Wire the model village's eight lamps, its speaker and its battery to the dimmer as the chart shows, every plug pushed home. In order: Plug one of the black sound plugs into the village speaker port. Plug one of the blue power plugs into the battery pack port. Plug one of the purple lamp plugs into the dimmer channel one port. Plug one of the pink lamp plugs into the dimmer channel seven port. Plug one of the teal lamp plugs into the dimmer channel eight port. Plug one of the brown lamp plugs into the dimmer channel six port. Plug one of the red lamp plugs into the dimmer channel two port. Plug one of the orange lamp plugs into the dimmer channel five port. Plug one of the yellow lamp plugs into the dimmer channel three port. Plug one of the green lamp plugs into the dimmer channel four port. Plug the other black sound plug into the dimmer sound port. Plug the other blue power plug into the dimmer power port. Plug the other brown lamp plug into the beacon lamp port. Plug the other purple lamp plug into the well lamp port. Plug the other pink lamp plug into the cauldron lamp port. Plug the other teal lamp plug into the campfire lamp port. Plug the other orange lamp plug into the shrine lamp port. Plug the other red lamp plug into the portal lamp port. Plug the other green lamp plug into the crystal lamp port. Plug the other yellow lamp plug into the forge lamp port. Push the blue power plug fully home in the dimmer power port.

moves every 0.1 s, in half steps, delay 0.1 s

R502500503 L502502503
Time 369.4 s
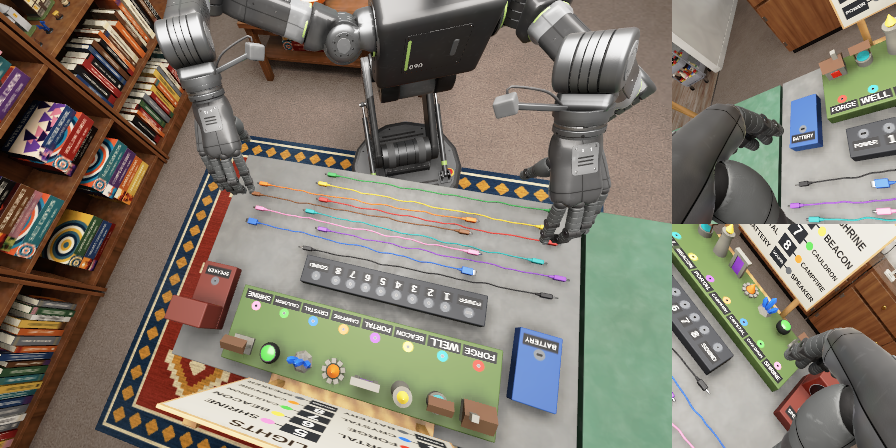C569 R433633331500600500513500401096t515488623i521606624m504606625r487607622l472604602e409608428 L564634301500600500487500599096t515512623i521394624m504394625r487393622l472396602e610637360

Lm500502500
Li498500500m500519499r500511501l500502501
Li496500500m500544485r500542494l502524507
Li495500500m501556462r502564467l506554496
Li496500500m502543456r503553448l507562468
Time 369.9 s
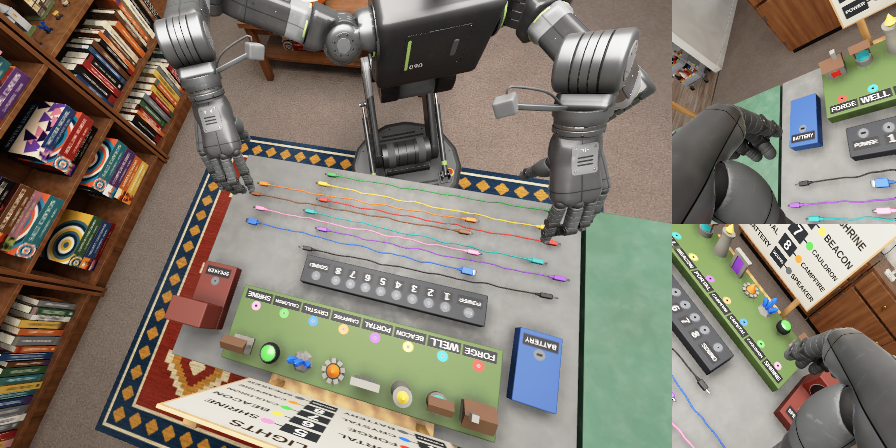C569 R433633332500600500513500401096t515488623i521606624m504606625r487607622l472604602e409608428 L564634301500600500487500599087t515512623i518395624m504426618r487420621l473409608e610638360

Lm502519467r502525453l504540454
Lr501504475
Lm501502493l501500485
Lm500500496r500500498l501500497
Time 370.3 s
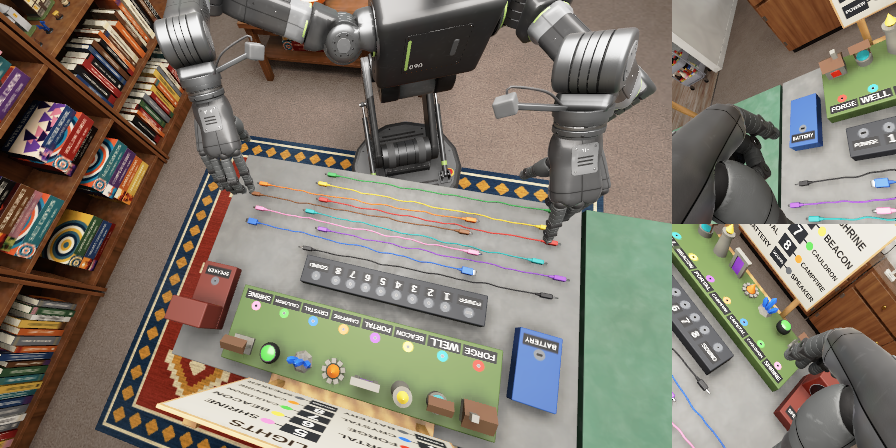C569 R433633332500600500513500401096t515488623i521606624m504606625r487607622l472604602e409608428 L564634301500600500487500599072t515512623i515395624m506456578r490460569l478461564e610638360

Rm500498500 Lm500500497r500500498l501500496
Ri498500500m500481499r500489501l500498501 Ll500499497
Ri496500500m500456485r500458494l502476507 Ll500500498
Ri495500500m502444462r502436467l506446496 Ll500500499
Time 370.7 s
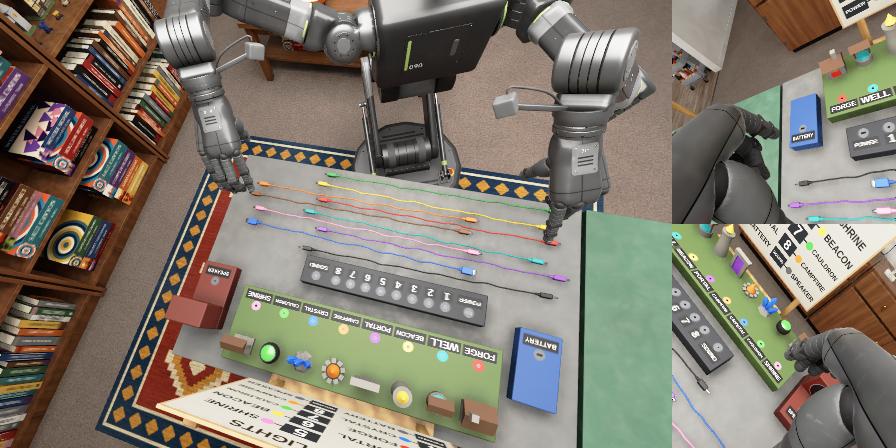C569 R433633332500600500513500401096t515488623i520606624m504595625r487601622l472603603e409608428 L564634301500600500487500599072t515512623i515395624m506456575r490460566l479461560e610638360

Ri496500500m502457456r503447447l507438468
Rm502480467r502475452l504460454
Rm501495486
Rm500499493l501500485
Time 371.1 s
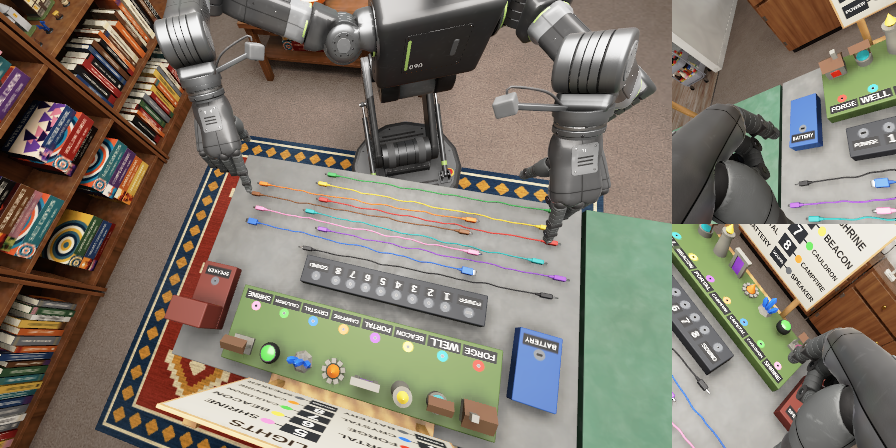C569 R433633332500600500513500401072t515488623i515605624m506543579r490540569l478539566e409608428 L564634301500600500487500599072t515512623i515395624m506456575r490460566l478461560e610638360

Rm500500495r500500498l501500497
Rl501500498 B500497496
B499489486
Rl500500498 B497479472
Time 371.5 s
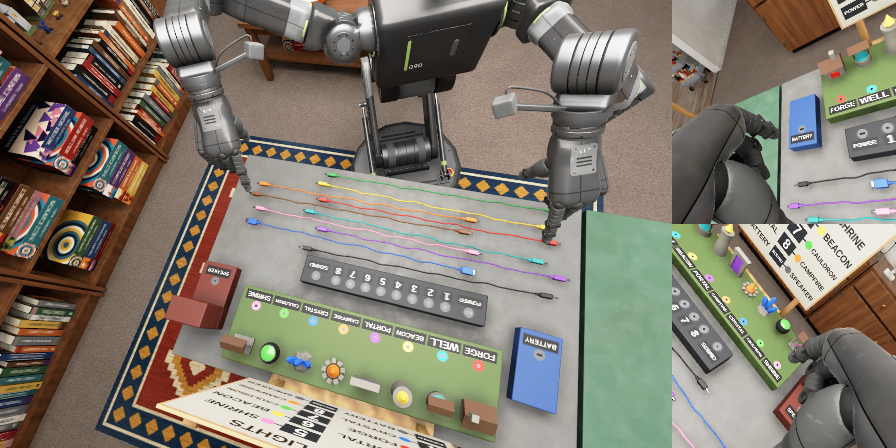C569 R432633332500600500512500401072t515488623i515605624m506543574r490540567l479539562e408608428 L563634301500600500488500599072t515512623i515395624m506456575r490460566l478461560e609638360

Rl500500498 B495468458
L489498505 B493459446
B491452436
B490448429
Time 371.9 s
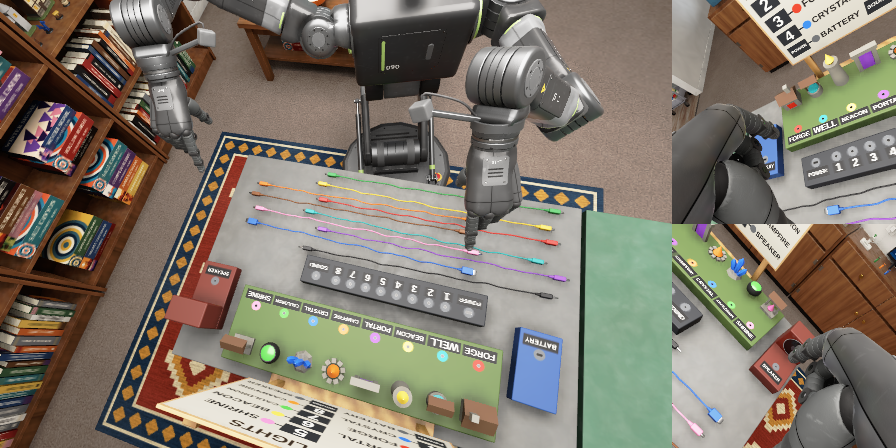C569 R397633351500600500496500400072t515488623i515605624m506543574r490540567l478539560e389608450 L521634299500600500504500600072t515512623i515395624m506456575r490460566l478461560e576637350

B489444425
B489443424
B489444425
B490448429
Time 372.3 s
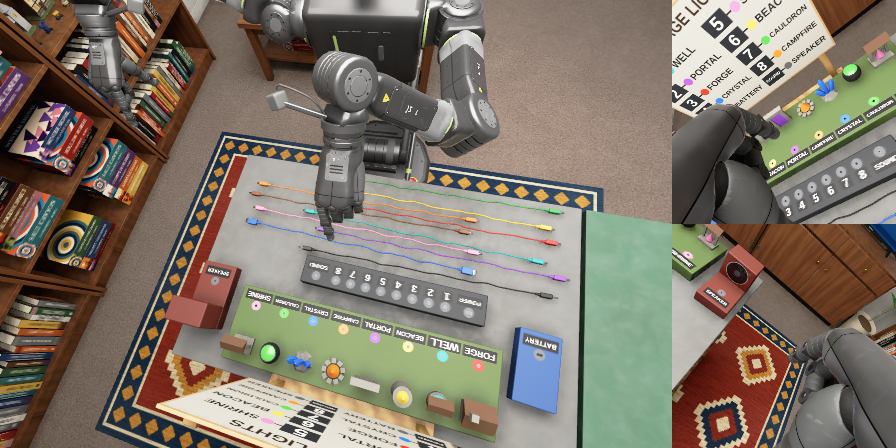C569 R360633381500600500477500403072t515488623i515605624m506543574r490540567l478539560e374608475 L472634307500600500523500597072t515512623i515395624m506456575r490460566l478461560e542637346

B491453437
B493461448
B495470460
B497480473
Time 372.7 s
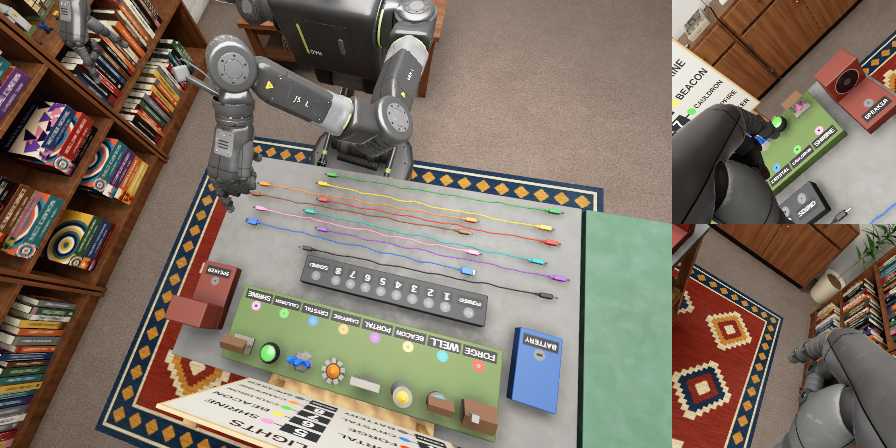C569 R331633417501600500459500409072t515488623i515605624m506543574r490540567l478539560e361607511 L427633323501600500541500591072t515512623i515395624m506456575r490460566l478461560e497638348

B499490487
hold
hold
hold
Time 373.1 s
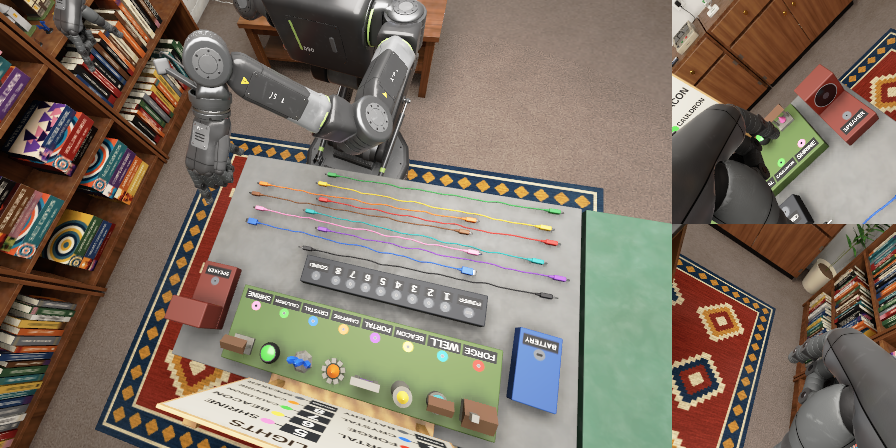C569 R328633421500600500457500410072t515488623i515605624m506543574r490540567l478539560e359607515 L422634325500600500543500590072t515512623i515395624m506456575r490460566l478461560e492638349

hold
hold
hold
hold
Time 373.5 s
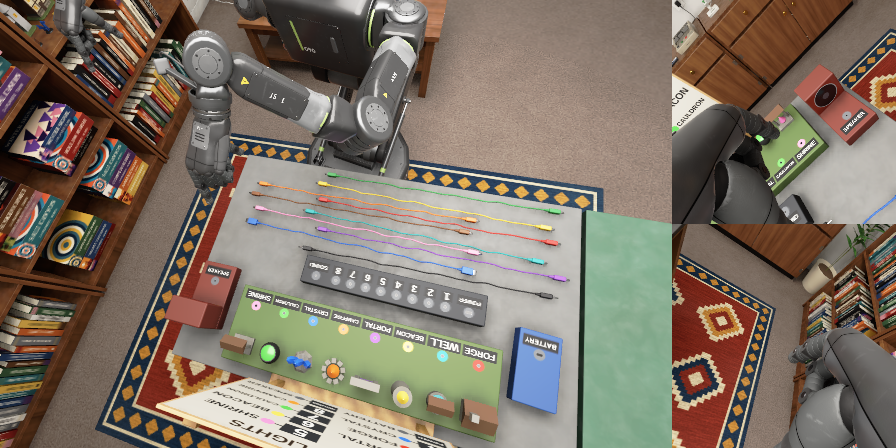C569 R328633421500600500457500410072t515488623i515605624m506543574r490540567l478539560e359608515 L421634325500600500543500590072t515512623i515395624m506456575r490460566l478461560e492637350

hold
L523502495t500496501i500509501e520492495
L546500491499500498500t500490501i500515501e547486488
L575500480498498497500t500489501i500516501e578476482
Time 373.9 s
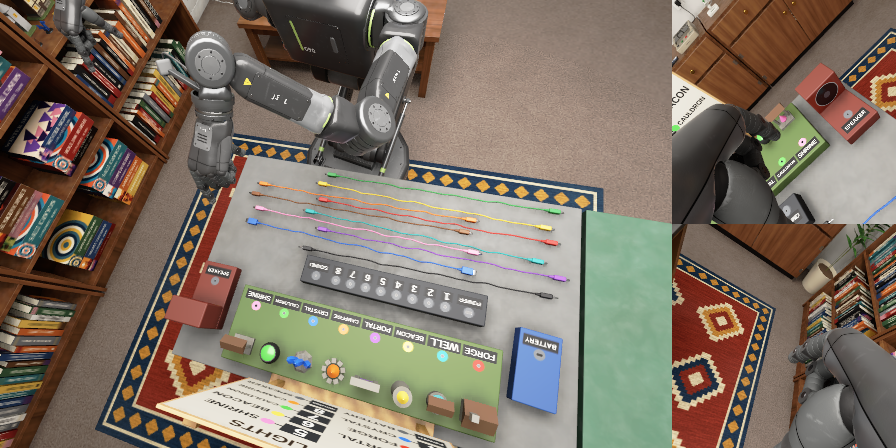C569 R328633421500600500457500410072t515488623i515605624m506543574r490540567l478539560e359608515 L425634324501600500543500590063t515508624i515403625m506456575r490460566l478461560e496637348

L595500475498498492500t500487500i500513500e597466485
L608500469496498490500t500488500i500514500e610460491
L613500470497498488500t500487500i500513500e613454501
L615502469497498488500t500487500i500513500e611458509
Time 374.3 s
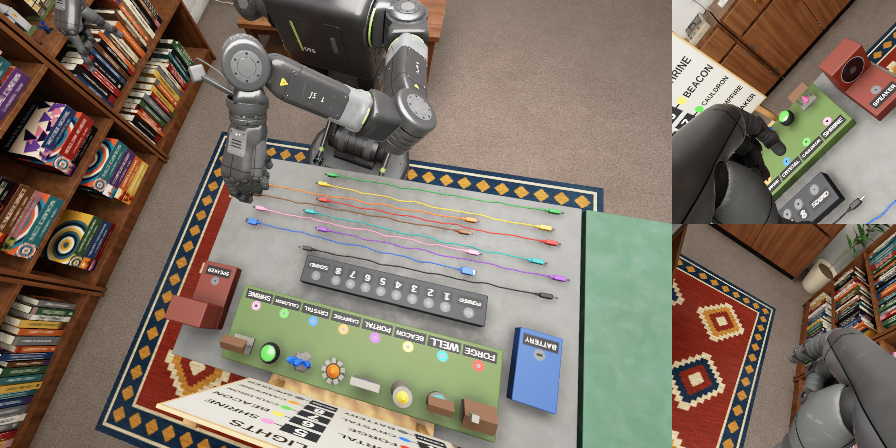C569 R328633421500600500457500410072t515488623i515605624m506543574r490540567l478539560e359608515 L442634319506600498541500591042t515495624i515419625m506456575r490460566l478461560e512632346

L615500469496496486500t500488500i500512500e609460517
L615502469494496487500t500490500i500504500e593478518
L614502468496496486500t500491500i500504500e580494516
L614500468496498486500i499500500e573504516
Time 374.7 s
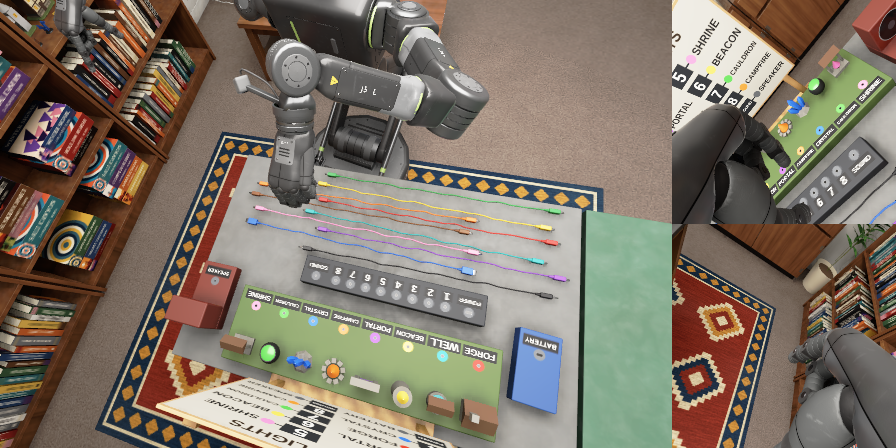C569 R328633421500600500457500410072t515488623i515605624m506543574r490540567l478539560e359608515 L468634312516599495539499592022t515480624i516430625m506456575r490460566l478461560e537626349

L615502469496496486500t500497499i500508499m500500499r500500499e570508518
L617504468495496484500t499500500i500501500r500499500e569512521
L616502467495496484500t500499500i500501500e564506524
L614502468495496484500t501490498i501507498m500500499r500500499l501500499
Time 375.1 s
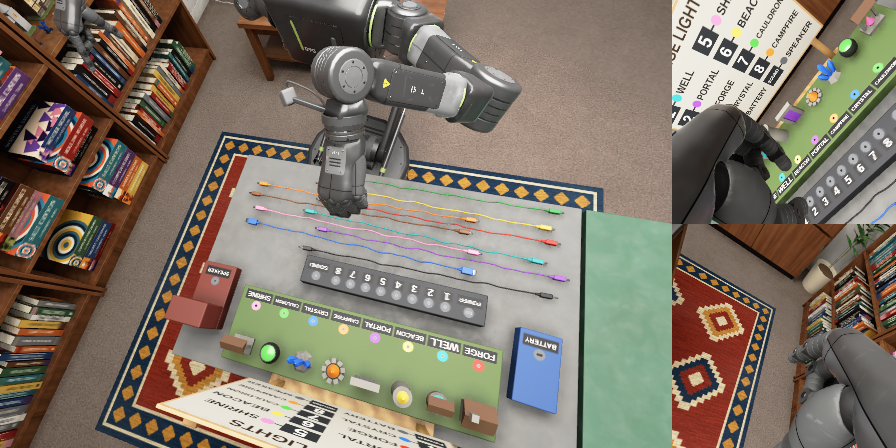C569 R328633421500600500457500410072t515488623i515605624m506543574r490540567l478539560e359608515 L488634306525597492537498593017t515477624i515434625m506456574r490460566l478461560e548627352

L615502469493496485500t500499500i499500500m500500501r500501500l501500500
L615502469493496485500t500498500i500501500m500500501r500501500
L615502469495496484500t500493499i501507499m500500499r500500498l500500499
L614502468495496484500t500499500i500501500m499500500r500499500l499500500
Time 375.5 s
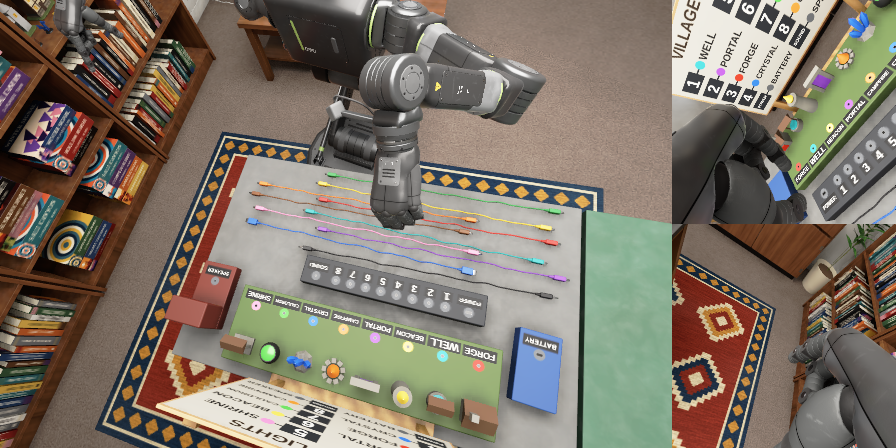C569 R328633421500600500457500410072t515488623i515605624m506543574r490540567l478539560e359608515 L511634299535593490534498594013t515473624i515435625m506456574r490460566l479461559e560630357

L614504468495496484500t501493498i501507498m500500498r500499499l500500499
L614504468493496485500t500505501i499493501m500500501r500500501l500500501
L612504469493498485500r500500501e539508530
L614502468495498484500t499505502
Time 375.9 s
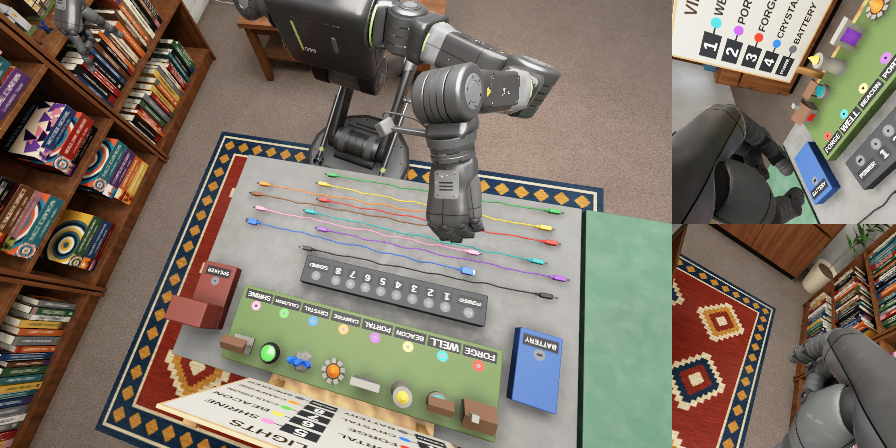C569 R328633421500600500457500410072t515488623i515605624m506543574r490540567l478539560e359608515 L534634293544589488532498595007t516470623i516438624m506456573r490460565l479461559e568633363

L614502468494496483500
L612508469492496484500
L608518469493496485500
L598544473493496485500
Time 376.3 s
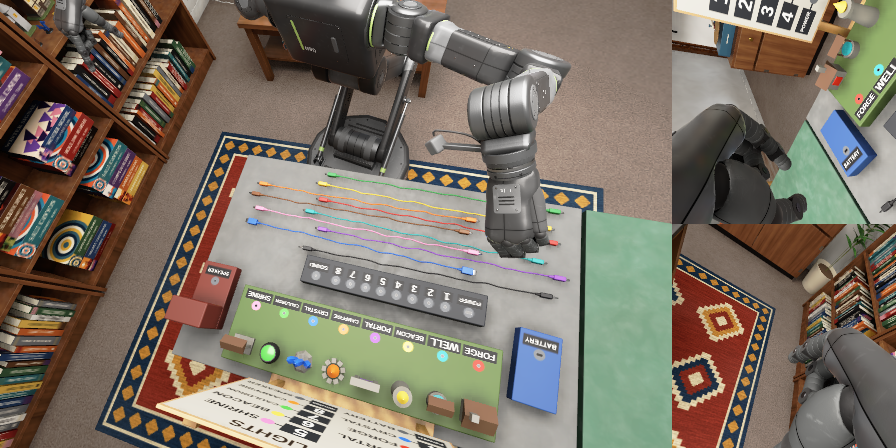C569 R328633421500600500457500410072t515488623i515605624m506543574r490540567l478539560e359608515 L556635286554583485529498596013t515473625i515434625m506456574r490460566l478461560e575635368

L584570477495496484500
L568594481495496484500
L558602483494498487500
L553608486494498487500
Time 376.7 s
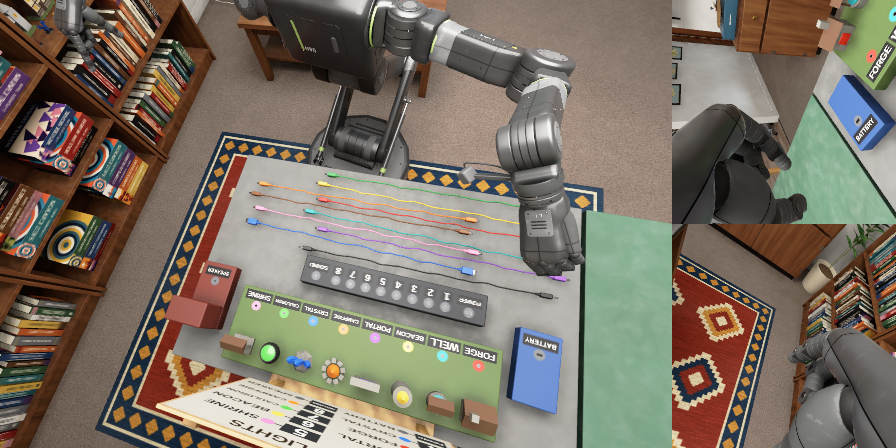C569 R328633421500600500457500410072t515488623i515605624m506543574r490540567l478539560e359608515 L573648281563576485526498597013t515473625i515434625m506456574r490460566l478461560e581641373

L553608486494498487500
L553608486494496487500
L552608485494496487500
L552608485494498487500
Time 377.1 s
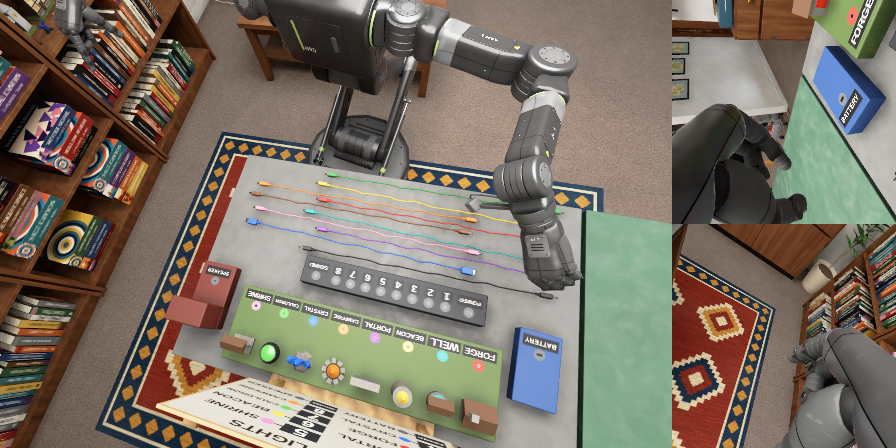C569 R328633421500600500457500410072t515488623i515605624m506543574r490540567l478539560e359608515 L585672278571569484523499597013t515473625i515434625m506456574r490460566l478461560e587647380

L552608485495498489500
L548608487496498490500
L540606489
L526596493498500497500
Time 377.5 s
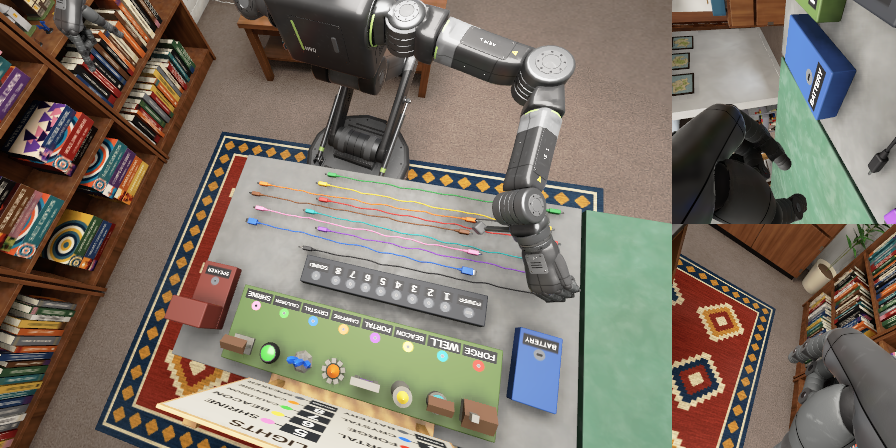C569 R328633421500600500457500410072t515488623i515605624m506543574r490540567l478539560e359608515 L594690275575564483522500598013t515473625i515434625m506456574r490460566l478461560e587649381

L512580497
L502556499
L501536502
L500516500
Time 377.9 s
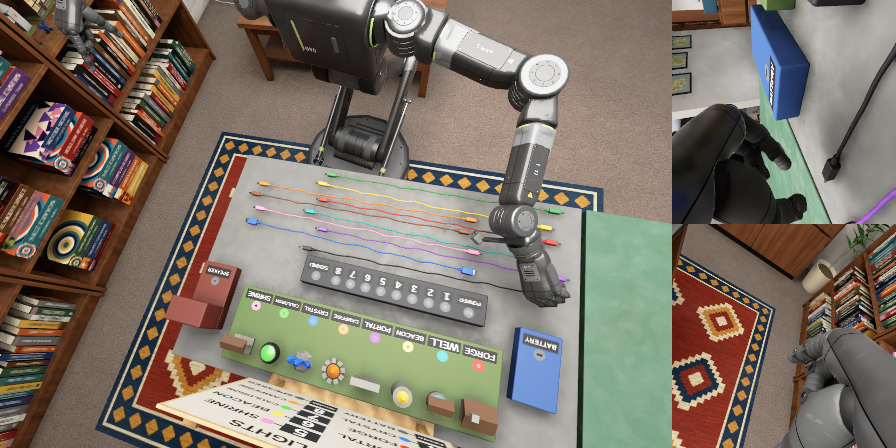C569 R328633421500600500457500410072t515488623i515605624m506543574r490540567l478539560e359608515 L597705274576563483522500598013t515473625i515434625m506456574r490460566l478461560e586652379

hold
hold
hold
L497512502500502500500
L497524502500504500500
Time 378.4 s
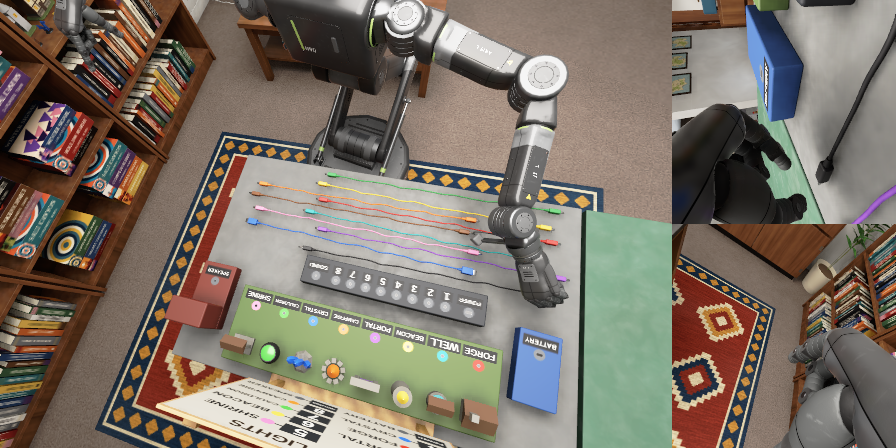C569 R328633421500600500457500410072t515488623i515605624m506543574r490540567l478539560e359608515 L597706274575563483522500597013t515473625i515434625m506456574r490460566l478461560e585652379

L497530502
L498526501499504498500
L497524502
L498522501e497496495
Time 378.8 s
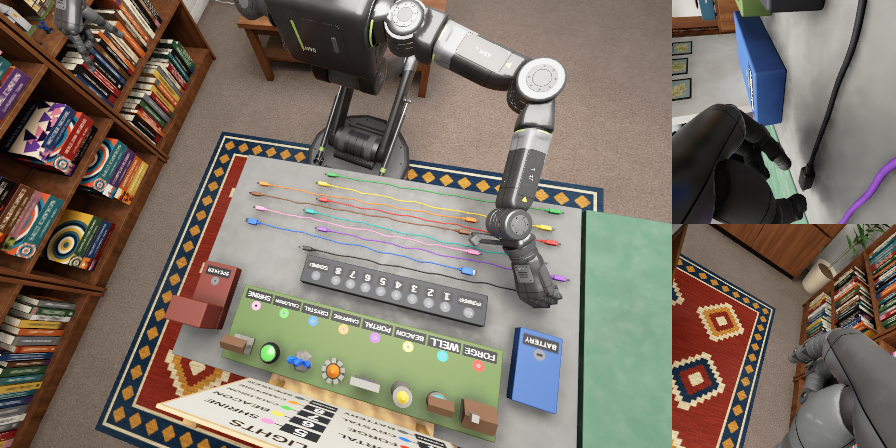C569 R328633421500600500457500410072t515488623i515605624m506543574r490540567l478539560e359608515 L596712275575563480525500597013t515473625i515434625m506456574r490460566l478461560e585653378

L498518501500502500500
L500512500
hold
hold
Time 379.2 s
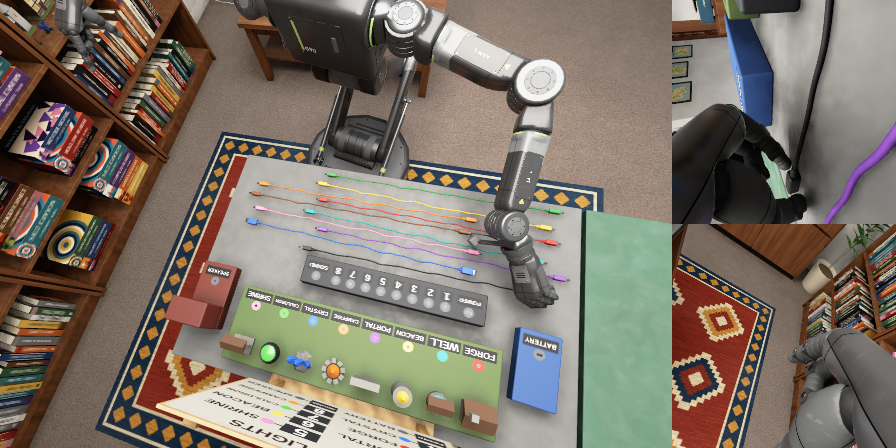C569 R328633421500600500457500410072t515488623i515605624m506543574r490540567l478539560e359608515 L596714275575563480526500597013t515473625i515434625m506456574r490460566l478461560e585653377

hold
hold
hold
L497502499
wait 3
Lt501493500i500503501
hold
Li500504500
Lt500494500i500507500
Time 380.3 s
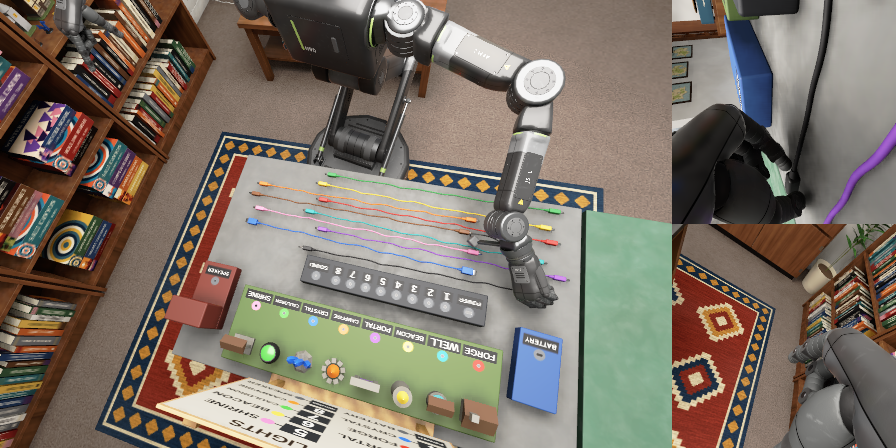C569 R328633421500600500457500410072t515488623i515605624m506543574r490540567l478539560e359608515 L596714274575563480526500597007t515468625i515435626m506456574r490460566l478461560e584653377

Lt500495500i500507500
Lt500494500
Li501508499
Lt501491497i502512496m500500499r500500499l501500499
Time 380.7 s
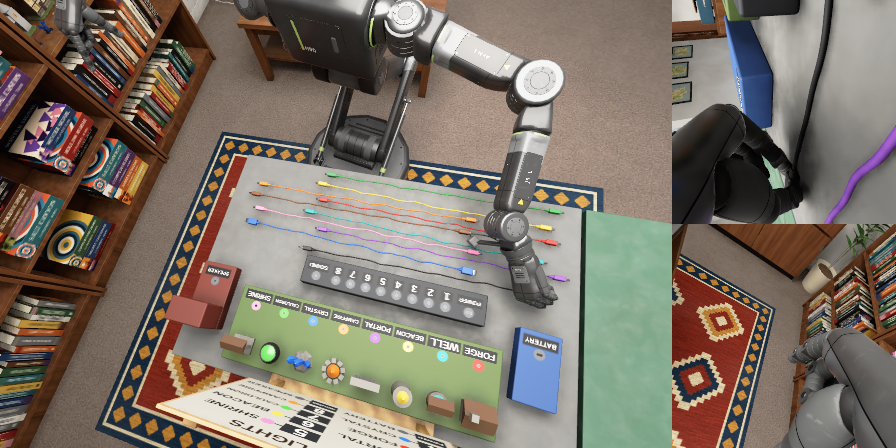C569 R328633421500600500457500410072t515488623i515605624m506543574r490540567l478539560e359608515 L596714274575563480526500597001t515464625i515439627m506456574r490460566l478461560e584653377

Lt502484494i503518493m500500497r500500497l501500497
L501504502t503479491i504522491
L499492503t502481493i503518493m500500497r500500497
L498472501t503480492i504520492m500500497r500500497l501500497
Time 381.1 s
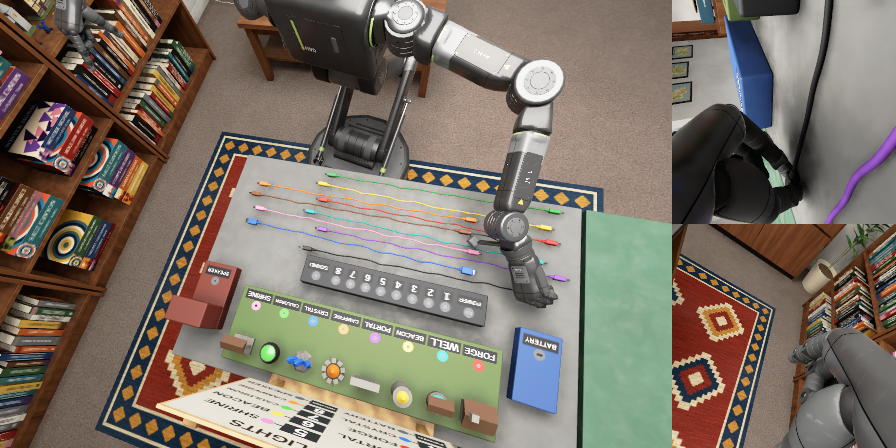C569 R328633421500600500457500410072t515488623i515605624m506543574r490540567l478539560e359608515 L596714274575563480526500597000t515463625i516442626m506456572r490460563l479461557e585653377

L489442497t502482493i503518493m500500497
L479420496t502489496i502512496m500500497r500500497
L463406492500498504500m500500497r500500497l500500498
L448402487500496512500m500500497l500500498
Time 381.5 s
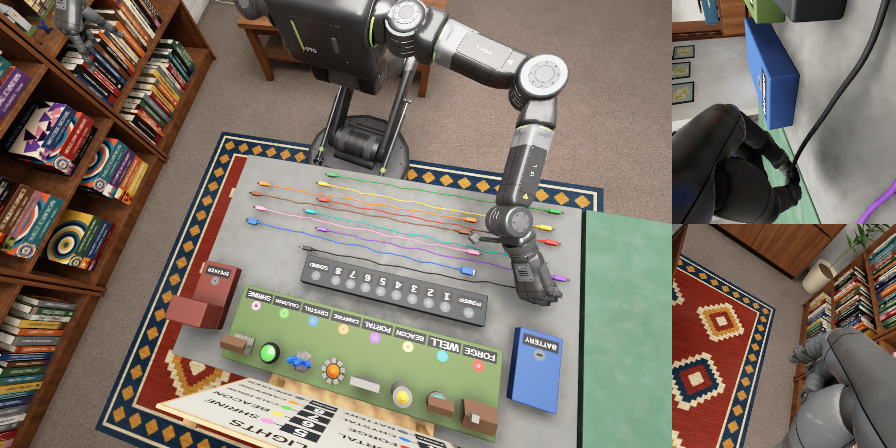C569 R329633421500600500457500410072t515488623i515605624m506543574r490540567l478539560e359608515 L593702274575563480526500597000t514463624i516442626m506456568r490460560l479461554e586651379

L435402486502496518500m500500497r500499497
L424408488502496522500m500500497l500499498
L413426492501494525500
L400452498501494525500
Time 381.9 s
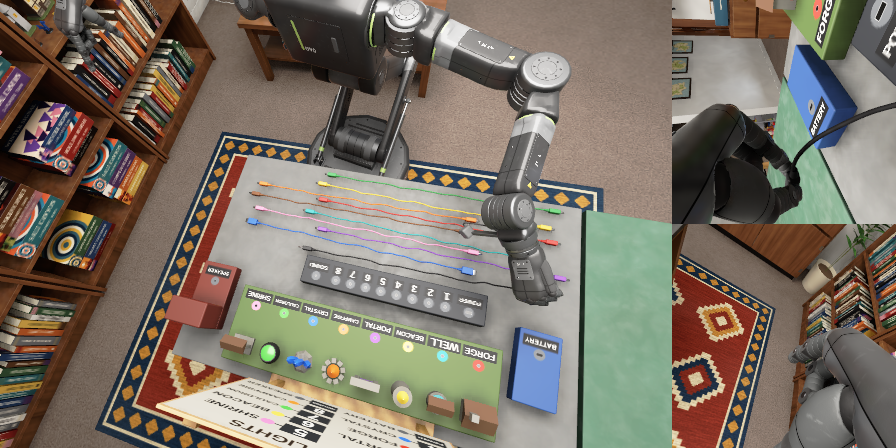C569 R328633421500600500457500410072t515488623i515605624m506543574r490540567l478539560e359608515 L580684271567572482523503597000t515463624i517442626m506456564r491459557l479460552e583648375

L390476504501494525500i501512496m500499499r499499499l500499499e473486467
L383492508501494525500
L384496510501494525500
L385498512502494527500t503488496r500498499l500499500
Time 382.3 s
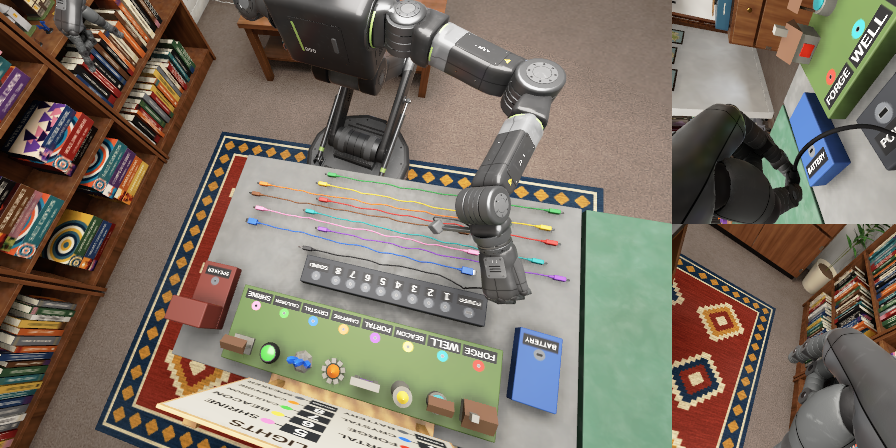C569 R328633421500600500457500410072t515488623i515605624m506543574r490540567l478539560e359608514 L561679272556582485519505598000t515463624i516442626m507455563r490459556l478459551e579647370

R499502503 L387500511501494528500
L385500512501494528500
L384500510502494529500
L384498510502494529500
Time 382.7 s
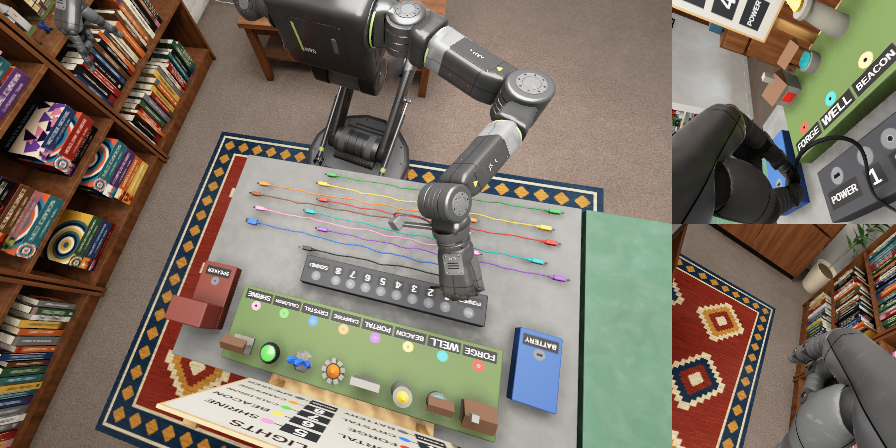C569 R328633421500600500457500410072t515488623i515605624m506543574r490540567l478539560e359608514 L534679274538592488513508599000t516463624i516442626m507455563r490457556l478458551e570647362

L387500511502492529500e454494467
L387500511502494529500
L387500511502494529500
L387502511502494529500
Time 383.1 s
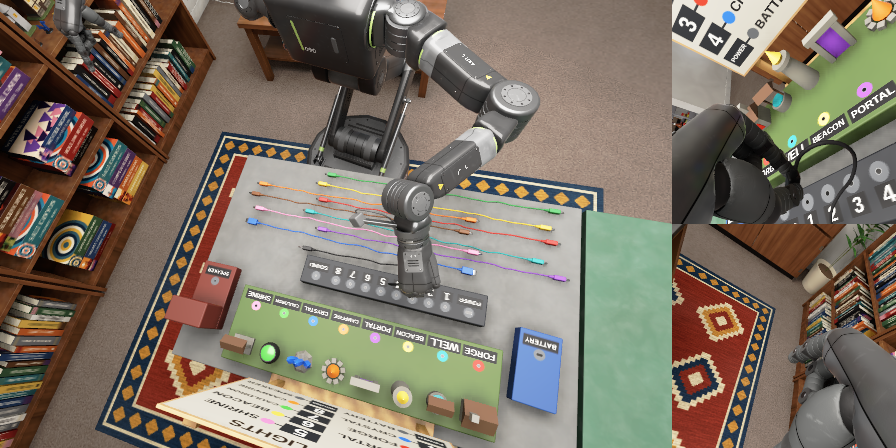C569 R328633421500600500457500410072t515488623i515605624m506543574r490540567l478539560e359608515 L514679276522597490507509599000t516463624i516442626m507455563r490457556l478458551e564646358

L387500511502492529500
L388500512502494529500e449500475
L386500513499494529500e448500476
L388498512499494529500e443502476
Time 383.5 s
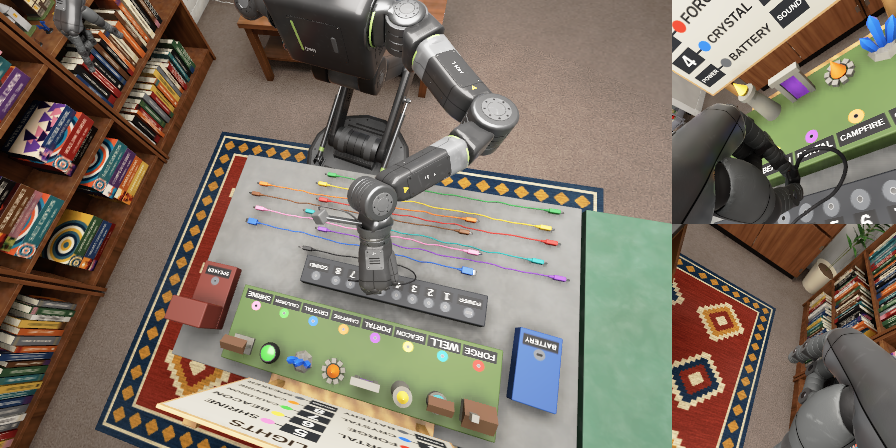C569 R328633421500600500457500410072t515488623i515605624m506543574r490540567l478539560e359608515 L487679278500600492501508600000t516463624i516442626m507455563r490457556l478458551e551647351

L387500511500494531500e440508478
L387502511502494529500e436508480
L385502512502494529500
L388502512501494528500
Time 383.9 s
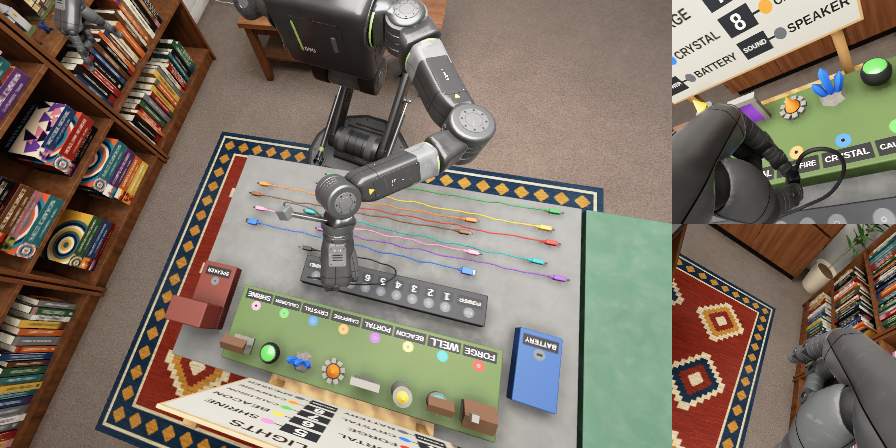C569 R328633421500600500457500410072t515488623i515605624m506543574r490540567l478539560e359608515 L467679280483598492495508600000t516463624i516442626m507455563r490457556l478458551e542649348

L390502511501494528500
L390502511501494528500
L390502511501494528500e428508493
L388502512500494526500t501488496e422506496
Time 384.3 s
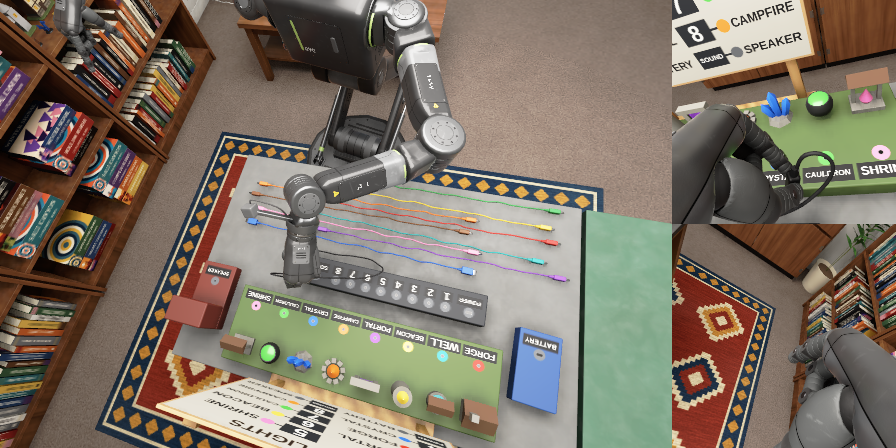C569 R328633421500600500457500410072t515488623i515605624m506543574r490540567l478539560e359608515 L440679282463593492489505599000t516463624i516442626m507455563r490457556l478458551e524653345

L386502513500494526500e420506500
L386502513500494526500t501487496i502513495
L390504511500494526500
L387506511499494524500t502485495i503516494
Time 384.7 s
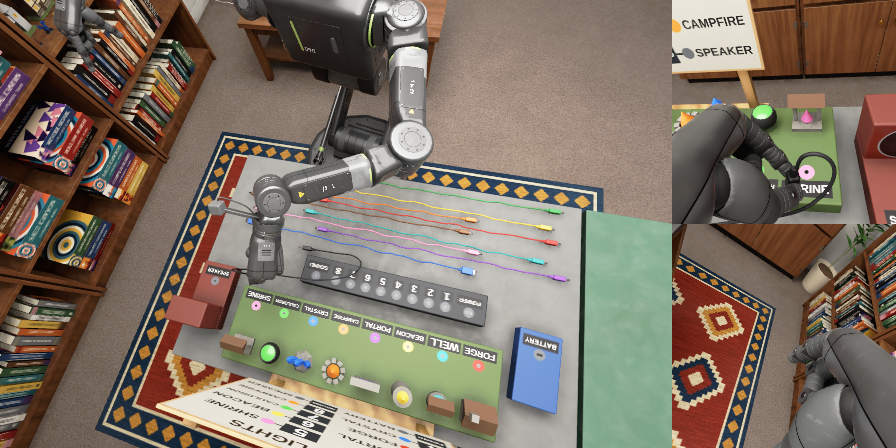C569 R328633421500600500457500410072t515488623i515605624m506543574r490540567l478539560e359608515 L420679284450586490485502599000t515463624i516442626m507455563r490457556l478458551e512654345

L396524510501496521500t502482493i503518493
L410550511499496514500t502479492i503520492
L436572506499498510500t503477491i504522491e438526522
L463578504t503476490i505524489
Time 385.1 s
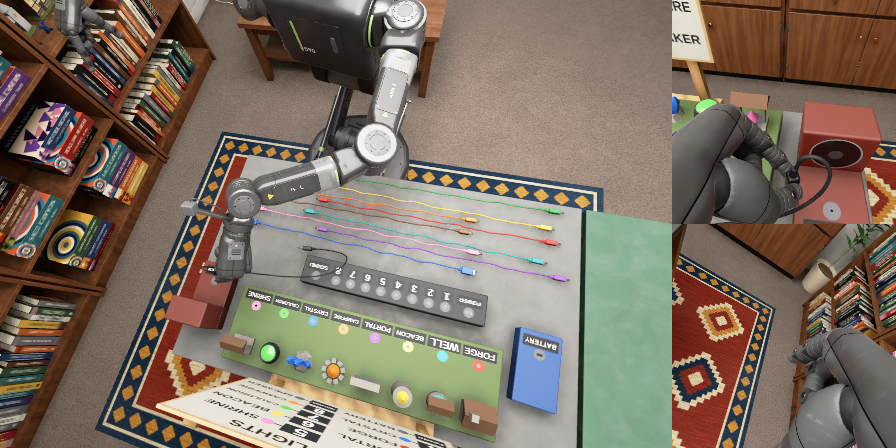C569 R328633421500600500457500410072t515488623i515605624m506543574r490540567l478539560e359608515 L396685286439578489482499598000t515463624i516442626m507455563r490457556l478458551e492660350

L487562501
L498546501t503479492i504521491m500500499
L501524502t502486495i502514495
Lt502489496i502511496
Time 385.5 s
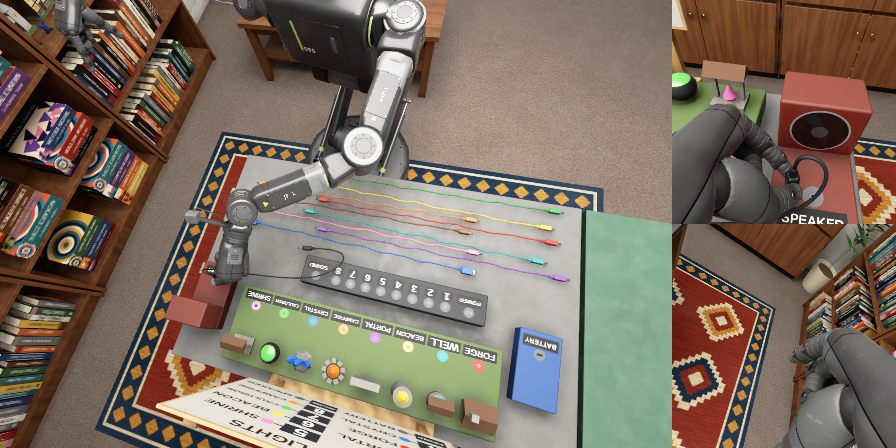C569 R328633421500600500457500410072t515488623i515605624m506543574r490540567l478539560e359608515 L393695286438577489482500598000t515463624i516442626m507455563r490457556l478458551e490663351

hold
L503500501
hold
hold
hold
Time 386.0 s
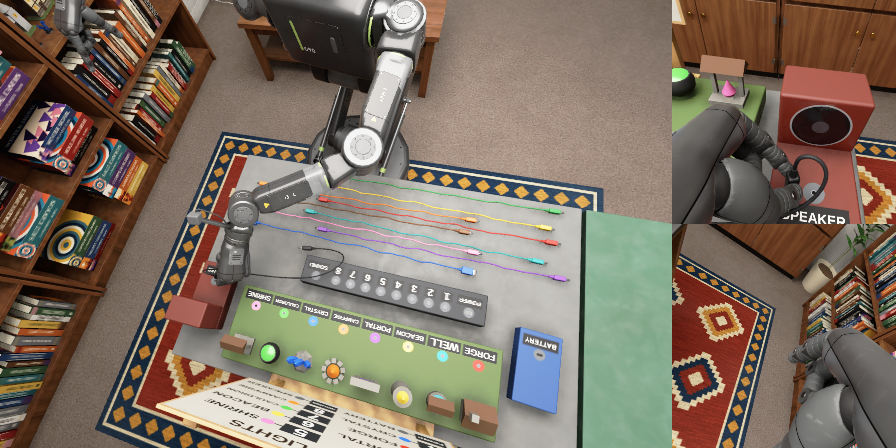C569 R328633421500600500457500410072t515488623i515605624m506543574r490540567l478539560e359608515 L392697286438577489482500598000t515464624i516442626m507455562r490457556l478458551e490664351

L504500500
L507500500
hold
hold
hold
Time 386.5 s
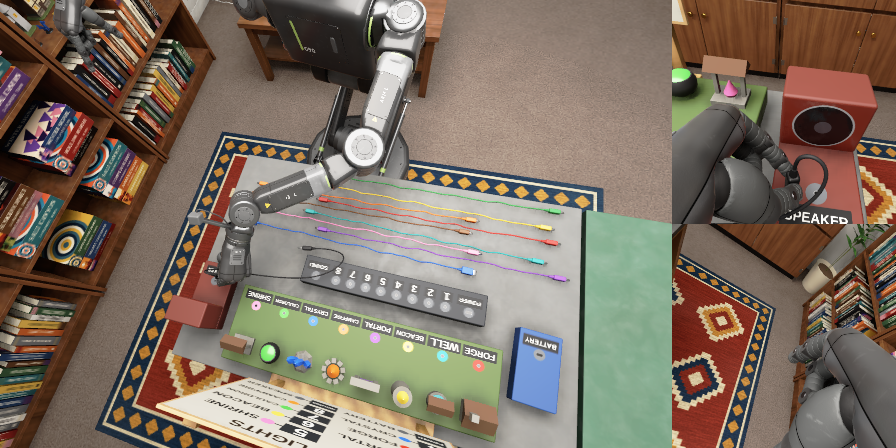C569 R328633421500600500457500410072t515488623i515605624m506543574r490540567l478539560e359608515 L393697286438577488482500598000t515464624i516442626m507455562r490457556l478458551e490664351

L501500502
L497500502
L493502500
L490502499501500497500
L490502499
L491502501
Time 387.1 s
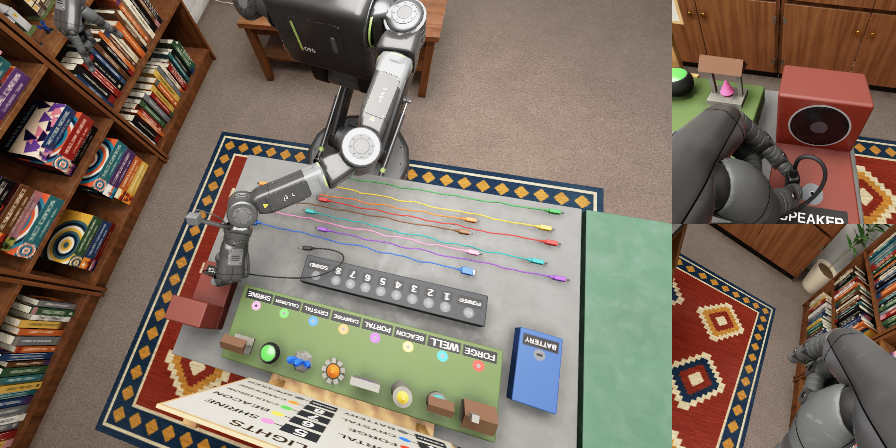C569 R328633421500600500457500410072t515488623i515605624m506543574r490540567l478539560e359608515 L392697286438578489482500598000t515464624i516442626m507455562r490457556l478458551e488664352

L491502501
L491502501
L491502501
L491504501
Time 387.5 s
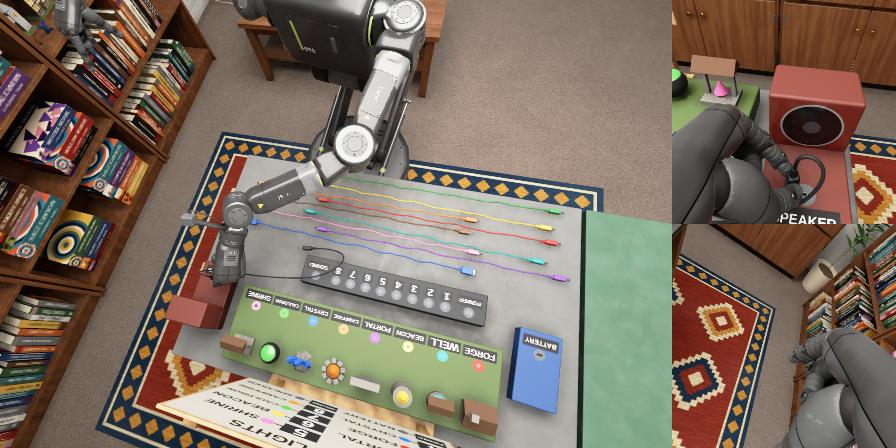C569 R328633421500600500457500410072t515488623i515605624m506543574r490540567l478539560e359608515 L389697286439578489482500598000t515464624i516442626m507455562r490457556l478458551e485663353

L490502499
L490502499499498498500
L489502502
L494502501
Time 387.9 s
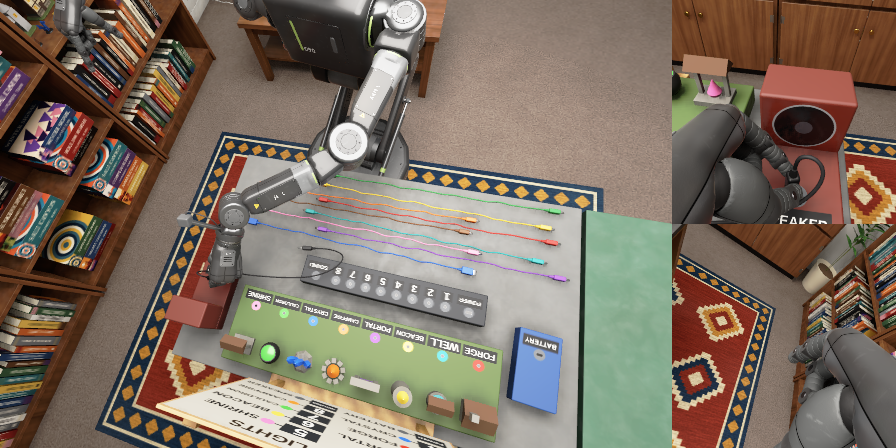C569 R328633421500600500457500410072t515488623i515605624m506543574r490540567l478539560e359608515 L387698286439579488481500598000t515464624i516442626m507455562r490457556l478458551e480662356

L496502500
L500506500
L503510501
L503512501
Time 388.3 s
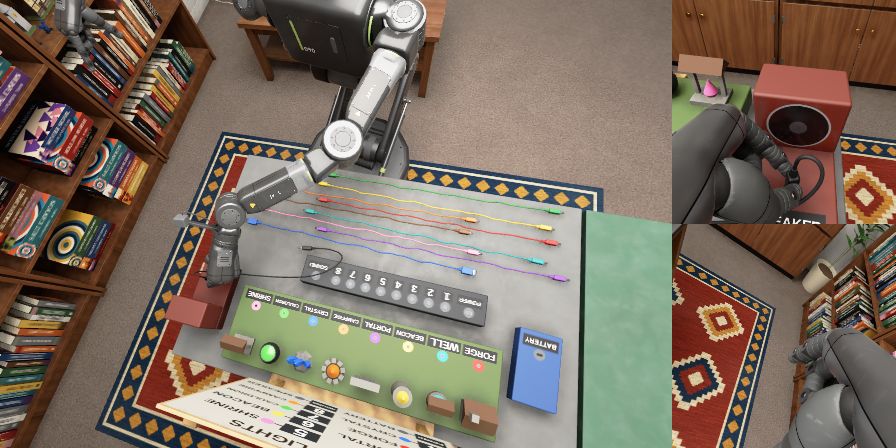C569 R328633421500600500457500410072t515488623i515605624m506543574r490540567l478539560e359608515 L385699286440579488481500598000t515464624i516442626m507455562r490457556l478458551e479662356

L503510501
L501510502
L504510502
hold
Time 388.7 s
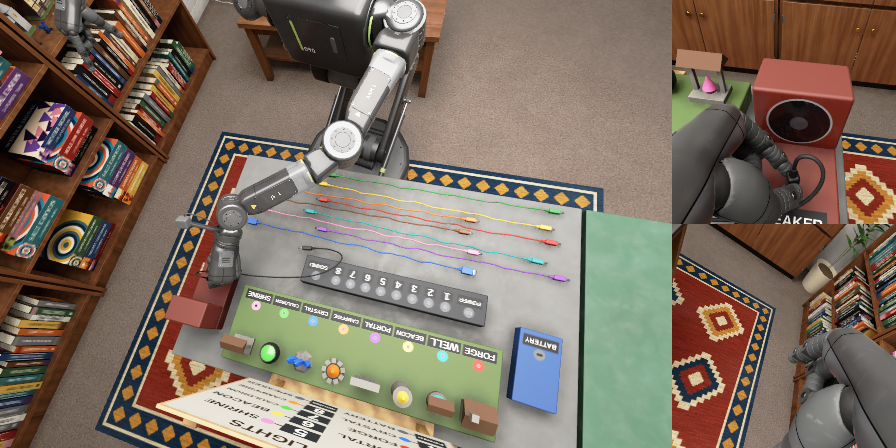C569 R328633421500600500457500410072t515488623i515605624m506543574r490540567l478539560e359608515 L385700286439579488481500598000t515463624i516442626m507455562r490457556l478458551e478663357

Lt501486496i502515495
Lt501484495i503517494
Lt501481493i503519492
Lt502479492i504521491
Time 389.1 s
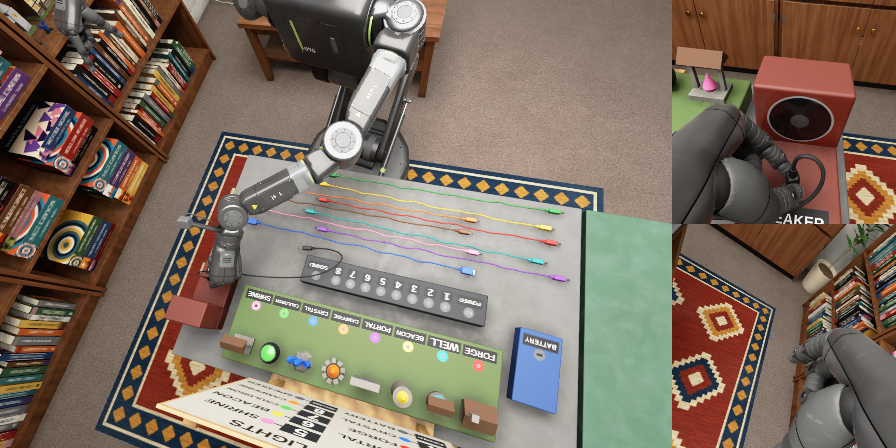C569 R328633421500600500457500410072t515488623i515605624m506543574r490540567l478539560e359608515 L386701286440579488481500598000t515463624i516442626m507455562r490457556l478458551e479664357

Lt501487495i502514495
L503504501t502487496i502513496
L503506501i500513495
L501510502
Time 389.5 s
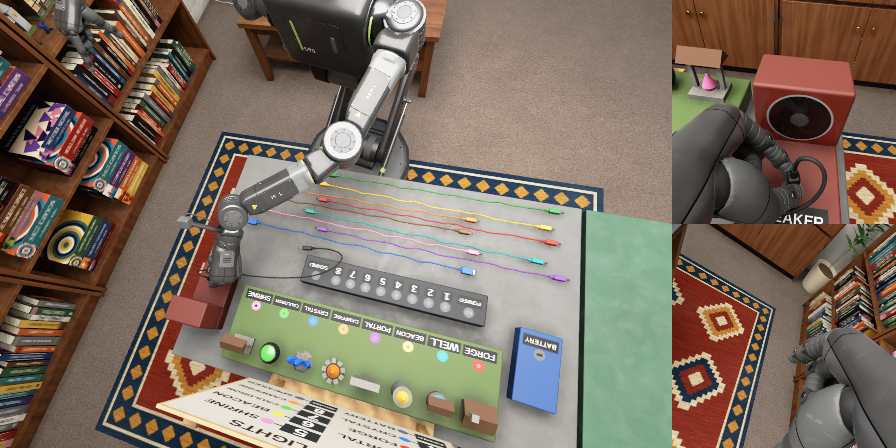C569 R328633421500600500457500410072t515488623i515605624m506543574r490540567l478539560e359608515 L386701286440579488481500598000t515463624i517442626m507455562r490457556l478458551e479664357

L501512502t502484495i502516494
L503512501t502481493i503518493
L503514501t502478491i503521491
L503516501t502476490i504523490
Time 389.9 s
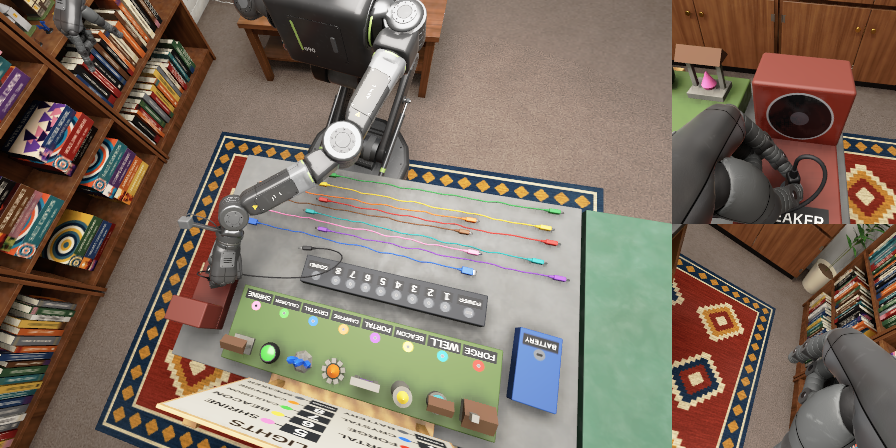C569 R328633421500600500457500410072t515488623i515605624m506543574r490540567l478539560e359608515 L386702286439579488481501598000t516463624i517442626m507455562r490457556l478458551e478664357

L501516502t502474489i501526488e497494499
L501514502t503474489i497528486
Lt505475489
Li504528487
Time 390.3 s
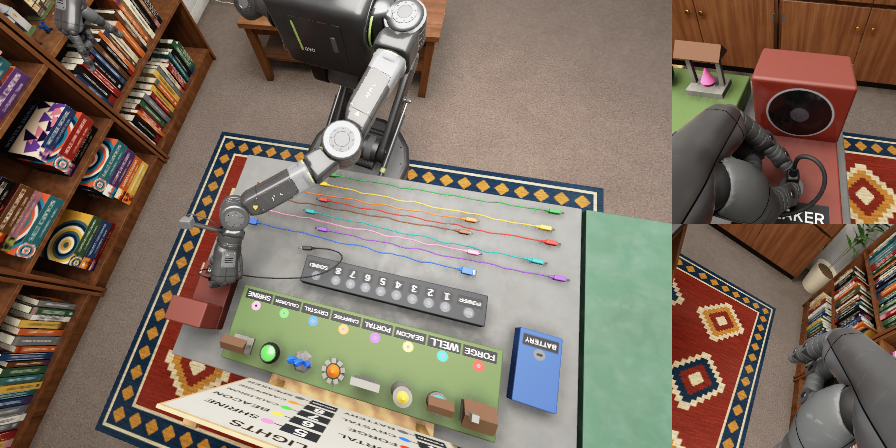C569 R328633421500600500457500410072t515488623i515605624m506543574r490540567l478539560e359608514 L385703286439578488481501598000t514462624i518442626m507455562r490457556l478458551e478664357

L503510501502500499500
hold
hold
hold
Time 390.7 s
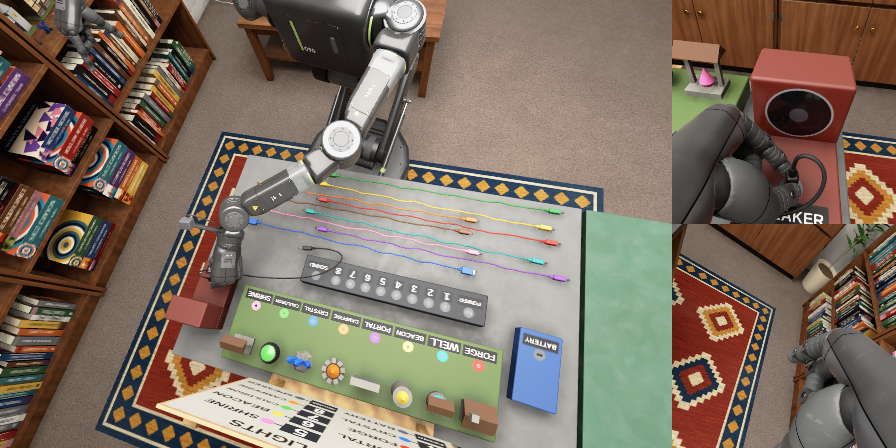C569 R328633421500600500457500410072t515488623i515605624m506543574r490540567l478539560e359608515 L385703286439578488481500598000t514462624i516442626m507455562r490457556l478458551e478663357

Rt500505501i500490501 L504508502t503487496i502514495
Rt500511501i500484501 L504506502t499500500i500500501
Rt500511501i500484501 Lt500501500i500499500
R503500498t500513500i500487500 L506504501t500501500i500499500
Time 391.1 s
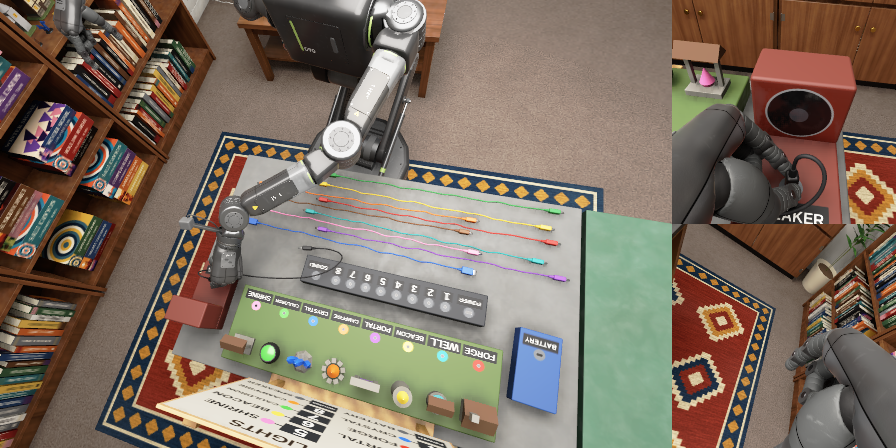C569 R328633421500600500457500410058t515495624i515593625m506543574r490540567l478539560e359608515 L385703286439579488481500598001t514463624i515440627m507455562r490457556l478458551e478663357

R499500484502500503500t500512500i500487500 L514490503t500502500i500499499
R492500465502500508500t500513500i500487500 L526470505t500502499i500498499
R486500438507500515500t500513500i500488500 L542448507t500507500i499494499m500501504r500502504l500501503
R480500418510500524500t500511500i500495500 L553432510500502500500t501507500i500495499
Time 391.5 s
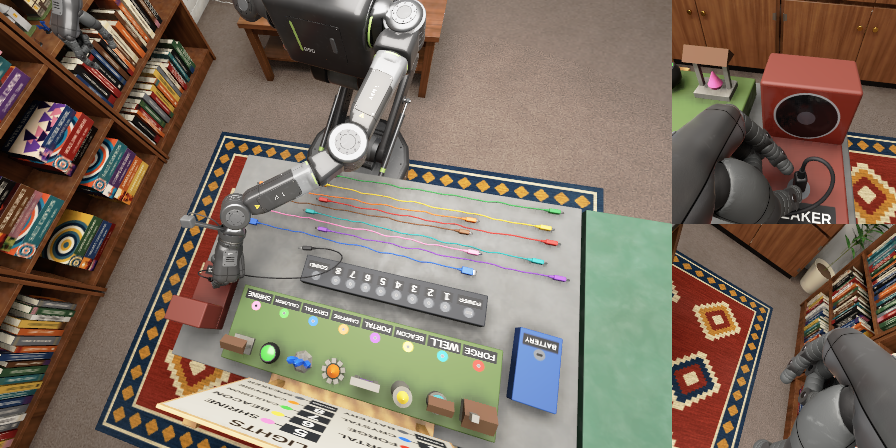C569 R326633414495600502457500410033t515512624i515575625m506543574r490540567l478539560e359603508 L390698287440579488481500598005t514466624i515437626m507455563r490457556l478458551e485662353

R476502400514502531500t500510500i500496500 L558418514500504493500i500497500m500501508r500502507l501502506
R475508391516500534500t500501500i499500500 L562410516498508485500m500500504r500500504l500501503e557446474
R475526391516500537500t500503499i500492499m500500499r500500499l501500499e497462377 L567410522497514476500r500500504l500500503e555436475
R477548401517500539500t500501500i500499500m500500501e481496389 L576422524497516469500m500500502r500500502l500500502
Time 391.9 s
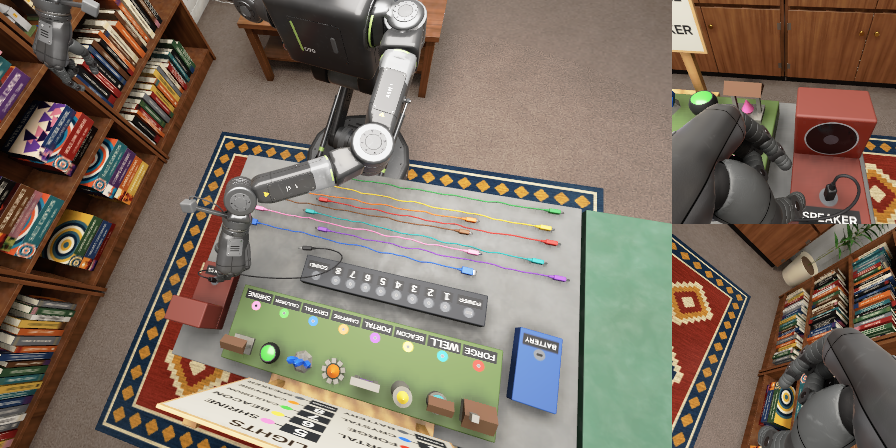C569 R320634394474596514457501410024t515519624i515572625m506543574r490540566l478539560e361590486 L402681290446584489485503599012t515472624i516434626m507456569r490459563l478460556e498654347

R481574423516500537500t500504500i500498500m500500501e473520406 L585450528497518464500r500500502
R485590437517500539500t500504501e473530413 L593472530496518463500r500500502
R490602445515500540500t500505499i500495499m500501500e470540417 L599492531496518463500m500500502l501500501
R492606444515500540500t501514497i502485497m500500497r500501498l500500498e471550410 L599494531496518463500m500500502r500501501
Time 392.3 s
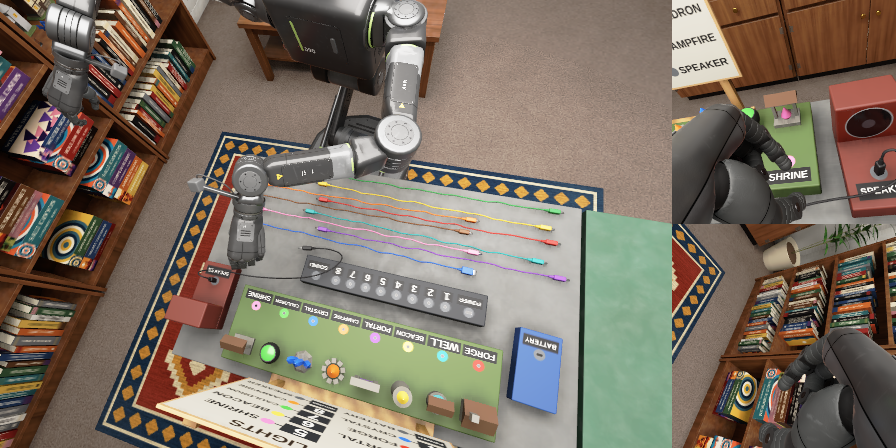C569 R316648381454585524456502410019t515523624i515571625m506543574r490540566l479539559e357594472 L417675294464593492496508600011t515472624i516434626m507457571r490459565l478460558e508648345

R491608447516500537500t500503500i500498500m500501500r500501500l500500501e471560407 L595498529499518463500r500501501
R492610453515500536500t499497501i499504501m500500501r500500501l500500501e474572408 L595502529499518463500m499500502l500501501
R493604466511500529500t499493502e474576427 L593500530499518463500
R497590480508500521500e478572448 L593502530496518463500
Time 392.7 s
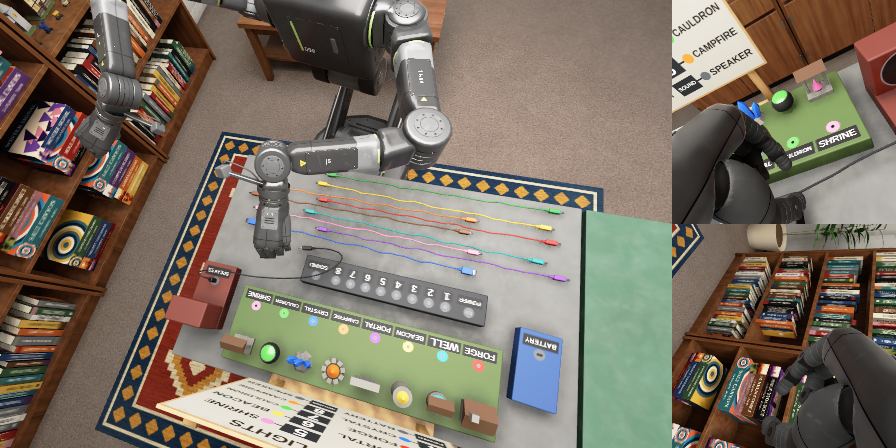C569 R313671370433567533456500410016t515525624i515568625m506544574r490540566l479539560e350609450 L439675301489599492512509599011t515472624i516434626m506457573r490460566l479461559e525643345

R499566494e486550469 L592498531496518463500
R500548500 L594502531496518463500
R501522502 L594500531497516464500
L596502530497516464500
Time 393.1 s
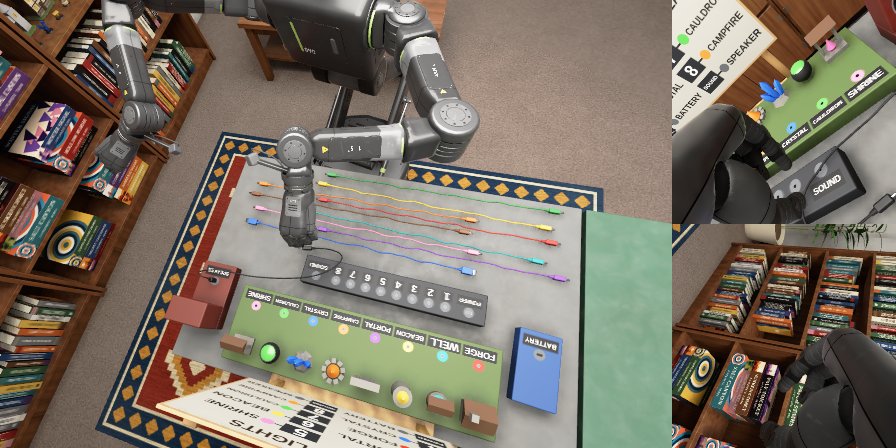C569 R312681370430563534456500410018t515524625i515569625m506544575r490540566l479539560e348616446 L458674306512599488526508596011t515472624i516434626m506457574r490460566l479461560e537640347

L600502533496518463500
R501502502 L603504533497518464500
L605502534497516464500e569486528
L602504532497514469500
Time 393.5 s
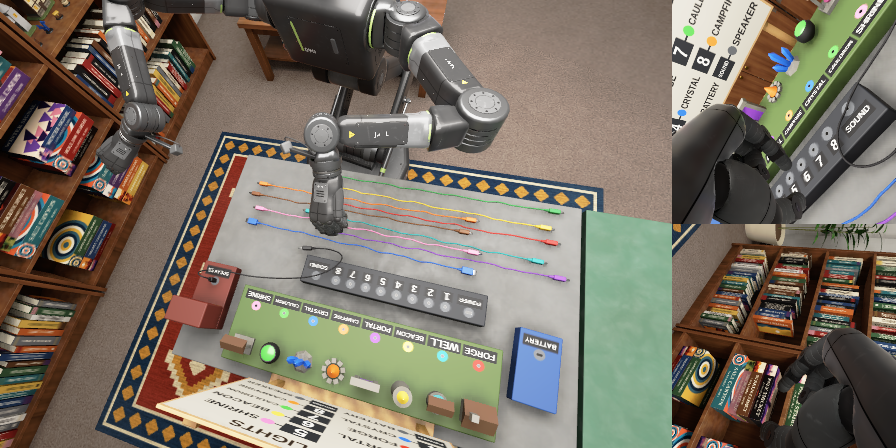C569 R312681369430563534456500410018t515524625i515569625m506544575r490540566l479539560e348616446 L476674312532593484537504593011t515472624i516434626m506457574r490460566l479461560e547639350

L592502528498510478500
L581502525500504488500
L558500518
L538500512
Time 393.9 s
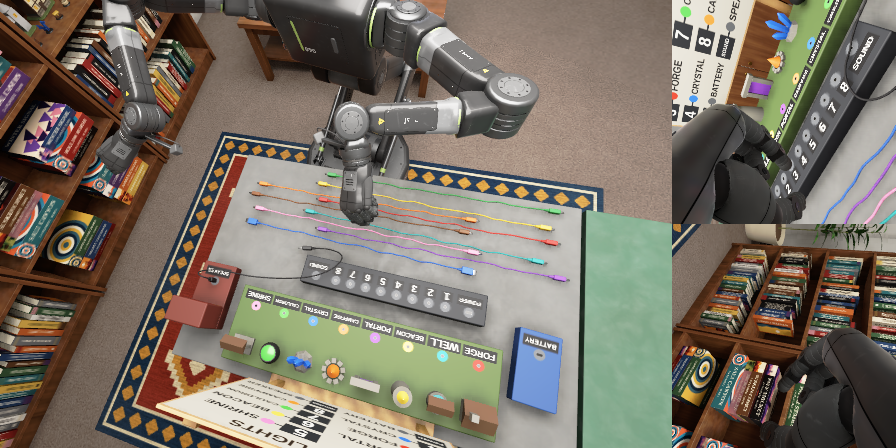C569 R312681370430563534456500410018t515524625i515569625m506544575r490540566l479539560e348616446 L495674317543588480542500591011t515472624i516434626m506457574r490460566l479461560e564639358

L518502506
hold
hold
hold
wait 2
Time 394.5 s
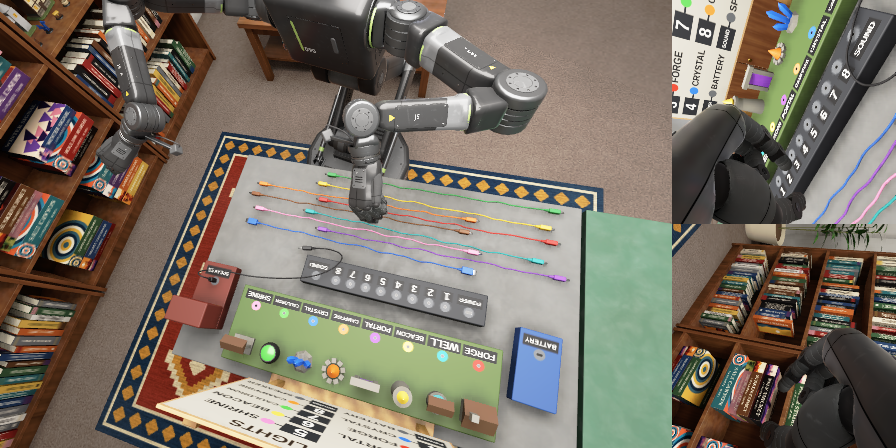C569 R312681369430563534456500410018t515524625i515569625m506544575r490540566l479539560e348616446 L498674318543588481542499591011t515472624i516434626m506457574r490460566l479461560e566640359

R502502503 L499502503
hold
hold
R499500503 L499500503
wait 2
B499503501
B498510504
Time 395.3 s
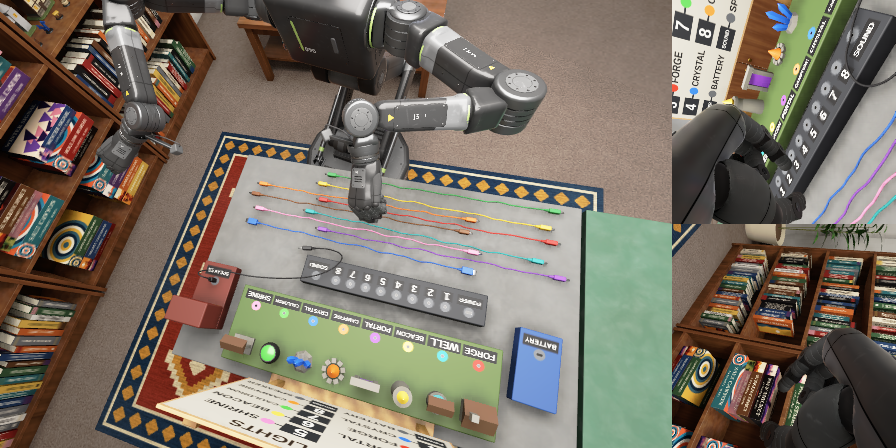C569 R312681370430563534456500410018t515524625i515569625m506544575r490540566l479539560e348616446 L497674318543588481542499591011t515472624i516434626m506457574r490460566l479461560e566640359

B496521508
B493533512
B490544516
B488553519
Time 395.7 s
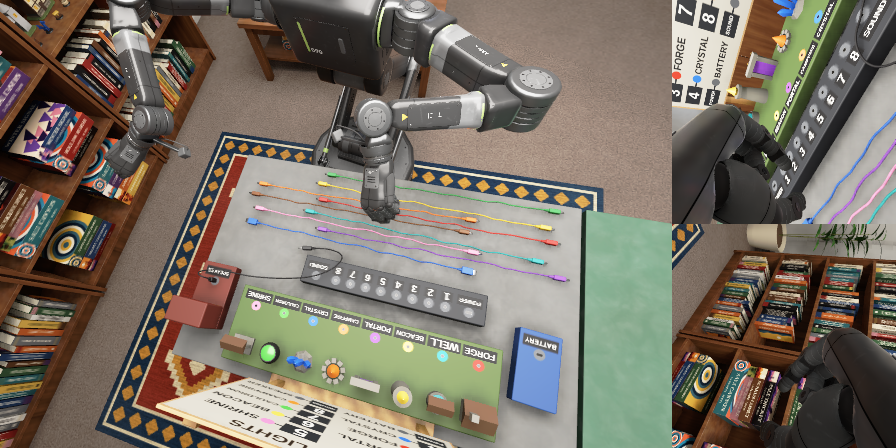C569 R324682363430564532458500409018t515524625i515569625m506544575r490540566l479539560e361616439 L511674316544588482540499592011t515472624i516434626m506457574r490460566l479461560e582640360

R504498502501500502500 B487559522
B486563524
B485564524
R501502502 B485563524
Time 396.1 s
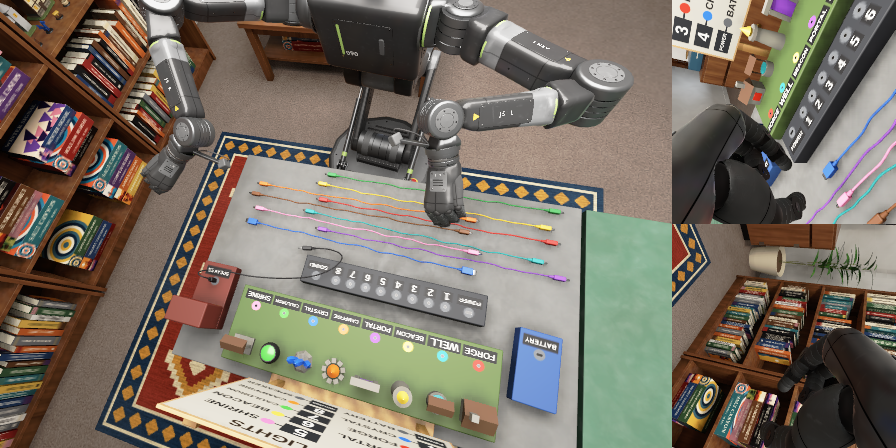C569 R358681348427563528465500407018t515524625i515569625m506544575r490540566l479539560e389616426 L546674314544588485534499594011t515472624i516434626m506457574r490460566l479461560e615640361

B486562523
B487558522
B489551519
B491543516
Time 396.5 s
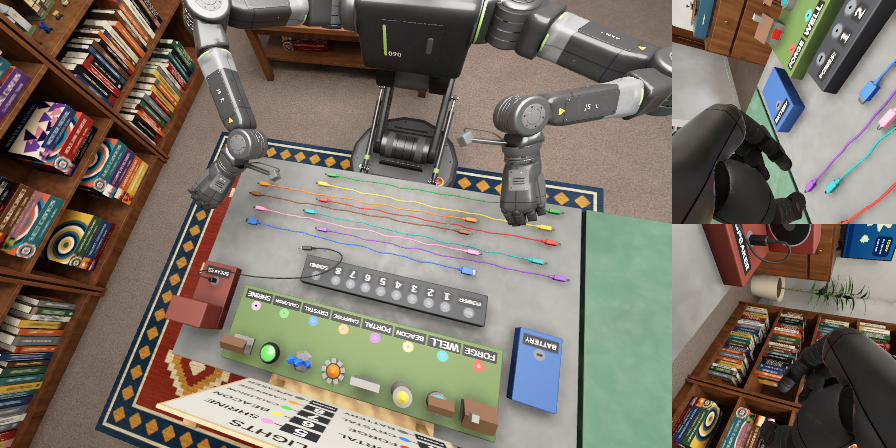C569 R392681335425563523471500404018t515524625i515569625m506544575r490540566l479539560e417616415 L582674313545588488527500596011t515472624i516434626m506457574r490460566l479461560e645640365

B493533512
B495521508
B498510504
hold
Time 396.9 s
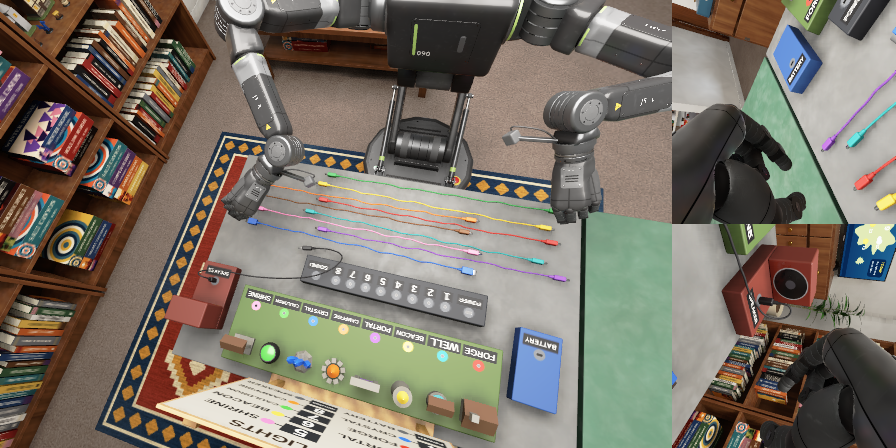C569 R408681330425563521474500404018t515524625i515569625m506544575r490540566l479539560e427616412 L599674314545589489524500597011t515472624i516434626m506457574r490460566l479461560e657640367

hold
hold
L506502501500500500500
hold
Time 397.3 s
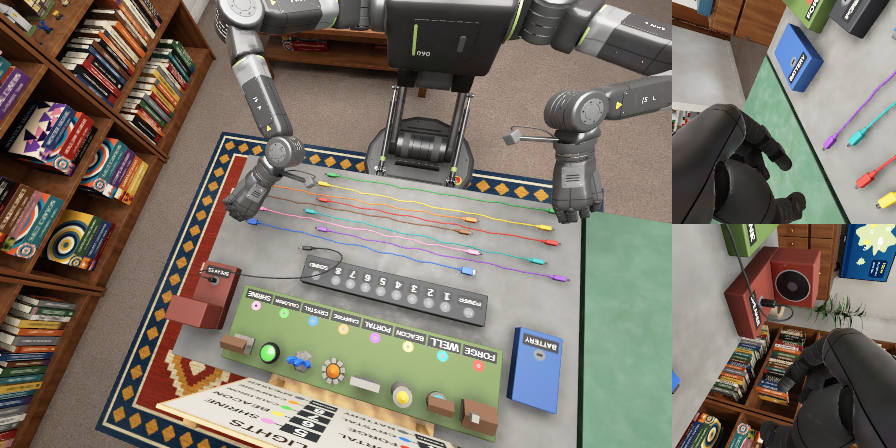C569 R407682330425563520474500403018t515524625i515569625m506544575r490540566l479539560e428616411 L598674314546588489524499597011t515472624i516434626m506457574r490460566l479461560e658640367

hold
hold
hold
R495516503 L491500505
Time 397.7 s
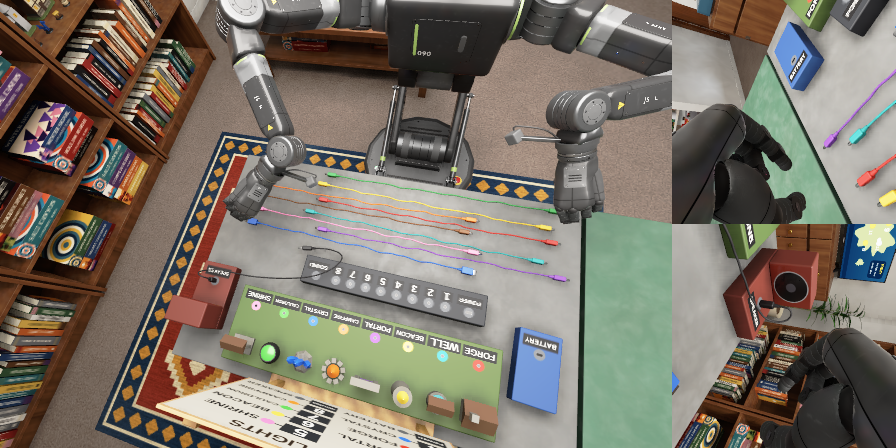C569 R408681330425563520474500403018t515524625i515569625m506544575r490540566l479539560e428616411 L599674314546588489524499597011t515472624i516434626m506457574r490460566l479461560e658640367

R491532505 L486500508
R488558507 L487502506
R490574506 L495502503
R493586504
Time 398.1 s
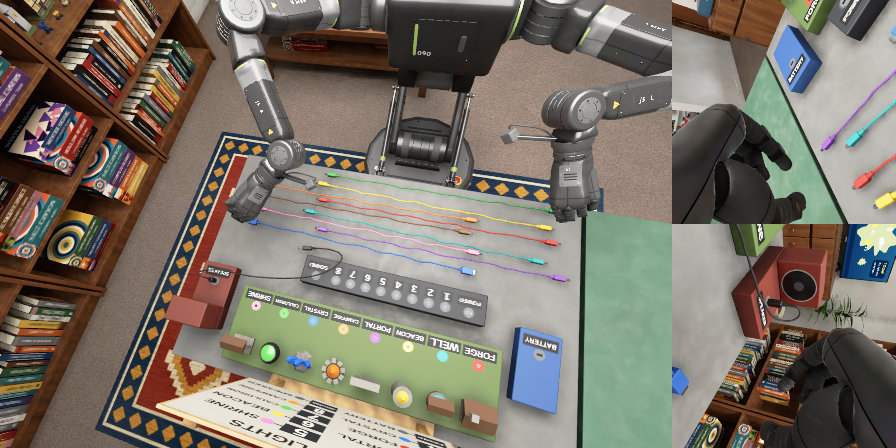C569 R406689330425563521474500403018t515524625i515569625m506544575r490540566l479539560e427620409 L597674314546588489524499597011t515472624i516434626m506457574r490460566l479461560e656639366

R498584501
R501568502
R501546502
R501522502
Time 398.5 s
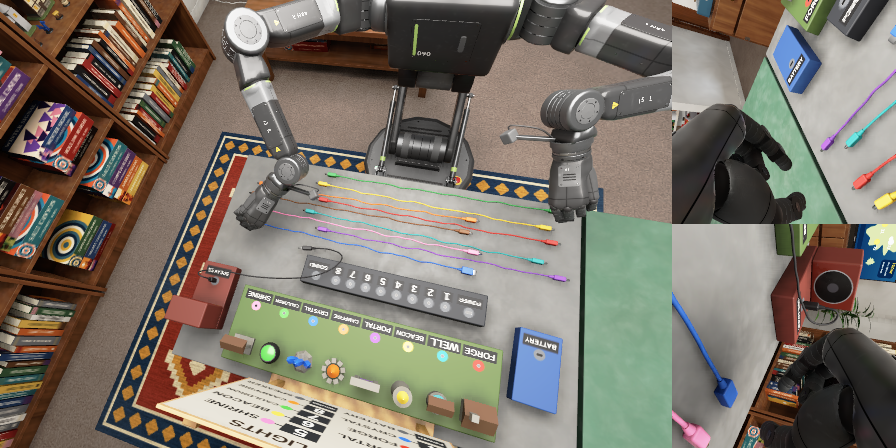C569 R405703330425563521474500404018t515524625i515569625m506544575r490540566l479539560e428626406 L597674314546588489524499597011t515472624i516434626m506457574r490460566l479461560e657639366

hold
R499502503
hold
hold
R501500502
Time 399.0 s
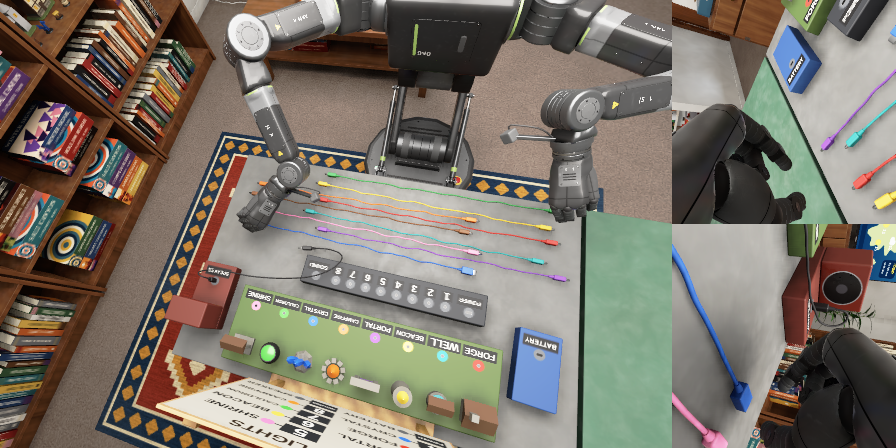C569 R405706331425563520474500403018t515524625i515569625m506544575r490540566l479539560e428628405 L597674315546588489524499597011t515472624i516434626m506457574r490460566l479461560e657639366

hold
R503500501
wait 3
R498512501
R498524501
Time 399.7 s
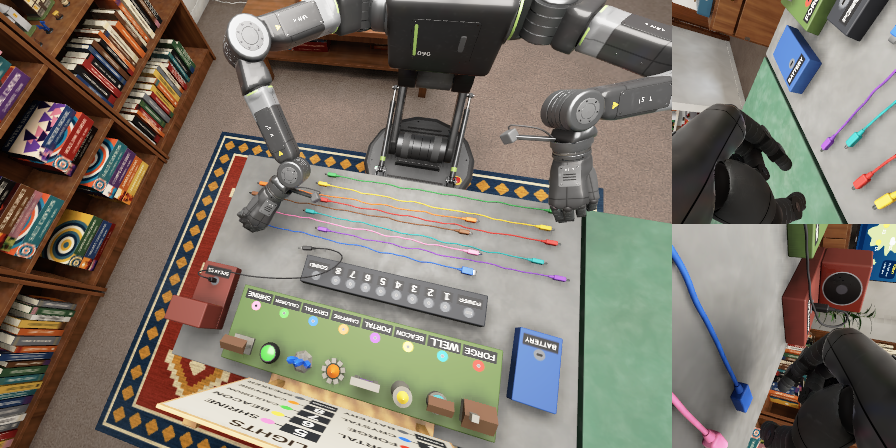C569 R406706330425563520474500403018t515524625i515569625m506544575r490540566l479539560e428628405 L597674315546588489524499597011t515472624i516434626m506457574r490460566l479461560e657639366

R498532501500498500500
R498530501
R499526503
R499522503
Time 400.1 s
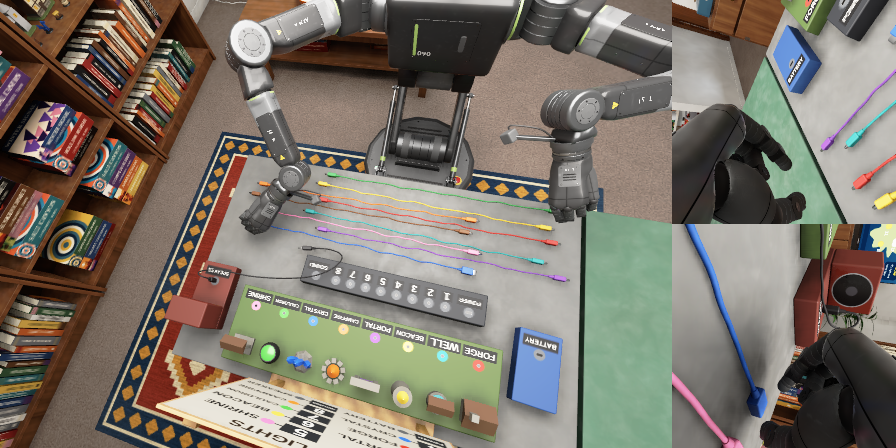C569 R405710330425563520475500403018t515524625i515569625m506544575r490540566l479539560e428630403 L597674314546588489524499597011t515472624i516434626m506457574r490460566l479461560e657639366

R501518502
R501512502
R501508502
hold
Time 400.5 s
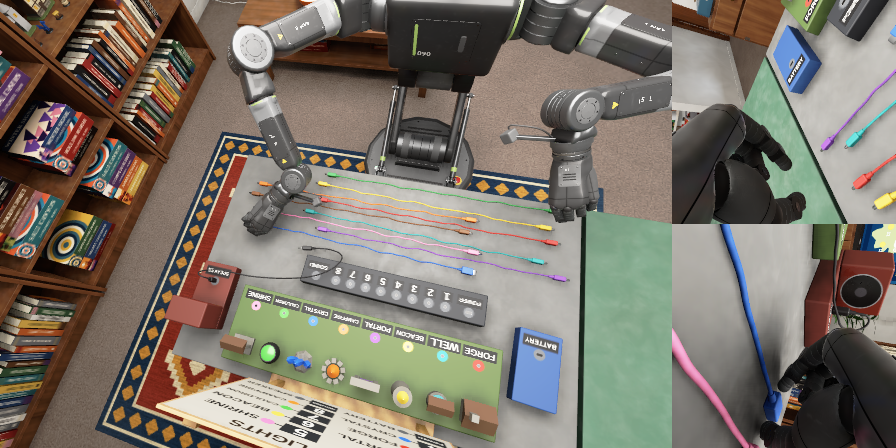C569 R405714330425563520475500403018t515524625i515569625m506544575r490540566l479539560e428632402 L597674315546588489524499597011t515472624i516434626m506457574r490460566l479461560e657639366

hold
hold
hold
R498502501
R498504501t501500499i500501500
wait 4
R499486503t501503500i500497500m500500499r500500499l500500499
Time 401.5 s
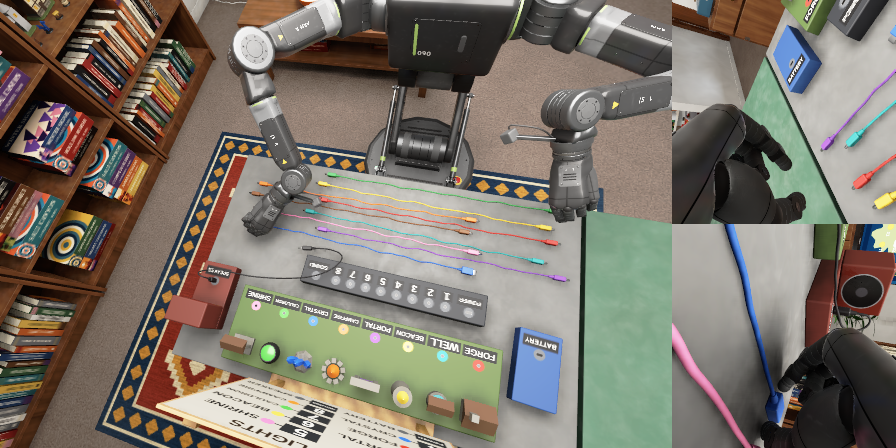C569 R405714330425563520475500403018t515524624i515569625m506544575r490540566l479539560e428633402 L597674315546588489524499597011t515472624i516434626m506457574r490460566l479461560e657639366

R500466504t501507499i501493499m500500497r500500497l500500498
R501438506t501509499i501490498l501500497
R504420514t500498501i500503501m500500501r500500501l500500501
R509410537i499506501
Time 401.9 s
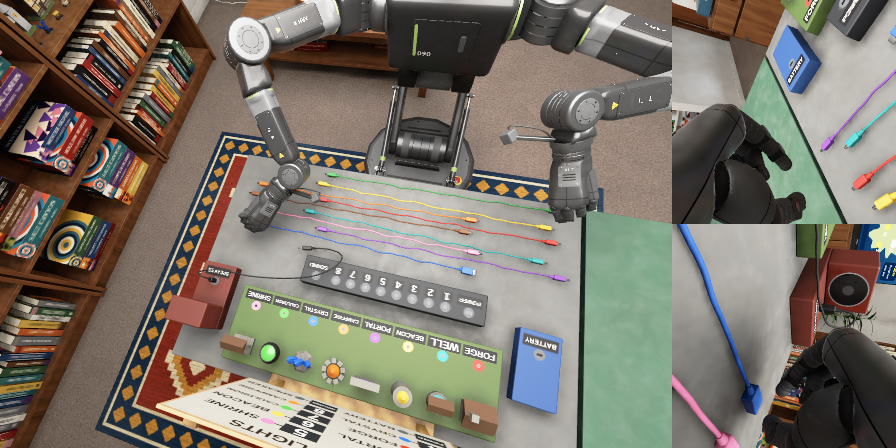C569 R405706331425563520475500403008t516530623i516562624m506544572r490540564l479539558e428629404 L597674314546588489524499597011t515472624i516434626m506457574r490460566l479461560e656639366

R514414562r500500502l500500502
R518424571500500500500
R515436563i500501500
R510450548
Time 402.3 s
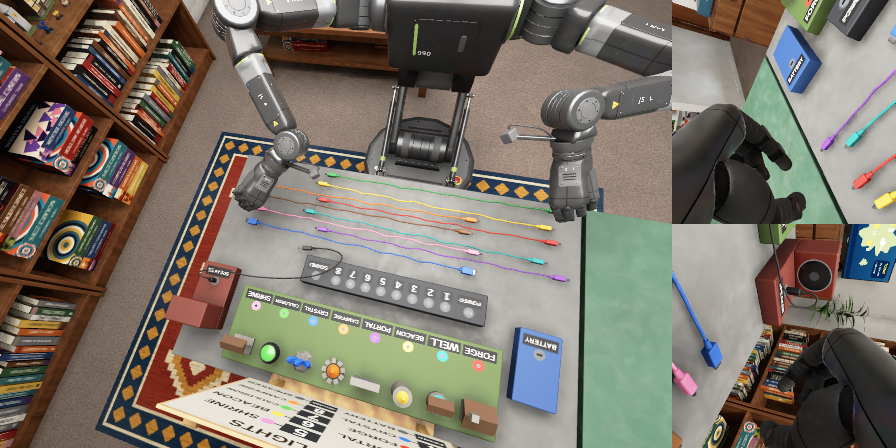C569 R408690342425563519475500403017t515524625i515569625m506544574r490540566l478539560e423619417 L597674315546588489524499597011t515472624i516434626m506457574r490460566l479461560e657639366

R508468533
R504484518
hold
hold
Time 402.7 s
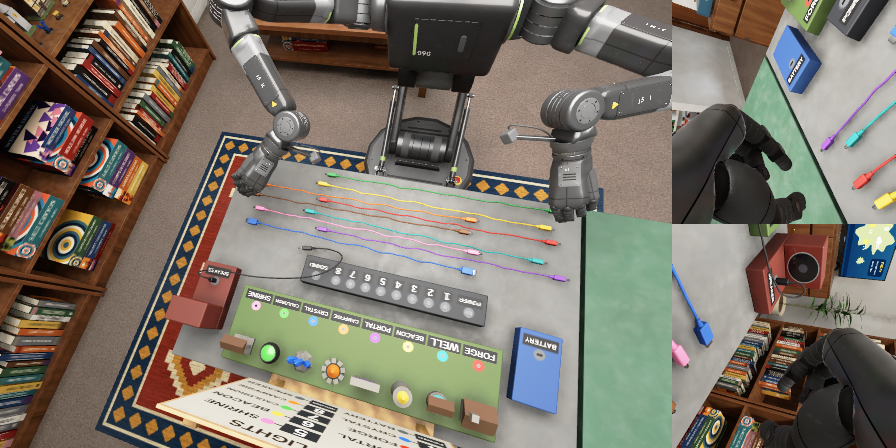C569 R409683347425563519475500403018t515524625i515569625m506544574r490540566l478539560e421615425 L597674315546588489524499597011t515472624i516434626m506457574r490460566l479461560e656639366

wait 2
R497500502498500501500
R489496505
R481492507497498502500
R470490509495498503500
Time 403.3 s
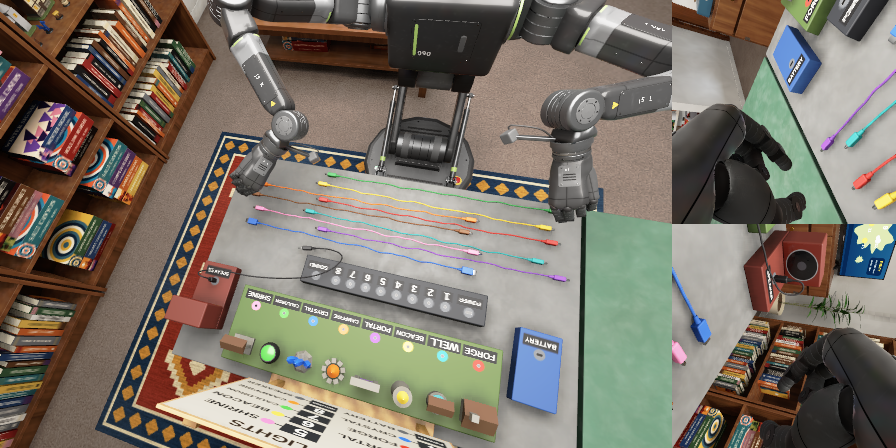C569 R408683348424563519475499403018t515524625i515569625m506544574r490540566l478539560e421616426 L597674314546588489524499597011t515472624i516434626m506457574r490460566l479461560e656639366

R463488513494496506500e491498531
R456486516493496507500e491494539
R453484519491494508500e491494546
R448488522491494508500e487500552
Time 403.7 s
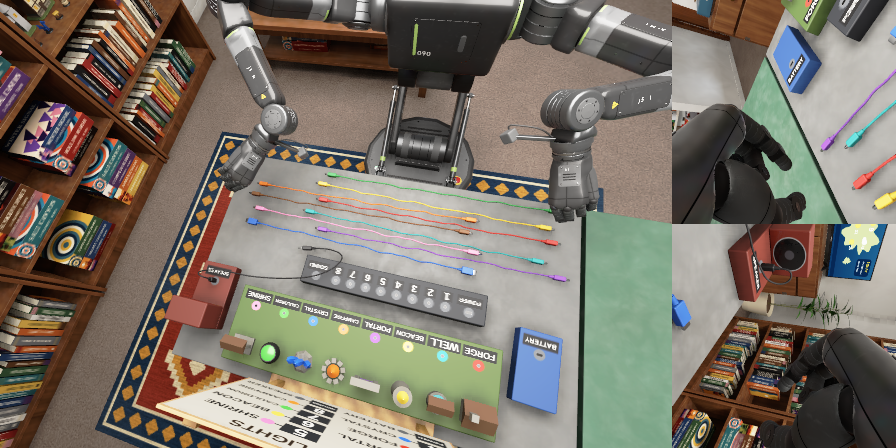C569 R400680350422561514478494403018t515524625i515569625m506544574r490540566l478539560e419616432 L597674315546588489524499597011t515472624i516434626m506457574r490460566l479461560e656639366

R447490528493492507500e486506558
R445492529493490507500e486510565
R452500532491488505500e486518565
R456508532491484505500e487524567
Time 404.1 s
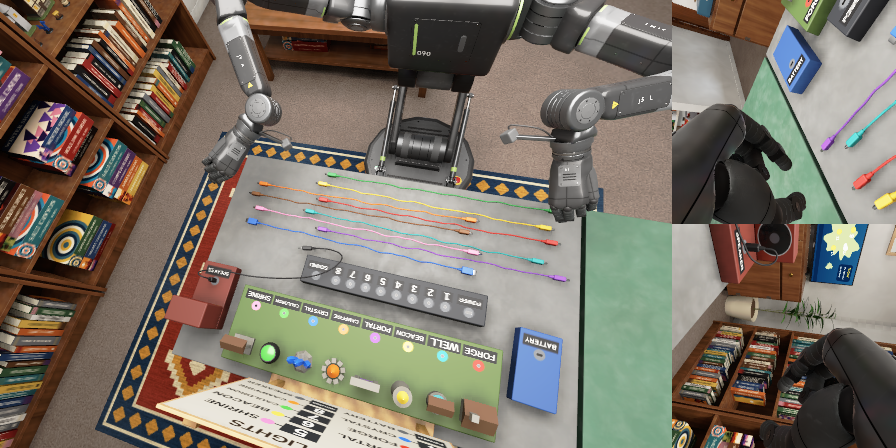C569 R388678355418557505485487402018t515524625i515569625m506544574r490540566l478539560e415618446 L597674315546588489524499597011t515472624i516434626m506457574r490460566l479461560e656640366

R465516531491482505500e486532569
R474526530493480504500e489540566
R485536528494482501500e489548563
R490536525493486497500e492548556
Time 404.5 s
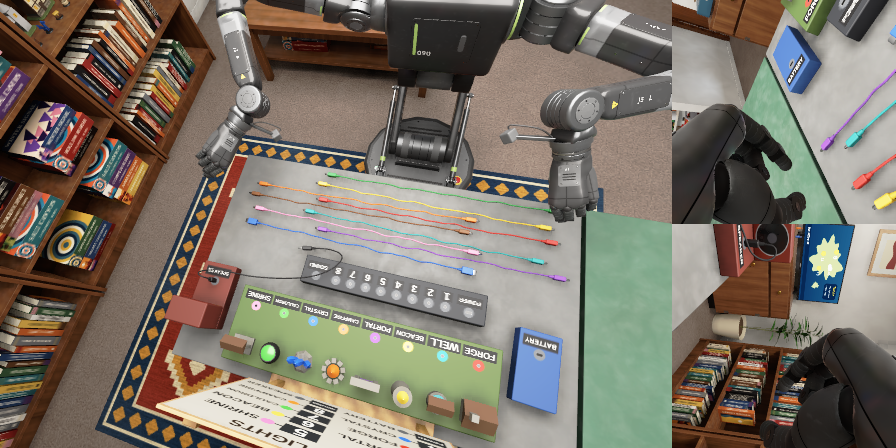C569 R382682360417555491498482402018t515524625i515569625m506544574r490540566l478539560e413626459 L597674315546588489524499597011t515472624i516434626m506457574r490460566l479461560e656640366

R486534527491498494500e493552546
R478528530488510488500e495552538
R475528532487522487500e496550528
R476528529487526482500e497552523
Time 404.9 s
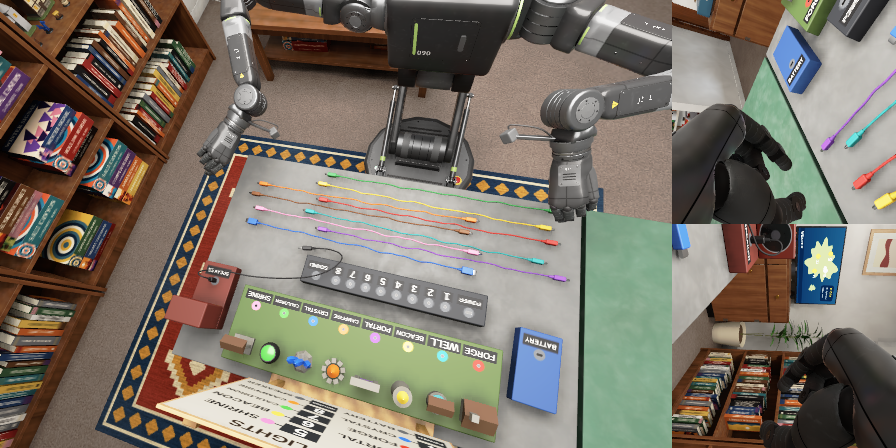C569 R378688366421560490492475404018t515524625i515569625m506544574r490540566l478539560e412637467 L597674315546588489524499597011t515472624i516434626m506457574r490460566l479461560e656639366

R483532522488528481500e497556511
R491532512489526478500e496554500
R502538503490522480500
R512534493490520480500
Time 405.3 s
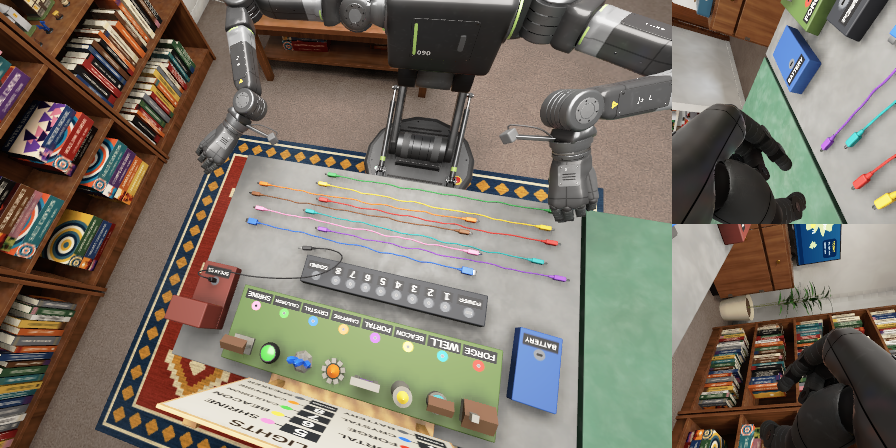C569 R376695369429570498472470409018t515524625i515569625m506544574r490540566l478539560e411647468 L597674315546588489524499597011t515472624i516434626m506457574r490460566l479461560e656639366

R523534481492516479500e498556473
R531528470493512481500e497540464
R536520459494510483500e496530455
R543514452495508484500e497530450 L503500501498500501500
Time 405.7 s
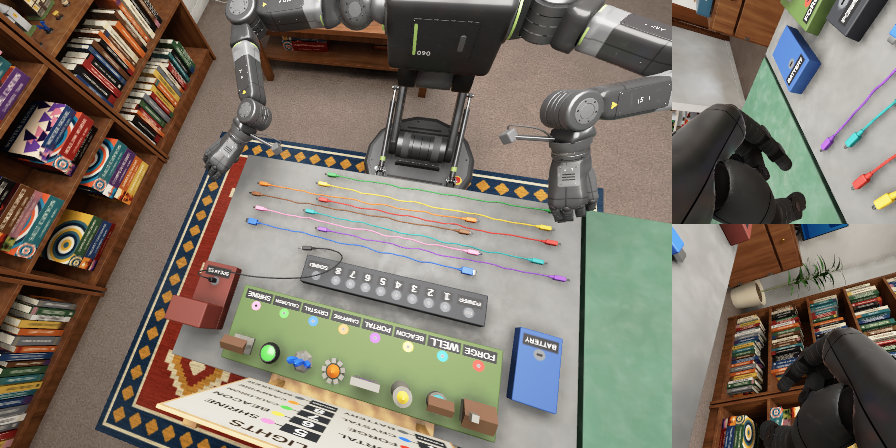C569 R381701365438578501461470413018t515524625i515569625m506544574r490540566l478539560e411655464 L597674315546588489524499597011t515472624i516434626m506457574r490460566l479461560e656640366

R547508450497506488500e498524447
R549500449498502489500e500516443
R549498446502500492500e501512441
R547498447507496496500e502502438
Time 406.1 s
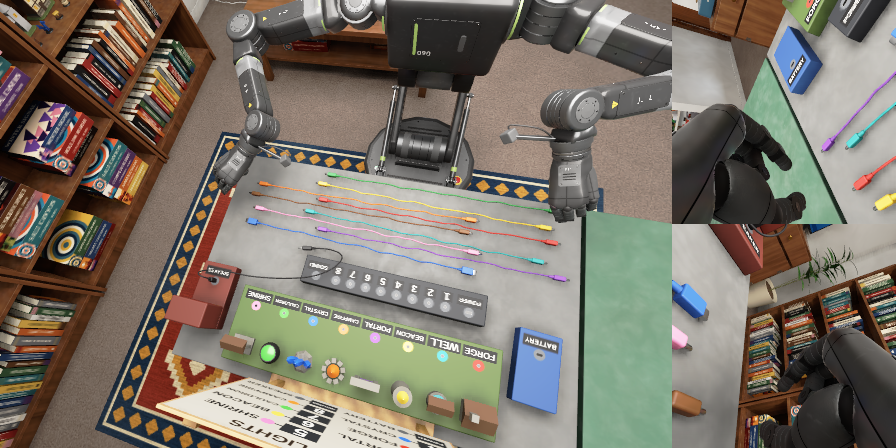C569 R391703353446584502455473415018t515524625i515569625m506544574r490540566l478539560e411661451 L597674314545588488524500597011t515472624i516434626m506457574r490460566l479461560e657639366

R546500448512494500500e503498432
R541496452514492503500e506490433
R537494454518490506500e509486434
R533486459518490510500e509476438
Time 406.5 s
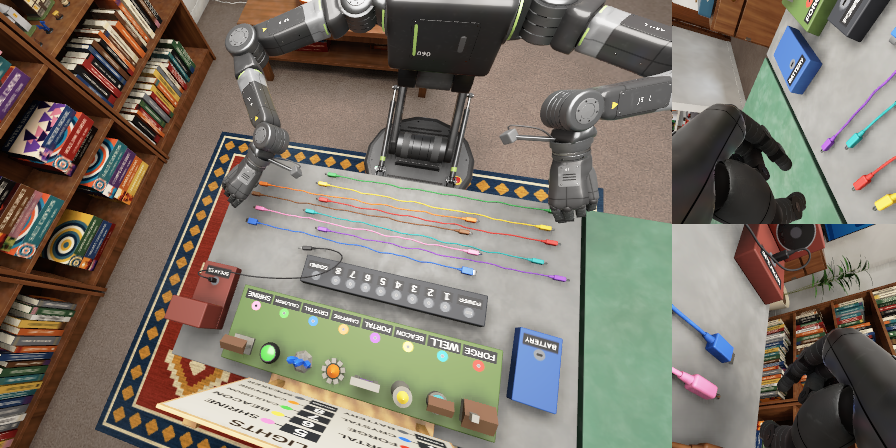C569 R398702344445583506459480411018t515524625i515569625m506544574r490540566l478539560e411661441 L597674314546588489524500597011t515472624i516434626m506457574r490460566l479461560e657640366

R531482462516492511500e512478439
R526478465515492512500e511472446
R521476469515492512500e512470450
R515474474516494514500e512468458
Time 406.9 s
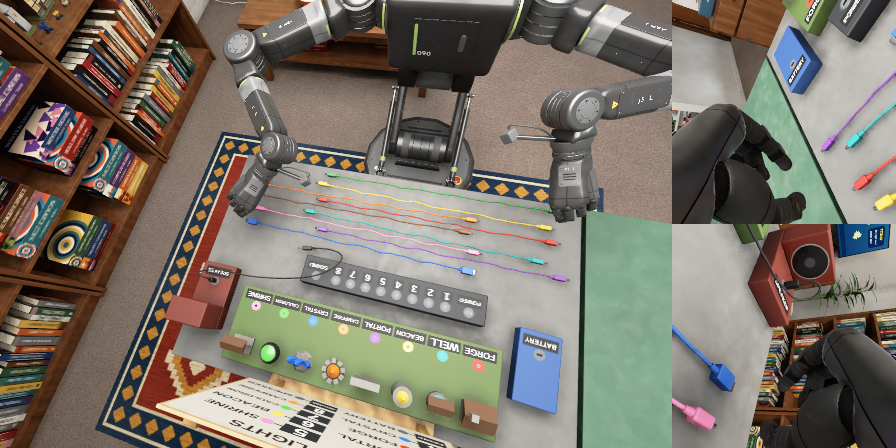C569 R404698337438578512466487407018t515524625i515569625m506544574r490540566l478539560e413656429 L597674314546588489524500597011t515472624i516434626m506457574r490460566l479461560e657639366

R512476478516494514500e513470459
R507478481514494515500e513472464
R505482485514492515500e511474472
R504486488513492513500e510478475
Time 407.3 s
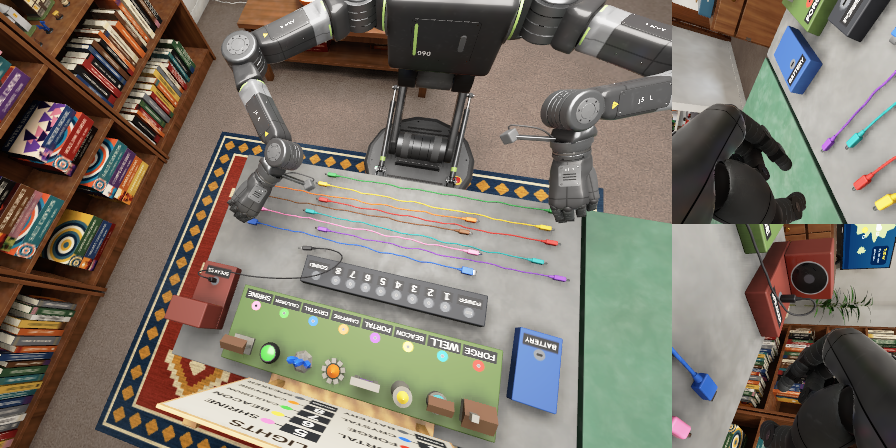C569 R405693332430570517471494404018t515524625i515569625m506544574r490540566l478539560e416650421 L597674314545588489524500597011t515472624i516434626m506457574r490460566l479461560e657639366

R502488492512494512500e510482478
R500494496510496508500e507488484
R499494498
R500498500
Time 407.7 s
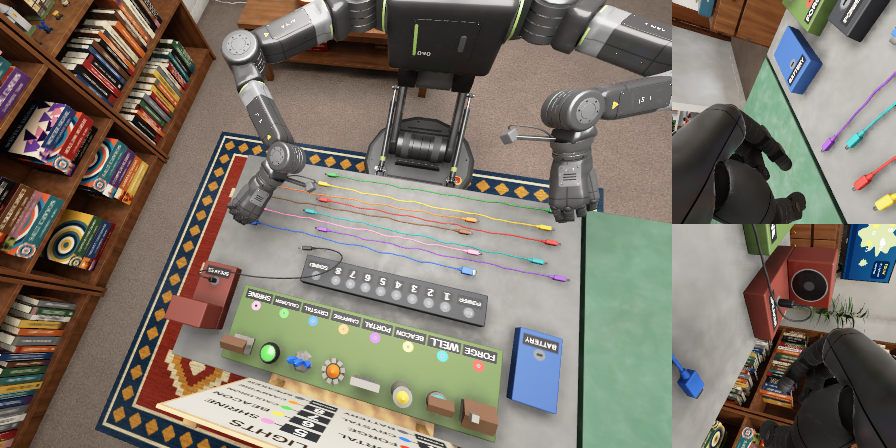C569 R405691331425563519475500403018t515524625i515569625m506544574r490540566l478539560e417647417 L597674314545588489524500597011t515472624i516434626m506457574r490460566l479461560e657640366

R500500500500500500500
R501502502
hold
hold
R501516502 L508502502
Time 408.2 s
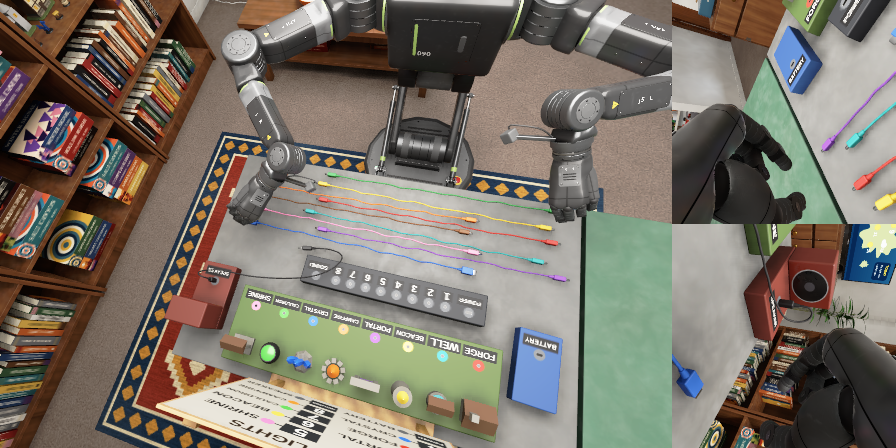C569 R405691330425563519475500403018t515524625i515569625m506544574r490540566l478539560e418647417 L597674314545588489524500597011t515472624i516434626m506457574r490460566l479461560e657640366

R501532502 L514502501
R501554502 L514502501
R501562502
R501560502
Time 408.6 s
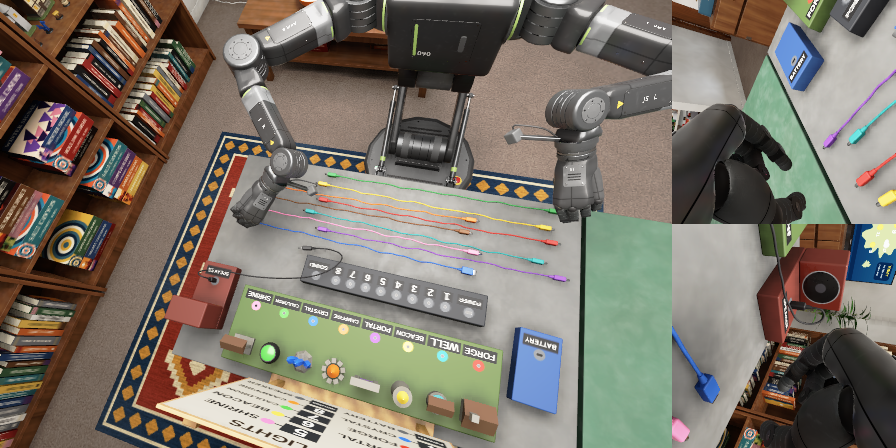C569 R405698330425563520475500403018t515524625i515569625m506544574r490540566l478539560e418649416 L599674314545588489524500597011t515472624i516434626m506457574r490460566l479461560e658640368

R500544500
R501526502 L499500503
hold
hold
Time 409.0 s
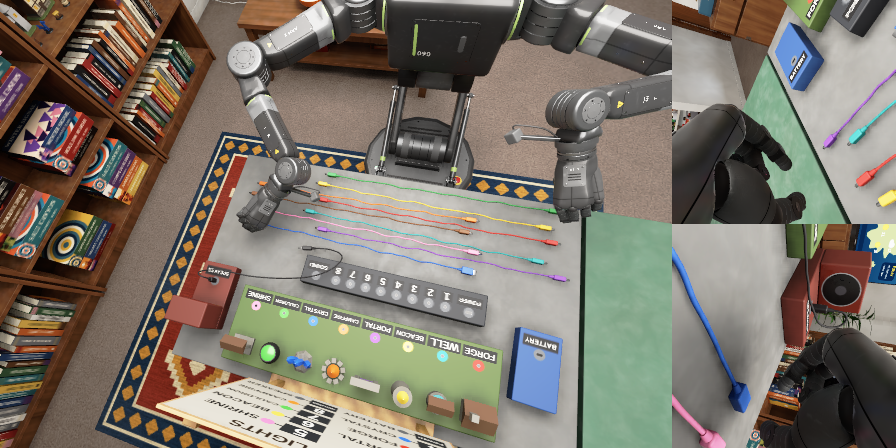C569 R405705330425563520475500403018t515524625i515569625m506544574r490540566l478539560e419653415 L599674314545588489524500597011t515472624i516434626m506457574r490460566l479461560e658640368

hold
R499514503
R498526501e503502493
R498532501
R500526500
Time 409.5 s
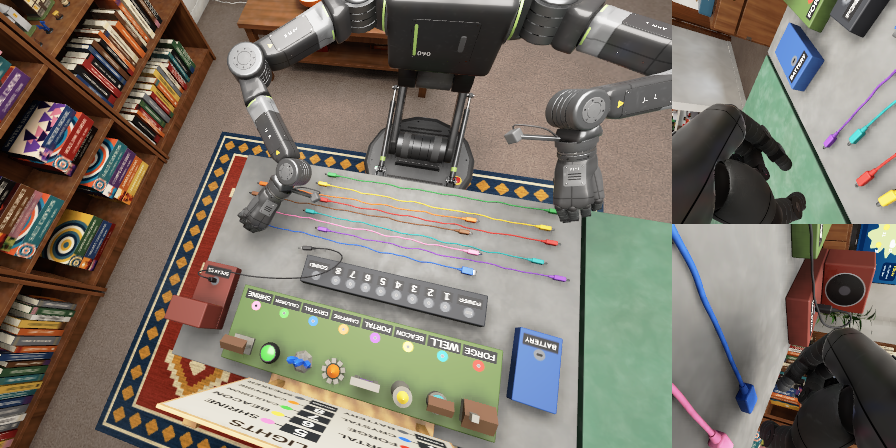C569 R405709330425563520475500403018t515524625i515569625m506544574r490540566l478539560e419654414 L599674314545588489524500597011t515472624i516434626m506457574r490460566l479461560e658640368

R499524503
R499522503
R499518503
R501514502
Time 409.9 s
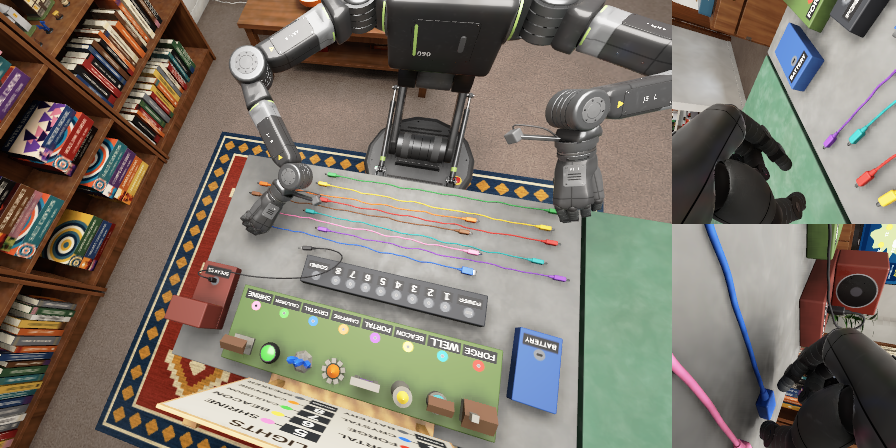C569 R405713330425563520475500403018t515524625i515569625m506544574r490540566l478539560e419656414 L599674314545588489524500597011t515472624i516434626m506457574r490460566l479461560e658640368

R500508500
hold
R501502502
hold
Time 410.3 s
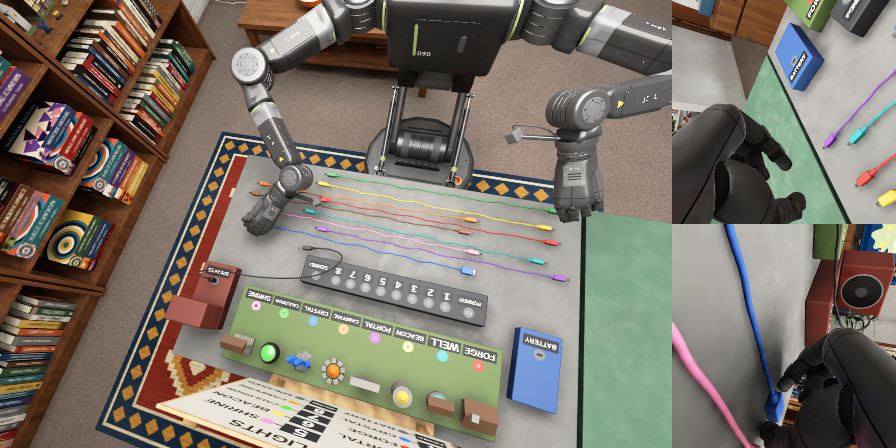C569 R405714330425563519475500403018t515524625i515569625m506544574r490540566l478539560e419656414 L599674314545588489524500597011t515472624i516434626m506457574r490460566l479461560e658640368

hold
Rt501506500i500495500
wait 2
Rt500506500i500494500
hold
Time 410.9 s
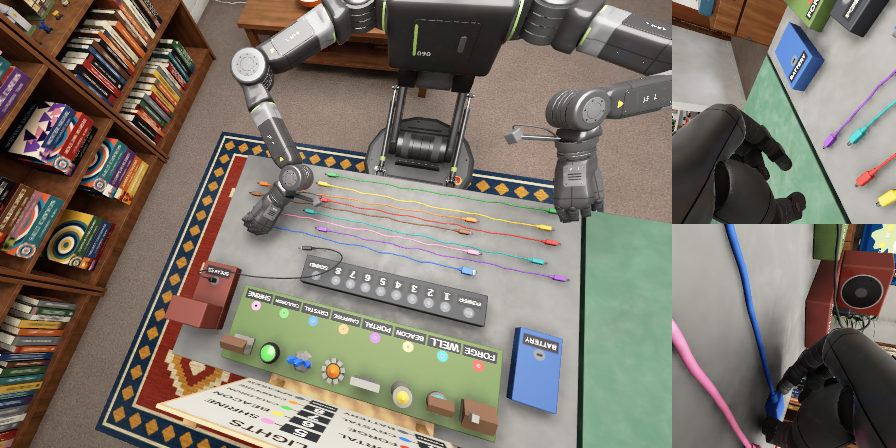C569 R405714330425563519475500403011t515529625i515566626m506544574r490540566l478539560e419656414 L599674314545588489524500597011t515472624i516434626m506457574r490460566l479461560e658640368

Rt500505500i500494500
Rt501506500i501493500
Rt501506498i501493498
Rt502515495i503485494m500500497r500501498l500501498
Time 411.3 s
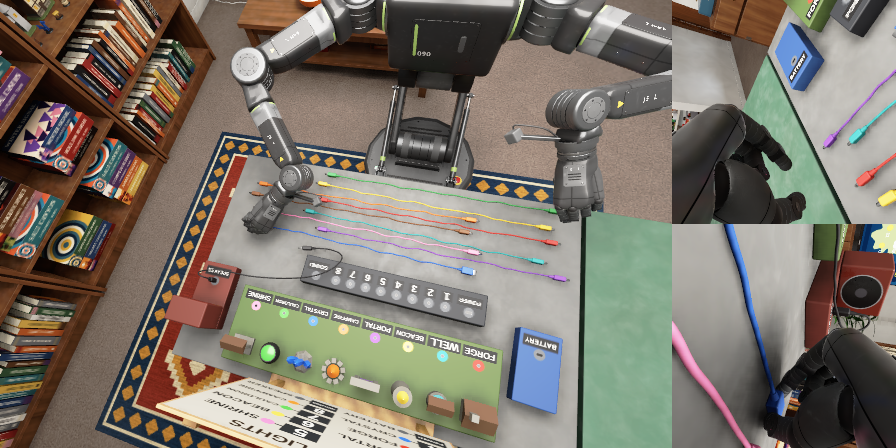C569 R405714330425563519475500403006t514532625i515562626m506544574r490540566l478539560e419656414 L599674314545588489524500597011t515472624i516434626m506457574r490460566l479461560e658640368

Rt503523491i505477490r500500497l501500497
R501494502t502518493i503482493m500500497
R503480501t502519493i502480492m500500497r500500497l501501497
R504468500496506498500t504520493i499478491m500500497r500500497l501501497
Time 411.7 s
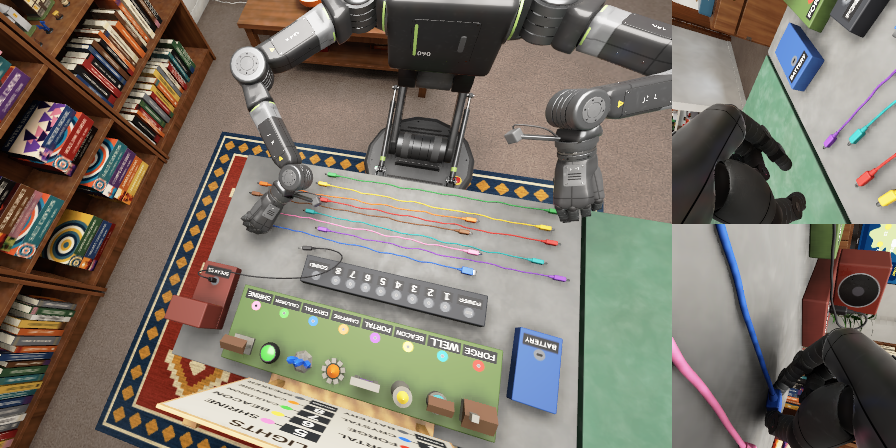C569 R405713331425563519475500403003t513535624i519561626m506544571r490540563l479539557e419656414 L599674314545588488524500597011t515472624i516434626m506457574r490460566l479461560e658640368

R502454496482516494500t504514496i501485495m500500497
R505456497474524492500t504510497i501489496m500500497r500500497l500500498
R507458496471526492500m500500497l500500498
R507462493470526490500m500500497r500501497l500500498e505488490
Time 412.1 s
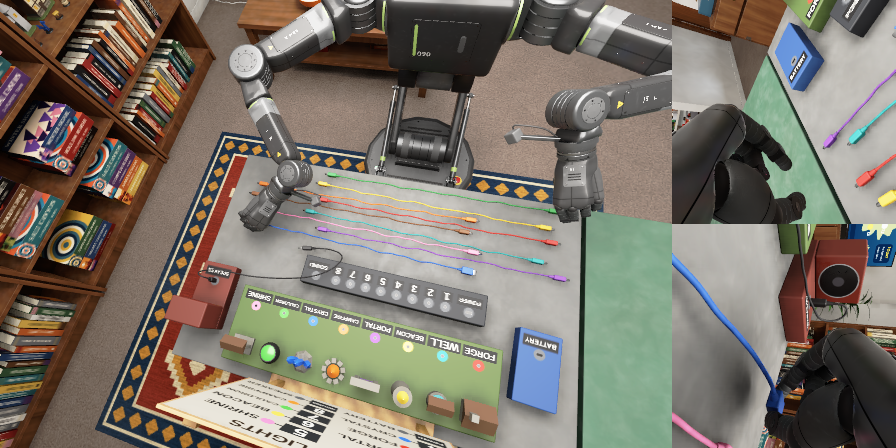C569 R406706330429567520466492406004t515533624i516561625m506544568r490540560l479540554e419654414 L599674314545588489524500597011t515472624i516434626m506457574r490460566l479461560e658640368

R509466492469526491500t501511497i501490497m500500497l500501498
R511466491470526493500
R511470491471526492500m500501498r500501499l500501499
R511470491470526490500
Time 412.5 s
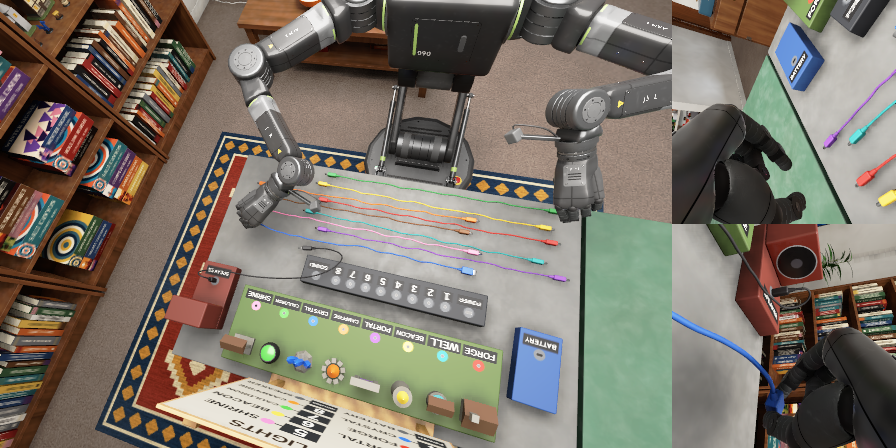C569 R408699328436575517449476417005t516533624i515561625m506544565r490541557l479541552e420653412 L599674314545588489524500597011t515472624i516434626m506457574r490460566l479461560e658640368

R511470491470528490500
R514472492471528492500i502489497m500500499r499501499l500501499
R513472490471526492500
R511474491470526493500
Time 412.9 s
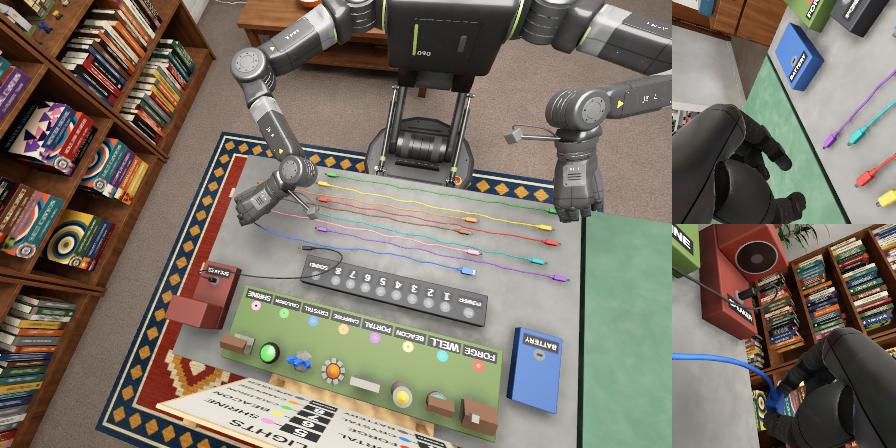C569 R410693326445582512433465434005t516533624i515561625m507545563r490542557l478542551e422653409 L599674314545588489524500597011t515472624i516434626m506457574r490460566l479461560e658640368

R511472491469526491500
R512474493470526490500
R514474492471526492500e514492480
R514476492471526492500
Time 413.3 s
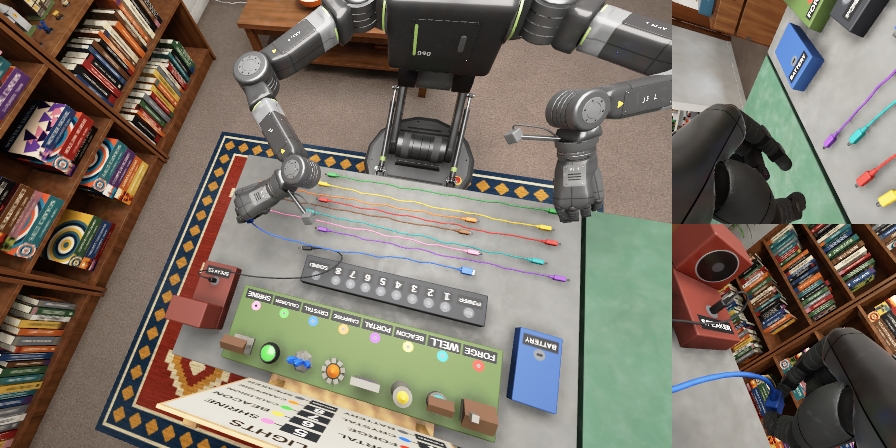C569 R413687323452588503420458458005t516533625i516561626m507545563r490542556l478542551e425654405 L599674314545588489524500597011t515472624i516434626m506457574r490460566l479461560e658640368

R514476492471526492500
R515478491470526490500
R517478490469528491500
R519482488469528491500
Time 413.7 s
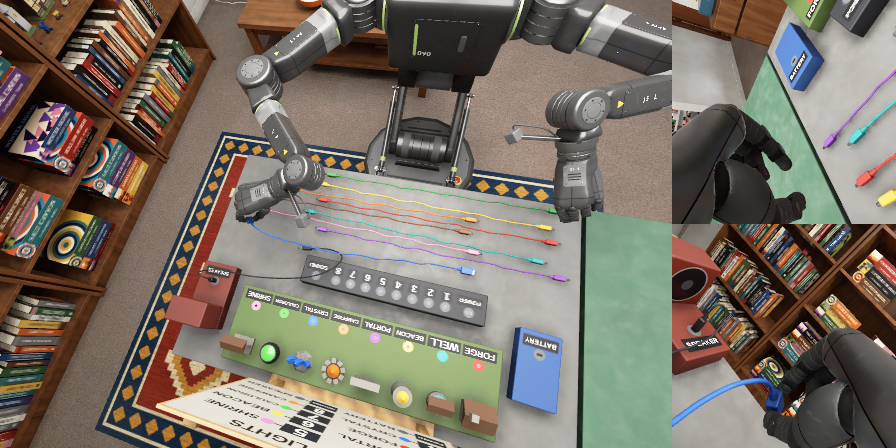C569 R416683320458590493411457482005t516533625i516561626m507545563r490542556l478542551e428654401 L599674314545588489524500597011t515472624i516434626m506457574r490460566l479461560e658640368

R519484488471526492500
R522488486471526492500
R522490486471526492500
R524496485470526490500
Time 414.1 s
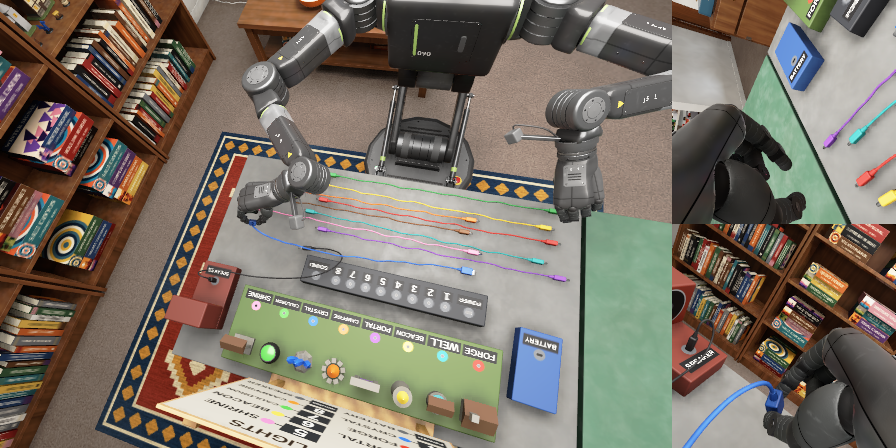C569 R420680317461590483408461504005t515533625i516561626m507545563r490542556l478542551e431655397 L599674314545588489524500597011t515472624i516434626m506457574r490460566l479461560e658640368

R524496485470526490500e525498475
R526500484470526490500e525482475
R527500486470526493500e523472476
R528500485469526491500e525472475
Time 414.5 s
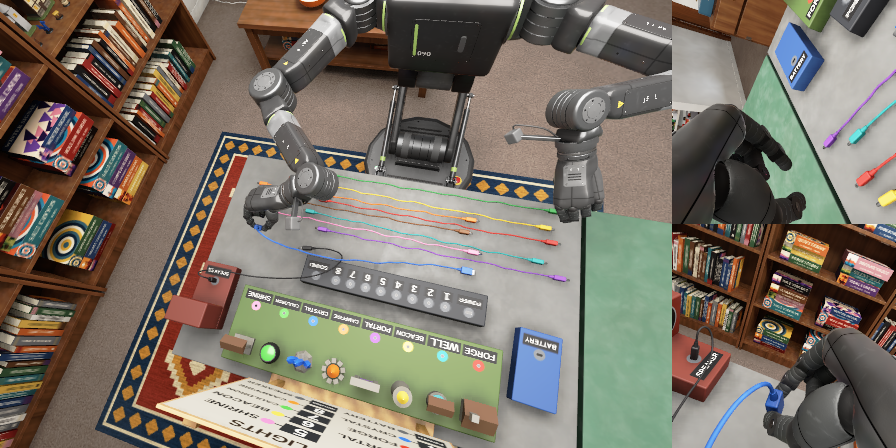C569 R425679313463588471409472531005t515533624i516561626m507545563r490542556l478542551e437653391 L599674314545588489524500597011t515472624i516434626m506457574r490460566l479461560e658640368

R528502485470526490500e526478474
R529500482470526490500e529482475
R531502481470526490500e531488474
R532502480471526492500e535492474
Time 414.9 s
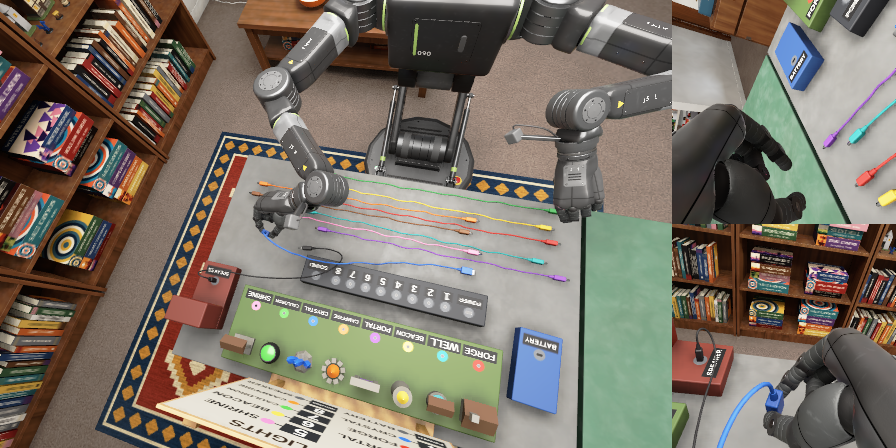C569 R431679309461583460416486552005t515533624i516561626m507545563r490542556l478542551e442650387 L599674314545588489524500597011t515472624i516434626m506457574r490460566l479461560e658640368

R534504479473524491500e537496473
R536500478480518494500e539496476
R531500478488508496500
R524500485
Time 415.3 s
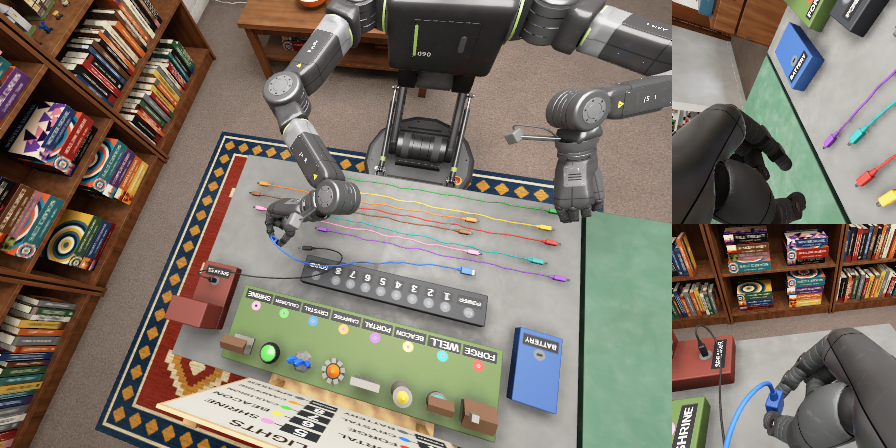C569 R438679304459578453424499564005t515533624i516561626m507545563r490542556l478542551e449650382 L599674314545588489524500597011t515472624i516434626m506457574r490460566l479461560e658640368

hold
hold
hold
hold
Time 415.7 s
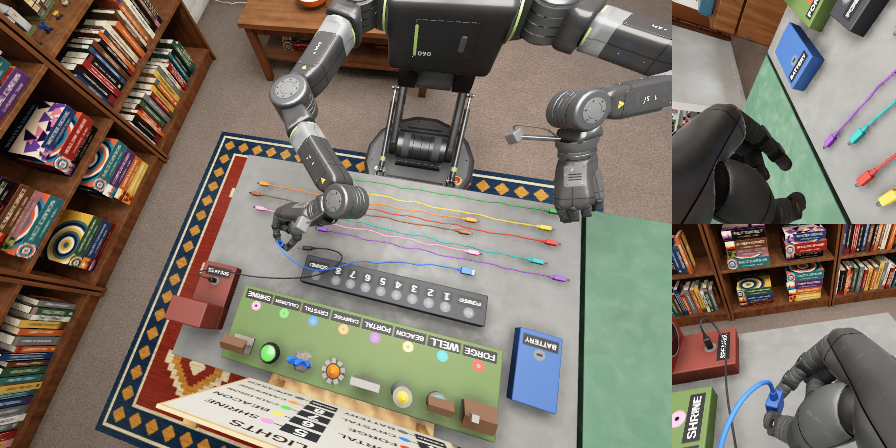C569 R440679302459578452424500564005t515533624i516561626m507545563r490542556l478542551e451650381 L599674314545588489524500597011t515472624i516434626m506457574r490460566l479461560e658640368

hold
Rt500511496r500501500
hold
hold
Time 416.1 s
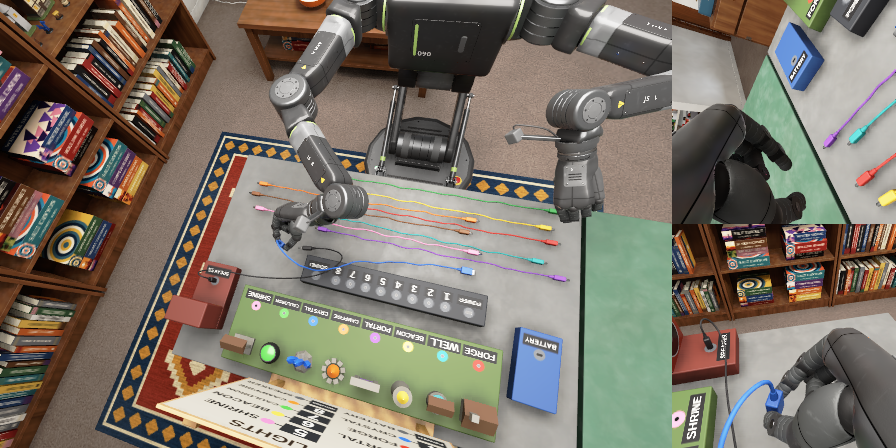C569 R440679303459578452423500564005t515533624i516561626m507545563r490543556l478542551e451650381 L599674314545588489524500597011t515472624i516434626m506457574r490460566l479461560e658640368

hold
hold
B502506505
B505516514
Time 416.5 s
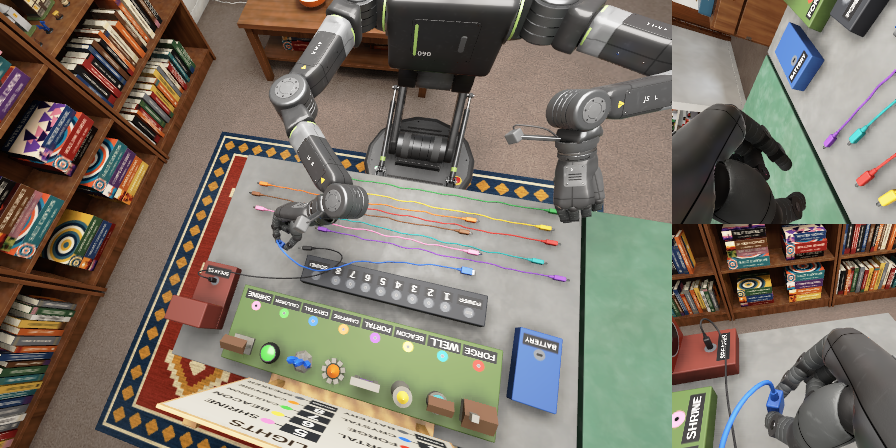C569 R440679302460578452423500564005t514533624i516561626m507545563r490543556l478542551e451650381 L599674314545588489524500597011t515472624i516434626m506457574r490460566l479461560e658640368

B509528524
R510500496 B512539533
B514548542
B515555548
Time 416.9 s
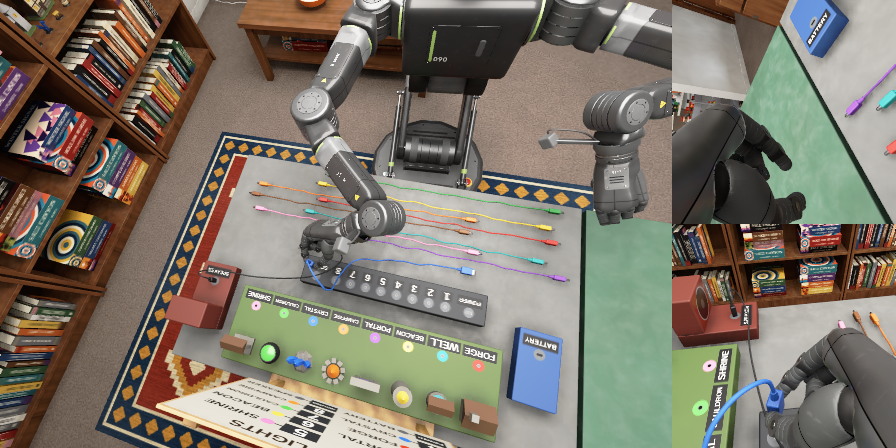C569 R469679284465578448418500557005t514533624i516561626m507545563r490543556l478542551e473650363 L626674311547588493515500599011t515472624i516434626m506457574r490460566l479461560e680640370

B517560552
R497498507500502500500 B518563554
Rt502511497 B517564555
B517562554
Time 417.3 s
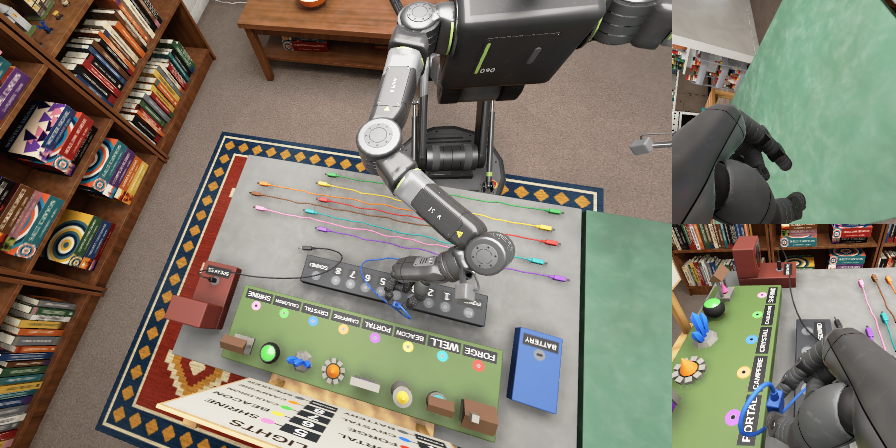C569 R513679264471578444411500545005t514533624i516561626m507545563r490543556l478542551e501650345 L665674312547588499501500600011t515472624i516434626m506457574r490460566l479461560e706640376

B516558550
B515552545
B512543538
B509532529
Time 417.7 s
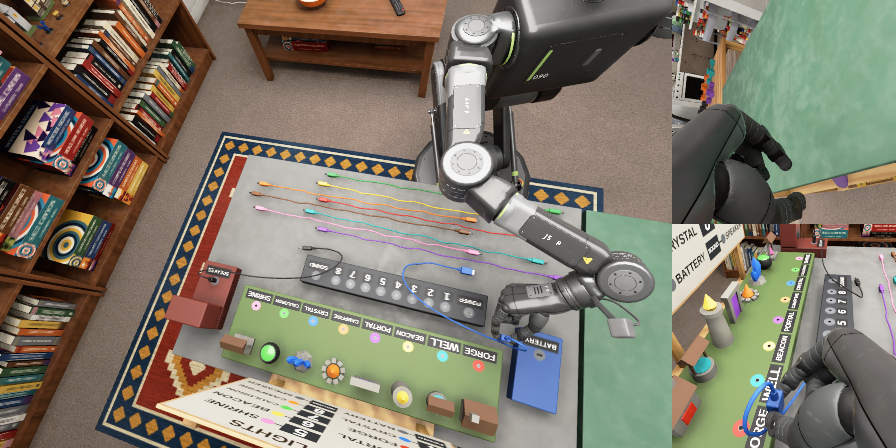C569 R563678249479578441405499533005t515533624i516561626m507545563r490543556l478542551e540650327 L707675318546589506487500599011t515472624i516434626m506457574r490460566l479461560e739640388

B507522519
B504510508
hold
R496504500
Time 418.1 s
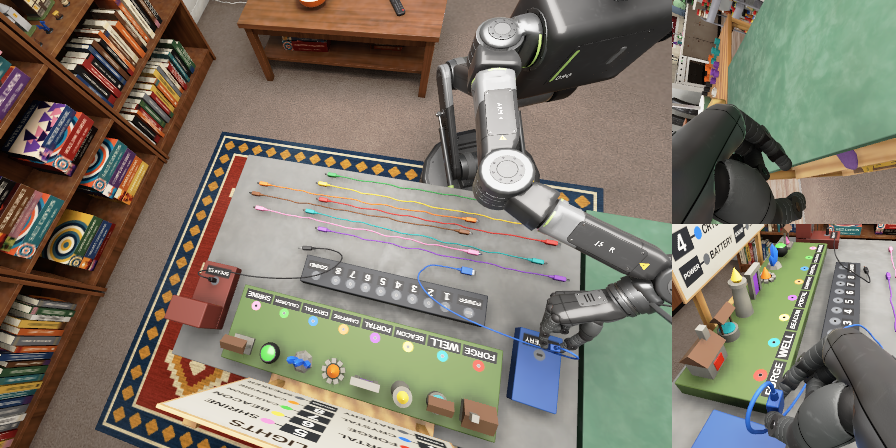C569 R579678246482578440404500528005t515533624i516561626m507545563r490543556l478542551e556650322 L719674322546588508482500598011t515472624i516434626m506457574r490460566l479461560e751640394

hold
hold
hold
hold
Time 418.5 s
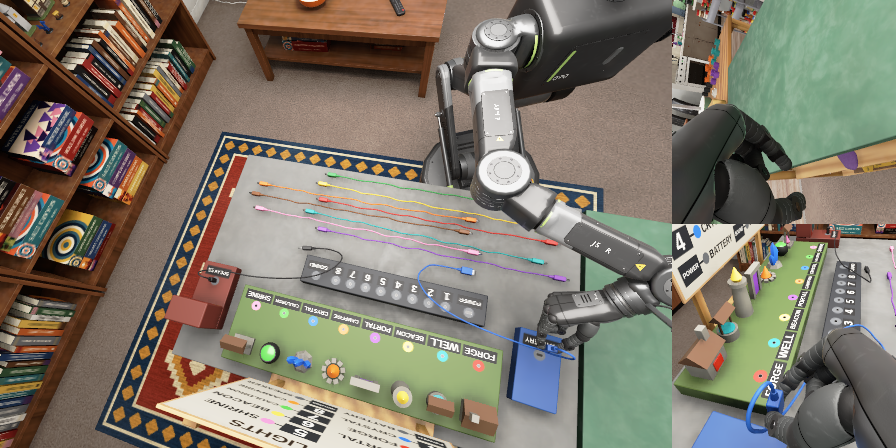C569 R579679246482578440404500528005t515533624i516561626m507545563r490543556l478542551e557650321 L719674322546588508482500598011t515472624i516434626m506457574r490460566l479461560e751640394

hold
hold
hold
R511506507t503511497
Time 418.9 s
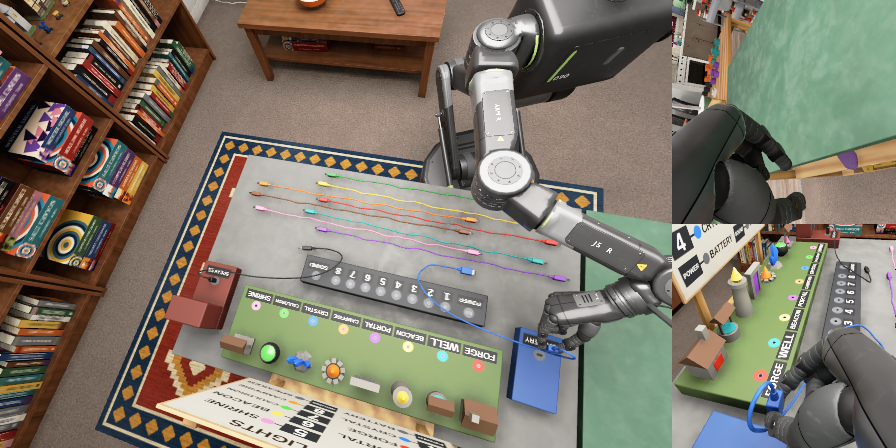C569 R579679246482578440404500528005t515533624i516561626m507545563r490543556l478542551e557650321 L719674321546588508483500598011t515472624i516434626m506457574r490460566l479461560e751640394

R526514512e518496498
R537536517e525506499
R537556517e525520499
R526576512
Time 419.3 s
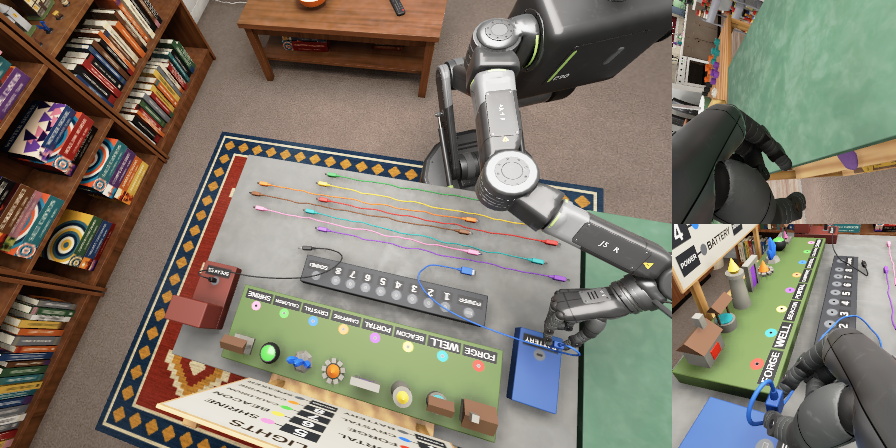C569 R585684248482578440404500528005t516533624i516561626m507545563r490543556l478542551e560652321 L719674322546588508483500598011t515472624i516434626m506457574r490460566l479461560e751640394

R514580508 L498502501
R505566504
R499544503
R498524504
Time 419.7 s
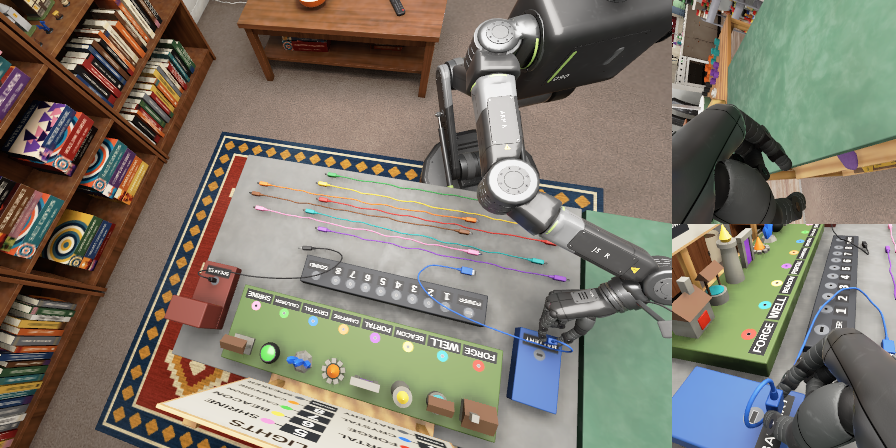C569 R587697249482578440404500528005t516533624i516561626m507545563r490543556l478542551e562658322 L719674321546588508483500598011t515472624i516434626m506457574r490460566l479461560e751640394

hold
R498502501
hold
Rt500510497
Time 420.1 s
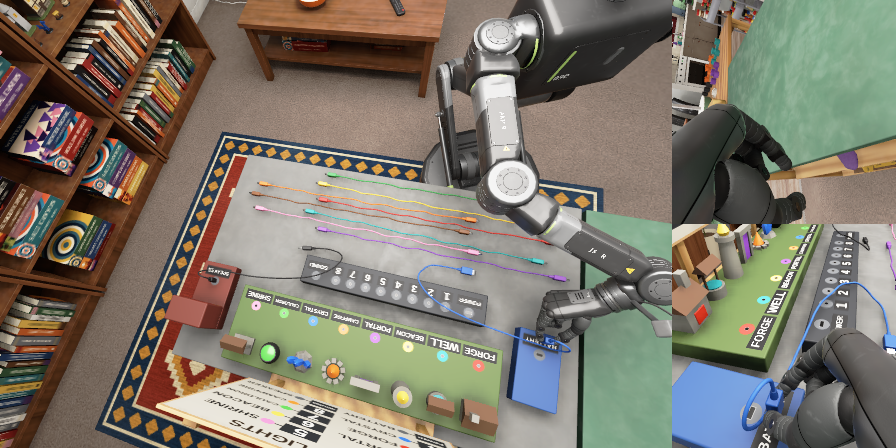C569 R587698249482578440404500528005t516533624i516561626m507545563r490543556l478542551e562659322 L719674322546588508483500598011t515472624i516434626m506457574r490460566l479461560e751640394

hold
R496502498
R496502493
R496504490
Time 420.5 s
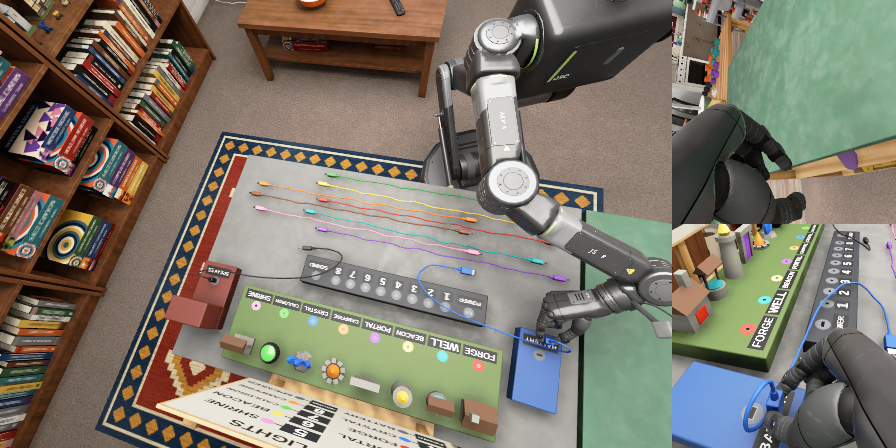C569 R587699248482578440404500528005t515533624i516561626m507545563r490543556l478542551e562659322 L719674322546588508483500598011t515472624i516434626m506457574r490460566l479461560e751640394

R496504490
R495504491501500502500
R495502491
R496502490
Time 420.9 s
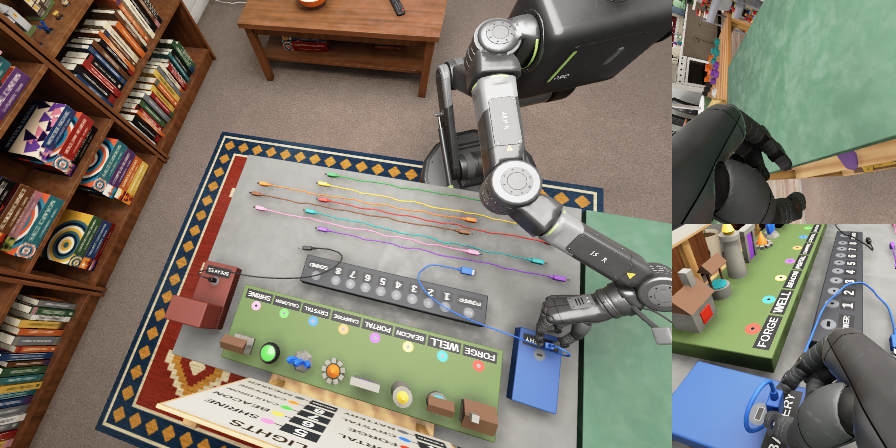C569 R586699246482578440404499528005t515533624i516561626m507545563r490543556l478542551e565659322 L719674321546588508483500598011t515472624i516434626m506457574r490460566l479461560e751640394

R496502490
R495504491498502501500
R495504491
R496504490501500502500
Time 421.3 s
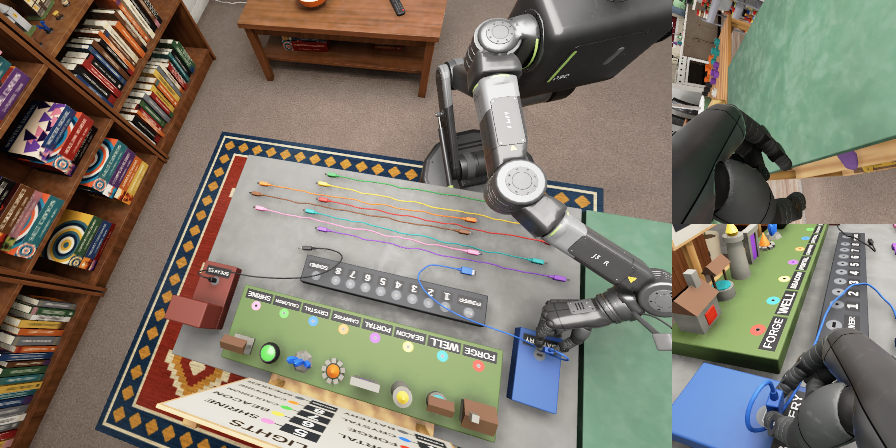C569 R586699244481578440404498529005t515533624i516561626m507545563r490543556l478542551e567659322 L719674321546588508483500598011t515472624i516434626m506457574r490460566l479461560e751640394

R496504490
R496502493
R496504498
R497506499
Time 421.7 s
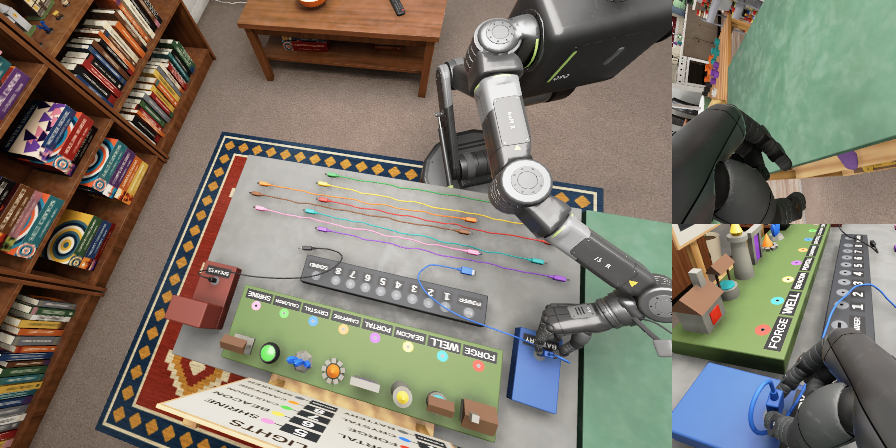C569 R586700242480578441404498528005t515533624i516561626m507545563r490543556l478542551e569659322 L719674321546588508483500598011t515472624i516434626m506457574r490460566l479461560e751640394

R498510501
R498512501
R497512502
R497510502
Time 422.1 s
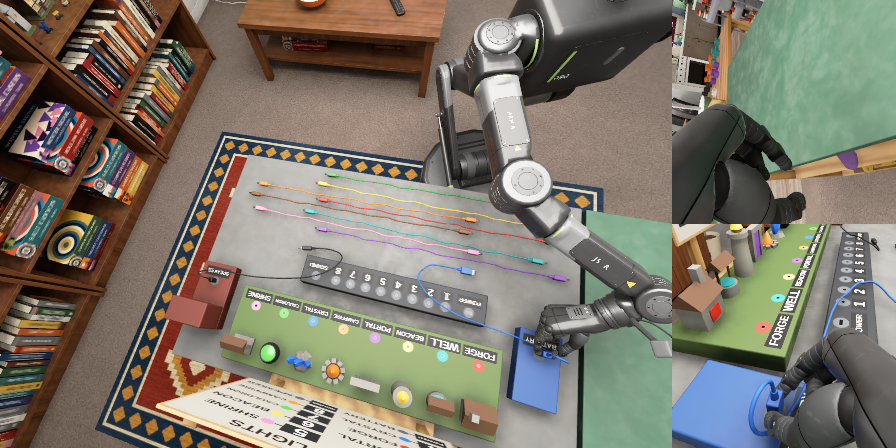C569 R586702242480578440404498528005t515533624i516561626m507545563r490543556l478542551e569660322 L719674322546588508483500598011t515472624i516434626m506457574r490460566l479461560e751640394

R498512501t501512497i502487496
Rt501515496i502485495
Rt501517495i503483494
Rt501519493i503480492
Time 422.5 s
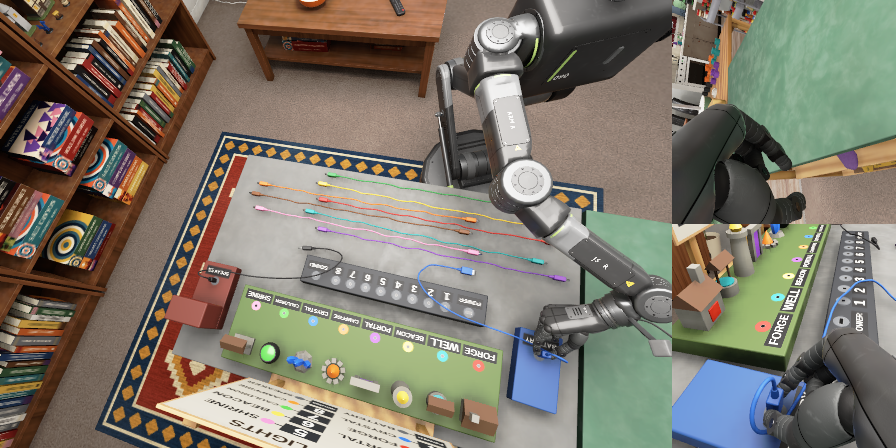C569 R586702242480578440404498528004t516534624i516561626m507545563r490543556l478542551e569661322 L719674322546588508483500598011t515472624i516434626m506457574r490460566l479461560e751640394

Rt501522492i503477491
Rt502524491i503475490
Rt502525490i504474489
R499510503t502526489i505473488
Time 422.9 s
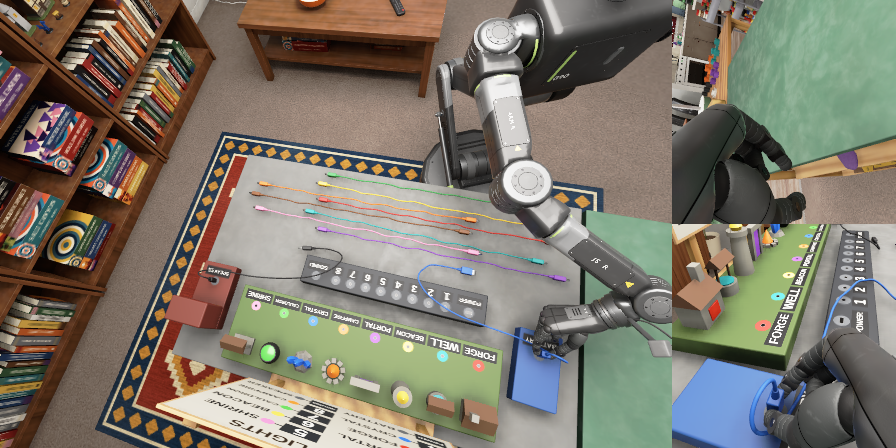C569 R586702242480578440404498529004t516534624i515561626m507545563r490543556l478542551e569661322 L719674322546588508483500598011t515472624i516434626m506457574r490460566l479461560e751640394

R499512503
R498516501t502526489
R498518501
R500520500
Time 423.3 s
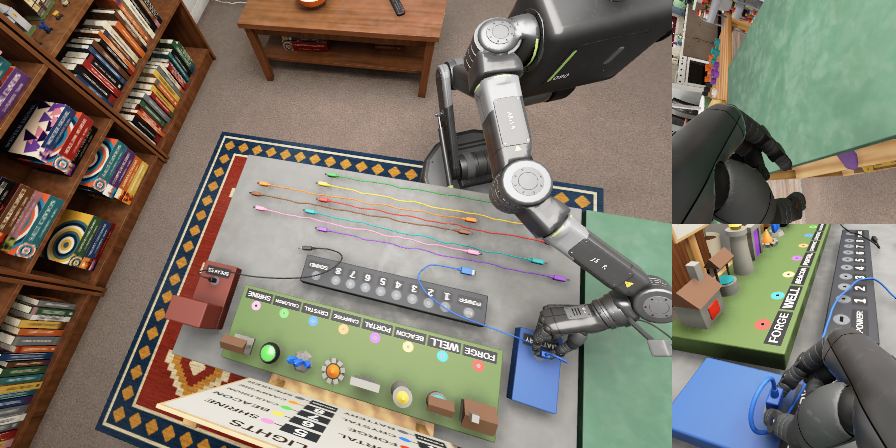C569 R586703242480578440404498529003t516535624i517561626m507545563r490543556l478542551e570661322 L719674322546588508483500598011t515472624i516434626m506457574r490460566l479461560e751640394

R500520500
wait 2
R499512503t501523490i503475489m500500501l500499501
R499508503t500512496i501486495m500499505r500498504
Rt498498500i499499499m500498508r500496506l501497505
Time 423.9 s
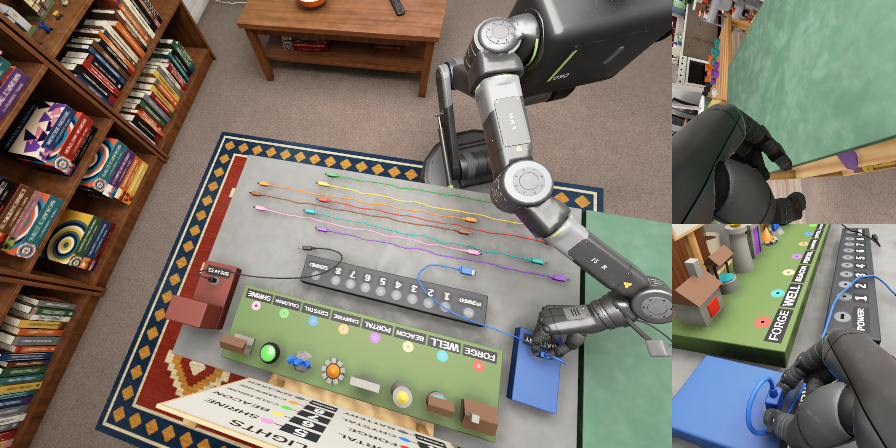C569 R586704242480578440404498529003t517535624i517561626m507545563r490543556l478542551e570662322 L719674322546588508483500598011t515472624i516434626m506457574r490460566l479461560e751640394

R499506503t498494501i498504500m500500506r500498505l501498507 L496500500
R503494512t498493501i498504500m500500504r500500503e493488497 L486500492501502497500
R507476524t498494500m500500502r500500502l500500504 L471500480500504493500
R508458533505496504500t499495500m500500502r500500502 L450500465501508486500
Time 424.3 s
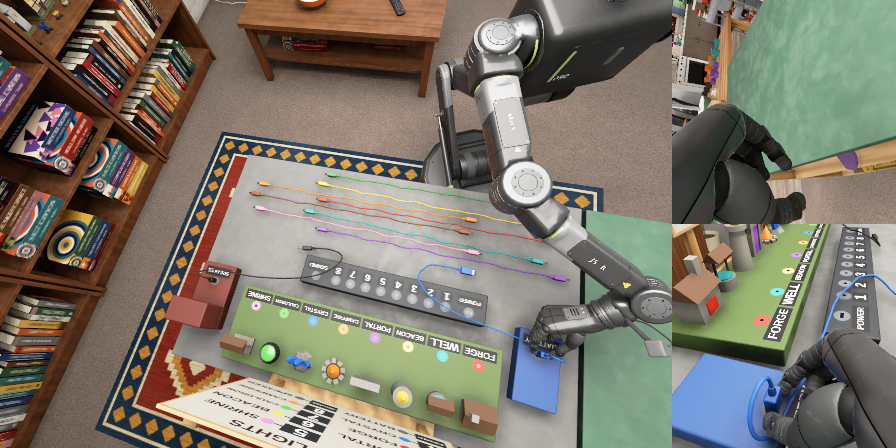C569 R586703243480578441404498528010t515529625i515566626m507544570r490540562l478539558e568660322 L718674320547588508483500599011t515472624i516434626m506457574r490460566l479461560e750640391

R506452536511490507500t500499500m500500502r500500502 L432502450501514478500
R503456531519484512500t500501500i500499500m500500502r500500502 L418504440500518474500
R499464524524478516500m500500502r500500502l501500501 L413506434500520469500e429484400
R498470520528476518500m499500502 L410506431501520467500e420478404
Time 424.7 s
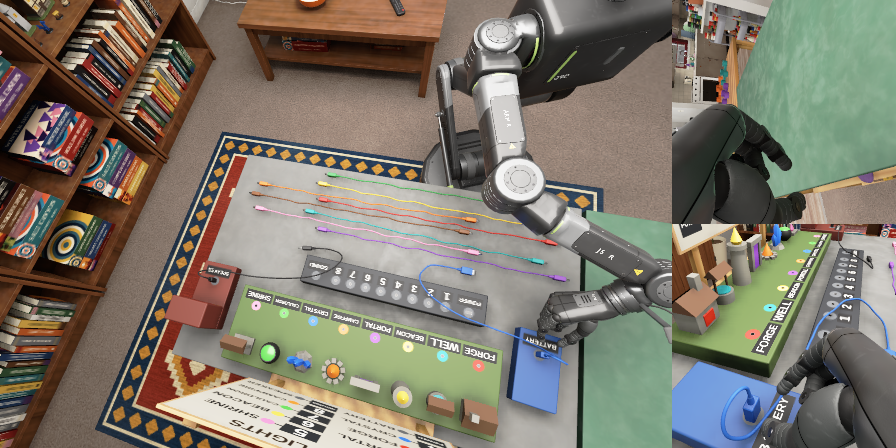C569 R588695250480582446403490520012t515527625i515566626m507543573r490540565l478539559e563656321 L705674310560580503493501600011t515472624i516434626m506457574r490460566l479461560e739637373

R497470518528474518500e489458497 L410508431501522467500
R497472518528474518500e490450499 L421518440499520472500
R495472519528476518500e491450501 L436532453501516478500
R496476521528476518500e491456501 L458536470499510487500
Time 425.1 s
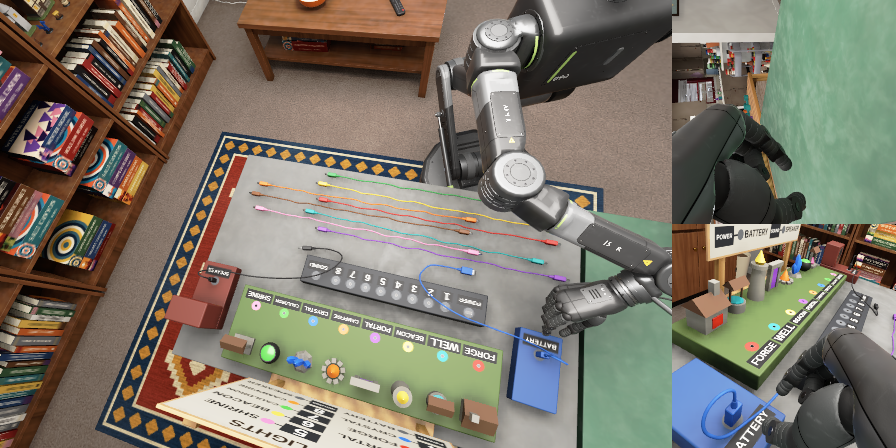C569 R587689253478588458403475499011t515528624i515565626m506543574r490540566l479539560e561647321 L689676296575566495506500600011t515472624i516434626m506457574r490460566l479461560e723636357

R496476521528476518500e488460503 L475534482
R495480522528474518500e488462503 L491522494
R495480522529474517500e490454506 L497508499
R494486525529474517500e493448507
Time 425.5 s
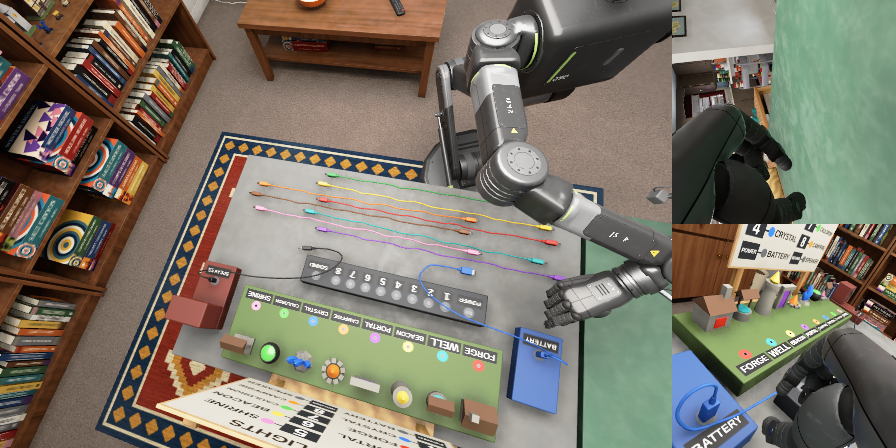C569 R586685257473591469408466480011t515528624i515565626m506543574r490540566l479539560e559642321 L685681292578563493509500600011t515472624i516434626m506457574r490460566l479461560e720638355

R493490528527476517500e498442508
R493494528528476518500e499446510
R493494528528476518500e499442514
R494498529528474518500e503450512
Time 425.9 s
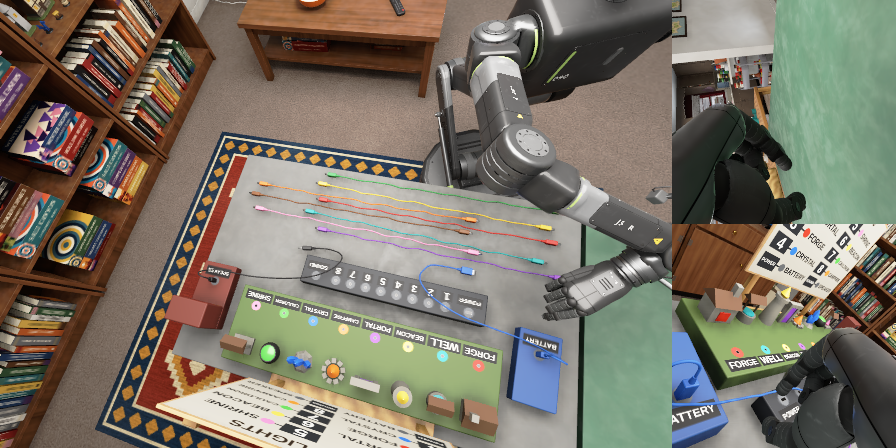C569 R585682262466592482418462458011t515528624i515565626m506543574r490540566l479539560e557631323 L685681292578563492510500600011t515472624i516434626m506457574r490460566l479461560e720638355

R493498530528474518500e496460512
R492502529528476518500
R493502528529476517500
R494504529529476517500
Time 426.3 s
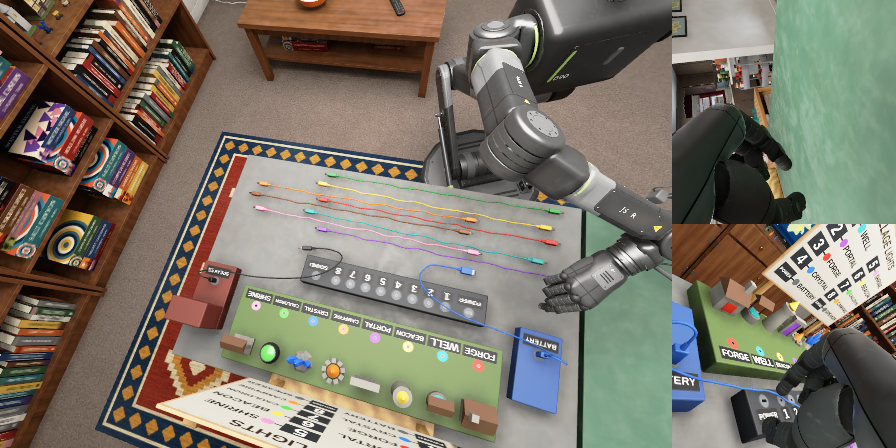C569 R583682268457590492432462437011t515528624i515565626m506543574r490540566l479539560e556623325 L685681292577563492510500600011t515472624i516434626m506457574r490460566l479461560e720638355

R493500530527474517500
R493502530527474517500
R493502530528474518500
R493502530528476518500
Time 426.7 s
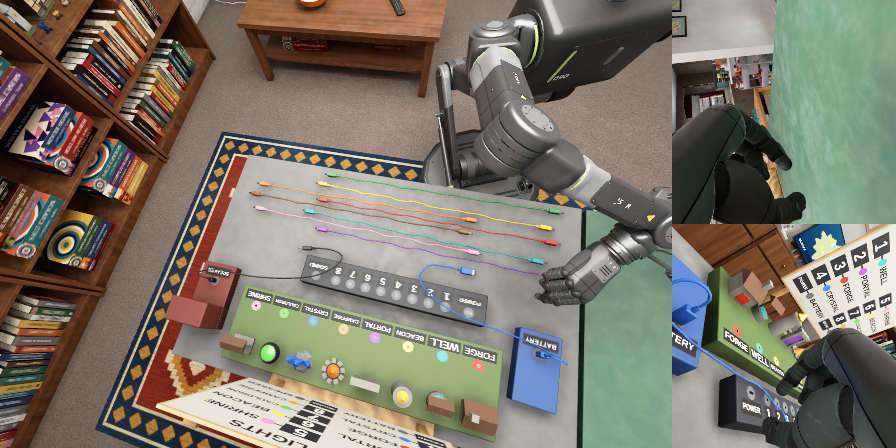C569 R582682274447585501449468420011t515528624i515565626m506543574r490540566l479539560e554621326 L685681292577563492510500600011t515472624i516434626m506457574r490460566l479461560e720638355

R492502533528476518500e495482508
R492504533528476518500e495482508
R493504535528474518500e494482509
R493504535528474518500
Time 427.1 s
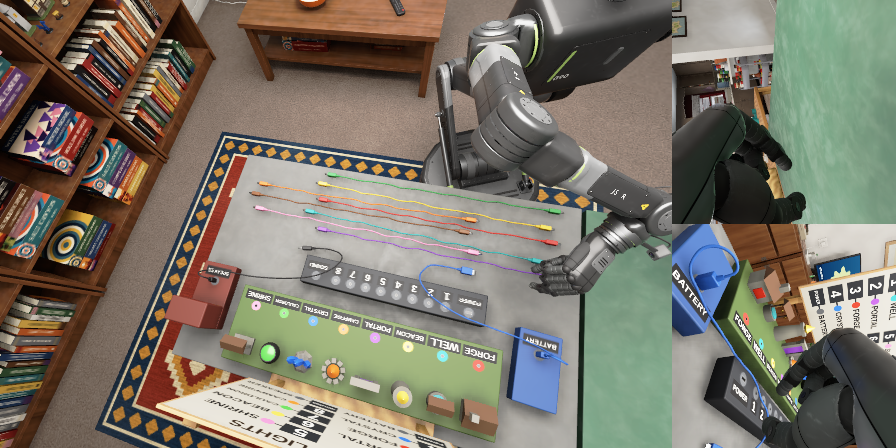C569 R580682280436576506467479408011t515528624i515565626m506543574r490540566l479539560e552618328 L685681292577563492510500600011t515472624i516434626m506457574r490460566l479461560e720638355

R491504536527476517500
R491502539527476517500
R489504544524478516500
R490502541515486509500
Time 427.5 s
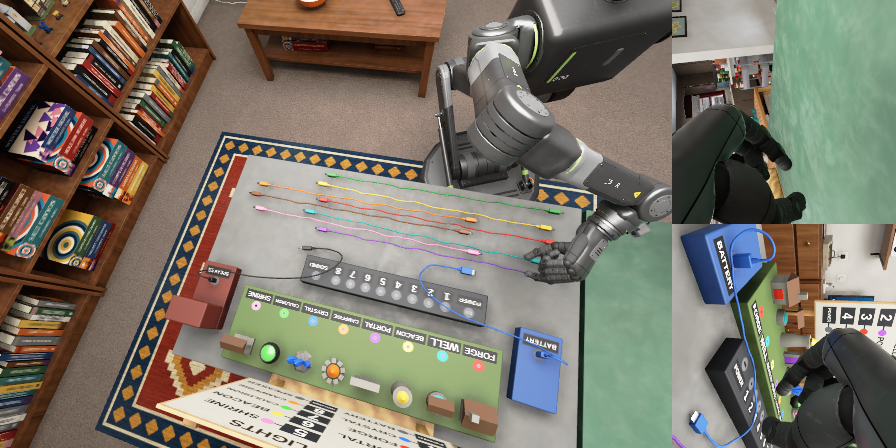C569 R578682288425565507488496401011t515528624i515565626m506543574r490540566l479539560e549615329 L685681292577563492510500600011t515472624i516434626m506457574r490460566l479461560e720638355

R490502537
R493502523
hold
hold
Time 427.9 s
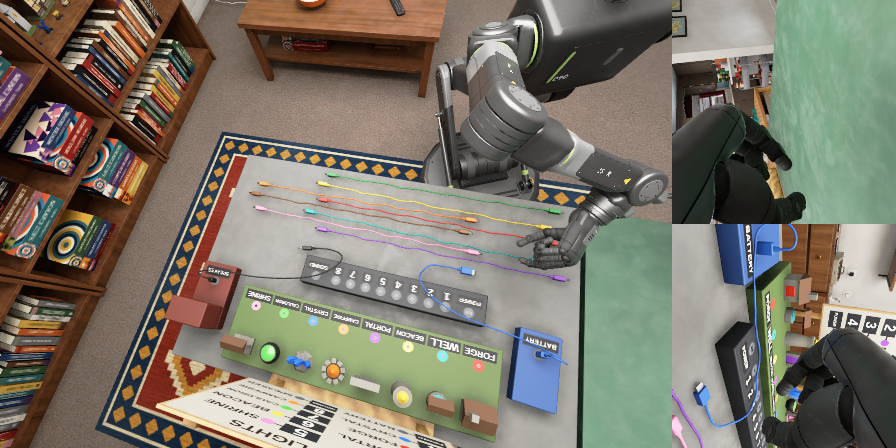C569 R576682294423563507492501400011t515528624i515565626m506543574r490540566l479539560e547615330 L685681292577563492510500600011t515472624i516434626m506457574r490460566l479461560e720638355

hold
hold
hold
R501502502
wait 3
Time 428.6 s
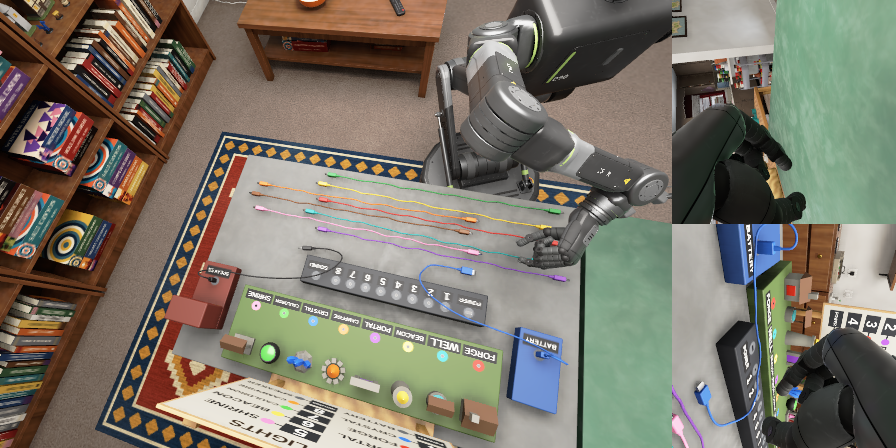C569 R576682294423563507491501400011t515528624i515565626m506543574r490540566l479539560e547615330 L685681292577563492510500600011t515472624i516434626m506457574r490460566l479461560e720638355

R499500503 B499498500
B497491498
B494482496
B491472493
B488462491
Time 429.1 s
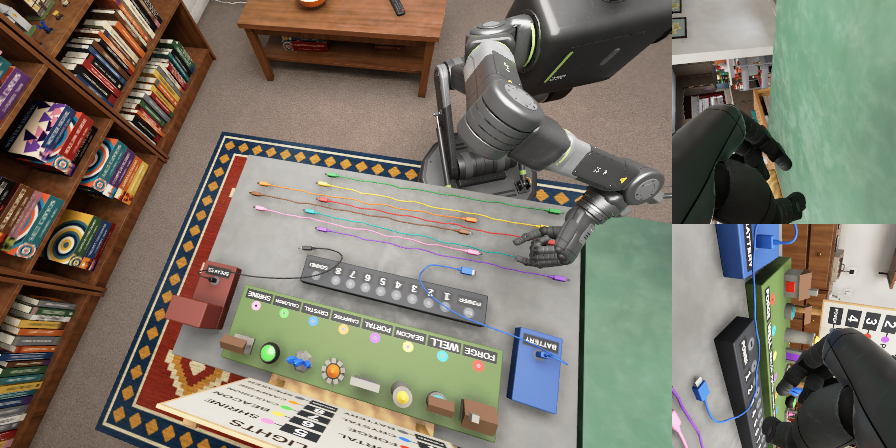C569 R573682295422563507491501400011t515528624i515565626m506543574r490540566l479539560e543614331 L682682293577563492510500599011t515472624i516434626m506457574r490460566l479461560e716638355

B486454489
B483447488
B481442486
B479437485
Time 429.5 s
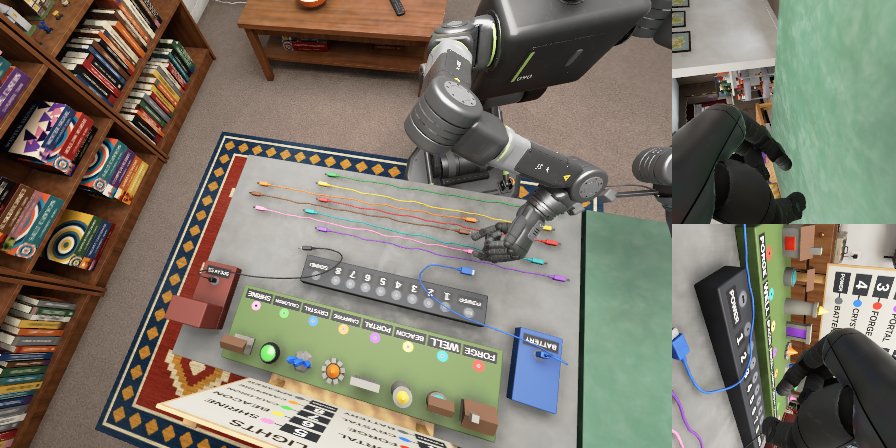C569 R545682299423563510487501401011t515528624i515565626m506543574r490540566l479539560e514614338 L654681293577563489514500599011t515472624i516434626m506457574r490460566l479461560e687638354

B478434484
B478433484
B478434484
B479436485
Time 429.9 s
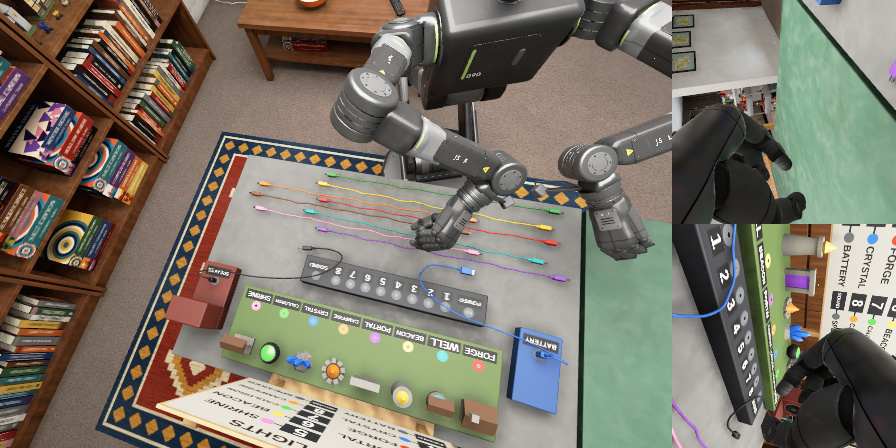C569 R510682308424563514483501401011t515528624i515565626m506543574r490540566l479539560e480614347 L618681297577563486518500598011t515472624i516434626m506457574r490460566l479461560e655638356

B480438485
B482443486
B483449488
B486456490
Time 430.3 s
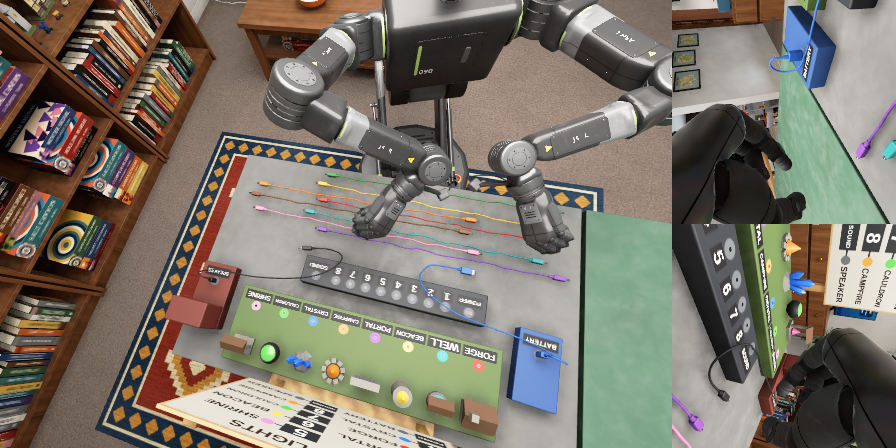C569 R478682316424563517479501402011t515528624i515565626m506543574r490540566l479539560e452615357 L586681300576563482522500597011t515472624i516434626m506457574r490460566l479461560e626638358

B489465492
B492474494
B495484496
B498493498
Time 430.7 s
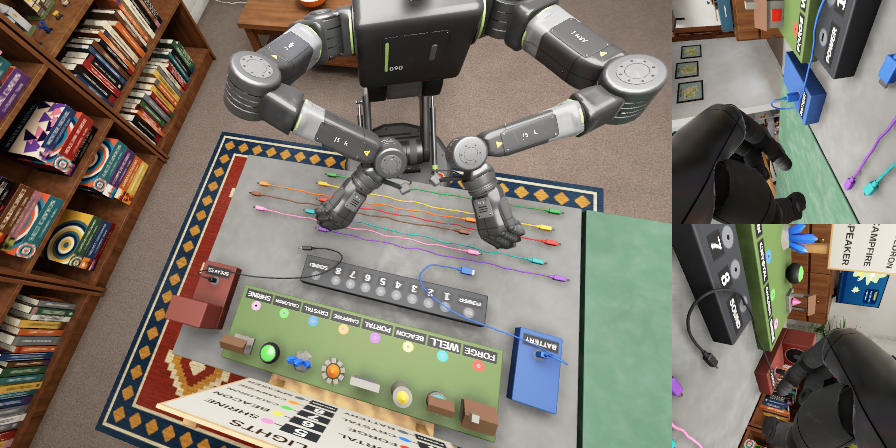C569 R461682321425563519477501403011t515528624i515565626m506543574r490540566l479539560e439615362 L569681303576563481525500597011t515472624i516434626m506457574r490460566l479461560e613638360

hold
hold
hold
Ri501500500
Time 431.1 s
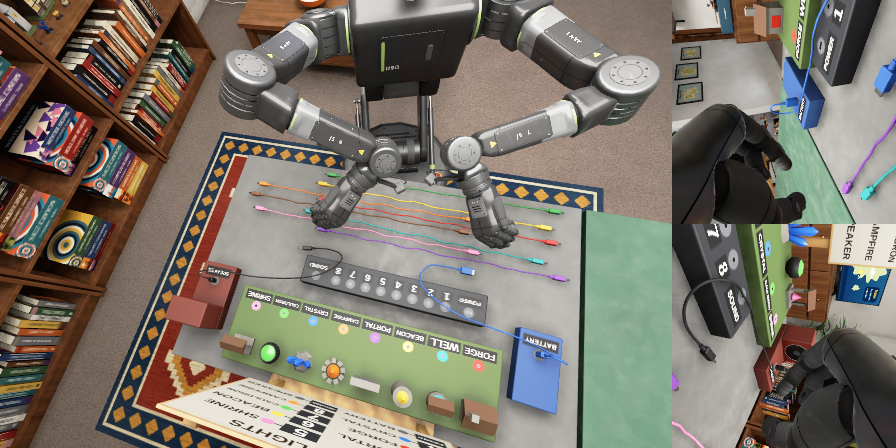C569 R461682322425563519476501403011t515528624i515565626m506543574r490540566l479539560e438615362 L568682303575563481525500597011t515472624i516434626m506457574r490460566l479461560e612638360

hold
Ri500500499
Ri499500500
Ri499500500
hold
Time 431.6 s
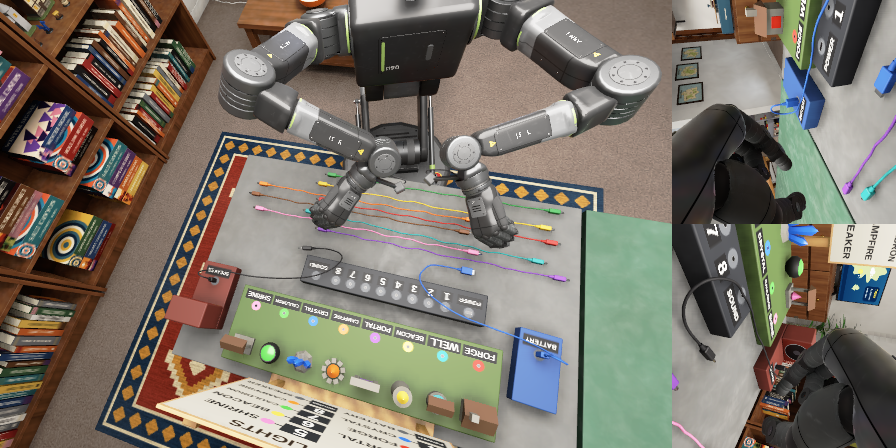C569 R461682322425563519476501403011t515528625i515565625m506543574r490540566l479539560e438615362 L568681303575563481525500597011t515472624i516434626m506457574r490460566l479461560e612638360

hold
R498516504 L497514502
R495532503 L494530501
R493558504 L494552501
R495572503 L496562500
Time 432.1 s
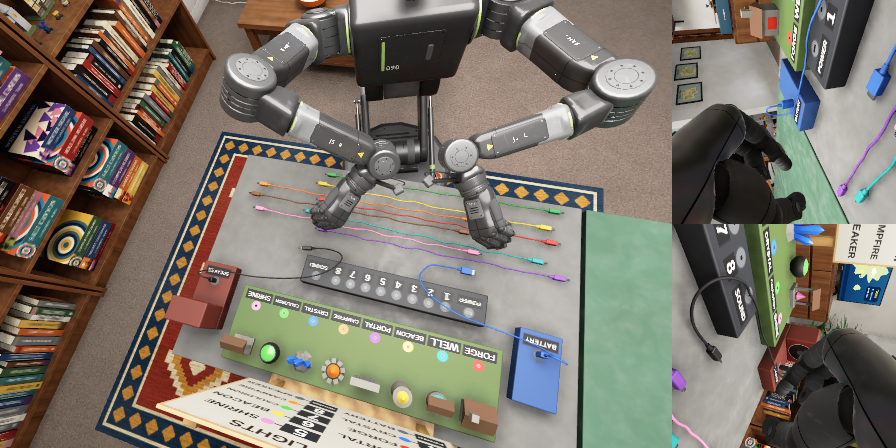C569 R460686322425563519476501403012t515528625i515565626m506543574r490540566l479539560e438616361 L567685303575563481525500597011t515472624i516434626m506457574r490460566l479461560e611640359

R496584505498502501500 L498558501
R497580502e520542479 L499542503500502500500
R499564503 L499522503
R501544502
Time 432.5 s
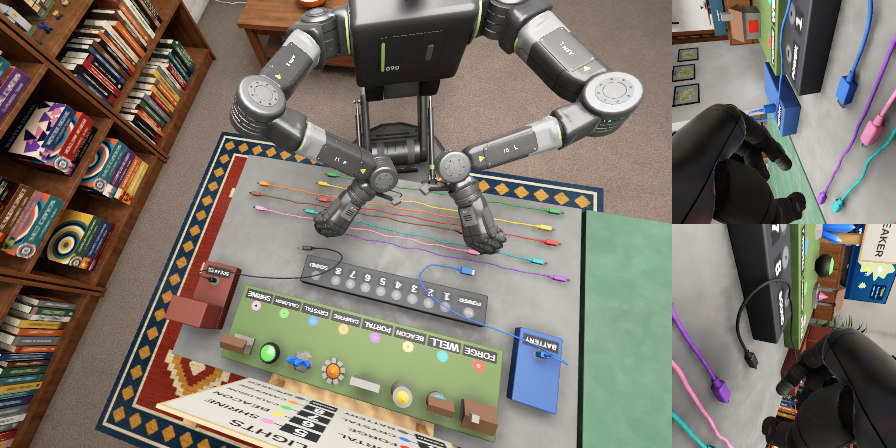C569 R459701322424563519475500403012t515528625i515565626m506543574r490540566l479539560e440625357 L567695303575563480525500597011t515472624i516434626m506457574r490460566l479461560e610646358

R501522502 L501502502
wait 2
R499502503
hold
R499508503
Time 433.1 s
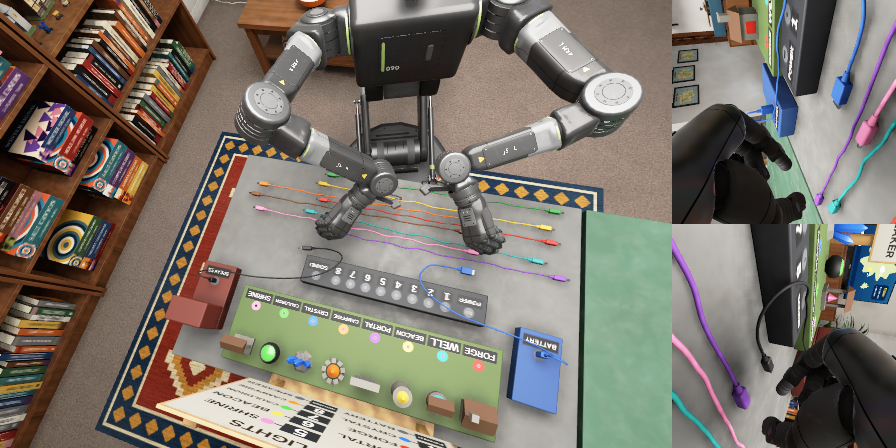C569 R459705322425563519475500403012t515528625i515565626m506543574r490540566l479539560e441628356 L567696303575563480526500597011t515472624i516434626m506457574r490460566l479461560e610646358

R498518501
R498528501500498500500
R497530502
R499526503
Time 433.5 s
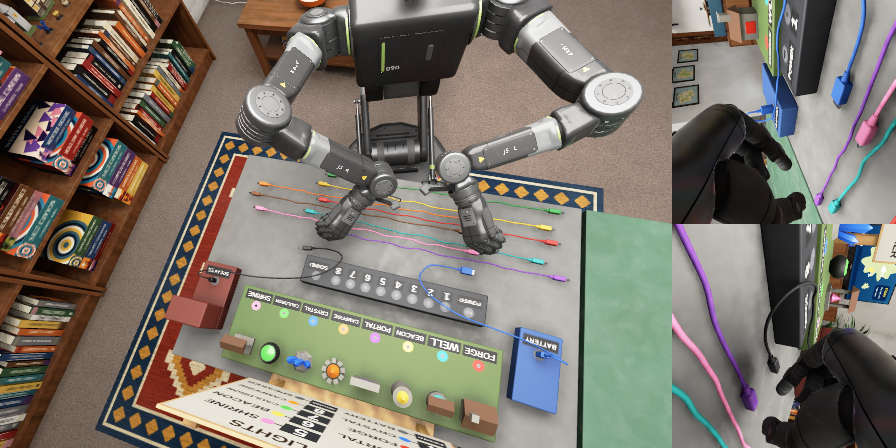C569 R459709322424563519476500403012t515528625i515565626m506543574r490540566l479539560e441631355 L567696303575563480526500597011t515472624i516434626m506457574r490460566l479461560e610646358

R499524503
R499520503
R499516503
R501512502
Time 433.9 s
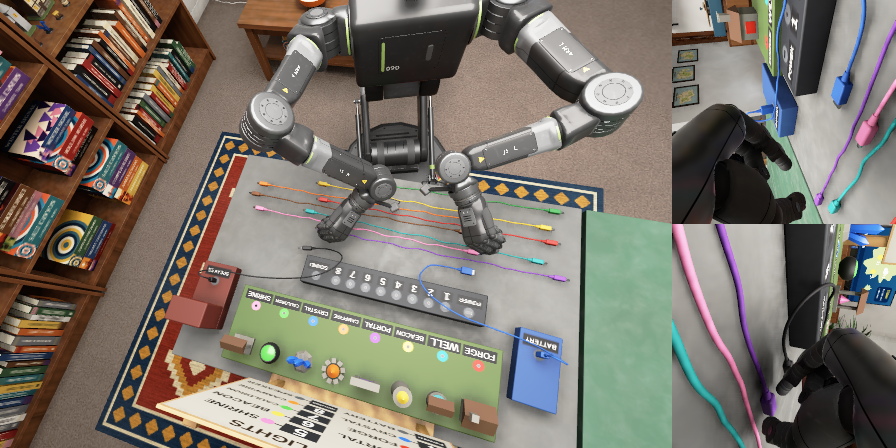C569 R459713322424563519476500403012t515528625i515565626m506543574r490540566l479539560e442633354 L567696303575563480526500597011t515472624i516434626m506457574r490460566l479461560e610646358

hold
Rt501500500
R498502501
Rt503501500
Rt502504500i500497500
Rt502506500i501494500
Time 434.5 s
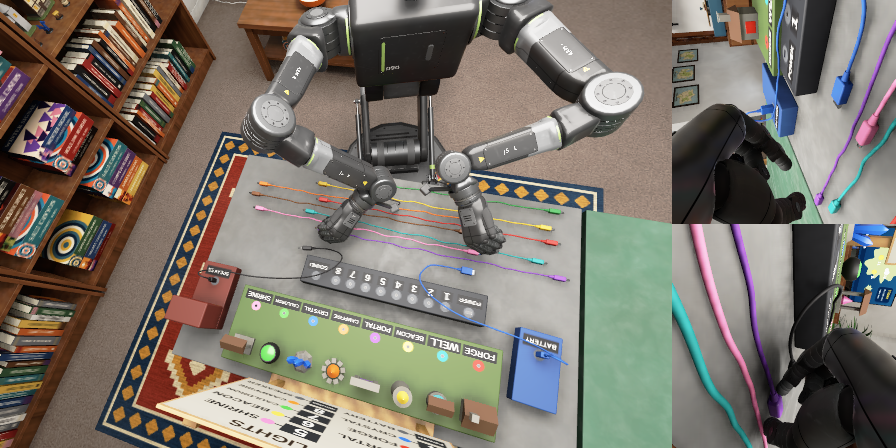C569 R459714322424563519476500403011t514528624i515565626m506543574r490540566l479539560e442634354 L567695303575563480525500597011t515472624i516434626m506457574r490460566l479461560e610646358

hold
Rt501505500i501493500
Rt500504500i501492500
Rt500504500i501492499
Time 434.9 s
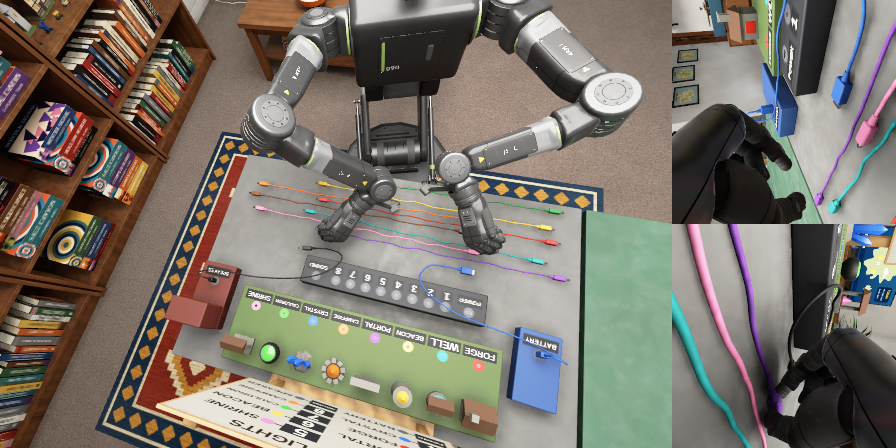C569 R459714322424563518476500403003t515534625i516561626m506543574r490540566l479539560e442634354 L567696303575563480525500597011t515472624i516434626m506457574r490460566l479461560e610646358

Rt500505500i501492499
Rt501508497i502488496m500500499l500500499
Rt502517493i504480492m501500497r500500497l500500497
Rt503524489i505473487
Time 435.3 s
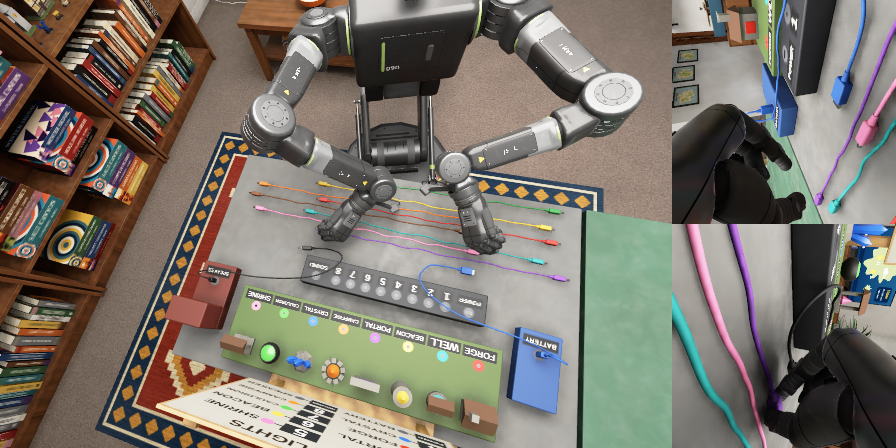C569 R459714322424563518476500403000t515535625i516558627m506543574r490540566l479539560e442634354 L567696303575563480526500597011t515472624i516434626m506457574r490460566l479461560e610646358

R499500503m500500497r500500497 L497500502
R502488503m500500497r500500497l501501498 L484502501
R503464501501498497500t503523491m500500497l501501498e494468509 L469508500e469498488
R509436492500498493500t503517494i503481492m500500497r500500497l501501498e484450517 L459526502e457508484
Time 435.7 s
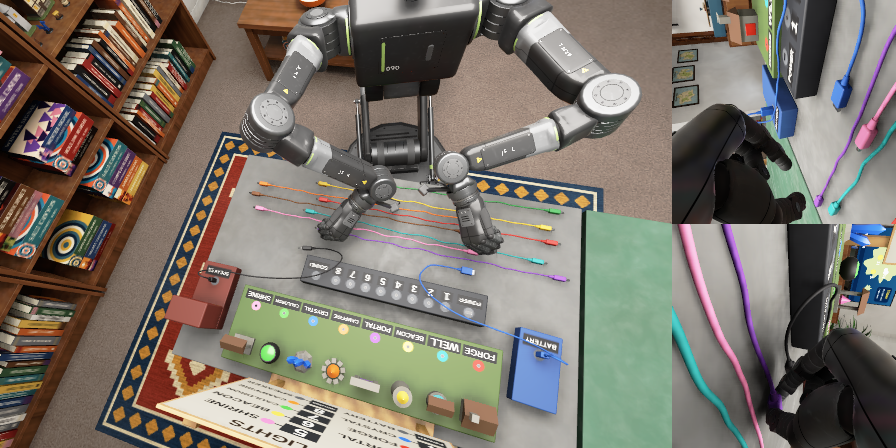C569 R459712322424563518476500403000t515536624i517557626m506543570r490540562l479540556e442634354 L565696303575563480525500597011t515472624i516434626m506457574r490460566l479461560e609646358

R517416485499498484500t502510497i501487496m500500497r500500497l500500498e475442525 L457542503
R528408476500496474500t502511497m500500497l500500498e465440531 L469550503
R535408469500492465500t503511496i498487495m500500497r500501497l500500498 L487542501498500501500
R542414465498492462500t504512496m500500497l500501498 L497528502
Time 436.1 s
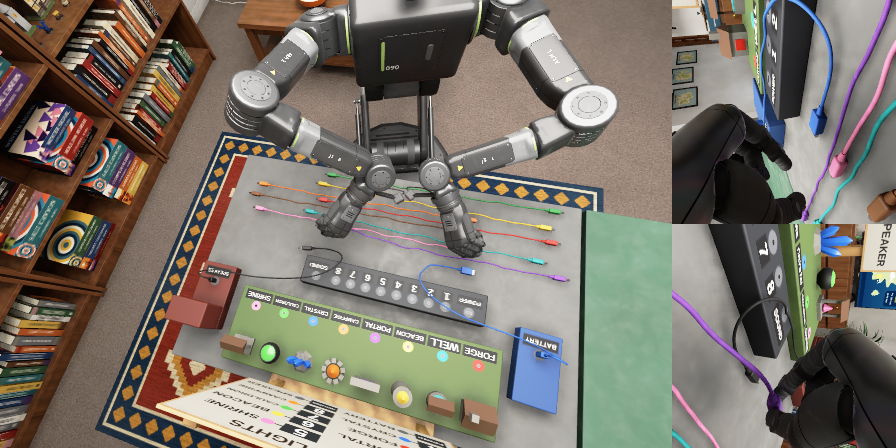C569 R463696318433572517479503402000t514535624i516557626m506543566r490540559l479540554e437623359 L558703303575563480525500597011t515472624i516434626m506457574r490460566l479461560e602650355

R545418466498492462500
R552434466499492461500
R560450468499492461500t502513496i502488496m500501499r500501499l500501499
R570472469499492461500e502500499
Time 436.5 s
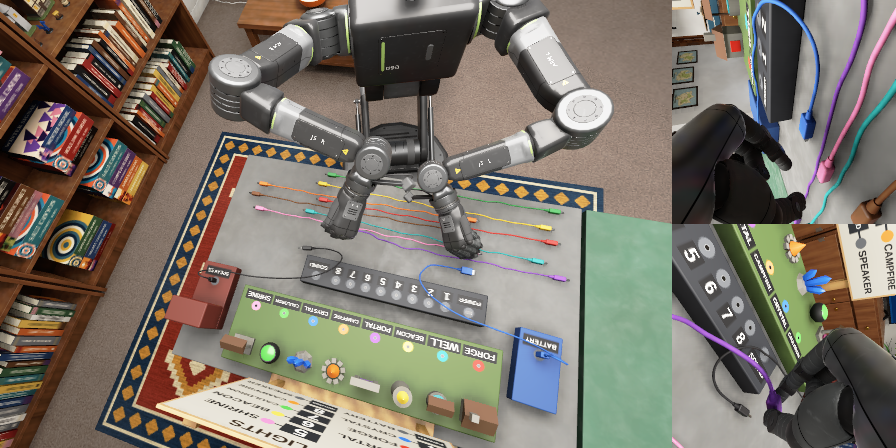C569 R475681310457589512487507401000t516535624i516556626m506544564r490541557l478541552e430618364 L557705303575563480525501597011t515472624i516434626m506457574r490460566l479461560e601652355

R577486472499492461500e506506494
R580496474498492459500t501514495i502487495m500501499r499502499e512514488
R579500475497492460500t501517494i503484494
R579500475497492460500t501519494i503482493
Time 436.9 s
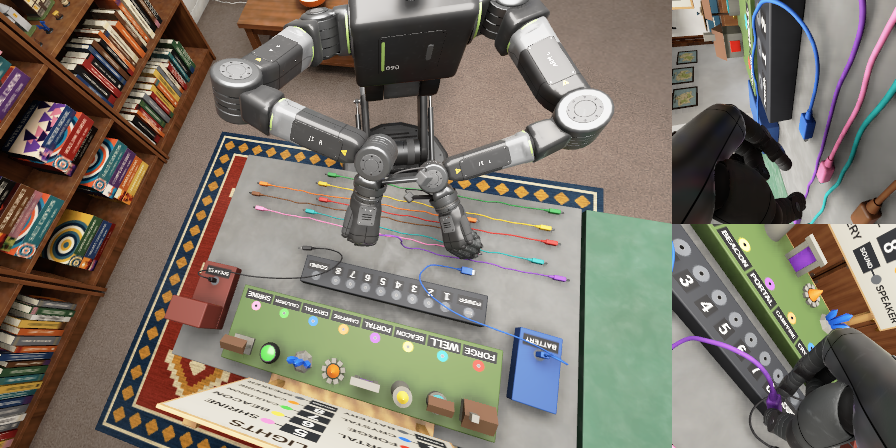C569 R489679305478597510494509401001t516535624i516557626m506545563r490543556l478542551e432619363 L558706303575563480525500597011t515472624i516434626m506457574r490460566l479461560e601652355

R578500473497492460500t502521492i504479491
R576500475499492461500t503523491i504477490
R575502473499492461500t503525490i505475489e512528485
R573502462498492459500
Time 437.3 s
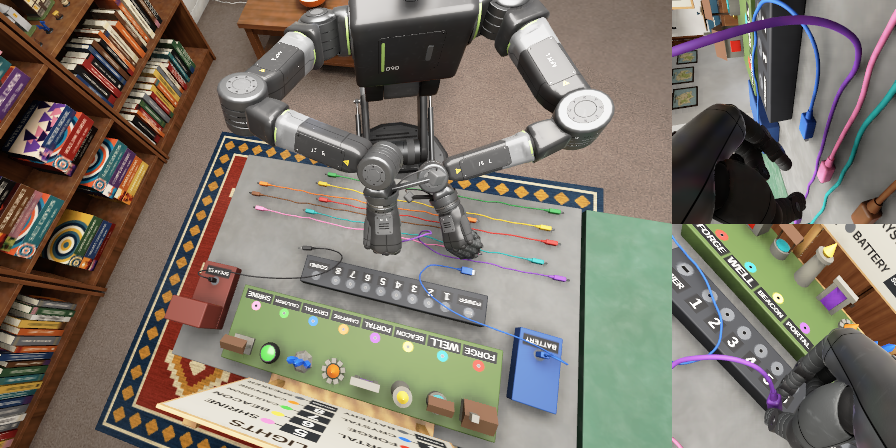C569 R508679298508599509503509400000t516536624i516557626m506545562r490543556l478542551e434626359 L558705303575563480525501597011t515472624i516434626m506457574r490460566l479461560e601652355

R566502450497492460500
R550504436498492459500
R539504422498492459500
R528508412497492460500
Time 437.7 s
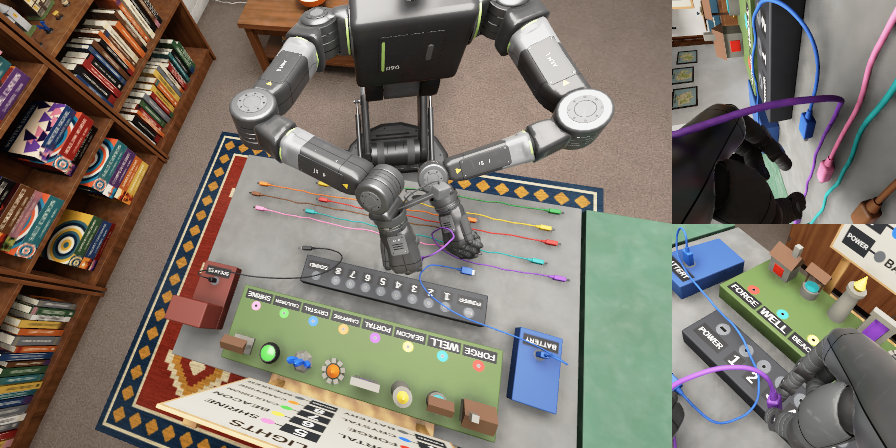C569 R519679288531595510510507401000t516536624i516557626m506545562r490543556l478542551e437632356 L558706303575563480525501597011t515472624i516434626m506457574r490460566l479461560e601652355

R527516411497492460500
R524540417497492460500
R522564428498492462500
R512580450498496473500e546576491
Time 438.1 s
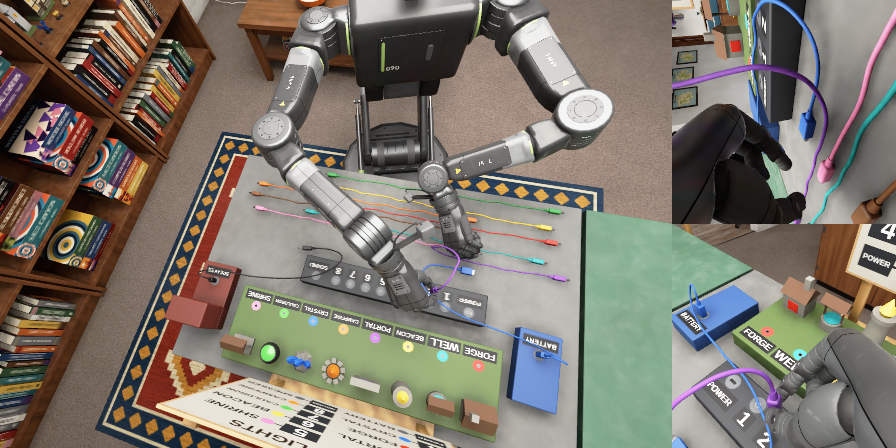C569 R525683271555583511517502401000t516536624i516557626m506545562r490543556l478542551e444646352 L558705303575563480525501597011t515472624i516434626m506457574r490460566l479461560e601652355

R507580472499498487500e536554497
R503562489
R503542498499500498500
R501520502t502518494i503481493
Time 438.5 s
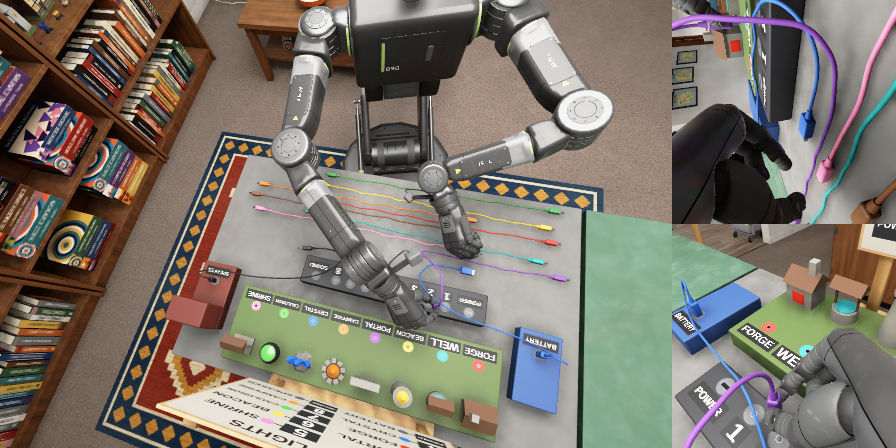C569 R527697265562578512519500402000t516536624i516557626m506545562r490543556l478542551e452659351 L558705303575563480525501597011t515472624i516434626m506457574r490460566l479461560e601652355

Rt501511496i502487495l500500499
hold
hold
Rt501513496i502488496
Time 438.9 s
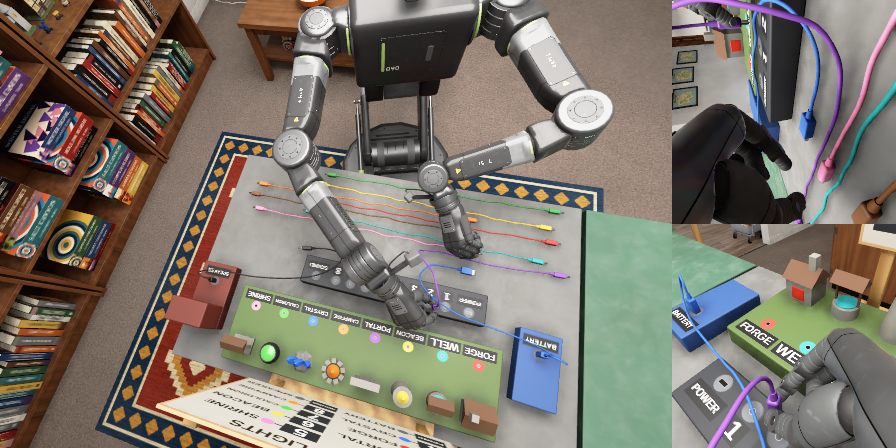C569 R527698265562577512519500402001t516535624i516557626m506545562r489543556l478542550e452660351 L558705303575563480525501597011t515472624i516434626m506457574r490460566l479461560e601652355

hold
R499498503
hold
hold
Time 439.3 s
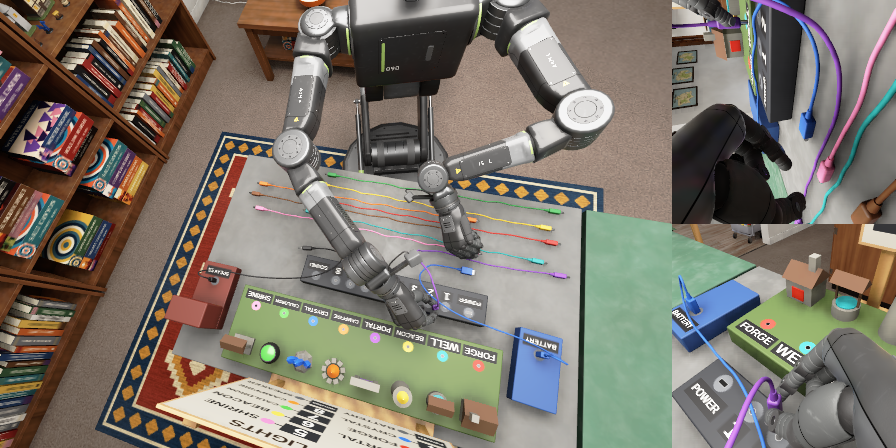C569 R527698265562578512519500402001t515536624i516557626m506545562r489543555l478542550e452660351 L558706303575563480525500597011t515472624i516434626m506457574r490460566l479461560e601652355

hold
R501500502
R504502502
R508502502
R511504503
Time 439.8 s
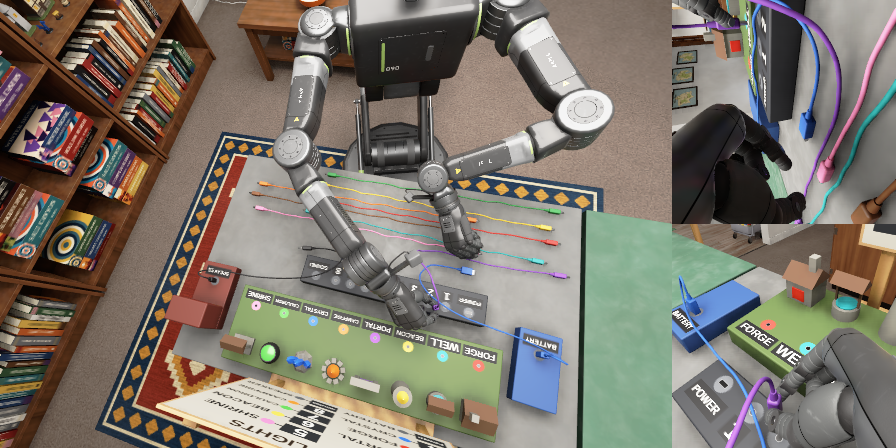C569 R528698265562578512519500402001t515536624i516558626m506545562r489543555l478542550e452660351 L558706303575563480525500597011t515472624i516434626m506457574r490460566l479461560e601652355

R510504501
R510504501
R510504501
R510504501
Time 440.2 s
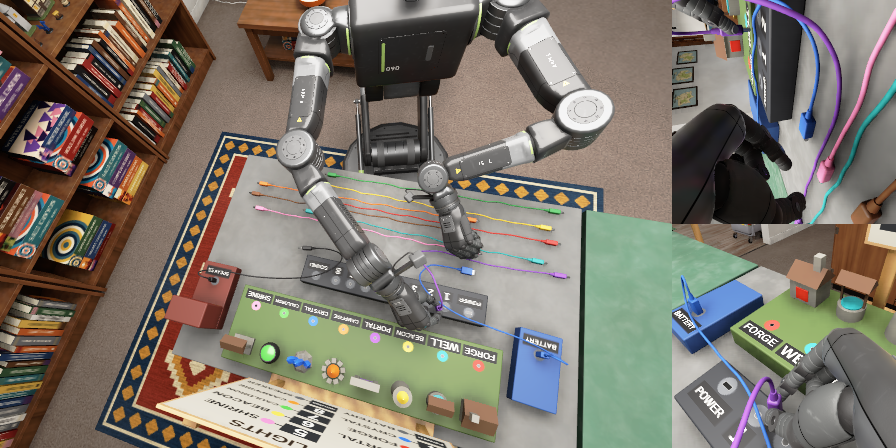C569 R530699265562578512519500402001t515536624i516558626m506545562r489543555l478542550e454660351 L558706303575563480525501597011t515472624i516434626m506457574r490460566l479461560e601652355

R510504501
R506504501
R502506503
R499508503
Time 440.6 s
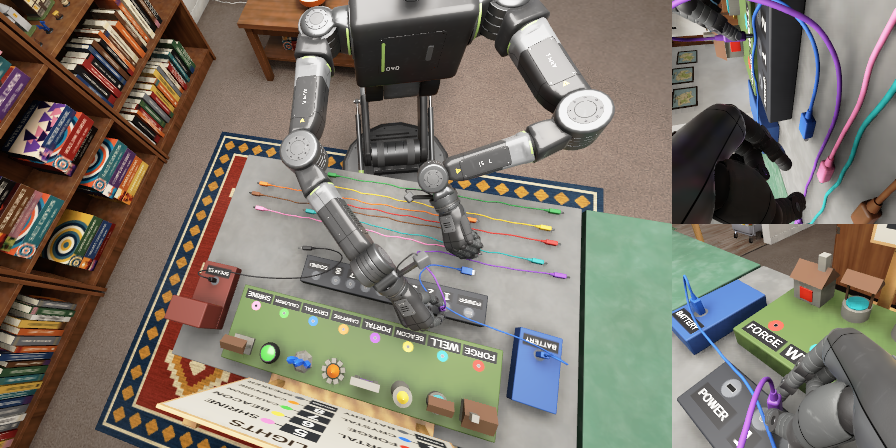C569 R531700265562578512519500402001t515536624i516558626m506545562r489543555l478542550e456661351 L558706303575563480525501597011t515472624i516434626m506457574r490460566l479461560e601652355

R499508503
R499508503
R500508504
R500508504
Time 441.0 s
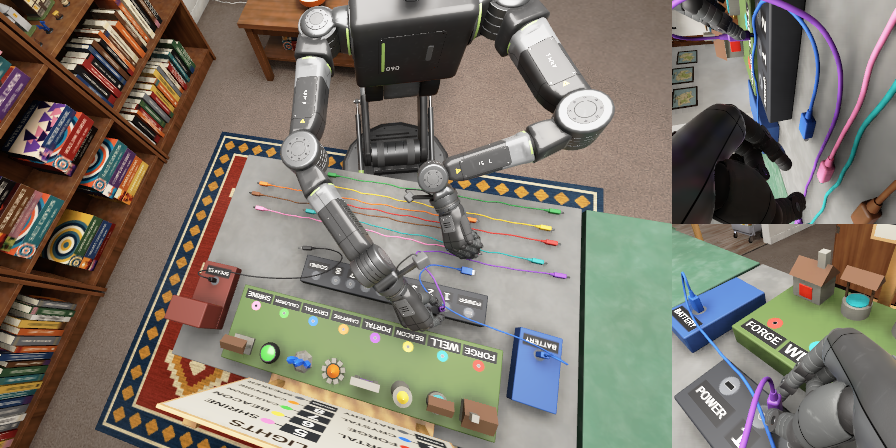C569 R531701265562577512519500402001t515536624i516558626m506545562r489543555l478542550e456662351 L558705303575563480525501597011t515472624i516434626m506457574r490460566l479461560e601652355

R499508503
R499500503t502514495i502484494
Rt502516495i503483494
hold
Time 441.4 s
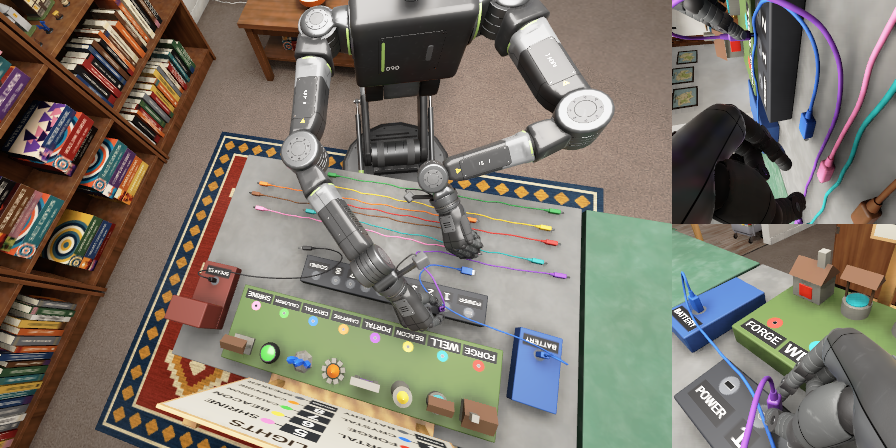C569 R531701265562578512519500402000t516536624i516557626m506545562r489543555l478542550e456662351 L558706303575563480525500597011t515472624i516434626m506457574r490460566l479461560e601652355

hold
hold
hold
Rt502512496i502487496
R503500505
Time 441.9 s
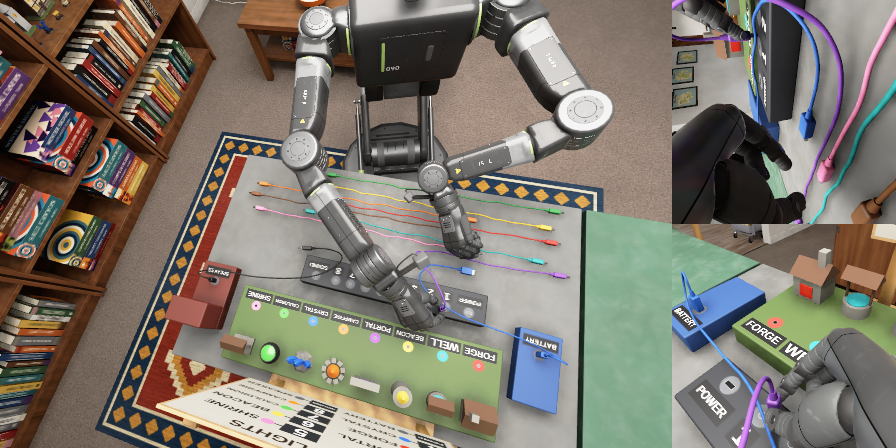C569 R531701265562578512519500402000t516536624i516557626m506545562r489543555l478542550e456662351 L558706303575563480525501597011t515472624i516434626m506457574r490460566l479461560e601652355

R506500510
R508500516
R508500516
R509500518
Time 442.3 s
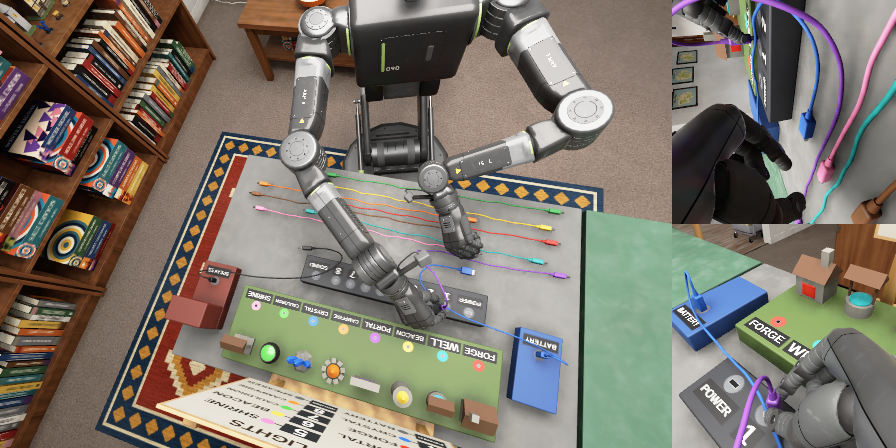C569 R532701266562578512519500402001t516536624i516558627m506545562r489543555l478542550e455661351 L558706303575563480525501597011t515472624i516434626m506457574r490460566l479461560e601652355

R510500517
R510500517
R509500518
R509500518
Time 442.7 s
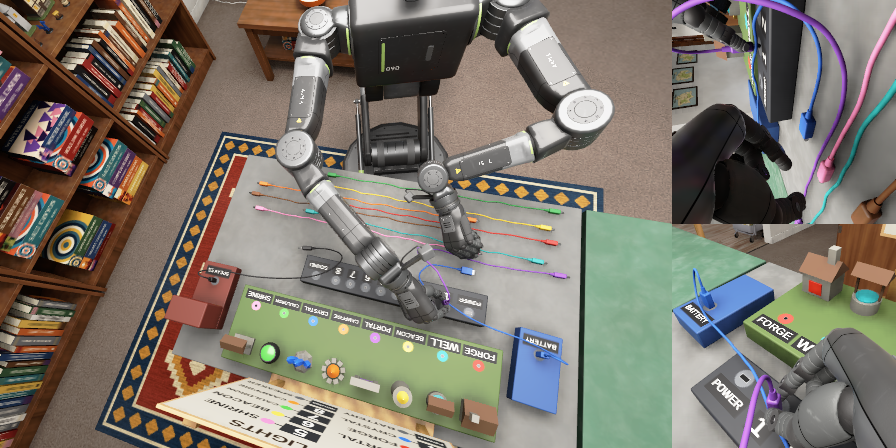C569 R534701269562578512519500402001t516536624i516558627m506545562r489543555l478542550e453661351 L558705303575563480525501597011t515472624i516434626m506457574r490460566l479461560e601652355

R509500518
R510500517
R510500517
R510500517
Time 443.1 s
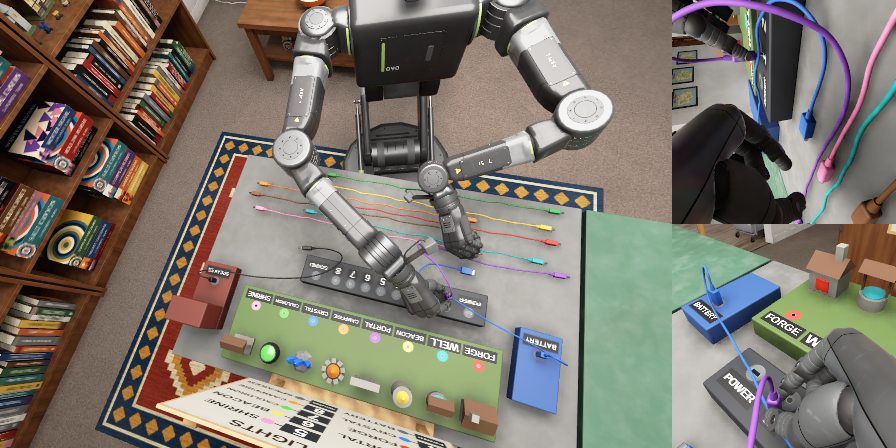C569 R536701272562578512519500402001t516536624i516558627m506545562r489543555l478542550e451660351 L558705303575563480525501597011t515472624i516434626m506457574r490460566l479461560e601652355

R509500518
R509500518
R509500518
R510498517
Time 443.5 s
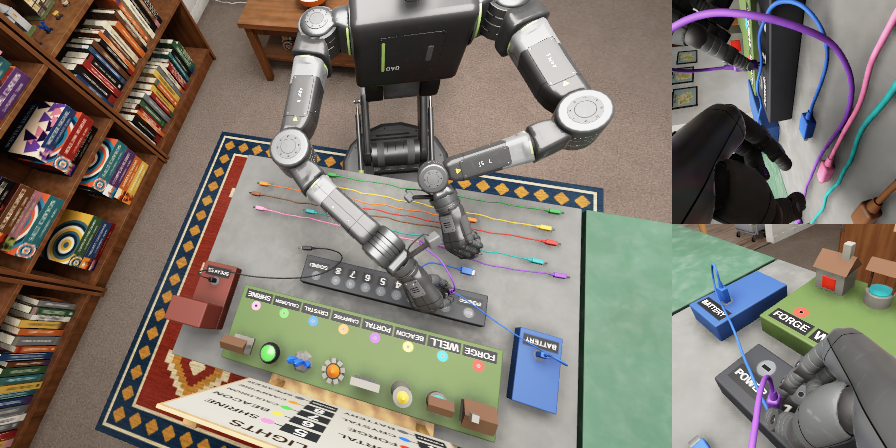C569 R538701275562578512519500402001t516536624i516558627m506545562r489543555l478542550e449660352 L558706303575563480525501597011t515472624i516434626m506457574r490460566l479461560e601652355

R507488512
R500478504
R488480491
R476490480
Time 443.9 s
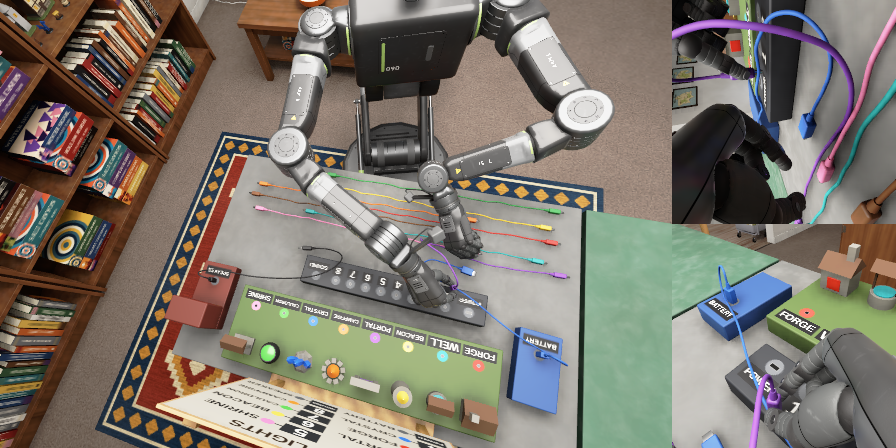C569 R539698277562578512519500402001t516536624i516558627m506545562r489543555l478542550e449658351 L558706303575563480525501597011t515472624i516434626m506457574r490460566l479461560e601652355

R469500472
R468504470
R468506470
R469506472
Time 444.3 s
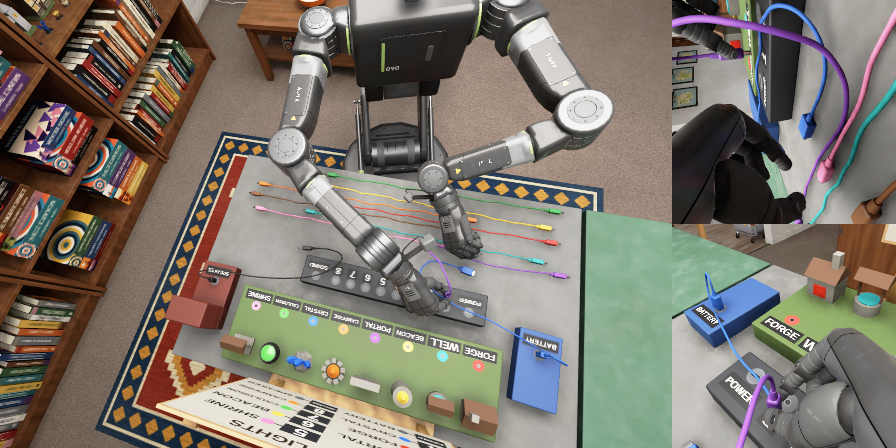C569 R533698271562578512519500402001t516536624i516558627m506545562r489543555l478542550e450660351 L558706303575563480525500597011t515472624i516434626m506457574r490460566l479461560e601652355

R473504475
R476504477
R485502488498502501500
hold
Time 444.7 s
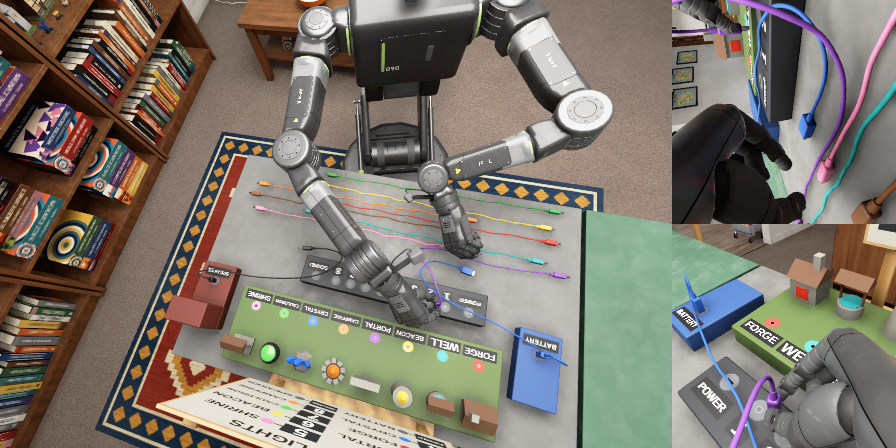C569 R528698266562577512519500402001t516536624i516558627m506545562r489543555l478542550e452661351 L558706303575563480525501597011t515472624i516434626m506457574r490460566l479461560e601652355

R499500503
hold
hold
hold
R504502502 L499506503
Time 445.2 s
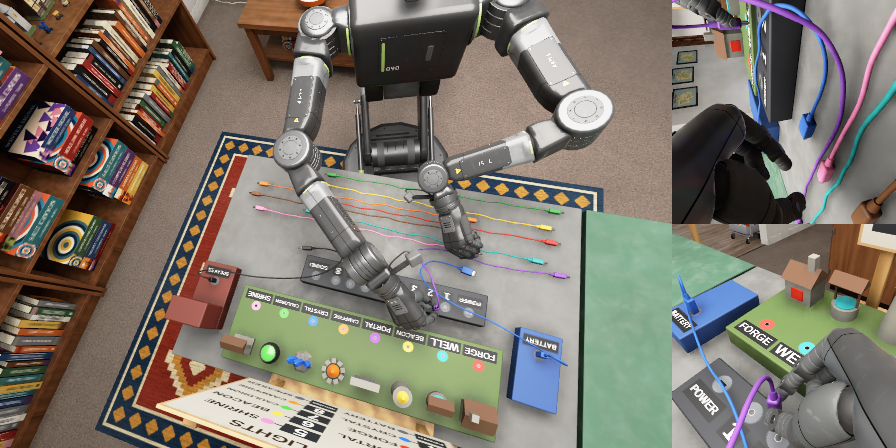C569 R527698265562578511518500402001t516536624i516558627m506545562r489543555l478542550e452661351 L558706303575563480525501597011t515472624i516434626m506457574r490460566l479461560e601652355

R508502505e508492498 L498510501
R510502505 L498514501
R512500504 L498512501
R512502504498500501500 L498514504
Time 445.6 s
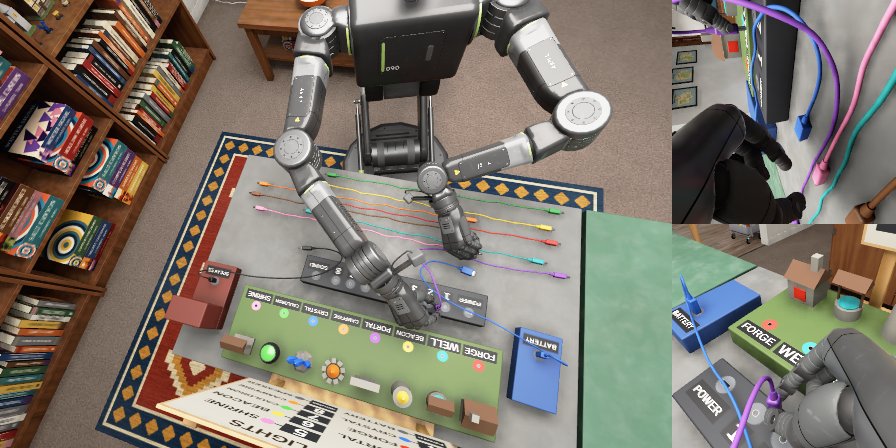C569 R529699265562578511518500402001t516536624i516558627m506545562r489543555l478542550e452660351 L557707303575563480525500597011t515472624i516434626m506457574r490460566l479461560e601653355

R510502505 L498514504500498500500
R510500505 L497514502
R509500504 L498512501
R511502503497498499500 L498512501
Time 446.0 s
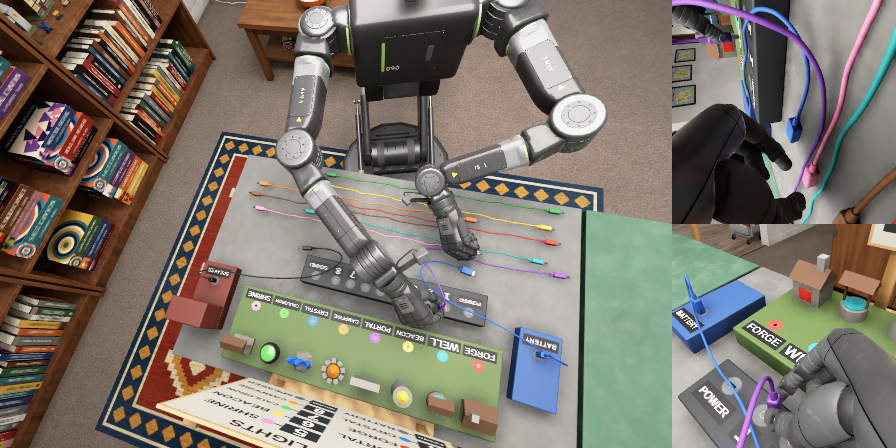C569 R531699266561578511518499402001t516536624i516558627m506545562r489543555l478542550e454660351 L557710303575563481524500597011t515472624i516434626m506457574r490460566l479461560e599655354

R512502504 L499514503
R513502506 L497514502
R510502505 L499514503
R509502504 L499514503
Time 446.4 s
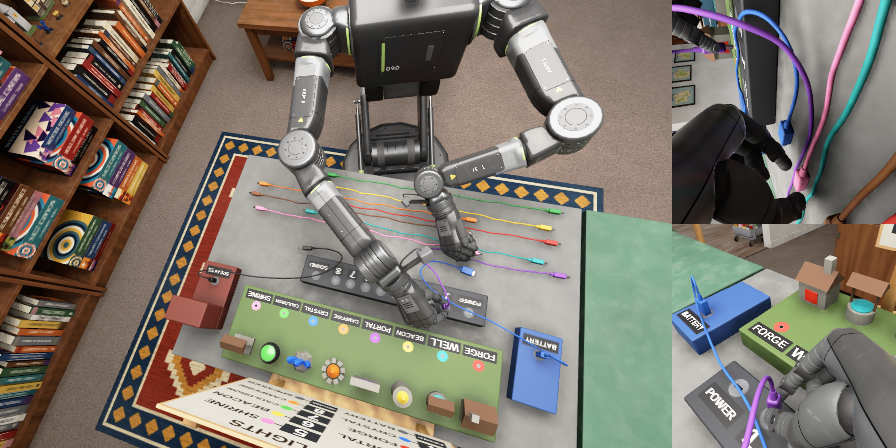C569 R534699266562578510519498402001t516536624i516558627m506545562r489543555l478542550e455660351 L556712303575563481524500597011t515472624i516434626m506457574r490460566l479461560e599656354

R507502503 L501514502
R505504504 L500510500
R500508504 Li499501500
R499512503498500501500
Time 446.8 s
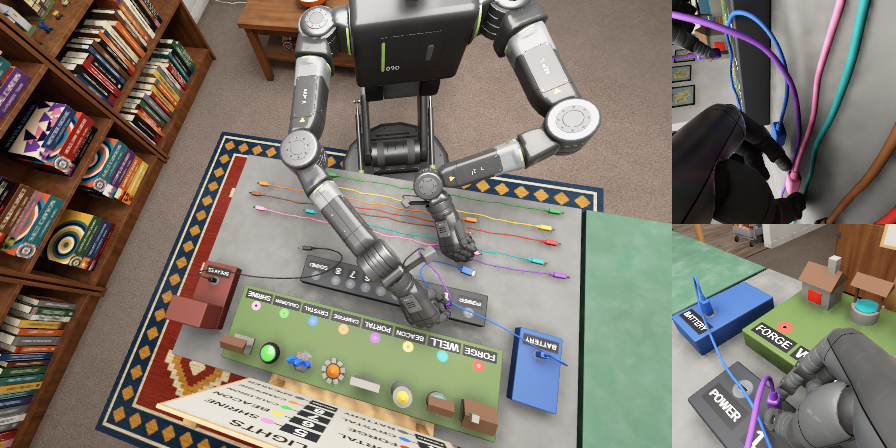C569 R535700266562578510519498402001t516536624i516558627m506545562r489543555l478542550e456661351 L556714303575563481524500597011t515472624i515435625m506457574r490460566l479461560e599657354

R499512503
R499510503
R499510503
hold
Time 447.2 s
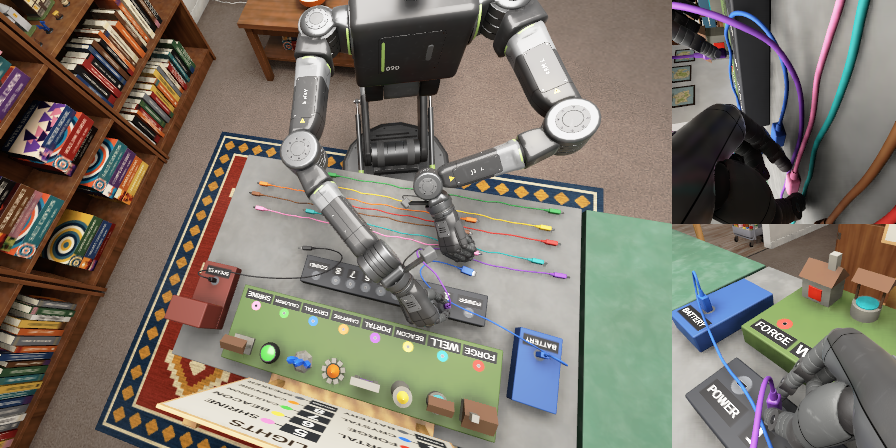C569 R534701266561578510519497402000t516536624i516558627m506545562r489543555l478542550e456662351 L556714303575563481524500597011t514472624i515435626m506457574r490460566l479461560e598657354

Rt501513496i502485495
R502504503t501515494i503482493 Lt501500501
Rt501517494i503480492
Rt502520492i504478490 Lt501499501
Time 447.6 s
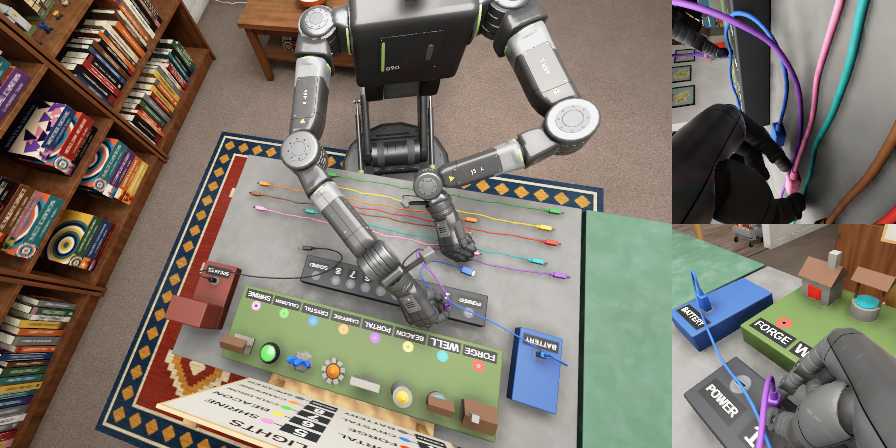C569 R534702266561578510519497402000t516536624i516557626m506545562r489543555l478542550e456662351 L556714303575563481524501597011t515472625i515435626m506457574r490460566l479461560e598657354

Rt502523490i504476489
Rt503526489i505473488 Lt501500500
R499508503t503527488i506473487
R500510504i506472486 Li500500499
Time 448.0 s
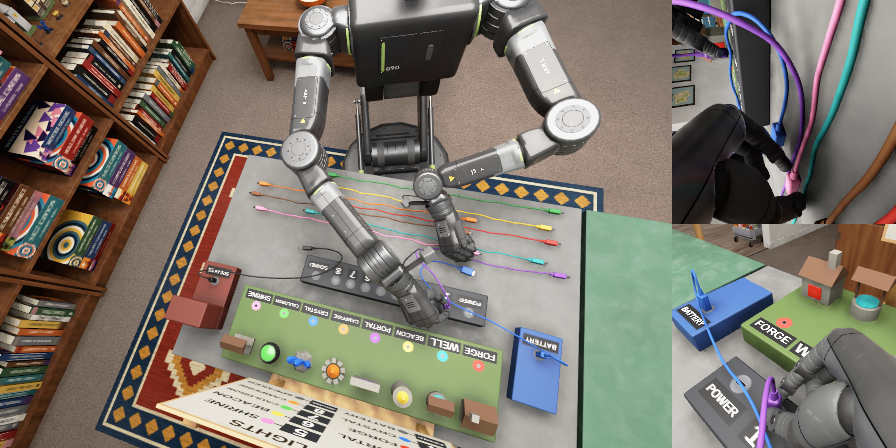C569 R534702266561578510519497402000t516536624i516557626m506545562r489543555l478542550e456662351 L556714303575563481524500597011t515471625i515435626m506457574r490460566l479461560e598657354

R500512504
R500514504
R500516504 Lt502500499
R500518504
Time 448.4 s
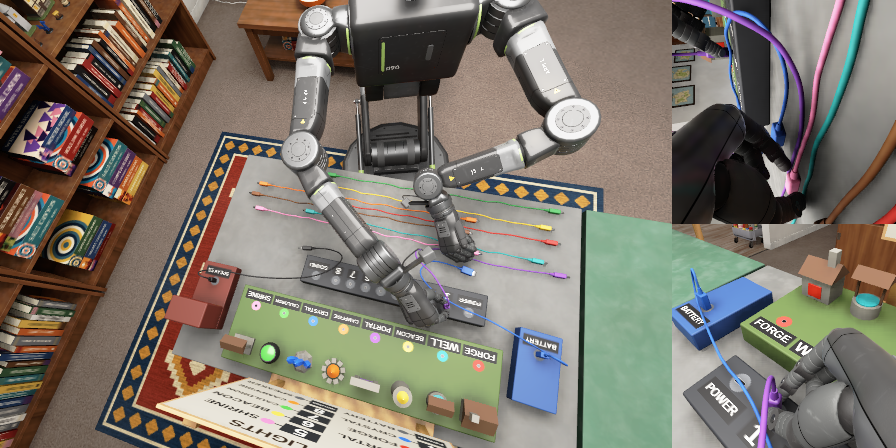C569 R534703266562578509519497402000t516536624i516557626m506545562r489543555l478542550e456663351 L556714303575563481524500597011t515471625i515435625m506457574r490460566l479461560e598657354

R500518504
R500516504 Li500500501
Lt502500500
hold
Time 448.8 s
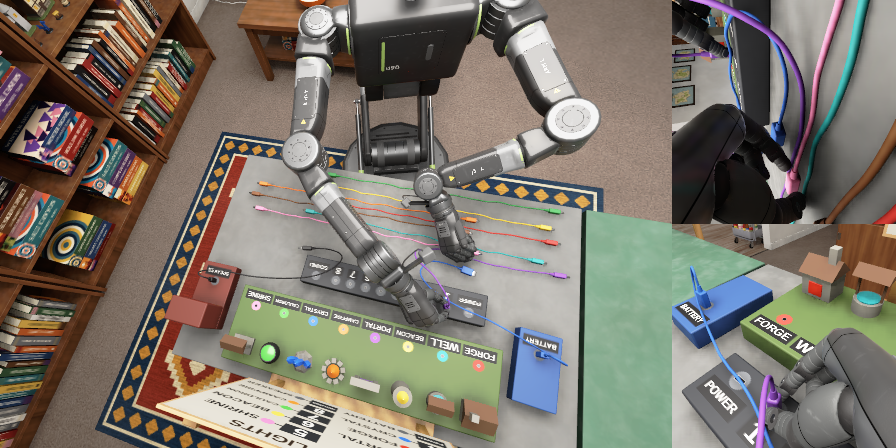C569 R534704266562578509519497402000t517536624i516557626m506545562r489543555l478542550e456663351 L556714303575563481524500597011t515472624i515435625m506457574r490460566l479461560e598657354

hold
Rt501525489i505473487 Lt501501500i500501500
R500512504t500512496i502487495 Lt500497501i500505500
R500510504t500499500i500501500
R500508504 Lt500496501i501506500
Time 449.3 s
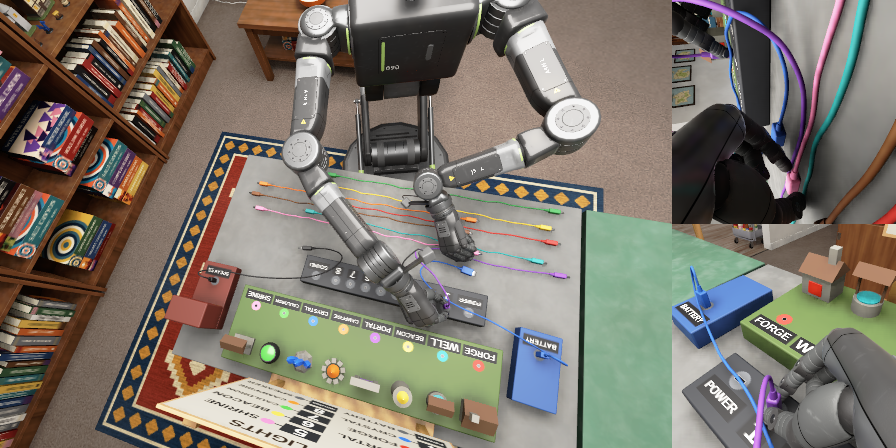C569 R534704266562578509519497402001t517536624i516558626m506545562r489543555l478542550e456664351 L556714303575563481525501597009t515471625i515436626m506457574r490460566l479461560e598657354

R498506504t500498500i500501500 Lt500494500i501508500
R489488502t500498500i500501500 Lt500493499i501508499
R477468500t500497500i500502500 Lt500493499i501509499
R461444501t499494500i499507499m500500502r500499502l500499501 Lt501494500i502510499
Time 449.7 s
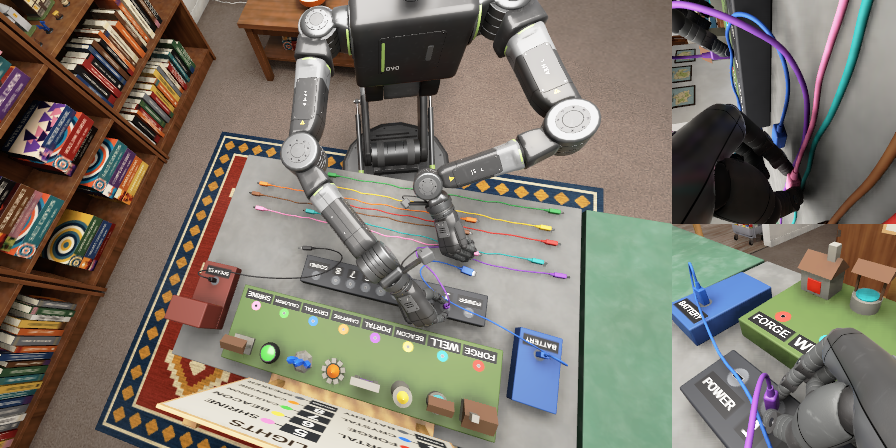C569 R533703267561578510519498402004t517534624i516560626m506545562r489543555l478542550e455663351 L556714303575563480525501597002t514465625i515440627m506457574r490460566l479461560e598657354

R449426505t499495500m500498507r500498506l501498505e453454503 Lt501496499i502509498
R443416521501502509500i499504499m500499505r500498504l501498507e439436507 Lt502486495i503519493m500500498r500499498l500499498
R441416538502504518500t499499500m500499507r500498507l501499504e434424510 Lt503476490i505529488m501500497r500500497l501500497
R440438555503506528500i500499500m500500505 Lt503473489i506531487l501499497
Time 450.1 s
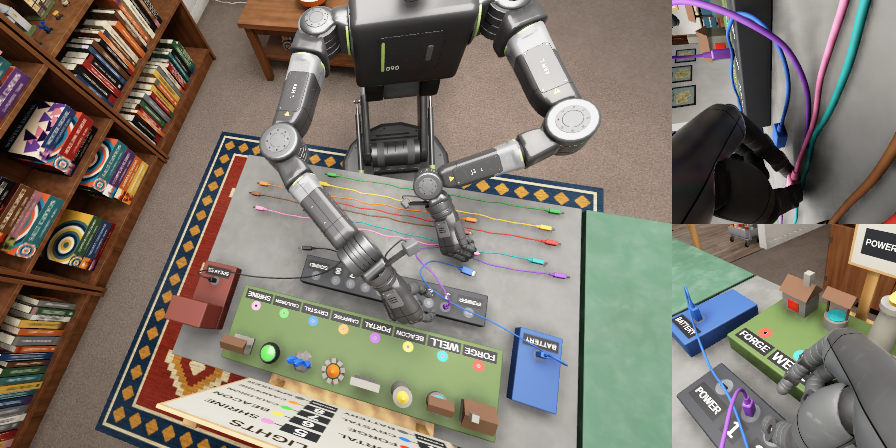C569 R523689268559581509518498402012t516529624i515566625m507544568r490541560l478540556e446655352 L556714303575563481524501597000t515464625i516442627m506457573r490460565l478461559e598657354

R435462566503508536500m500500505r500499505l500500502 Li506530487m500500497r500500497l501499497
R433482571503510540500r500500502 Lm500500497r500500497
R435492570503510540500m500500502r500500502 Lm500500497l500500498
R438498566503508540500l501500501 Lm500500497r500500497l500500498
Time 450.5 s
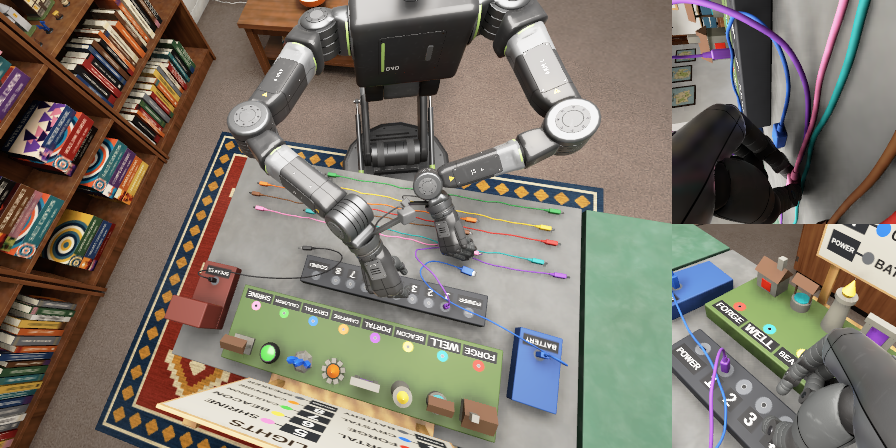C569 R509682281539592507512503401011t515528624i515566626m507544573r490540565l478540558e432641357 L556714303575563481524501597000t514463624i516443627m506457569r490460561l479460555e599657354

R438500564503508540500
R440500563503508540500l501500501e480450521 Lm500500497r500499497l500499498
R443500563505508542500l500499501e486450520
R444500562503508543500e490458518 Lm500500497r500499498l500499498
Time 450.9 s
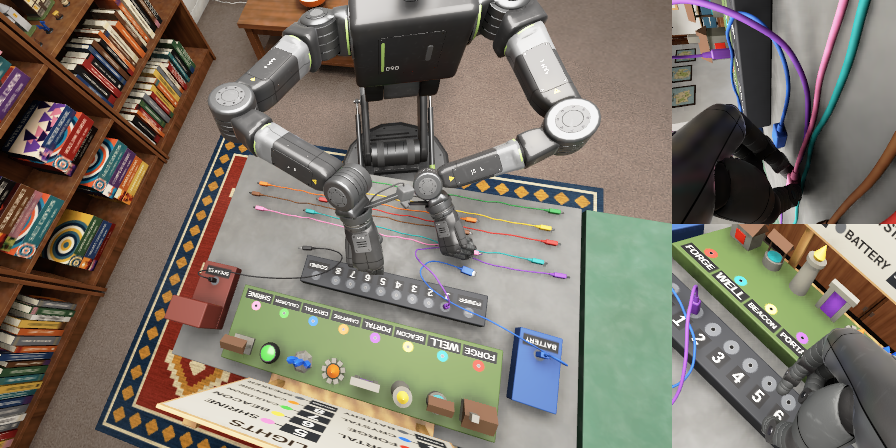C569 R496682293514599507504507400011t515528624i515566625m507543574r490540566l479540559e425633362 L556714303575563481524501597000t514463624i516443627m506457566r490459558l479459553e599657354

R444502562503510543500
R443500561505510542500
R443502561505510542500 L502502503m500499499r499499499
R443502561503508540500 L499486503
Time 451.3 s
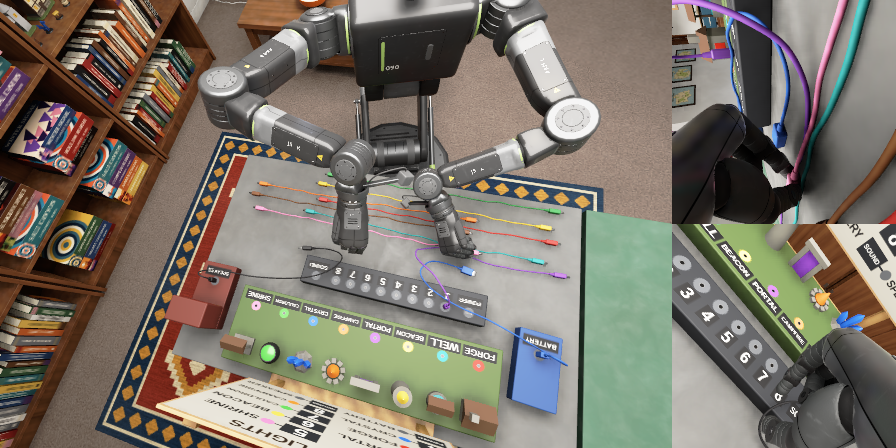C569 R483681305487599509495509400011t515528624i515566625m507543574r490540566l478539559e422625365 L556714303575563481524501597000t514463624i516443627m506456564r491459557l478459551e598657355

R443502561503508540500 L498464501501500502500
R442502562505510542500e504472510 L489434497504500510500
R442502562503510543500e505472509 L479416496507500519500e512450500
R441504564503510543500e507474507 L465408493509500530500
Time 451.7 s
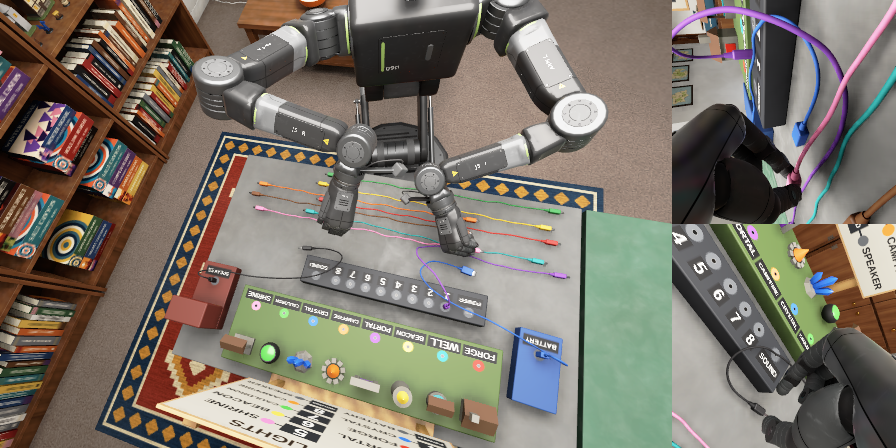C569 R471681317462592512487508401011t515528624i515566625m507543574r490540566l478539559e421621368 L555705303573566482524500597000t514463625i516443627m506456563r490458556l478459551e599654354

R439508565505508542500 L456410489510502536500
R438520564505510542500 L453418489512502539500
R441538560503510540500 L453424489512502539500
R451566551503510540500 L445436491511502540500
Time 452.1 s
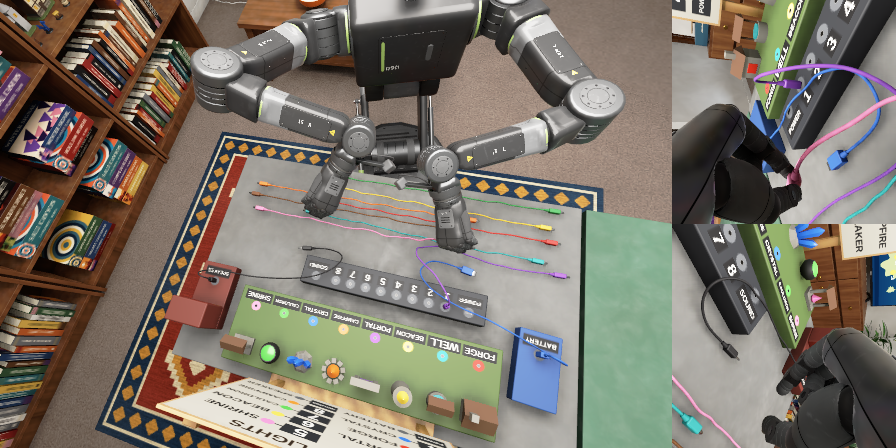C569 R456684331437576517478504403011t515528624i515566625m507543574r490540566l478539559e421618369 L544687301552585488526498597000t514463625i516443627m506455563r490458556l478459551e601645355

R462588542504508537500 L437448497511502540500
R476592526503506528500e539546457 L431470502512502539500e480498494
R488582515e528542469 L427484507513502541500e480506494
R495560508e516532481 L423494512512502542500e478516495
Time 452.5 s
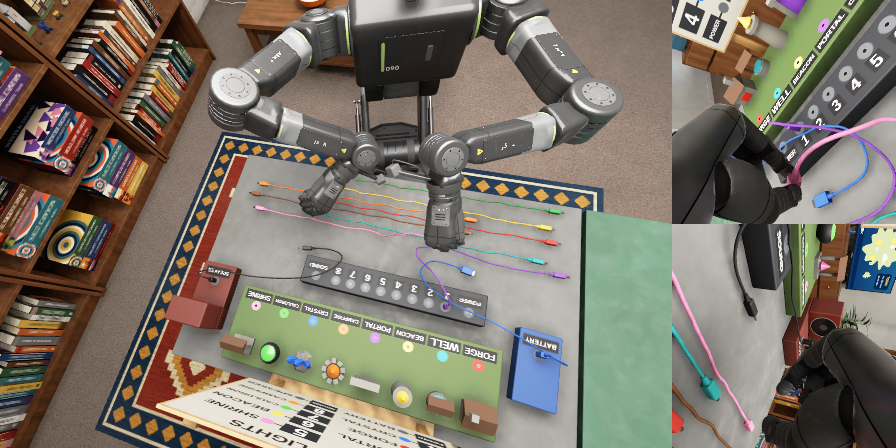C569 R450698337425563522473501404011t515528624i515566625m507543574r490540566l478539559e426625363 L532680300530595494527498596000t514463625i516443627m506455563r490458556l478459551e599644354

R499540506 L426498513511502540500e481524495
R502520503 L426500513511502540500e478526495
L426504506512500539500
L428502490512502539500
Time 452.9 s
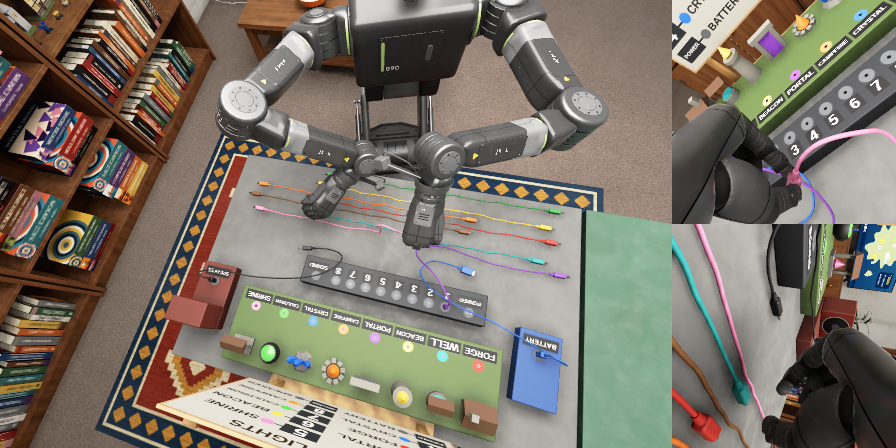C569 R449705337425562522473501404011t515528624i515566625m507543574r490540566l478539559e428630360 L515679303503600502529498596000t514463625i516443627m506455563r490458556l478459551e595648353

L432504474511502540500
L440504455512502542500
L446504442512500542500
L449506433511502540500
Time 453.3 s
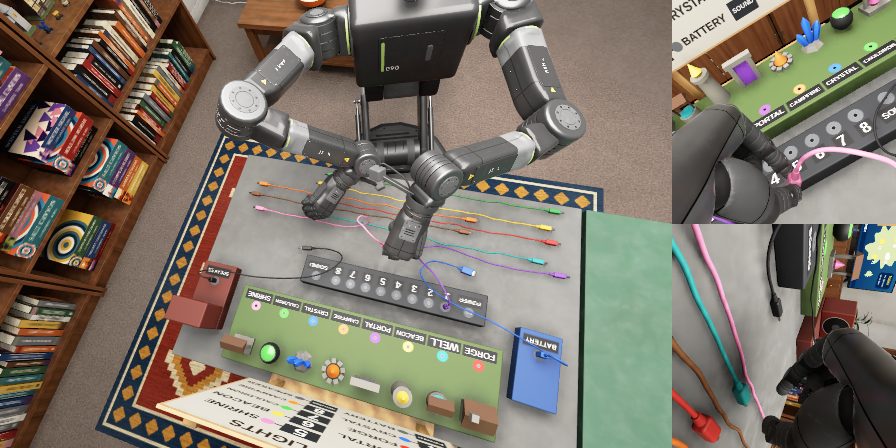C569 R449705337425563522473501404011t515528624i515566625m507543574r490540566l478539559e428630360 L501680296476596511531497595000t514463625i516443627m506455563r490458556l478459551e588655352

L451514432511502540500
L455536434511502540500
L462560441510500539500
L475580459507500531500e459540509
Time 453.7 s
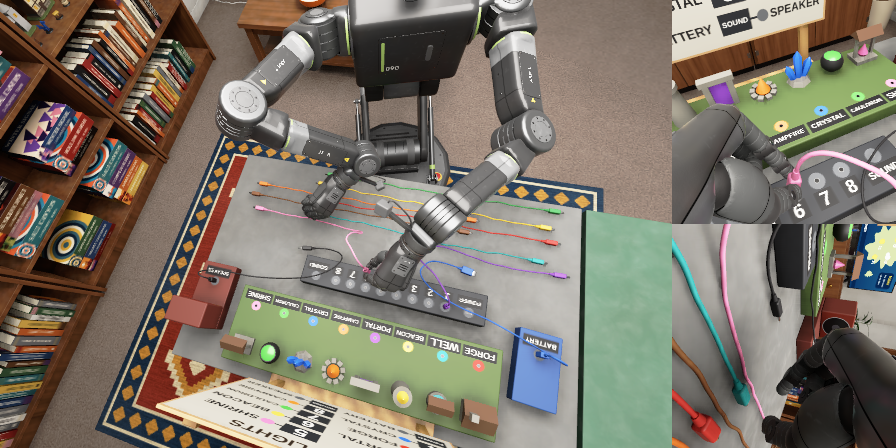C569 R449705337425563522473501404011t515528624i515566625m507543574r490540566l478539559e428630360 L489685282448583520533498594000t514463625i516443627m506455563r490458556l478459551e574663352

L485582476504500521500e476528507
L495566489e490514504
L499544498e496504500
L501522502
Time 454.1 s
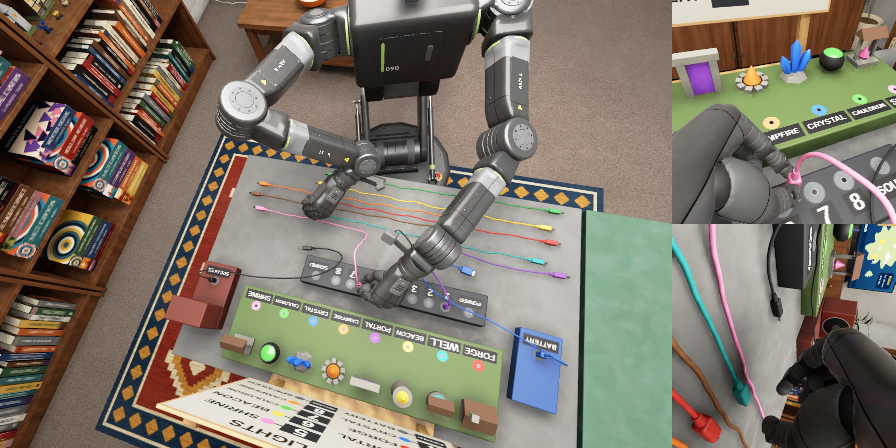C569 R449705337425563522473501404011t515528624i515566625m507543574r490540566l478539559e428630360 L486697278441578522533499594000t514463624i516443627m506455563r490458556l478459551e571667353

hold
hold
R501502502
hold
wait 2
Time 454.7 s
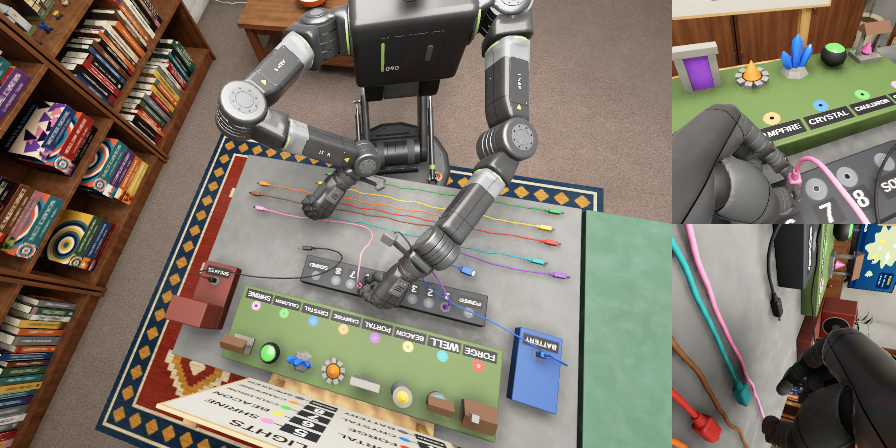C569 R449705337425563522473501404011t515528624i515566625m507543574r490540566l478539559e428630360 L486699278441578521533499594000t514463624i516443627m506455563r490458556l478459551e571667354

L504500502
hold
hold
L502500503
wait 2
R501504502 L500500504
R501508502 L496500505
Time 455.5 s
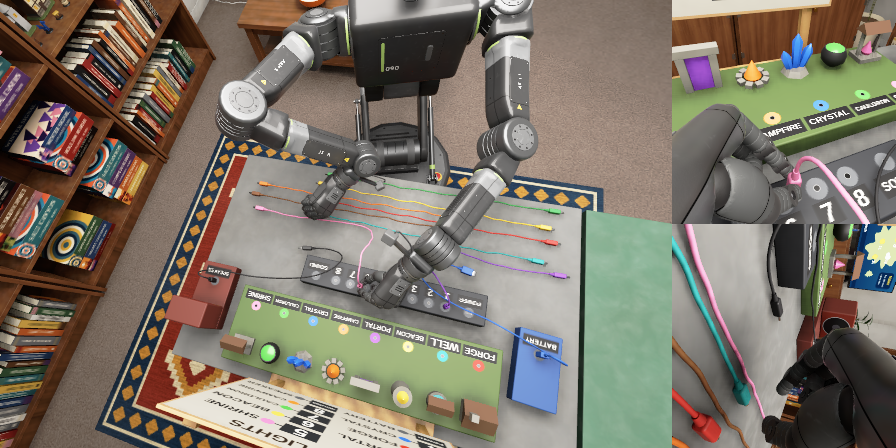C569 R449705337425563522473501404011t515528624i515566625m507543574r490540566l478539559e428630360 L487699278441578521533499594000t514463624i516443627m506455563r490458556l478459551e572668353

R503512501 L493500507e496490498
R502512499 L490500506e496486498
R502512499498498501500 L491498505499500503500e498486497
R500512500 L491498505e496490498
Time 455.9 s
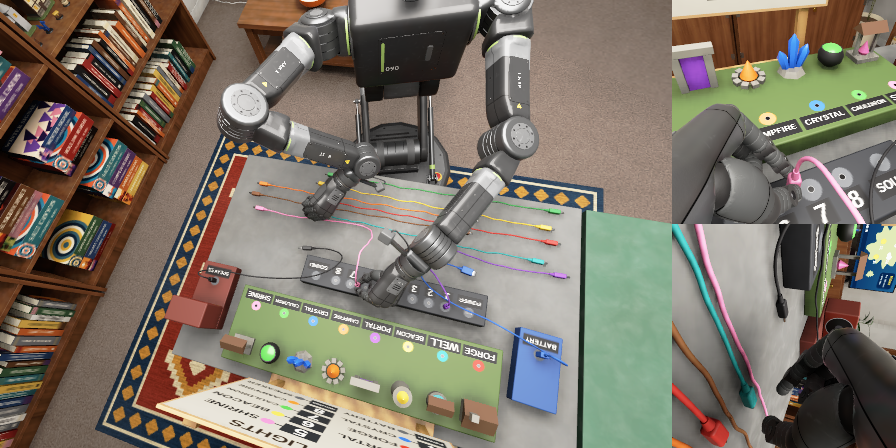C569 R449708337425562521473501404011t515528624i515566625m507543574r490540566l478539559e429632360 L484699279441578521533500594000t514463624i516443627m506455563r490458556l478459551e572666353

R501512502 L493498507e494490499
R501514502 L491500508e494490499
R503514501 L490498506e493490500
R501514502 L491500505e494492501
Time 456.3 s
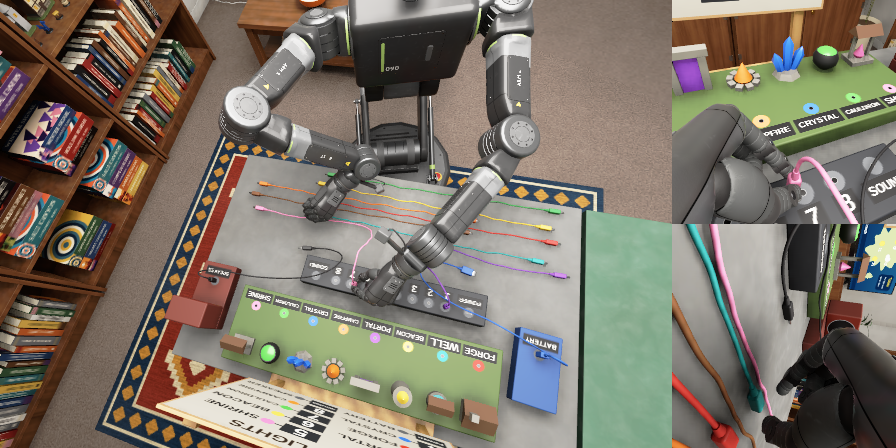C569 R449710337425562521474500403011t515528624i515566625m507543574r490540566l478539559e429633359 L483699280440577521533500594000t514463624i516443627m506455563r490458556l478459551e571665353

R500512500 L491500505498500501500e494490499
R501512502 L493502507e496490500
R503514501 L493500507e494490499
R503514501 L494498506e494490499
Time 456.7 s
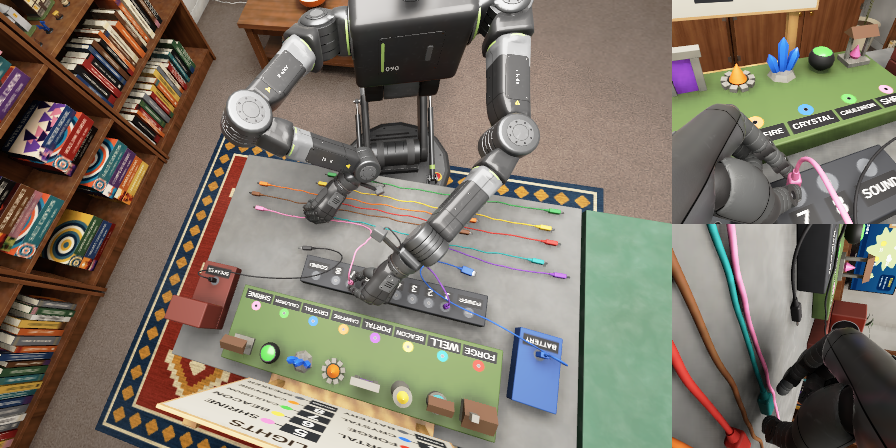C569 R449713336425562521474500403011t515528624i515566625m507543574r490540566l478539559e430635359 L480699281440577521533501594000t514463624i516443627m506455563r490458556l478459551e570663353

R501514502 L496502505e494492499
L498506504e496494500
L501508502e496496500
L502510503e498498501
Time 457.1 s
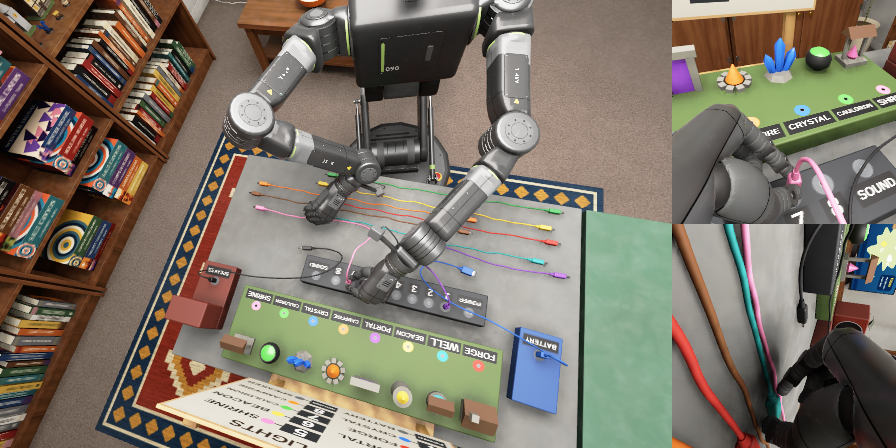C569 R449714336425562521474500403011t515528624i515565625m507543574r490540566l478539559e430636358 L479699281440577520533501594000t514463624i516443627m506455563r490458556l478459551e570662352

L502510503
R501502502499500498500 L501510502
L501512502
hold
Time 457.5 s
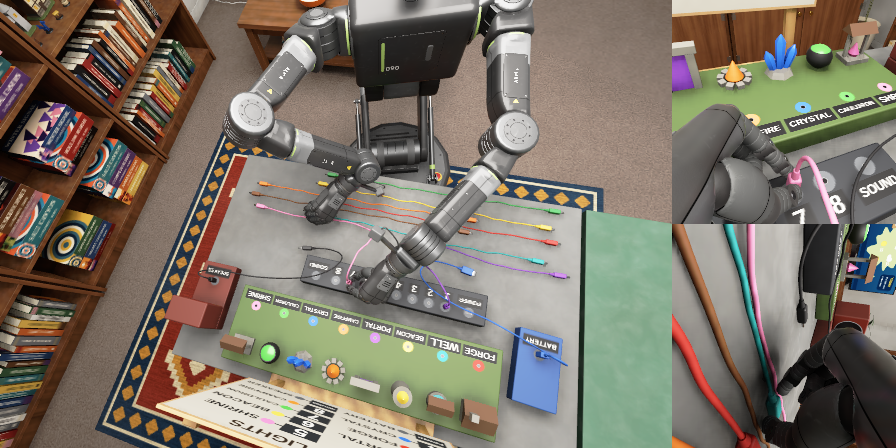C569 R449714336425563520474500403011t515528624i515566625m507543574r490540566l478539559e430636358 L479700281440577520533501594000t514463625i516443627m506455563r490458556l478459551e570662352

hold
hold
Lt504472488i506531485r500499499
L502510503t504471488i506532485
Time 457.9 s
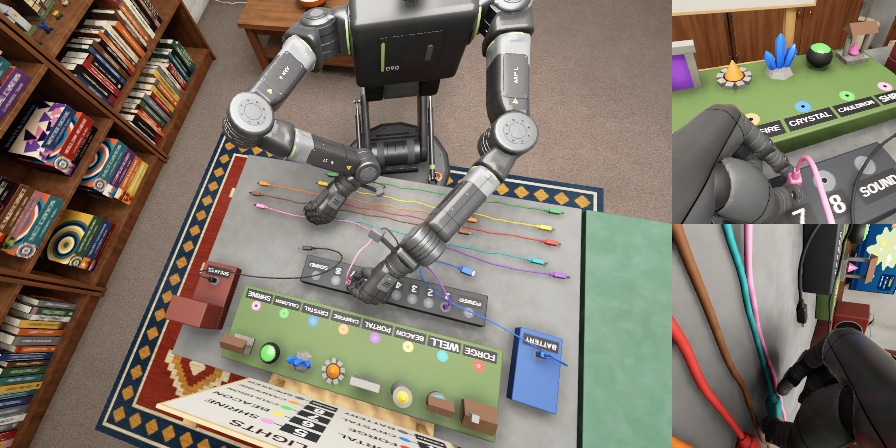C569 R449714336425563520474500403011t515528624i515566625m507543574r490540566l478539559e430636358 L479701281440577520533501594000t514463625i516443627m506455563r490458556l478459551e570662353

L502514503
Ri501499500 L502516503t504471487
L502518503
L500520504
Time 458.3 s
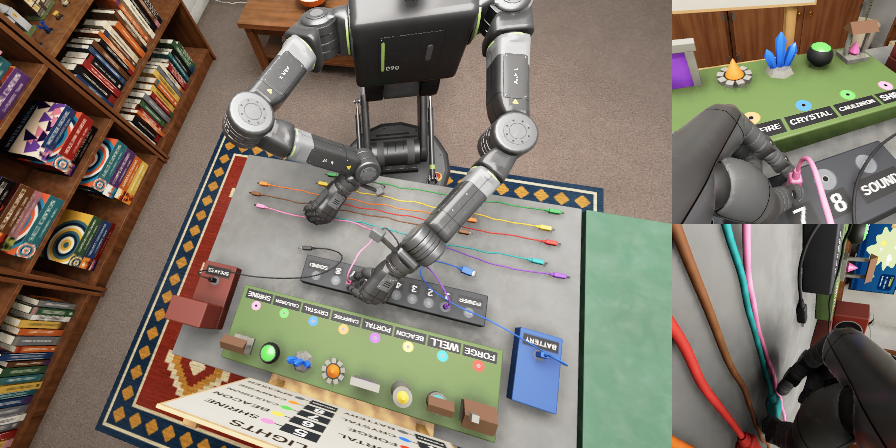C569 R449714336425563520474500403011t515528624i515566625m507543574r490540566l478539559e430636358 L480702281440577520533501594000t515463625i516443627m506455563r490457556l478459551e570663353

L499518503
R501504502 L500516504500500500500
R501504502
hold
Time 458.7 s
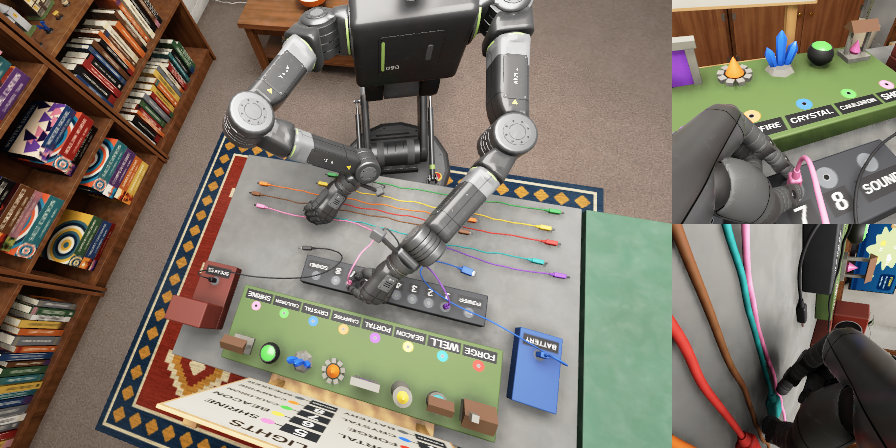C569 R449714336425563520474500403011t515528624i515566626m507543574r490540566l478539559e430636358 L480702281439577520533502594000t515463624i516443627m506455563r490457556l478459551e570664353

hold
Rt500504500i501494500 L499512503t501485495i502517494
L499510503t500499500i500501500
Rt500504500 L498508504t500501500i500499500
R501500502t500504500i501492499 L500506504t500501500i500498500
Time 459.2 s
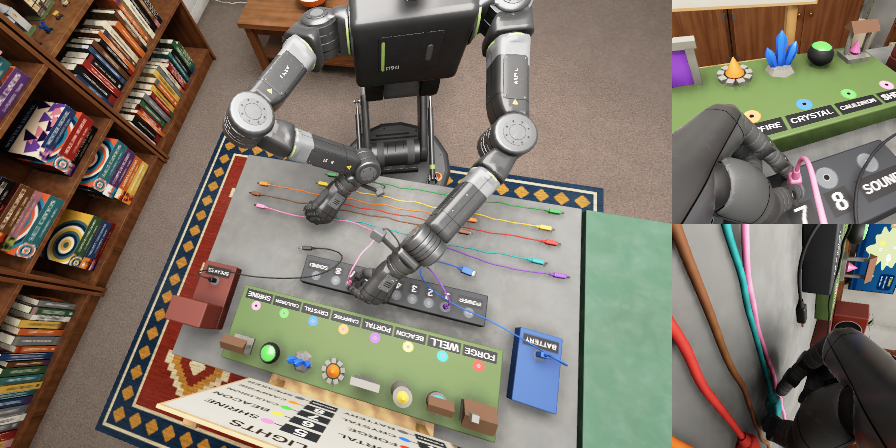C569 R449714336425563520474500403008t515531624i515565626m507543574r490540566l478539559e430636358 L480702281439577520533502594000t515464625i516443627m506455563r490457556l478459551e570664353

R501486502t500504500i501492499 L510490501t500502500i500498500
R501466502i501492499 L524472497t500502499i499495500
R502440496500496488500 L544444494t500507499i499489498m500501504r500500503l500501502
R503426489499494475500t500508498i501491497m500500499r500500499l501500499e445442548 L555426497499500498500t500507500i498484498m500500506r500501504l500502505
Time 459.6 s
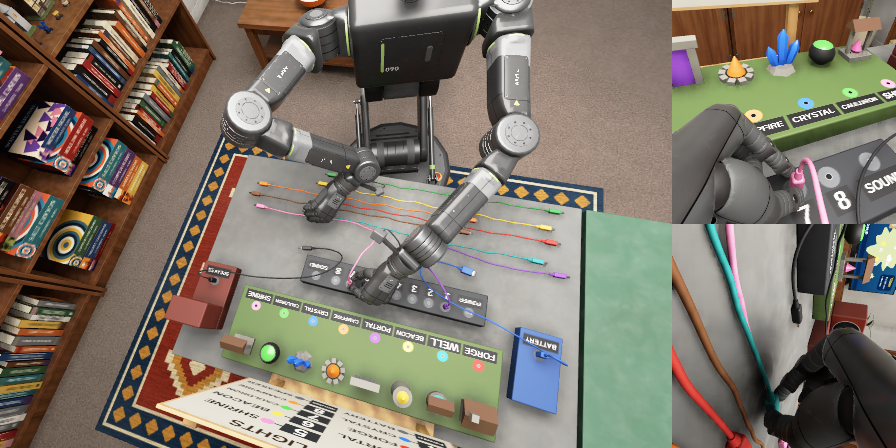C569 R449711336425563520474500403002t515534625i516558626m507543574r490540566l478539559e429634359 L481701280440577520533501594003t515467625i516442627m506455563r490457556l478459551e572663352

R504424479498492466500t501517494i503483493m500500497r500500497l501501497 L559420508496500486500t501504500i499490498m500501505r500502507l500501504
R504430472498492462500t502524490i504477489 L553428521493498474500i500499499e550420497
R503436467499492461500m500500497r500500497 L555446532490498464500i500505500m500500502r500499503l501500502
R502440466498492459500t503523490i504477489m500500497r500500497l501500498 L561464538489498460500m500500502r500500502
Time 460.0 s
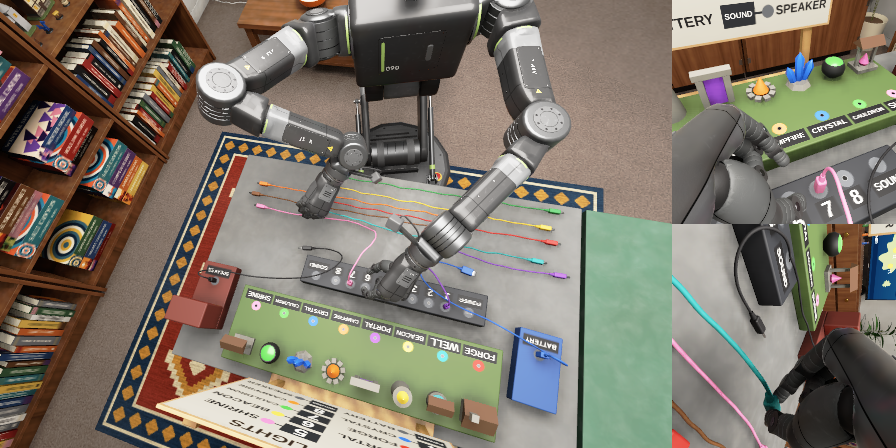C569 R450697332438577516479504402000t515535624i517556625m507544571r490540564l479540557e417624369 L492687281446582518533501595014t515472624i515430626m506457569r490459562l478460555e582652351

R502444466498490459500t503522491i502476489m500500497l501500498 L564482543489498460500m500500502r500500502l500500502
R502446466498490459500t505522491m500500497r500500497l500500498 L564492543489498460500m500500502r500501503l500500502
R505452462499490461500m500500497r500500497l500500498e462502545 L561498542490500461500i500501500m500500502r500500502
R506460456497492460500e473506533 L558498542490500461500m500500502r500501501
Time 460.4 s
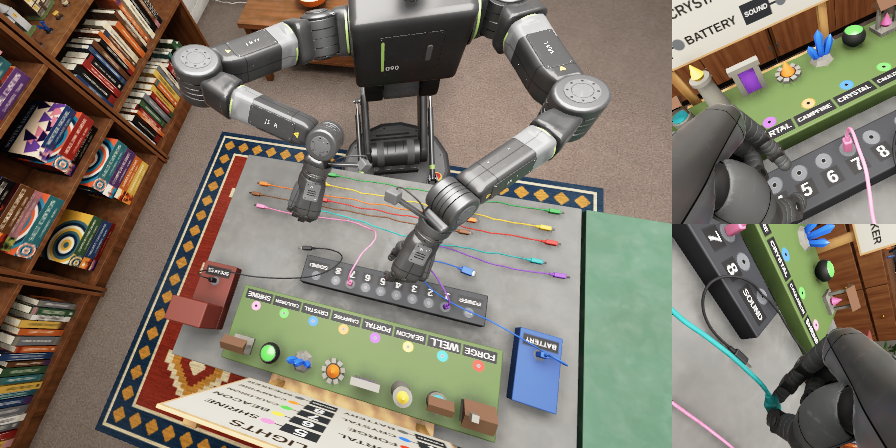C569 R452685324465593512488509401000t514536624i517556625m507544568r490540561l479540554e404624383 L506682290473596509530499595012t515472624i515434626m507457571r490459565l478460558e594636354

R505470450497492460500i504477489m500500497r500501497l500501498e476512526 L557500540490498461500m500500502l500500501
R505482447498492459500 L557502540489498460500m500500502e514450515
R506492445498492459500 L557500540489498460500e509450515
R508498441497492460500t505523491m500501498r500501498l500501499 L557500540489500460500l501501501e505450516
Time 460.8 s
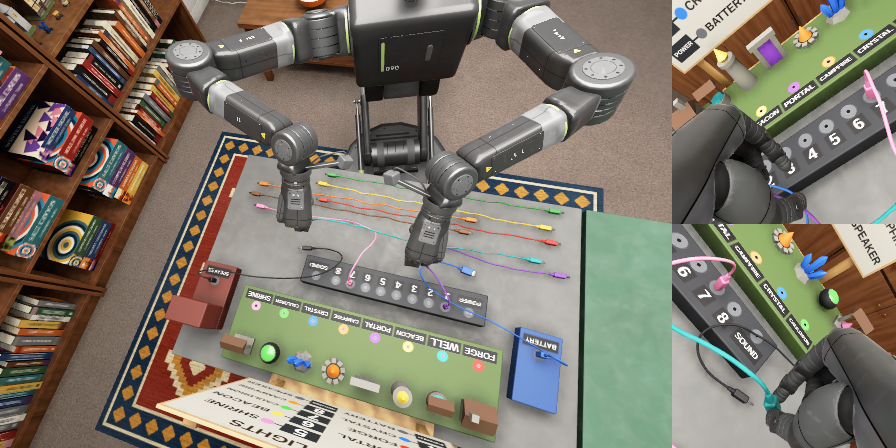C569 R454680313491599510497510401000t515536624i516556625m507544565r490541558l478541552e400627387 L519682297500600502529499596012t515472624i515434626m507457573r490460566l478460559e597627357

R508500441497490460500 L556502541489498460500e501460513
R508502441497490460500 L557502540489498460500e500464512
R508504441498492459500r500502499 L557502540489498460500e497468511
R508510441498492459500 L557504540489498460500e497470511
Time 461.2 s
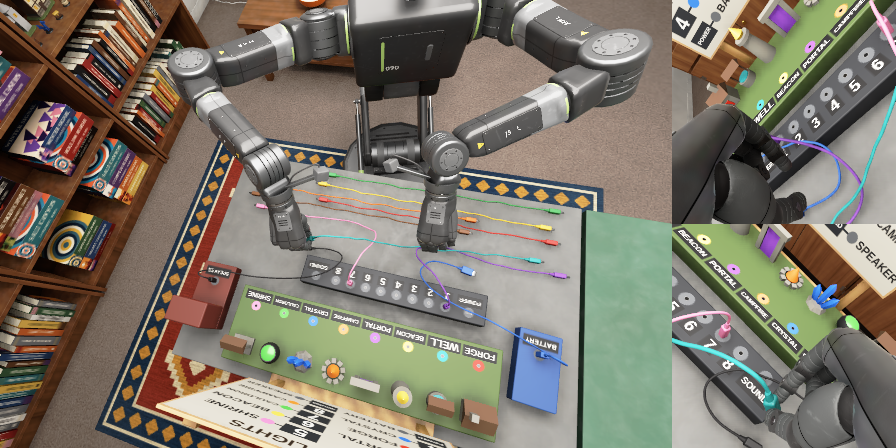C569 R456679301517598509506508400000t516535624i516556625m507545563r490541556l478542551e400632385 L531681304527596494527499596012t515472624i515434626m507457574r490460566l479461560e598620359

R510514440498492459500 L557506540490498461500e496468512
R510524440497492460500 L558514542490498461500
R508540448499490461500 L557526540489498460500
R507556458498490462500 L552542536489498460500
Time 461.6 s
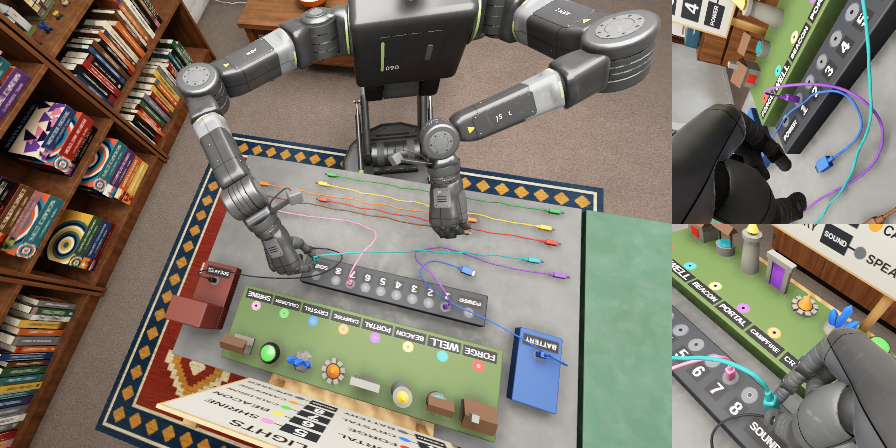C569 R458682289543590510513505401000t516535624i516556625m507545563r490543556l478542551e403640379 L543683312551585488526499597012t515472624i515434626m507457574r490460566l479461560e597615361

R504570469498494466500 L542562530489498460500
R504574479498496473500 L532576525489498462500
R501562490499498484500 L520582518491498470500e462562469
R502544496 L515580512495498480500e472564473
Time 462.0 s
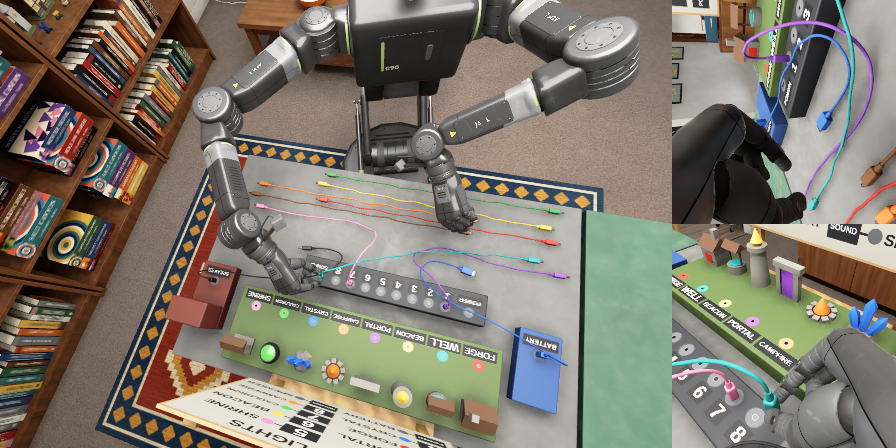C569 R459695283561579512519501402000t516535624i516556625m507545563r490543556l478542551e405653376 L551694317572568482524499597012t515472624i515434626m507457574r490460566l479461560e589621357

R504520500 L510564508498500489500e480550482
L505544504e491536489
L502524503e503526493
R500502504
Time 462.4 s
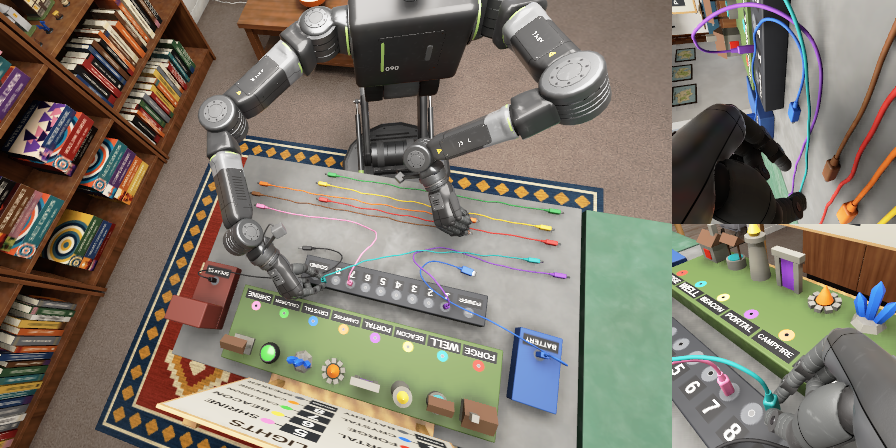C569 R460699282562578512519500402000t516535624i516556625m507545563r490543556l478542551e406654376 L553705318576562482524499597012t515472624i515434626m507457574r490460566l479461560e587629354

hold
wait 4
R503500501 L503502501
hold
R504500502
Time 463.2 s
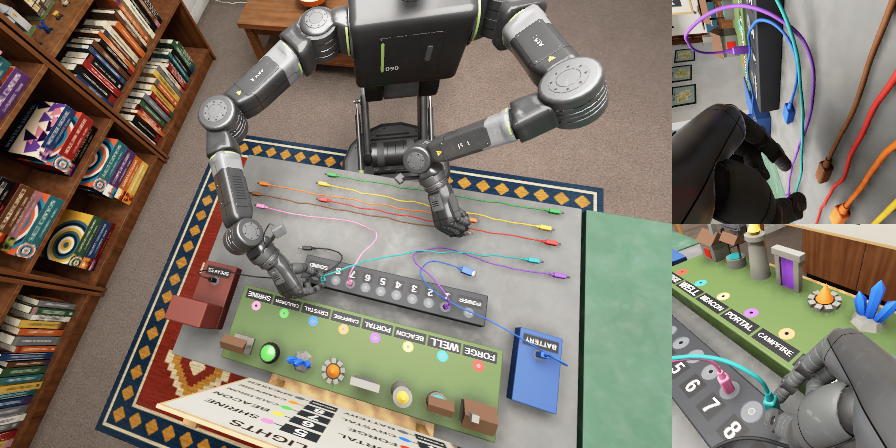C569 R460699282562578512518501402000t516535624i516556625m507545563r490543556l478542551e405655376 L553706318576562482524499597012t515472624i515434626m507457574r490460566l479461560e588630354

hold
hold
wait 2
R507500503497500499500 L501506502
R511502503 L501510502
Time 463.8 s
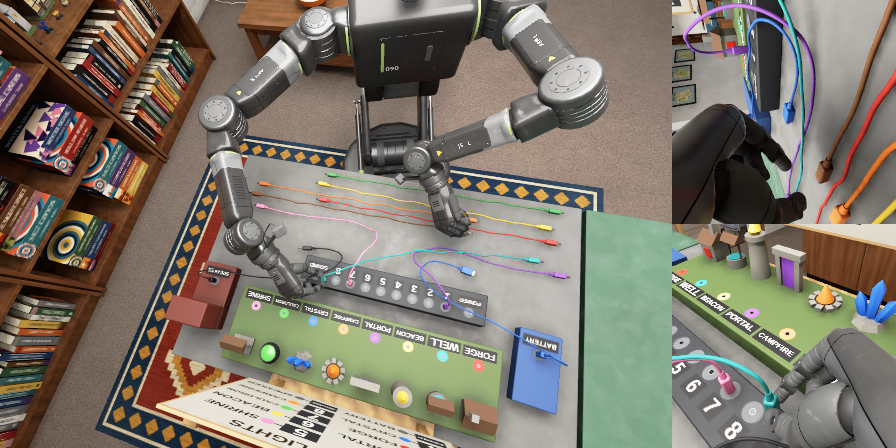C569 R460699282562578512518501402000t516535624i516556625m507545563r490543556l478542551e405655376 L553706318576562482524499597012t515472624i515434626m507457574r490460566l479461560e588630354

R514502503 L501514502498502501500
R515502505499500498500 L501514502
R515500505 L501514502
R515500505 L501514502500502500500e508518498
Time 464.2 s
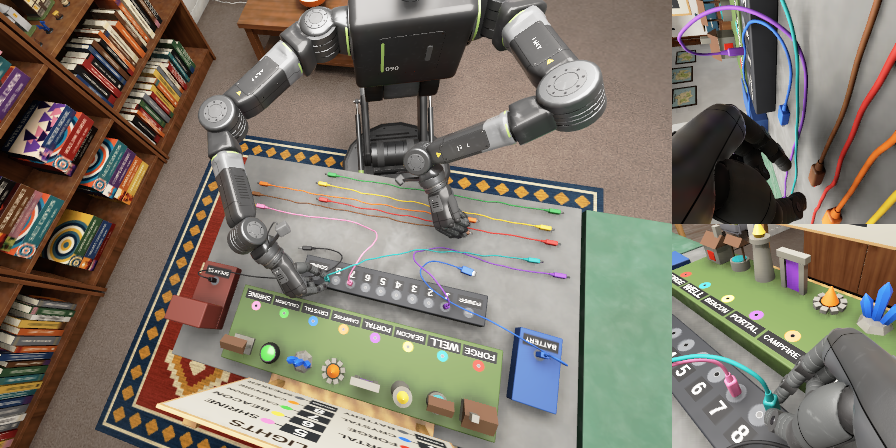C569 R462699283563577511518499402000t516535624i516556625m507545563r490543556l478542551e405655376 L553708318576562481525500597012t515472624i515434626m507457574r490460566l479461560e587632353

R514500503497500499500 L501514502e512524497
R515502505 L503514501499502503500e513524499
R515502505 L503514501e509516499
R514500503499500498500 L501512502498502501500
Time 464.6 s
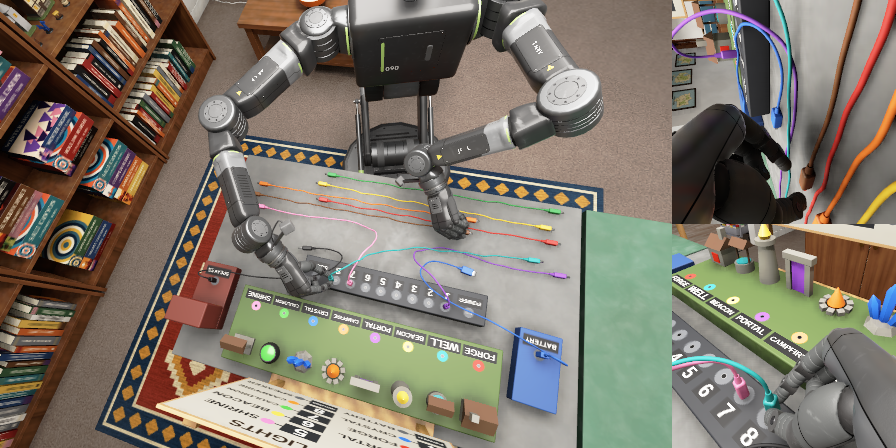C569 R465699283563577510519498402000t516535624i516556625m507545563r490543556l478542551e405655376 L553711318575563480526500597012t515472624i515434626m507457574r490460566l479461560e589636353

R511500503 L501514502
R508500502497500499500t502523491 L501514502
R505504504 L501514502
R502510503 L502512503
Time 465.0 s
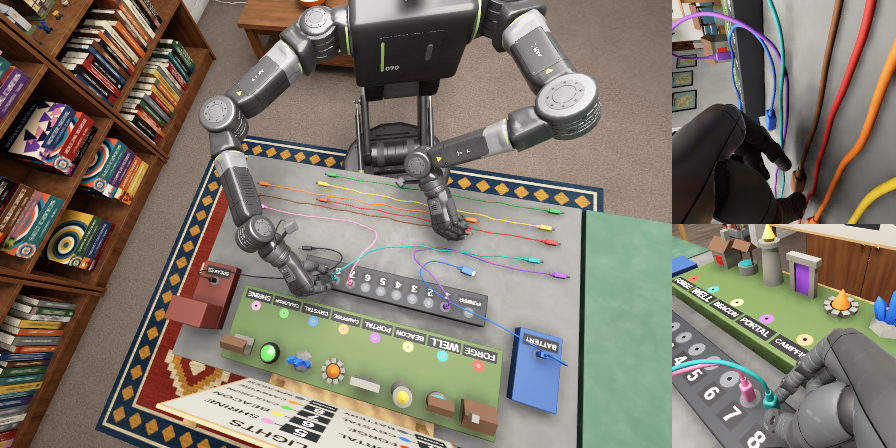C569 R466699284563577509519497402000t515535624i516556625m507545563r490543556l478542551e405655376 L553713318575563479527500596012t515472624i515434626m507457574r490460566l479461560e589639353

R501510502
R503510501 L503506501
R504510502 L503504501
R502510503
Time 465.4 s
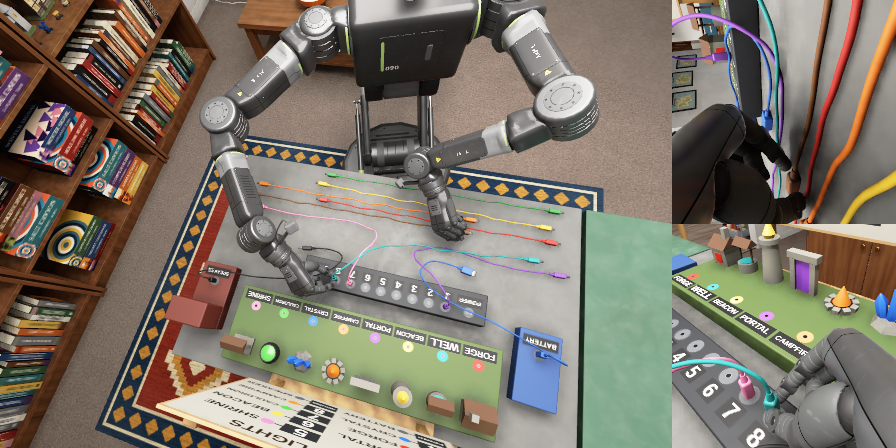C569 R466701284564577509519497402000t516535624i516556625m507545563r490543556l478542551e405656376 L553714318575563479527500596011t515472624i515434626m507457574r490460566l479461560e589639353

hold
hold
hold
R503506501t503525490i505475488
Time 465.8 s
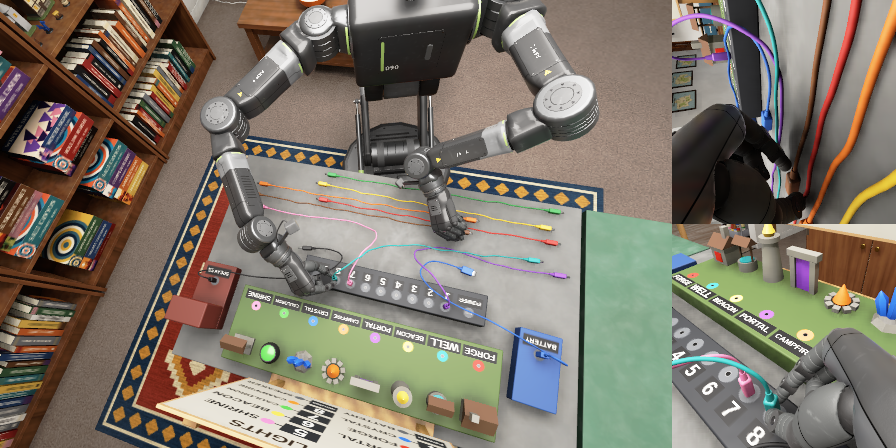C569 R466702284564577509518496402000t516535624i516556625m507545563r490543556l478542551e405657376 L553714318575563479527500596011t515472624i515434626m507457574r490460566l479461560e589639353

R503508501t503526489
R501512502
R502512503
R502514503i505474487
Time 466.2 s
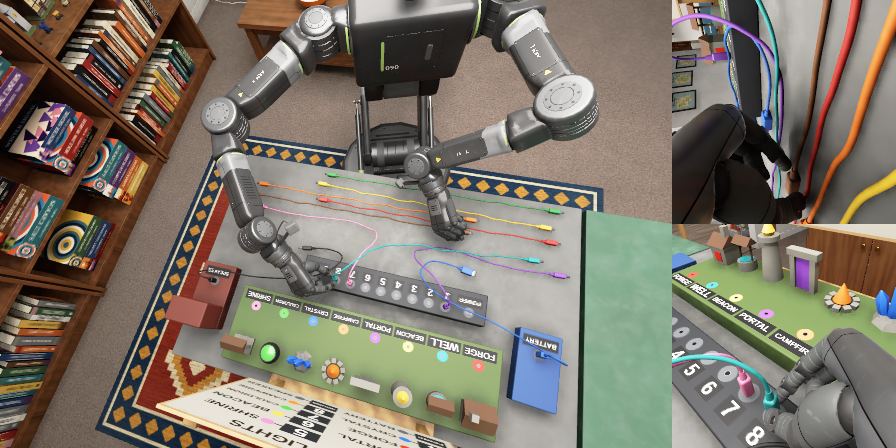C569 R466702284564577509518496402000t516536624i516556625m507545563r490543556l478542551e406657376 L553714318575563479527500596011t515471624i515434626m507457574r490460566l479461560e589639353

R502516503 Lt501501501
R502518503
R502520503e502498496
hold
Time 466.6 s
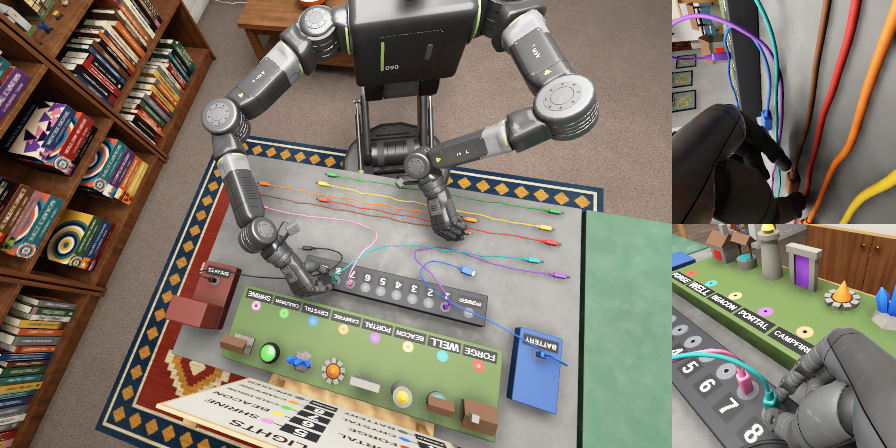C569 R466703284564577509518496402000t517536624i517556625m507545563r490543556l478542551e406658376 L553714318575563479527500596011t515471625i515434626m507457574r490460566l479461560e589639353

R503514505
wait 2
R505510504t501519493i503480492 Lt501497500i500504500
R505508504t500507498i501493498 Lt501494500i501506500
Rt500499500i499500500 Li501506500
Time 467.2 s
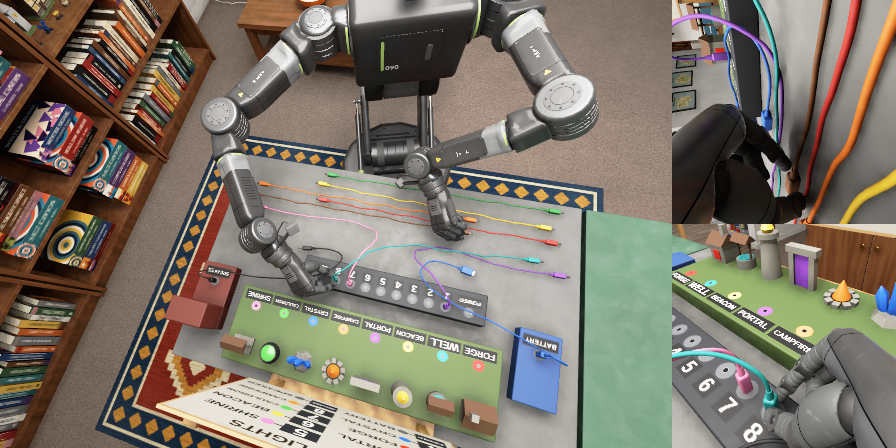C569 R466704284564576509518496402000t517536624i517556626m507545563r490543556l478542551e406657376 L553714318575563479527500596009t514471625i515436626m507457574r490460566l479461560e589639352

R502504503t500499500i499501500 L503500501t501493500i501506500
R492494502t500498500i500502500 L501484502t501493500i501506500
R479472501t500498500 L500462500499500503500t501493500i501507500
R464444503t499494500i499506499m500500502r500499501l500499501 L492436495502502511500t501493498i501507498
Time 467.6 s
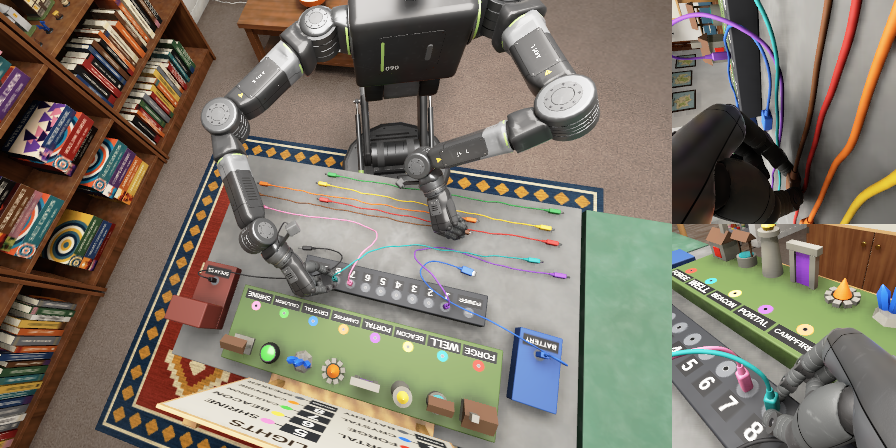C569 R466704284563577510519497402003t517534624i516559626m507545563r490543556l478542551e406657376 L553713318575563479527500596002t514466625i516441626m507457574r490460566l479461560e589639353

R461426512500500504500t499495500r500499502l500498504 L487420490506502522500t502485494i502515494m500500498r500499498l500500498e537444517
R472424524502504518500m500499507r500498506l500499503 L480414482510502531500t503476490i504523489m500500497r500500497
R489430535501506532500t499499500m500499504r500499504l501498504 L475418478513500537500t503474489i504525488m500500497l501500497
R502444548501508539500m499499507r500497504l501498503e483424527 L471424476512500539500m500500497r500500497
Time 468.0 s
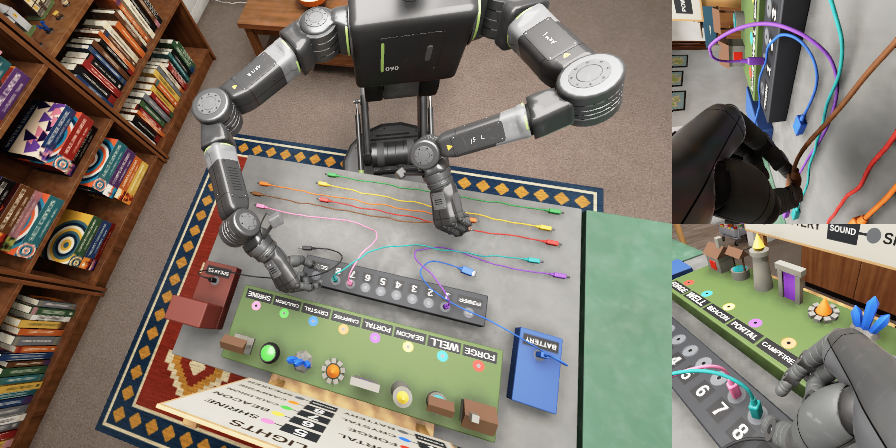C569 R459691285560579509518498402011t516528624i516564625m507544566r490542558l478540554e402650379 L550699315566572481528500596000t514464625i516443626m507457572r490460564l479461558e596630356

R507458557502508541500m499500505r500498503l501499503 L470430474512502539500m500500497r500500497l501499497
R508474563503508540500m499500505r500499503 L466436472512502539500m500500497
R508486566503510540500m500500502r500500502l501500502 L463446466512502539500t506475490m500500497r500500497l500500498
R506494564503510540500m500500501r500500502l500500502 L458460462511502540500t508475490i502525488m500500497l500500498
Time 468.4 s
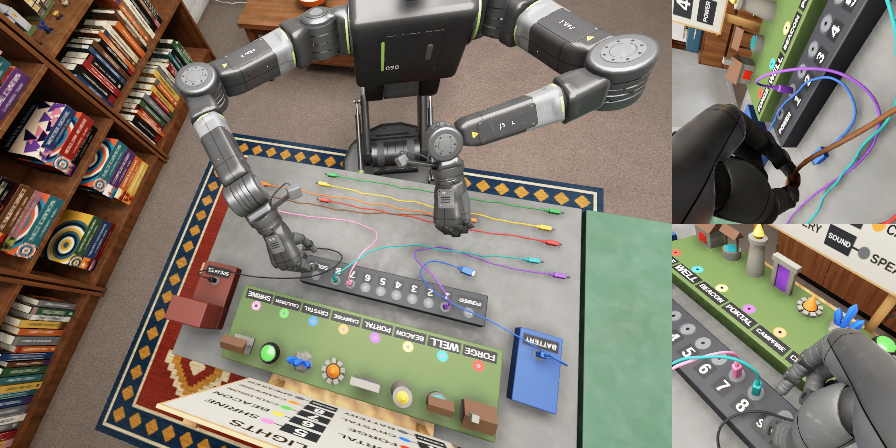C569 R458682297534594507511503401011t515528624i516565625m506543573r490539563l479539558e398636387 L542684310542590489529499596000t511463624i519443626m507457568r490460561l479460555e605626359

R509498565502508541500r500500502 L452474459511502540500
R511500564503508543500r500501501e508464502 L449488459512502539500t509475490m500500497r500499497l500499498e489522490
R511500564503508543500r500501501e513462494 L448496457512502539500e485526488
R510498562503508540500e519462488 L448500457512500539500e483528487
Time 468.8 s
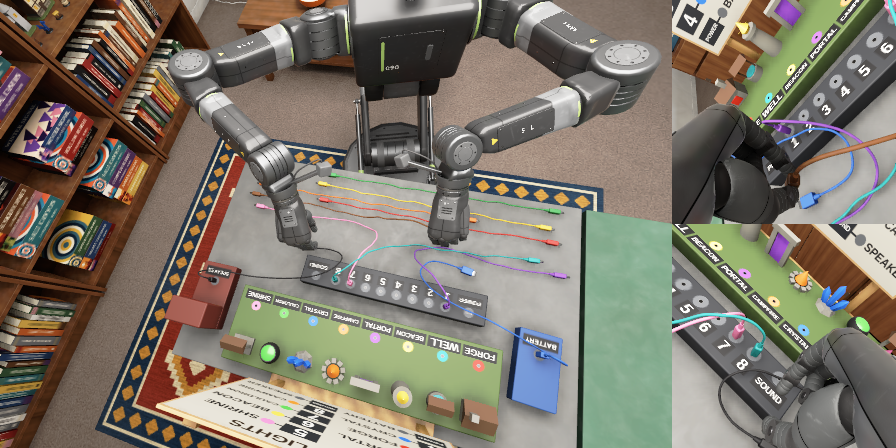C569 R458682308511599507504506400011t515528624i516565625m506543574r490539565l478539559e398631388 L532679302520598495530498595000t511463624i518444626m507457565r490460559l479460553e604629358

R510500562503508540500 L448500457511500540500t509475490i503524489m500499499r499499499l500499499
R507502561503508540500 L446500458511502540500
R508502563503510543500 L446502458511502540500
R510504562503510543500 L445504456511502540500t508474489m500499499r500498499l500499499
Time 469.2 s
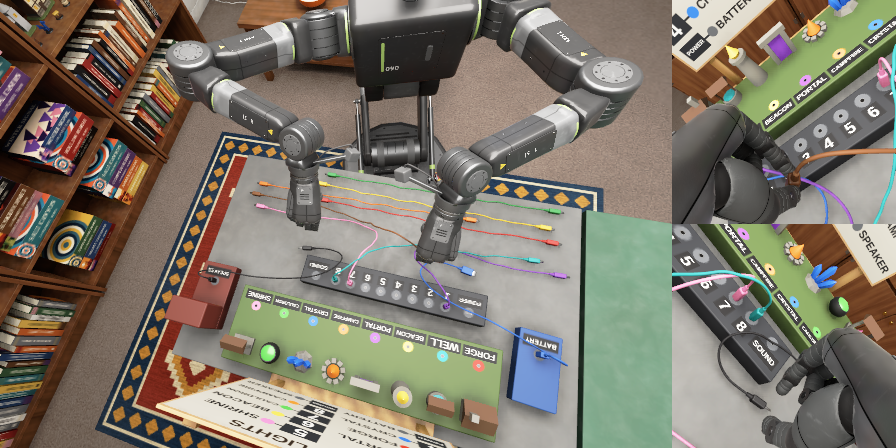C569 R458682322481598508495507400011t515528624i516565625m506543574r490540566l478539559e403623385 L519679293490599505532499595000t514464625i517443626m507456563r490459557l478459552e599637355

R511506564505508542500 L444506455511500540500
R511512564503508540500e553464460 L444510455512500539500
R510520562503508540500e562466455 L444518455512502539500
R509532558505510542500 L447536460511502540500
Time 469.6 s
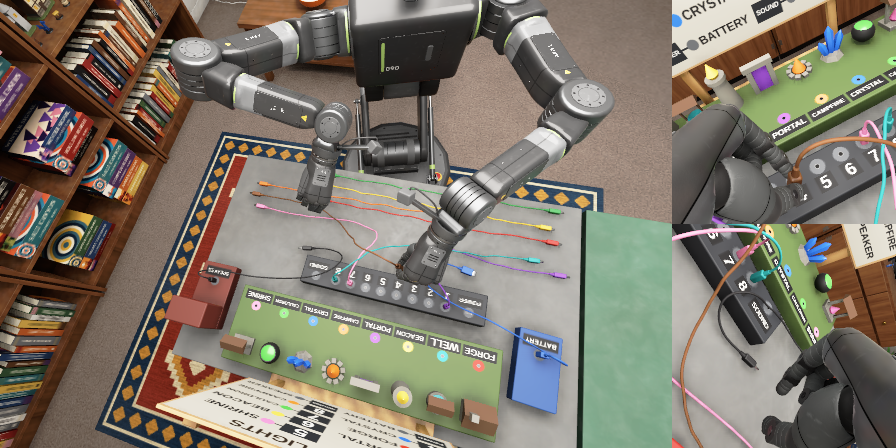C569 R459682332458590511488506401011t515528624i516565625m506543574r490540566l478539559e410618379 L508680285467593513532499595000t517464625i516443626m507455562r490457556l478458551e593644353

R508548551505510542500 L455558464511500540500t503474489
R508560540503508540500e595504433 L470574474510500531500
R507570534503508540500e609504433 L481580484506500522500
R505574523502508534500e599520439 L491564494503500512500
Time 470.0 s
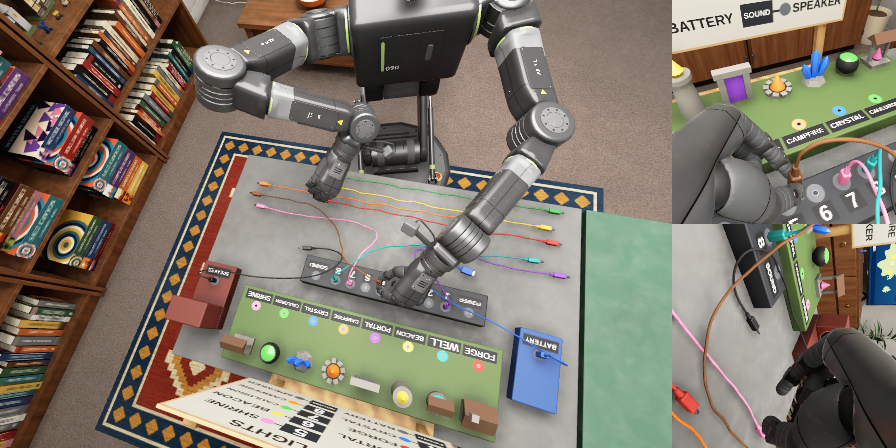C569 R459692343434573516480503402011t515528624i516565625m506543574r490540566l478539559e431616364 L497691277443580521534499594000t517464625i516443626m507455562r490457556l478458551e581660352

R504574518501506525500e579540449 L496544500
R502562511501504513500 L501520502
R501546506
R501522502 Lt502475490
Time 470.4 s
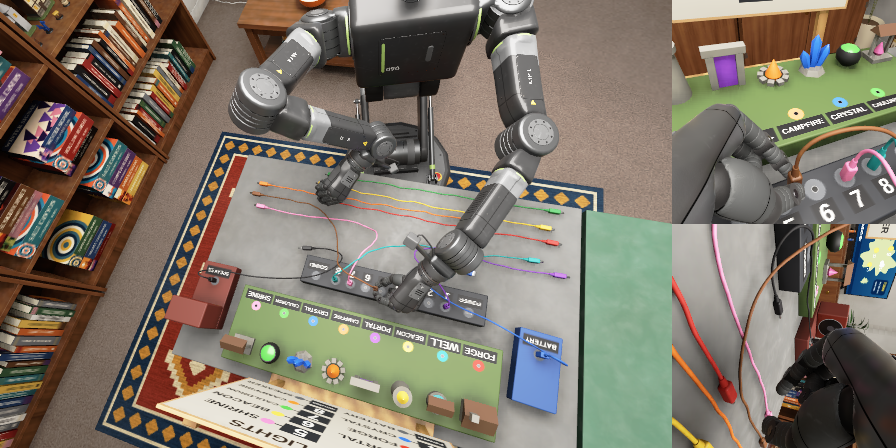C569 R459703346424562519476500403011t515528624i516565625m506543574r490540566l478539559e442623357 L496698276440577522534500594000t517464625i516443626m507455562r490457556l478458551e580664352

hold
hold
R501502502
hold
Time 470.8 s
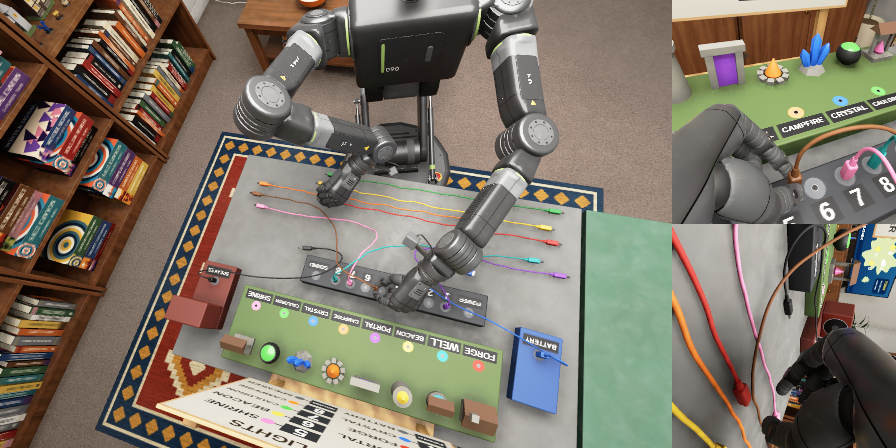C569 R459706346424562519476500403011t515528624i516565625m506543574r490540566l478539559e442625356 L496698276440577521534500594000t516464625i516443626m507455562r490457556l478458551e580664352

hold
L499500503
hold
Lt501475489
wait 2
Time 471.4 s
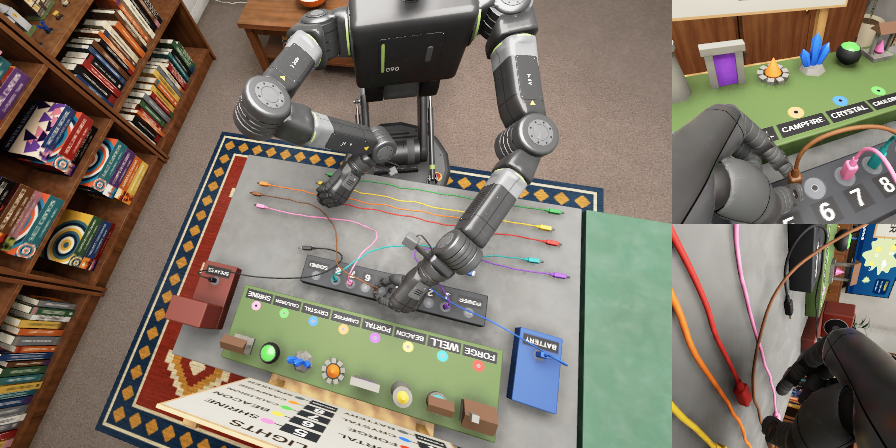C569 R459706346424562519476501403011t515528624i516565625m506543574r490540566l478539559e442625356 L496698276440577522534500594000t516464625i516443626m507455562r490457556l478458551e580664352

hold
L500500504
R501502502
R501508502 L496500505497500499500
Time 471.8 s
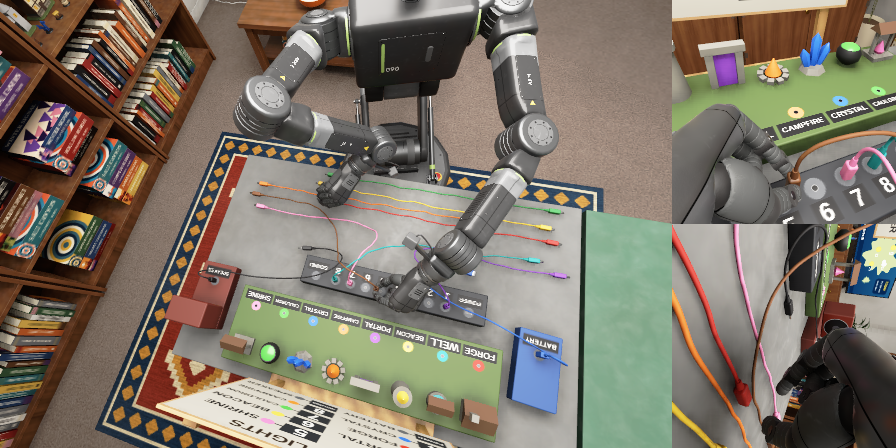C569 R459706346424562519476501403011t515528624i516565625m506543574r490540566l478539559e442625356 L496698277440577522534500594000t514463624i516443626m507455562r490457556l478458551e580664352

R501512502 L493502504
R503514501 L490502506t505475490
R503512501 L490502506498500501500
R503514501 L490502506e491492501
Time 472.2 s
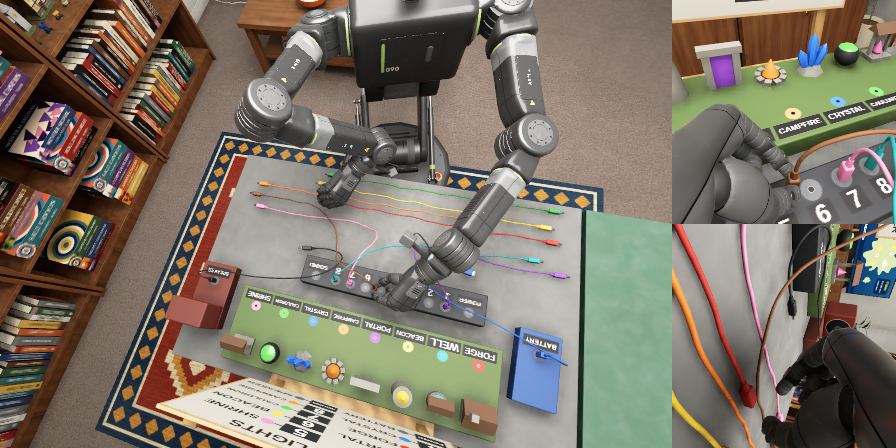C569 R459708346424562519476501403011t515528624i516565625m506543574r490540566l478539559e443626356 L495698277441578521534501594000t513463624i516443626m507455562r490457556l478458551e580664352

R501514502 L490502506
R501514502499498498500 L490500506
R501514502 L490502506497498499500
R502512499 L489502505
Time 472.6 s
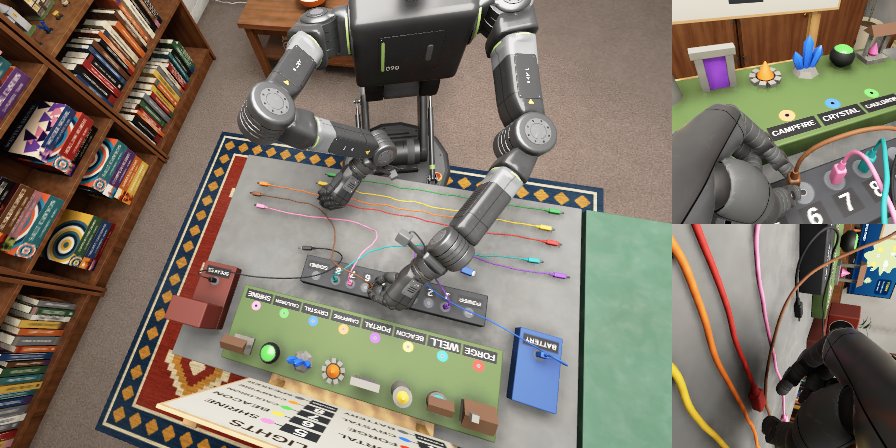C569 R459710346424563519476501403011t515528624i516565625m506543574r490540566l478539559e443628355 L492699278440578520534501594000t513463624i516443626m507455562r490457556l478458551e579664353

R502512499 L490500506
R501512502 L490500506
R502514503 L491500505498500501500t506475490
R501514502 L493502504
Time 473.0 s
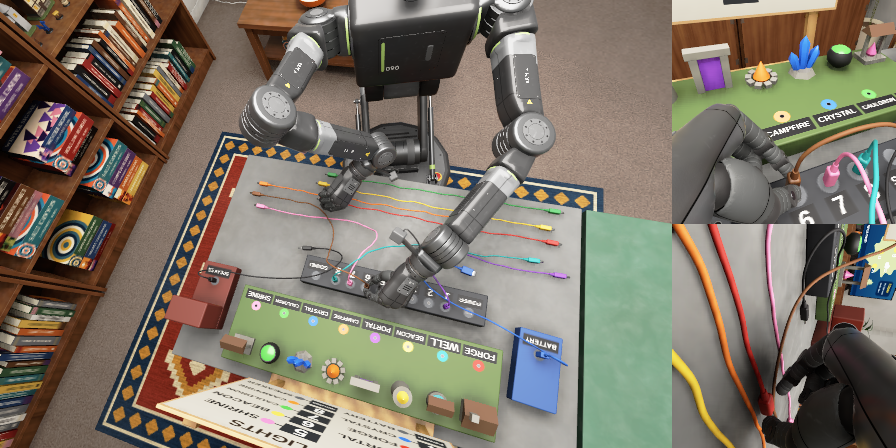C569 R459712345425563519476501403011t515528624i516565625m506543574r490540566l478539559e444629354 L490699278440578519533502594000t513463624i516443626m507455562r490457556l478458551e578664353

R501512502 L496504505
L499508503
L501510502
L501512502
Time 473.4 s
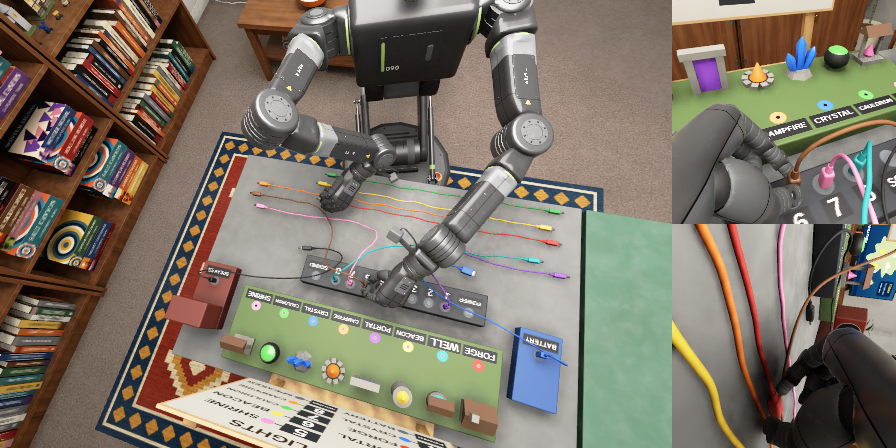C569 R460714345425563519476500403011t514528624i516565625m506543574r490540566l478539559e444631354 L489700279440578518533503594000t514464624i516443626m507455562r490457556l478458551e577664353

L501508502
Ri499500500 L502508503
L501508502
Rt502500501 L499508503
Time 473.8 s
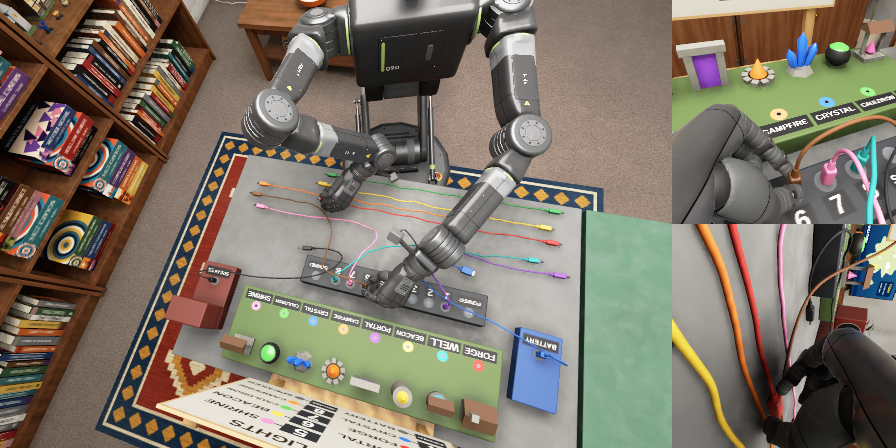C569 R460714346425563519477501403011t514529624i515565625m506543574r490540566l478539559e444631354 L489701279440578518533503594000t515464625i516443626m507455562r490457556l478458551e577665353

Rt502499501 L499506503
hold
hold
L499506503t503473488i505527487
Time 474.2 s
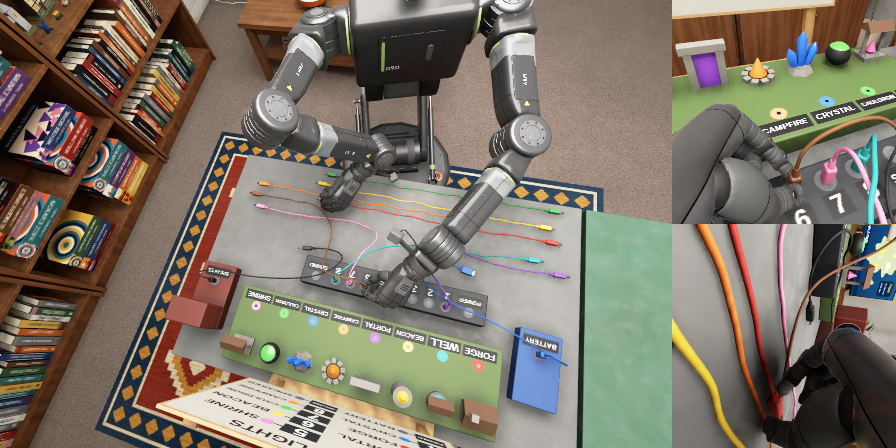C569 R460714346425563519476501403011t514529625i515565625m506543574r490540566l478539559e444631354 L489701278440578518533503594000t516464625i516443626m507455562r490457556l478458551e577665353

L500510504t503472488
L500512504i505528486
Rt503499500 L502516503
L502518503
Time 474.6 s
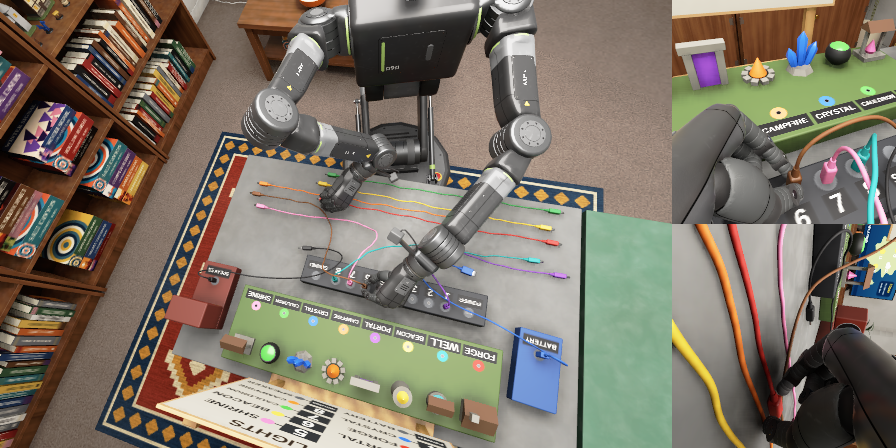C569 R460714346425563519476501403011t514529625i515565625m506543574r490540566l478539559e444631354 L489702278440578518533504594000t516464624i516443626m507455562r490457556l478458551e577666353

L500520504
Rt503498500 L500520504
hold
hold
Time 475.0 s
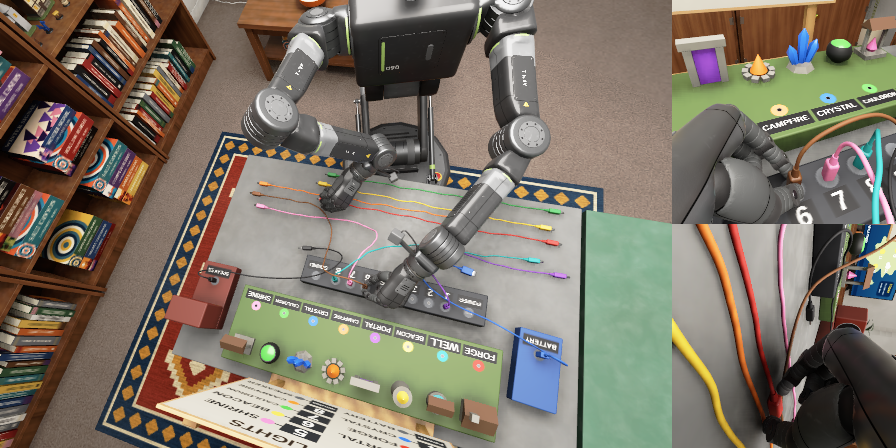C569 R460714346424563519476501403011t515529624i515565625m506543574r490540566l478539559e444631354 L489703279439578518533504594000t516464624i517443626m507455562r490457556l478458551e577667353

Rt503498501
hold
Rt502499501i500499500 Lt502476490i504524489
Rt501504500i501496500 L499512506t501490497i502510497
Rt500505500 L499508506t500501500i500499500
Ri500496500 Lt500501500i500499500
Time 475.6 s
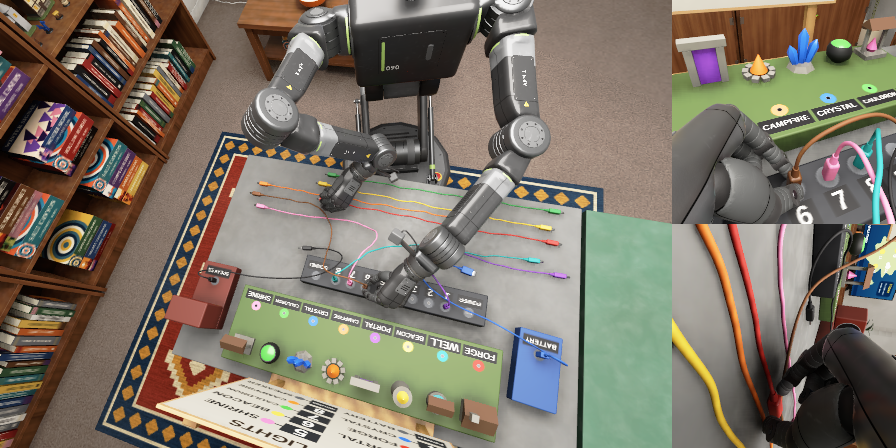C569 R460714346424563519476501403010t515529625i515565625m506543574r490540566l478539559e444631354 L489703279439578518533504594000t516464625i516443626m507455562r490457556l478458551e577667353

Rt501506500i500495500 L499506503t500502500i499499500
Rt501505500 L507492500t500502500i500499500
Rt502506500i501495500m500500501 L520474497t500504500i500496500m500500501
Rt502506500i501494500 L537450496t500506500i499493499m500500502r500501502l500500503
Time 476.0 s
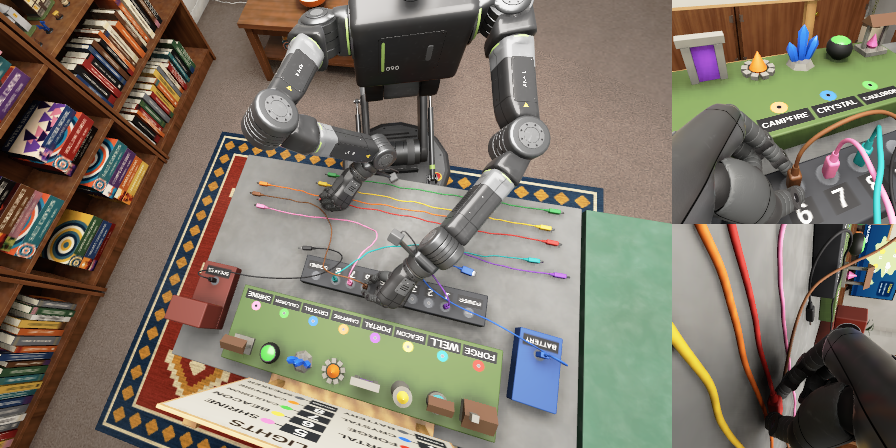C569 R460714345425563519476501403003t514534625i515561626m506543574r490540566l478539559e444631354 L490703279440578518533503594004t516467625i516440626m507455562r490457556l478458551e577667353

Rt501504499i500497499 L550432497t499505500m500501507r500502506l501502505
Rt502514495i502486495m500500498r500500499l500501499 L555420509495500489500i499497500m500501505r500502504l501503506e553442495
Rt503524491i504477491m500500497r500500497l501500497 L552422524493500476500m499501507r500503504l500501503e556424496
Rt504528489i505473489l501501497 L550438540491498466500m499499504r500501505l500500502
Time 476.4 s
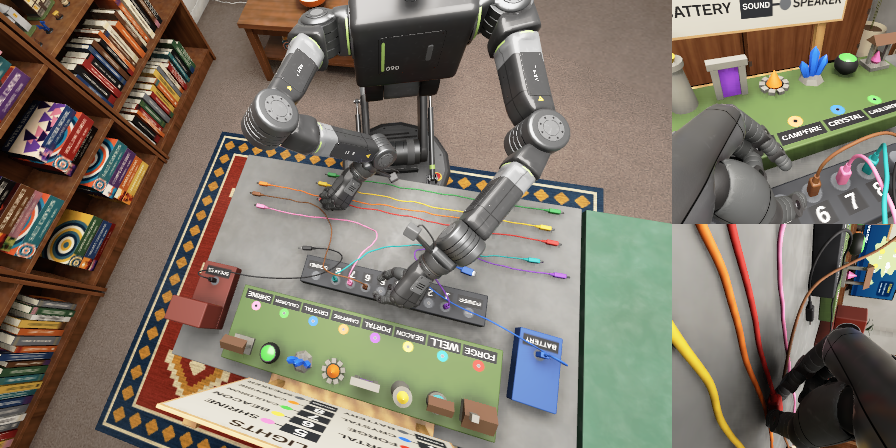C569 R460714345424563519476501403000t513536625i516559626m506543574r490540566l478539559e444631354 L498691278442579517533503594012t515472625i515434625m507456568r490459561l478460555e586660352

Rt504525491i504476490m500500497r500500497 L554460549490498461500l500500502
Rt505526489i505474488m500500497r500500497l501501497 L556478553489498460500m500500502
Rm500500497 L556490553490498461500m500500502
Rm500500497r500500497 L556498553490498461500r500500501l501500501
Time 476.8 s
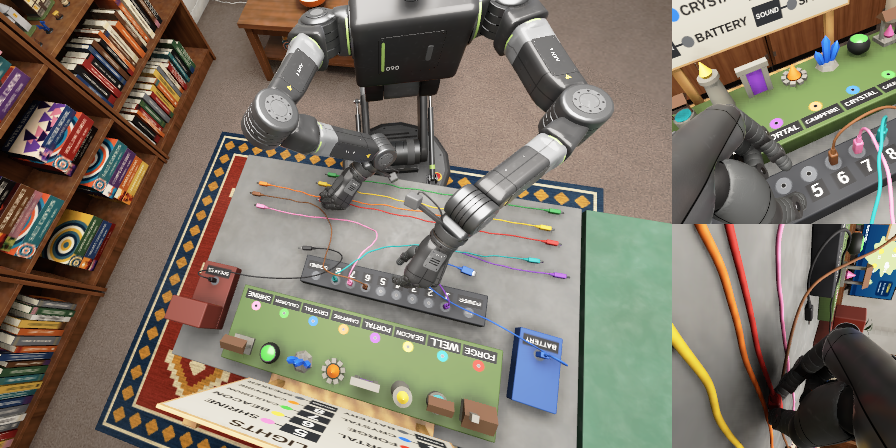C569 R460714346424563518476500403000t512538624i517558626m506543570r491540562l479540556e444631354 L509682286463592510532502595012t515472625i515434626m506455572r490460565l478460558e597646354

Rt506524491i505476490m500500497r499500497l500500498 L555500551489498460500m500500502
Rt506526489i505474488m500500497l500500498 L552500550489498460500
Rm500500497r500501497l500500498 L550500551491498459500m500501501l500501501
Rm500500497r500501498l500501498 L550502551491498459500e510454513
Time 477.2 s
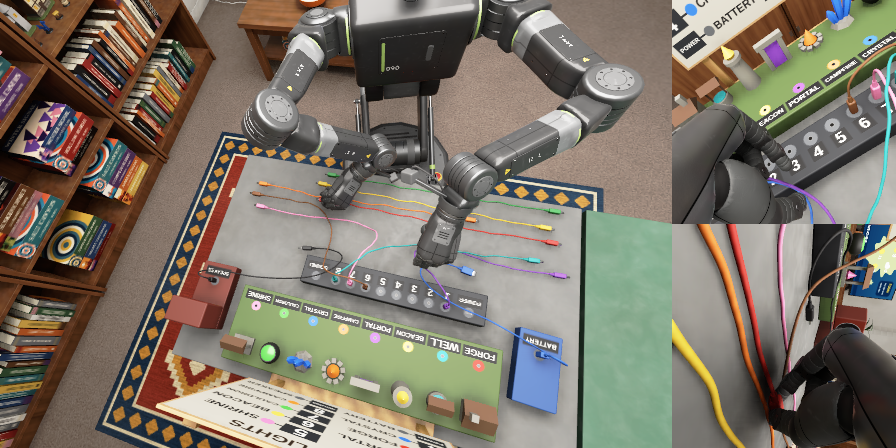C569 R460714346424563519476500403000t512538625i516558626m506544567r490540559l479540553e444631354 L521682296488599502530501595012t515472625i515434626m506456574r490460566l479460559e604637357

L549502550489498460500e507456512
R500488500 L550502547489498460500e505460511
R502468499m500501498r500502499l500501499 L551502549490498461500e505464511
R507440493499500494500t505524490i504475489 L551502549492498460500
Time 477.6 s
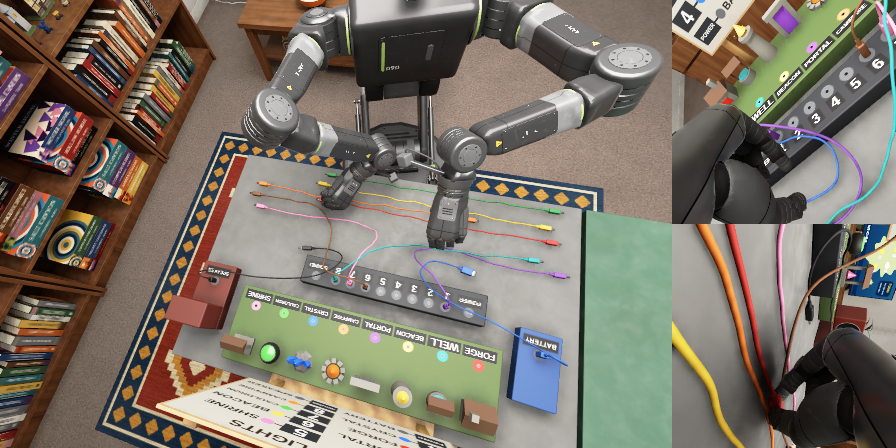C569 R460713345424563519476501403000t512538624i516558626m506544564r490541557l479541551e444629355 L534682306519598494528500596012t515472625i516434626m506457574r490460566l479461560e607628360

R514418489497498488500t505517494i503482493 L550502551491498459500
R524406478498496478500t504513496i502486495r499501499 L550506551489498460500
R532402468499492468500e446426554 L551508553489498460500
R540406462500492462500e442440554 L551524549489498460500
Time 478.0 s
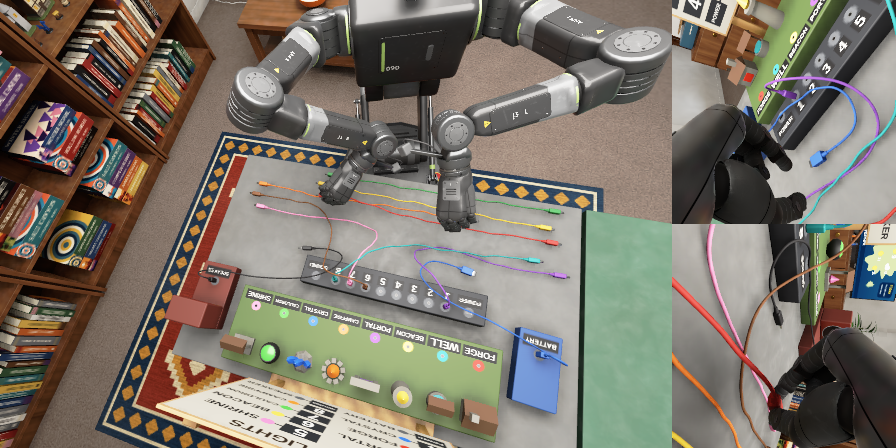C569 R463697342432571517478502402000t512537625i517558626m506545562r490543556l478542551e435616362 L545682316544589488527500596012t515472625i516434626m506457574r490460566l479461560e607622361

R543414459499492461500i501486495e448460549 L549538545489498460500
R549434454499492461500e459482532 L540560539490496461500
R556452447498492459500e475496517 L532576532490496461500
R563474442498492459500t504515495i502485495e488508503 L521584522492498467500
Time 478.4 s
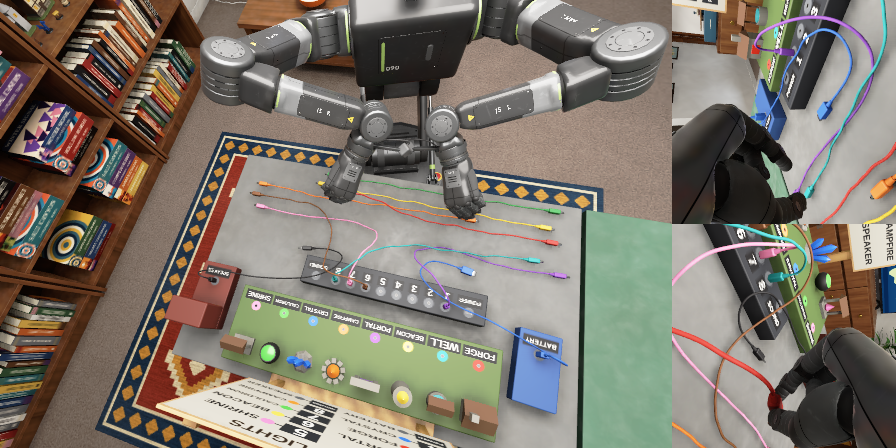C569 R473681333452587513485507401000t512537625i516558626m506545562r490543555l478542550e427611369 L555689324566573483525500597012t515472625i516434626m506457574r490460566l479461560e600624359

R567490440497492460500t504518494i503483494 L514586515495498477500
R567498440497490460500t504520492i503480492 L507568507497498488500
R566500443497490460500t504522492i503478491 L503548505e482524490
R564500444498492459500t505524490i504476489 L502524503
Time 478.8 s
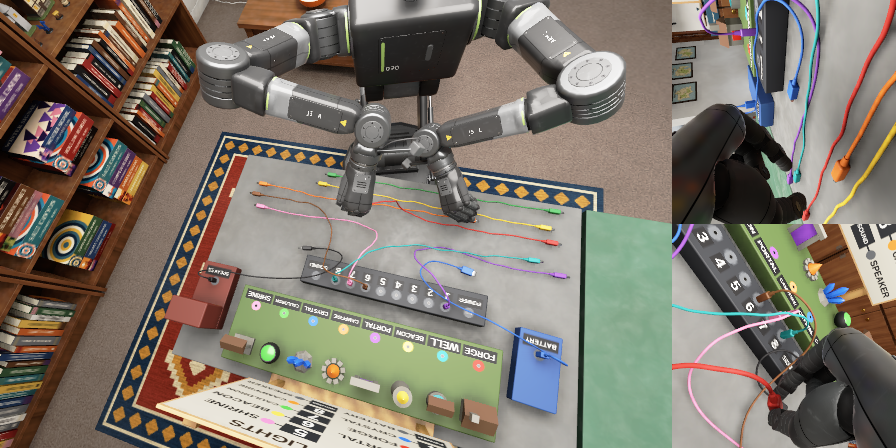C569 R485679322473596510492508401000t512537625i517558626m506545562r490543555l478542550e427614368 L558703326576562482524499597012t515472625i516434626m506457574r490460566l479461560e594631355

R564500444498492459500t506526489i504473488 L502510503
R565502441498492459500
R564504440497492460500t511526489i504475488e509532480
R558506434497492460500
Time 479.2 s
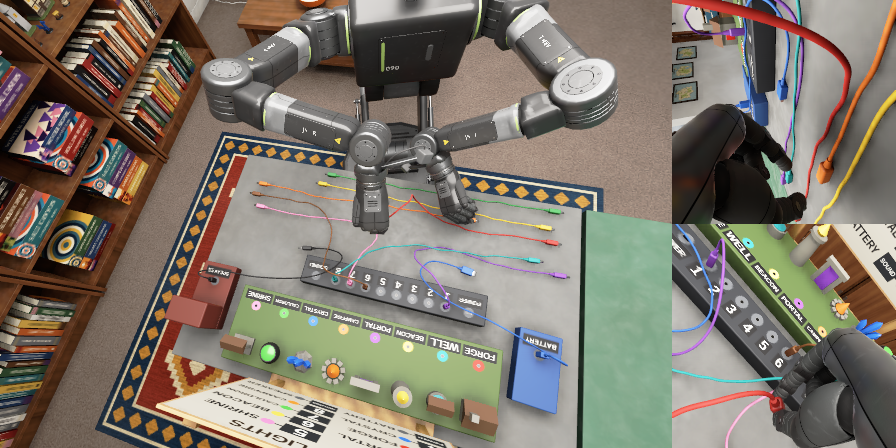C569 R501679309503600509501509400000t508538624i517557626m506545562r490543555l478542550e427622363 L558706326576562482524500597012t515472625i516434626m506457574r490460566l479461560e593632354

R551506426498492459500
R539506418498492459500
R529506409498492459500
R521508405498492459500e520556479
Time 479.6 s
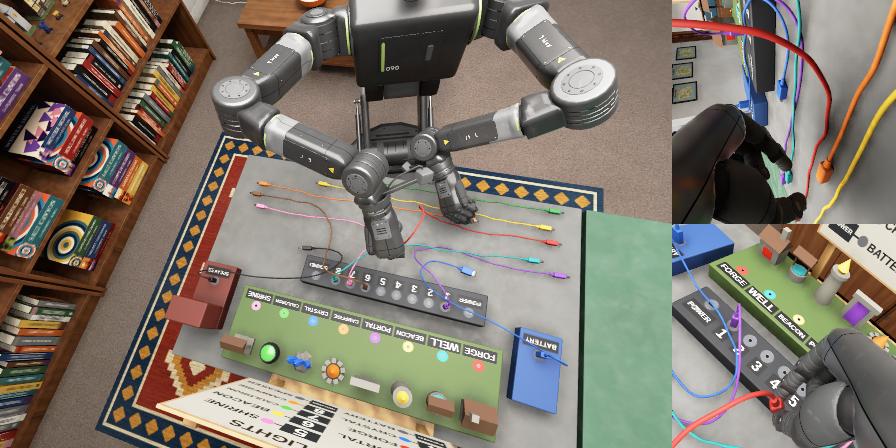C569 R510679296526596509508507401000t508538624i516557626m506545562r490543555l478542550e429629360 L558706326576562482524500597012t515472625i516434626m506457574r490460566l479461560e593632354

R521514400498492459500t512526490
R521536408497492460500
R518564419498492462500 L501502502
R511582442498496471500
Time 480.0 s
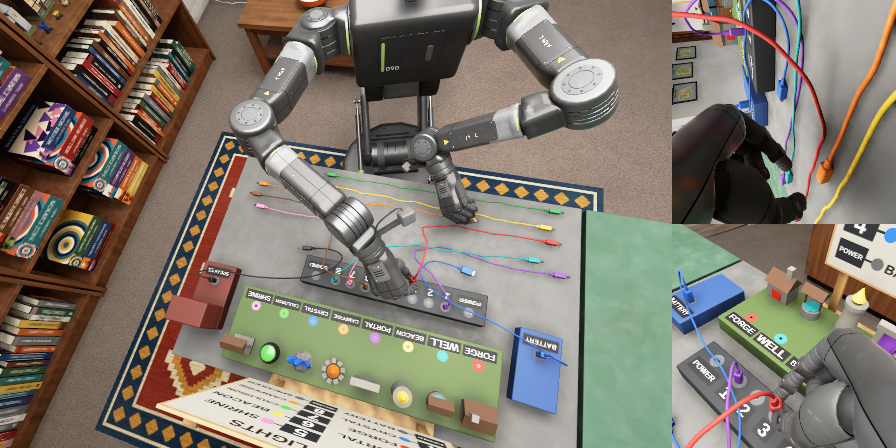C569 R516682274553584511517502401000t510537625i516557626m506545562r490543555l478542550e437647354 L558706326576562482524500597012t515472625i516434626m506457574r490460566l479461560e593632354

R507586465498498482500
R504570488t509528488i505476489
R504550500
R504526502t507526489i504478490
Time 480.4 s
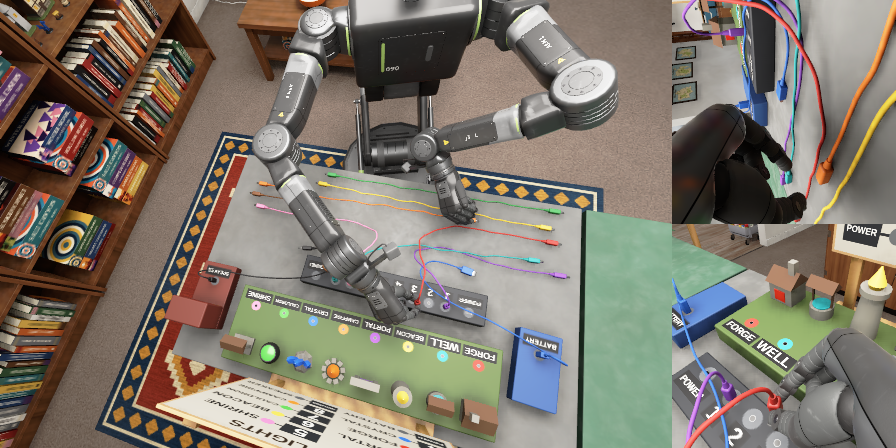C569 R517695268562578511519500402000t512536625i516557626m506545562r490543555l478542550e441658353 L558706326576562482524499597012t515472625i516434626m506457574r490460566l479461560e593632354

Rt507519493i503484494
Rt506515495i502488496
hold
Rt504515495
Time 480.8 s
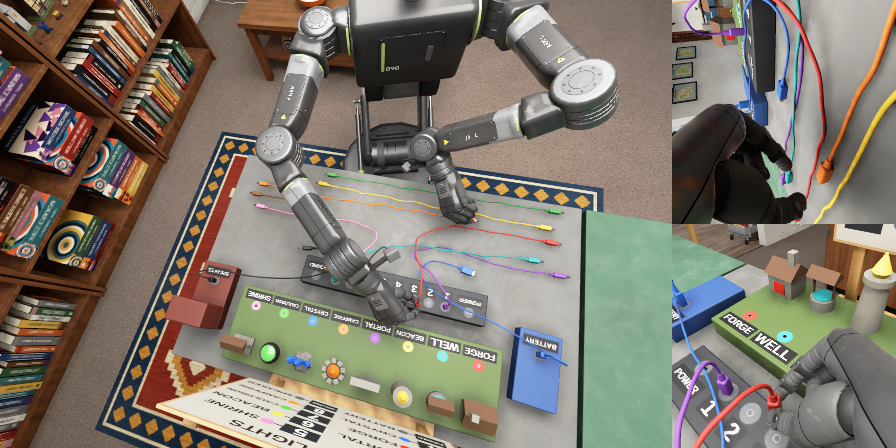C569 R517698267562578511518499402000t514537625i517558626m506545562r490543555l478542550e442659353 L558706326576562482524500597012t515472625i516434626m506457574r490460566l479461560e593632354

hold
hold
Rt502514495
R505500504 L501506502
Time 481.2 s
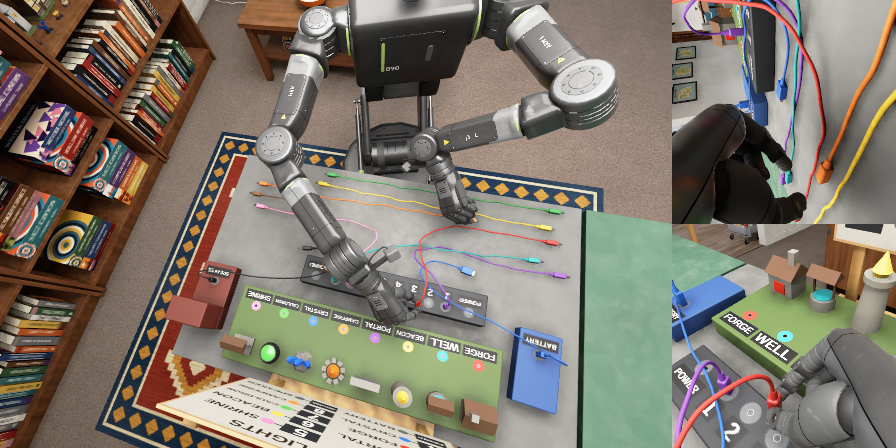C569 R517698267562578511518499402000t515537625i516558626m506545562r490543555l478542550e442659353 L558706326576562482524500597012t515472625i516434626m506457574r490460566l479461560e593632354

R509502504 L501512502
R514502503501500502500 L499514503501502502500
R514502503t501514495i502486495 L499514503
R513500506 L501514502498502501500
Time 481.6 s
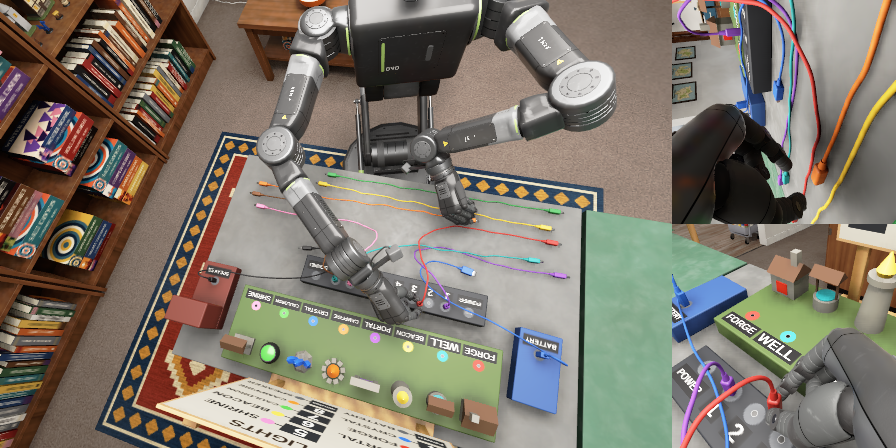C569 R519698268562578511518500402000t514537625i516558626m506545562r490543555l478542550e442659353 L558707326576562482524499597012t515472625i516434626m506457574r490460566l479461560e593634354

R511502507 L501514502
R512502504 L498514501
R512502504501500502500e513490494 L499514503501502502500
R512502504 L499514503
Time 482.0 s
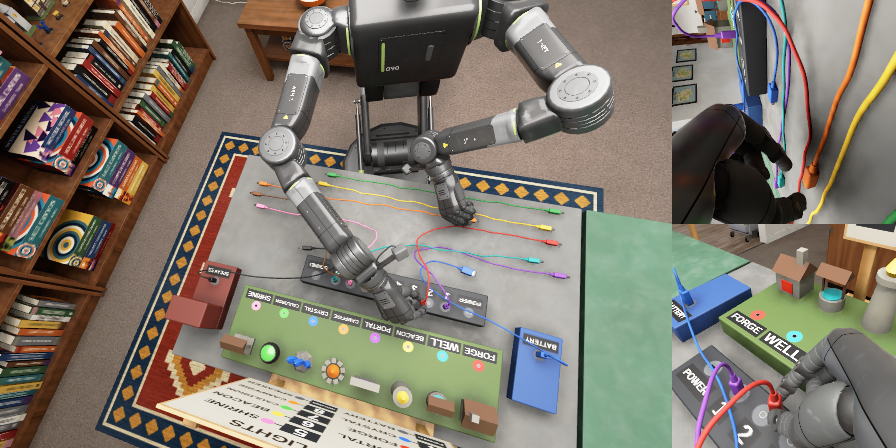C569 R521698268561578512518500402000t513537625i516558626m506545562r490543555l478542550e444659353 L558710326576562480525500597012t515472625i516434626m506457574r490460566l479461560e593635354

R513500506 L501512502
R513502506502500499500 L501514502
R512502504 L501514502
R509502504 L499514503
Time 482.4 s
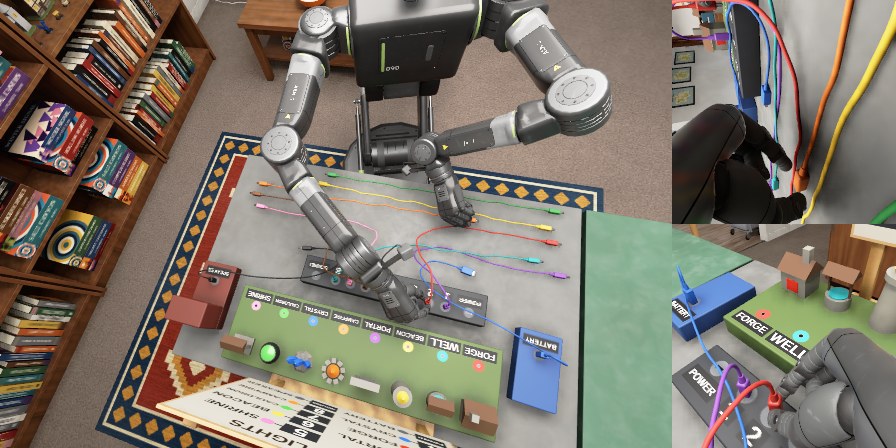C569 R524699269561578513518501402000t513537624i516558626m506545562r490543555l478542550e446658352 L558713326575563480526500597012t515472625i516434626m506457574r490460566l479461560e593637353

R507502503501500502500 L499512503
R504506502 L501508502
R502508503t501514496 Lt501500500
R502512503
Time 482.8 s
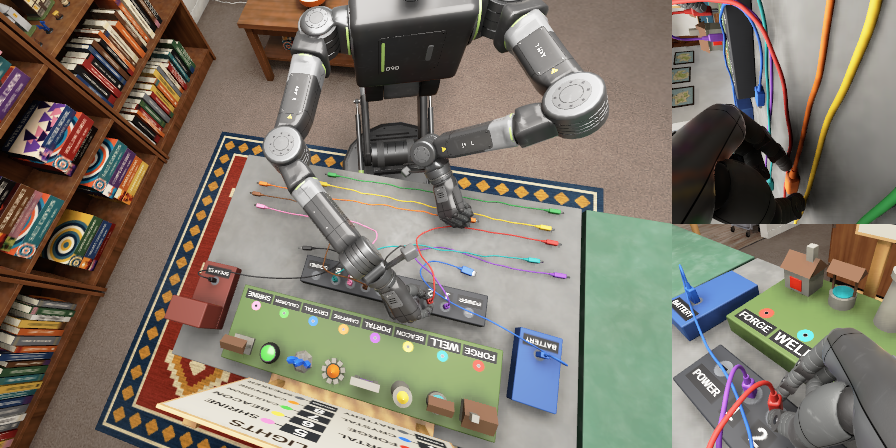C569 R525699269561578513518502402000t513537624i516558626m506545562r490543555l478542550e446658352 L558714327575563480526500597011t514472625i516434626m506457574r490460566l479461560e592638353

R501510502
R501510502
R499510503 Lt502500500
hold
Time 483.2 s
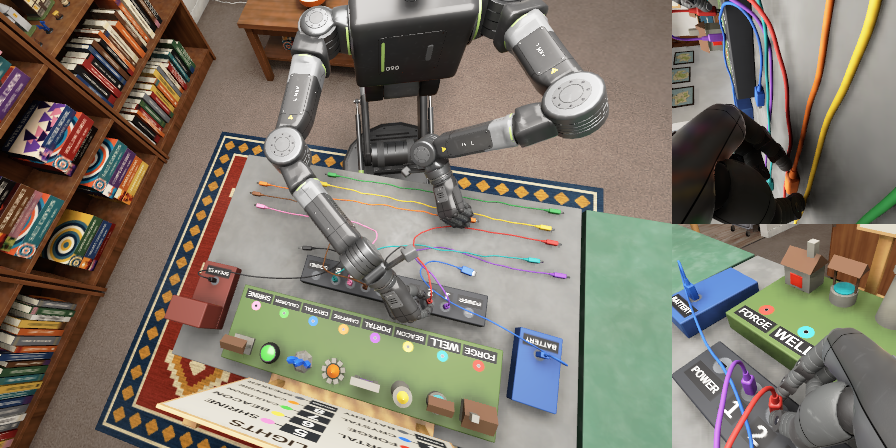C569 R525701269561578513518502402000t511536625i516557626m506545562r490543555l478542550e447659352 L558714327575563480526500597011t514472624i516434626m506457574r490460566l479461560e592638353

Rt504517494i503484494 Lt503500500
Rt504520493i503482493
Rt504522492i503480492
Rt504525490i504477490 Li499500499
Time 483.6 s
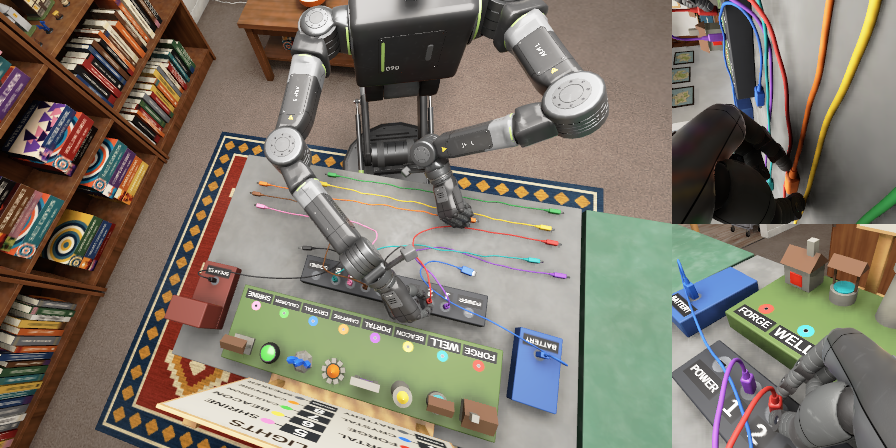C569 R525701269561578513518502402000t511537625i516557626m506545562r490543555l478542550e447659352 L558714327575563480526500597011t514472624i516435626m506457574r490460566l479461560e592638353

R501506502t505529487i505472487
R501510502t506530487 Lt503500500
R501512502i505472486 Lt504499500
R501514502
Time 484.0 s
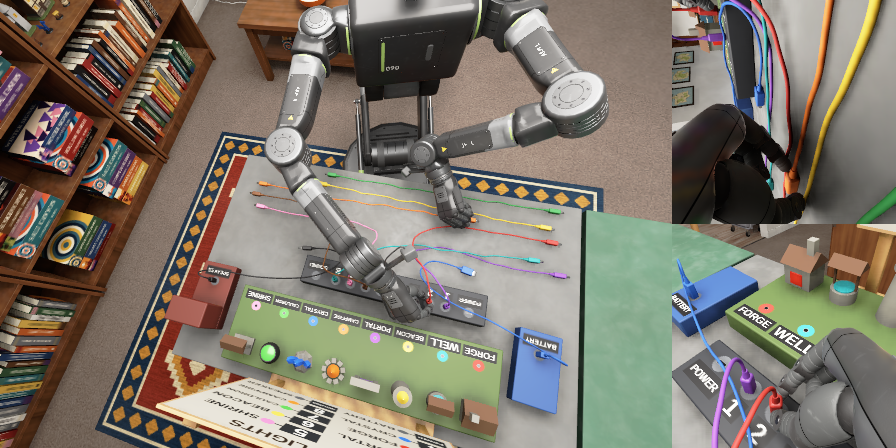C569 R525702269561578513518502402000t510538624i517557626m506545562r490543555l478542550e447659352 L558714327575563480526500597011t514472624i515435625m506457574r490460566l479461560e592638353

R501516502
R501518502 L500504500t504500500
R502520503
R502522503
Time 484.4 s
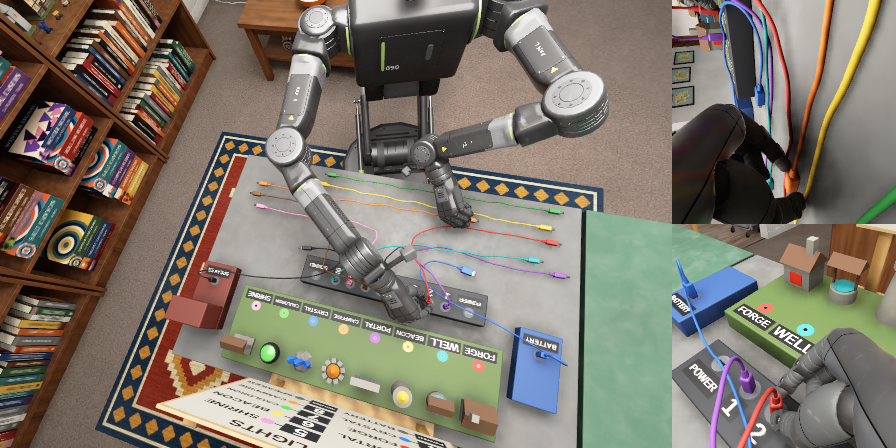C569 R525702269561578513518502402000t510538624i517556626m506545562r490543555l478542550e447660352 L558714327575563480526500597011t514472624i515435625m506457574r490460566l479461560e592638353

R502524503
hold
hold
Rt508529487i504473487
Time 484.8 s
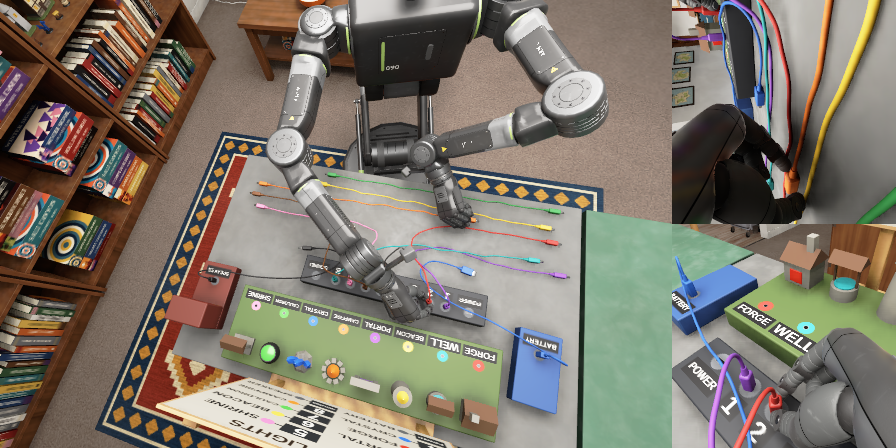C569 R525703269561578513518502402000t510538624i517556626m506545562r490543555l478542550e447661352 L558714327575563480526500597011t514472624i515435625m506457574r490460566l479461560e592639353

Lt505499500
Rt505521492i502480492 Lt502497500i500502500
R499512503t501506498i501494498 Lt501495500i500504500
R499510503t500499500i501500500 L501502502498500501500
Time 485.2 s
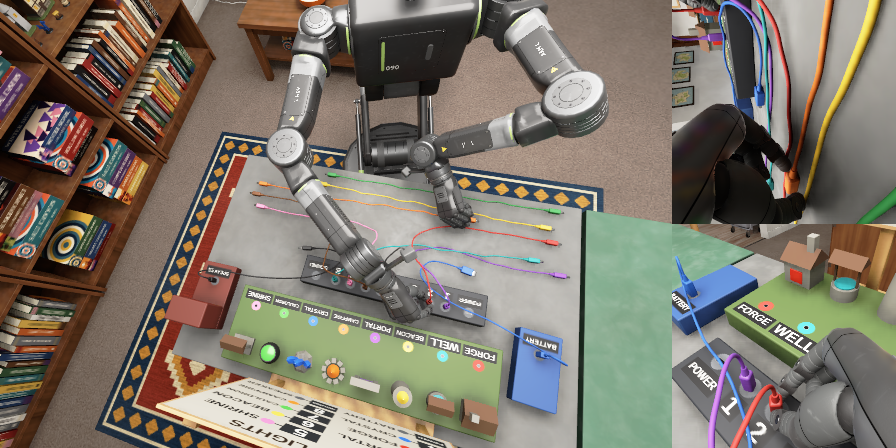C569 R525703269561578513518502402000t510538624i516558626m506545562r490543555l478542550e447661352 L558714327575563480526500597010t514472624i515436625m506457574r490460566l479461560e592639353

Rt500498500i501500500 Lt501495500i500504500
R498504504t500498500i501501500 Lt502495500i501504500
R488486503t500498500i501501499 Lt502495500
R475468501t501494500i500505499m500500502r500499502l500499501 Lt502494500i501504500
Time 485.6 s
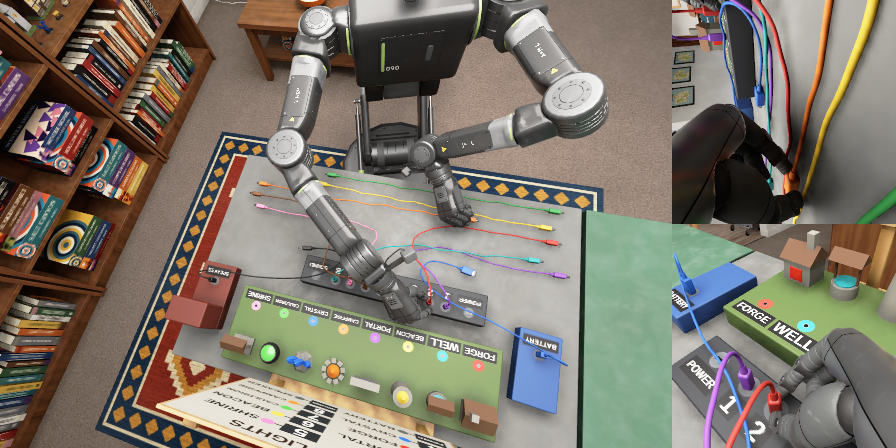C569 R525704269561578513518502402002t511535624i517560627m506545562r490543555l478542550e446661352 L558714327575563480526500597005t513468625i516440625m506457574r490460566l479461560e592638353

R461442501t502493500i498507498m500499506r500499504l500499503 Lt502494499i500504500
R451426509498500501500t503494500i497506499r500498507l501498506e458454507 Lt502493499i500505500
R451416530500502507500t503497500i498502500m500500506r500500505l500499504 Lt502492498i501506498
R453420553502504518500m500501504r500500502 Lt503483494i503515494m500500497r500500497l501500498
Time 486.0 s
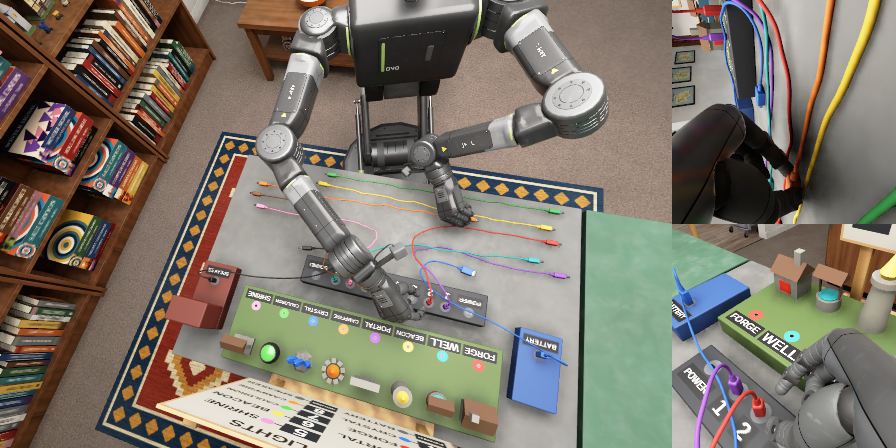C569 R517692270560579512518502402012t513528624i515567625m506544568r490541561l478540555e437652354 L558714327575563480526500597001t513466625i516442626m506457574r490460566l479461560e592638353

R453444573502506529500m500501504r500500502l500500502 Lt504475491i504523490
R452470583501506537500t501500500m500500502 Lt503481494i502517494m500500497r500500497l501500497
R453488588501506539500m500500502r500500502e451430535 Lt504480493i503519492m500500497r500500497l501500497
R455496587502508541500m500500502r500500502l501500502 Lt505478492i503521491m500500497r500500497
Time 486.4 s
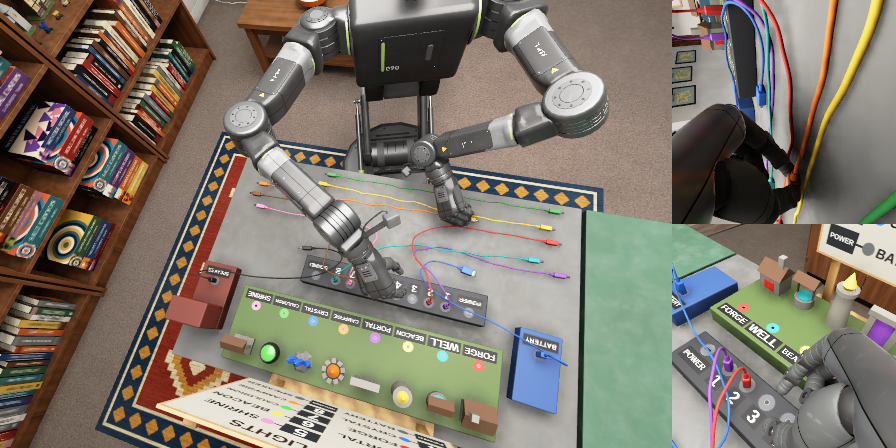C569 R508682282547588511514505401012t514528624i515566625m507544572r490541563l478540557e428641359 L558714327575563480526500597000t513463624i517443626m506457571r490460564l479461558e592638353

R455500584502508541500 Lt504485495i502515494m500500497r500500497l501500497
R459502582503508540500 L499508503t504483494i500517493m500500497r500500497
R459500579503508540500m500499501r500499501l500499501 Lt504485495i502514495m500500497l500500498
R460500581502508541500 Lt504486495i502513495m500500497r500499497l500499498
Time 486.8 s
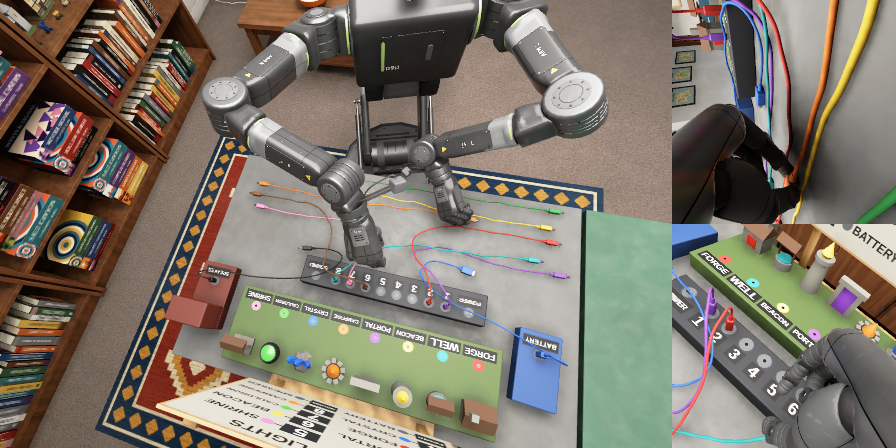C569 R496682300520598509505508400012t515528624i515566625m507544573r490541565l479540559e420628366 L558714327575563480526500597000t512464624i516443626m506456567r490461560l480461554e592638353

R461502578502508541500r500499501e501456516 Lt504483494i502515494m500500497
R459502579503508543500 L501498502t504487496i502512496m500500497
R460502576503508543500 L500482500m500499498r499499499l500499499
R461502578503508543500 L499460498501500502500e511464507
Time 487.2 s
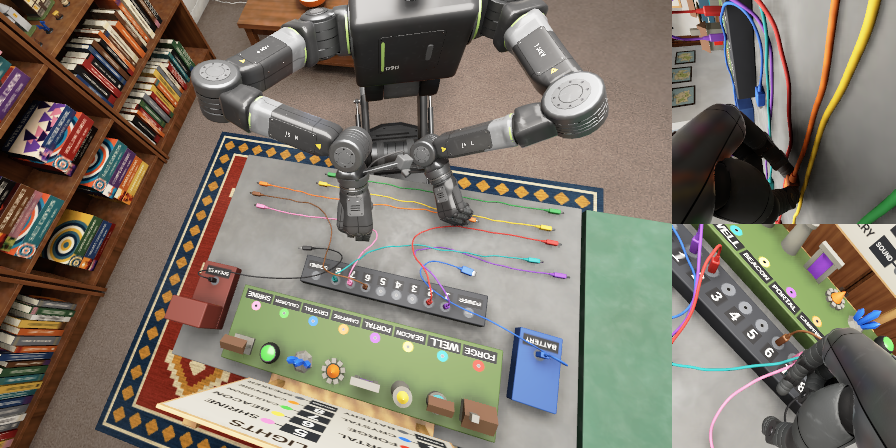C569 R488682313497600509498509400012t515528624i515566625m507543574r490540566l478539559e419622369 L558714327575563480526500597000t512464624i516443626m506456564r491460558l479460552e592638353

R460502576502508541500 L493434493503500512500m500499499r499499499e528446515
R461504578503508543500 L487418487506500522500e545436524
R461504578505508542500 L482414478510502531500r500498499l500499499
R461504578505508542500 L478418471512502535500
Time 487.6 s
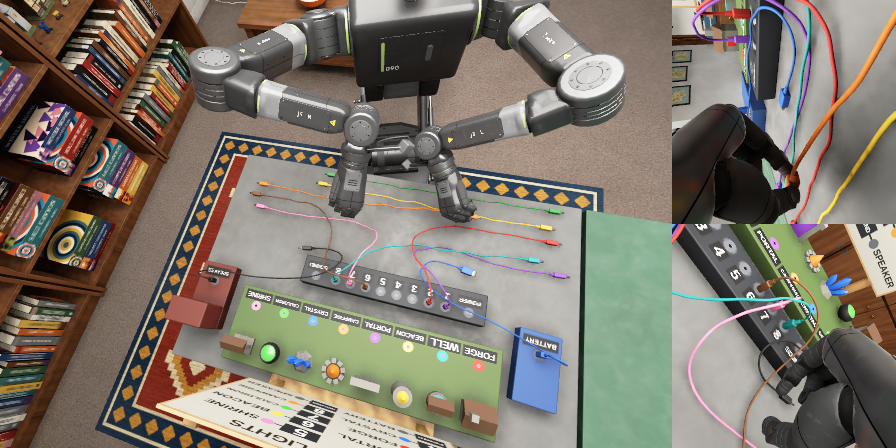C569 R478682330467594511489508401012t515528624i515566625m507543574r490540566l478539559e423615370 L555700324568571482526500597000t512464624i516443626m506455563r490459557l479459552e600627357

R458506580502508541500e529468498 L475422466512502539500
R457510583502508541500e544458499 L471424464511502540500
R458522580502508541500e558452495 L468436463511502540500t504485496i502513495
R461540578505508542500e581458483 L465446458511502540500t504487496i502512496
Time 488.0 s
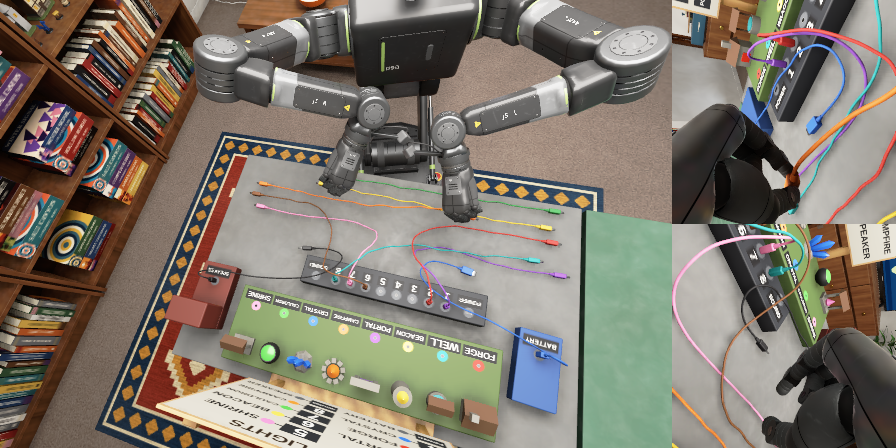C569 R468683346444582514482505402012t515528624i515566625m507543574r490540566l478539559e430608370 L549686318547587487528499596000t512464624i516443626m506455563r490457556l478458551e609623362

R466568563505508542500e600496457 L459464452512502539500t504485495i502513495
R474588549502508538500e602538437 L455480446512502539500t504487496i502512496
R484594531501506525500 L452494445512502539500t504484495i503515495
R492582517 L452498445511502540500t504482494i503517493
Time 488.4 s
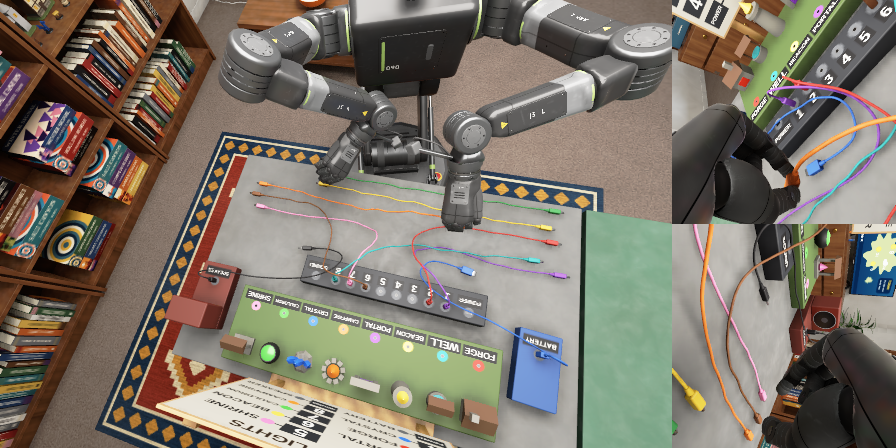C569 R461695357426564519476501403012t515528624i515566625m507543574r490540566l478539559e448613359 L540679308522597495529498596000t512464625i516443626m506455563r490457556l478458551e610627361

R497558507 L451498448511502540500t504480493i503520492
R499538506500500500500 L450500449511502540500t505478491i503522490
L451502448511500540500t505475490i504523489e478534483
R499508503 L450502446511500540500t506474490i505524489
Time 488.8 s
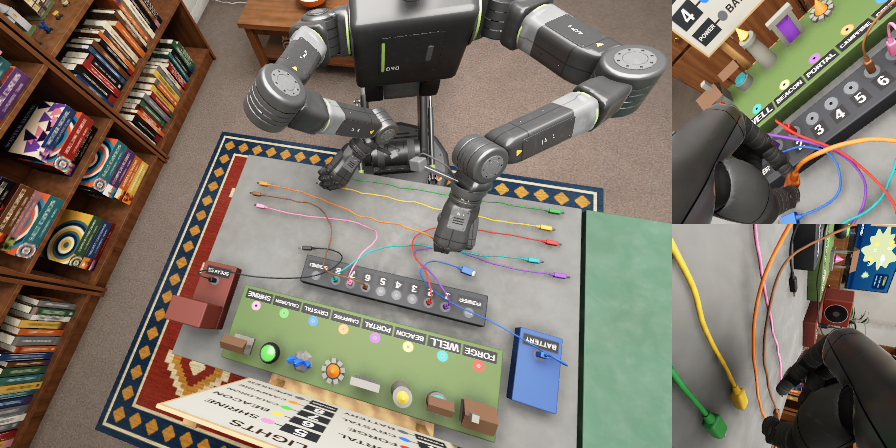C569 R460705359424562519475500403012t515528624i515566625m507543574r490540566l478539559e451619356 L530679299498600502531498595000t512464624i516443626m506455563r490457556l478458551e609633359

R500502500 L449502444511502540500
L447504444511502540500
L447510441511502540500
L447518444511502540500
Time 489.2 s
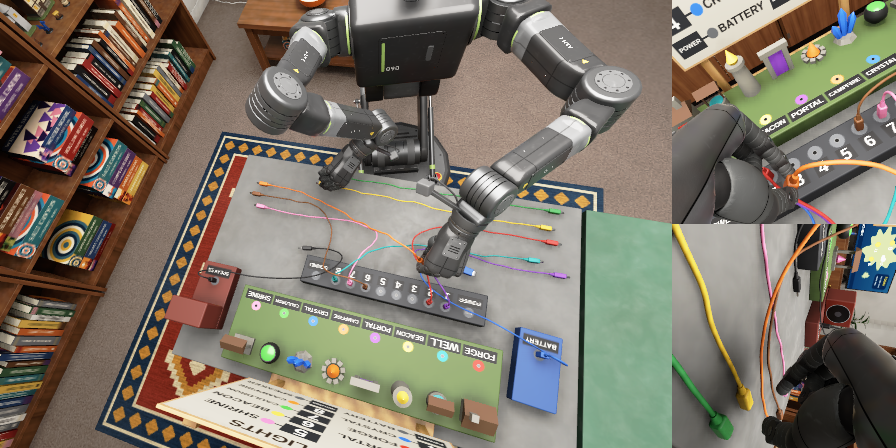C569 R460706359424562519475500403012t515528624i515566625m507543574r490540566l478539559e451620356 L519679287471595511532499595000t510464624i516444625m506455563r490457556l478458551e602641355

L449540447512502539500
L458560455511500538500
L471578468509500530500t509474489
L484578482505500520500
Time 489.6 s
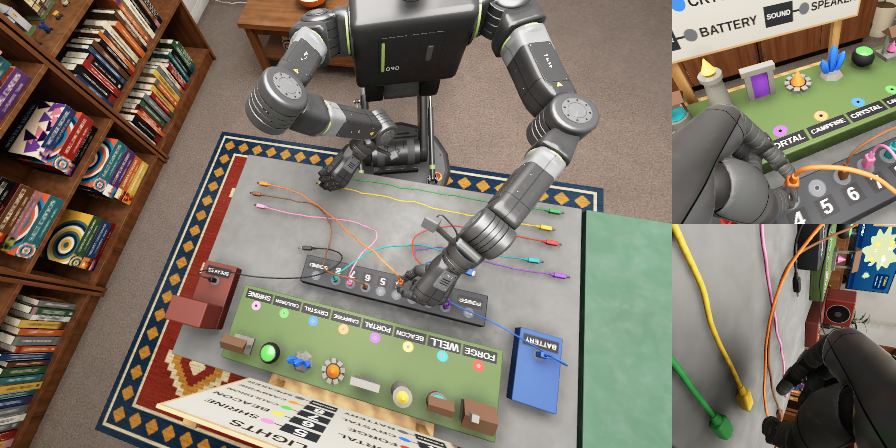C569 R460706359424562519475500403012t515528624i515566625m507543574r490540566l478539559e451620356 L509685277448583519533500594000t510464624i516444625m506455563r490457556l478458551e591653352

L491564494502500511500
L496542500
L497520502t508481493i503517493
L501508502t507487496i502511496
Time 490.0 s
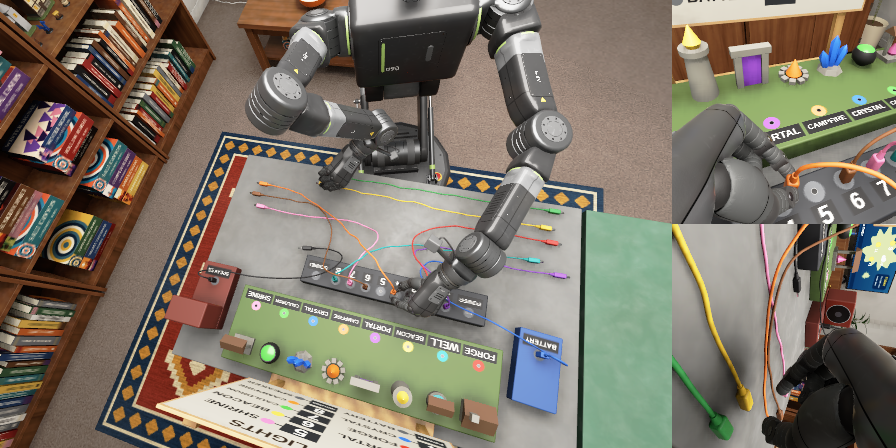C569 R460706359424562519475500403012t515528624i515566625m507543574r490540566l478539559e451620356 L506698274440577521533500594000t511463624i516444625m506455563r490457556l478458551e586664353

L501502502e497492499
Li502511496
hold
hold
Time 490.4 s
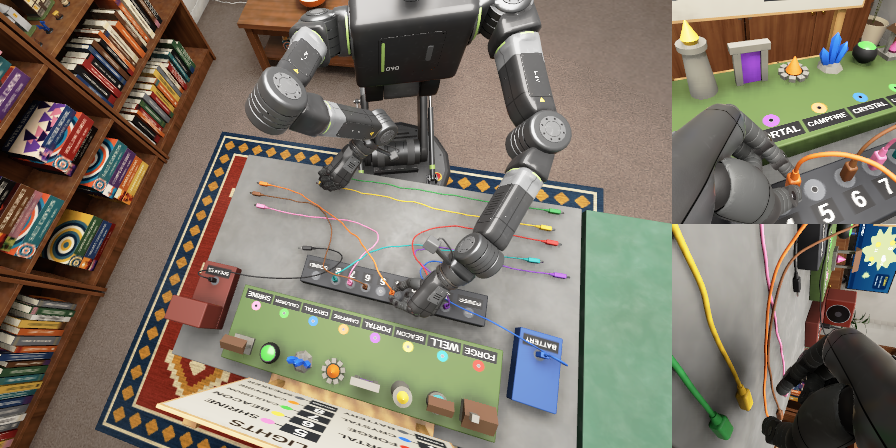C569 R460706359424562520475500403012t515528624i515566625m507543574r490540566l478539559e451620356 L506698274440578521533501594000t514464625i516442626m506455563r490457556l478458551e586663353

hold
Lt502487496
hold
R498502501
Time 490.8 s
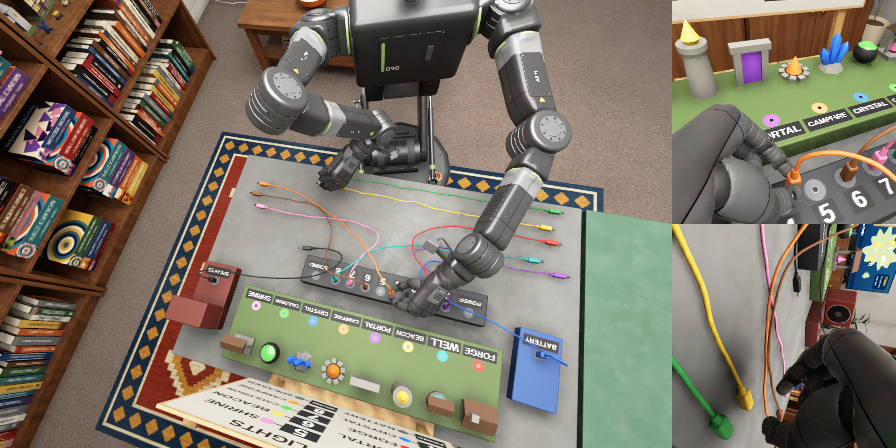C569 R460706359424562520475500403012t515528624i515566625m507543574r490540566l478539559e451620356 L506698274440578521533500594000t514464625i516442626m506455563r490457556l478458551e586663353

hold
hold
hold
R501502502
R501506502 L496502505
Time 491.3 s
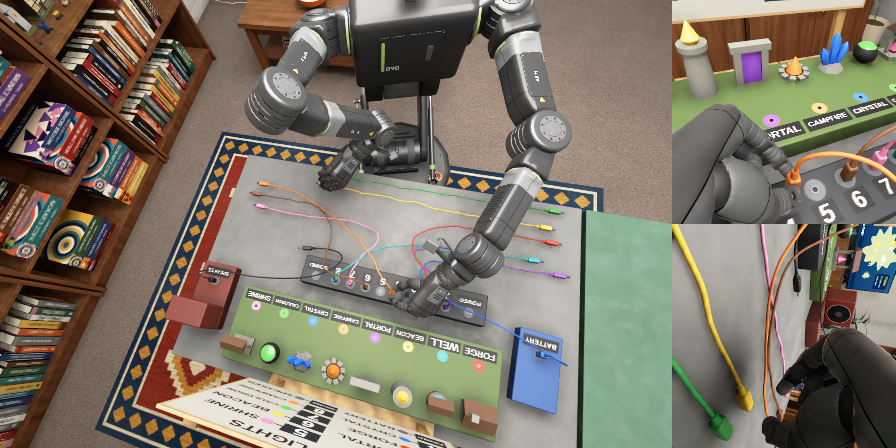C569 R460706359424562520475500403012t515528624i515566625m507543574r490540566l478539559e451620356 L506698274440578521533500594000t514464625i516442626m506455563r490457556l478458551e586663353

R499510503 L491502505
R498514504500502500500 L488502507
R497514502 L490502506t501487496i502513496
R497514502 L490502506
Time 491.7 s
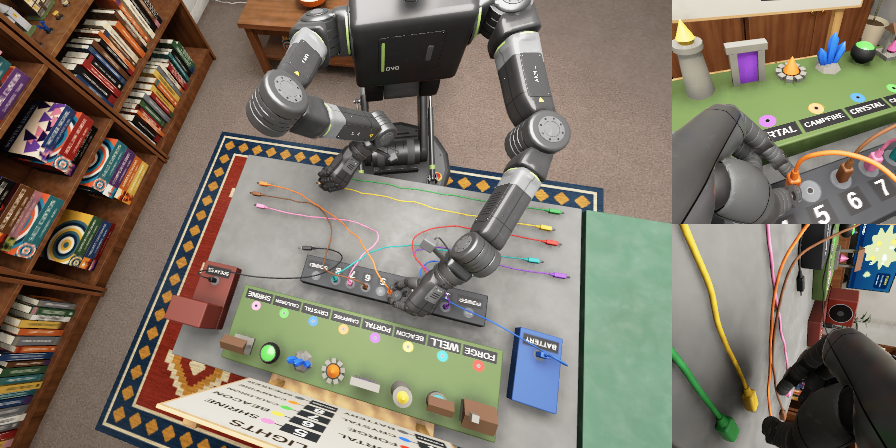C569 R459708359424562520474500403012t515528624i515566625m507543574r490540566l478539559e451621355 L504698274440577521533500594000t514464625i516442626m506455563r490457556l478458551e585663353

R498512501 L489502505
R499512503499502498500 L490502506
R498512501 L490500506
R497514502 L490500506
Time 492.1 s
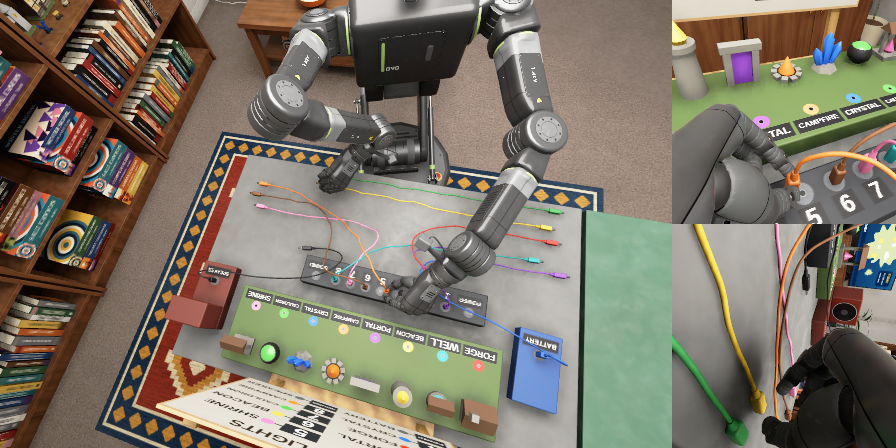C569 R459710359425563521473500404012t515528624i515566625m507543574r490540566l478539559e451623354 L502698275440578521533500594000t512464624i516442626m506455563r490457556l478458551e584663353

R497514502 L487500506
R499514503 L489502505501500502500
R501512502 L490502506
R501512502 L494502506
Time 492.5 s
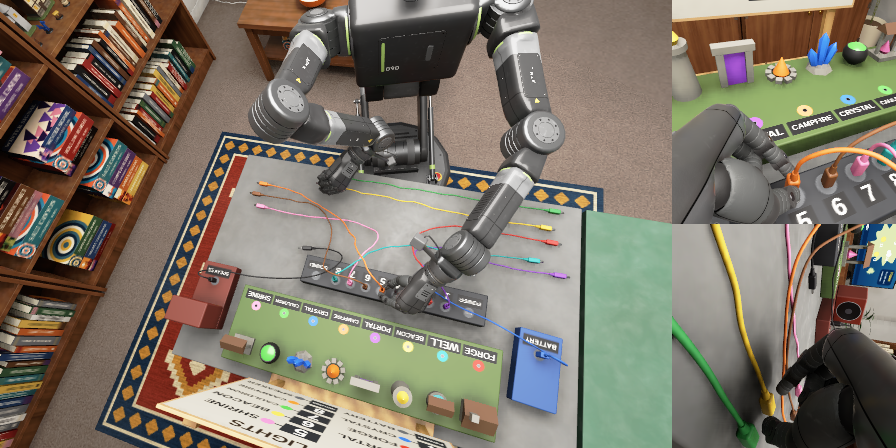C569 R459713359425563521473500404012t515528624i515566625m507543574r490540566l478539559e451626354 L499699276440577521533500594000t512464624i516442626m506455563r490457556l478458551e583663353

R501512502 L496502505
L499506503
L499510503
L499512503
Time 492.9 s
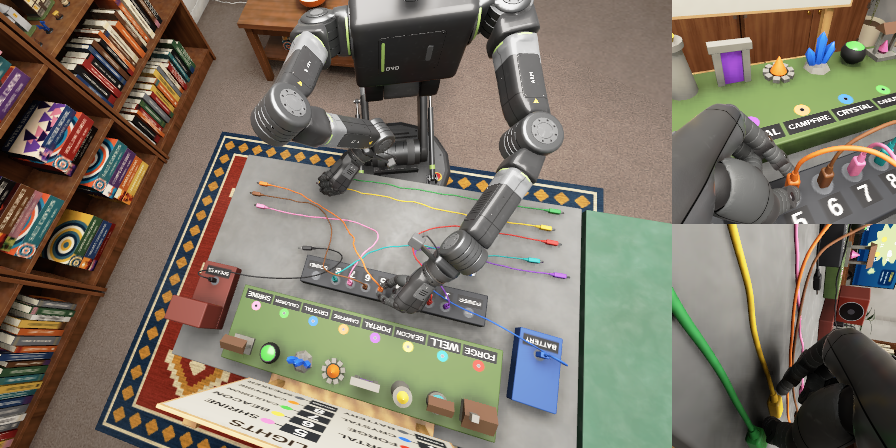C569 R459714359425563521473500404012t515528624i515566625m507543574r490540566l478539559e452627353 L499699276440577521533500594000t512464624i516442626m506455563r490457556l478458551e582664353

L499510503
L501510502
L501510502t503484495i502515494
Lt503482494i502517493
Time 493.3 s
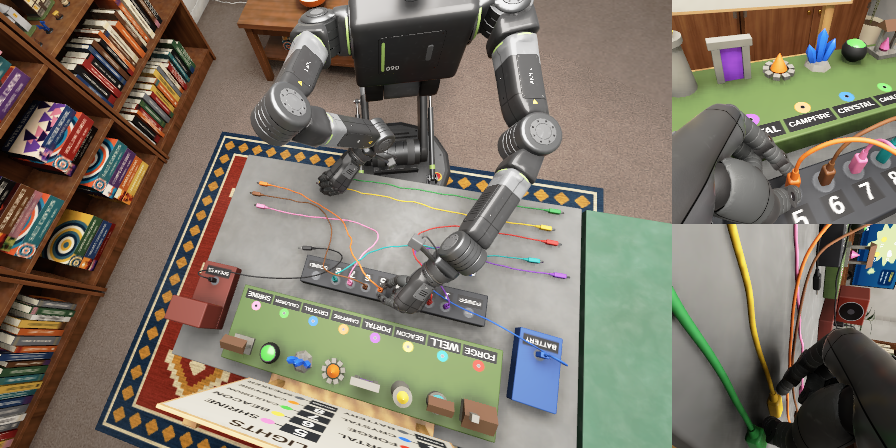C569 R459714359425563521473500404012t515528624i515566625m507543574r490540566l478539559e452627353 L499701276440577521533500594000t513464625i516442626m506455563r490457556l478458551e582665353

L499508503t503480493i503520492
Lt503477491i504521491
Lt504475490i505523489
Lt504474489i505525488
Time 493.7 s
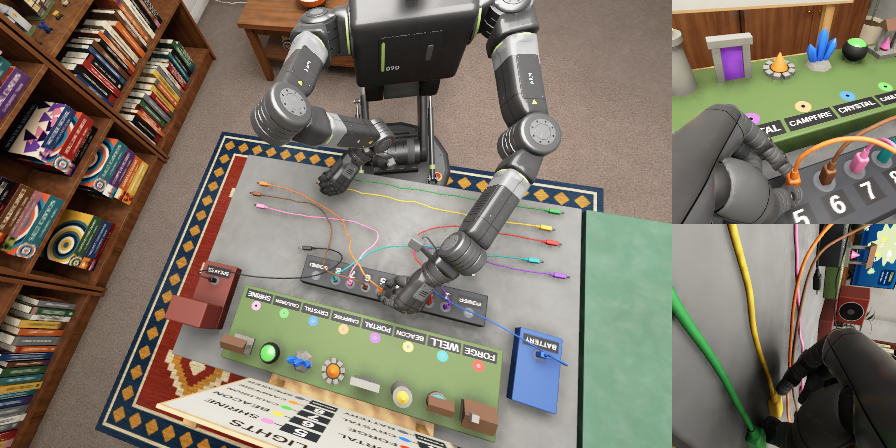C569 R459714359425563521473500404012t515528624i515566625m507543574r490540566l478539559e452627353 L499701276439577521533500594000t513464624i516443626m506455563r490457556l478458551e582665353

L499508503t504472488i505527487
R501502502 L499510503t504471488
L500514504
R503502501 L500516504
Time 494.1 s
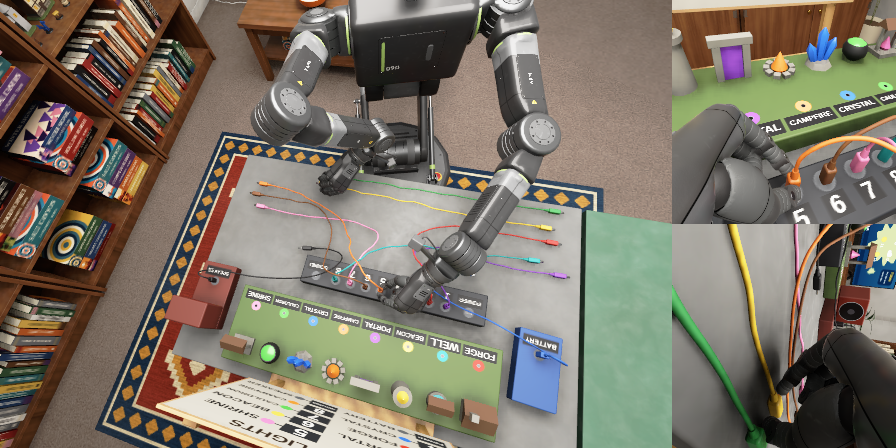C569 R459714359425563521473500404012t515528624i515566625m507543574r490540566l478539559e452627353 L499701276439577521533500594000t513464624i517443626m506455563r490457556l478458551e582665353

L499518503
L499518503
L498516504
hold
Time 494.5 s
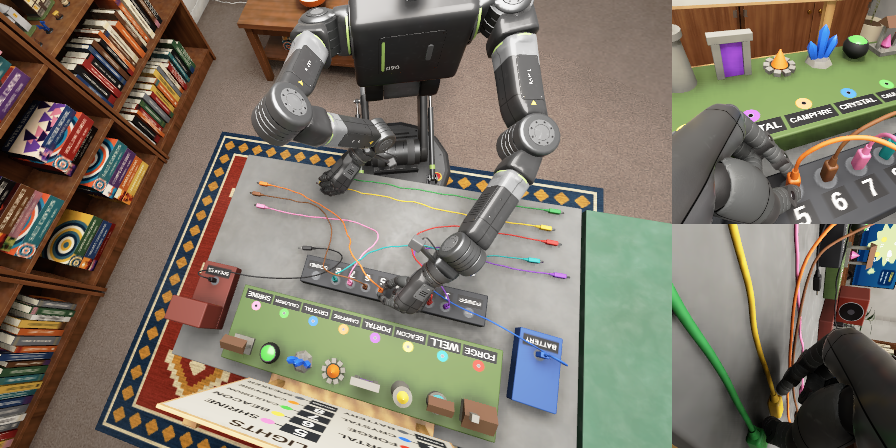C569 R459714359425563521473500404012t515528624i515566625m507543574r490540566l478539559e452627353 L499702276439577521533501594000t513463624i517443626m506455563r490457556l478458551e582666353

hold
Rt500503500i500497500 L498512504t502480492i502519492
Rt500505500i500495500 L498508504t501494498i501506498
Lt500501500i501500500
R500500500t501504500i501494500 L502506503t501501500i501499500
R501484502t500504500i501494500 L512492500t500501500i500498500
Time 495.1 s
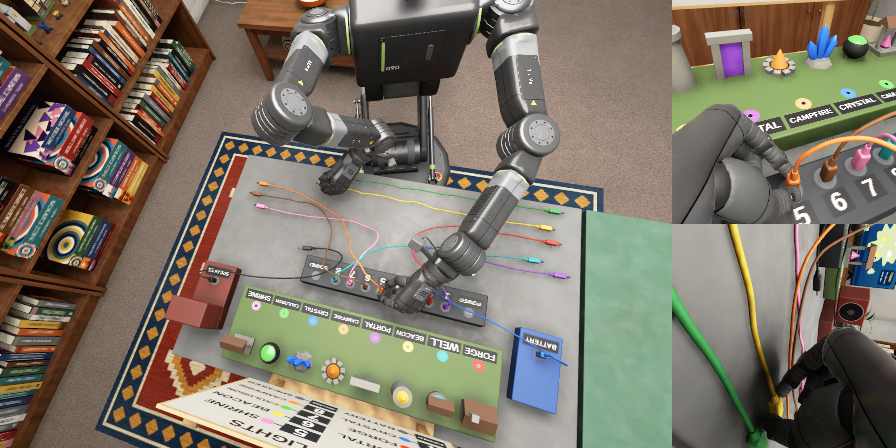C569 R459714359425563521473500404006t515532624i515563626m507543574r490540566l478539559e452627353 L499702276439577521533500594001t513465625i517443626m506455563r490457556l478458551e582666353

R502462499t500504500i501494500 L523470495t500502500i500498500
R507432493499500494500t500504500i501494500e472430531 L541444494t500506500i499494500m500500502r500501502l500501501
R516412483499498487500t501507498i501491497m500500499r500500499e454412547 L555426497499500498500t501506500i499493500m500501505r500501504l500501504e541456498
R524402471499494475500t502516494i503482493m500500497r500500497l501501498e429408565 L567420510499500494500i499495500m500503506l500501503e560446503
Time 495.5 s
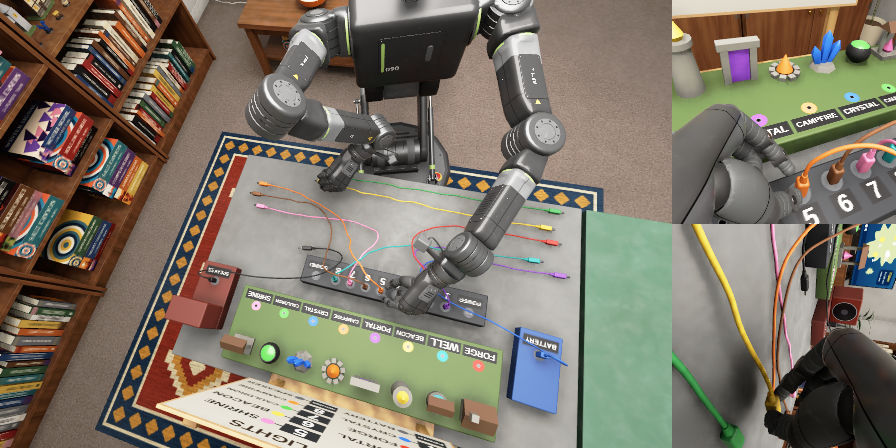C569 R459707358426564521473500404002t515534625i516558627m507543574r490540566l478539559e449621356 L503698275440577521533500594005t513468625i517439626m506455563r490458556l478458551e585664353

R530400461501490467500t503524490i504476488 L572418526495500489500t502502500m500501507r500501506l501501505e575438511
R533408454499488461500t503524490i504478489m500500497r500500497l501501497 L584448545493500476500l500500503
R536416448499490461500t503525490i504476489m500500497r500500497 L591470552490500469500t501500500i499500500m500499504r500501505l500500503
R542440439499490461500m500500497l501500498 L595488555489500462500r500501503l500500502
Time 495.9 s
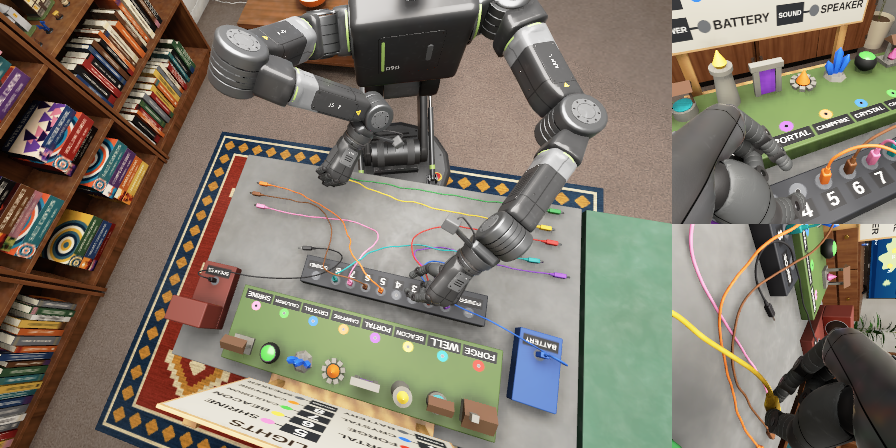C569 R465688350440578517480505402000t515535624i518556626m507543571r490540563l479540557e434605369 L517683279446582518533500594011t515472625i516434626m506457571r490459563l478460556e600653355

R549462430501490460500m500500497r500500497l500500498 L596496556489500460500m500500502r500500502
R551482426501488460500 L592498554489500460500m500500502r500500501
R551494426499488461500m500500497r500501497l500500498e477526497 L588500552488500461500l501500501e561458535
R551500426498490459500e484528493 L585498551488500461500e552458536
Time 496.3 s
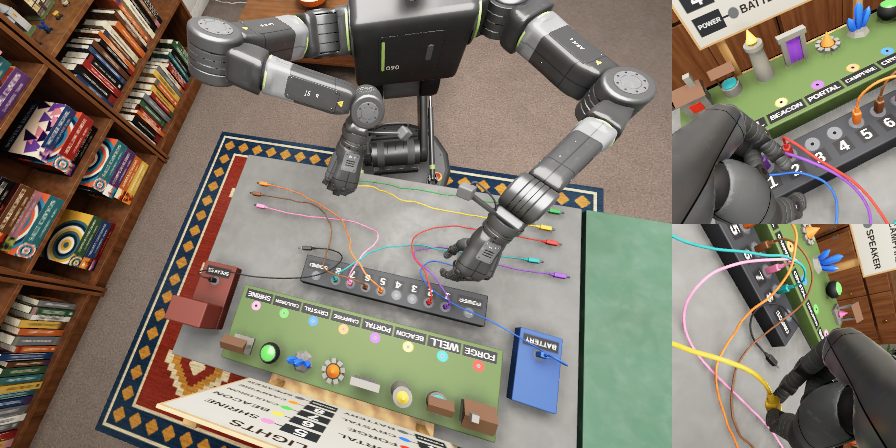C569 R476679337462592514489510401000t514536624i516556626m507543568r490540560l479540555e424606374 L537682289469595511532500595012t515472625i515434626m506457573r490460566l478460558e617645361

R553502425498490459500m500500497r500501498l500501498 L586500553489500460500e548462536
R551502426498490459500 L584498552489500460500l500501501
R551504426498490459500 L582502550489500460500
R551504426498490459500t505524490m500501498r500501499l500501498 L581500549488498461500
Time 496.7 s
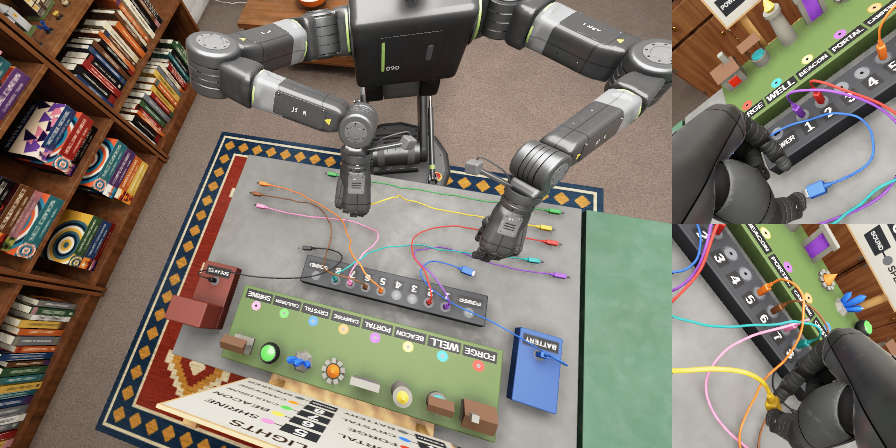C569 R487679322487598512499512401000t514536624i516556626m507543565r490541558l478541553e422612372 L554682299495600502531499595012t515472625i515434626m506457574r490460566l479460559e628638369

R550506425498490459500 L580502550488498461500
R545506421498490459500e506544475 L580502550489500460500
R540508417500490458500r499501499e509546473 L582502550489500460500e534484540
R532506410500490458500e511552472 L584502549489500460500e533486543
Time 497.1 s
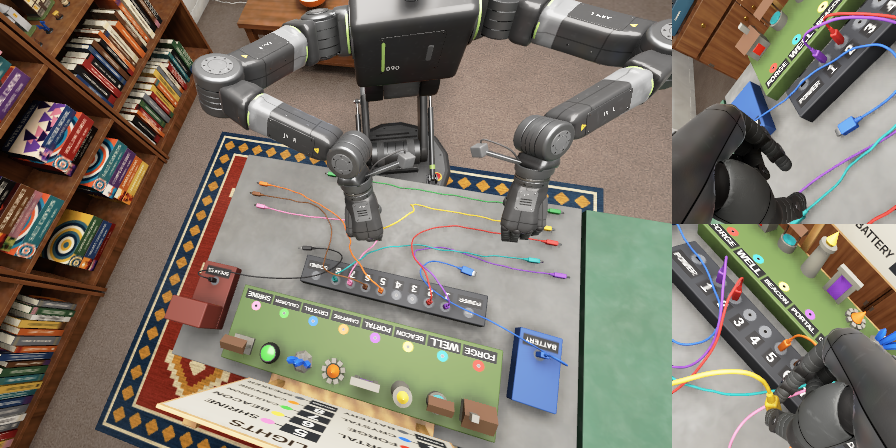C569 R497679306514598511509510401000t515536624i516556626m507545563r490542557l478542551e421621368 L572681308522597494530499595012t515472625i515434626m506457574r490460566l479461560e636635377

R524508405498490459500 L584502552487498459500e534490545
R519512401498490459500 L584504552488498461500
R518520400499490461500 L586508553488498461500
R516542403501490460500 L590518551489500460500
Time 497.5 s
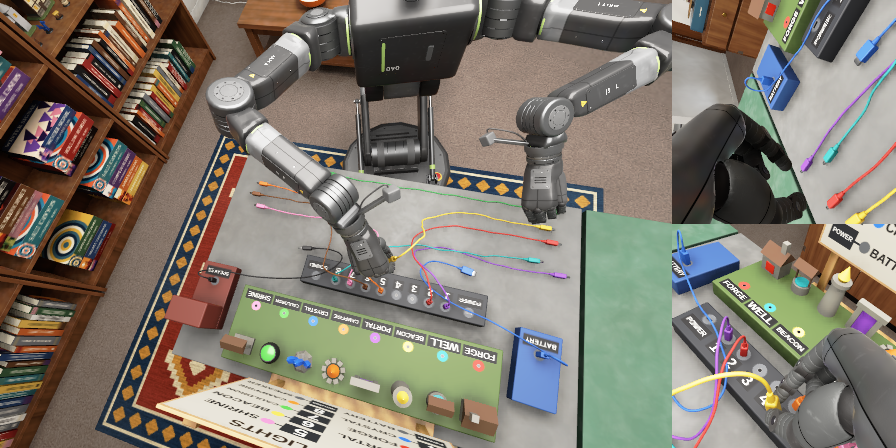C569 R504679285542590513520505402000t515536624i516556626m507545563r489543556l478542551e427637360 L592681319550585485529500596012t515472625i515434626m506457574r490460566l479461560e645635389

R514566419500490462500 L585536551489500460500
R509588445499494472500 L571566543490498461500
R507588470499498484500e538568486 L553588533491498466500e509536511
R505570490 L531592521494498478500e499534494
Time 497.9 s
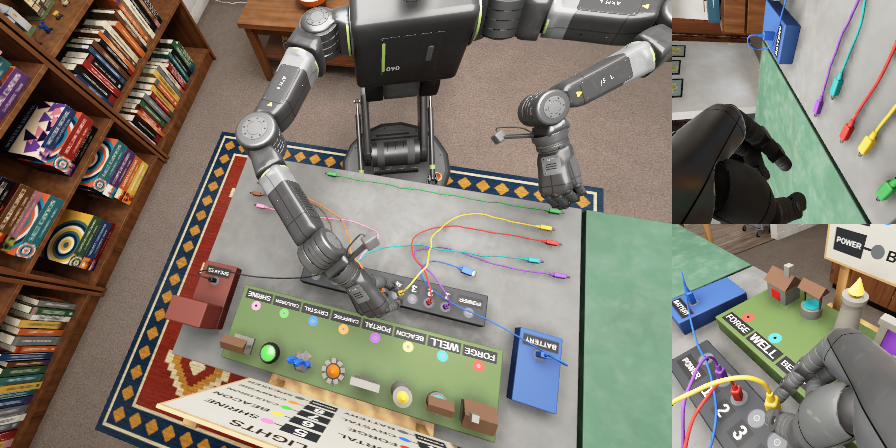C569 R507690270559579516526500403000t515536624i516556626m507545563r489543556l478542551e435654355 L609690328570568480528499596012t515472625i515434626m506457574r490460566l479461560e650642396

R503546498499500498500 L516582514496500490500e498526492
R501524502 L506562506
L501542502
L498520501
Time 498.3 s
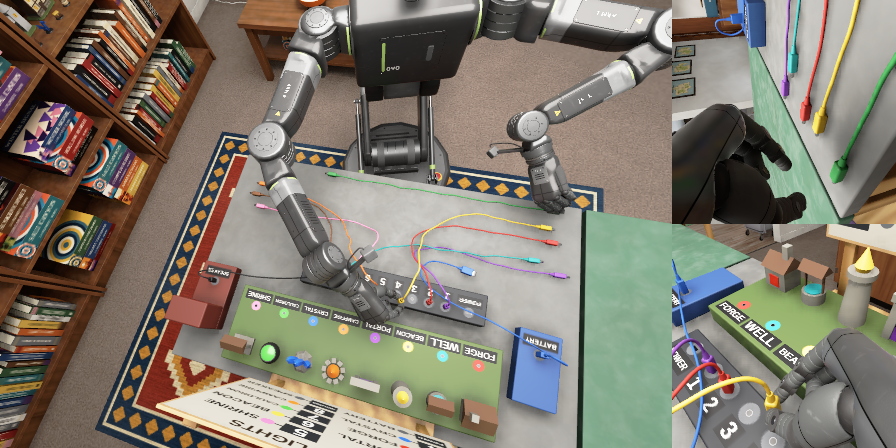C569 R507699269560578516526500404000t515536624i516556626m507545563r489543556l478542551e437658355 L612704330575563478528500596012t515472625i515434626m506457574r490460566l479461560e650646395

hold
hold
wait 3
R498500504 L497500499
hold
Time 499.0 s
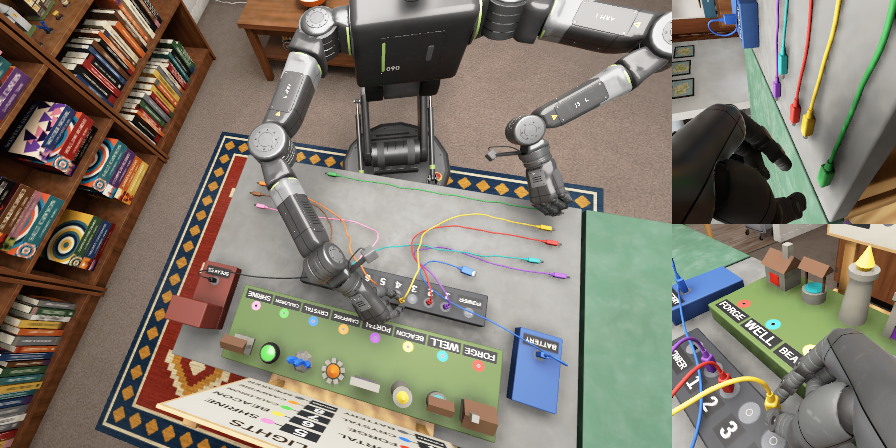C569 R508699269560578516526500404000t515536624i516556626m507545563r489543556l478542551e437658355 L612705330575563478528499596012t515472625i515434626m506457574r490460566l479461560e650647395

hold
R498500501
hold
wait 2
R503502505 L499506503
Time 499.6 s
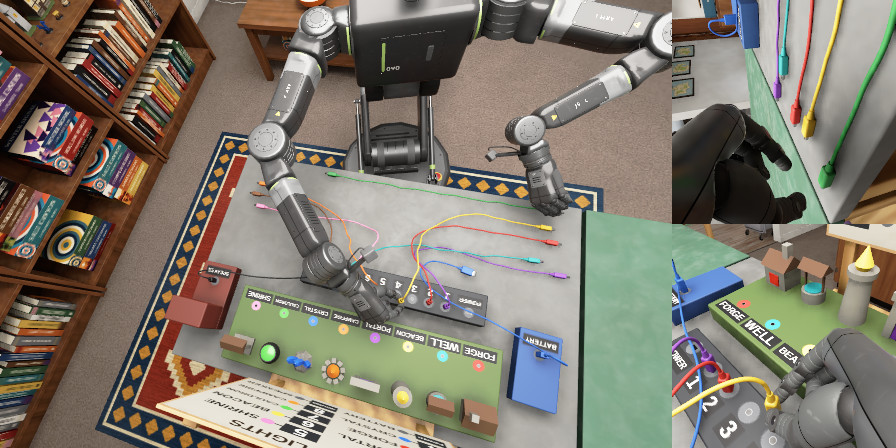C569 R507698269560578516526500404000t515536624i516556626m507545563r489543556l478542551e437658355 L612705329575563478528499596012t515472625i515434626m506457574r490460566l479461560e650647395

R508502505 L499510503
R510502505 L500514504
R512500504 L499514503
R510502505501500497500 L499512503
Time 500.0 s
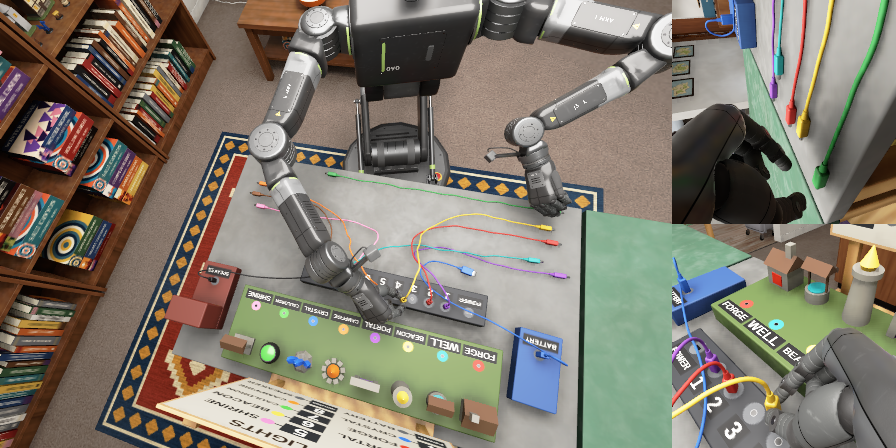C569 R509699270560578516526500404000t515536624i516556626m507545563r489543556l478542551e437658355 L612708330575563478528499596012t515472625i515434626m506457574r490460566l479461560e650648394

R510502505 L499512503
R510504505 L500512504
R510500505 L502514503
R510500505500498500500 L502514503
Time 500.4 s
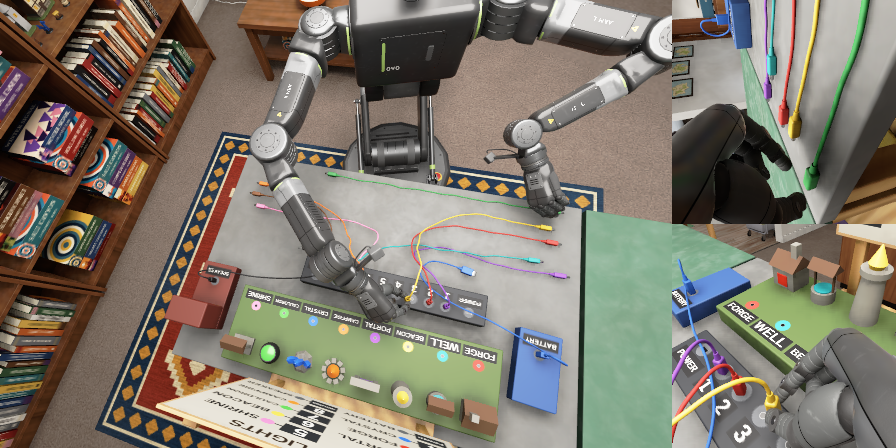C569 R512699270561577517526500404000t515536624i516556626m507545563r489543556l478542551e438658354 L612710330575563478528499596012t515472625i515434626m506457574r490460566l479461560e649648394

R509500504 L499512503498500501500
R510502505 L499512503
R510502505 L499514503
R510502505 L498514501
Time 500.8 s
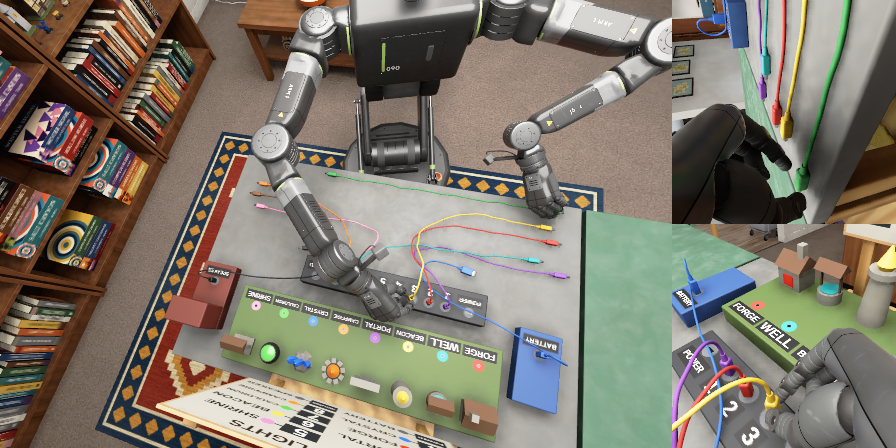C569 R514699271561577517527500404000t515536624i516556626m507545563r489543556l478542551e439658354 L613712330575563478528500596012t515472625i515434626m506457574r490460566l479461560e649649394

R508502505 L498514501
R504504502 L498510501
R499508503
R499510503 L498502501
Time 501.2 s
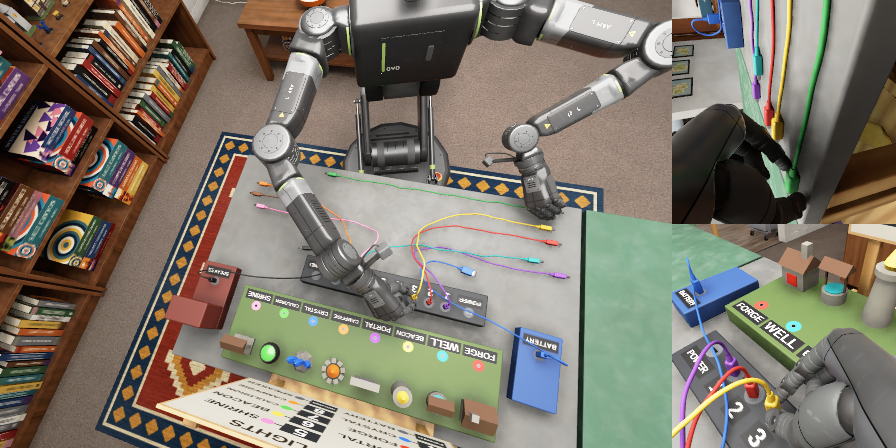C569 R515699271561577517527500404000t515536624i516556626m507545563r489543556l478542551e439658354 L613714330575563478528500596012t515472625i515434626m506457574r490460566l479461560e649651394

R499512503
R498510501
R499510503
R499510503
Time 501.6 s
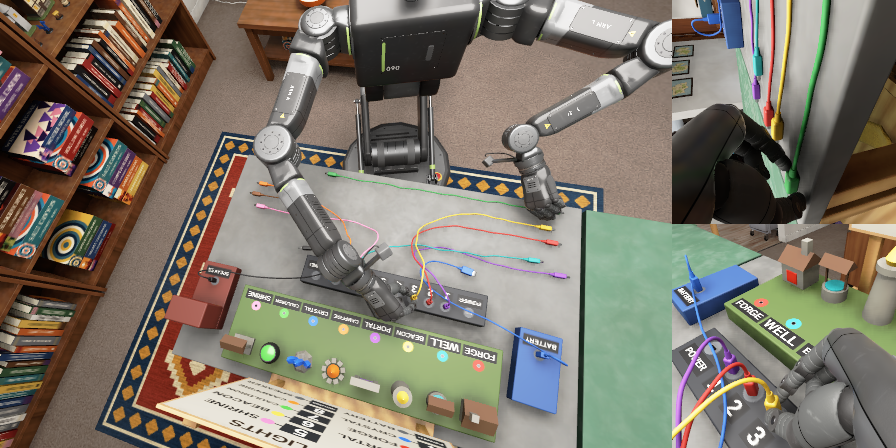C569 R515701271561577517527500404000t516536624i516556626m507545563r489543556l478542551e440659354 L613714330575563478528500596012t515472625i515434626m506457574r490460566l479461560e649651394

hold
R498508504502500499500
R498506504 Lt501499499
hold
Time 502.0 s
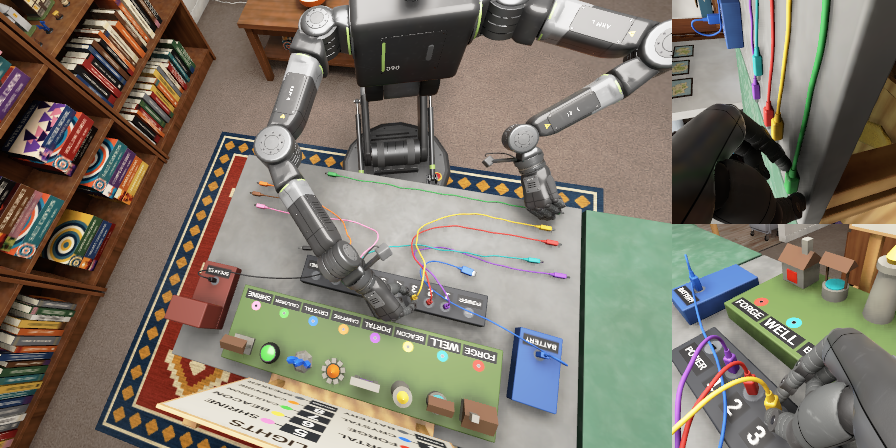C569 R515701271562577517527500404000t516536624i516556626m507545563r489543556l478542551e440660354 L613714330575563478528500596012t515472625i515434626m506457574r490460566l479461560e649651394

R499506503500500500500 Li500501499
Rt503525490i505474488m500501500
R499510503t503526489i505473487
R498514504
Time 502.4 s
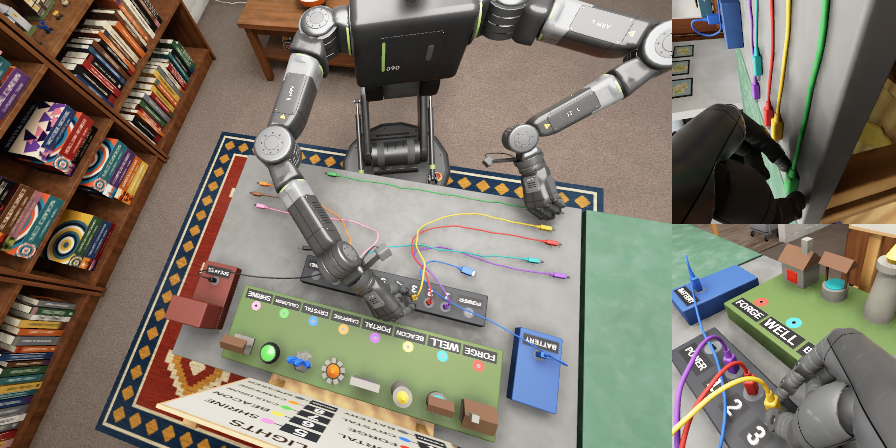C569 R515701271562577517527500404000t516536624i516556626m507545563r489543556l478542551e440660354 L613714330575563478528500596010t515471624i515435625m506457574r490460566l479461560e649651394

R498516504t503527489 L501502502
R498518504 Lt500501501
R499520503
R500520504
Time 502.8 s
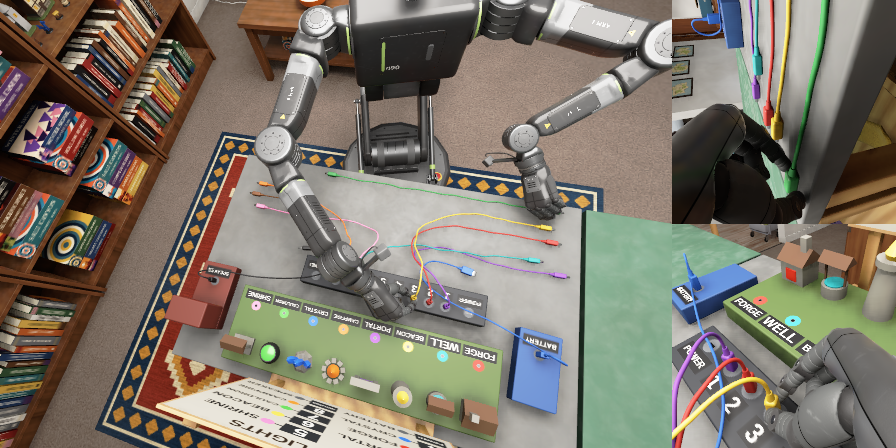C569 R515703271562577517527500404000t516536624i517556626m507545563r489543556l478542551e440661354 L613714330575563478528500596010t515471624i515435625m506457574r490460566l479461560e649651394

R500516504
hold
hold
R500512504t502519493i503480492 Lt501497500i500502500
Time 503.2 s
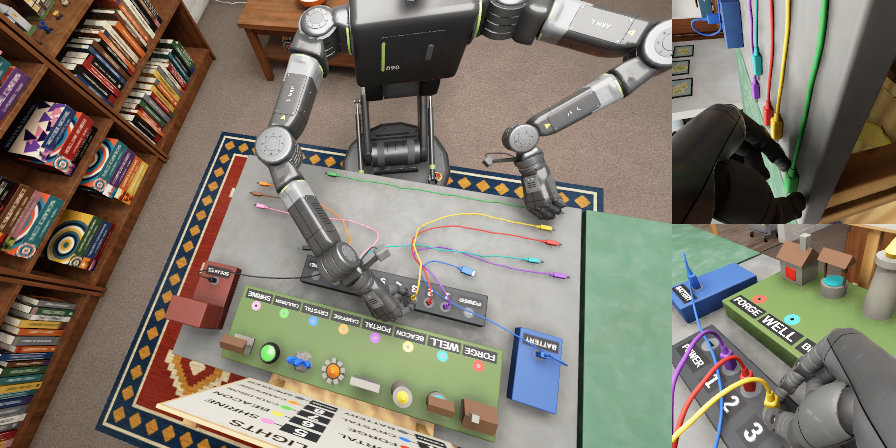C569 R515703271562576517527499404000t516536624i517556626m507545563r489543556l478542551e440661354 L613714330575563478528500596010t514471624i515435625m506457574r490460566l479461560e649651394

R500510504t501506498i501494498 Lt500495500i500503500
Rt500499500i500501500
R500508504t500499500i500501500 L498498501t501495500i501504501
R491494501t500498500i500502500 L498482501t501495500
R477472497t500498500i500502500 L496462500t501495500i501505500e503478505
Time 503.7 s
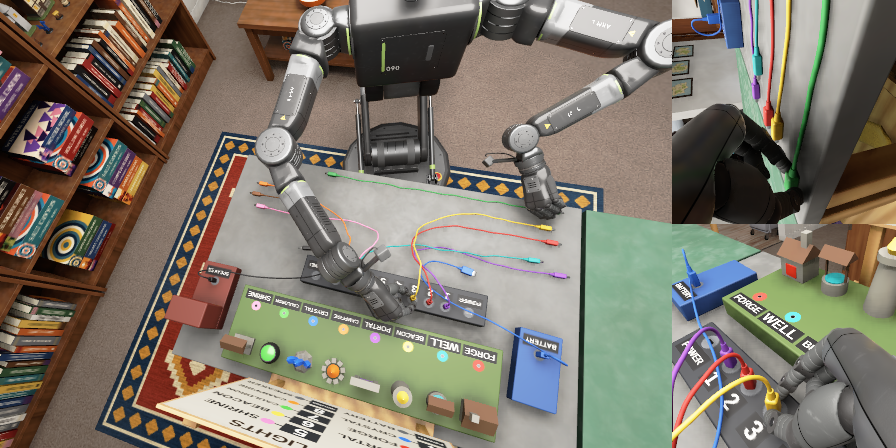C569 R515704271562577518527500404003t516534624i516559626m507545563r489543556l478542551e440661354 L613714330575563478528500596004t515466624i516438626m506457574r490460566l479461560e649651394

R457446496t500494500i500506499m500500502r500499502l500499501e479466504 L487436498497496502500t500495500i500507500e501470502
R446430500499500503500t500491500i499510499m500498504r500500504l500499504e471454506 L477418497495492508500t500496498i500506498e497466495
R444424508495500515500t499493500i498508499m500498508r500499503l500499503e464438510 L465410493491486515500t501487495i502515494m500500498r500500498l500500498e491466485
R451430520491498527500m499500506r500499506l501499505e462428514 L458414488486480523500t502478491i504522490m500500497r500500497l501500497e484468474
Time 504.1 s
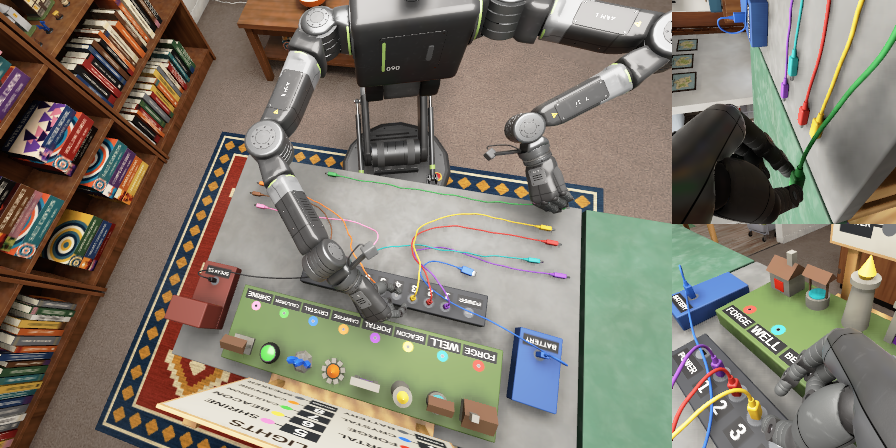C569 R506691271559579517527500404015t516526624i516567625m507544567r490542559l478541554e434653356 L609699329572566479523505597000t515464624i516442626m506457574r490460566l479461559e649644394

R453442531487498536500i499501500m499500506 L454418486485476528500t503475490i504523490e477470467
R449460539488498538500m500500502r500500504l500500503 L451426485485476528500m500500497r500500497l501499497e471468461
R446474542486496539500m500500502r500500502l500500502 L444434485485476528500t503476490m500500497r500500497
R445488543488496538500m500500502r500500502 L436448483483478527500t503483494i501517494m500500497l500500498
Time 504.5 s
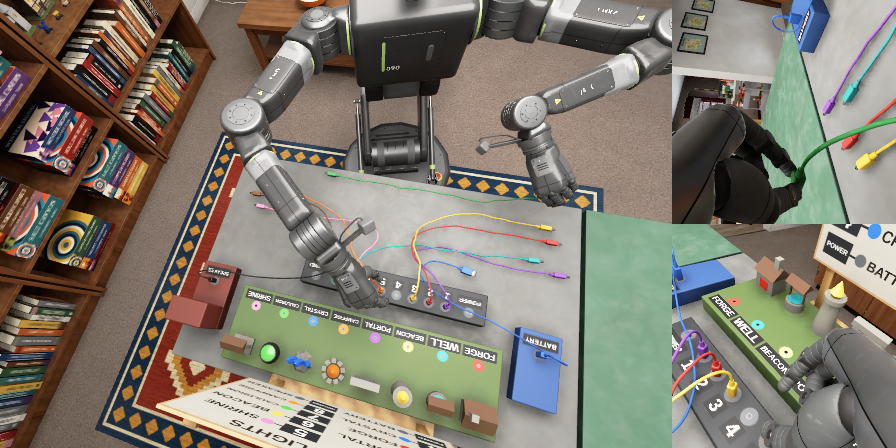C569 R497683276540591510528499404017t515525624i515569625m506544572r490541564l478540557e427642359 L600685326563576482508517598000t514463624i519442626m506457571r490460562l479460556e646640389

R446496545489496540500l501500501 L429466480483476527500i500517493m500500497r500500497l500500498
R447500544489498540500m500500502l501500501 L426484479483476527500t506484494m500500497l500500498
R449500543486498539500r500499501 L425494481485476528500t506483493i501518492m500500497r500499497l500499498
R451500542486498539500 L427498481483478529500e439492446
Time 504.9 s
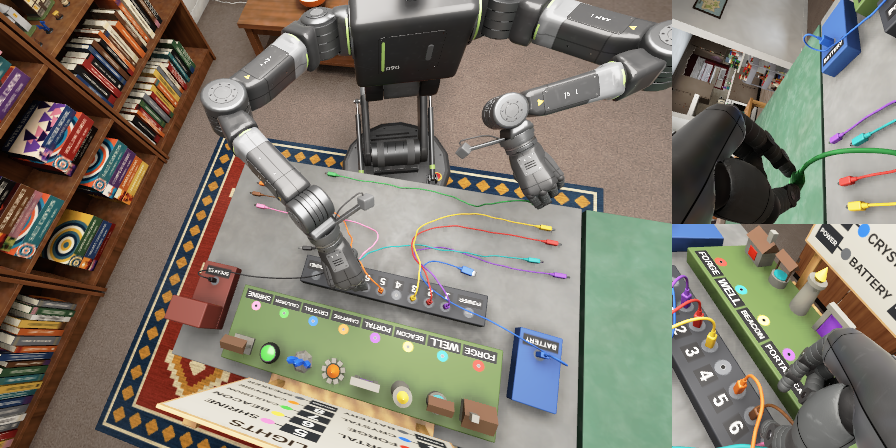C569 R485682284514599503531498405016t515525624i515569625m506543574r490541565l479540559e419633365 L586680322550585482488527595000t513463624i517442626m507456567r490460559l479460553e636638377

R451500542488496538500l500499501 L427500481483478529500t505489496i501510496m500500497r500499498l500499498e436472453
R451500542489496540500 L427500481483476527500e433458456
R451500542488498538500 L427498481483476527500t504489497m500499498r499499499l500499499e431462460
R452502544486498539500 L427500481483476529500t503487496i502513496e430462466
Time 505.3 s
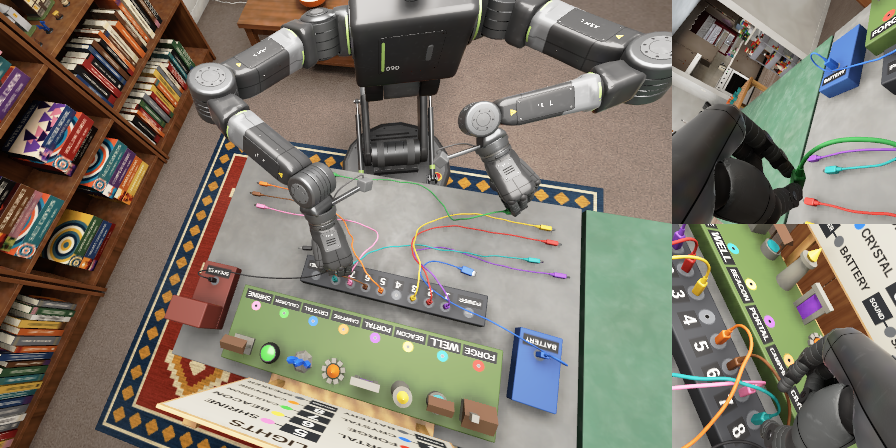C569 R474682292488599494533498406016t515525624i515569625m506543574r490540566l478539560e414628371 L571679318536591479467533588000t516463624i516442625m507456564r490459557l478459551e624634367

R451504542486498539500 L430502482483478529500t502484495i503515495m500499499r500499499e431464472
R451502542487498541500 L430500482483478529500t501486496i502513496r500499499e430458477
R449508543489498540500 L428502483485478528500t500489496i501511496l500500499e426462479
R450514545489498540500 L428500483485476528500r500499499e426466482
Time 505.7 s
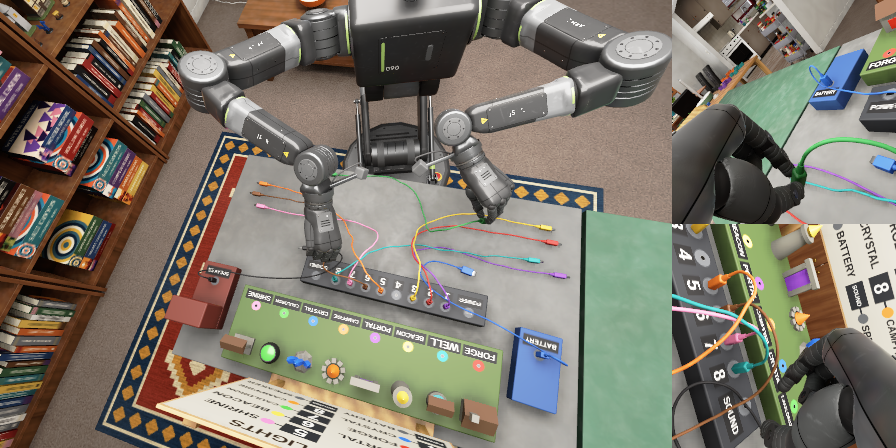C569 R463682299463592484535498406016t515525624i515569625m506543574r490540566l478539560e410624376 L556680314522594473447534578000t517463624i517442626m507455563r490458556l478458551e610627361

R452530541488498538500 L430500482485476528500t500487495i502513495e430486482
R458546538487498541500 L429502480483478529500t500489496i502511496e436506480
R467562530487498541500 L430502475483478529500t500486495i502513495
R477572524488498538500e509542476 L433502468483478529500t500484494i503515494e464514487
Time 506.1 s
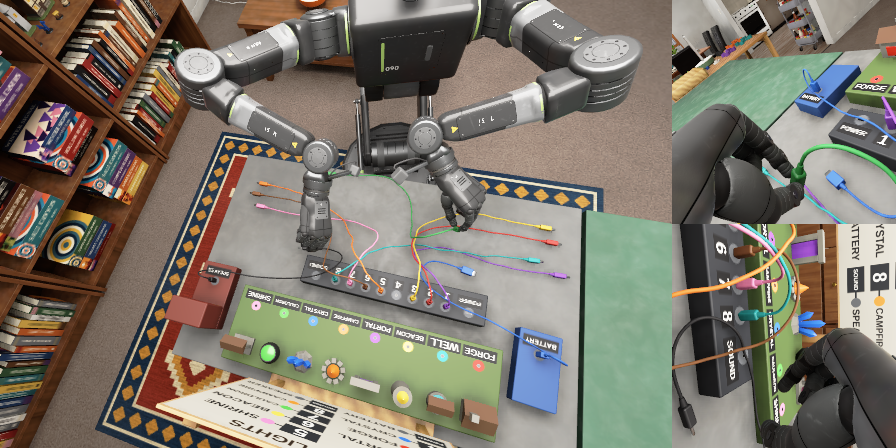C569 R451689307438574475537500407016t515525624i515569625m506543574r490540566l478539560e407626378 L539679309507593464428529562000t517464624i516442625m507455563r490457555l478458550e593625356

R485578518492498529500e507558472 L439502462485476528500t500481493i503517493e441526484
R491578512494498520500e504566476 L440502455485476528500t501479492i504519492e439528486
R495564508e504552483 L439504451485476528500t502484493i503516493e436530488
R499544503 L440502445482478528500t502483493i503517492e436526492
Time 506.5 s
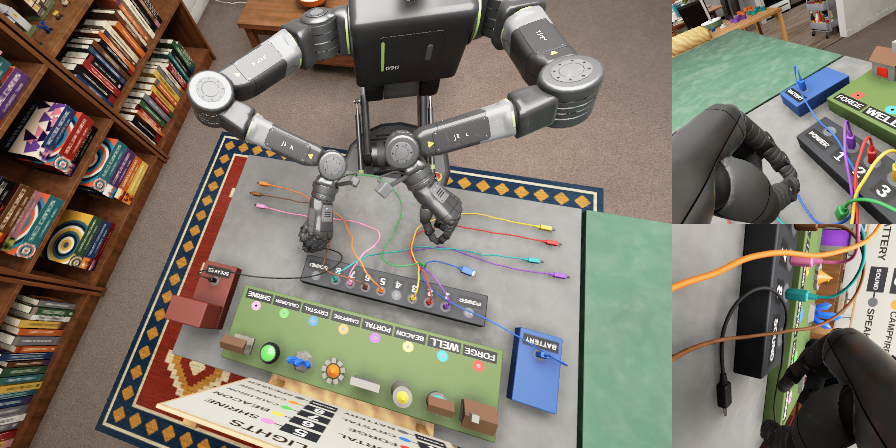C569 R448702309428563471538501407016t515525624i515569625m506543574r490540566l478539560e408635374 L528680301497590456415521549000t516457622i519448624m507455563r490457555l478458550e584629354

R501518502498500501500 L452504457484482524500t499502502i497498502m500501512r500503511l501503509
L474506476t499501502i499499502
Lt500500502i500500502
Lt500498499i500504499
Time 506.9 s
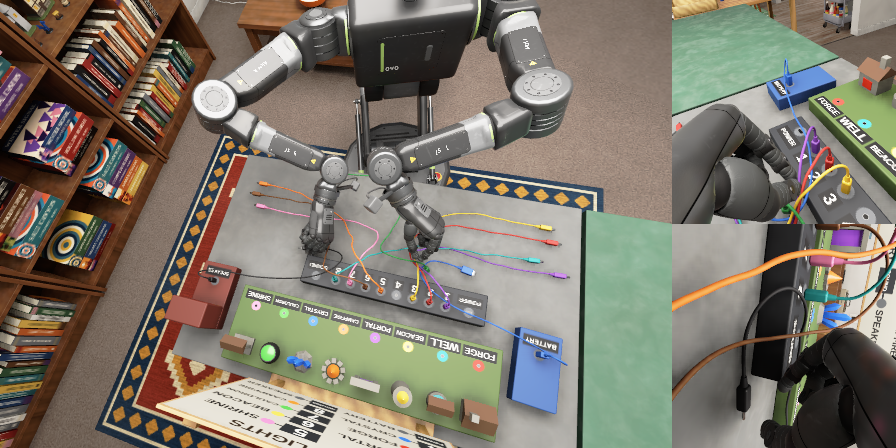C569 R448706309428563471538501407016t515525624i515569625m506543574r490540566l478539560e409639373 L519680293491585448408513538000t515459625i516446626m507456574r490460566l479461559e574634353

Lt501489496i502511496m500500499r500499499l500499500
L501504502502510499500t501493497i501507497
L498506501503524498500t501504499i500496499m500500499r500500499
L498508501505534497500t500513500i499487500m499500501r500500501l500500501
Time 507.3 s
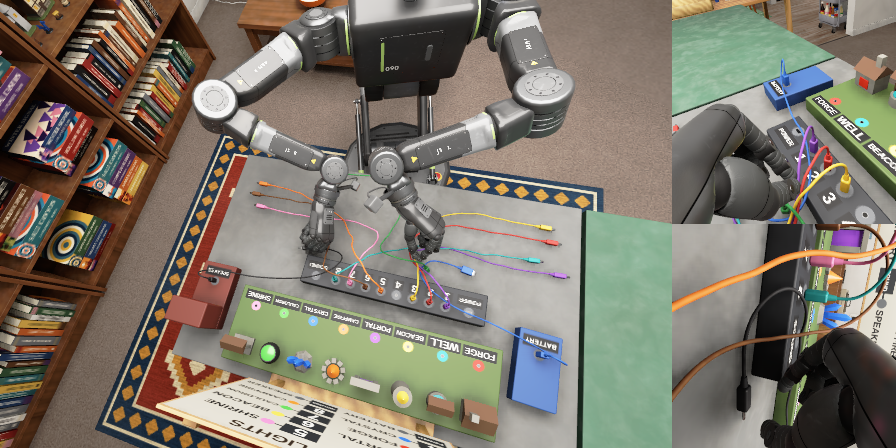C569 R448706309428563471538501407016t515525624i515569625m506543574r490540566l478539560e409639373 L519681293489586450410513542000t515458624i516448625m507456573r490459565l478461559e575634352

L500508500507538496500t500515500i499486500
L498510501507538496500
L498510501507538496500e540494504
L498510501505538497500i499498500e541492505
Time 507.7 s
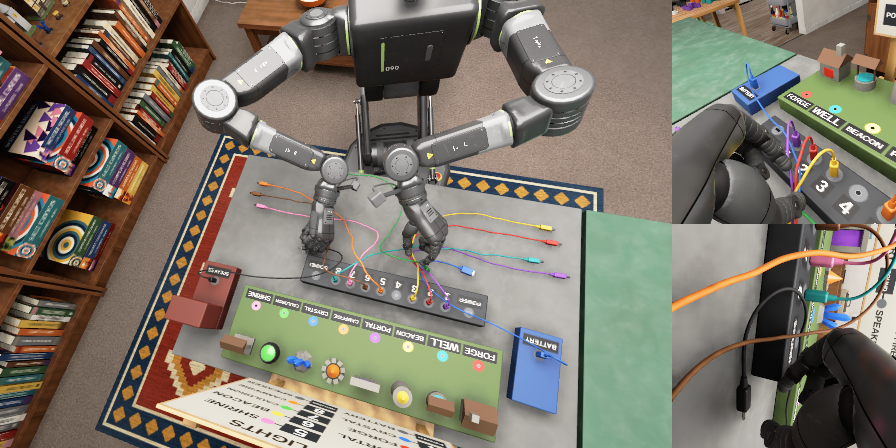C569 R448706309428563471538501407016t515525624i515569625m506543574r490540566l478539560e409639373 L518682293479588458424513564012t515472624i516434625m506456574r490460566l478461560e582633353

L500508500505538497500
L498508501505538497500
L498508501507538496500
L498508501507538496500
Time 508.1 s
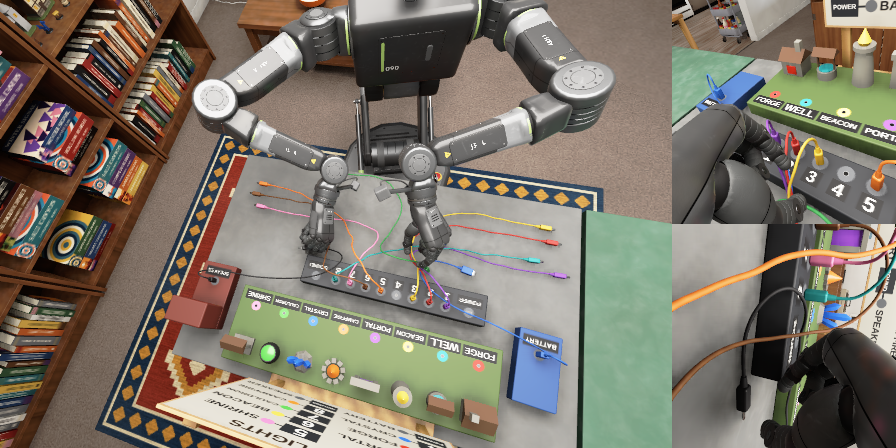C569 R448706309428563471538501407016t515525624i515569625m506543574r490540566l478539560e409639373 L517684293472590467444512582014t515474624i515433625m506456574r490460566l478461560e590633354

L500508500507538496500
L500508500505538497500e530500507
L498508501505538497500e528500507
L498508501505538497500e525502506
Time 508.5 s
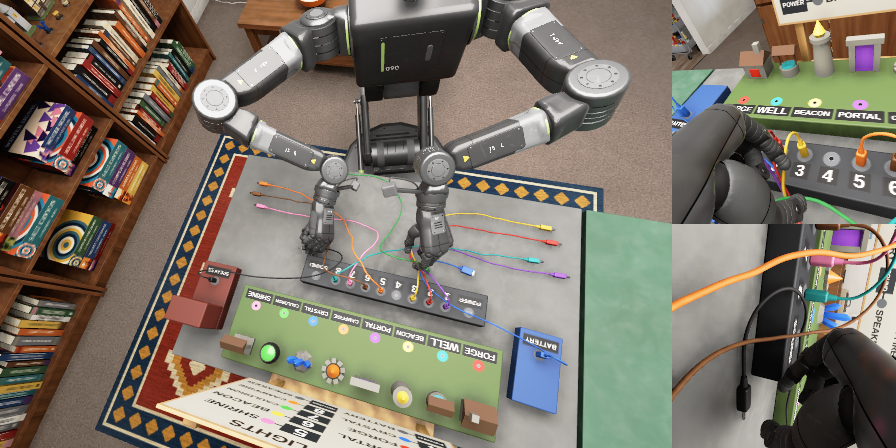C569 R448706309428563471538501407016t515525624i515569625m506543574r490540566l478539560e409639373 L516685293468593479467510594014t515474624i515433625m506456574r490460566l478461560e597634355

L499510498508538498500e522506505
L499508498508538498500e517504504
L498510501507538496500
L498512501505538497500
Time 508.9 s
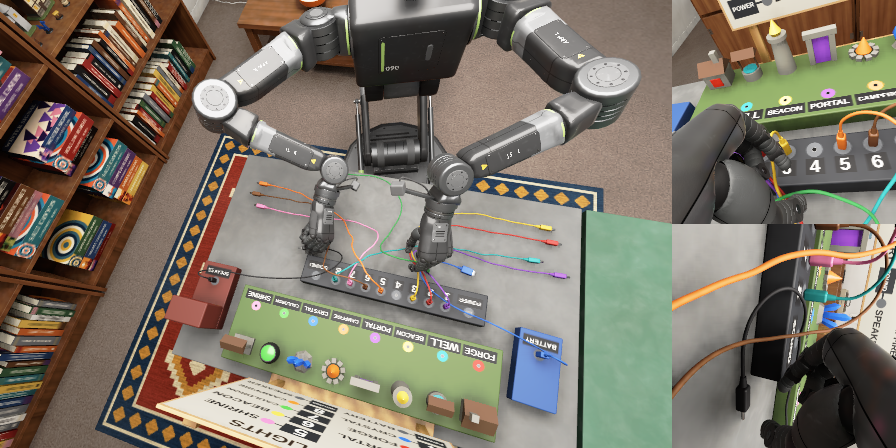C569 R448706309428563471538501407016t515525624i515569625m506543574r490540566l478539560e409639373 L515687293467594493493505600014t515474624i515433625m506456574r490460566l478461560e601635356

L497510499505538497500
L497514499505534497500
L497518499505532497500
L495524503503522498500
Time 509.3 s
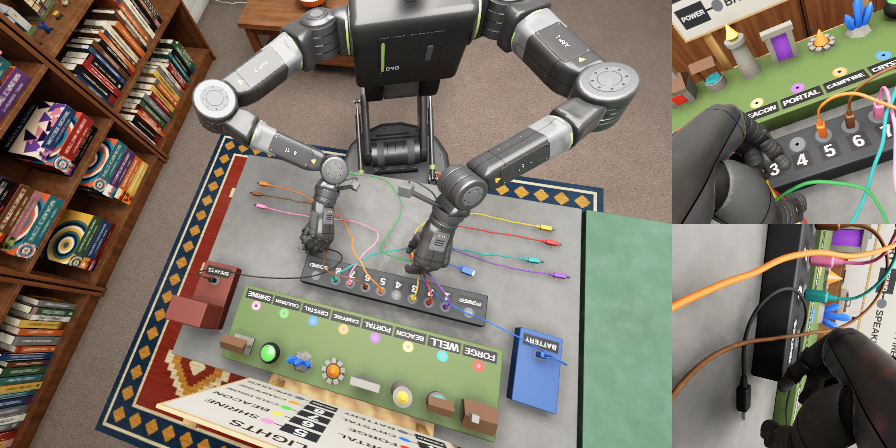C569 R448706309428563471538501407016t515525624i515569625m506543574r490540566l478539560e409639373 L515690293469595506520501598014t515474624i515433625m506456574r490460566l478461560e602638356

L491528505
L494524506e491504496
hold
hold
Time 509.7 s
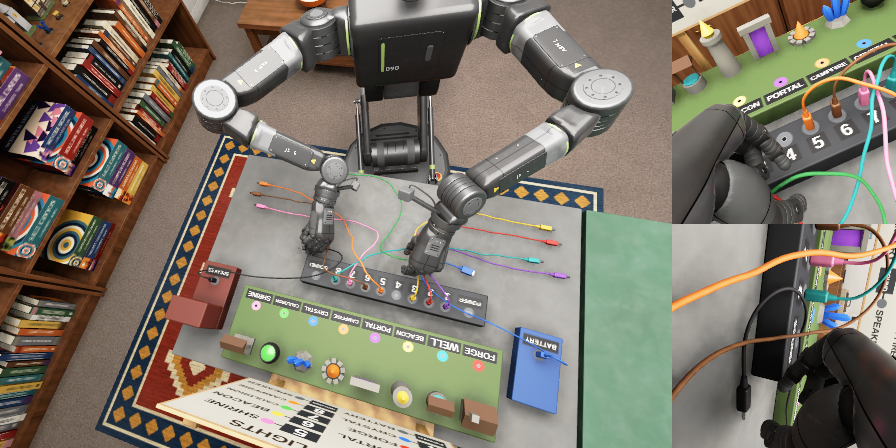C569 R448706309428563471538501407016t515525624i515569625m506543574r490540566l478539560e409639373 L513694293470595508525500597014t515474624i515433625m506456574r490460566l478461560e602640355

hold
L501502502
hold
L504502502
L504502502
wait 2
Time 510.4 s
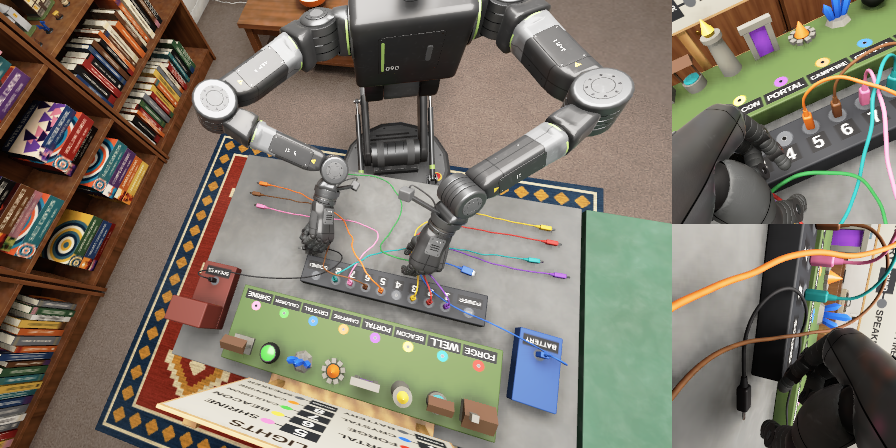C569 R448706309428563471538501407016t515525624i515569625m506543574r490540566l478539560e409639373 L514694293470595508525500597014t515474624i515433625m506456574r490460566l478461560e602640355

L501498502
L501494502t500496500i500504500
hold
Li500504500
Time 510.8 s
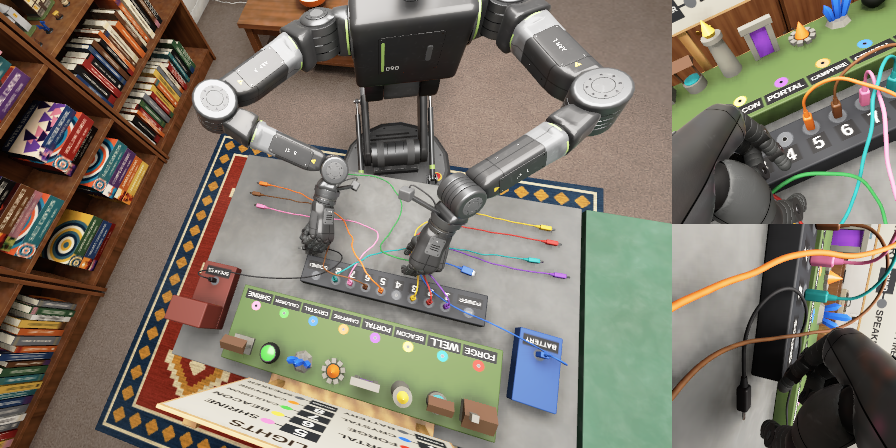C569 R448706309428563471538501407016t515525624i515569625m506543574r490540566l478539560e409639373 L514694293470595508525500597012t515472624i515435625m506456574r490460566l478461560e602640355

Lt500497500i500504500
Li500504500
Lt500498500i501504500
Lt500497500i501505500
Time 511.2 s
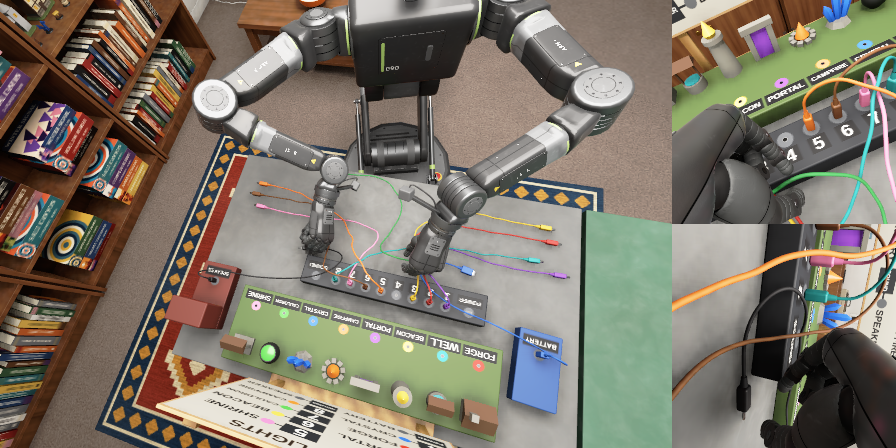C569 R448706309428563471538501407016t515525624i515569625m506543574r490540566l478539560e409639373 L514694293470595508525500597005t515468624i516440625m506456574r490460566l478461560e602640355

hold
Lt500497500i500504500
Lt500497500i500505500
hold
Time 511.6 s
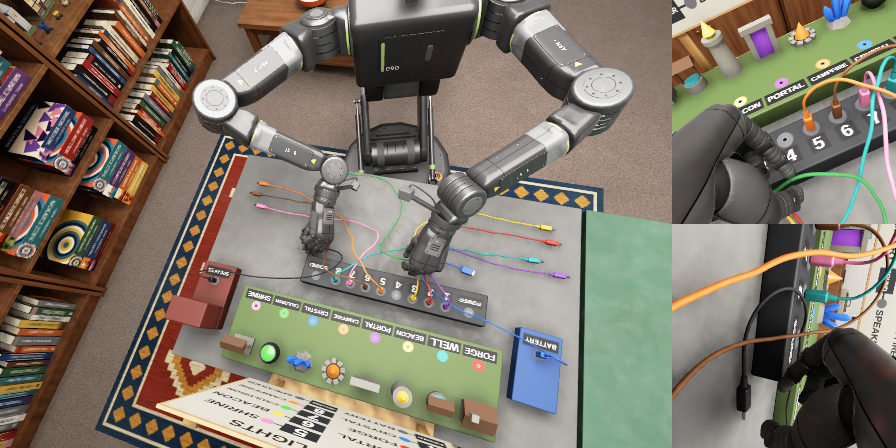C569 R448706309428563471538501407016t515525624i515569625m506543574r490540566l478539560e409639373 L514694293470595508525500597000t515465624i516445626m506456574r490460566l478461560e602640355

Lt500497501i501505500
Lt500497500i501505499
Lt500496500i501505499
Lt499494500i500505499
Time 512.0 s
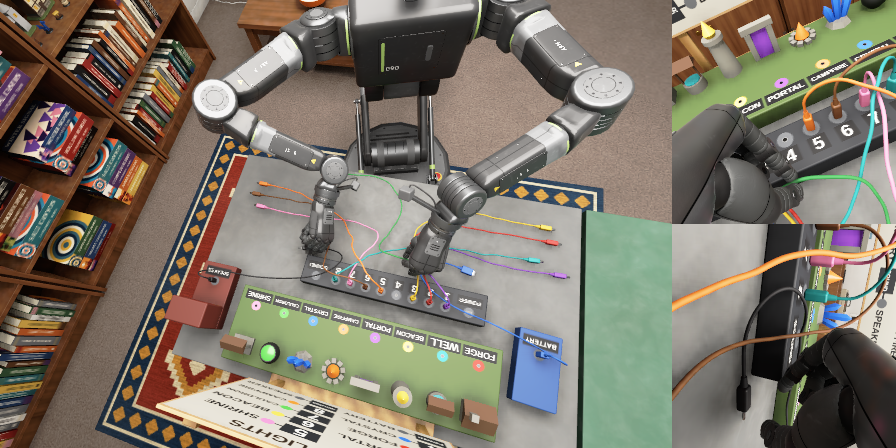C569 R448706309428563471538501407016t515525624i515569625m506543574r490540566l478539560e409639373 L514694293470595508525500597000t516463625i517448626m506456574r490460566l478461560e602640355

L504492502
L507476503t499493500
L511454507t500495498
L518434510t501491496i502512496m501500498r500500498l501500498
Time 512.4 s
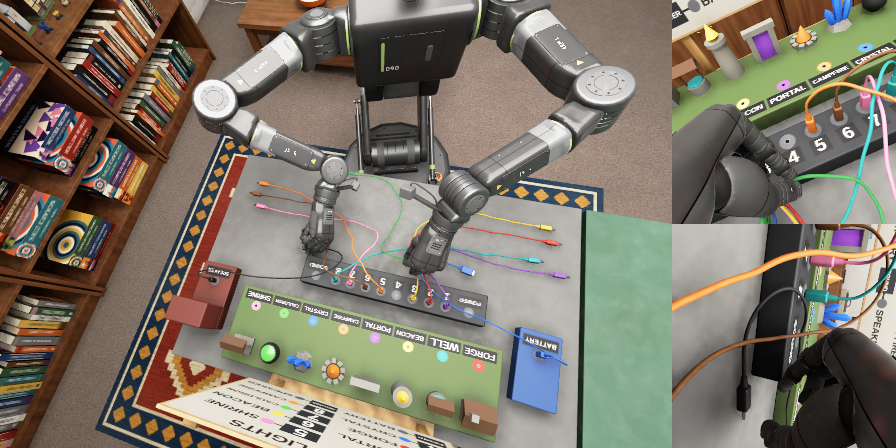C569 R448706309428563471538501407016t515525624i515569625m506543574r490540566l478539560e409639373 L514689294470595508525500597000t515460626i516445626m506456574r490460566l478461560e603638356

L532434518498500497500t501486494i503517494m501500497r500500497
L556456529497500488500t501484494i503517493l501500497e541458524
L570484541496500482500i503515494m500500497r500500497l501500497
L579496545494500475500m500500497r500500497
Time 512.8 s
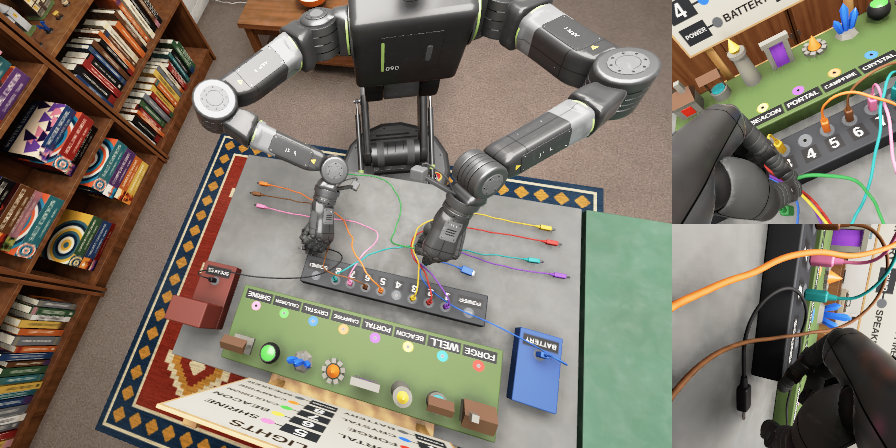C569 R448706309428563471538501407016t515525624i515569625m506543574r490540566l478539560e409639373 L522680298475597506524500597000t516460625i517450625m507456572r490460563l479461557e608632359

L580500547494500471500m500500497r500500497l500500498
L578500546493500469500m500500497r500500497l500500498
L578502546492500467500m500500497l500500498e536466532
L576502547492500467500m500500497r500499497l500499498
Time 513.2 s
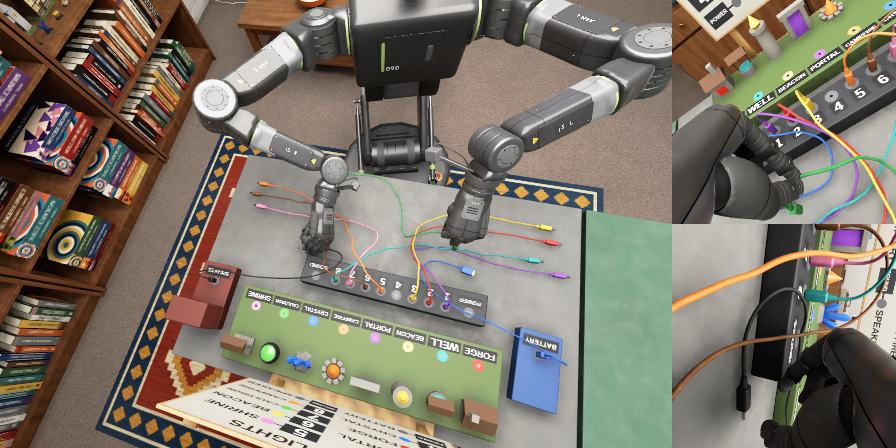C569 R448706309428563471538501407016t515525624i515569625m506543574r490540566l478539560e409639373 L540680307496600500524501597000t518460625i520449626m507456567r490460560l479461554e619625367

L576502547493500466500m500500497l500499498
L578502546493500466500m500500497
L578502546493502466500m500499498r499499498l500499498
L578504546492500467500m500499498e530482533
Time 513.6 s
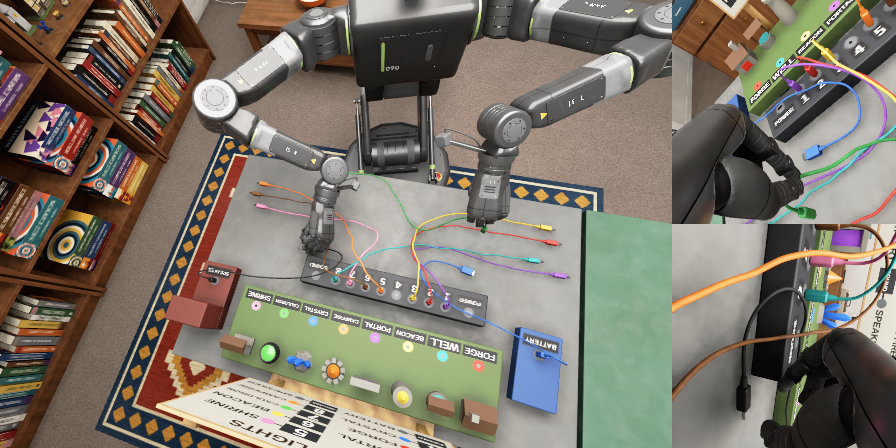C569 R448706309428563471538501407016t515525624i515569625m506543574r490540566l478539560e409639373 L554680315516599496524501597000t518459625i520449626m507456564r491459558l479460552e624622372

L578504546492500467500l500499499e532480537
L578504546493500469500r500498499
L569514547494500471500
L553538547494500471500
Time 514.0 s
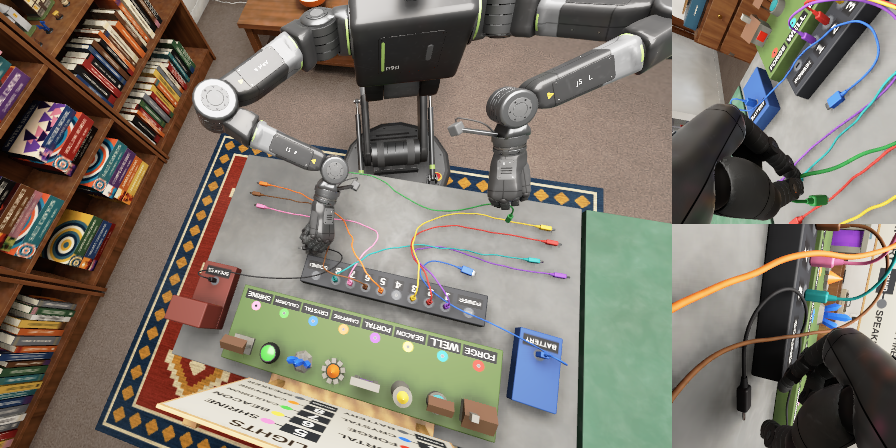C569 R448706309428563471538501407016t515525624i515569625m506543574r490540566l478539560e409639373 L572680325538592489525501597000t518459625i520449626m507455563r490457556l478459551e633620380

L536560548495500477500
L523574545498500485500
L503578540e492524479
L474574535
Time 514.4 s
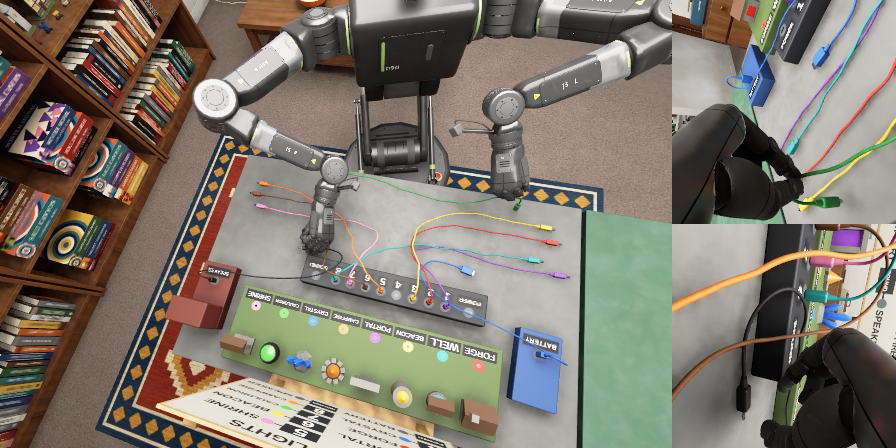C569 R449706309428563471538501407016t515525624i515569625m506543574r490540566l478539560e409639373 L577693333548587487525500597000t518459625i520449626m507455563r490457556l478458551e633624378

L447568528
L432562523
L431558521
L437554520
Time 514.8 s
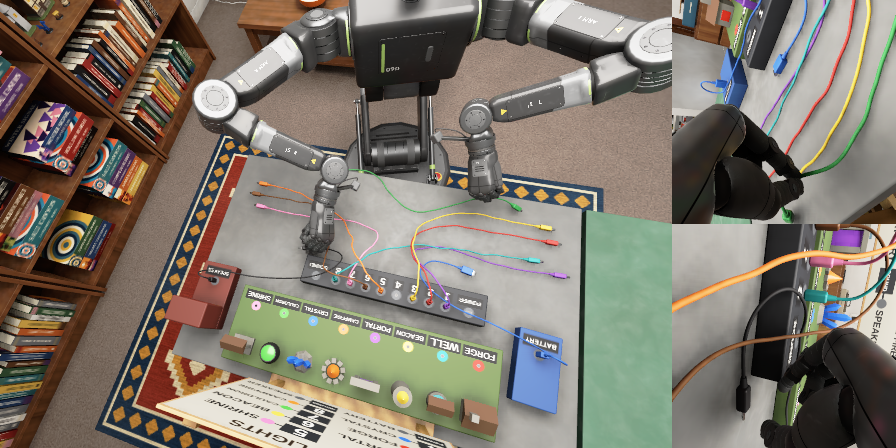C569 R448706309428563471538501407016t515525624i515569625m506543574r490540566l478539560e409640373 L567705338549587488525500597000t518459625i520449626m507455563r490457556l478458551e624629369

L447546516e432528457
L461534512
L477522509
L491512505
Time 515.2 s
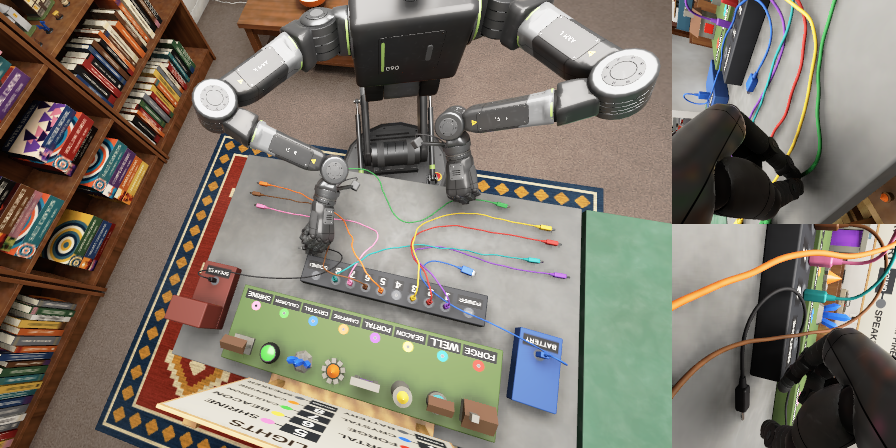C569 R448706309428563471538501407016t515525624i515569625m506543574r490540566l478539560e409639373 L557713340549586488525500597000t518459625i520449626m507455563r490457556l478458551e610635359

hold
Lt499487496i499513495
hold
Lt499486495i500514494
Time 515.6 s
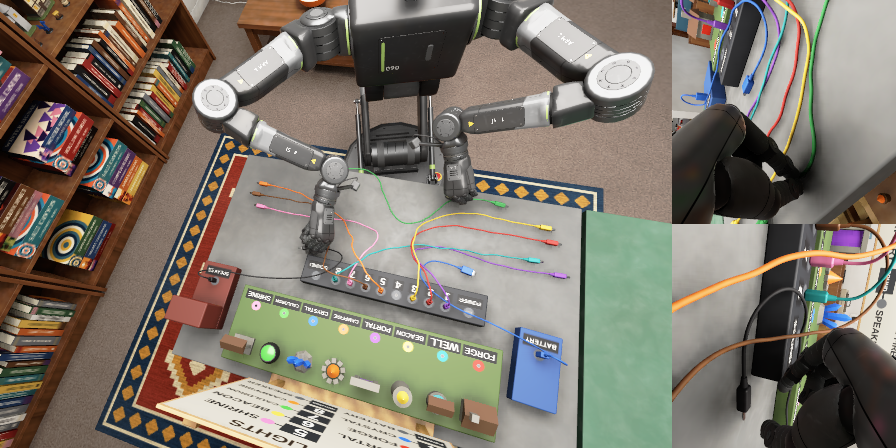C569 R448706309428563471538501407016t515525624i515569625m506543574r490540566l478539560e409639373 L557713341548587488525500597000t517459625i519449626m507455563r490457556l478458551e610636359

Lt500490496i501510496
Lt500493498i500508498m500500501r500500501
Lm500500502r500501501l500500501
L501502502r500501502l501500502
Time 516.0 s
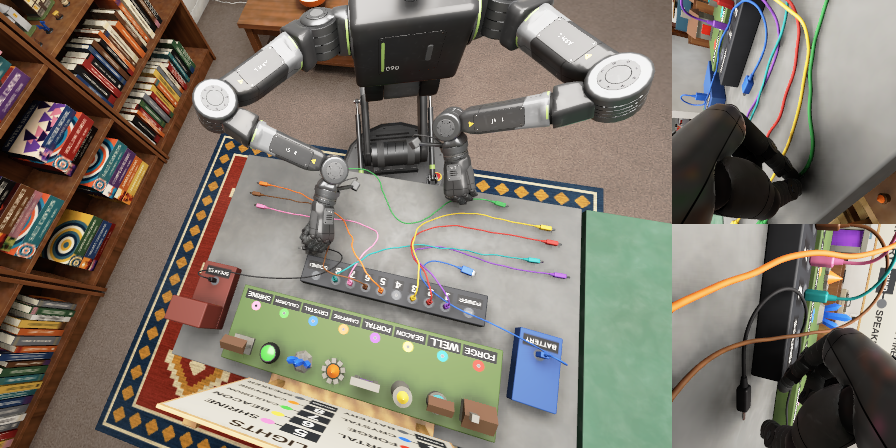C569 R448706309428563471538501407016t515525624i515569625m506543574r490540566l478539560e409639373 L557713340548587488525500597000t515459625i517449626m507455563r490457556l478458551e610636359

Lm500501502l501501502
hold
Lr500500501
Lm500500501
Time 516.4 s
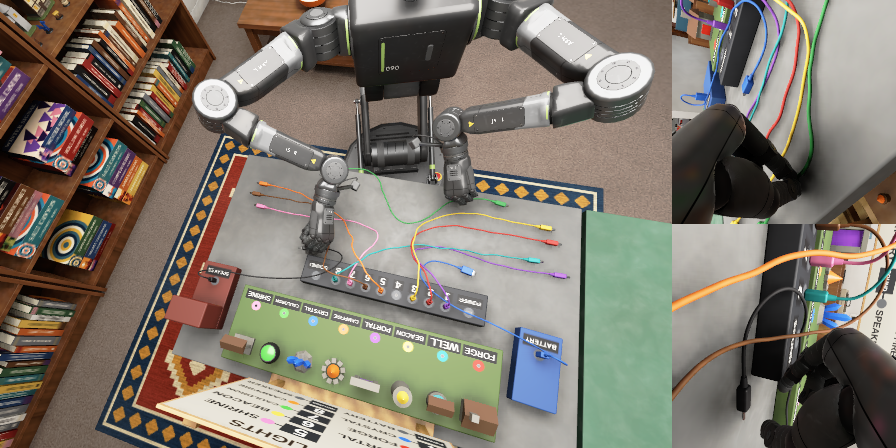C569 R448706309428563471538501407016t515525624i515569625m506543574r490540566l478539560e409639373 L557713340548587488525500597000t515459625i517449625m507456565r490458558l479459553e610636359

hold
Lt501496498i501504498m500500502r500501501l500500501
Lt500504499i499495500m500500505r500502504l501501502
Lt500511499i499487500m500501507r500500504l500501505
Lt500511500i498482501m500500506r500500504
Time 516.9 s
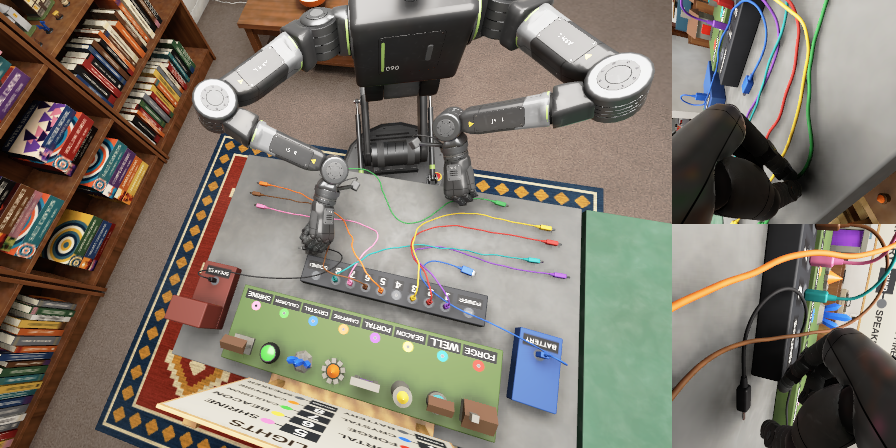C569 R448706309428563471538501407016t515525624i515569625m506543574r490540566l478539560e409639373 L557713340548587488525500597000t515463625i517449625m507456569r490459561l479460554e610636359

Lt500509500i498483500m500500504r500499503l500500504
Lt500504500i499494499r500500502
hold
Lr500501501
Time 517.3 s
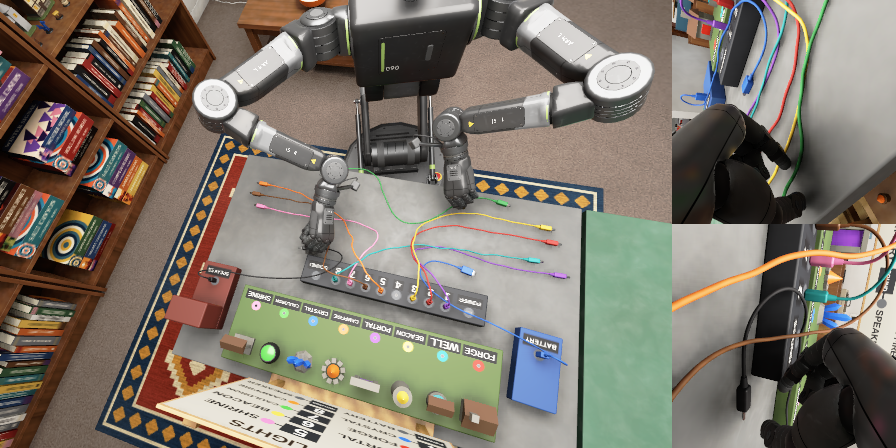C569 R448706309428563471538501407016t515525624i515569625m506543574r490540566l478539560e409639373 L557713340549587488525500597012t515472624i515433625m507456574r490459565l479461559e610636359

L506490501i500501500
L513476499r500501501
L527462495497500495500
L544458492494502487500
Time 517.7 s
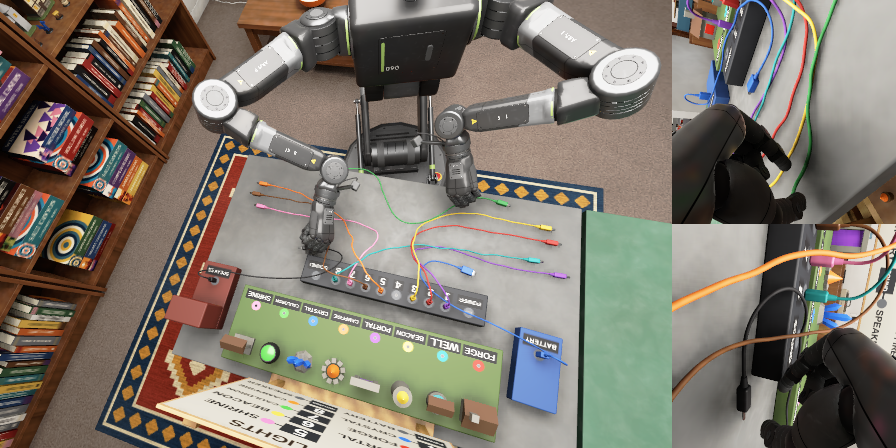C569 R448706309428563471538501407016t515525624i515569625m506543574r490540566l478539560e409639373 L559709340549586487525500597012t515472624i515434625m507456574r490460566l479460559e613633361

L556472489493504476500e519464519
L565494488492506467500e509476511
L569506486490506464500e506488506
L572510487490506464500e503496505
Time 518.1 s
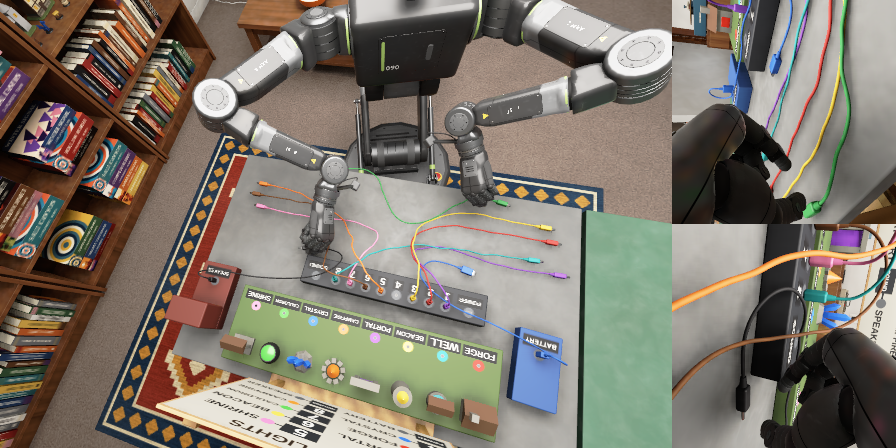C569 R448706309428563471538501407016t515525624i515569625m506543574r490540566l478539560e409639373 L570705338562576482528500596012t515472624i515434625m507456574r490460566l479460559e615629363

L561506488490504473500e504494507
L547506492494502483500
L526504496498502492500
L511502498
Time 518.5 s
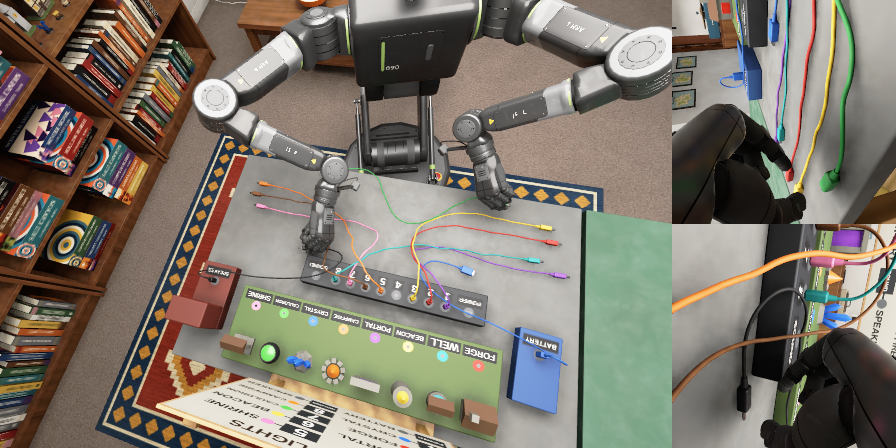C569 R448706309428563471538501407016t515525624i515569625m506543574r490540566l478539560e409639373 L582706335573564476530500595012t515472624i515434625m507456574r490460566l479460559e617628364

L501502502
hold
hold
L498514508499504498500
L495524515499510498500
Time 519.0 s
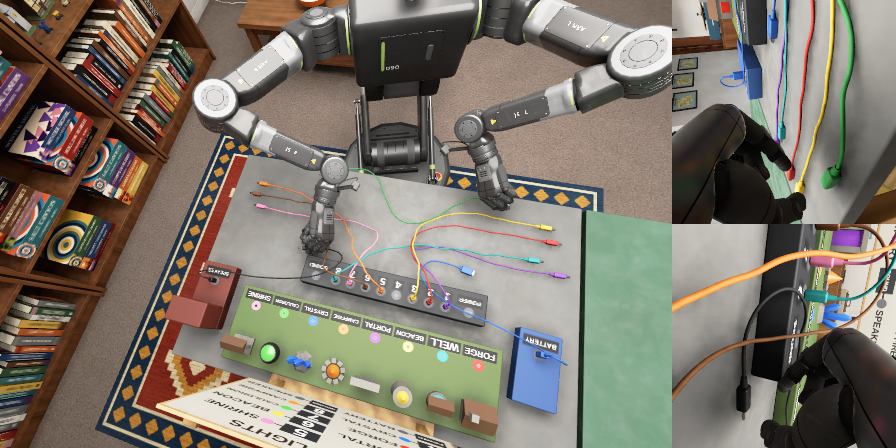C569 R448706309428563471538501407016t515525624i515569625m506543574r490540566l478539560e409639373 L582706335573563476531500595012t515472624i515434625m507456574r490460566l479460559e618628365

L494530518500512500500
L496528517500512500500e506526499
L498526513500510500500e510530501
L500524507e513530502
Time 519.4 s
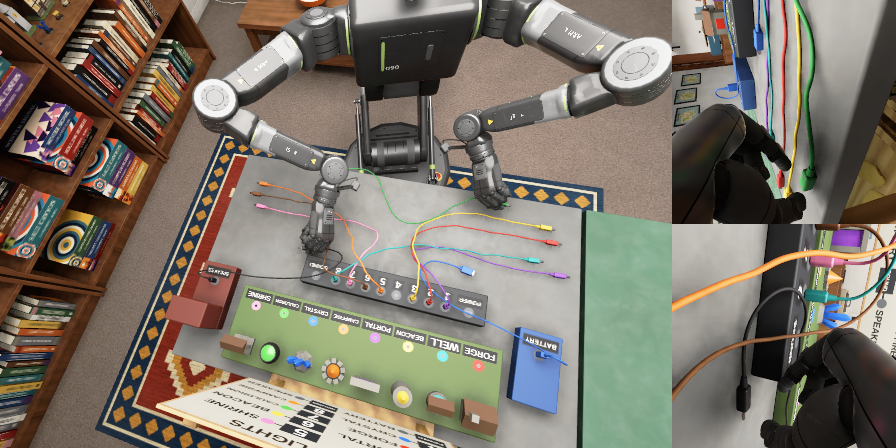C569 R448706309428563471538501407016t515525624i515569625m506543574r490540566l478539560e409639373 L581712338572563469539500592012t515472624i515434625m507456574r490460566l479460559e618634364

L499518503e513524502
L501514502e511522503
L501508502e511510503
hold
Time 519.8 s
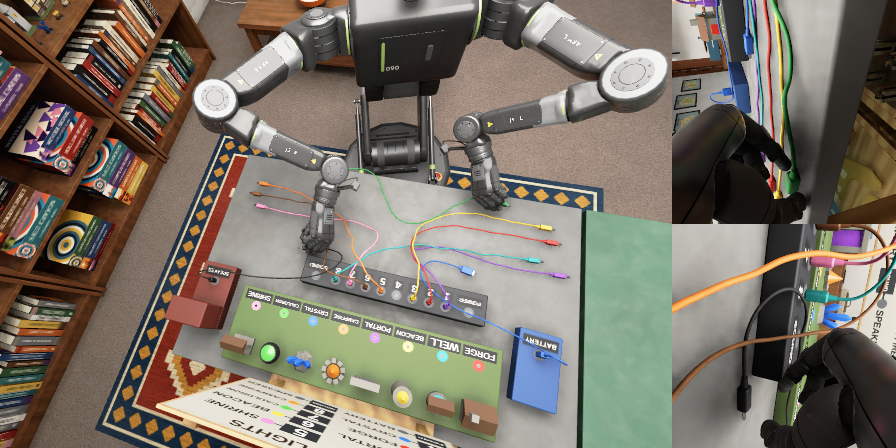C569 R448706309428563471538501407016t515525624i515569625m506543574r490540566l478539560e409639373 L581714338571563469540500592012t515472624i515434625m507456574r490460566l479460559e620638364

hold
hold
L503502501e508504505
L504502500e514508508
L506502499e518512510
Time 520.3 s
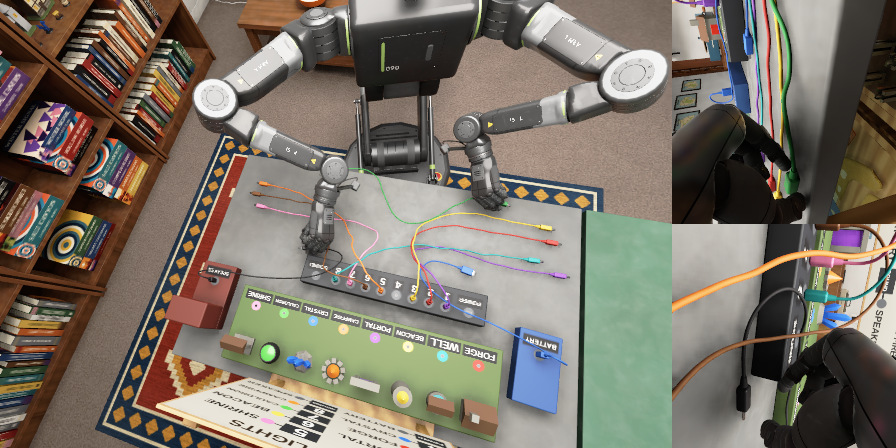C569 R448706309428563471538501407016t515525624i515569625m506543574r490540566l478539560e409639373 L581714338571563469540500592012t515472624i515434625m507456574r490460566l479460559e620639364

L506502499e518510510
L504502500t501499501e511506507
hold
hold
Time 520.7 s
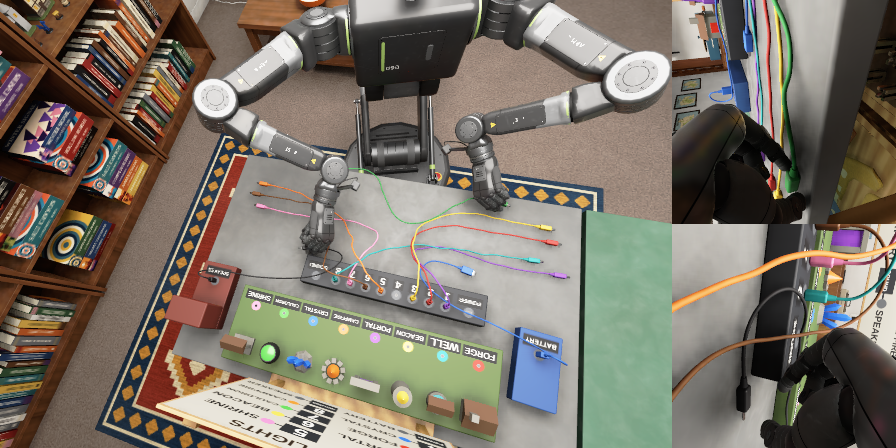C569 R448706309428563471538501407016t515525624i515569625m506543574r490540566l478539560e409639373 L582714337571563469540500592012t515472624i515434625m507456574r490460566l479460559e623641366

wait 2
Lt501493499i501505500
hold
Lt501493499
Lt500495500i500506500
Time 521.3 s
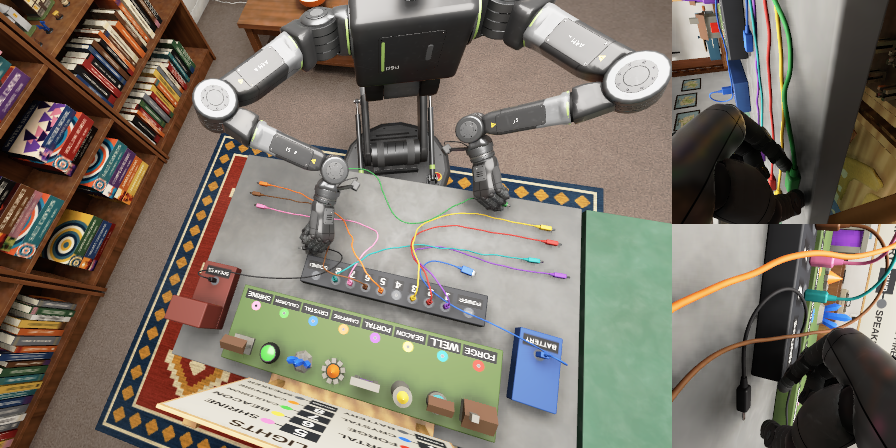C569 R448706309428563471538501407016t515525624i515569625m506543574r490540566l478539560e409639373 L582714337571563469540500592006t515467625i515436626m507456574r490460566l479460559e623641366

Li500506500
Lt500496500i501506500
Lt501496499i501506498
Lt502487495i503515494m500500498r500500498l500500498
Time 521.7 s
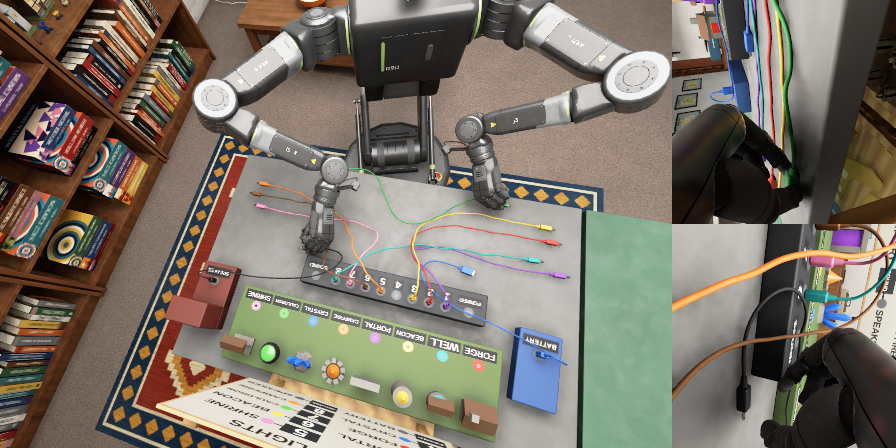C569 R448706309428563471538501407016t515525624i515569625m506543574r490540566l478539560e409639373 L582714337571563469540500592001t515464625i515439627m507456574r490460566l479460559e623641366

Lt502479491i504523490m500500497r500500497
Lt503476489i505524489l501500497
L501492502m500500497r500500497
L501476502t503477490m500500497r500500497l501499498
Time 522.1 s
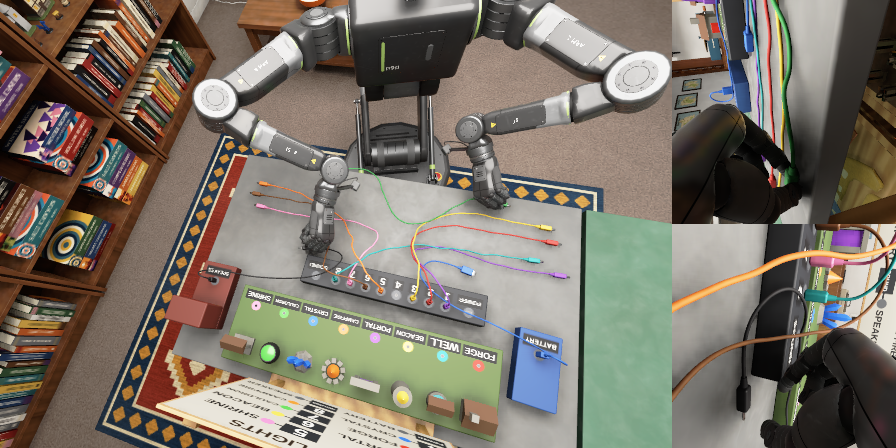C569 R448706309428563471538501407016t515525624i515569625m506543574r490540566l478539560e409639373 L582714337571563469540500592000t515462624i516441625m507456571r490460563l479460557e623641366

L496452498498498504500t502481493i504521492m500500497l500500498
L489432493495494508500t501488496i502514495m500500497r500500497l500500498
L483424487491488515500t501490497i502511497m500500497l500500498e503456512
L477426481489480523500i501511496m500500497r500499497l500500498
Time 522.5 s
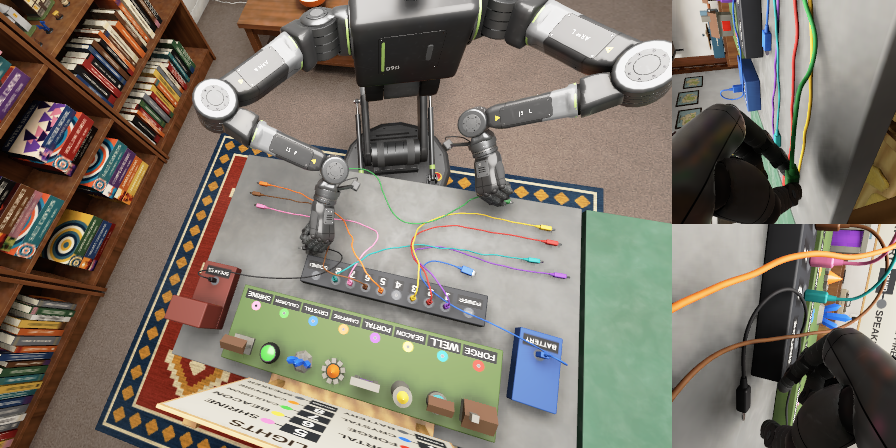C569 R448706309428563471538501407016t515525624i515569625m506543574r490540566l478539560e409639373 L580704336570565470538503593000t515463624i516441626m507456568r491460560l479460554e625635368

L473432479486476527500m500500497l500499498
L472434477487476529500m500500497l500499498
L469438477487476529500r499499498
L469442477486476530500e483476496
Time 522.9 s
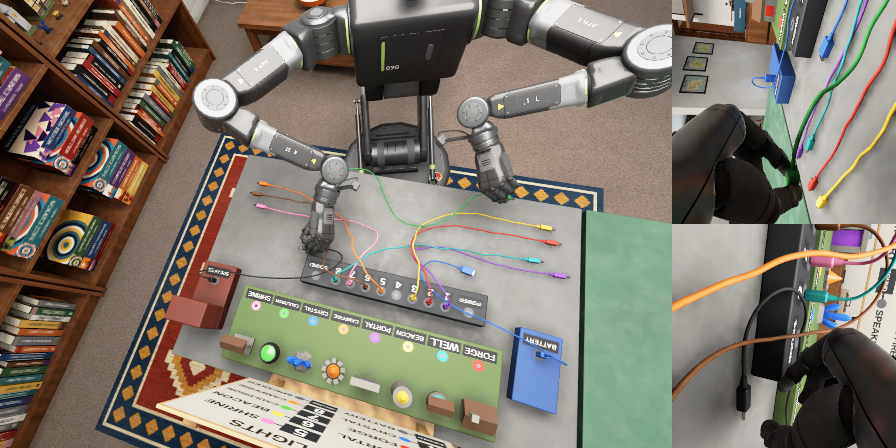C569 R448706309428563471538501407016t515525624i515569625m506543574r490540566l478539560e409639373 L575692333563573473523515596000t515463624i516441626m507456565r491459557l479459552e625631368

L465450474485476528500t502489496m500499499r499499499l500499499e473468491
L462458472485476528500e465458489
L457470468486476527500e455456483
L456482466486476527500e453466484
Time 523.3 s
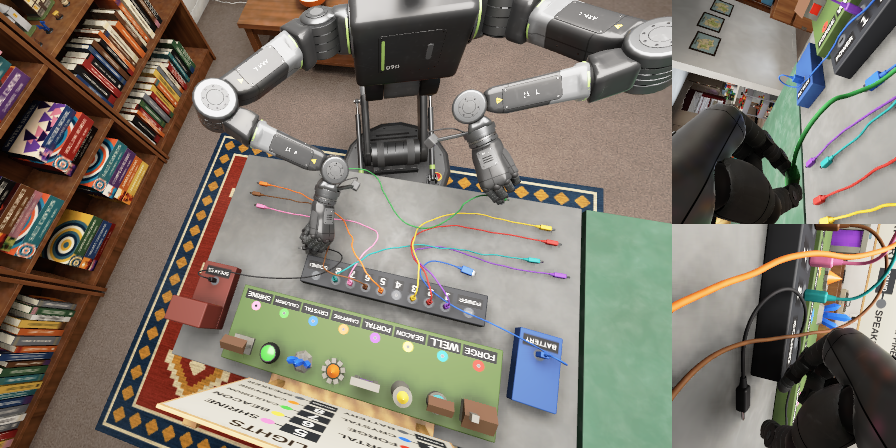C569 R448706309428563471538501407016t515525624i515569625m506543574r490540566l478539560e409639373 L568682327551582475503527596000t515463624i516441626m507455563r490458556l478458551e620626367

L453490465486476530500e446470484
L453498465486476530500e451486481
L453498465486476530500e454500479
L453500465486476530500r500499500e457508480
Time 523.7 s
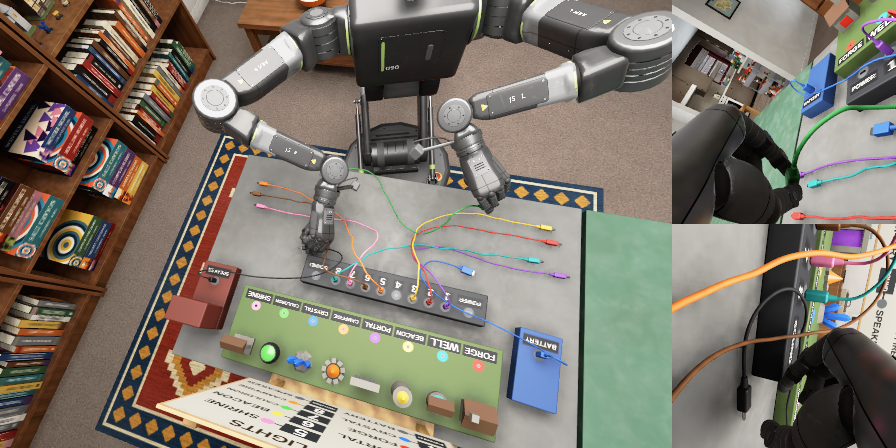C569 R448706309428563471538501407016t515525624i515569625m506543574r490540566l478539560e409639373 L558679320538589475481535592000t515463624i516441626m507455563r490458556l478458551e610620363

L454500467485476528500t502487496i501512496e456498482
L454502467485476528500t502489497i501511497e451494485
L453500465485476528500
L455500464486476530500t502488496i502512496
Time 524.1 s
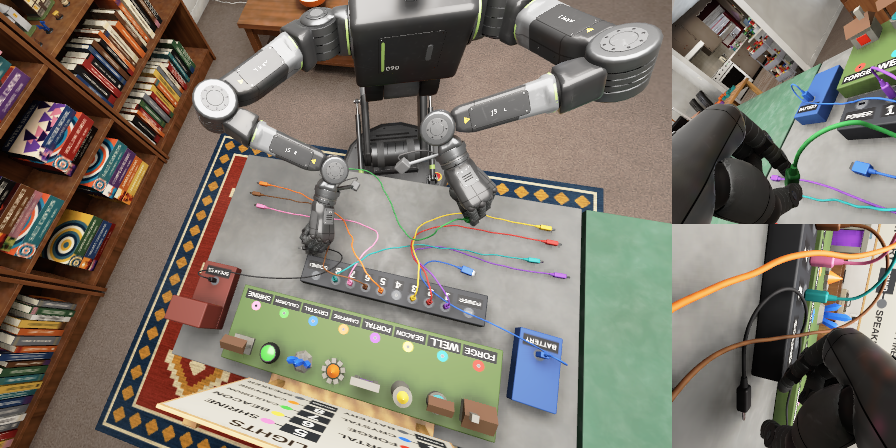C569 R448706309428563471538501407016t515525624i515569625m506543574r490540566l478539560e409639373 L548679313525592471458537583000t515463624i516441626m507455563r490457556l478458551e600621359

L456502466486476530500t502485495i502515495
L454502467486476530500t503483493i503517493
L454502467486476530500t503480492i504519492
L454500467485476528500t503478491i504521491
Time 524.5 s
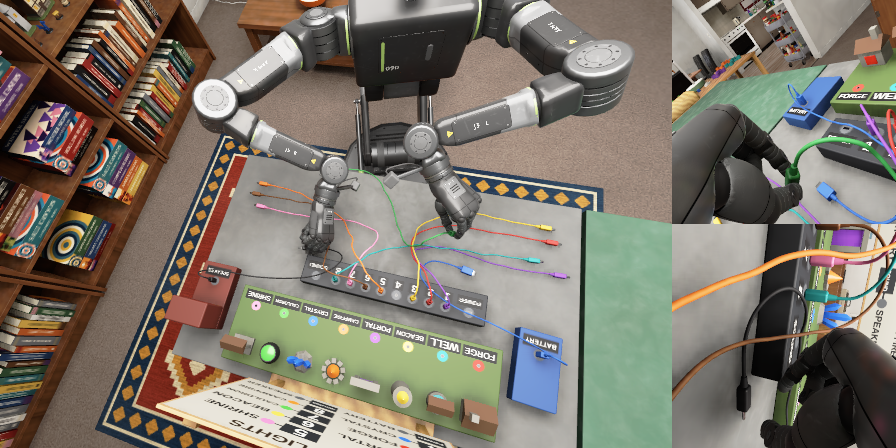C569 R448706309428563471538501407016t515525624i515569625m506543574r490540566l478539560e409639373 L538680305511593465438534571000t515463624i516441626m507455563r490457556l478458551e592625356

L453500465485476528500t503477490i504523489e452516490
L450502465486476530500t503480492i501521491
L449502463486478530500t504478491i502522490
L448504464486478530500t505477490i504523490
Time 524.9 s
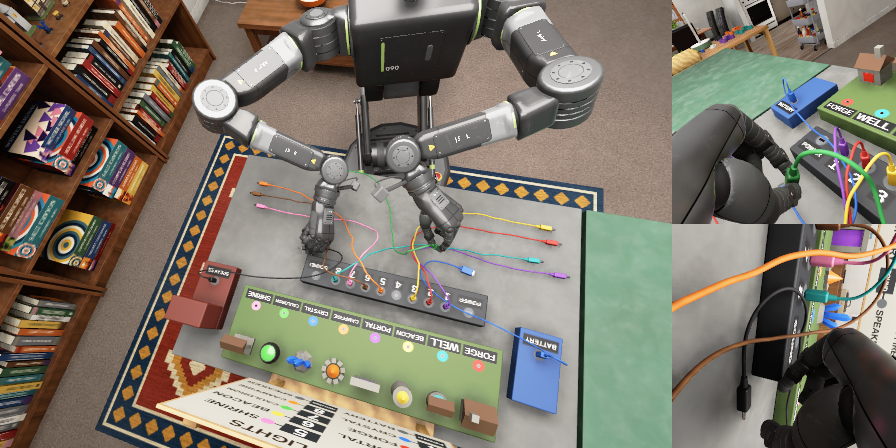C569 R448706309428563471538501407016t515525624i515569625m506543574r490540566l478539560e409639373 L528679297500590457421526556000t514462624i516442625m507455563r490457556l478458551e583630353

L448508464485476528500
L448514464486476530500e442556493
L451530467486476530500e444566497
L461550470486476530500e451570500
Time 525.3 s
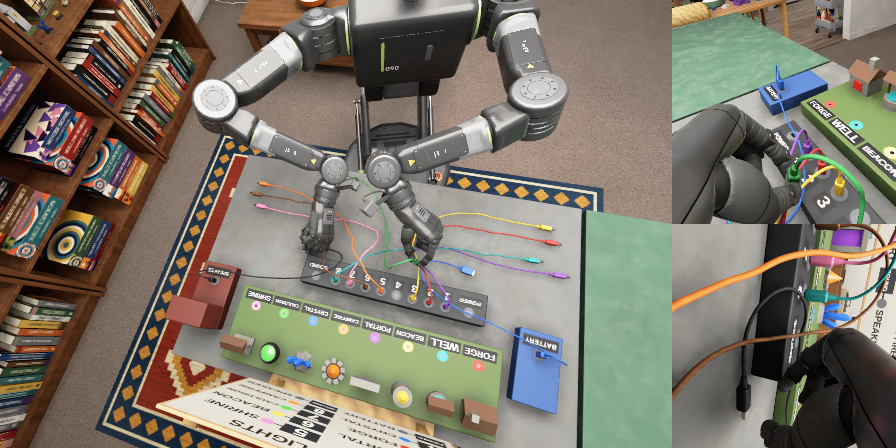C569 R448706309428563471538501407016t515525624i515569625m506543574r490540566l478539560e409639373 L515681288489584447408512538000t515462624i520442626m507455563r490457556l478458551e569641352

L469562479487480524500e457570503
L481572488491488515500t506478491i500524489e470566504
L489564493495494508500t506481493i499521491e480552505
L496548498t506488496i498514495m500500499r500499499e489536505
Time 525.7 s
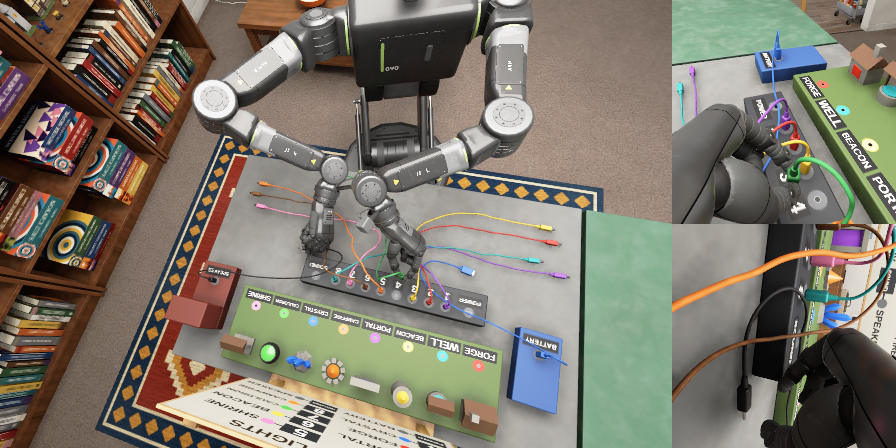C569 R448706309428563471538501407016t515525624i515569625m506543574r490540566l478539560e409639373 L509693284484578440403501526000t514462624i519442626m507455563r490457556l478458551e562654353

L500530500498500501500t506490497i501510497e495524503
Lt503489497
L502504503t500489496
hold
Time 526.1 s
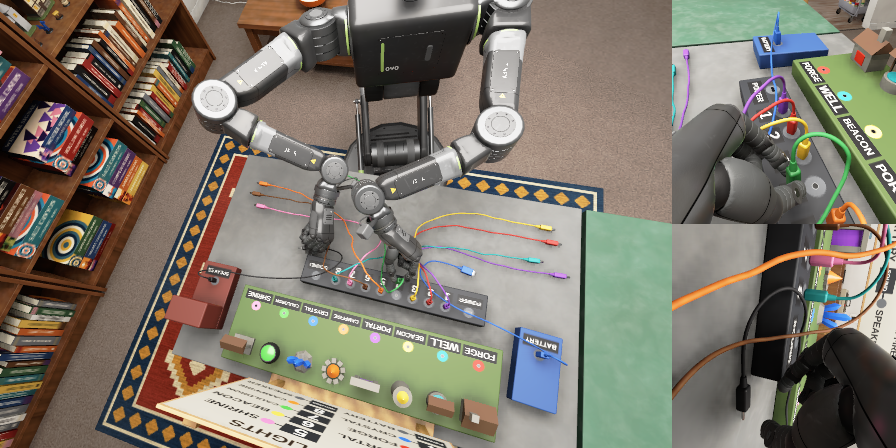C569 R448706309428563471538501407016t515525624i515569625m506543574r490540566l478539560e409639373 L509698283484577439403500526000t519463624i516441626m507455562r490457555l478458551e562657353

hold
hold
L501500497
L499502491500500496500
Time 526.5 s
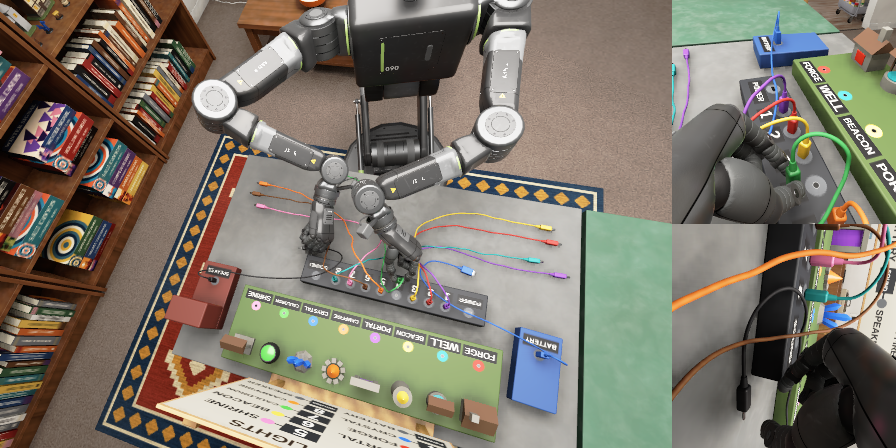C569 R448706309428563471538501407016t515525624i515569625m506543574r490540566l478539560e409639373 L509699284484577439403500526000t518463624i516441626m507455562r490457555l478458551e562657353

L498502485500498493500t499490497i501512496
L496504482499498491500
L495504480498500489500
L495504480498500489500
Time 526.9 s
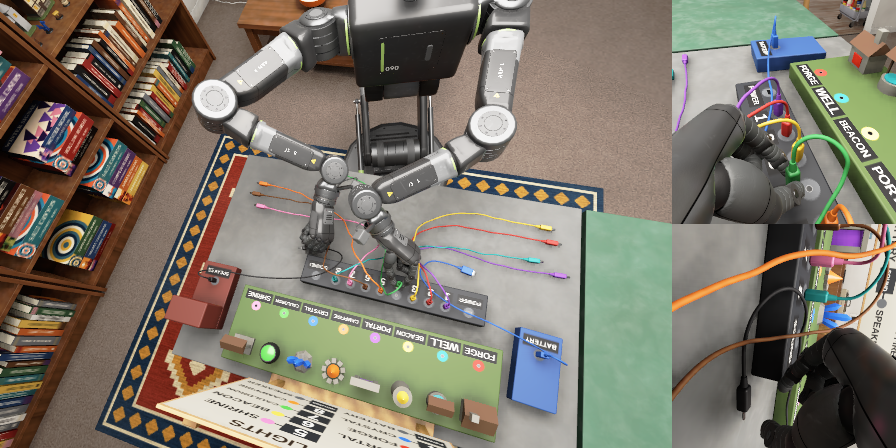C569 R448706309428563471538501407016t515525624i515569625m506543574r490540566l478539560e409639373 L508699281488578439403504525000t517463624i516441626m507455562r490457555l478458551e558657354

L496504482498500489500e461510512
L498504485498498492500e465512512
Le479508508
L502500499499500498500
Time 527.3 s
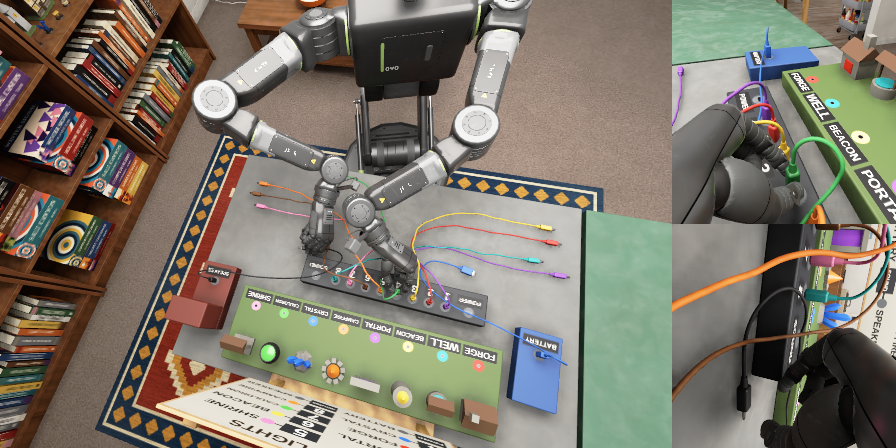C569 R448706309428563471538501407016t515525624i515569625m506543574r490540566l478539560e409639373 L507700276494578438404512524000t517463624i516441626m507455562r490457555l478458551e550659356

hold
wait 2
L501500502
L501500502501500502500
R501504502 L501498502502500508500t499490497i502512496
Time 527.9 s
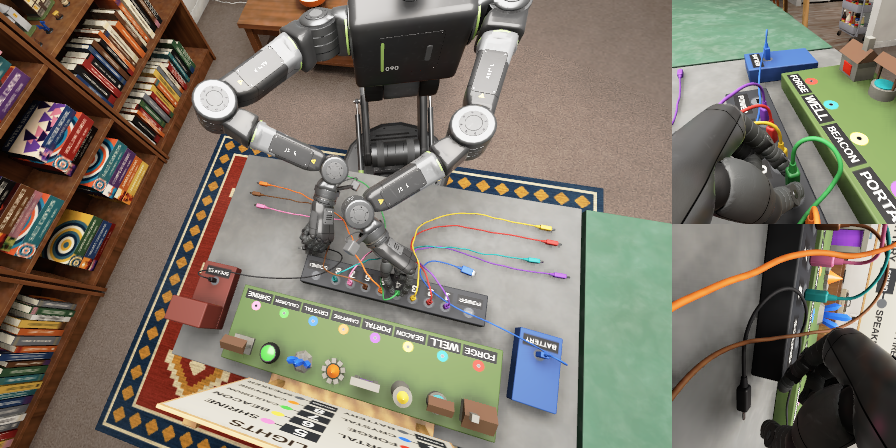C569 R448706309428563471538501407016t515525624i515569625m506543574r490540566l478539560e409639373 L507700276494578438404512525000t517463624i516441626m507455562r490457555l478458551e550659356

R501510502500502500500 L503498501502500515500
R501514502 L503498501502500515500
R503514501500504500500 L503500501502500511500
R501512502 L501504502
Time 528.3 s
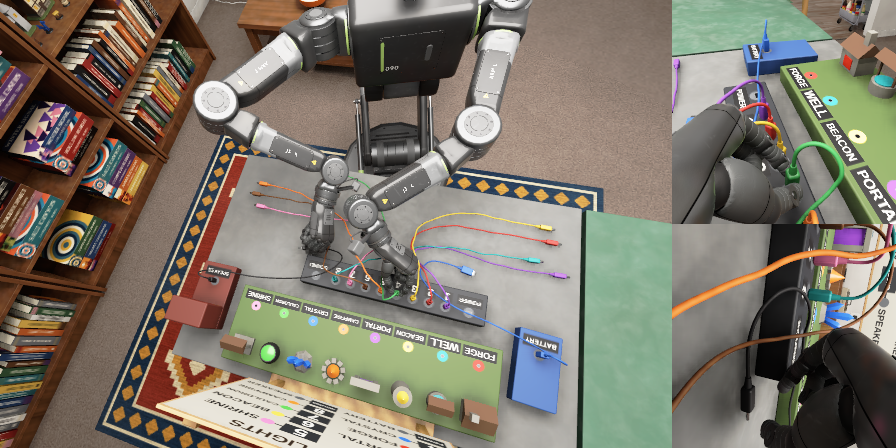C569 R448708309428563472537501407016t515525624i515567625m506543574r490540566l478539560e410640372 L507699276488579439403504525000t515463624i516441626m507455562r490457555l478458551e553659355

R501514502 L502510503501500502500
R501514502498502501500i500502501 L502512503
R501516502500504500500 L501512502
R502514499i500502501 L501510502
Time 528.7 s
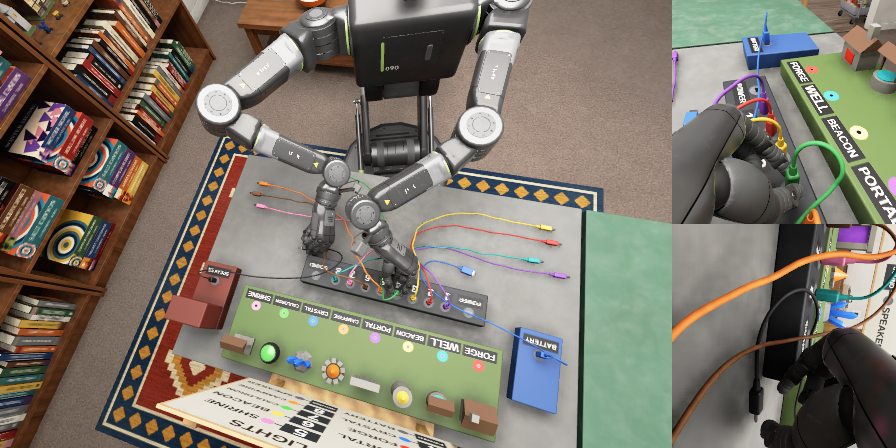C569 R448710310427563472535500407016t515525624i515567625m506544574r490540566l478539560e410642371 L507701276487579440403502525000t515463624i516441626m507455562r490457555l478458551e553660355

R502512499500502500500 L501508502
R500512500498502501500 Lt501488496i502513496m500500501
R500514500i500503500 L501504502t501489496i502511496
R500514500500502500500 Lt501486495i502514495
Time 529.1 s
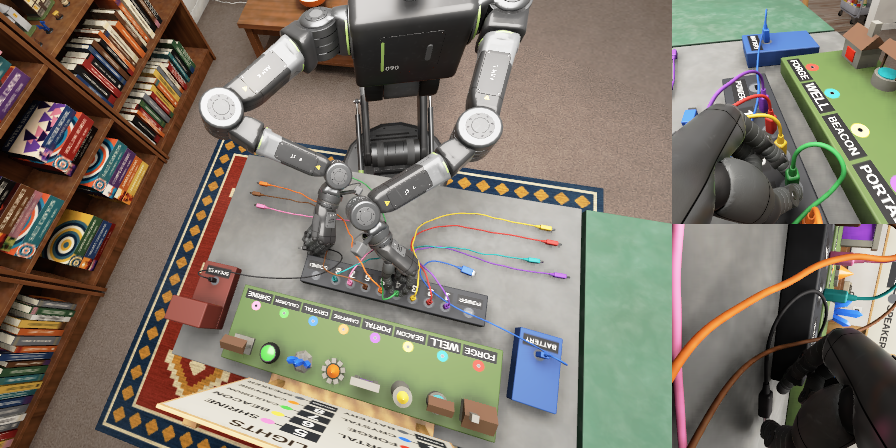C569 R448712310427563473534500406015t515525624i515567626m506544574r490540566l478539560e411643370 L507702276487579440403503525000t515463624i516441626m507455562r490457555l478458551e553660356

R500514500i500504500 Lt502484494i503516494
Lt502482493i503518493
Ri499505501 Lt503480492i504520491
Lt503478491i504523490
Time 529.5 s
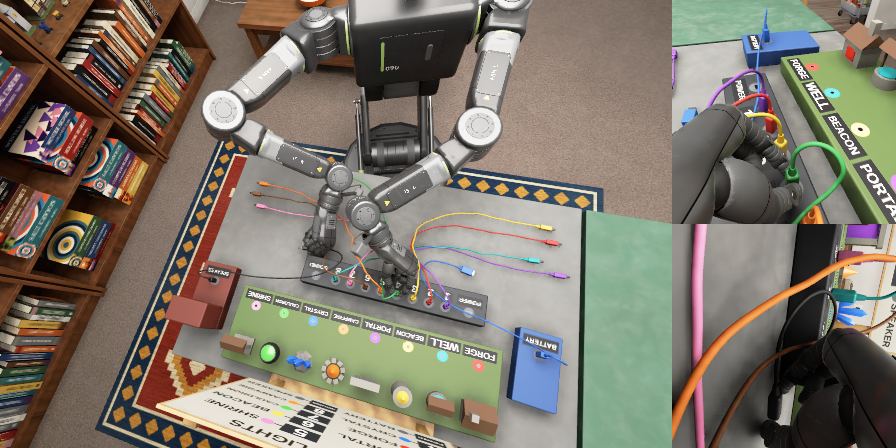C569 R448714310427563474533499406015t515525624i515567625m506544574r490540566l478539560e411644370 L507702276487579440403503525000t515463624i516441626m507455563r490457555l478458551e553660356

Lt503477490i504524489
Ri499505500 Lt502483494i501517494
Lt503486495i502514495
L501504502t503481492i503519492
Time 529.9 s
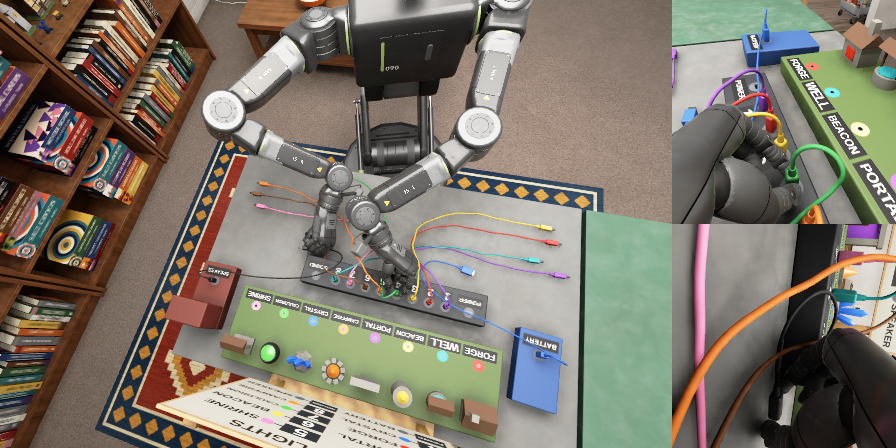C569 R448714310427563474533499406016t515525624i515567626m506544574r490540566l478539560e411644370 L507702276487579440403503525000t515463624i516442625m507455563r490457555l478458551e553661356

L501506502t504478491i504523490
L501510502t503480492i503520491
Ri499506501 L501512502t503478491i504523490
L501514502t504475490i505525489
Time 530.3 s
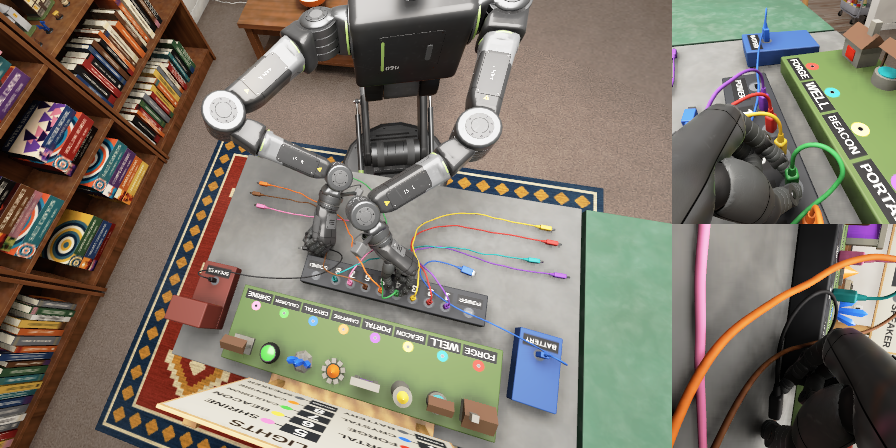C569 R448714310427563474533500406016t515525624i515567625m506544574r490540566l478539560e411644370 L507702276487579440403503525000t515462624i516442625m507455563r490457555l478458551e553661356

L499514503t504474488i505526488
Ri500506501 L501516502
L499518503t504475489
L499518503
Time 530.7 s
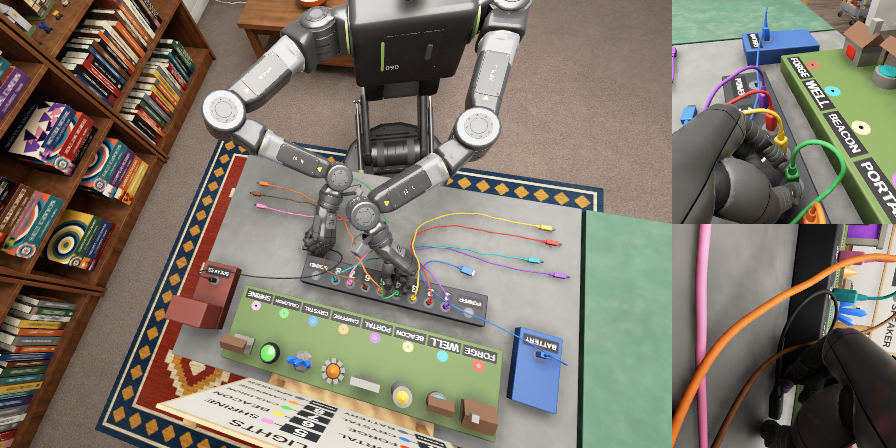C569 R448714310427563474533500406016t515525624i515568626m506544574r490540566l478539560e411644370 L507704276487578439403503525000t516462624i516441625m507455563r490457555l478458551e552662356

hold
hold
Rt500505500i500496500
Ri500494500
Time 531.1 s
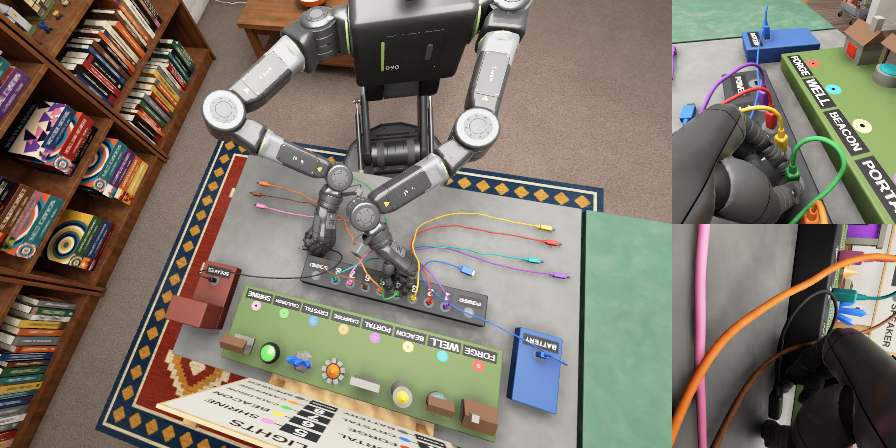C569 R448714310427563474533499406016t515525624i515568626m506544574r490540566l478539560e411644370 L507704276487578439403503525000t516462624i516441625m507455563r490457555l478458551e552662356

Rt500505500i500494500
Rt500504500i500493500
Rt500504500i501493500
Rt500504500i501493500
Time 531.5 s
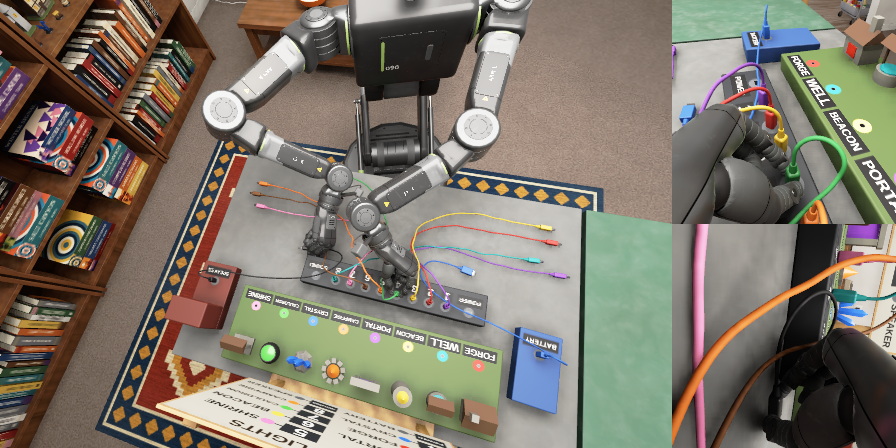C569 R448714310427563474533499406007t515530624i515562626m506543574r490540566l478539560e412645370 L507704276487578439403503525000t517462624i516441625m507455563r490457555l478458551e552662356

Rt500504500i501492499
R501502502t500501500i500496499
Rt501505498i502492497m500500499r500500499l501500499
Rt501510497i502489496m500500497r500500497l501500497 Lt502475489
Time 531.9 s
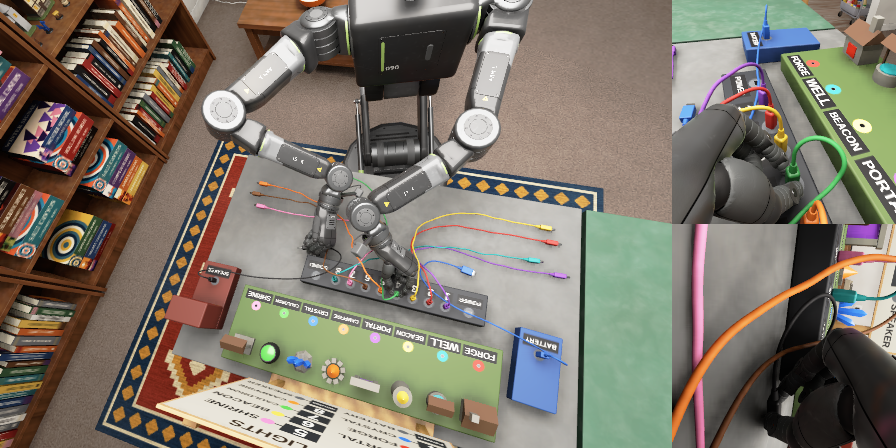C569 R448714310427563474533499406003t515532625i516557626m506543574r490540566l478539560e411644370 L507704276487578439403503525000t517462624i516441625m507455563r490457555l478458551e552662356

Rt502513496i502488496
Rm500500497r500500497
R501500506m500500497r500500497l501501497
R505498516i502488496m500500497
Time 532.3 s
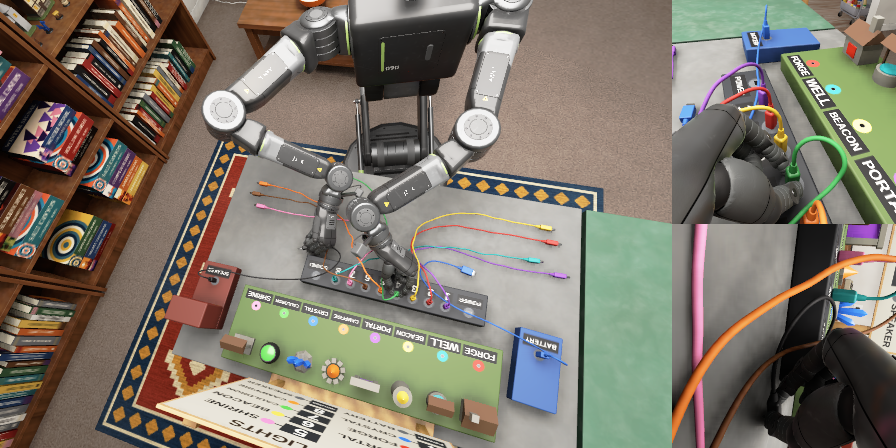C569 R448714310427563474533500406001t515533624i516556626m506543571r490540563l479539557e411644370 L507704276487578439403503525000t516462624i516441625m507455563r490457555l478458551e552662356

R506498522t502510497i502490496m500500497r500500497
R508502525t501507498i501494498m500500497r500501497l500500498e500494500
R505504520t501506498i501495498m500500497l500501498
Rm500501498
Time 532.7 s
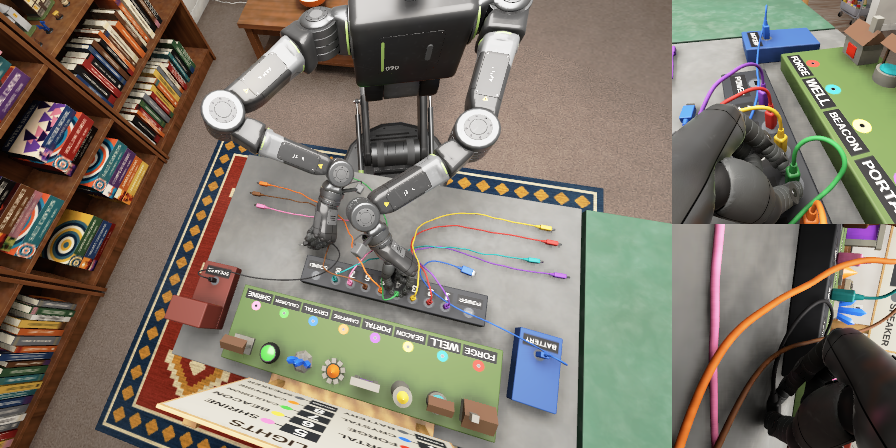C569 R449714314427563474533500406002t515533624i516556626m506544567r490540559l479540554e411644370 L507704276487578439403503525000t516462624i516441625m507455563r490457555l478458551e552662356

R502502503m500501500r500502500l500501500
Rt501506499m500500501l500500501
hold
Rt501504499i501496499
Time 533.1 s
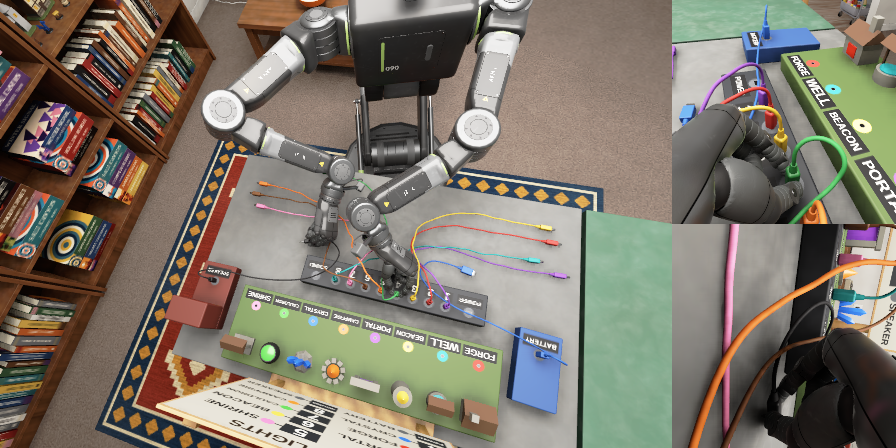C569 R449714314427563474533500406003t515533624i516556626m506544566r490542559l479541553e411644370 L507704276487578439403503525000t516462624i516441625m507455563r490457555l478458551e552662356

Rt500502500i500499500r500499500
Rt500499500i500501500m500501499l500500499
Rt500499500
Rt500498500i500502500
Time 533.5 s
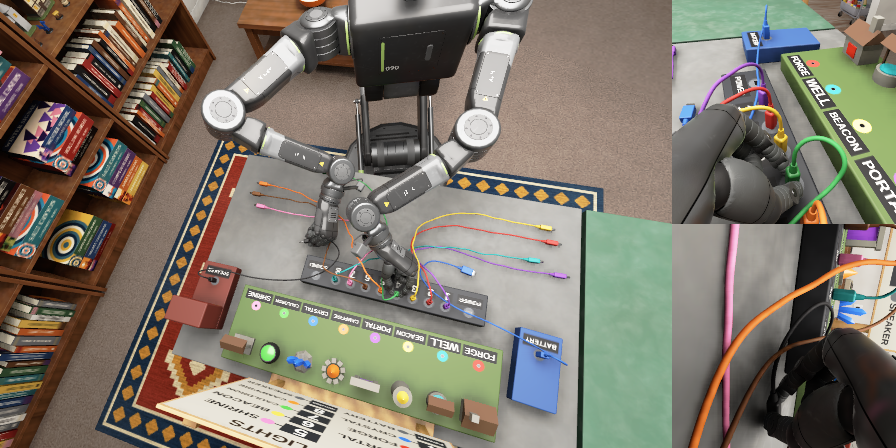C569 R449714314427563474533500406004t515532625i516557626m506544566r490541559l478541554e411644370 L507704276487578439403503525000t516462624i516441625m507455563r490457555l478458551e552662356

Rt500498499i499503500 Lt501476489i505527487
Rt500494500i499509500m500499501r500500501l500500501
Rt500494500i499512500m500498504r500500503l501499504
Rt500496500i499512499m500500504r500500504
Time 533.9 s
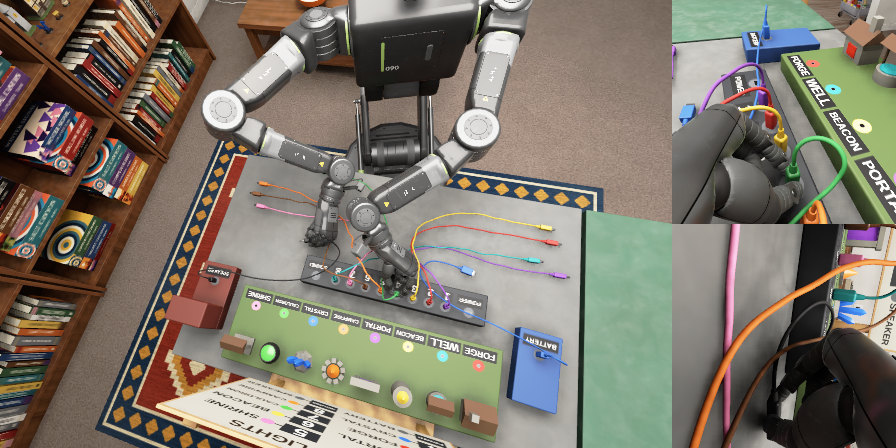C569 R449714314427563474533500406010t515528624i515561625m507544566r490541559l478541553e411644370 L507704276487578439403503525000t516462624i516441625m507455563r490457555l478458551e552662356

Rt501500500i499509499m500501504l500500503
R501498502i500501500m500501503r500500502l500500502
R501490502t500501500i500497501r500500502l500500502
R503480501500502500500t500501500m500500502r500500502l501499502
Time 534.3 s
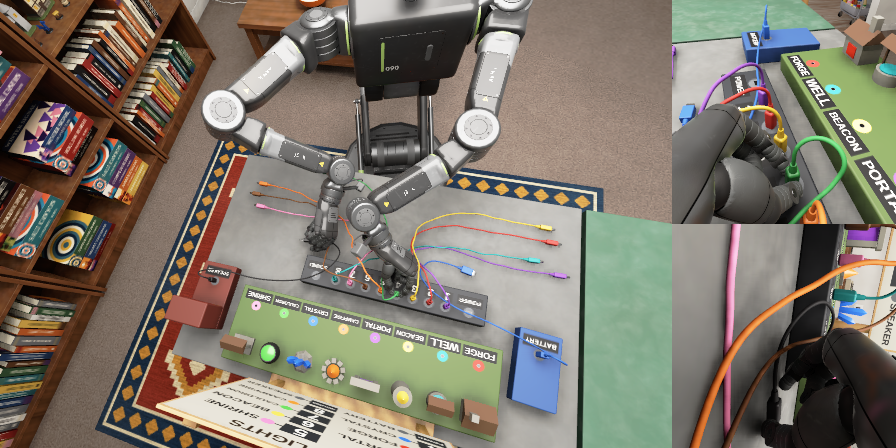C569 R449714314427563474533500406017t515526624i515571625m507545571r490541563l478540557e411644370 L507704276487578439403503525000t516462624i516441625m507455563r490457555l478458551e552662356

R502472499500510500500i500497500r500500502l500500501 L499510503
R503470498500520500500m500500502l500500501
R503472498500524500500r500499501l500500501
R505476497502522499500
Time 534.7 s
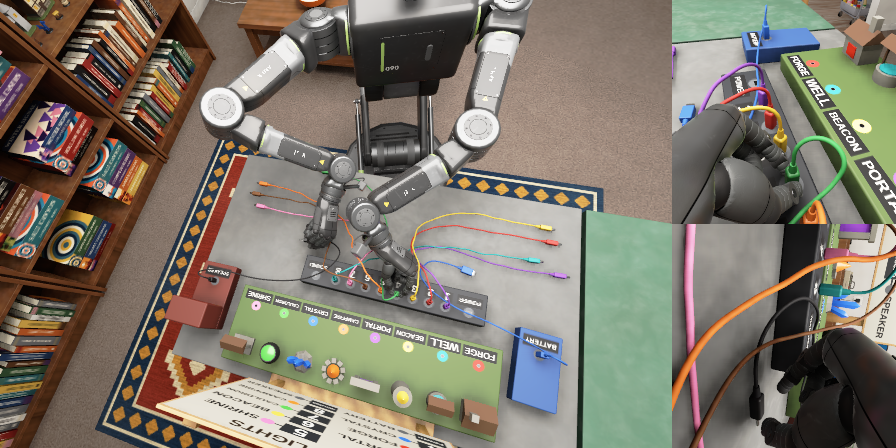C569 R450708314425563480525500403014t515527624i515567625m507544573r490541565l478539559e413642368 L507704276487578439403503525000t516462624i516441625m507455563r490457555l478458551e552662356

R502486499501514502500m499499501
R502494499501506502500
hold
hold
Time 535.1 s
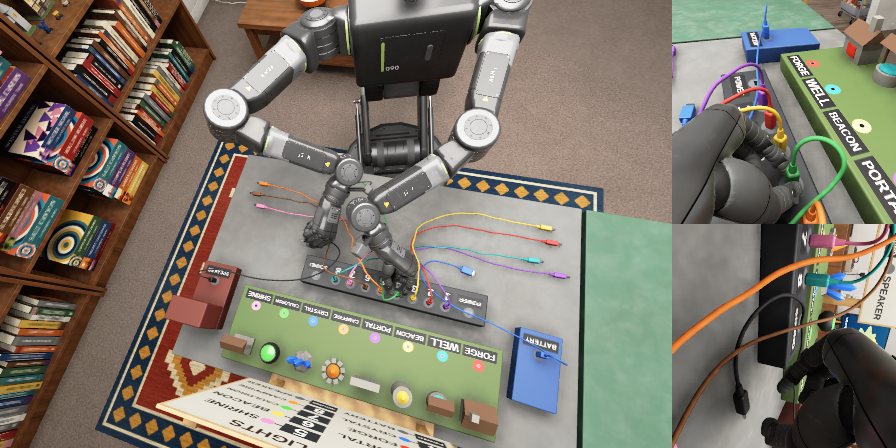C569 R450706314423563487517501401014t515527624i515567625m506543574r490540566l479539560e415641367 L507704276487578439403503525000t516462624i516441625m507455563r490457555l478458551e552662356

hold
hold
hold
R503502501
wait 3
R500512500499508498500t500502500i500498500
R499524503499516498500t501506499i501494499m500500498r500500499l500500499
R498530504500520500500t500502500i500498500m501500500r499500500l501500500e520514483
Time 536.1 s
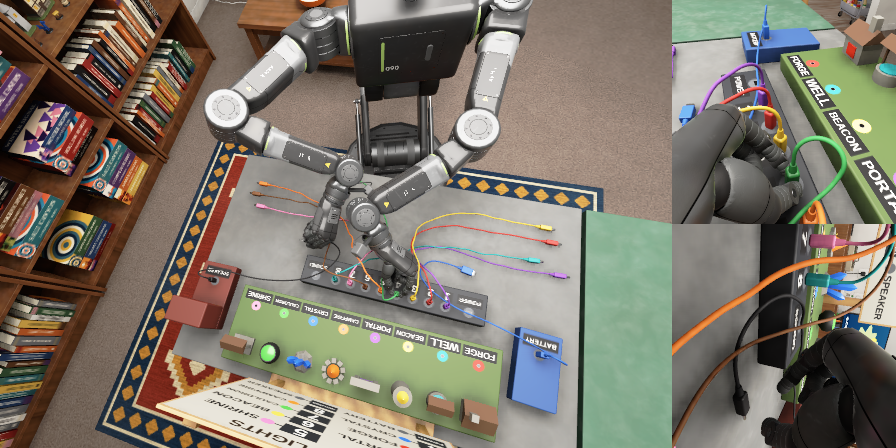C569 R450706314423563488515500401013t515527624i515567625m506543574r490540566l479539560e415642367 L507704276487578439403503525000t516462624i516441625m507455563r490457555l478458551e552662356

R498528504498516501500e521512485
R499526503498514501500t499498500m500500501r500500501
R501522502
R501518502500504500500t500499500 Lt500476489
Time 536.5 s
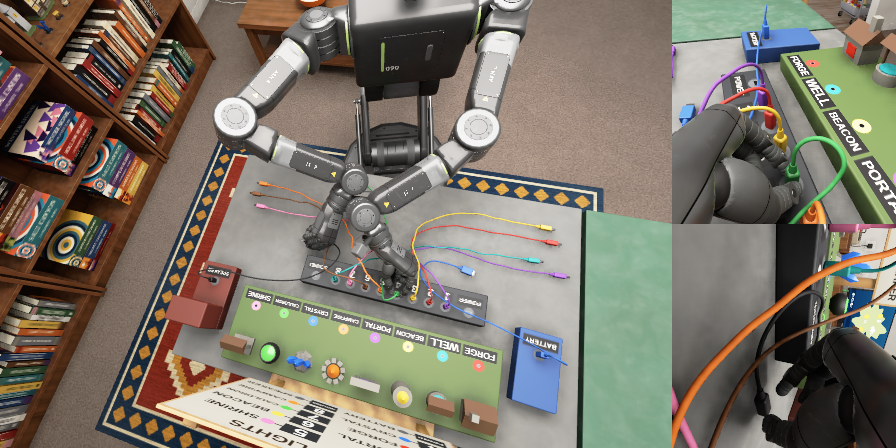C569 R449712315422563497504500400010t515529624i515565625m507543574r490540566l479539560e419645364 L507704276487578439403503525000t516462624i516441625m507455563r490457555l478458551e552662356

R501512502500502500500
R501508502
hold
hold
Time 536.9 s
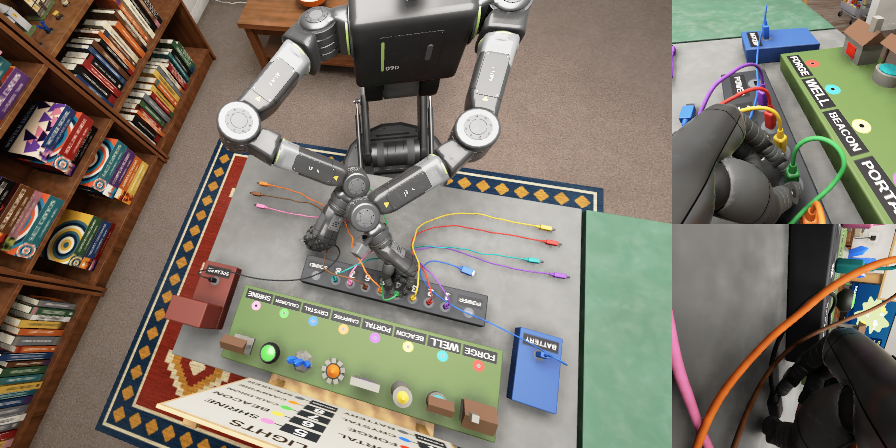C569 R449714315422563499501500400011t515528624i515565625m506543574r490540566l479539560e420647363 L507704276487578439403503525000t516462624i516441625m507455563r490457555l478458551e552662356

Rt500505500i500495500 L499508503t500488496i502515495
L499506503t501500500i500501500
Lt500501500i500499500
Rt501504500i501494500 L499504506t500502500i500499500
R501502502t501504500i501493500 L504492514t500502500i500499500
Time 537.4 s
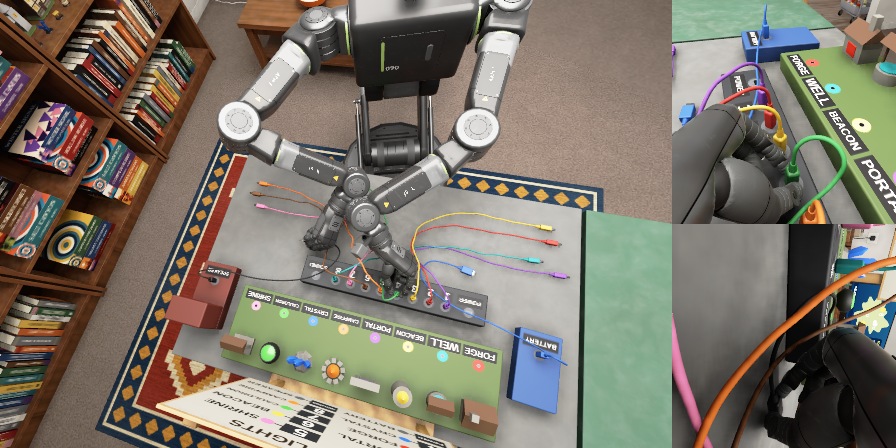C569 R449714315422563498502499400004t515533624i515562626m506543574r490540566l479539560e420647363 L507705276487579440403503525002t516463624i515438626m507455563r490457555l478458551e552662356

R501500502t500504500 L507472524t500503500i500499499
R501488502500502496500t500504500i501491499 L514452534501502497500t500509500i500493499m500502503r500502504l500501503
R499474503498504489500t500504498i501491497r500500499 L516442537503506493500t499509500m500502505
R498464501494506478500t501512496i502486495m500500497r500500497l500500498 L520444532509514485500t499508500i499495500m499501507r500502507l501502506e537458487
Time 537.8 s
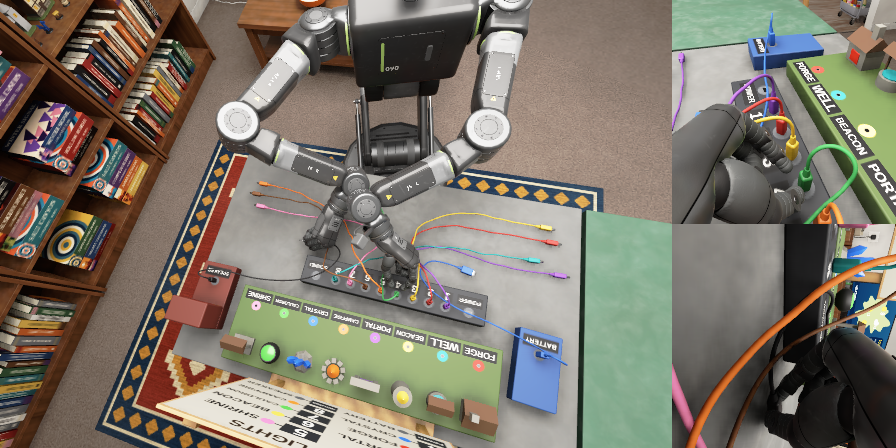C569 R449712314425566499500499400001t515534625i516557627m506543574r490540566l479539560e419646364 L508697282487580441404504527011t516470624i515433625m507457566r490458558l478459553e559659354

R497466499490510469500i502488495l500500497 L521452520514520477500m499500506r500500504l500501503
R498468497489512462500t502514496m500500497r500500497 L523458511517522473500m499499506r500500502l500500503
R497470495489512462500m500500497r500500497l501500497 L524464509518522472500i500501500r500500502l500500502
R497470495489512462500m500500497r500500497e460488538 L529468506517522471500m500500502
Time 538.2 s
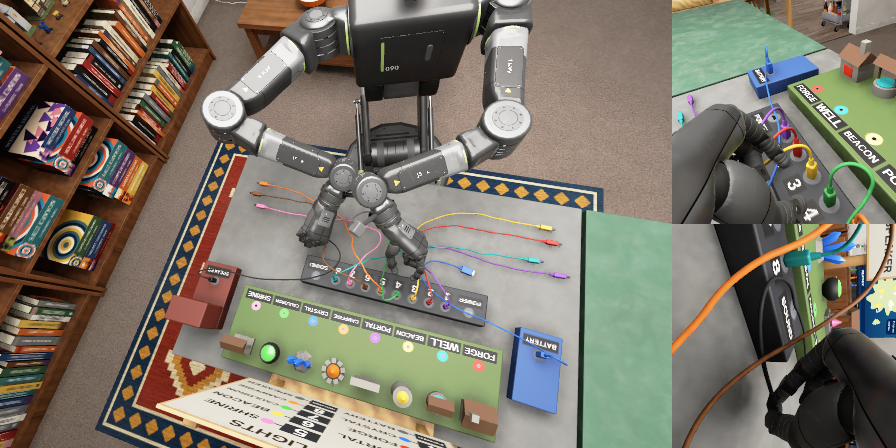C569 R449707314439579499493494400000t515535624i516556626m506543571r490540563l479539557e413644369 L512689285492586449409515539015t515474624i515431625m506457572r490459562l478460556e563653352

R496472493489512462500e462490537 L531472504517524471500m500500502r500500502
R495472491488512461500i502488496m500500497r500500497l500500498e463494539 L534476505515524472500m500500501r500500502l500500501
R495478491489512462500e465502538 L534484505518524472500
R494476490489512462500e469502538 L537486503517524473500
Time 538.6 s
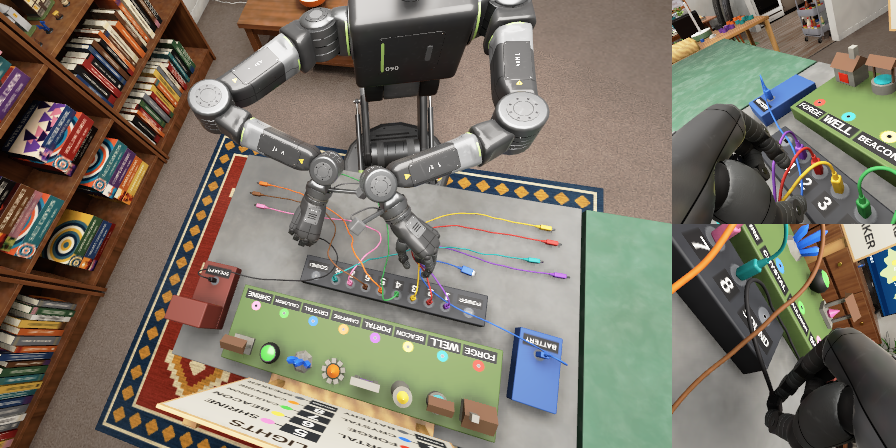C569 R449701312462592496483489402000t515535624i516557626m506544568r490540560l479539554e405643376 L518684286503592460421526555015t515474624i515431625m506457574r490459565l478460558e568647351

R495480489488512461500m500500497r500501498l500501498e473504536 L538492505517524473500r500501501
R495482489488512461500 L537498508515524472500l501501501
R496484486489512462500 L536500506517522471500
R495486484489512462500m500501498r499501499l500501499 L536502506518522472500
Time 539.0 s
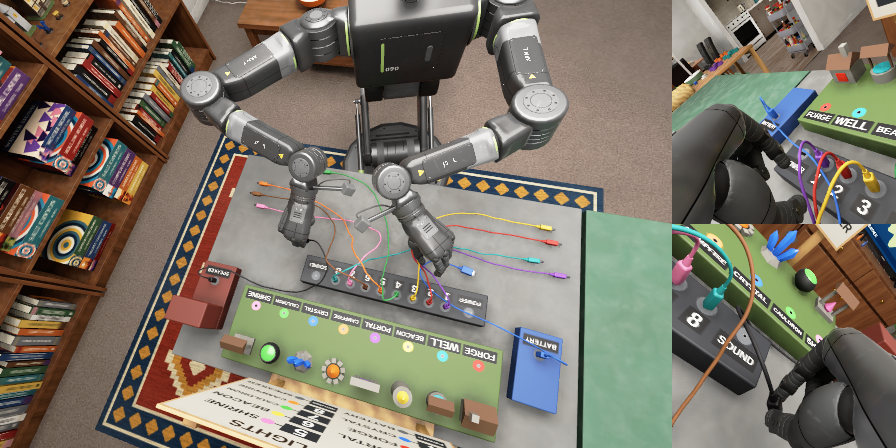C569 R449697309487599491472487405000t515535624i516557626m506544565r491540558l479540552e399643383 L526682287515594470437533571015t515474624i515431625m506457574r490460566l478461559e575642351

R494488483489512462500 L536502506517524473500
R493490481487512463500 L536502506517524473500e526476505
R495494480487512463500r500501499l500501499 L536502506515524472500
R496498479488512461500 L536502506515522472500
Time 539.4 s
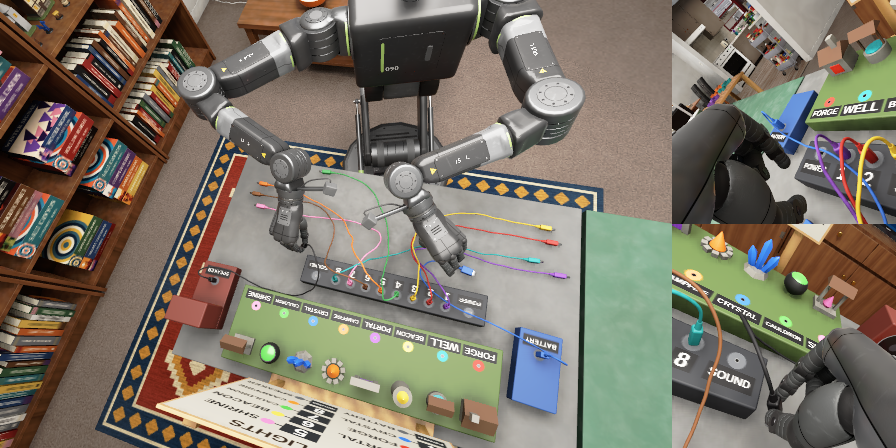C569 R448695304514597482459489409001t515535624i516557626m506545563r490541557l478541551e394646391 L534682288531593478459534585015t515474624i515431625m506457574r490460566l479461559e582637352

R496500479488512461500 L535508507517524473500
R495502477488512461500r500502499 L536510506518524472500
R495504477489512462500 L537512508517524471500
R494510475489512462500 L535516507515522472500
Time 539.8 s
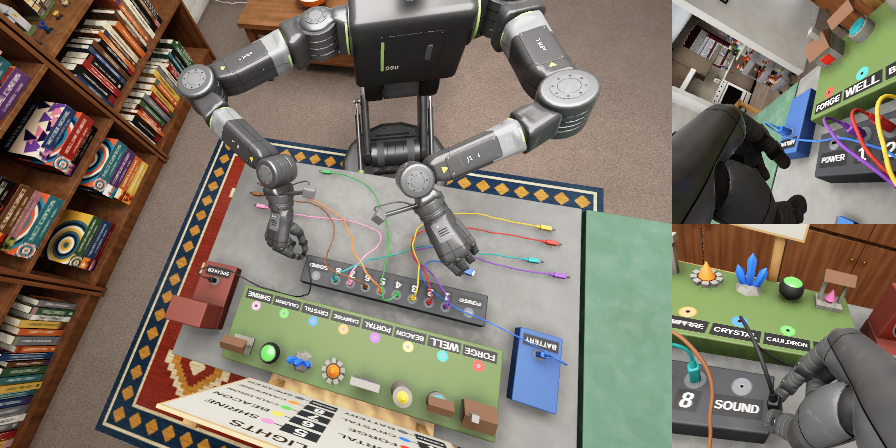C569 R448695299537589473450495414001t515535624i516557626m506545563r490543556l478542551e392649395 L541683289545588482480529593015t515474624i515431625m506457574r490460566l479461559e587636353

R496512474489512462500 L532522506517524473500
R497516476490510473500 L528530507517524473500
R498516478495506484500 L525534506517524473500
R502510485 L520538506517522473500e503498501
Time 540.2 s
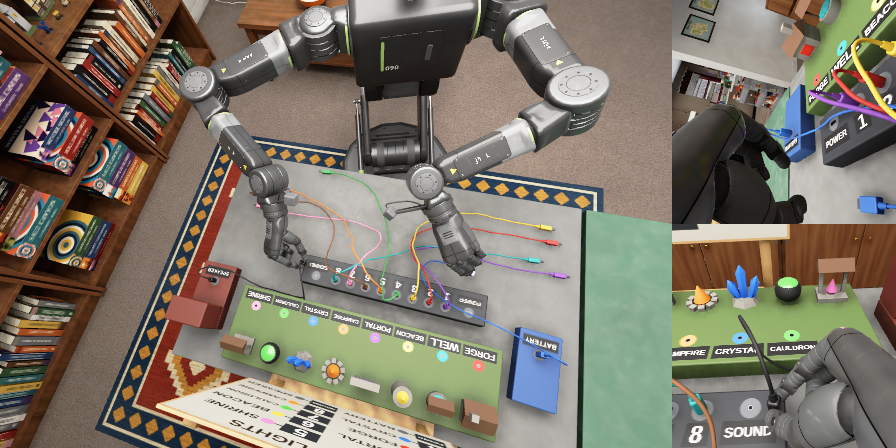C569 R448697294551579465444500417001t515535624i516557626m506545563r490543556l478542551e391651396 L547687290557581483498522598015t515474624i515431625m506457574r490460566l479461559e590635353

L519542505515522472500
L515544505515524472500
L513550506517524473500
L510552505516520476500
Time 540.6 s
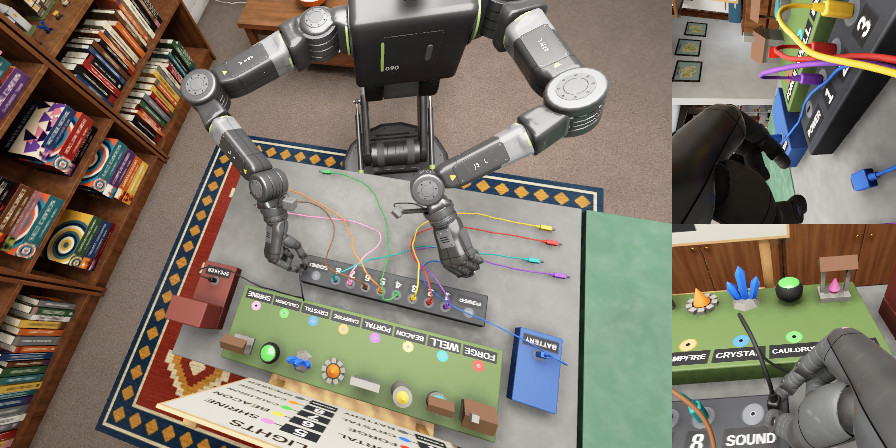C569 R448698293552578465444500417001t515535624i516557626m506545563r490543556l478542551e392652395 L550695291569570482517509598015t515474624i515431625m506457574r490460566l479461559e591636353

R501502502 L508556505514516480500
L504550502507510489500
L501540502e491514496
Re501492497 L501522502
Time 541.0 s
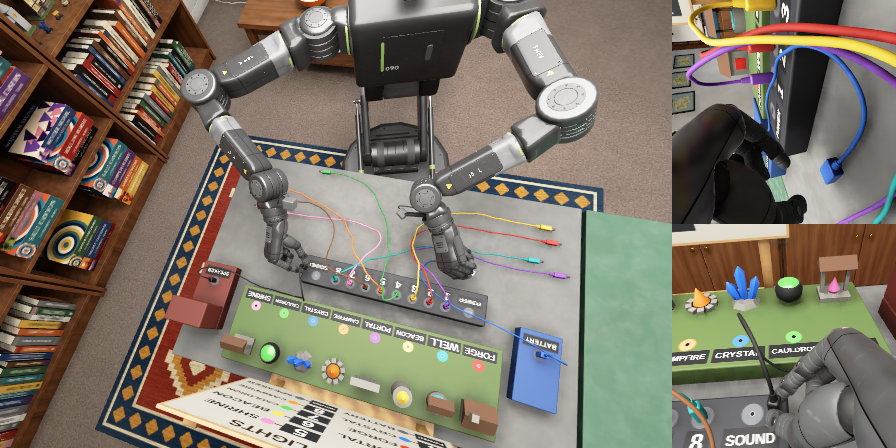C569 R448698293552578465444500417001t515535624i516557626m506545563r490543556l478542551e392652395 L552706291575564480527499596015t515474624i515431625m506457574r490460566l479461559e589641352

hold
hold
Rt503513496i502488496
hold
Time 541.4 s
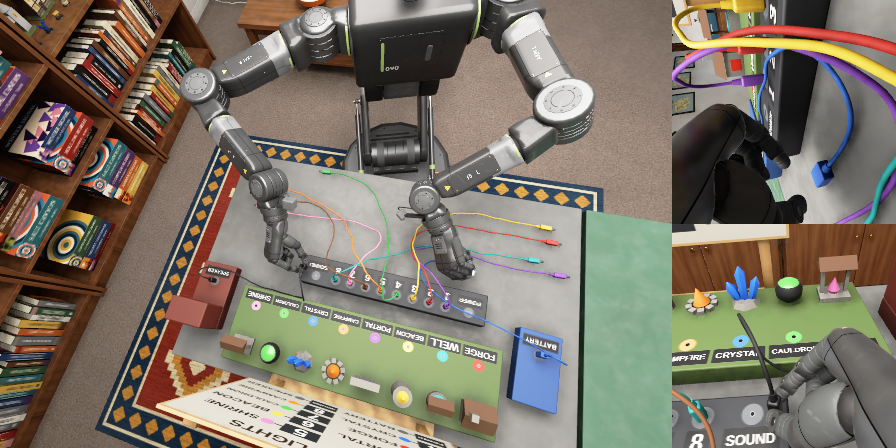C569 R448698293552578465444500417001t515535624i516557626m506545563r490543556l478542551e392651395 L552707291574564480527499596015t515474624i515431625m506457574r490460566l479461559e589641352

R503500501 L502504503500502500500
R508500498498500501500 L502508503500506500500
R511500495 L502510503499508498500
R511502495497500502500 L502512503499510498500
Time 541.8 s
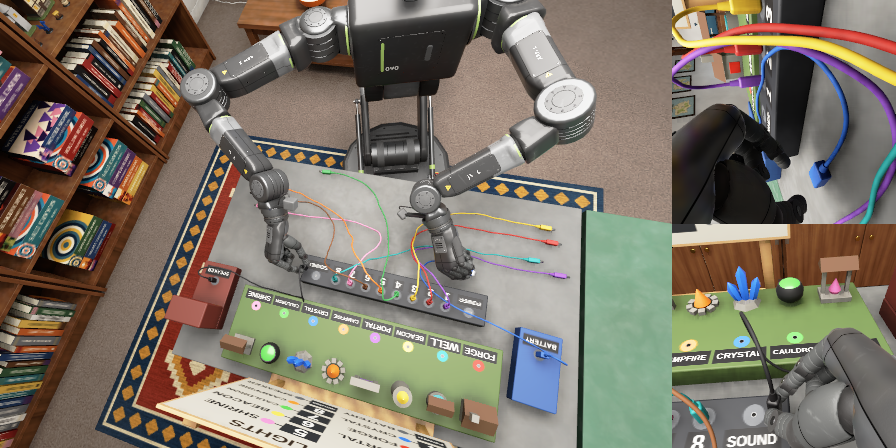C569 R449698292552578464444500417001t516535624i516557626m506545563r490543556l478542551e392652394 L552708291574563478530499596015t515474624i515431625m506457574r490460566l479461559e589642352

R511502495 L500512504500510500500
R512502497497500502500 L501512506500510500500
R511500495 L501512506498510501500
R511500495 L503514505498510501500
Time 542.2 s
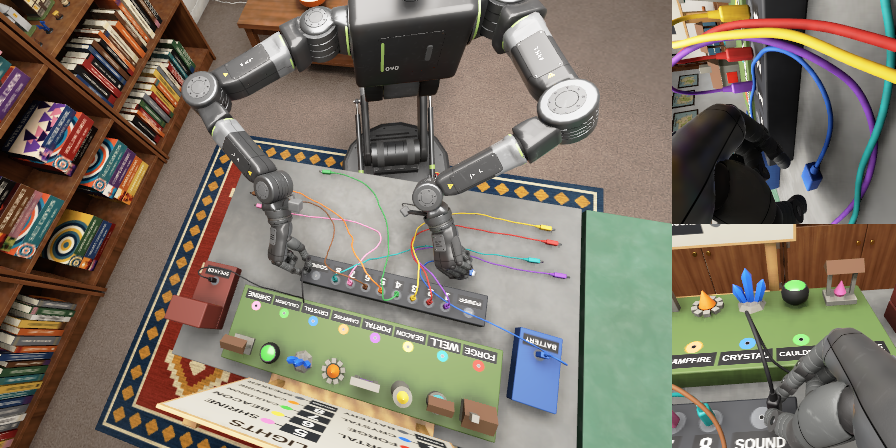C569 R450698291551578463444498417001t516535624i516557626m506545563r490543556l478542551e393652393 L551709291573563473535499594015t515474624i515431625m506457574r490460566l479461559e591642353

R511500495498500501500 L502514503500510500500
R512502497497500502500 L502512503500510500500
R511502495 L502512503500508500500
R511502495 L501512502500506500500
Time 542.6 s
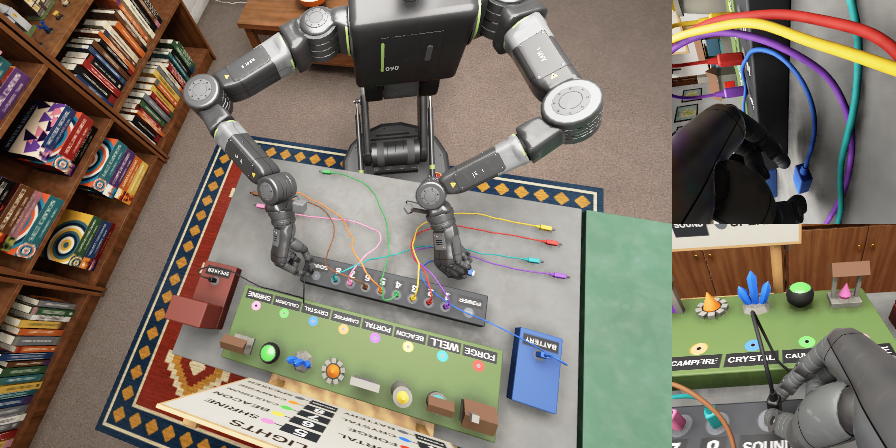C569 R452698290550578462444496417001t516535624i516557626m506545563r490543556l478542551e394653391 L552712292571563468541500591015t515474624i515431625m506457574r490460566l479461559e593643353

R511500495498502501500 L501512502500504500500
R508502498 L503512501
R506504499498500501500 L504510502
R503508501
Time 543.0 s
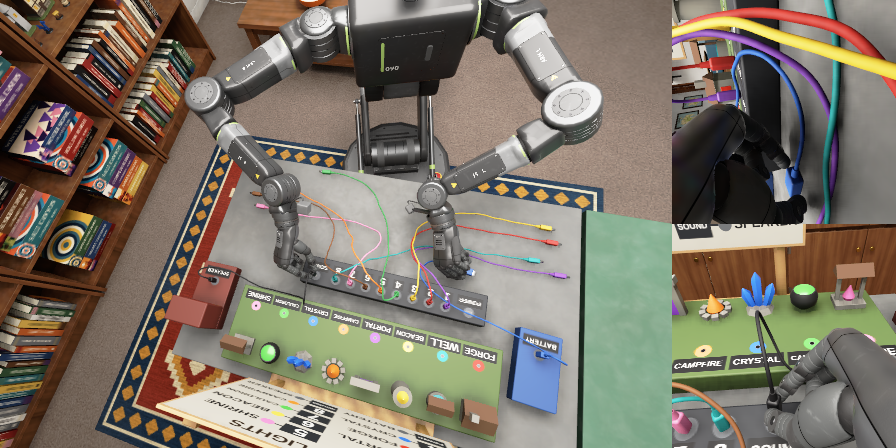C569 R454698288550578461443495418001t516535624i516557626m506545563r490543556l478542551e395653389 L552714292570563466544500590015t515474624i515431625m506457574r490460566l479461559e594644353

R502510503 L501502502
R502512503
R501510502
R503508501
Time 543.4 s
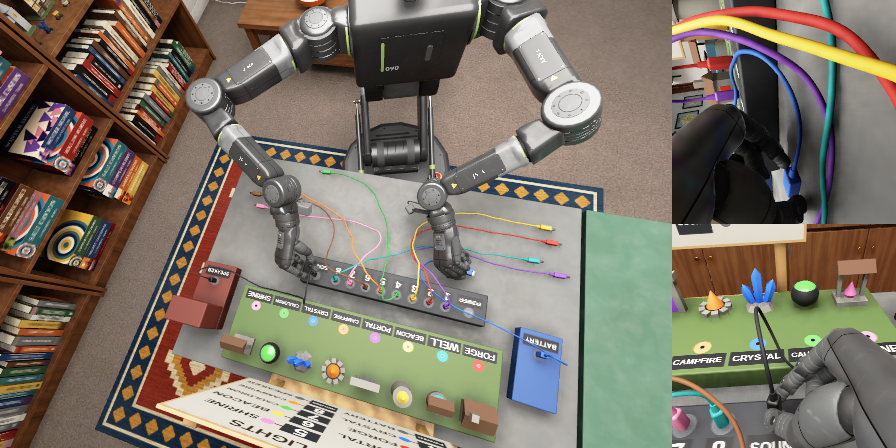C569 R454700288550577461444495418001t516535624i516557626m506545563r490543556l478542551e395654389 L552714292570563466544500590015t515474624i515431625m506457574r490460566l479461559e594644353

R501506502
hold
R501504502
hold
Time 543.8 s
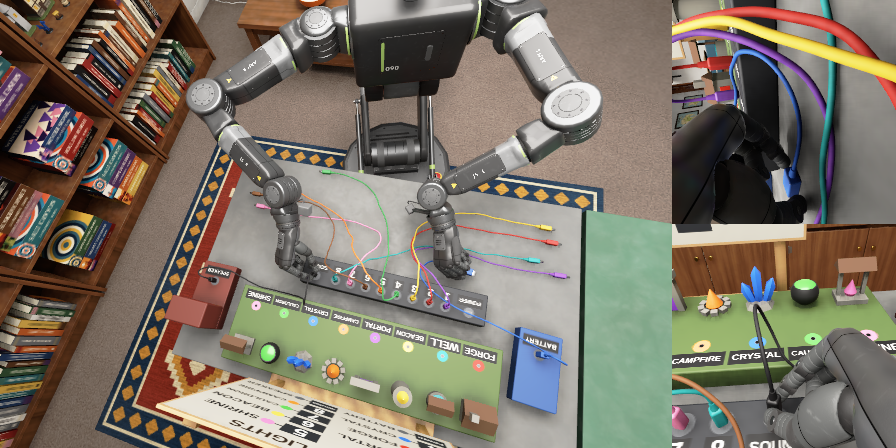C569 R454701288550577461444495418001t516535624i516557626m506545563r490543556l478542551e395654389 L552714292570563466544500590015t515474624i515431625m506457574r490460566l479461559e594644353

Rt501515495i502486495
Rt501519493i503481493
R504506502t502523491i504478491
R504508502t502525489i505475489
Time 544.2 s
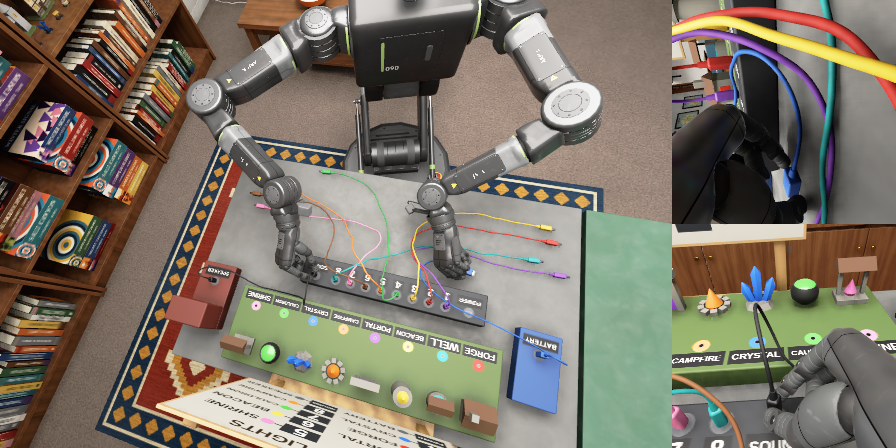C569 R454701288550577461444495418000t516536624i516557626m506545563r490543556l478542551e395655389 L552714292570563466544500590015t515474624i515431625m506457574r490460566l479461559e594644353

R502510503t503527488i506473487 L503502501
R502510503
R502512503
R504514502
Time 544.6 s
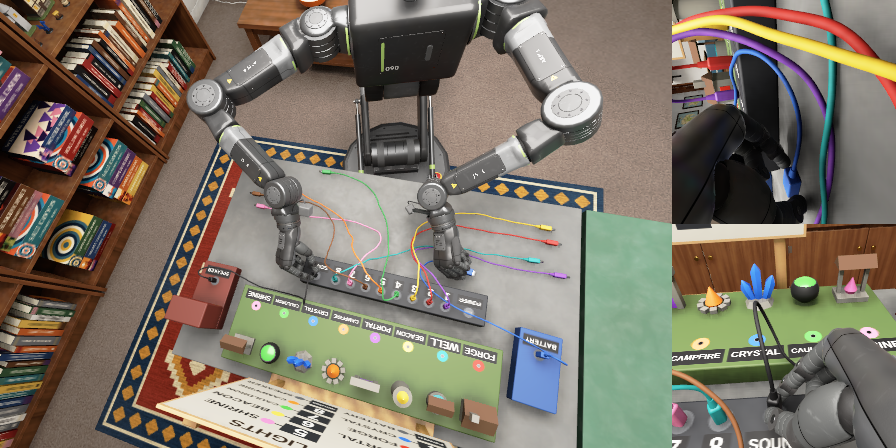C569 R454702289550577461444494418000t516537624i516557626m506545563r490543556l478542551e395655389 L552714292570563466544500590015t515474624i515431625m506457574r490460566l479461559e594644353

R504514502
R504516502
hold
hold
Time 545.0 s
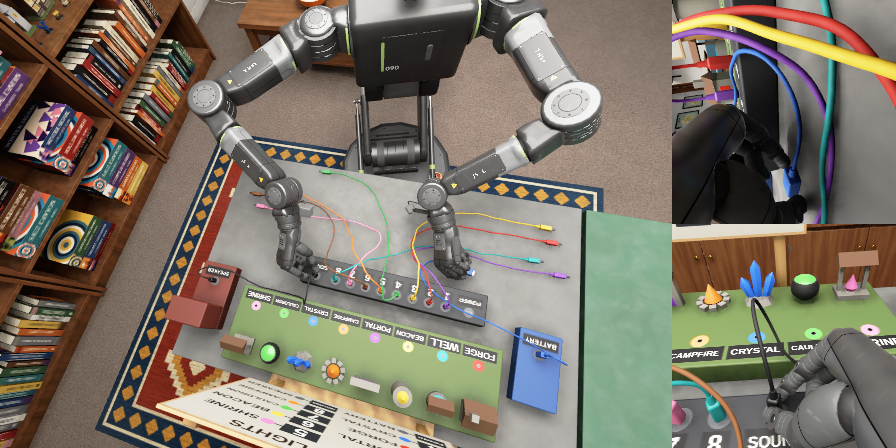C569 R454703289550577461444494418000t516537624i516557626m506545563r490543556l478542551e396656389 L552714292570563466544500590015t515474624i515431625m506457574r490460566l479461559e594644353

hold
R504506502t501514495i503485495 Lt500497501i500505500
R504504502t500499500i500499500
Ri500501500 Lt500496500i500506500
R502500503t500498500i499501500 L503500501498500501500t501494500i501506500
R493488507t500498500i500502499 L503490501498496504500t501494500i501506500
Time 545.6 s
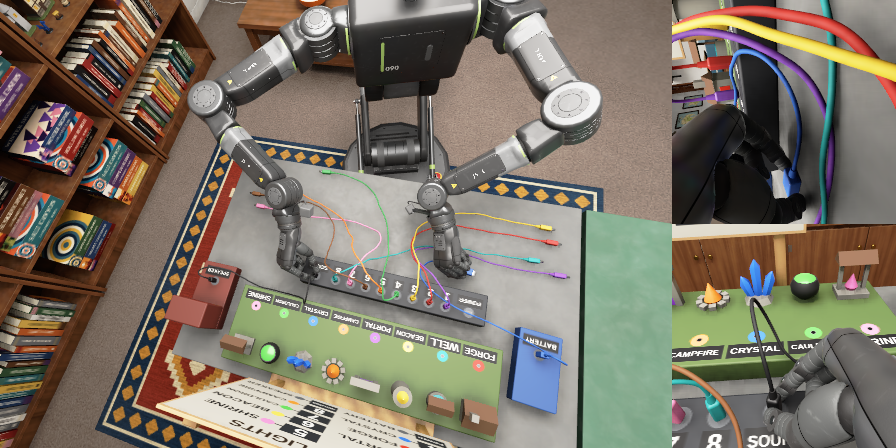C569 R454704289550577461444495418002t517535624i516559627m506545563r490543556l478542551e396656389 L552714291570563466544500590010t514472625i515435626m506457574r490460566l479461559e594644353

R482468513t500498500i500502499 L504478502496492509500i501507500
R470442516t499493500i499508499m500500502r500498504l500499503 L503472501492486517500t500496499i500505499e507486503
R461424517499500503500i499506500m500499507 L503474501487480524500t501487496i502513495m500500498r500500498l500500498
R458416516506498513500t499496500m500500505r500498507l501498506 L503478498487476529500t502478492i503521491m500500497r500500497
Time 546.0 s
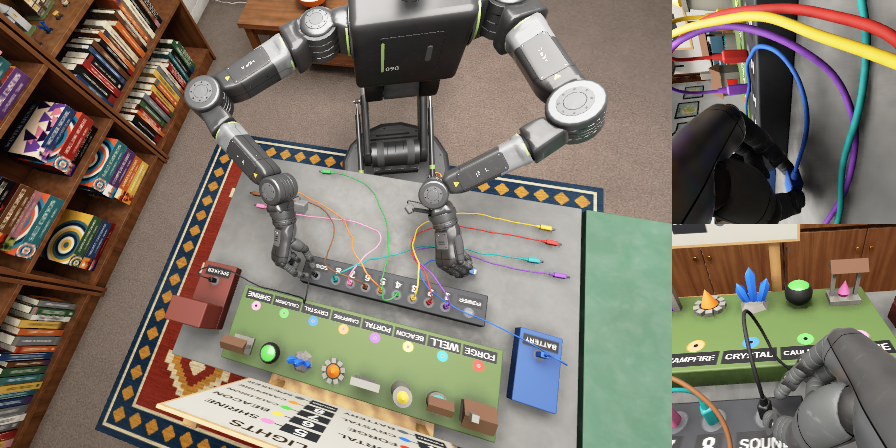C569 R451698290550577461444495418006t516532624i516562626m506545563r490543556l478542551e393653393 L552711291568566468539505592006t515469625i516439626m506457574r490460566l479461559e595643353

R461424521513496525500m500500503r500500504l500499503 L503480498486474530500t503475490i505523490m500500497l501500497
R465442535516494534500m500498504r500500504l500500503e494462513 L504482495486474530500t503475490i505524490m500500497r500500497
R463464551519492538500m500498504r500500502l500500502 L503482498486474530500m500500497r500500497l501499497
R462482561519492538500m500499504r500500502 L503482498487476529500m500500497
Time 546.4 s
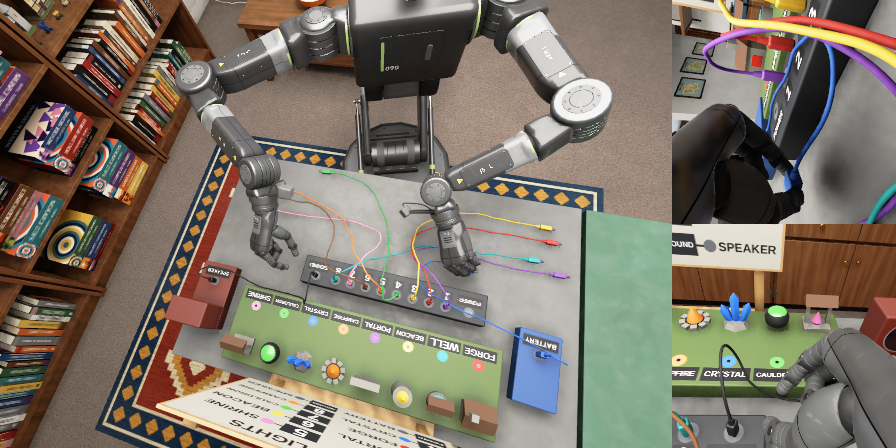C569 R441683296536588469447492416012t515528624i515566626m506543570r490541563l478540557e390645398 L552707291557577472518521596004t515467624i515440625m506456571r490460562l479461556e598645354

R463492562518494536500r500500502 L503482498487476529500m500500497r500500497l500500498
R465498561518494536500m500501502l501500501 L504484495486474530500m500500497r500500497l500500498e506502501
R467500558519494538500r500499501 L506486494486474530500
R469502557519494538500r500499501 L506486494485476528500m500500497r500499498l500499498
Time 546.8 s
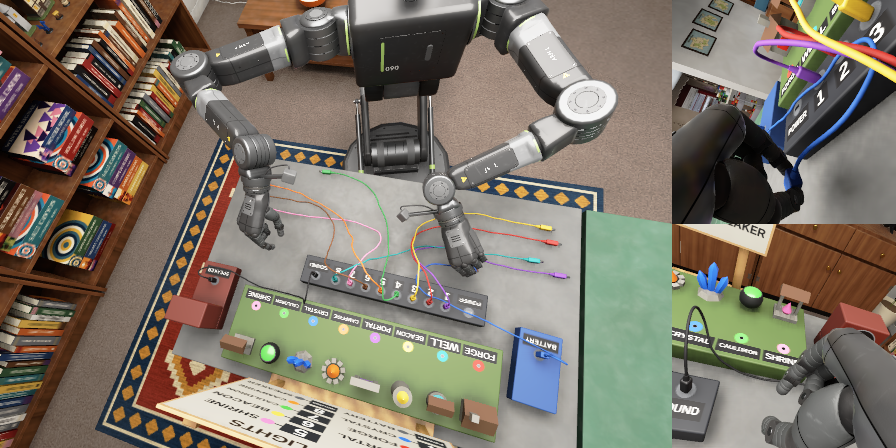C569 R433681307517596479452490413012t515528624i515566626m507543573r490541565l478540558e389644402 L552704290547584474498531595004t515467624i515440626m506456567r490460560l479460554e600646354

R468500555519494538500l500499501 L506486494487476529500
R467500558519494538500 L503486493487474529500
R469500557518494536500 L505486492487474529500m500499498r499499499l500499499
R469502557518494536500 L504490491486474530500
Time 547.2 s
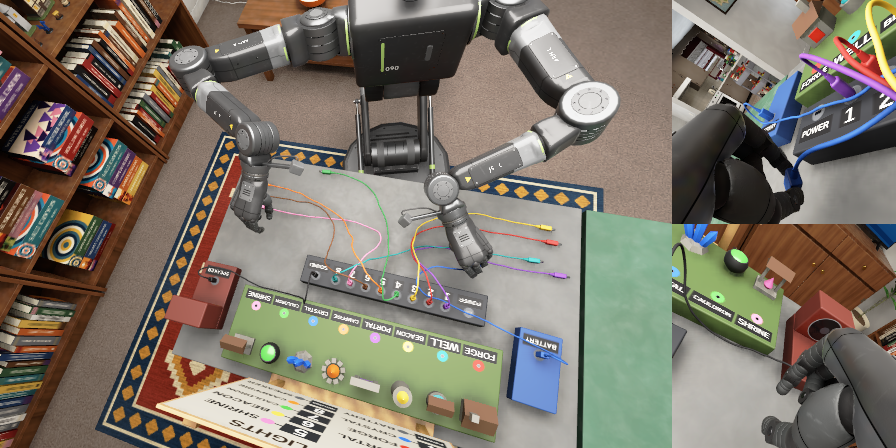C569 R425681320489599493460489409012t515528624i515566626m507543574r490540566l479539559e388644406 L552700288532590472473537589004t515467624i515440626m506456565r490459558l479459552e601648355

R468502555518494536500 L505492490486476530500e503508501
R469504557520494537500 L505492490486476530500m500500499r500499499e500506500
R469506557519494538500 L504490491486476530500
R470512558519494538500 L504494491486474530500
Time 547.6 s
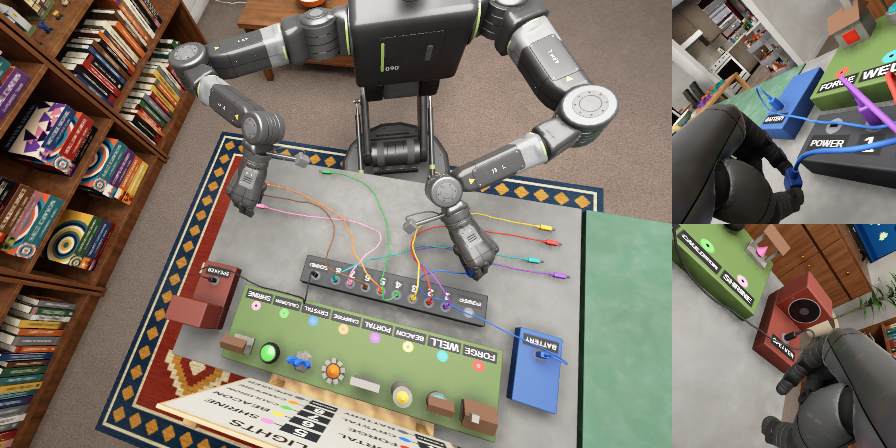C569 R417682331465594504466492406012t515528624i515566626m507543574r490540566l479539559e387644410 L552698286518593468451537579004t515467624i515440626m506455563r490458557l478459551e602650355

R473520559518494536500 L503496489487474529500
R476534560518494536500 L503496486487474529500
R481546556518494536500 L503496486486476530500
R486558553519494538500 L504498488486476530500
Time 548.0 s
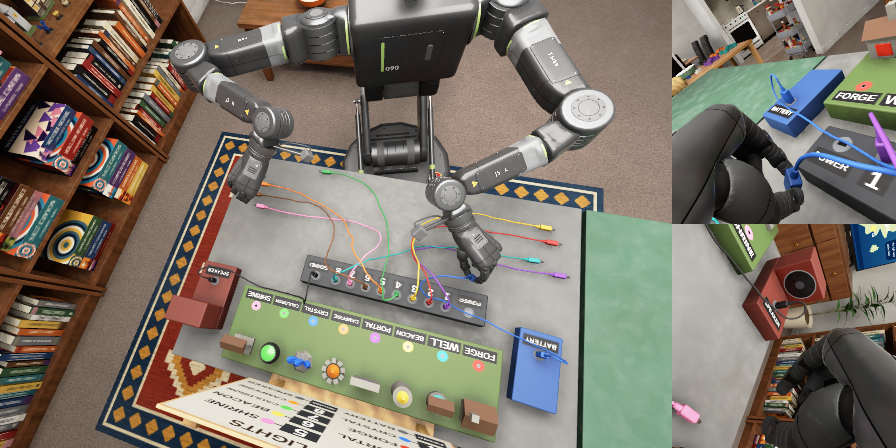C569 R411685342446583511471494404012t515528624i515566626m507543574r490540566l479539559e386646413 L552697283507592463433532567004t515467624i515440626m506455563r490458556l478459551e601653355

R490566548518494536500e503508486 L506500487486476530500
R494574539515496528500 L503502486487476529500
R496574531509498518500 L503502486485474528500e492510498
R498562520505500509500 L503504486486474530500
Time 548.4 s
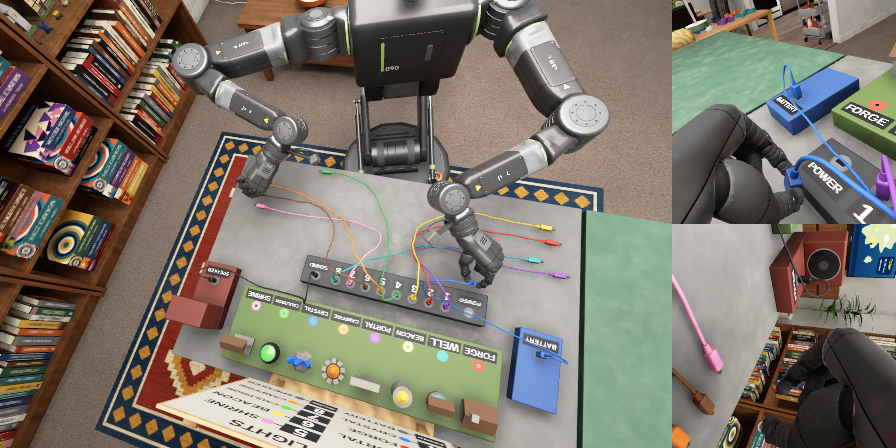C569 R408698352426565518476499403012t515528624i515566626m507543574r490540566l479539559e386649410 L552697280495588453416521549004t515467624i515440626m506455563r490458556l478459551e601658355

R499542510502500503500 L503506486487476529500
R502522503 L502506485487476529500
L502508485486476527500
L502508480489482521500
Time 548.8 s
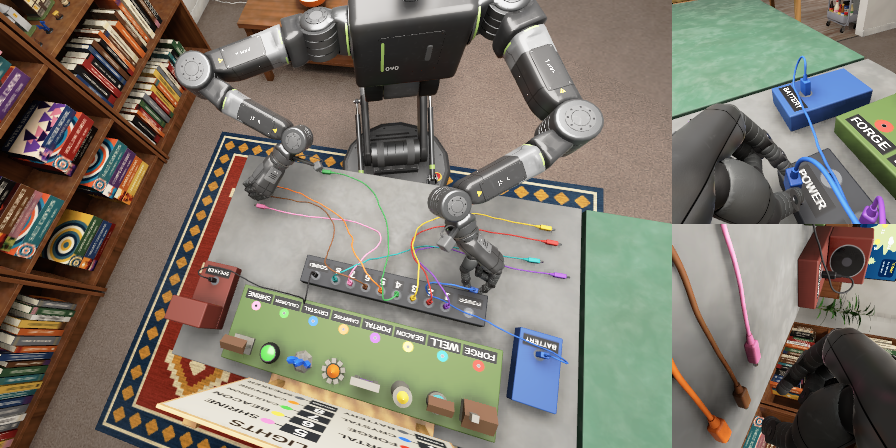C569 R407706354424563519476500403012t515528624i515566626m507543574r490540566l479539559e387650409 L552698276487581443406507532004t515467624i515440626m506455563r490458556l478459551e599662355

L502508480492488514500
L502506487
L502504496
hold
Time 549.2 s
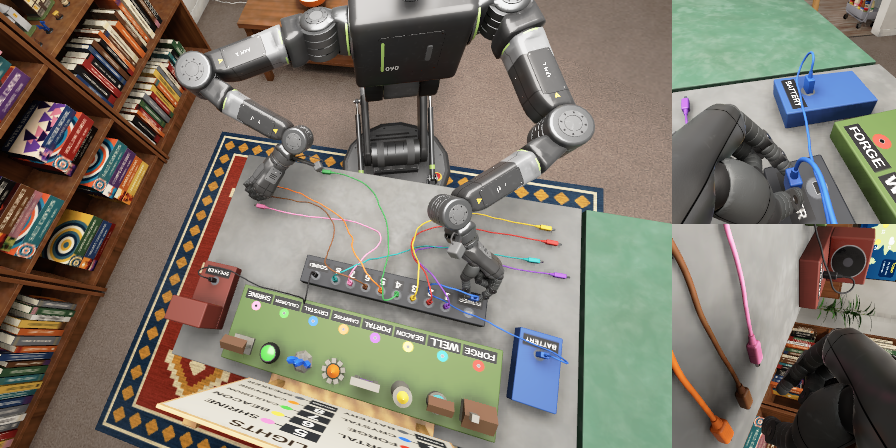C569 R407706354424563519476500403012t515528624i515566626m507543574r490540566l479539559e387650409 L552699272485577439403500525004t515467624i515440626m506455563r490458556l478459551e598663355

hold
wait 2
R499506503 L501500497
R499510503500498500500 L498500492
R498514504 L498500489
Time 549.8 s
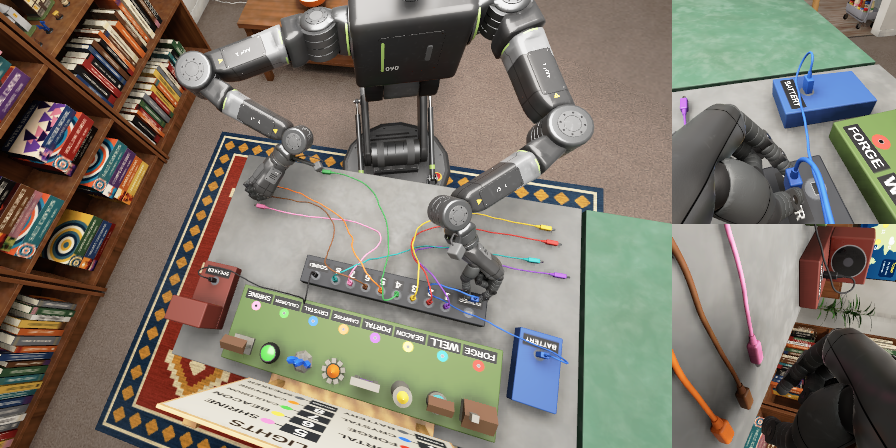C569 R407706354424563519476500403012t515528624i515566626m507543574r490540566l479539559e387650409 L552699272485577439403501525004t515467624i515440626m506455563r490458556l478459551e597663355

R498512504 L498502489
R499512503498498501500 L499502491
R500512504 L499502491
R500514504500498500500 L498500489
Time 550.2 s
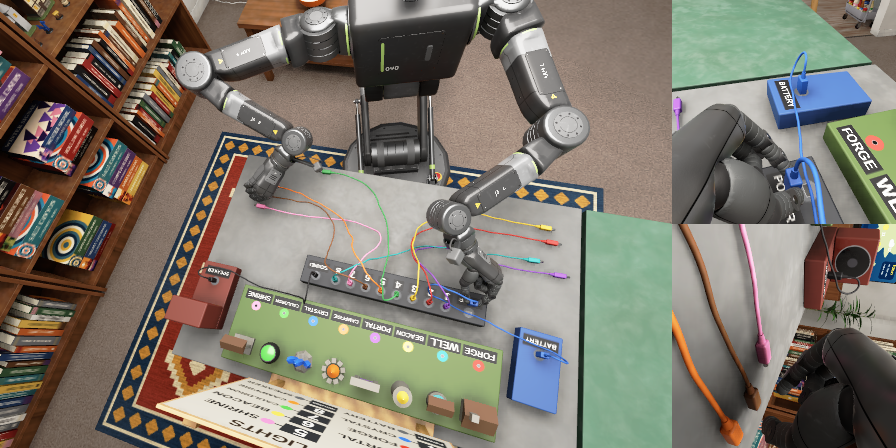C569 R406709354424563517477500403012t515528624i515566626m507543574r490540566l479539559e386651410 L551699269485578439403501525004t515467624i516440626m506455563r490458556l478459551e595663354

R498514504500498500500 L498500489
R498514504 L496500490
R499514503500498500500 L499502491
R501512502 L499502491
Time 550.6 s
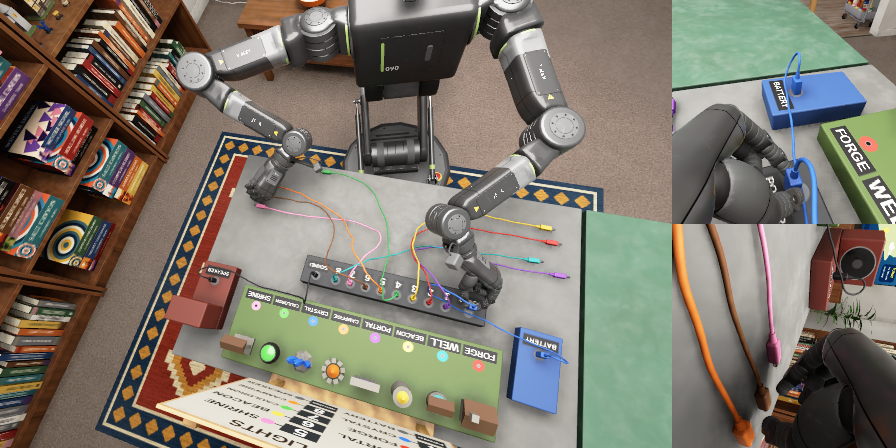C569 R406711354424563517479500402012t515528624i515566626m507543574r490540566l479539559e386651410 L550699267485578439403501525004t515467624i516440626m506455563r490458556l478459551e593663354

R501512502500498500500 L499502491e489490497
R501512502 L498500492498500501500
R501512502 L500500496
L502506499
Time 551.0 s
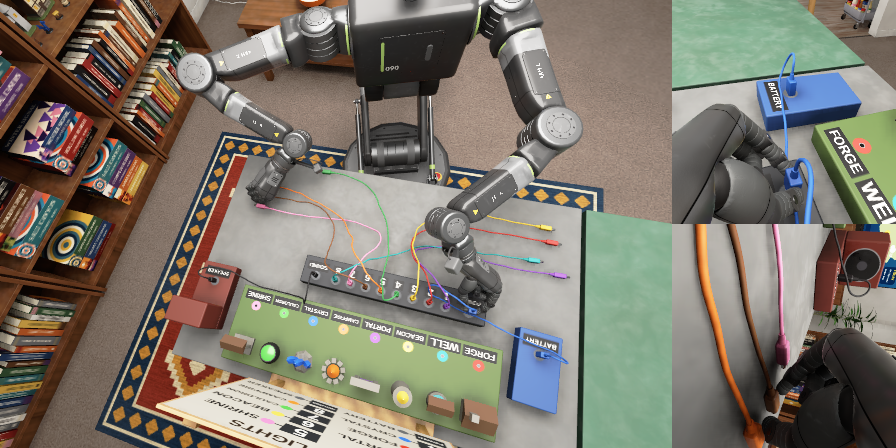C569 R405714354424563516479500402012t515528624i515566626m507543574r490540566l479539559e386652410 L550699265484577438403500525004t515467624i516440626m506455563r490458556l478459551e591662353

L503512501
L501512502
L501512502
R501502502 L501510502
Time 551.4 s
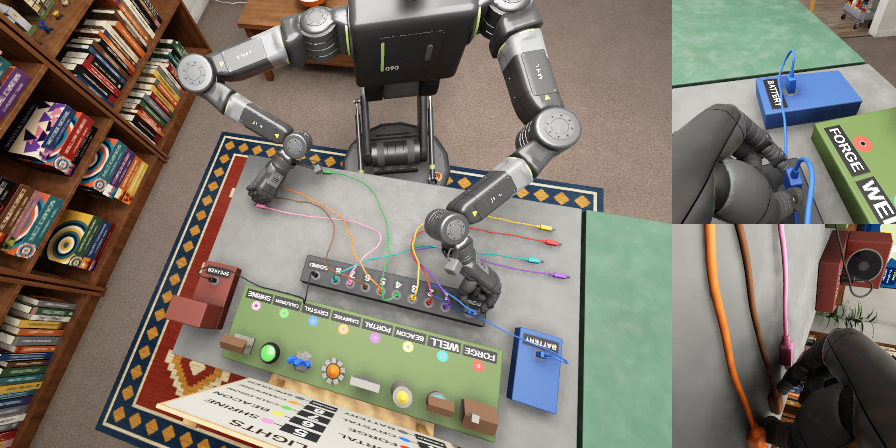C569 R406714354424563516480500402012t515528624i515566626m507543574r490540566l479539559e386652410 L550700265484577438403500525004t515467624i516440626m506455563r490458556l478459551e591663354

L501510502
L501510502
hold
hold
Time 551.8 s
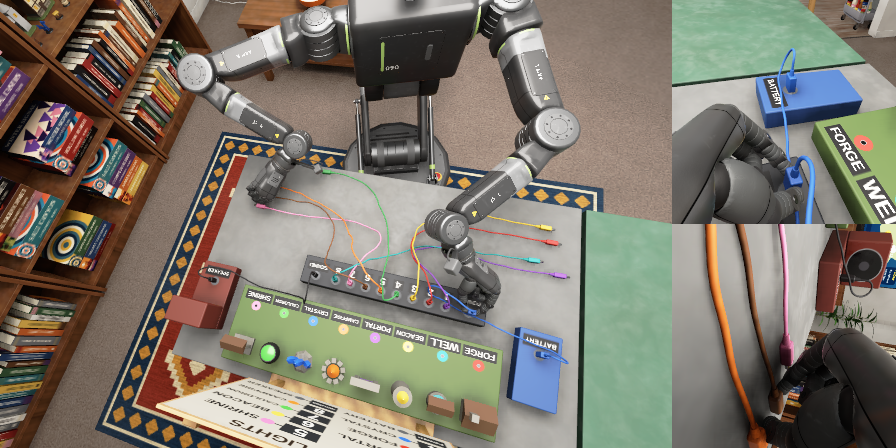C569 R405714354424563516480500402012t515528624i515566626m507543574r490540566l479539559e387652410 L550701265484577438403500525004t515467624i515440626m506455563r490458556l478459551e591663354

Ri500499499 Lt502476490i505526488r500499499
L501510502t502474490i505527488
L499512503i505528487
L499514503
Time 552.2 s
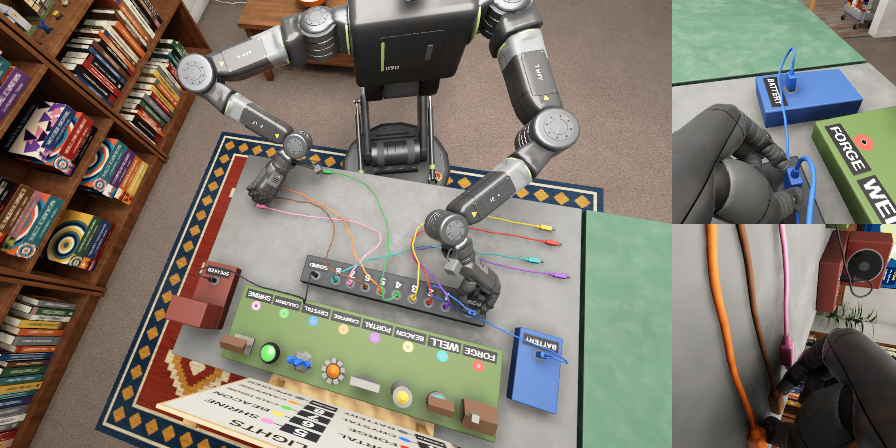C569 R406714354424563516480500402011t515528624i515565625m507543574r490540566l479539559e387652410 L550701265484577438403501525004t515467624i516440626m506455563r490457556l478459551e591664354

Rt500503500i500498500 L499518503t502474489
Rt501507499i501494499m500500498r500500498l500500498 L501520502
Rt501510498i501491498m500500497r500500497l501500497 L501522502
Rt501498500i500502500m500500501r500500501l500500501
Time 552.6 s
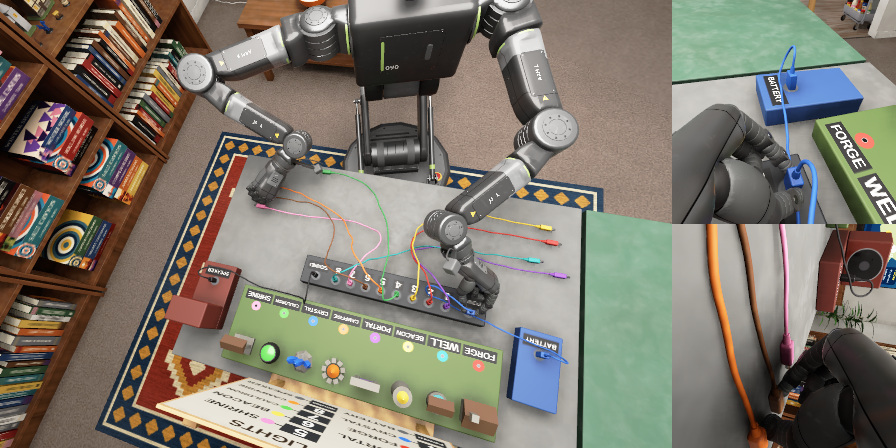C569 R405714355424563516480500402006t515532624i516562625m507543573r490540565l478539558e387652410 L550702265484577437403501525004t515467624i517441625m506455563r490457556l478459551e591664354

Rt500494501i499505501r500500502
Rt500492502i499507502l500500502 L500516500
Rt500494501i499503501
Ri500501500
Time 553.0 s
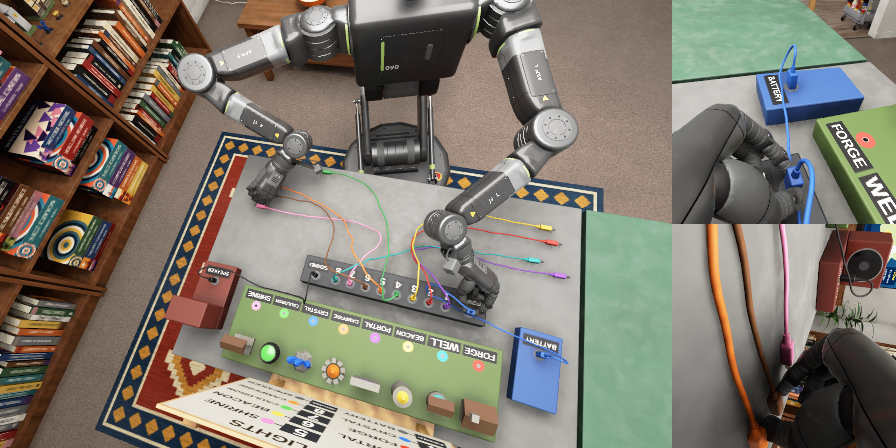C569 R405714355424563516480500402012t515527625i515566626m507543574r490540566l479539560e387652410 L550702265485576437403501525004t516467624i517441625m506455563r490457556l478459551e591665354

hold
L500520500
L500522500
Rt501501500 L500524500
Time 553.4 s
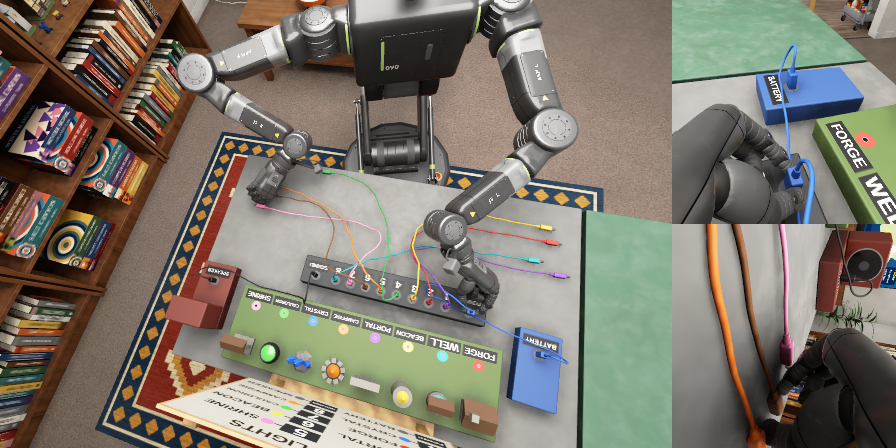C569 R405714355424563516480500402013t515526625i515565625m507543574r490540566l479539559e387652410 L550703265485576437403501525004t516467624i517440625m506455563r490457556l478459551e590665354

Rt501502500
hold
hold
Rt500506500i500496500 L500516500t501486496i501514495
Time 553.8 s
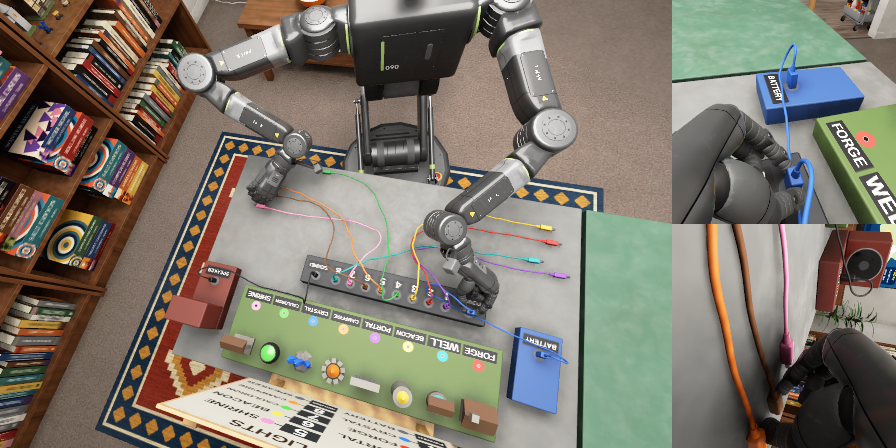C569 R405714355424563516480500402012t515527625i515565625m507543574r490540566l479539559e387652410 L550703265485576437403501525004t516467624i517440625m506455563r490457556l478459551e590665354

L500514500t499500500i500501500
Rt500506500i500496500 L500512500t500501500i500499500
R503498501t500506500i500496500 L501510502t500502500i500499500
R503482501t501505500i501496500 L503490512t500502500i500499500
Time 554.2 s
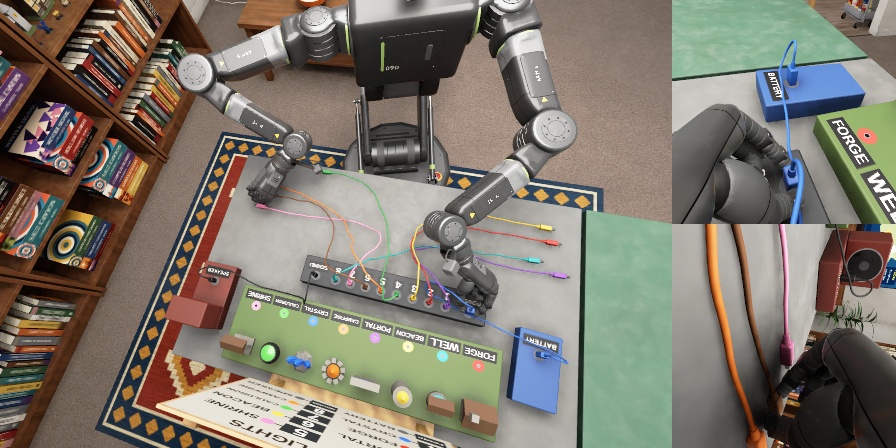C569 R405714354424563516480500402005t515533625i515562625m507543574r490540566l479539559e387652410 L550704265484577438403500525007t515469624i517438626m506455563r490457556l478459551e590665354

R504460500t500506500i500495500 L508470525t500503500i500498500
R513432494497500499500t500502499i500499499 L516448537501502497500i500498500e536470501
R521414485497502495500t501510496i501490496m500500498r500500498l500500499 L521436541503504493500i500498499e543460504
R533404473494502487500t502519492i503482492m500500497r500500497l501500497 L525438534509510488500m500501502r500501502l500501501
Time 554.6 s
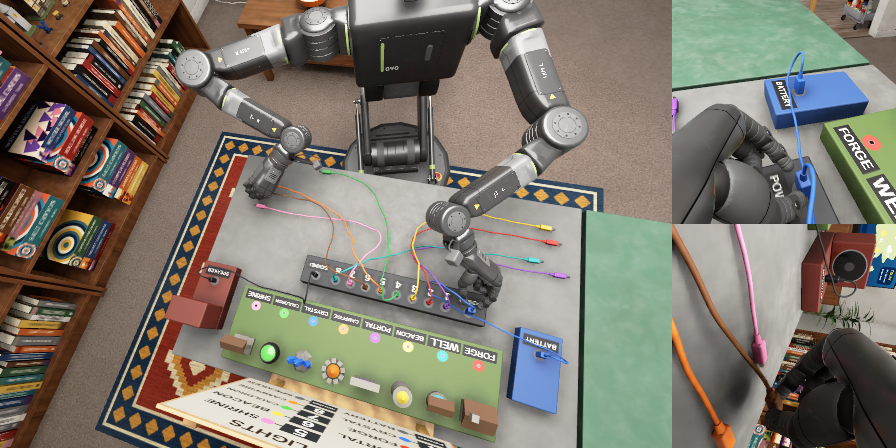C569 R407705353424563515480500402001t515536625i516560625m507543574r490540566l479539559e386651411 L551697270485577439403502526011t515471624i517436626m506455563r490457556l478459551e595663354

R541402463492504479500t503524490i504477491 L527448521515518479500i499499500m500501506r500502504l500501503
R551406457490506476500i504478491m500500497r500500497l501501497 L530458514518522472500i498500500
R558414453489506474500m500500497r500500497l501500497e518460449 L532462511520522471500m500500506r500501506l501501505
R571436447488506472500i501478490m500500497 L539470509518522472500m500500502
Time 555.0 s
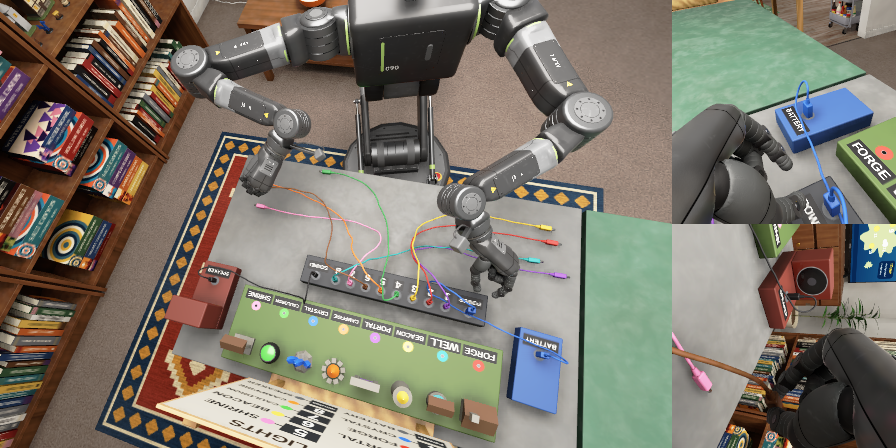C569 R416686346435574514476497403000t514538624i519558625m507543571r490540563l479539556e387646408 L556687274490585448408512538011t515471624i516434626m506456568r490459559l478460554e601655355

R583460444487506471500t505522491m500500497r500500497l500500498 L541476510518524472500m500500502r500501504l500500503
R591484442486506469500 L544486511517524471500m500500502r500500502l500500502
R594494440486508469500t506522491m500500497r500500497l500501498 L546492509517522471500r500500502l500500502e528470511
R594498442486508469500 L543496509518522472500m500500502r500500502
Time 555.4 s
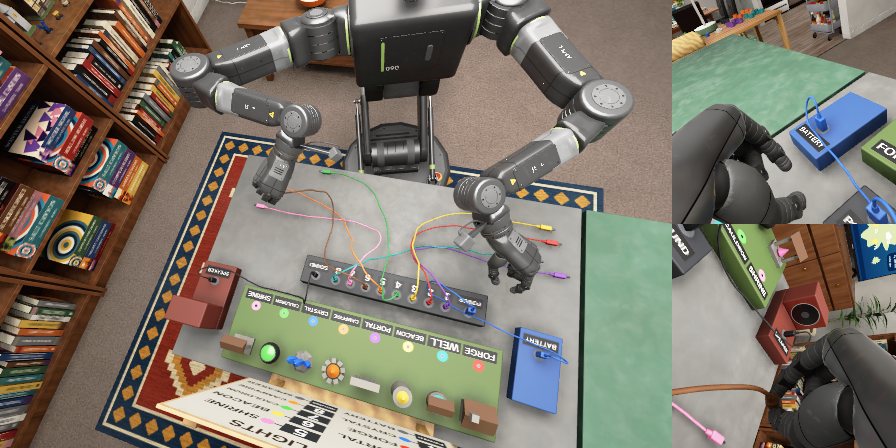C569 R432679334452587509471494404000t513538624i520558625m507543567r491540560l479540554e393640394 L565683276500592460419524554011t515472624i515435625m506456571r490460564l478460558e607649357

R595498441486506469500t507522491m500500497r499501498l500501498e545486435 L543498509518522472500m500500502
R594500442485506467500 L542500512518522472500m500500502
R594498442485506467500 L542500512518524472500m500500502l500501501
R594500442486506466500t508522491m500501498r500501499l500501499 L541502510518524472500
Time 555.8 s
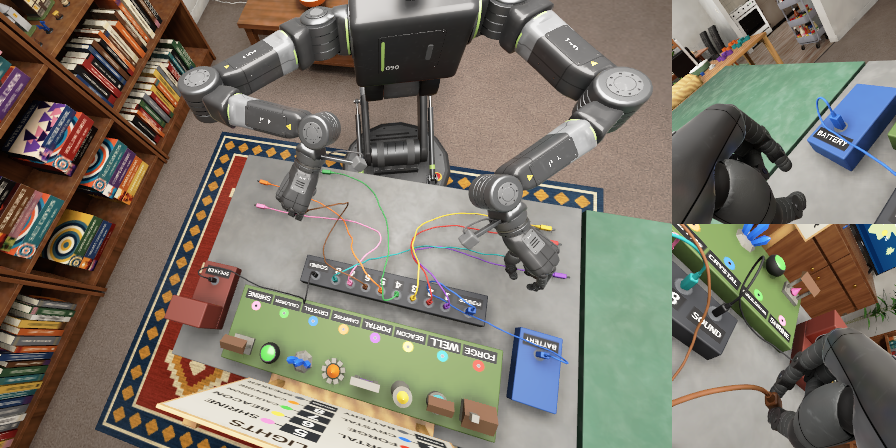C569 R454679320475597501464492407000t514538624i520558625m507543564r490541557l479541552e404638378 L575682279515595472436531571011t515472624i515435625m507457573r490460566l478461559e614644360

R594500442485506467500 L540502511518522472500
R593500441484508466500e546508453 L540502511518522472500
R591502442484508466500t508522491m500501500r500502499e548506456 L540502511518522472500
R591500442485506467500 L541502510518522472500
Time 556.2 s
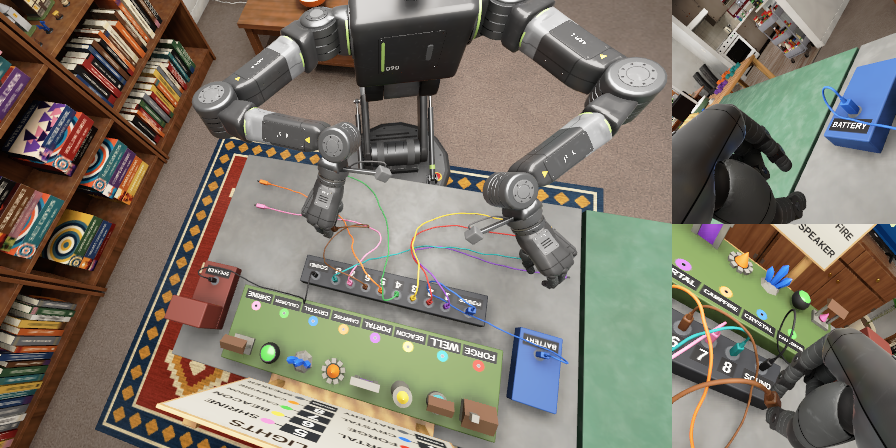C569 R474679308498600492458492410000t516538624i520558625m507544563r490542556l478542551e414640368 L583683281529594481454531583011t515472624i515435625m507457574r490460566l478461560e619642363

R591500437485506467500 L540500511517524471500
R577502427485506467500 L541504513518524472500
R563502415485506467500 L540506511517522473500e522484517
R546502403485506467500e541520475 L540510511517522473500
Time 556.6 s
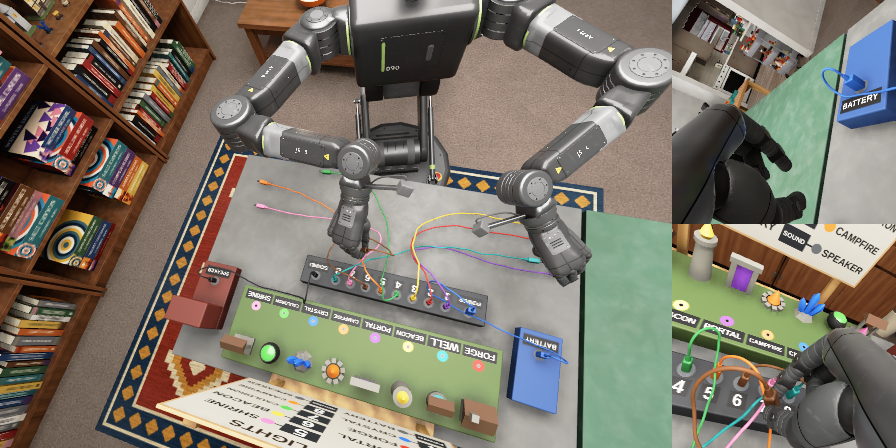C569 R489679295516597484453493412000t518537624i520558625m507545563r490543556l478542551e421642362 L591683282542589486472528592011t515472624i515435625m507457574r490460566l478461560e622640365

R537504395485508467500e542520477 L538516512517524471500
R530504392486508469500e545522477 L535524511517524471500
R527504392487506471500e552526473 L532532511518522472500
R527506394485506472500e555526475 L527540509518522472500
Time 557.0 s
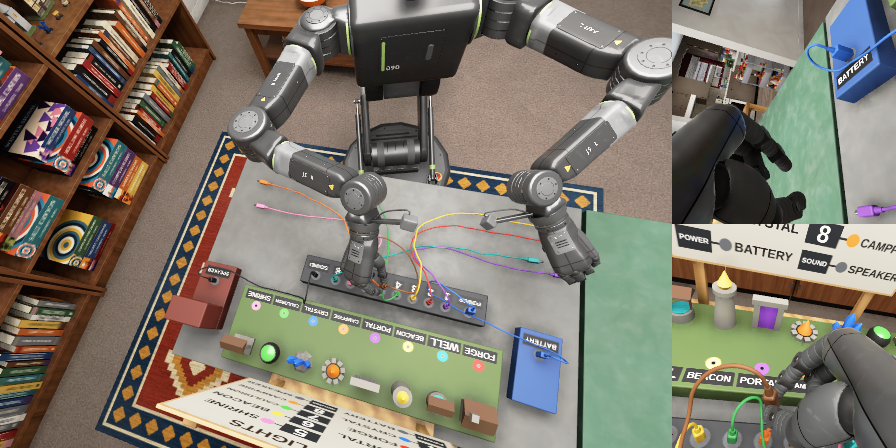C569 R499679271538589474447497415000t519537624i520558625m507545563r490543556l478542551e433648356 L600687285559580488494519598011t515472624i515435625m507457574r490460566l478461560e627638369

R525516395486506473500e563528476 L522544510518522472500
R523540408485506476500e563534480 L517548508518524472500
R519566427488504481500 L515554509518522472500
R511580453493502488500 L511558507516518476500
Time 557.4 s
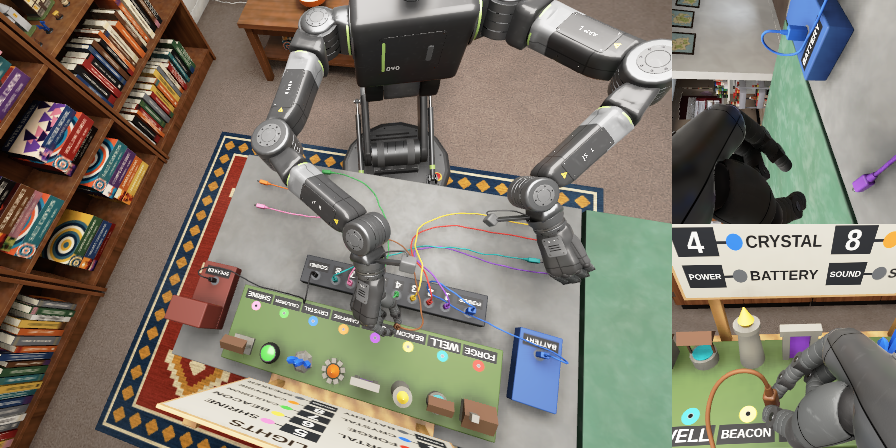C569 R505686252551579466444500417000t519537624i520558625m507545563r490543556l478542551e444655352 L604696286571569488512505599011t515472624i515435625m507457574r490460566l478461560e628640369

R503576475 L506562506510514482500
R498558492 L502554503505508490500
R497536499 L499540503
R497516502 L499520503
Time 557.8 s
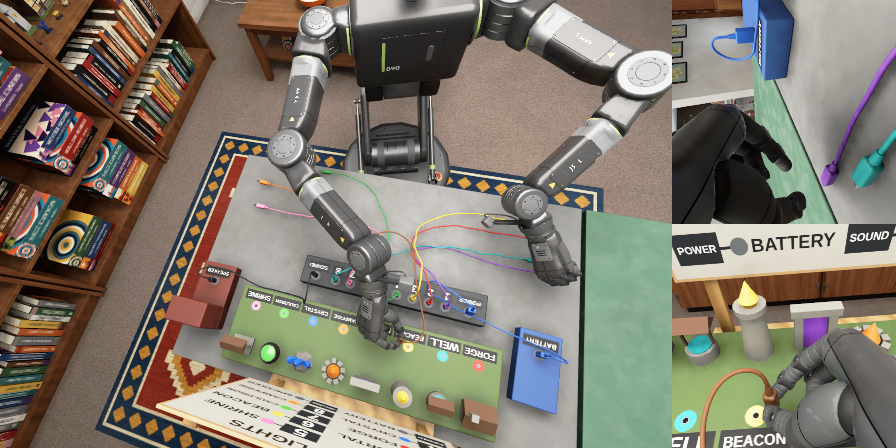C569 R505697249552578465444500417000t519537624i520558625m507545563r490543556l478542551e448660352 L606705286576563486519499598011t515472624i515435625m507457574r490460566l478461560e627644368

hold
hold
hold
hold
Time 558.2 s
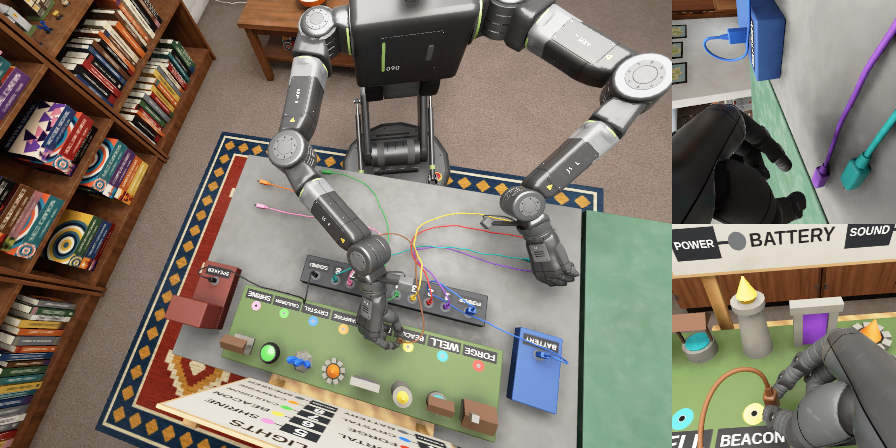C569 R505698249552577464444500417000t519537624i520558625m507545563r490543556l478542551e448661352 L606707287576563486519499598011t515472624i515435625m507457574r490460566l478461560e627645368

hold
R497502502 L497500502
hold
hold
R501500502 L498502501500502500500
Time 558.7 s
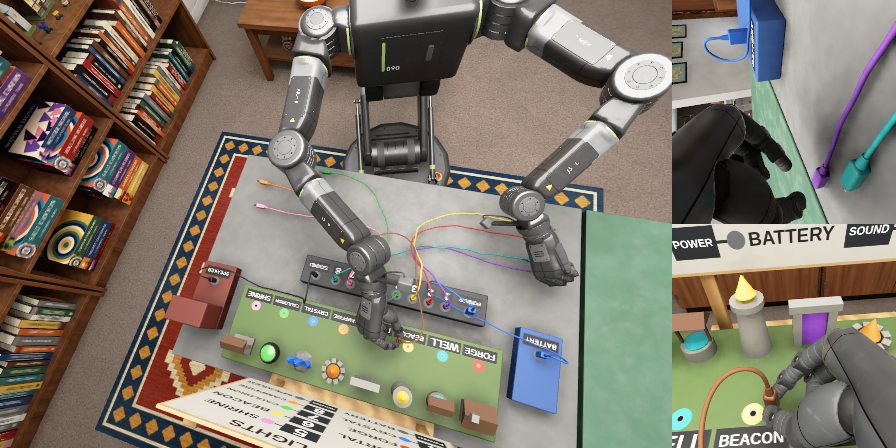C569 R505698249552578464444500417000t519537624i520558625m507545563r490543556l478542551e448662352 L605707287576563486519499598011t515472624i515435625m507457574r490460566l478461560e626646368

R504502500 L499506503
R508502498 L502510503500504500500
R510504496498502501500 L502512503
R510504496 L501510502
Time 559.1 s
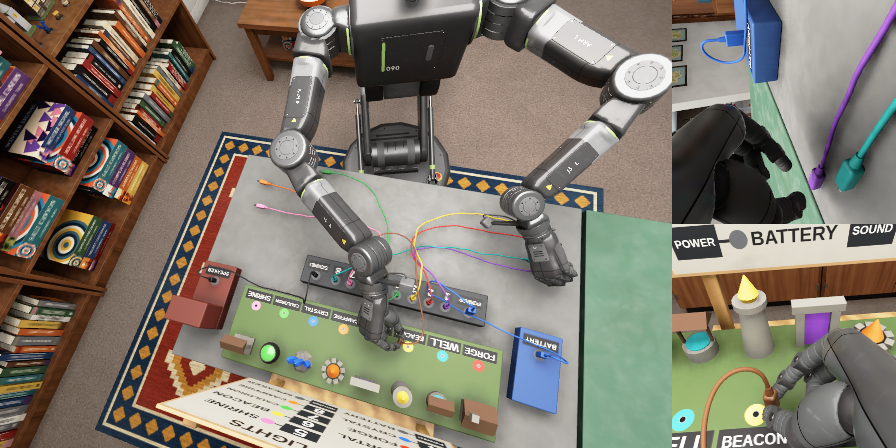C569 R506698248552578464444500417000t519537624i520558625m507545563r490543556l478542551e450662352 L606708287576563485521499598011t515472624i515435625m507457574r490460566l478461560e627646368

R510504496 L499512503499502498500
R508504498 L499512503499504498500e499498498
R510504496 L500512504
R509504495 L502510503498504501500
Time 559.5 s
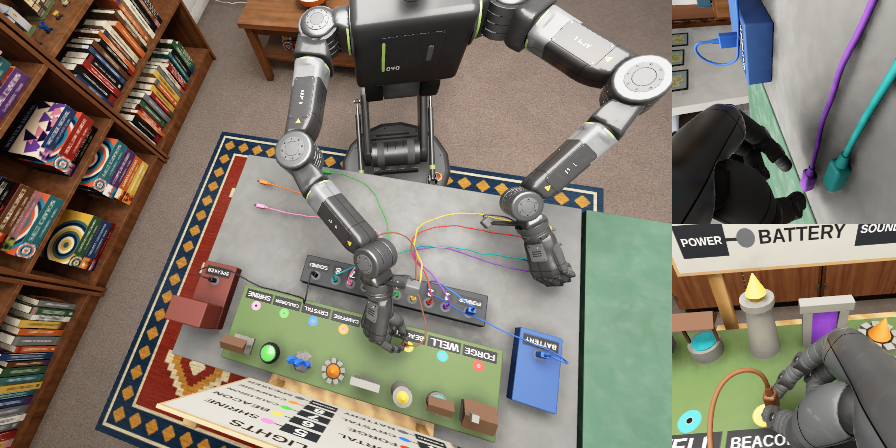C569 R508699247551578464443499418000t519537624i520558625m507545563r490543556l478542551e453662351 L606711287576563483522499597011t515472624i515435625m507457574r490460566l478461560e627647368

R510502496 L501510502
R508504498 L501512502
R504504500498500501500i500477489 L499512503500502500500
R502506499 L498512504
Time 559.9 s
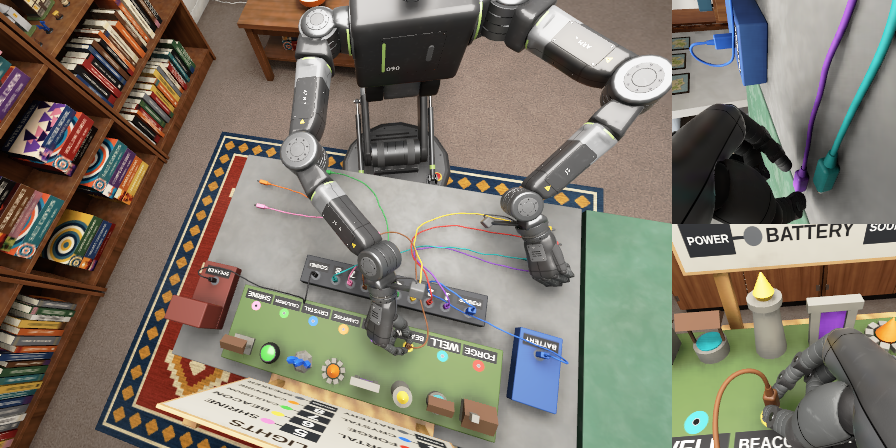C569 R510700246551578464443499418000t519537624i520558625m507545563r490543556l478542551e456662351 L606712287575563482524500597011t515472624i515435625m507457574r490460566l478461560e628647369

R499508503 L499512503
R499512503 L498508501
R499512503i502478490 L498504501
R499510503e506496499
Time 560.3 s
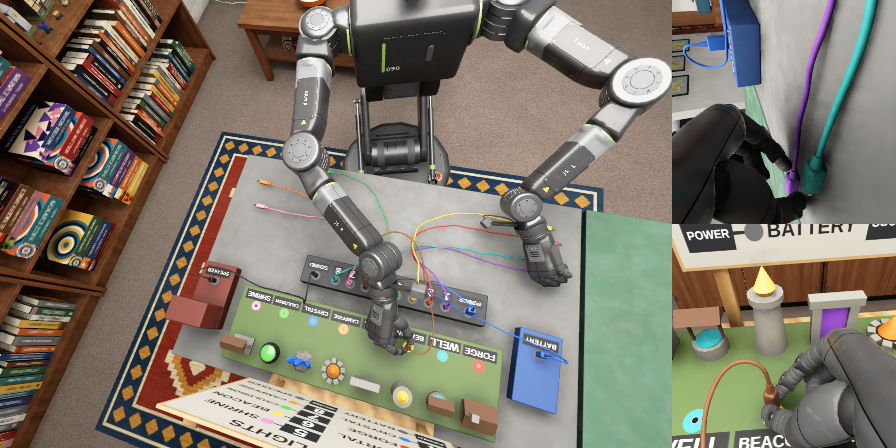C569 R510702245551578463443498418000t520537624i517558625m507545563r490543556l478542551e457663351 L606714287575563481524500597011t515472624i515435625m507457574r490460566l478461560e628649368

R499508503
Rt501522491i504480491
R498504504
Rt498521491i504479491
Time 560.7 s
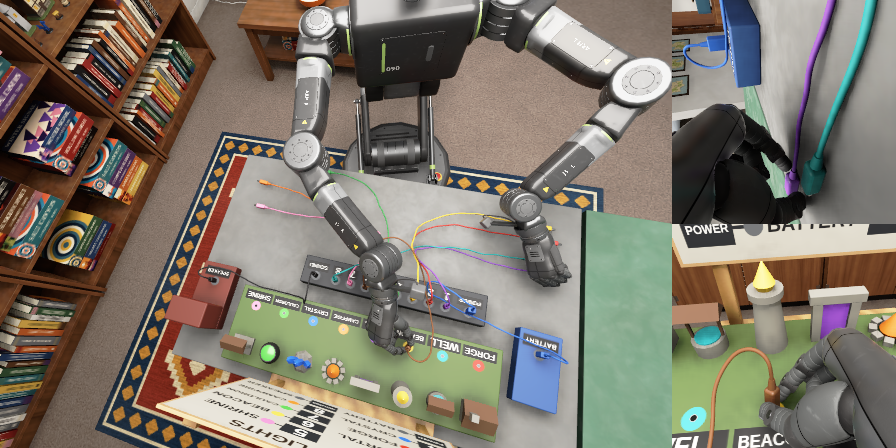C569 R510703245551578463443498418000t522538624i518558625m507545563r490543556l478542551e457663351 L606714287575563481524500597011t515472624i515435625m507457574r490460566l478461560e628649368

Ri502478490
R498502501
hold
Rt496521491
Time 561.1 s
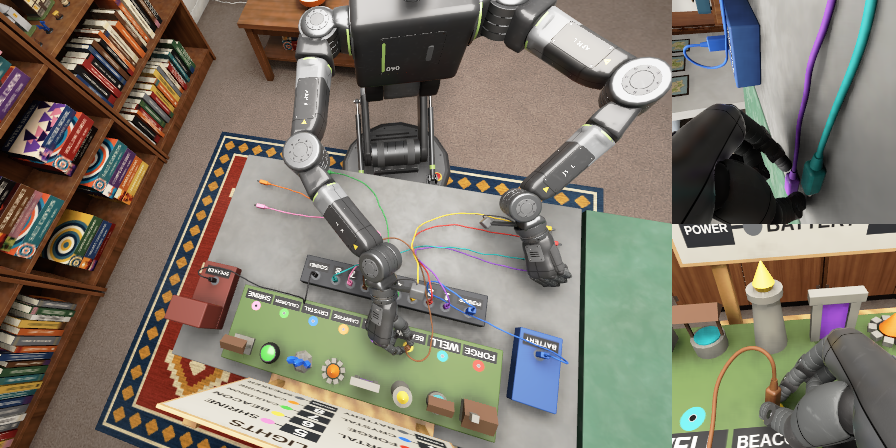C569 R510703245551578463443498418000t522538624i516558625m507545563r490543556l478542551e457663351 L606714287575563481524500597011t515472624i515435625m507457574r490460566l478461560e628649368

hold
R499498503
R499492503
R499484503t496521491
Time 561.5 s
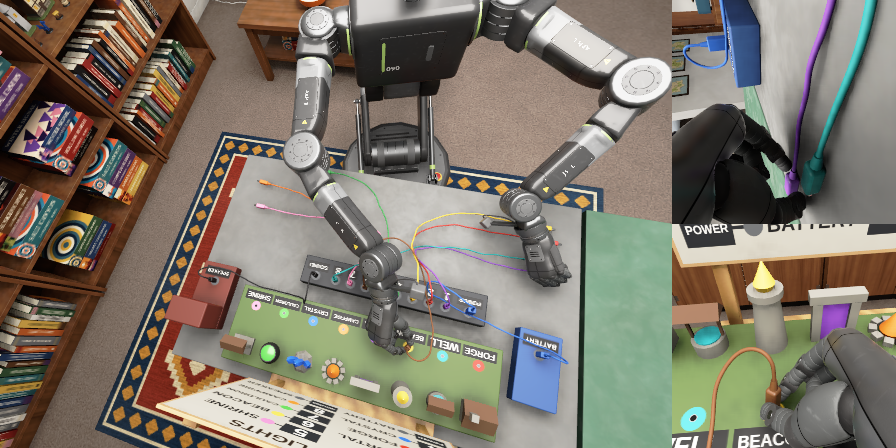C569 R510702245551578463443498418000t521538624i516558625m507545563r490543556l478542551e457663351 L606714287575563481524500597011t515472624i515435625m507457574r490460566l478461560e628649368

R498480504
R496482505
R493488507
R488494507
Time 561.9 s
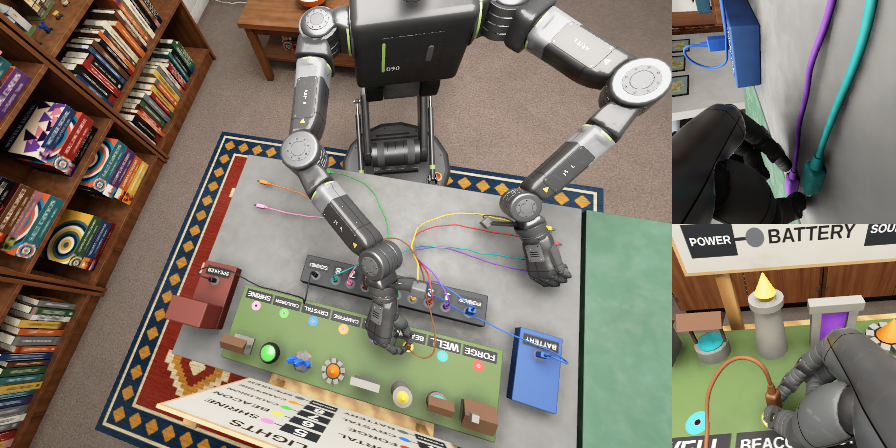C569 R510699246551578463443498418000t517537624i516558625m507545563r490543556l478542551e455661351 L606714287575563481524500597011t515472624i515435625m507457574r490460566l478461560e628649368

R483498510
R484500512501498497500
R484500512
R484500512502500499500
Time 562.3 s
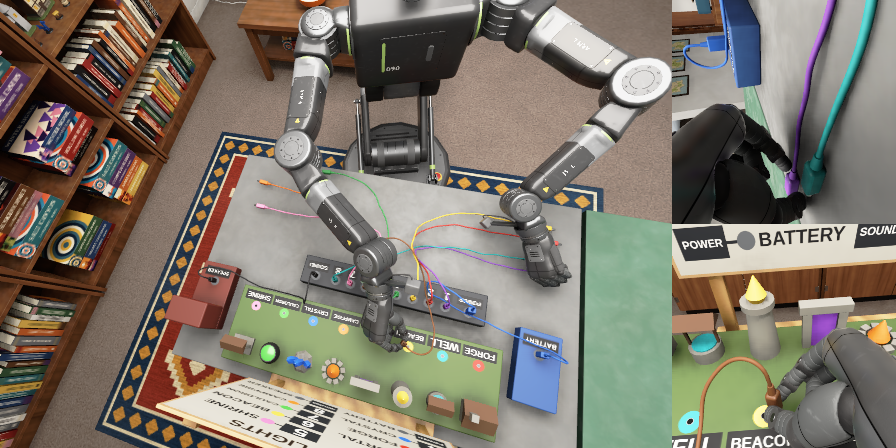C569 R507698247552577464444499417000t517537624i516558625m507545563r490543556l478542551e451662351 L606714287575563481524500597011t515472624i515435625m507457574r490460566l478461560e628649368

R484502512502500499500
R486502511
Rt499521491
hold
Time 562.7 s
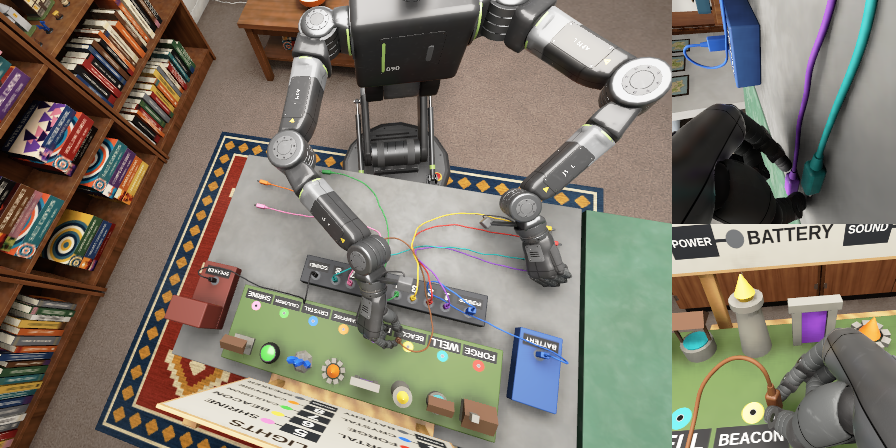C569 R505698249552577464444500417000t517537624i516558625m507545563r490543556l478542551e448662352 L606714287575563481524500597011t515472624i515435625m507457574r490460566l478461560e628649368

hold
hold
hold
hold
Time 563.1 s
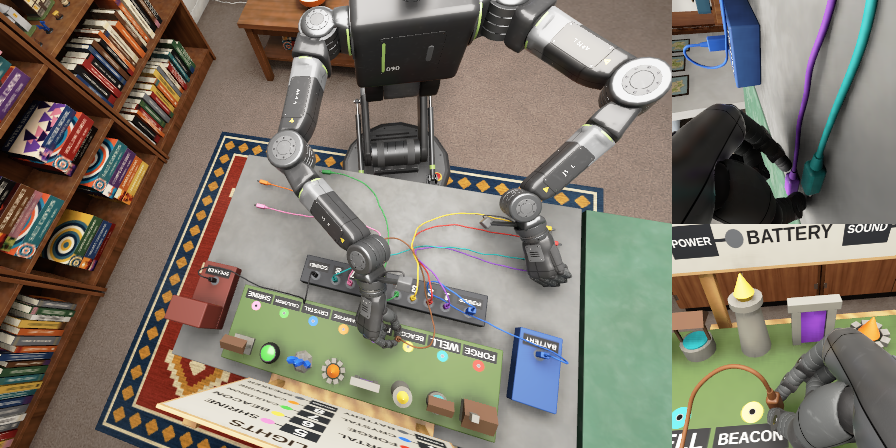C569 R505698249552577464444500417000t513537624i516558625m507545563r490543556l478542551e448662352 L606714287575563481524500597011t515472624i515435625m507457574r490460566l478461560e628649368

R502502499t504521492
R505502497
R508502498499500498500
R508502498
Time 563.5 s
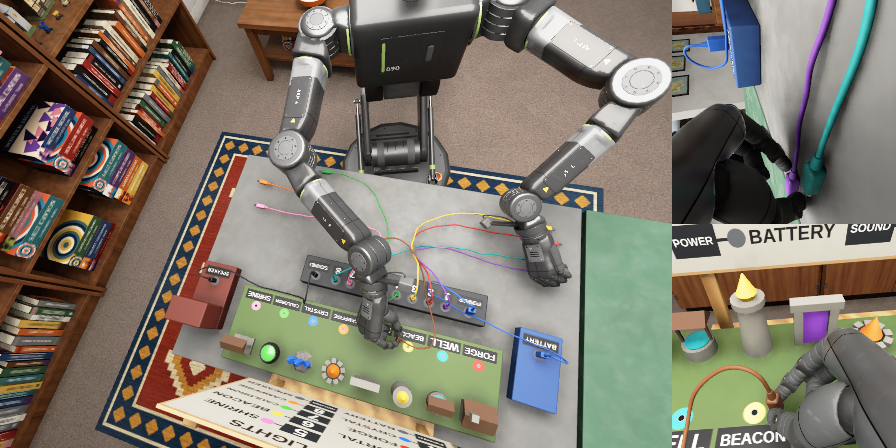C569 R506699248553577464444500417000t514537624i516558625m507545563r490543556l478542551e449662352 L606714287575563481524500597011t515472624i515435625m507457574r490460566l478461560e628649368

R510502496496500498500
R509502495
R509502495
R507502496499500498500
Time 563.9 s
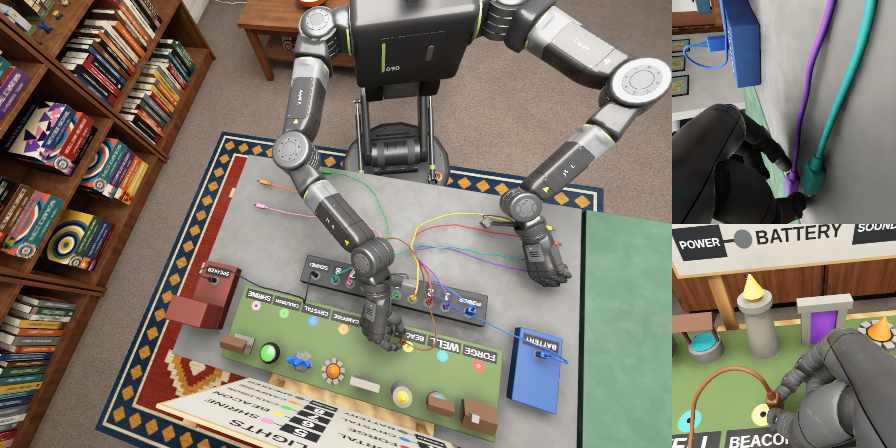C569 R508699247553576463444499417000t514537624i516558625m507545563r490543556l478542551e451662351 L606714287575563481524500597011t515472624i515435625m507457574r490460566l478461560e628649368

R510502496498500497500
R507502496
R510502496497500499500
R507502496497500499500
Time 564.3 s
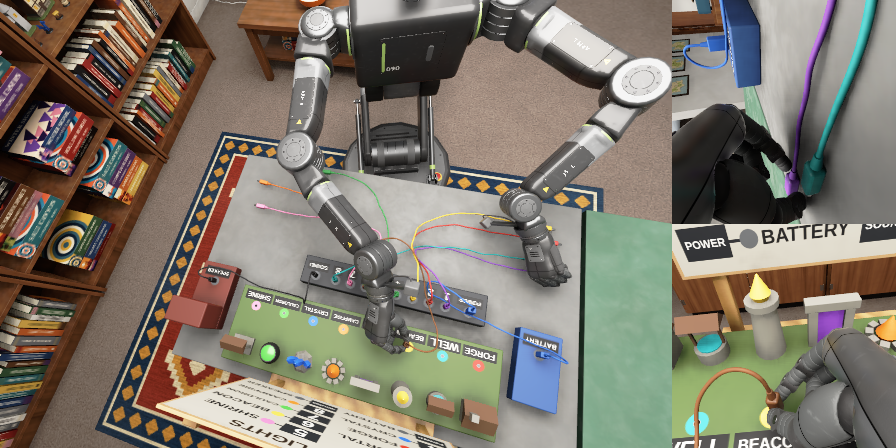C569 R509699246554575463444500417000t514537624i516558625m507545563r490543556l478542551e453663351 L606714287575563481524500597011t515472624i515435625m507457574r490460566l478461560e628649368

R506502499
R504502500499500498500
R503504501t505522491
R498510501
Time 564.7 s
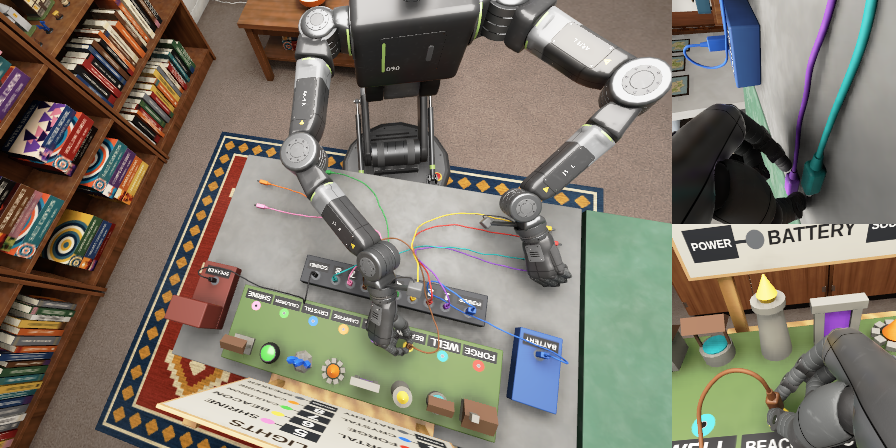C569 R511700245555574462444499417000t514537624i516558625m507545563r490543556l478542551e455663351 L606714287575563481524500597011t515472624i515435625m507457574r490460566l478461560e628649368

R497512502
R498510504
R499510503
R499510503
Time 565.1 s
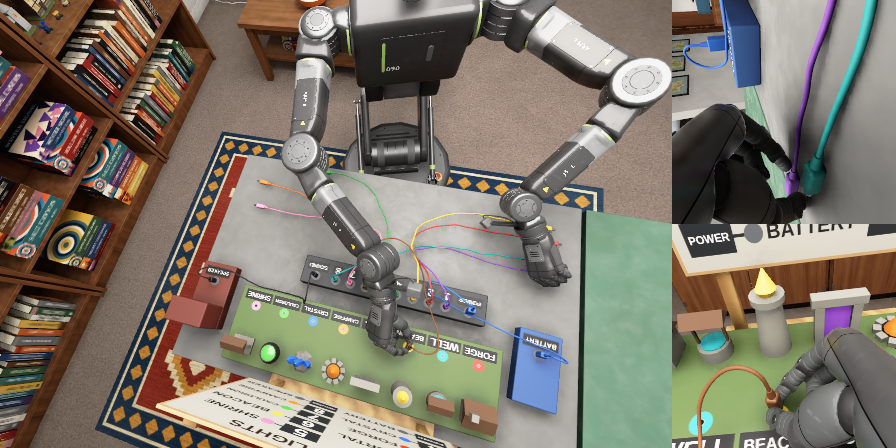C569 R511702245555574462444499417000t515537624i516558625m507545563r490543556l478542551e456664351 L606714287575563481524500597011t515472624i515435625m507457574r490460566l478461560e628649368

hold
hold
hold
Rt503524490i505476488
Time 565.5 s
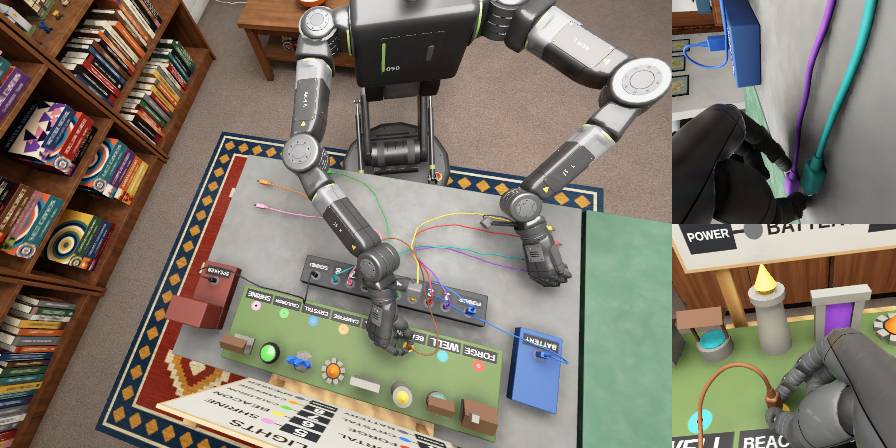C569 R511702245555574462444499417000t516537624i516558625m507545563r490543556l478542551e456665351 L606714287575563481524500597011t515472624i515435625m507457574r490460566l478461560e628649368

R499506503i505475488
R499510503 L501502502
R499512503t503525489
R499514503
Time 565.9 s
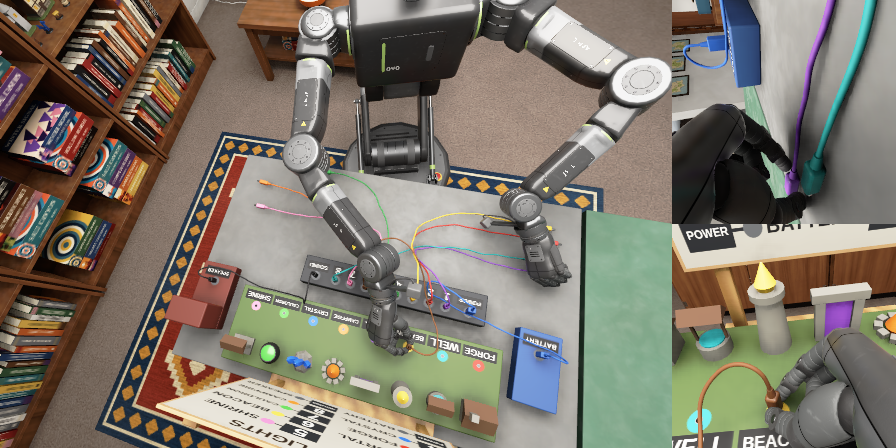C569 R511703245555574462444499417000t516537624i516557625m507545563r490543556l478542551e456665351 L606714287575563481525500597011t515472624i515435625m507457574r490460566l478461560e628649368

R499516503e504498500
R499518503e504498500
R499518503e507502500
R500518504e507506500
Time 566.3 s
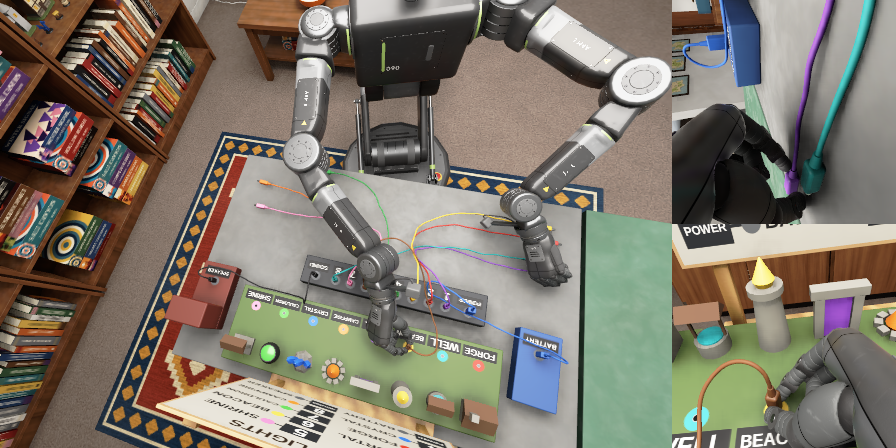C569 R511704245555574461444499417000t517537624i516558625m507545563r490543556l478542551e456665351 L606714287575563481524500597011t515472624i515435625m507457574r490460566l478461560e628649369

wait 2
R501510502t501520492i504480491 Lt500498500i500502500
R501508502t500508498i501492498 Lt500496500i500505500
Rt500499500i500501500
R500504504 L500498500t500496500i501506500
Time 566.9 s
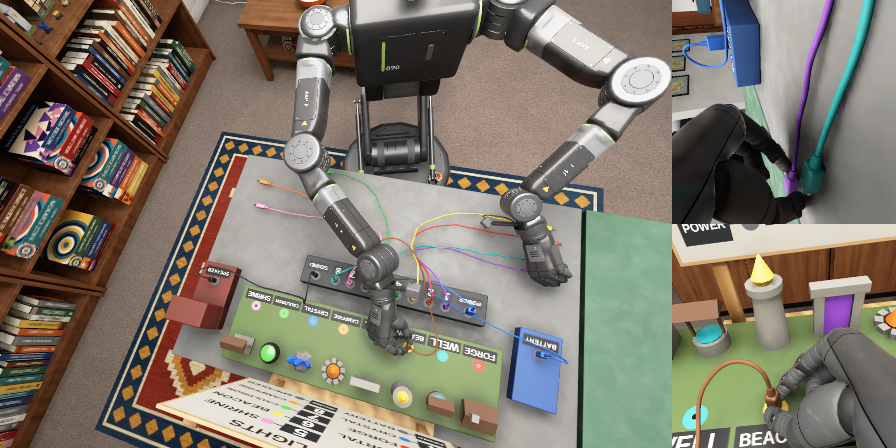C569 R511705245555574461444499417000t517537624i517558625m507545563r490543556l478542551e456665351 L606714287575563481524500597009t515470624i515436626m507457574r490460566l478461560e628649368

R492494510t499499500i499502500 L500486500499498503500t500496500i501506500
R480476517t499498500i499502500 L500470500497496507500t500496500i501506500
R466452528t499494500i499504500m500500501r500500501l500500501 L500458500494490518500t500496500i501506500
R459434537499498503500t499494500i499505500m500498504r500498504l500499504 L501456502493486530500t501496499i501506498
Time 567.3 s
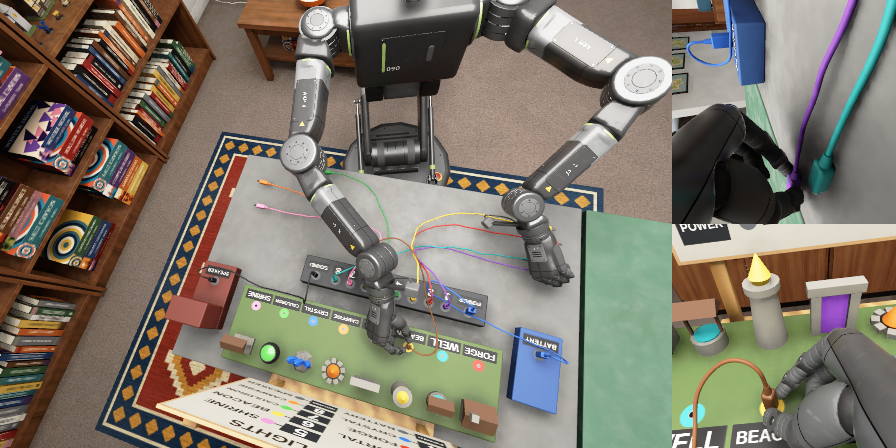C569 R509704246555574462444499417003t517535624i516561625m507545563r490543556l478542551e453665352 L606712286574564482523501597002t515466624i516441626m507457574r490460566l478461560e629648369

R461432536504496514500t499495500i500503500m500499503r500499503l501497504 L503460501491484536500t501487495i502515494m500500498r500500498l501499498
R470436532510492527500m500499507r500498506l501498505e474442500 L503464498490482537500t503478491i504522489m500500497r500500497e520486518
R478444532512488535500m500500504l500500503e489436497 L504468495491482536500t503476490i504522489l501499497e517486516
R477452535511488538500r500500504l500500503 L506468494492482537500t503475490i504522489m500500497r500500497l501500497
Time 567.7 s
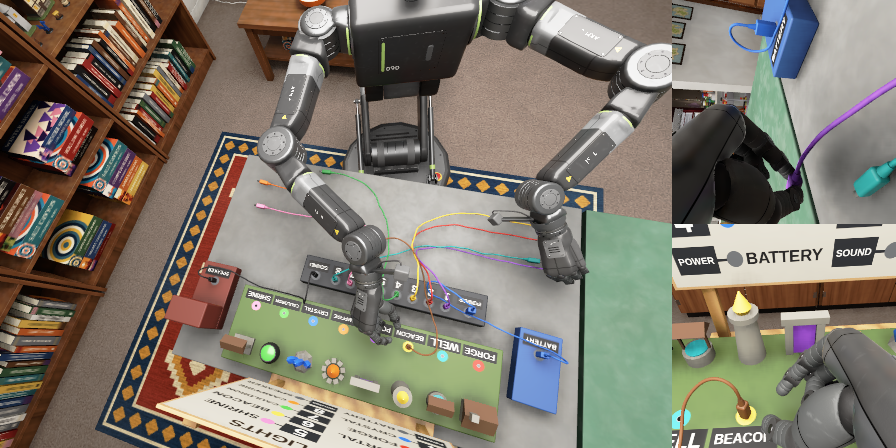C569 R501689253547582466447495416010t516529624i515565625m507543568r490541561l479539556e442655353 L606704286558580485510511599000t515465624i516444625m507456572r490460564l479460558e634644374

R475460539511488538500m499500502r500500502l500500503 L504466495491482539500i504522490m500500497r500500497
R472472543513490537500r500500502 L505468497490482537500t503477491m500500497r500500497l500500498
R471484544513490537500m500500502r500500502 L504470495491482536500i503523490m500500497r500500497l500500498
R470492547513490537500m500500502r500500502 L506472494491482536500
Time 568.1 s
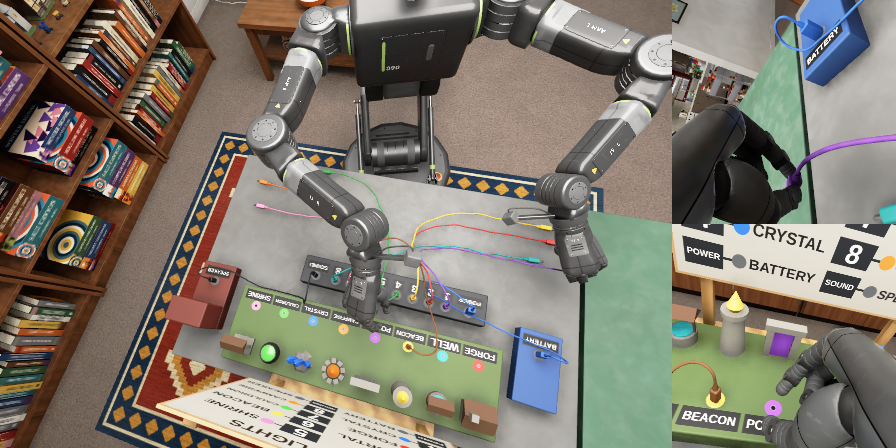C569 R497683260529592474454490412010t516529624i515565625m506543571r490541564l478539559e440648353 L607698285540591486496517598000t514465624i517444625m507456569r490460561l479460555e636644377

R472496546511488538500i499500500m500500502 L504472495490484537500t505477491m500500497r500499497l500499498
R472498546511488538500m500500502 L505472497490484537500
R472500546513488537500e493470504 L504472495491482539500m500500497l500499498e514494515
R472500546512490535500 L506472494492482537500
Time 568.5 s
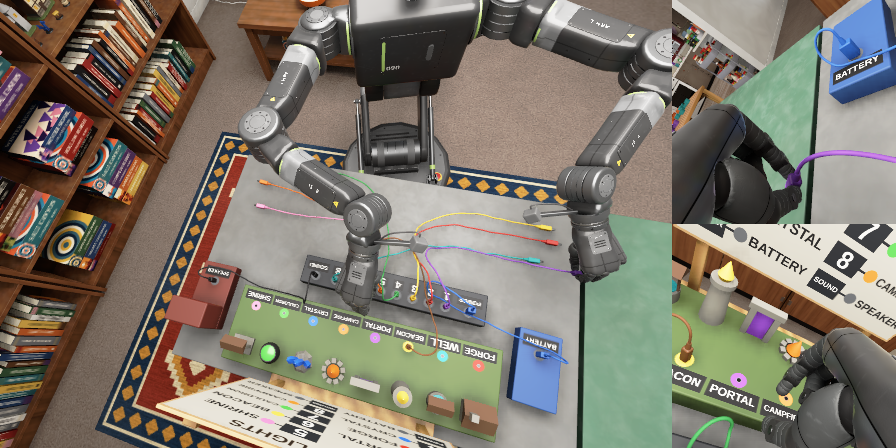C569 R489682270503599484465486407010t516529624i515565625m506543573r490541566l478539559e436642355 L607692284515597483477520595000t514465624i516444626m507456565r491459558l479459553e640644381

R471502544512490535500 L506472494491482536500m500499498r499499499l500499498
R472502546511490538500 L506472494490482537500
R472502546511490538500 L504474495490482537500
R472502546513490537500 L506474494491484536500r500499499
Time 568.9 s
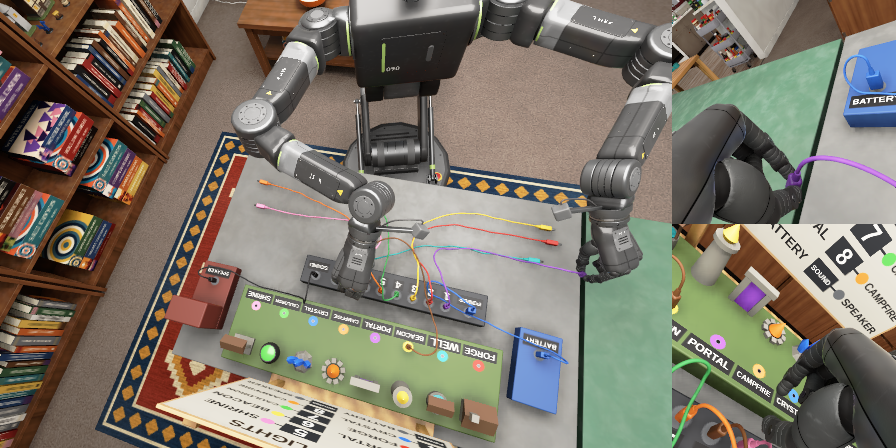C569 R483682279479597491476486404011t516529624i515565625m507543574r490541566l478539559e435638356 L607686282492597477461518590000t514465624i516444626m507455563r490458557l478458551e643645384

R472502546512490535500 L505476490491484536500
R470502547513490537500 L505478485490482537500
R470504547511490538500e499476506 L506480482490482537500
R468504548513490537500 L505482478490482537500
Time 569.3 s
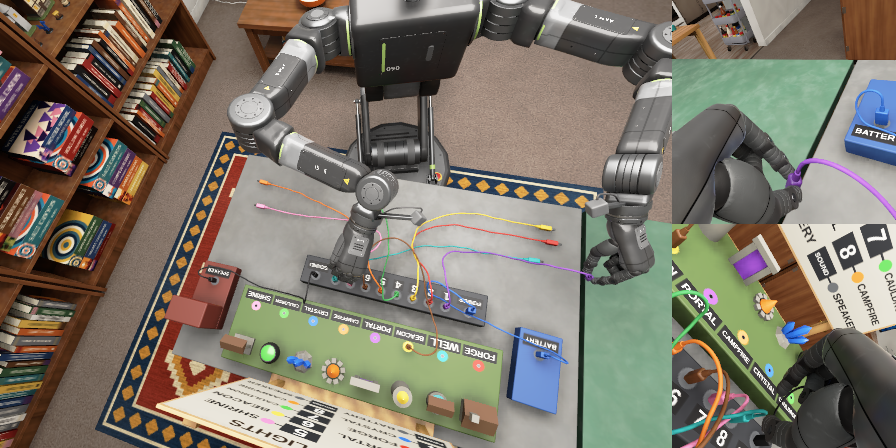C569 R476682288456590497486489402011t516529624i515565625m507543574r490541566l478539559e434634357 L608681279471591469446512584000t514465624i516444626m507455563r490458556l478458551e644646386

R469504549512488535500 L506490475492484537500
R466506551512490535500 L506494471491484536500
R465506554511490538500 L503496467494488525500
R464506555512490535500 L503498470496494512500
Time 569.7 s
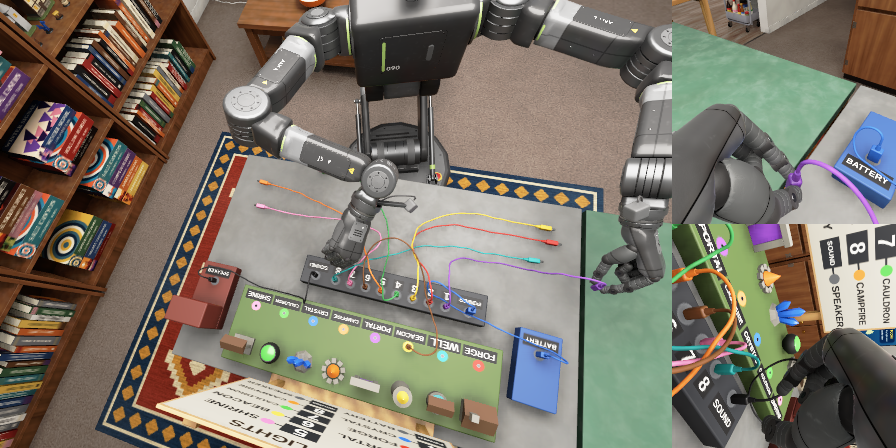C569 R469682298436576499495494400011t516529624i515565625m507543574r490541566l478539559e431632358 L609679273454579460436502577000t514465624i516444626m507455563r490458556l478458551e644649385

R463504558509492530500 L500498481e488492484
R462504556508494521500 L499500494t506476491r500499500
R467504549e475484517
R474502535502500503500e483480515
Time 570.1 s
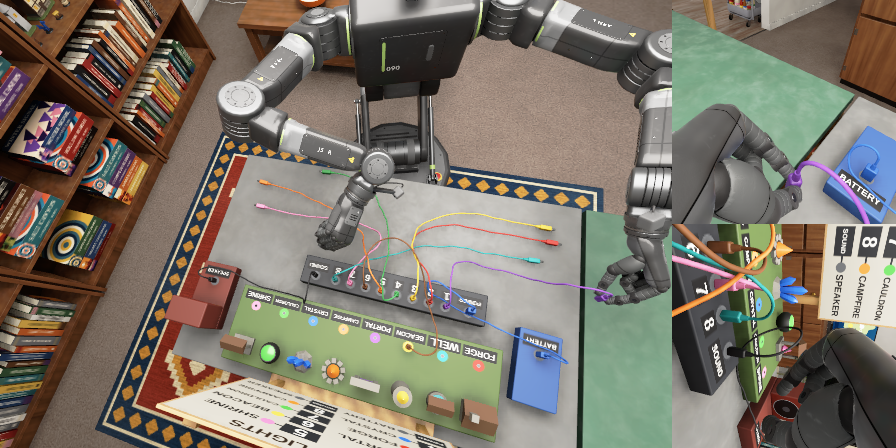C569 R463682308423564499501499400011t516529624i515565625m507543574r490541566l478539559e428630360 L609678269452577459435500576000t514465624i516444626m507455563r490458556l478458551e642648383

R487502517
hold
hold
hold
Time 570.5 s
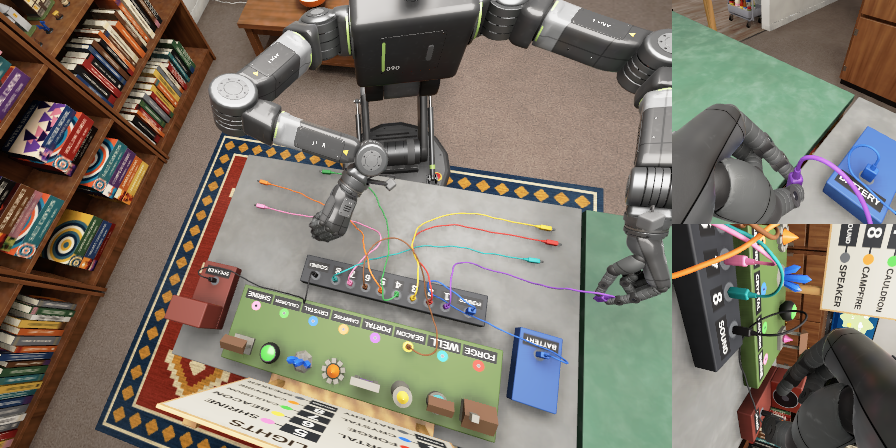C569 R460682312422563499501500400011t516529624i515565625m507543574r490541566l478539559e426628362 L609678269452578459435500576000t516465624i516444626m507455563r490457556l478458551e642648383

hold
B499498495
Lt502477490 B496492482
B492485464
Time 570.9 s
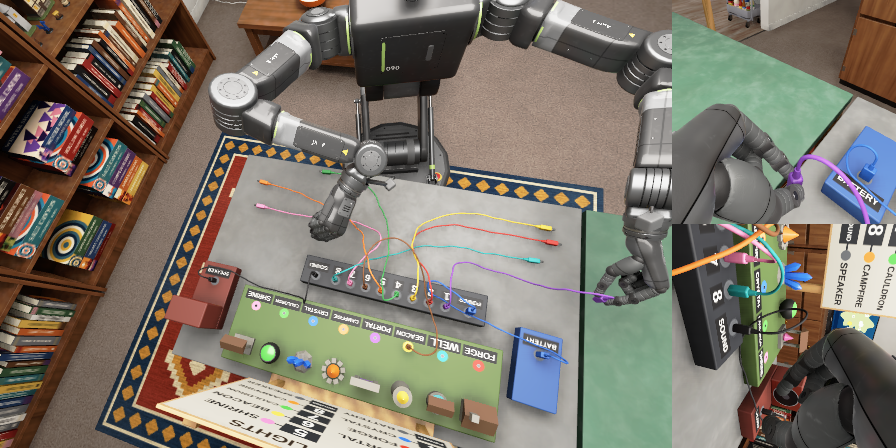C569 R458682313422563500500500400011t516529624i515565625m507543574r490541566l478539559e425628363 L607679268452577459435500576000t516465624i516444626m507455563r490457556l478458551e642648383

B488478449
B485474440
B485474439
B487477445
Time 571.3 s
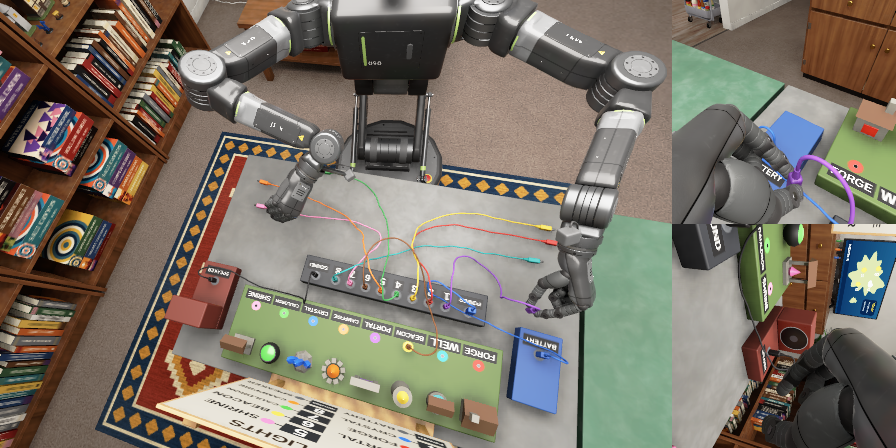C569 R424682333424563514483500402011t516529624i515565625m507543574r490541566l478539559e400628388 L563678263446578468450501587000t516464624i516444626m507455563r490457556l478458551e617648369

B490483459
R506500499 B494490476
hold
hold
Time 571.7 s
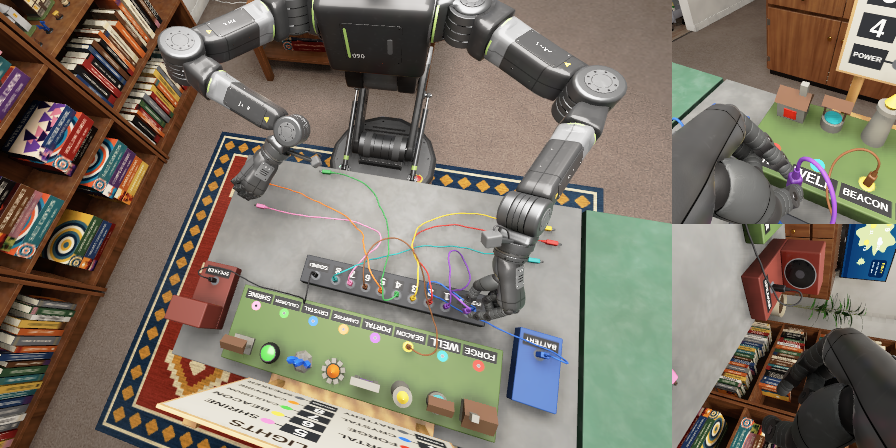C569 R410682344425563520475500403011t516529624i515565625m507543574r490541566l478539559e391628401 L543678263443578472457501590000t516464624i516444626m507455563r490457556l478458551e605648364

hold
L499500503500500500500
hold
hold
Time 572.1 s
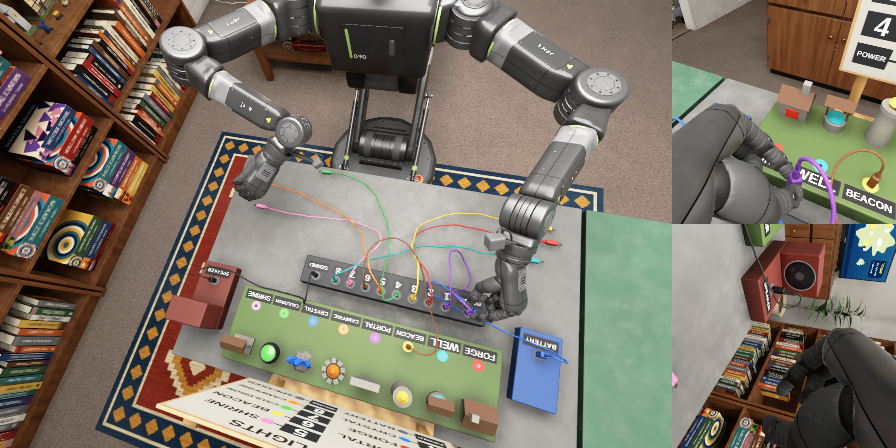C569 R411682343425563520475500403011t516529624i515565625m507543574r490541566l478539559e392628401 L544679262443578473457500590000t516464624i516444626m507455563r490457556l478458551e606648364

hold
hold
R500516500 L495500489
R500534500 L492500472
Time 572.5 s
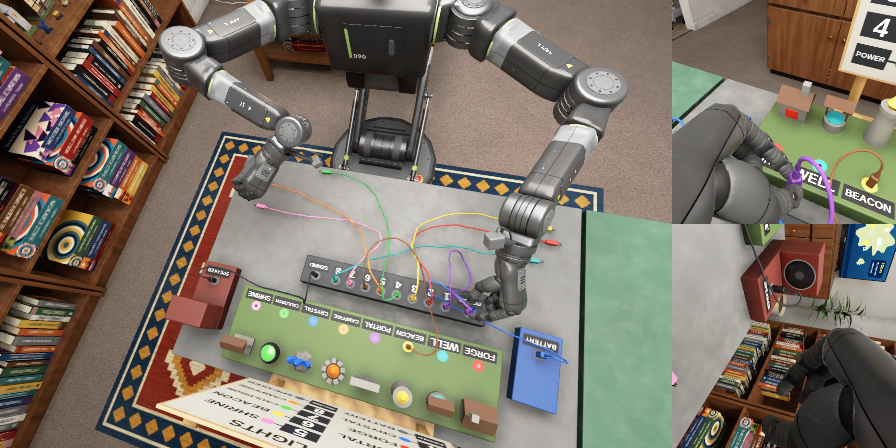C569 R411682343425563520475500403011t516529624i515565625m507543574r490541566l478539559e391628401 L544679262443578472457500590000t516464624i516444626m507455563r490457556l478458551e606648364

R498558501 L486506450
R498576501 L484516435
R498584501e507536484 L480540430
R501582502 L484562435
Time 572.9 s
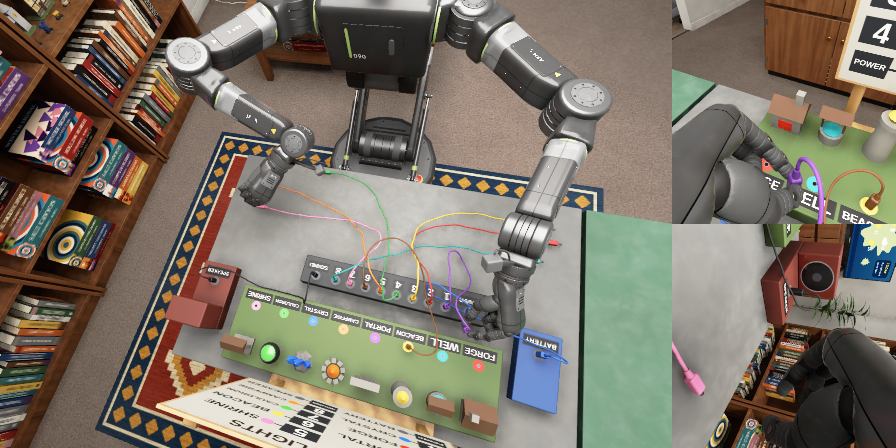C569 R411694343425563520475501403011t516529624i515565625m507543574r490541566l478539559e392633399 L542680252443578473457500590000t516464624i516444626m507455563r490457556l478458551e598649358

R499564503 L489576455
R500548504 L495576477500498500500
R499524503 L498560492
L499542498
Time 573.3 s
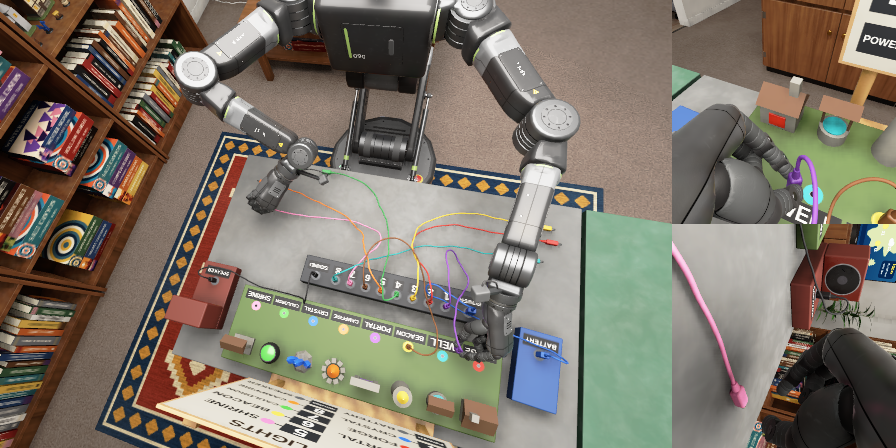C569 R411706343425563520475500403011t516529624i515565625m507543574r490541566l478539559e393641396 L540696243443578473457499590000t516464624i516444626m507455563r490457556l478458551e585656353

L498522501
L499510503
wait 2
L496500500
L490500499497500499500
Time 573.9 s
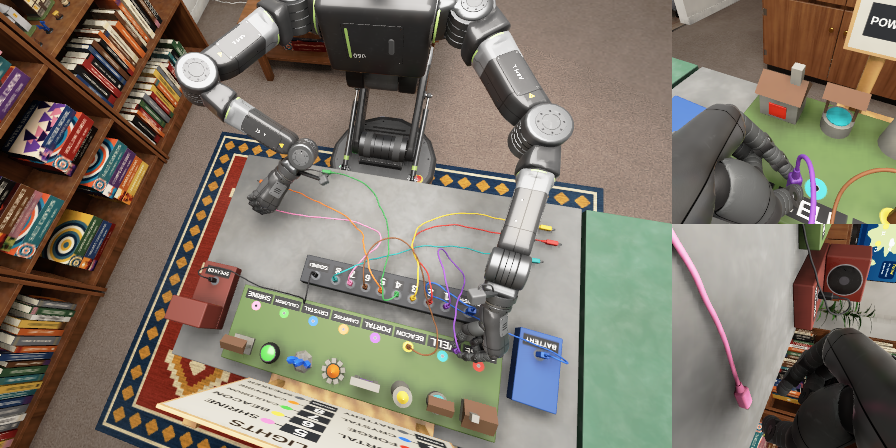C569 R411706343425563520475500403011t516529624i515565625m507543574r490541566l478539559e393641396 L540699243443578473457500590000t516464624i516444626m507455563r490457556l478458551e584658353

L483500496
L482500494494500499500
L479500492494500499500
L477500493494500499500
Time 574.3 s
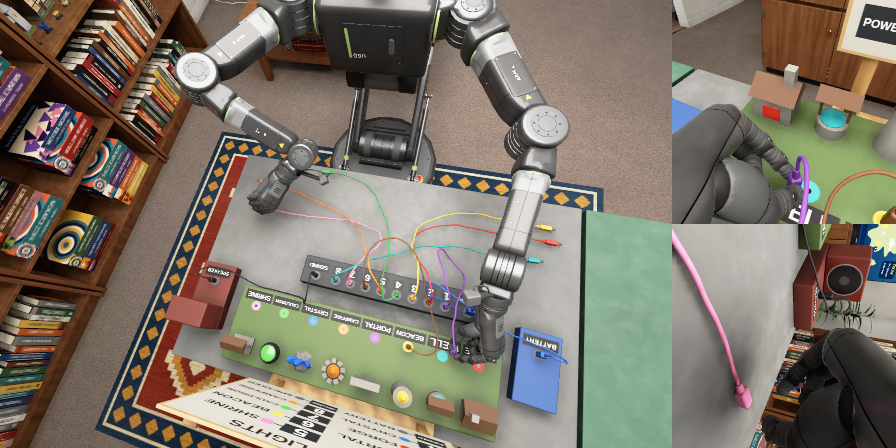C569 R411706343425563520475500403011t516529624i515565625m507543574r490541566l478539559e393641396 L537699241444577471457502590000t516464624i516444626m507455563r490457556l478458551e581658352

L480500494496500498500
L485500495496500498500
hold
Lt502477491i505524489
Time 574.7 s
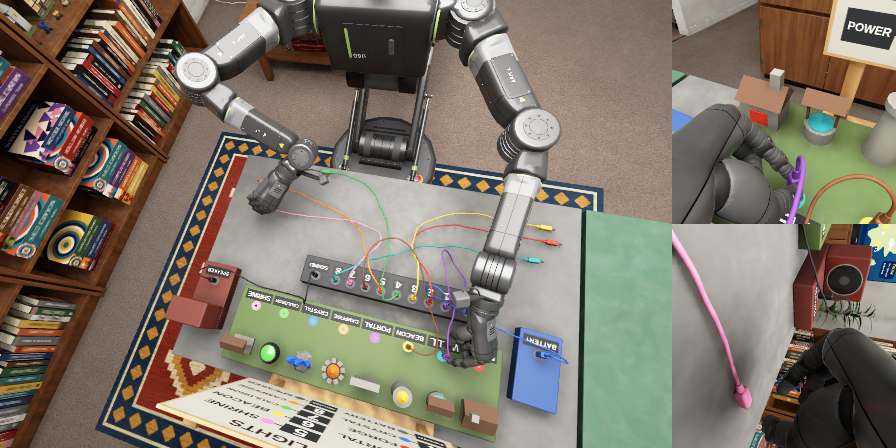C569 R411706343425563520475500403011t516529624i515565625m507543574r490541566l478539559e393641396 L534699240444577469457505590000t516464624i516444626m507455563r490457556l478458551e578658351

L499500503
hold
hold
R498504501 L499500503501500502500
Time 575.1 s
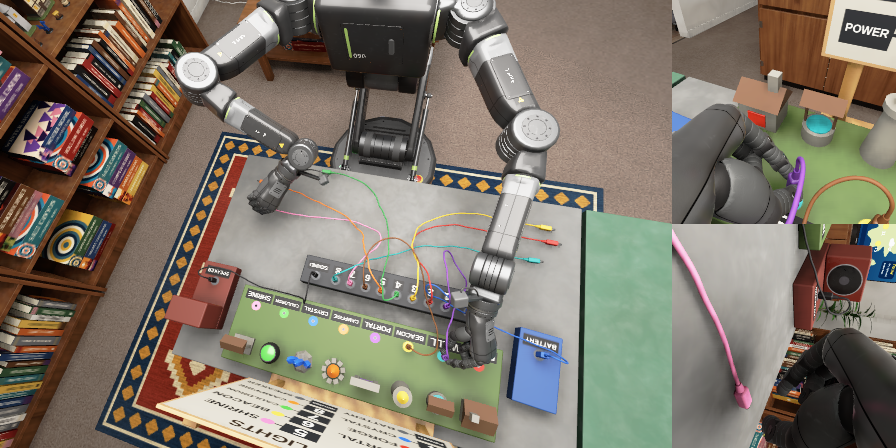C569 R411706343425563520475500403011t516529624i515565625m507543574r490541566l478539559e393641396 L533699239445577469457505590000t515465624i516444626m507455563r490457556l478458551e578658351

R498508501 L499500503502500503500
R498512501 L499500503505500504500
R499514503498502501500
R499514503 L499502503503500501500
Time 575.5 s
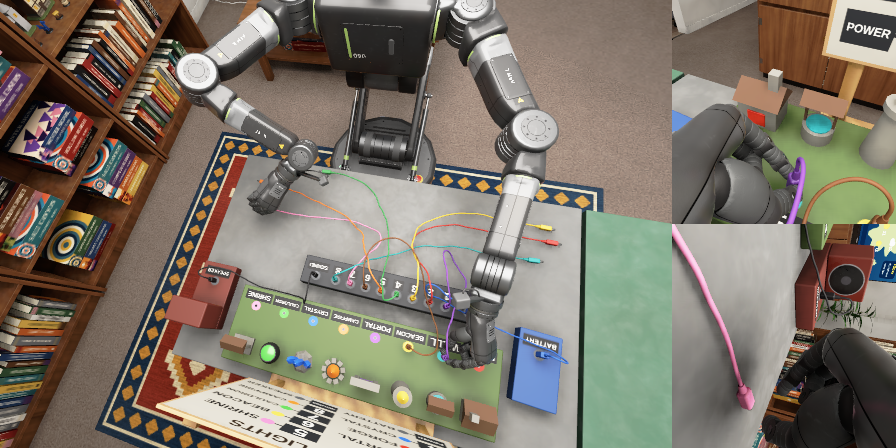C569 R411707343425563520475500403011t516529624i515565625m507543574r490541566l478539559e394642395 L533699239443577471457502590000t515465624i516444626m507455563r490457556l478458551e577659350

R498514501 L499506503
R498514501499502498500 L499510503
R498514501 L499510503
R498514501500502500500 L499510503
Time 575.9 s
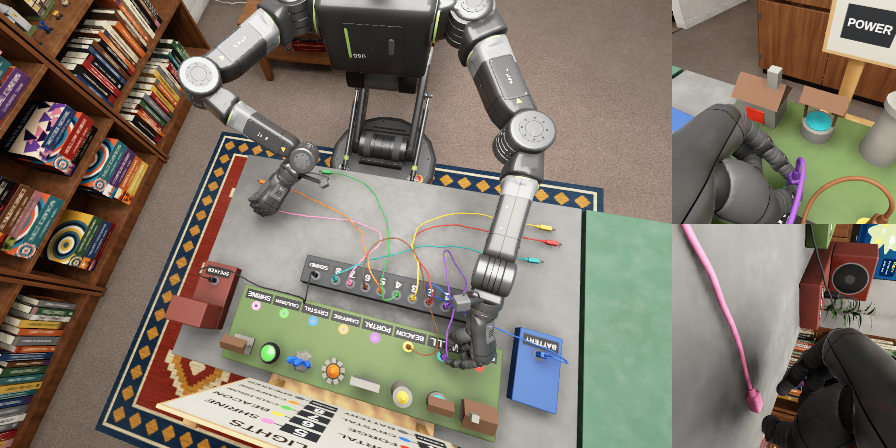C569 R411709343425563520474500404011t516529624i515565625m507543574r490541566l478539559e394643395 L533700239443577471457502590000t515465624i516444626m507455563r490457556l478458551e576659350

R498514501500502500500 L500510504
R499514503
R501514502
R501514502
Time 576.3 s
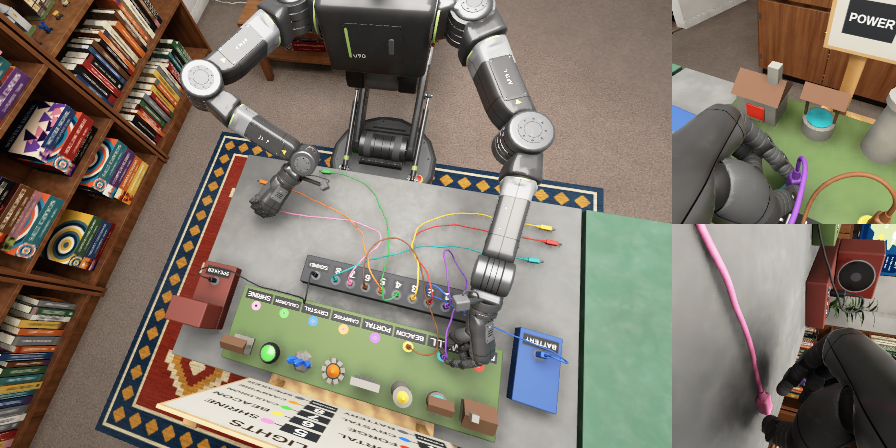C569 R411712343426563521472500404011t516529624i515565625m507543574r490541566l478539559e394645395 L533701239443577471457502590000t515465624i516444626m507455563r490457556l478458551e576660350

R500514500
R498512501
hold
hold
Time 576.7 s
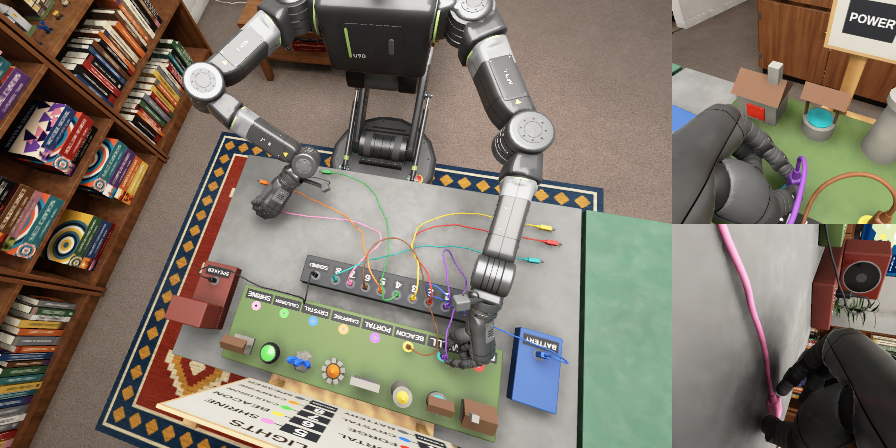C569 R411714343426563521472500404010t515529624i515565625m507543574r490541566l478539559e395647394 L533701239443577471457502590000t515465624i516444626m507455563r490457556l478458551e576660350

hold
Rt500499500 L499508503t503475489i505526487e496494498
L499510503
L499514503t503474489
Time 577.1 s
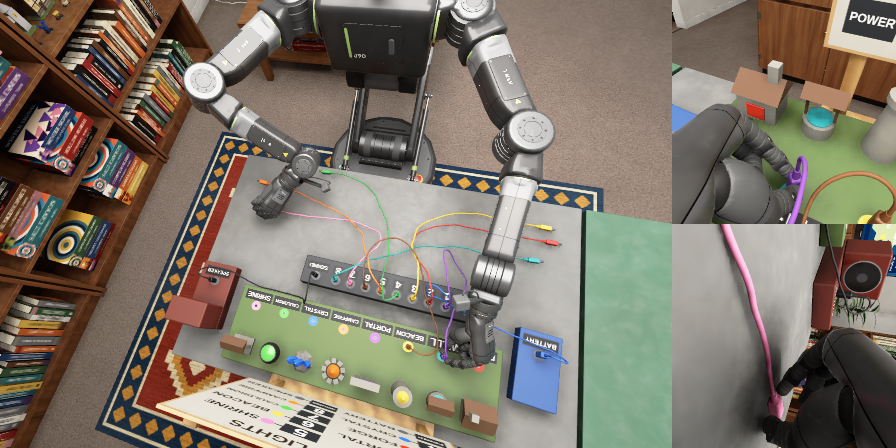C569 R411714343426563521472500404011t514529624i515565625m507543574r490541566l478539559e395647394 L533701239443577471457502590000t515464624i516444626m507455563r490457556l478458551e576659350

L498514504
L498518504t502475489
L498520504
L498520504
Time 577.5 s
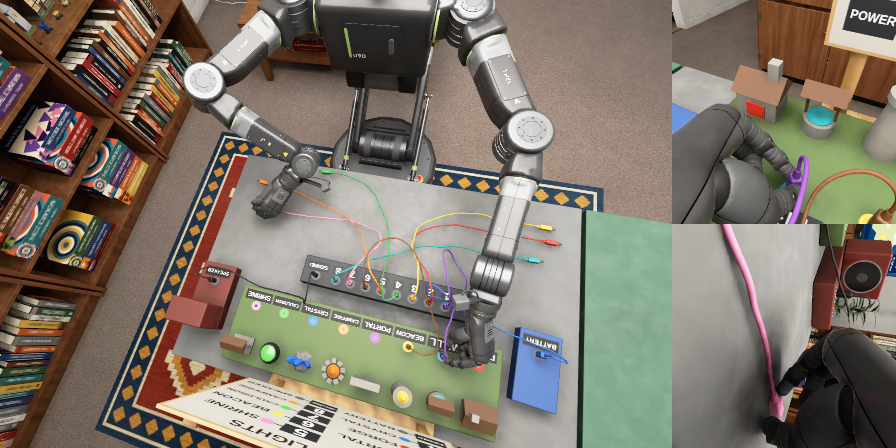C569 R411714343426563521472500404011t514528624i515565625m507543574r490541566l478539559e395647394 L533702239443577471457502590000t516464624i517444626m507455563r490457556l478458551e576659350

hold
Rt501500500 L498514504
Rt501500501
hold
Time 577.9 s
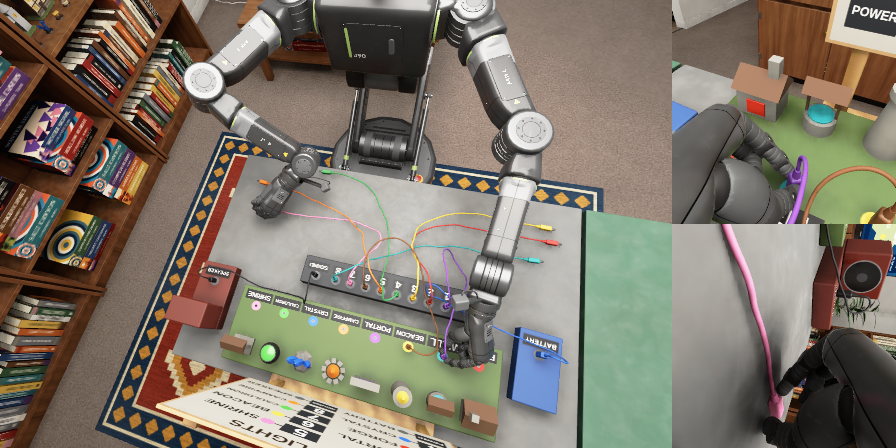C569 R411714343426563521472500404011t514528624i515565625m507543574r490541566l478539559e395647394 L533703239443576471457502590000t516464624i517444626m507455563r490457556l478458551e576660350

Rt501502500i500498500 Lt502481493i503520491
Rt501506500i501496500 L498510504t501493498i501507498
Ri501495500 L498508504t500501500i500499500
Rt501506500i501495500 L497506502i499499500
R499500503t500506500i500495500e503490498 L499504503t499502500i499499500
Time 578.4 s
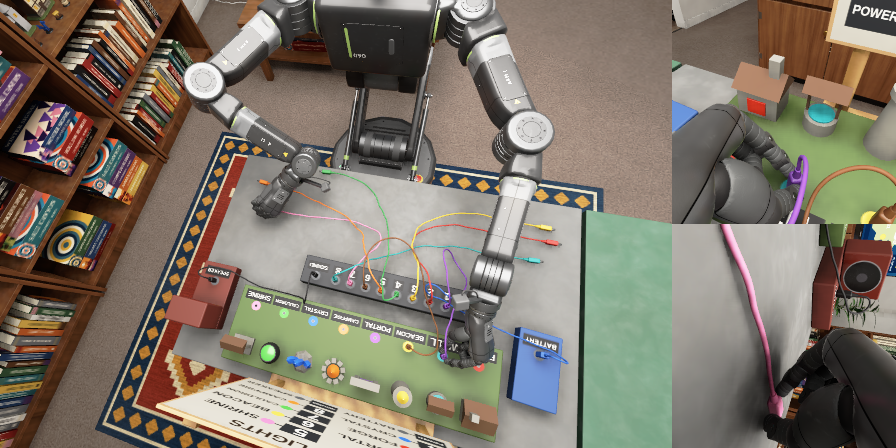C569 R411714343425563521472500404005t515533625i515563626m507543574r490541566l478539559e395647394 L533703240443577471457502590002t516466624i517442626m507455563r490457556l478458551e576660350

R499484503t500506500i500494500 L507488507t500502500i500498500
R501464502t500506500i501494500 L521470515t500506500i499493499m500500502r500501501l500501501
R506436494496502493500t501506498i501494498 L536446525t500506500i499492499m500501505r500500503
R510420489491506485500t502514494i503485494m500500498r500500498l500500498 L545432531t500504500i499495499m500501504r500501504l500501504
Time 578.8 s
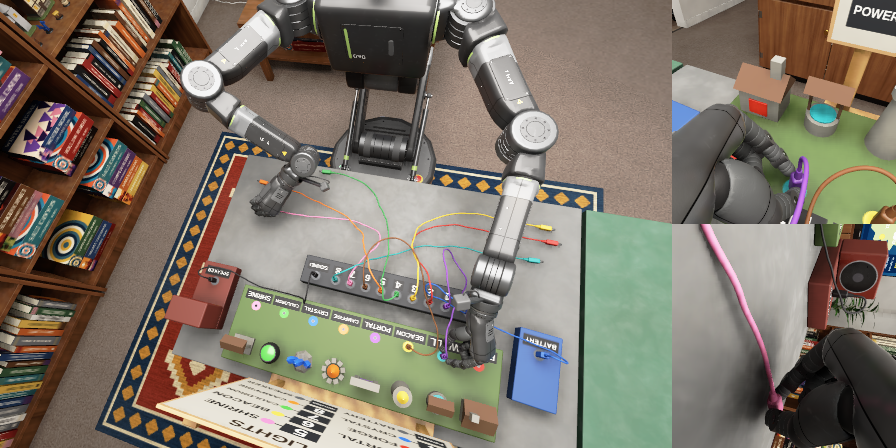C569 R411710342426564521472500404000t515536626i516560627m507543574r490541566l478539559e394642395 L536700241443577471457502590008t516470624i516438625m507455564r490457557l478459551e582657352

R515414479485508476500t503523490i504477490m500500497r500500497l501500497e483454522 L544426534502504487500i499498500m500501507r500503505l500501504
R518416472482508471500t503524489i504476489e486456520 L541432536503510475500t500499500r500502506l501501506
R520420467480510468500t503524490m500500497r500500497l501501497 L540444541505512466500m499500505r500500504
R520428467481510465500i502476489m500500497r500500497 L541462548506512464500r500499503l501501504
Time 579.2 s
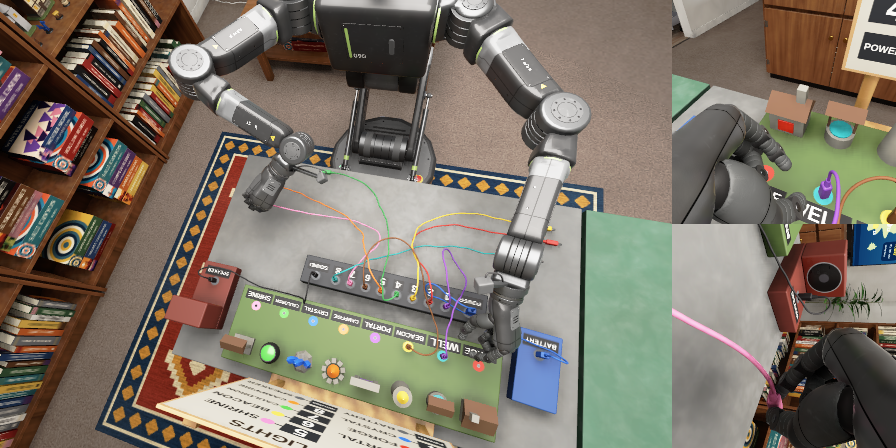C569 R415693337439577517467495406000t514538624i518558626m507543571r490541563l479539557e391635399 L545686247451583474460505592012t515472624i515434625m507457571r490460563l478460556e593650356

R524434462481510465500m500500497l500500498 L542474549506512461500m500500502r500500502l500500502e533462520
R528444457479508466500t505523491m500500497r500500497l500500498 L545486550506512461500
R535462450480510468500 L545494550506512461500l500500501
R536480445480510468500t506523490m500500497r500500497l500501498 L542500549505512462500
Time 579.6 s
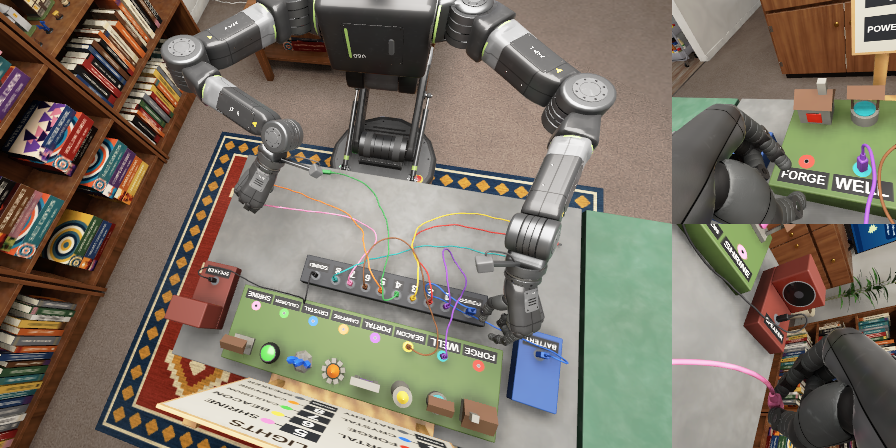C569 R420682330457590511460492409000t513538624i517558626m507543568r490541560l479540554e391632400 L553682256469593479468510594011t515471624i515434625m506457573r490459565l479461559e598645359

R537492442480510468500 L541500548505512462500
R533496440479508466500 L541500548506512464500
R525500438479508466500t506523490m500501498r499501498l500501499 L539498549506512464500
R515502437479508466500e510516487 L538500547506512461500
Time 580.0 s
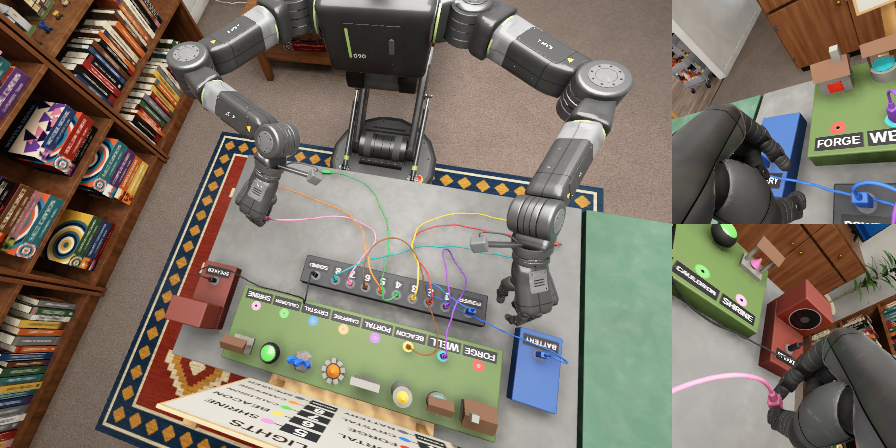C569 R429679316481598499451490413000t514538624i517558626m507543565r491541558l479541552e394636396 L564682266495599485481514597011t515471624i515434625m507457574r490460566l479461560e606642365

R505502431479510466500 L538500547506512461500e520484518
R497500429477510467500 L538500547505512462500e521486520
R489502429477510467500t506523490m500501499r500502499l500500499 L540500546505512462500e524488523
R489502429479510466500 L539502549505512462500
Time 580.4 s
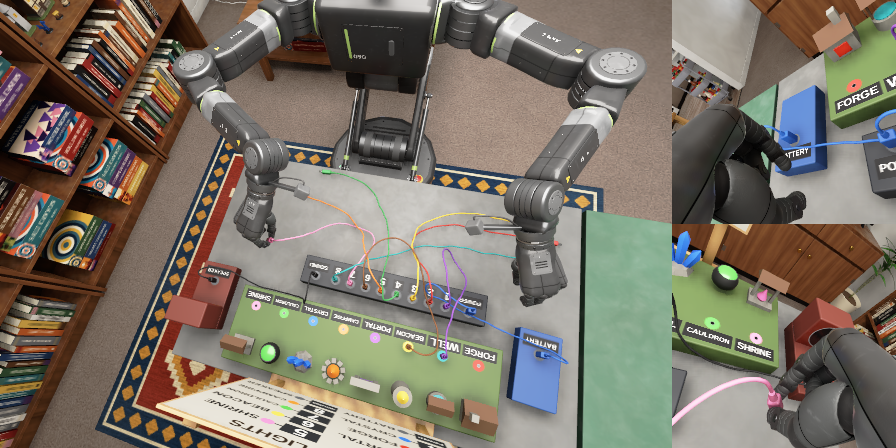C569 R431679304501599488444491418000t514538624i517558626m507544563r490541556l478542551e396639394 L572682274518598487491514599011t515471624i515434625m507457574r490460566l479461560e610640368

R488504427480510468500 L539504549508512463500
R486504424480510468500 L539504549508512463500
R485510422477508467500 L542508549505512462500
R486518424477508467500 L542516549505512462500
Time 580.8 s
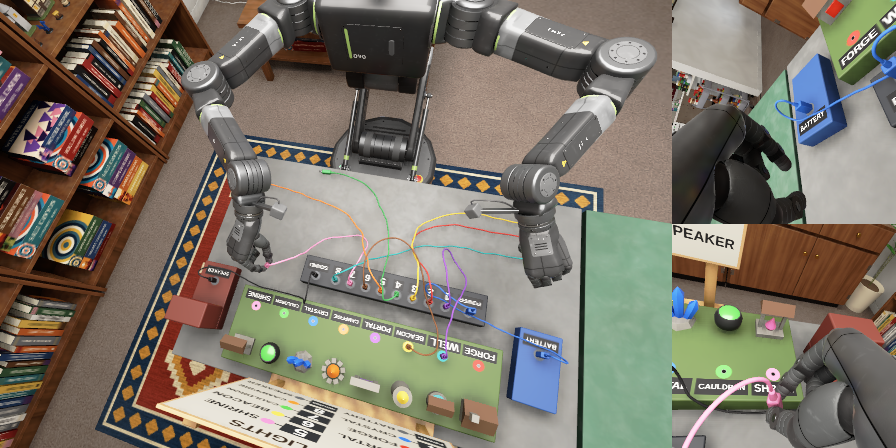C569 R430679288522594475437494423000t515538624i517558626m507545563r490543556l478542550e399644391 L581682283541590489503511599011t515471624i515434625m507457574r490460566l479461560e615640373

R489540432477510467500 L538530547505512462500
R491560442478510469500e527546483 L532544541506510461500
R492578460484508474500 L526562535505510462500
R494576475489504486500 L519572528506510464500
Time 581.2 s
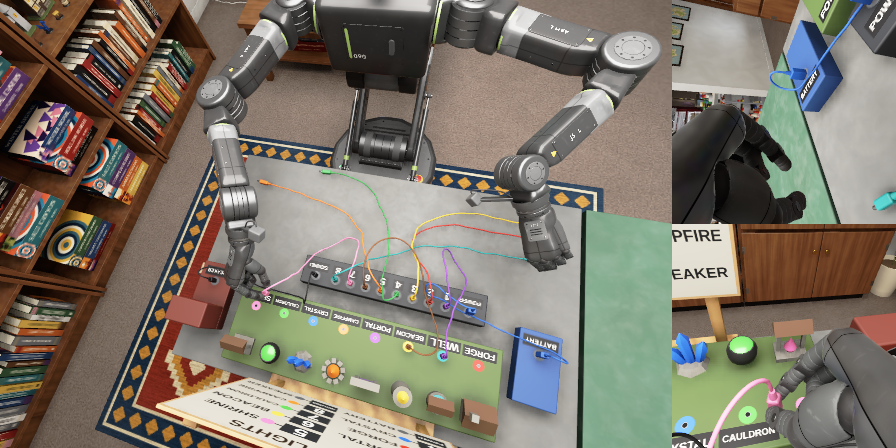C569 R428687272542581459431499428000t516538624i517558626m507545563r490543556l478542550e405655387 L590688293565575487514505599011t515471624i515434625m507457574r490460566l479461560e620643378

R496564490494502494500 L513580520504510472500e495516491
R498542497 L507574512503506482500e489512486
R498522501 L504558507
L501540506501500497500
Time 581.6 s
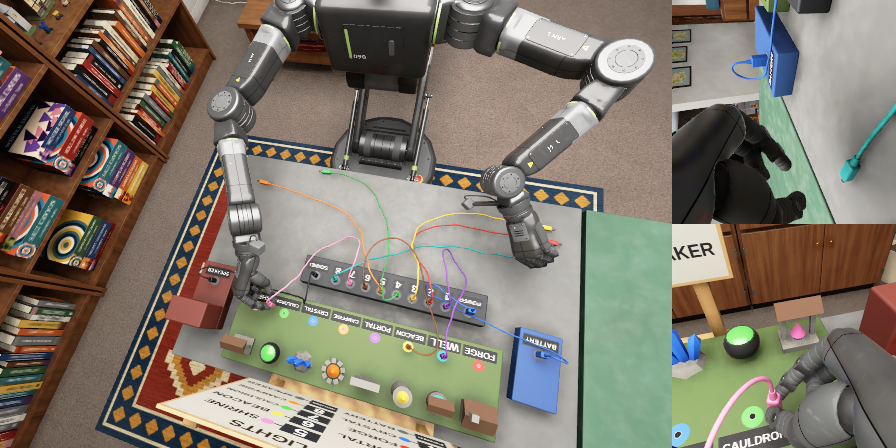C569 R428698269545578456430500429000t516538624i517558626m507545563r490543556l478542550e407660386 L593701296576564485520500598011t515471624i515434625m507457574r490460566l479461560e619645377

L499522506
Rt506523490
L498502501
hold
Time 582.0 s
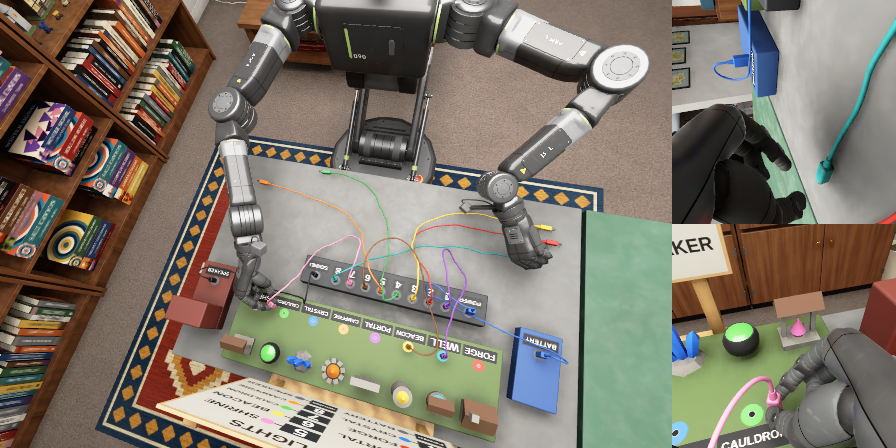C569 R428698269545578456430500429000t517538624i517558626m507545563r490543556l478542550e407661386 L594706297576563485520499598011t515471624i515434625m507457574r490460566l479461560e618647376

hold
hold
Rt502523490
R503500501 L499502503
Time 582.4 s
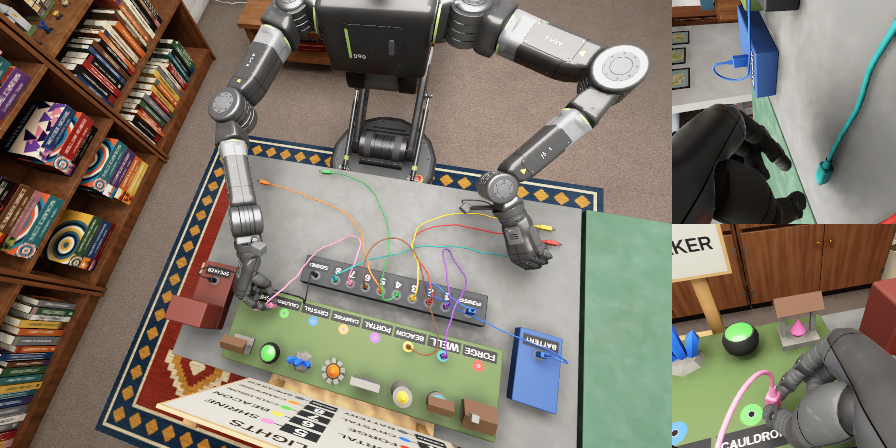C569 R428698269545578456430500429000t519538624i517558626m507545563r490543556l478542550e407661386 L594706296576563485520499598011t515471624i515434625m507457574r490460566l479461560e618647376

R506502499 L498508501
R509502495 L498512501500502500500
R509502495t501523490 L498512501
R510502494 L499510503
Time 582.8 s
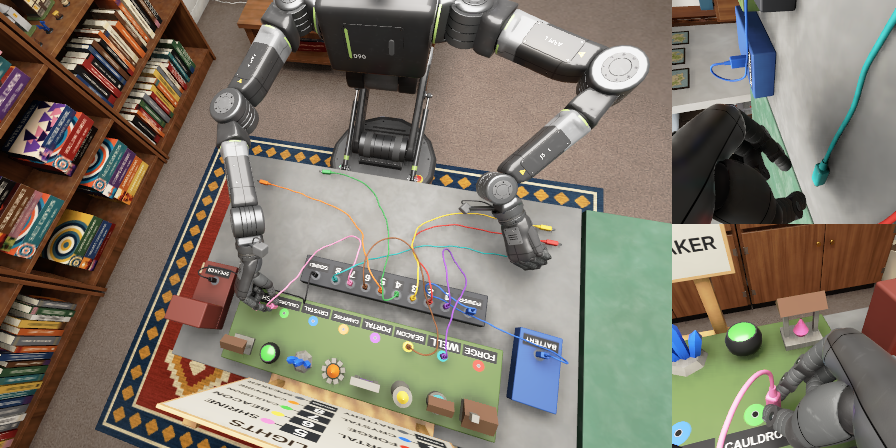C569 R429699269545578456430500429000t519538624i517558626m507545563r490543556l478542550e408661386 L594707296576563485521499598011t515471624i515434625m507457574r490460566l479461560e618647375

R510502496500500500500 L498512504
R509502495501500502500 L498512504498500501500
R507502496 L499512503
R510502494 L499512503498502501500
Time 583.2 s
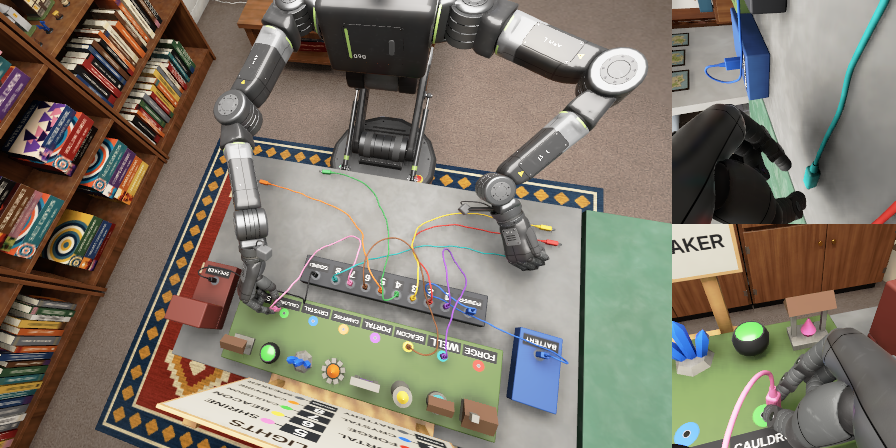C569 R431699267544578456430500429000t518538624i517558626m507545563r490543556l478542550e411661384 L593710297576563484521499598011t515471624i515434625m507457574r490460566l479461560e618648375

R509502495t500523491 L498512501
R509502495 L498512501
R506502499 L498512501
R503504501 L499512503
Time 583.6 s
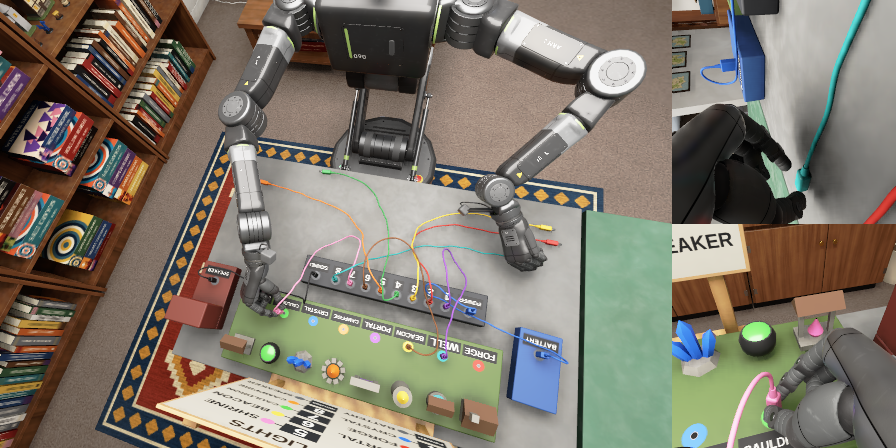C569 R433699265544578456430500429000t517537624i517558626m507545563r490543556l478542550e415661382 L593712296575563483522500598011t515471624i515434625m507457574r490460566l479461560e618649375

R501506502 L498512504
R501510502 L498510504
R499512503
R499512503
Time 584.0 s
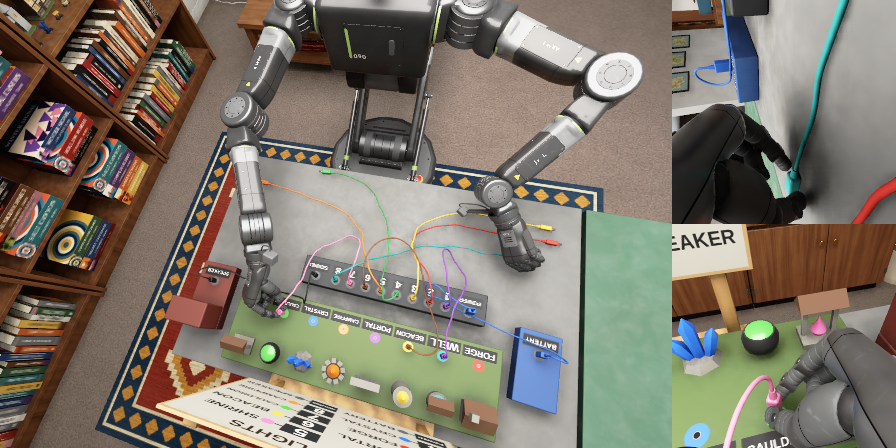C569 R434700265544578456430500429000t516537624i517558626m507545563r490543556l478542550e416661382 L593714297576563483522500598011t515471624i515434625m507457574r490460566l479461560e617650375

R499510503 Lt500501500
R499510503 Lt500497499i500504499l500500499
Lt501492498i501508498m500500497r500500497l501500497
Li501509498
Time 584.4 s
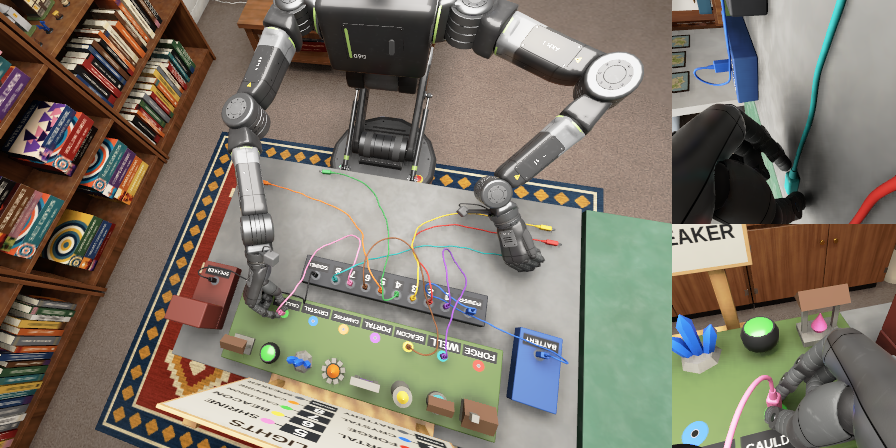C569 R434702265544578456430499429000t516537624i517558626m507545563r490543556l478542550e416662382 L593714297576563483522500598009t515470623i515436625m507457574r490460566l479461559e617650375

Lt501495499i501505499m500500497
Lt500501501i500499501m500500497r500500497l501500497
Lt500503501i500497501m500500497l500500498
Rt503526489i504474488 Lt500503501m500499498r500499498l500499499
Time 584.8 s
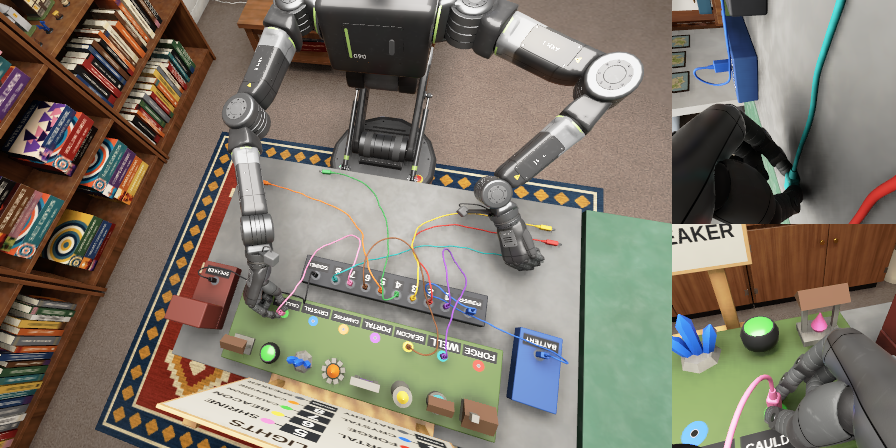C569 R434702265544578456430499429000t516537624i517558626m507545563r490543556l478542550e416662382 L593714297576563483522500598003t515466623i516441624m507457569r490460562l479461556e617650375

R499508503t503526488i504473487 Lt500503501i499496501m499500501r500499501
R499512503 L500502500t500503501i499496501m499500503r500500502l500500502
R500514504 Lr500500503
R500516504 L501502502m500500503l500501502
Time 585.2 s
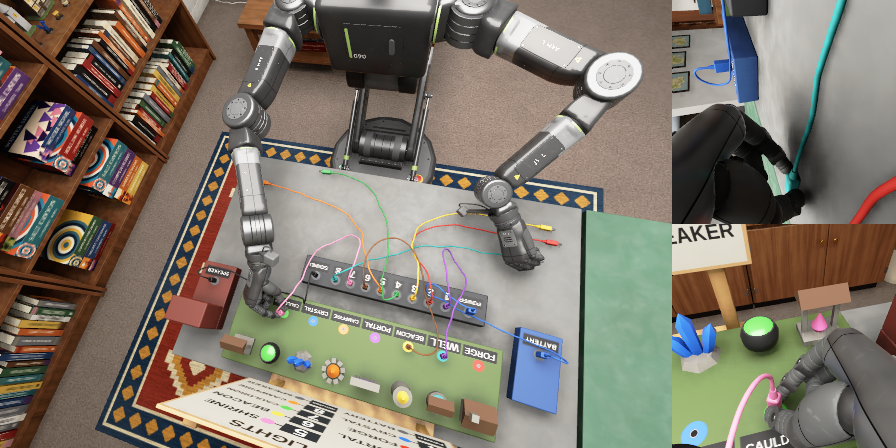C569 R434702265544578456430499429000t517538624i516558626m507545563r490543556l478542550e416662382 L593714296575563483522500598008t515470624i515437625m506457570r491459562l479460556e617650374

R500516504 Lr499500502l500500502
R500518504
R499518503
R499516503 Lm500500501
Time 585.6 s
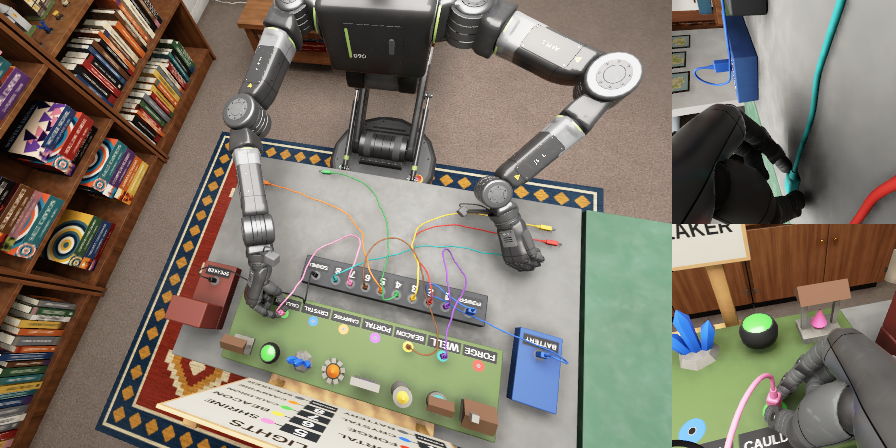C569 R433703265544578456430499429000t517538624i516558626m507545563r490543556l478542550e416663382 L593714297576563483522500598009t515470624i515436625m506457572r490459565l479461558e617650374

R500516504
hold
R499514503503500501500
Rt501525489
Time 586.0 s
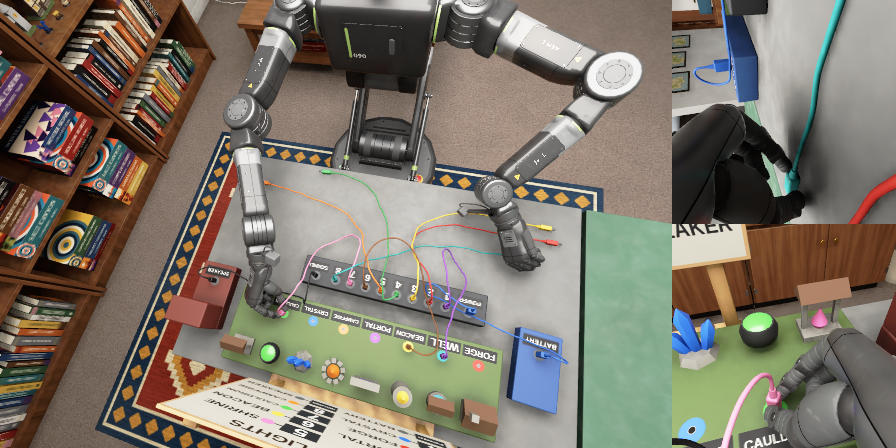C569 R434704265544578455430499429000t517538624i516558626m507545563r490543556l478542550e416663382 L594714297576563483522500598009t515470624i515436625m506457573r490459565l479461559e617650374

hold
Rt501522491i504476489 Lt500498500i500502500
R500512504t500509497i501490497 Lt501492498i501508498m500500499
R500510504t500499500i500501500 Lt502484495i503516495m500500497r500500498l500500498
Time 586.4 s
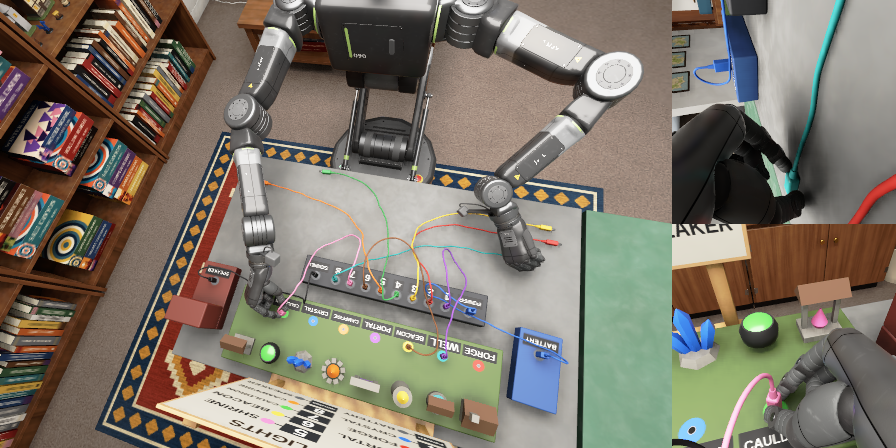C569 R434704265544578456430499429000t517537624i516558625m507545563r490543556l478542550e417663382 L594714297576563483522500598007t515468624i515437625m506457573r490459565l479461559e617650374

Lt503477492i504524491r500500497
R498508504t500498500i500501500 L499500503m500500497l501499497
R494490509t500498500i500501500 L499484503m500500497r500500497
R485472518t500495500i500504500m500500501 L497464502t502482493m500500497r500500497l501499498
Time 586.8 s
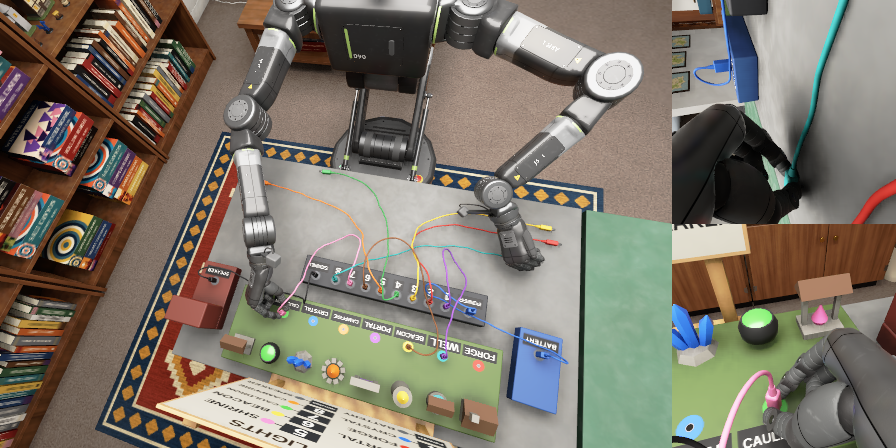C569 R434705265544579457430500429003t517535624i516561626m507545563r490543556l478542550e417663382 L594714296576563483522500598000t515463623i516442624m506457570r490459562l479460556e617650375

R477448531t499493500i499506499m500500502r500499502l500499501e447470521 L487436498499500503500t501486495i502514495m500500497l500500498
R467432541t498494500m500498507r500498506l501498505e438462529 L476416499499498506500t501493498i501507498m500500497r500499497l500500498e503468501
R470424554504498507500i499502500m500498508r500498505l501499504e437454532 L461402494498496515500t501494498i501507498m500500497l500500498e495464496
R477420561509496515500m500500505r500498507l501499506e446450531 L447400490500494526500m500500497r500499497l500499498e489462490
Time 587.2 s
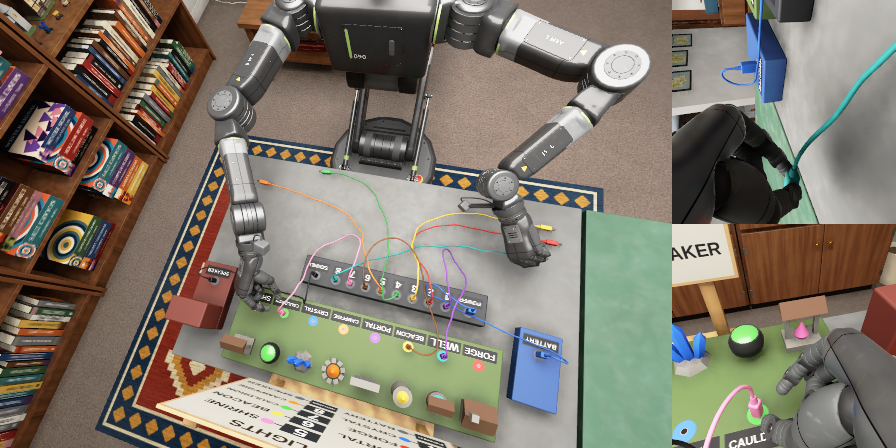C569 R429694271543579456430499429012t516529624i515566625m507544567r490541559l478540553e407659386 L591701296574565483521501598000t515463623i516441625m507457566r490459559l478460554e619647376

R485436570515492524500m500501504e454450528 L436406488501492532500m500499498r500499498l500499498
R487454578519490528500m500500502r500500504l500499504e458454531 L429410487500490535500t501492498i502509497m500499498
R489476584523490533500m499499504r500500502l500500502e464460529 L415430491499490536500
R490490586523490533500m499500502e469466526 L401456495498490539500
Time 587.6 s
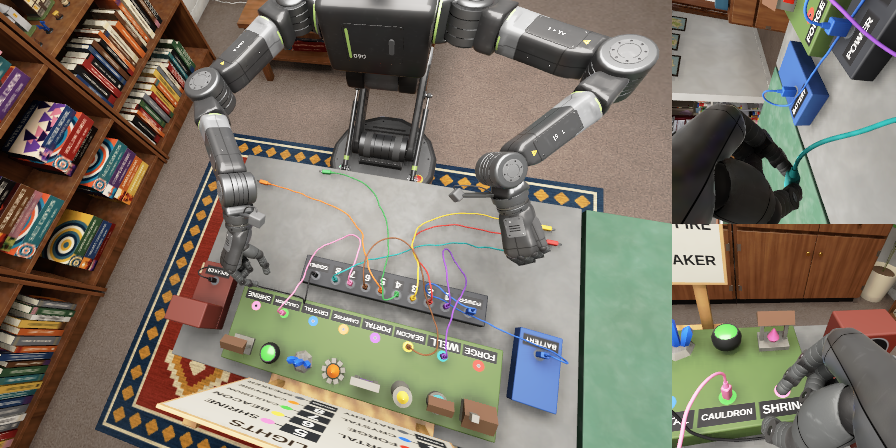C569 R425682285532589466434495425012t515528624i515566626m507544572r490540565l478539558e396650393 L577683293558580487515505599000t515464623i516441625m507456563r490458557l478459551e616639373

R490498583523490533500m500500502r500500501e474470526 L393480498498492539500
R490500583523490533500e479468523 L390492500499492540500
R491500581521490534500 L392498503500490538500
R490500579521490534500 L394500504498490539500
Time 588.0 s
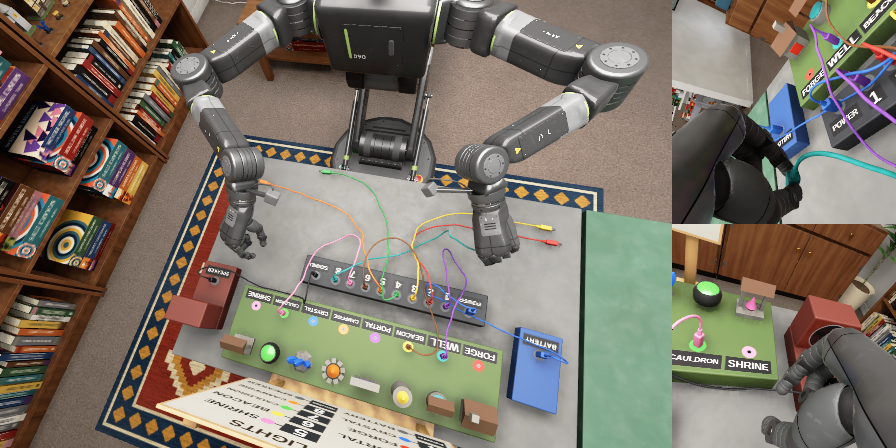C569 R422682302512597481440492421012t515528624i515566626m507543574r490540566l478539559e390644399 L555679293535593489507509599000t515464623i517441625m507456563r490458557l478459551e608637367

R492502578523490533500 L394500504498490539500
R493502577523490533500 L396502503499490540500t501491497m500499500r500499499e460502473
R493502577523490533500 L396502503499492540500t501492497
R492502578524490535500 L396502503499492540500
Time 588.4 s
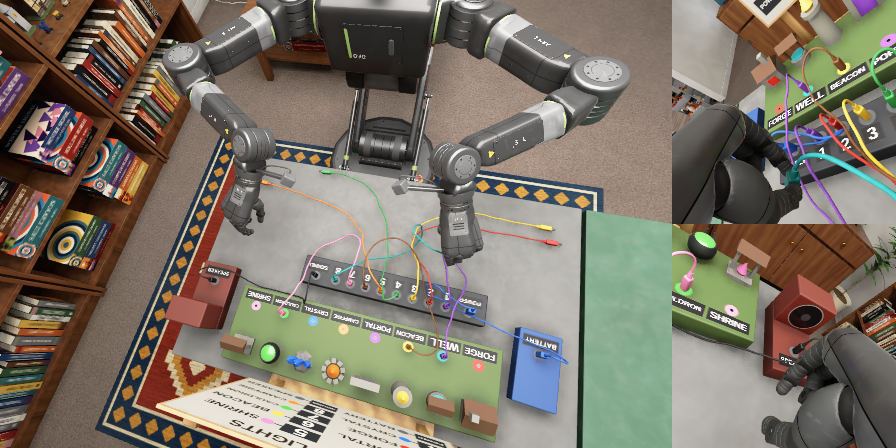C569 R420682320487599496448490415012t515528624i515566626m507543574r490540566l478539559e386638403 L531680293507599490496510599000t515464623i517441625m507455563r490457556l478459551e598637359

R492502578523490533500 L398502490499490540500
R492502578521492534500e498476508 L400502475499490540500
R492504578521492534500e500476507 L410502452498490539500
R493504577523490533500e501476506 L420502434498490539500t502490497i501510497
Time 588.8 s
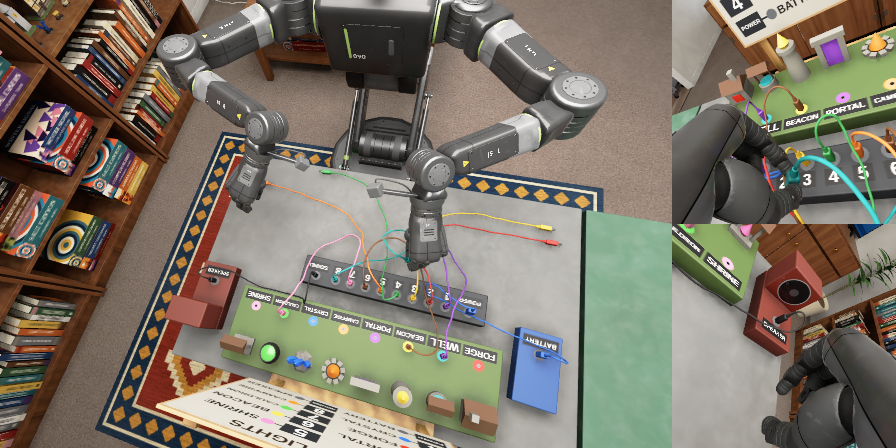C569 R417681333468594506455490411012t515528624i515566626m507543574r490540566l478539559e385636406 L512680289484598490488508599001t515464623i517441625m507455563r490457556l478459551e590640355

R493504580523490533500 L428502420498490539500t502487496i501513496
R492508582523492533500e501476506 L432504415498492539500t503485495i502515494e435522479
R491520581521492534500e508468502 L431506414497492537500t503483494i503518493
R492538575521492534500e517456494 L433510414497490537500t503481492i504520491
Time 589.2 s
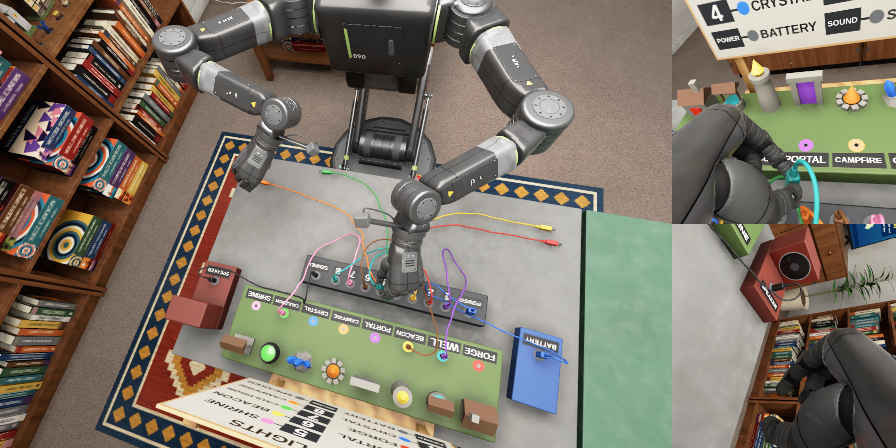C569 R414682349447583516462494408012t515528624i515566626m507543574r490540566l478539559e384632408 L496680273460591488480504598000t515463623i516442625m507455563r490457556l478459551e578645350

R494562567524490535500e534458475 L439532423496490535500t503479491i503520491
R495580553523492533500 L449562433496492531500i502521491
R498586534517494525500e536516455 L466578453496494521500
R501582521508498514500 L482578474
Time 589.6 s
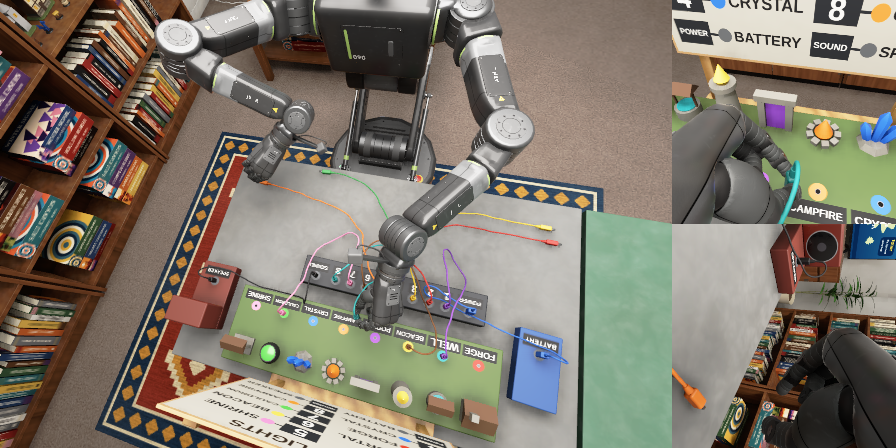C569 R412694361428566523469499405012t515528624i515566626m507543574r490540566l478539559e389626404 L484688259441579484474500597000t515463623i517442625m507455563r490457556l478459551e563653347

R500564512503498505500 L495558491
R501546509 L500544500t502481493i501521491
R501524502 L502522499t502488497i500514495
R503510501 Lt502493498i498510496
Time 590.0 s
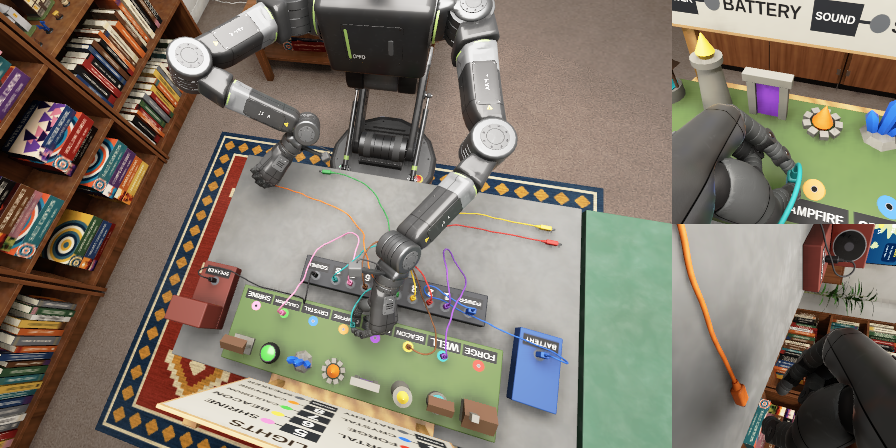C569 R412705363425562524470501405012t515528624i515566626m507543574r490540566l478539559e393632398 L482698256440578483473500596000t514462623i521442625m507455563r490457556l478459551e558659348

Lt503492498
hold
Li501510497
hold
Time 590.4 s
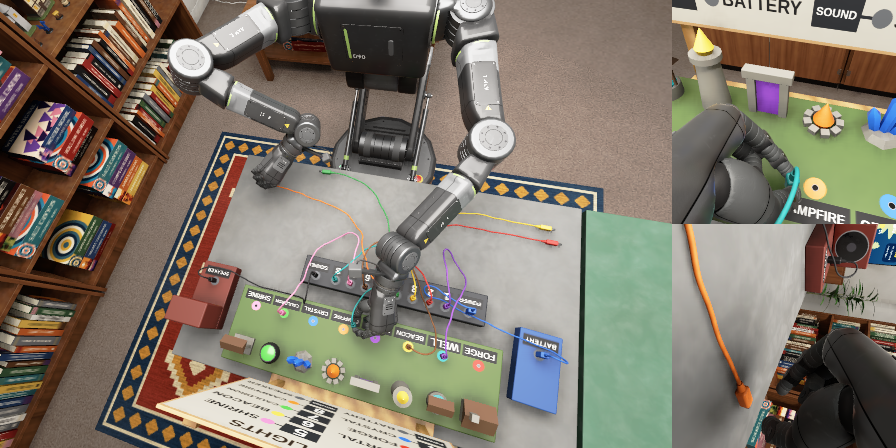C569 R412706363426562524470501405012t515528624i515566626m507543574r490540566l478539559e393633398 L482699256440578483473500596001t513465624i516443625m507455563r490457556l478459551e557660348

hold
hold
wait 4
R501504502 L498500501
R500510500 L494500501503500501500
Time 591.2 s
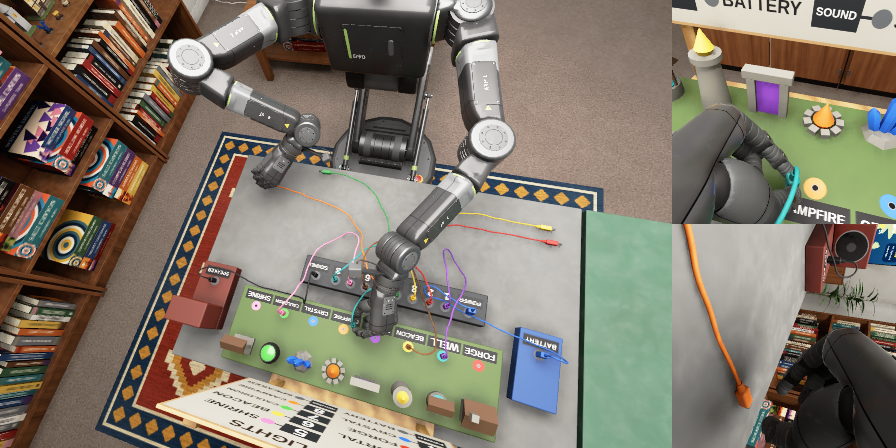C569 R412706363426563524470501405012t515528624i515566626m507543574r490540566l478539559e393633398 L482699256440578483473500596001t513465624i516442625m507455563r490457556l478459551e557660348

R500514500500502500500 L490500499506500501500
R500514500 L490500499506500501500
R498512501497502499500 L490500499504500502500
R498512501 L490500499504500502500
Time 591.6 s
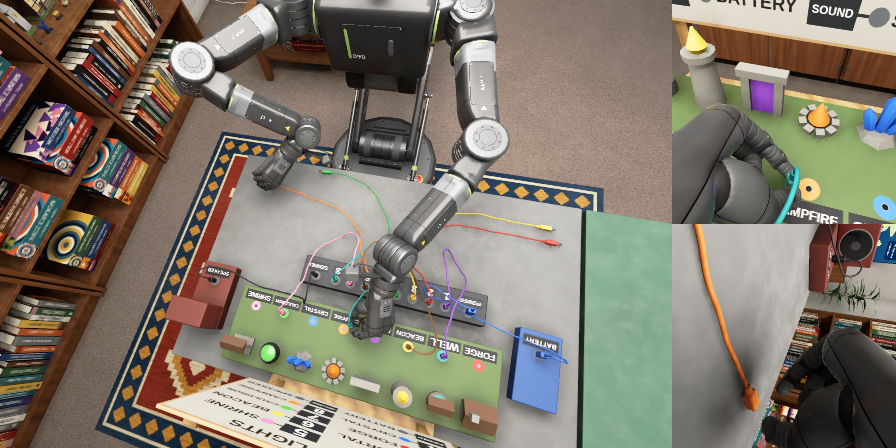C569 R412708363426563525469501405012t515528624i515566626m507543574r490540566l478539559e393635397 L480699255439578485473497596001t513465624i516442625m507455563r490457556l478459551e554660348

R498514501 L492500498506500501500
R498514501500502500500 L490500499506500501500
R498514501 L490500499
R500514500 L490500499504500502500
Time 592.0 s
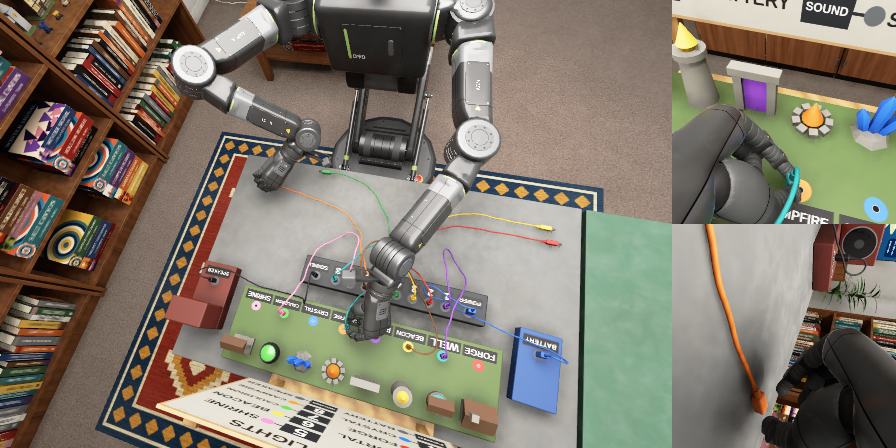C569 R411710363426563525468500405012t515528624i515566626m507543574r490540566l478539559e393636397 L478699255438578488473493596001t513465624i516442625m507455563r490457556l478459551e550659348

R501514502 L490500499506500501500
R501514502 L490500499
R501512502 L493500500503500501500
R501512502 L496500500503498501500
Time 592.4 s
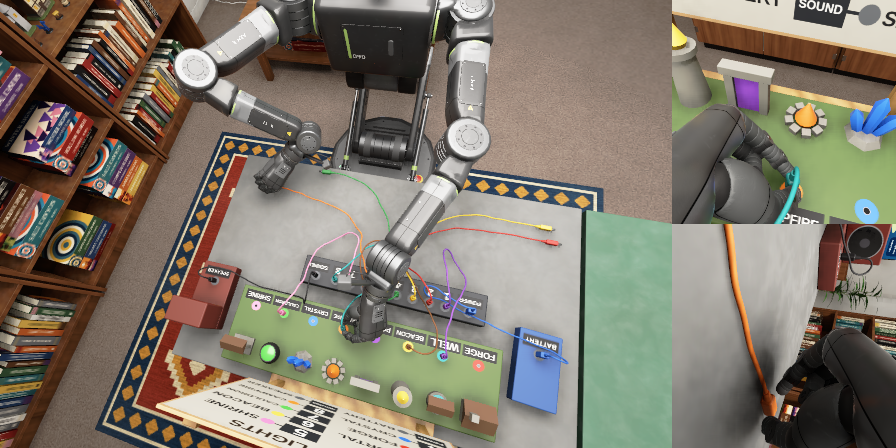C569 R411713363427563525468500405012t515528624i515566626m507543574r490540566l478539559e393638396 L475699254438578490473491596001t513465624i516442625m507455563r490457556l478459551e544659348

R501510502 L498504501
L499508503
L502510503
L502510503
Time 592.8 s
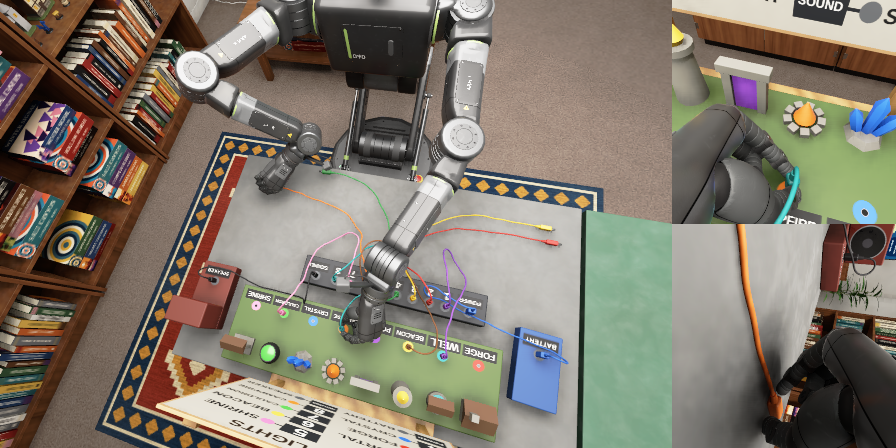C569 R411714363426563525468500405012t515528624i515566626m507543574r490540566l478539559e393639396 L475700254438578491473489596001t513465624i516442625m507455563r490457556l478459551e542659349

L502510503
L502510503
L500508504
Ri500499499 Lt503487496i502512496
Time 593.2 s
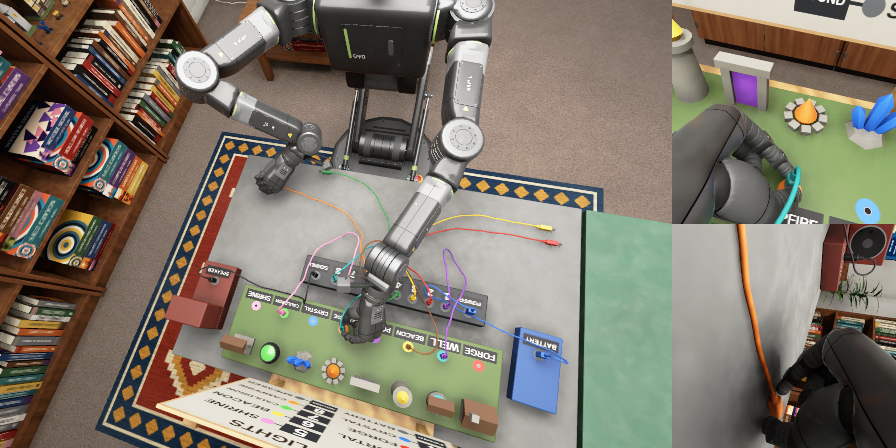C569 R411714363426563525468500405012t515528624i515566626m507543574r490540566l478539559e393639396 L475701254437578491473489596001t514465624i516443625m507455563r490457556l478459551e541659349

Lt503485495i503514495
Lt503482494i503516494
Rt501500500 Lt503480493i503519492
Rt501502500 L501504502t504475490i503523489
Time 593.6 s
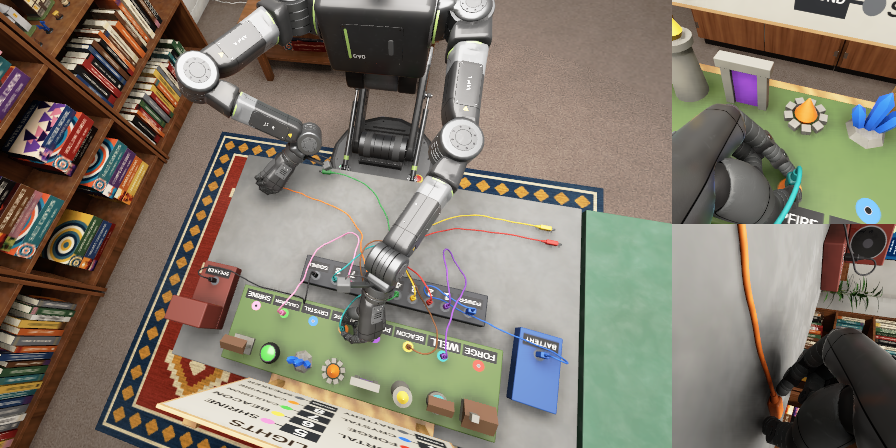C569 R411714363427563525468500405011t515528624i515565625m507544574r490540566l478539559e393639396 L475701254438578491473489596000t514464624i517443625m507455563r490457556l478459551e541660349

Rt501506498i501496499m500500497r500500498l501500499 L501508502t504474489i504525488
Rt501508498i501495499r500500497l501500497 L499512503
Rt501507498i501494499m500500497 L502514503
R498502501t500503500i500498500m500500497r500500497 L502516503
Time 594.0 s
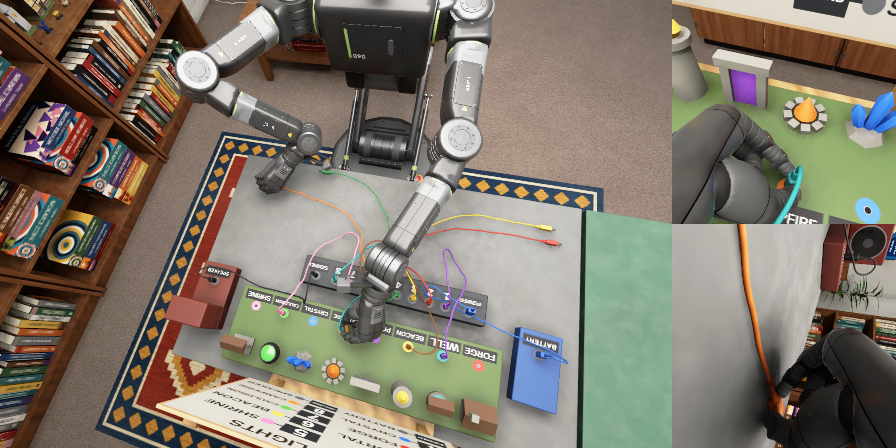C569 R411714363427563525468500405003t516534623i516561624m507544572r490540564l479539557e393639396 L475702254437577491473490596000t514464624i517443625m507455563r490457556l478459551e541660349

Rt499493502i498505502m499500502r500500502l500500502 L504520502
Rt499492502i498507502r500500502l500500502 L501520502
Ri498507502m500500502 L501516502
Rt500497501i499505501m500500502r500500502l500500502
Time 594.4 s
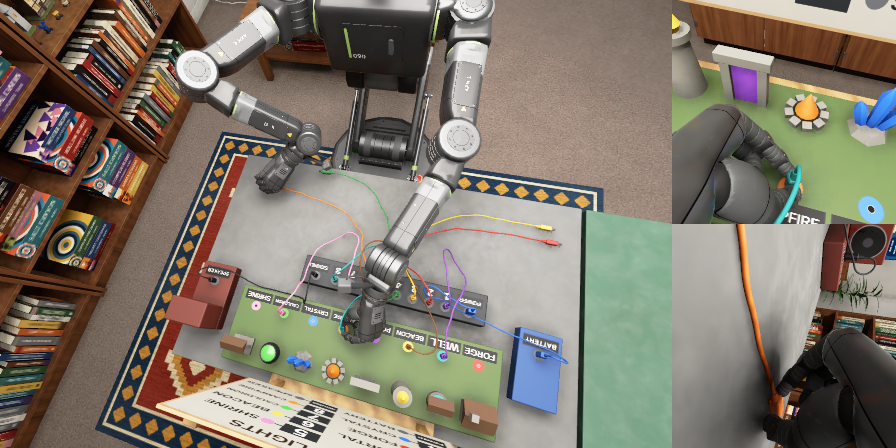C569 R411714363426563525468500405010t515529624i515565626m506543573r490540565l479539558e393639396 L475703254437577491473490596000t514464624i517443625m507455563r490457556l478459551e540661349

Rt501500500i500501500
Ri500500499r500500501
Rt501504499i501495499
Rt501506500i501493500 Lt504478491i503520491m500501501r500500501l500500501
Ri501495500 L501508502t502492497i500507497m500501505r500501504l500500503
Ri500494500 Lt501505500i498495500m500500506r500502508l501502507
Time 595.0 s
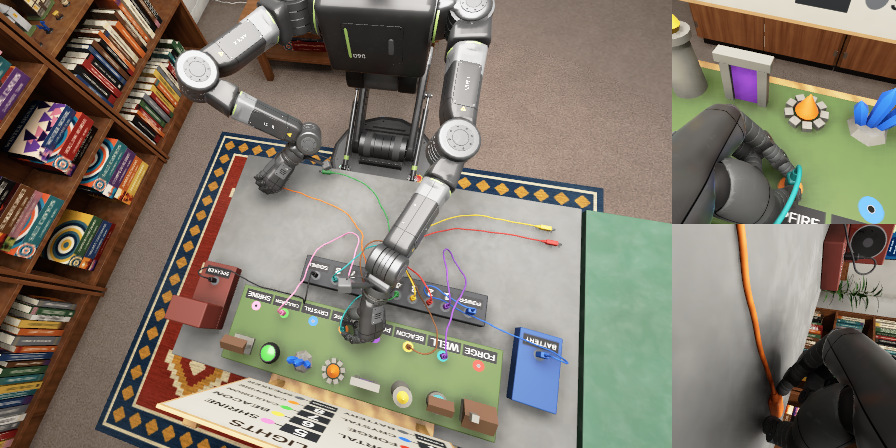C569 R411714363426563525468500405008t515531624i515564626m506543574r490540566l479539560e393639396 L475703254437577491473490596000t514464624i517443625m507455563r490457556l478459552e540661349

Rt500505500i501492500 Lt501508500i498491500m500501509r500502505l501502504
R501490502t500505500 L509496504t501508501i499490501l500501502
R501472502t500505500i501491499e501472506 L523472507i499494501r500500502l500500502
R501442494495502496500t500503499i501494498 L542446512t500502500i500498500m499500502r500500502
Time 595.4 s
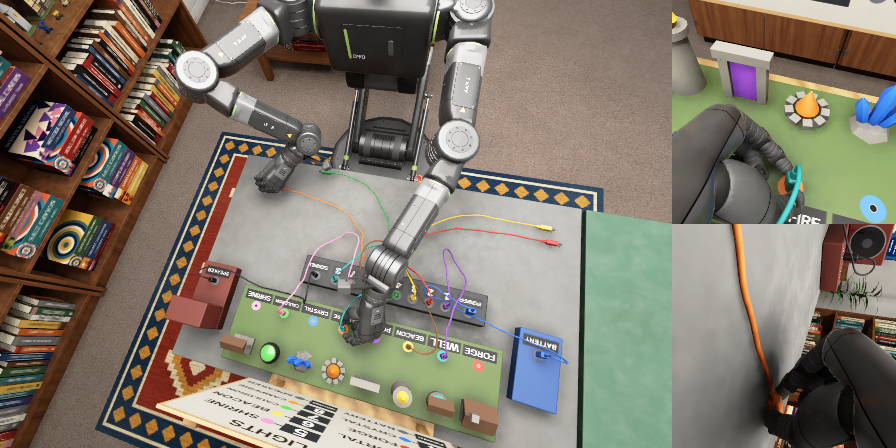C569 R411714363427563525468500405002t515535625i516559627m506543574r490540566l479539560e393639396 L475704254438578491473489596009t515471624i515436625m507456572r490459562l478460557e541661349

R502420485491504489500t501513496i502486495m500500498r500500498l500500498 L554428516i500501500e583466489
R499412472487506480500t503522491i504478491m500500497r500500497 L566422520499502498500t500499500r500500502e591462491
R495410458483508473500t504527489i505475489l501500497 L572420526501504494500l501500501e591458498
R494412452481510469500m500500497r500500497 L585436535501506486500e592462505
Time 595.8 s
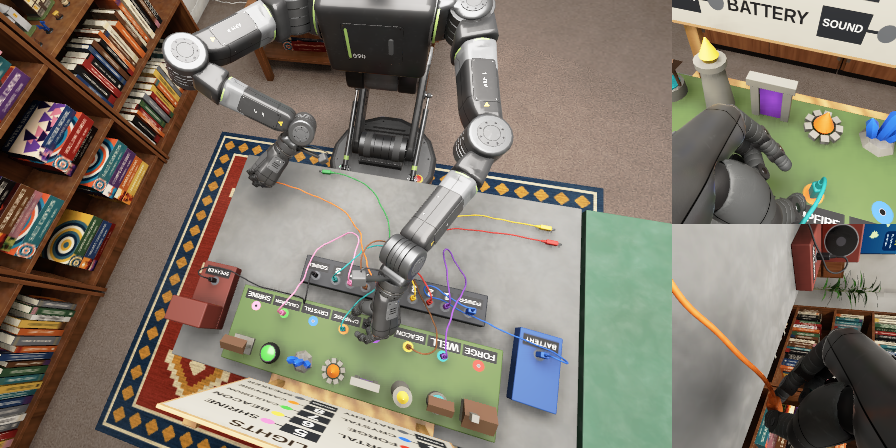C569 R411698359434571523465497406000t515536625i516557626m506544572r490540564l479539558e388628404 L486689256438578490473490596012t515472624i515435625m506456574r490459565l478460559e561653347

R494418452480508468500t503525489i505474488m500500497r500500497l501501498 L593458541500510474500l500501501
R494430445479508466500m500500497l500500498 L601482546500512465500
R492442437477508467500t503525490m500500497r500500497l500500498 L604492547500514462500
R494462429477510467500m500500497l500500498e493498511 L604498547499514461500
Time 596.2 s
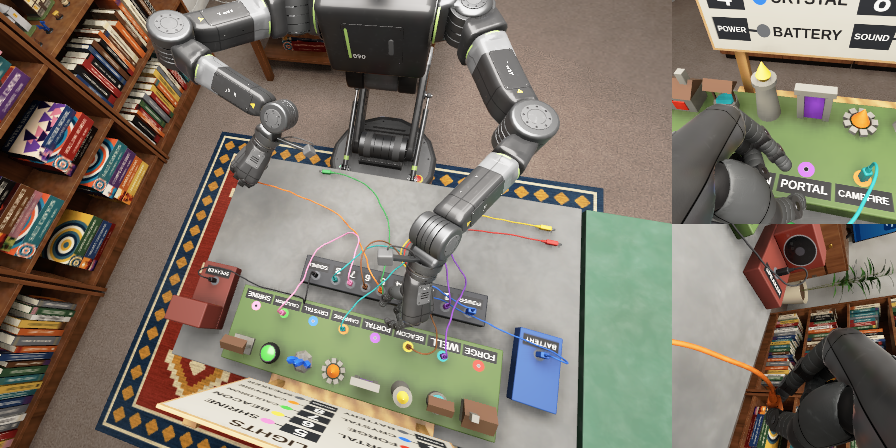C569 R411683347453587515458494409000t515536624i516557626m506544569r490540561l479540555e384624412 L505682264453588493477495597011t515472625i515435625m506457574r490459566l478461560e579648350

R493480424478508469500e500502500 L600500544499514461500
R494492422480508468500m500500497r500501497l500501498 L597500544499512461500
R492500423479508466500 L594502543499512461500e556478527
R492500423477508467500 L594500543499514461500e556476529
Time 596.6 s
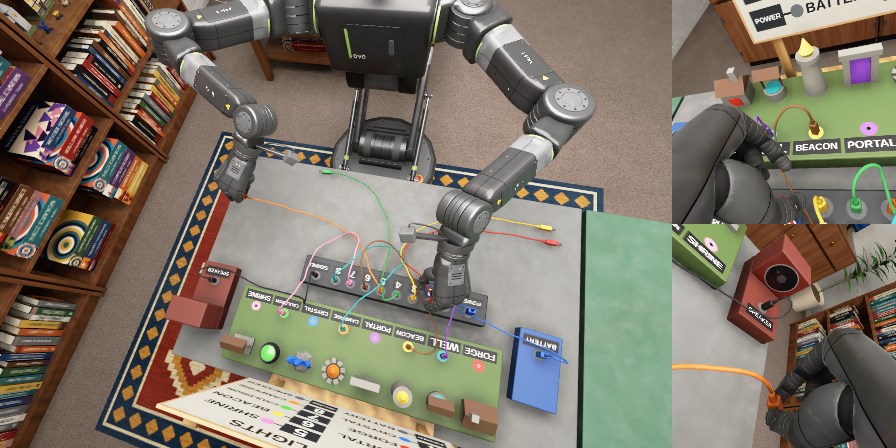C569 R410679332474596505451492413000t515536624i516557626m506544566r490540558l479540553e383626411 L526682273477597495485501599011t515472625i515435625m506457574r490459566l478461560e593644356

R492502423477510467500m500501498r499501499l500501498 L593500544499514461500e551480530
R492504423477510467500 L591502545499512461500e549486531
R492504423477508467500 L589500542499512461500
R492504423477508467500t504525489m500500499r500501499 L589502542499512461500
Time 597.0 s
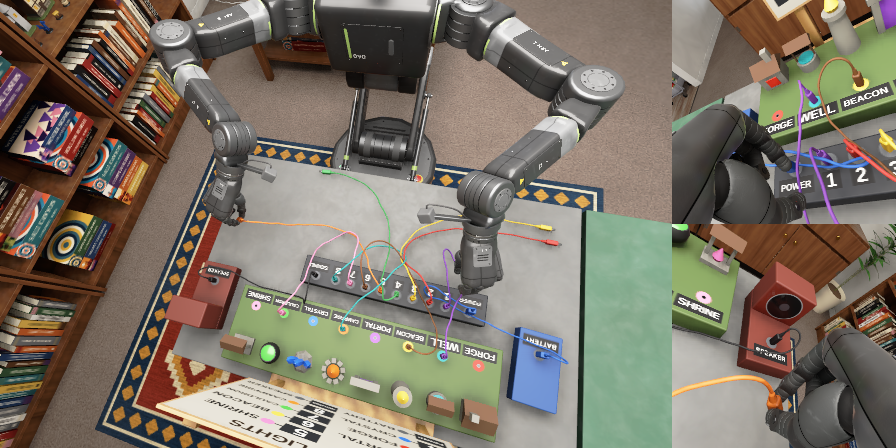C569 R410679315497600492444491418000t515536624i516557626m506545564r490541557l478542551e384631408 L545682281503600495494505600011t515472625i515435625m506457574r490459566l478461560e603641362

R493504420477508467500 L589500542499514461500
R495504419477510467500 L590502543498514459500
R495506419477510467500e525526464 L590502543499512461500
R495510416477508467500 L593504544499512461500
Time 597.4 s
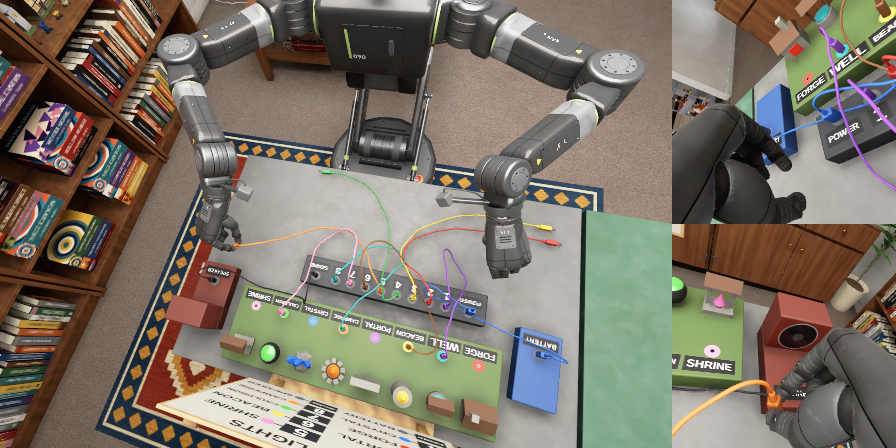C569 R409679298518596477437493422000t515536624i516557626m506545563r490542556l478542551e387637402 L564682289529595492505507600011t515472625i515435625m506457574r490459566l478461560e613641371

R494514414477508467500 L593504544499512461500
R495536419477508467500 L597506546499512461500
R494558426477510467500 L599504547499512461500
R496578448482508474500 L599514547499512461500
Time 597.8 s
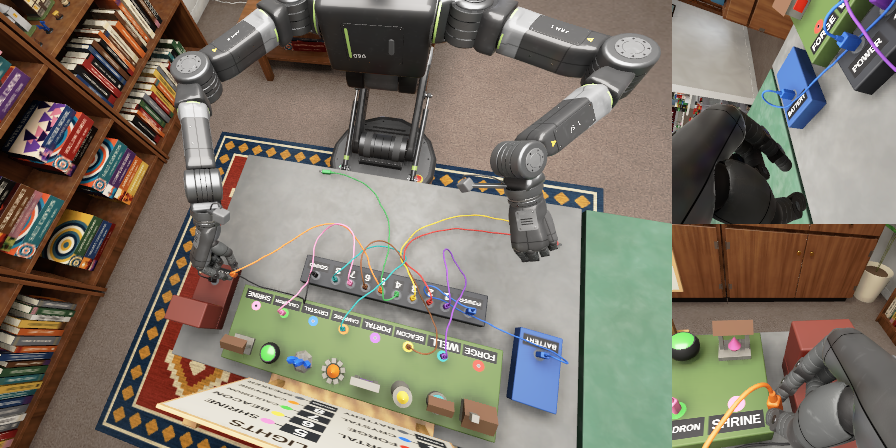C569 R409682281537585463432498427000t515536624i516557626m506545563r490542556l478542551e394646395 L584682298552584488515505599011t515472625i515435625m506457574r490459566l478461560e623643382

R498582471490506483500 L597528546498512462500
R500570488e518534487 L581556540497510464500
R501552494e515520491 L562584532499510468500
R500528500498500501500e507508496 L536594520500506477500
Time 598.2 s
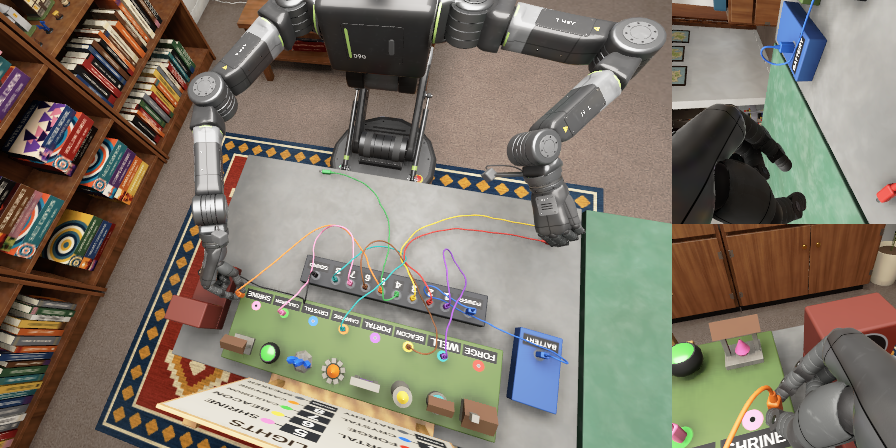C569 R409696275545578456430500429000t515536624i516557626m506545563r490542556l478542551e397654392 L603689306571568482524501597011t515472625i515435625m506457574r490459566l478461560e630648394

R498516501 L522588512
L506566506
L502544503
L499524503
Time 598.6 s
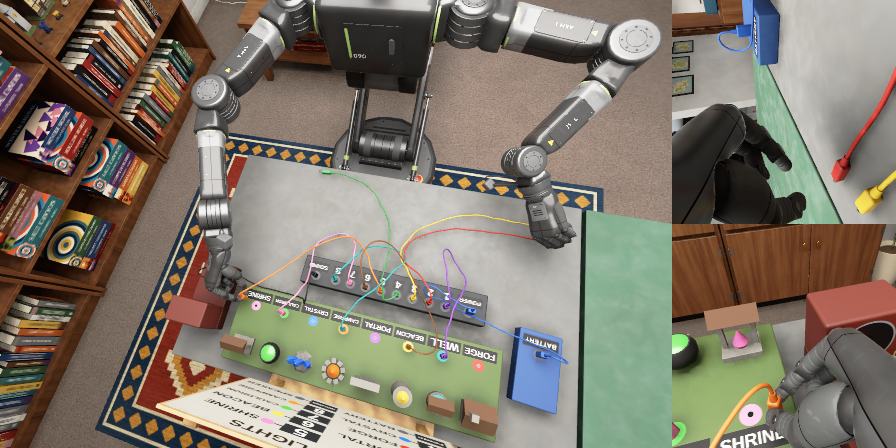C569 R408698274544578456430500429000t515536624i516557626m506545563r490542556l478542551e398655392 L607704308576563481525499597011t515472625i515435625m506457574r490459566l478461560e630650394

hold
hold
Rt505525490r500501500
hold
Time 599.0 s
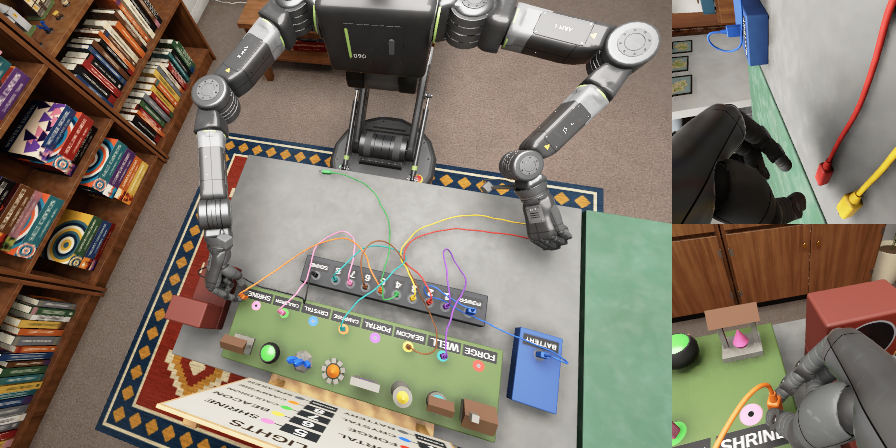C569 R409698274544578456430500429000t515536624i516557626m506545563r490542556l478542551e398655392 L607706308575563481525499597011t515472625i515435625m506457574r490459566l478461560e630650394

hold
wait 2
R498500504
hold
hold
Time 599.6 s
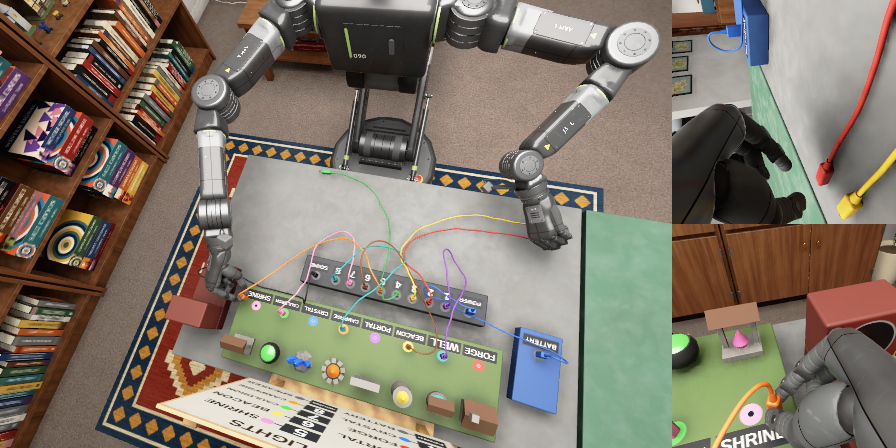C569 R408698274544578456430500429000t515536624i516557626m506545563r490543556l478542551e398655392 L607706308575563481525499597011t515472625i515435625m506457574r490459566l478461560e630650394

hold
R501502502 L499502503
R504502500 L498506504500502500500
R507502496 L498510504
R509502495497500499500 L498512504
R509502495 L498514504
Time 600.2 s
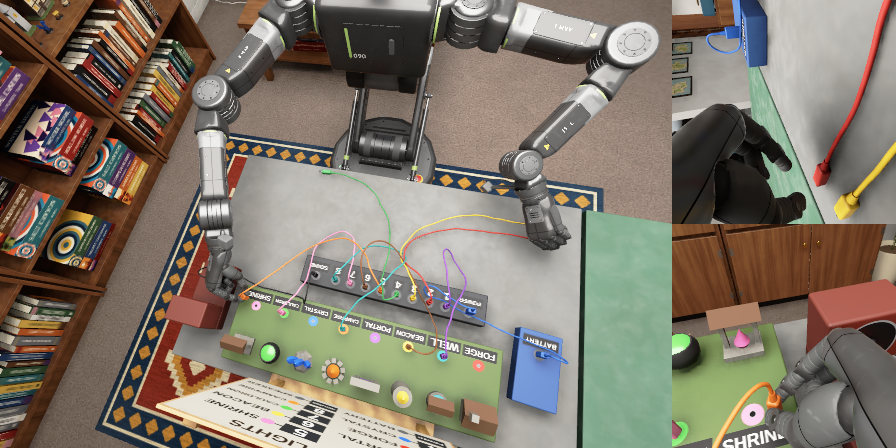C569 R409698274544578456430500429000t515536624i516557626m506545563r490543556l478542551e398655392 L607707308575563480526499597011t515472625i515435625m506457574r490459566l478461560e630650394

R507502496 L496514505498502501500
R506502494 L496512505
R509502495 L498512504
R509502495 L498512504
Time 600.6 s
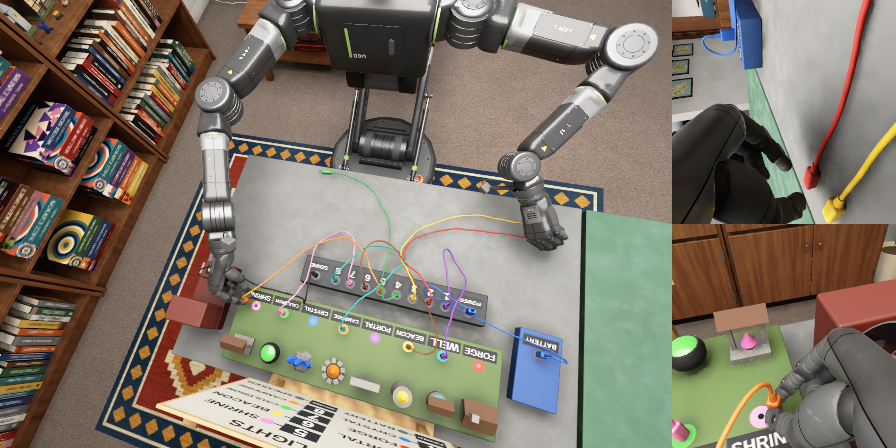C569 R411699272544577455430499429000t515536624i516557626m506545563r490543556l478542551e401656390 L606710308575563479527500596011t515472625i515435625m506457574r490459566l478461560e630651394

R509502495498500501500 L498512504
R506502494 L498512504500502500500
R509502495 L499512503
R509500495 L499512503
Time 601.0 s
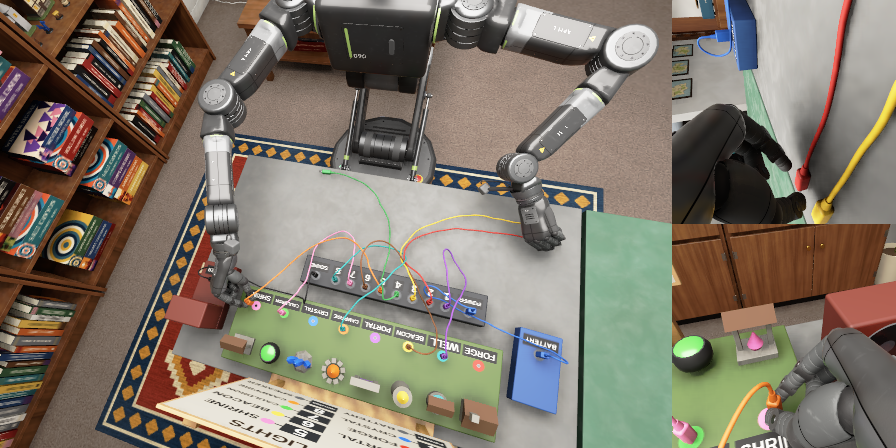C569 R413699271544577455430498429000t515536624i516557626m506545563r490543556l478542551e402656389 L606712309575563479527500596011t515472625i515435625m506457574r490459566l478461560e630651393

R505500497 L498512501
R502502499 L498510501
R501508502 L498506501
R501510502497498499500
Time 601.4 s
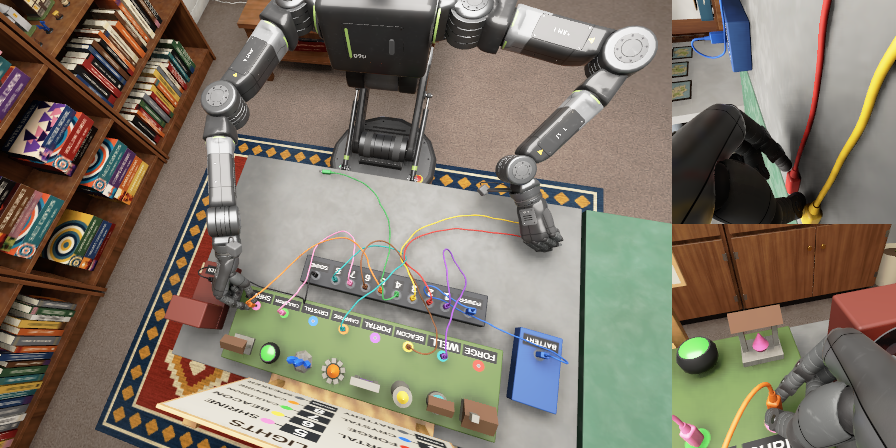C569 R414699269544577455430499429000t515536624i516557626m506545563r490543556l478542551e404656388 L606714308574563479528500596011t515472625i515435625m506457574r490459566l478461560e630652393

R499512503
R499510503
R499510503
R499510503 Lt501500500
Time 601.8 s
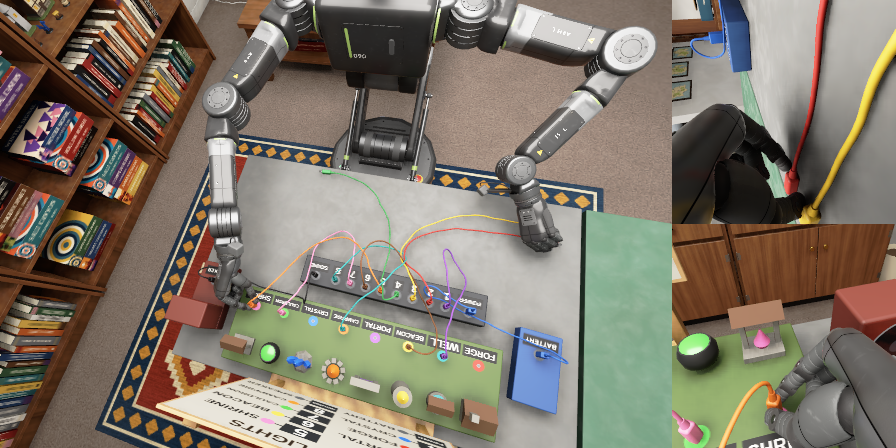C569 R414701269545577454430498428000t516536624i516557626m506545563r490543556l478542551e404658388 L606714309574563478528500596011t515472625i515435625m506457574r490459566l478461560e630652393

hold
hold
hold
Rt504528488i506472487
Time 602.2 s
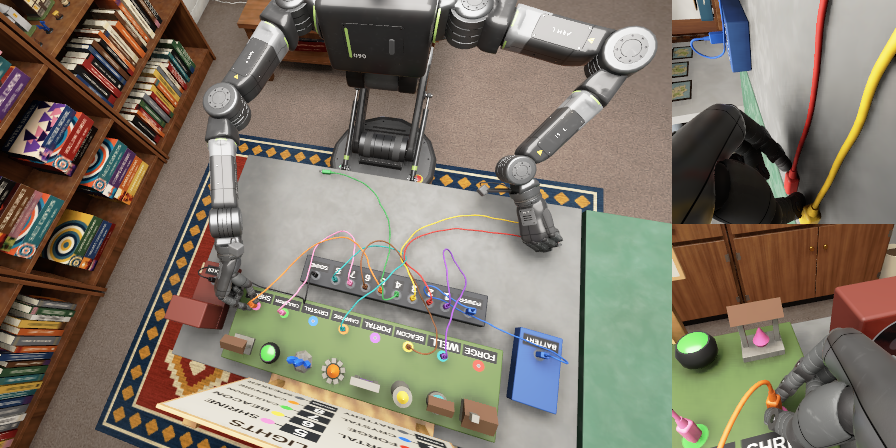C569 R414701269545577454430498428000t516536624i516557626m506545563r490543556l478542551e404658388 L606714309574563478528500596011t515472625i515435625m506457574r490459566l478461560e630652392

R499508503
R499510503 L499502503
R500514504 L501502502
R502514503t503527488
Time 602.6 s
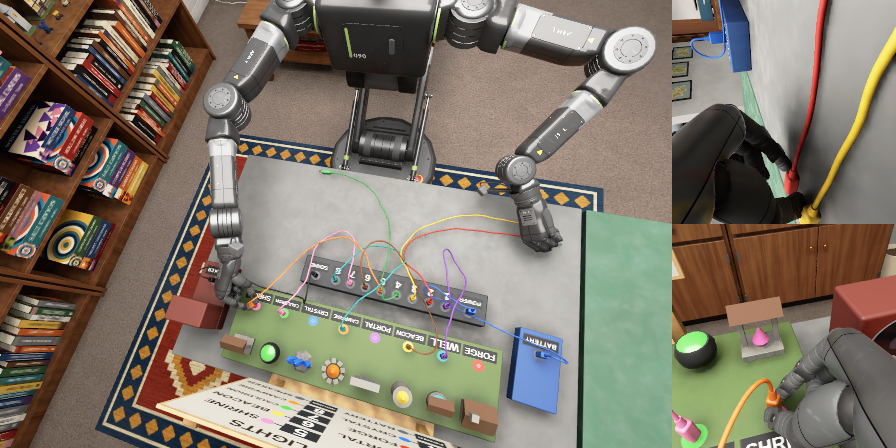C569 R414702269545577454430498428000t517537624i516557626m506545563r490543556l478542551e404658388 L606714309574563478528500596011t515472624i515434625m506457574r490459566l478461560e630652393

R502516503
R502518503
R502520503503500501500
R502518503 Lt502500500
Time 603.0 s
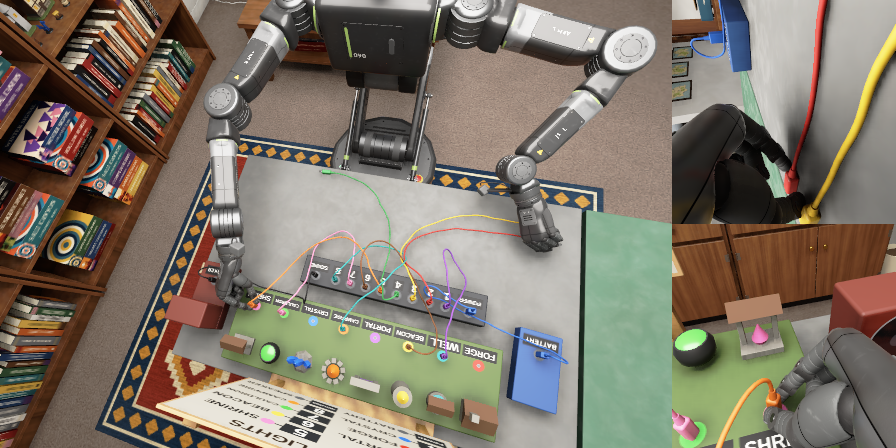C569 R414703269545577454430497429000t517537624i516557626m506545563r490543556l478542551e404659388 L606714309574563478528500596011t515472624i515435625m506457574r490459566l478461560e629652393

R502516503
hold
Lt502501500
Rt501527488i506471486
Rt501525489i505473488 Lt502500500i500502500
R501514502t500511496i502488496 Lt500496500i500505500
R501510502t500499500i500501500
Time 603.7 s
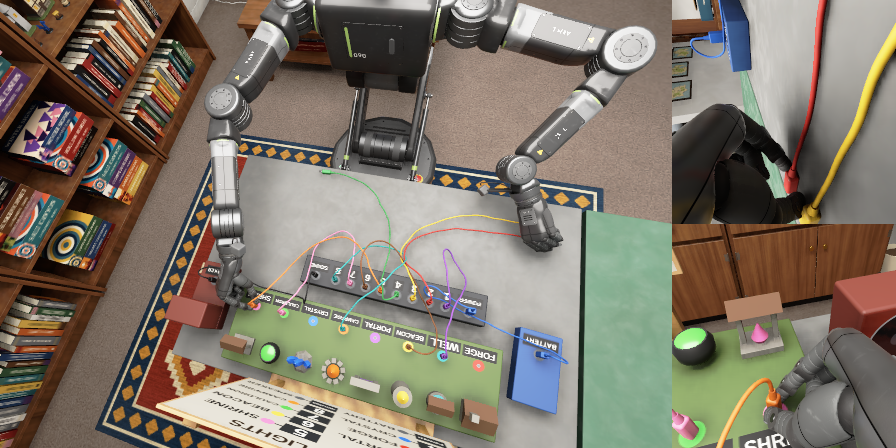C569 R414703269544577454430497429000t517537624i516557626m506545563r490543556l478542551e405659388 L606714309574563478528500596011t515471624i515435626m506457574r490459566l478461560e629652392

Rt500499500 Li500506500
R502508503t500499500i499502500 Lt500496500i501507500
R496494509t500498500i500502500 L499488503t500496500i501507499
R485472518t500497500i499503500 L498470504t500496500i501508499
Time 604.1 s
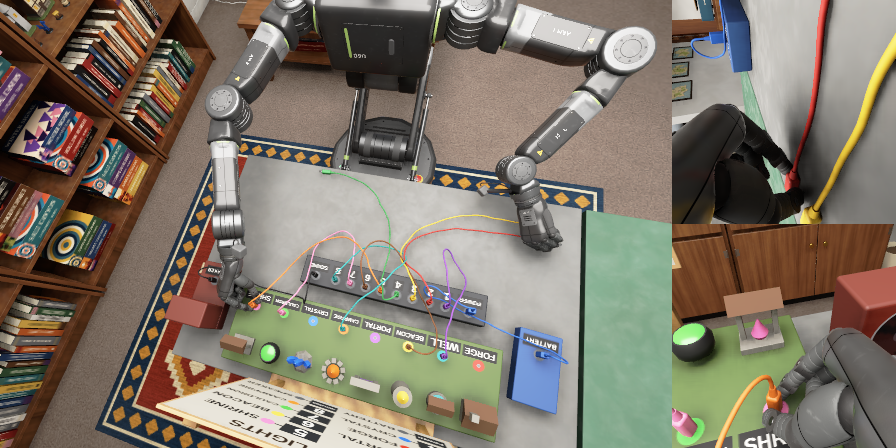C569 R414704269544577455430498428003t517534625i515560627m506545563r490543556l478542551e405659388 L606714308574563478528500596004t515467624i515440626m506456574r490459566l478461560e630652393

R478448532t499493500i499508499m500498503r500499502l500499504e454464528 L490440499497498502500t501499500
R474428546t498495500i499506499m500499507r500498506l500499503e441452538 L479418496497496507500t501490496i502512496m500500499r500500499l501499499
R491420557503498505500i500504499m500499505r500499504l501498506 L464404494496492517500t502480493i503520492m500500497r500500497l501500497e498478492
R515418566508496514500m500500503r500499503l500500503 L452400490494486525500t503475490i505523489e489476478
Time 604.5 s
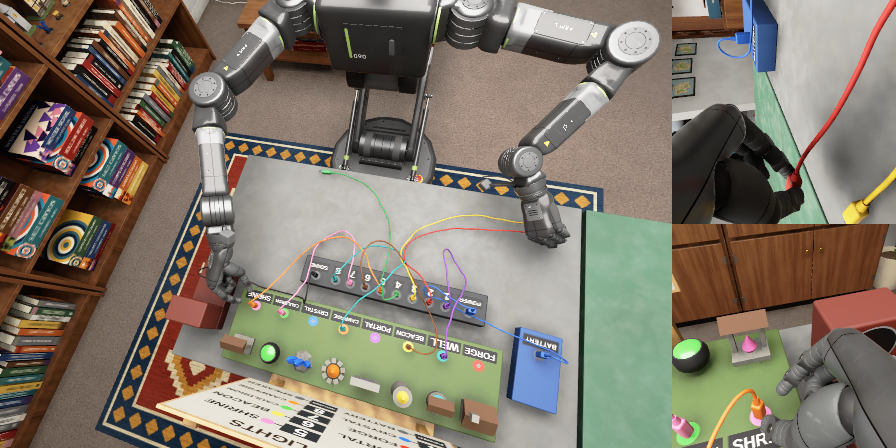C569 R410693276544577454430498429011t516528625i515566626m506543567r490541560l478541554e396654393 L604702308573565479526502597001t515467624i516444626m506456573r490459565l479461559e630650394

R538436573514492522500i500499500m500500502r500498503l500500503 L441402484491482531500m501500497r500500497l501500497e486474469
R550460582516490530500r500498504l500500502 L436412483492482533500t503475490i505523489m501500497r500500497l501499497e477476458
R555484586521488534500m500500502 L426430482490482534500m500500497e469474449
R555494586521488534500m500500502r500500502 L412454483490482534500m500500497r500500497l500500498
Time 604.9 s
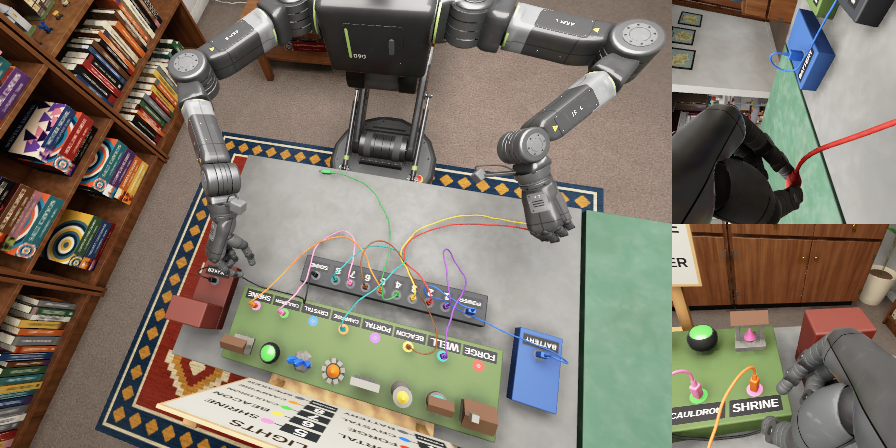C569 R417682291533587463434493425012t515528624i515566626m506543570r490539564l478540558e388643401 L592684305559578482514512598000t515465624i516445626m507456569r490459561l479460555e628646389

R554500584522488536500m500500502r500501501l500500501 L405476483490482534500m500500497r500500497l500500498
R552500581519488535500m500500502r500501501 L404490481490482534500
R553500578520488537500m500500502e515462493 L405496483490482534500m500500497r500499497l500499498
R553500578522488536500m500500502e520458490 L408500484491480536500
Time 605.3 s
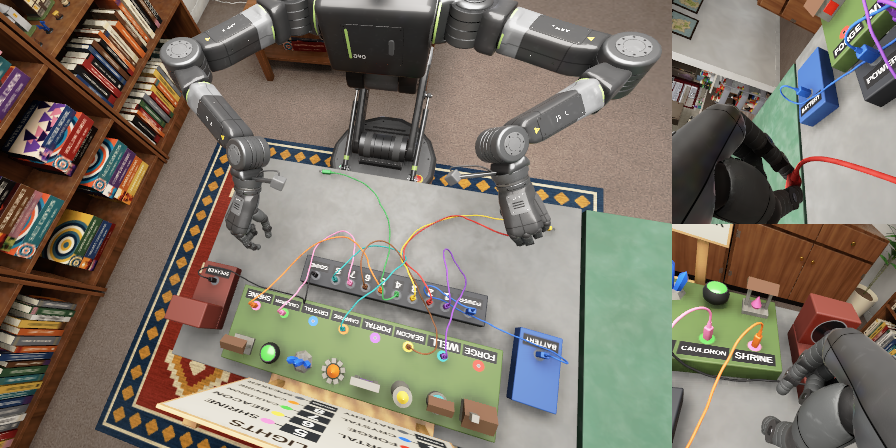C569 R428682309510597478443487419012t515528624i515566626m507543572r490540566l478540559e387635403 L570679300539591483495520598000t515465624i516445626m507456566r491459558l479460553e618642375

R554500577522488536500l501499501e527458483 L408500484491482536500
R552502576521488534500m500501502e529462482 L411500484490482534500m500499498r499499499l500499499
R552504576522488536500e536460478 L408500484490482534500
R552502576522488536500 L408500484489482535500
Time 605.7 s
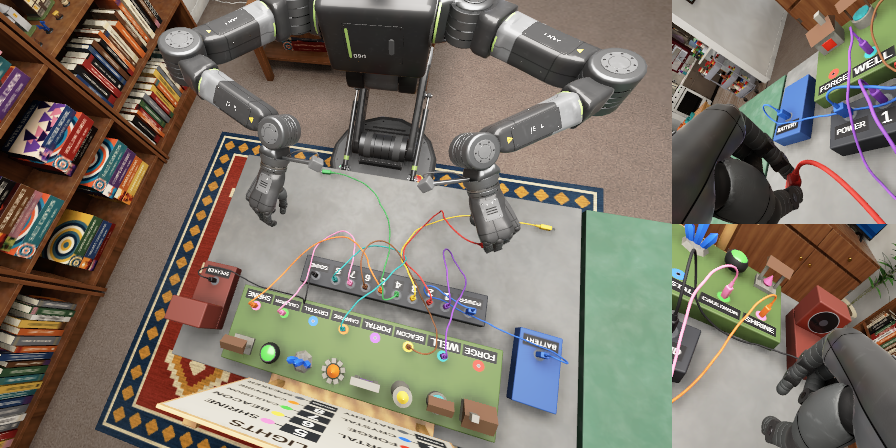C569 R436682323491599490452486413012t515528624i515566626m507543574r490540566l479539560e391629401 L554679297521596482480523595000t515465624i516445626m507455564r490458556l479459551e610641368

R553502575522488536500 L408500484490482537500
R553504575522488536500 L411502482491482536500e441504461
R553504578520488537500 L414500471491482536500
R553504578520488537500e572460468 L418502459490482534500
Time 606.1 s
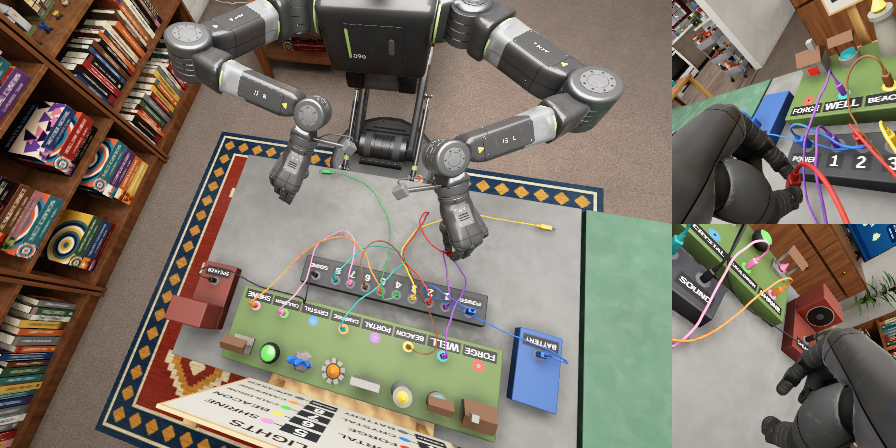C569 R445682338467595501462488408012t515528624i515566626m507544575r490540566l479539560e399622396 L535679293500597477462521590000t515465624i516445626m507455563r490458556l478459551e600643360

R555504581522488536500e590436475 L424502446489482535500
R555504581522490536500e608424481 L431502434489482535500
R552514581519490535500e609450478 L439502427490482534500
R553528582519490535500e612476471 L437500421490482537500
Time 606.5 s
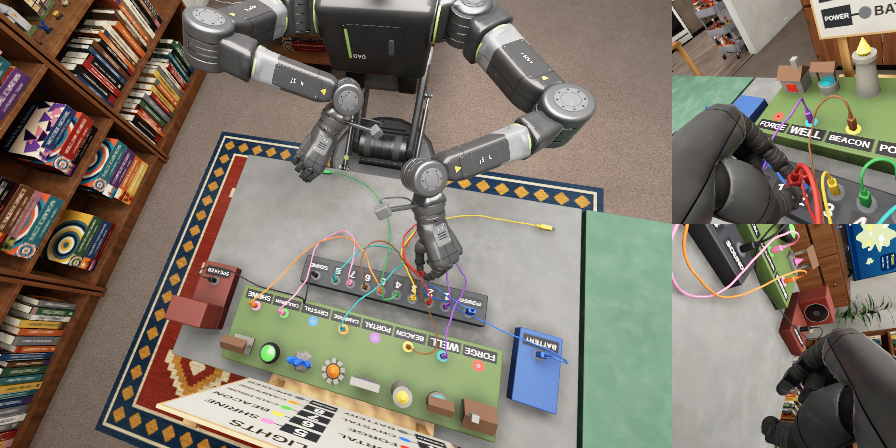C569 R454682354445583510472492404012t515528624i515566626m507544575r490540566l479539560e416612391 L520680281481593470447516583000t515465624i516445626m507455563r490458556l478459551e588645353

R545556573521490534500e610516461 L435504420489482535500
R536580558521490534500e589572446 L433510417489482535500
R524594539516492526500e550612444 L437530424489482532500
R515592524508496514500e527616455 L445556433491482531500
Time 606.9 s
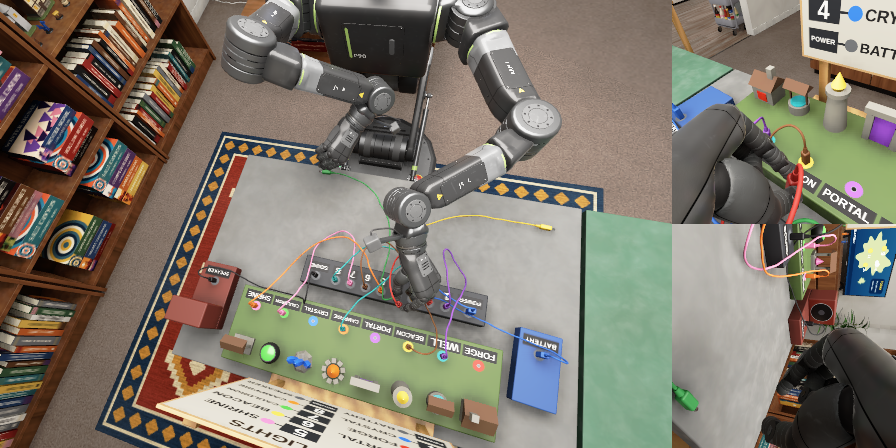C569 R462693367426566515480499402012t515528624i515566626m507544575r490540566l479539560e436614383 L507681264463584461434506575000t514465624i516445626m507455563r490458556l478459551e573649349

R505570511e511576477 L461574456492488521500t503476491i505525489r500499499
R501546506e505542490 L480576475495494510500
R501526506e500518496 L494562490
R500512504500498500500 L498546497
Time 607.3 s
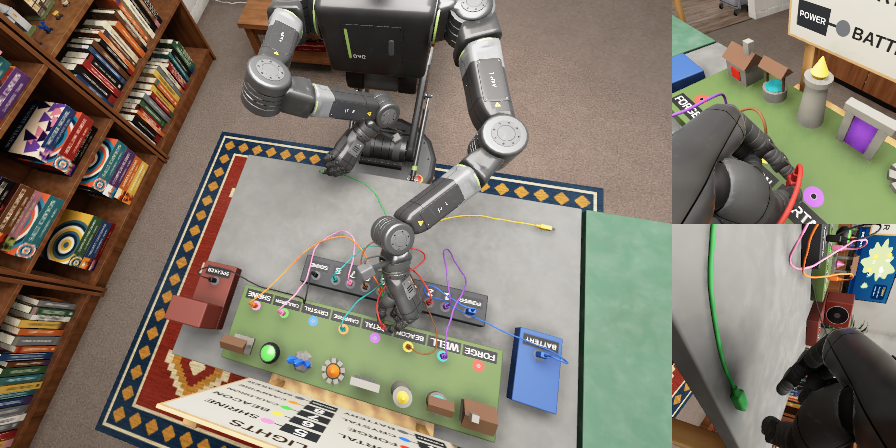C569 R464706369424563515481501402012t515528624i515566626m507544575r490540566l479539560e440632376 L499696255456578455428500570000t514465624i516445626m507455563r490457556l478459551e561659348

L498524501
hold
hold
hold
R498504501
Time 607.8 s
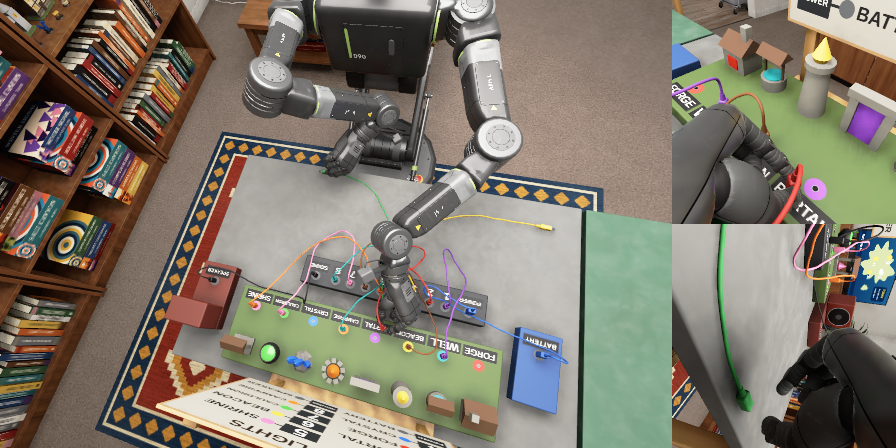C569 R464706369423563515481501402012t515528624i515566626m507544575r490540566l479539560e440632376 L499699255456578455428500570000t514465624i516445626m507455563r490457556l478459551e560660348

R497508502 L496500498
R495512503 L494500494
R493512504 L491500494
R492512502500498500500e490510499 L491500496498500501500
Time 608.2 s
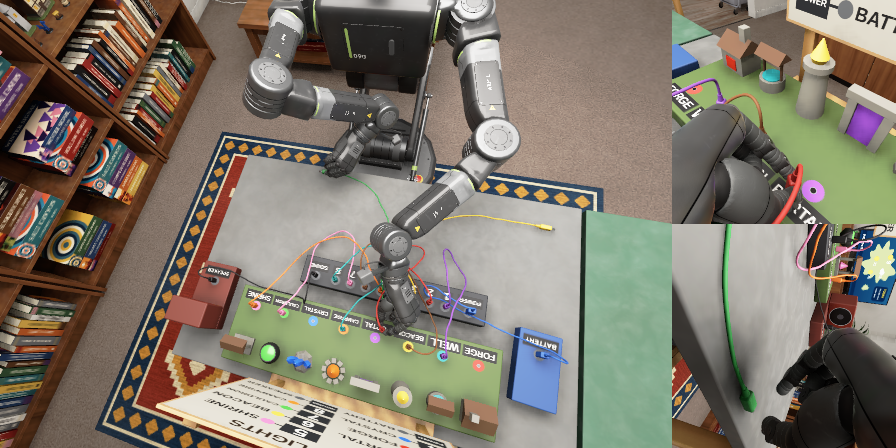C569 R463707369424563515481501402012t515528624i515566626m507544575r490540566l479539560e440633376 L498699254456578455428500570000t514465624i516445626m507455563r490457556l478459551e559660348

R494512501e490512499 L492500495
R495514503499498498500 L492500495
R495512503 L492498495501500502500
R493512504497498499500 L492500495
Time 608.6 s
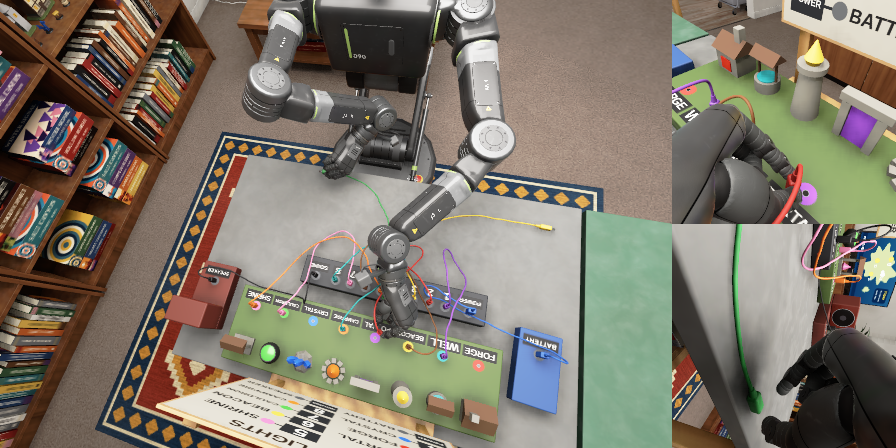C569 R462709369424563514483501402012t515528624i515566626m507544575r490540566l479539560e439635376 L497699252456577454428500570000t514465624i516445626m507455563r490457556l478459551e557660348

R492512502 L492500495
R494514501500498500500e490512499 L492502495
R496514500 L491500494498500501500
R497514502 L491500494
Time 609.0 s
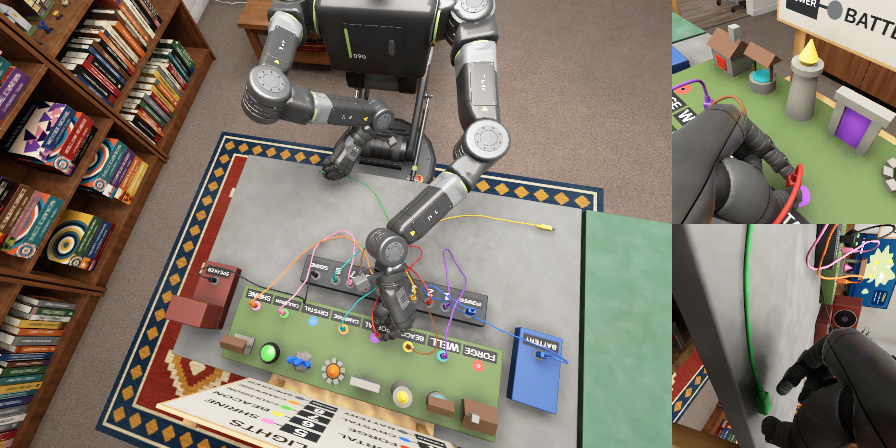C569 R461712369424563513484500401012t515528624i515566626m507544575r490540566l479539560e438638376 L496699251455577455428499570000t514465624i516445626m507455563r490457556l478459551e554660348

R498514504 L492500495
R499514503 L496500498
R501512502 L497502499
L497506499
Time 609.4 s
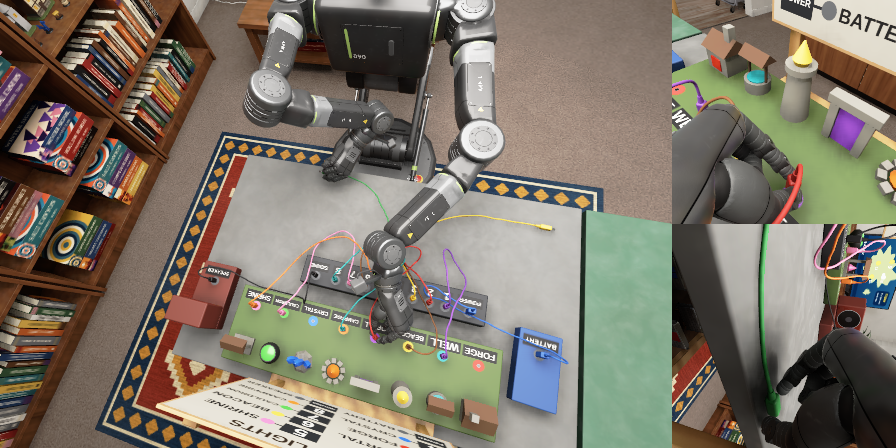C569 R461714369423563513484500401012t515528624i515566626m507544575r490540566l479539560e438639376 L495699250455577455428499570000t514465624i516445626m507455563r490457556l478459551e552660348

L498510501
L499512503
L499510503
Ri500499500 L501510502500500500500
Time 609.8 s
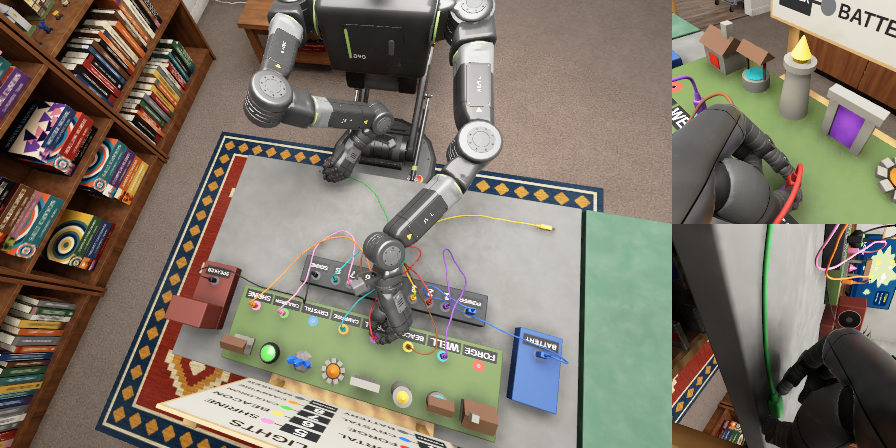C569 R461714369423563513484500401012t515528624i515566626m507544575r490540566l479539560e438640375 L494700249455577455429499570001t514465624i516445626m507455563r490457556l478459551e551661348

L501510502
hold
Ri501499499
hold
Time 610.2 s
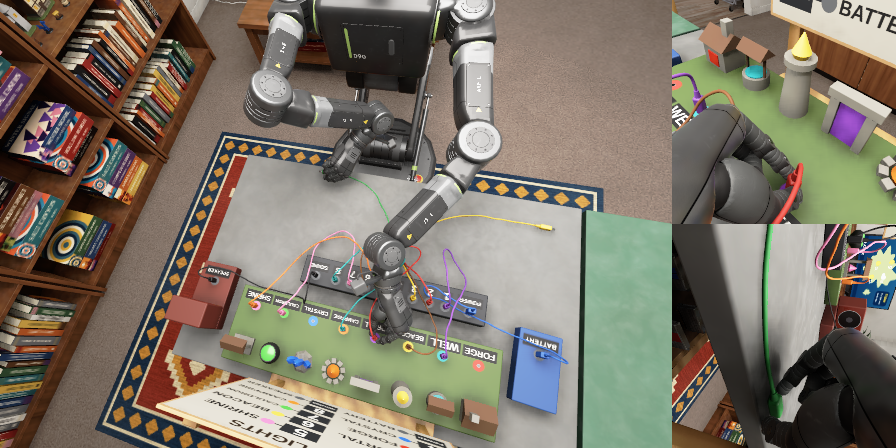C569 R461714369423563513484500401012t515528625i515566626m507544575r490540566l479539560e438640375 L494701249454577455429499570001t514465624i516445626m507455563r490457556l478459551e551662348

hold
Ri500499500 Lt503473489i505527487
Rt500501500i500501500 L499508503t504472488i506528486
Rt500505499i500497499m500500499l500500499 L499512503
Rt500509498i501492498m500500497r500500497l500500497 L499514503
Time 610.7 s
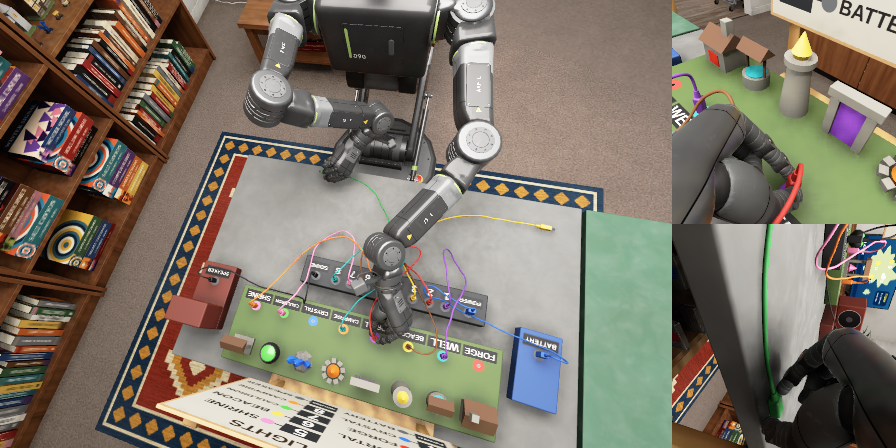C569 R461714369423563513484500401012t515528624i515566625m507544575r490540566l479539560e438640375 L494701249454577455429499570000t514465624i516445626m507455563r490457556l478459551e551662348

R498502501i501494499l501500497 L499516503
Rt500506499i500497500m500500497r500500497 L499520503
Ri500501501m500500497r500500497l501501497 L499522503
Rt500504499i500502500m500500497 L498520501
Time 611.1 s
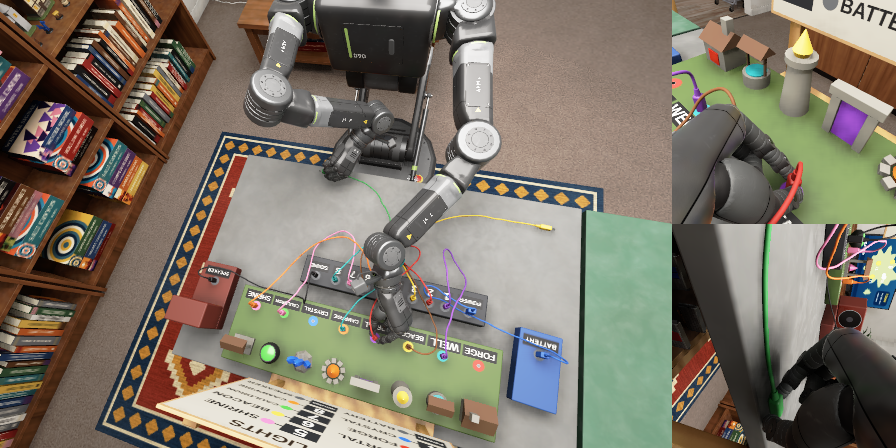C569 R461714370423563513484501401007t515530624i516560624m507544571r490540563l479539557e438640375 L494702250455577454429499570000t515465624i516445626m507455563r490457556l478459551e550663348

Rt500503499i500503500m500500497r500501498l500501498
Rt500502499i499504500
Rt500501499i499504501m499500500r500501500l500500501
Rt500501500m499500502r500500502
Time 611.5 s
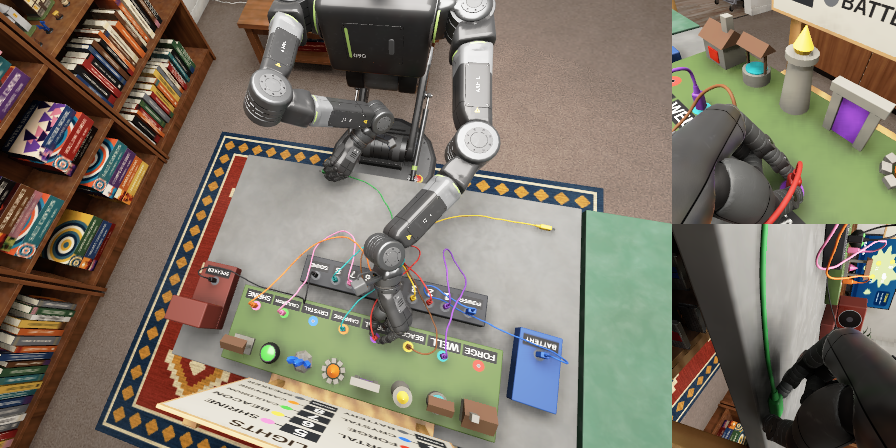C569 R461714370424563513484501401009t515530624i515563624m507544568r490541560l479540554e438640375 L494703250454577454429499570000t515465624i516445626m507455563r490457556l478459551e550663348

Rt500505499i500498500l500500502 L498512501t503474489i505526487r500500501
Rt501510498i501493499m501500500r499500500l500500501 L499510503t502484494i503515493m500501503r500501503l500500501
Rt501513496i502490497m500500497r499501498l500501498 L499508503t501499499i500498498m500501504r500502508l501502506
Rt501516495i502489496r500500497 L498506501t500506500i499490499m500501506r500501506l501502507
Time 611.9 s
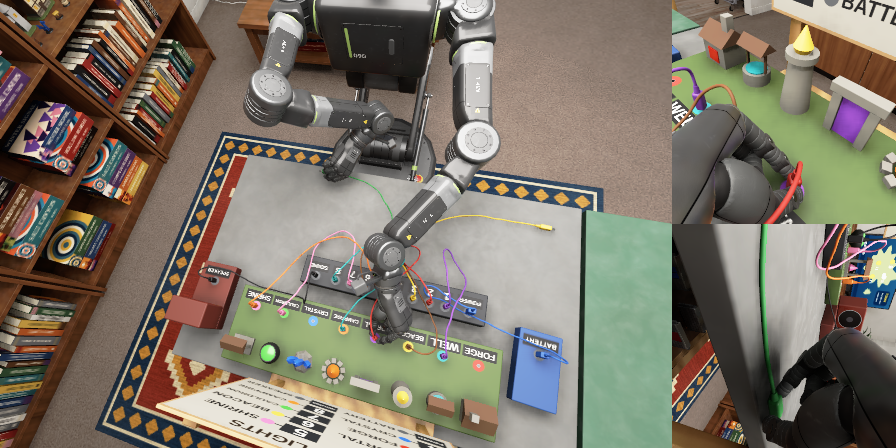C569 R461714369423563513484501401008t515529624i516561624m507544569r490541562l479540556e438640375 L494703250455577455429499570000t515465624i517444626m507456565r490458557l478459552e550663348

R499496498t502518494i502490496m500500497r500501497 L502500503t500507501i498489500r500501504
R499478498t502520494i501491497m500500497r500501497l500501498 L510484513t499507501i498490501r500500502l500501504
R499454494496500498500t502521493i501491497l500501498 L522462524t500503500i499497500m500500502r500500502l500500502e551476495
R498428489494502494500t501510497i501491497m500501497r500501498e482428516 L535438535m500500502r500500502
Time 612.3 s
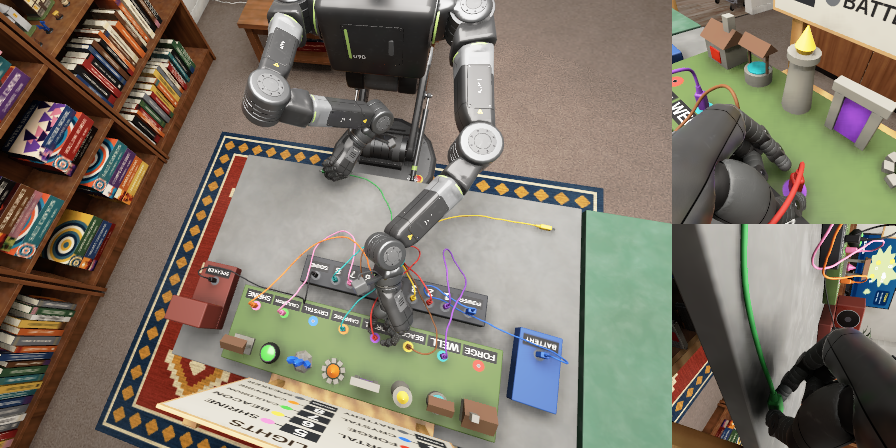C569 R461712369424563513484501401000t515535623i516557623m507544565r490542558l478541553e438639376 L495702251455577455428499570013t515472625i515433625m507456569r490459564l479461559e552662348

R495414477490506487500t501502500i501496499r500501498l500500498e480390529 L545426543502502499500t500499500i500502500r500500502
R491406463486510478500 L554418546503504493500m499500502
R492408453482512471500t502503499e451402546 L563430546505508485500m499500502
R488414446481514469500t502508498i501493498e444426546 L571450548506514475500m500500502
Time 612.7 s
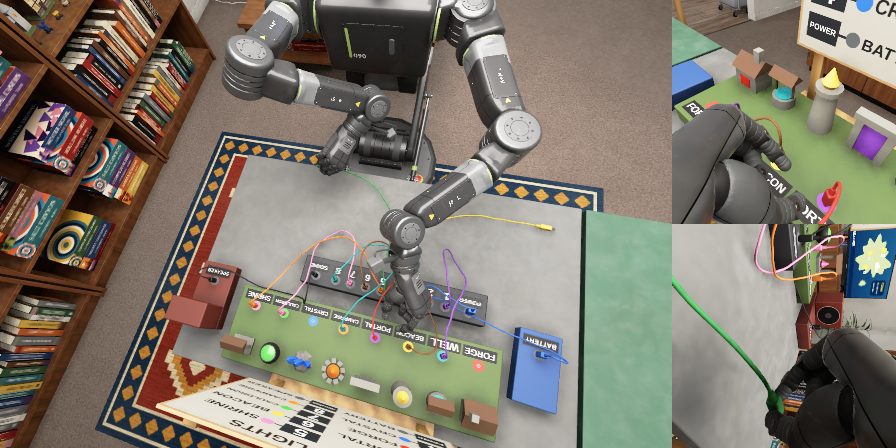C569 R460695363431572511479495402002t515534624i517557623m507545563r490543556l478542551e433622380 L505687259456578456429501571011t515472625i515434625m506457572r490459566l479461560e567655348

R487420440480514468500t501508498e440448544 L578472551509518469500m500500502
R486440431480514468500e440480532 L579490552510520466500
R485458422478514469500e451492523 L575494550509520464500
R485480418478514469500t501508498i501492498 L575498550509520464500
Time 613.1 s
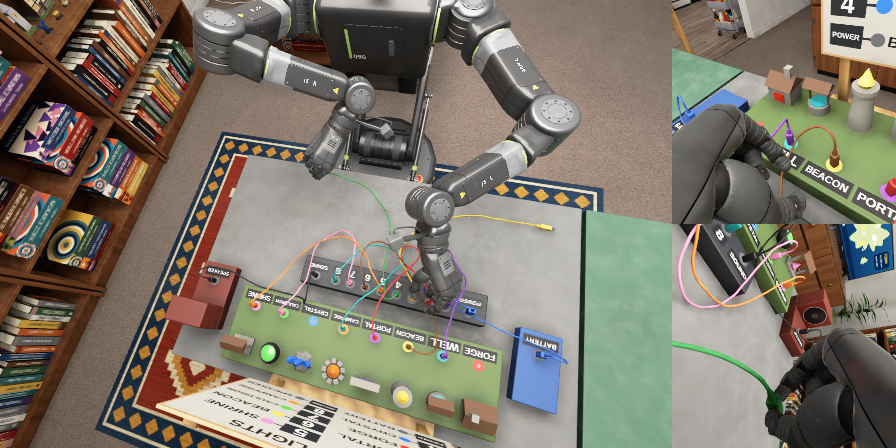C569 R458680348452588506466488407002t515534624i517557623m507545563r490543556l478542551e419611389 L523682270471589465441512580011t515472625i515435625m506457574r490459566l479461560e587649353

R484490416480514468500t501511497i501490496 L573500549510518463500
R483498414480514468500t502513496i502487495 L571500548510518463500
R483500414478514469500t502516495i502485494 L568500545510520463500
R485502418478514469500t503518494i503484493 L566500546510520466500
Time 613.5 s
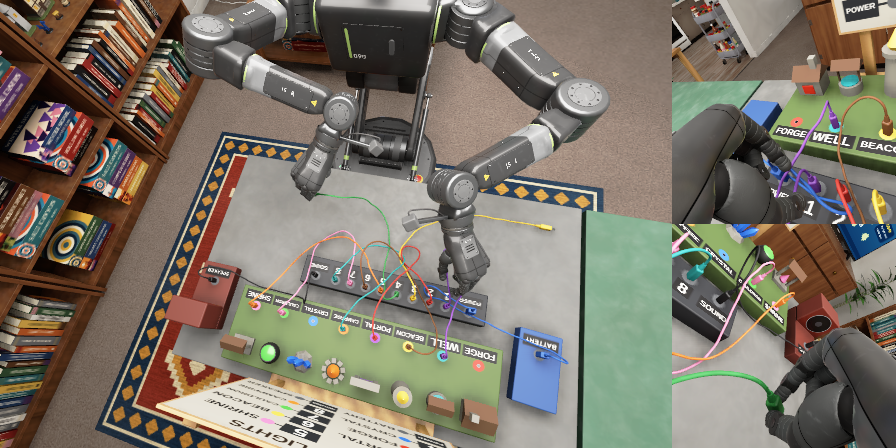C569 R456679330472596497454484413001t514534624i516556623m507545563r490543556l478542551e413616390 L538682279490596474456519588011t515472625i515435625m506457574r490459566l479461560e598646358

R485502418478514469500t503521492i503482491 L566500546510518466500e548480532
R483504419478514469500 L566500546509518464500
R483504419477514467500t503521492i502481491 L566500546509518464500
R485504418479514466500t506520493 L565502545509518464500
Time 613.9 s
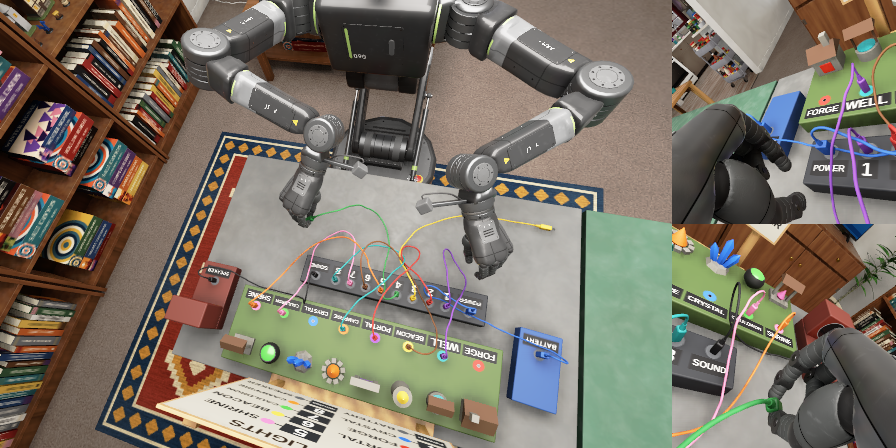C569 R454679315490599487444484419000t512537623i523554623m507545563r490543556l478542551e410621389 L550682287508597479470523593011t515472625i515435625m506457574r490459566l479461560e605644363

R485504418480514468500 L565500545510518466500
R485504415478514469500t511520493 L565502545510518466500
R487504414478514469500e513536483 L564502547510518466500
R486504412477514467500e517532482 L567502548509520464500
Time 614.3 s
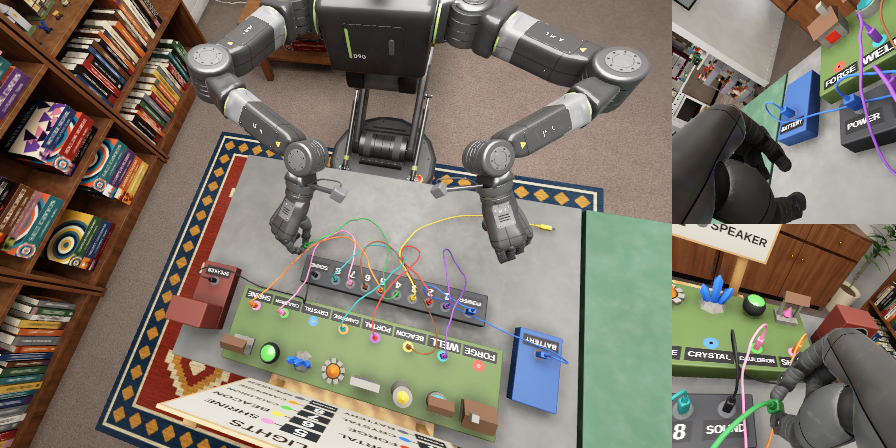C569 R452679295512595472432488428000t511535624i520555623m507545563r490543556l478542551e410631386 L566682297531594483490521597011t515472625i515435625m506457574r490459566l479461560e616643373

R488506411477514467500t511521492 L567502548509520464500
R487510410478514469500 L567504548509518464500
R488524411478514469500 L567502548510518466500
R488550418478514469500 L571504550510518466500
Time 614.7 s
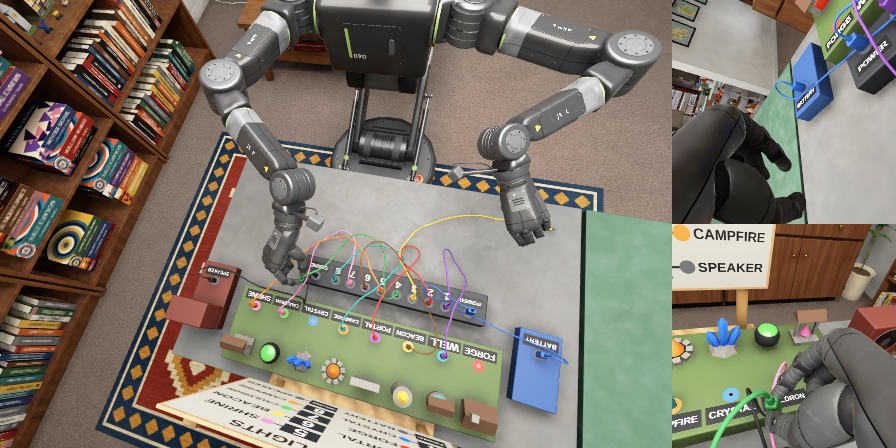C569 R450680276529586457423494436000t516534624i519555623m507545563r490543556l478542551e415639382 L581682306550585482508516598011t515472625i515435625m506457574r490459566l479461560e624644383

R492572437482512471500e539560479 L573510549509518464500
R494582459488508481500 L571526550509518464500
R499572479t501525490i500483493 L564546547510518466500
R501558494 L553572540510518466500
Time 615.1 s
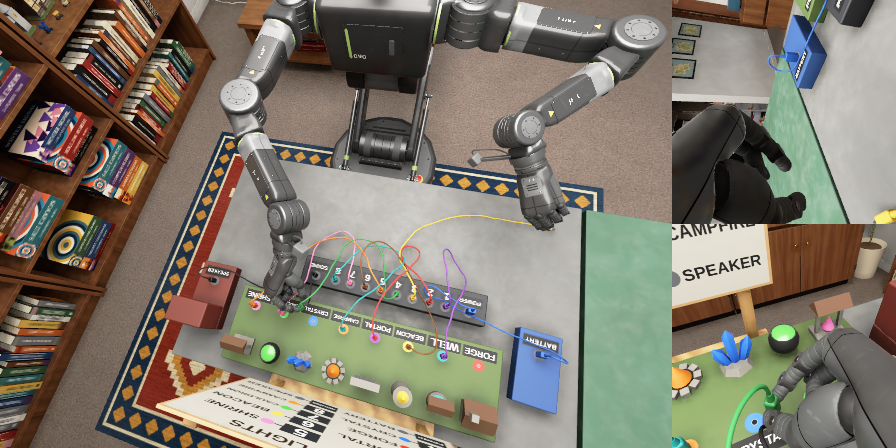C569 R449693266537578449419500441001t516534624i518555624m507545563r490543556l478542551e421650379 L596686316567572480523506597011t515472625i515435625m506457574r490459566l479461560e632648397

R502534499t501519493i501487495 L537586529506516471500
R498518501t501512497i501492498 L520588518504508483500
Rt502511497i501493498 L509574511
L503554505
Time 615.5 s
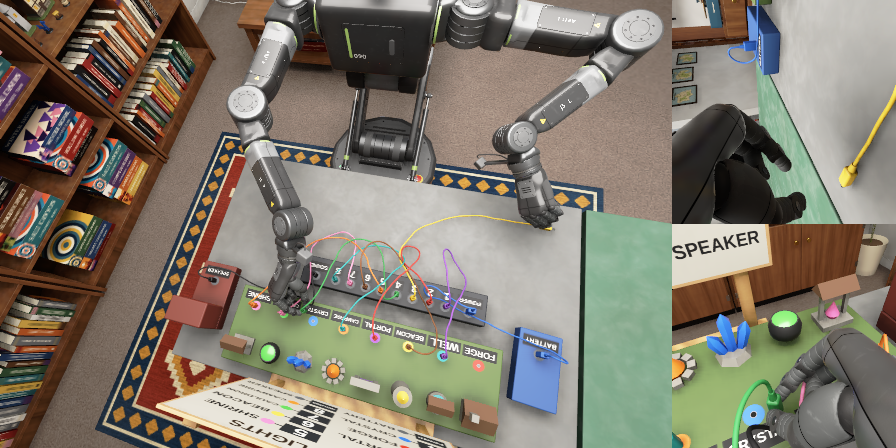C569 R449698265537578449419500441001t514536624i516558625m507545563r490543556l478542551e423653379 L601702319574563477530499595011t515472625i515435625m506457574r490459566l479461560e633650400

Rt502512497i501490497 L500534504
hold
L498504501
hold
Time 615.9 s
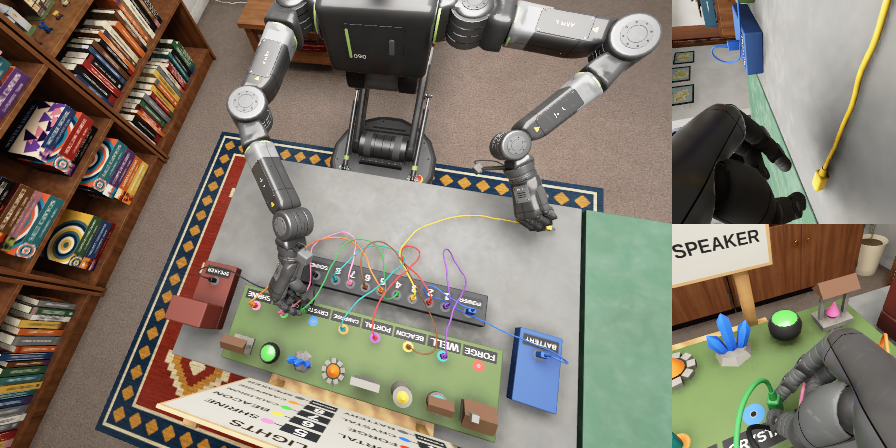C569 R449698265537578449419500441000t513536625i516558625m507545563r490543556l478542551e423653379 L602706320574563478530499596011t515472625i515435625m506457574r490459566l479461560e633651400

R499502503
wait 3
R500502500 L501504502
R502502496 L504508502
R506502494501500497500 L506512501
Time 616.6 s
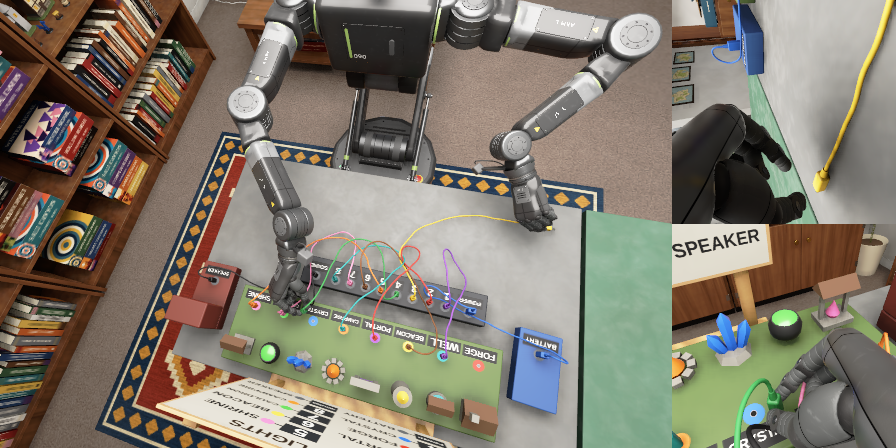C569 R449698265537578449419500441000t513536625i516558625m507545563r490543556l478542551e424653378 L602706320574563477530499596011t515472625i515435625m506457574r490459566l479461560e633651400

R506502494 L506512501
R504502495501502497500 L506512501499500498500
R504502495 L506510501
R506502494501500497500 L506512499
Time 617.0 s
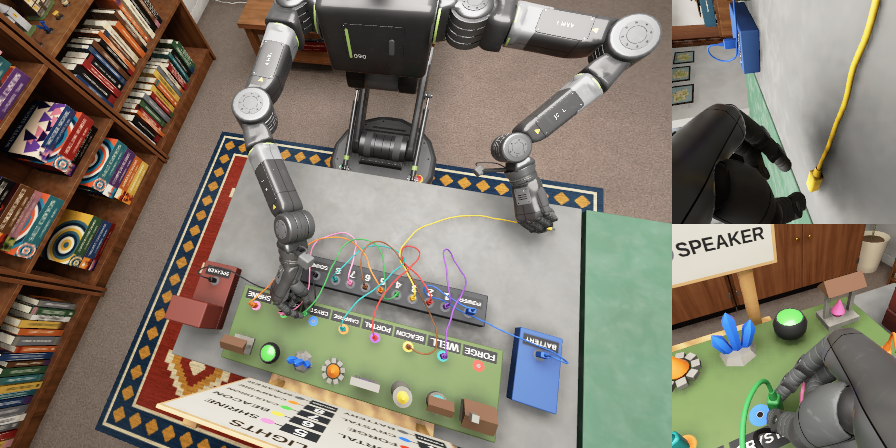C569 R450698264538577449419501442000t513536625i516558625m507545563r490543556l478542551e426654378 L603708319574563477530500596011t515472625i515435625m506457574r490459566l479461560e633651400

R506502494 L506512499
R506502494501500497500 L506512501
R506502494 L504510502498500501500
R506502494501500497500 L506510501
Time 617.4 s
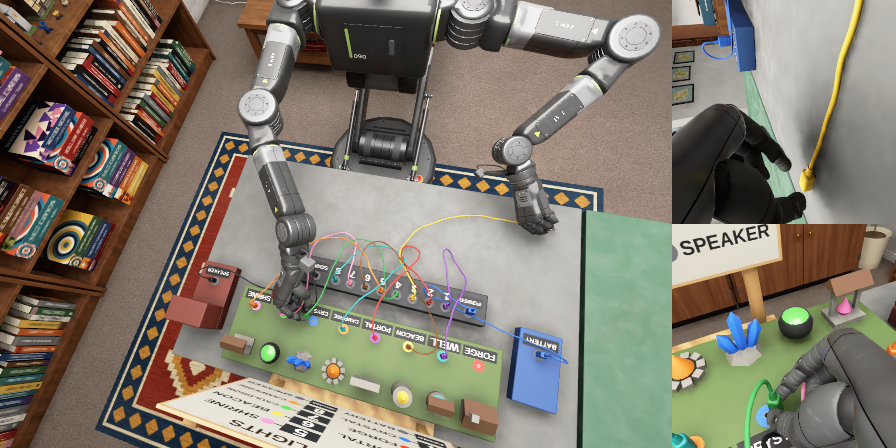C569 R452699262539577450419503442000t513536625i516558625m507545563r490543556l478542551e430655377 L604711319574563477530500596011t515472625i515435625m506457574r490459566l479461560e633651400

R506502494 L503512501
R506504494502500499500 L501512502
R504504495502500499500 L498512501
R503502498t503514496i502488496 L498512501
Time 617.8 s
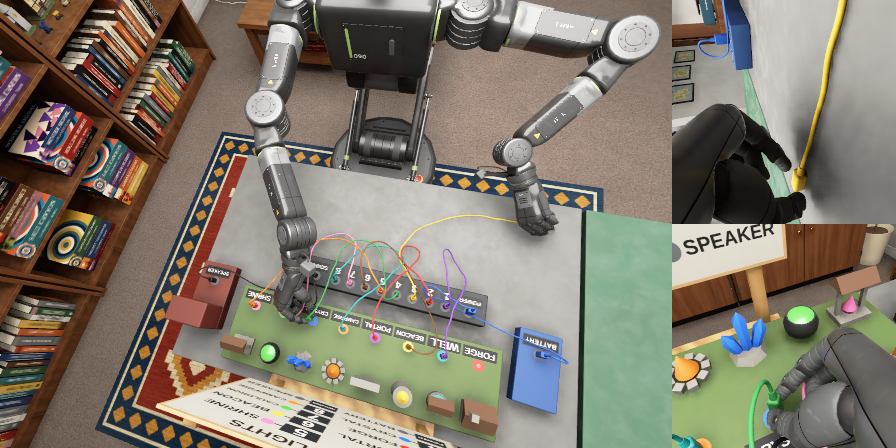C569 R453699260540577450419505442000t513536625i516558625m507545563r490543556l478542551e435655376 L605713319574563477529500596011t515472625i515435625m506457574r490459566l479461560e633651400

R502504499t503512496i502489496
R501510502
R499512503t503512496 L499502503
R499510503
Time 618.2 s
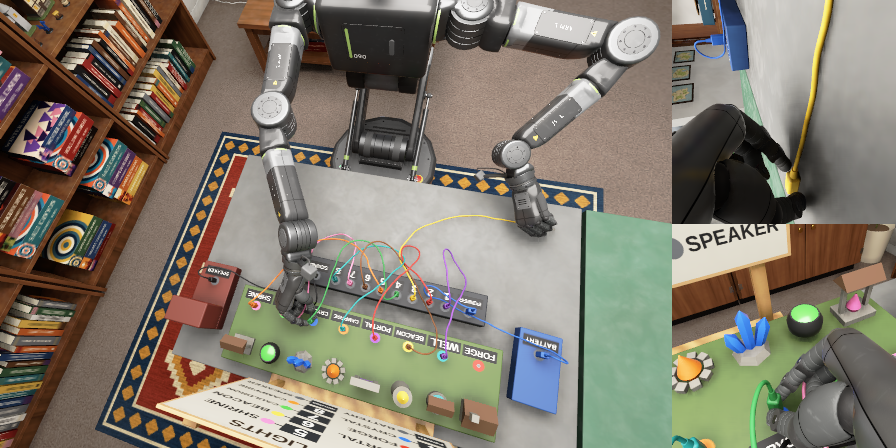C569 R453700260540577451419505442000t514536625i516558625m507545563r490543556l478542551e437656375 L605714319574563477529500596011t515472625i515435625m506457574r490459566l479461560e632652399

R499510503
R500510504t503514495i502488496
R500508504t503516494i502486495
Rt503519493i502483494
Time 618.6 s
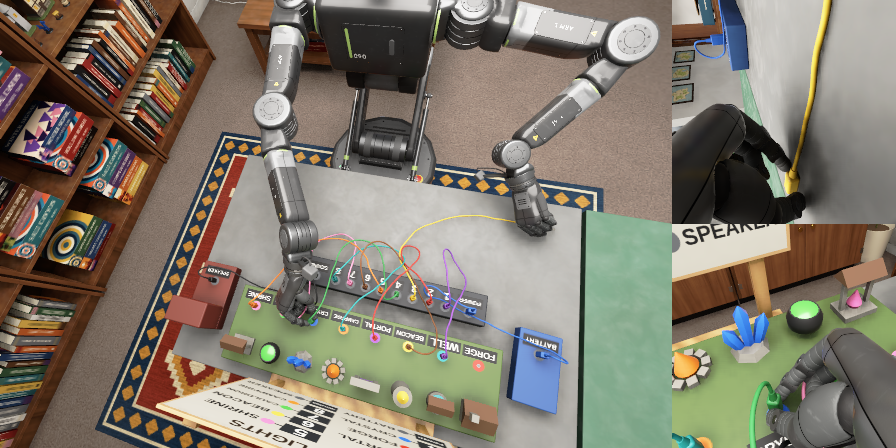C569 R453702260540577450419505442000t514536625i516558625m507545563r490543556l478542551e438657375 L605714319574563477530500596011t514472625i515435625m506457574r490459566l479461560e632652399

Rt503521492i503481492
Rt504523491i504479491 Lt501500500
Rt504525490i504477490
Ri503477490
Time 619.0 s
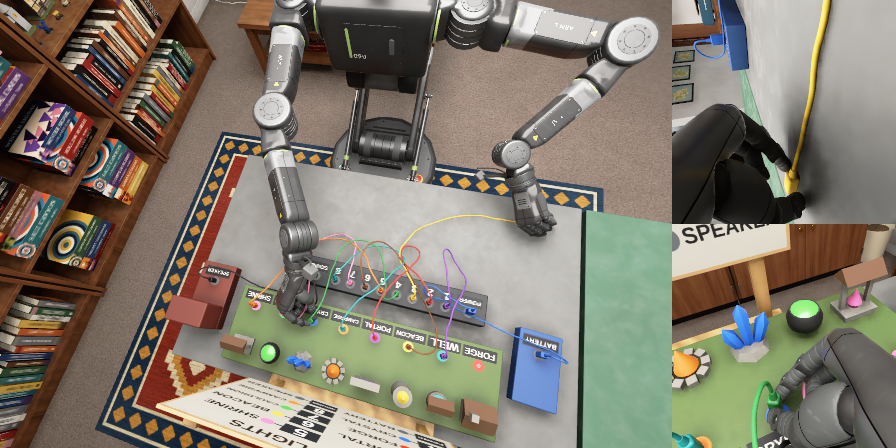C569 R453702260540577450419505442000t514537624i517558625m507545563r490543556l478542551e438657375 L605714319574563477529500596011t514471625i515435625m506457574r490459566l479461560e632652399

R499504503t504527488i502475488
R499508503t505527488i503474488 L503500501t502501500
R499512503 L504500500
R499512503 L504500500
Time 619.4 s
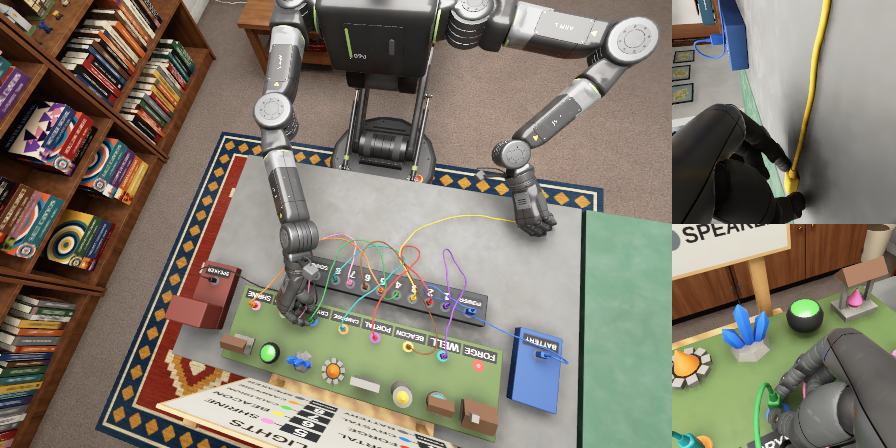C569 R453702260540577450419505442000t513537624i517557625m507545563r490543556l478542551e438657375 L605714319574563477530500596011t515471624i515435625m506457574r490459566l479461560e633652399

R499514503 L503502501
R499518503
R499520503 L500502500
R499520503 L500502500t501501500
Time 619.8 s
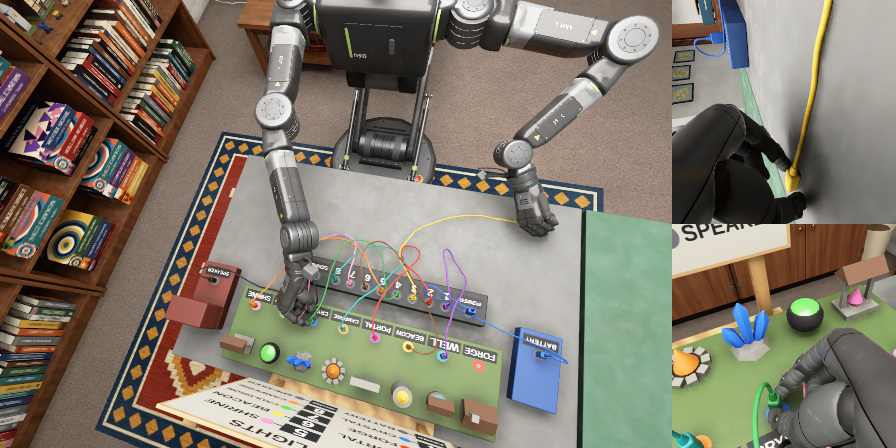C569 R453703260540577450419505442000t513537624i517557625m507545563r490543556l478542551e438658375 L606714319574563477529500596011t515472624i515435625m506457574r490459566l479461560e633652400

R499516503
hold
hold
R499512503t505525489i503477489l500500501 Lt500496500i500505500
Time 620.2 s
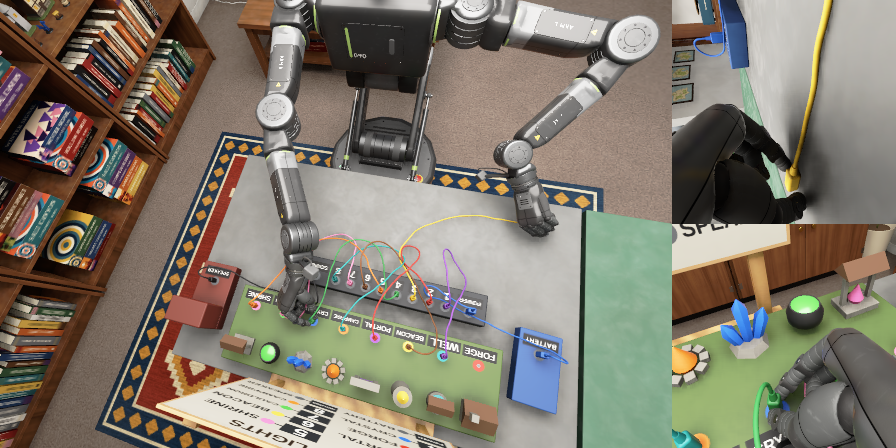C569 R453704260540577450419504442000t513537624i517557625m507545563r490543556l478542551e439658376 L606714319574563477529500596011t515472624i515435625m506457574r490459566l479461560e633652399

R499510503t503513495i501488495m500500503r500500503l501498502
R499508503t502498499i499502499m500497506r500498508l500499504 Lt500495500i501505500
R499506503t502491500i499508500m500500508r500498506l501498505 L498498501t500496500i501506500
R493494511t502491500i498508500m500499508 L498482501t500496500i501506500
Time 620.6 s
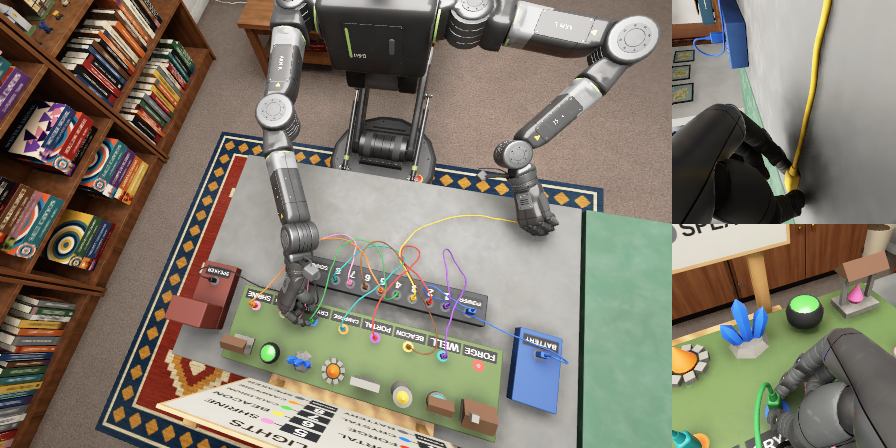C569 R453704260540577450419505442000t513536624i517558625m507544566r490542559l478540553e439658375 L606714319574563477529500596006t515469624i515438626m506457574r490459566l479461560e633652399

R483474522t502491501i498508501m499501507r500500502l500500502 L497460499t500496500i501506500
R469444538t500497501i498502501m499500506r500500502l500500502e407454517 L492430491497496507500t500499500i500503500
R464430548m500500502r500500502e406442523 L486416485495492515500t501491497i501510496m500500499r500500499l500500499
R462414554504496507500i500498500r500500502 L481410472492486526500t502482493i503519491m500500497r500500497l500500497
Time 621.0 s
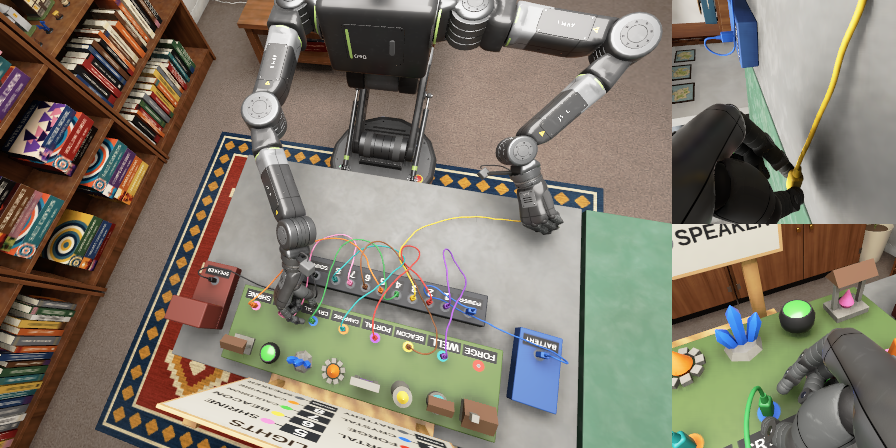C569 R451699263540577450419505442014t516527624i515567626m506543575r490541564l478540557e428655377 L606707318574564477529501596002t515467625i516442627m506457574r490459566l479461560e633651401

R465410557511490514500l501500502 L478414464492482533500t503476490i505524488l501500497
R465410561516484523500m500500499 L477420458491480536500i504522490m500500497r500500497
R462424568519482528500r500499501 L477426458491480536500t503476491m500500497r500500497l501499498e489484467
R458448577521480530500 L472436454490482534500i504522490m500500497l500500498e486478462
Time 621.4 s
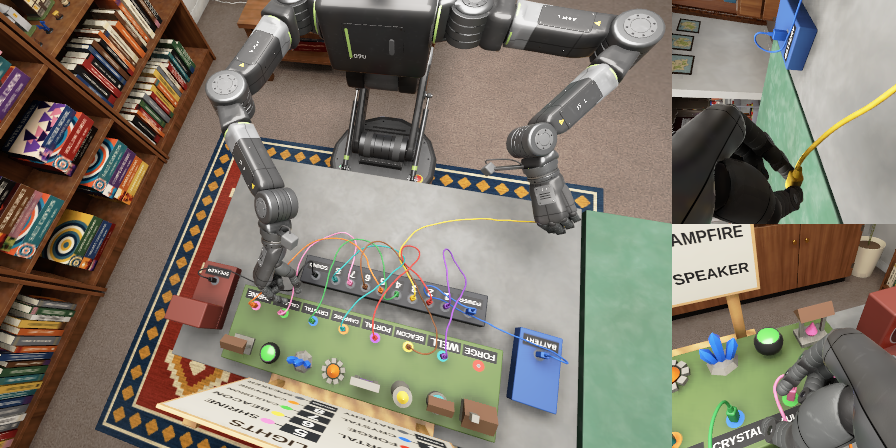C569 R444682274535583457422501438012t515528625i515565626m507543575r490541566l479539559e413642383 L601691311561577481517511598000t515465624i516444625m506456571r490459563l479461557e632649399

R454472585521480530500 L468446447490482534500t503477491m500500497r500500497l500500498
R453492588521480530500e446464542 L464466442490480534500i503523489m500500497r500500497l500500498
R452498586521480530500e452462544 L461480437490480537500
R455500584521480530500e458466542 L463494436490482537500m500500497r500499497l500499498
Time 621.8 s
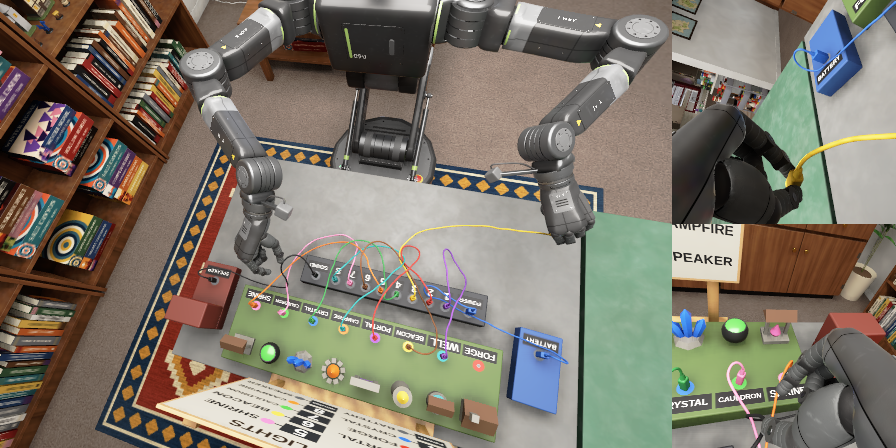C569 R435675290522593472431494428012t515528625i515565626m506543574r490540566l479539559e401633391 L595680300544588483500519598000t515465624i517444625m506456567r490460560l479460554e628645390

R455500584522480531500e461476540 L463498436489482535500
R457498583522480531500e464478541 L461498437489480535500
R457500583521480530500e465480543 L461500440490480534500t504477491m500499498r499499499l500499499
R455502584522480529500e466480544 L462500439491482536500
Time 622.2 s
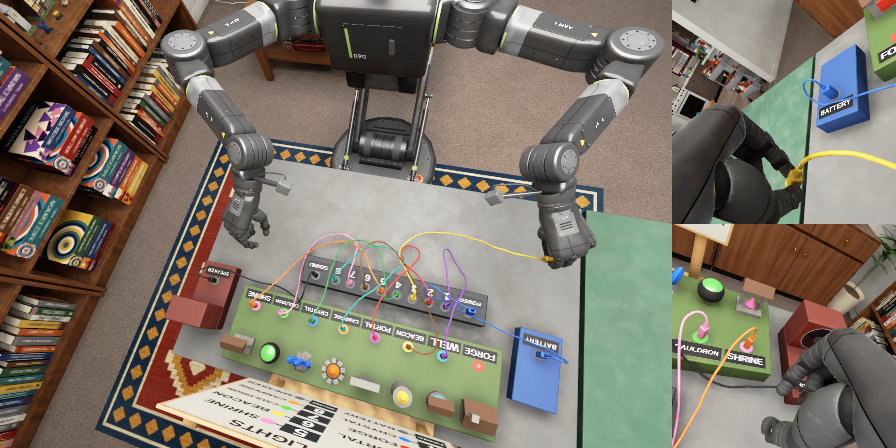C569 R426675307504599486443491419012t515528625i515565626m506543574r490540566l479539559e392628400 L587679287523596482482523596000t514465624i517444625m506456565r490459557l479459552e622643381

R455502584521480530500e469480545 L462498439489482535500
R455502587522480531500 L461500437489480535500
R456500586521482530500 L462500439489480535500
R454502589521482530500 L461500437490482537500
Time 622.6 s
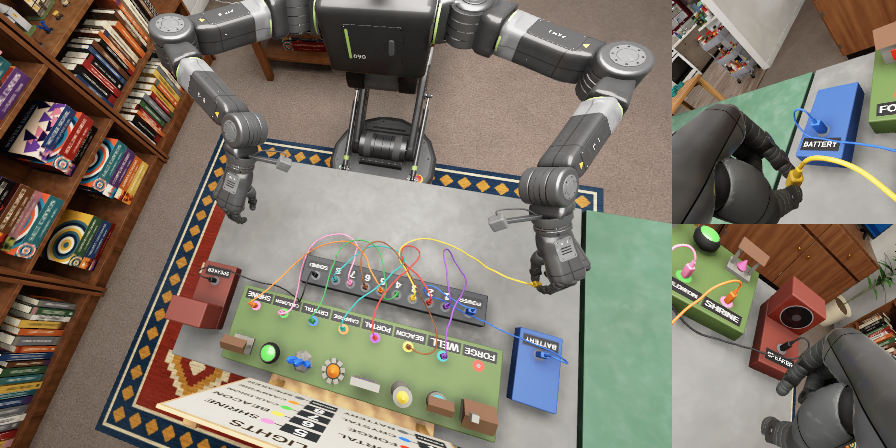C569 R415675326482598500458493410012t515528625i515565626m506543574r490540566l479539559e384624412 L577679272499597476461521590000t515465624i517444625m506455563r490458556l478459552e613644370

R453502592521482530500 L461502437490482537500
R451502596521480530500 L459502436489482535500e452504459
R449502597519482528500 L459502434489480535500e446504458
R452504590514488519500 L459506434490480534500e442508458
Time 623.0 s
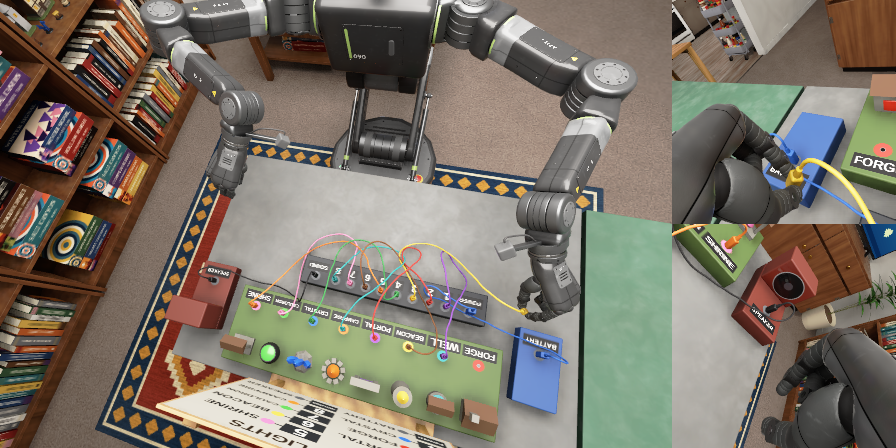C569 R406675342464593509469497405012t515528625i515565626m506543574r490540566l479539559e378624421 L570680261481593470448516584000t515465624i517444625m506455563r490458556l478459552e607645365

R458504577509494511500 L458514432491480536500e435516460
R471502556 L459536436490480537500
R481500535 L465556447490482534500t505477491r500499499l500500499
R493504519 L478576464491486524500
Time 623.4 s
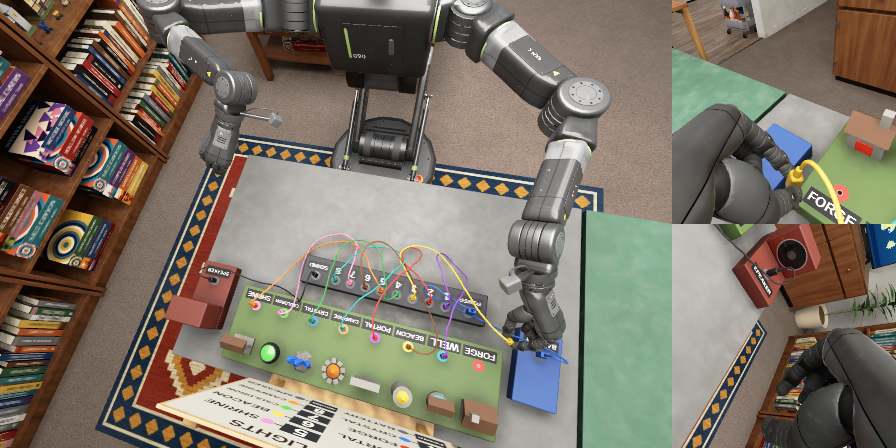C569 R397675357455588512475500403012t515528625i515565626m506543574r490540566l479539559e372626434 L561682247463584461434506575000t515465624i517444625m506455563r490458556l478459552e595648357

L488578477495492515500
L494566490497496507500
R501500502 L498542497
L499520503
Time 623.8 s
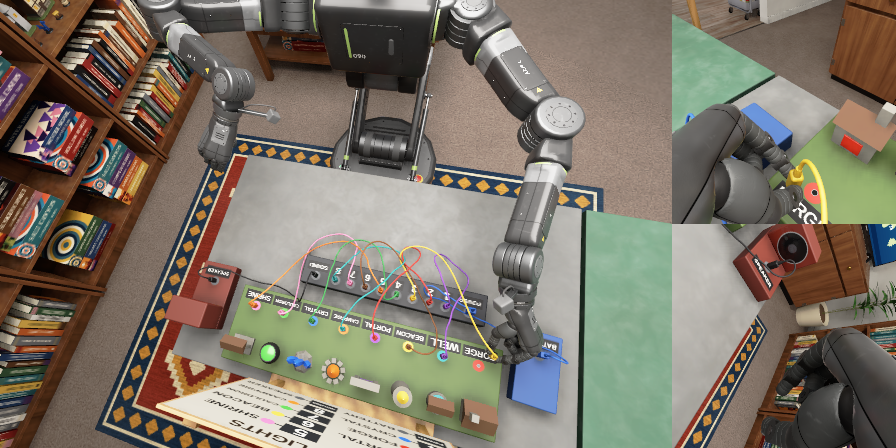C569 R396675359455588513475501403012t515528625i515565626m506543574r490540566l479539559e372627436 L557697240456578456429500570000t515465624i517444625m506455563r490457556l478458551e588657354

hold
hold
L501500502
hold
L497500499
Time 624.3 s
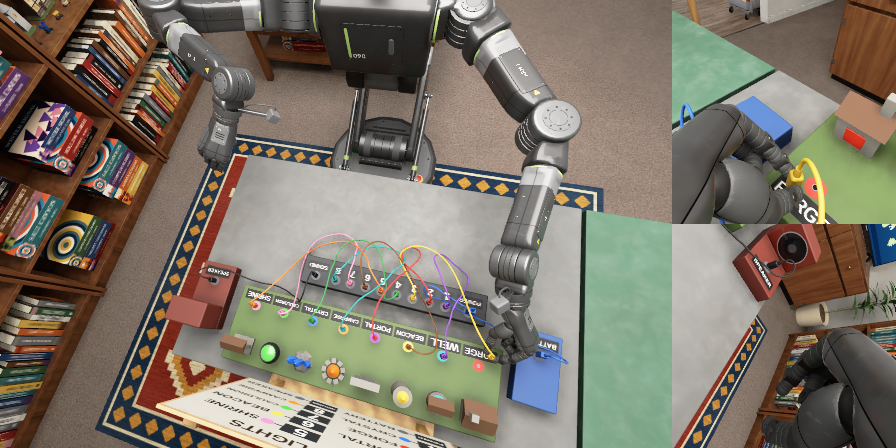C569 R396675359455588513475501403012t515528625i515565626m506543574r490540566l479539559e372627436 L557699240456578455429500570000t515465624i517444625m506455563r490457556l478458551e588657354

L496500498
L494500494499500503500
L493502493
L491502494
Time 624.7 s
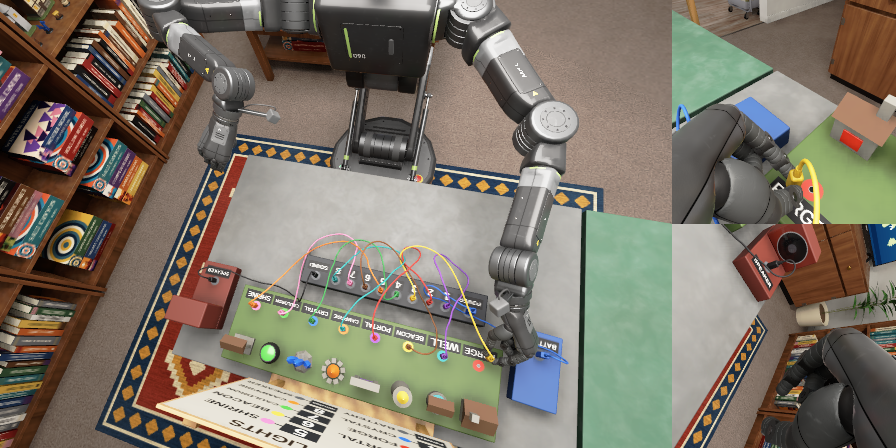C569 R396675359455588513475501403012t515528625i515565626m506543574r490540566l479539559e372627436 L556699239455577455429499570000t515465624i517444625m506455563r490457556l478458551e586658353

L492502495501500502500
L492500495
L491502494499498503500t505477491i503522490
L491502494
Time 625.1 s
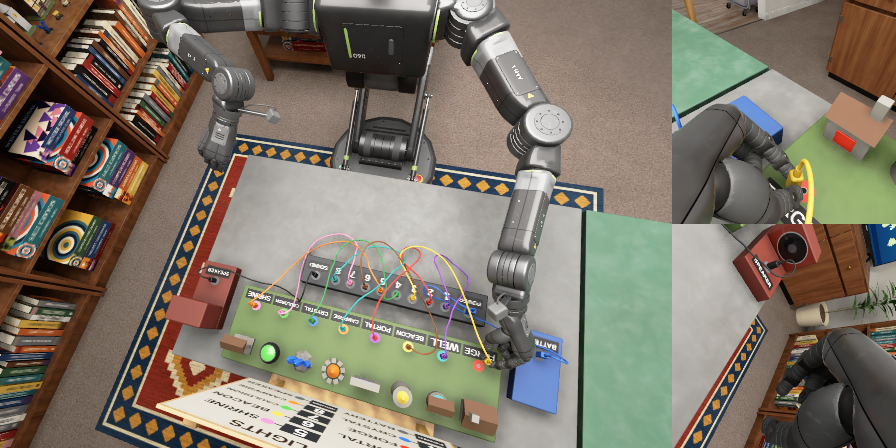C569 R396675359455588513475501403012t515528625i515565626m506543574r490540566l479539559e372627436 L554699238454577455429498570000t515465624i517444625m506455563r490457556l478458551e583658352

L494502494499500503500
L494500494
L494502494
L492502495
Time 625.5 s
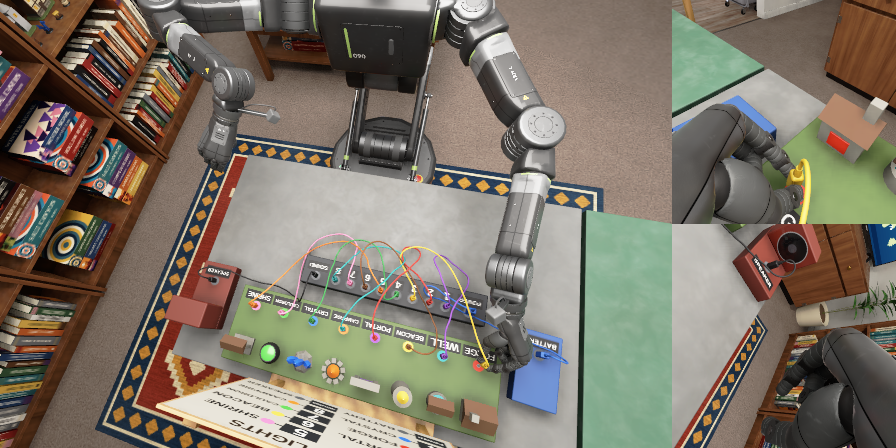C569 R396675359455588513475501403012t515528625i515565626m506543574r490540566l479539559e372627436 L553699236453576455429498570000t516465624i518444625m506455563r490457556l478458551e581658351

L493502497501500502500
L497502499
L501506502
L501510502
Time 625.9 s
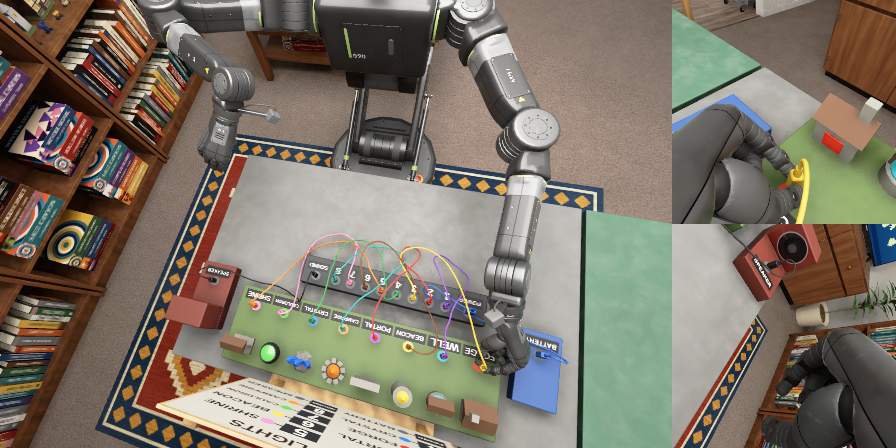C569 R396675359455588513475501403012t515528625i515565626m506543574r490540566l479539559e372627436 L552699235453576456429497570000t516465624i518444625m506455563r490457556l478458551e578658351

L501512502
L499510503
L499510503t506477491
hold
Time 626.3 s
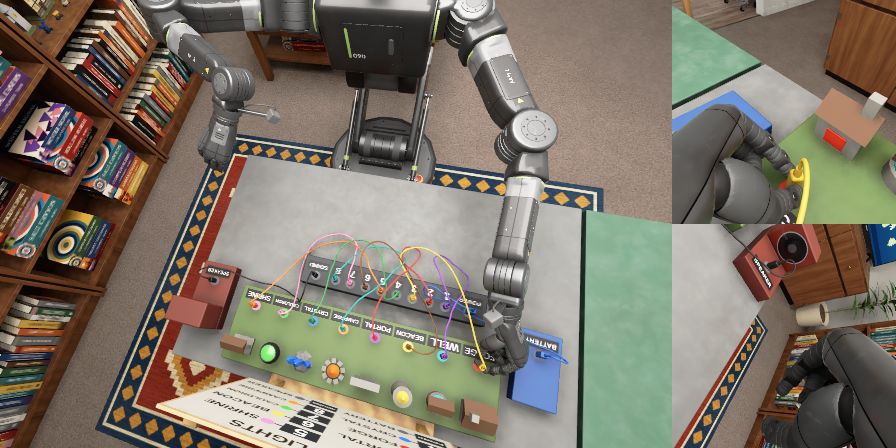C569 R396675359455588513475501403012t515528625i515565626m506543574r490540566l479539559e372627436 L552701235453576456429497570000t516465624i518444625m506455563r490457556l478458551e577659351

hold
L499502503
hold
hold
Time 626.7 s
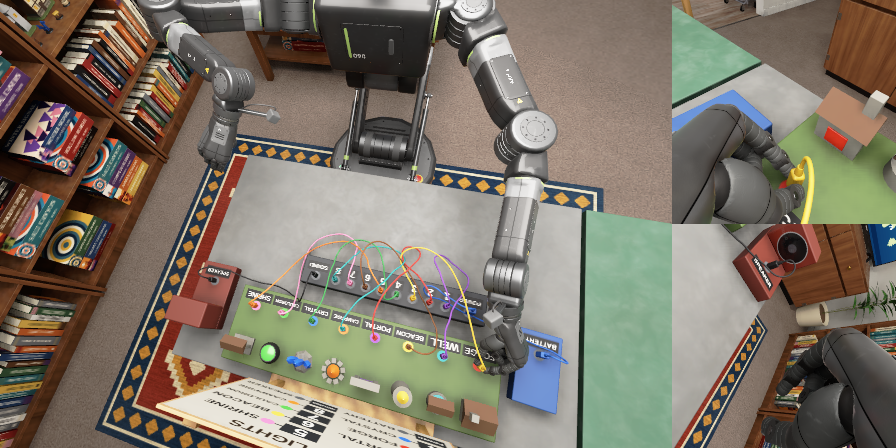C569 R396675359455588513475501403012t515528625i515565626m506543574r490540566l479539559e372627436 L552702235453576455429497570000t517465624i518444625m506455563r490457556l478458551e577660351

hold
L499502503t504475490i503524489
L499506503t504474489i503525488
L499508503
L500512504
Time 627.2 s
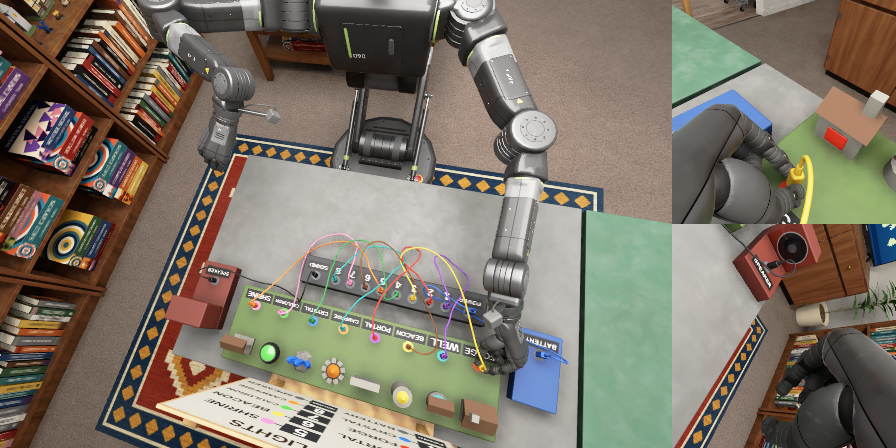C569 R396675359455588513475501403012t515528625i515565626m506543574r490540566l479539559e372627436 L552702235453576455429497570000t517464624i517444626m506455563r490457556l478458551e577660351

L500514504
L499516503
L499516503
L498518504
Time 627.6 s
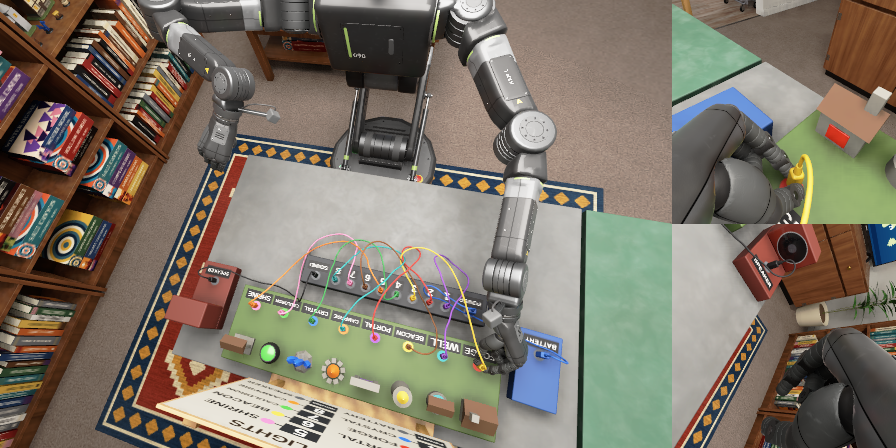C569 R396675359455588513475501403012t515528625i515565626m506543574r490540566l479539559e372627436 L552703235453576455429497570000t517464624i517444626m506455563r490457556l478458551e577660351

L499520503
hold
hold
hold
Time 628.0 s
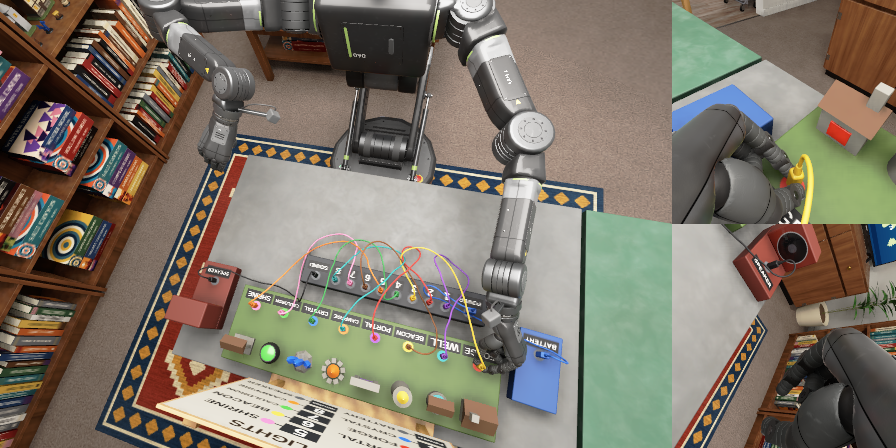C569 R396675359455588513475501403012t515528625i515565626m506543574r490540566l479539559e372627436 L553704235453576455429497570000t517464624i517444626m506455563r490457556l478458551e577661351

L498510501t503481492i503520491
L498508501t501493498i501507498
Lt500501500i501500500
L500506504t501501500i501498500
L506494510t500502500i500498500e524486504
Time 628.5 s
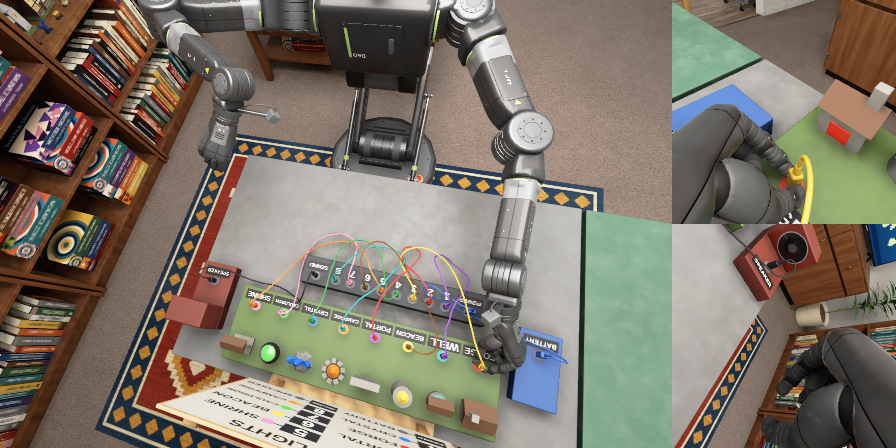C569 R396675359455588513475501403012t515528625i515565626m506543574r490540566l479539559e372627436 L552705235453576455429497570002t517466624i517442626m506455563r490457556l478458551e577661351

L517474520t500502500i500498500e546476509
L527448533t499505500i499495500m500500502r500501501l500501501
L532430544499502498500i499494499m500500504r500501502
L525426545503508489500t499504500m500501504r500502506l501502505
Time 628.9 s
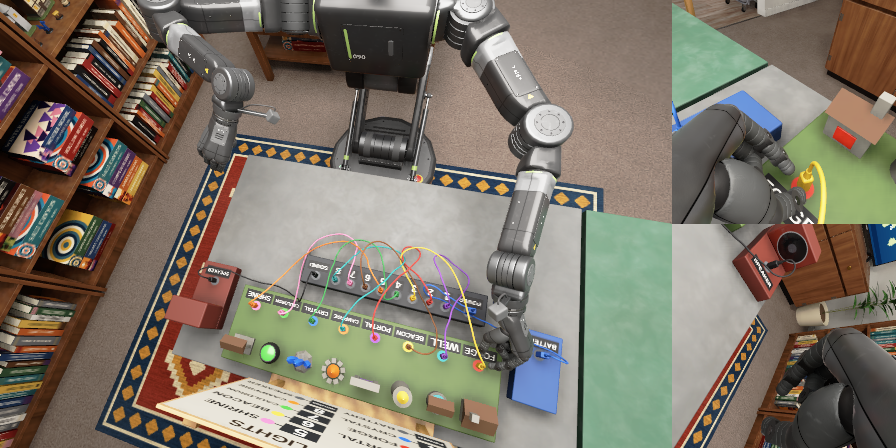C569 R396675359455588513475501403012t515528625i515565626m506543574r490540566l479539559e371627436 L556696240453576455429497570009t517470624i516437626m506455565r490458557l478459551e589656354

L514430543507518477500t499502500i499498500m500501507r500501505l501501504
L502434541508524471500t499501500m500500504
L497436542509524469500m500499504r500502503l501500505
L497444544509524469500m500500502r500501503e518458510
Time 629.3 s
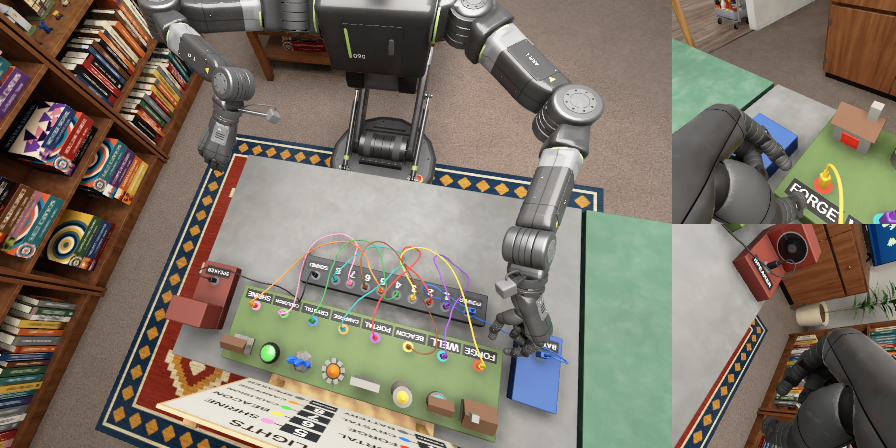C569 R396675359455588513475501403012t515528625i515565626m506543574r490540566l479539559e372627436 L558683249462586465439505579012t516472624i515434626m506456571r490460562l478461556e596649357

L494450548509524469500m500500502r500501503
L496464554507524470500m500500502l500500501
L494476560507524470500m500500502r500500502
L495488561509524469500r500499501
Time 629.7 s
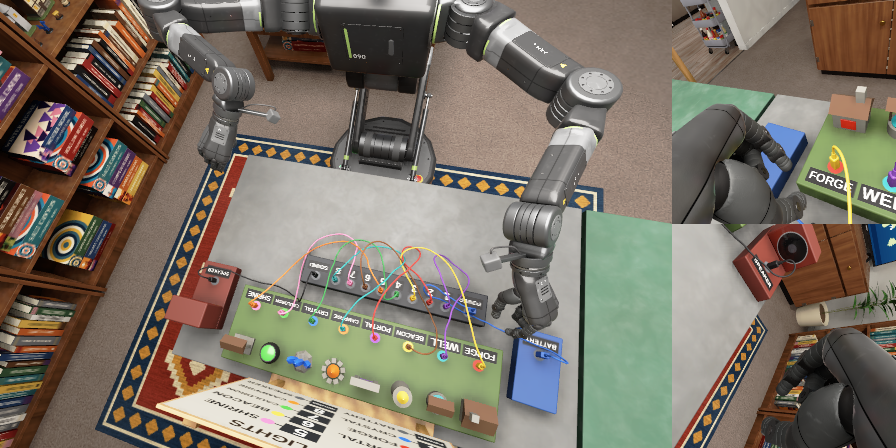C569 R396675359455588513475501403012t515528625i515565626m506543574r490540566l479539559e372627436 L558676258474593473452512587012t516472624i515435626m506456573r490461565l479461559e600644360

L494494562509524469500r500499501
L494498562510524470500
L492500564510524470500e520484518
L494500562510524470500e517482516
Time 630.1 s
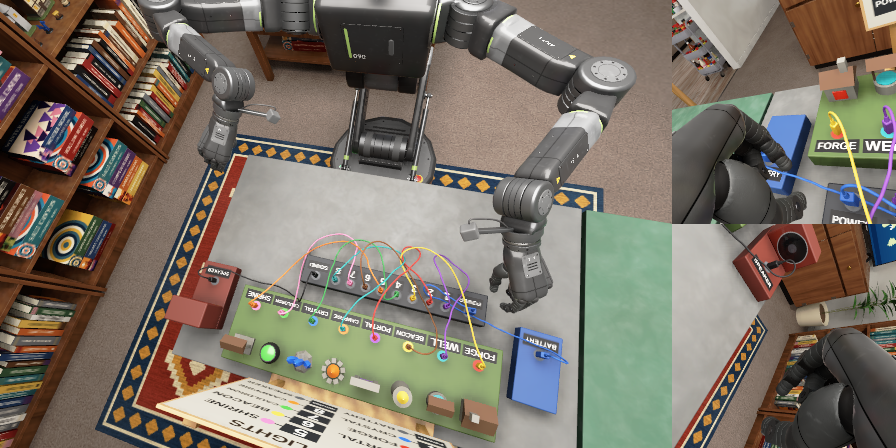C569 R396675359455588513475501403012t515528625i515565626m506543574r490540566l479539559e372627436 L557675270491598482470515594011t516472624i515435626m506456574r490460566l478461559e605641363

L494500562507524470500e517484516
L495500564507524470500
L493502565509524469500
L493502565509524469500
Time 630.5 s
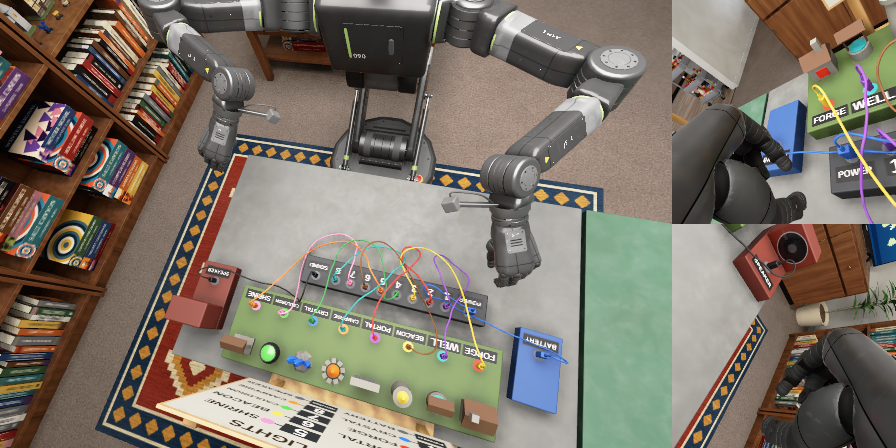C569 R396675359455588513475501403012t515528625i515565626m506543574r490540566l479539559e372627436 L557675284512598487491514599011t516472624i515435626m506456574r490460566l478461559e609638367

L492502568509524469500
L493502570510524470500
L495502571510524470500
L494502574509522469500e508486509
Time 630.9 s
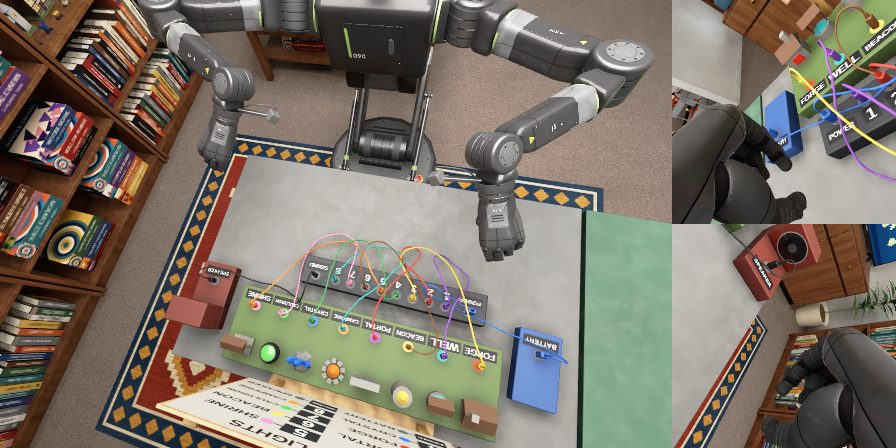C569 R396675359455588513475501403012t515528625i515565626m506543574r490540566l479539559e372627436 L556675298530595489510508599011t516472624i515435626m506456574r490460566l478461559e611637370

L492502575508522471500e505484509
L493502577507518477500e506484510
L497502575506512482500
L499502559504506491500
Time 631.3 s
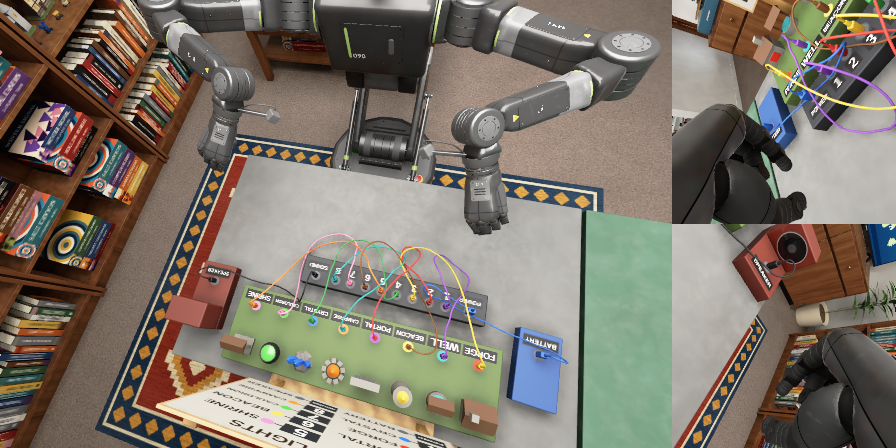C569 R396675359455588513475501403012t515528625i515565626m506543574r490540566l479539559e372627436 L555675311543589488523502597011t516472624i515435626m506456574r490460566l478461559e613635371

L497502542
L499502522
hold
hold
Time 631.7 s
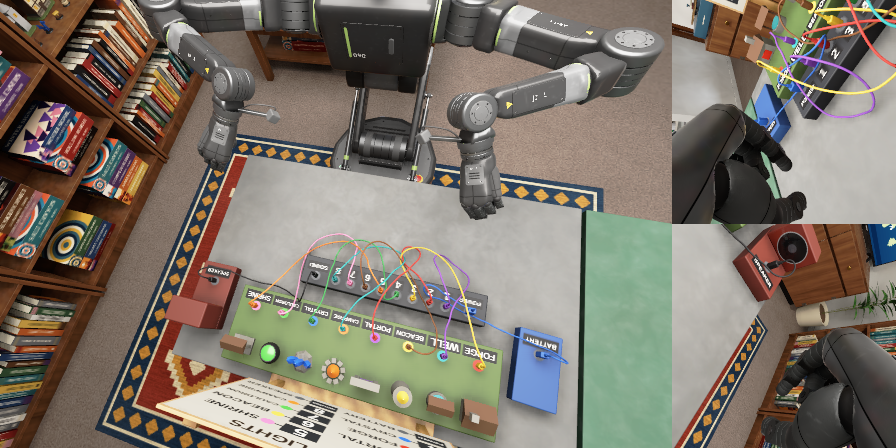C569 R396675359455588513475501403012t515528625i515565626m506543574r490540566l479539559e372627436 L555675318546588489524500597011t516472624i515435626m506456574r490460566l478461559e614635373

hold
L512502488500502500500
L524502474498504501500
L540502459491512505500
L551502450485522509500
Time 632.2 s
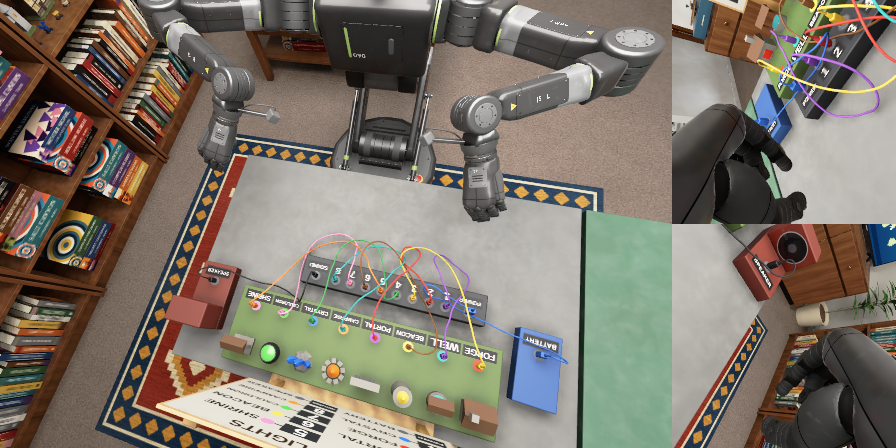C569 R396675359455588513475501403012t515528625i515565626m506543574r490540566l479539559e372627436 L557675316546588488526500597011t516472624i515435626m506456574r490460566l478461559e616636374

L559504447478530511500
L561502446477532512500
L556504447477532512500
L553502449477532512500
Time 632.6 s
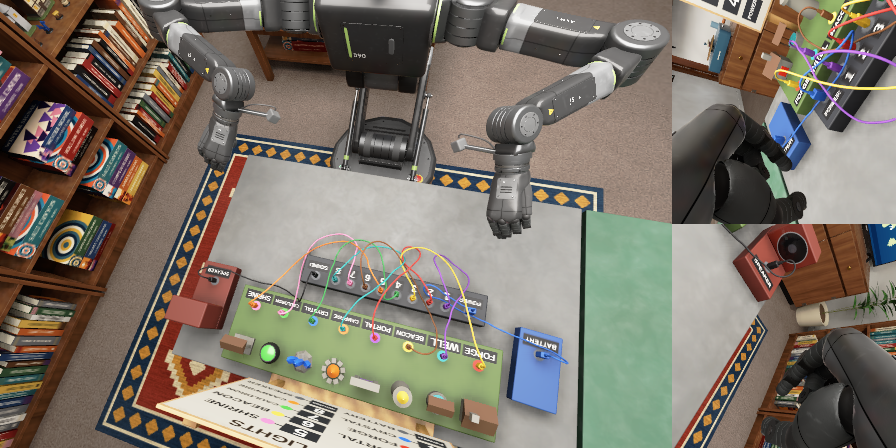C569 R397675359455588513475501403012t515528625i515565626m506543574r490540566l479539559e372627436 L568675305536589471542513590011t516472624i515435626m506456574r490460566l478461559e625642385

R498502501 L553504449477532512500
L551506450477532512500
L543516448478532514500
L534524449480532513500
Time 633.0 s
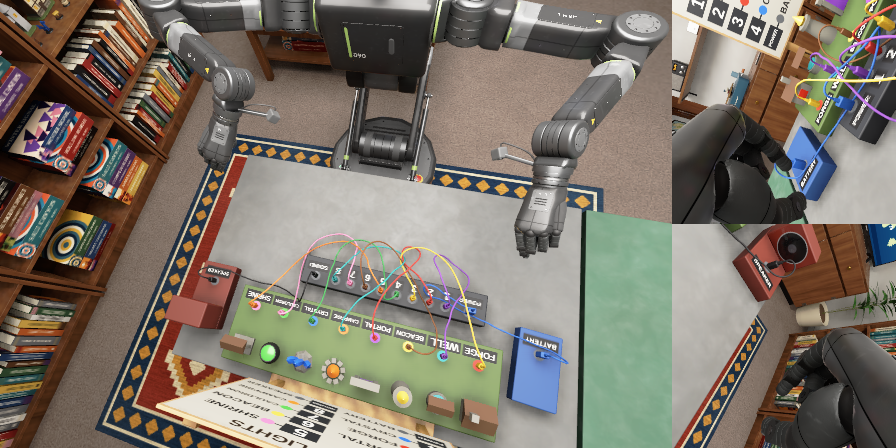C569 R396675359455588513475501403012t515528625i515565626m506543574r490540566l479539559e372627436 L577676293521585452558529576011t516472624i515435626m506456574r490460566l478461559e631646396

L523524453480526510500
L511524465484520508500
L504524472487516506500
L503522475489516505500
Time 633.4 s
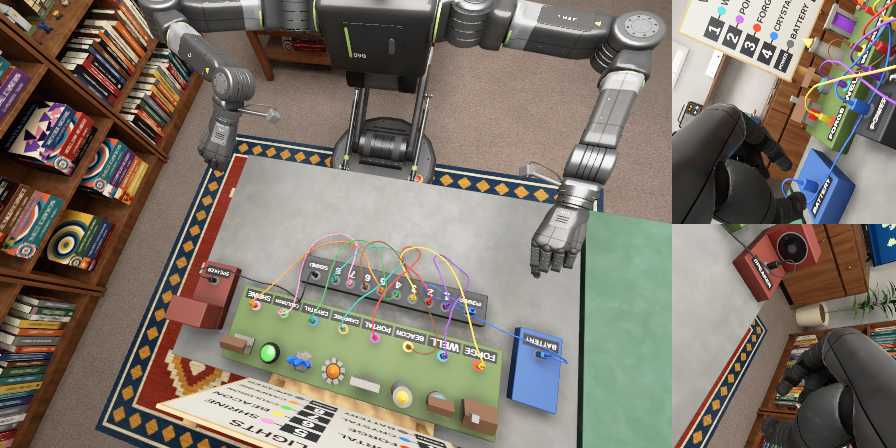C569 R396675359455588513475501403012t515528625i515565626m506543574r490540566l479539559e372627436 L582681283504579438569543559011t516472624i515435626m506456574r490460566l478461559e631648395

L503522475489514505500
L503522475490514506500
L503522475491512505500
L503522475490512504500
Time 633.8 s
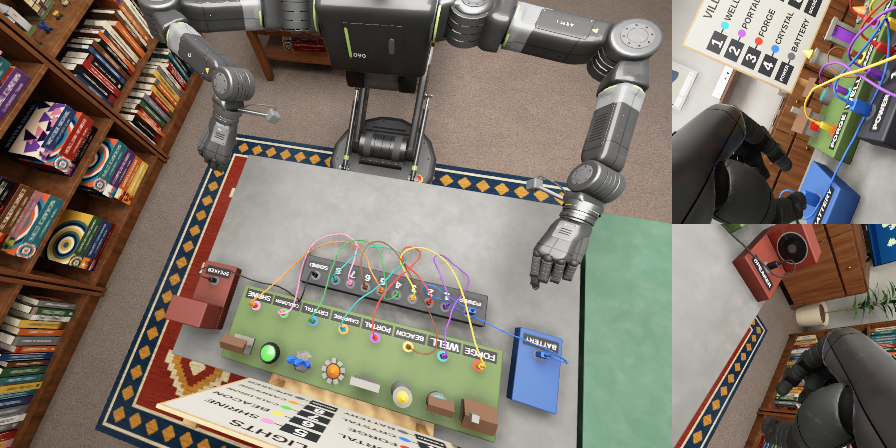C569 R396675359455588513475501403012t515528625i515565626m506543574r490540566l479539559e372627436 L582684278496575434572548550011t516472624i515435626m506456574r490460566l478461559e630649393

L503520475490512504500
L503528463490514504500
L505538450489514505500
L503540451491510505500e461560456
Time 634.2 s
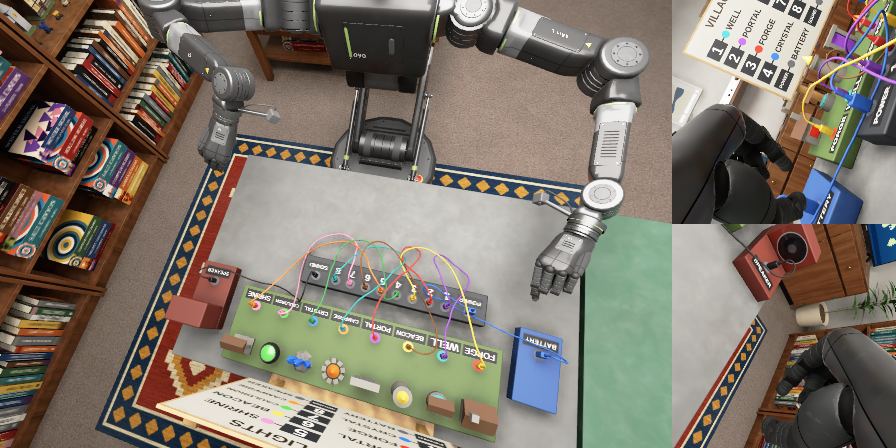C569 R397675359455588513475501403012t515528625i515565626m506543574r490540566l479539559e372627436 L583689271488571430574553541011t516472624i515435626m506456574r490460566l478461559e626657388

L501532464e468548468
L500516481e481524481
Le493506493
hold
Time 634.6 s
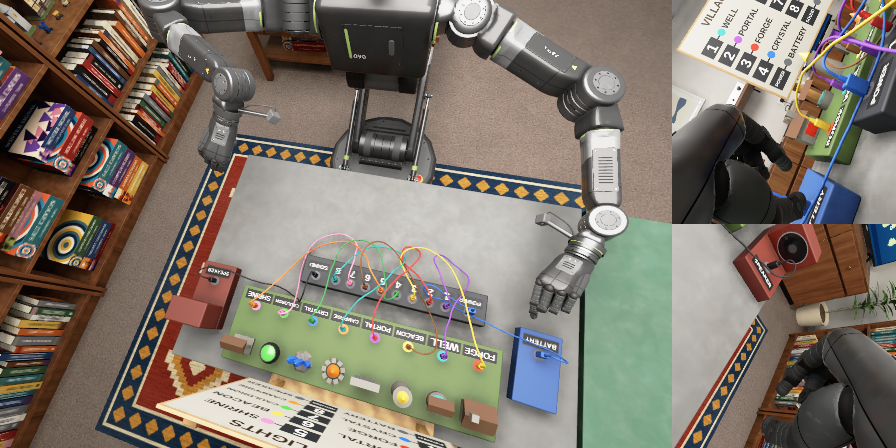C569 R396675359455588513475501403012t515528625i515565626m506543574r490540566l479539559e371627436 L583695263483568429575556536011t516472624i515435626m506456574r490460566l478461559e620666381

hold
hold
B501503500
B504512500
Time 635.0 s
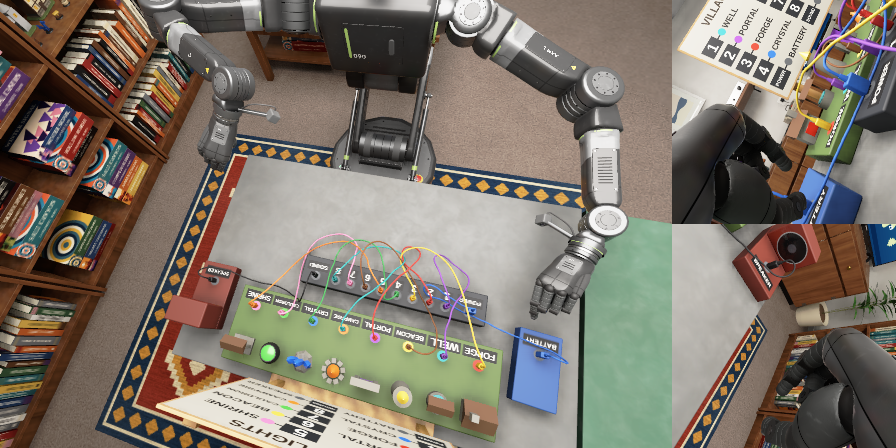C569 R397675359455588513475501403012t515528625i515565626m506543574r490540566l479539559e372627436 L584695263484568428575556536011t516472624i515435626m506456574r490460566l478461559e620666380

B509524499
B511531499
B509525499
B504512500
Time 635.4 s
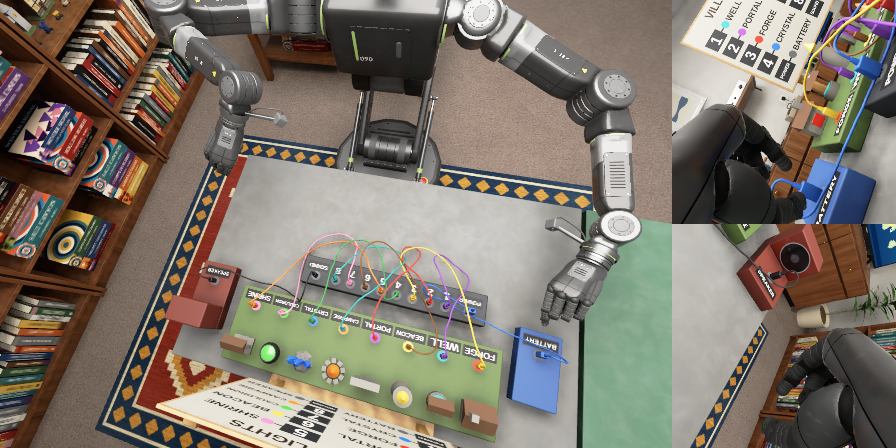C569 R405675353455588513475501403012t515528625i515565626m506543574r490540566l479539559e381627430 L592695257484568428575556536011t516472624i515435626m506456574r490460566l478461559e629666374

hold
hold
hold
hold
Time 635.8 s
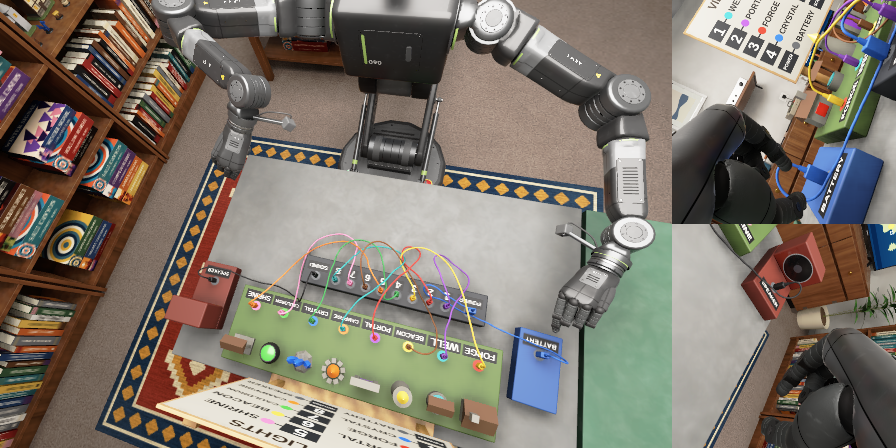C569 R405675354455589513474501403012t515528625i515565626m506543574r490540566l479539559e381627431 L592694257483568428575556535011t516472624i515435626m506456574r490460566l478461559e630666374

hold
hold
hold
hold
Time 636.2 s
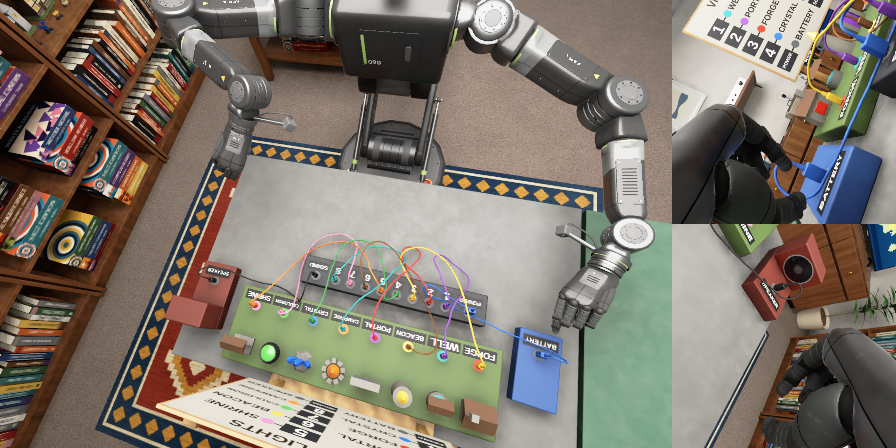C569 R406675353455588513475501403012t515528625i515565626m506543574r490540566l479539559e381627430 L593695256483568428575556536011t516472624i515435626m506456574r490460566l478461559e630666374

hold
hold
L488494507511496507500t499503500i499497499
L477486512523494511500e504476500
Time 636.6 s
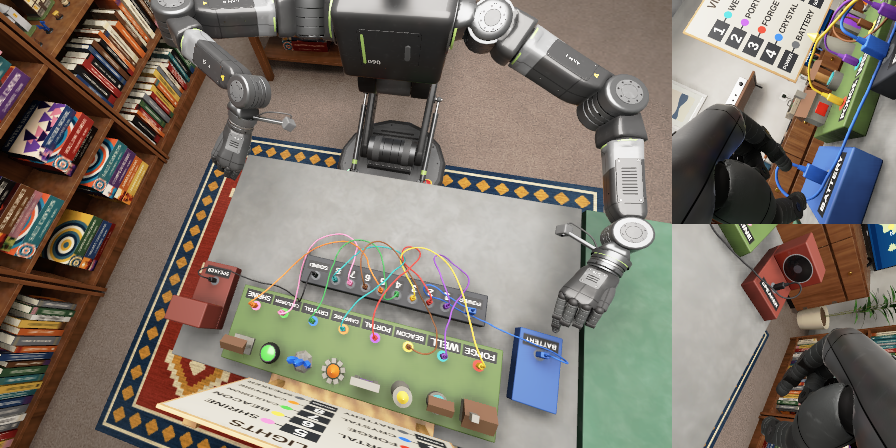C569 R406675353455588513475501403012t515528625i515565626m506543574r490540566l479539559e381627430 L593695256483568428575556536011t516472624i515435626m506456574r490460566l478461559e630666374

L470478516531490516500i500497500e506472499
L468478517535490519500t500501500
L470480516536490520500
L471480513536490520500
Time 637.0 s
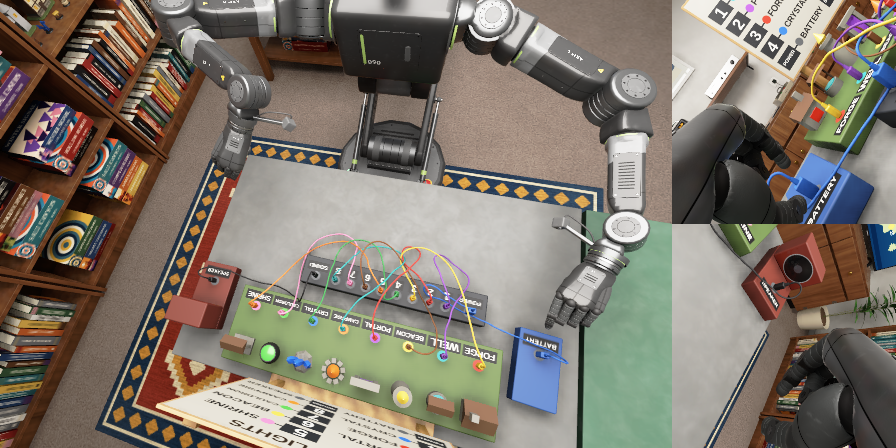C569 R406675353455588513475501403012t515528625i515565626m506543574r490540566l479539559e381627430 L588692259480578441567555550016t515475624i515431625m506456574r490460566l478461559e631661373

L472484515535488519500
L472484515535488519500
L473482514536488520500
L472484512536490520500
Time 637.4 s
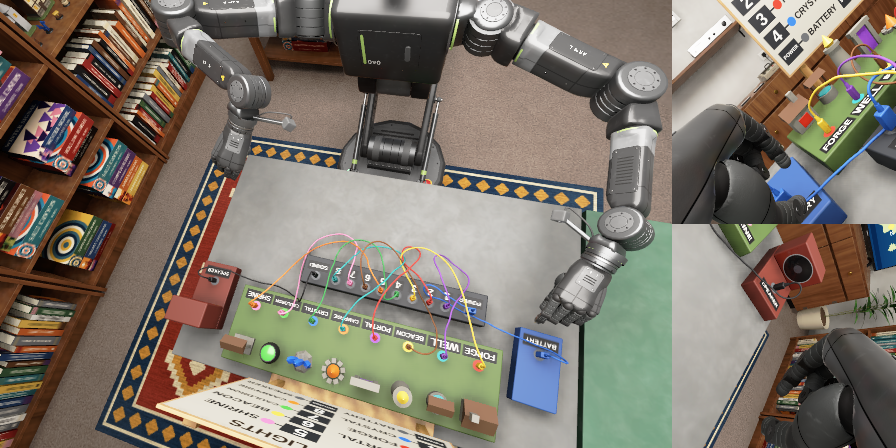C569 R406675353455588513475501403012t515528625i515565626m506543574r490540566l479539559e381627430 L582689262473587459555549567016t515475624i515431626m506456574r490460566l478461559e630655372

L471486511536490520500
L470490509538490519500
L470498504538490519500
L467506499535490519500
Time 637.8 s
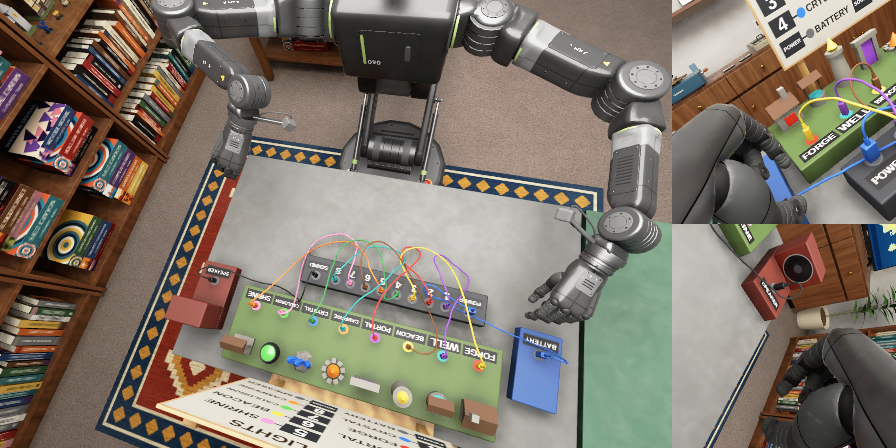C569 R406675353455588513475501403012t515528625i515565626m506543574r490540566l479539559e381627430 L576686265462590479544537582016t515475624i515431626m506456574r490460566l478461559e628652368

L468514494535490519500
L469516491535488519500
L469518488535488519500
L468520489535490519500
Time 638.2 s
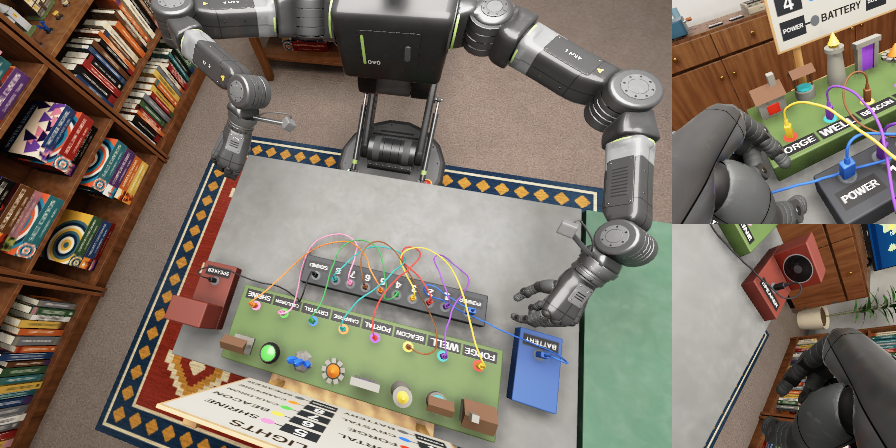C569 R406675353455588513475501403012t515528625i515565626m506543574r490540566l479539559e381627430 L569688264450587501532518593016t515475624i515431626m506456574r490460566l478461559e620651360

L465524489532490518500e454502463
L460524489528492515500e454502467
L461522491518494510500
L465522493
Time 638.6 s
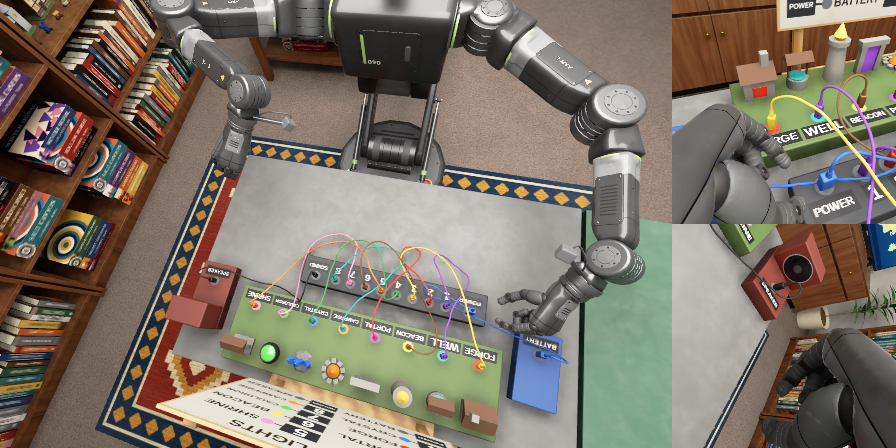C569 R406675353455588513475501403012t515528625i515565626m506543574r490540566l479539559e381627430 L562692263440579514526503597016t515475624i515431626m506456574r490460566l478461559e613652355

L473522498
L480522503
L484522508
L484522508
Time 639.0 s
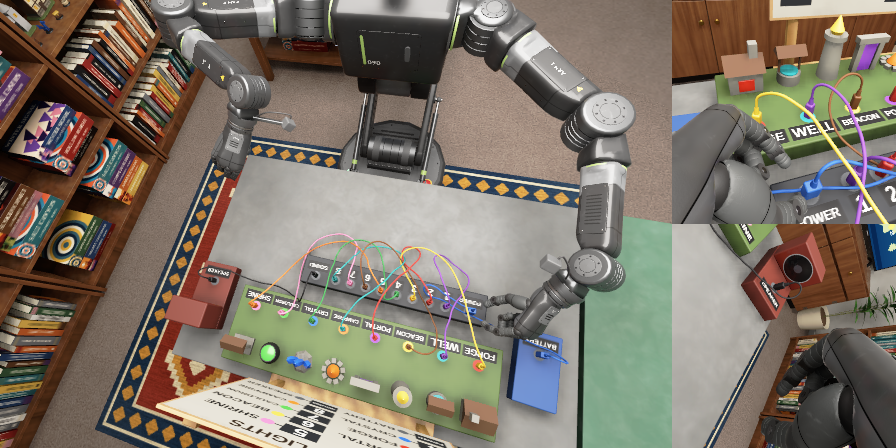C569 R406675353455588513475501403012t515528625i515565626m506543574r490540566l479539559e381627430 L556696262439578516525500597016t515475624i515431626m506456574r490460566l478461559e610654353

L481522507
L483522506
L487518506
L491512505
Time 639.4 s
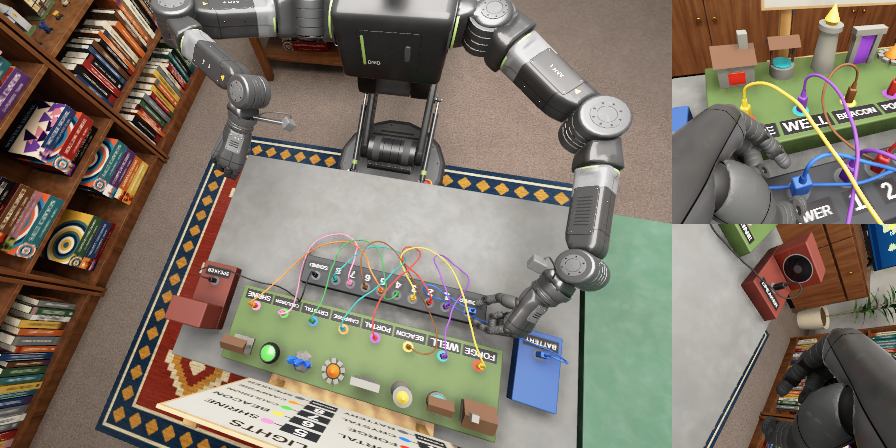C569 R406675353455588513475501403012t515528625i515565626m506543574r490540566l479539559e381627430 L552701263439578516525500597016t515475624i515431626m506456574r490460566l478461559e610656353

L495508503
L495508503
hold
hold
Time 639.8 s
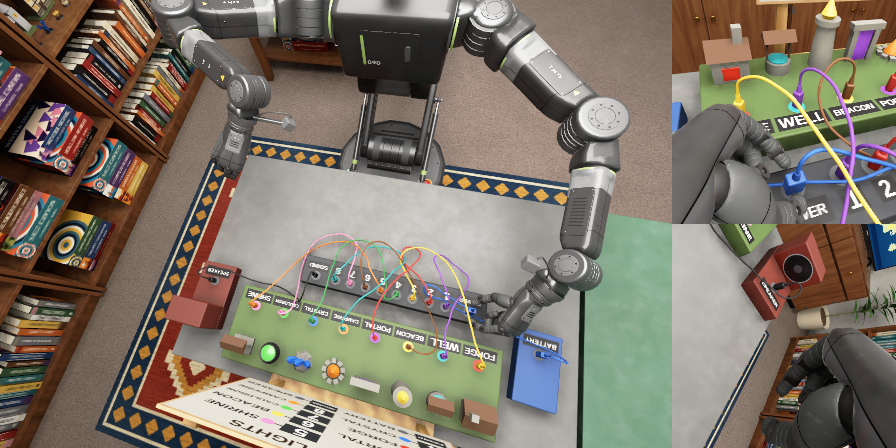C569 R406675353455588513475501403012t515528625i515565626m506543574r490540566l479539559e381627430 L551702263439578516525500597016t515475624i515431626m506456574r490460566l478461559e609657353

hold
Lt500498500i499503500
Lt500496500i500505500
Lt500496500i500505500
Lt500496500i500506500
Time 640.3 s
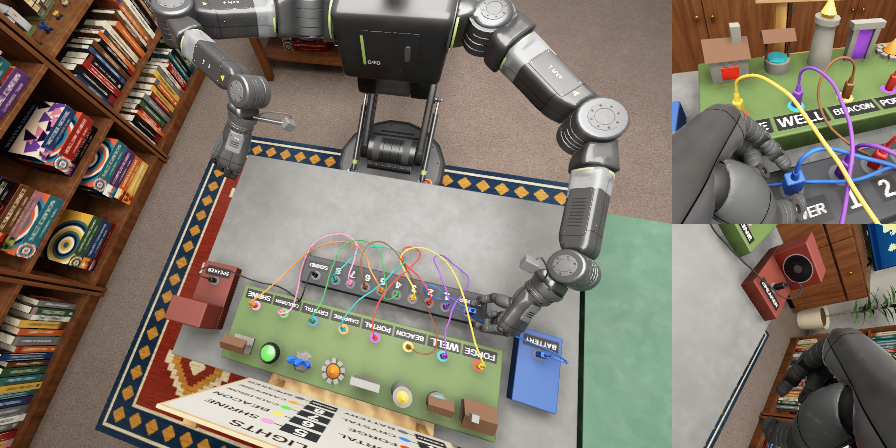C569 R406675353455588513475501403012t515528625i515565626m506543574r490540566l479539559e381627430 L551703263439578516525500597012t515472624i515434626m506456574r490460566l478461559e609657353

Lt500496500i500506500
Li501506500
Lt500497500i501506500
Lt500497500i501506500
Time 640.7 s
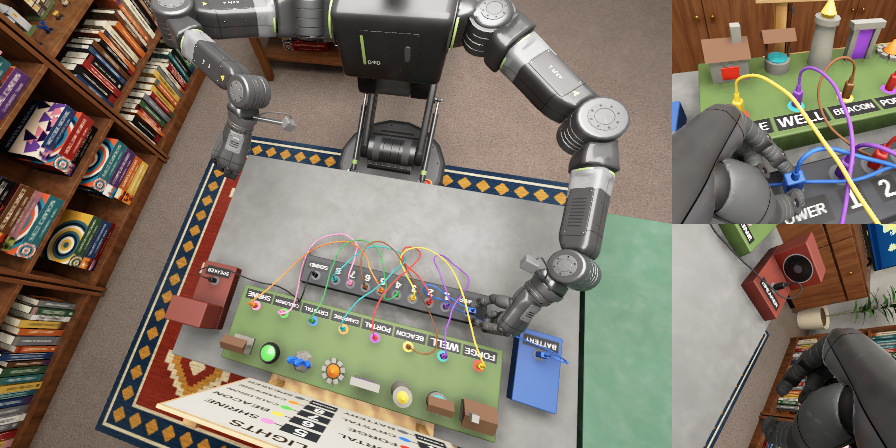C569 R406675353455588513475501403012t515528625i515565626m506543574r490540566l479539559e381627430 L551703263439578516525500597004t515468624i516441626m506456574r490460566l478461559e609657353

Lt500496500i501506500
Lt500496499i501506498
Lt501487496i502514494m500500498r500500498l501500498
Lt502479492i504522489m500500497r500500497
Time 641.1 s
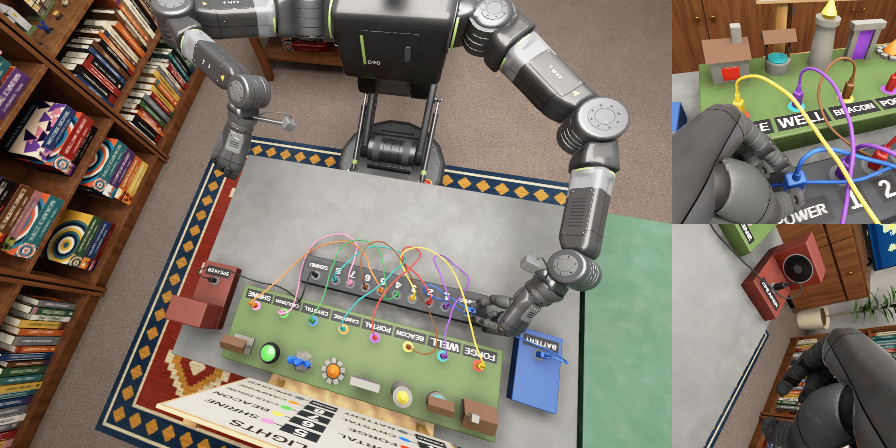C569 R406675353455588513475501403012t515528625i515565626m506543574r490540566l479539559e381627430 L551703263439578516525500597002t515467625i516444626m506456574r490460566l478461559e609657353

Lt502477491i504524489m500500497l501500497
L499496503t503476491i505524489m500500497r500500497
L499492503m500500497r500500497l501500498
L499488503t503477491m500500497l500500498
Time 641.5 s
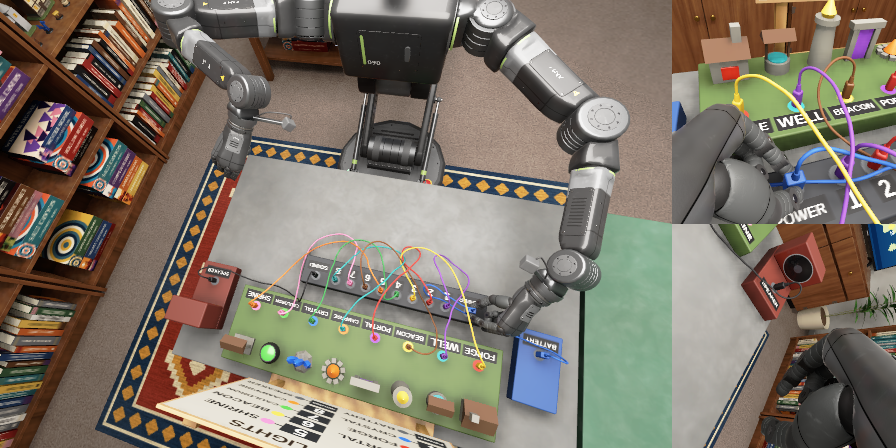C569 R406675353455588513475501403012t515528625i515565626m506543574r490540566l479539559e381627430 L551703263439578516525500597000t515466624i516445626m506456570r490460562l479461556e609657353

L501486502m500500497r500500497l500500498
L501484502
L501482502i505525488m500500497r500499497l500499498
L499488503
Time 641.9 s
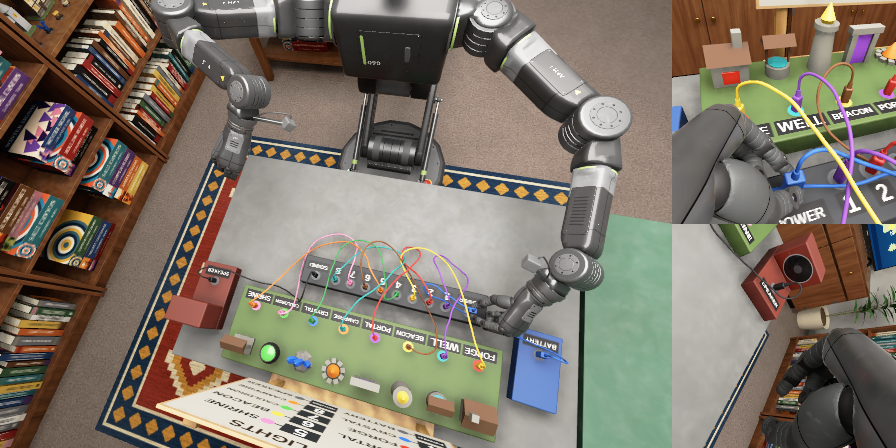C569 R406675353455588513475501403012t515528625i515565626m506543574r490540566l479539559e381627430 L551700263439578515525500597000t515465624i516444626m507456566r490460559l479460554e610656353

L498494501
L504496495m500499497r500499498l500499498
L509500492
L513500490
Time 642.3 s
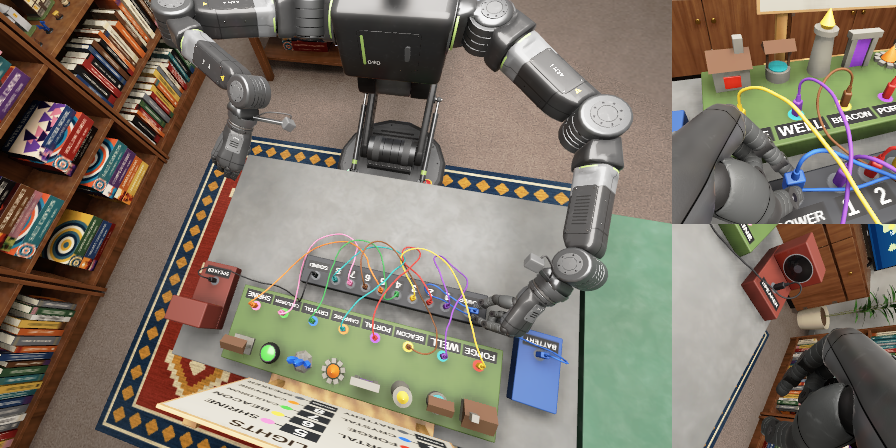C569 R406675353455588513475501403012t515528625i515565626m506543574r490540566l479539559e381627430 L552699262439578516525500597001t515465624i516444626m507455563r490459557l478459552e609655353

L513502490r499499499l500499499
hold
L503500498
L501500502
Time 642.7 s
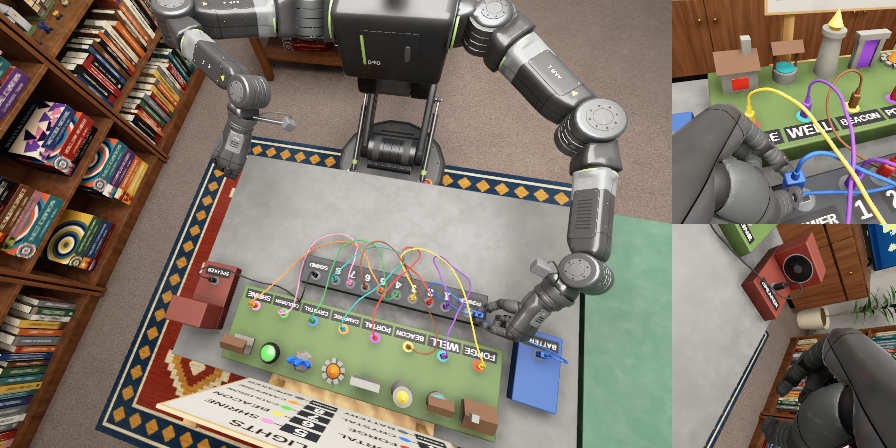C569 R406675353455588513475501403012t515528625i515565626m506543574r490540566l479539559e381627430 L554699260439578516525500597001t515465624i516444626m507455563r490458556l478458551e607656352

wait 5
L497500499
L494502499
L491502496
L492502495
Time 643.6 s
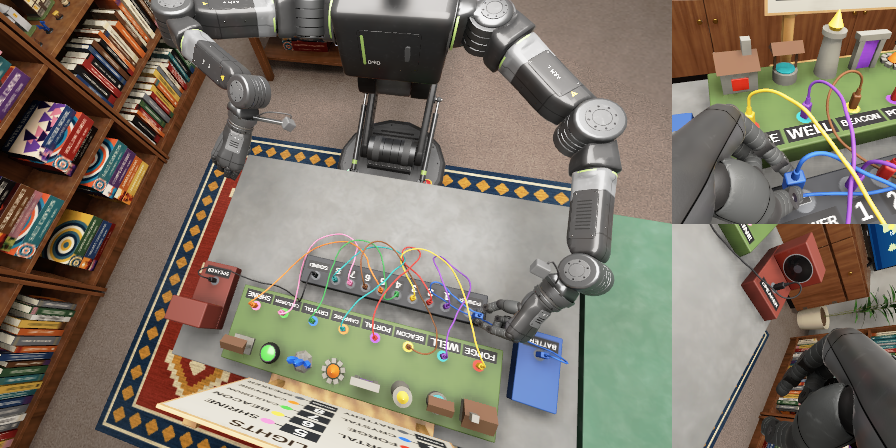C569 R406675353455588513475501403012t515528625i515565626m506543574r490540566l479539559e381627430 L553699260439578516525500597001t515465624i516444626m507455563r490458556l478458551e607656351

L491502496
L492502498
L494504499
L500506500
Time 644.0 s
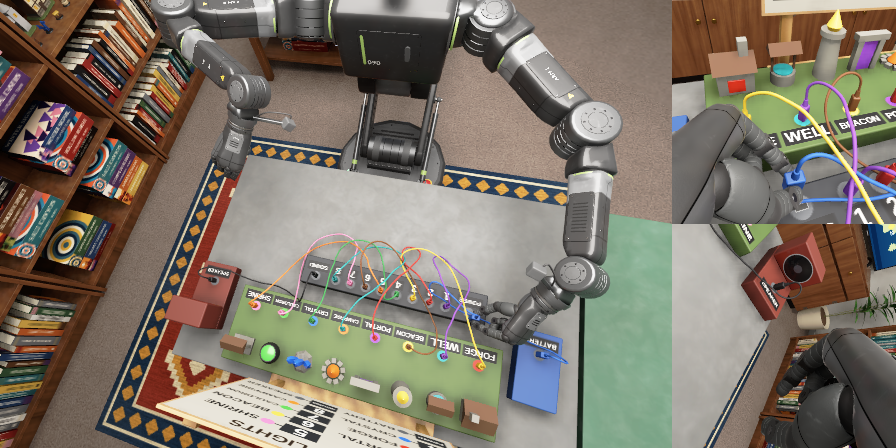C569 R406675353455588513475501403012t515528625i515565626m506543574r490540566l479539559e381627430 L551699259439578516525500597001t515465624i516444626m507455563r490458556l478458551e605656350

L501508502
L501508502
L498508501
L499508503
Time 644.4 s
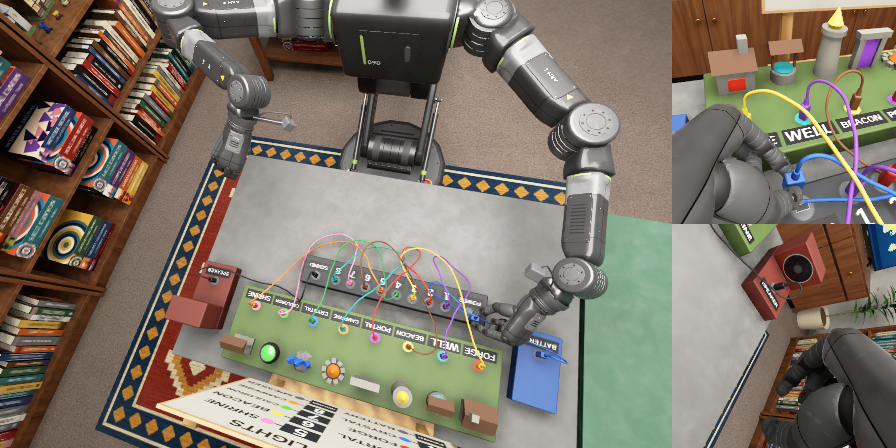C569 R406675353455588513475501403012t515528625i515565626m506543574r490540566l479539559e381627430 L552700259439578516525500597001t515465624i516444626m507455563r490458556l478458551e604657350

L499506503
L499506503
hold
L501500502
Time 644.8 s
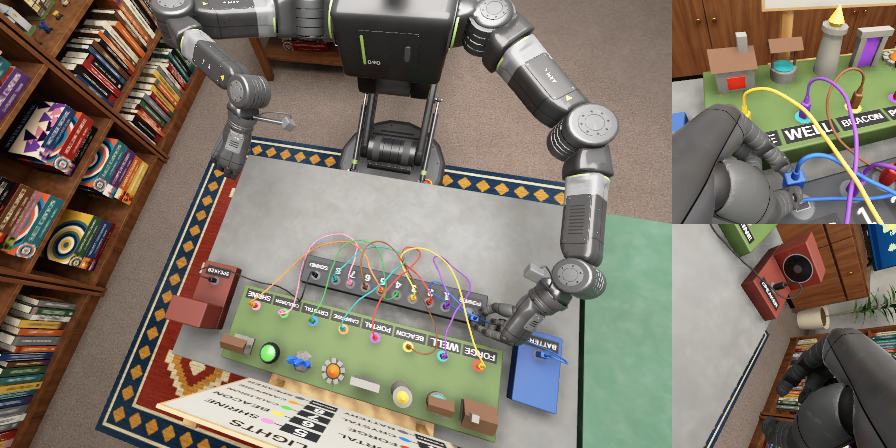C569 R406675353455588513475501403012t515528625i515565626m506543574r490540566l479539559e381627430 L551701259439578515525500597001t515465624i516444626m507455563r490458556l478458551e604658350

hold
hold
hold
hold
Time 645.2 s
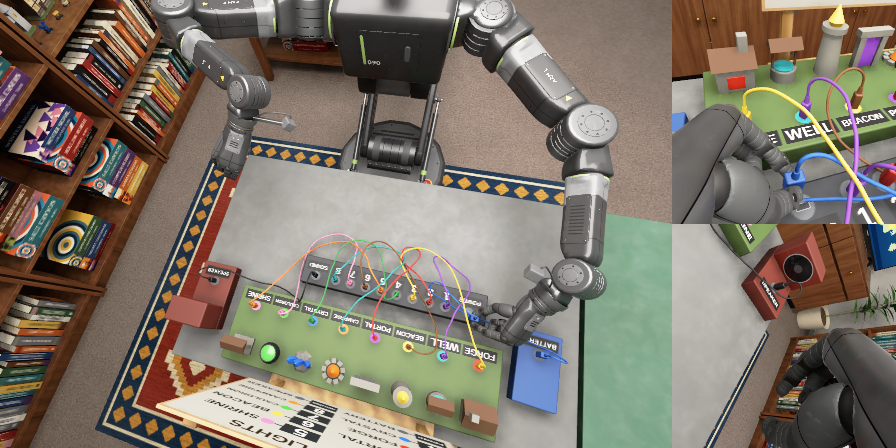C569 R406675353455588513475501403012t515528625i515565626m506543574r490540566l479539559e381627430 L552701258439578516525500597001t515465624i516444626m507455563r490458556l478458551e604658350

L499502503
hold
L499500503
L500500504
L501498509
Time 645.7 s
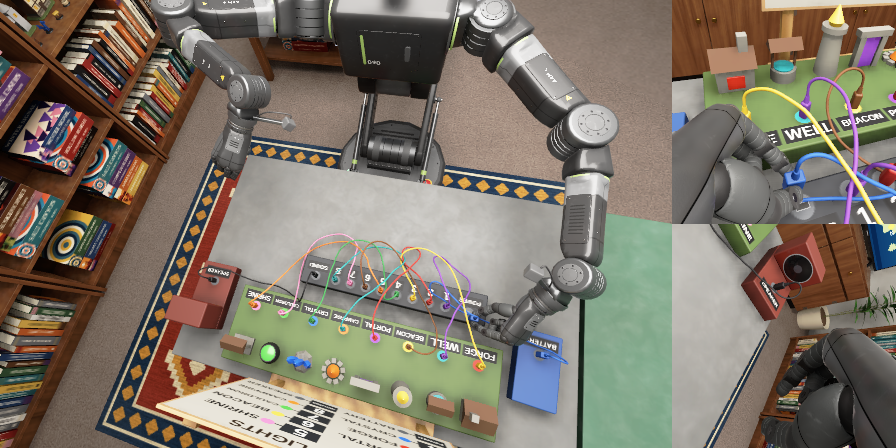C569 R406675353455588513475501403012t515528625i515565626m506543574r490540566l479539559e381627430 L552701259439578516525500597001t515465624i516444626m507455563r490458556l478458551e604658350

L502500515
L504500518
L505500520
L505500520
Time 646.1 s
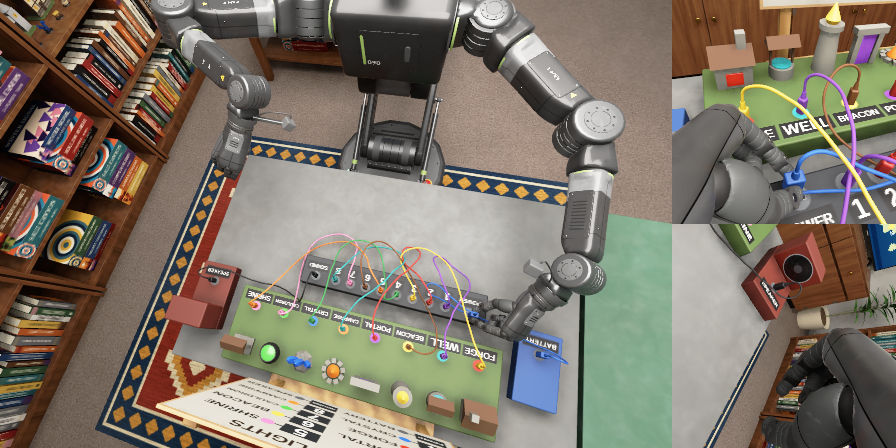C569 R406675353455588513475501403012t515528625i515565626m506543574r490540566l479539559e381627430 L552701261439578516525500597001t515465624i516444626m507455563r490458556l478458551e607657352

L505500520
L504500518
L505502520
L504504518
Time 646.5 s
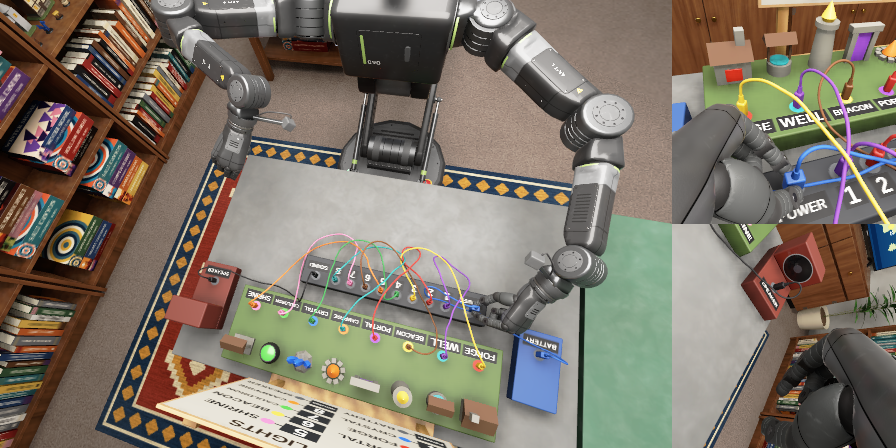C569 R406675353455588513475501403012t515528625i515565626m506543574r490540566l479539559e381627430 L553701265439578516525500597000t515465624i516445626m507455563r490458556l478458551e611657354

L504502518
L503500520
L505500520
L505500520
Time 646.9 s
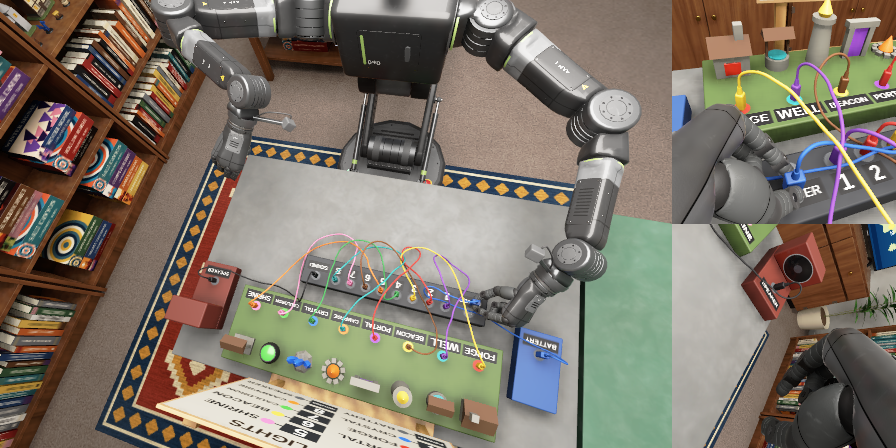C569 R406675353455588513475501403012t515528625i515565626m506543574r490540566l479539559e381627430 L554701268439578516525500597001t515465624i516445626m507455563r490458556l478458551e615657357

L505500520
L504500518
L504500518
L504490514
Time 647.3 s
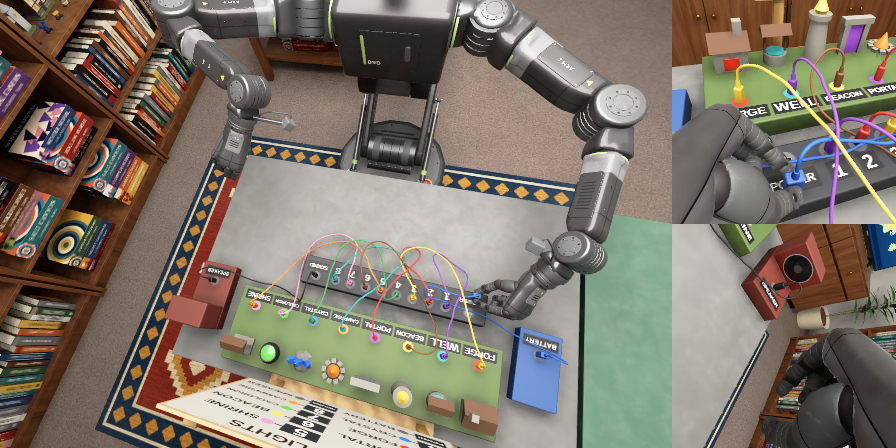C569 R406675353455588513475501403012t515528625i515565626m506543574r490540566l479539559e381627430 L555701272439578516525500597001t515465624i516445626m507455563r490458556l478458551e619656360

L502478508
L504476491
L506488475
L508500463
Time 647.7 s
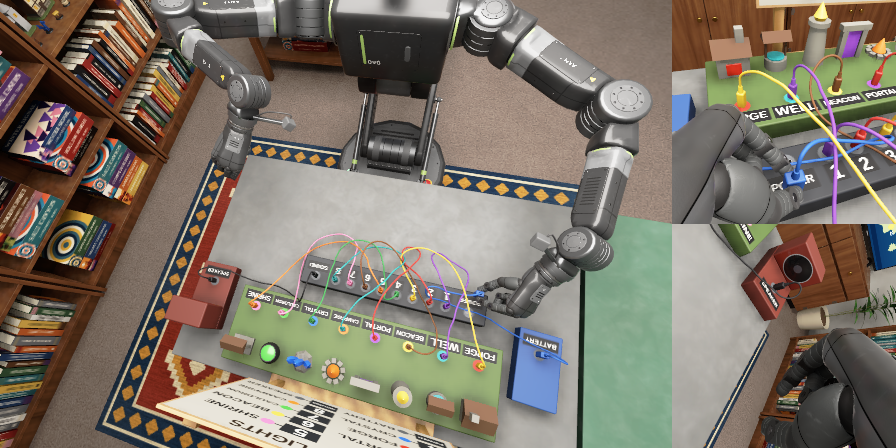C569 R406675353455588513475501403012t515528625i515565626m506543574r490540566l479539559e381627430 L556697271439578516525500597001t515465624i516445626m507455563r490458556l478458551e619655359

L510506459e460500469
L509506461
L508506467499500498500
L505504478
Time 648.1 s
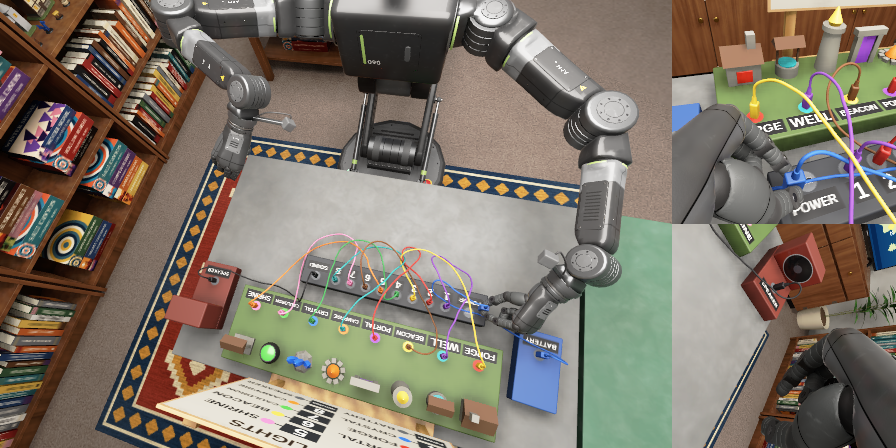C569 R406675353455588513475501403012t515528625i515565626m506543574r490540566l479539559e381627430 L558698263439578516525500597001t515465624i516445626m507455563r490458556l478458551e613655355

hold
hold
hold
hold
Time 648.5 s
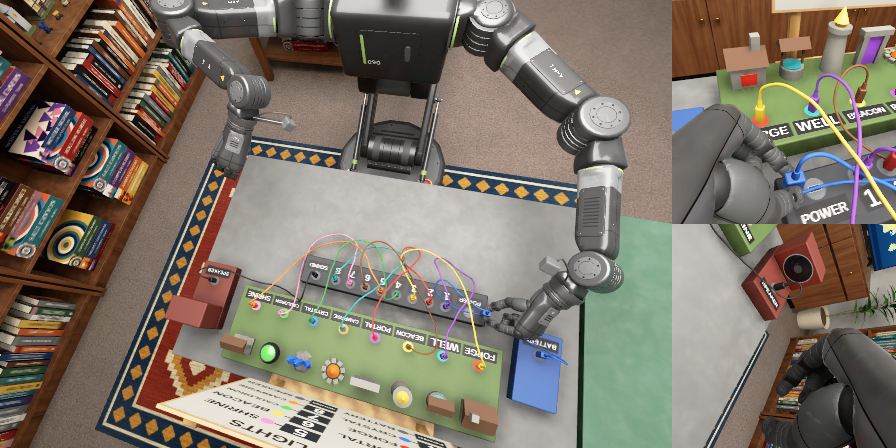C569 R406675353455588513475501403012t515528625i515565626m506543574r490540566l479539559e381627430 L558699261439578516525500597001t515465624i516445626m507455563r490458556l478458551e609656353

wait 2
Lt504477491i504524489r500499500
hold
L507498507
L522494517
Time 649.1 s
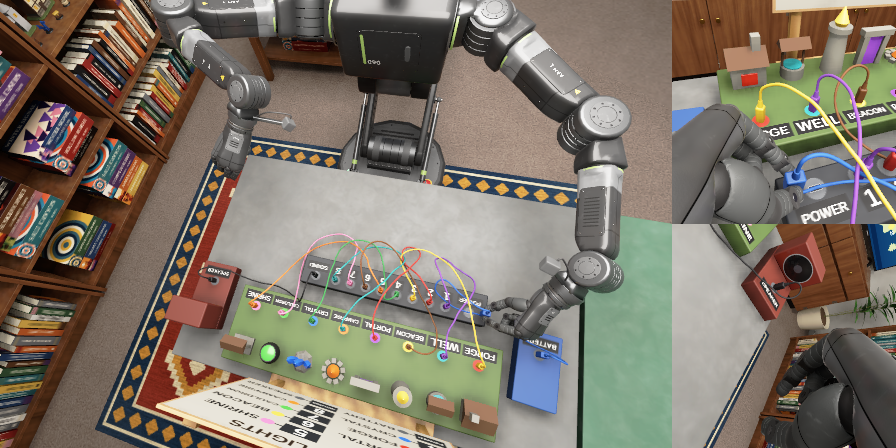C569 R406675353455588513475501403012t515528625i515565626m506543574r490540566l479539559e381627430 L558699261439578516525500597001t515465624i518444626m507455563r490457556l478458551e609656353

L542488530
L559484543
L574486548
L583492548
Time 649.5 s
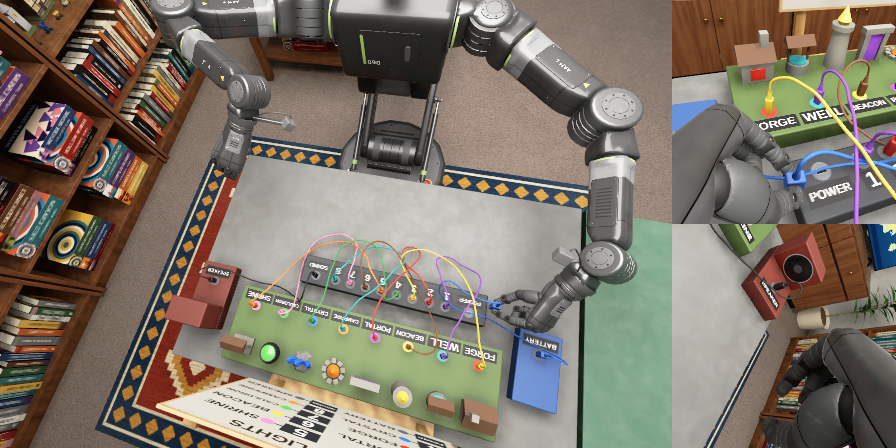C569 R406675353455588513475501403012t515528625i515565626m506543574r490540566l479539559e381627430 L567696267439578515525500597000t515465624i518444626m507455563r490457556l478458551e620655361

L588496544
L593498544
L592500547
L586504553t505477491e540490550
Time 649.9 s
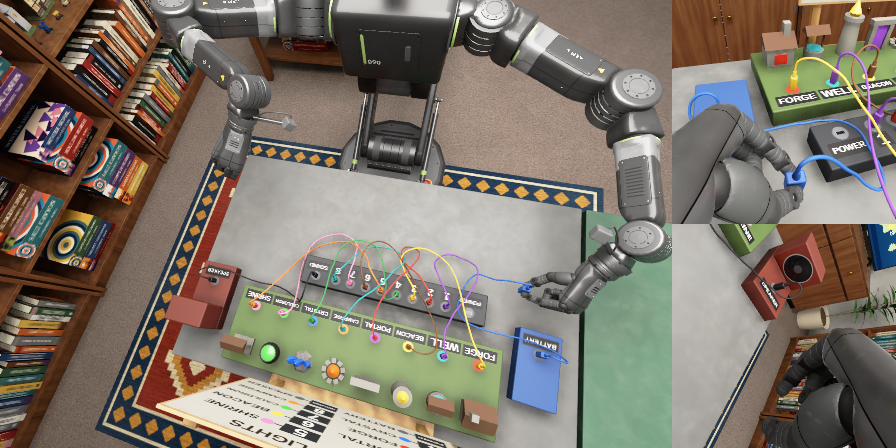C569 R406675353455588513475501403012t515528625i515565626m506543574r490540566l479539559e381627430 L583695275439578515525500597000t515465624i518444626m507455563r490457556l478458551e627655368

L576506563
L567508574
L560510583
L557512585
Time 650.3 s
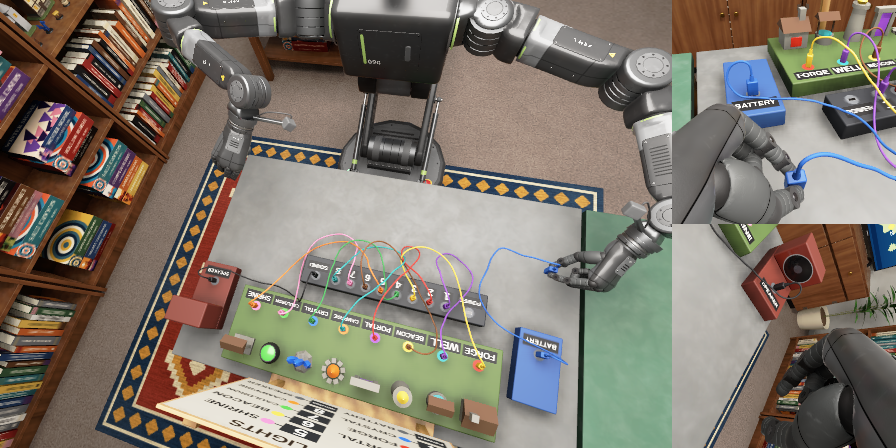C569 R406675353455588513475501403012t515528625i515565626m506543574r490540566l479539559e381627430 L598696287439578515525500597001t516465624i518444626m507455563r490457556l478458551e636653380

L552510585
L545510589501500502500
L539508594
L532508598
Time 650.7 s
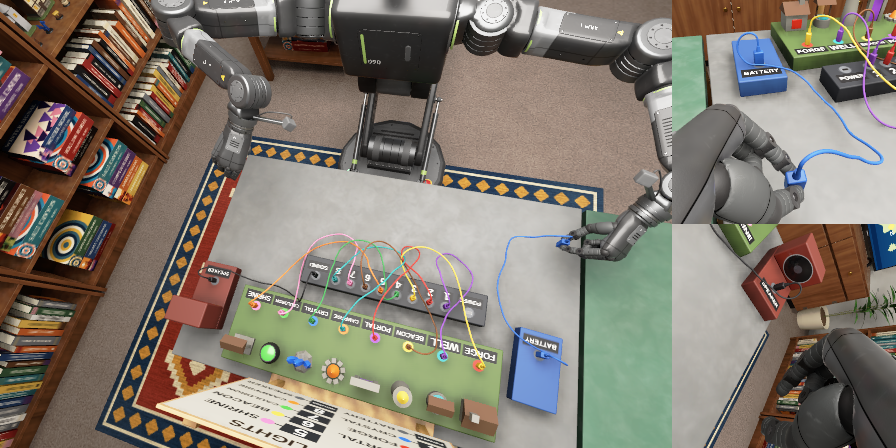C569 R406675353455588513475501403012t515528625i515565626m506543574r490540566l479539559e381627430 L609698304439578515525500597001t516465624i518444626m507455563r490457556l478458551e644650396

L525506595e518480587
L521504588
L517504574
L512504554
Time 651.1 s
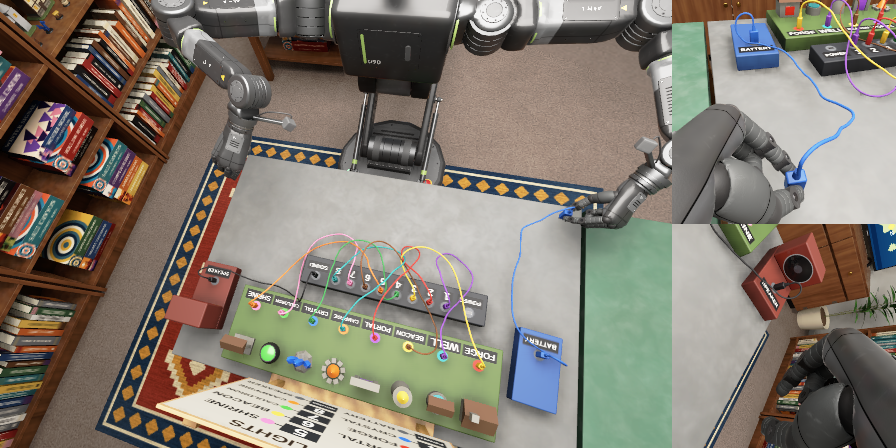C569 R406675353455588513475501403012t515528625i515565626m506543574r490540566l479539559e381627430 L615699322439578515524500597001t516465624i518444626m507455563r490457556l478458551e647646413

L505502532
hold
L500502504t506477491i503524489
hold
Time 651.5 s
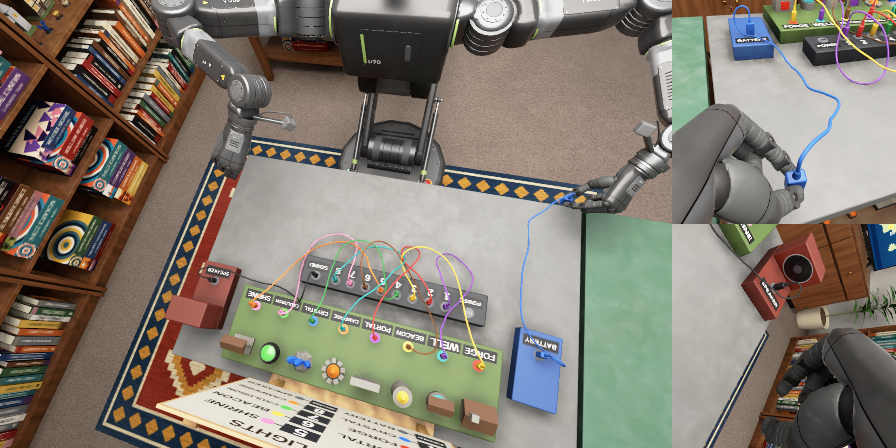C569 R406675353455588513475501403012t515528625i515565626m506543574r490540566l479539559e381627430 L617700330439578515524500597001t516465624i518444626m507455563r490457556l478458551e648644419

hold
Lt502477490
hold
Lt499478491
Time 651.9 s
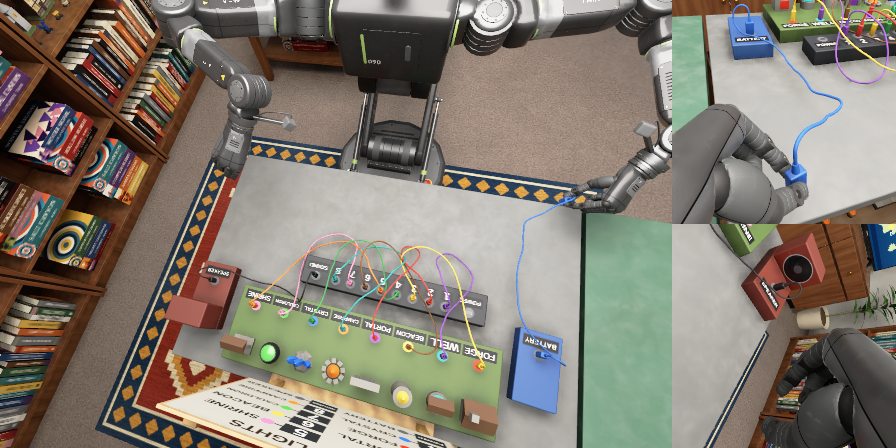C569 R406675353455588513475501403012t515528625i515565626m506543574r490540566l479539559e381627430 L617700330439578516525500597000t521465624i516444626m507455563r490457556l478458551e648644419

hold
hold
L492498484t498479491i505525488
L486496466
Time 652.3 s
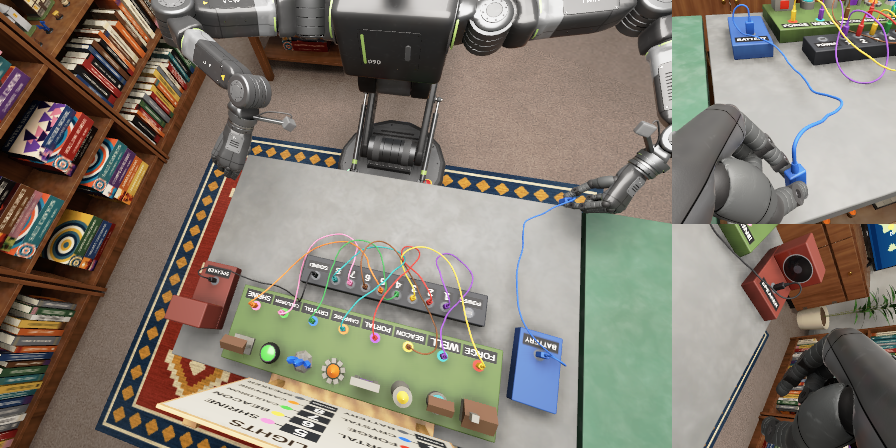C569 R406675353455588513475501403012t515528625i515565626m506543574r490540566l479539559e381627430 L617700330439578516525500597000t521464624i516444626m507455563r490457556l478458551e648644419

L478494441
L475492424t497478491
L469490411
L466488410
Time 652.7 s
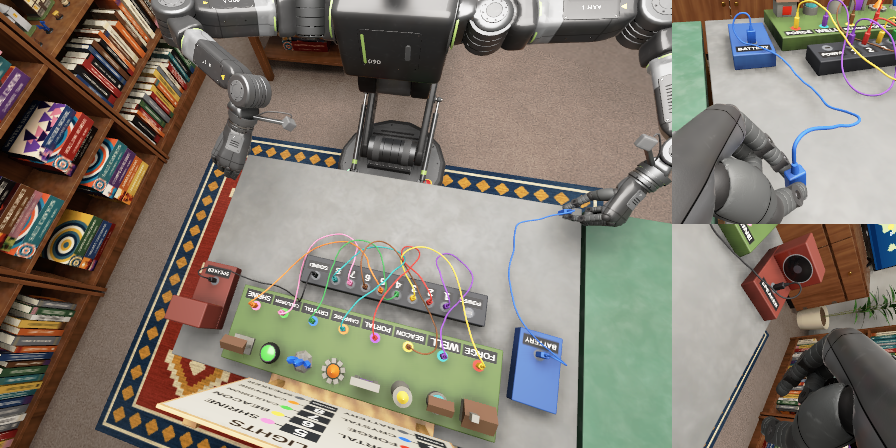C569 R406675353455588513475501403012t515528625i515565626m506543574r490540566l479539559e381627430 L613698317439577516525500597000t519465624i516444626m507455563r490457556l478458551e646647406

L457488411
L450490418
L440490422
L437490424
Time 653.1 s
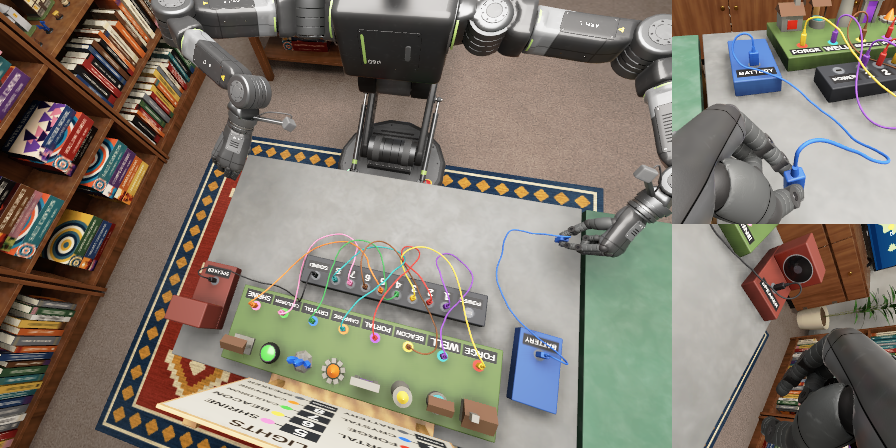C569 R406675353455588513475501403012t515528625i515565626m506543574r490540566l479539559e381627430 L605696302439577516525500597000t516465624i516444626m507455563r490457556l478458551e643651394

L432488424
L432490427
L428492432e455502431
L425496438
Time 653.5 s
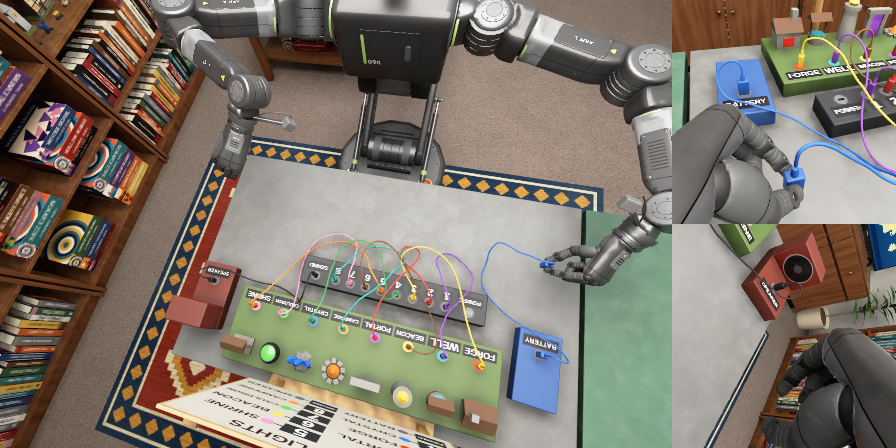C569 R406675353455588513475501403012t515528625i515565626m506543574r490540566l479539559e381627430 L591694284439577516525500597000t516465624i516444626m507455563r490457556l478458551e633654375

L420498446
L415500449499500498500
L413502450
L413506450
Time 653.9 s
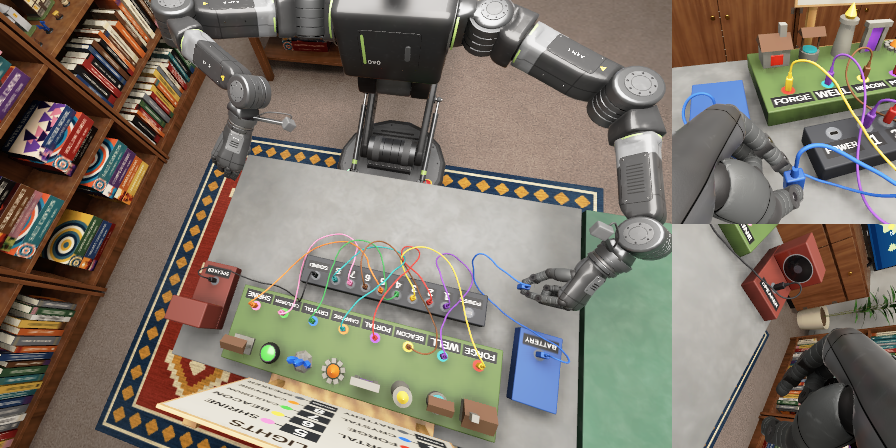C569 R406675353455588513475501403012t515528625i515565626m506543574r490540566l479539559e381627430 L575694273439578516525499597000t516465624i516444626m507455563r490457556l478458551e623655363

L424516453
L435524455
L454524467
L469516479
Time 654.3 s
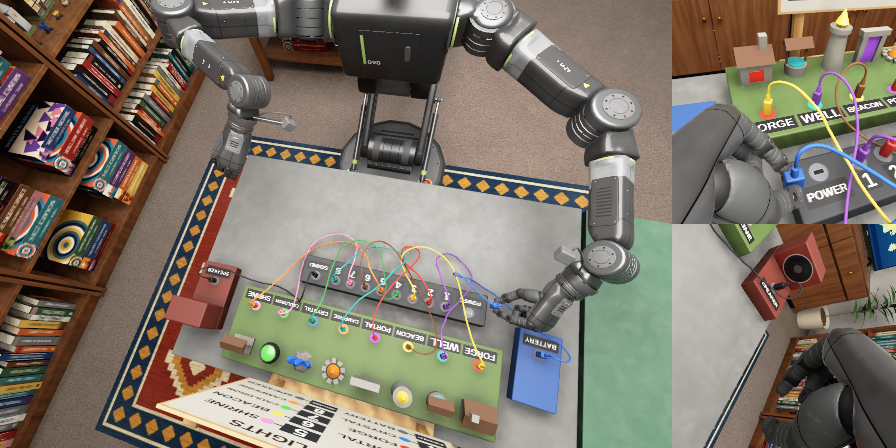C569 R406675353455588513475501403012t515528625i515565626m506543574r490540566l479539559e381627430 L562696264439578516525499597000t516465624i516444626m507455563r490457556l478458551e614657356

L488508491
L494504499
hold
hold
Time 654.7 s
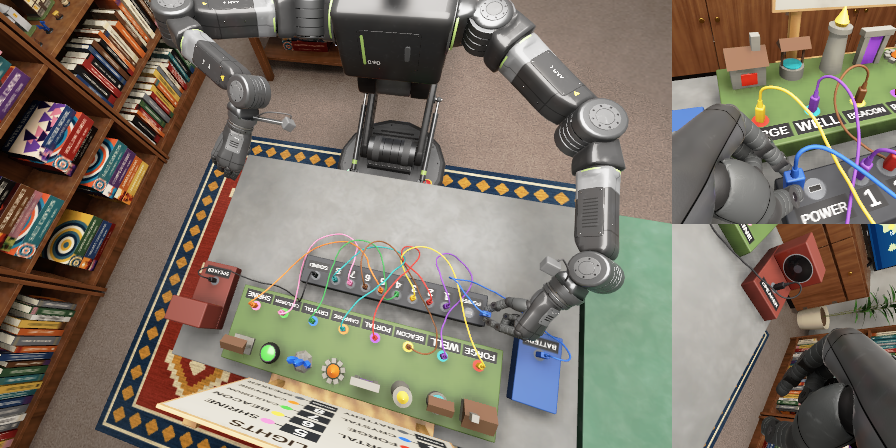C569 R406675353455588513475501403012t515528625i515565626m506543574r490540566l479539559e381627430 L558699261439578516525500597000t516465624i516444626m507455563r490457556l478458551e609658353

hold
L495502503497500499500t501479492e502492499
L489502505
L487500506
L489500505498500501500
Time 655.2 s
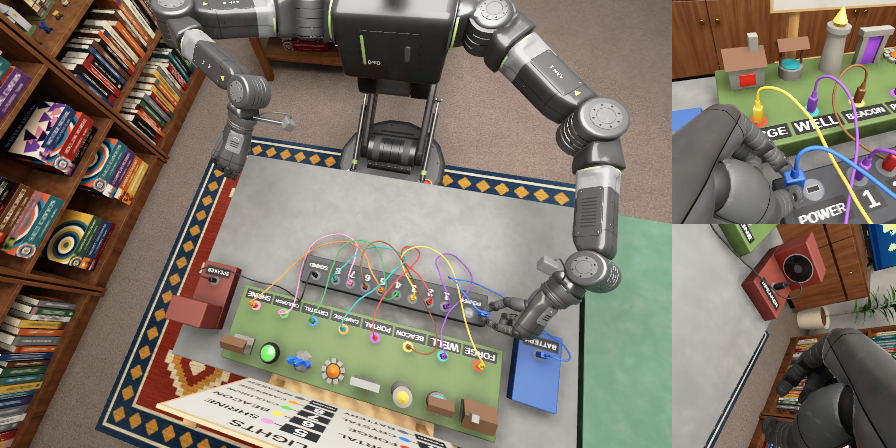C569 R406675353455588513475501403012t515528625i515565626m506543574r490540566l479539559e381627430 L556699261440578515525501597000t515465624i516444626m507455563r490457556l478458551e610657353

L489502505
L487504506498500501500
L487502506497498499500
L489502505
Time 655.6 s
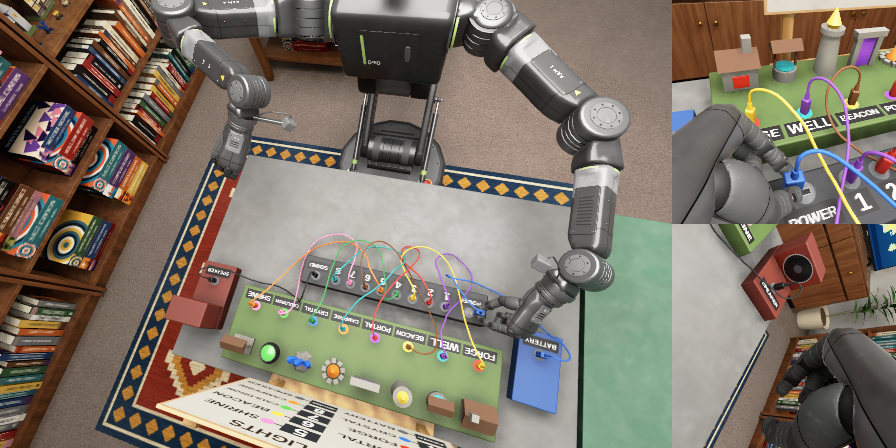C569 R406675353455588513475501403012t515528625i515565626m506543574r490540566l479539559e381627430 L554699262439578515525502597000t514465624i516444626m507455563r490457556l478458551e610657353

L489500505497500499500
L489502505
L489502505498500501500
L490502504498500501500
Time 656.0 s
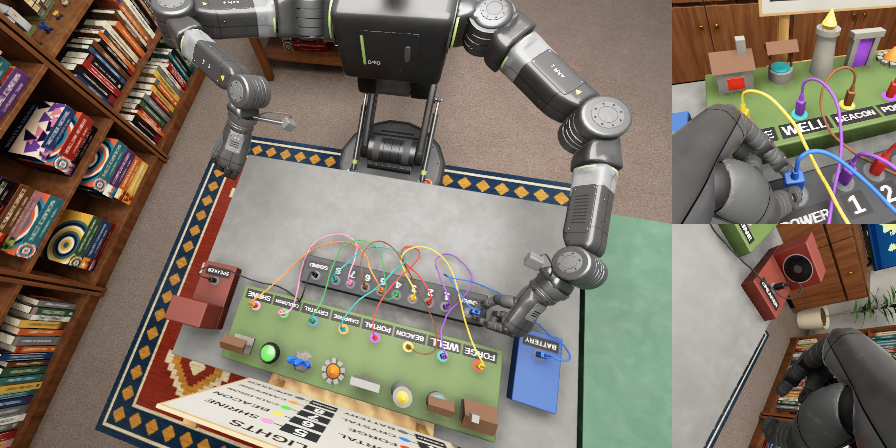C569 R406675353455588513475501403012t515528625i515565626m506543574r490540566l479539559e381627430 L552699262439579513525503597000t514465624i516444626m507455563r490457556l478458551e611657354

L495504503
L498508504
L499512503
L499512503
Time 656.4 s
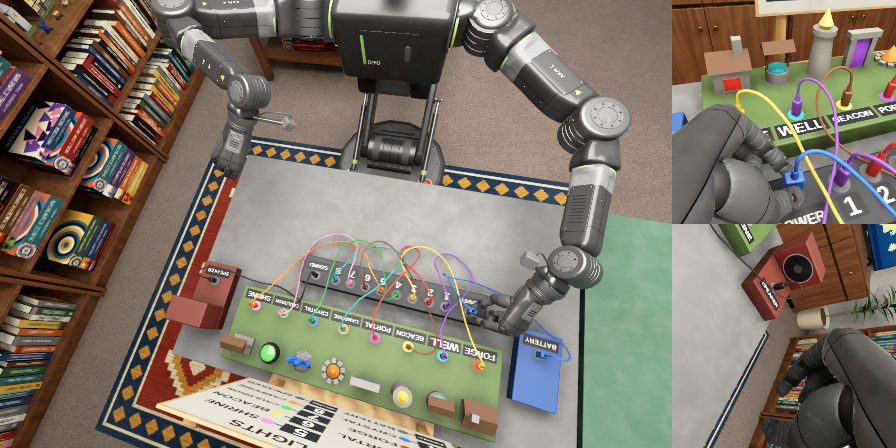C569 R406675353455588513475501403012t515528625i515565626m506543574r490540566l479539559e381627430 L551700263439578513525504597000t514465624i516444626m507455563r490457556l478458551e611658354

L500510500
L500510500
hold
hold
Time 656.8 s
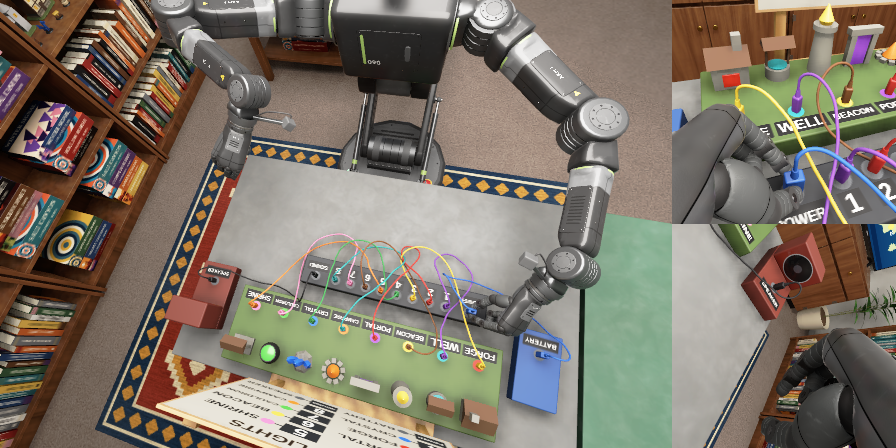C569 R406675353455588513475501403012t515528625i515565626m506543574r490540566l479539559e381627430 L551702263439578513525504597001t515465624i516445626m507455563r490457556l478458551e610659354

hold
L498510501t502476490i505527487
L499512503t503475490
L499516503i505527486
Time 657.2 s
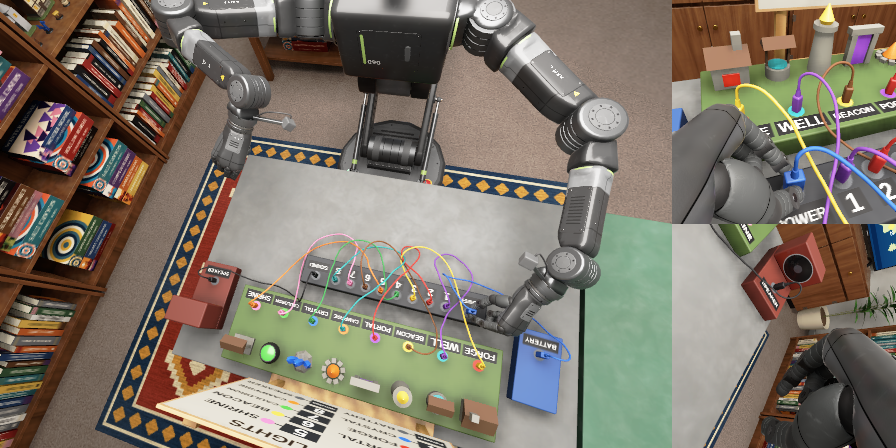C569 R406675353455588513475501403012t515528625i515565626m506543574r490540566l479539559e381627430 L551702263439578512525504597000t515465624i516445626m507455563r490457556l478458551e610659354

L499518503
L499522503t501475490
L500522504
L499520506
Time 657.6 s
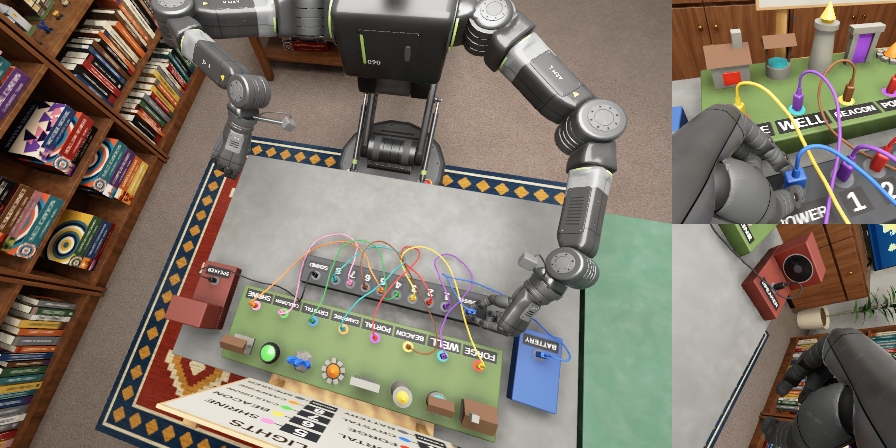C569 R406675353455588513475501403012t515528625i515565626m506543574r490540566l479539559e381627430 L551703263439578512524504597001t516465624i517445626m507455563r490457556l478458551e610660354

hold
hold
L498512504t500487496i502515495
L498510504t500501500i500501500
Li500499500
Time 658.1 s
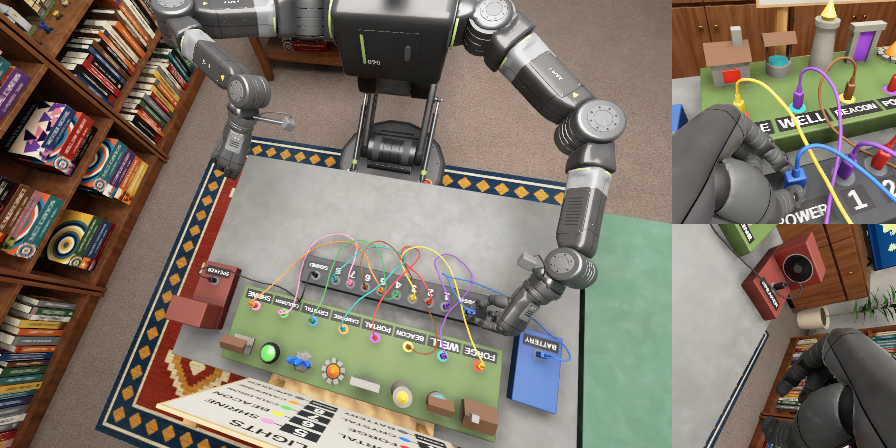C569 R406675353455588513475501403012t515528625i515565626m506543574r490540566l479539559e381627430 L551704263439578512524504597001t517465624i517444626m507455563r490457556l478458551e610660354

L500506504t500502500i500499499
L508492502t500502500i500499499
L523472500t500503500i500498500
L540450497t499508500i499490499m500501504r500501504l501502503
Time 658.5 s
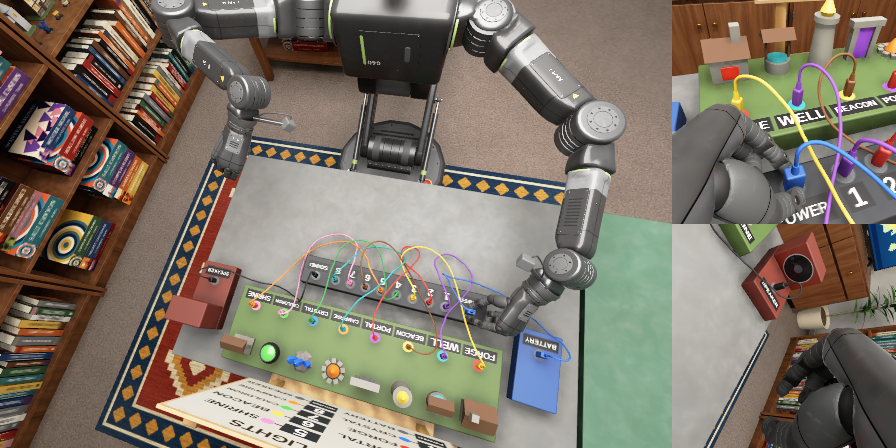C569 R406675353455588513475501403012t515528625i515565626m506543574r490540566l479539559e381627430 L552704263439578513525504597005t517468624i517441626m507455563r490457556l478458551e611660354

L552438496498500501500i498487499l500501503e513468506
L553438510490502506500t499504500i498490499m500501508r500502507l501502506
L552450527480506513500i499497500l500501503
L545466538473508517500m500500506r500500503
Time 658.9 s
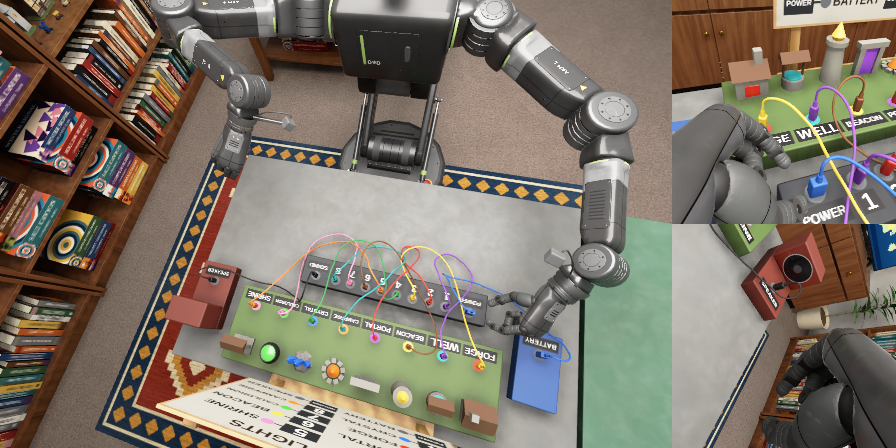C569 R406675353455588513475501403012t515528625i515565626m506543574r490540566l479539559e381627430 L561692263437577510525509596017t516475624i515430625m507456569r490459561l478460555e617656359

L540472539468508520500m500500502r500500502l500500502
L533476538469508522500m500500502r500500502
L532476537467510523500m499500502
L532476537467510523500i500501500r500500502l501500502
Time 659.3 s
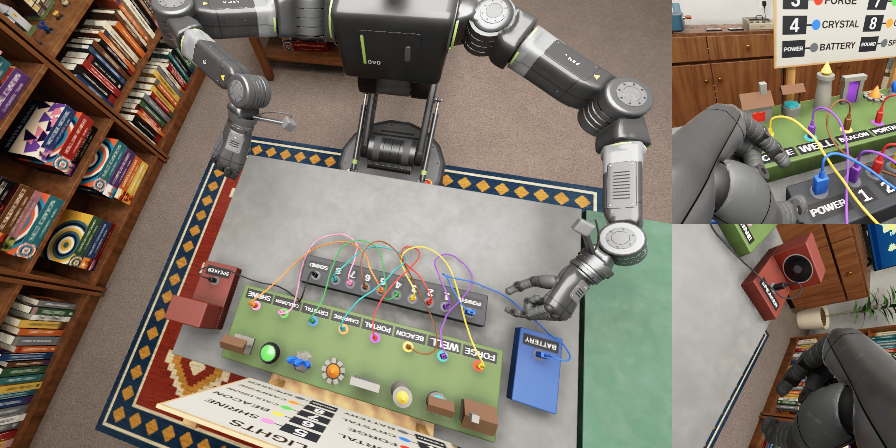C569 R406675353455588513475501403012t515528625i515565626m506543574r490540566l479539559e381627430 L568687269429571499528529592016t515474624i515431625m507456572r490459564l478460557e626660367

L534478536466510521500e524536539
L536476539466508521500m500500501e521538539
L535476537468508520500l500501501e515538536
L531476535477506516500r500501500e512526528
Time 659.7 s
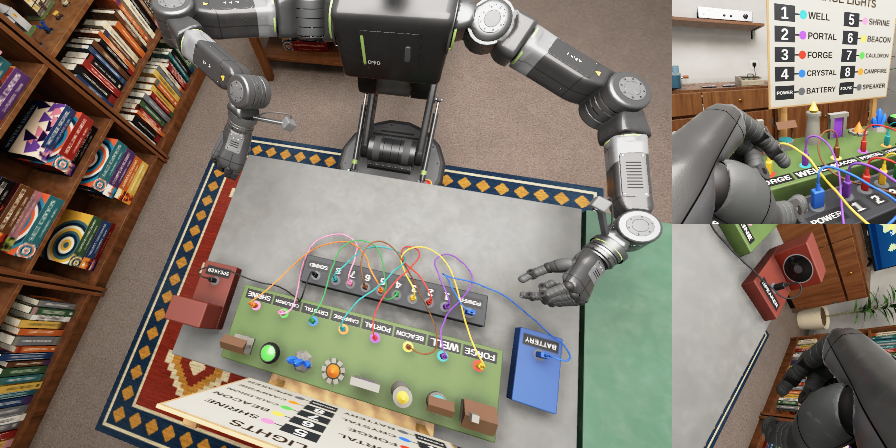C569 R406675353455588513475501403012t515528625i515565626m506543574r490540566l479539559e381627430 L574681276420558489527553580016t515474624i515431625m506457574r490459566l479460559e631666375

L524484528489504509500e509516518
L512490516495502503500
L504496507
hold
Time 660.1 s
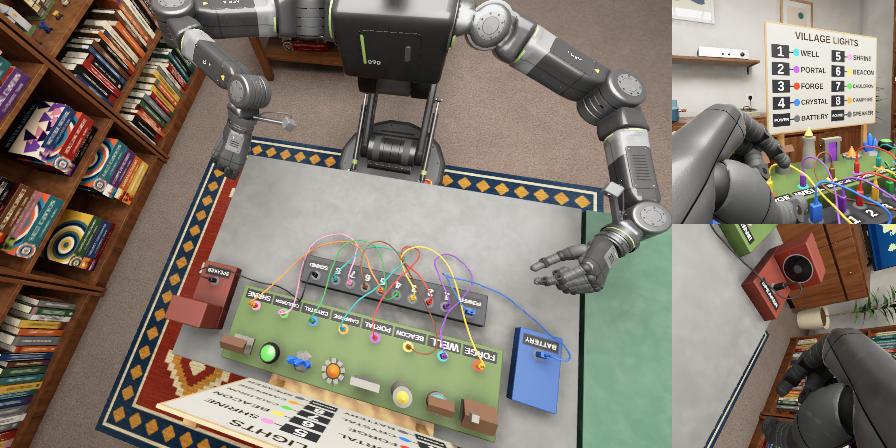C569 R406675353455588513475501403012t515528625i515565626m506543574r490540566l479539559e381627430 L579677281415551485525564573015t515474624i515431625m506457574r490460566l478461560e633670381

hold
hold
hold
hold
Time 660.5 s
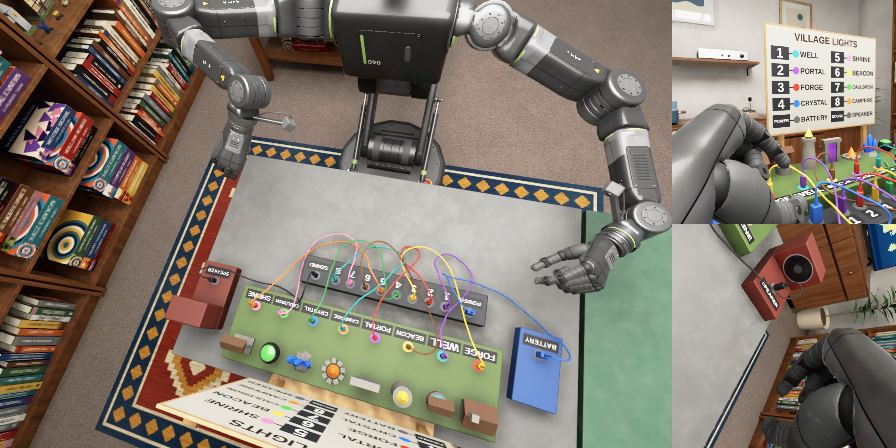C569 R406675353455588513475501403012t515528625i515565626m506543574r490540566l479539559e381627430 L580677281415551485525564573015t515474624i515431625m506457574r490460566l478461560e633670381

hold
hold
hold
hold
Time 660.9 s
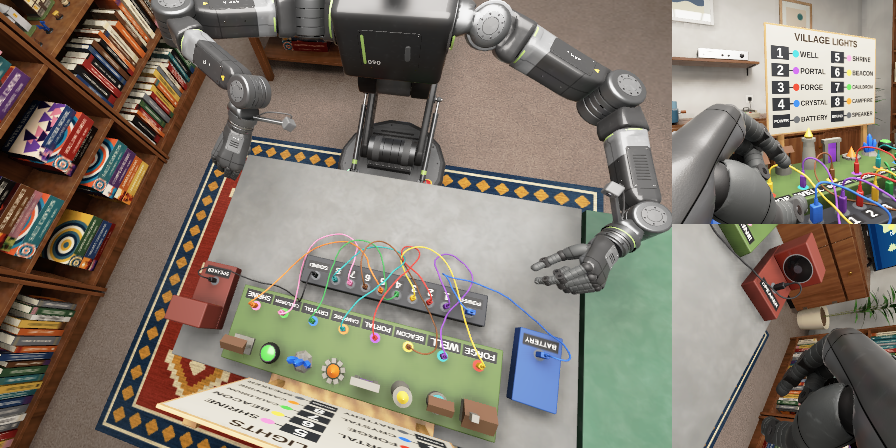C569 R406675353455588513475501403012t515528625i515565626m506543574r490540566l479539559e381627430 L580677281415551485525564573015t515474624i515431625m506457574r490460566l478461560e633670380

done
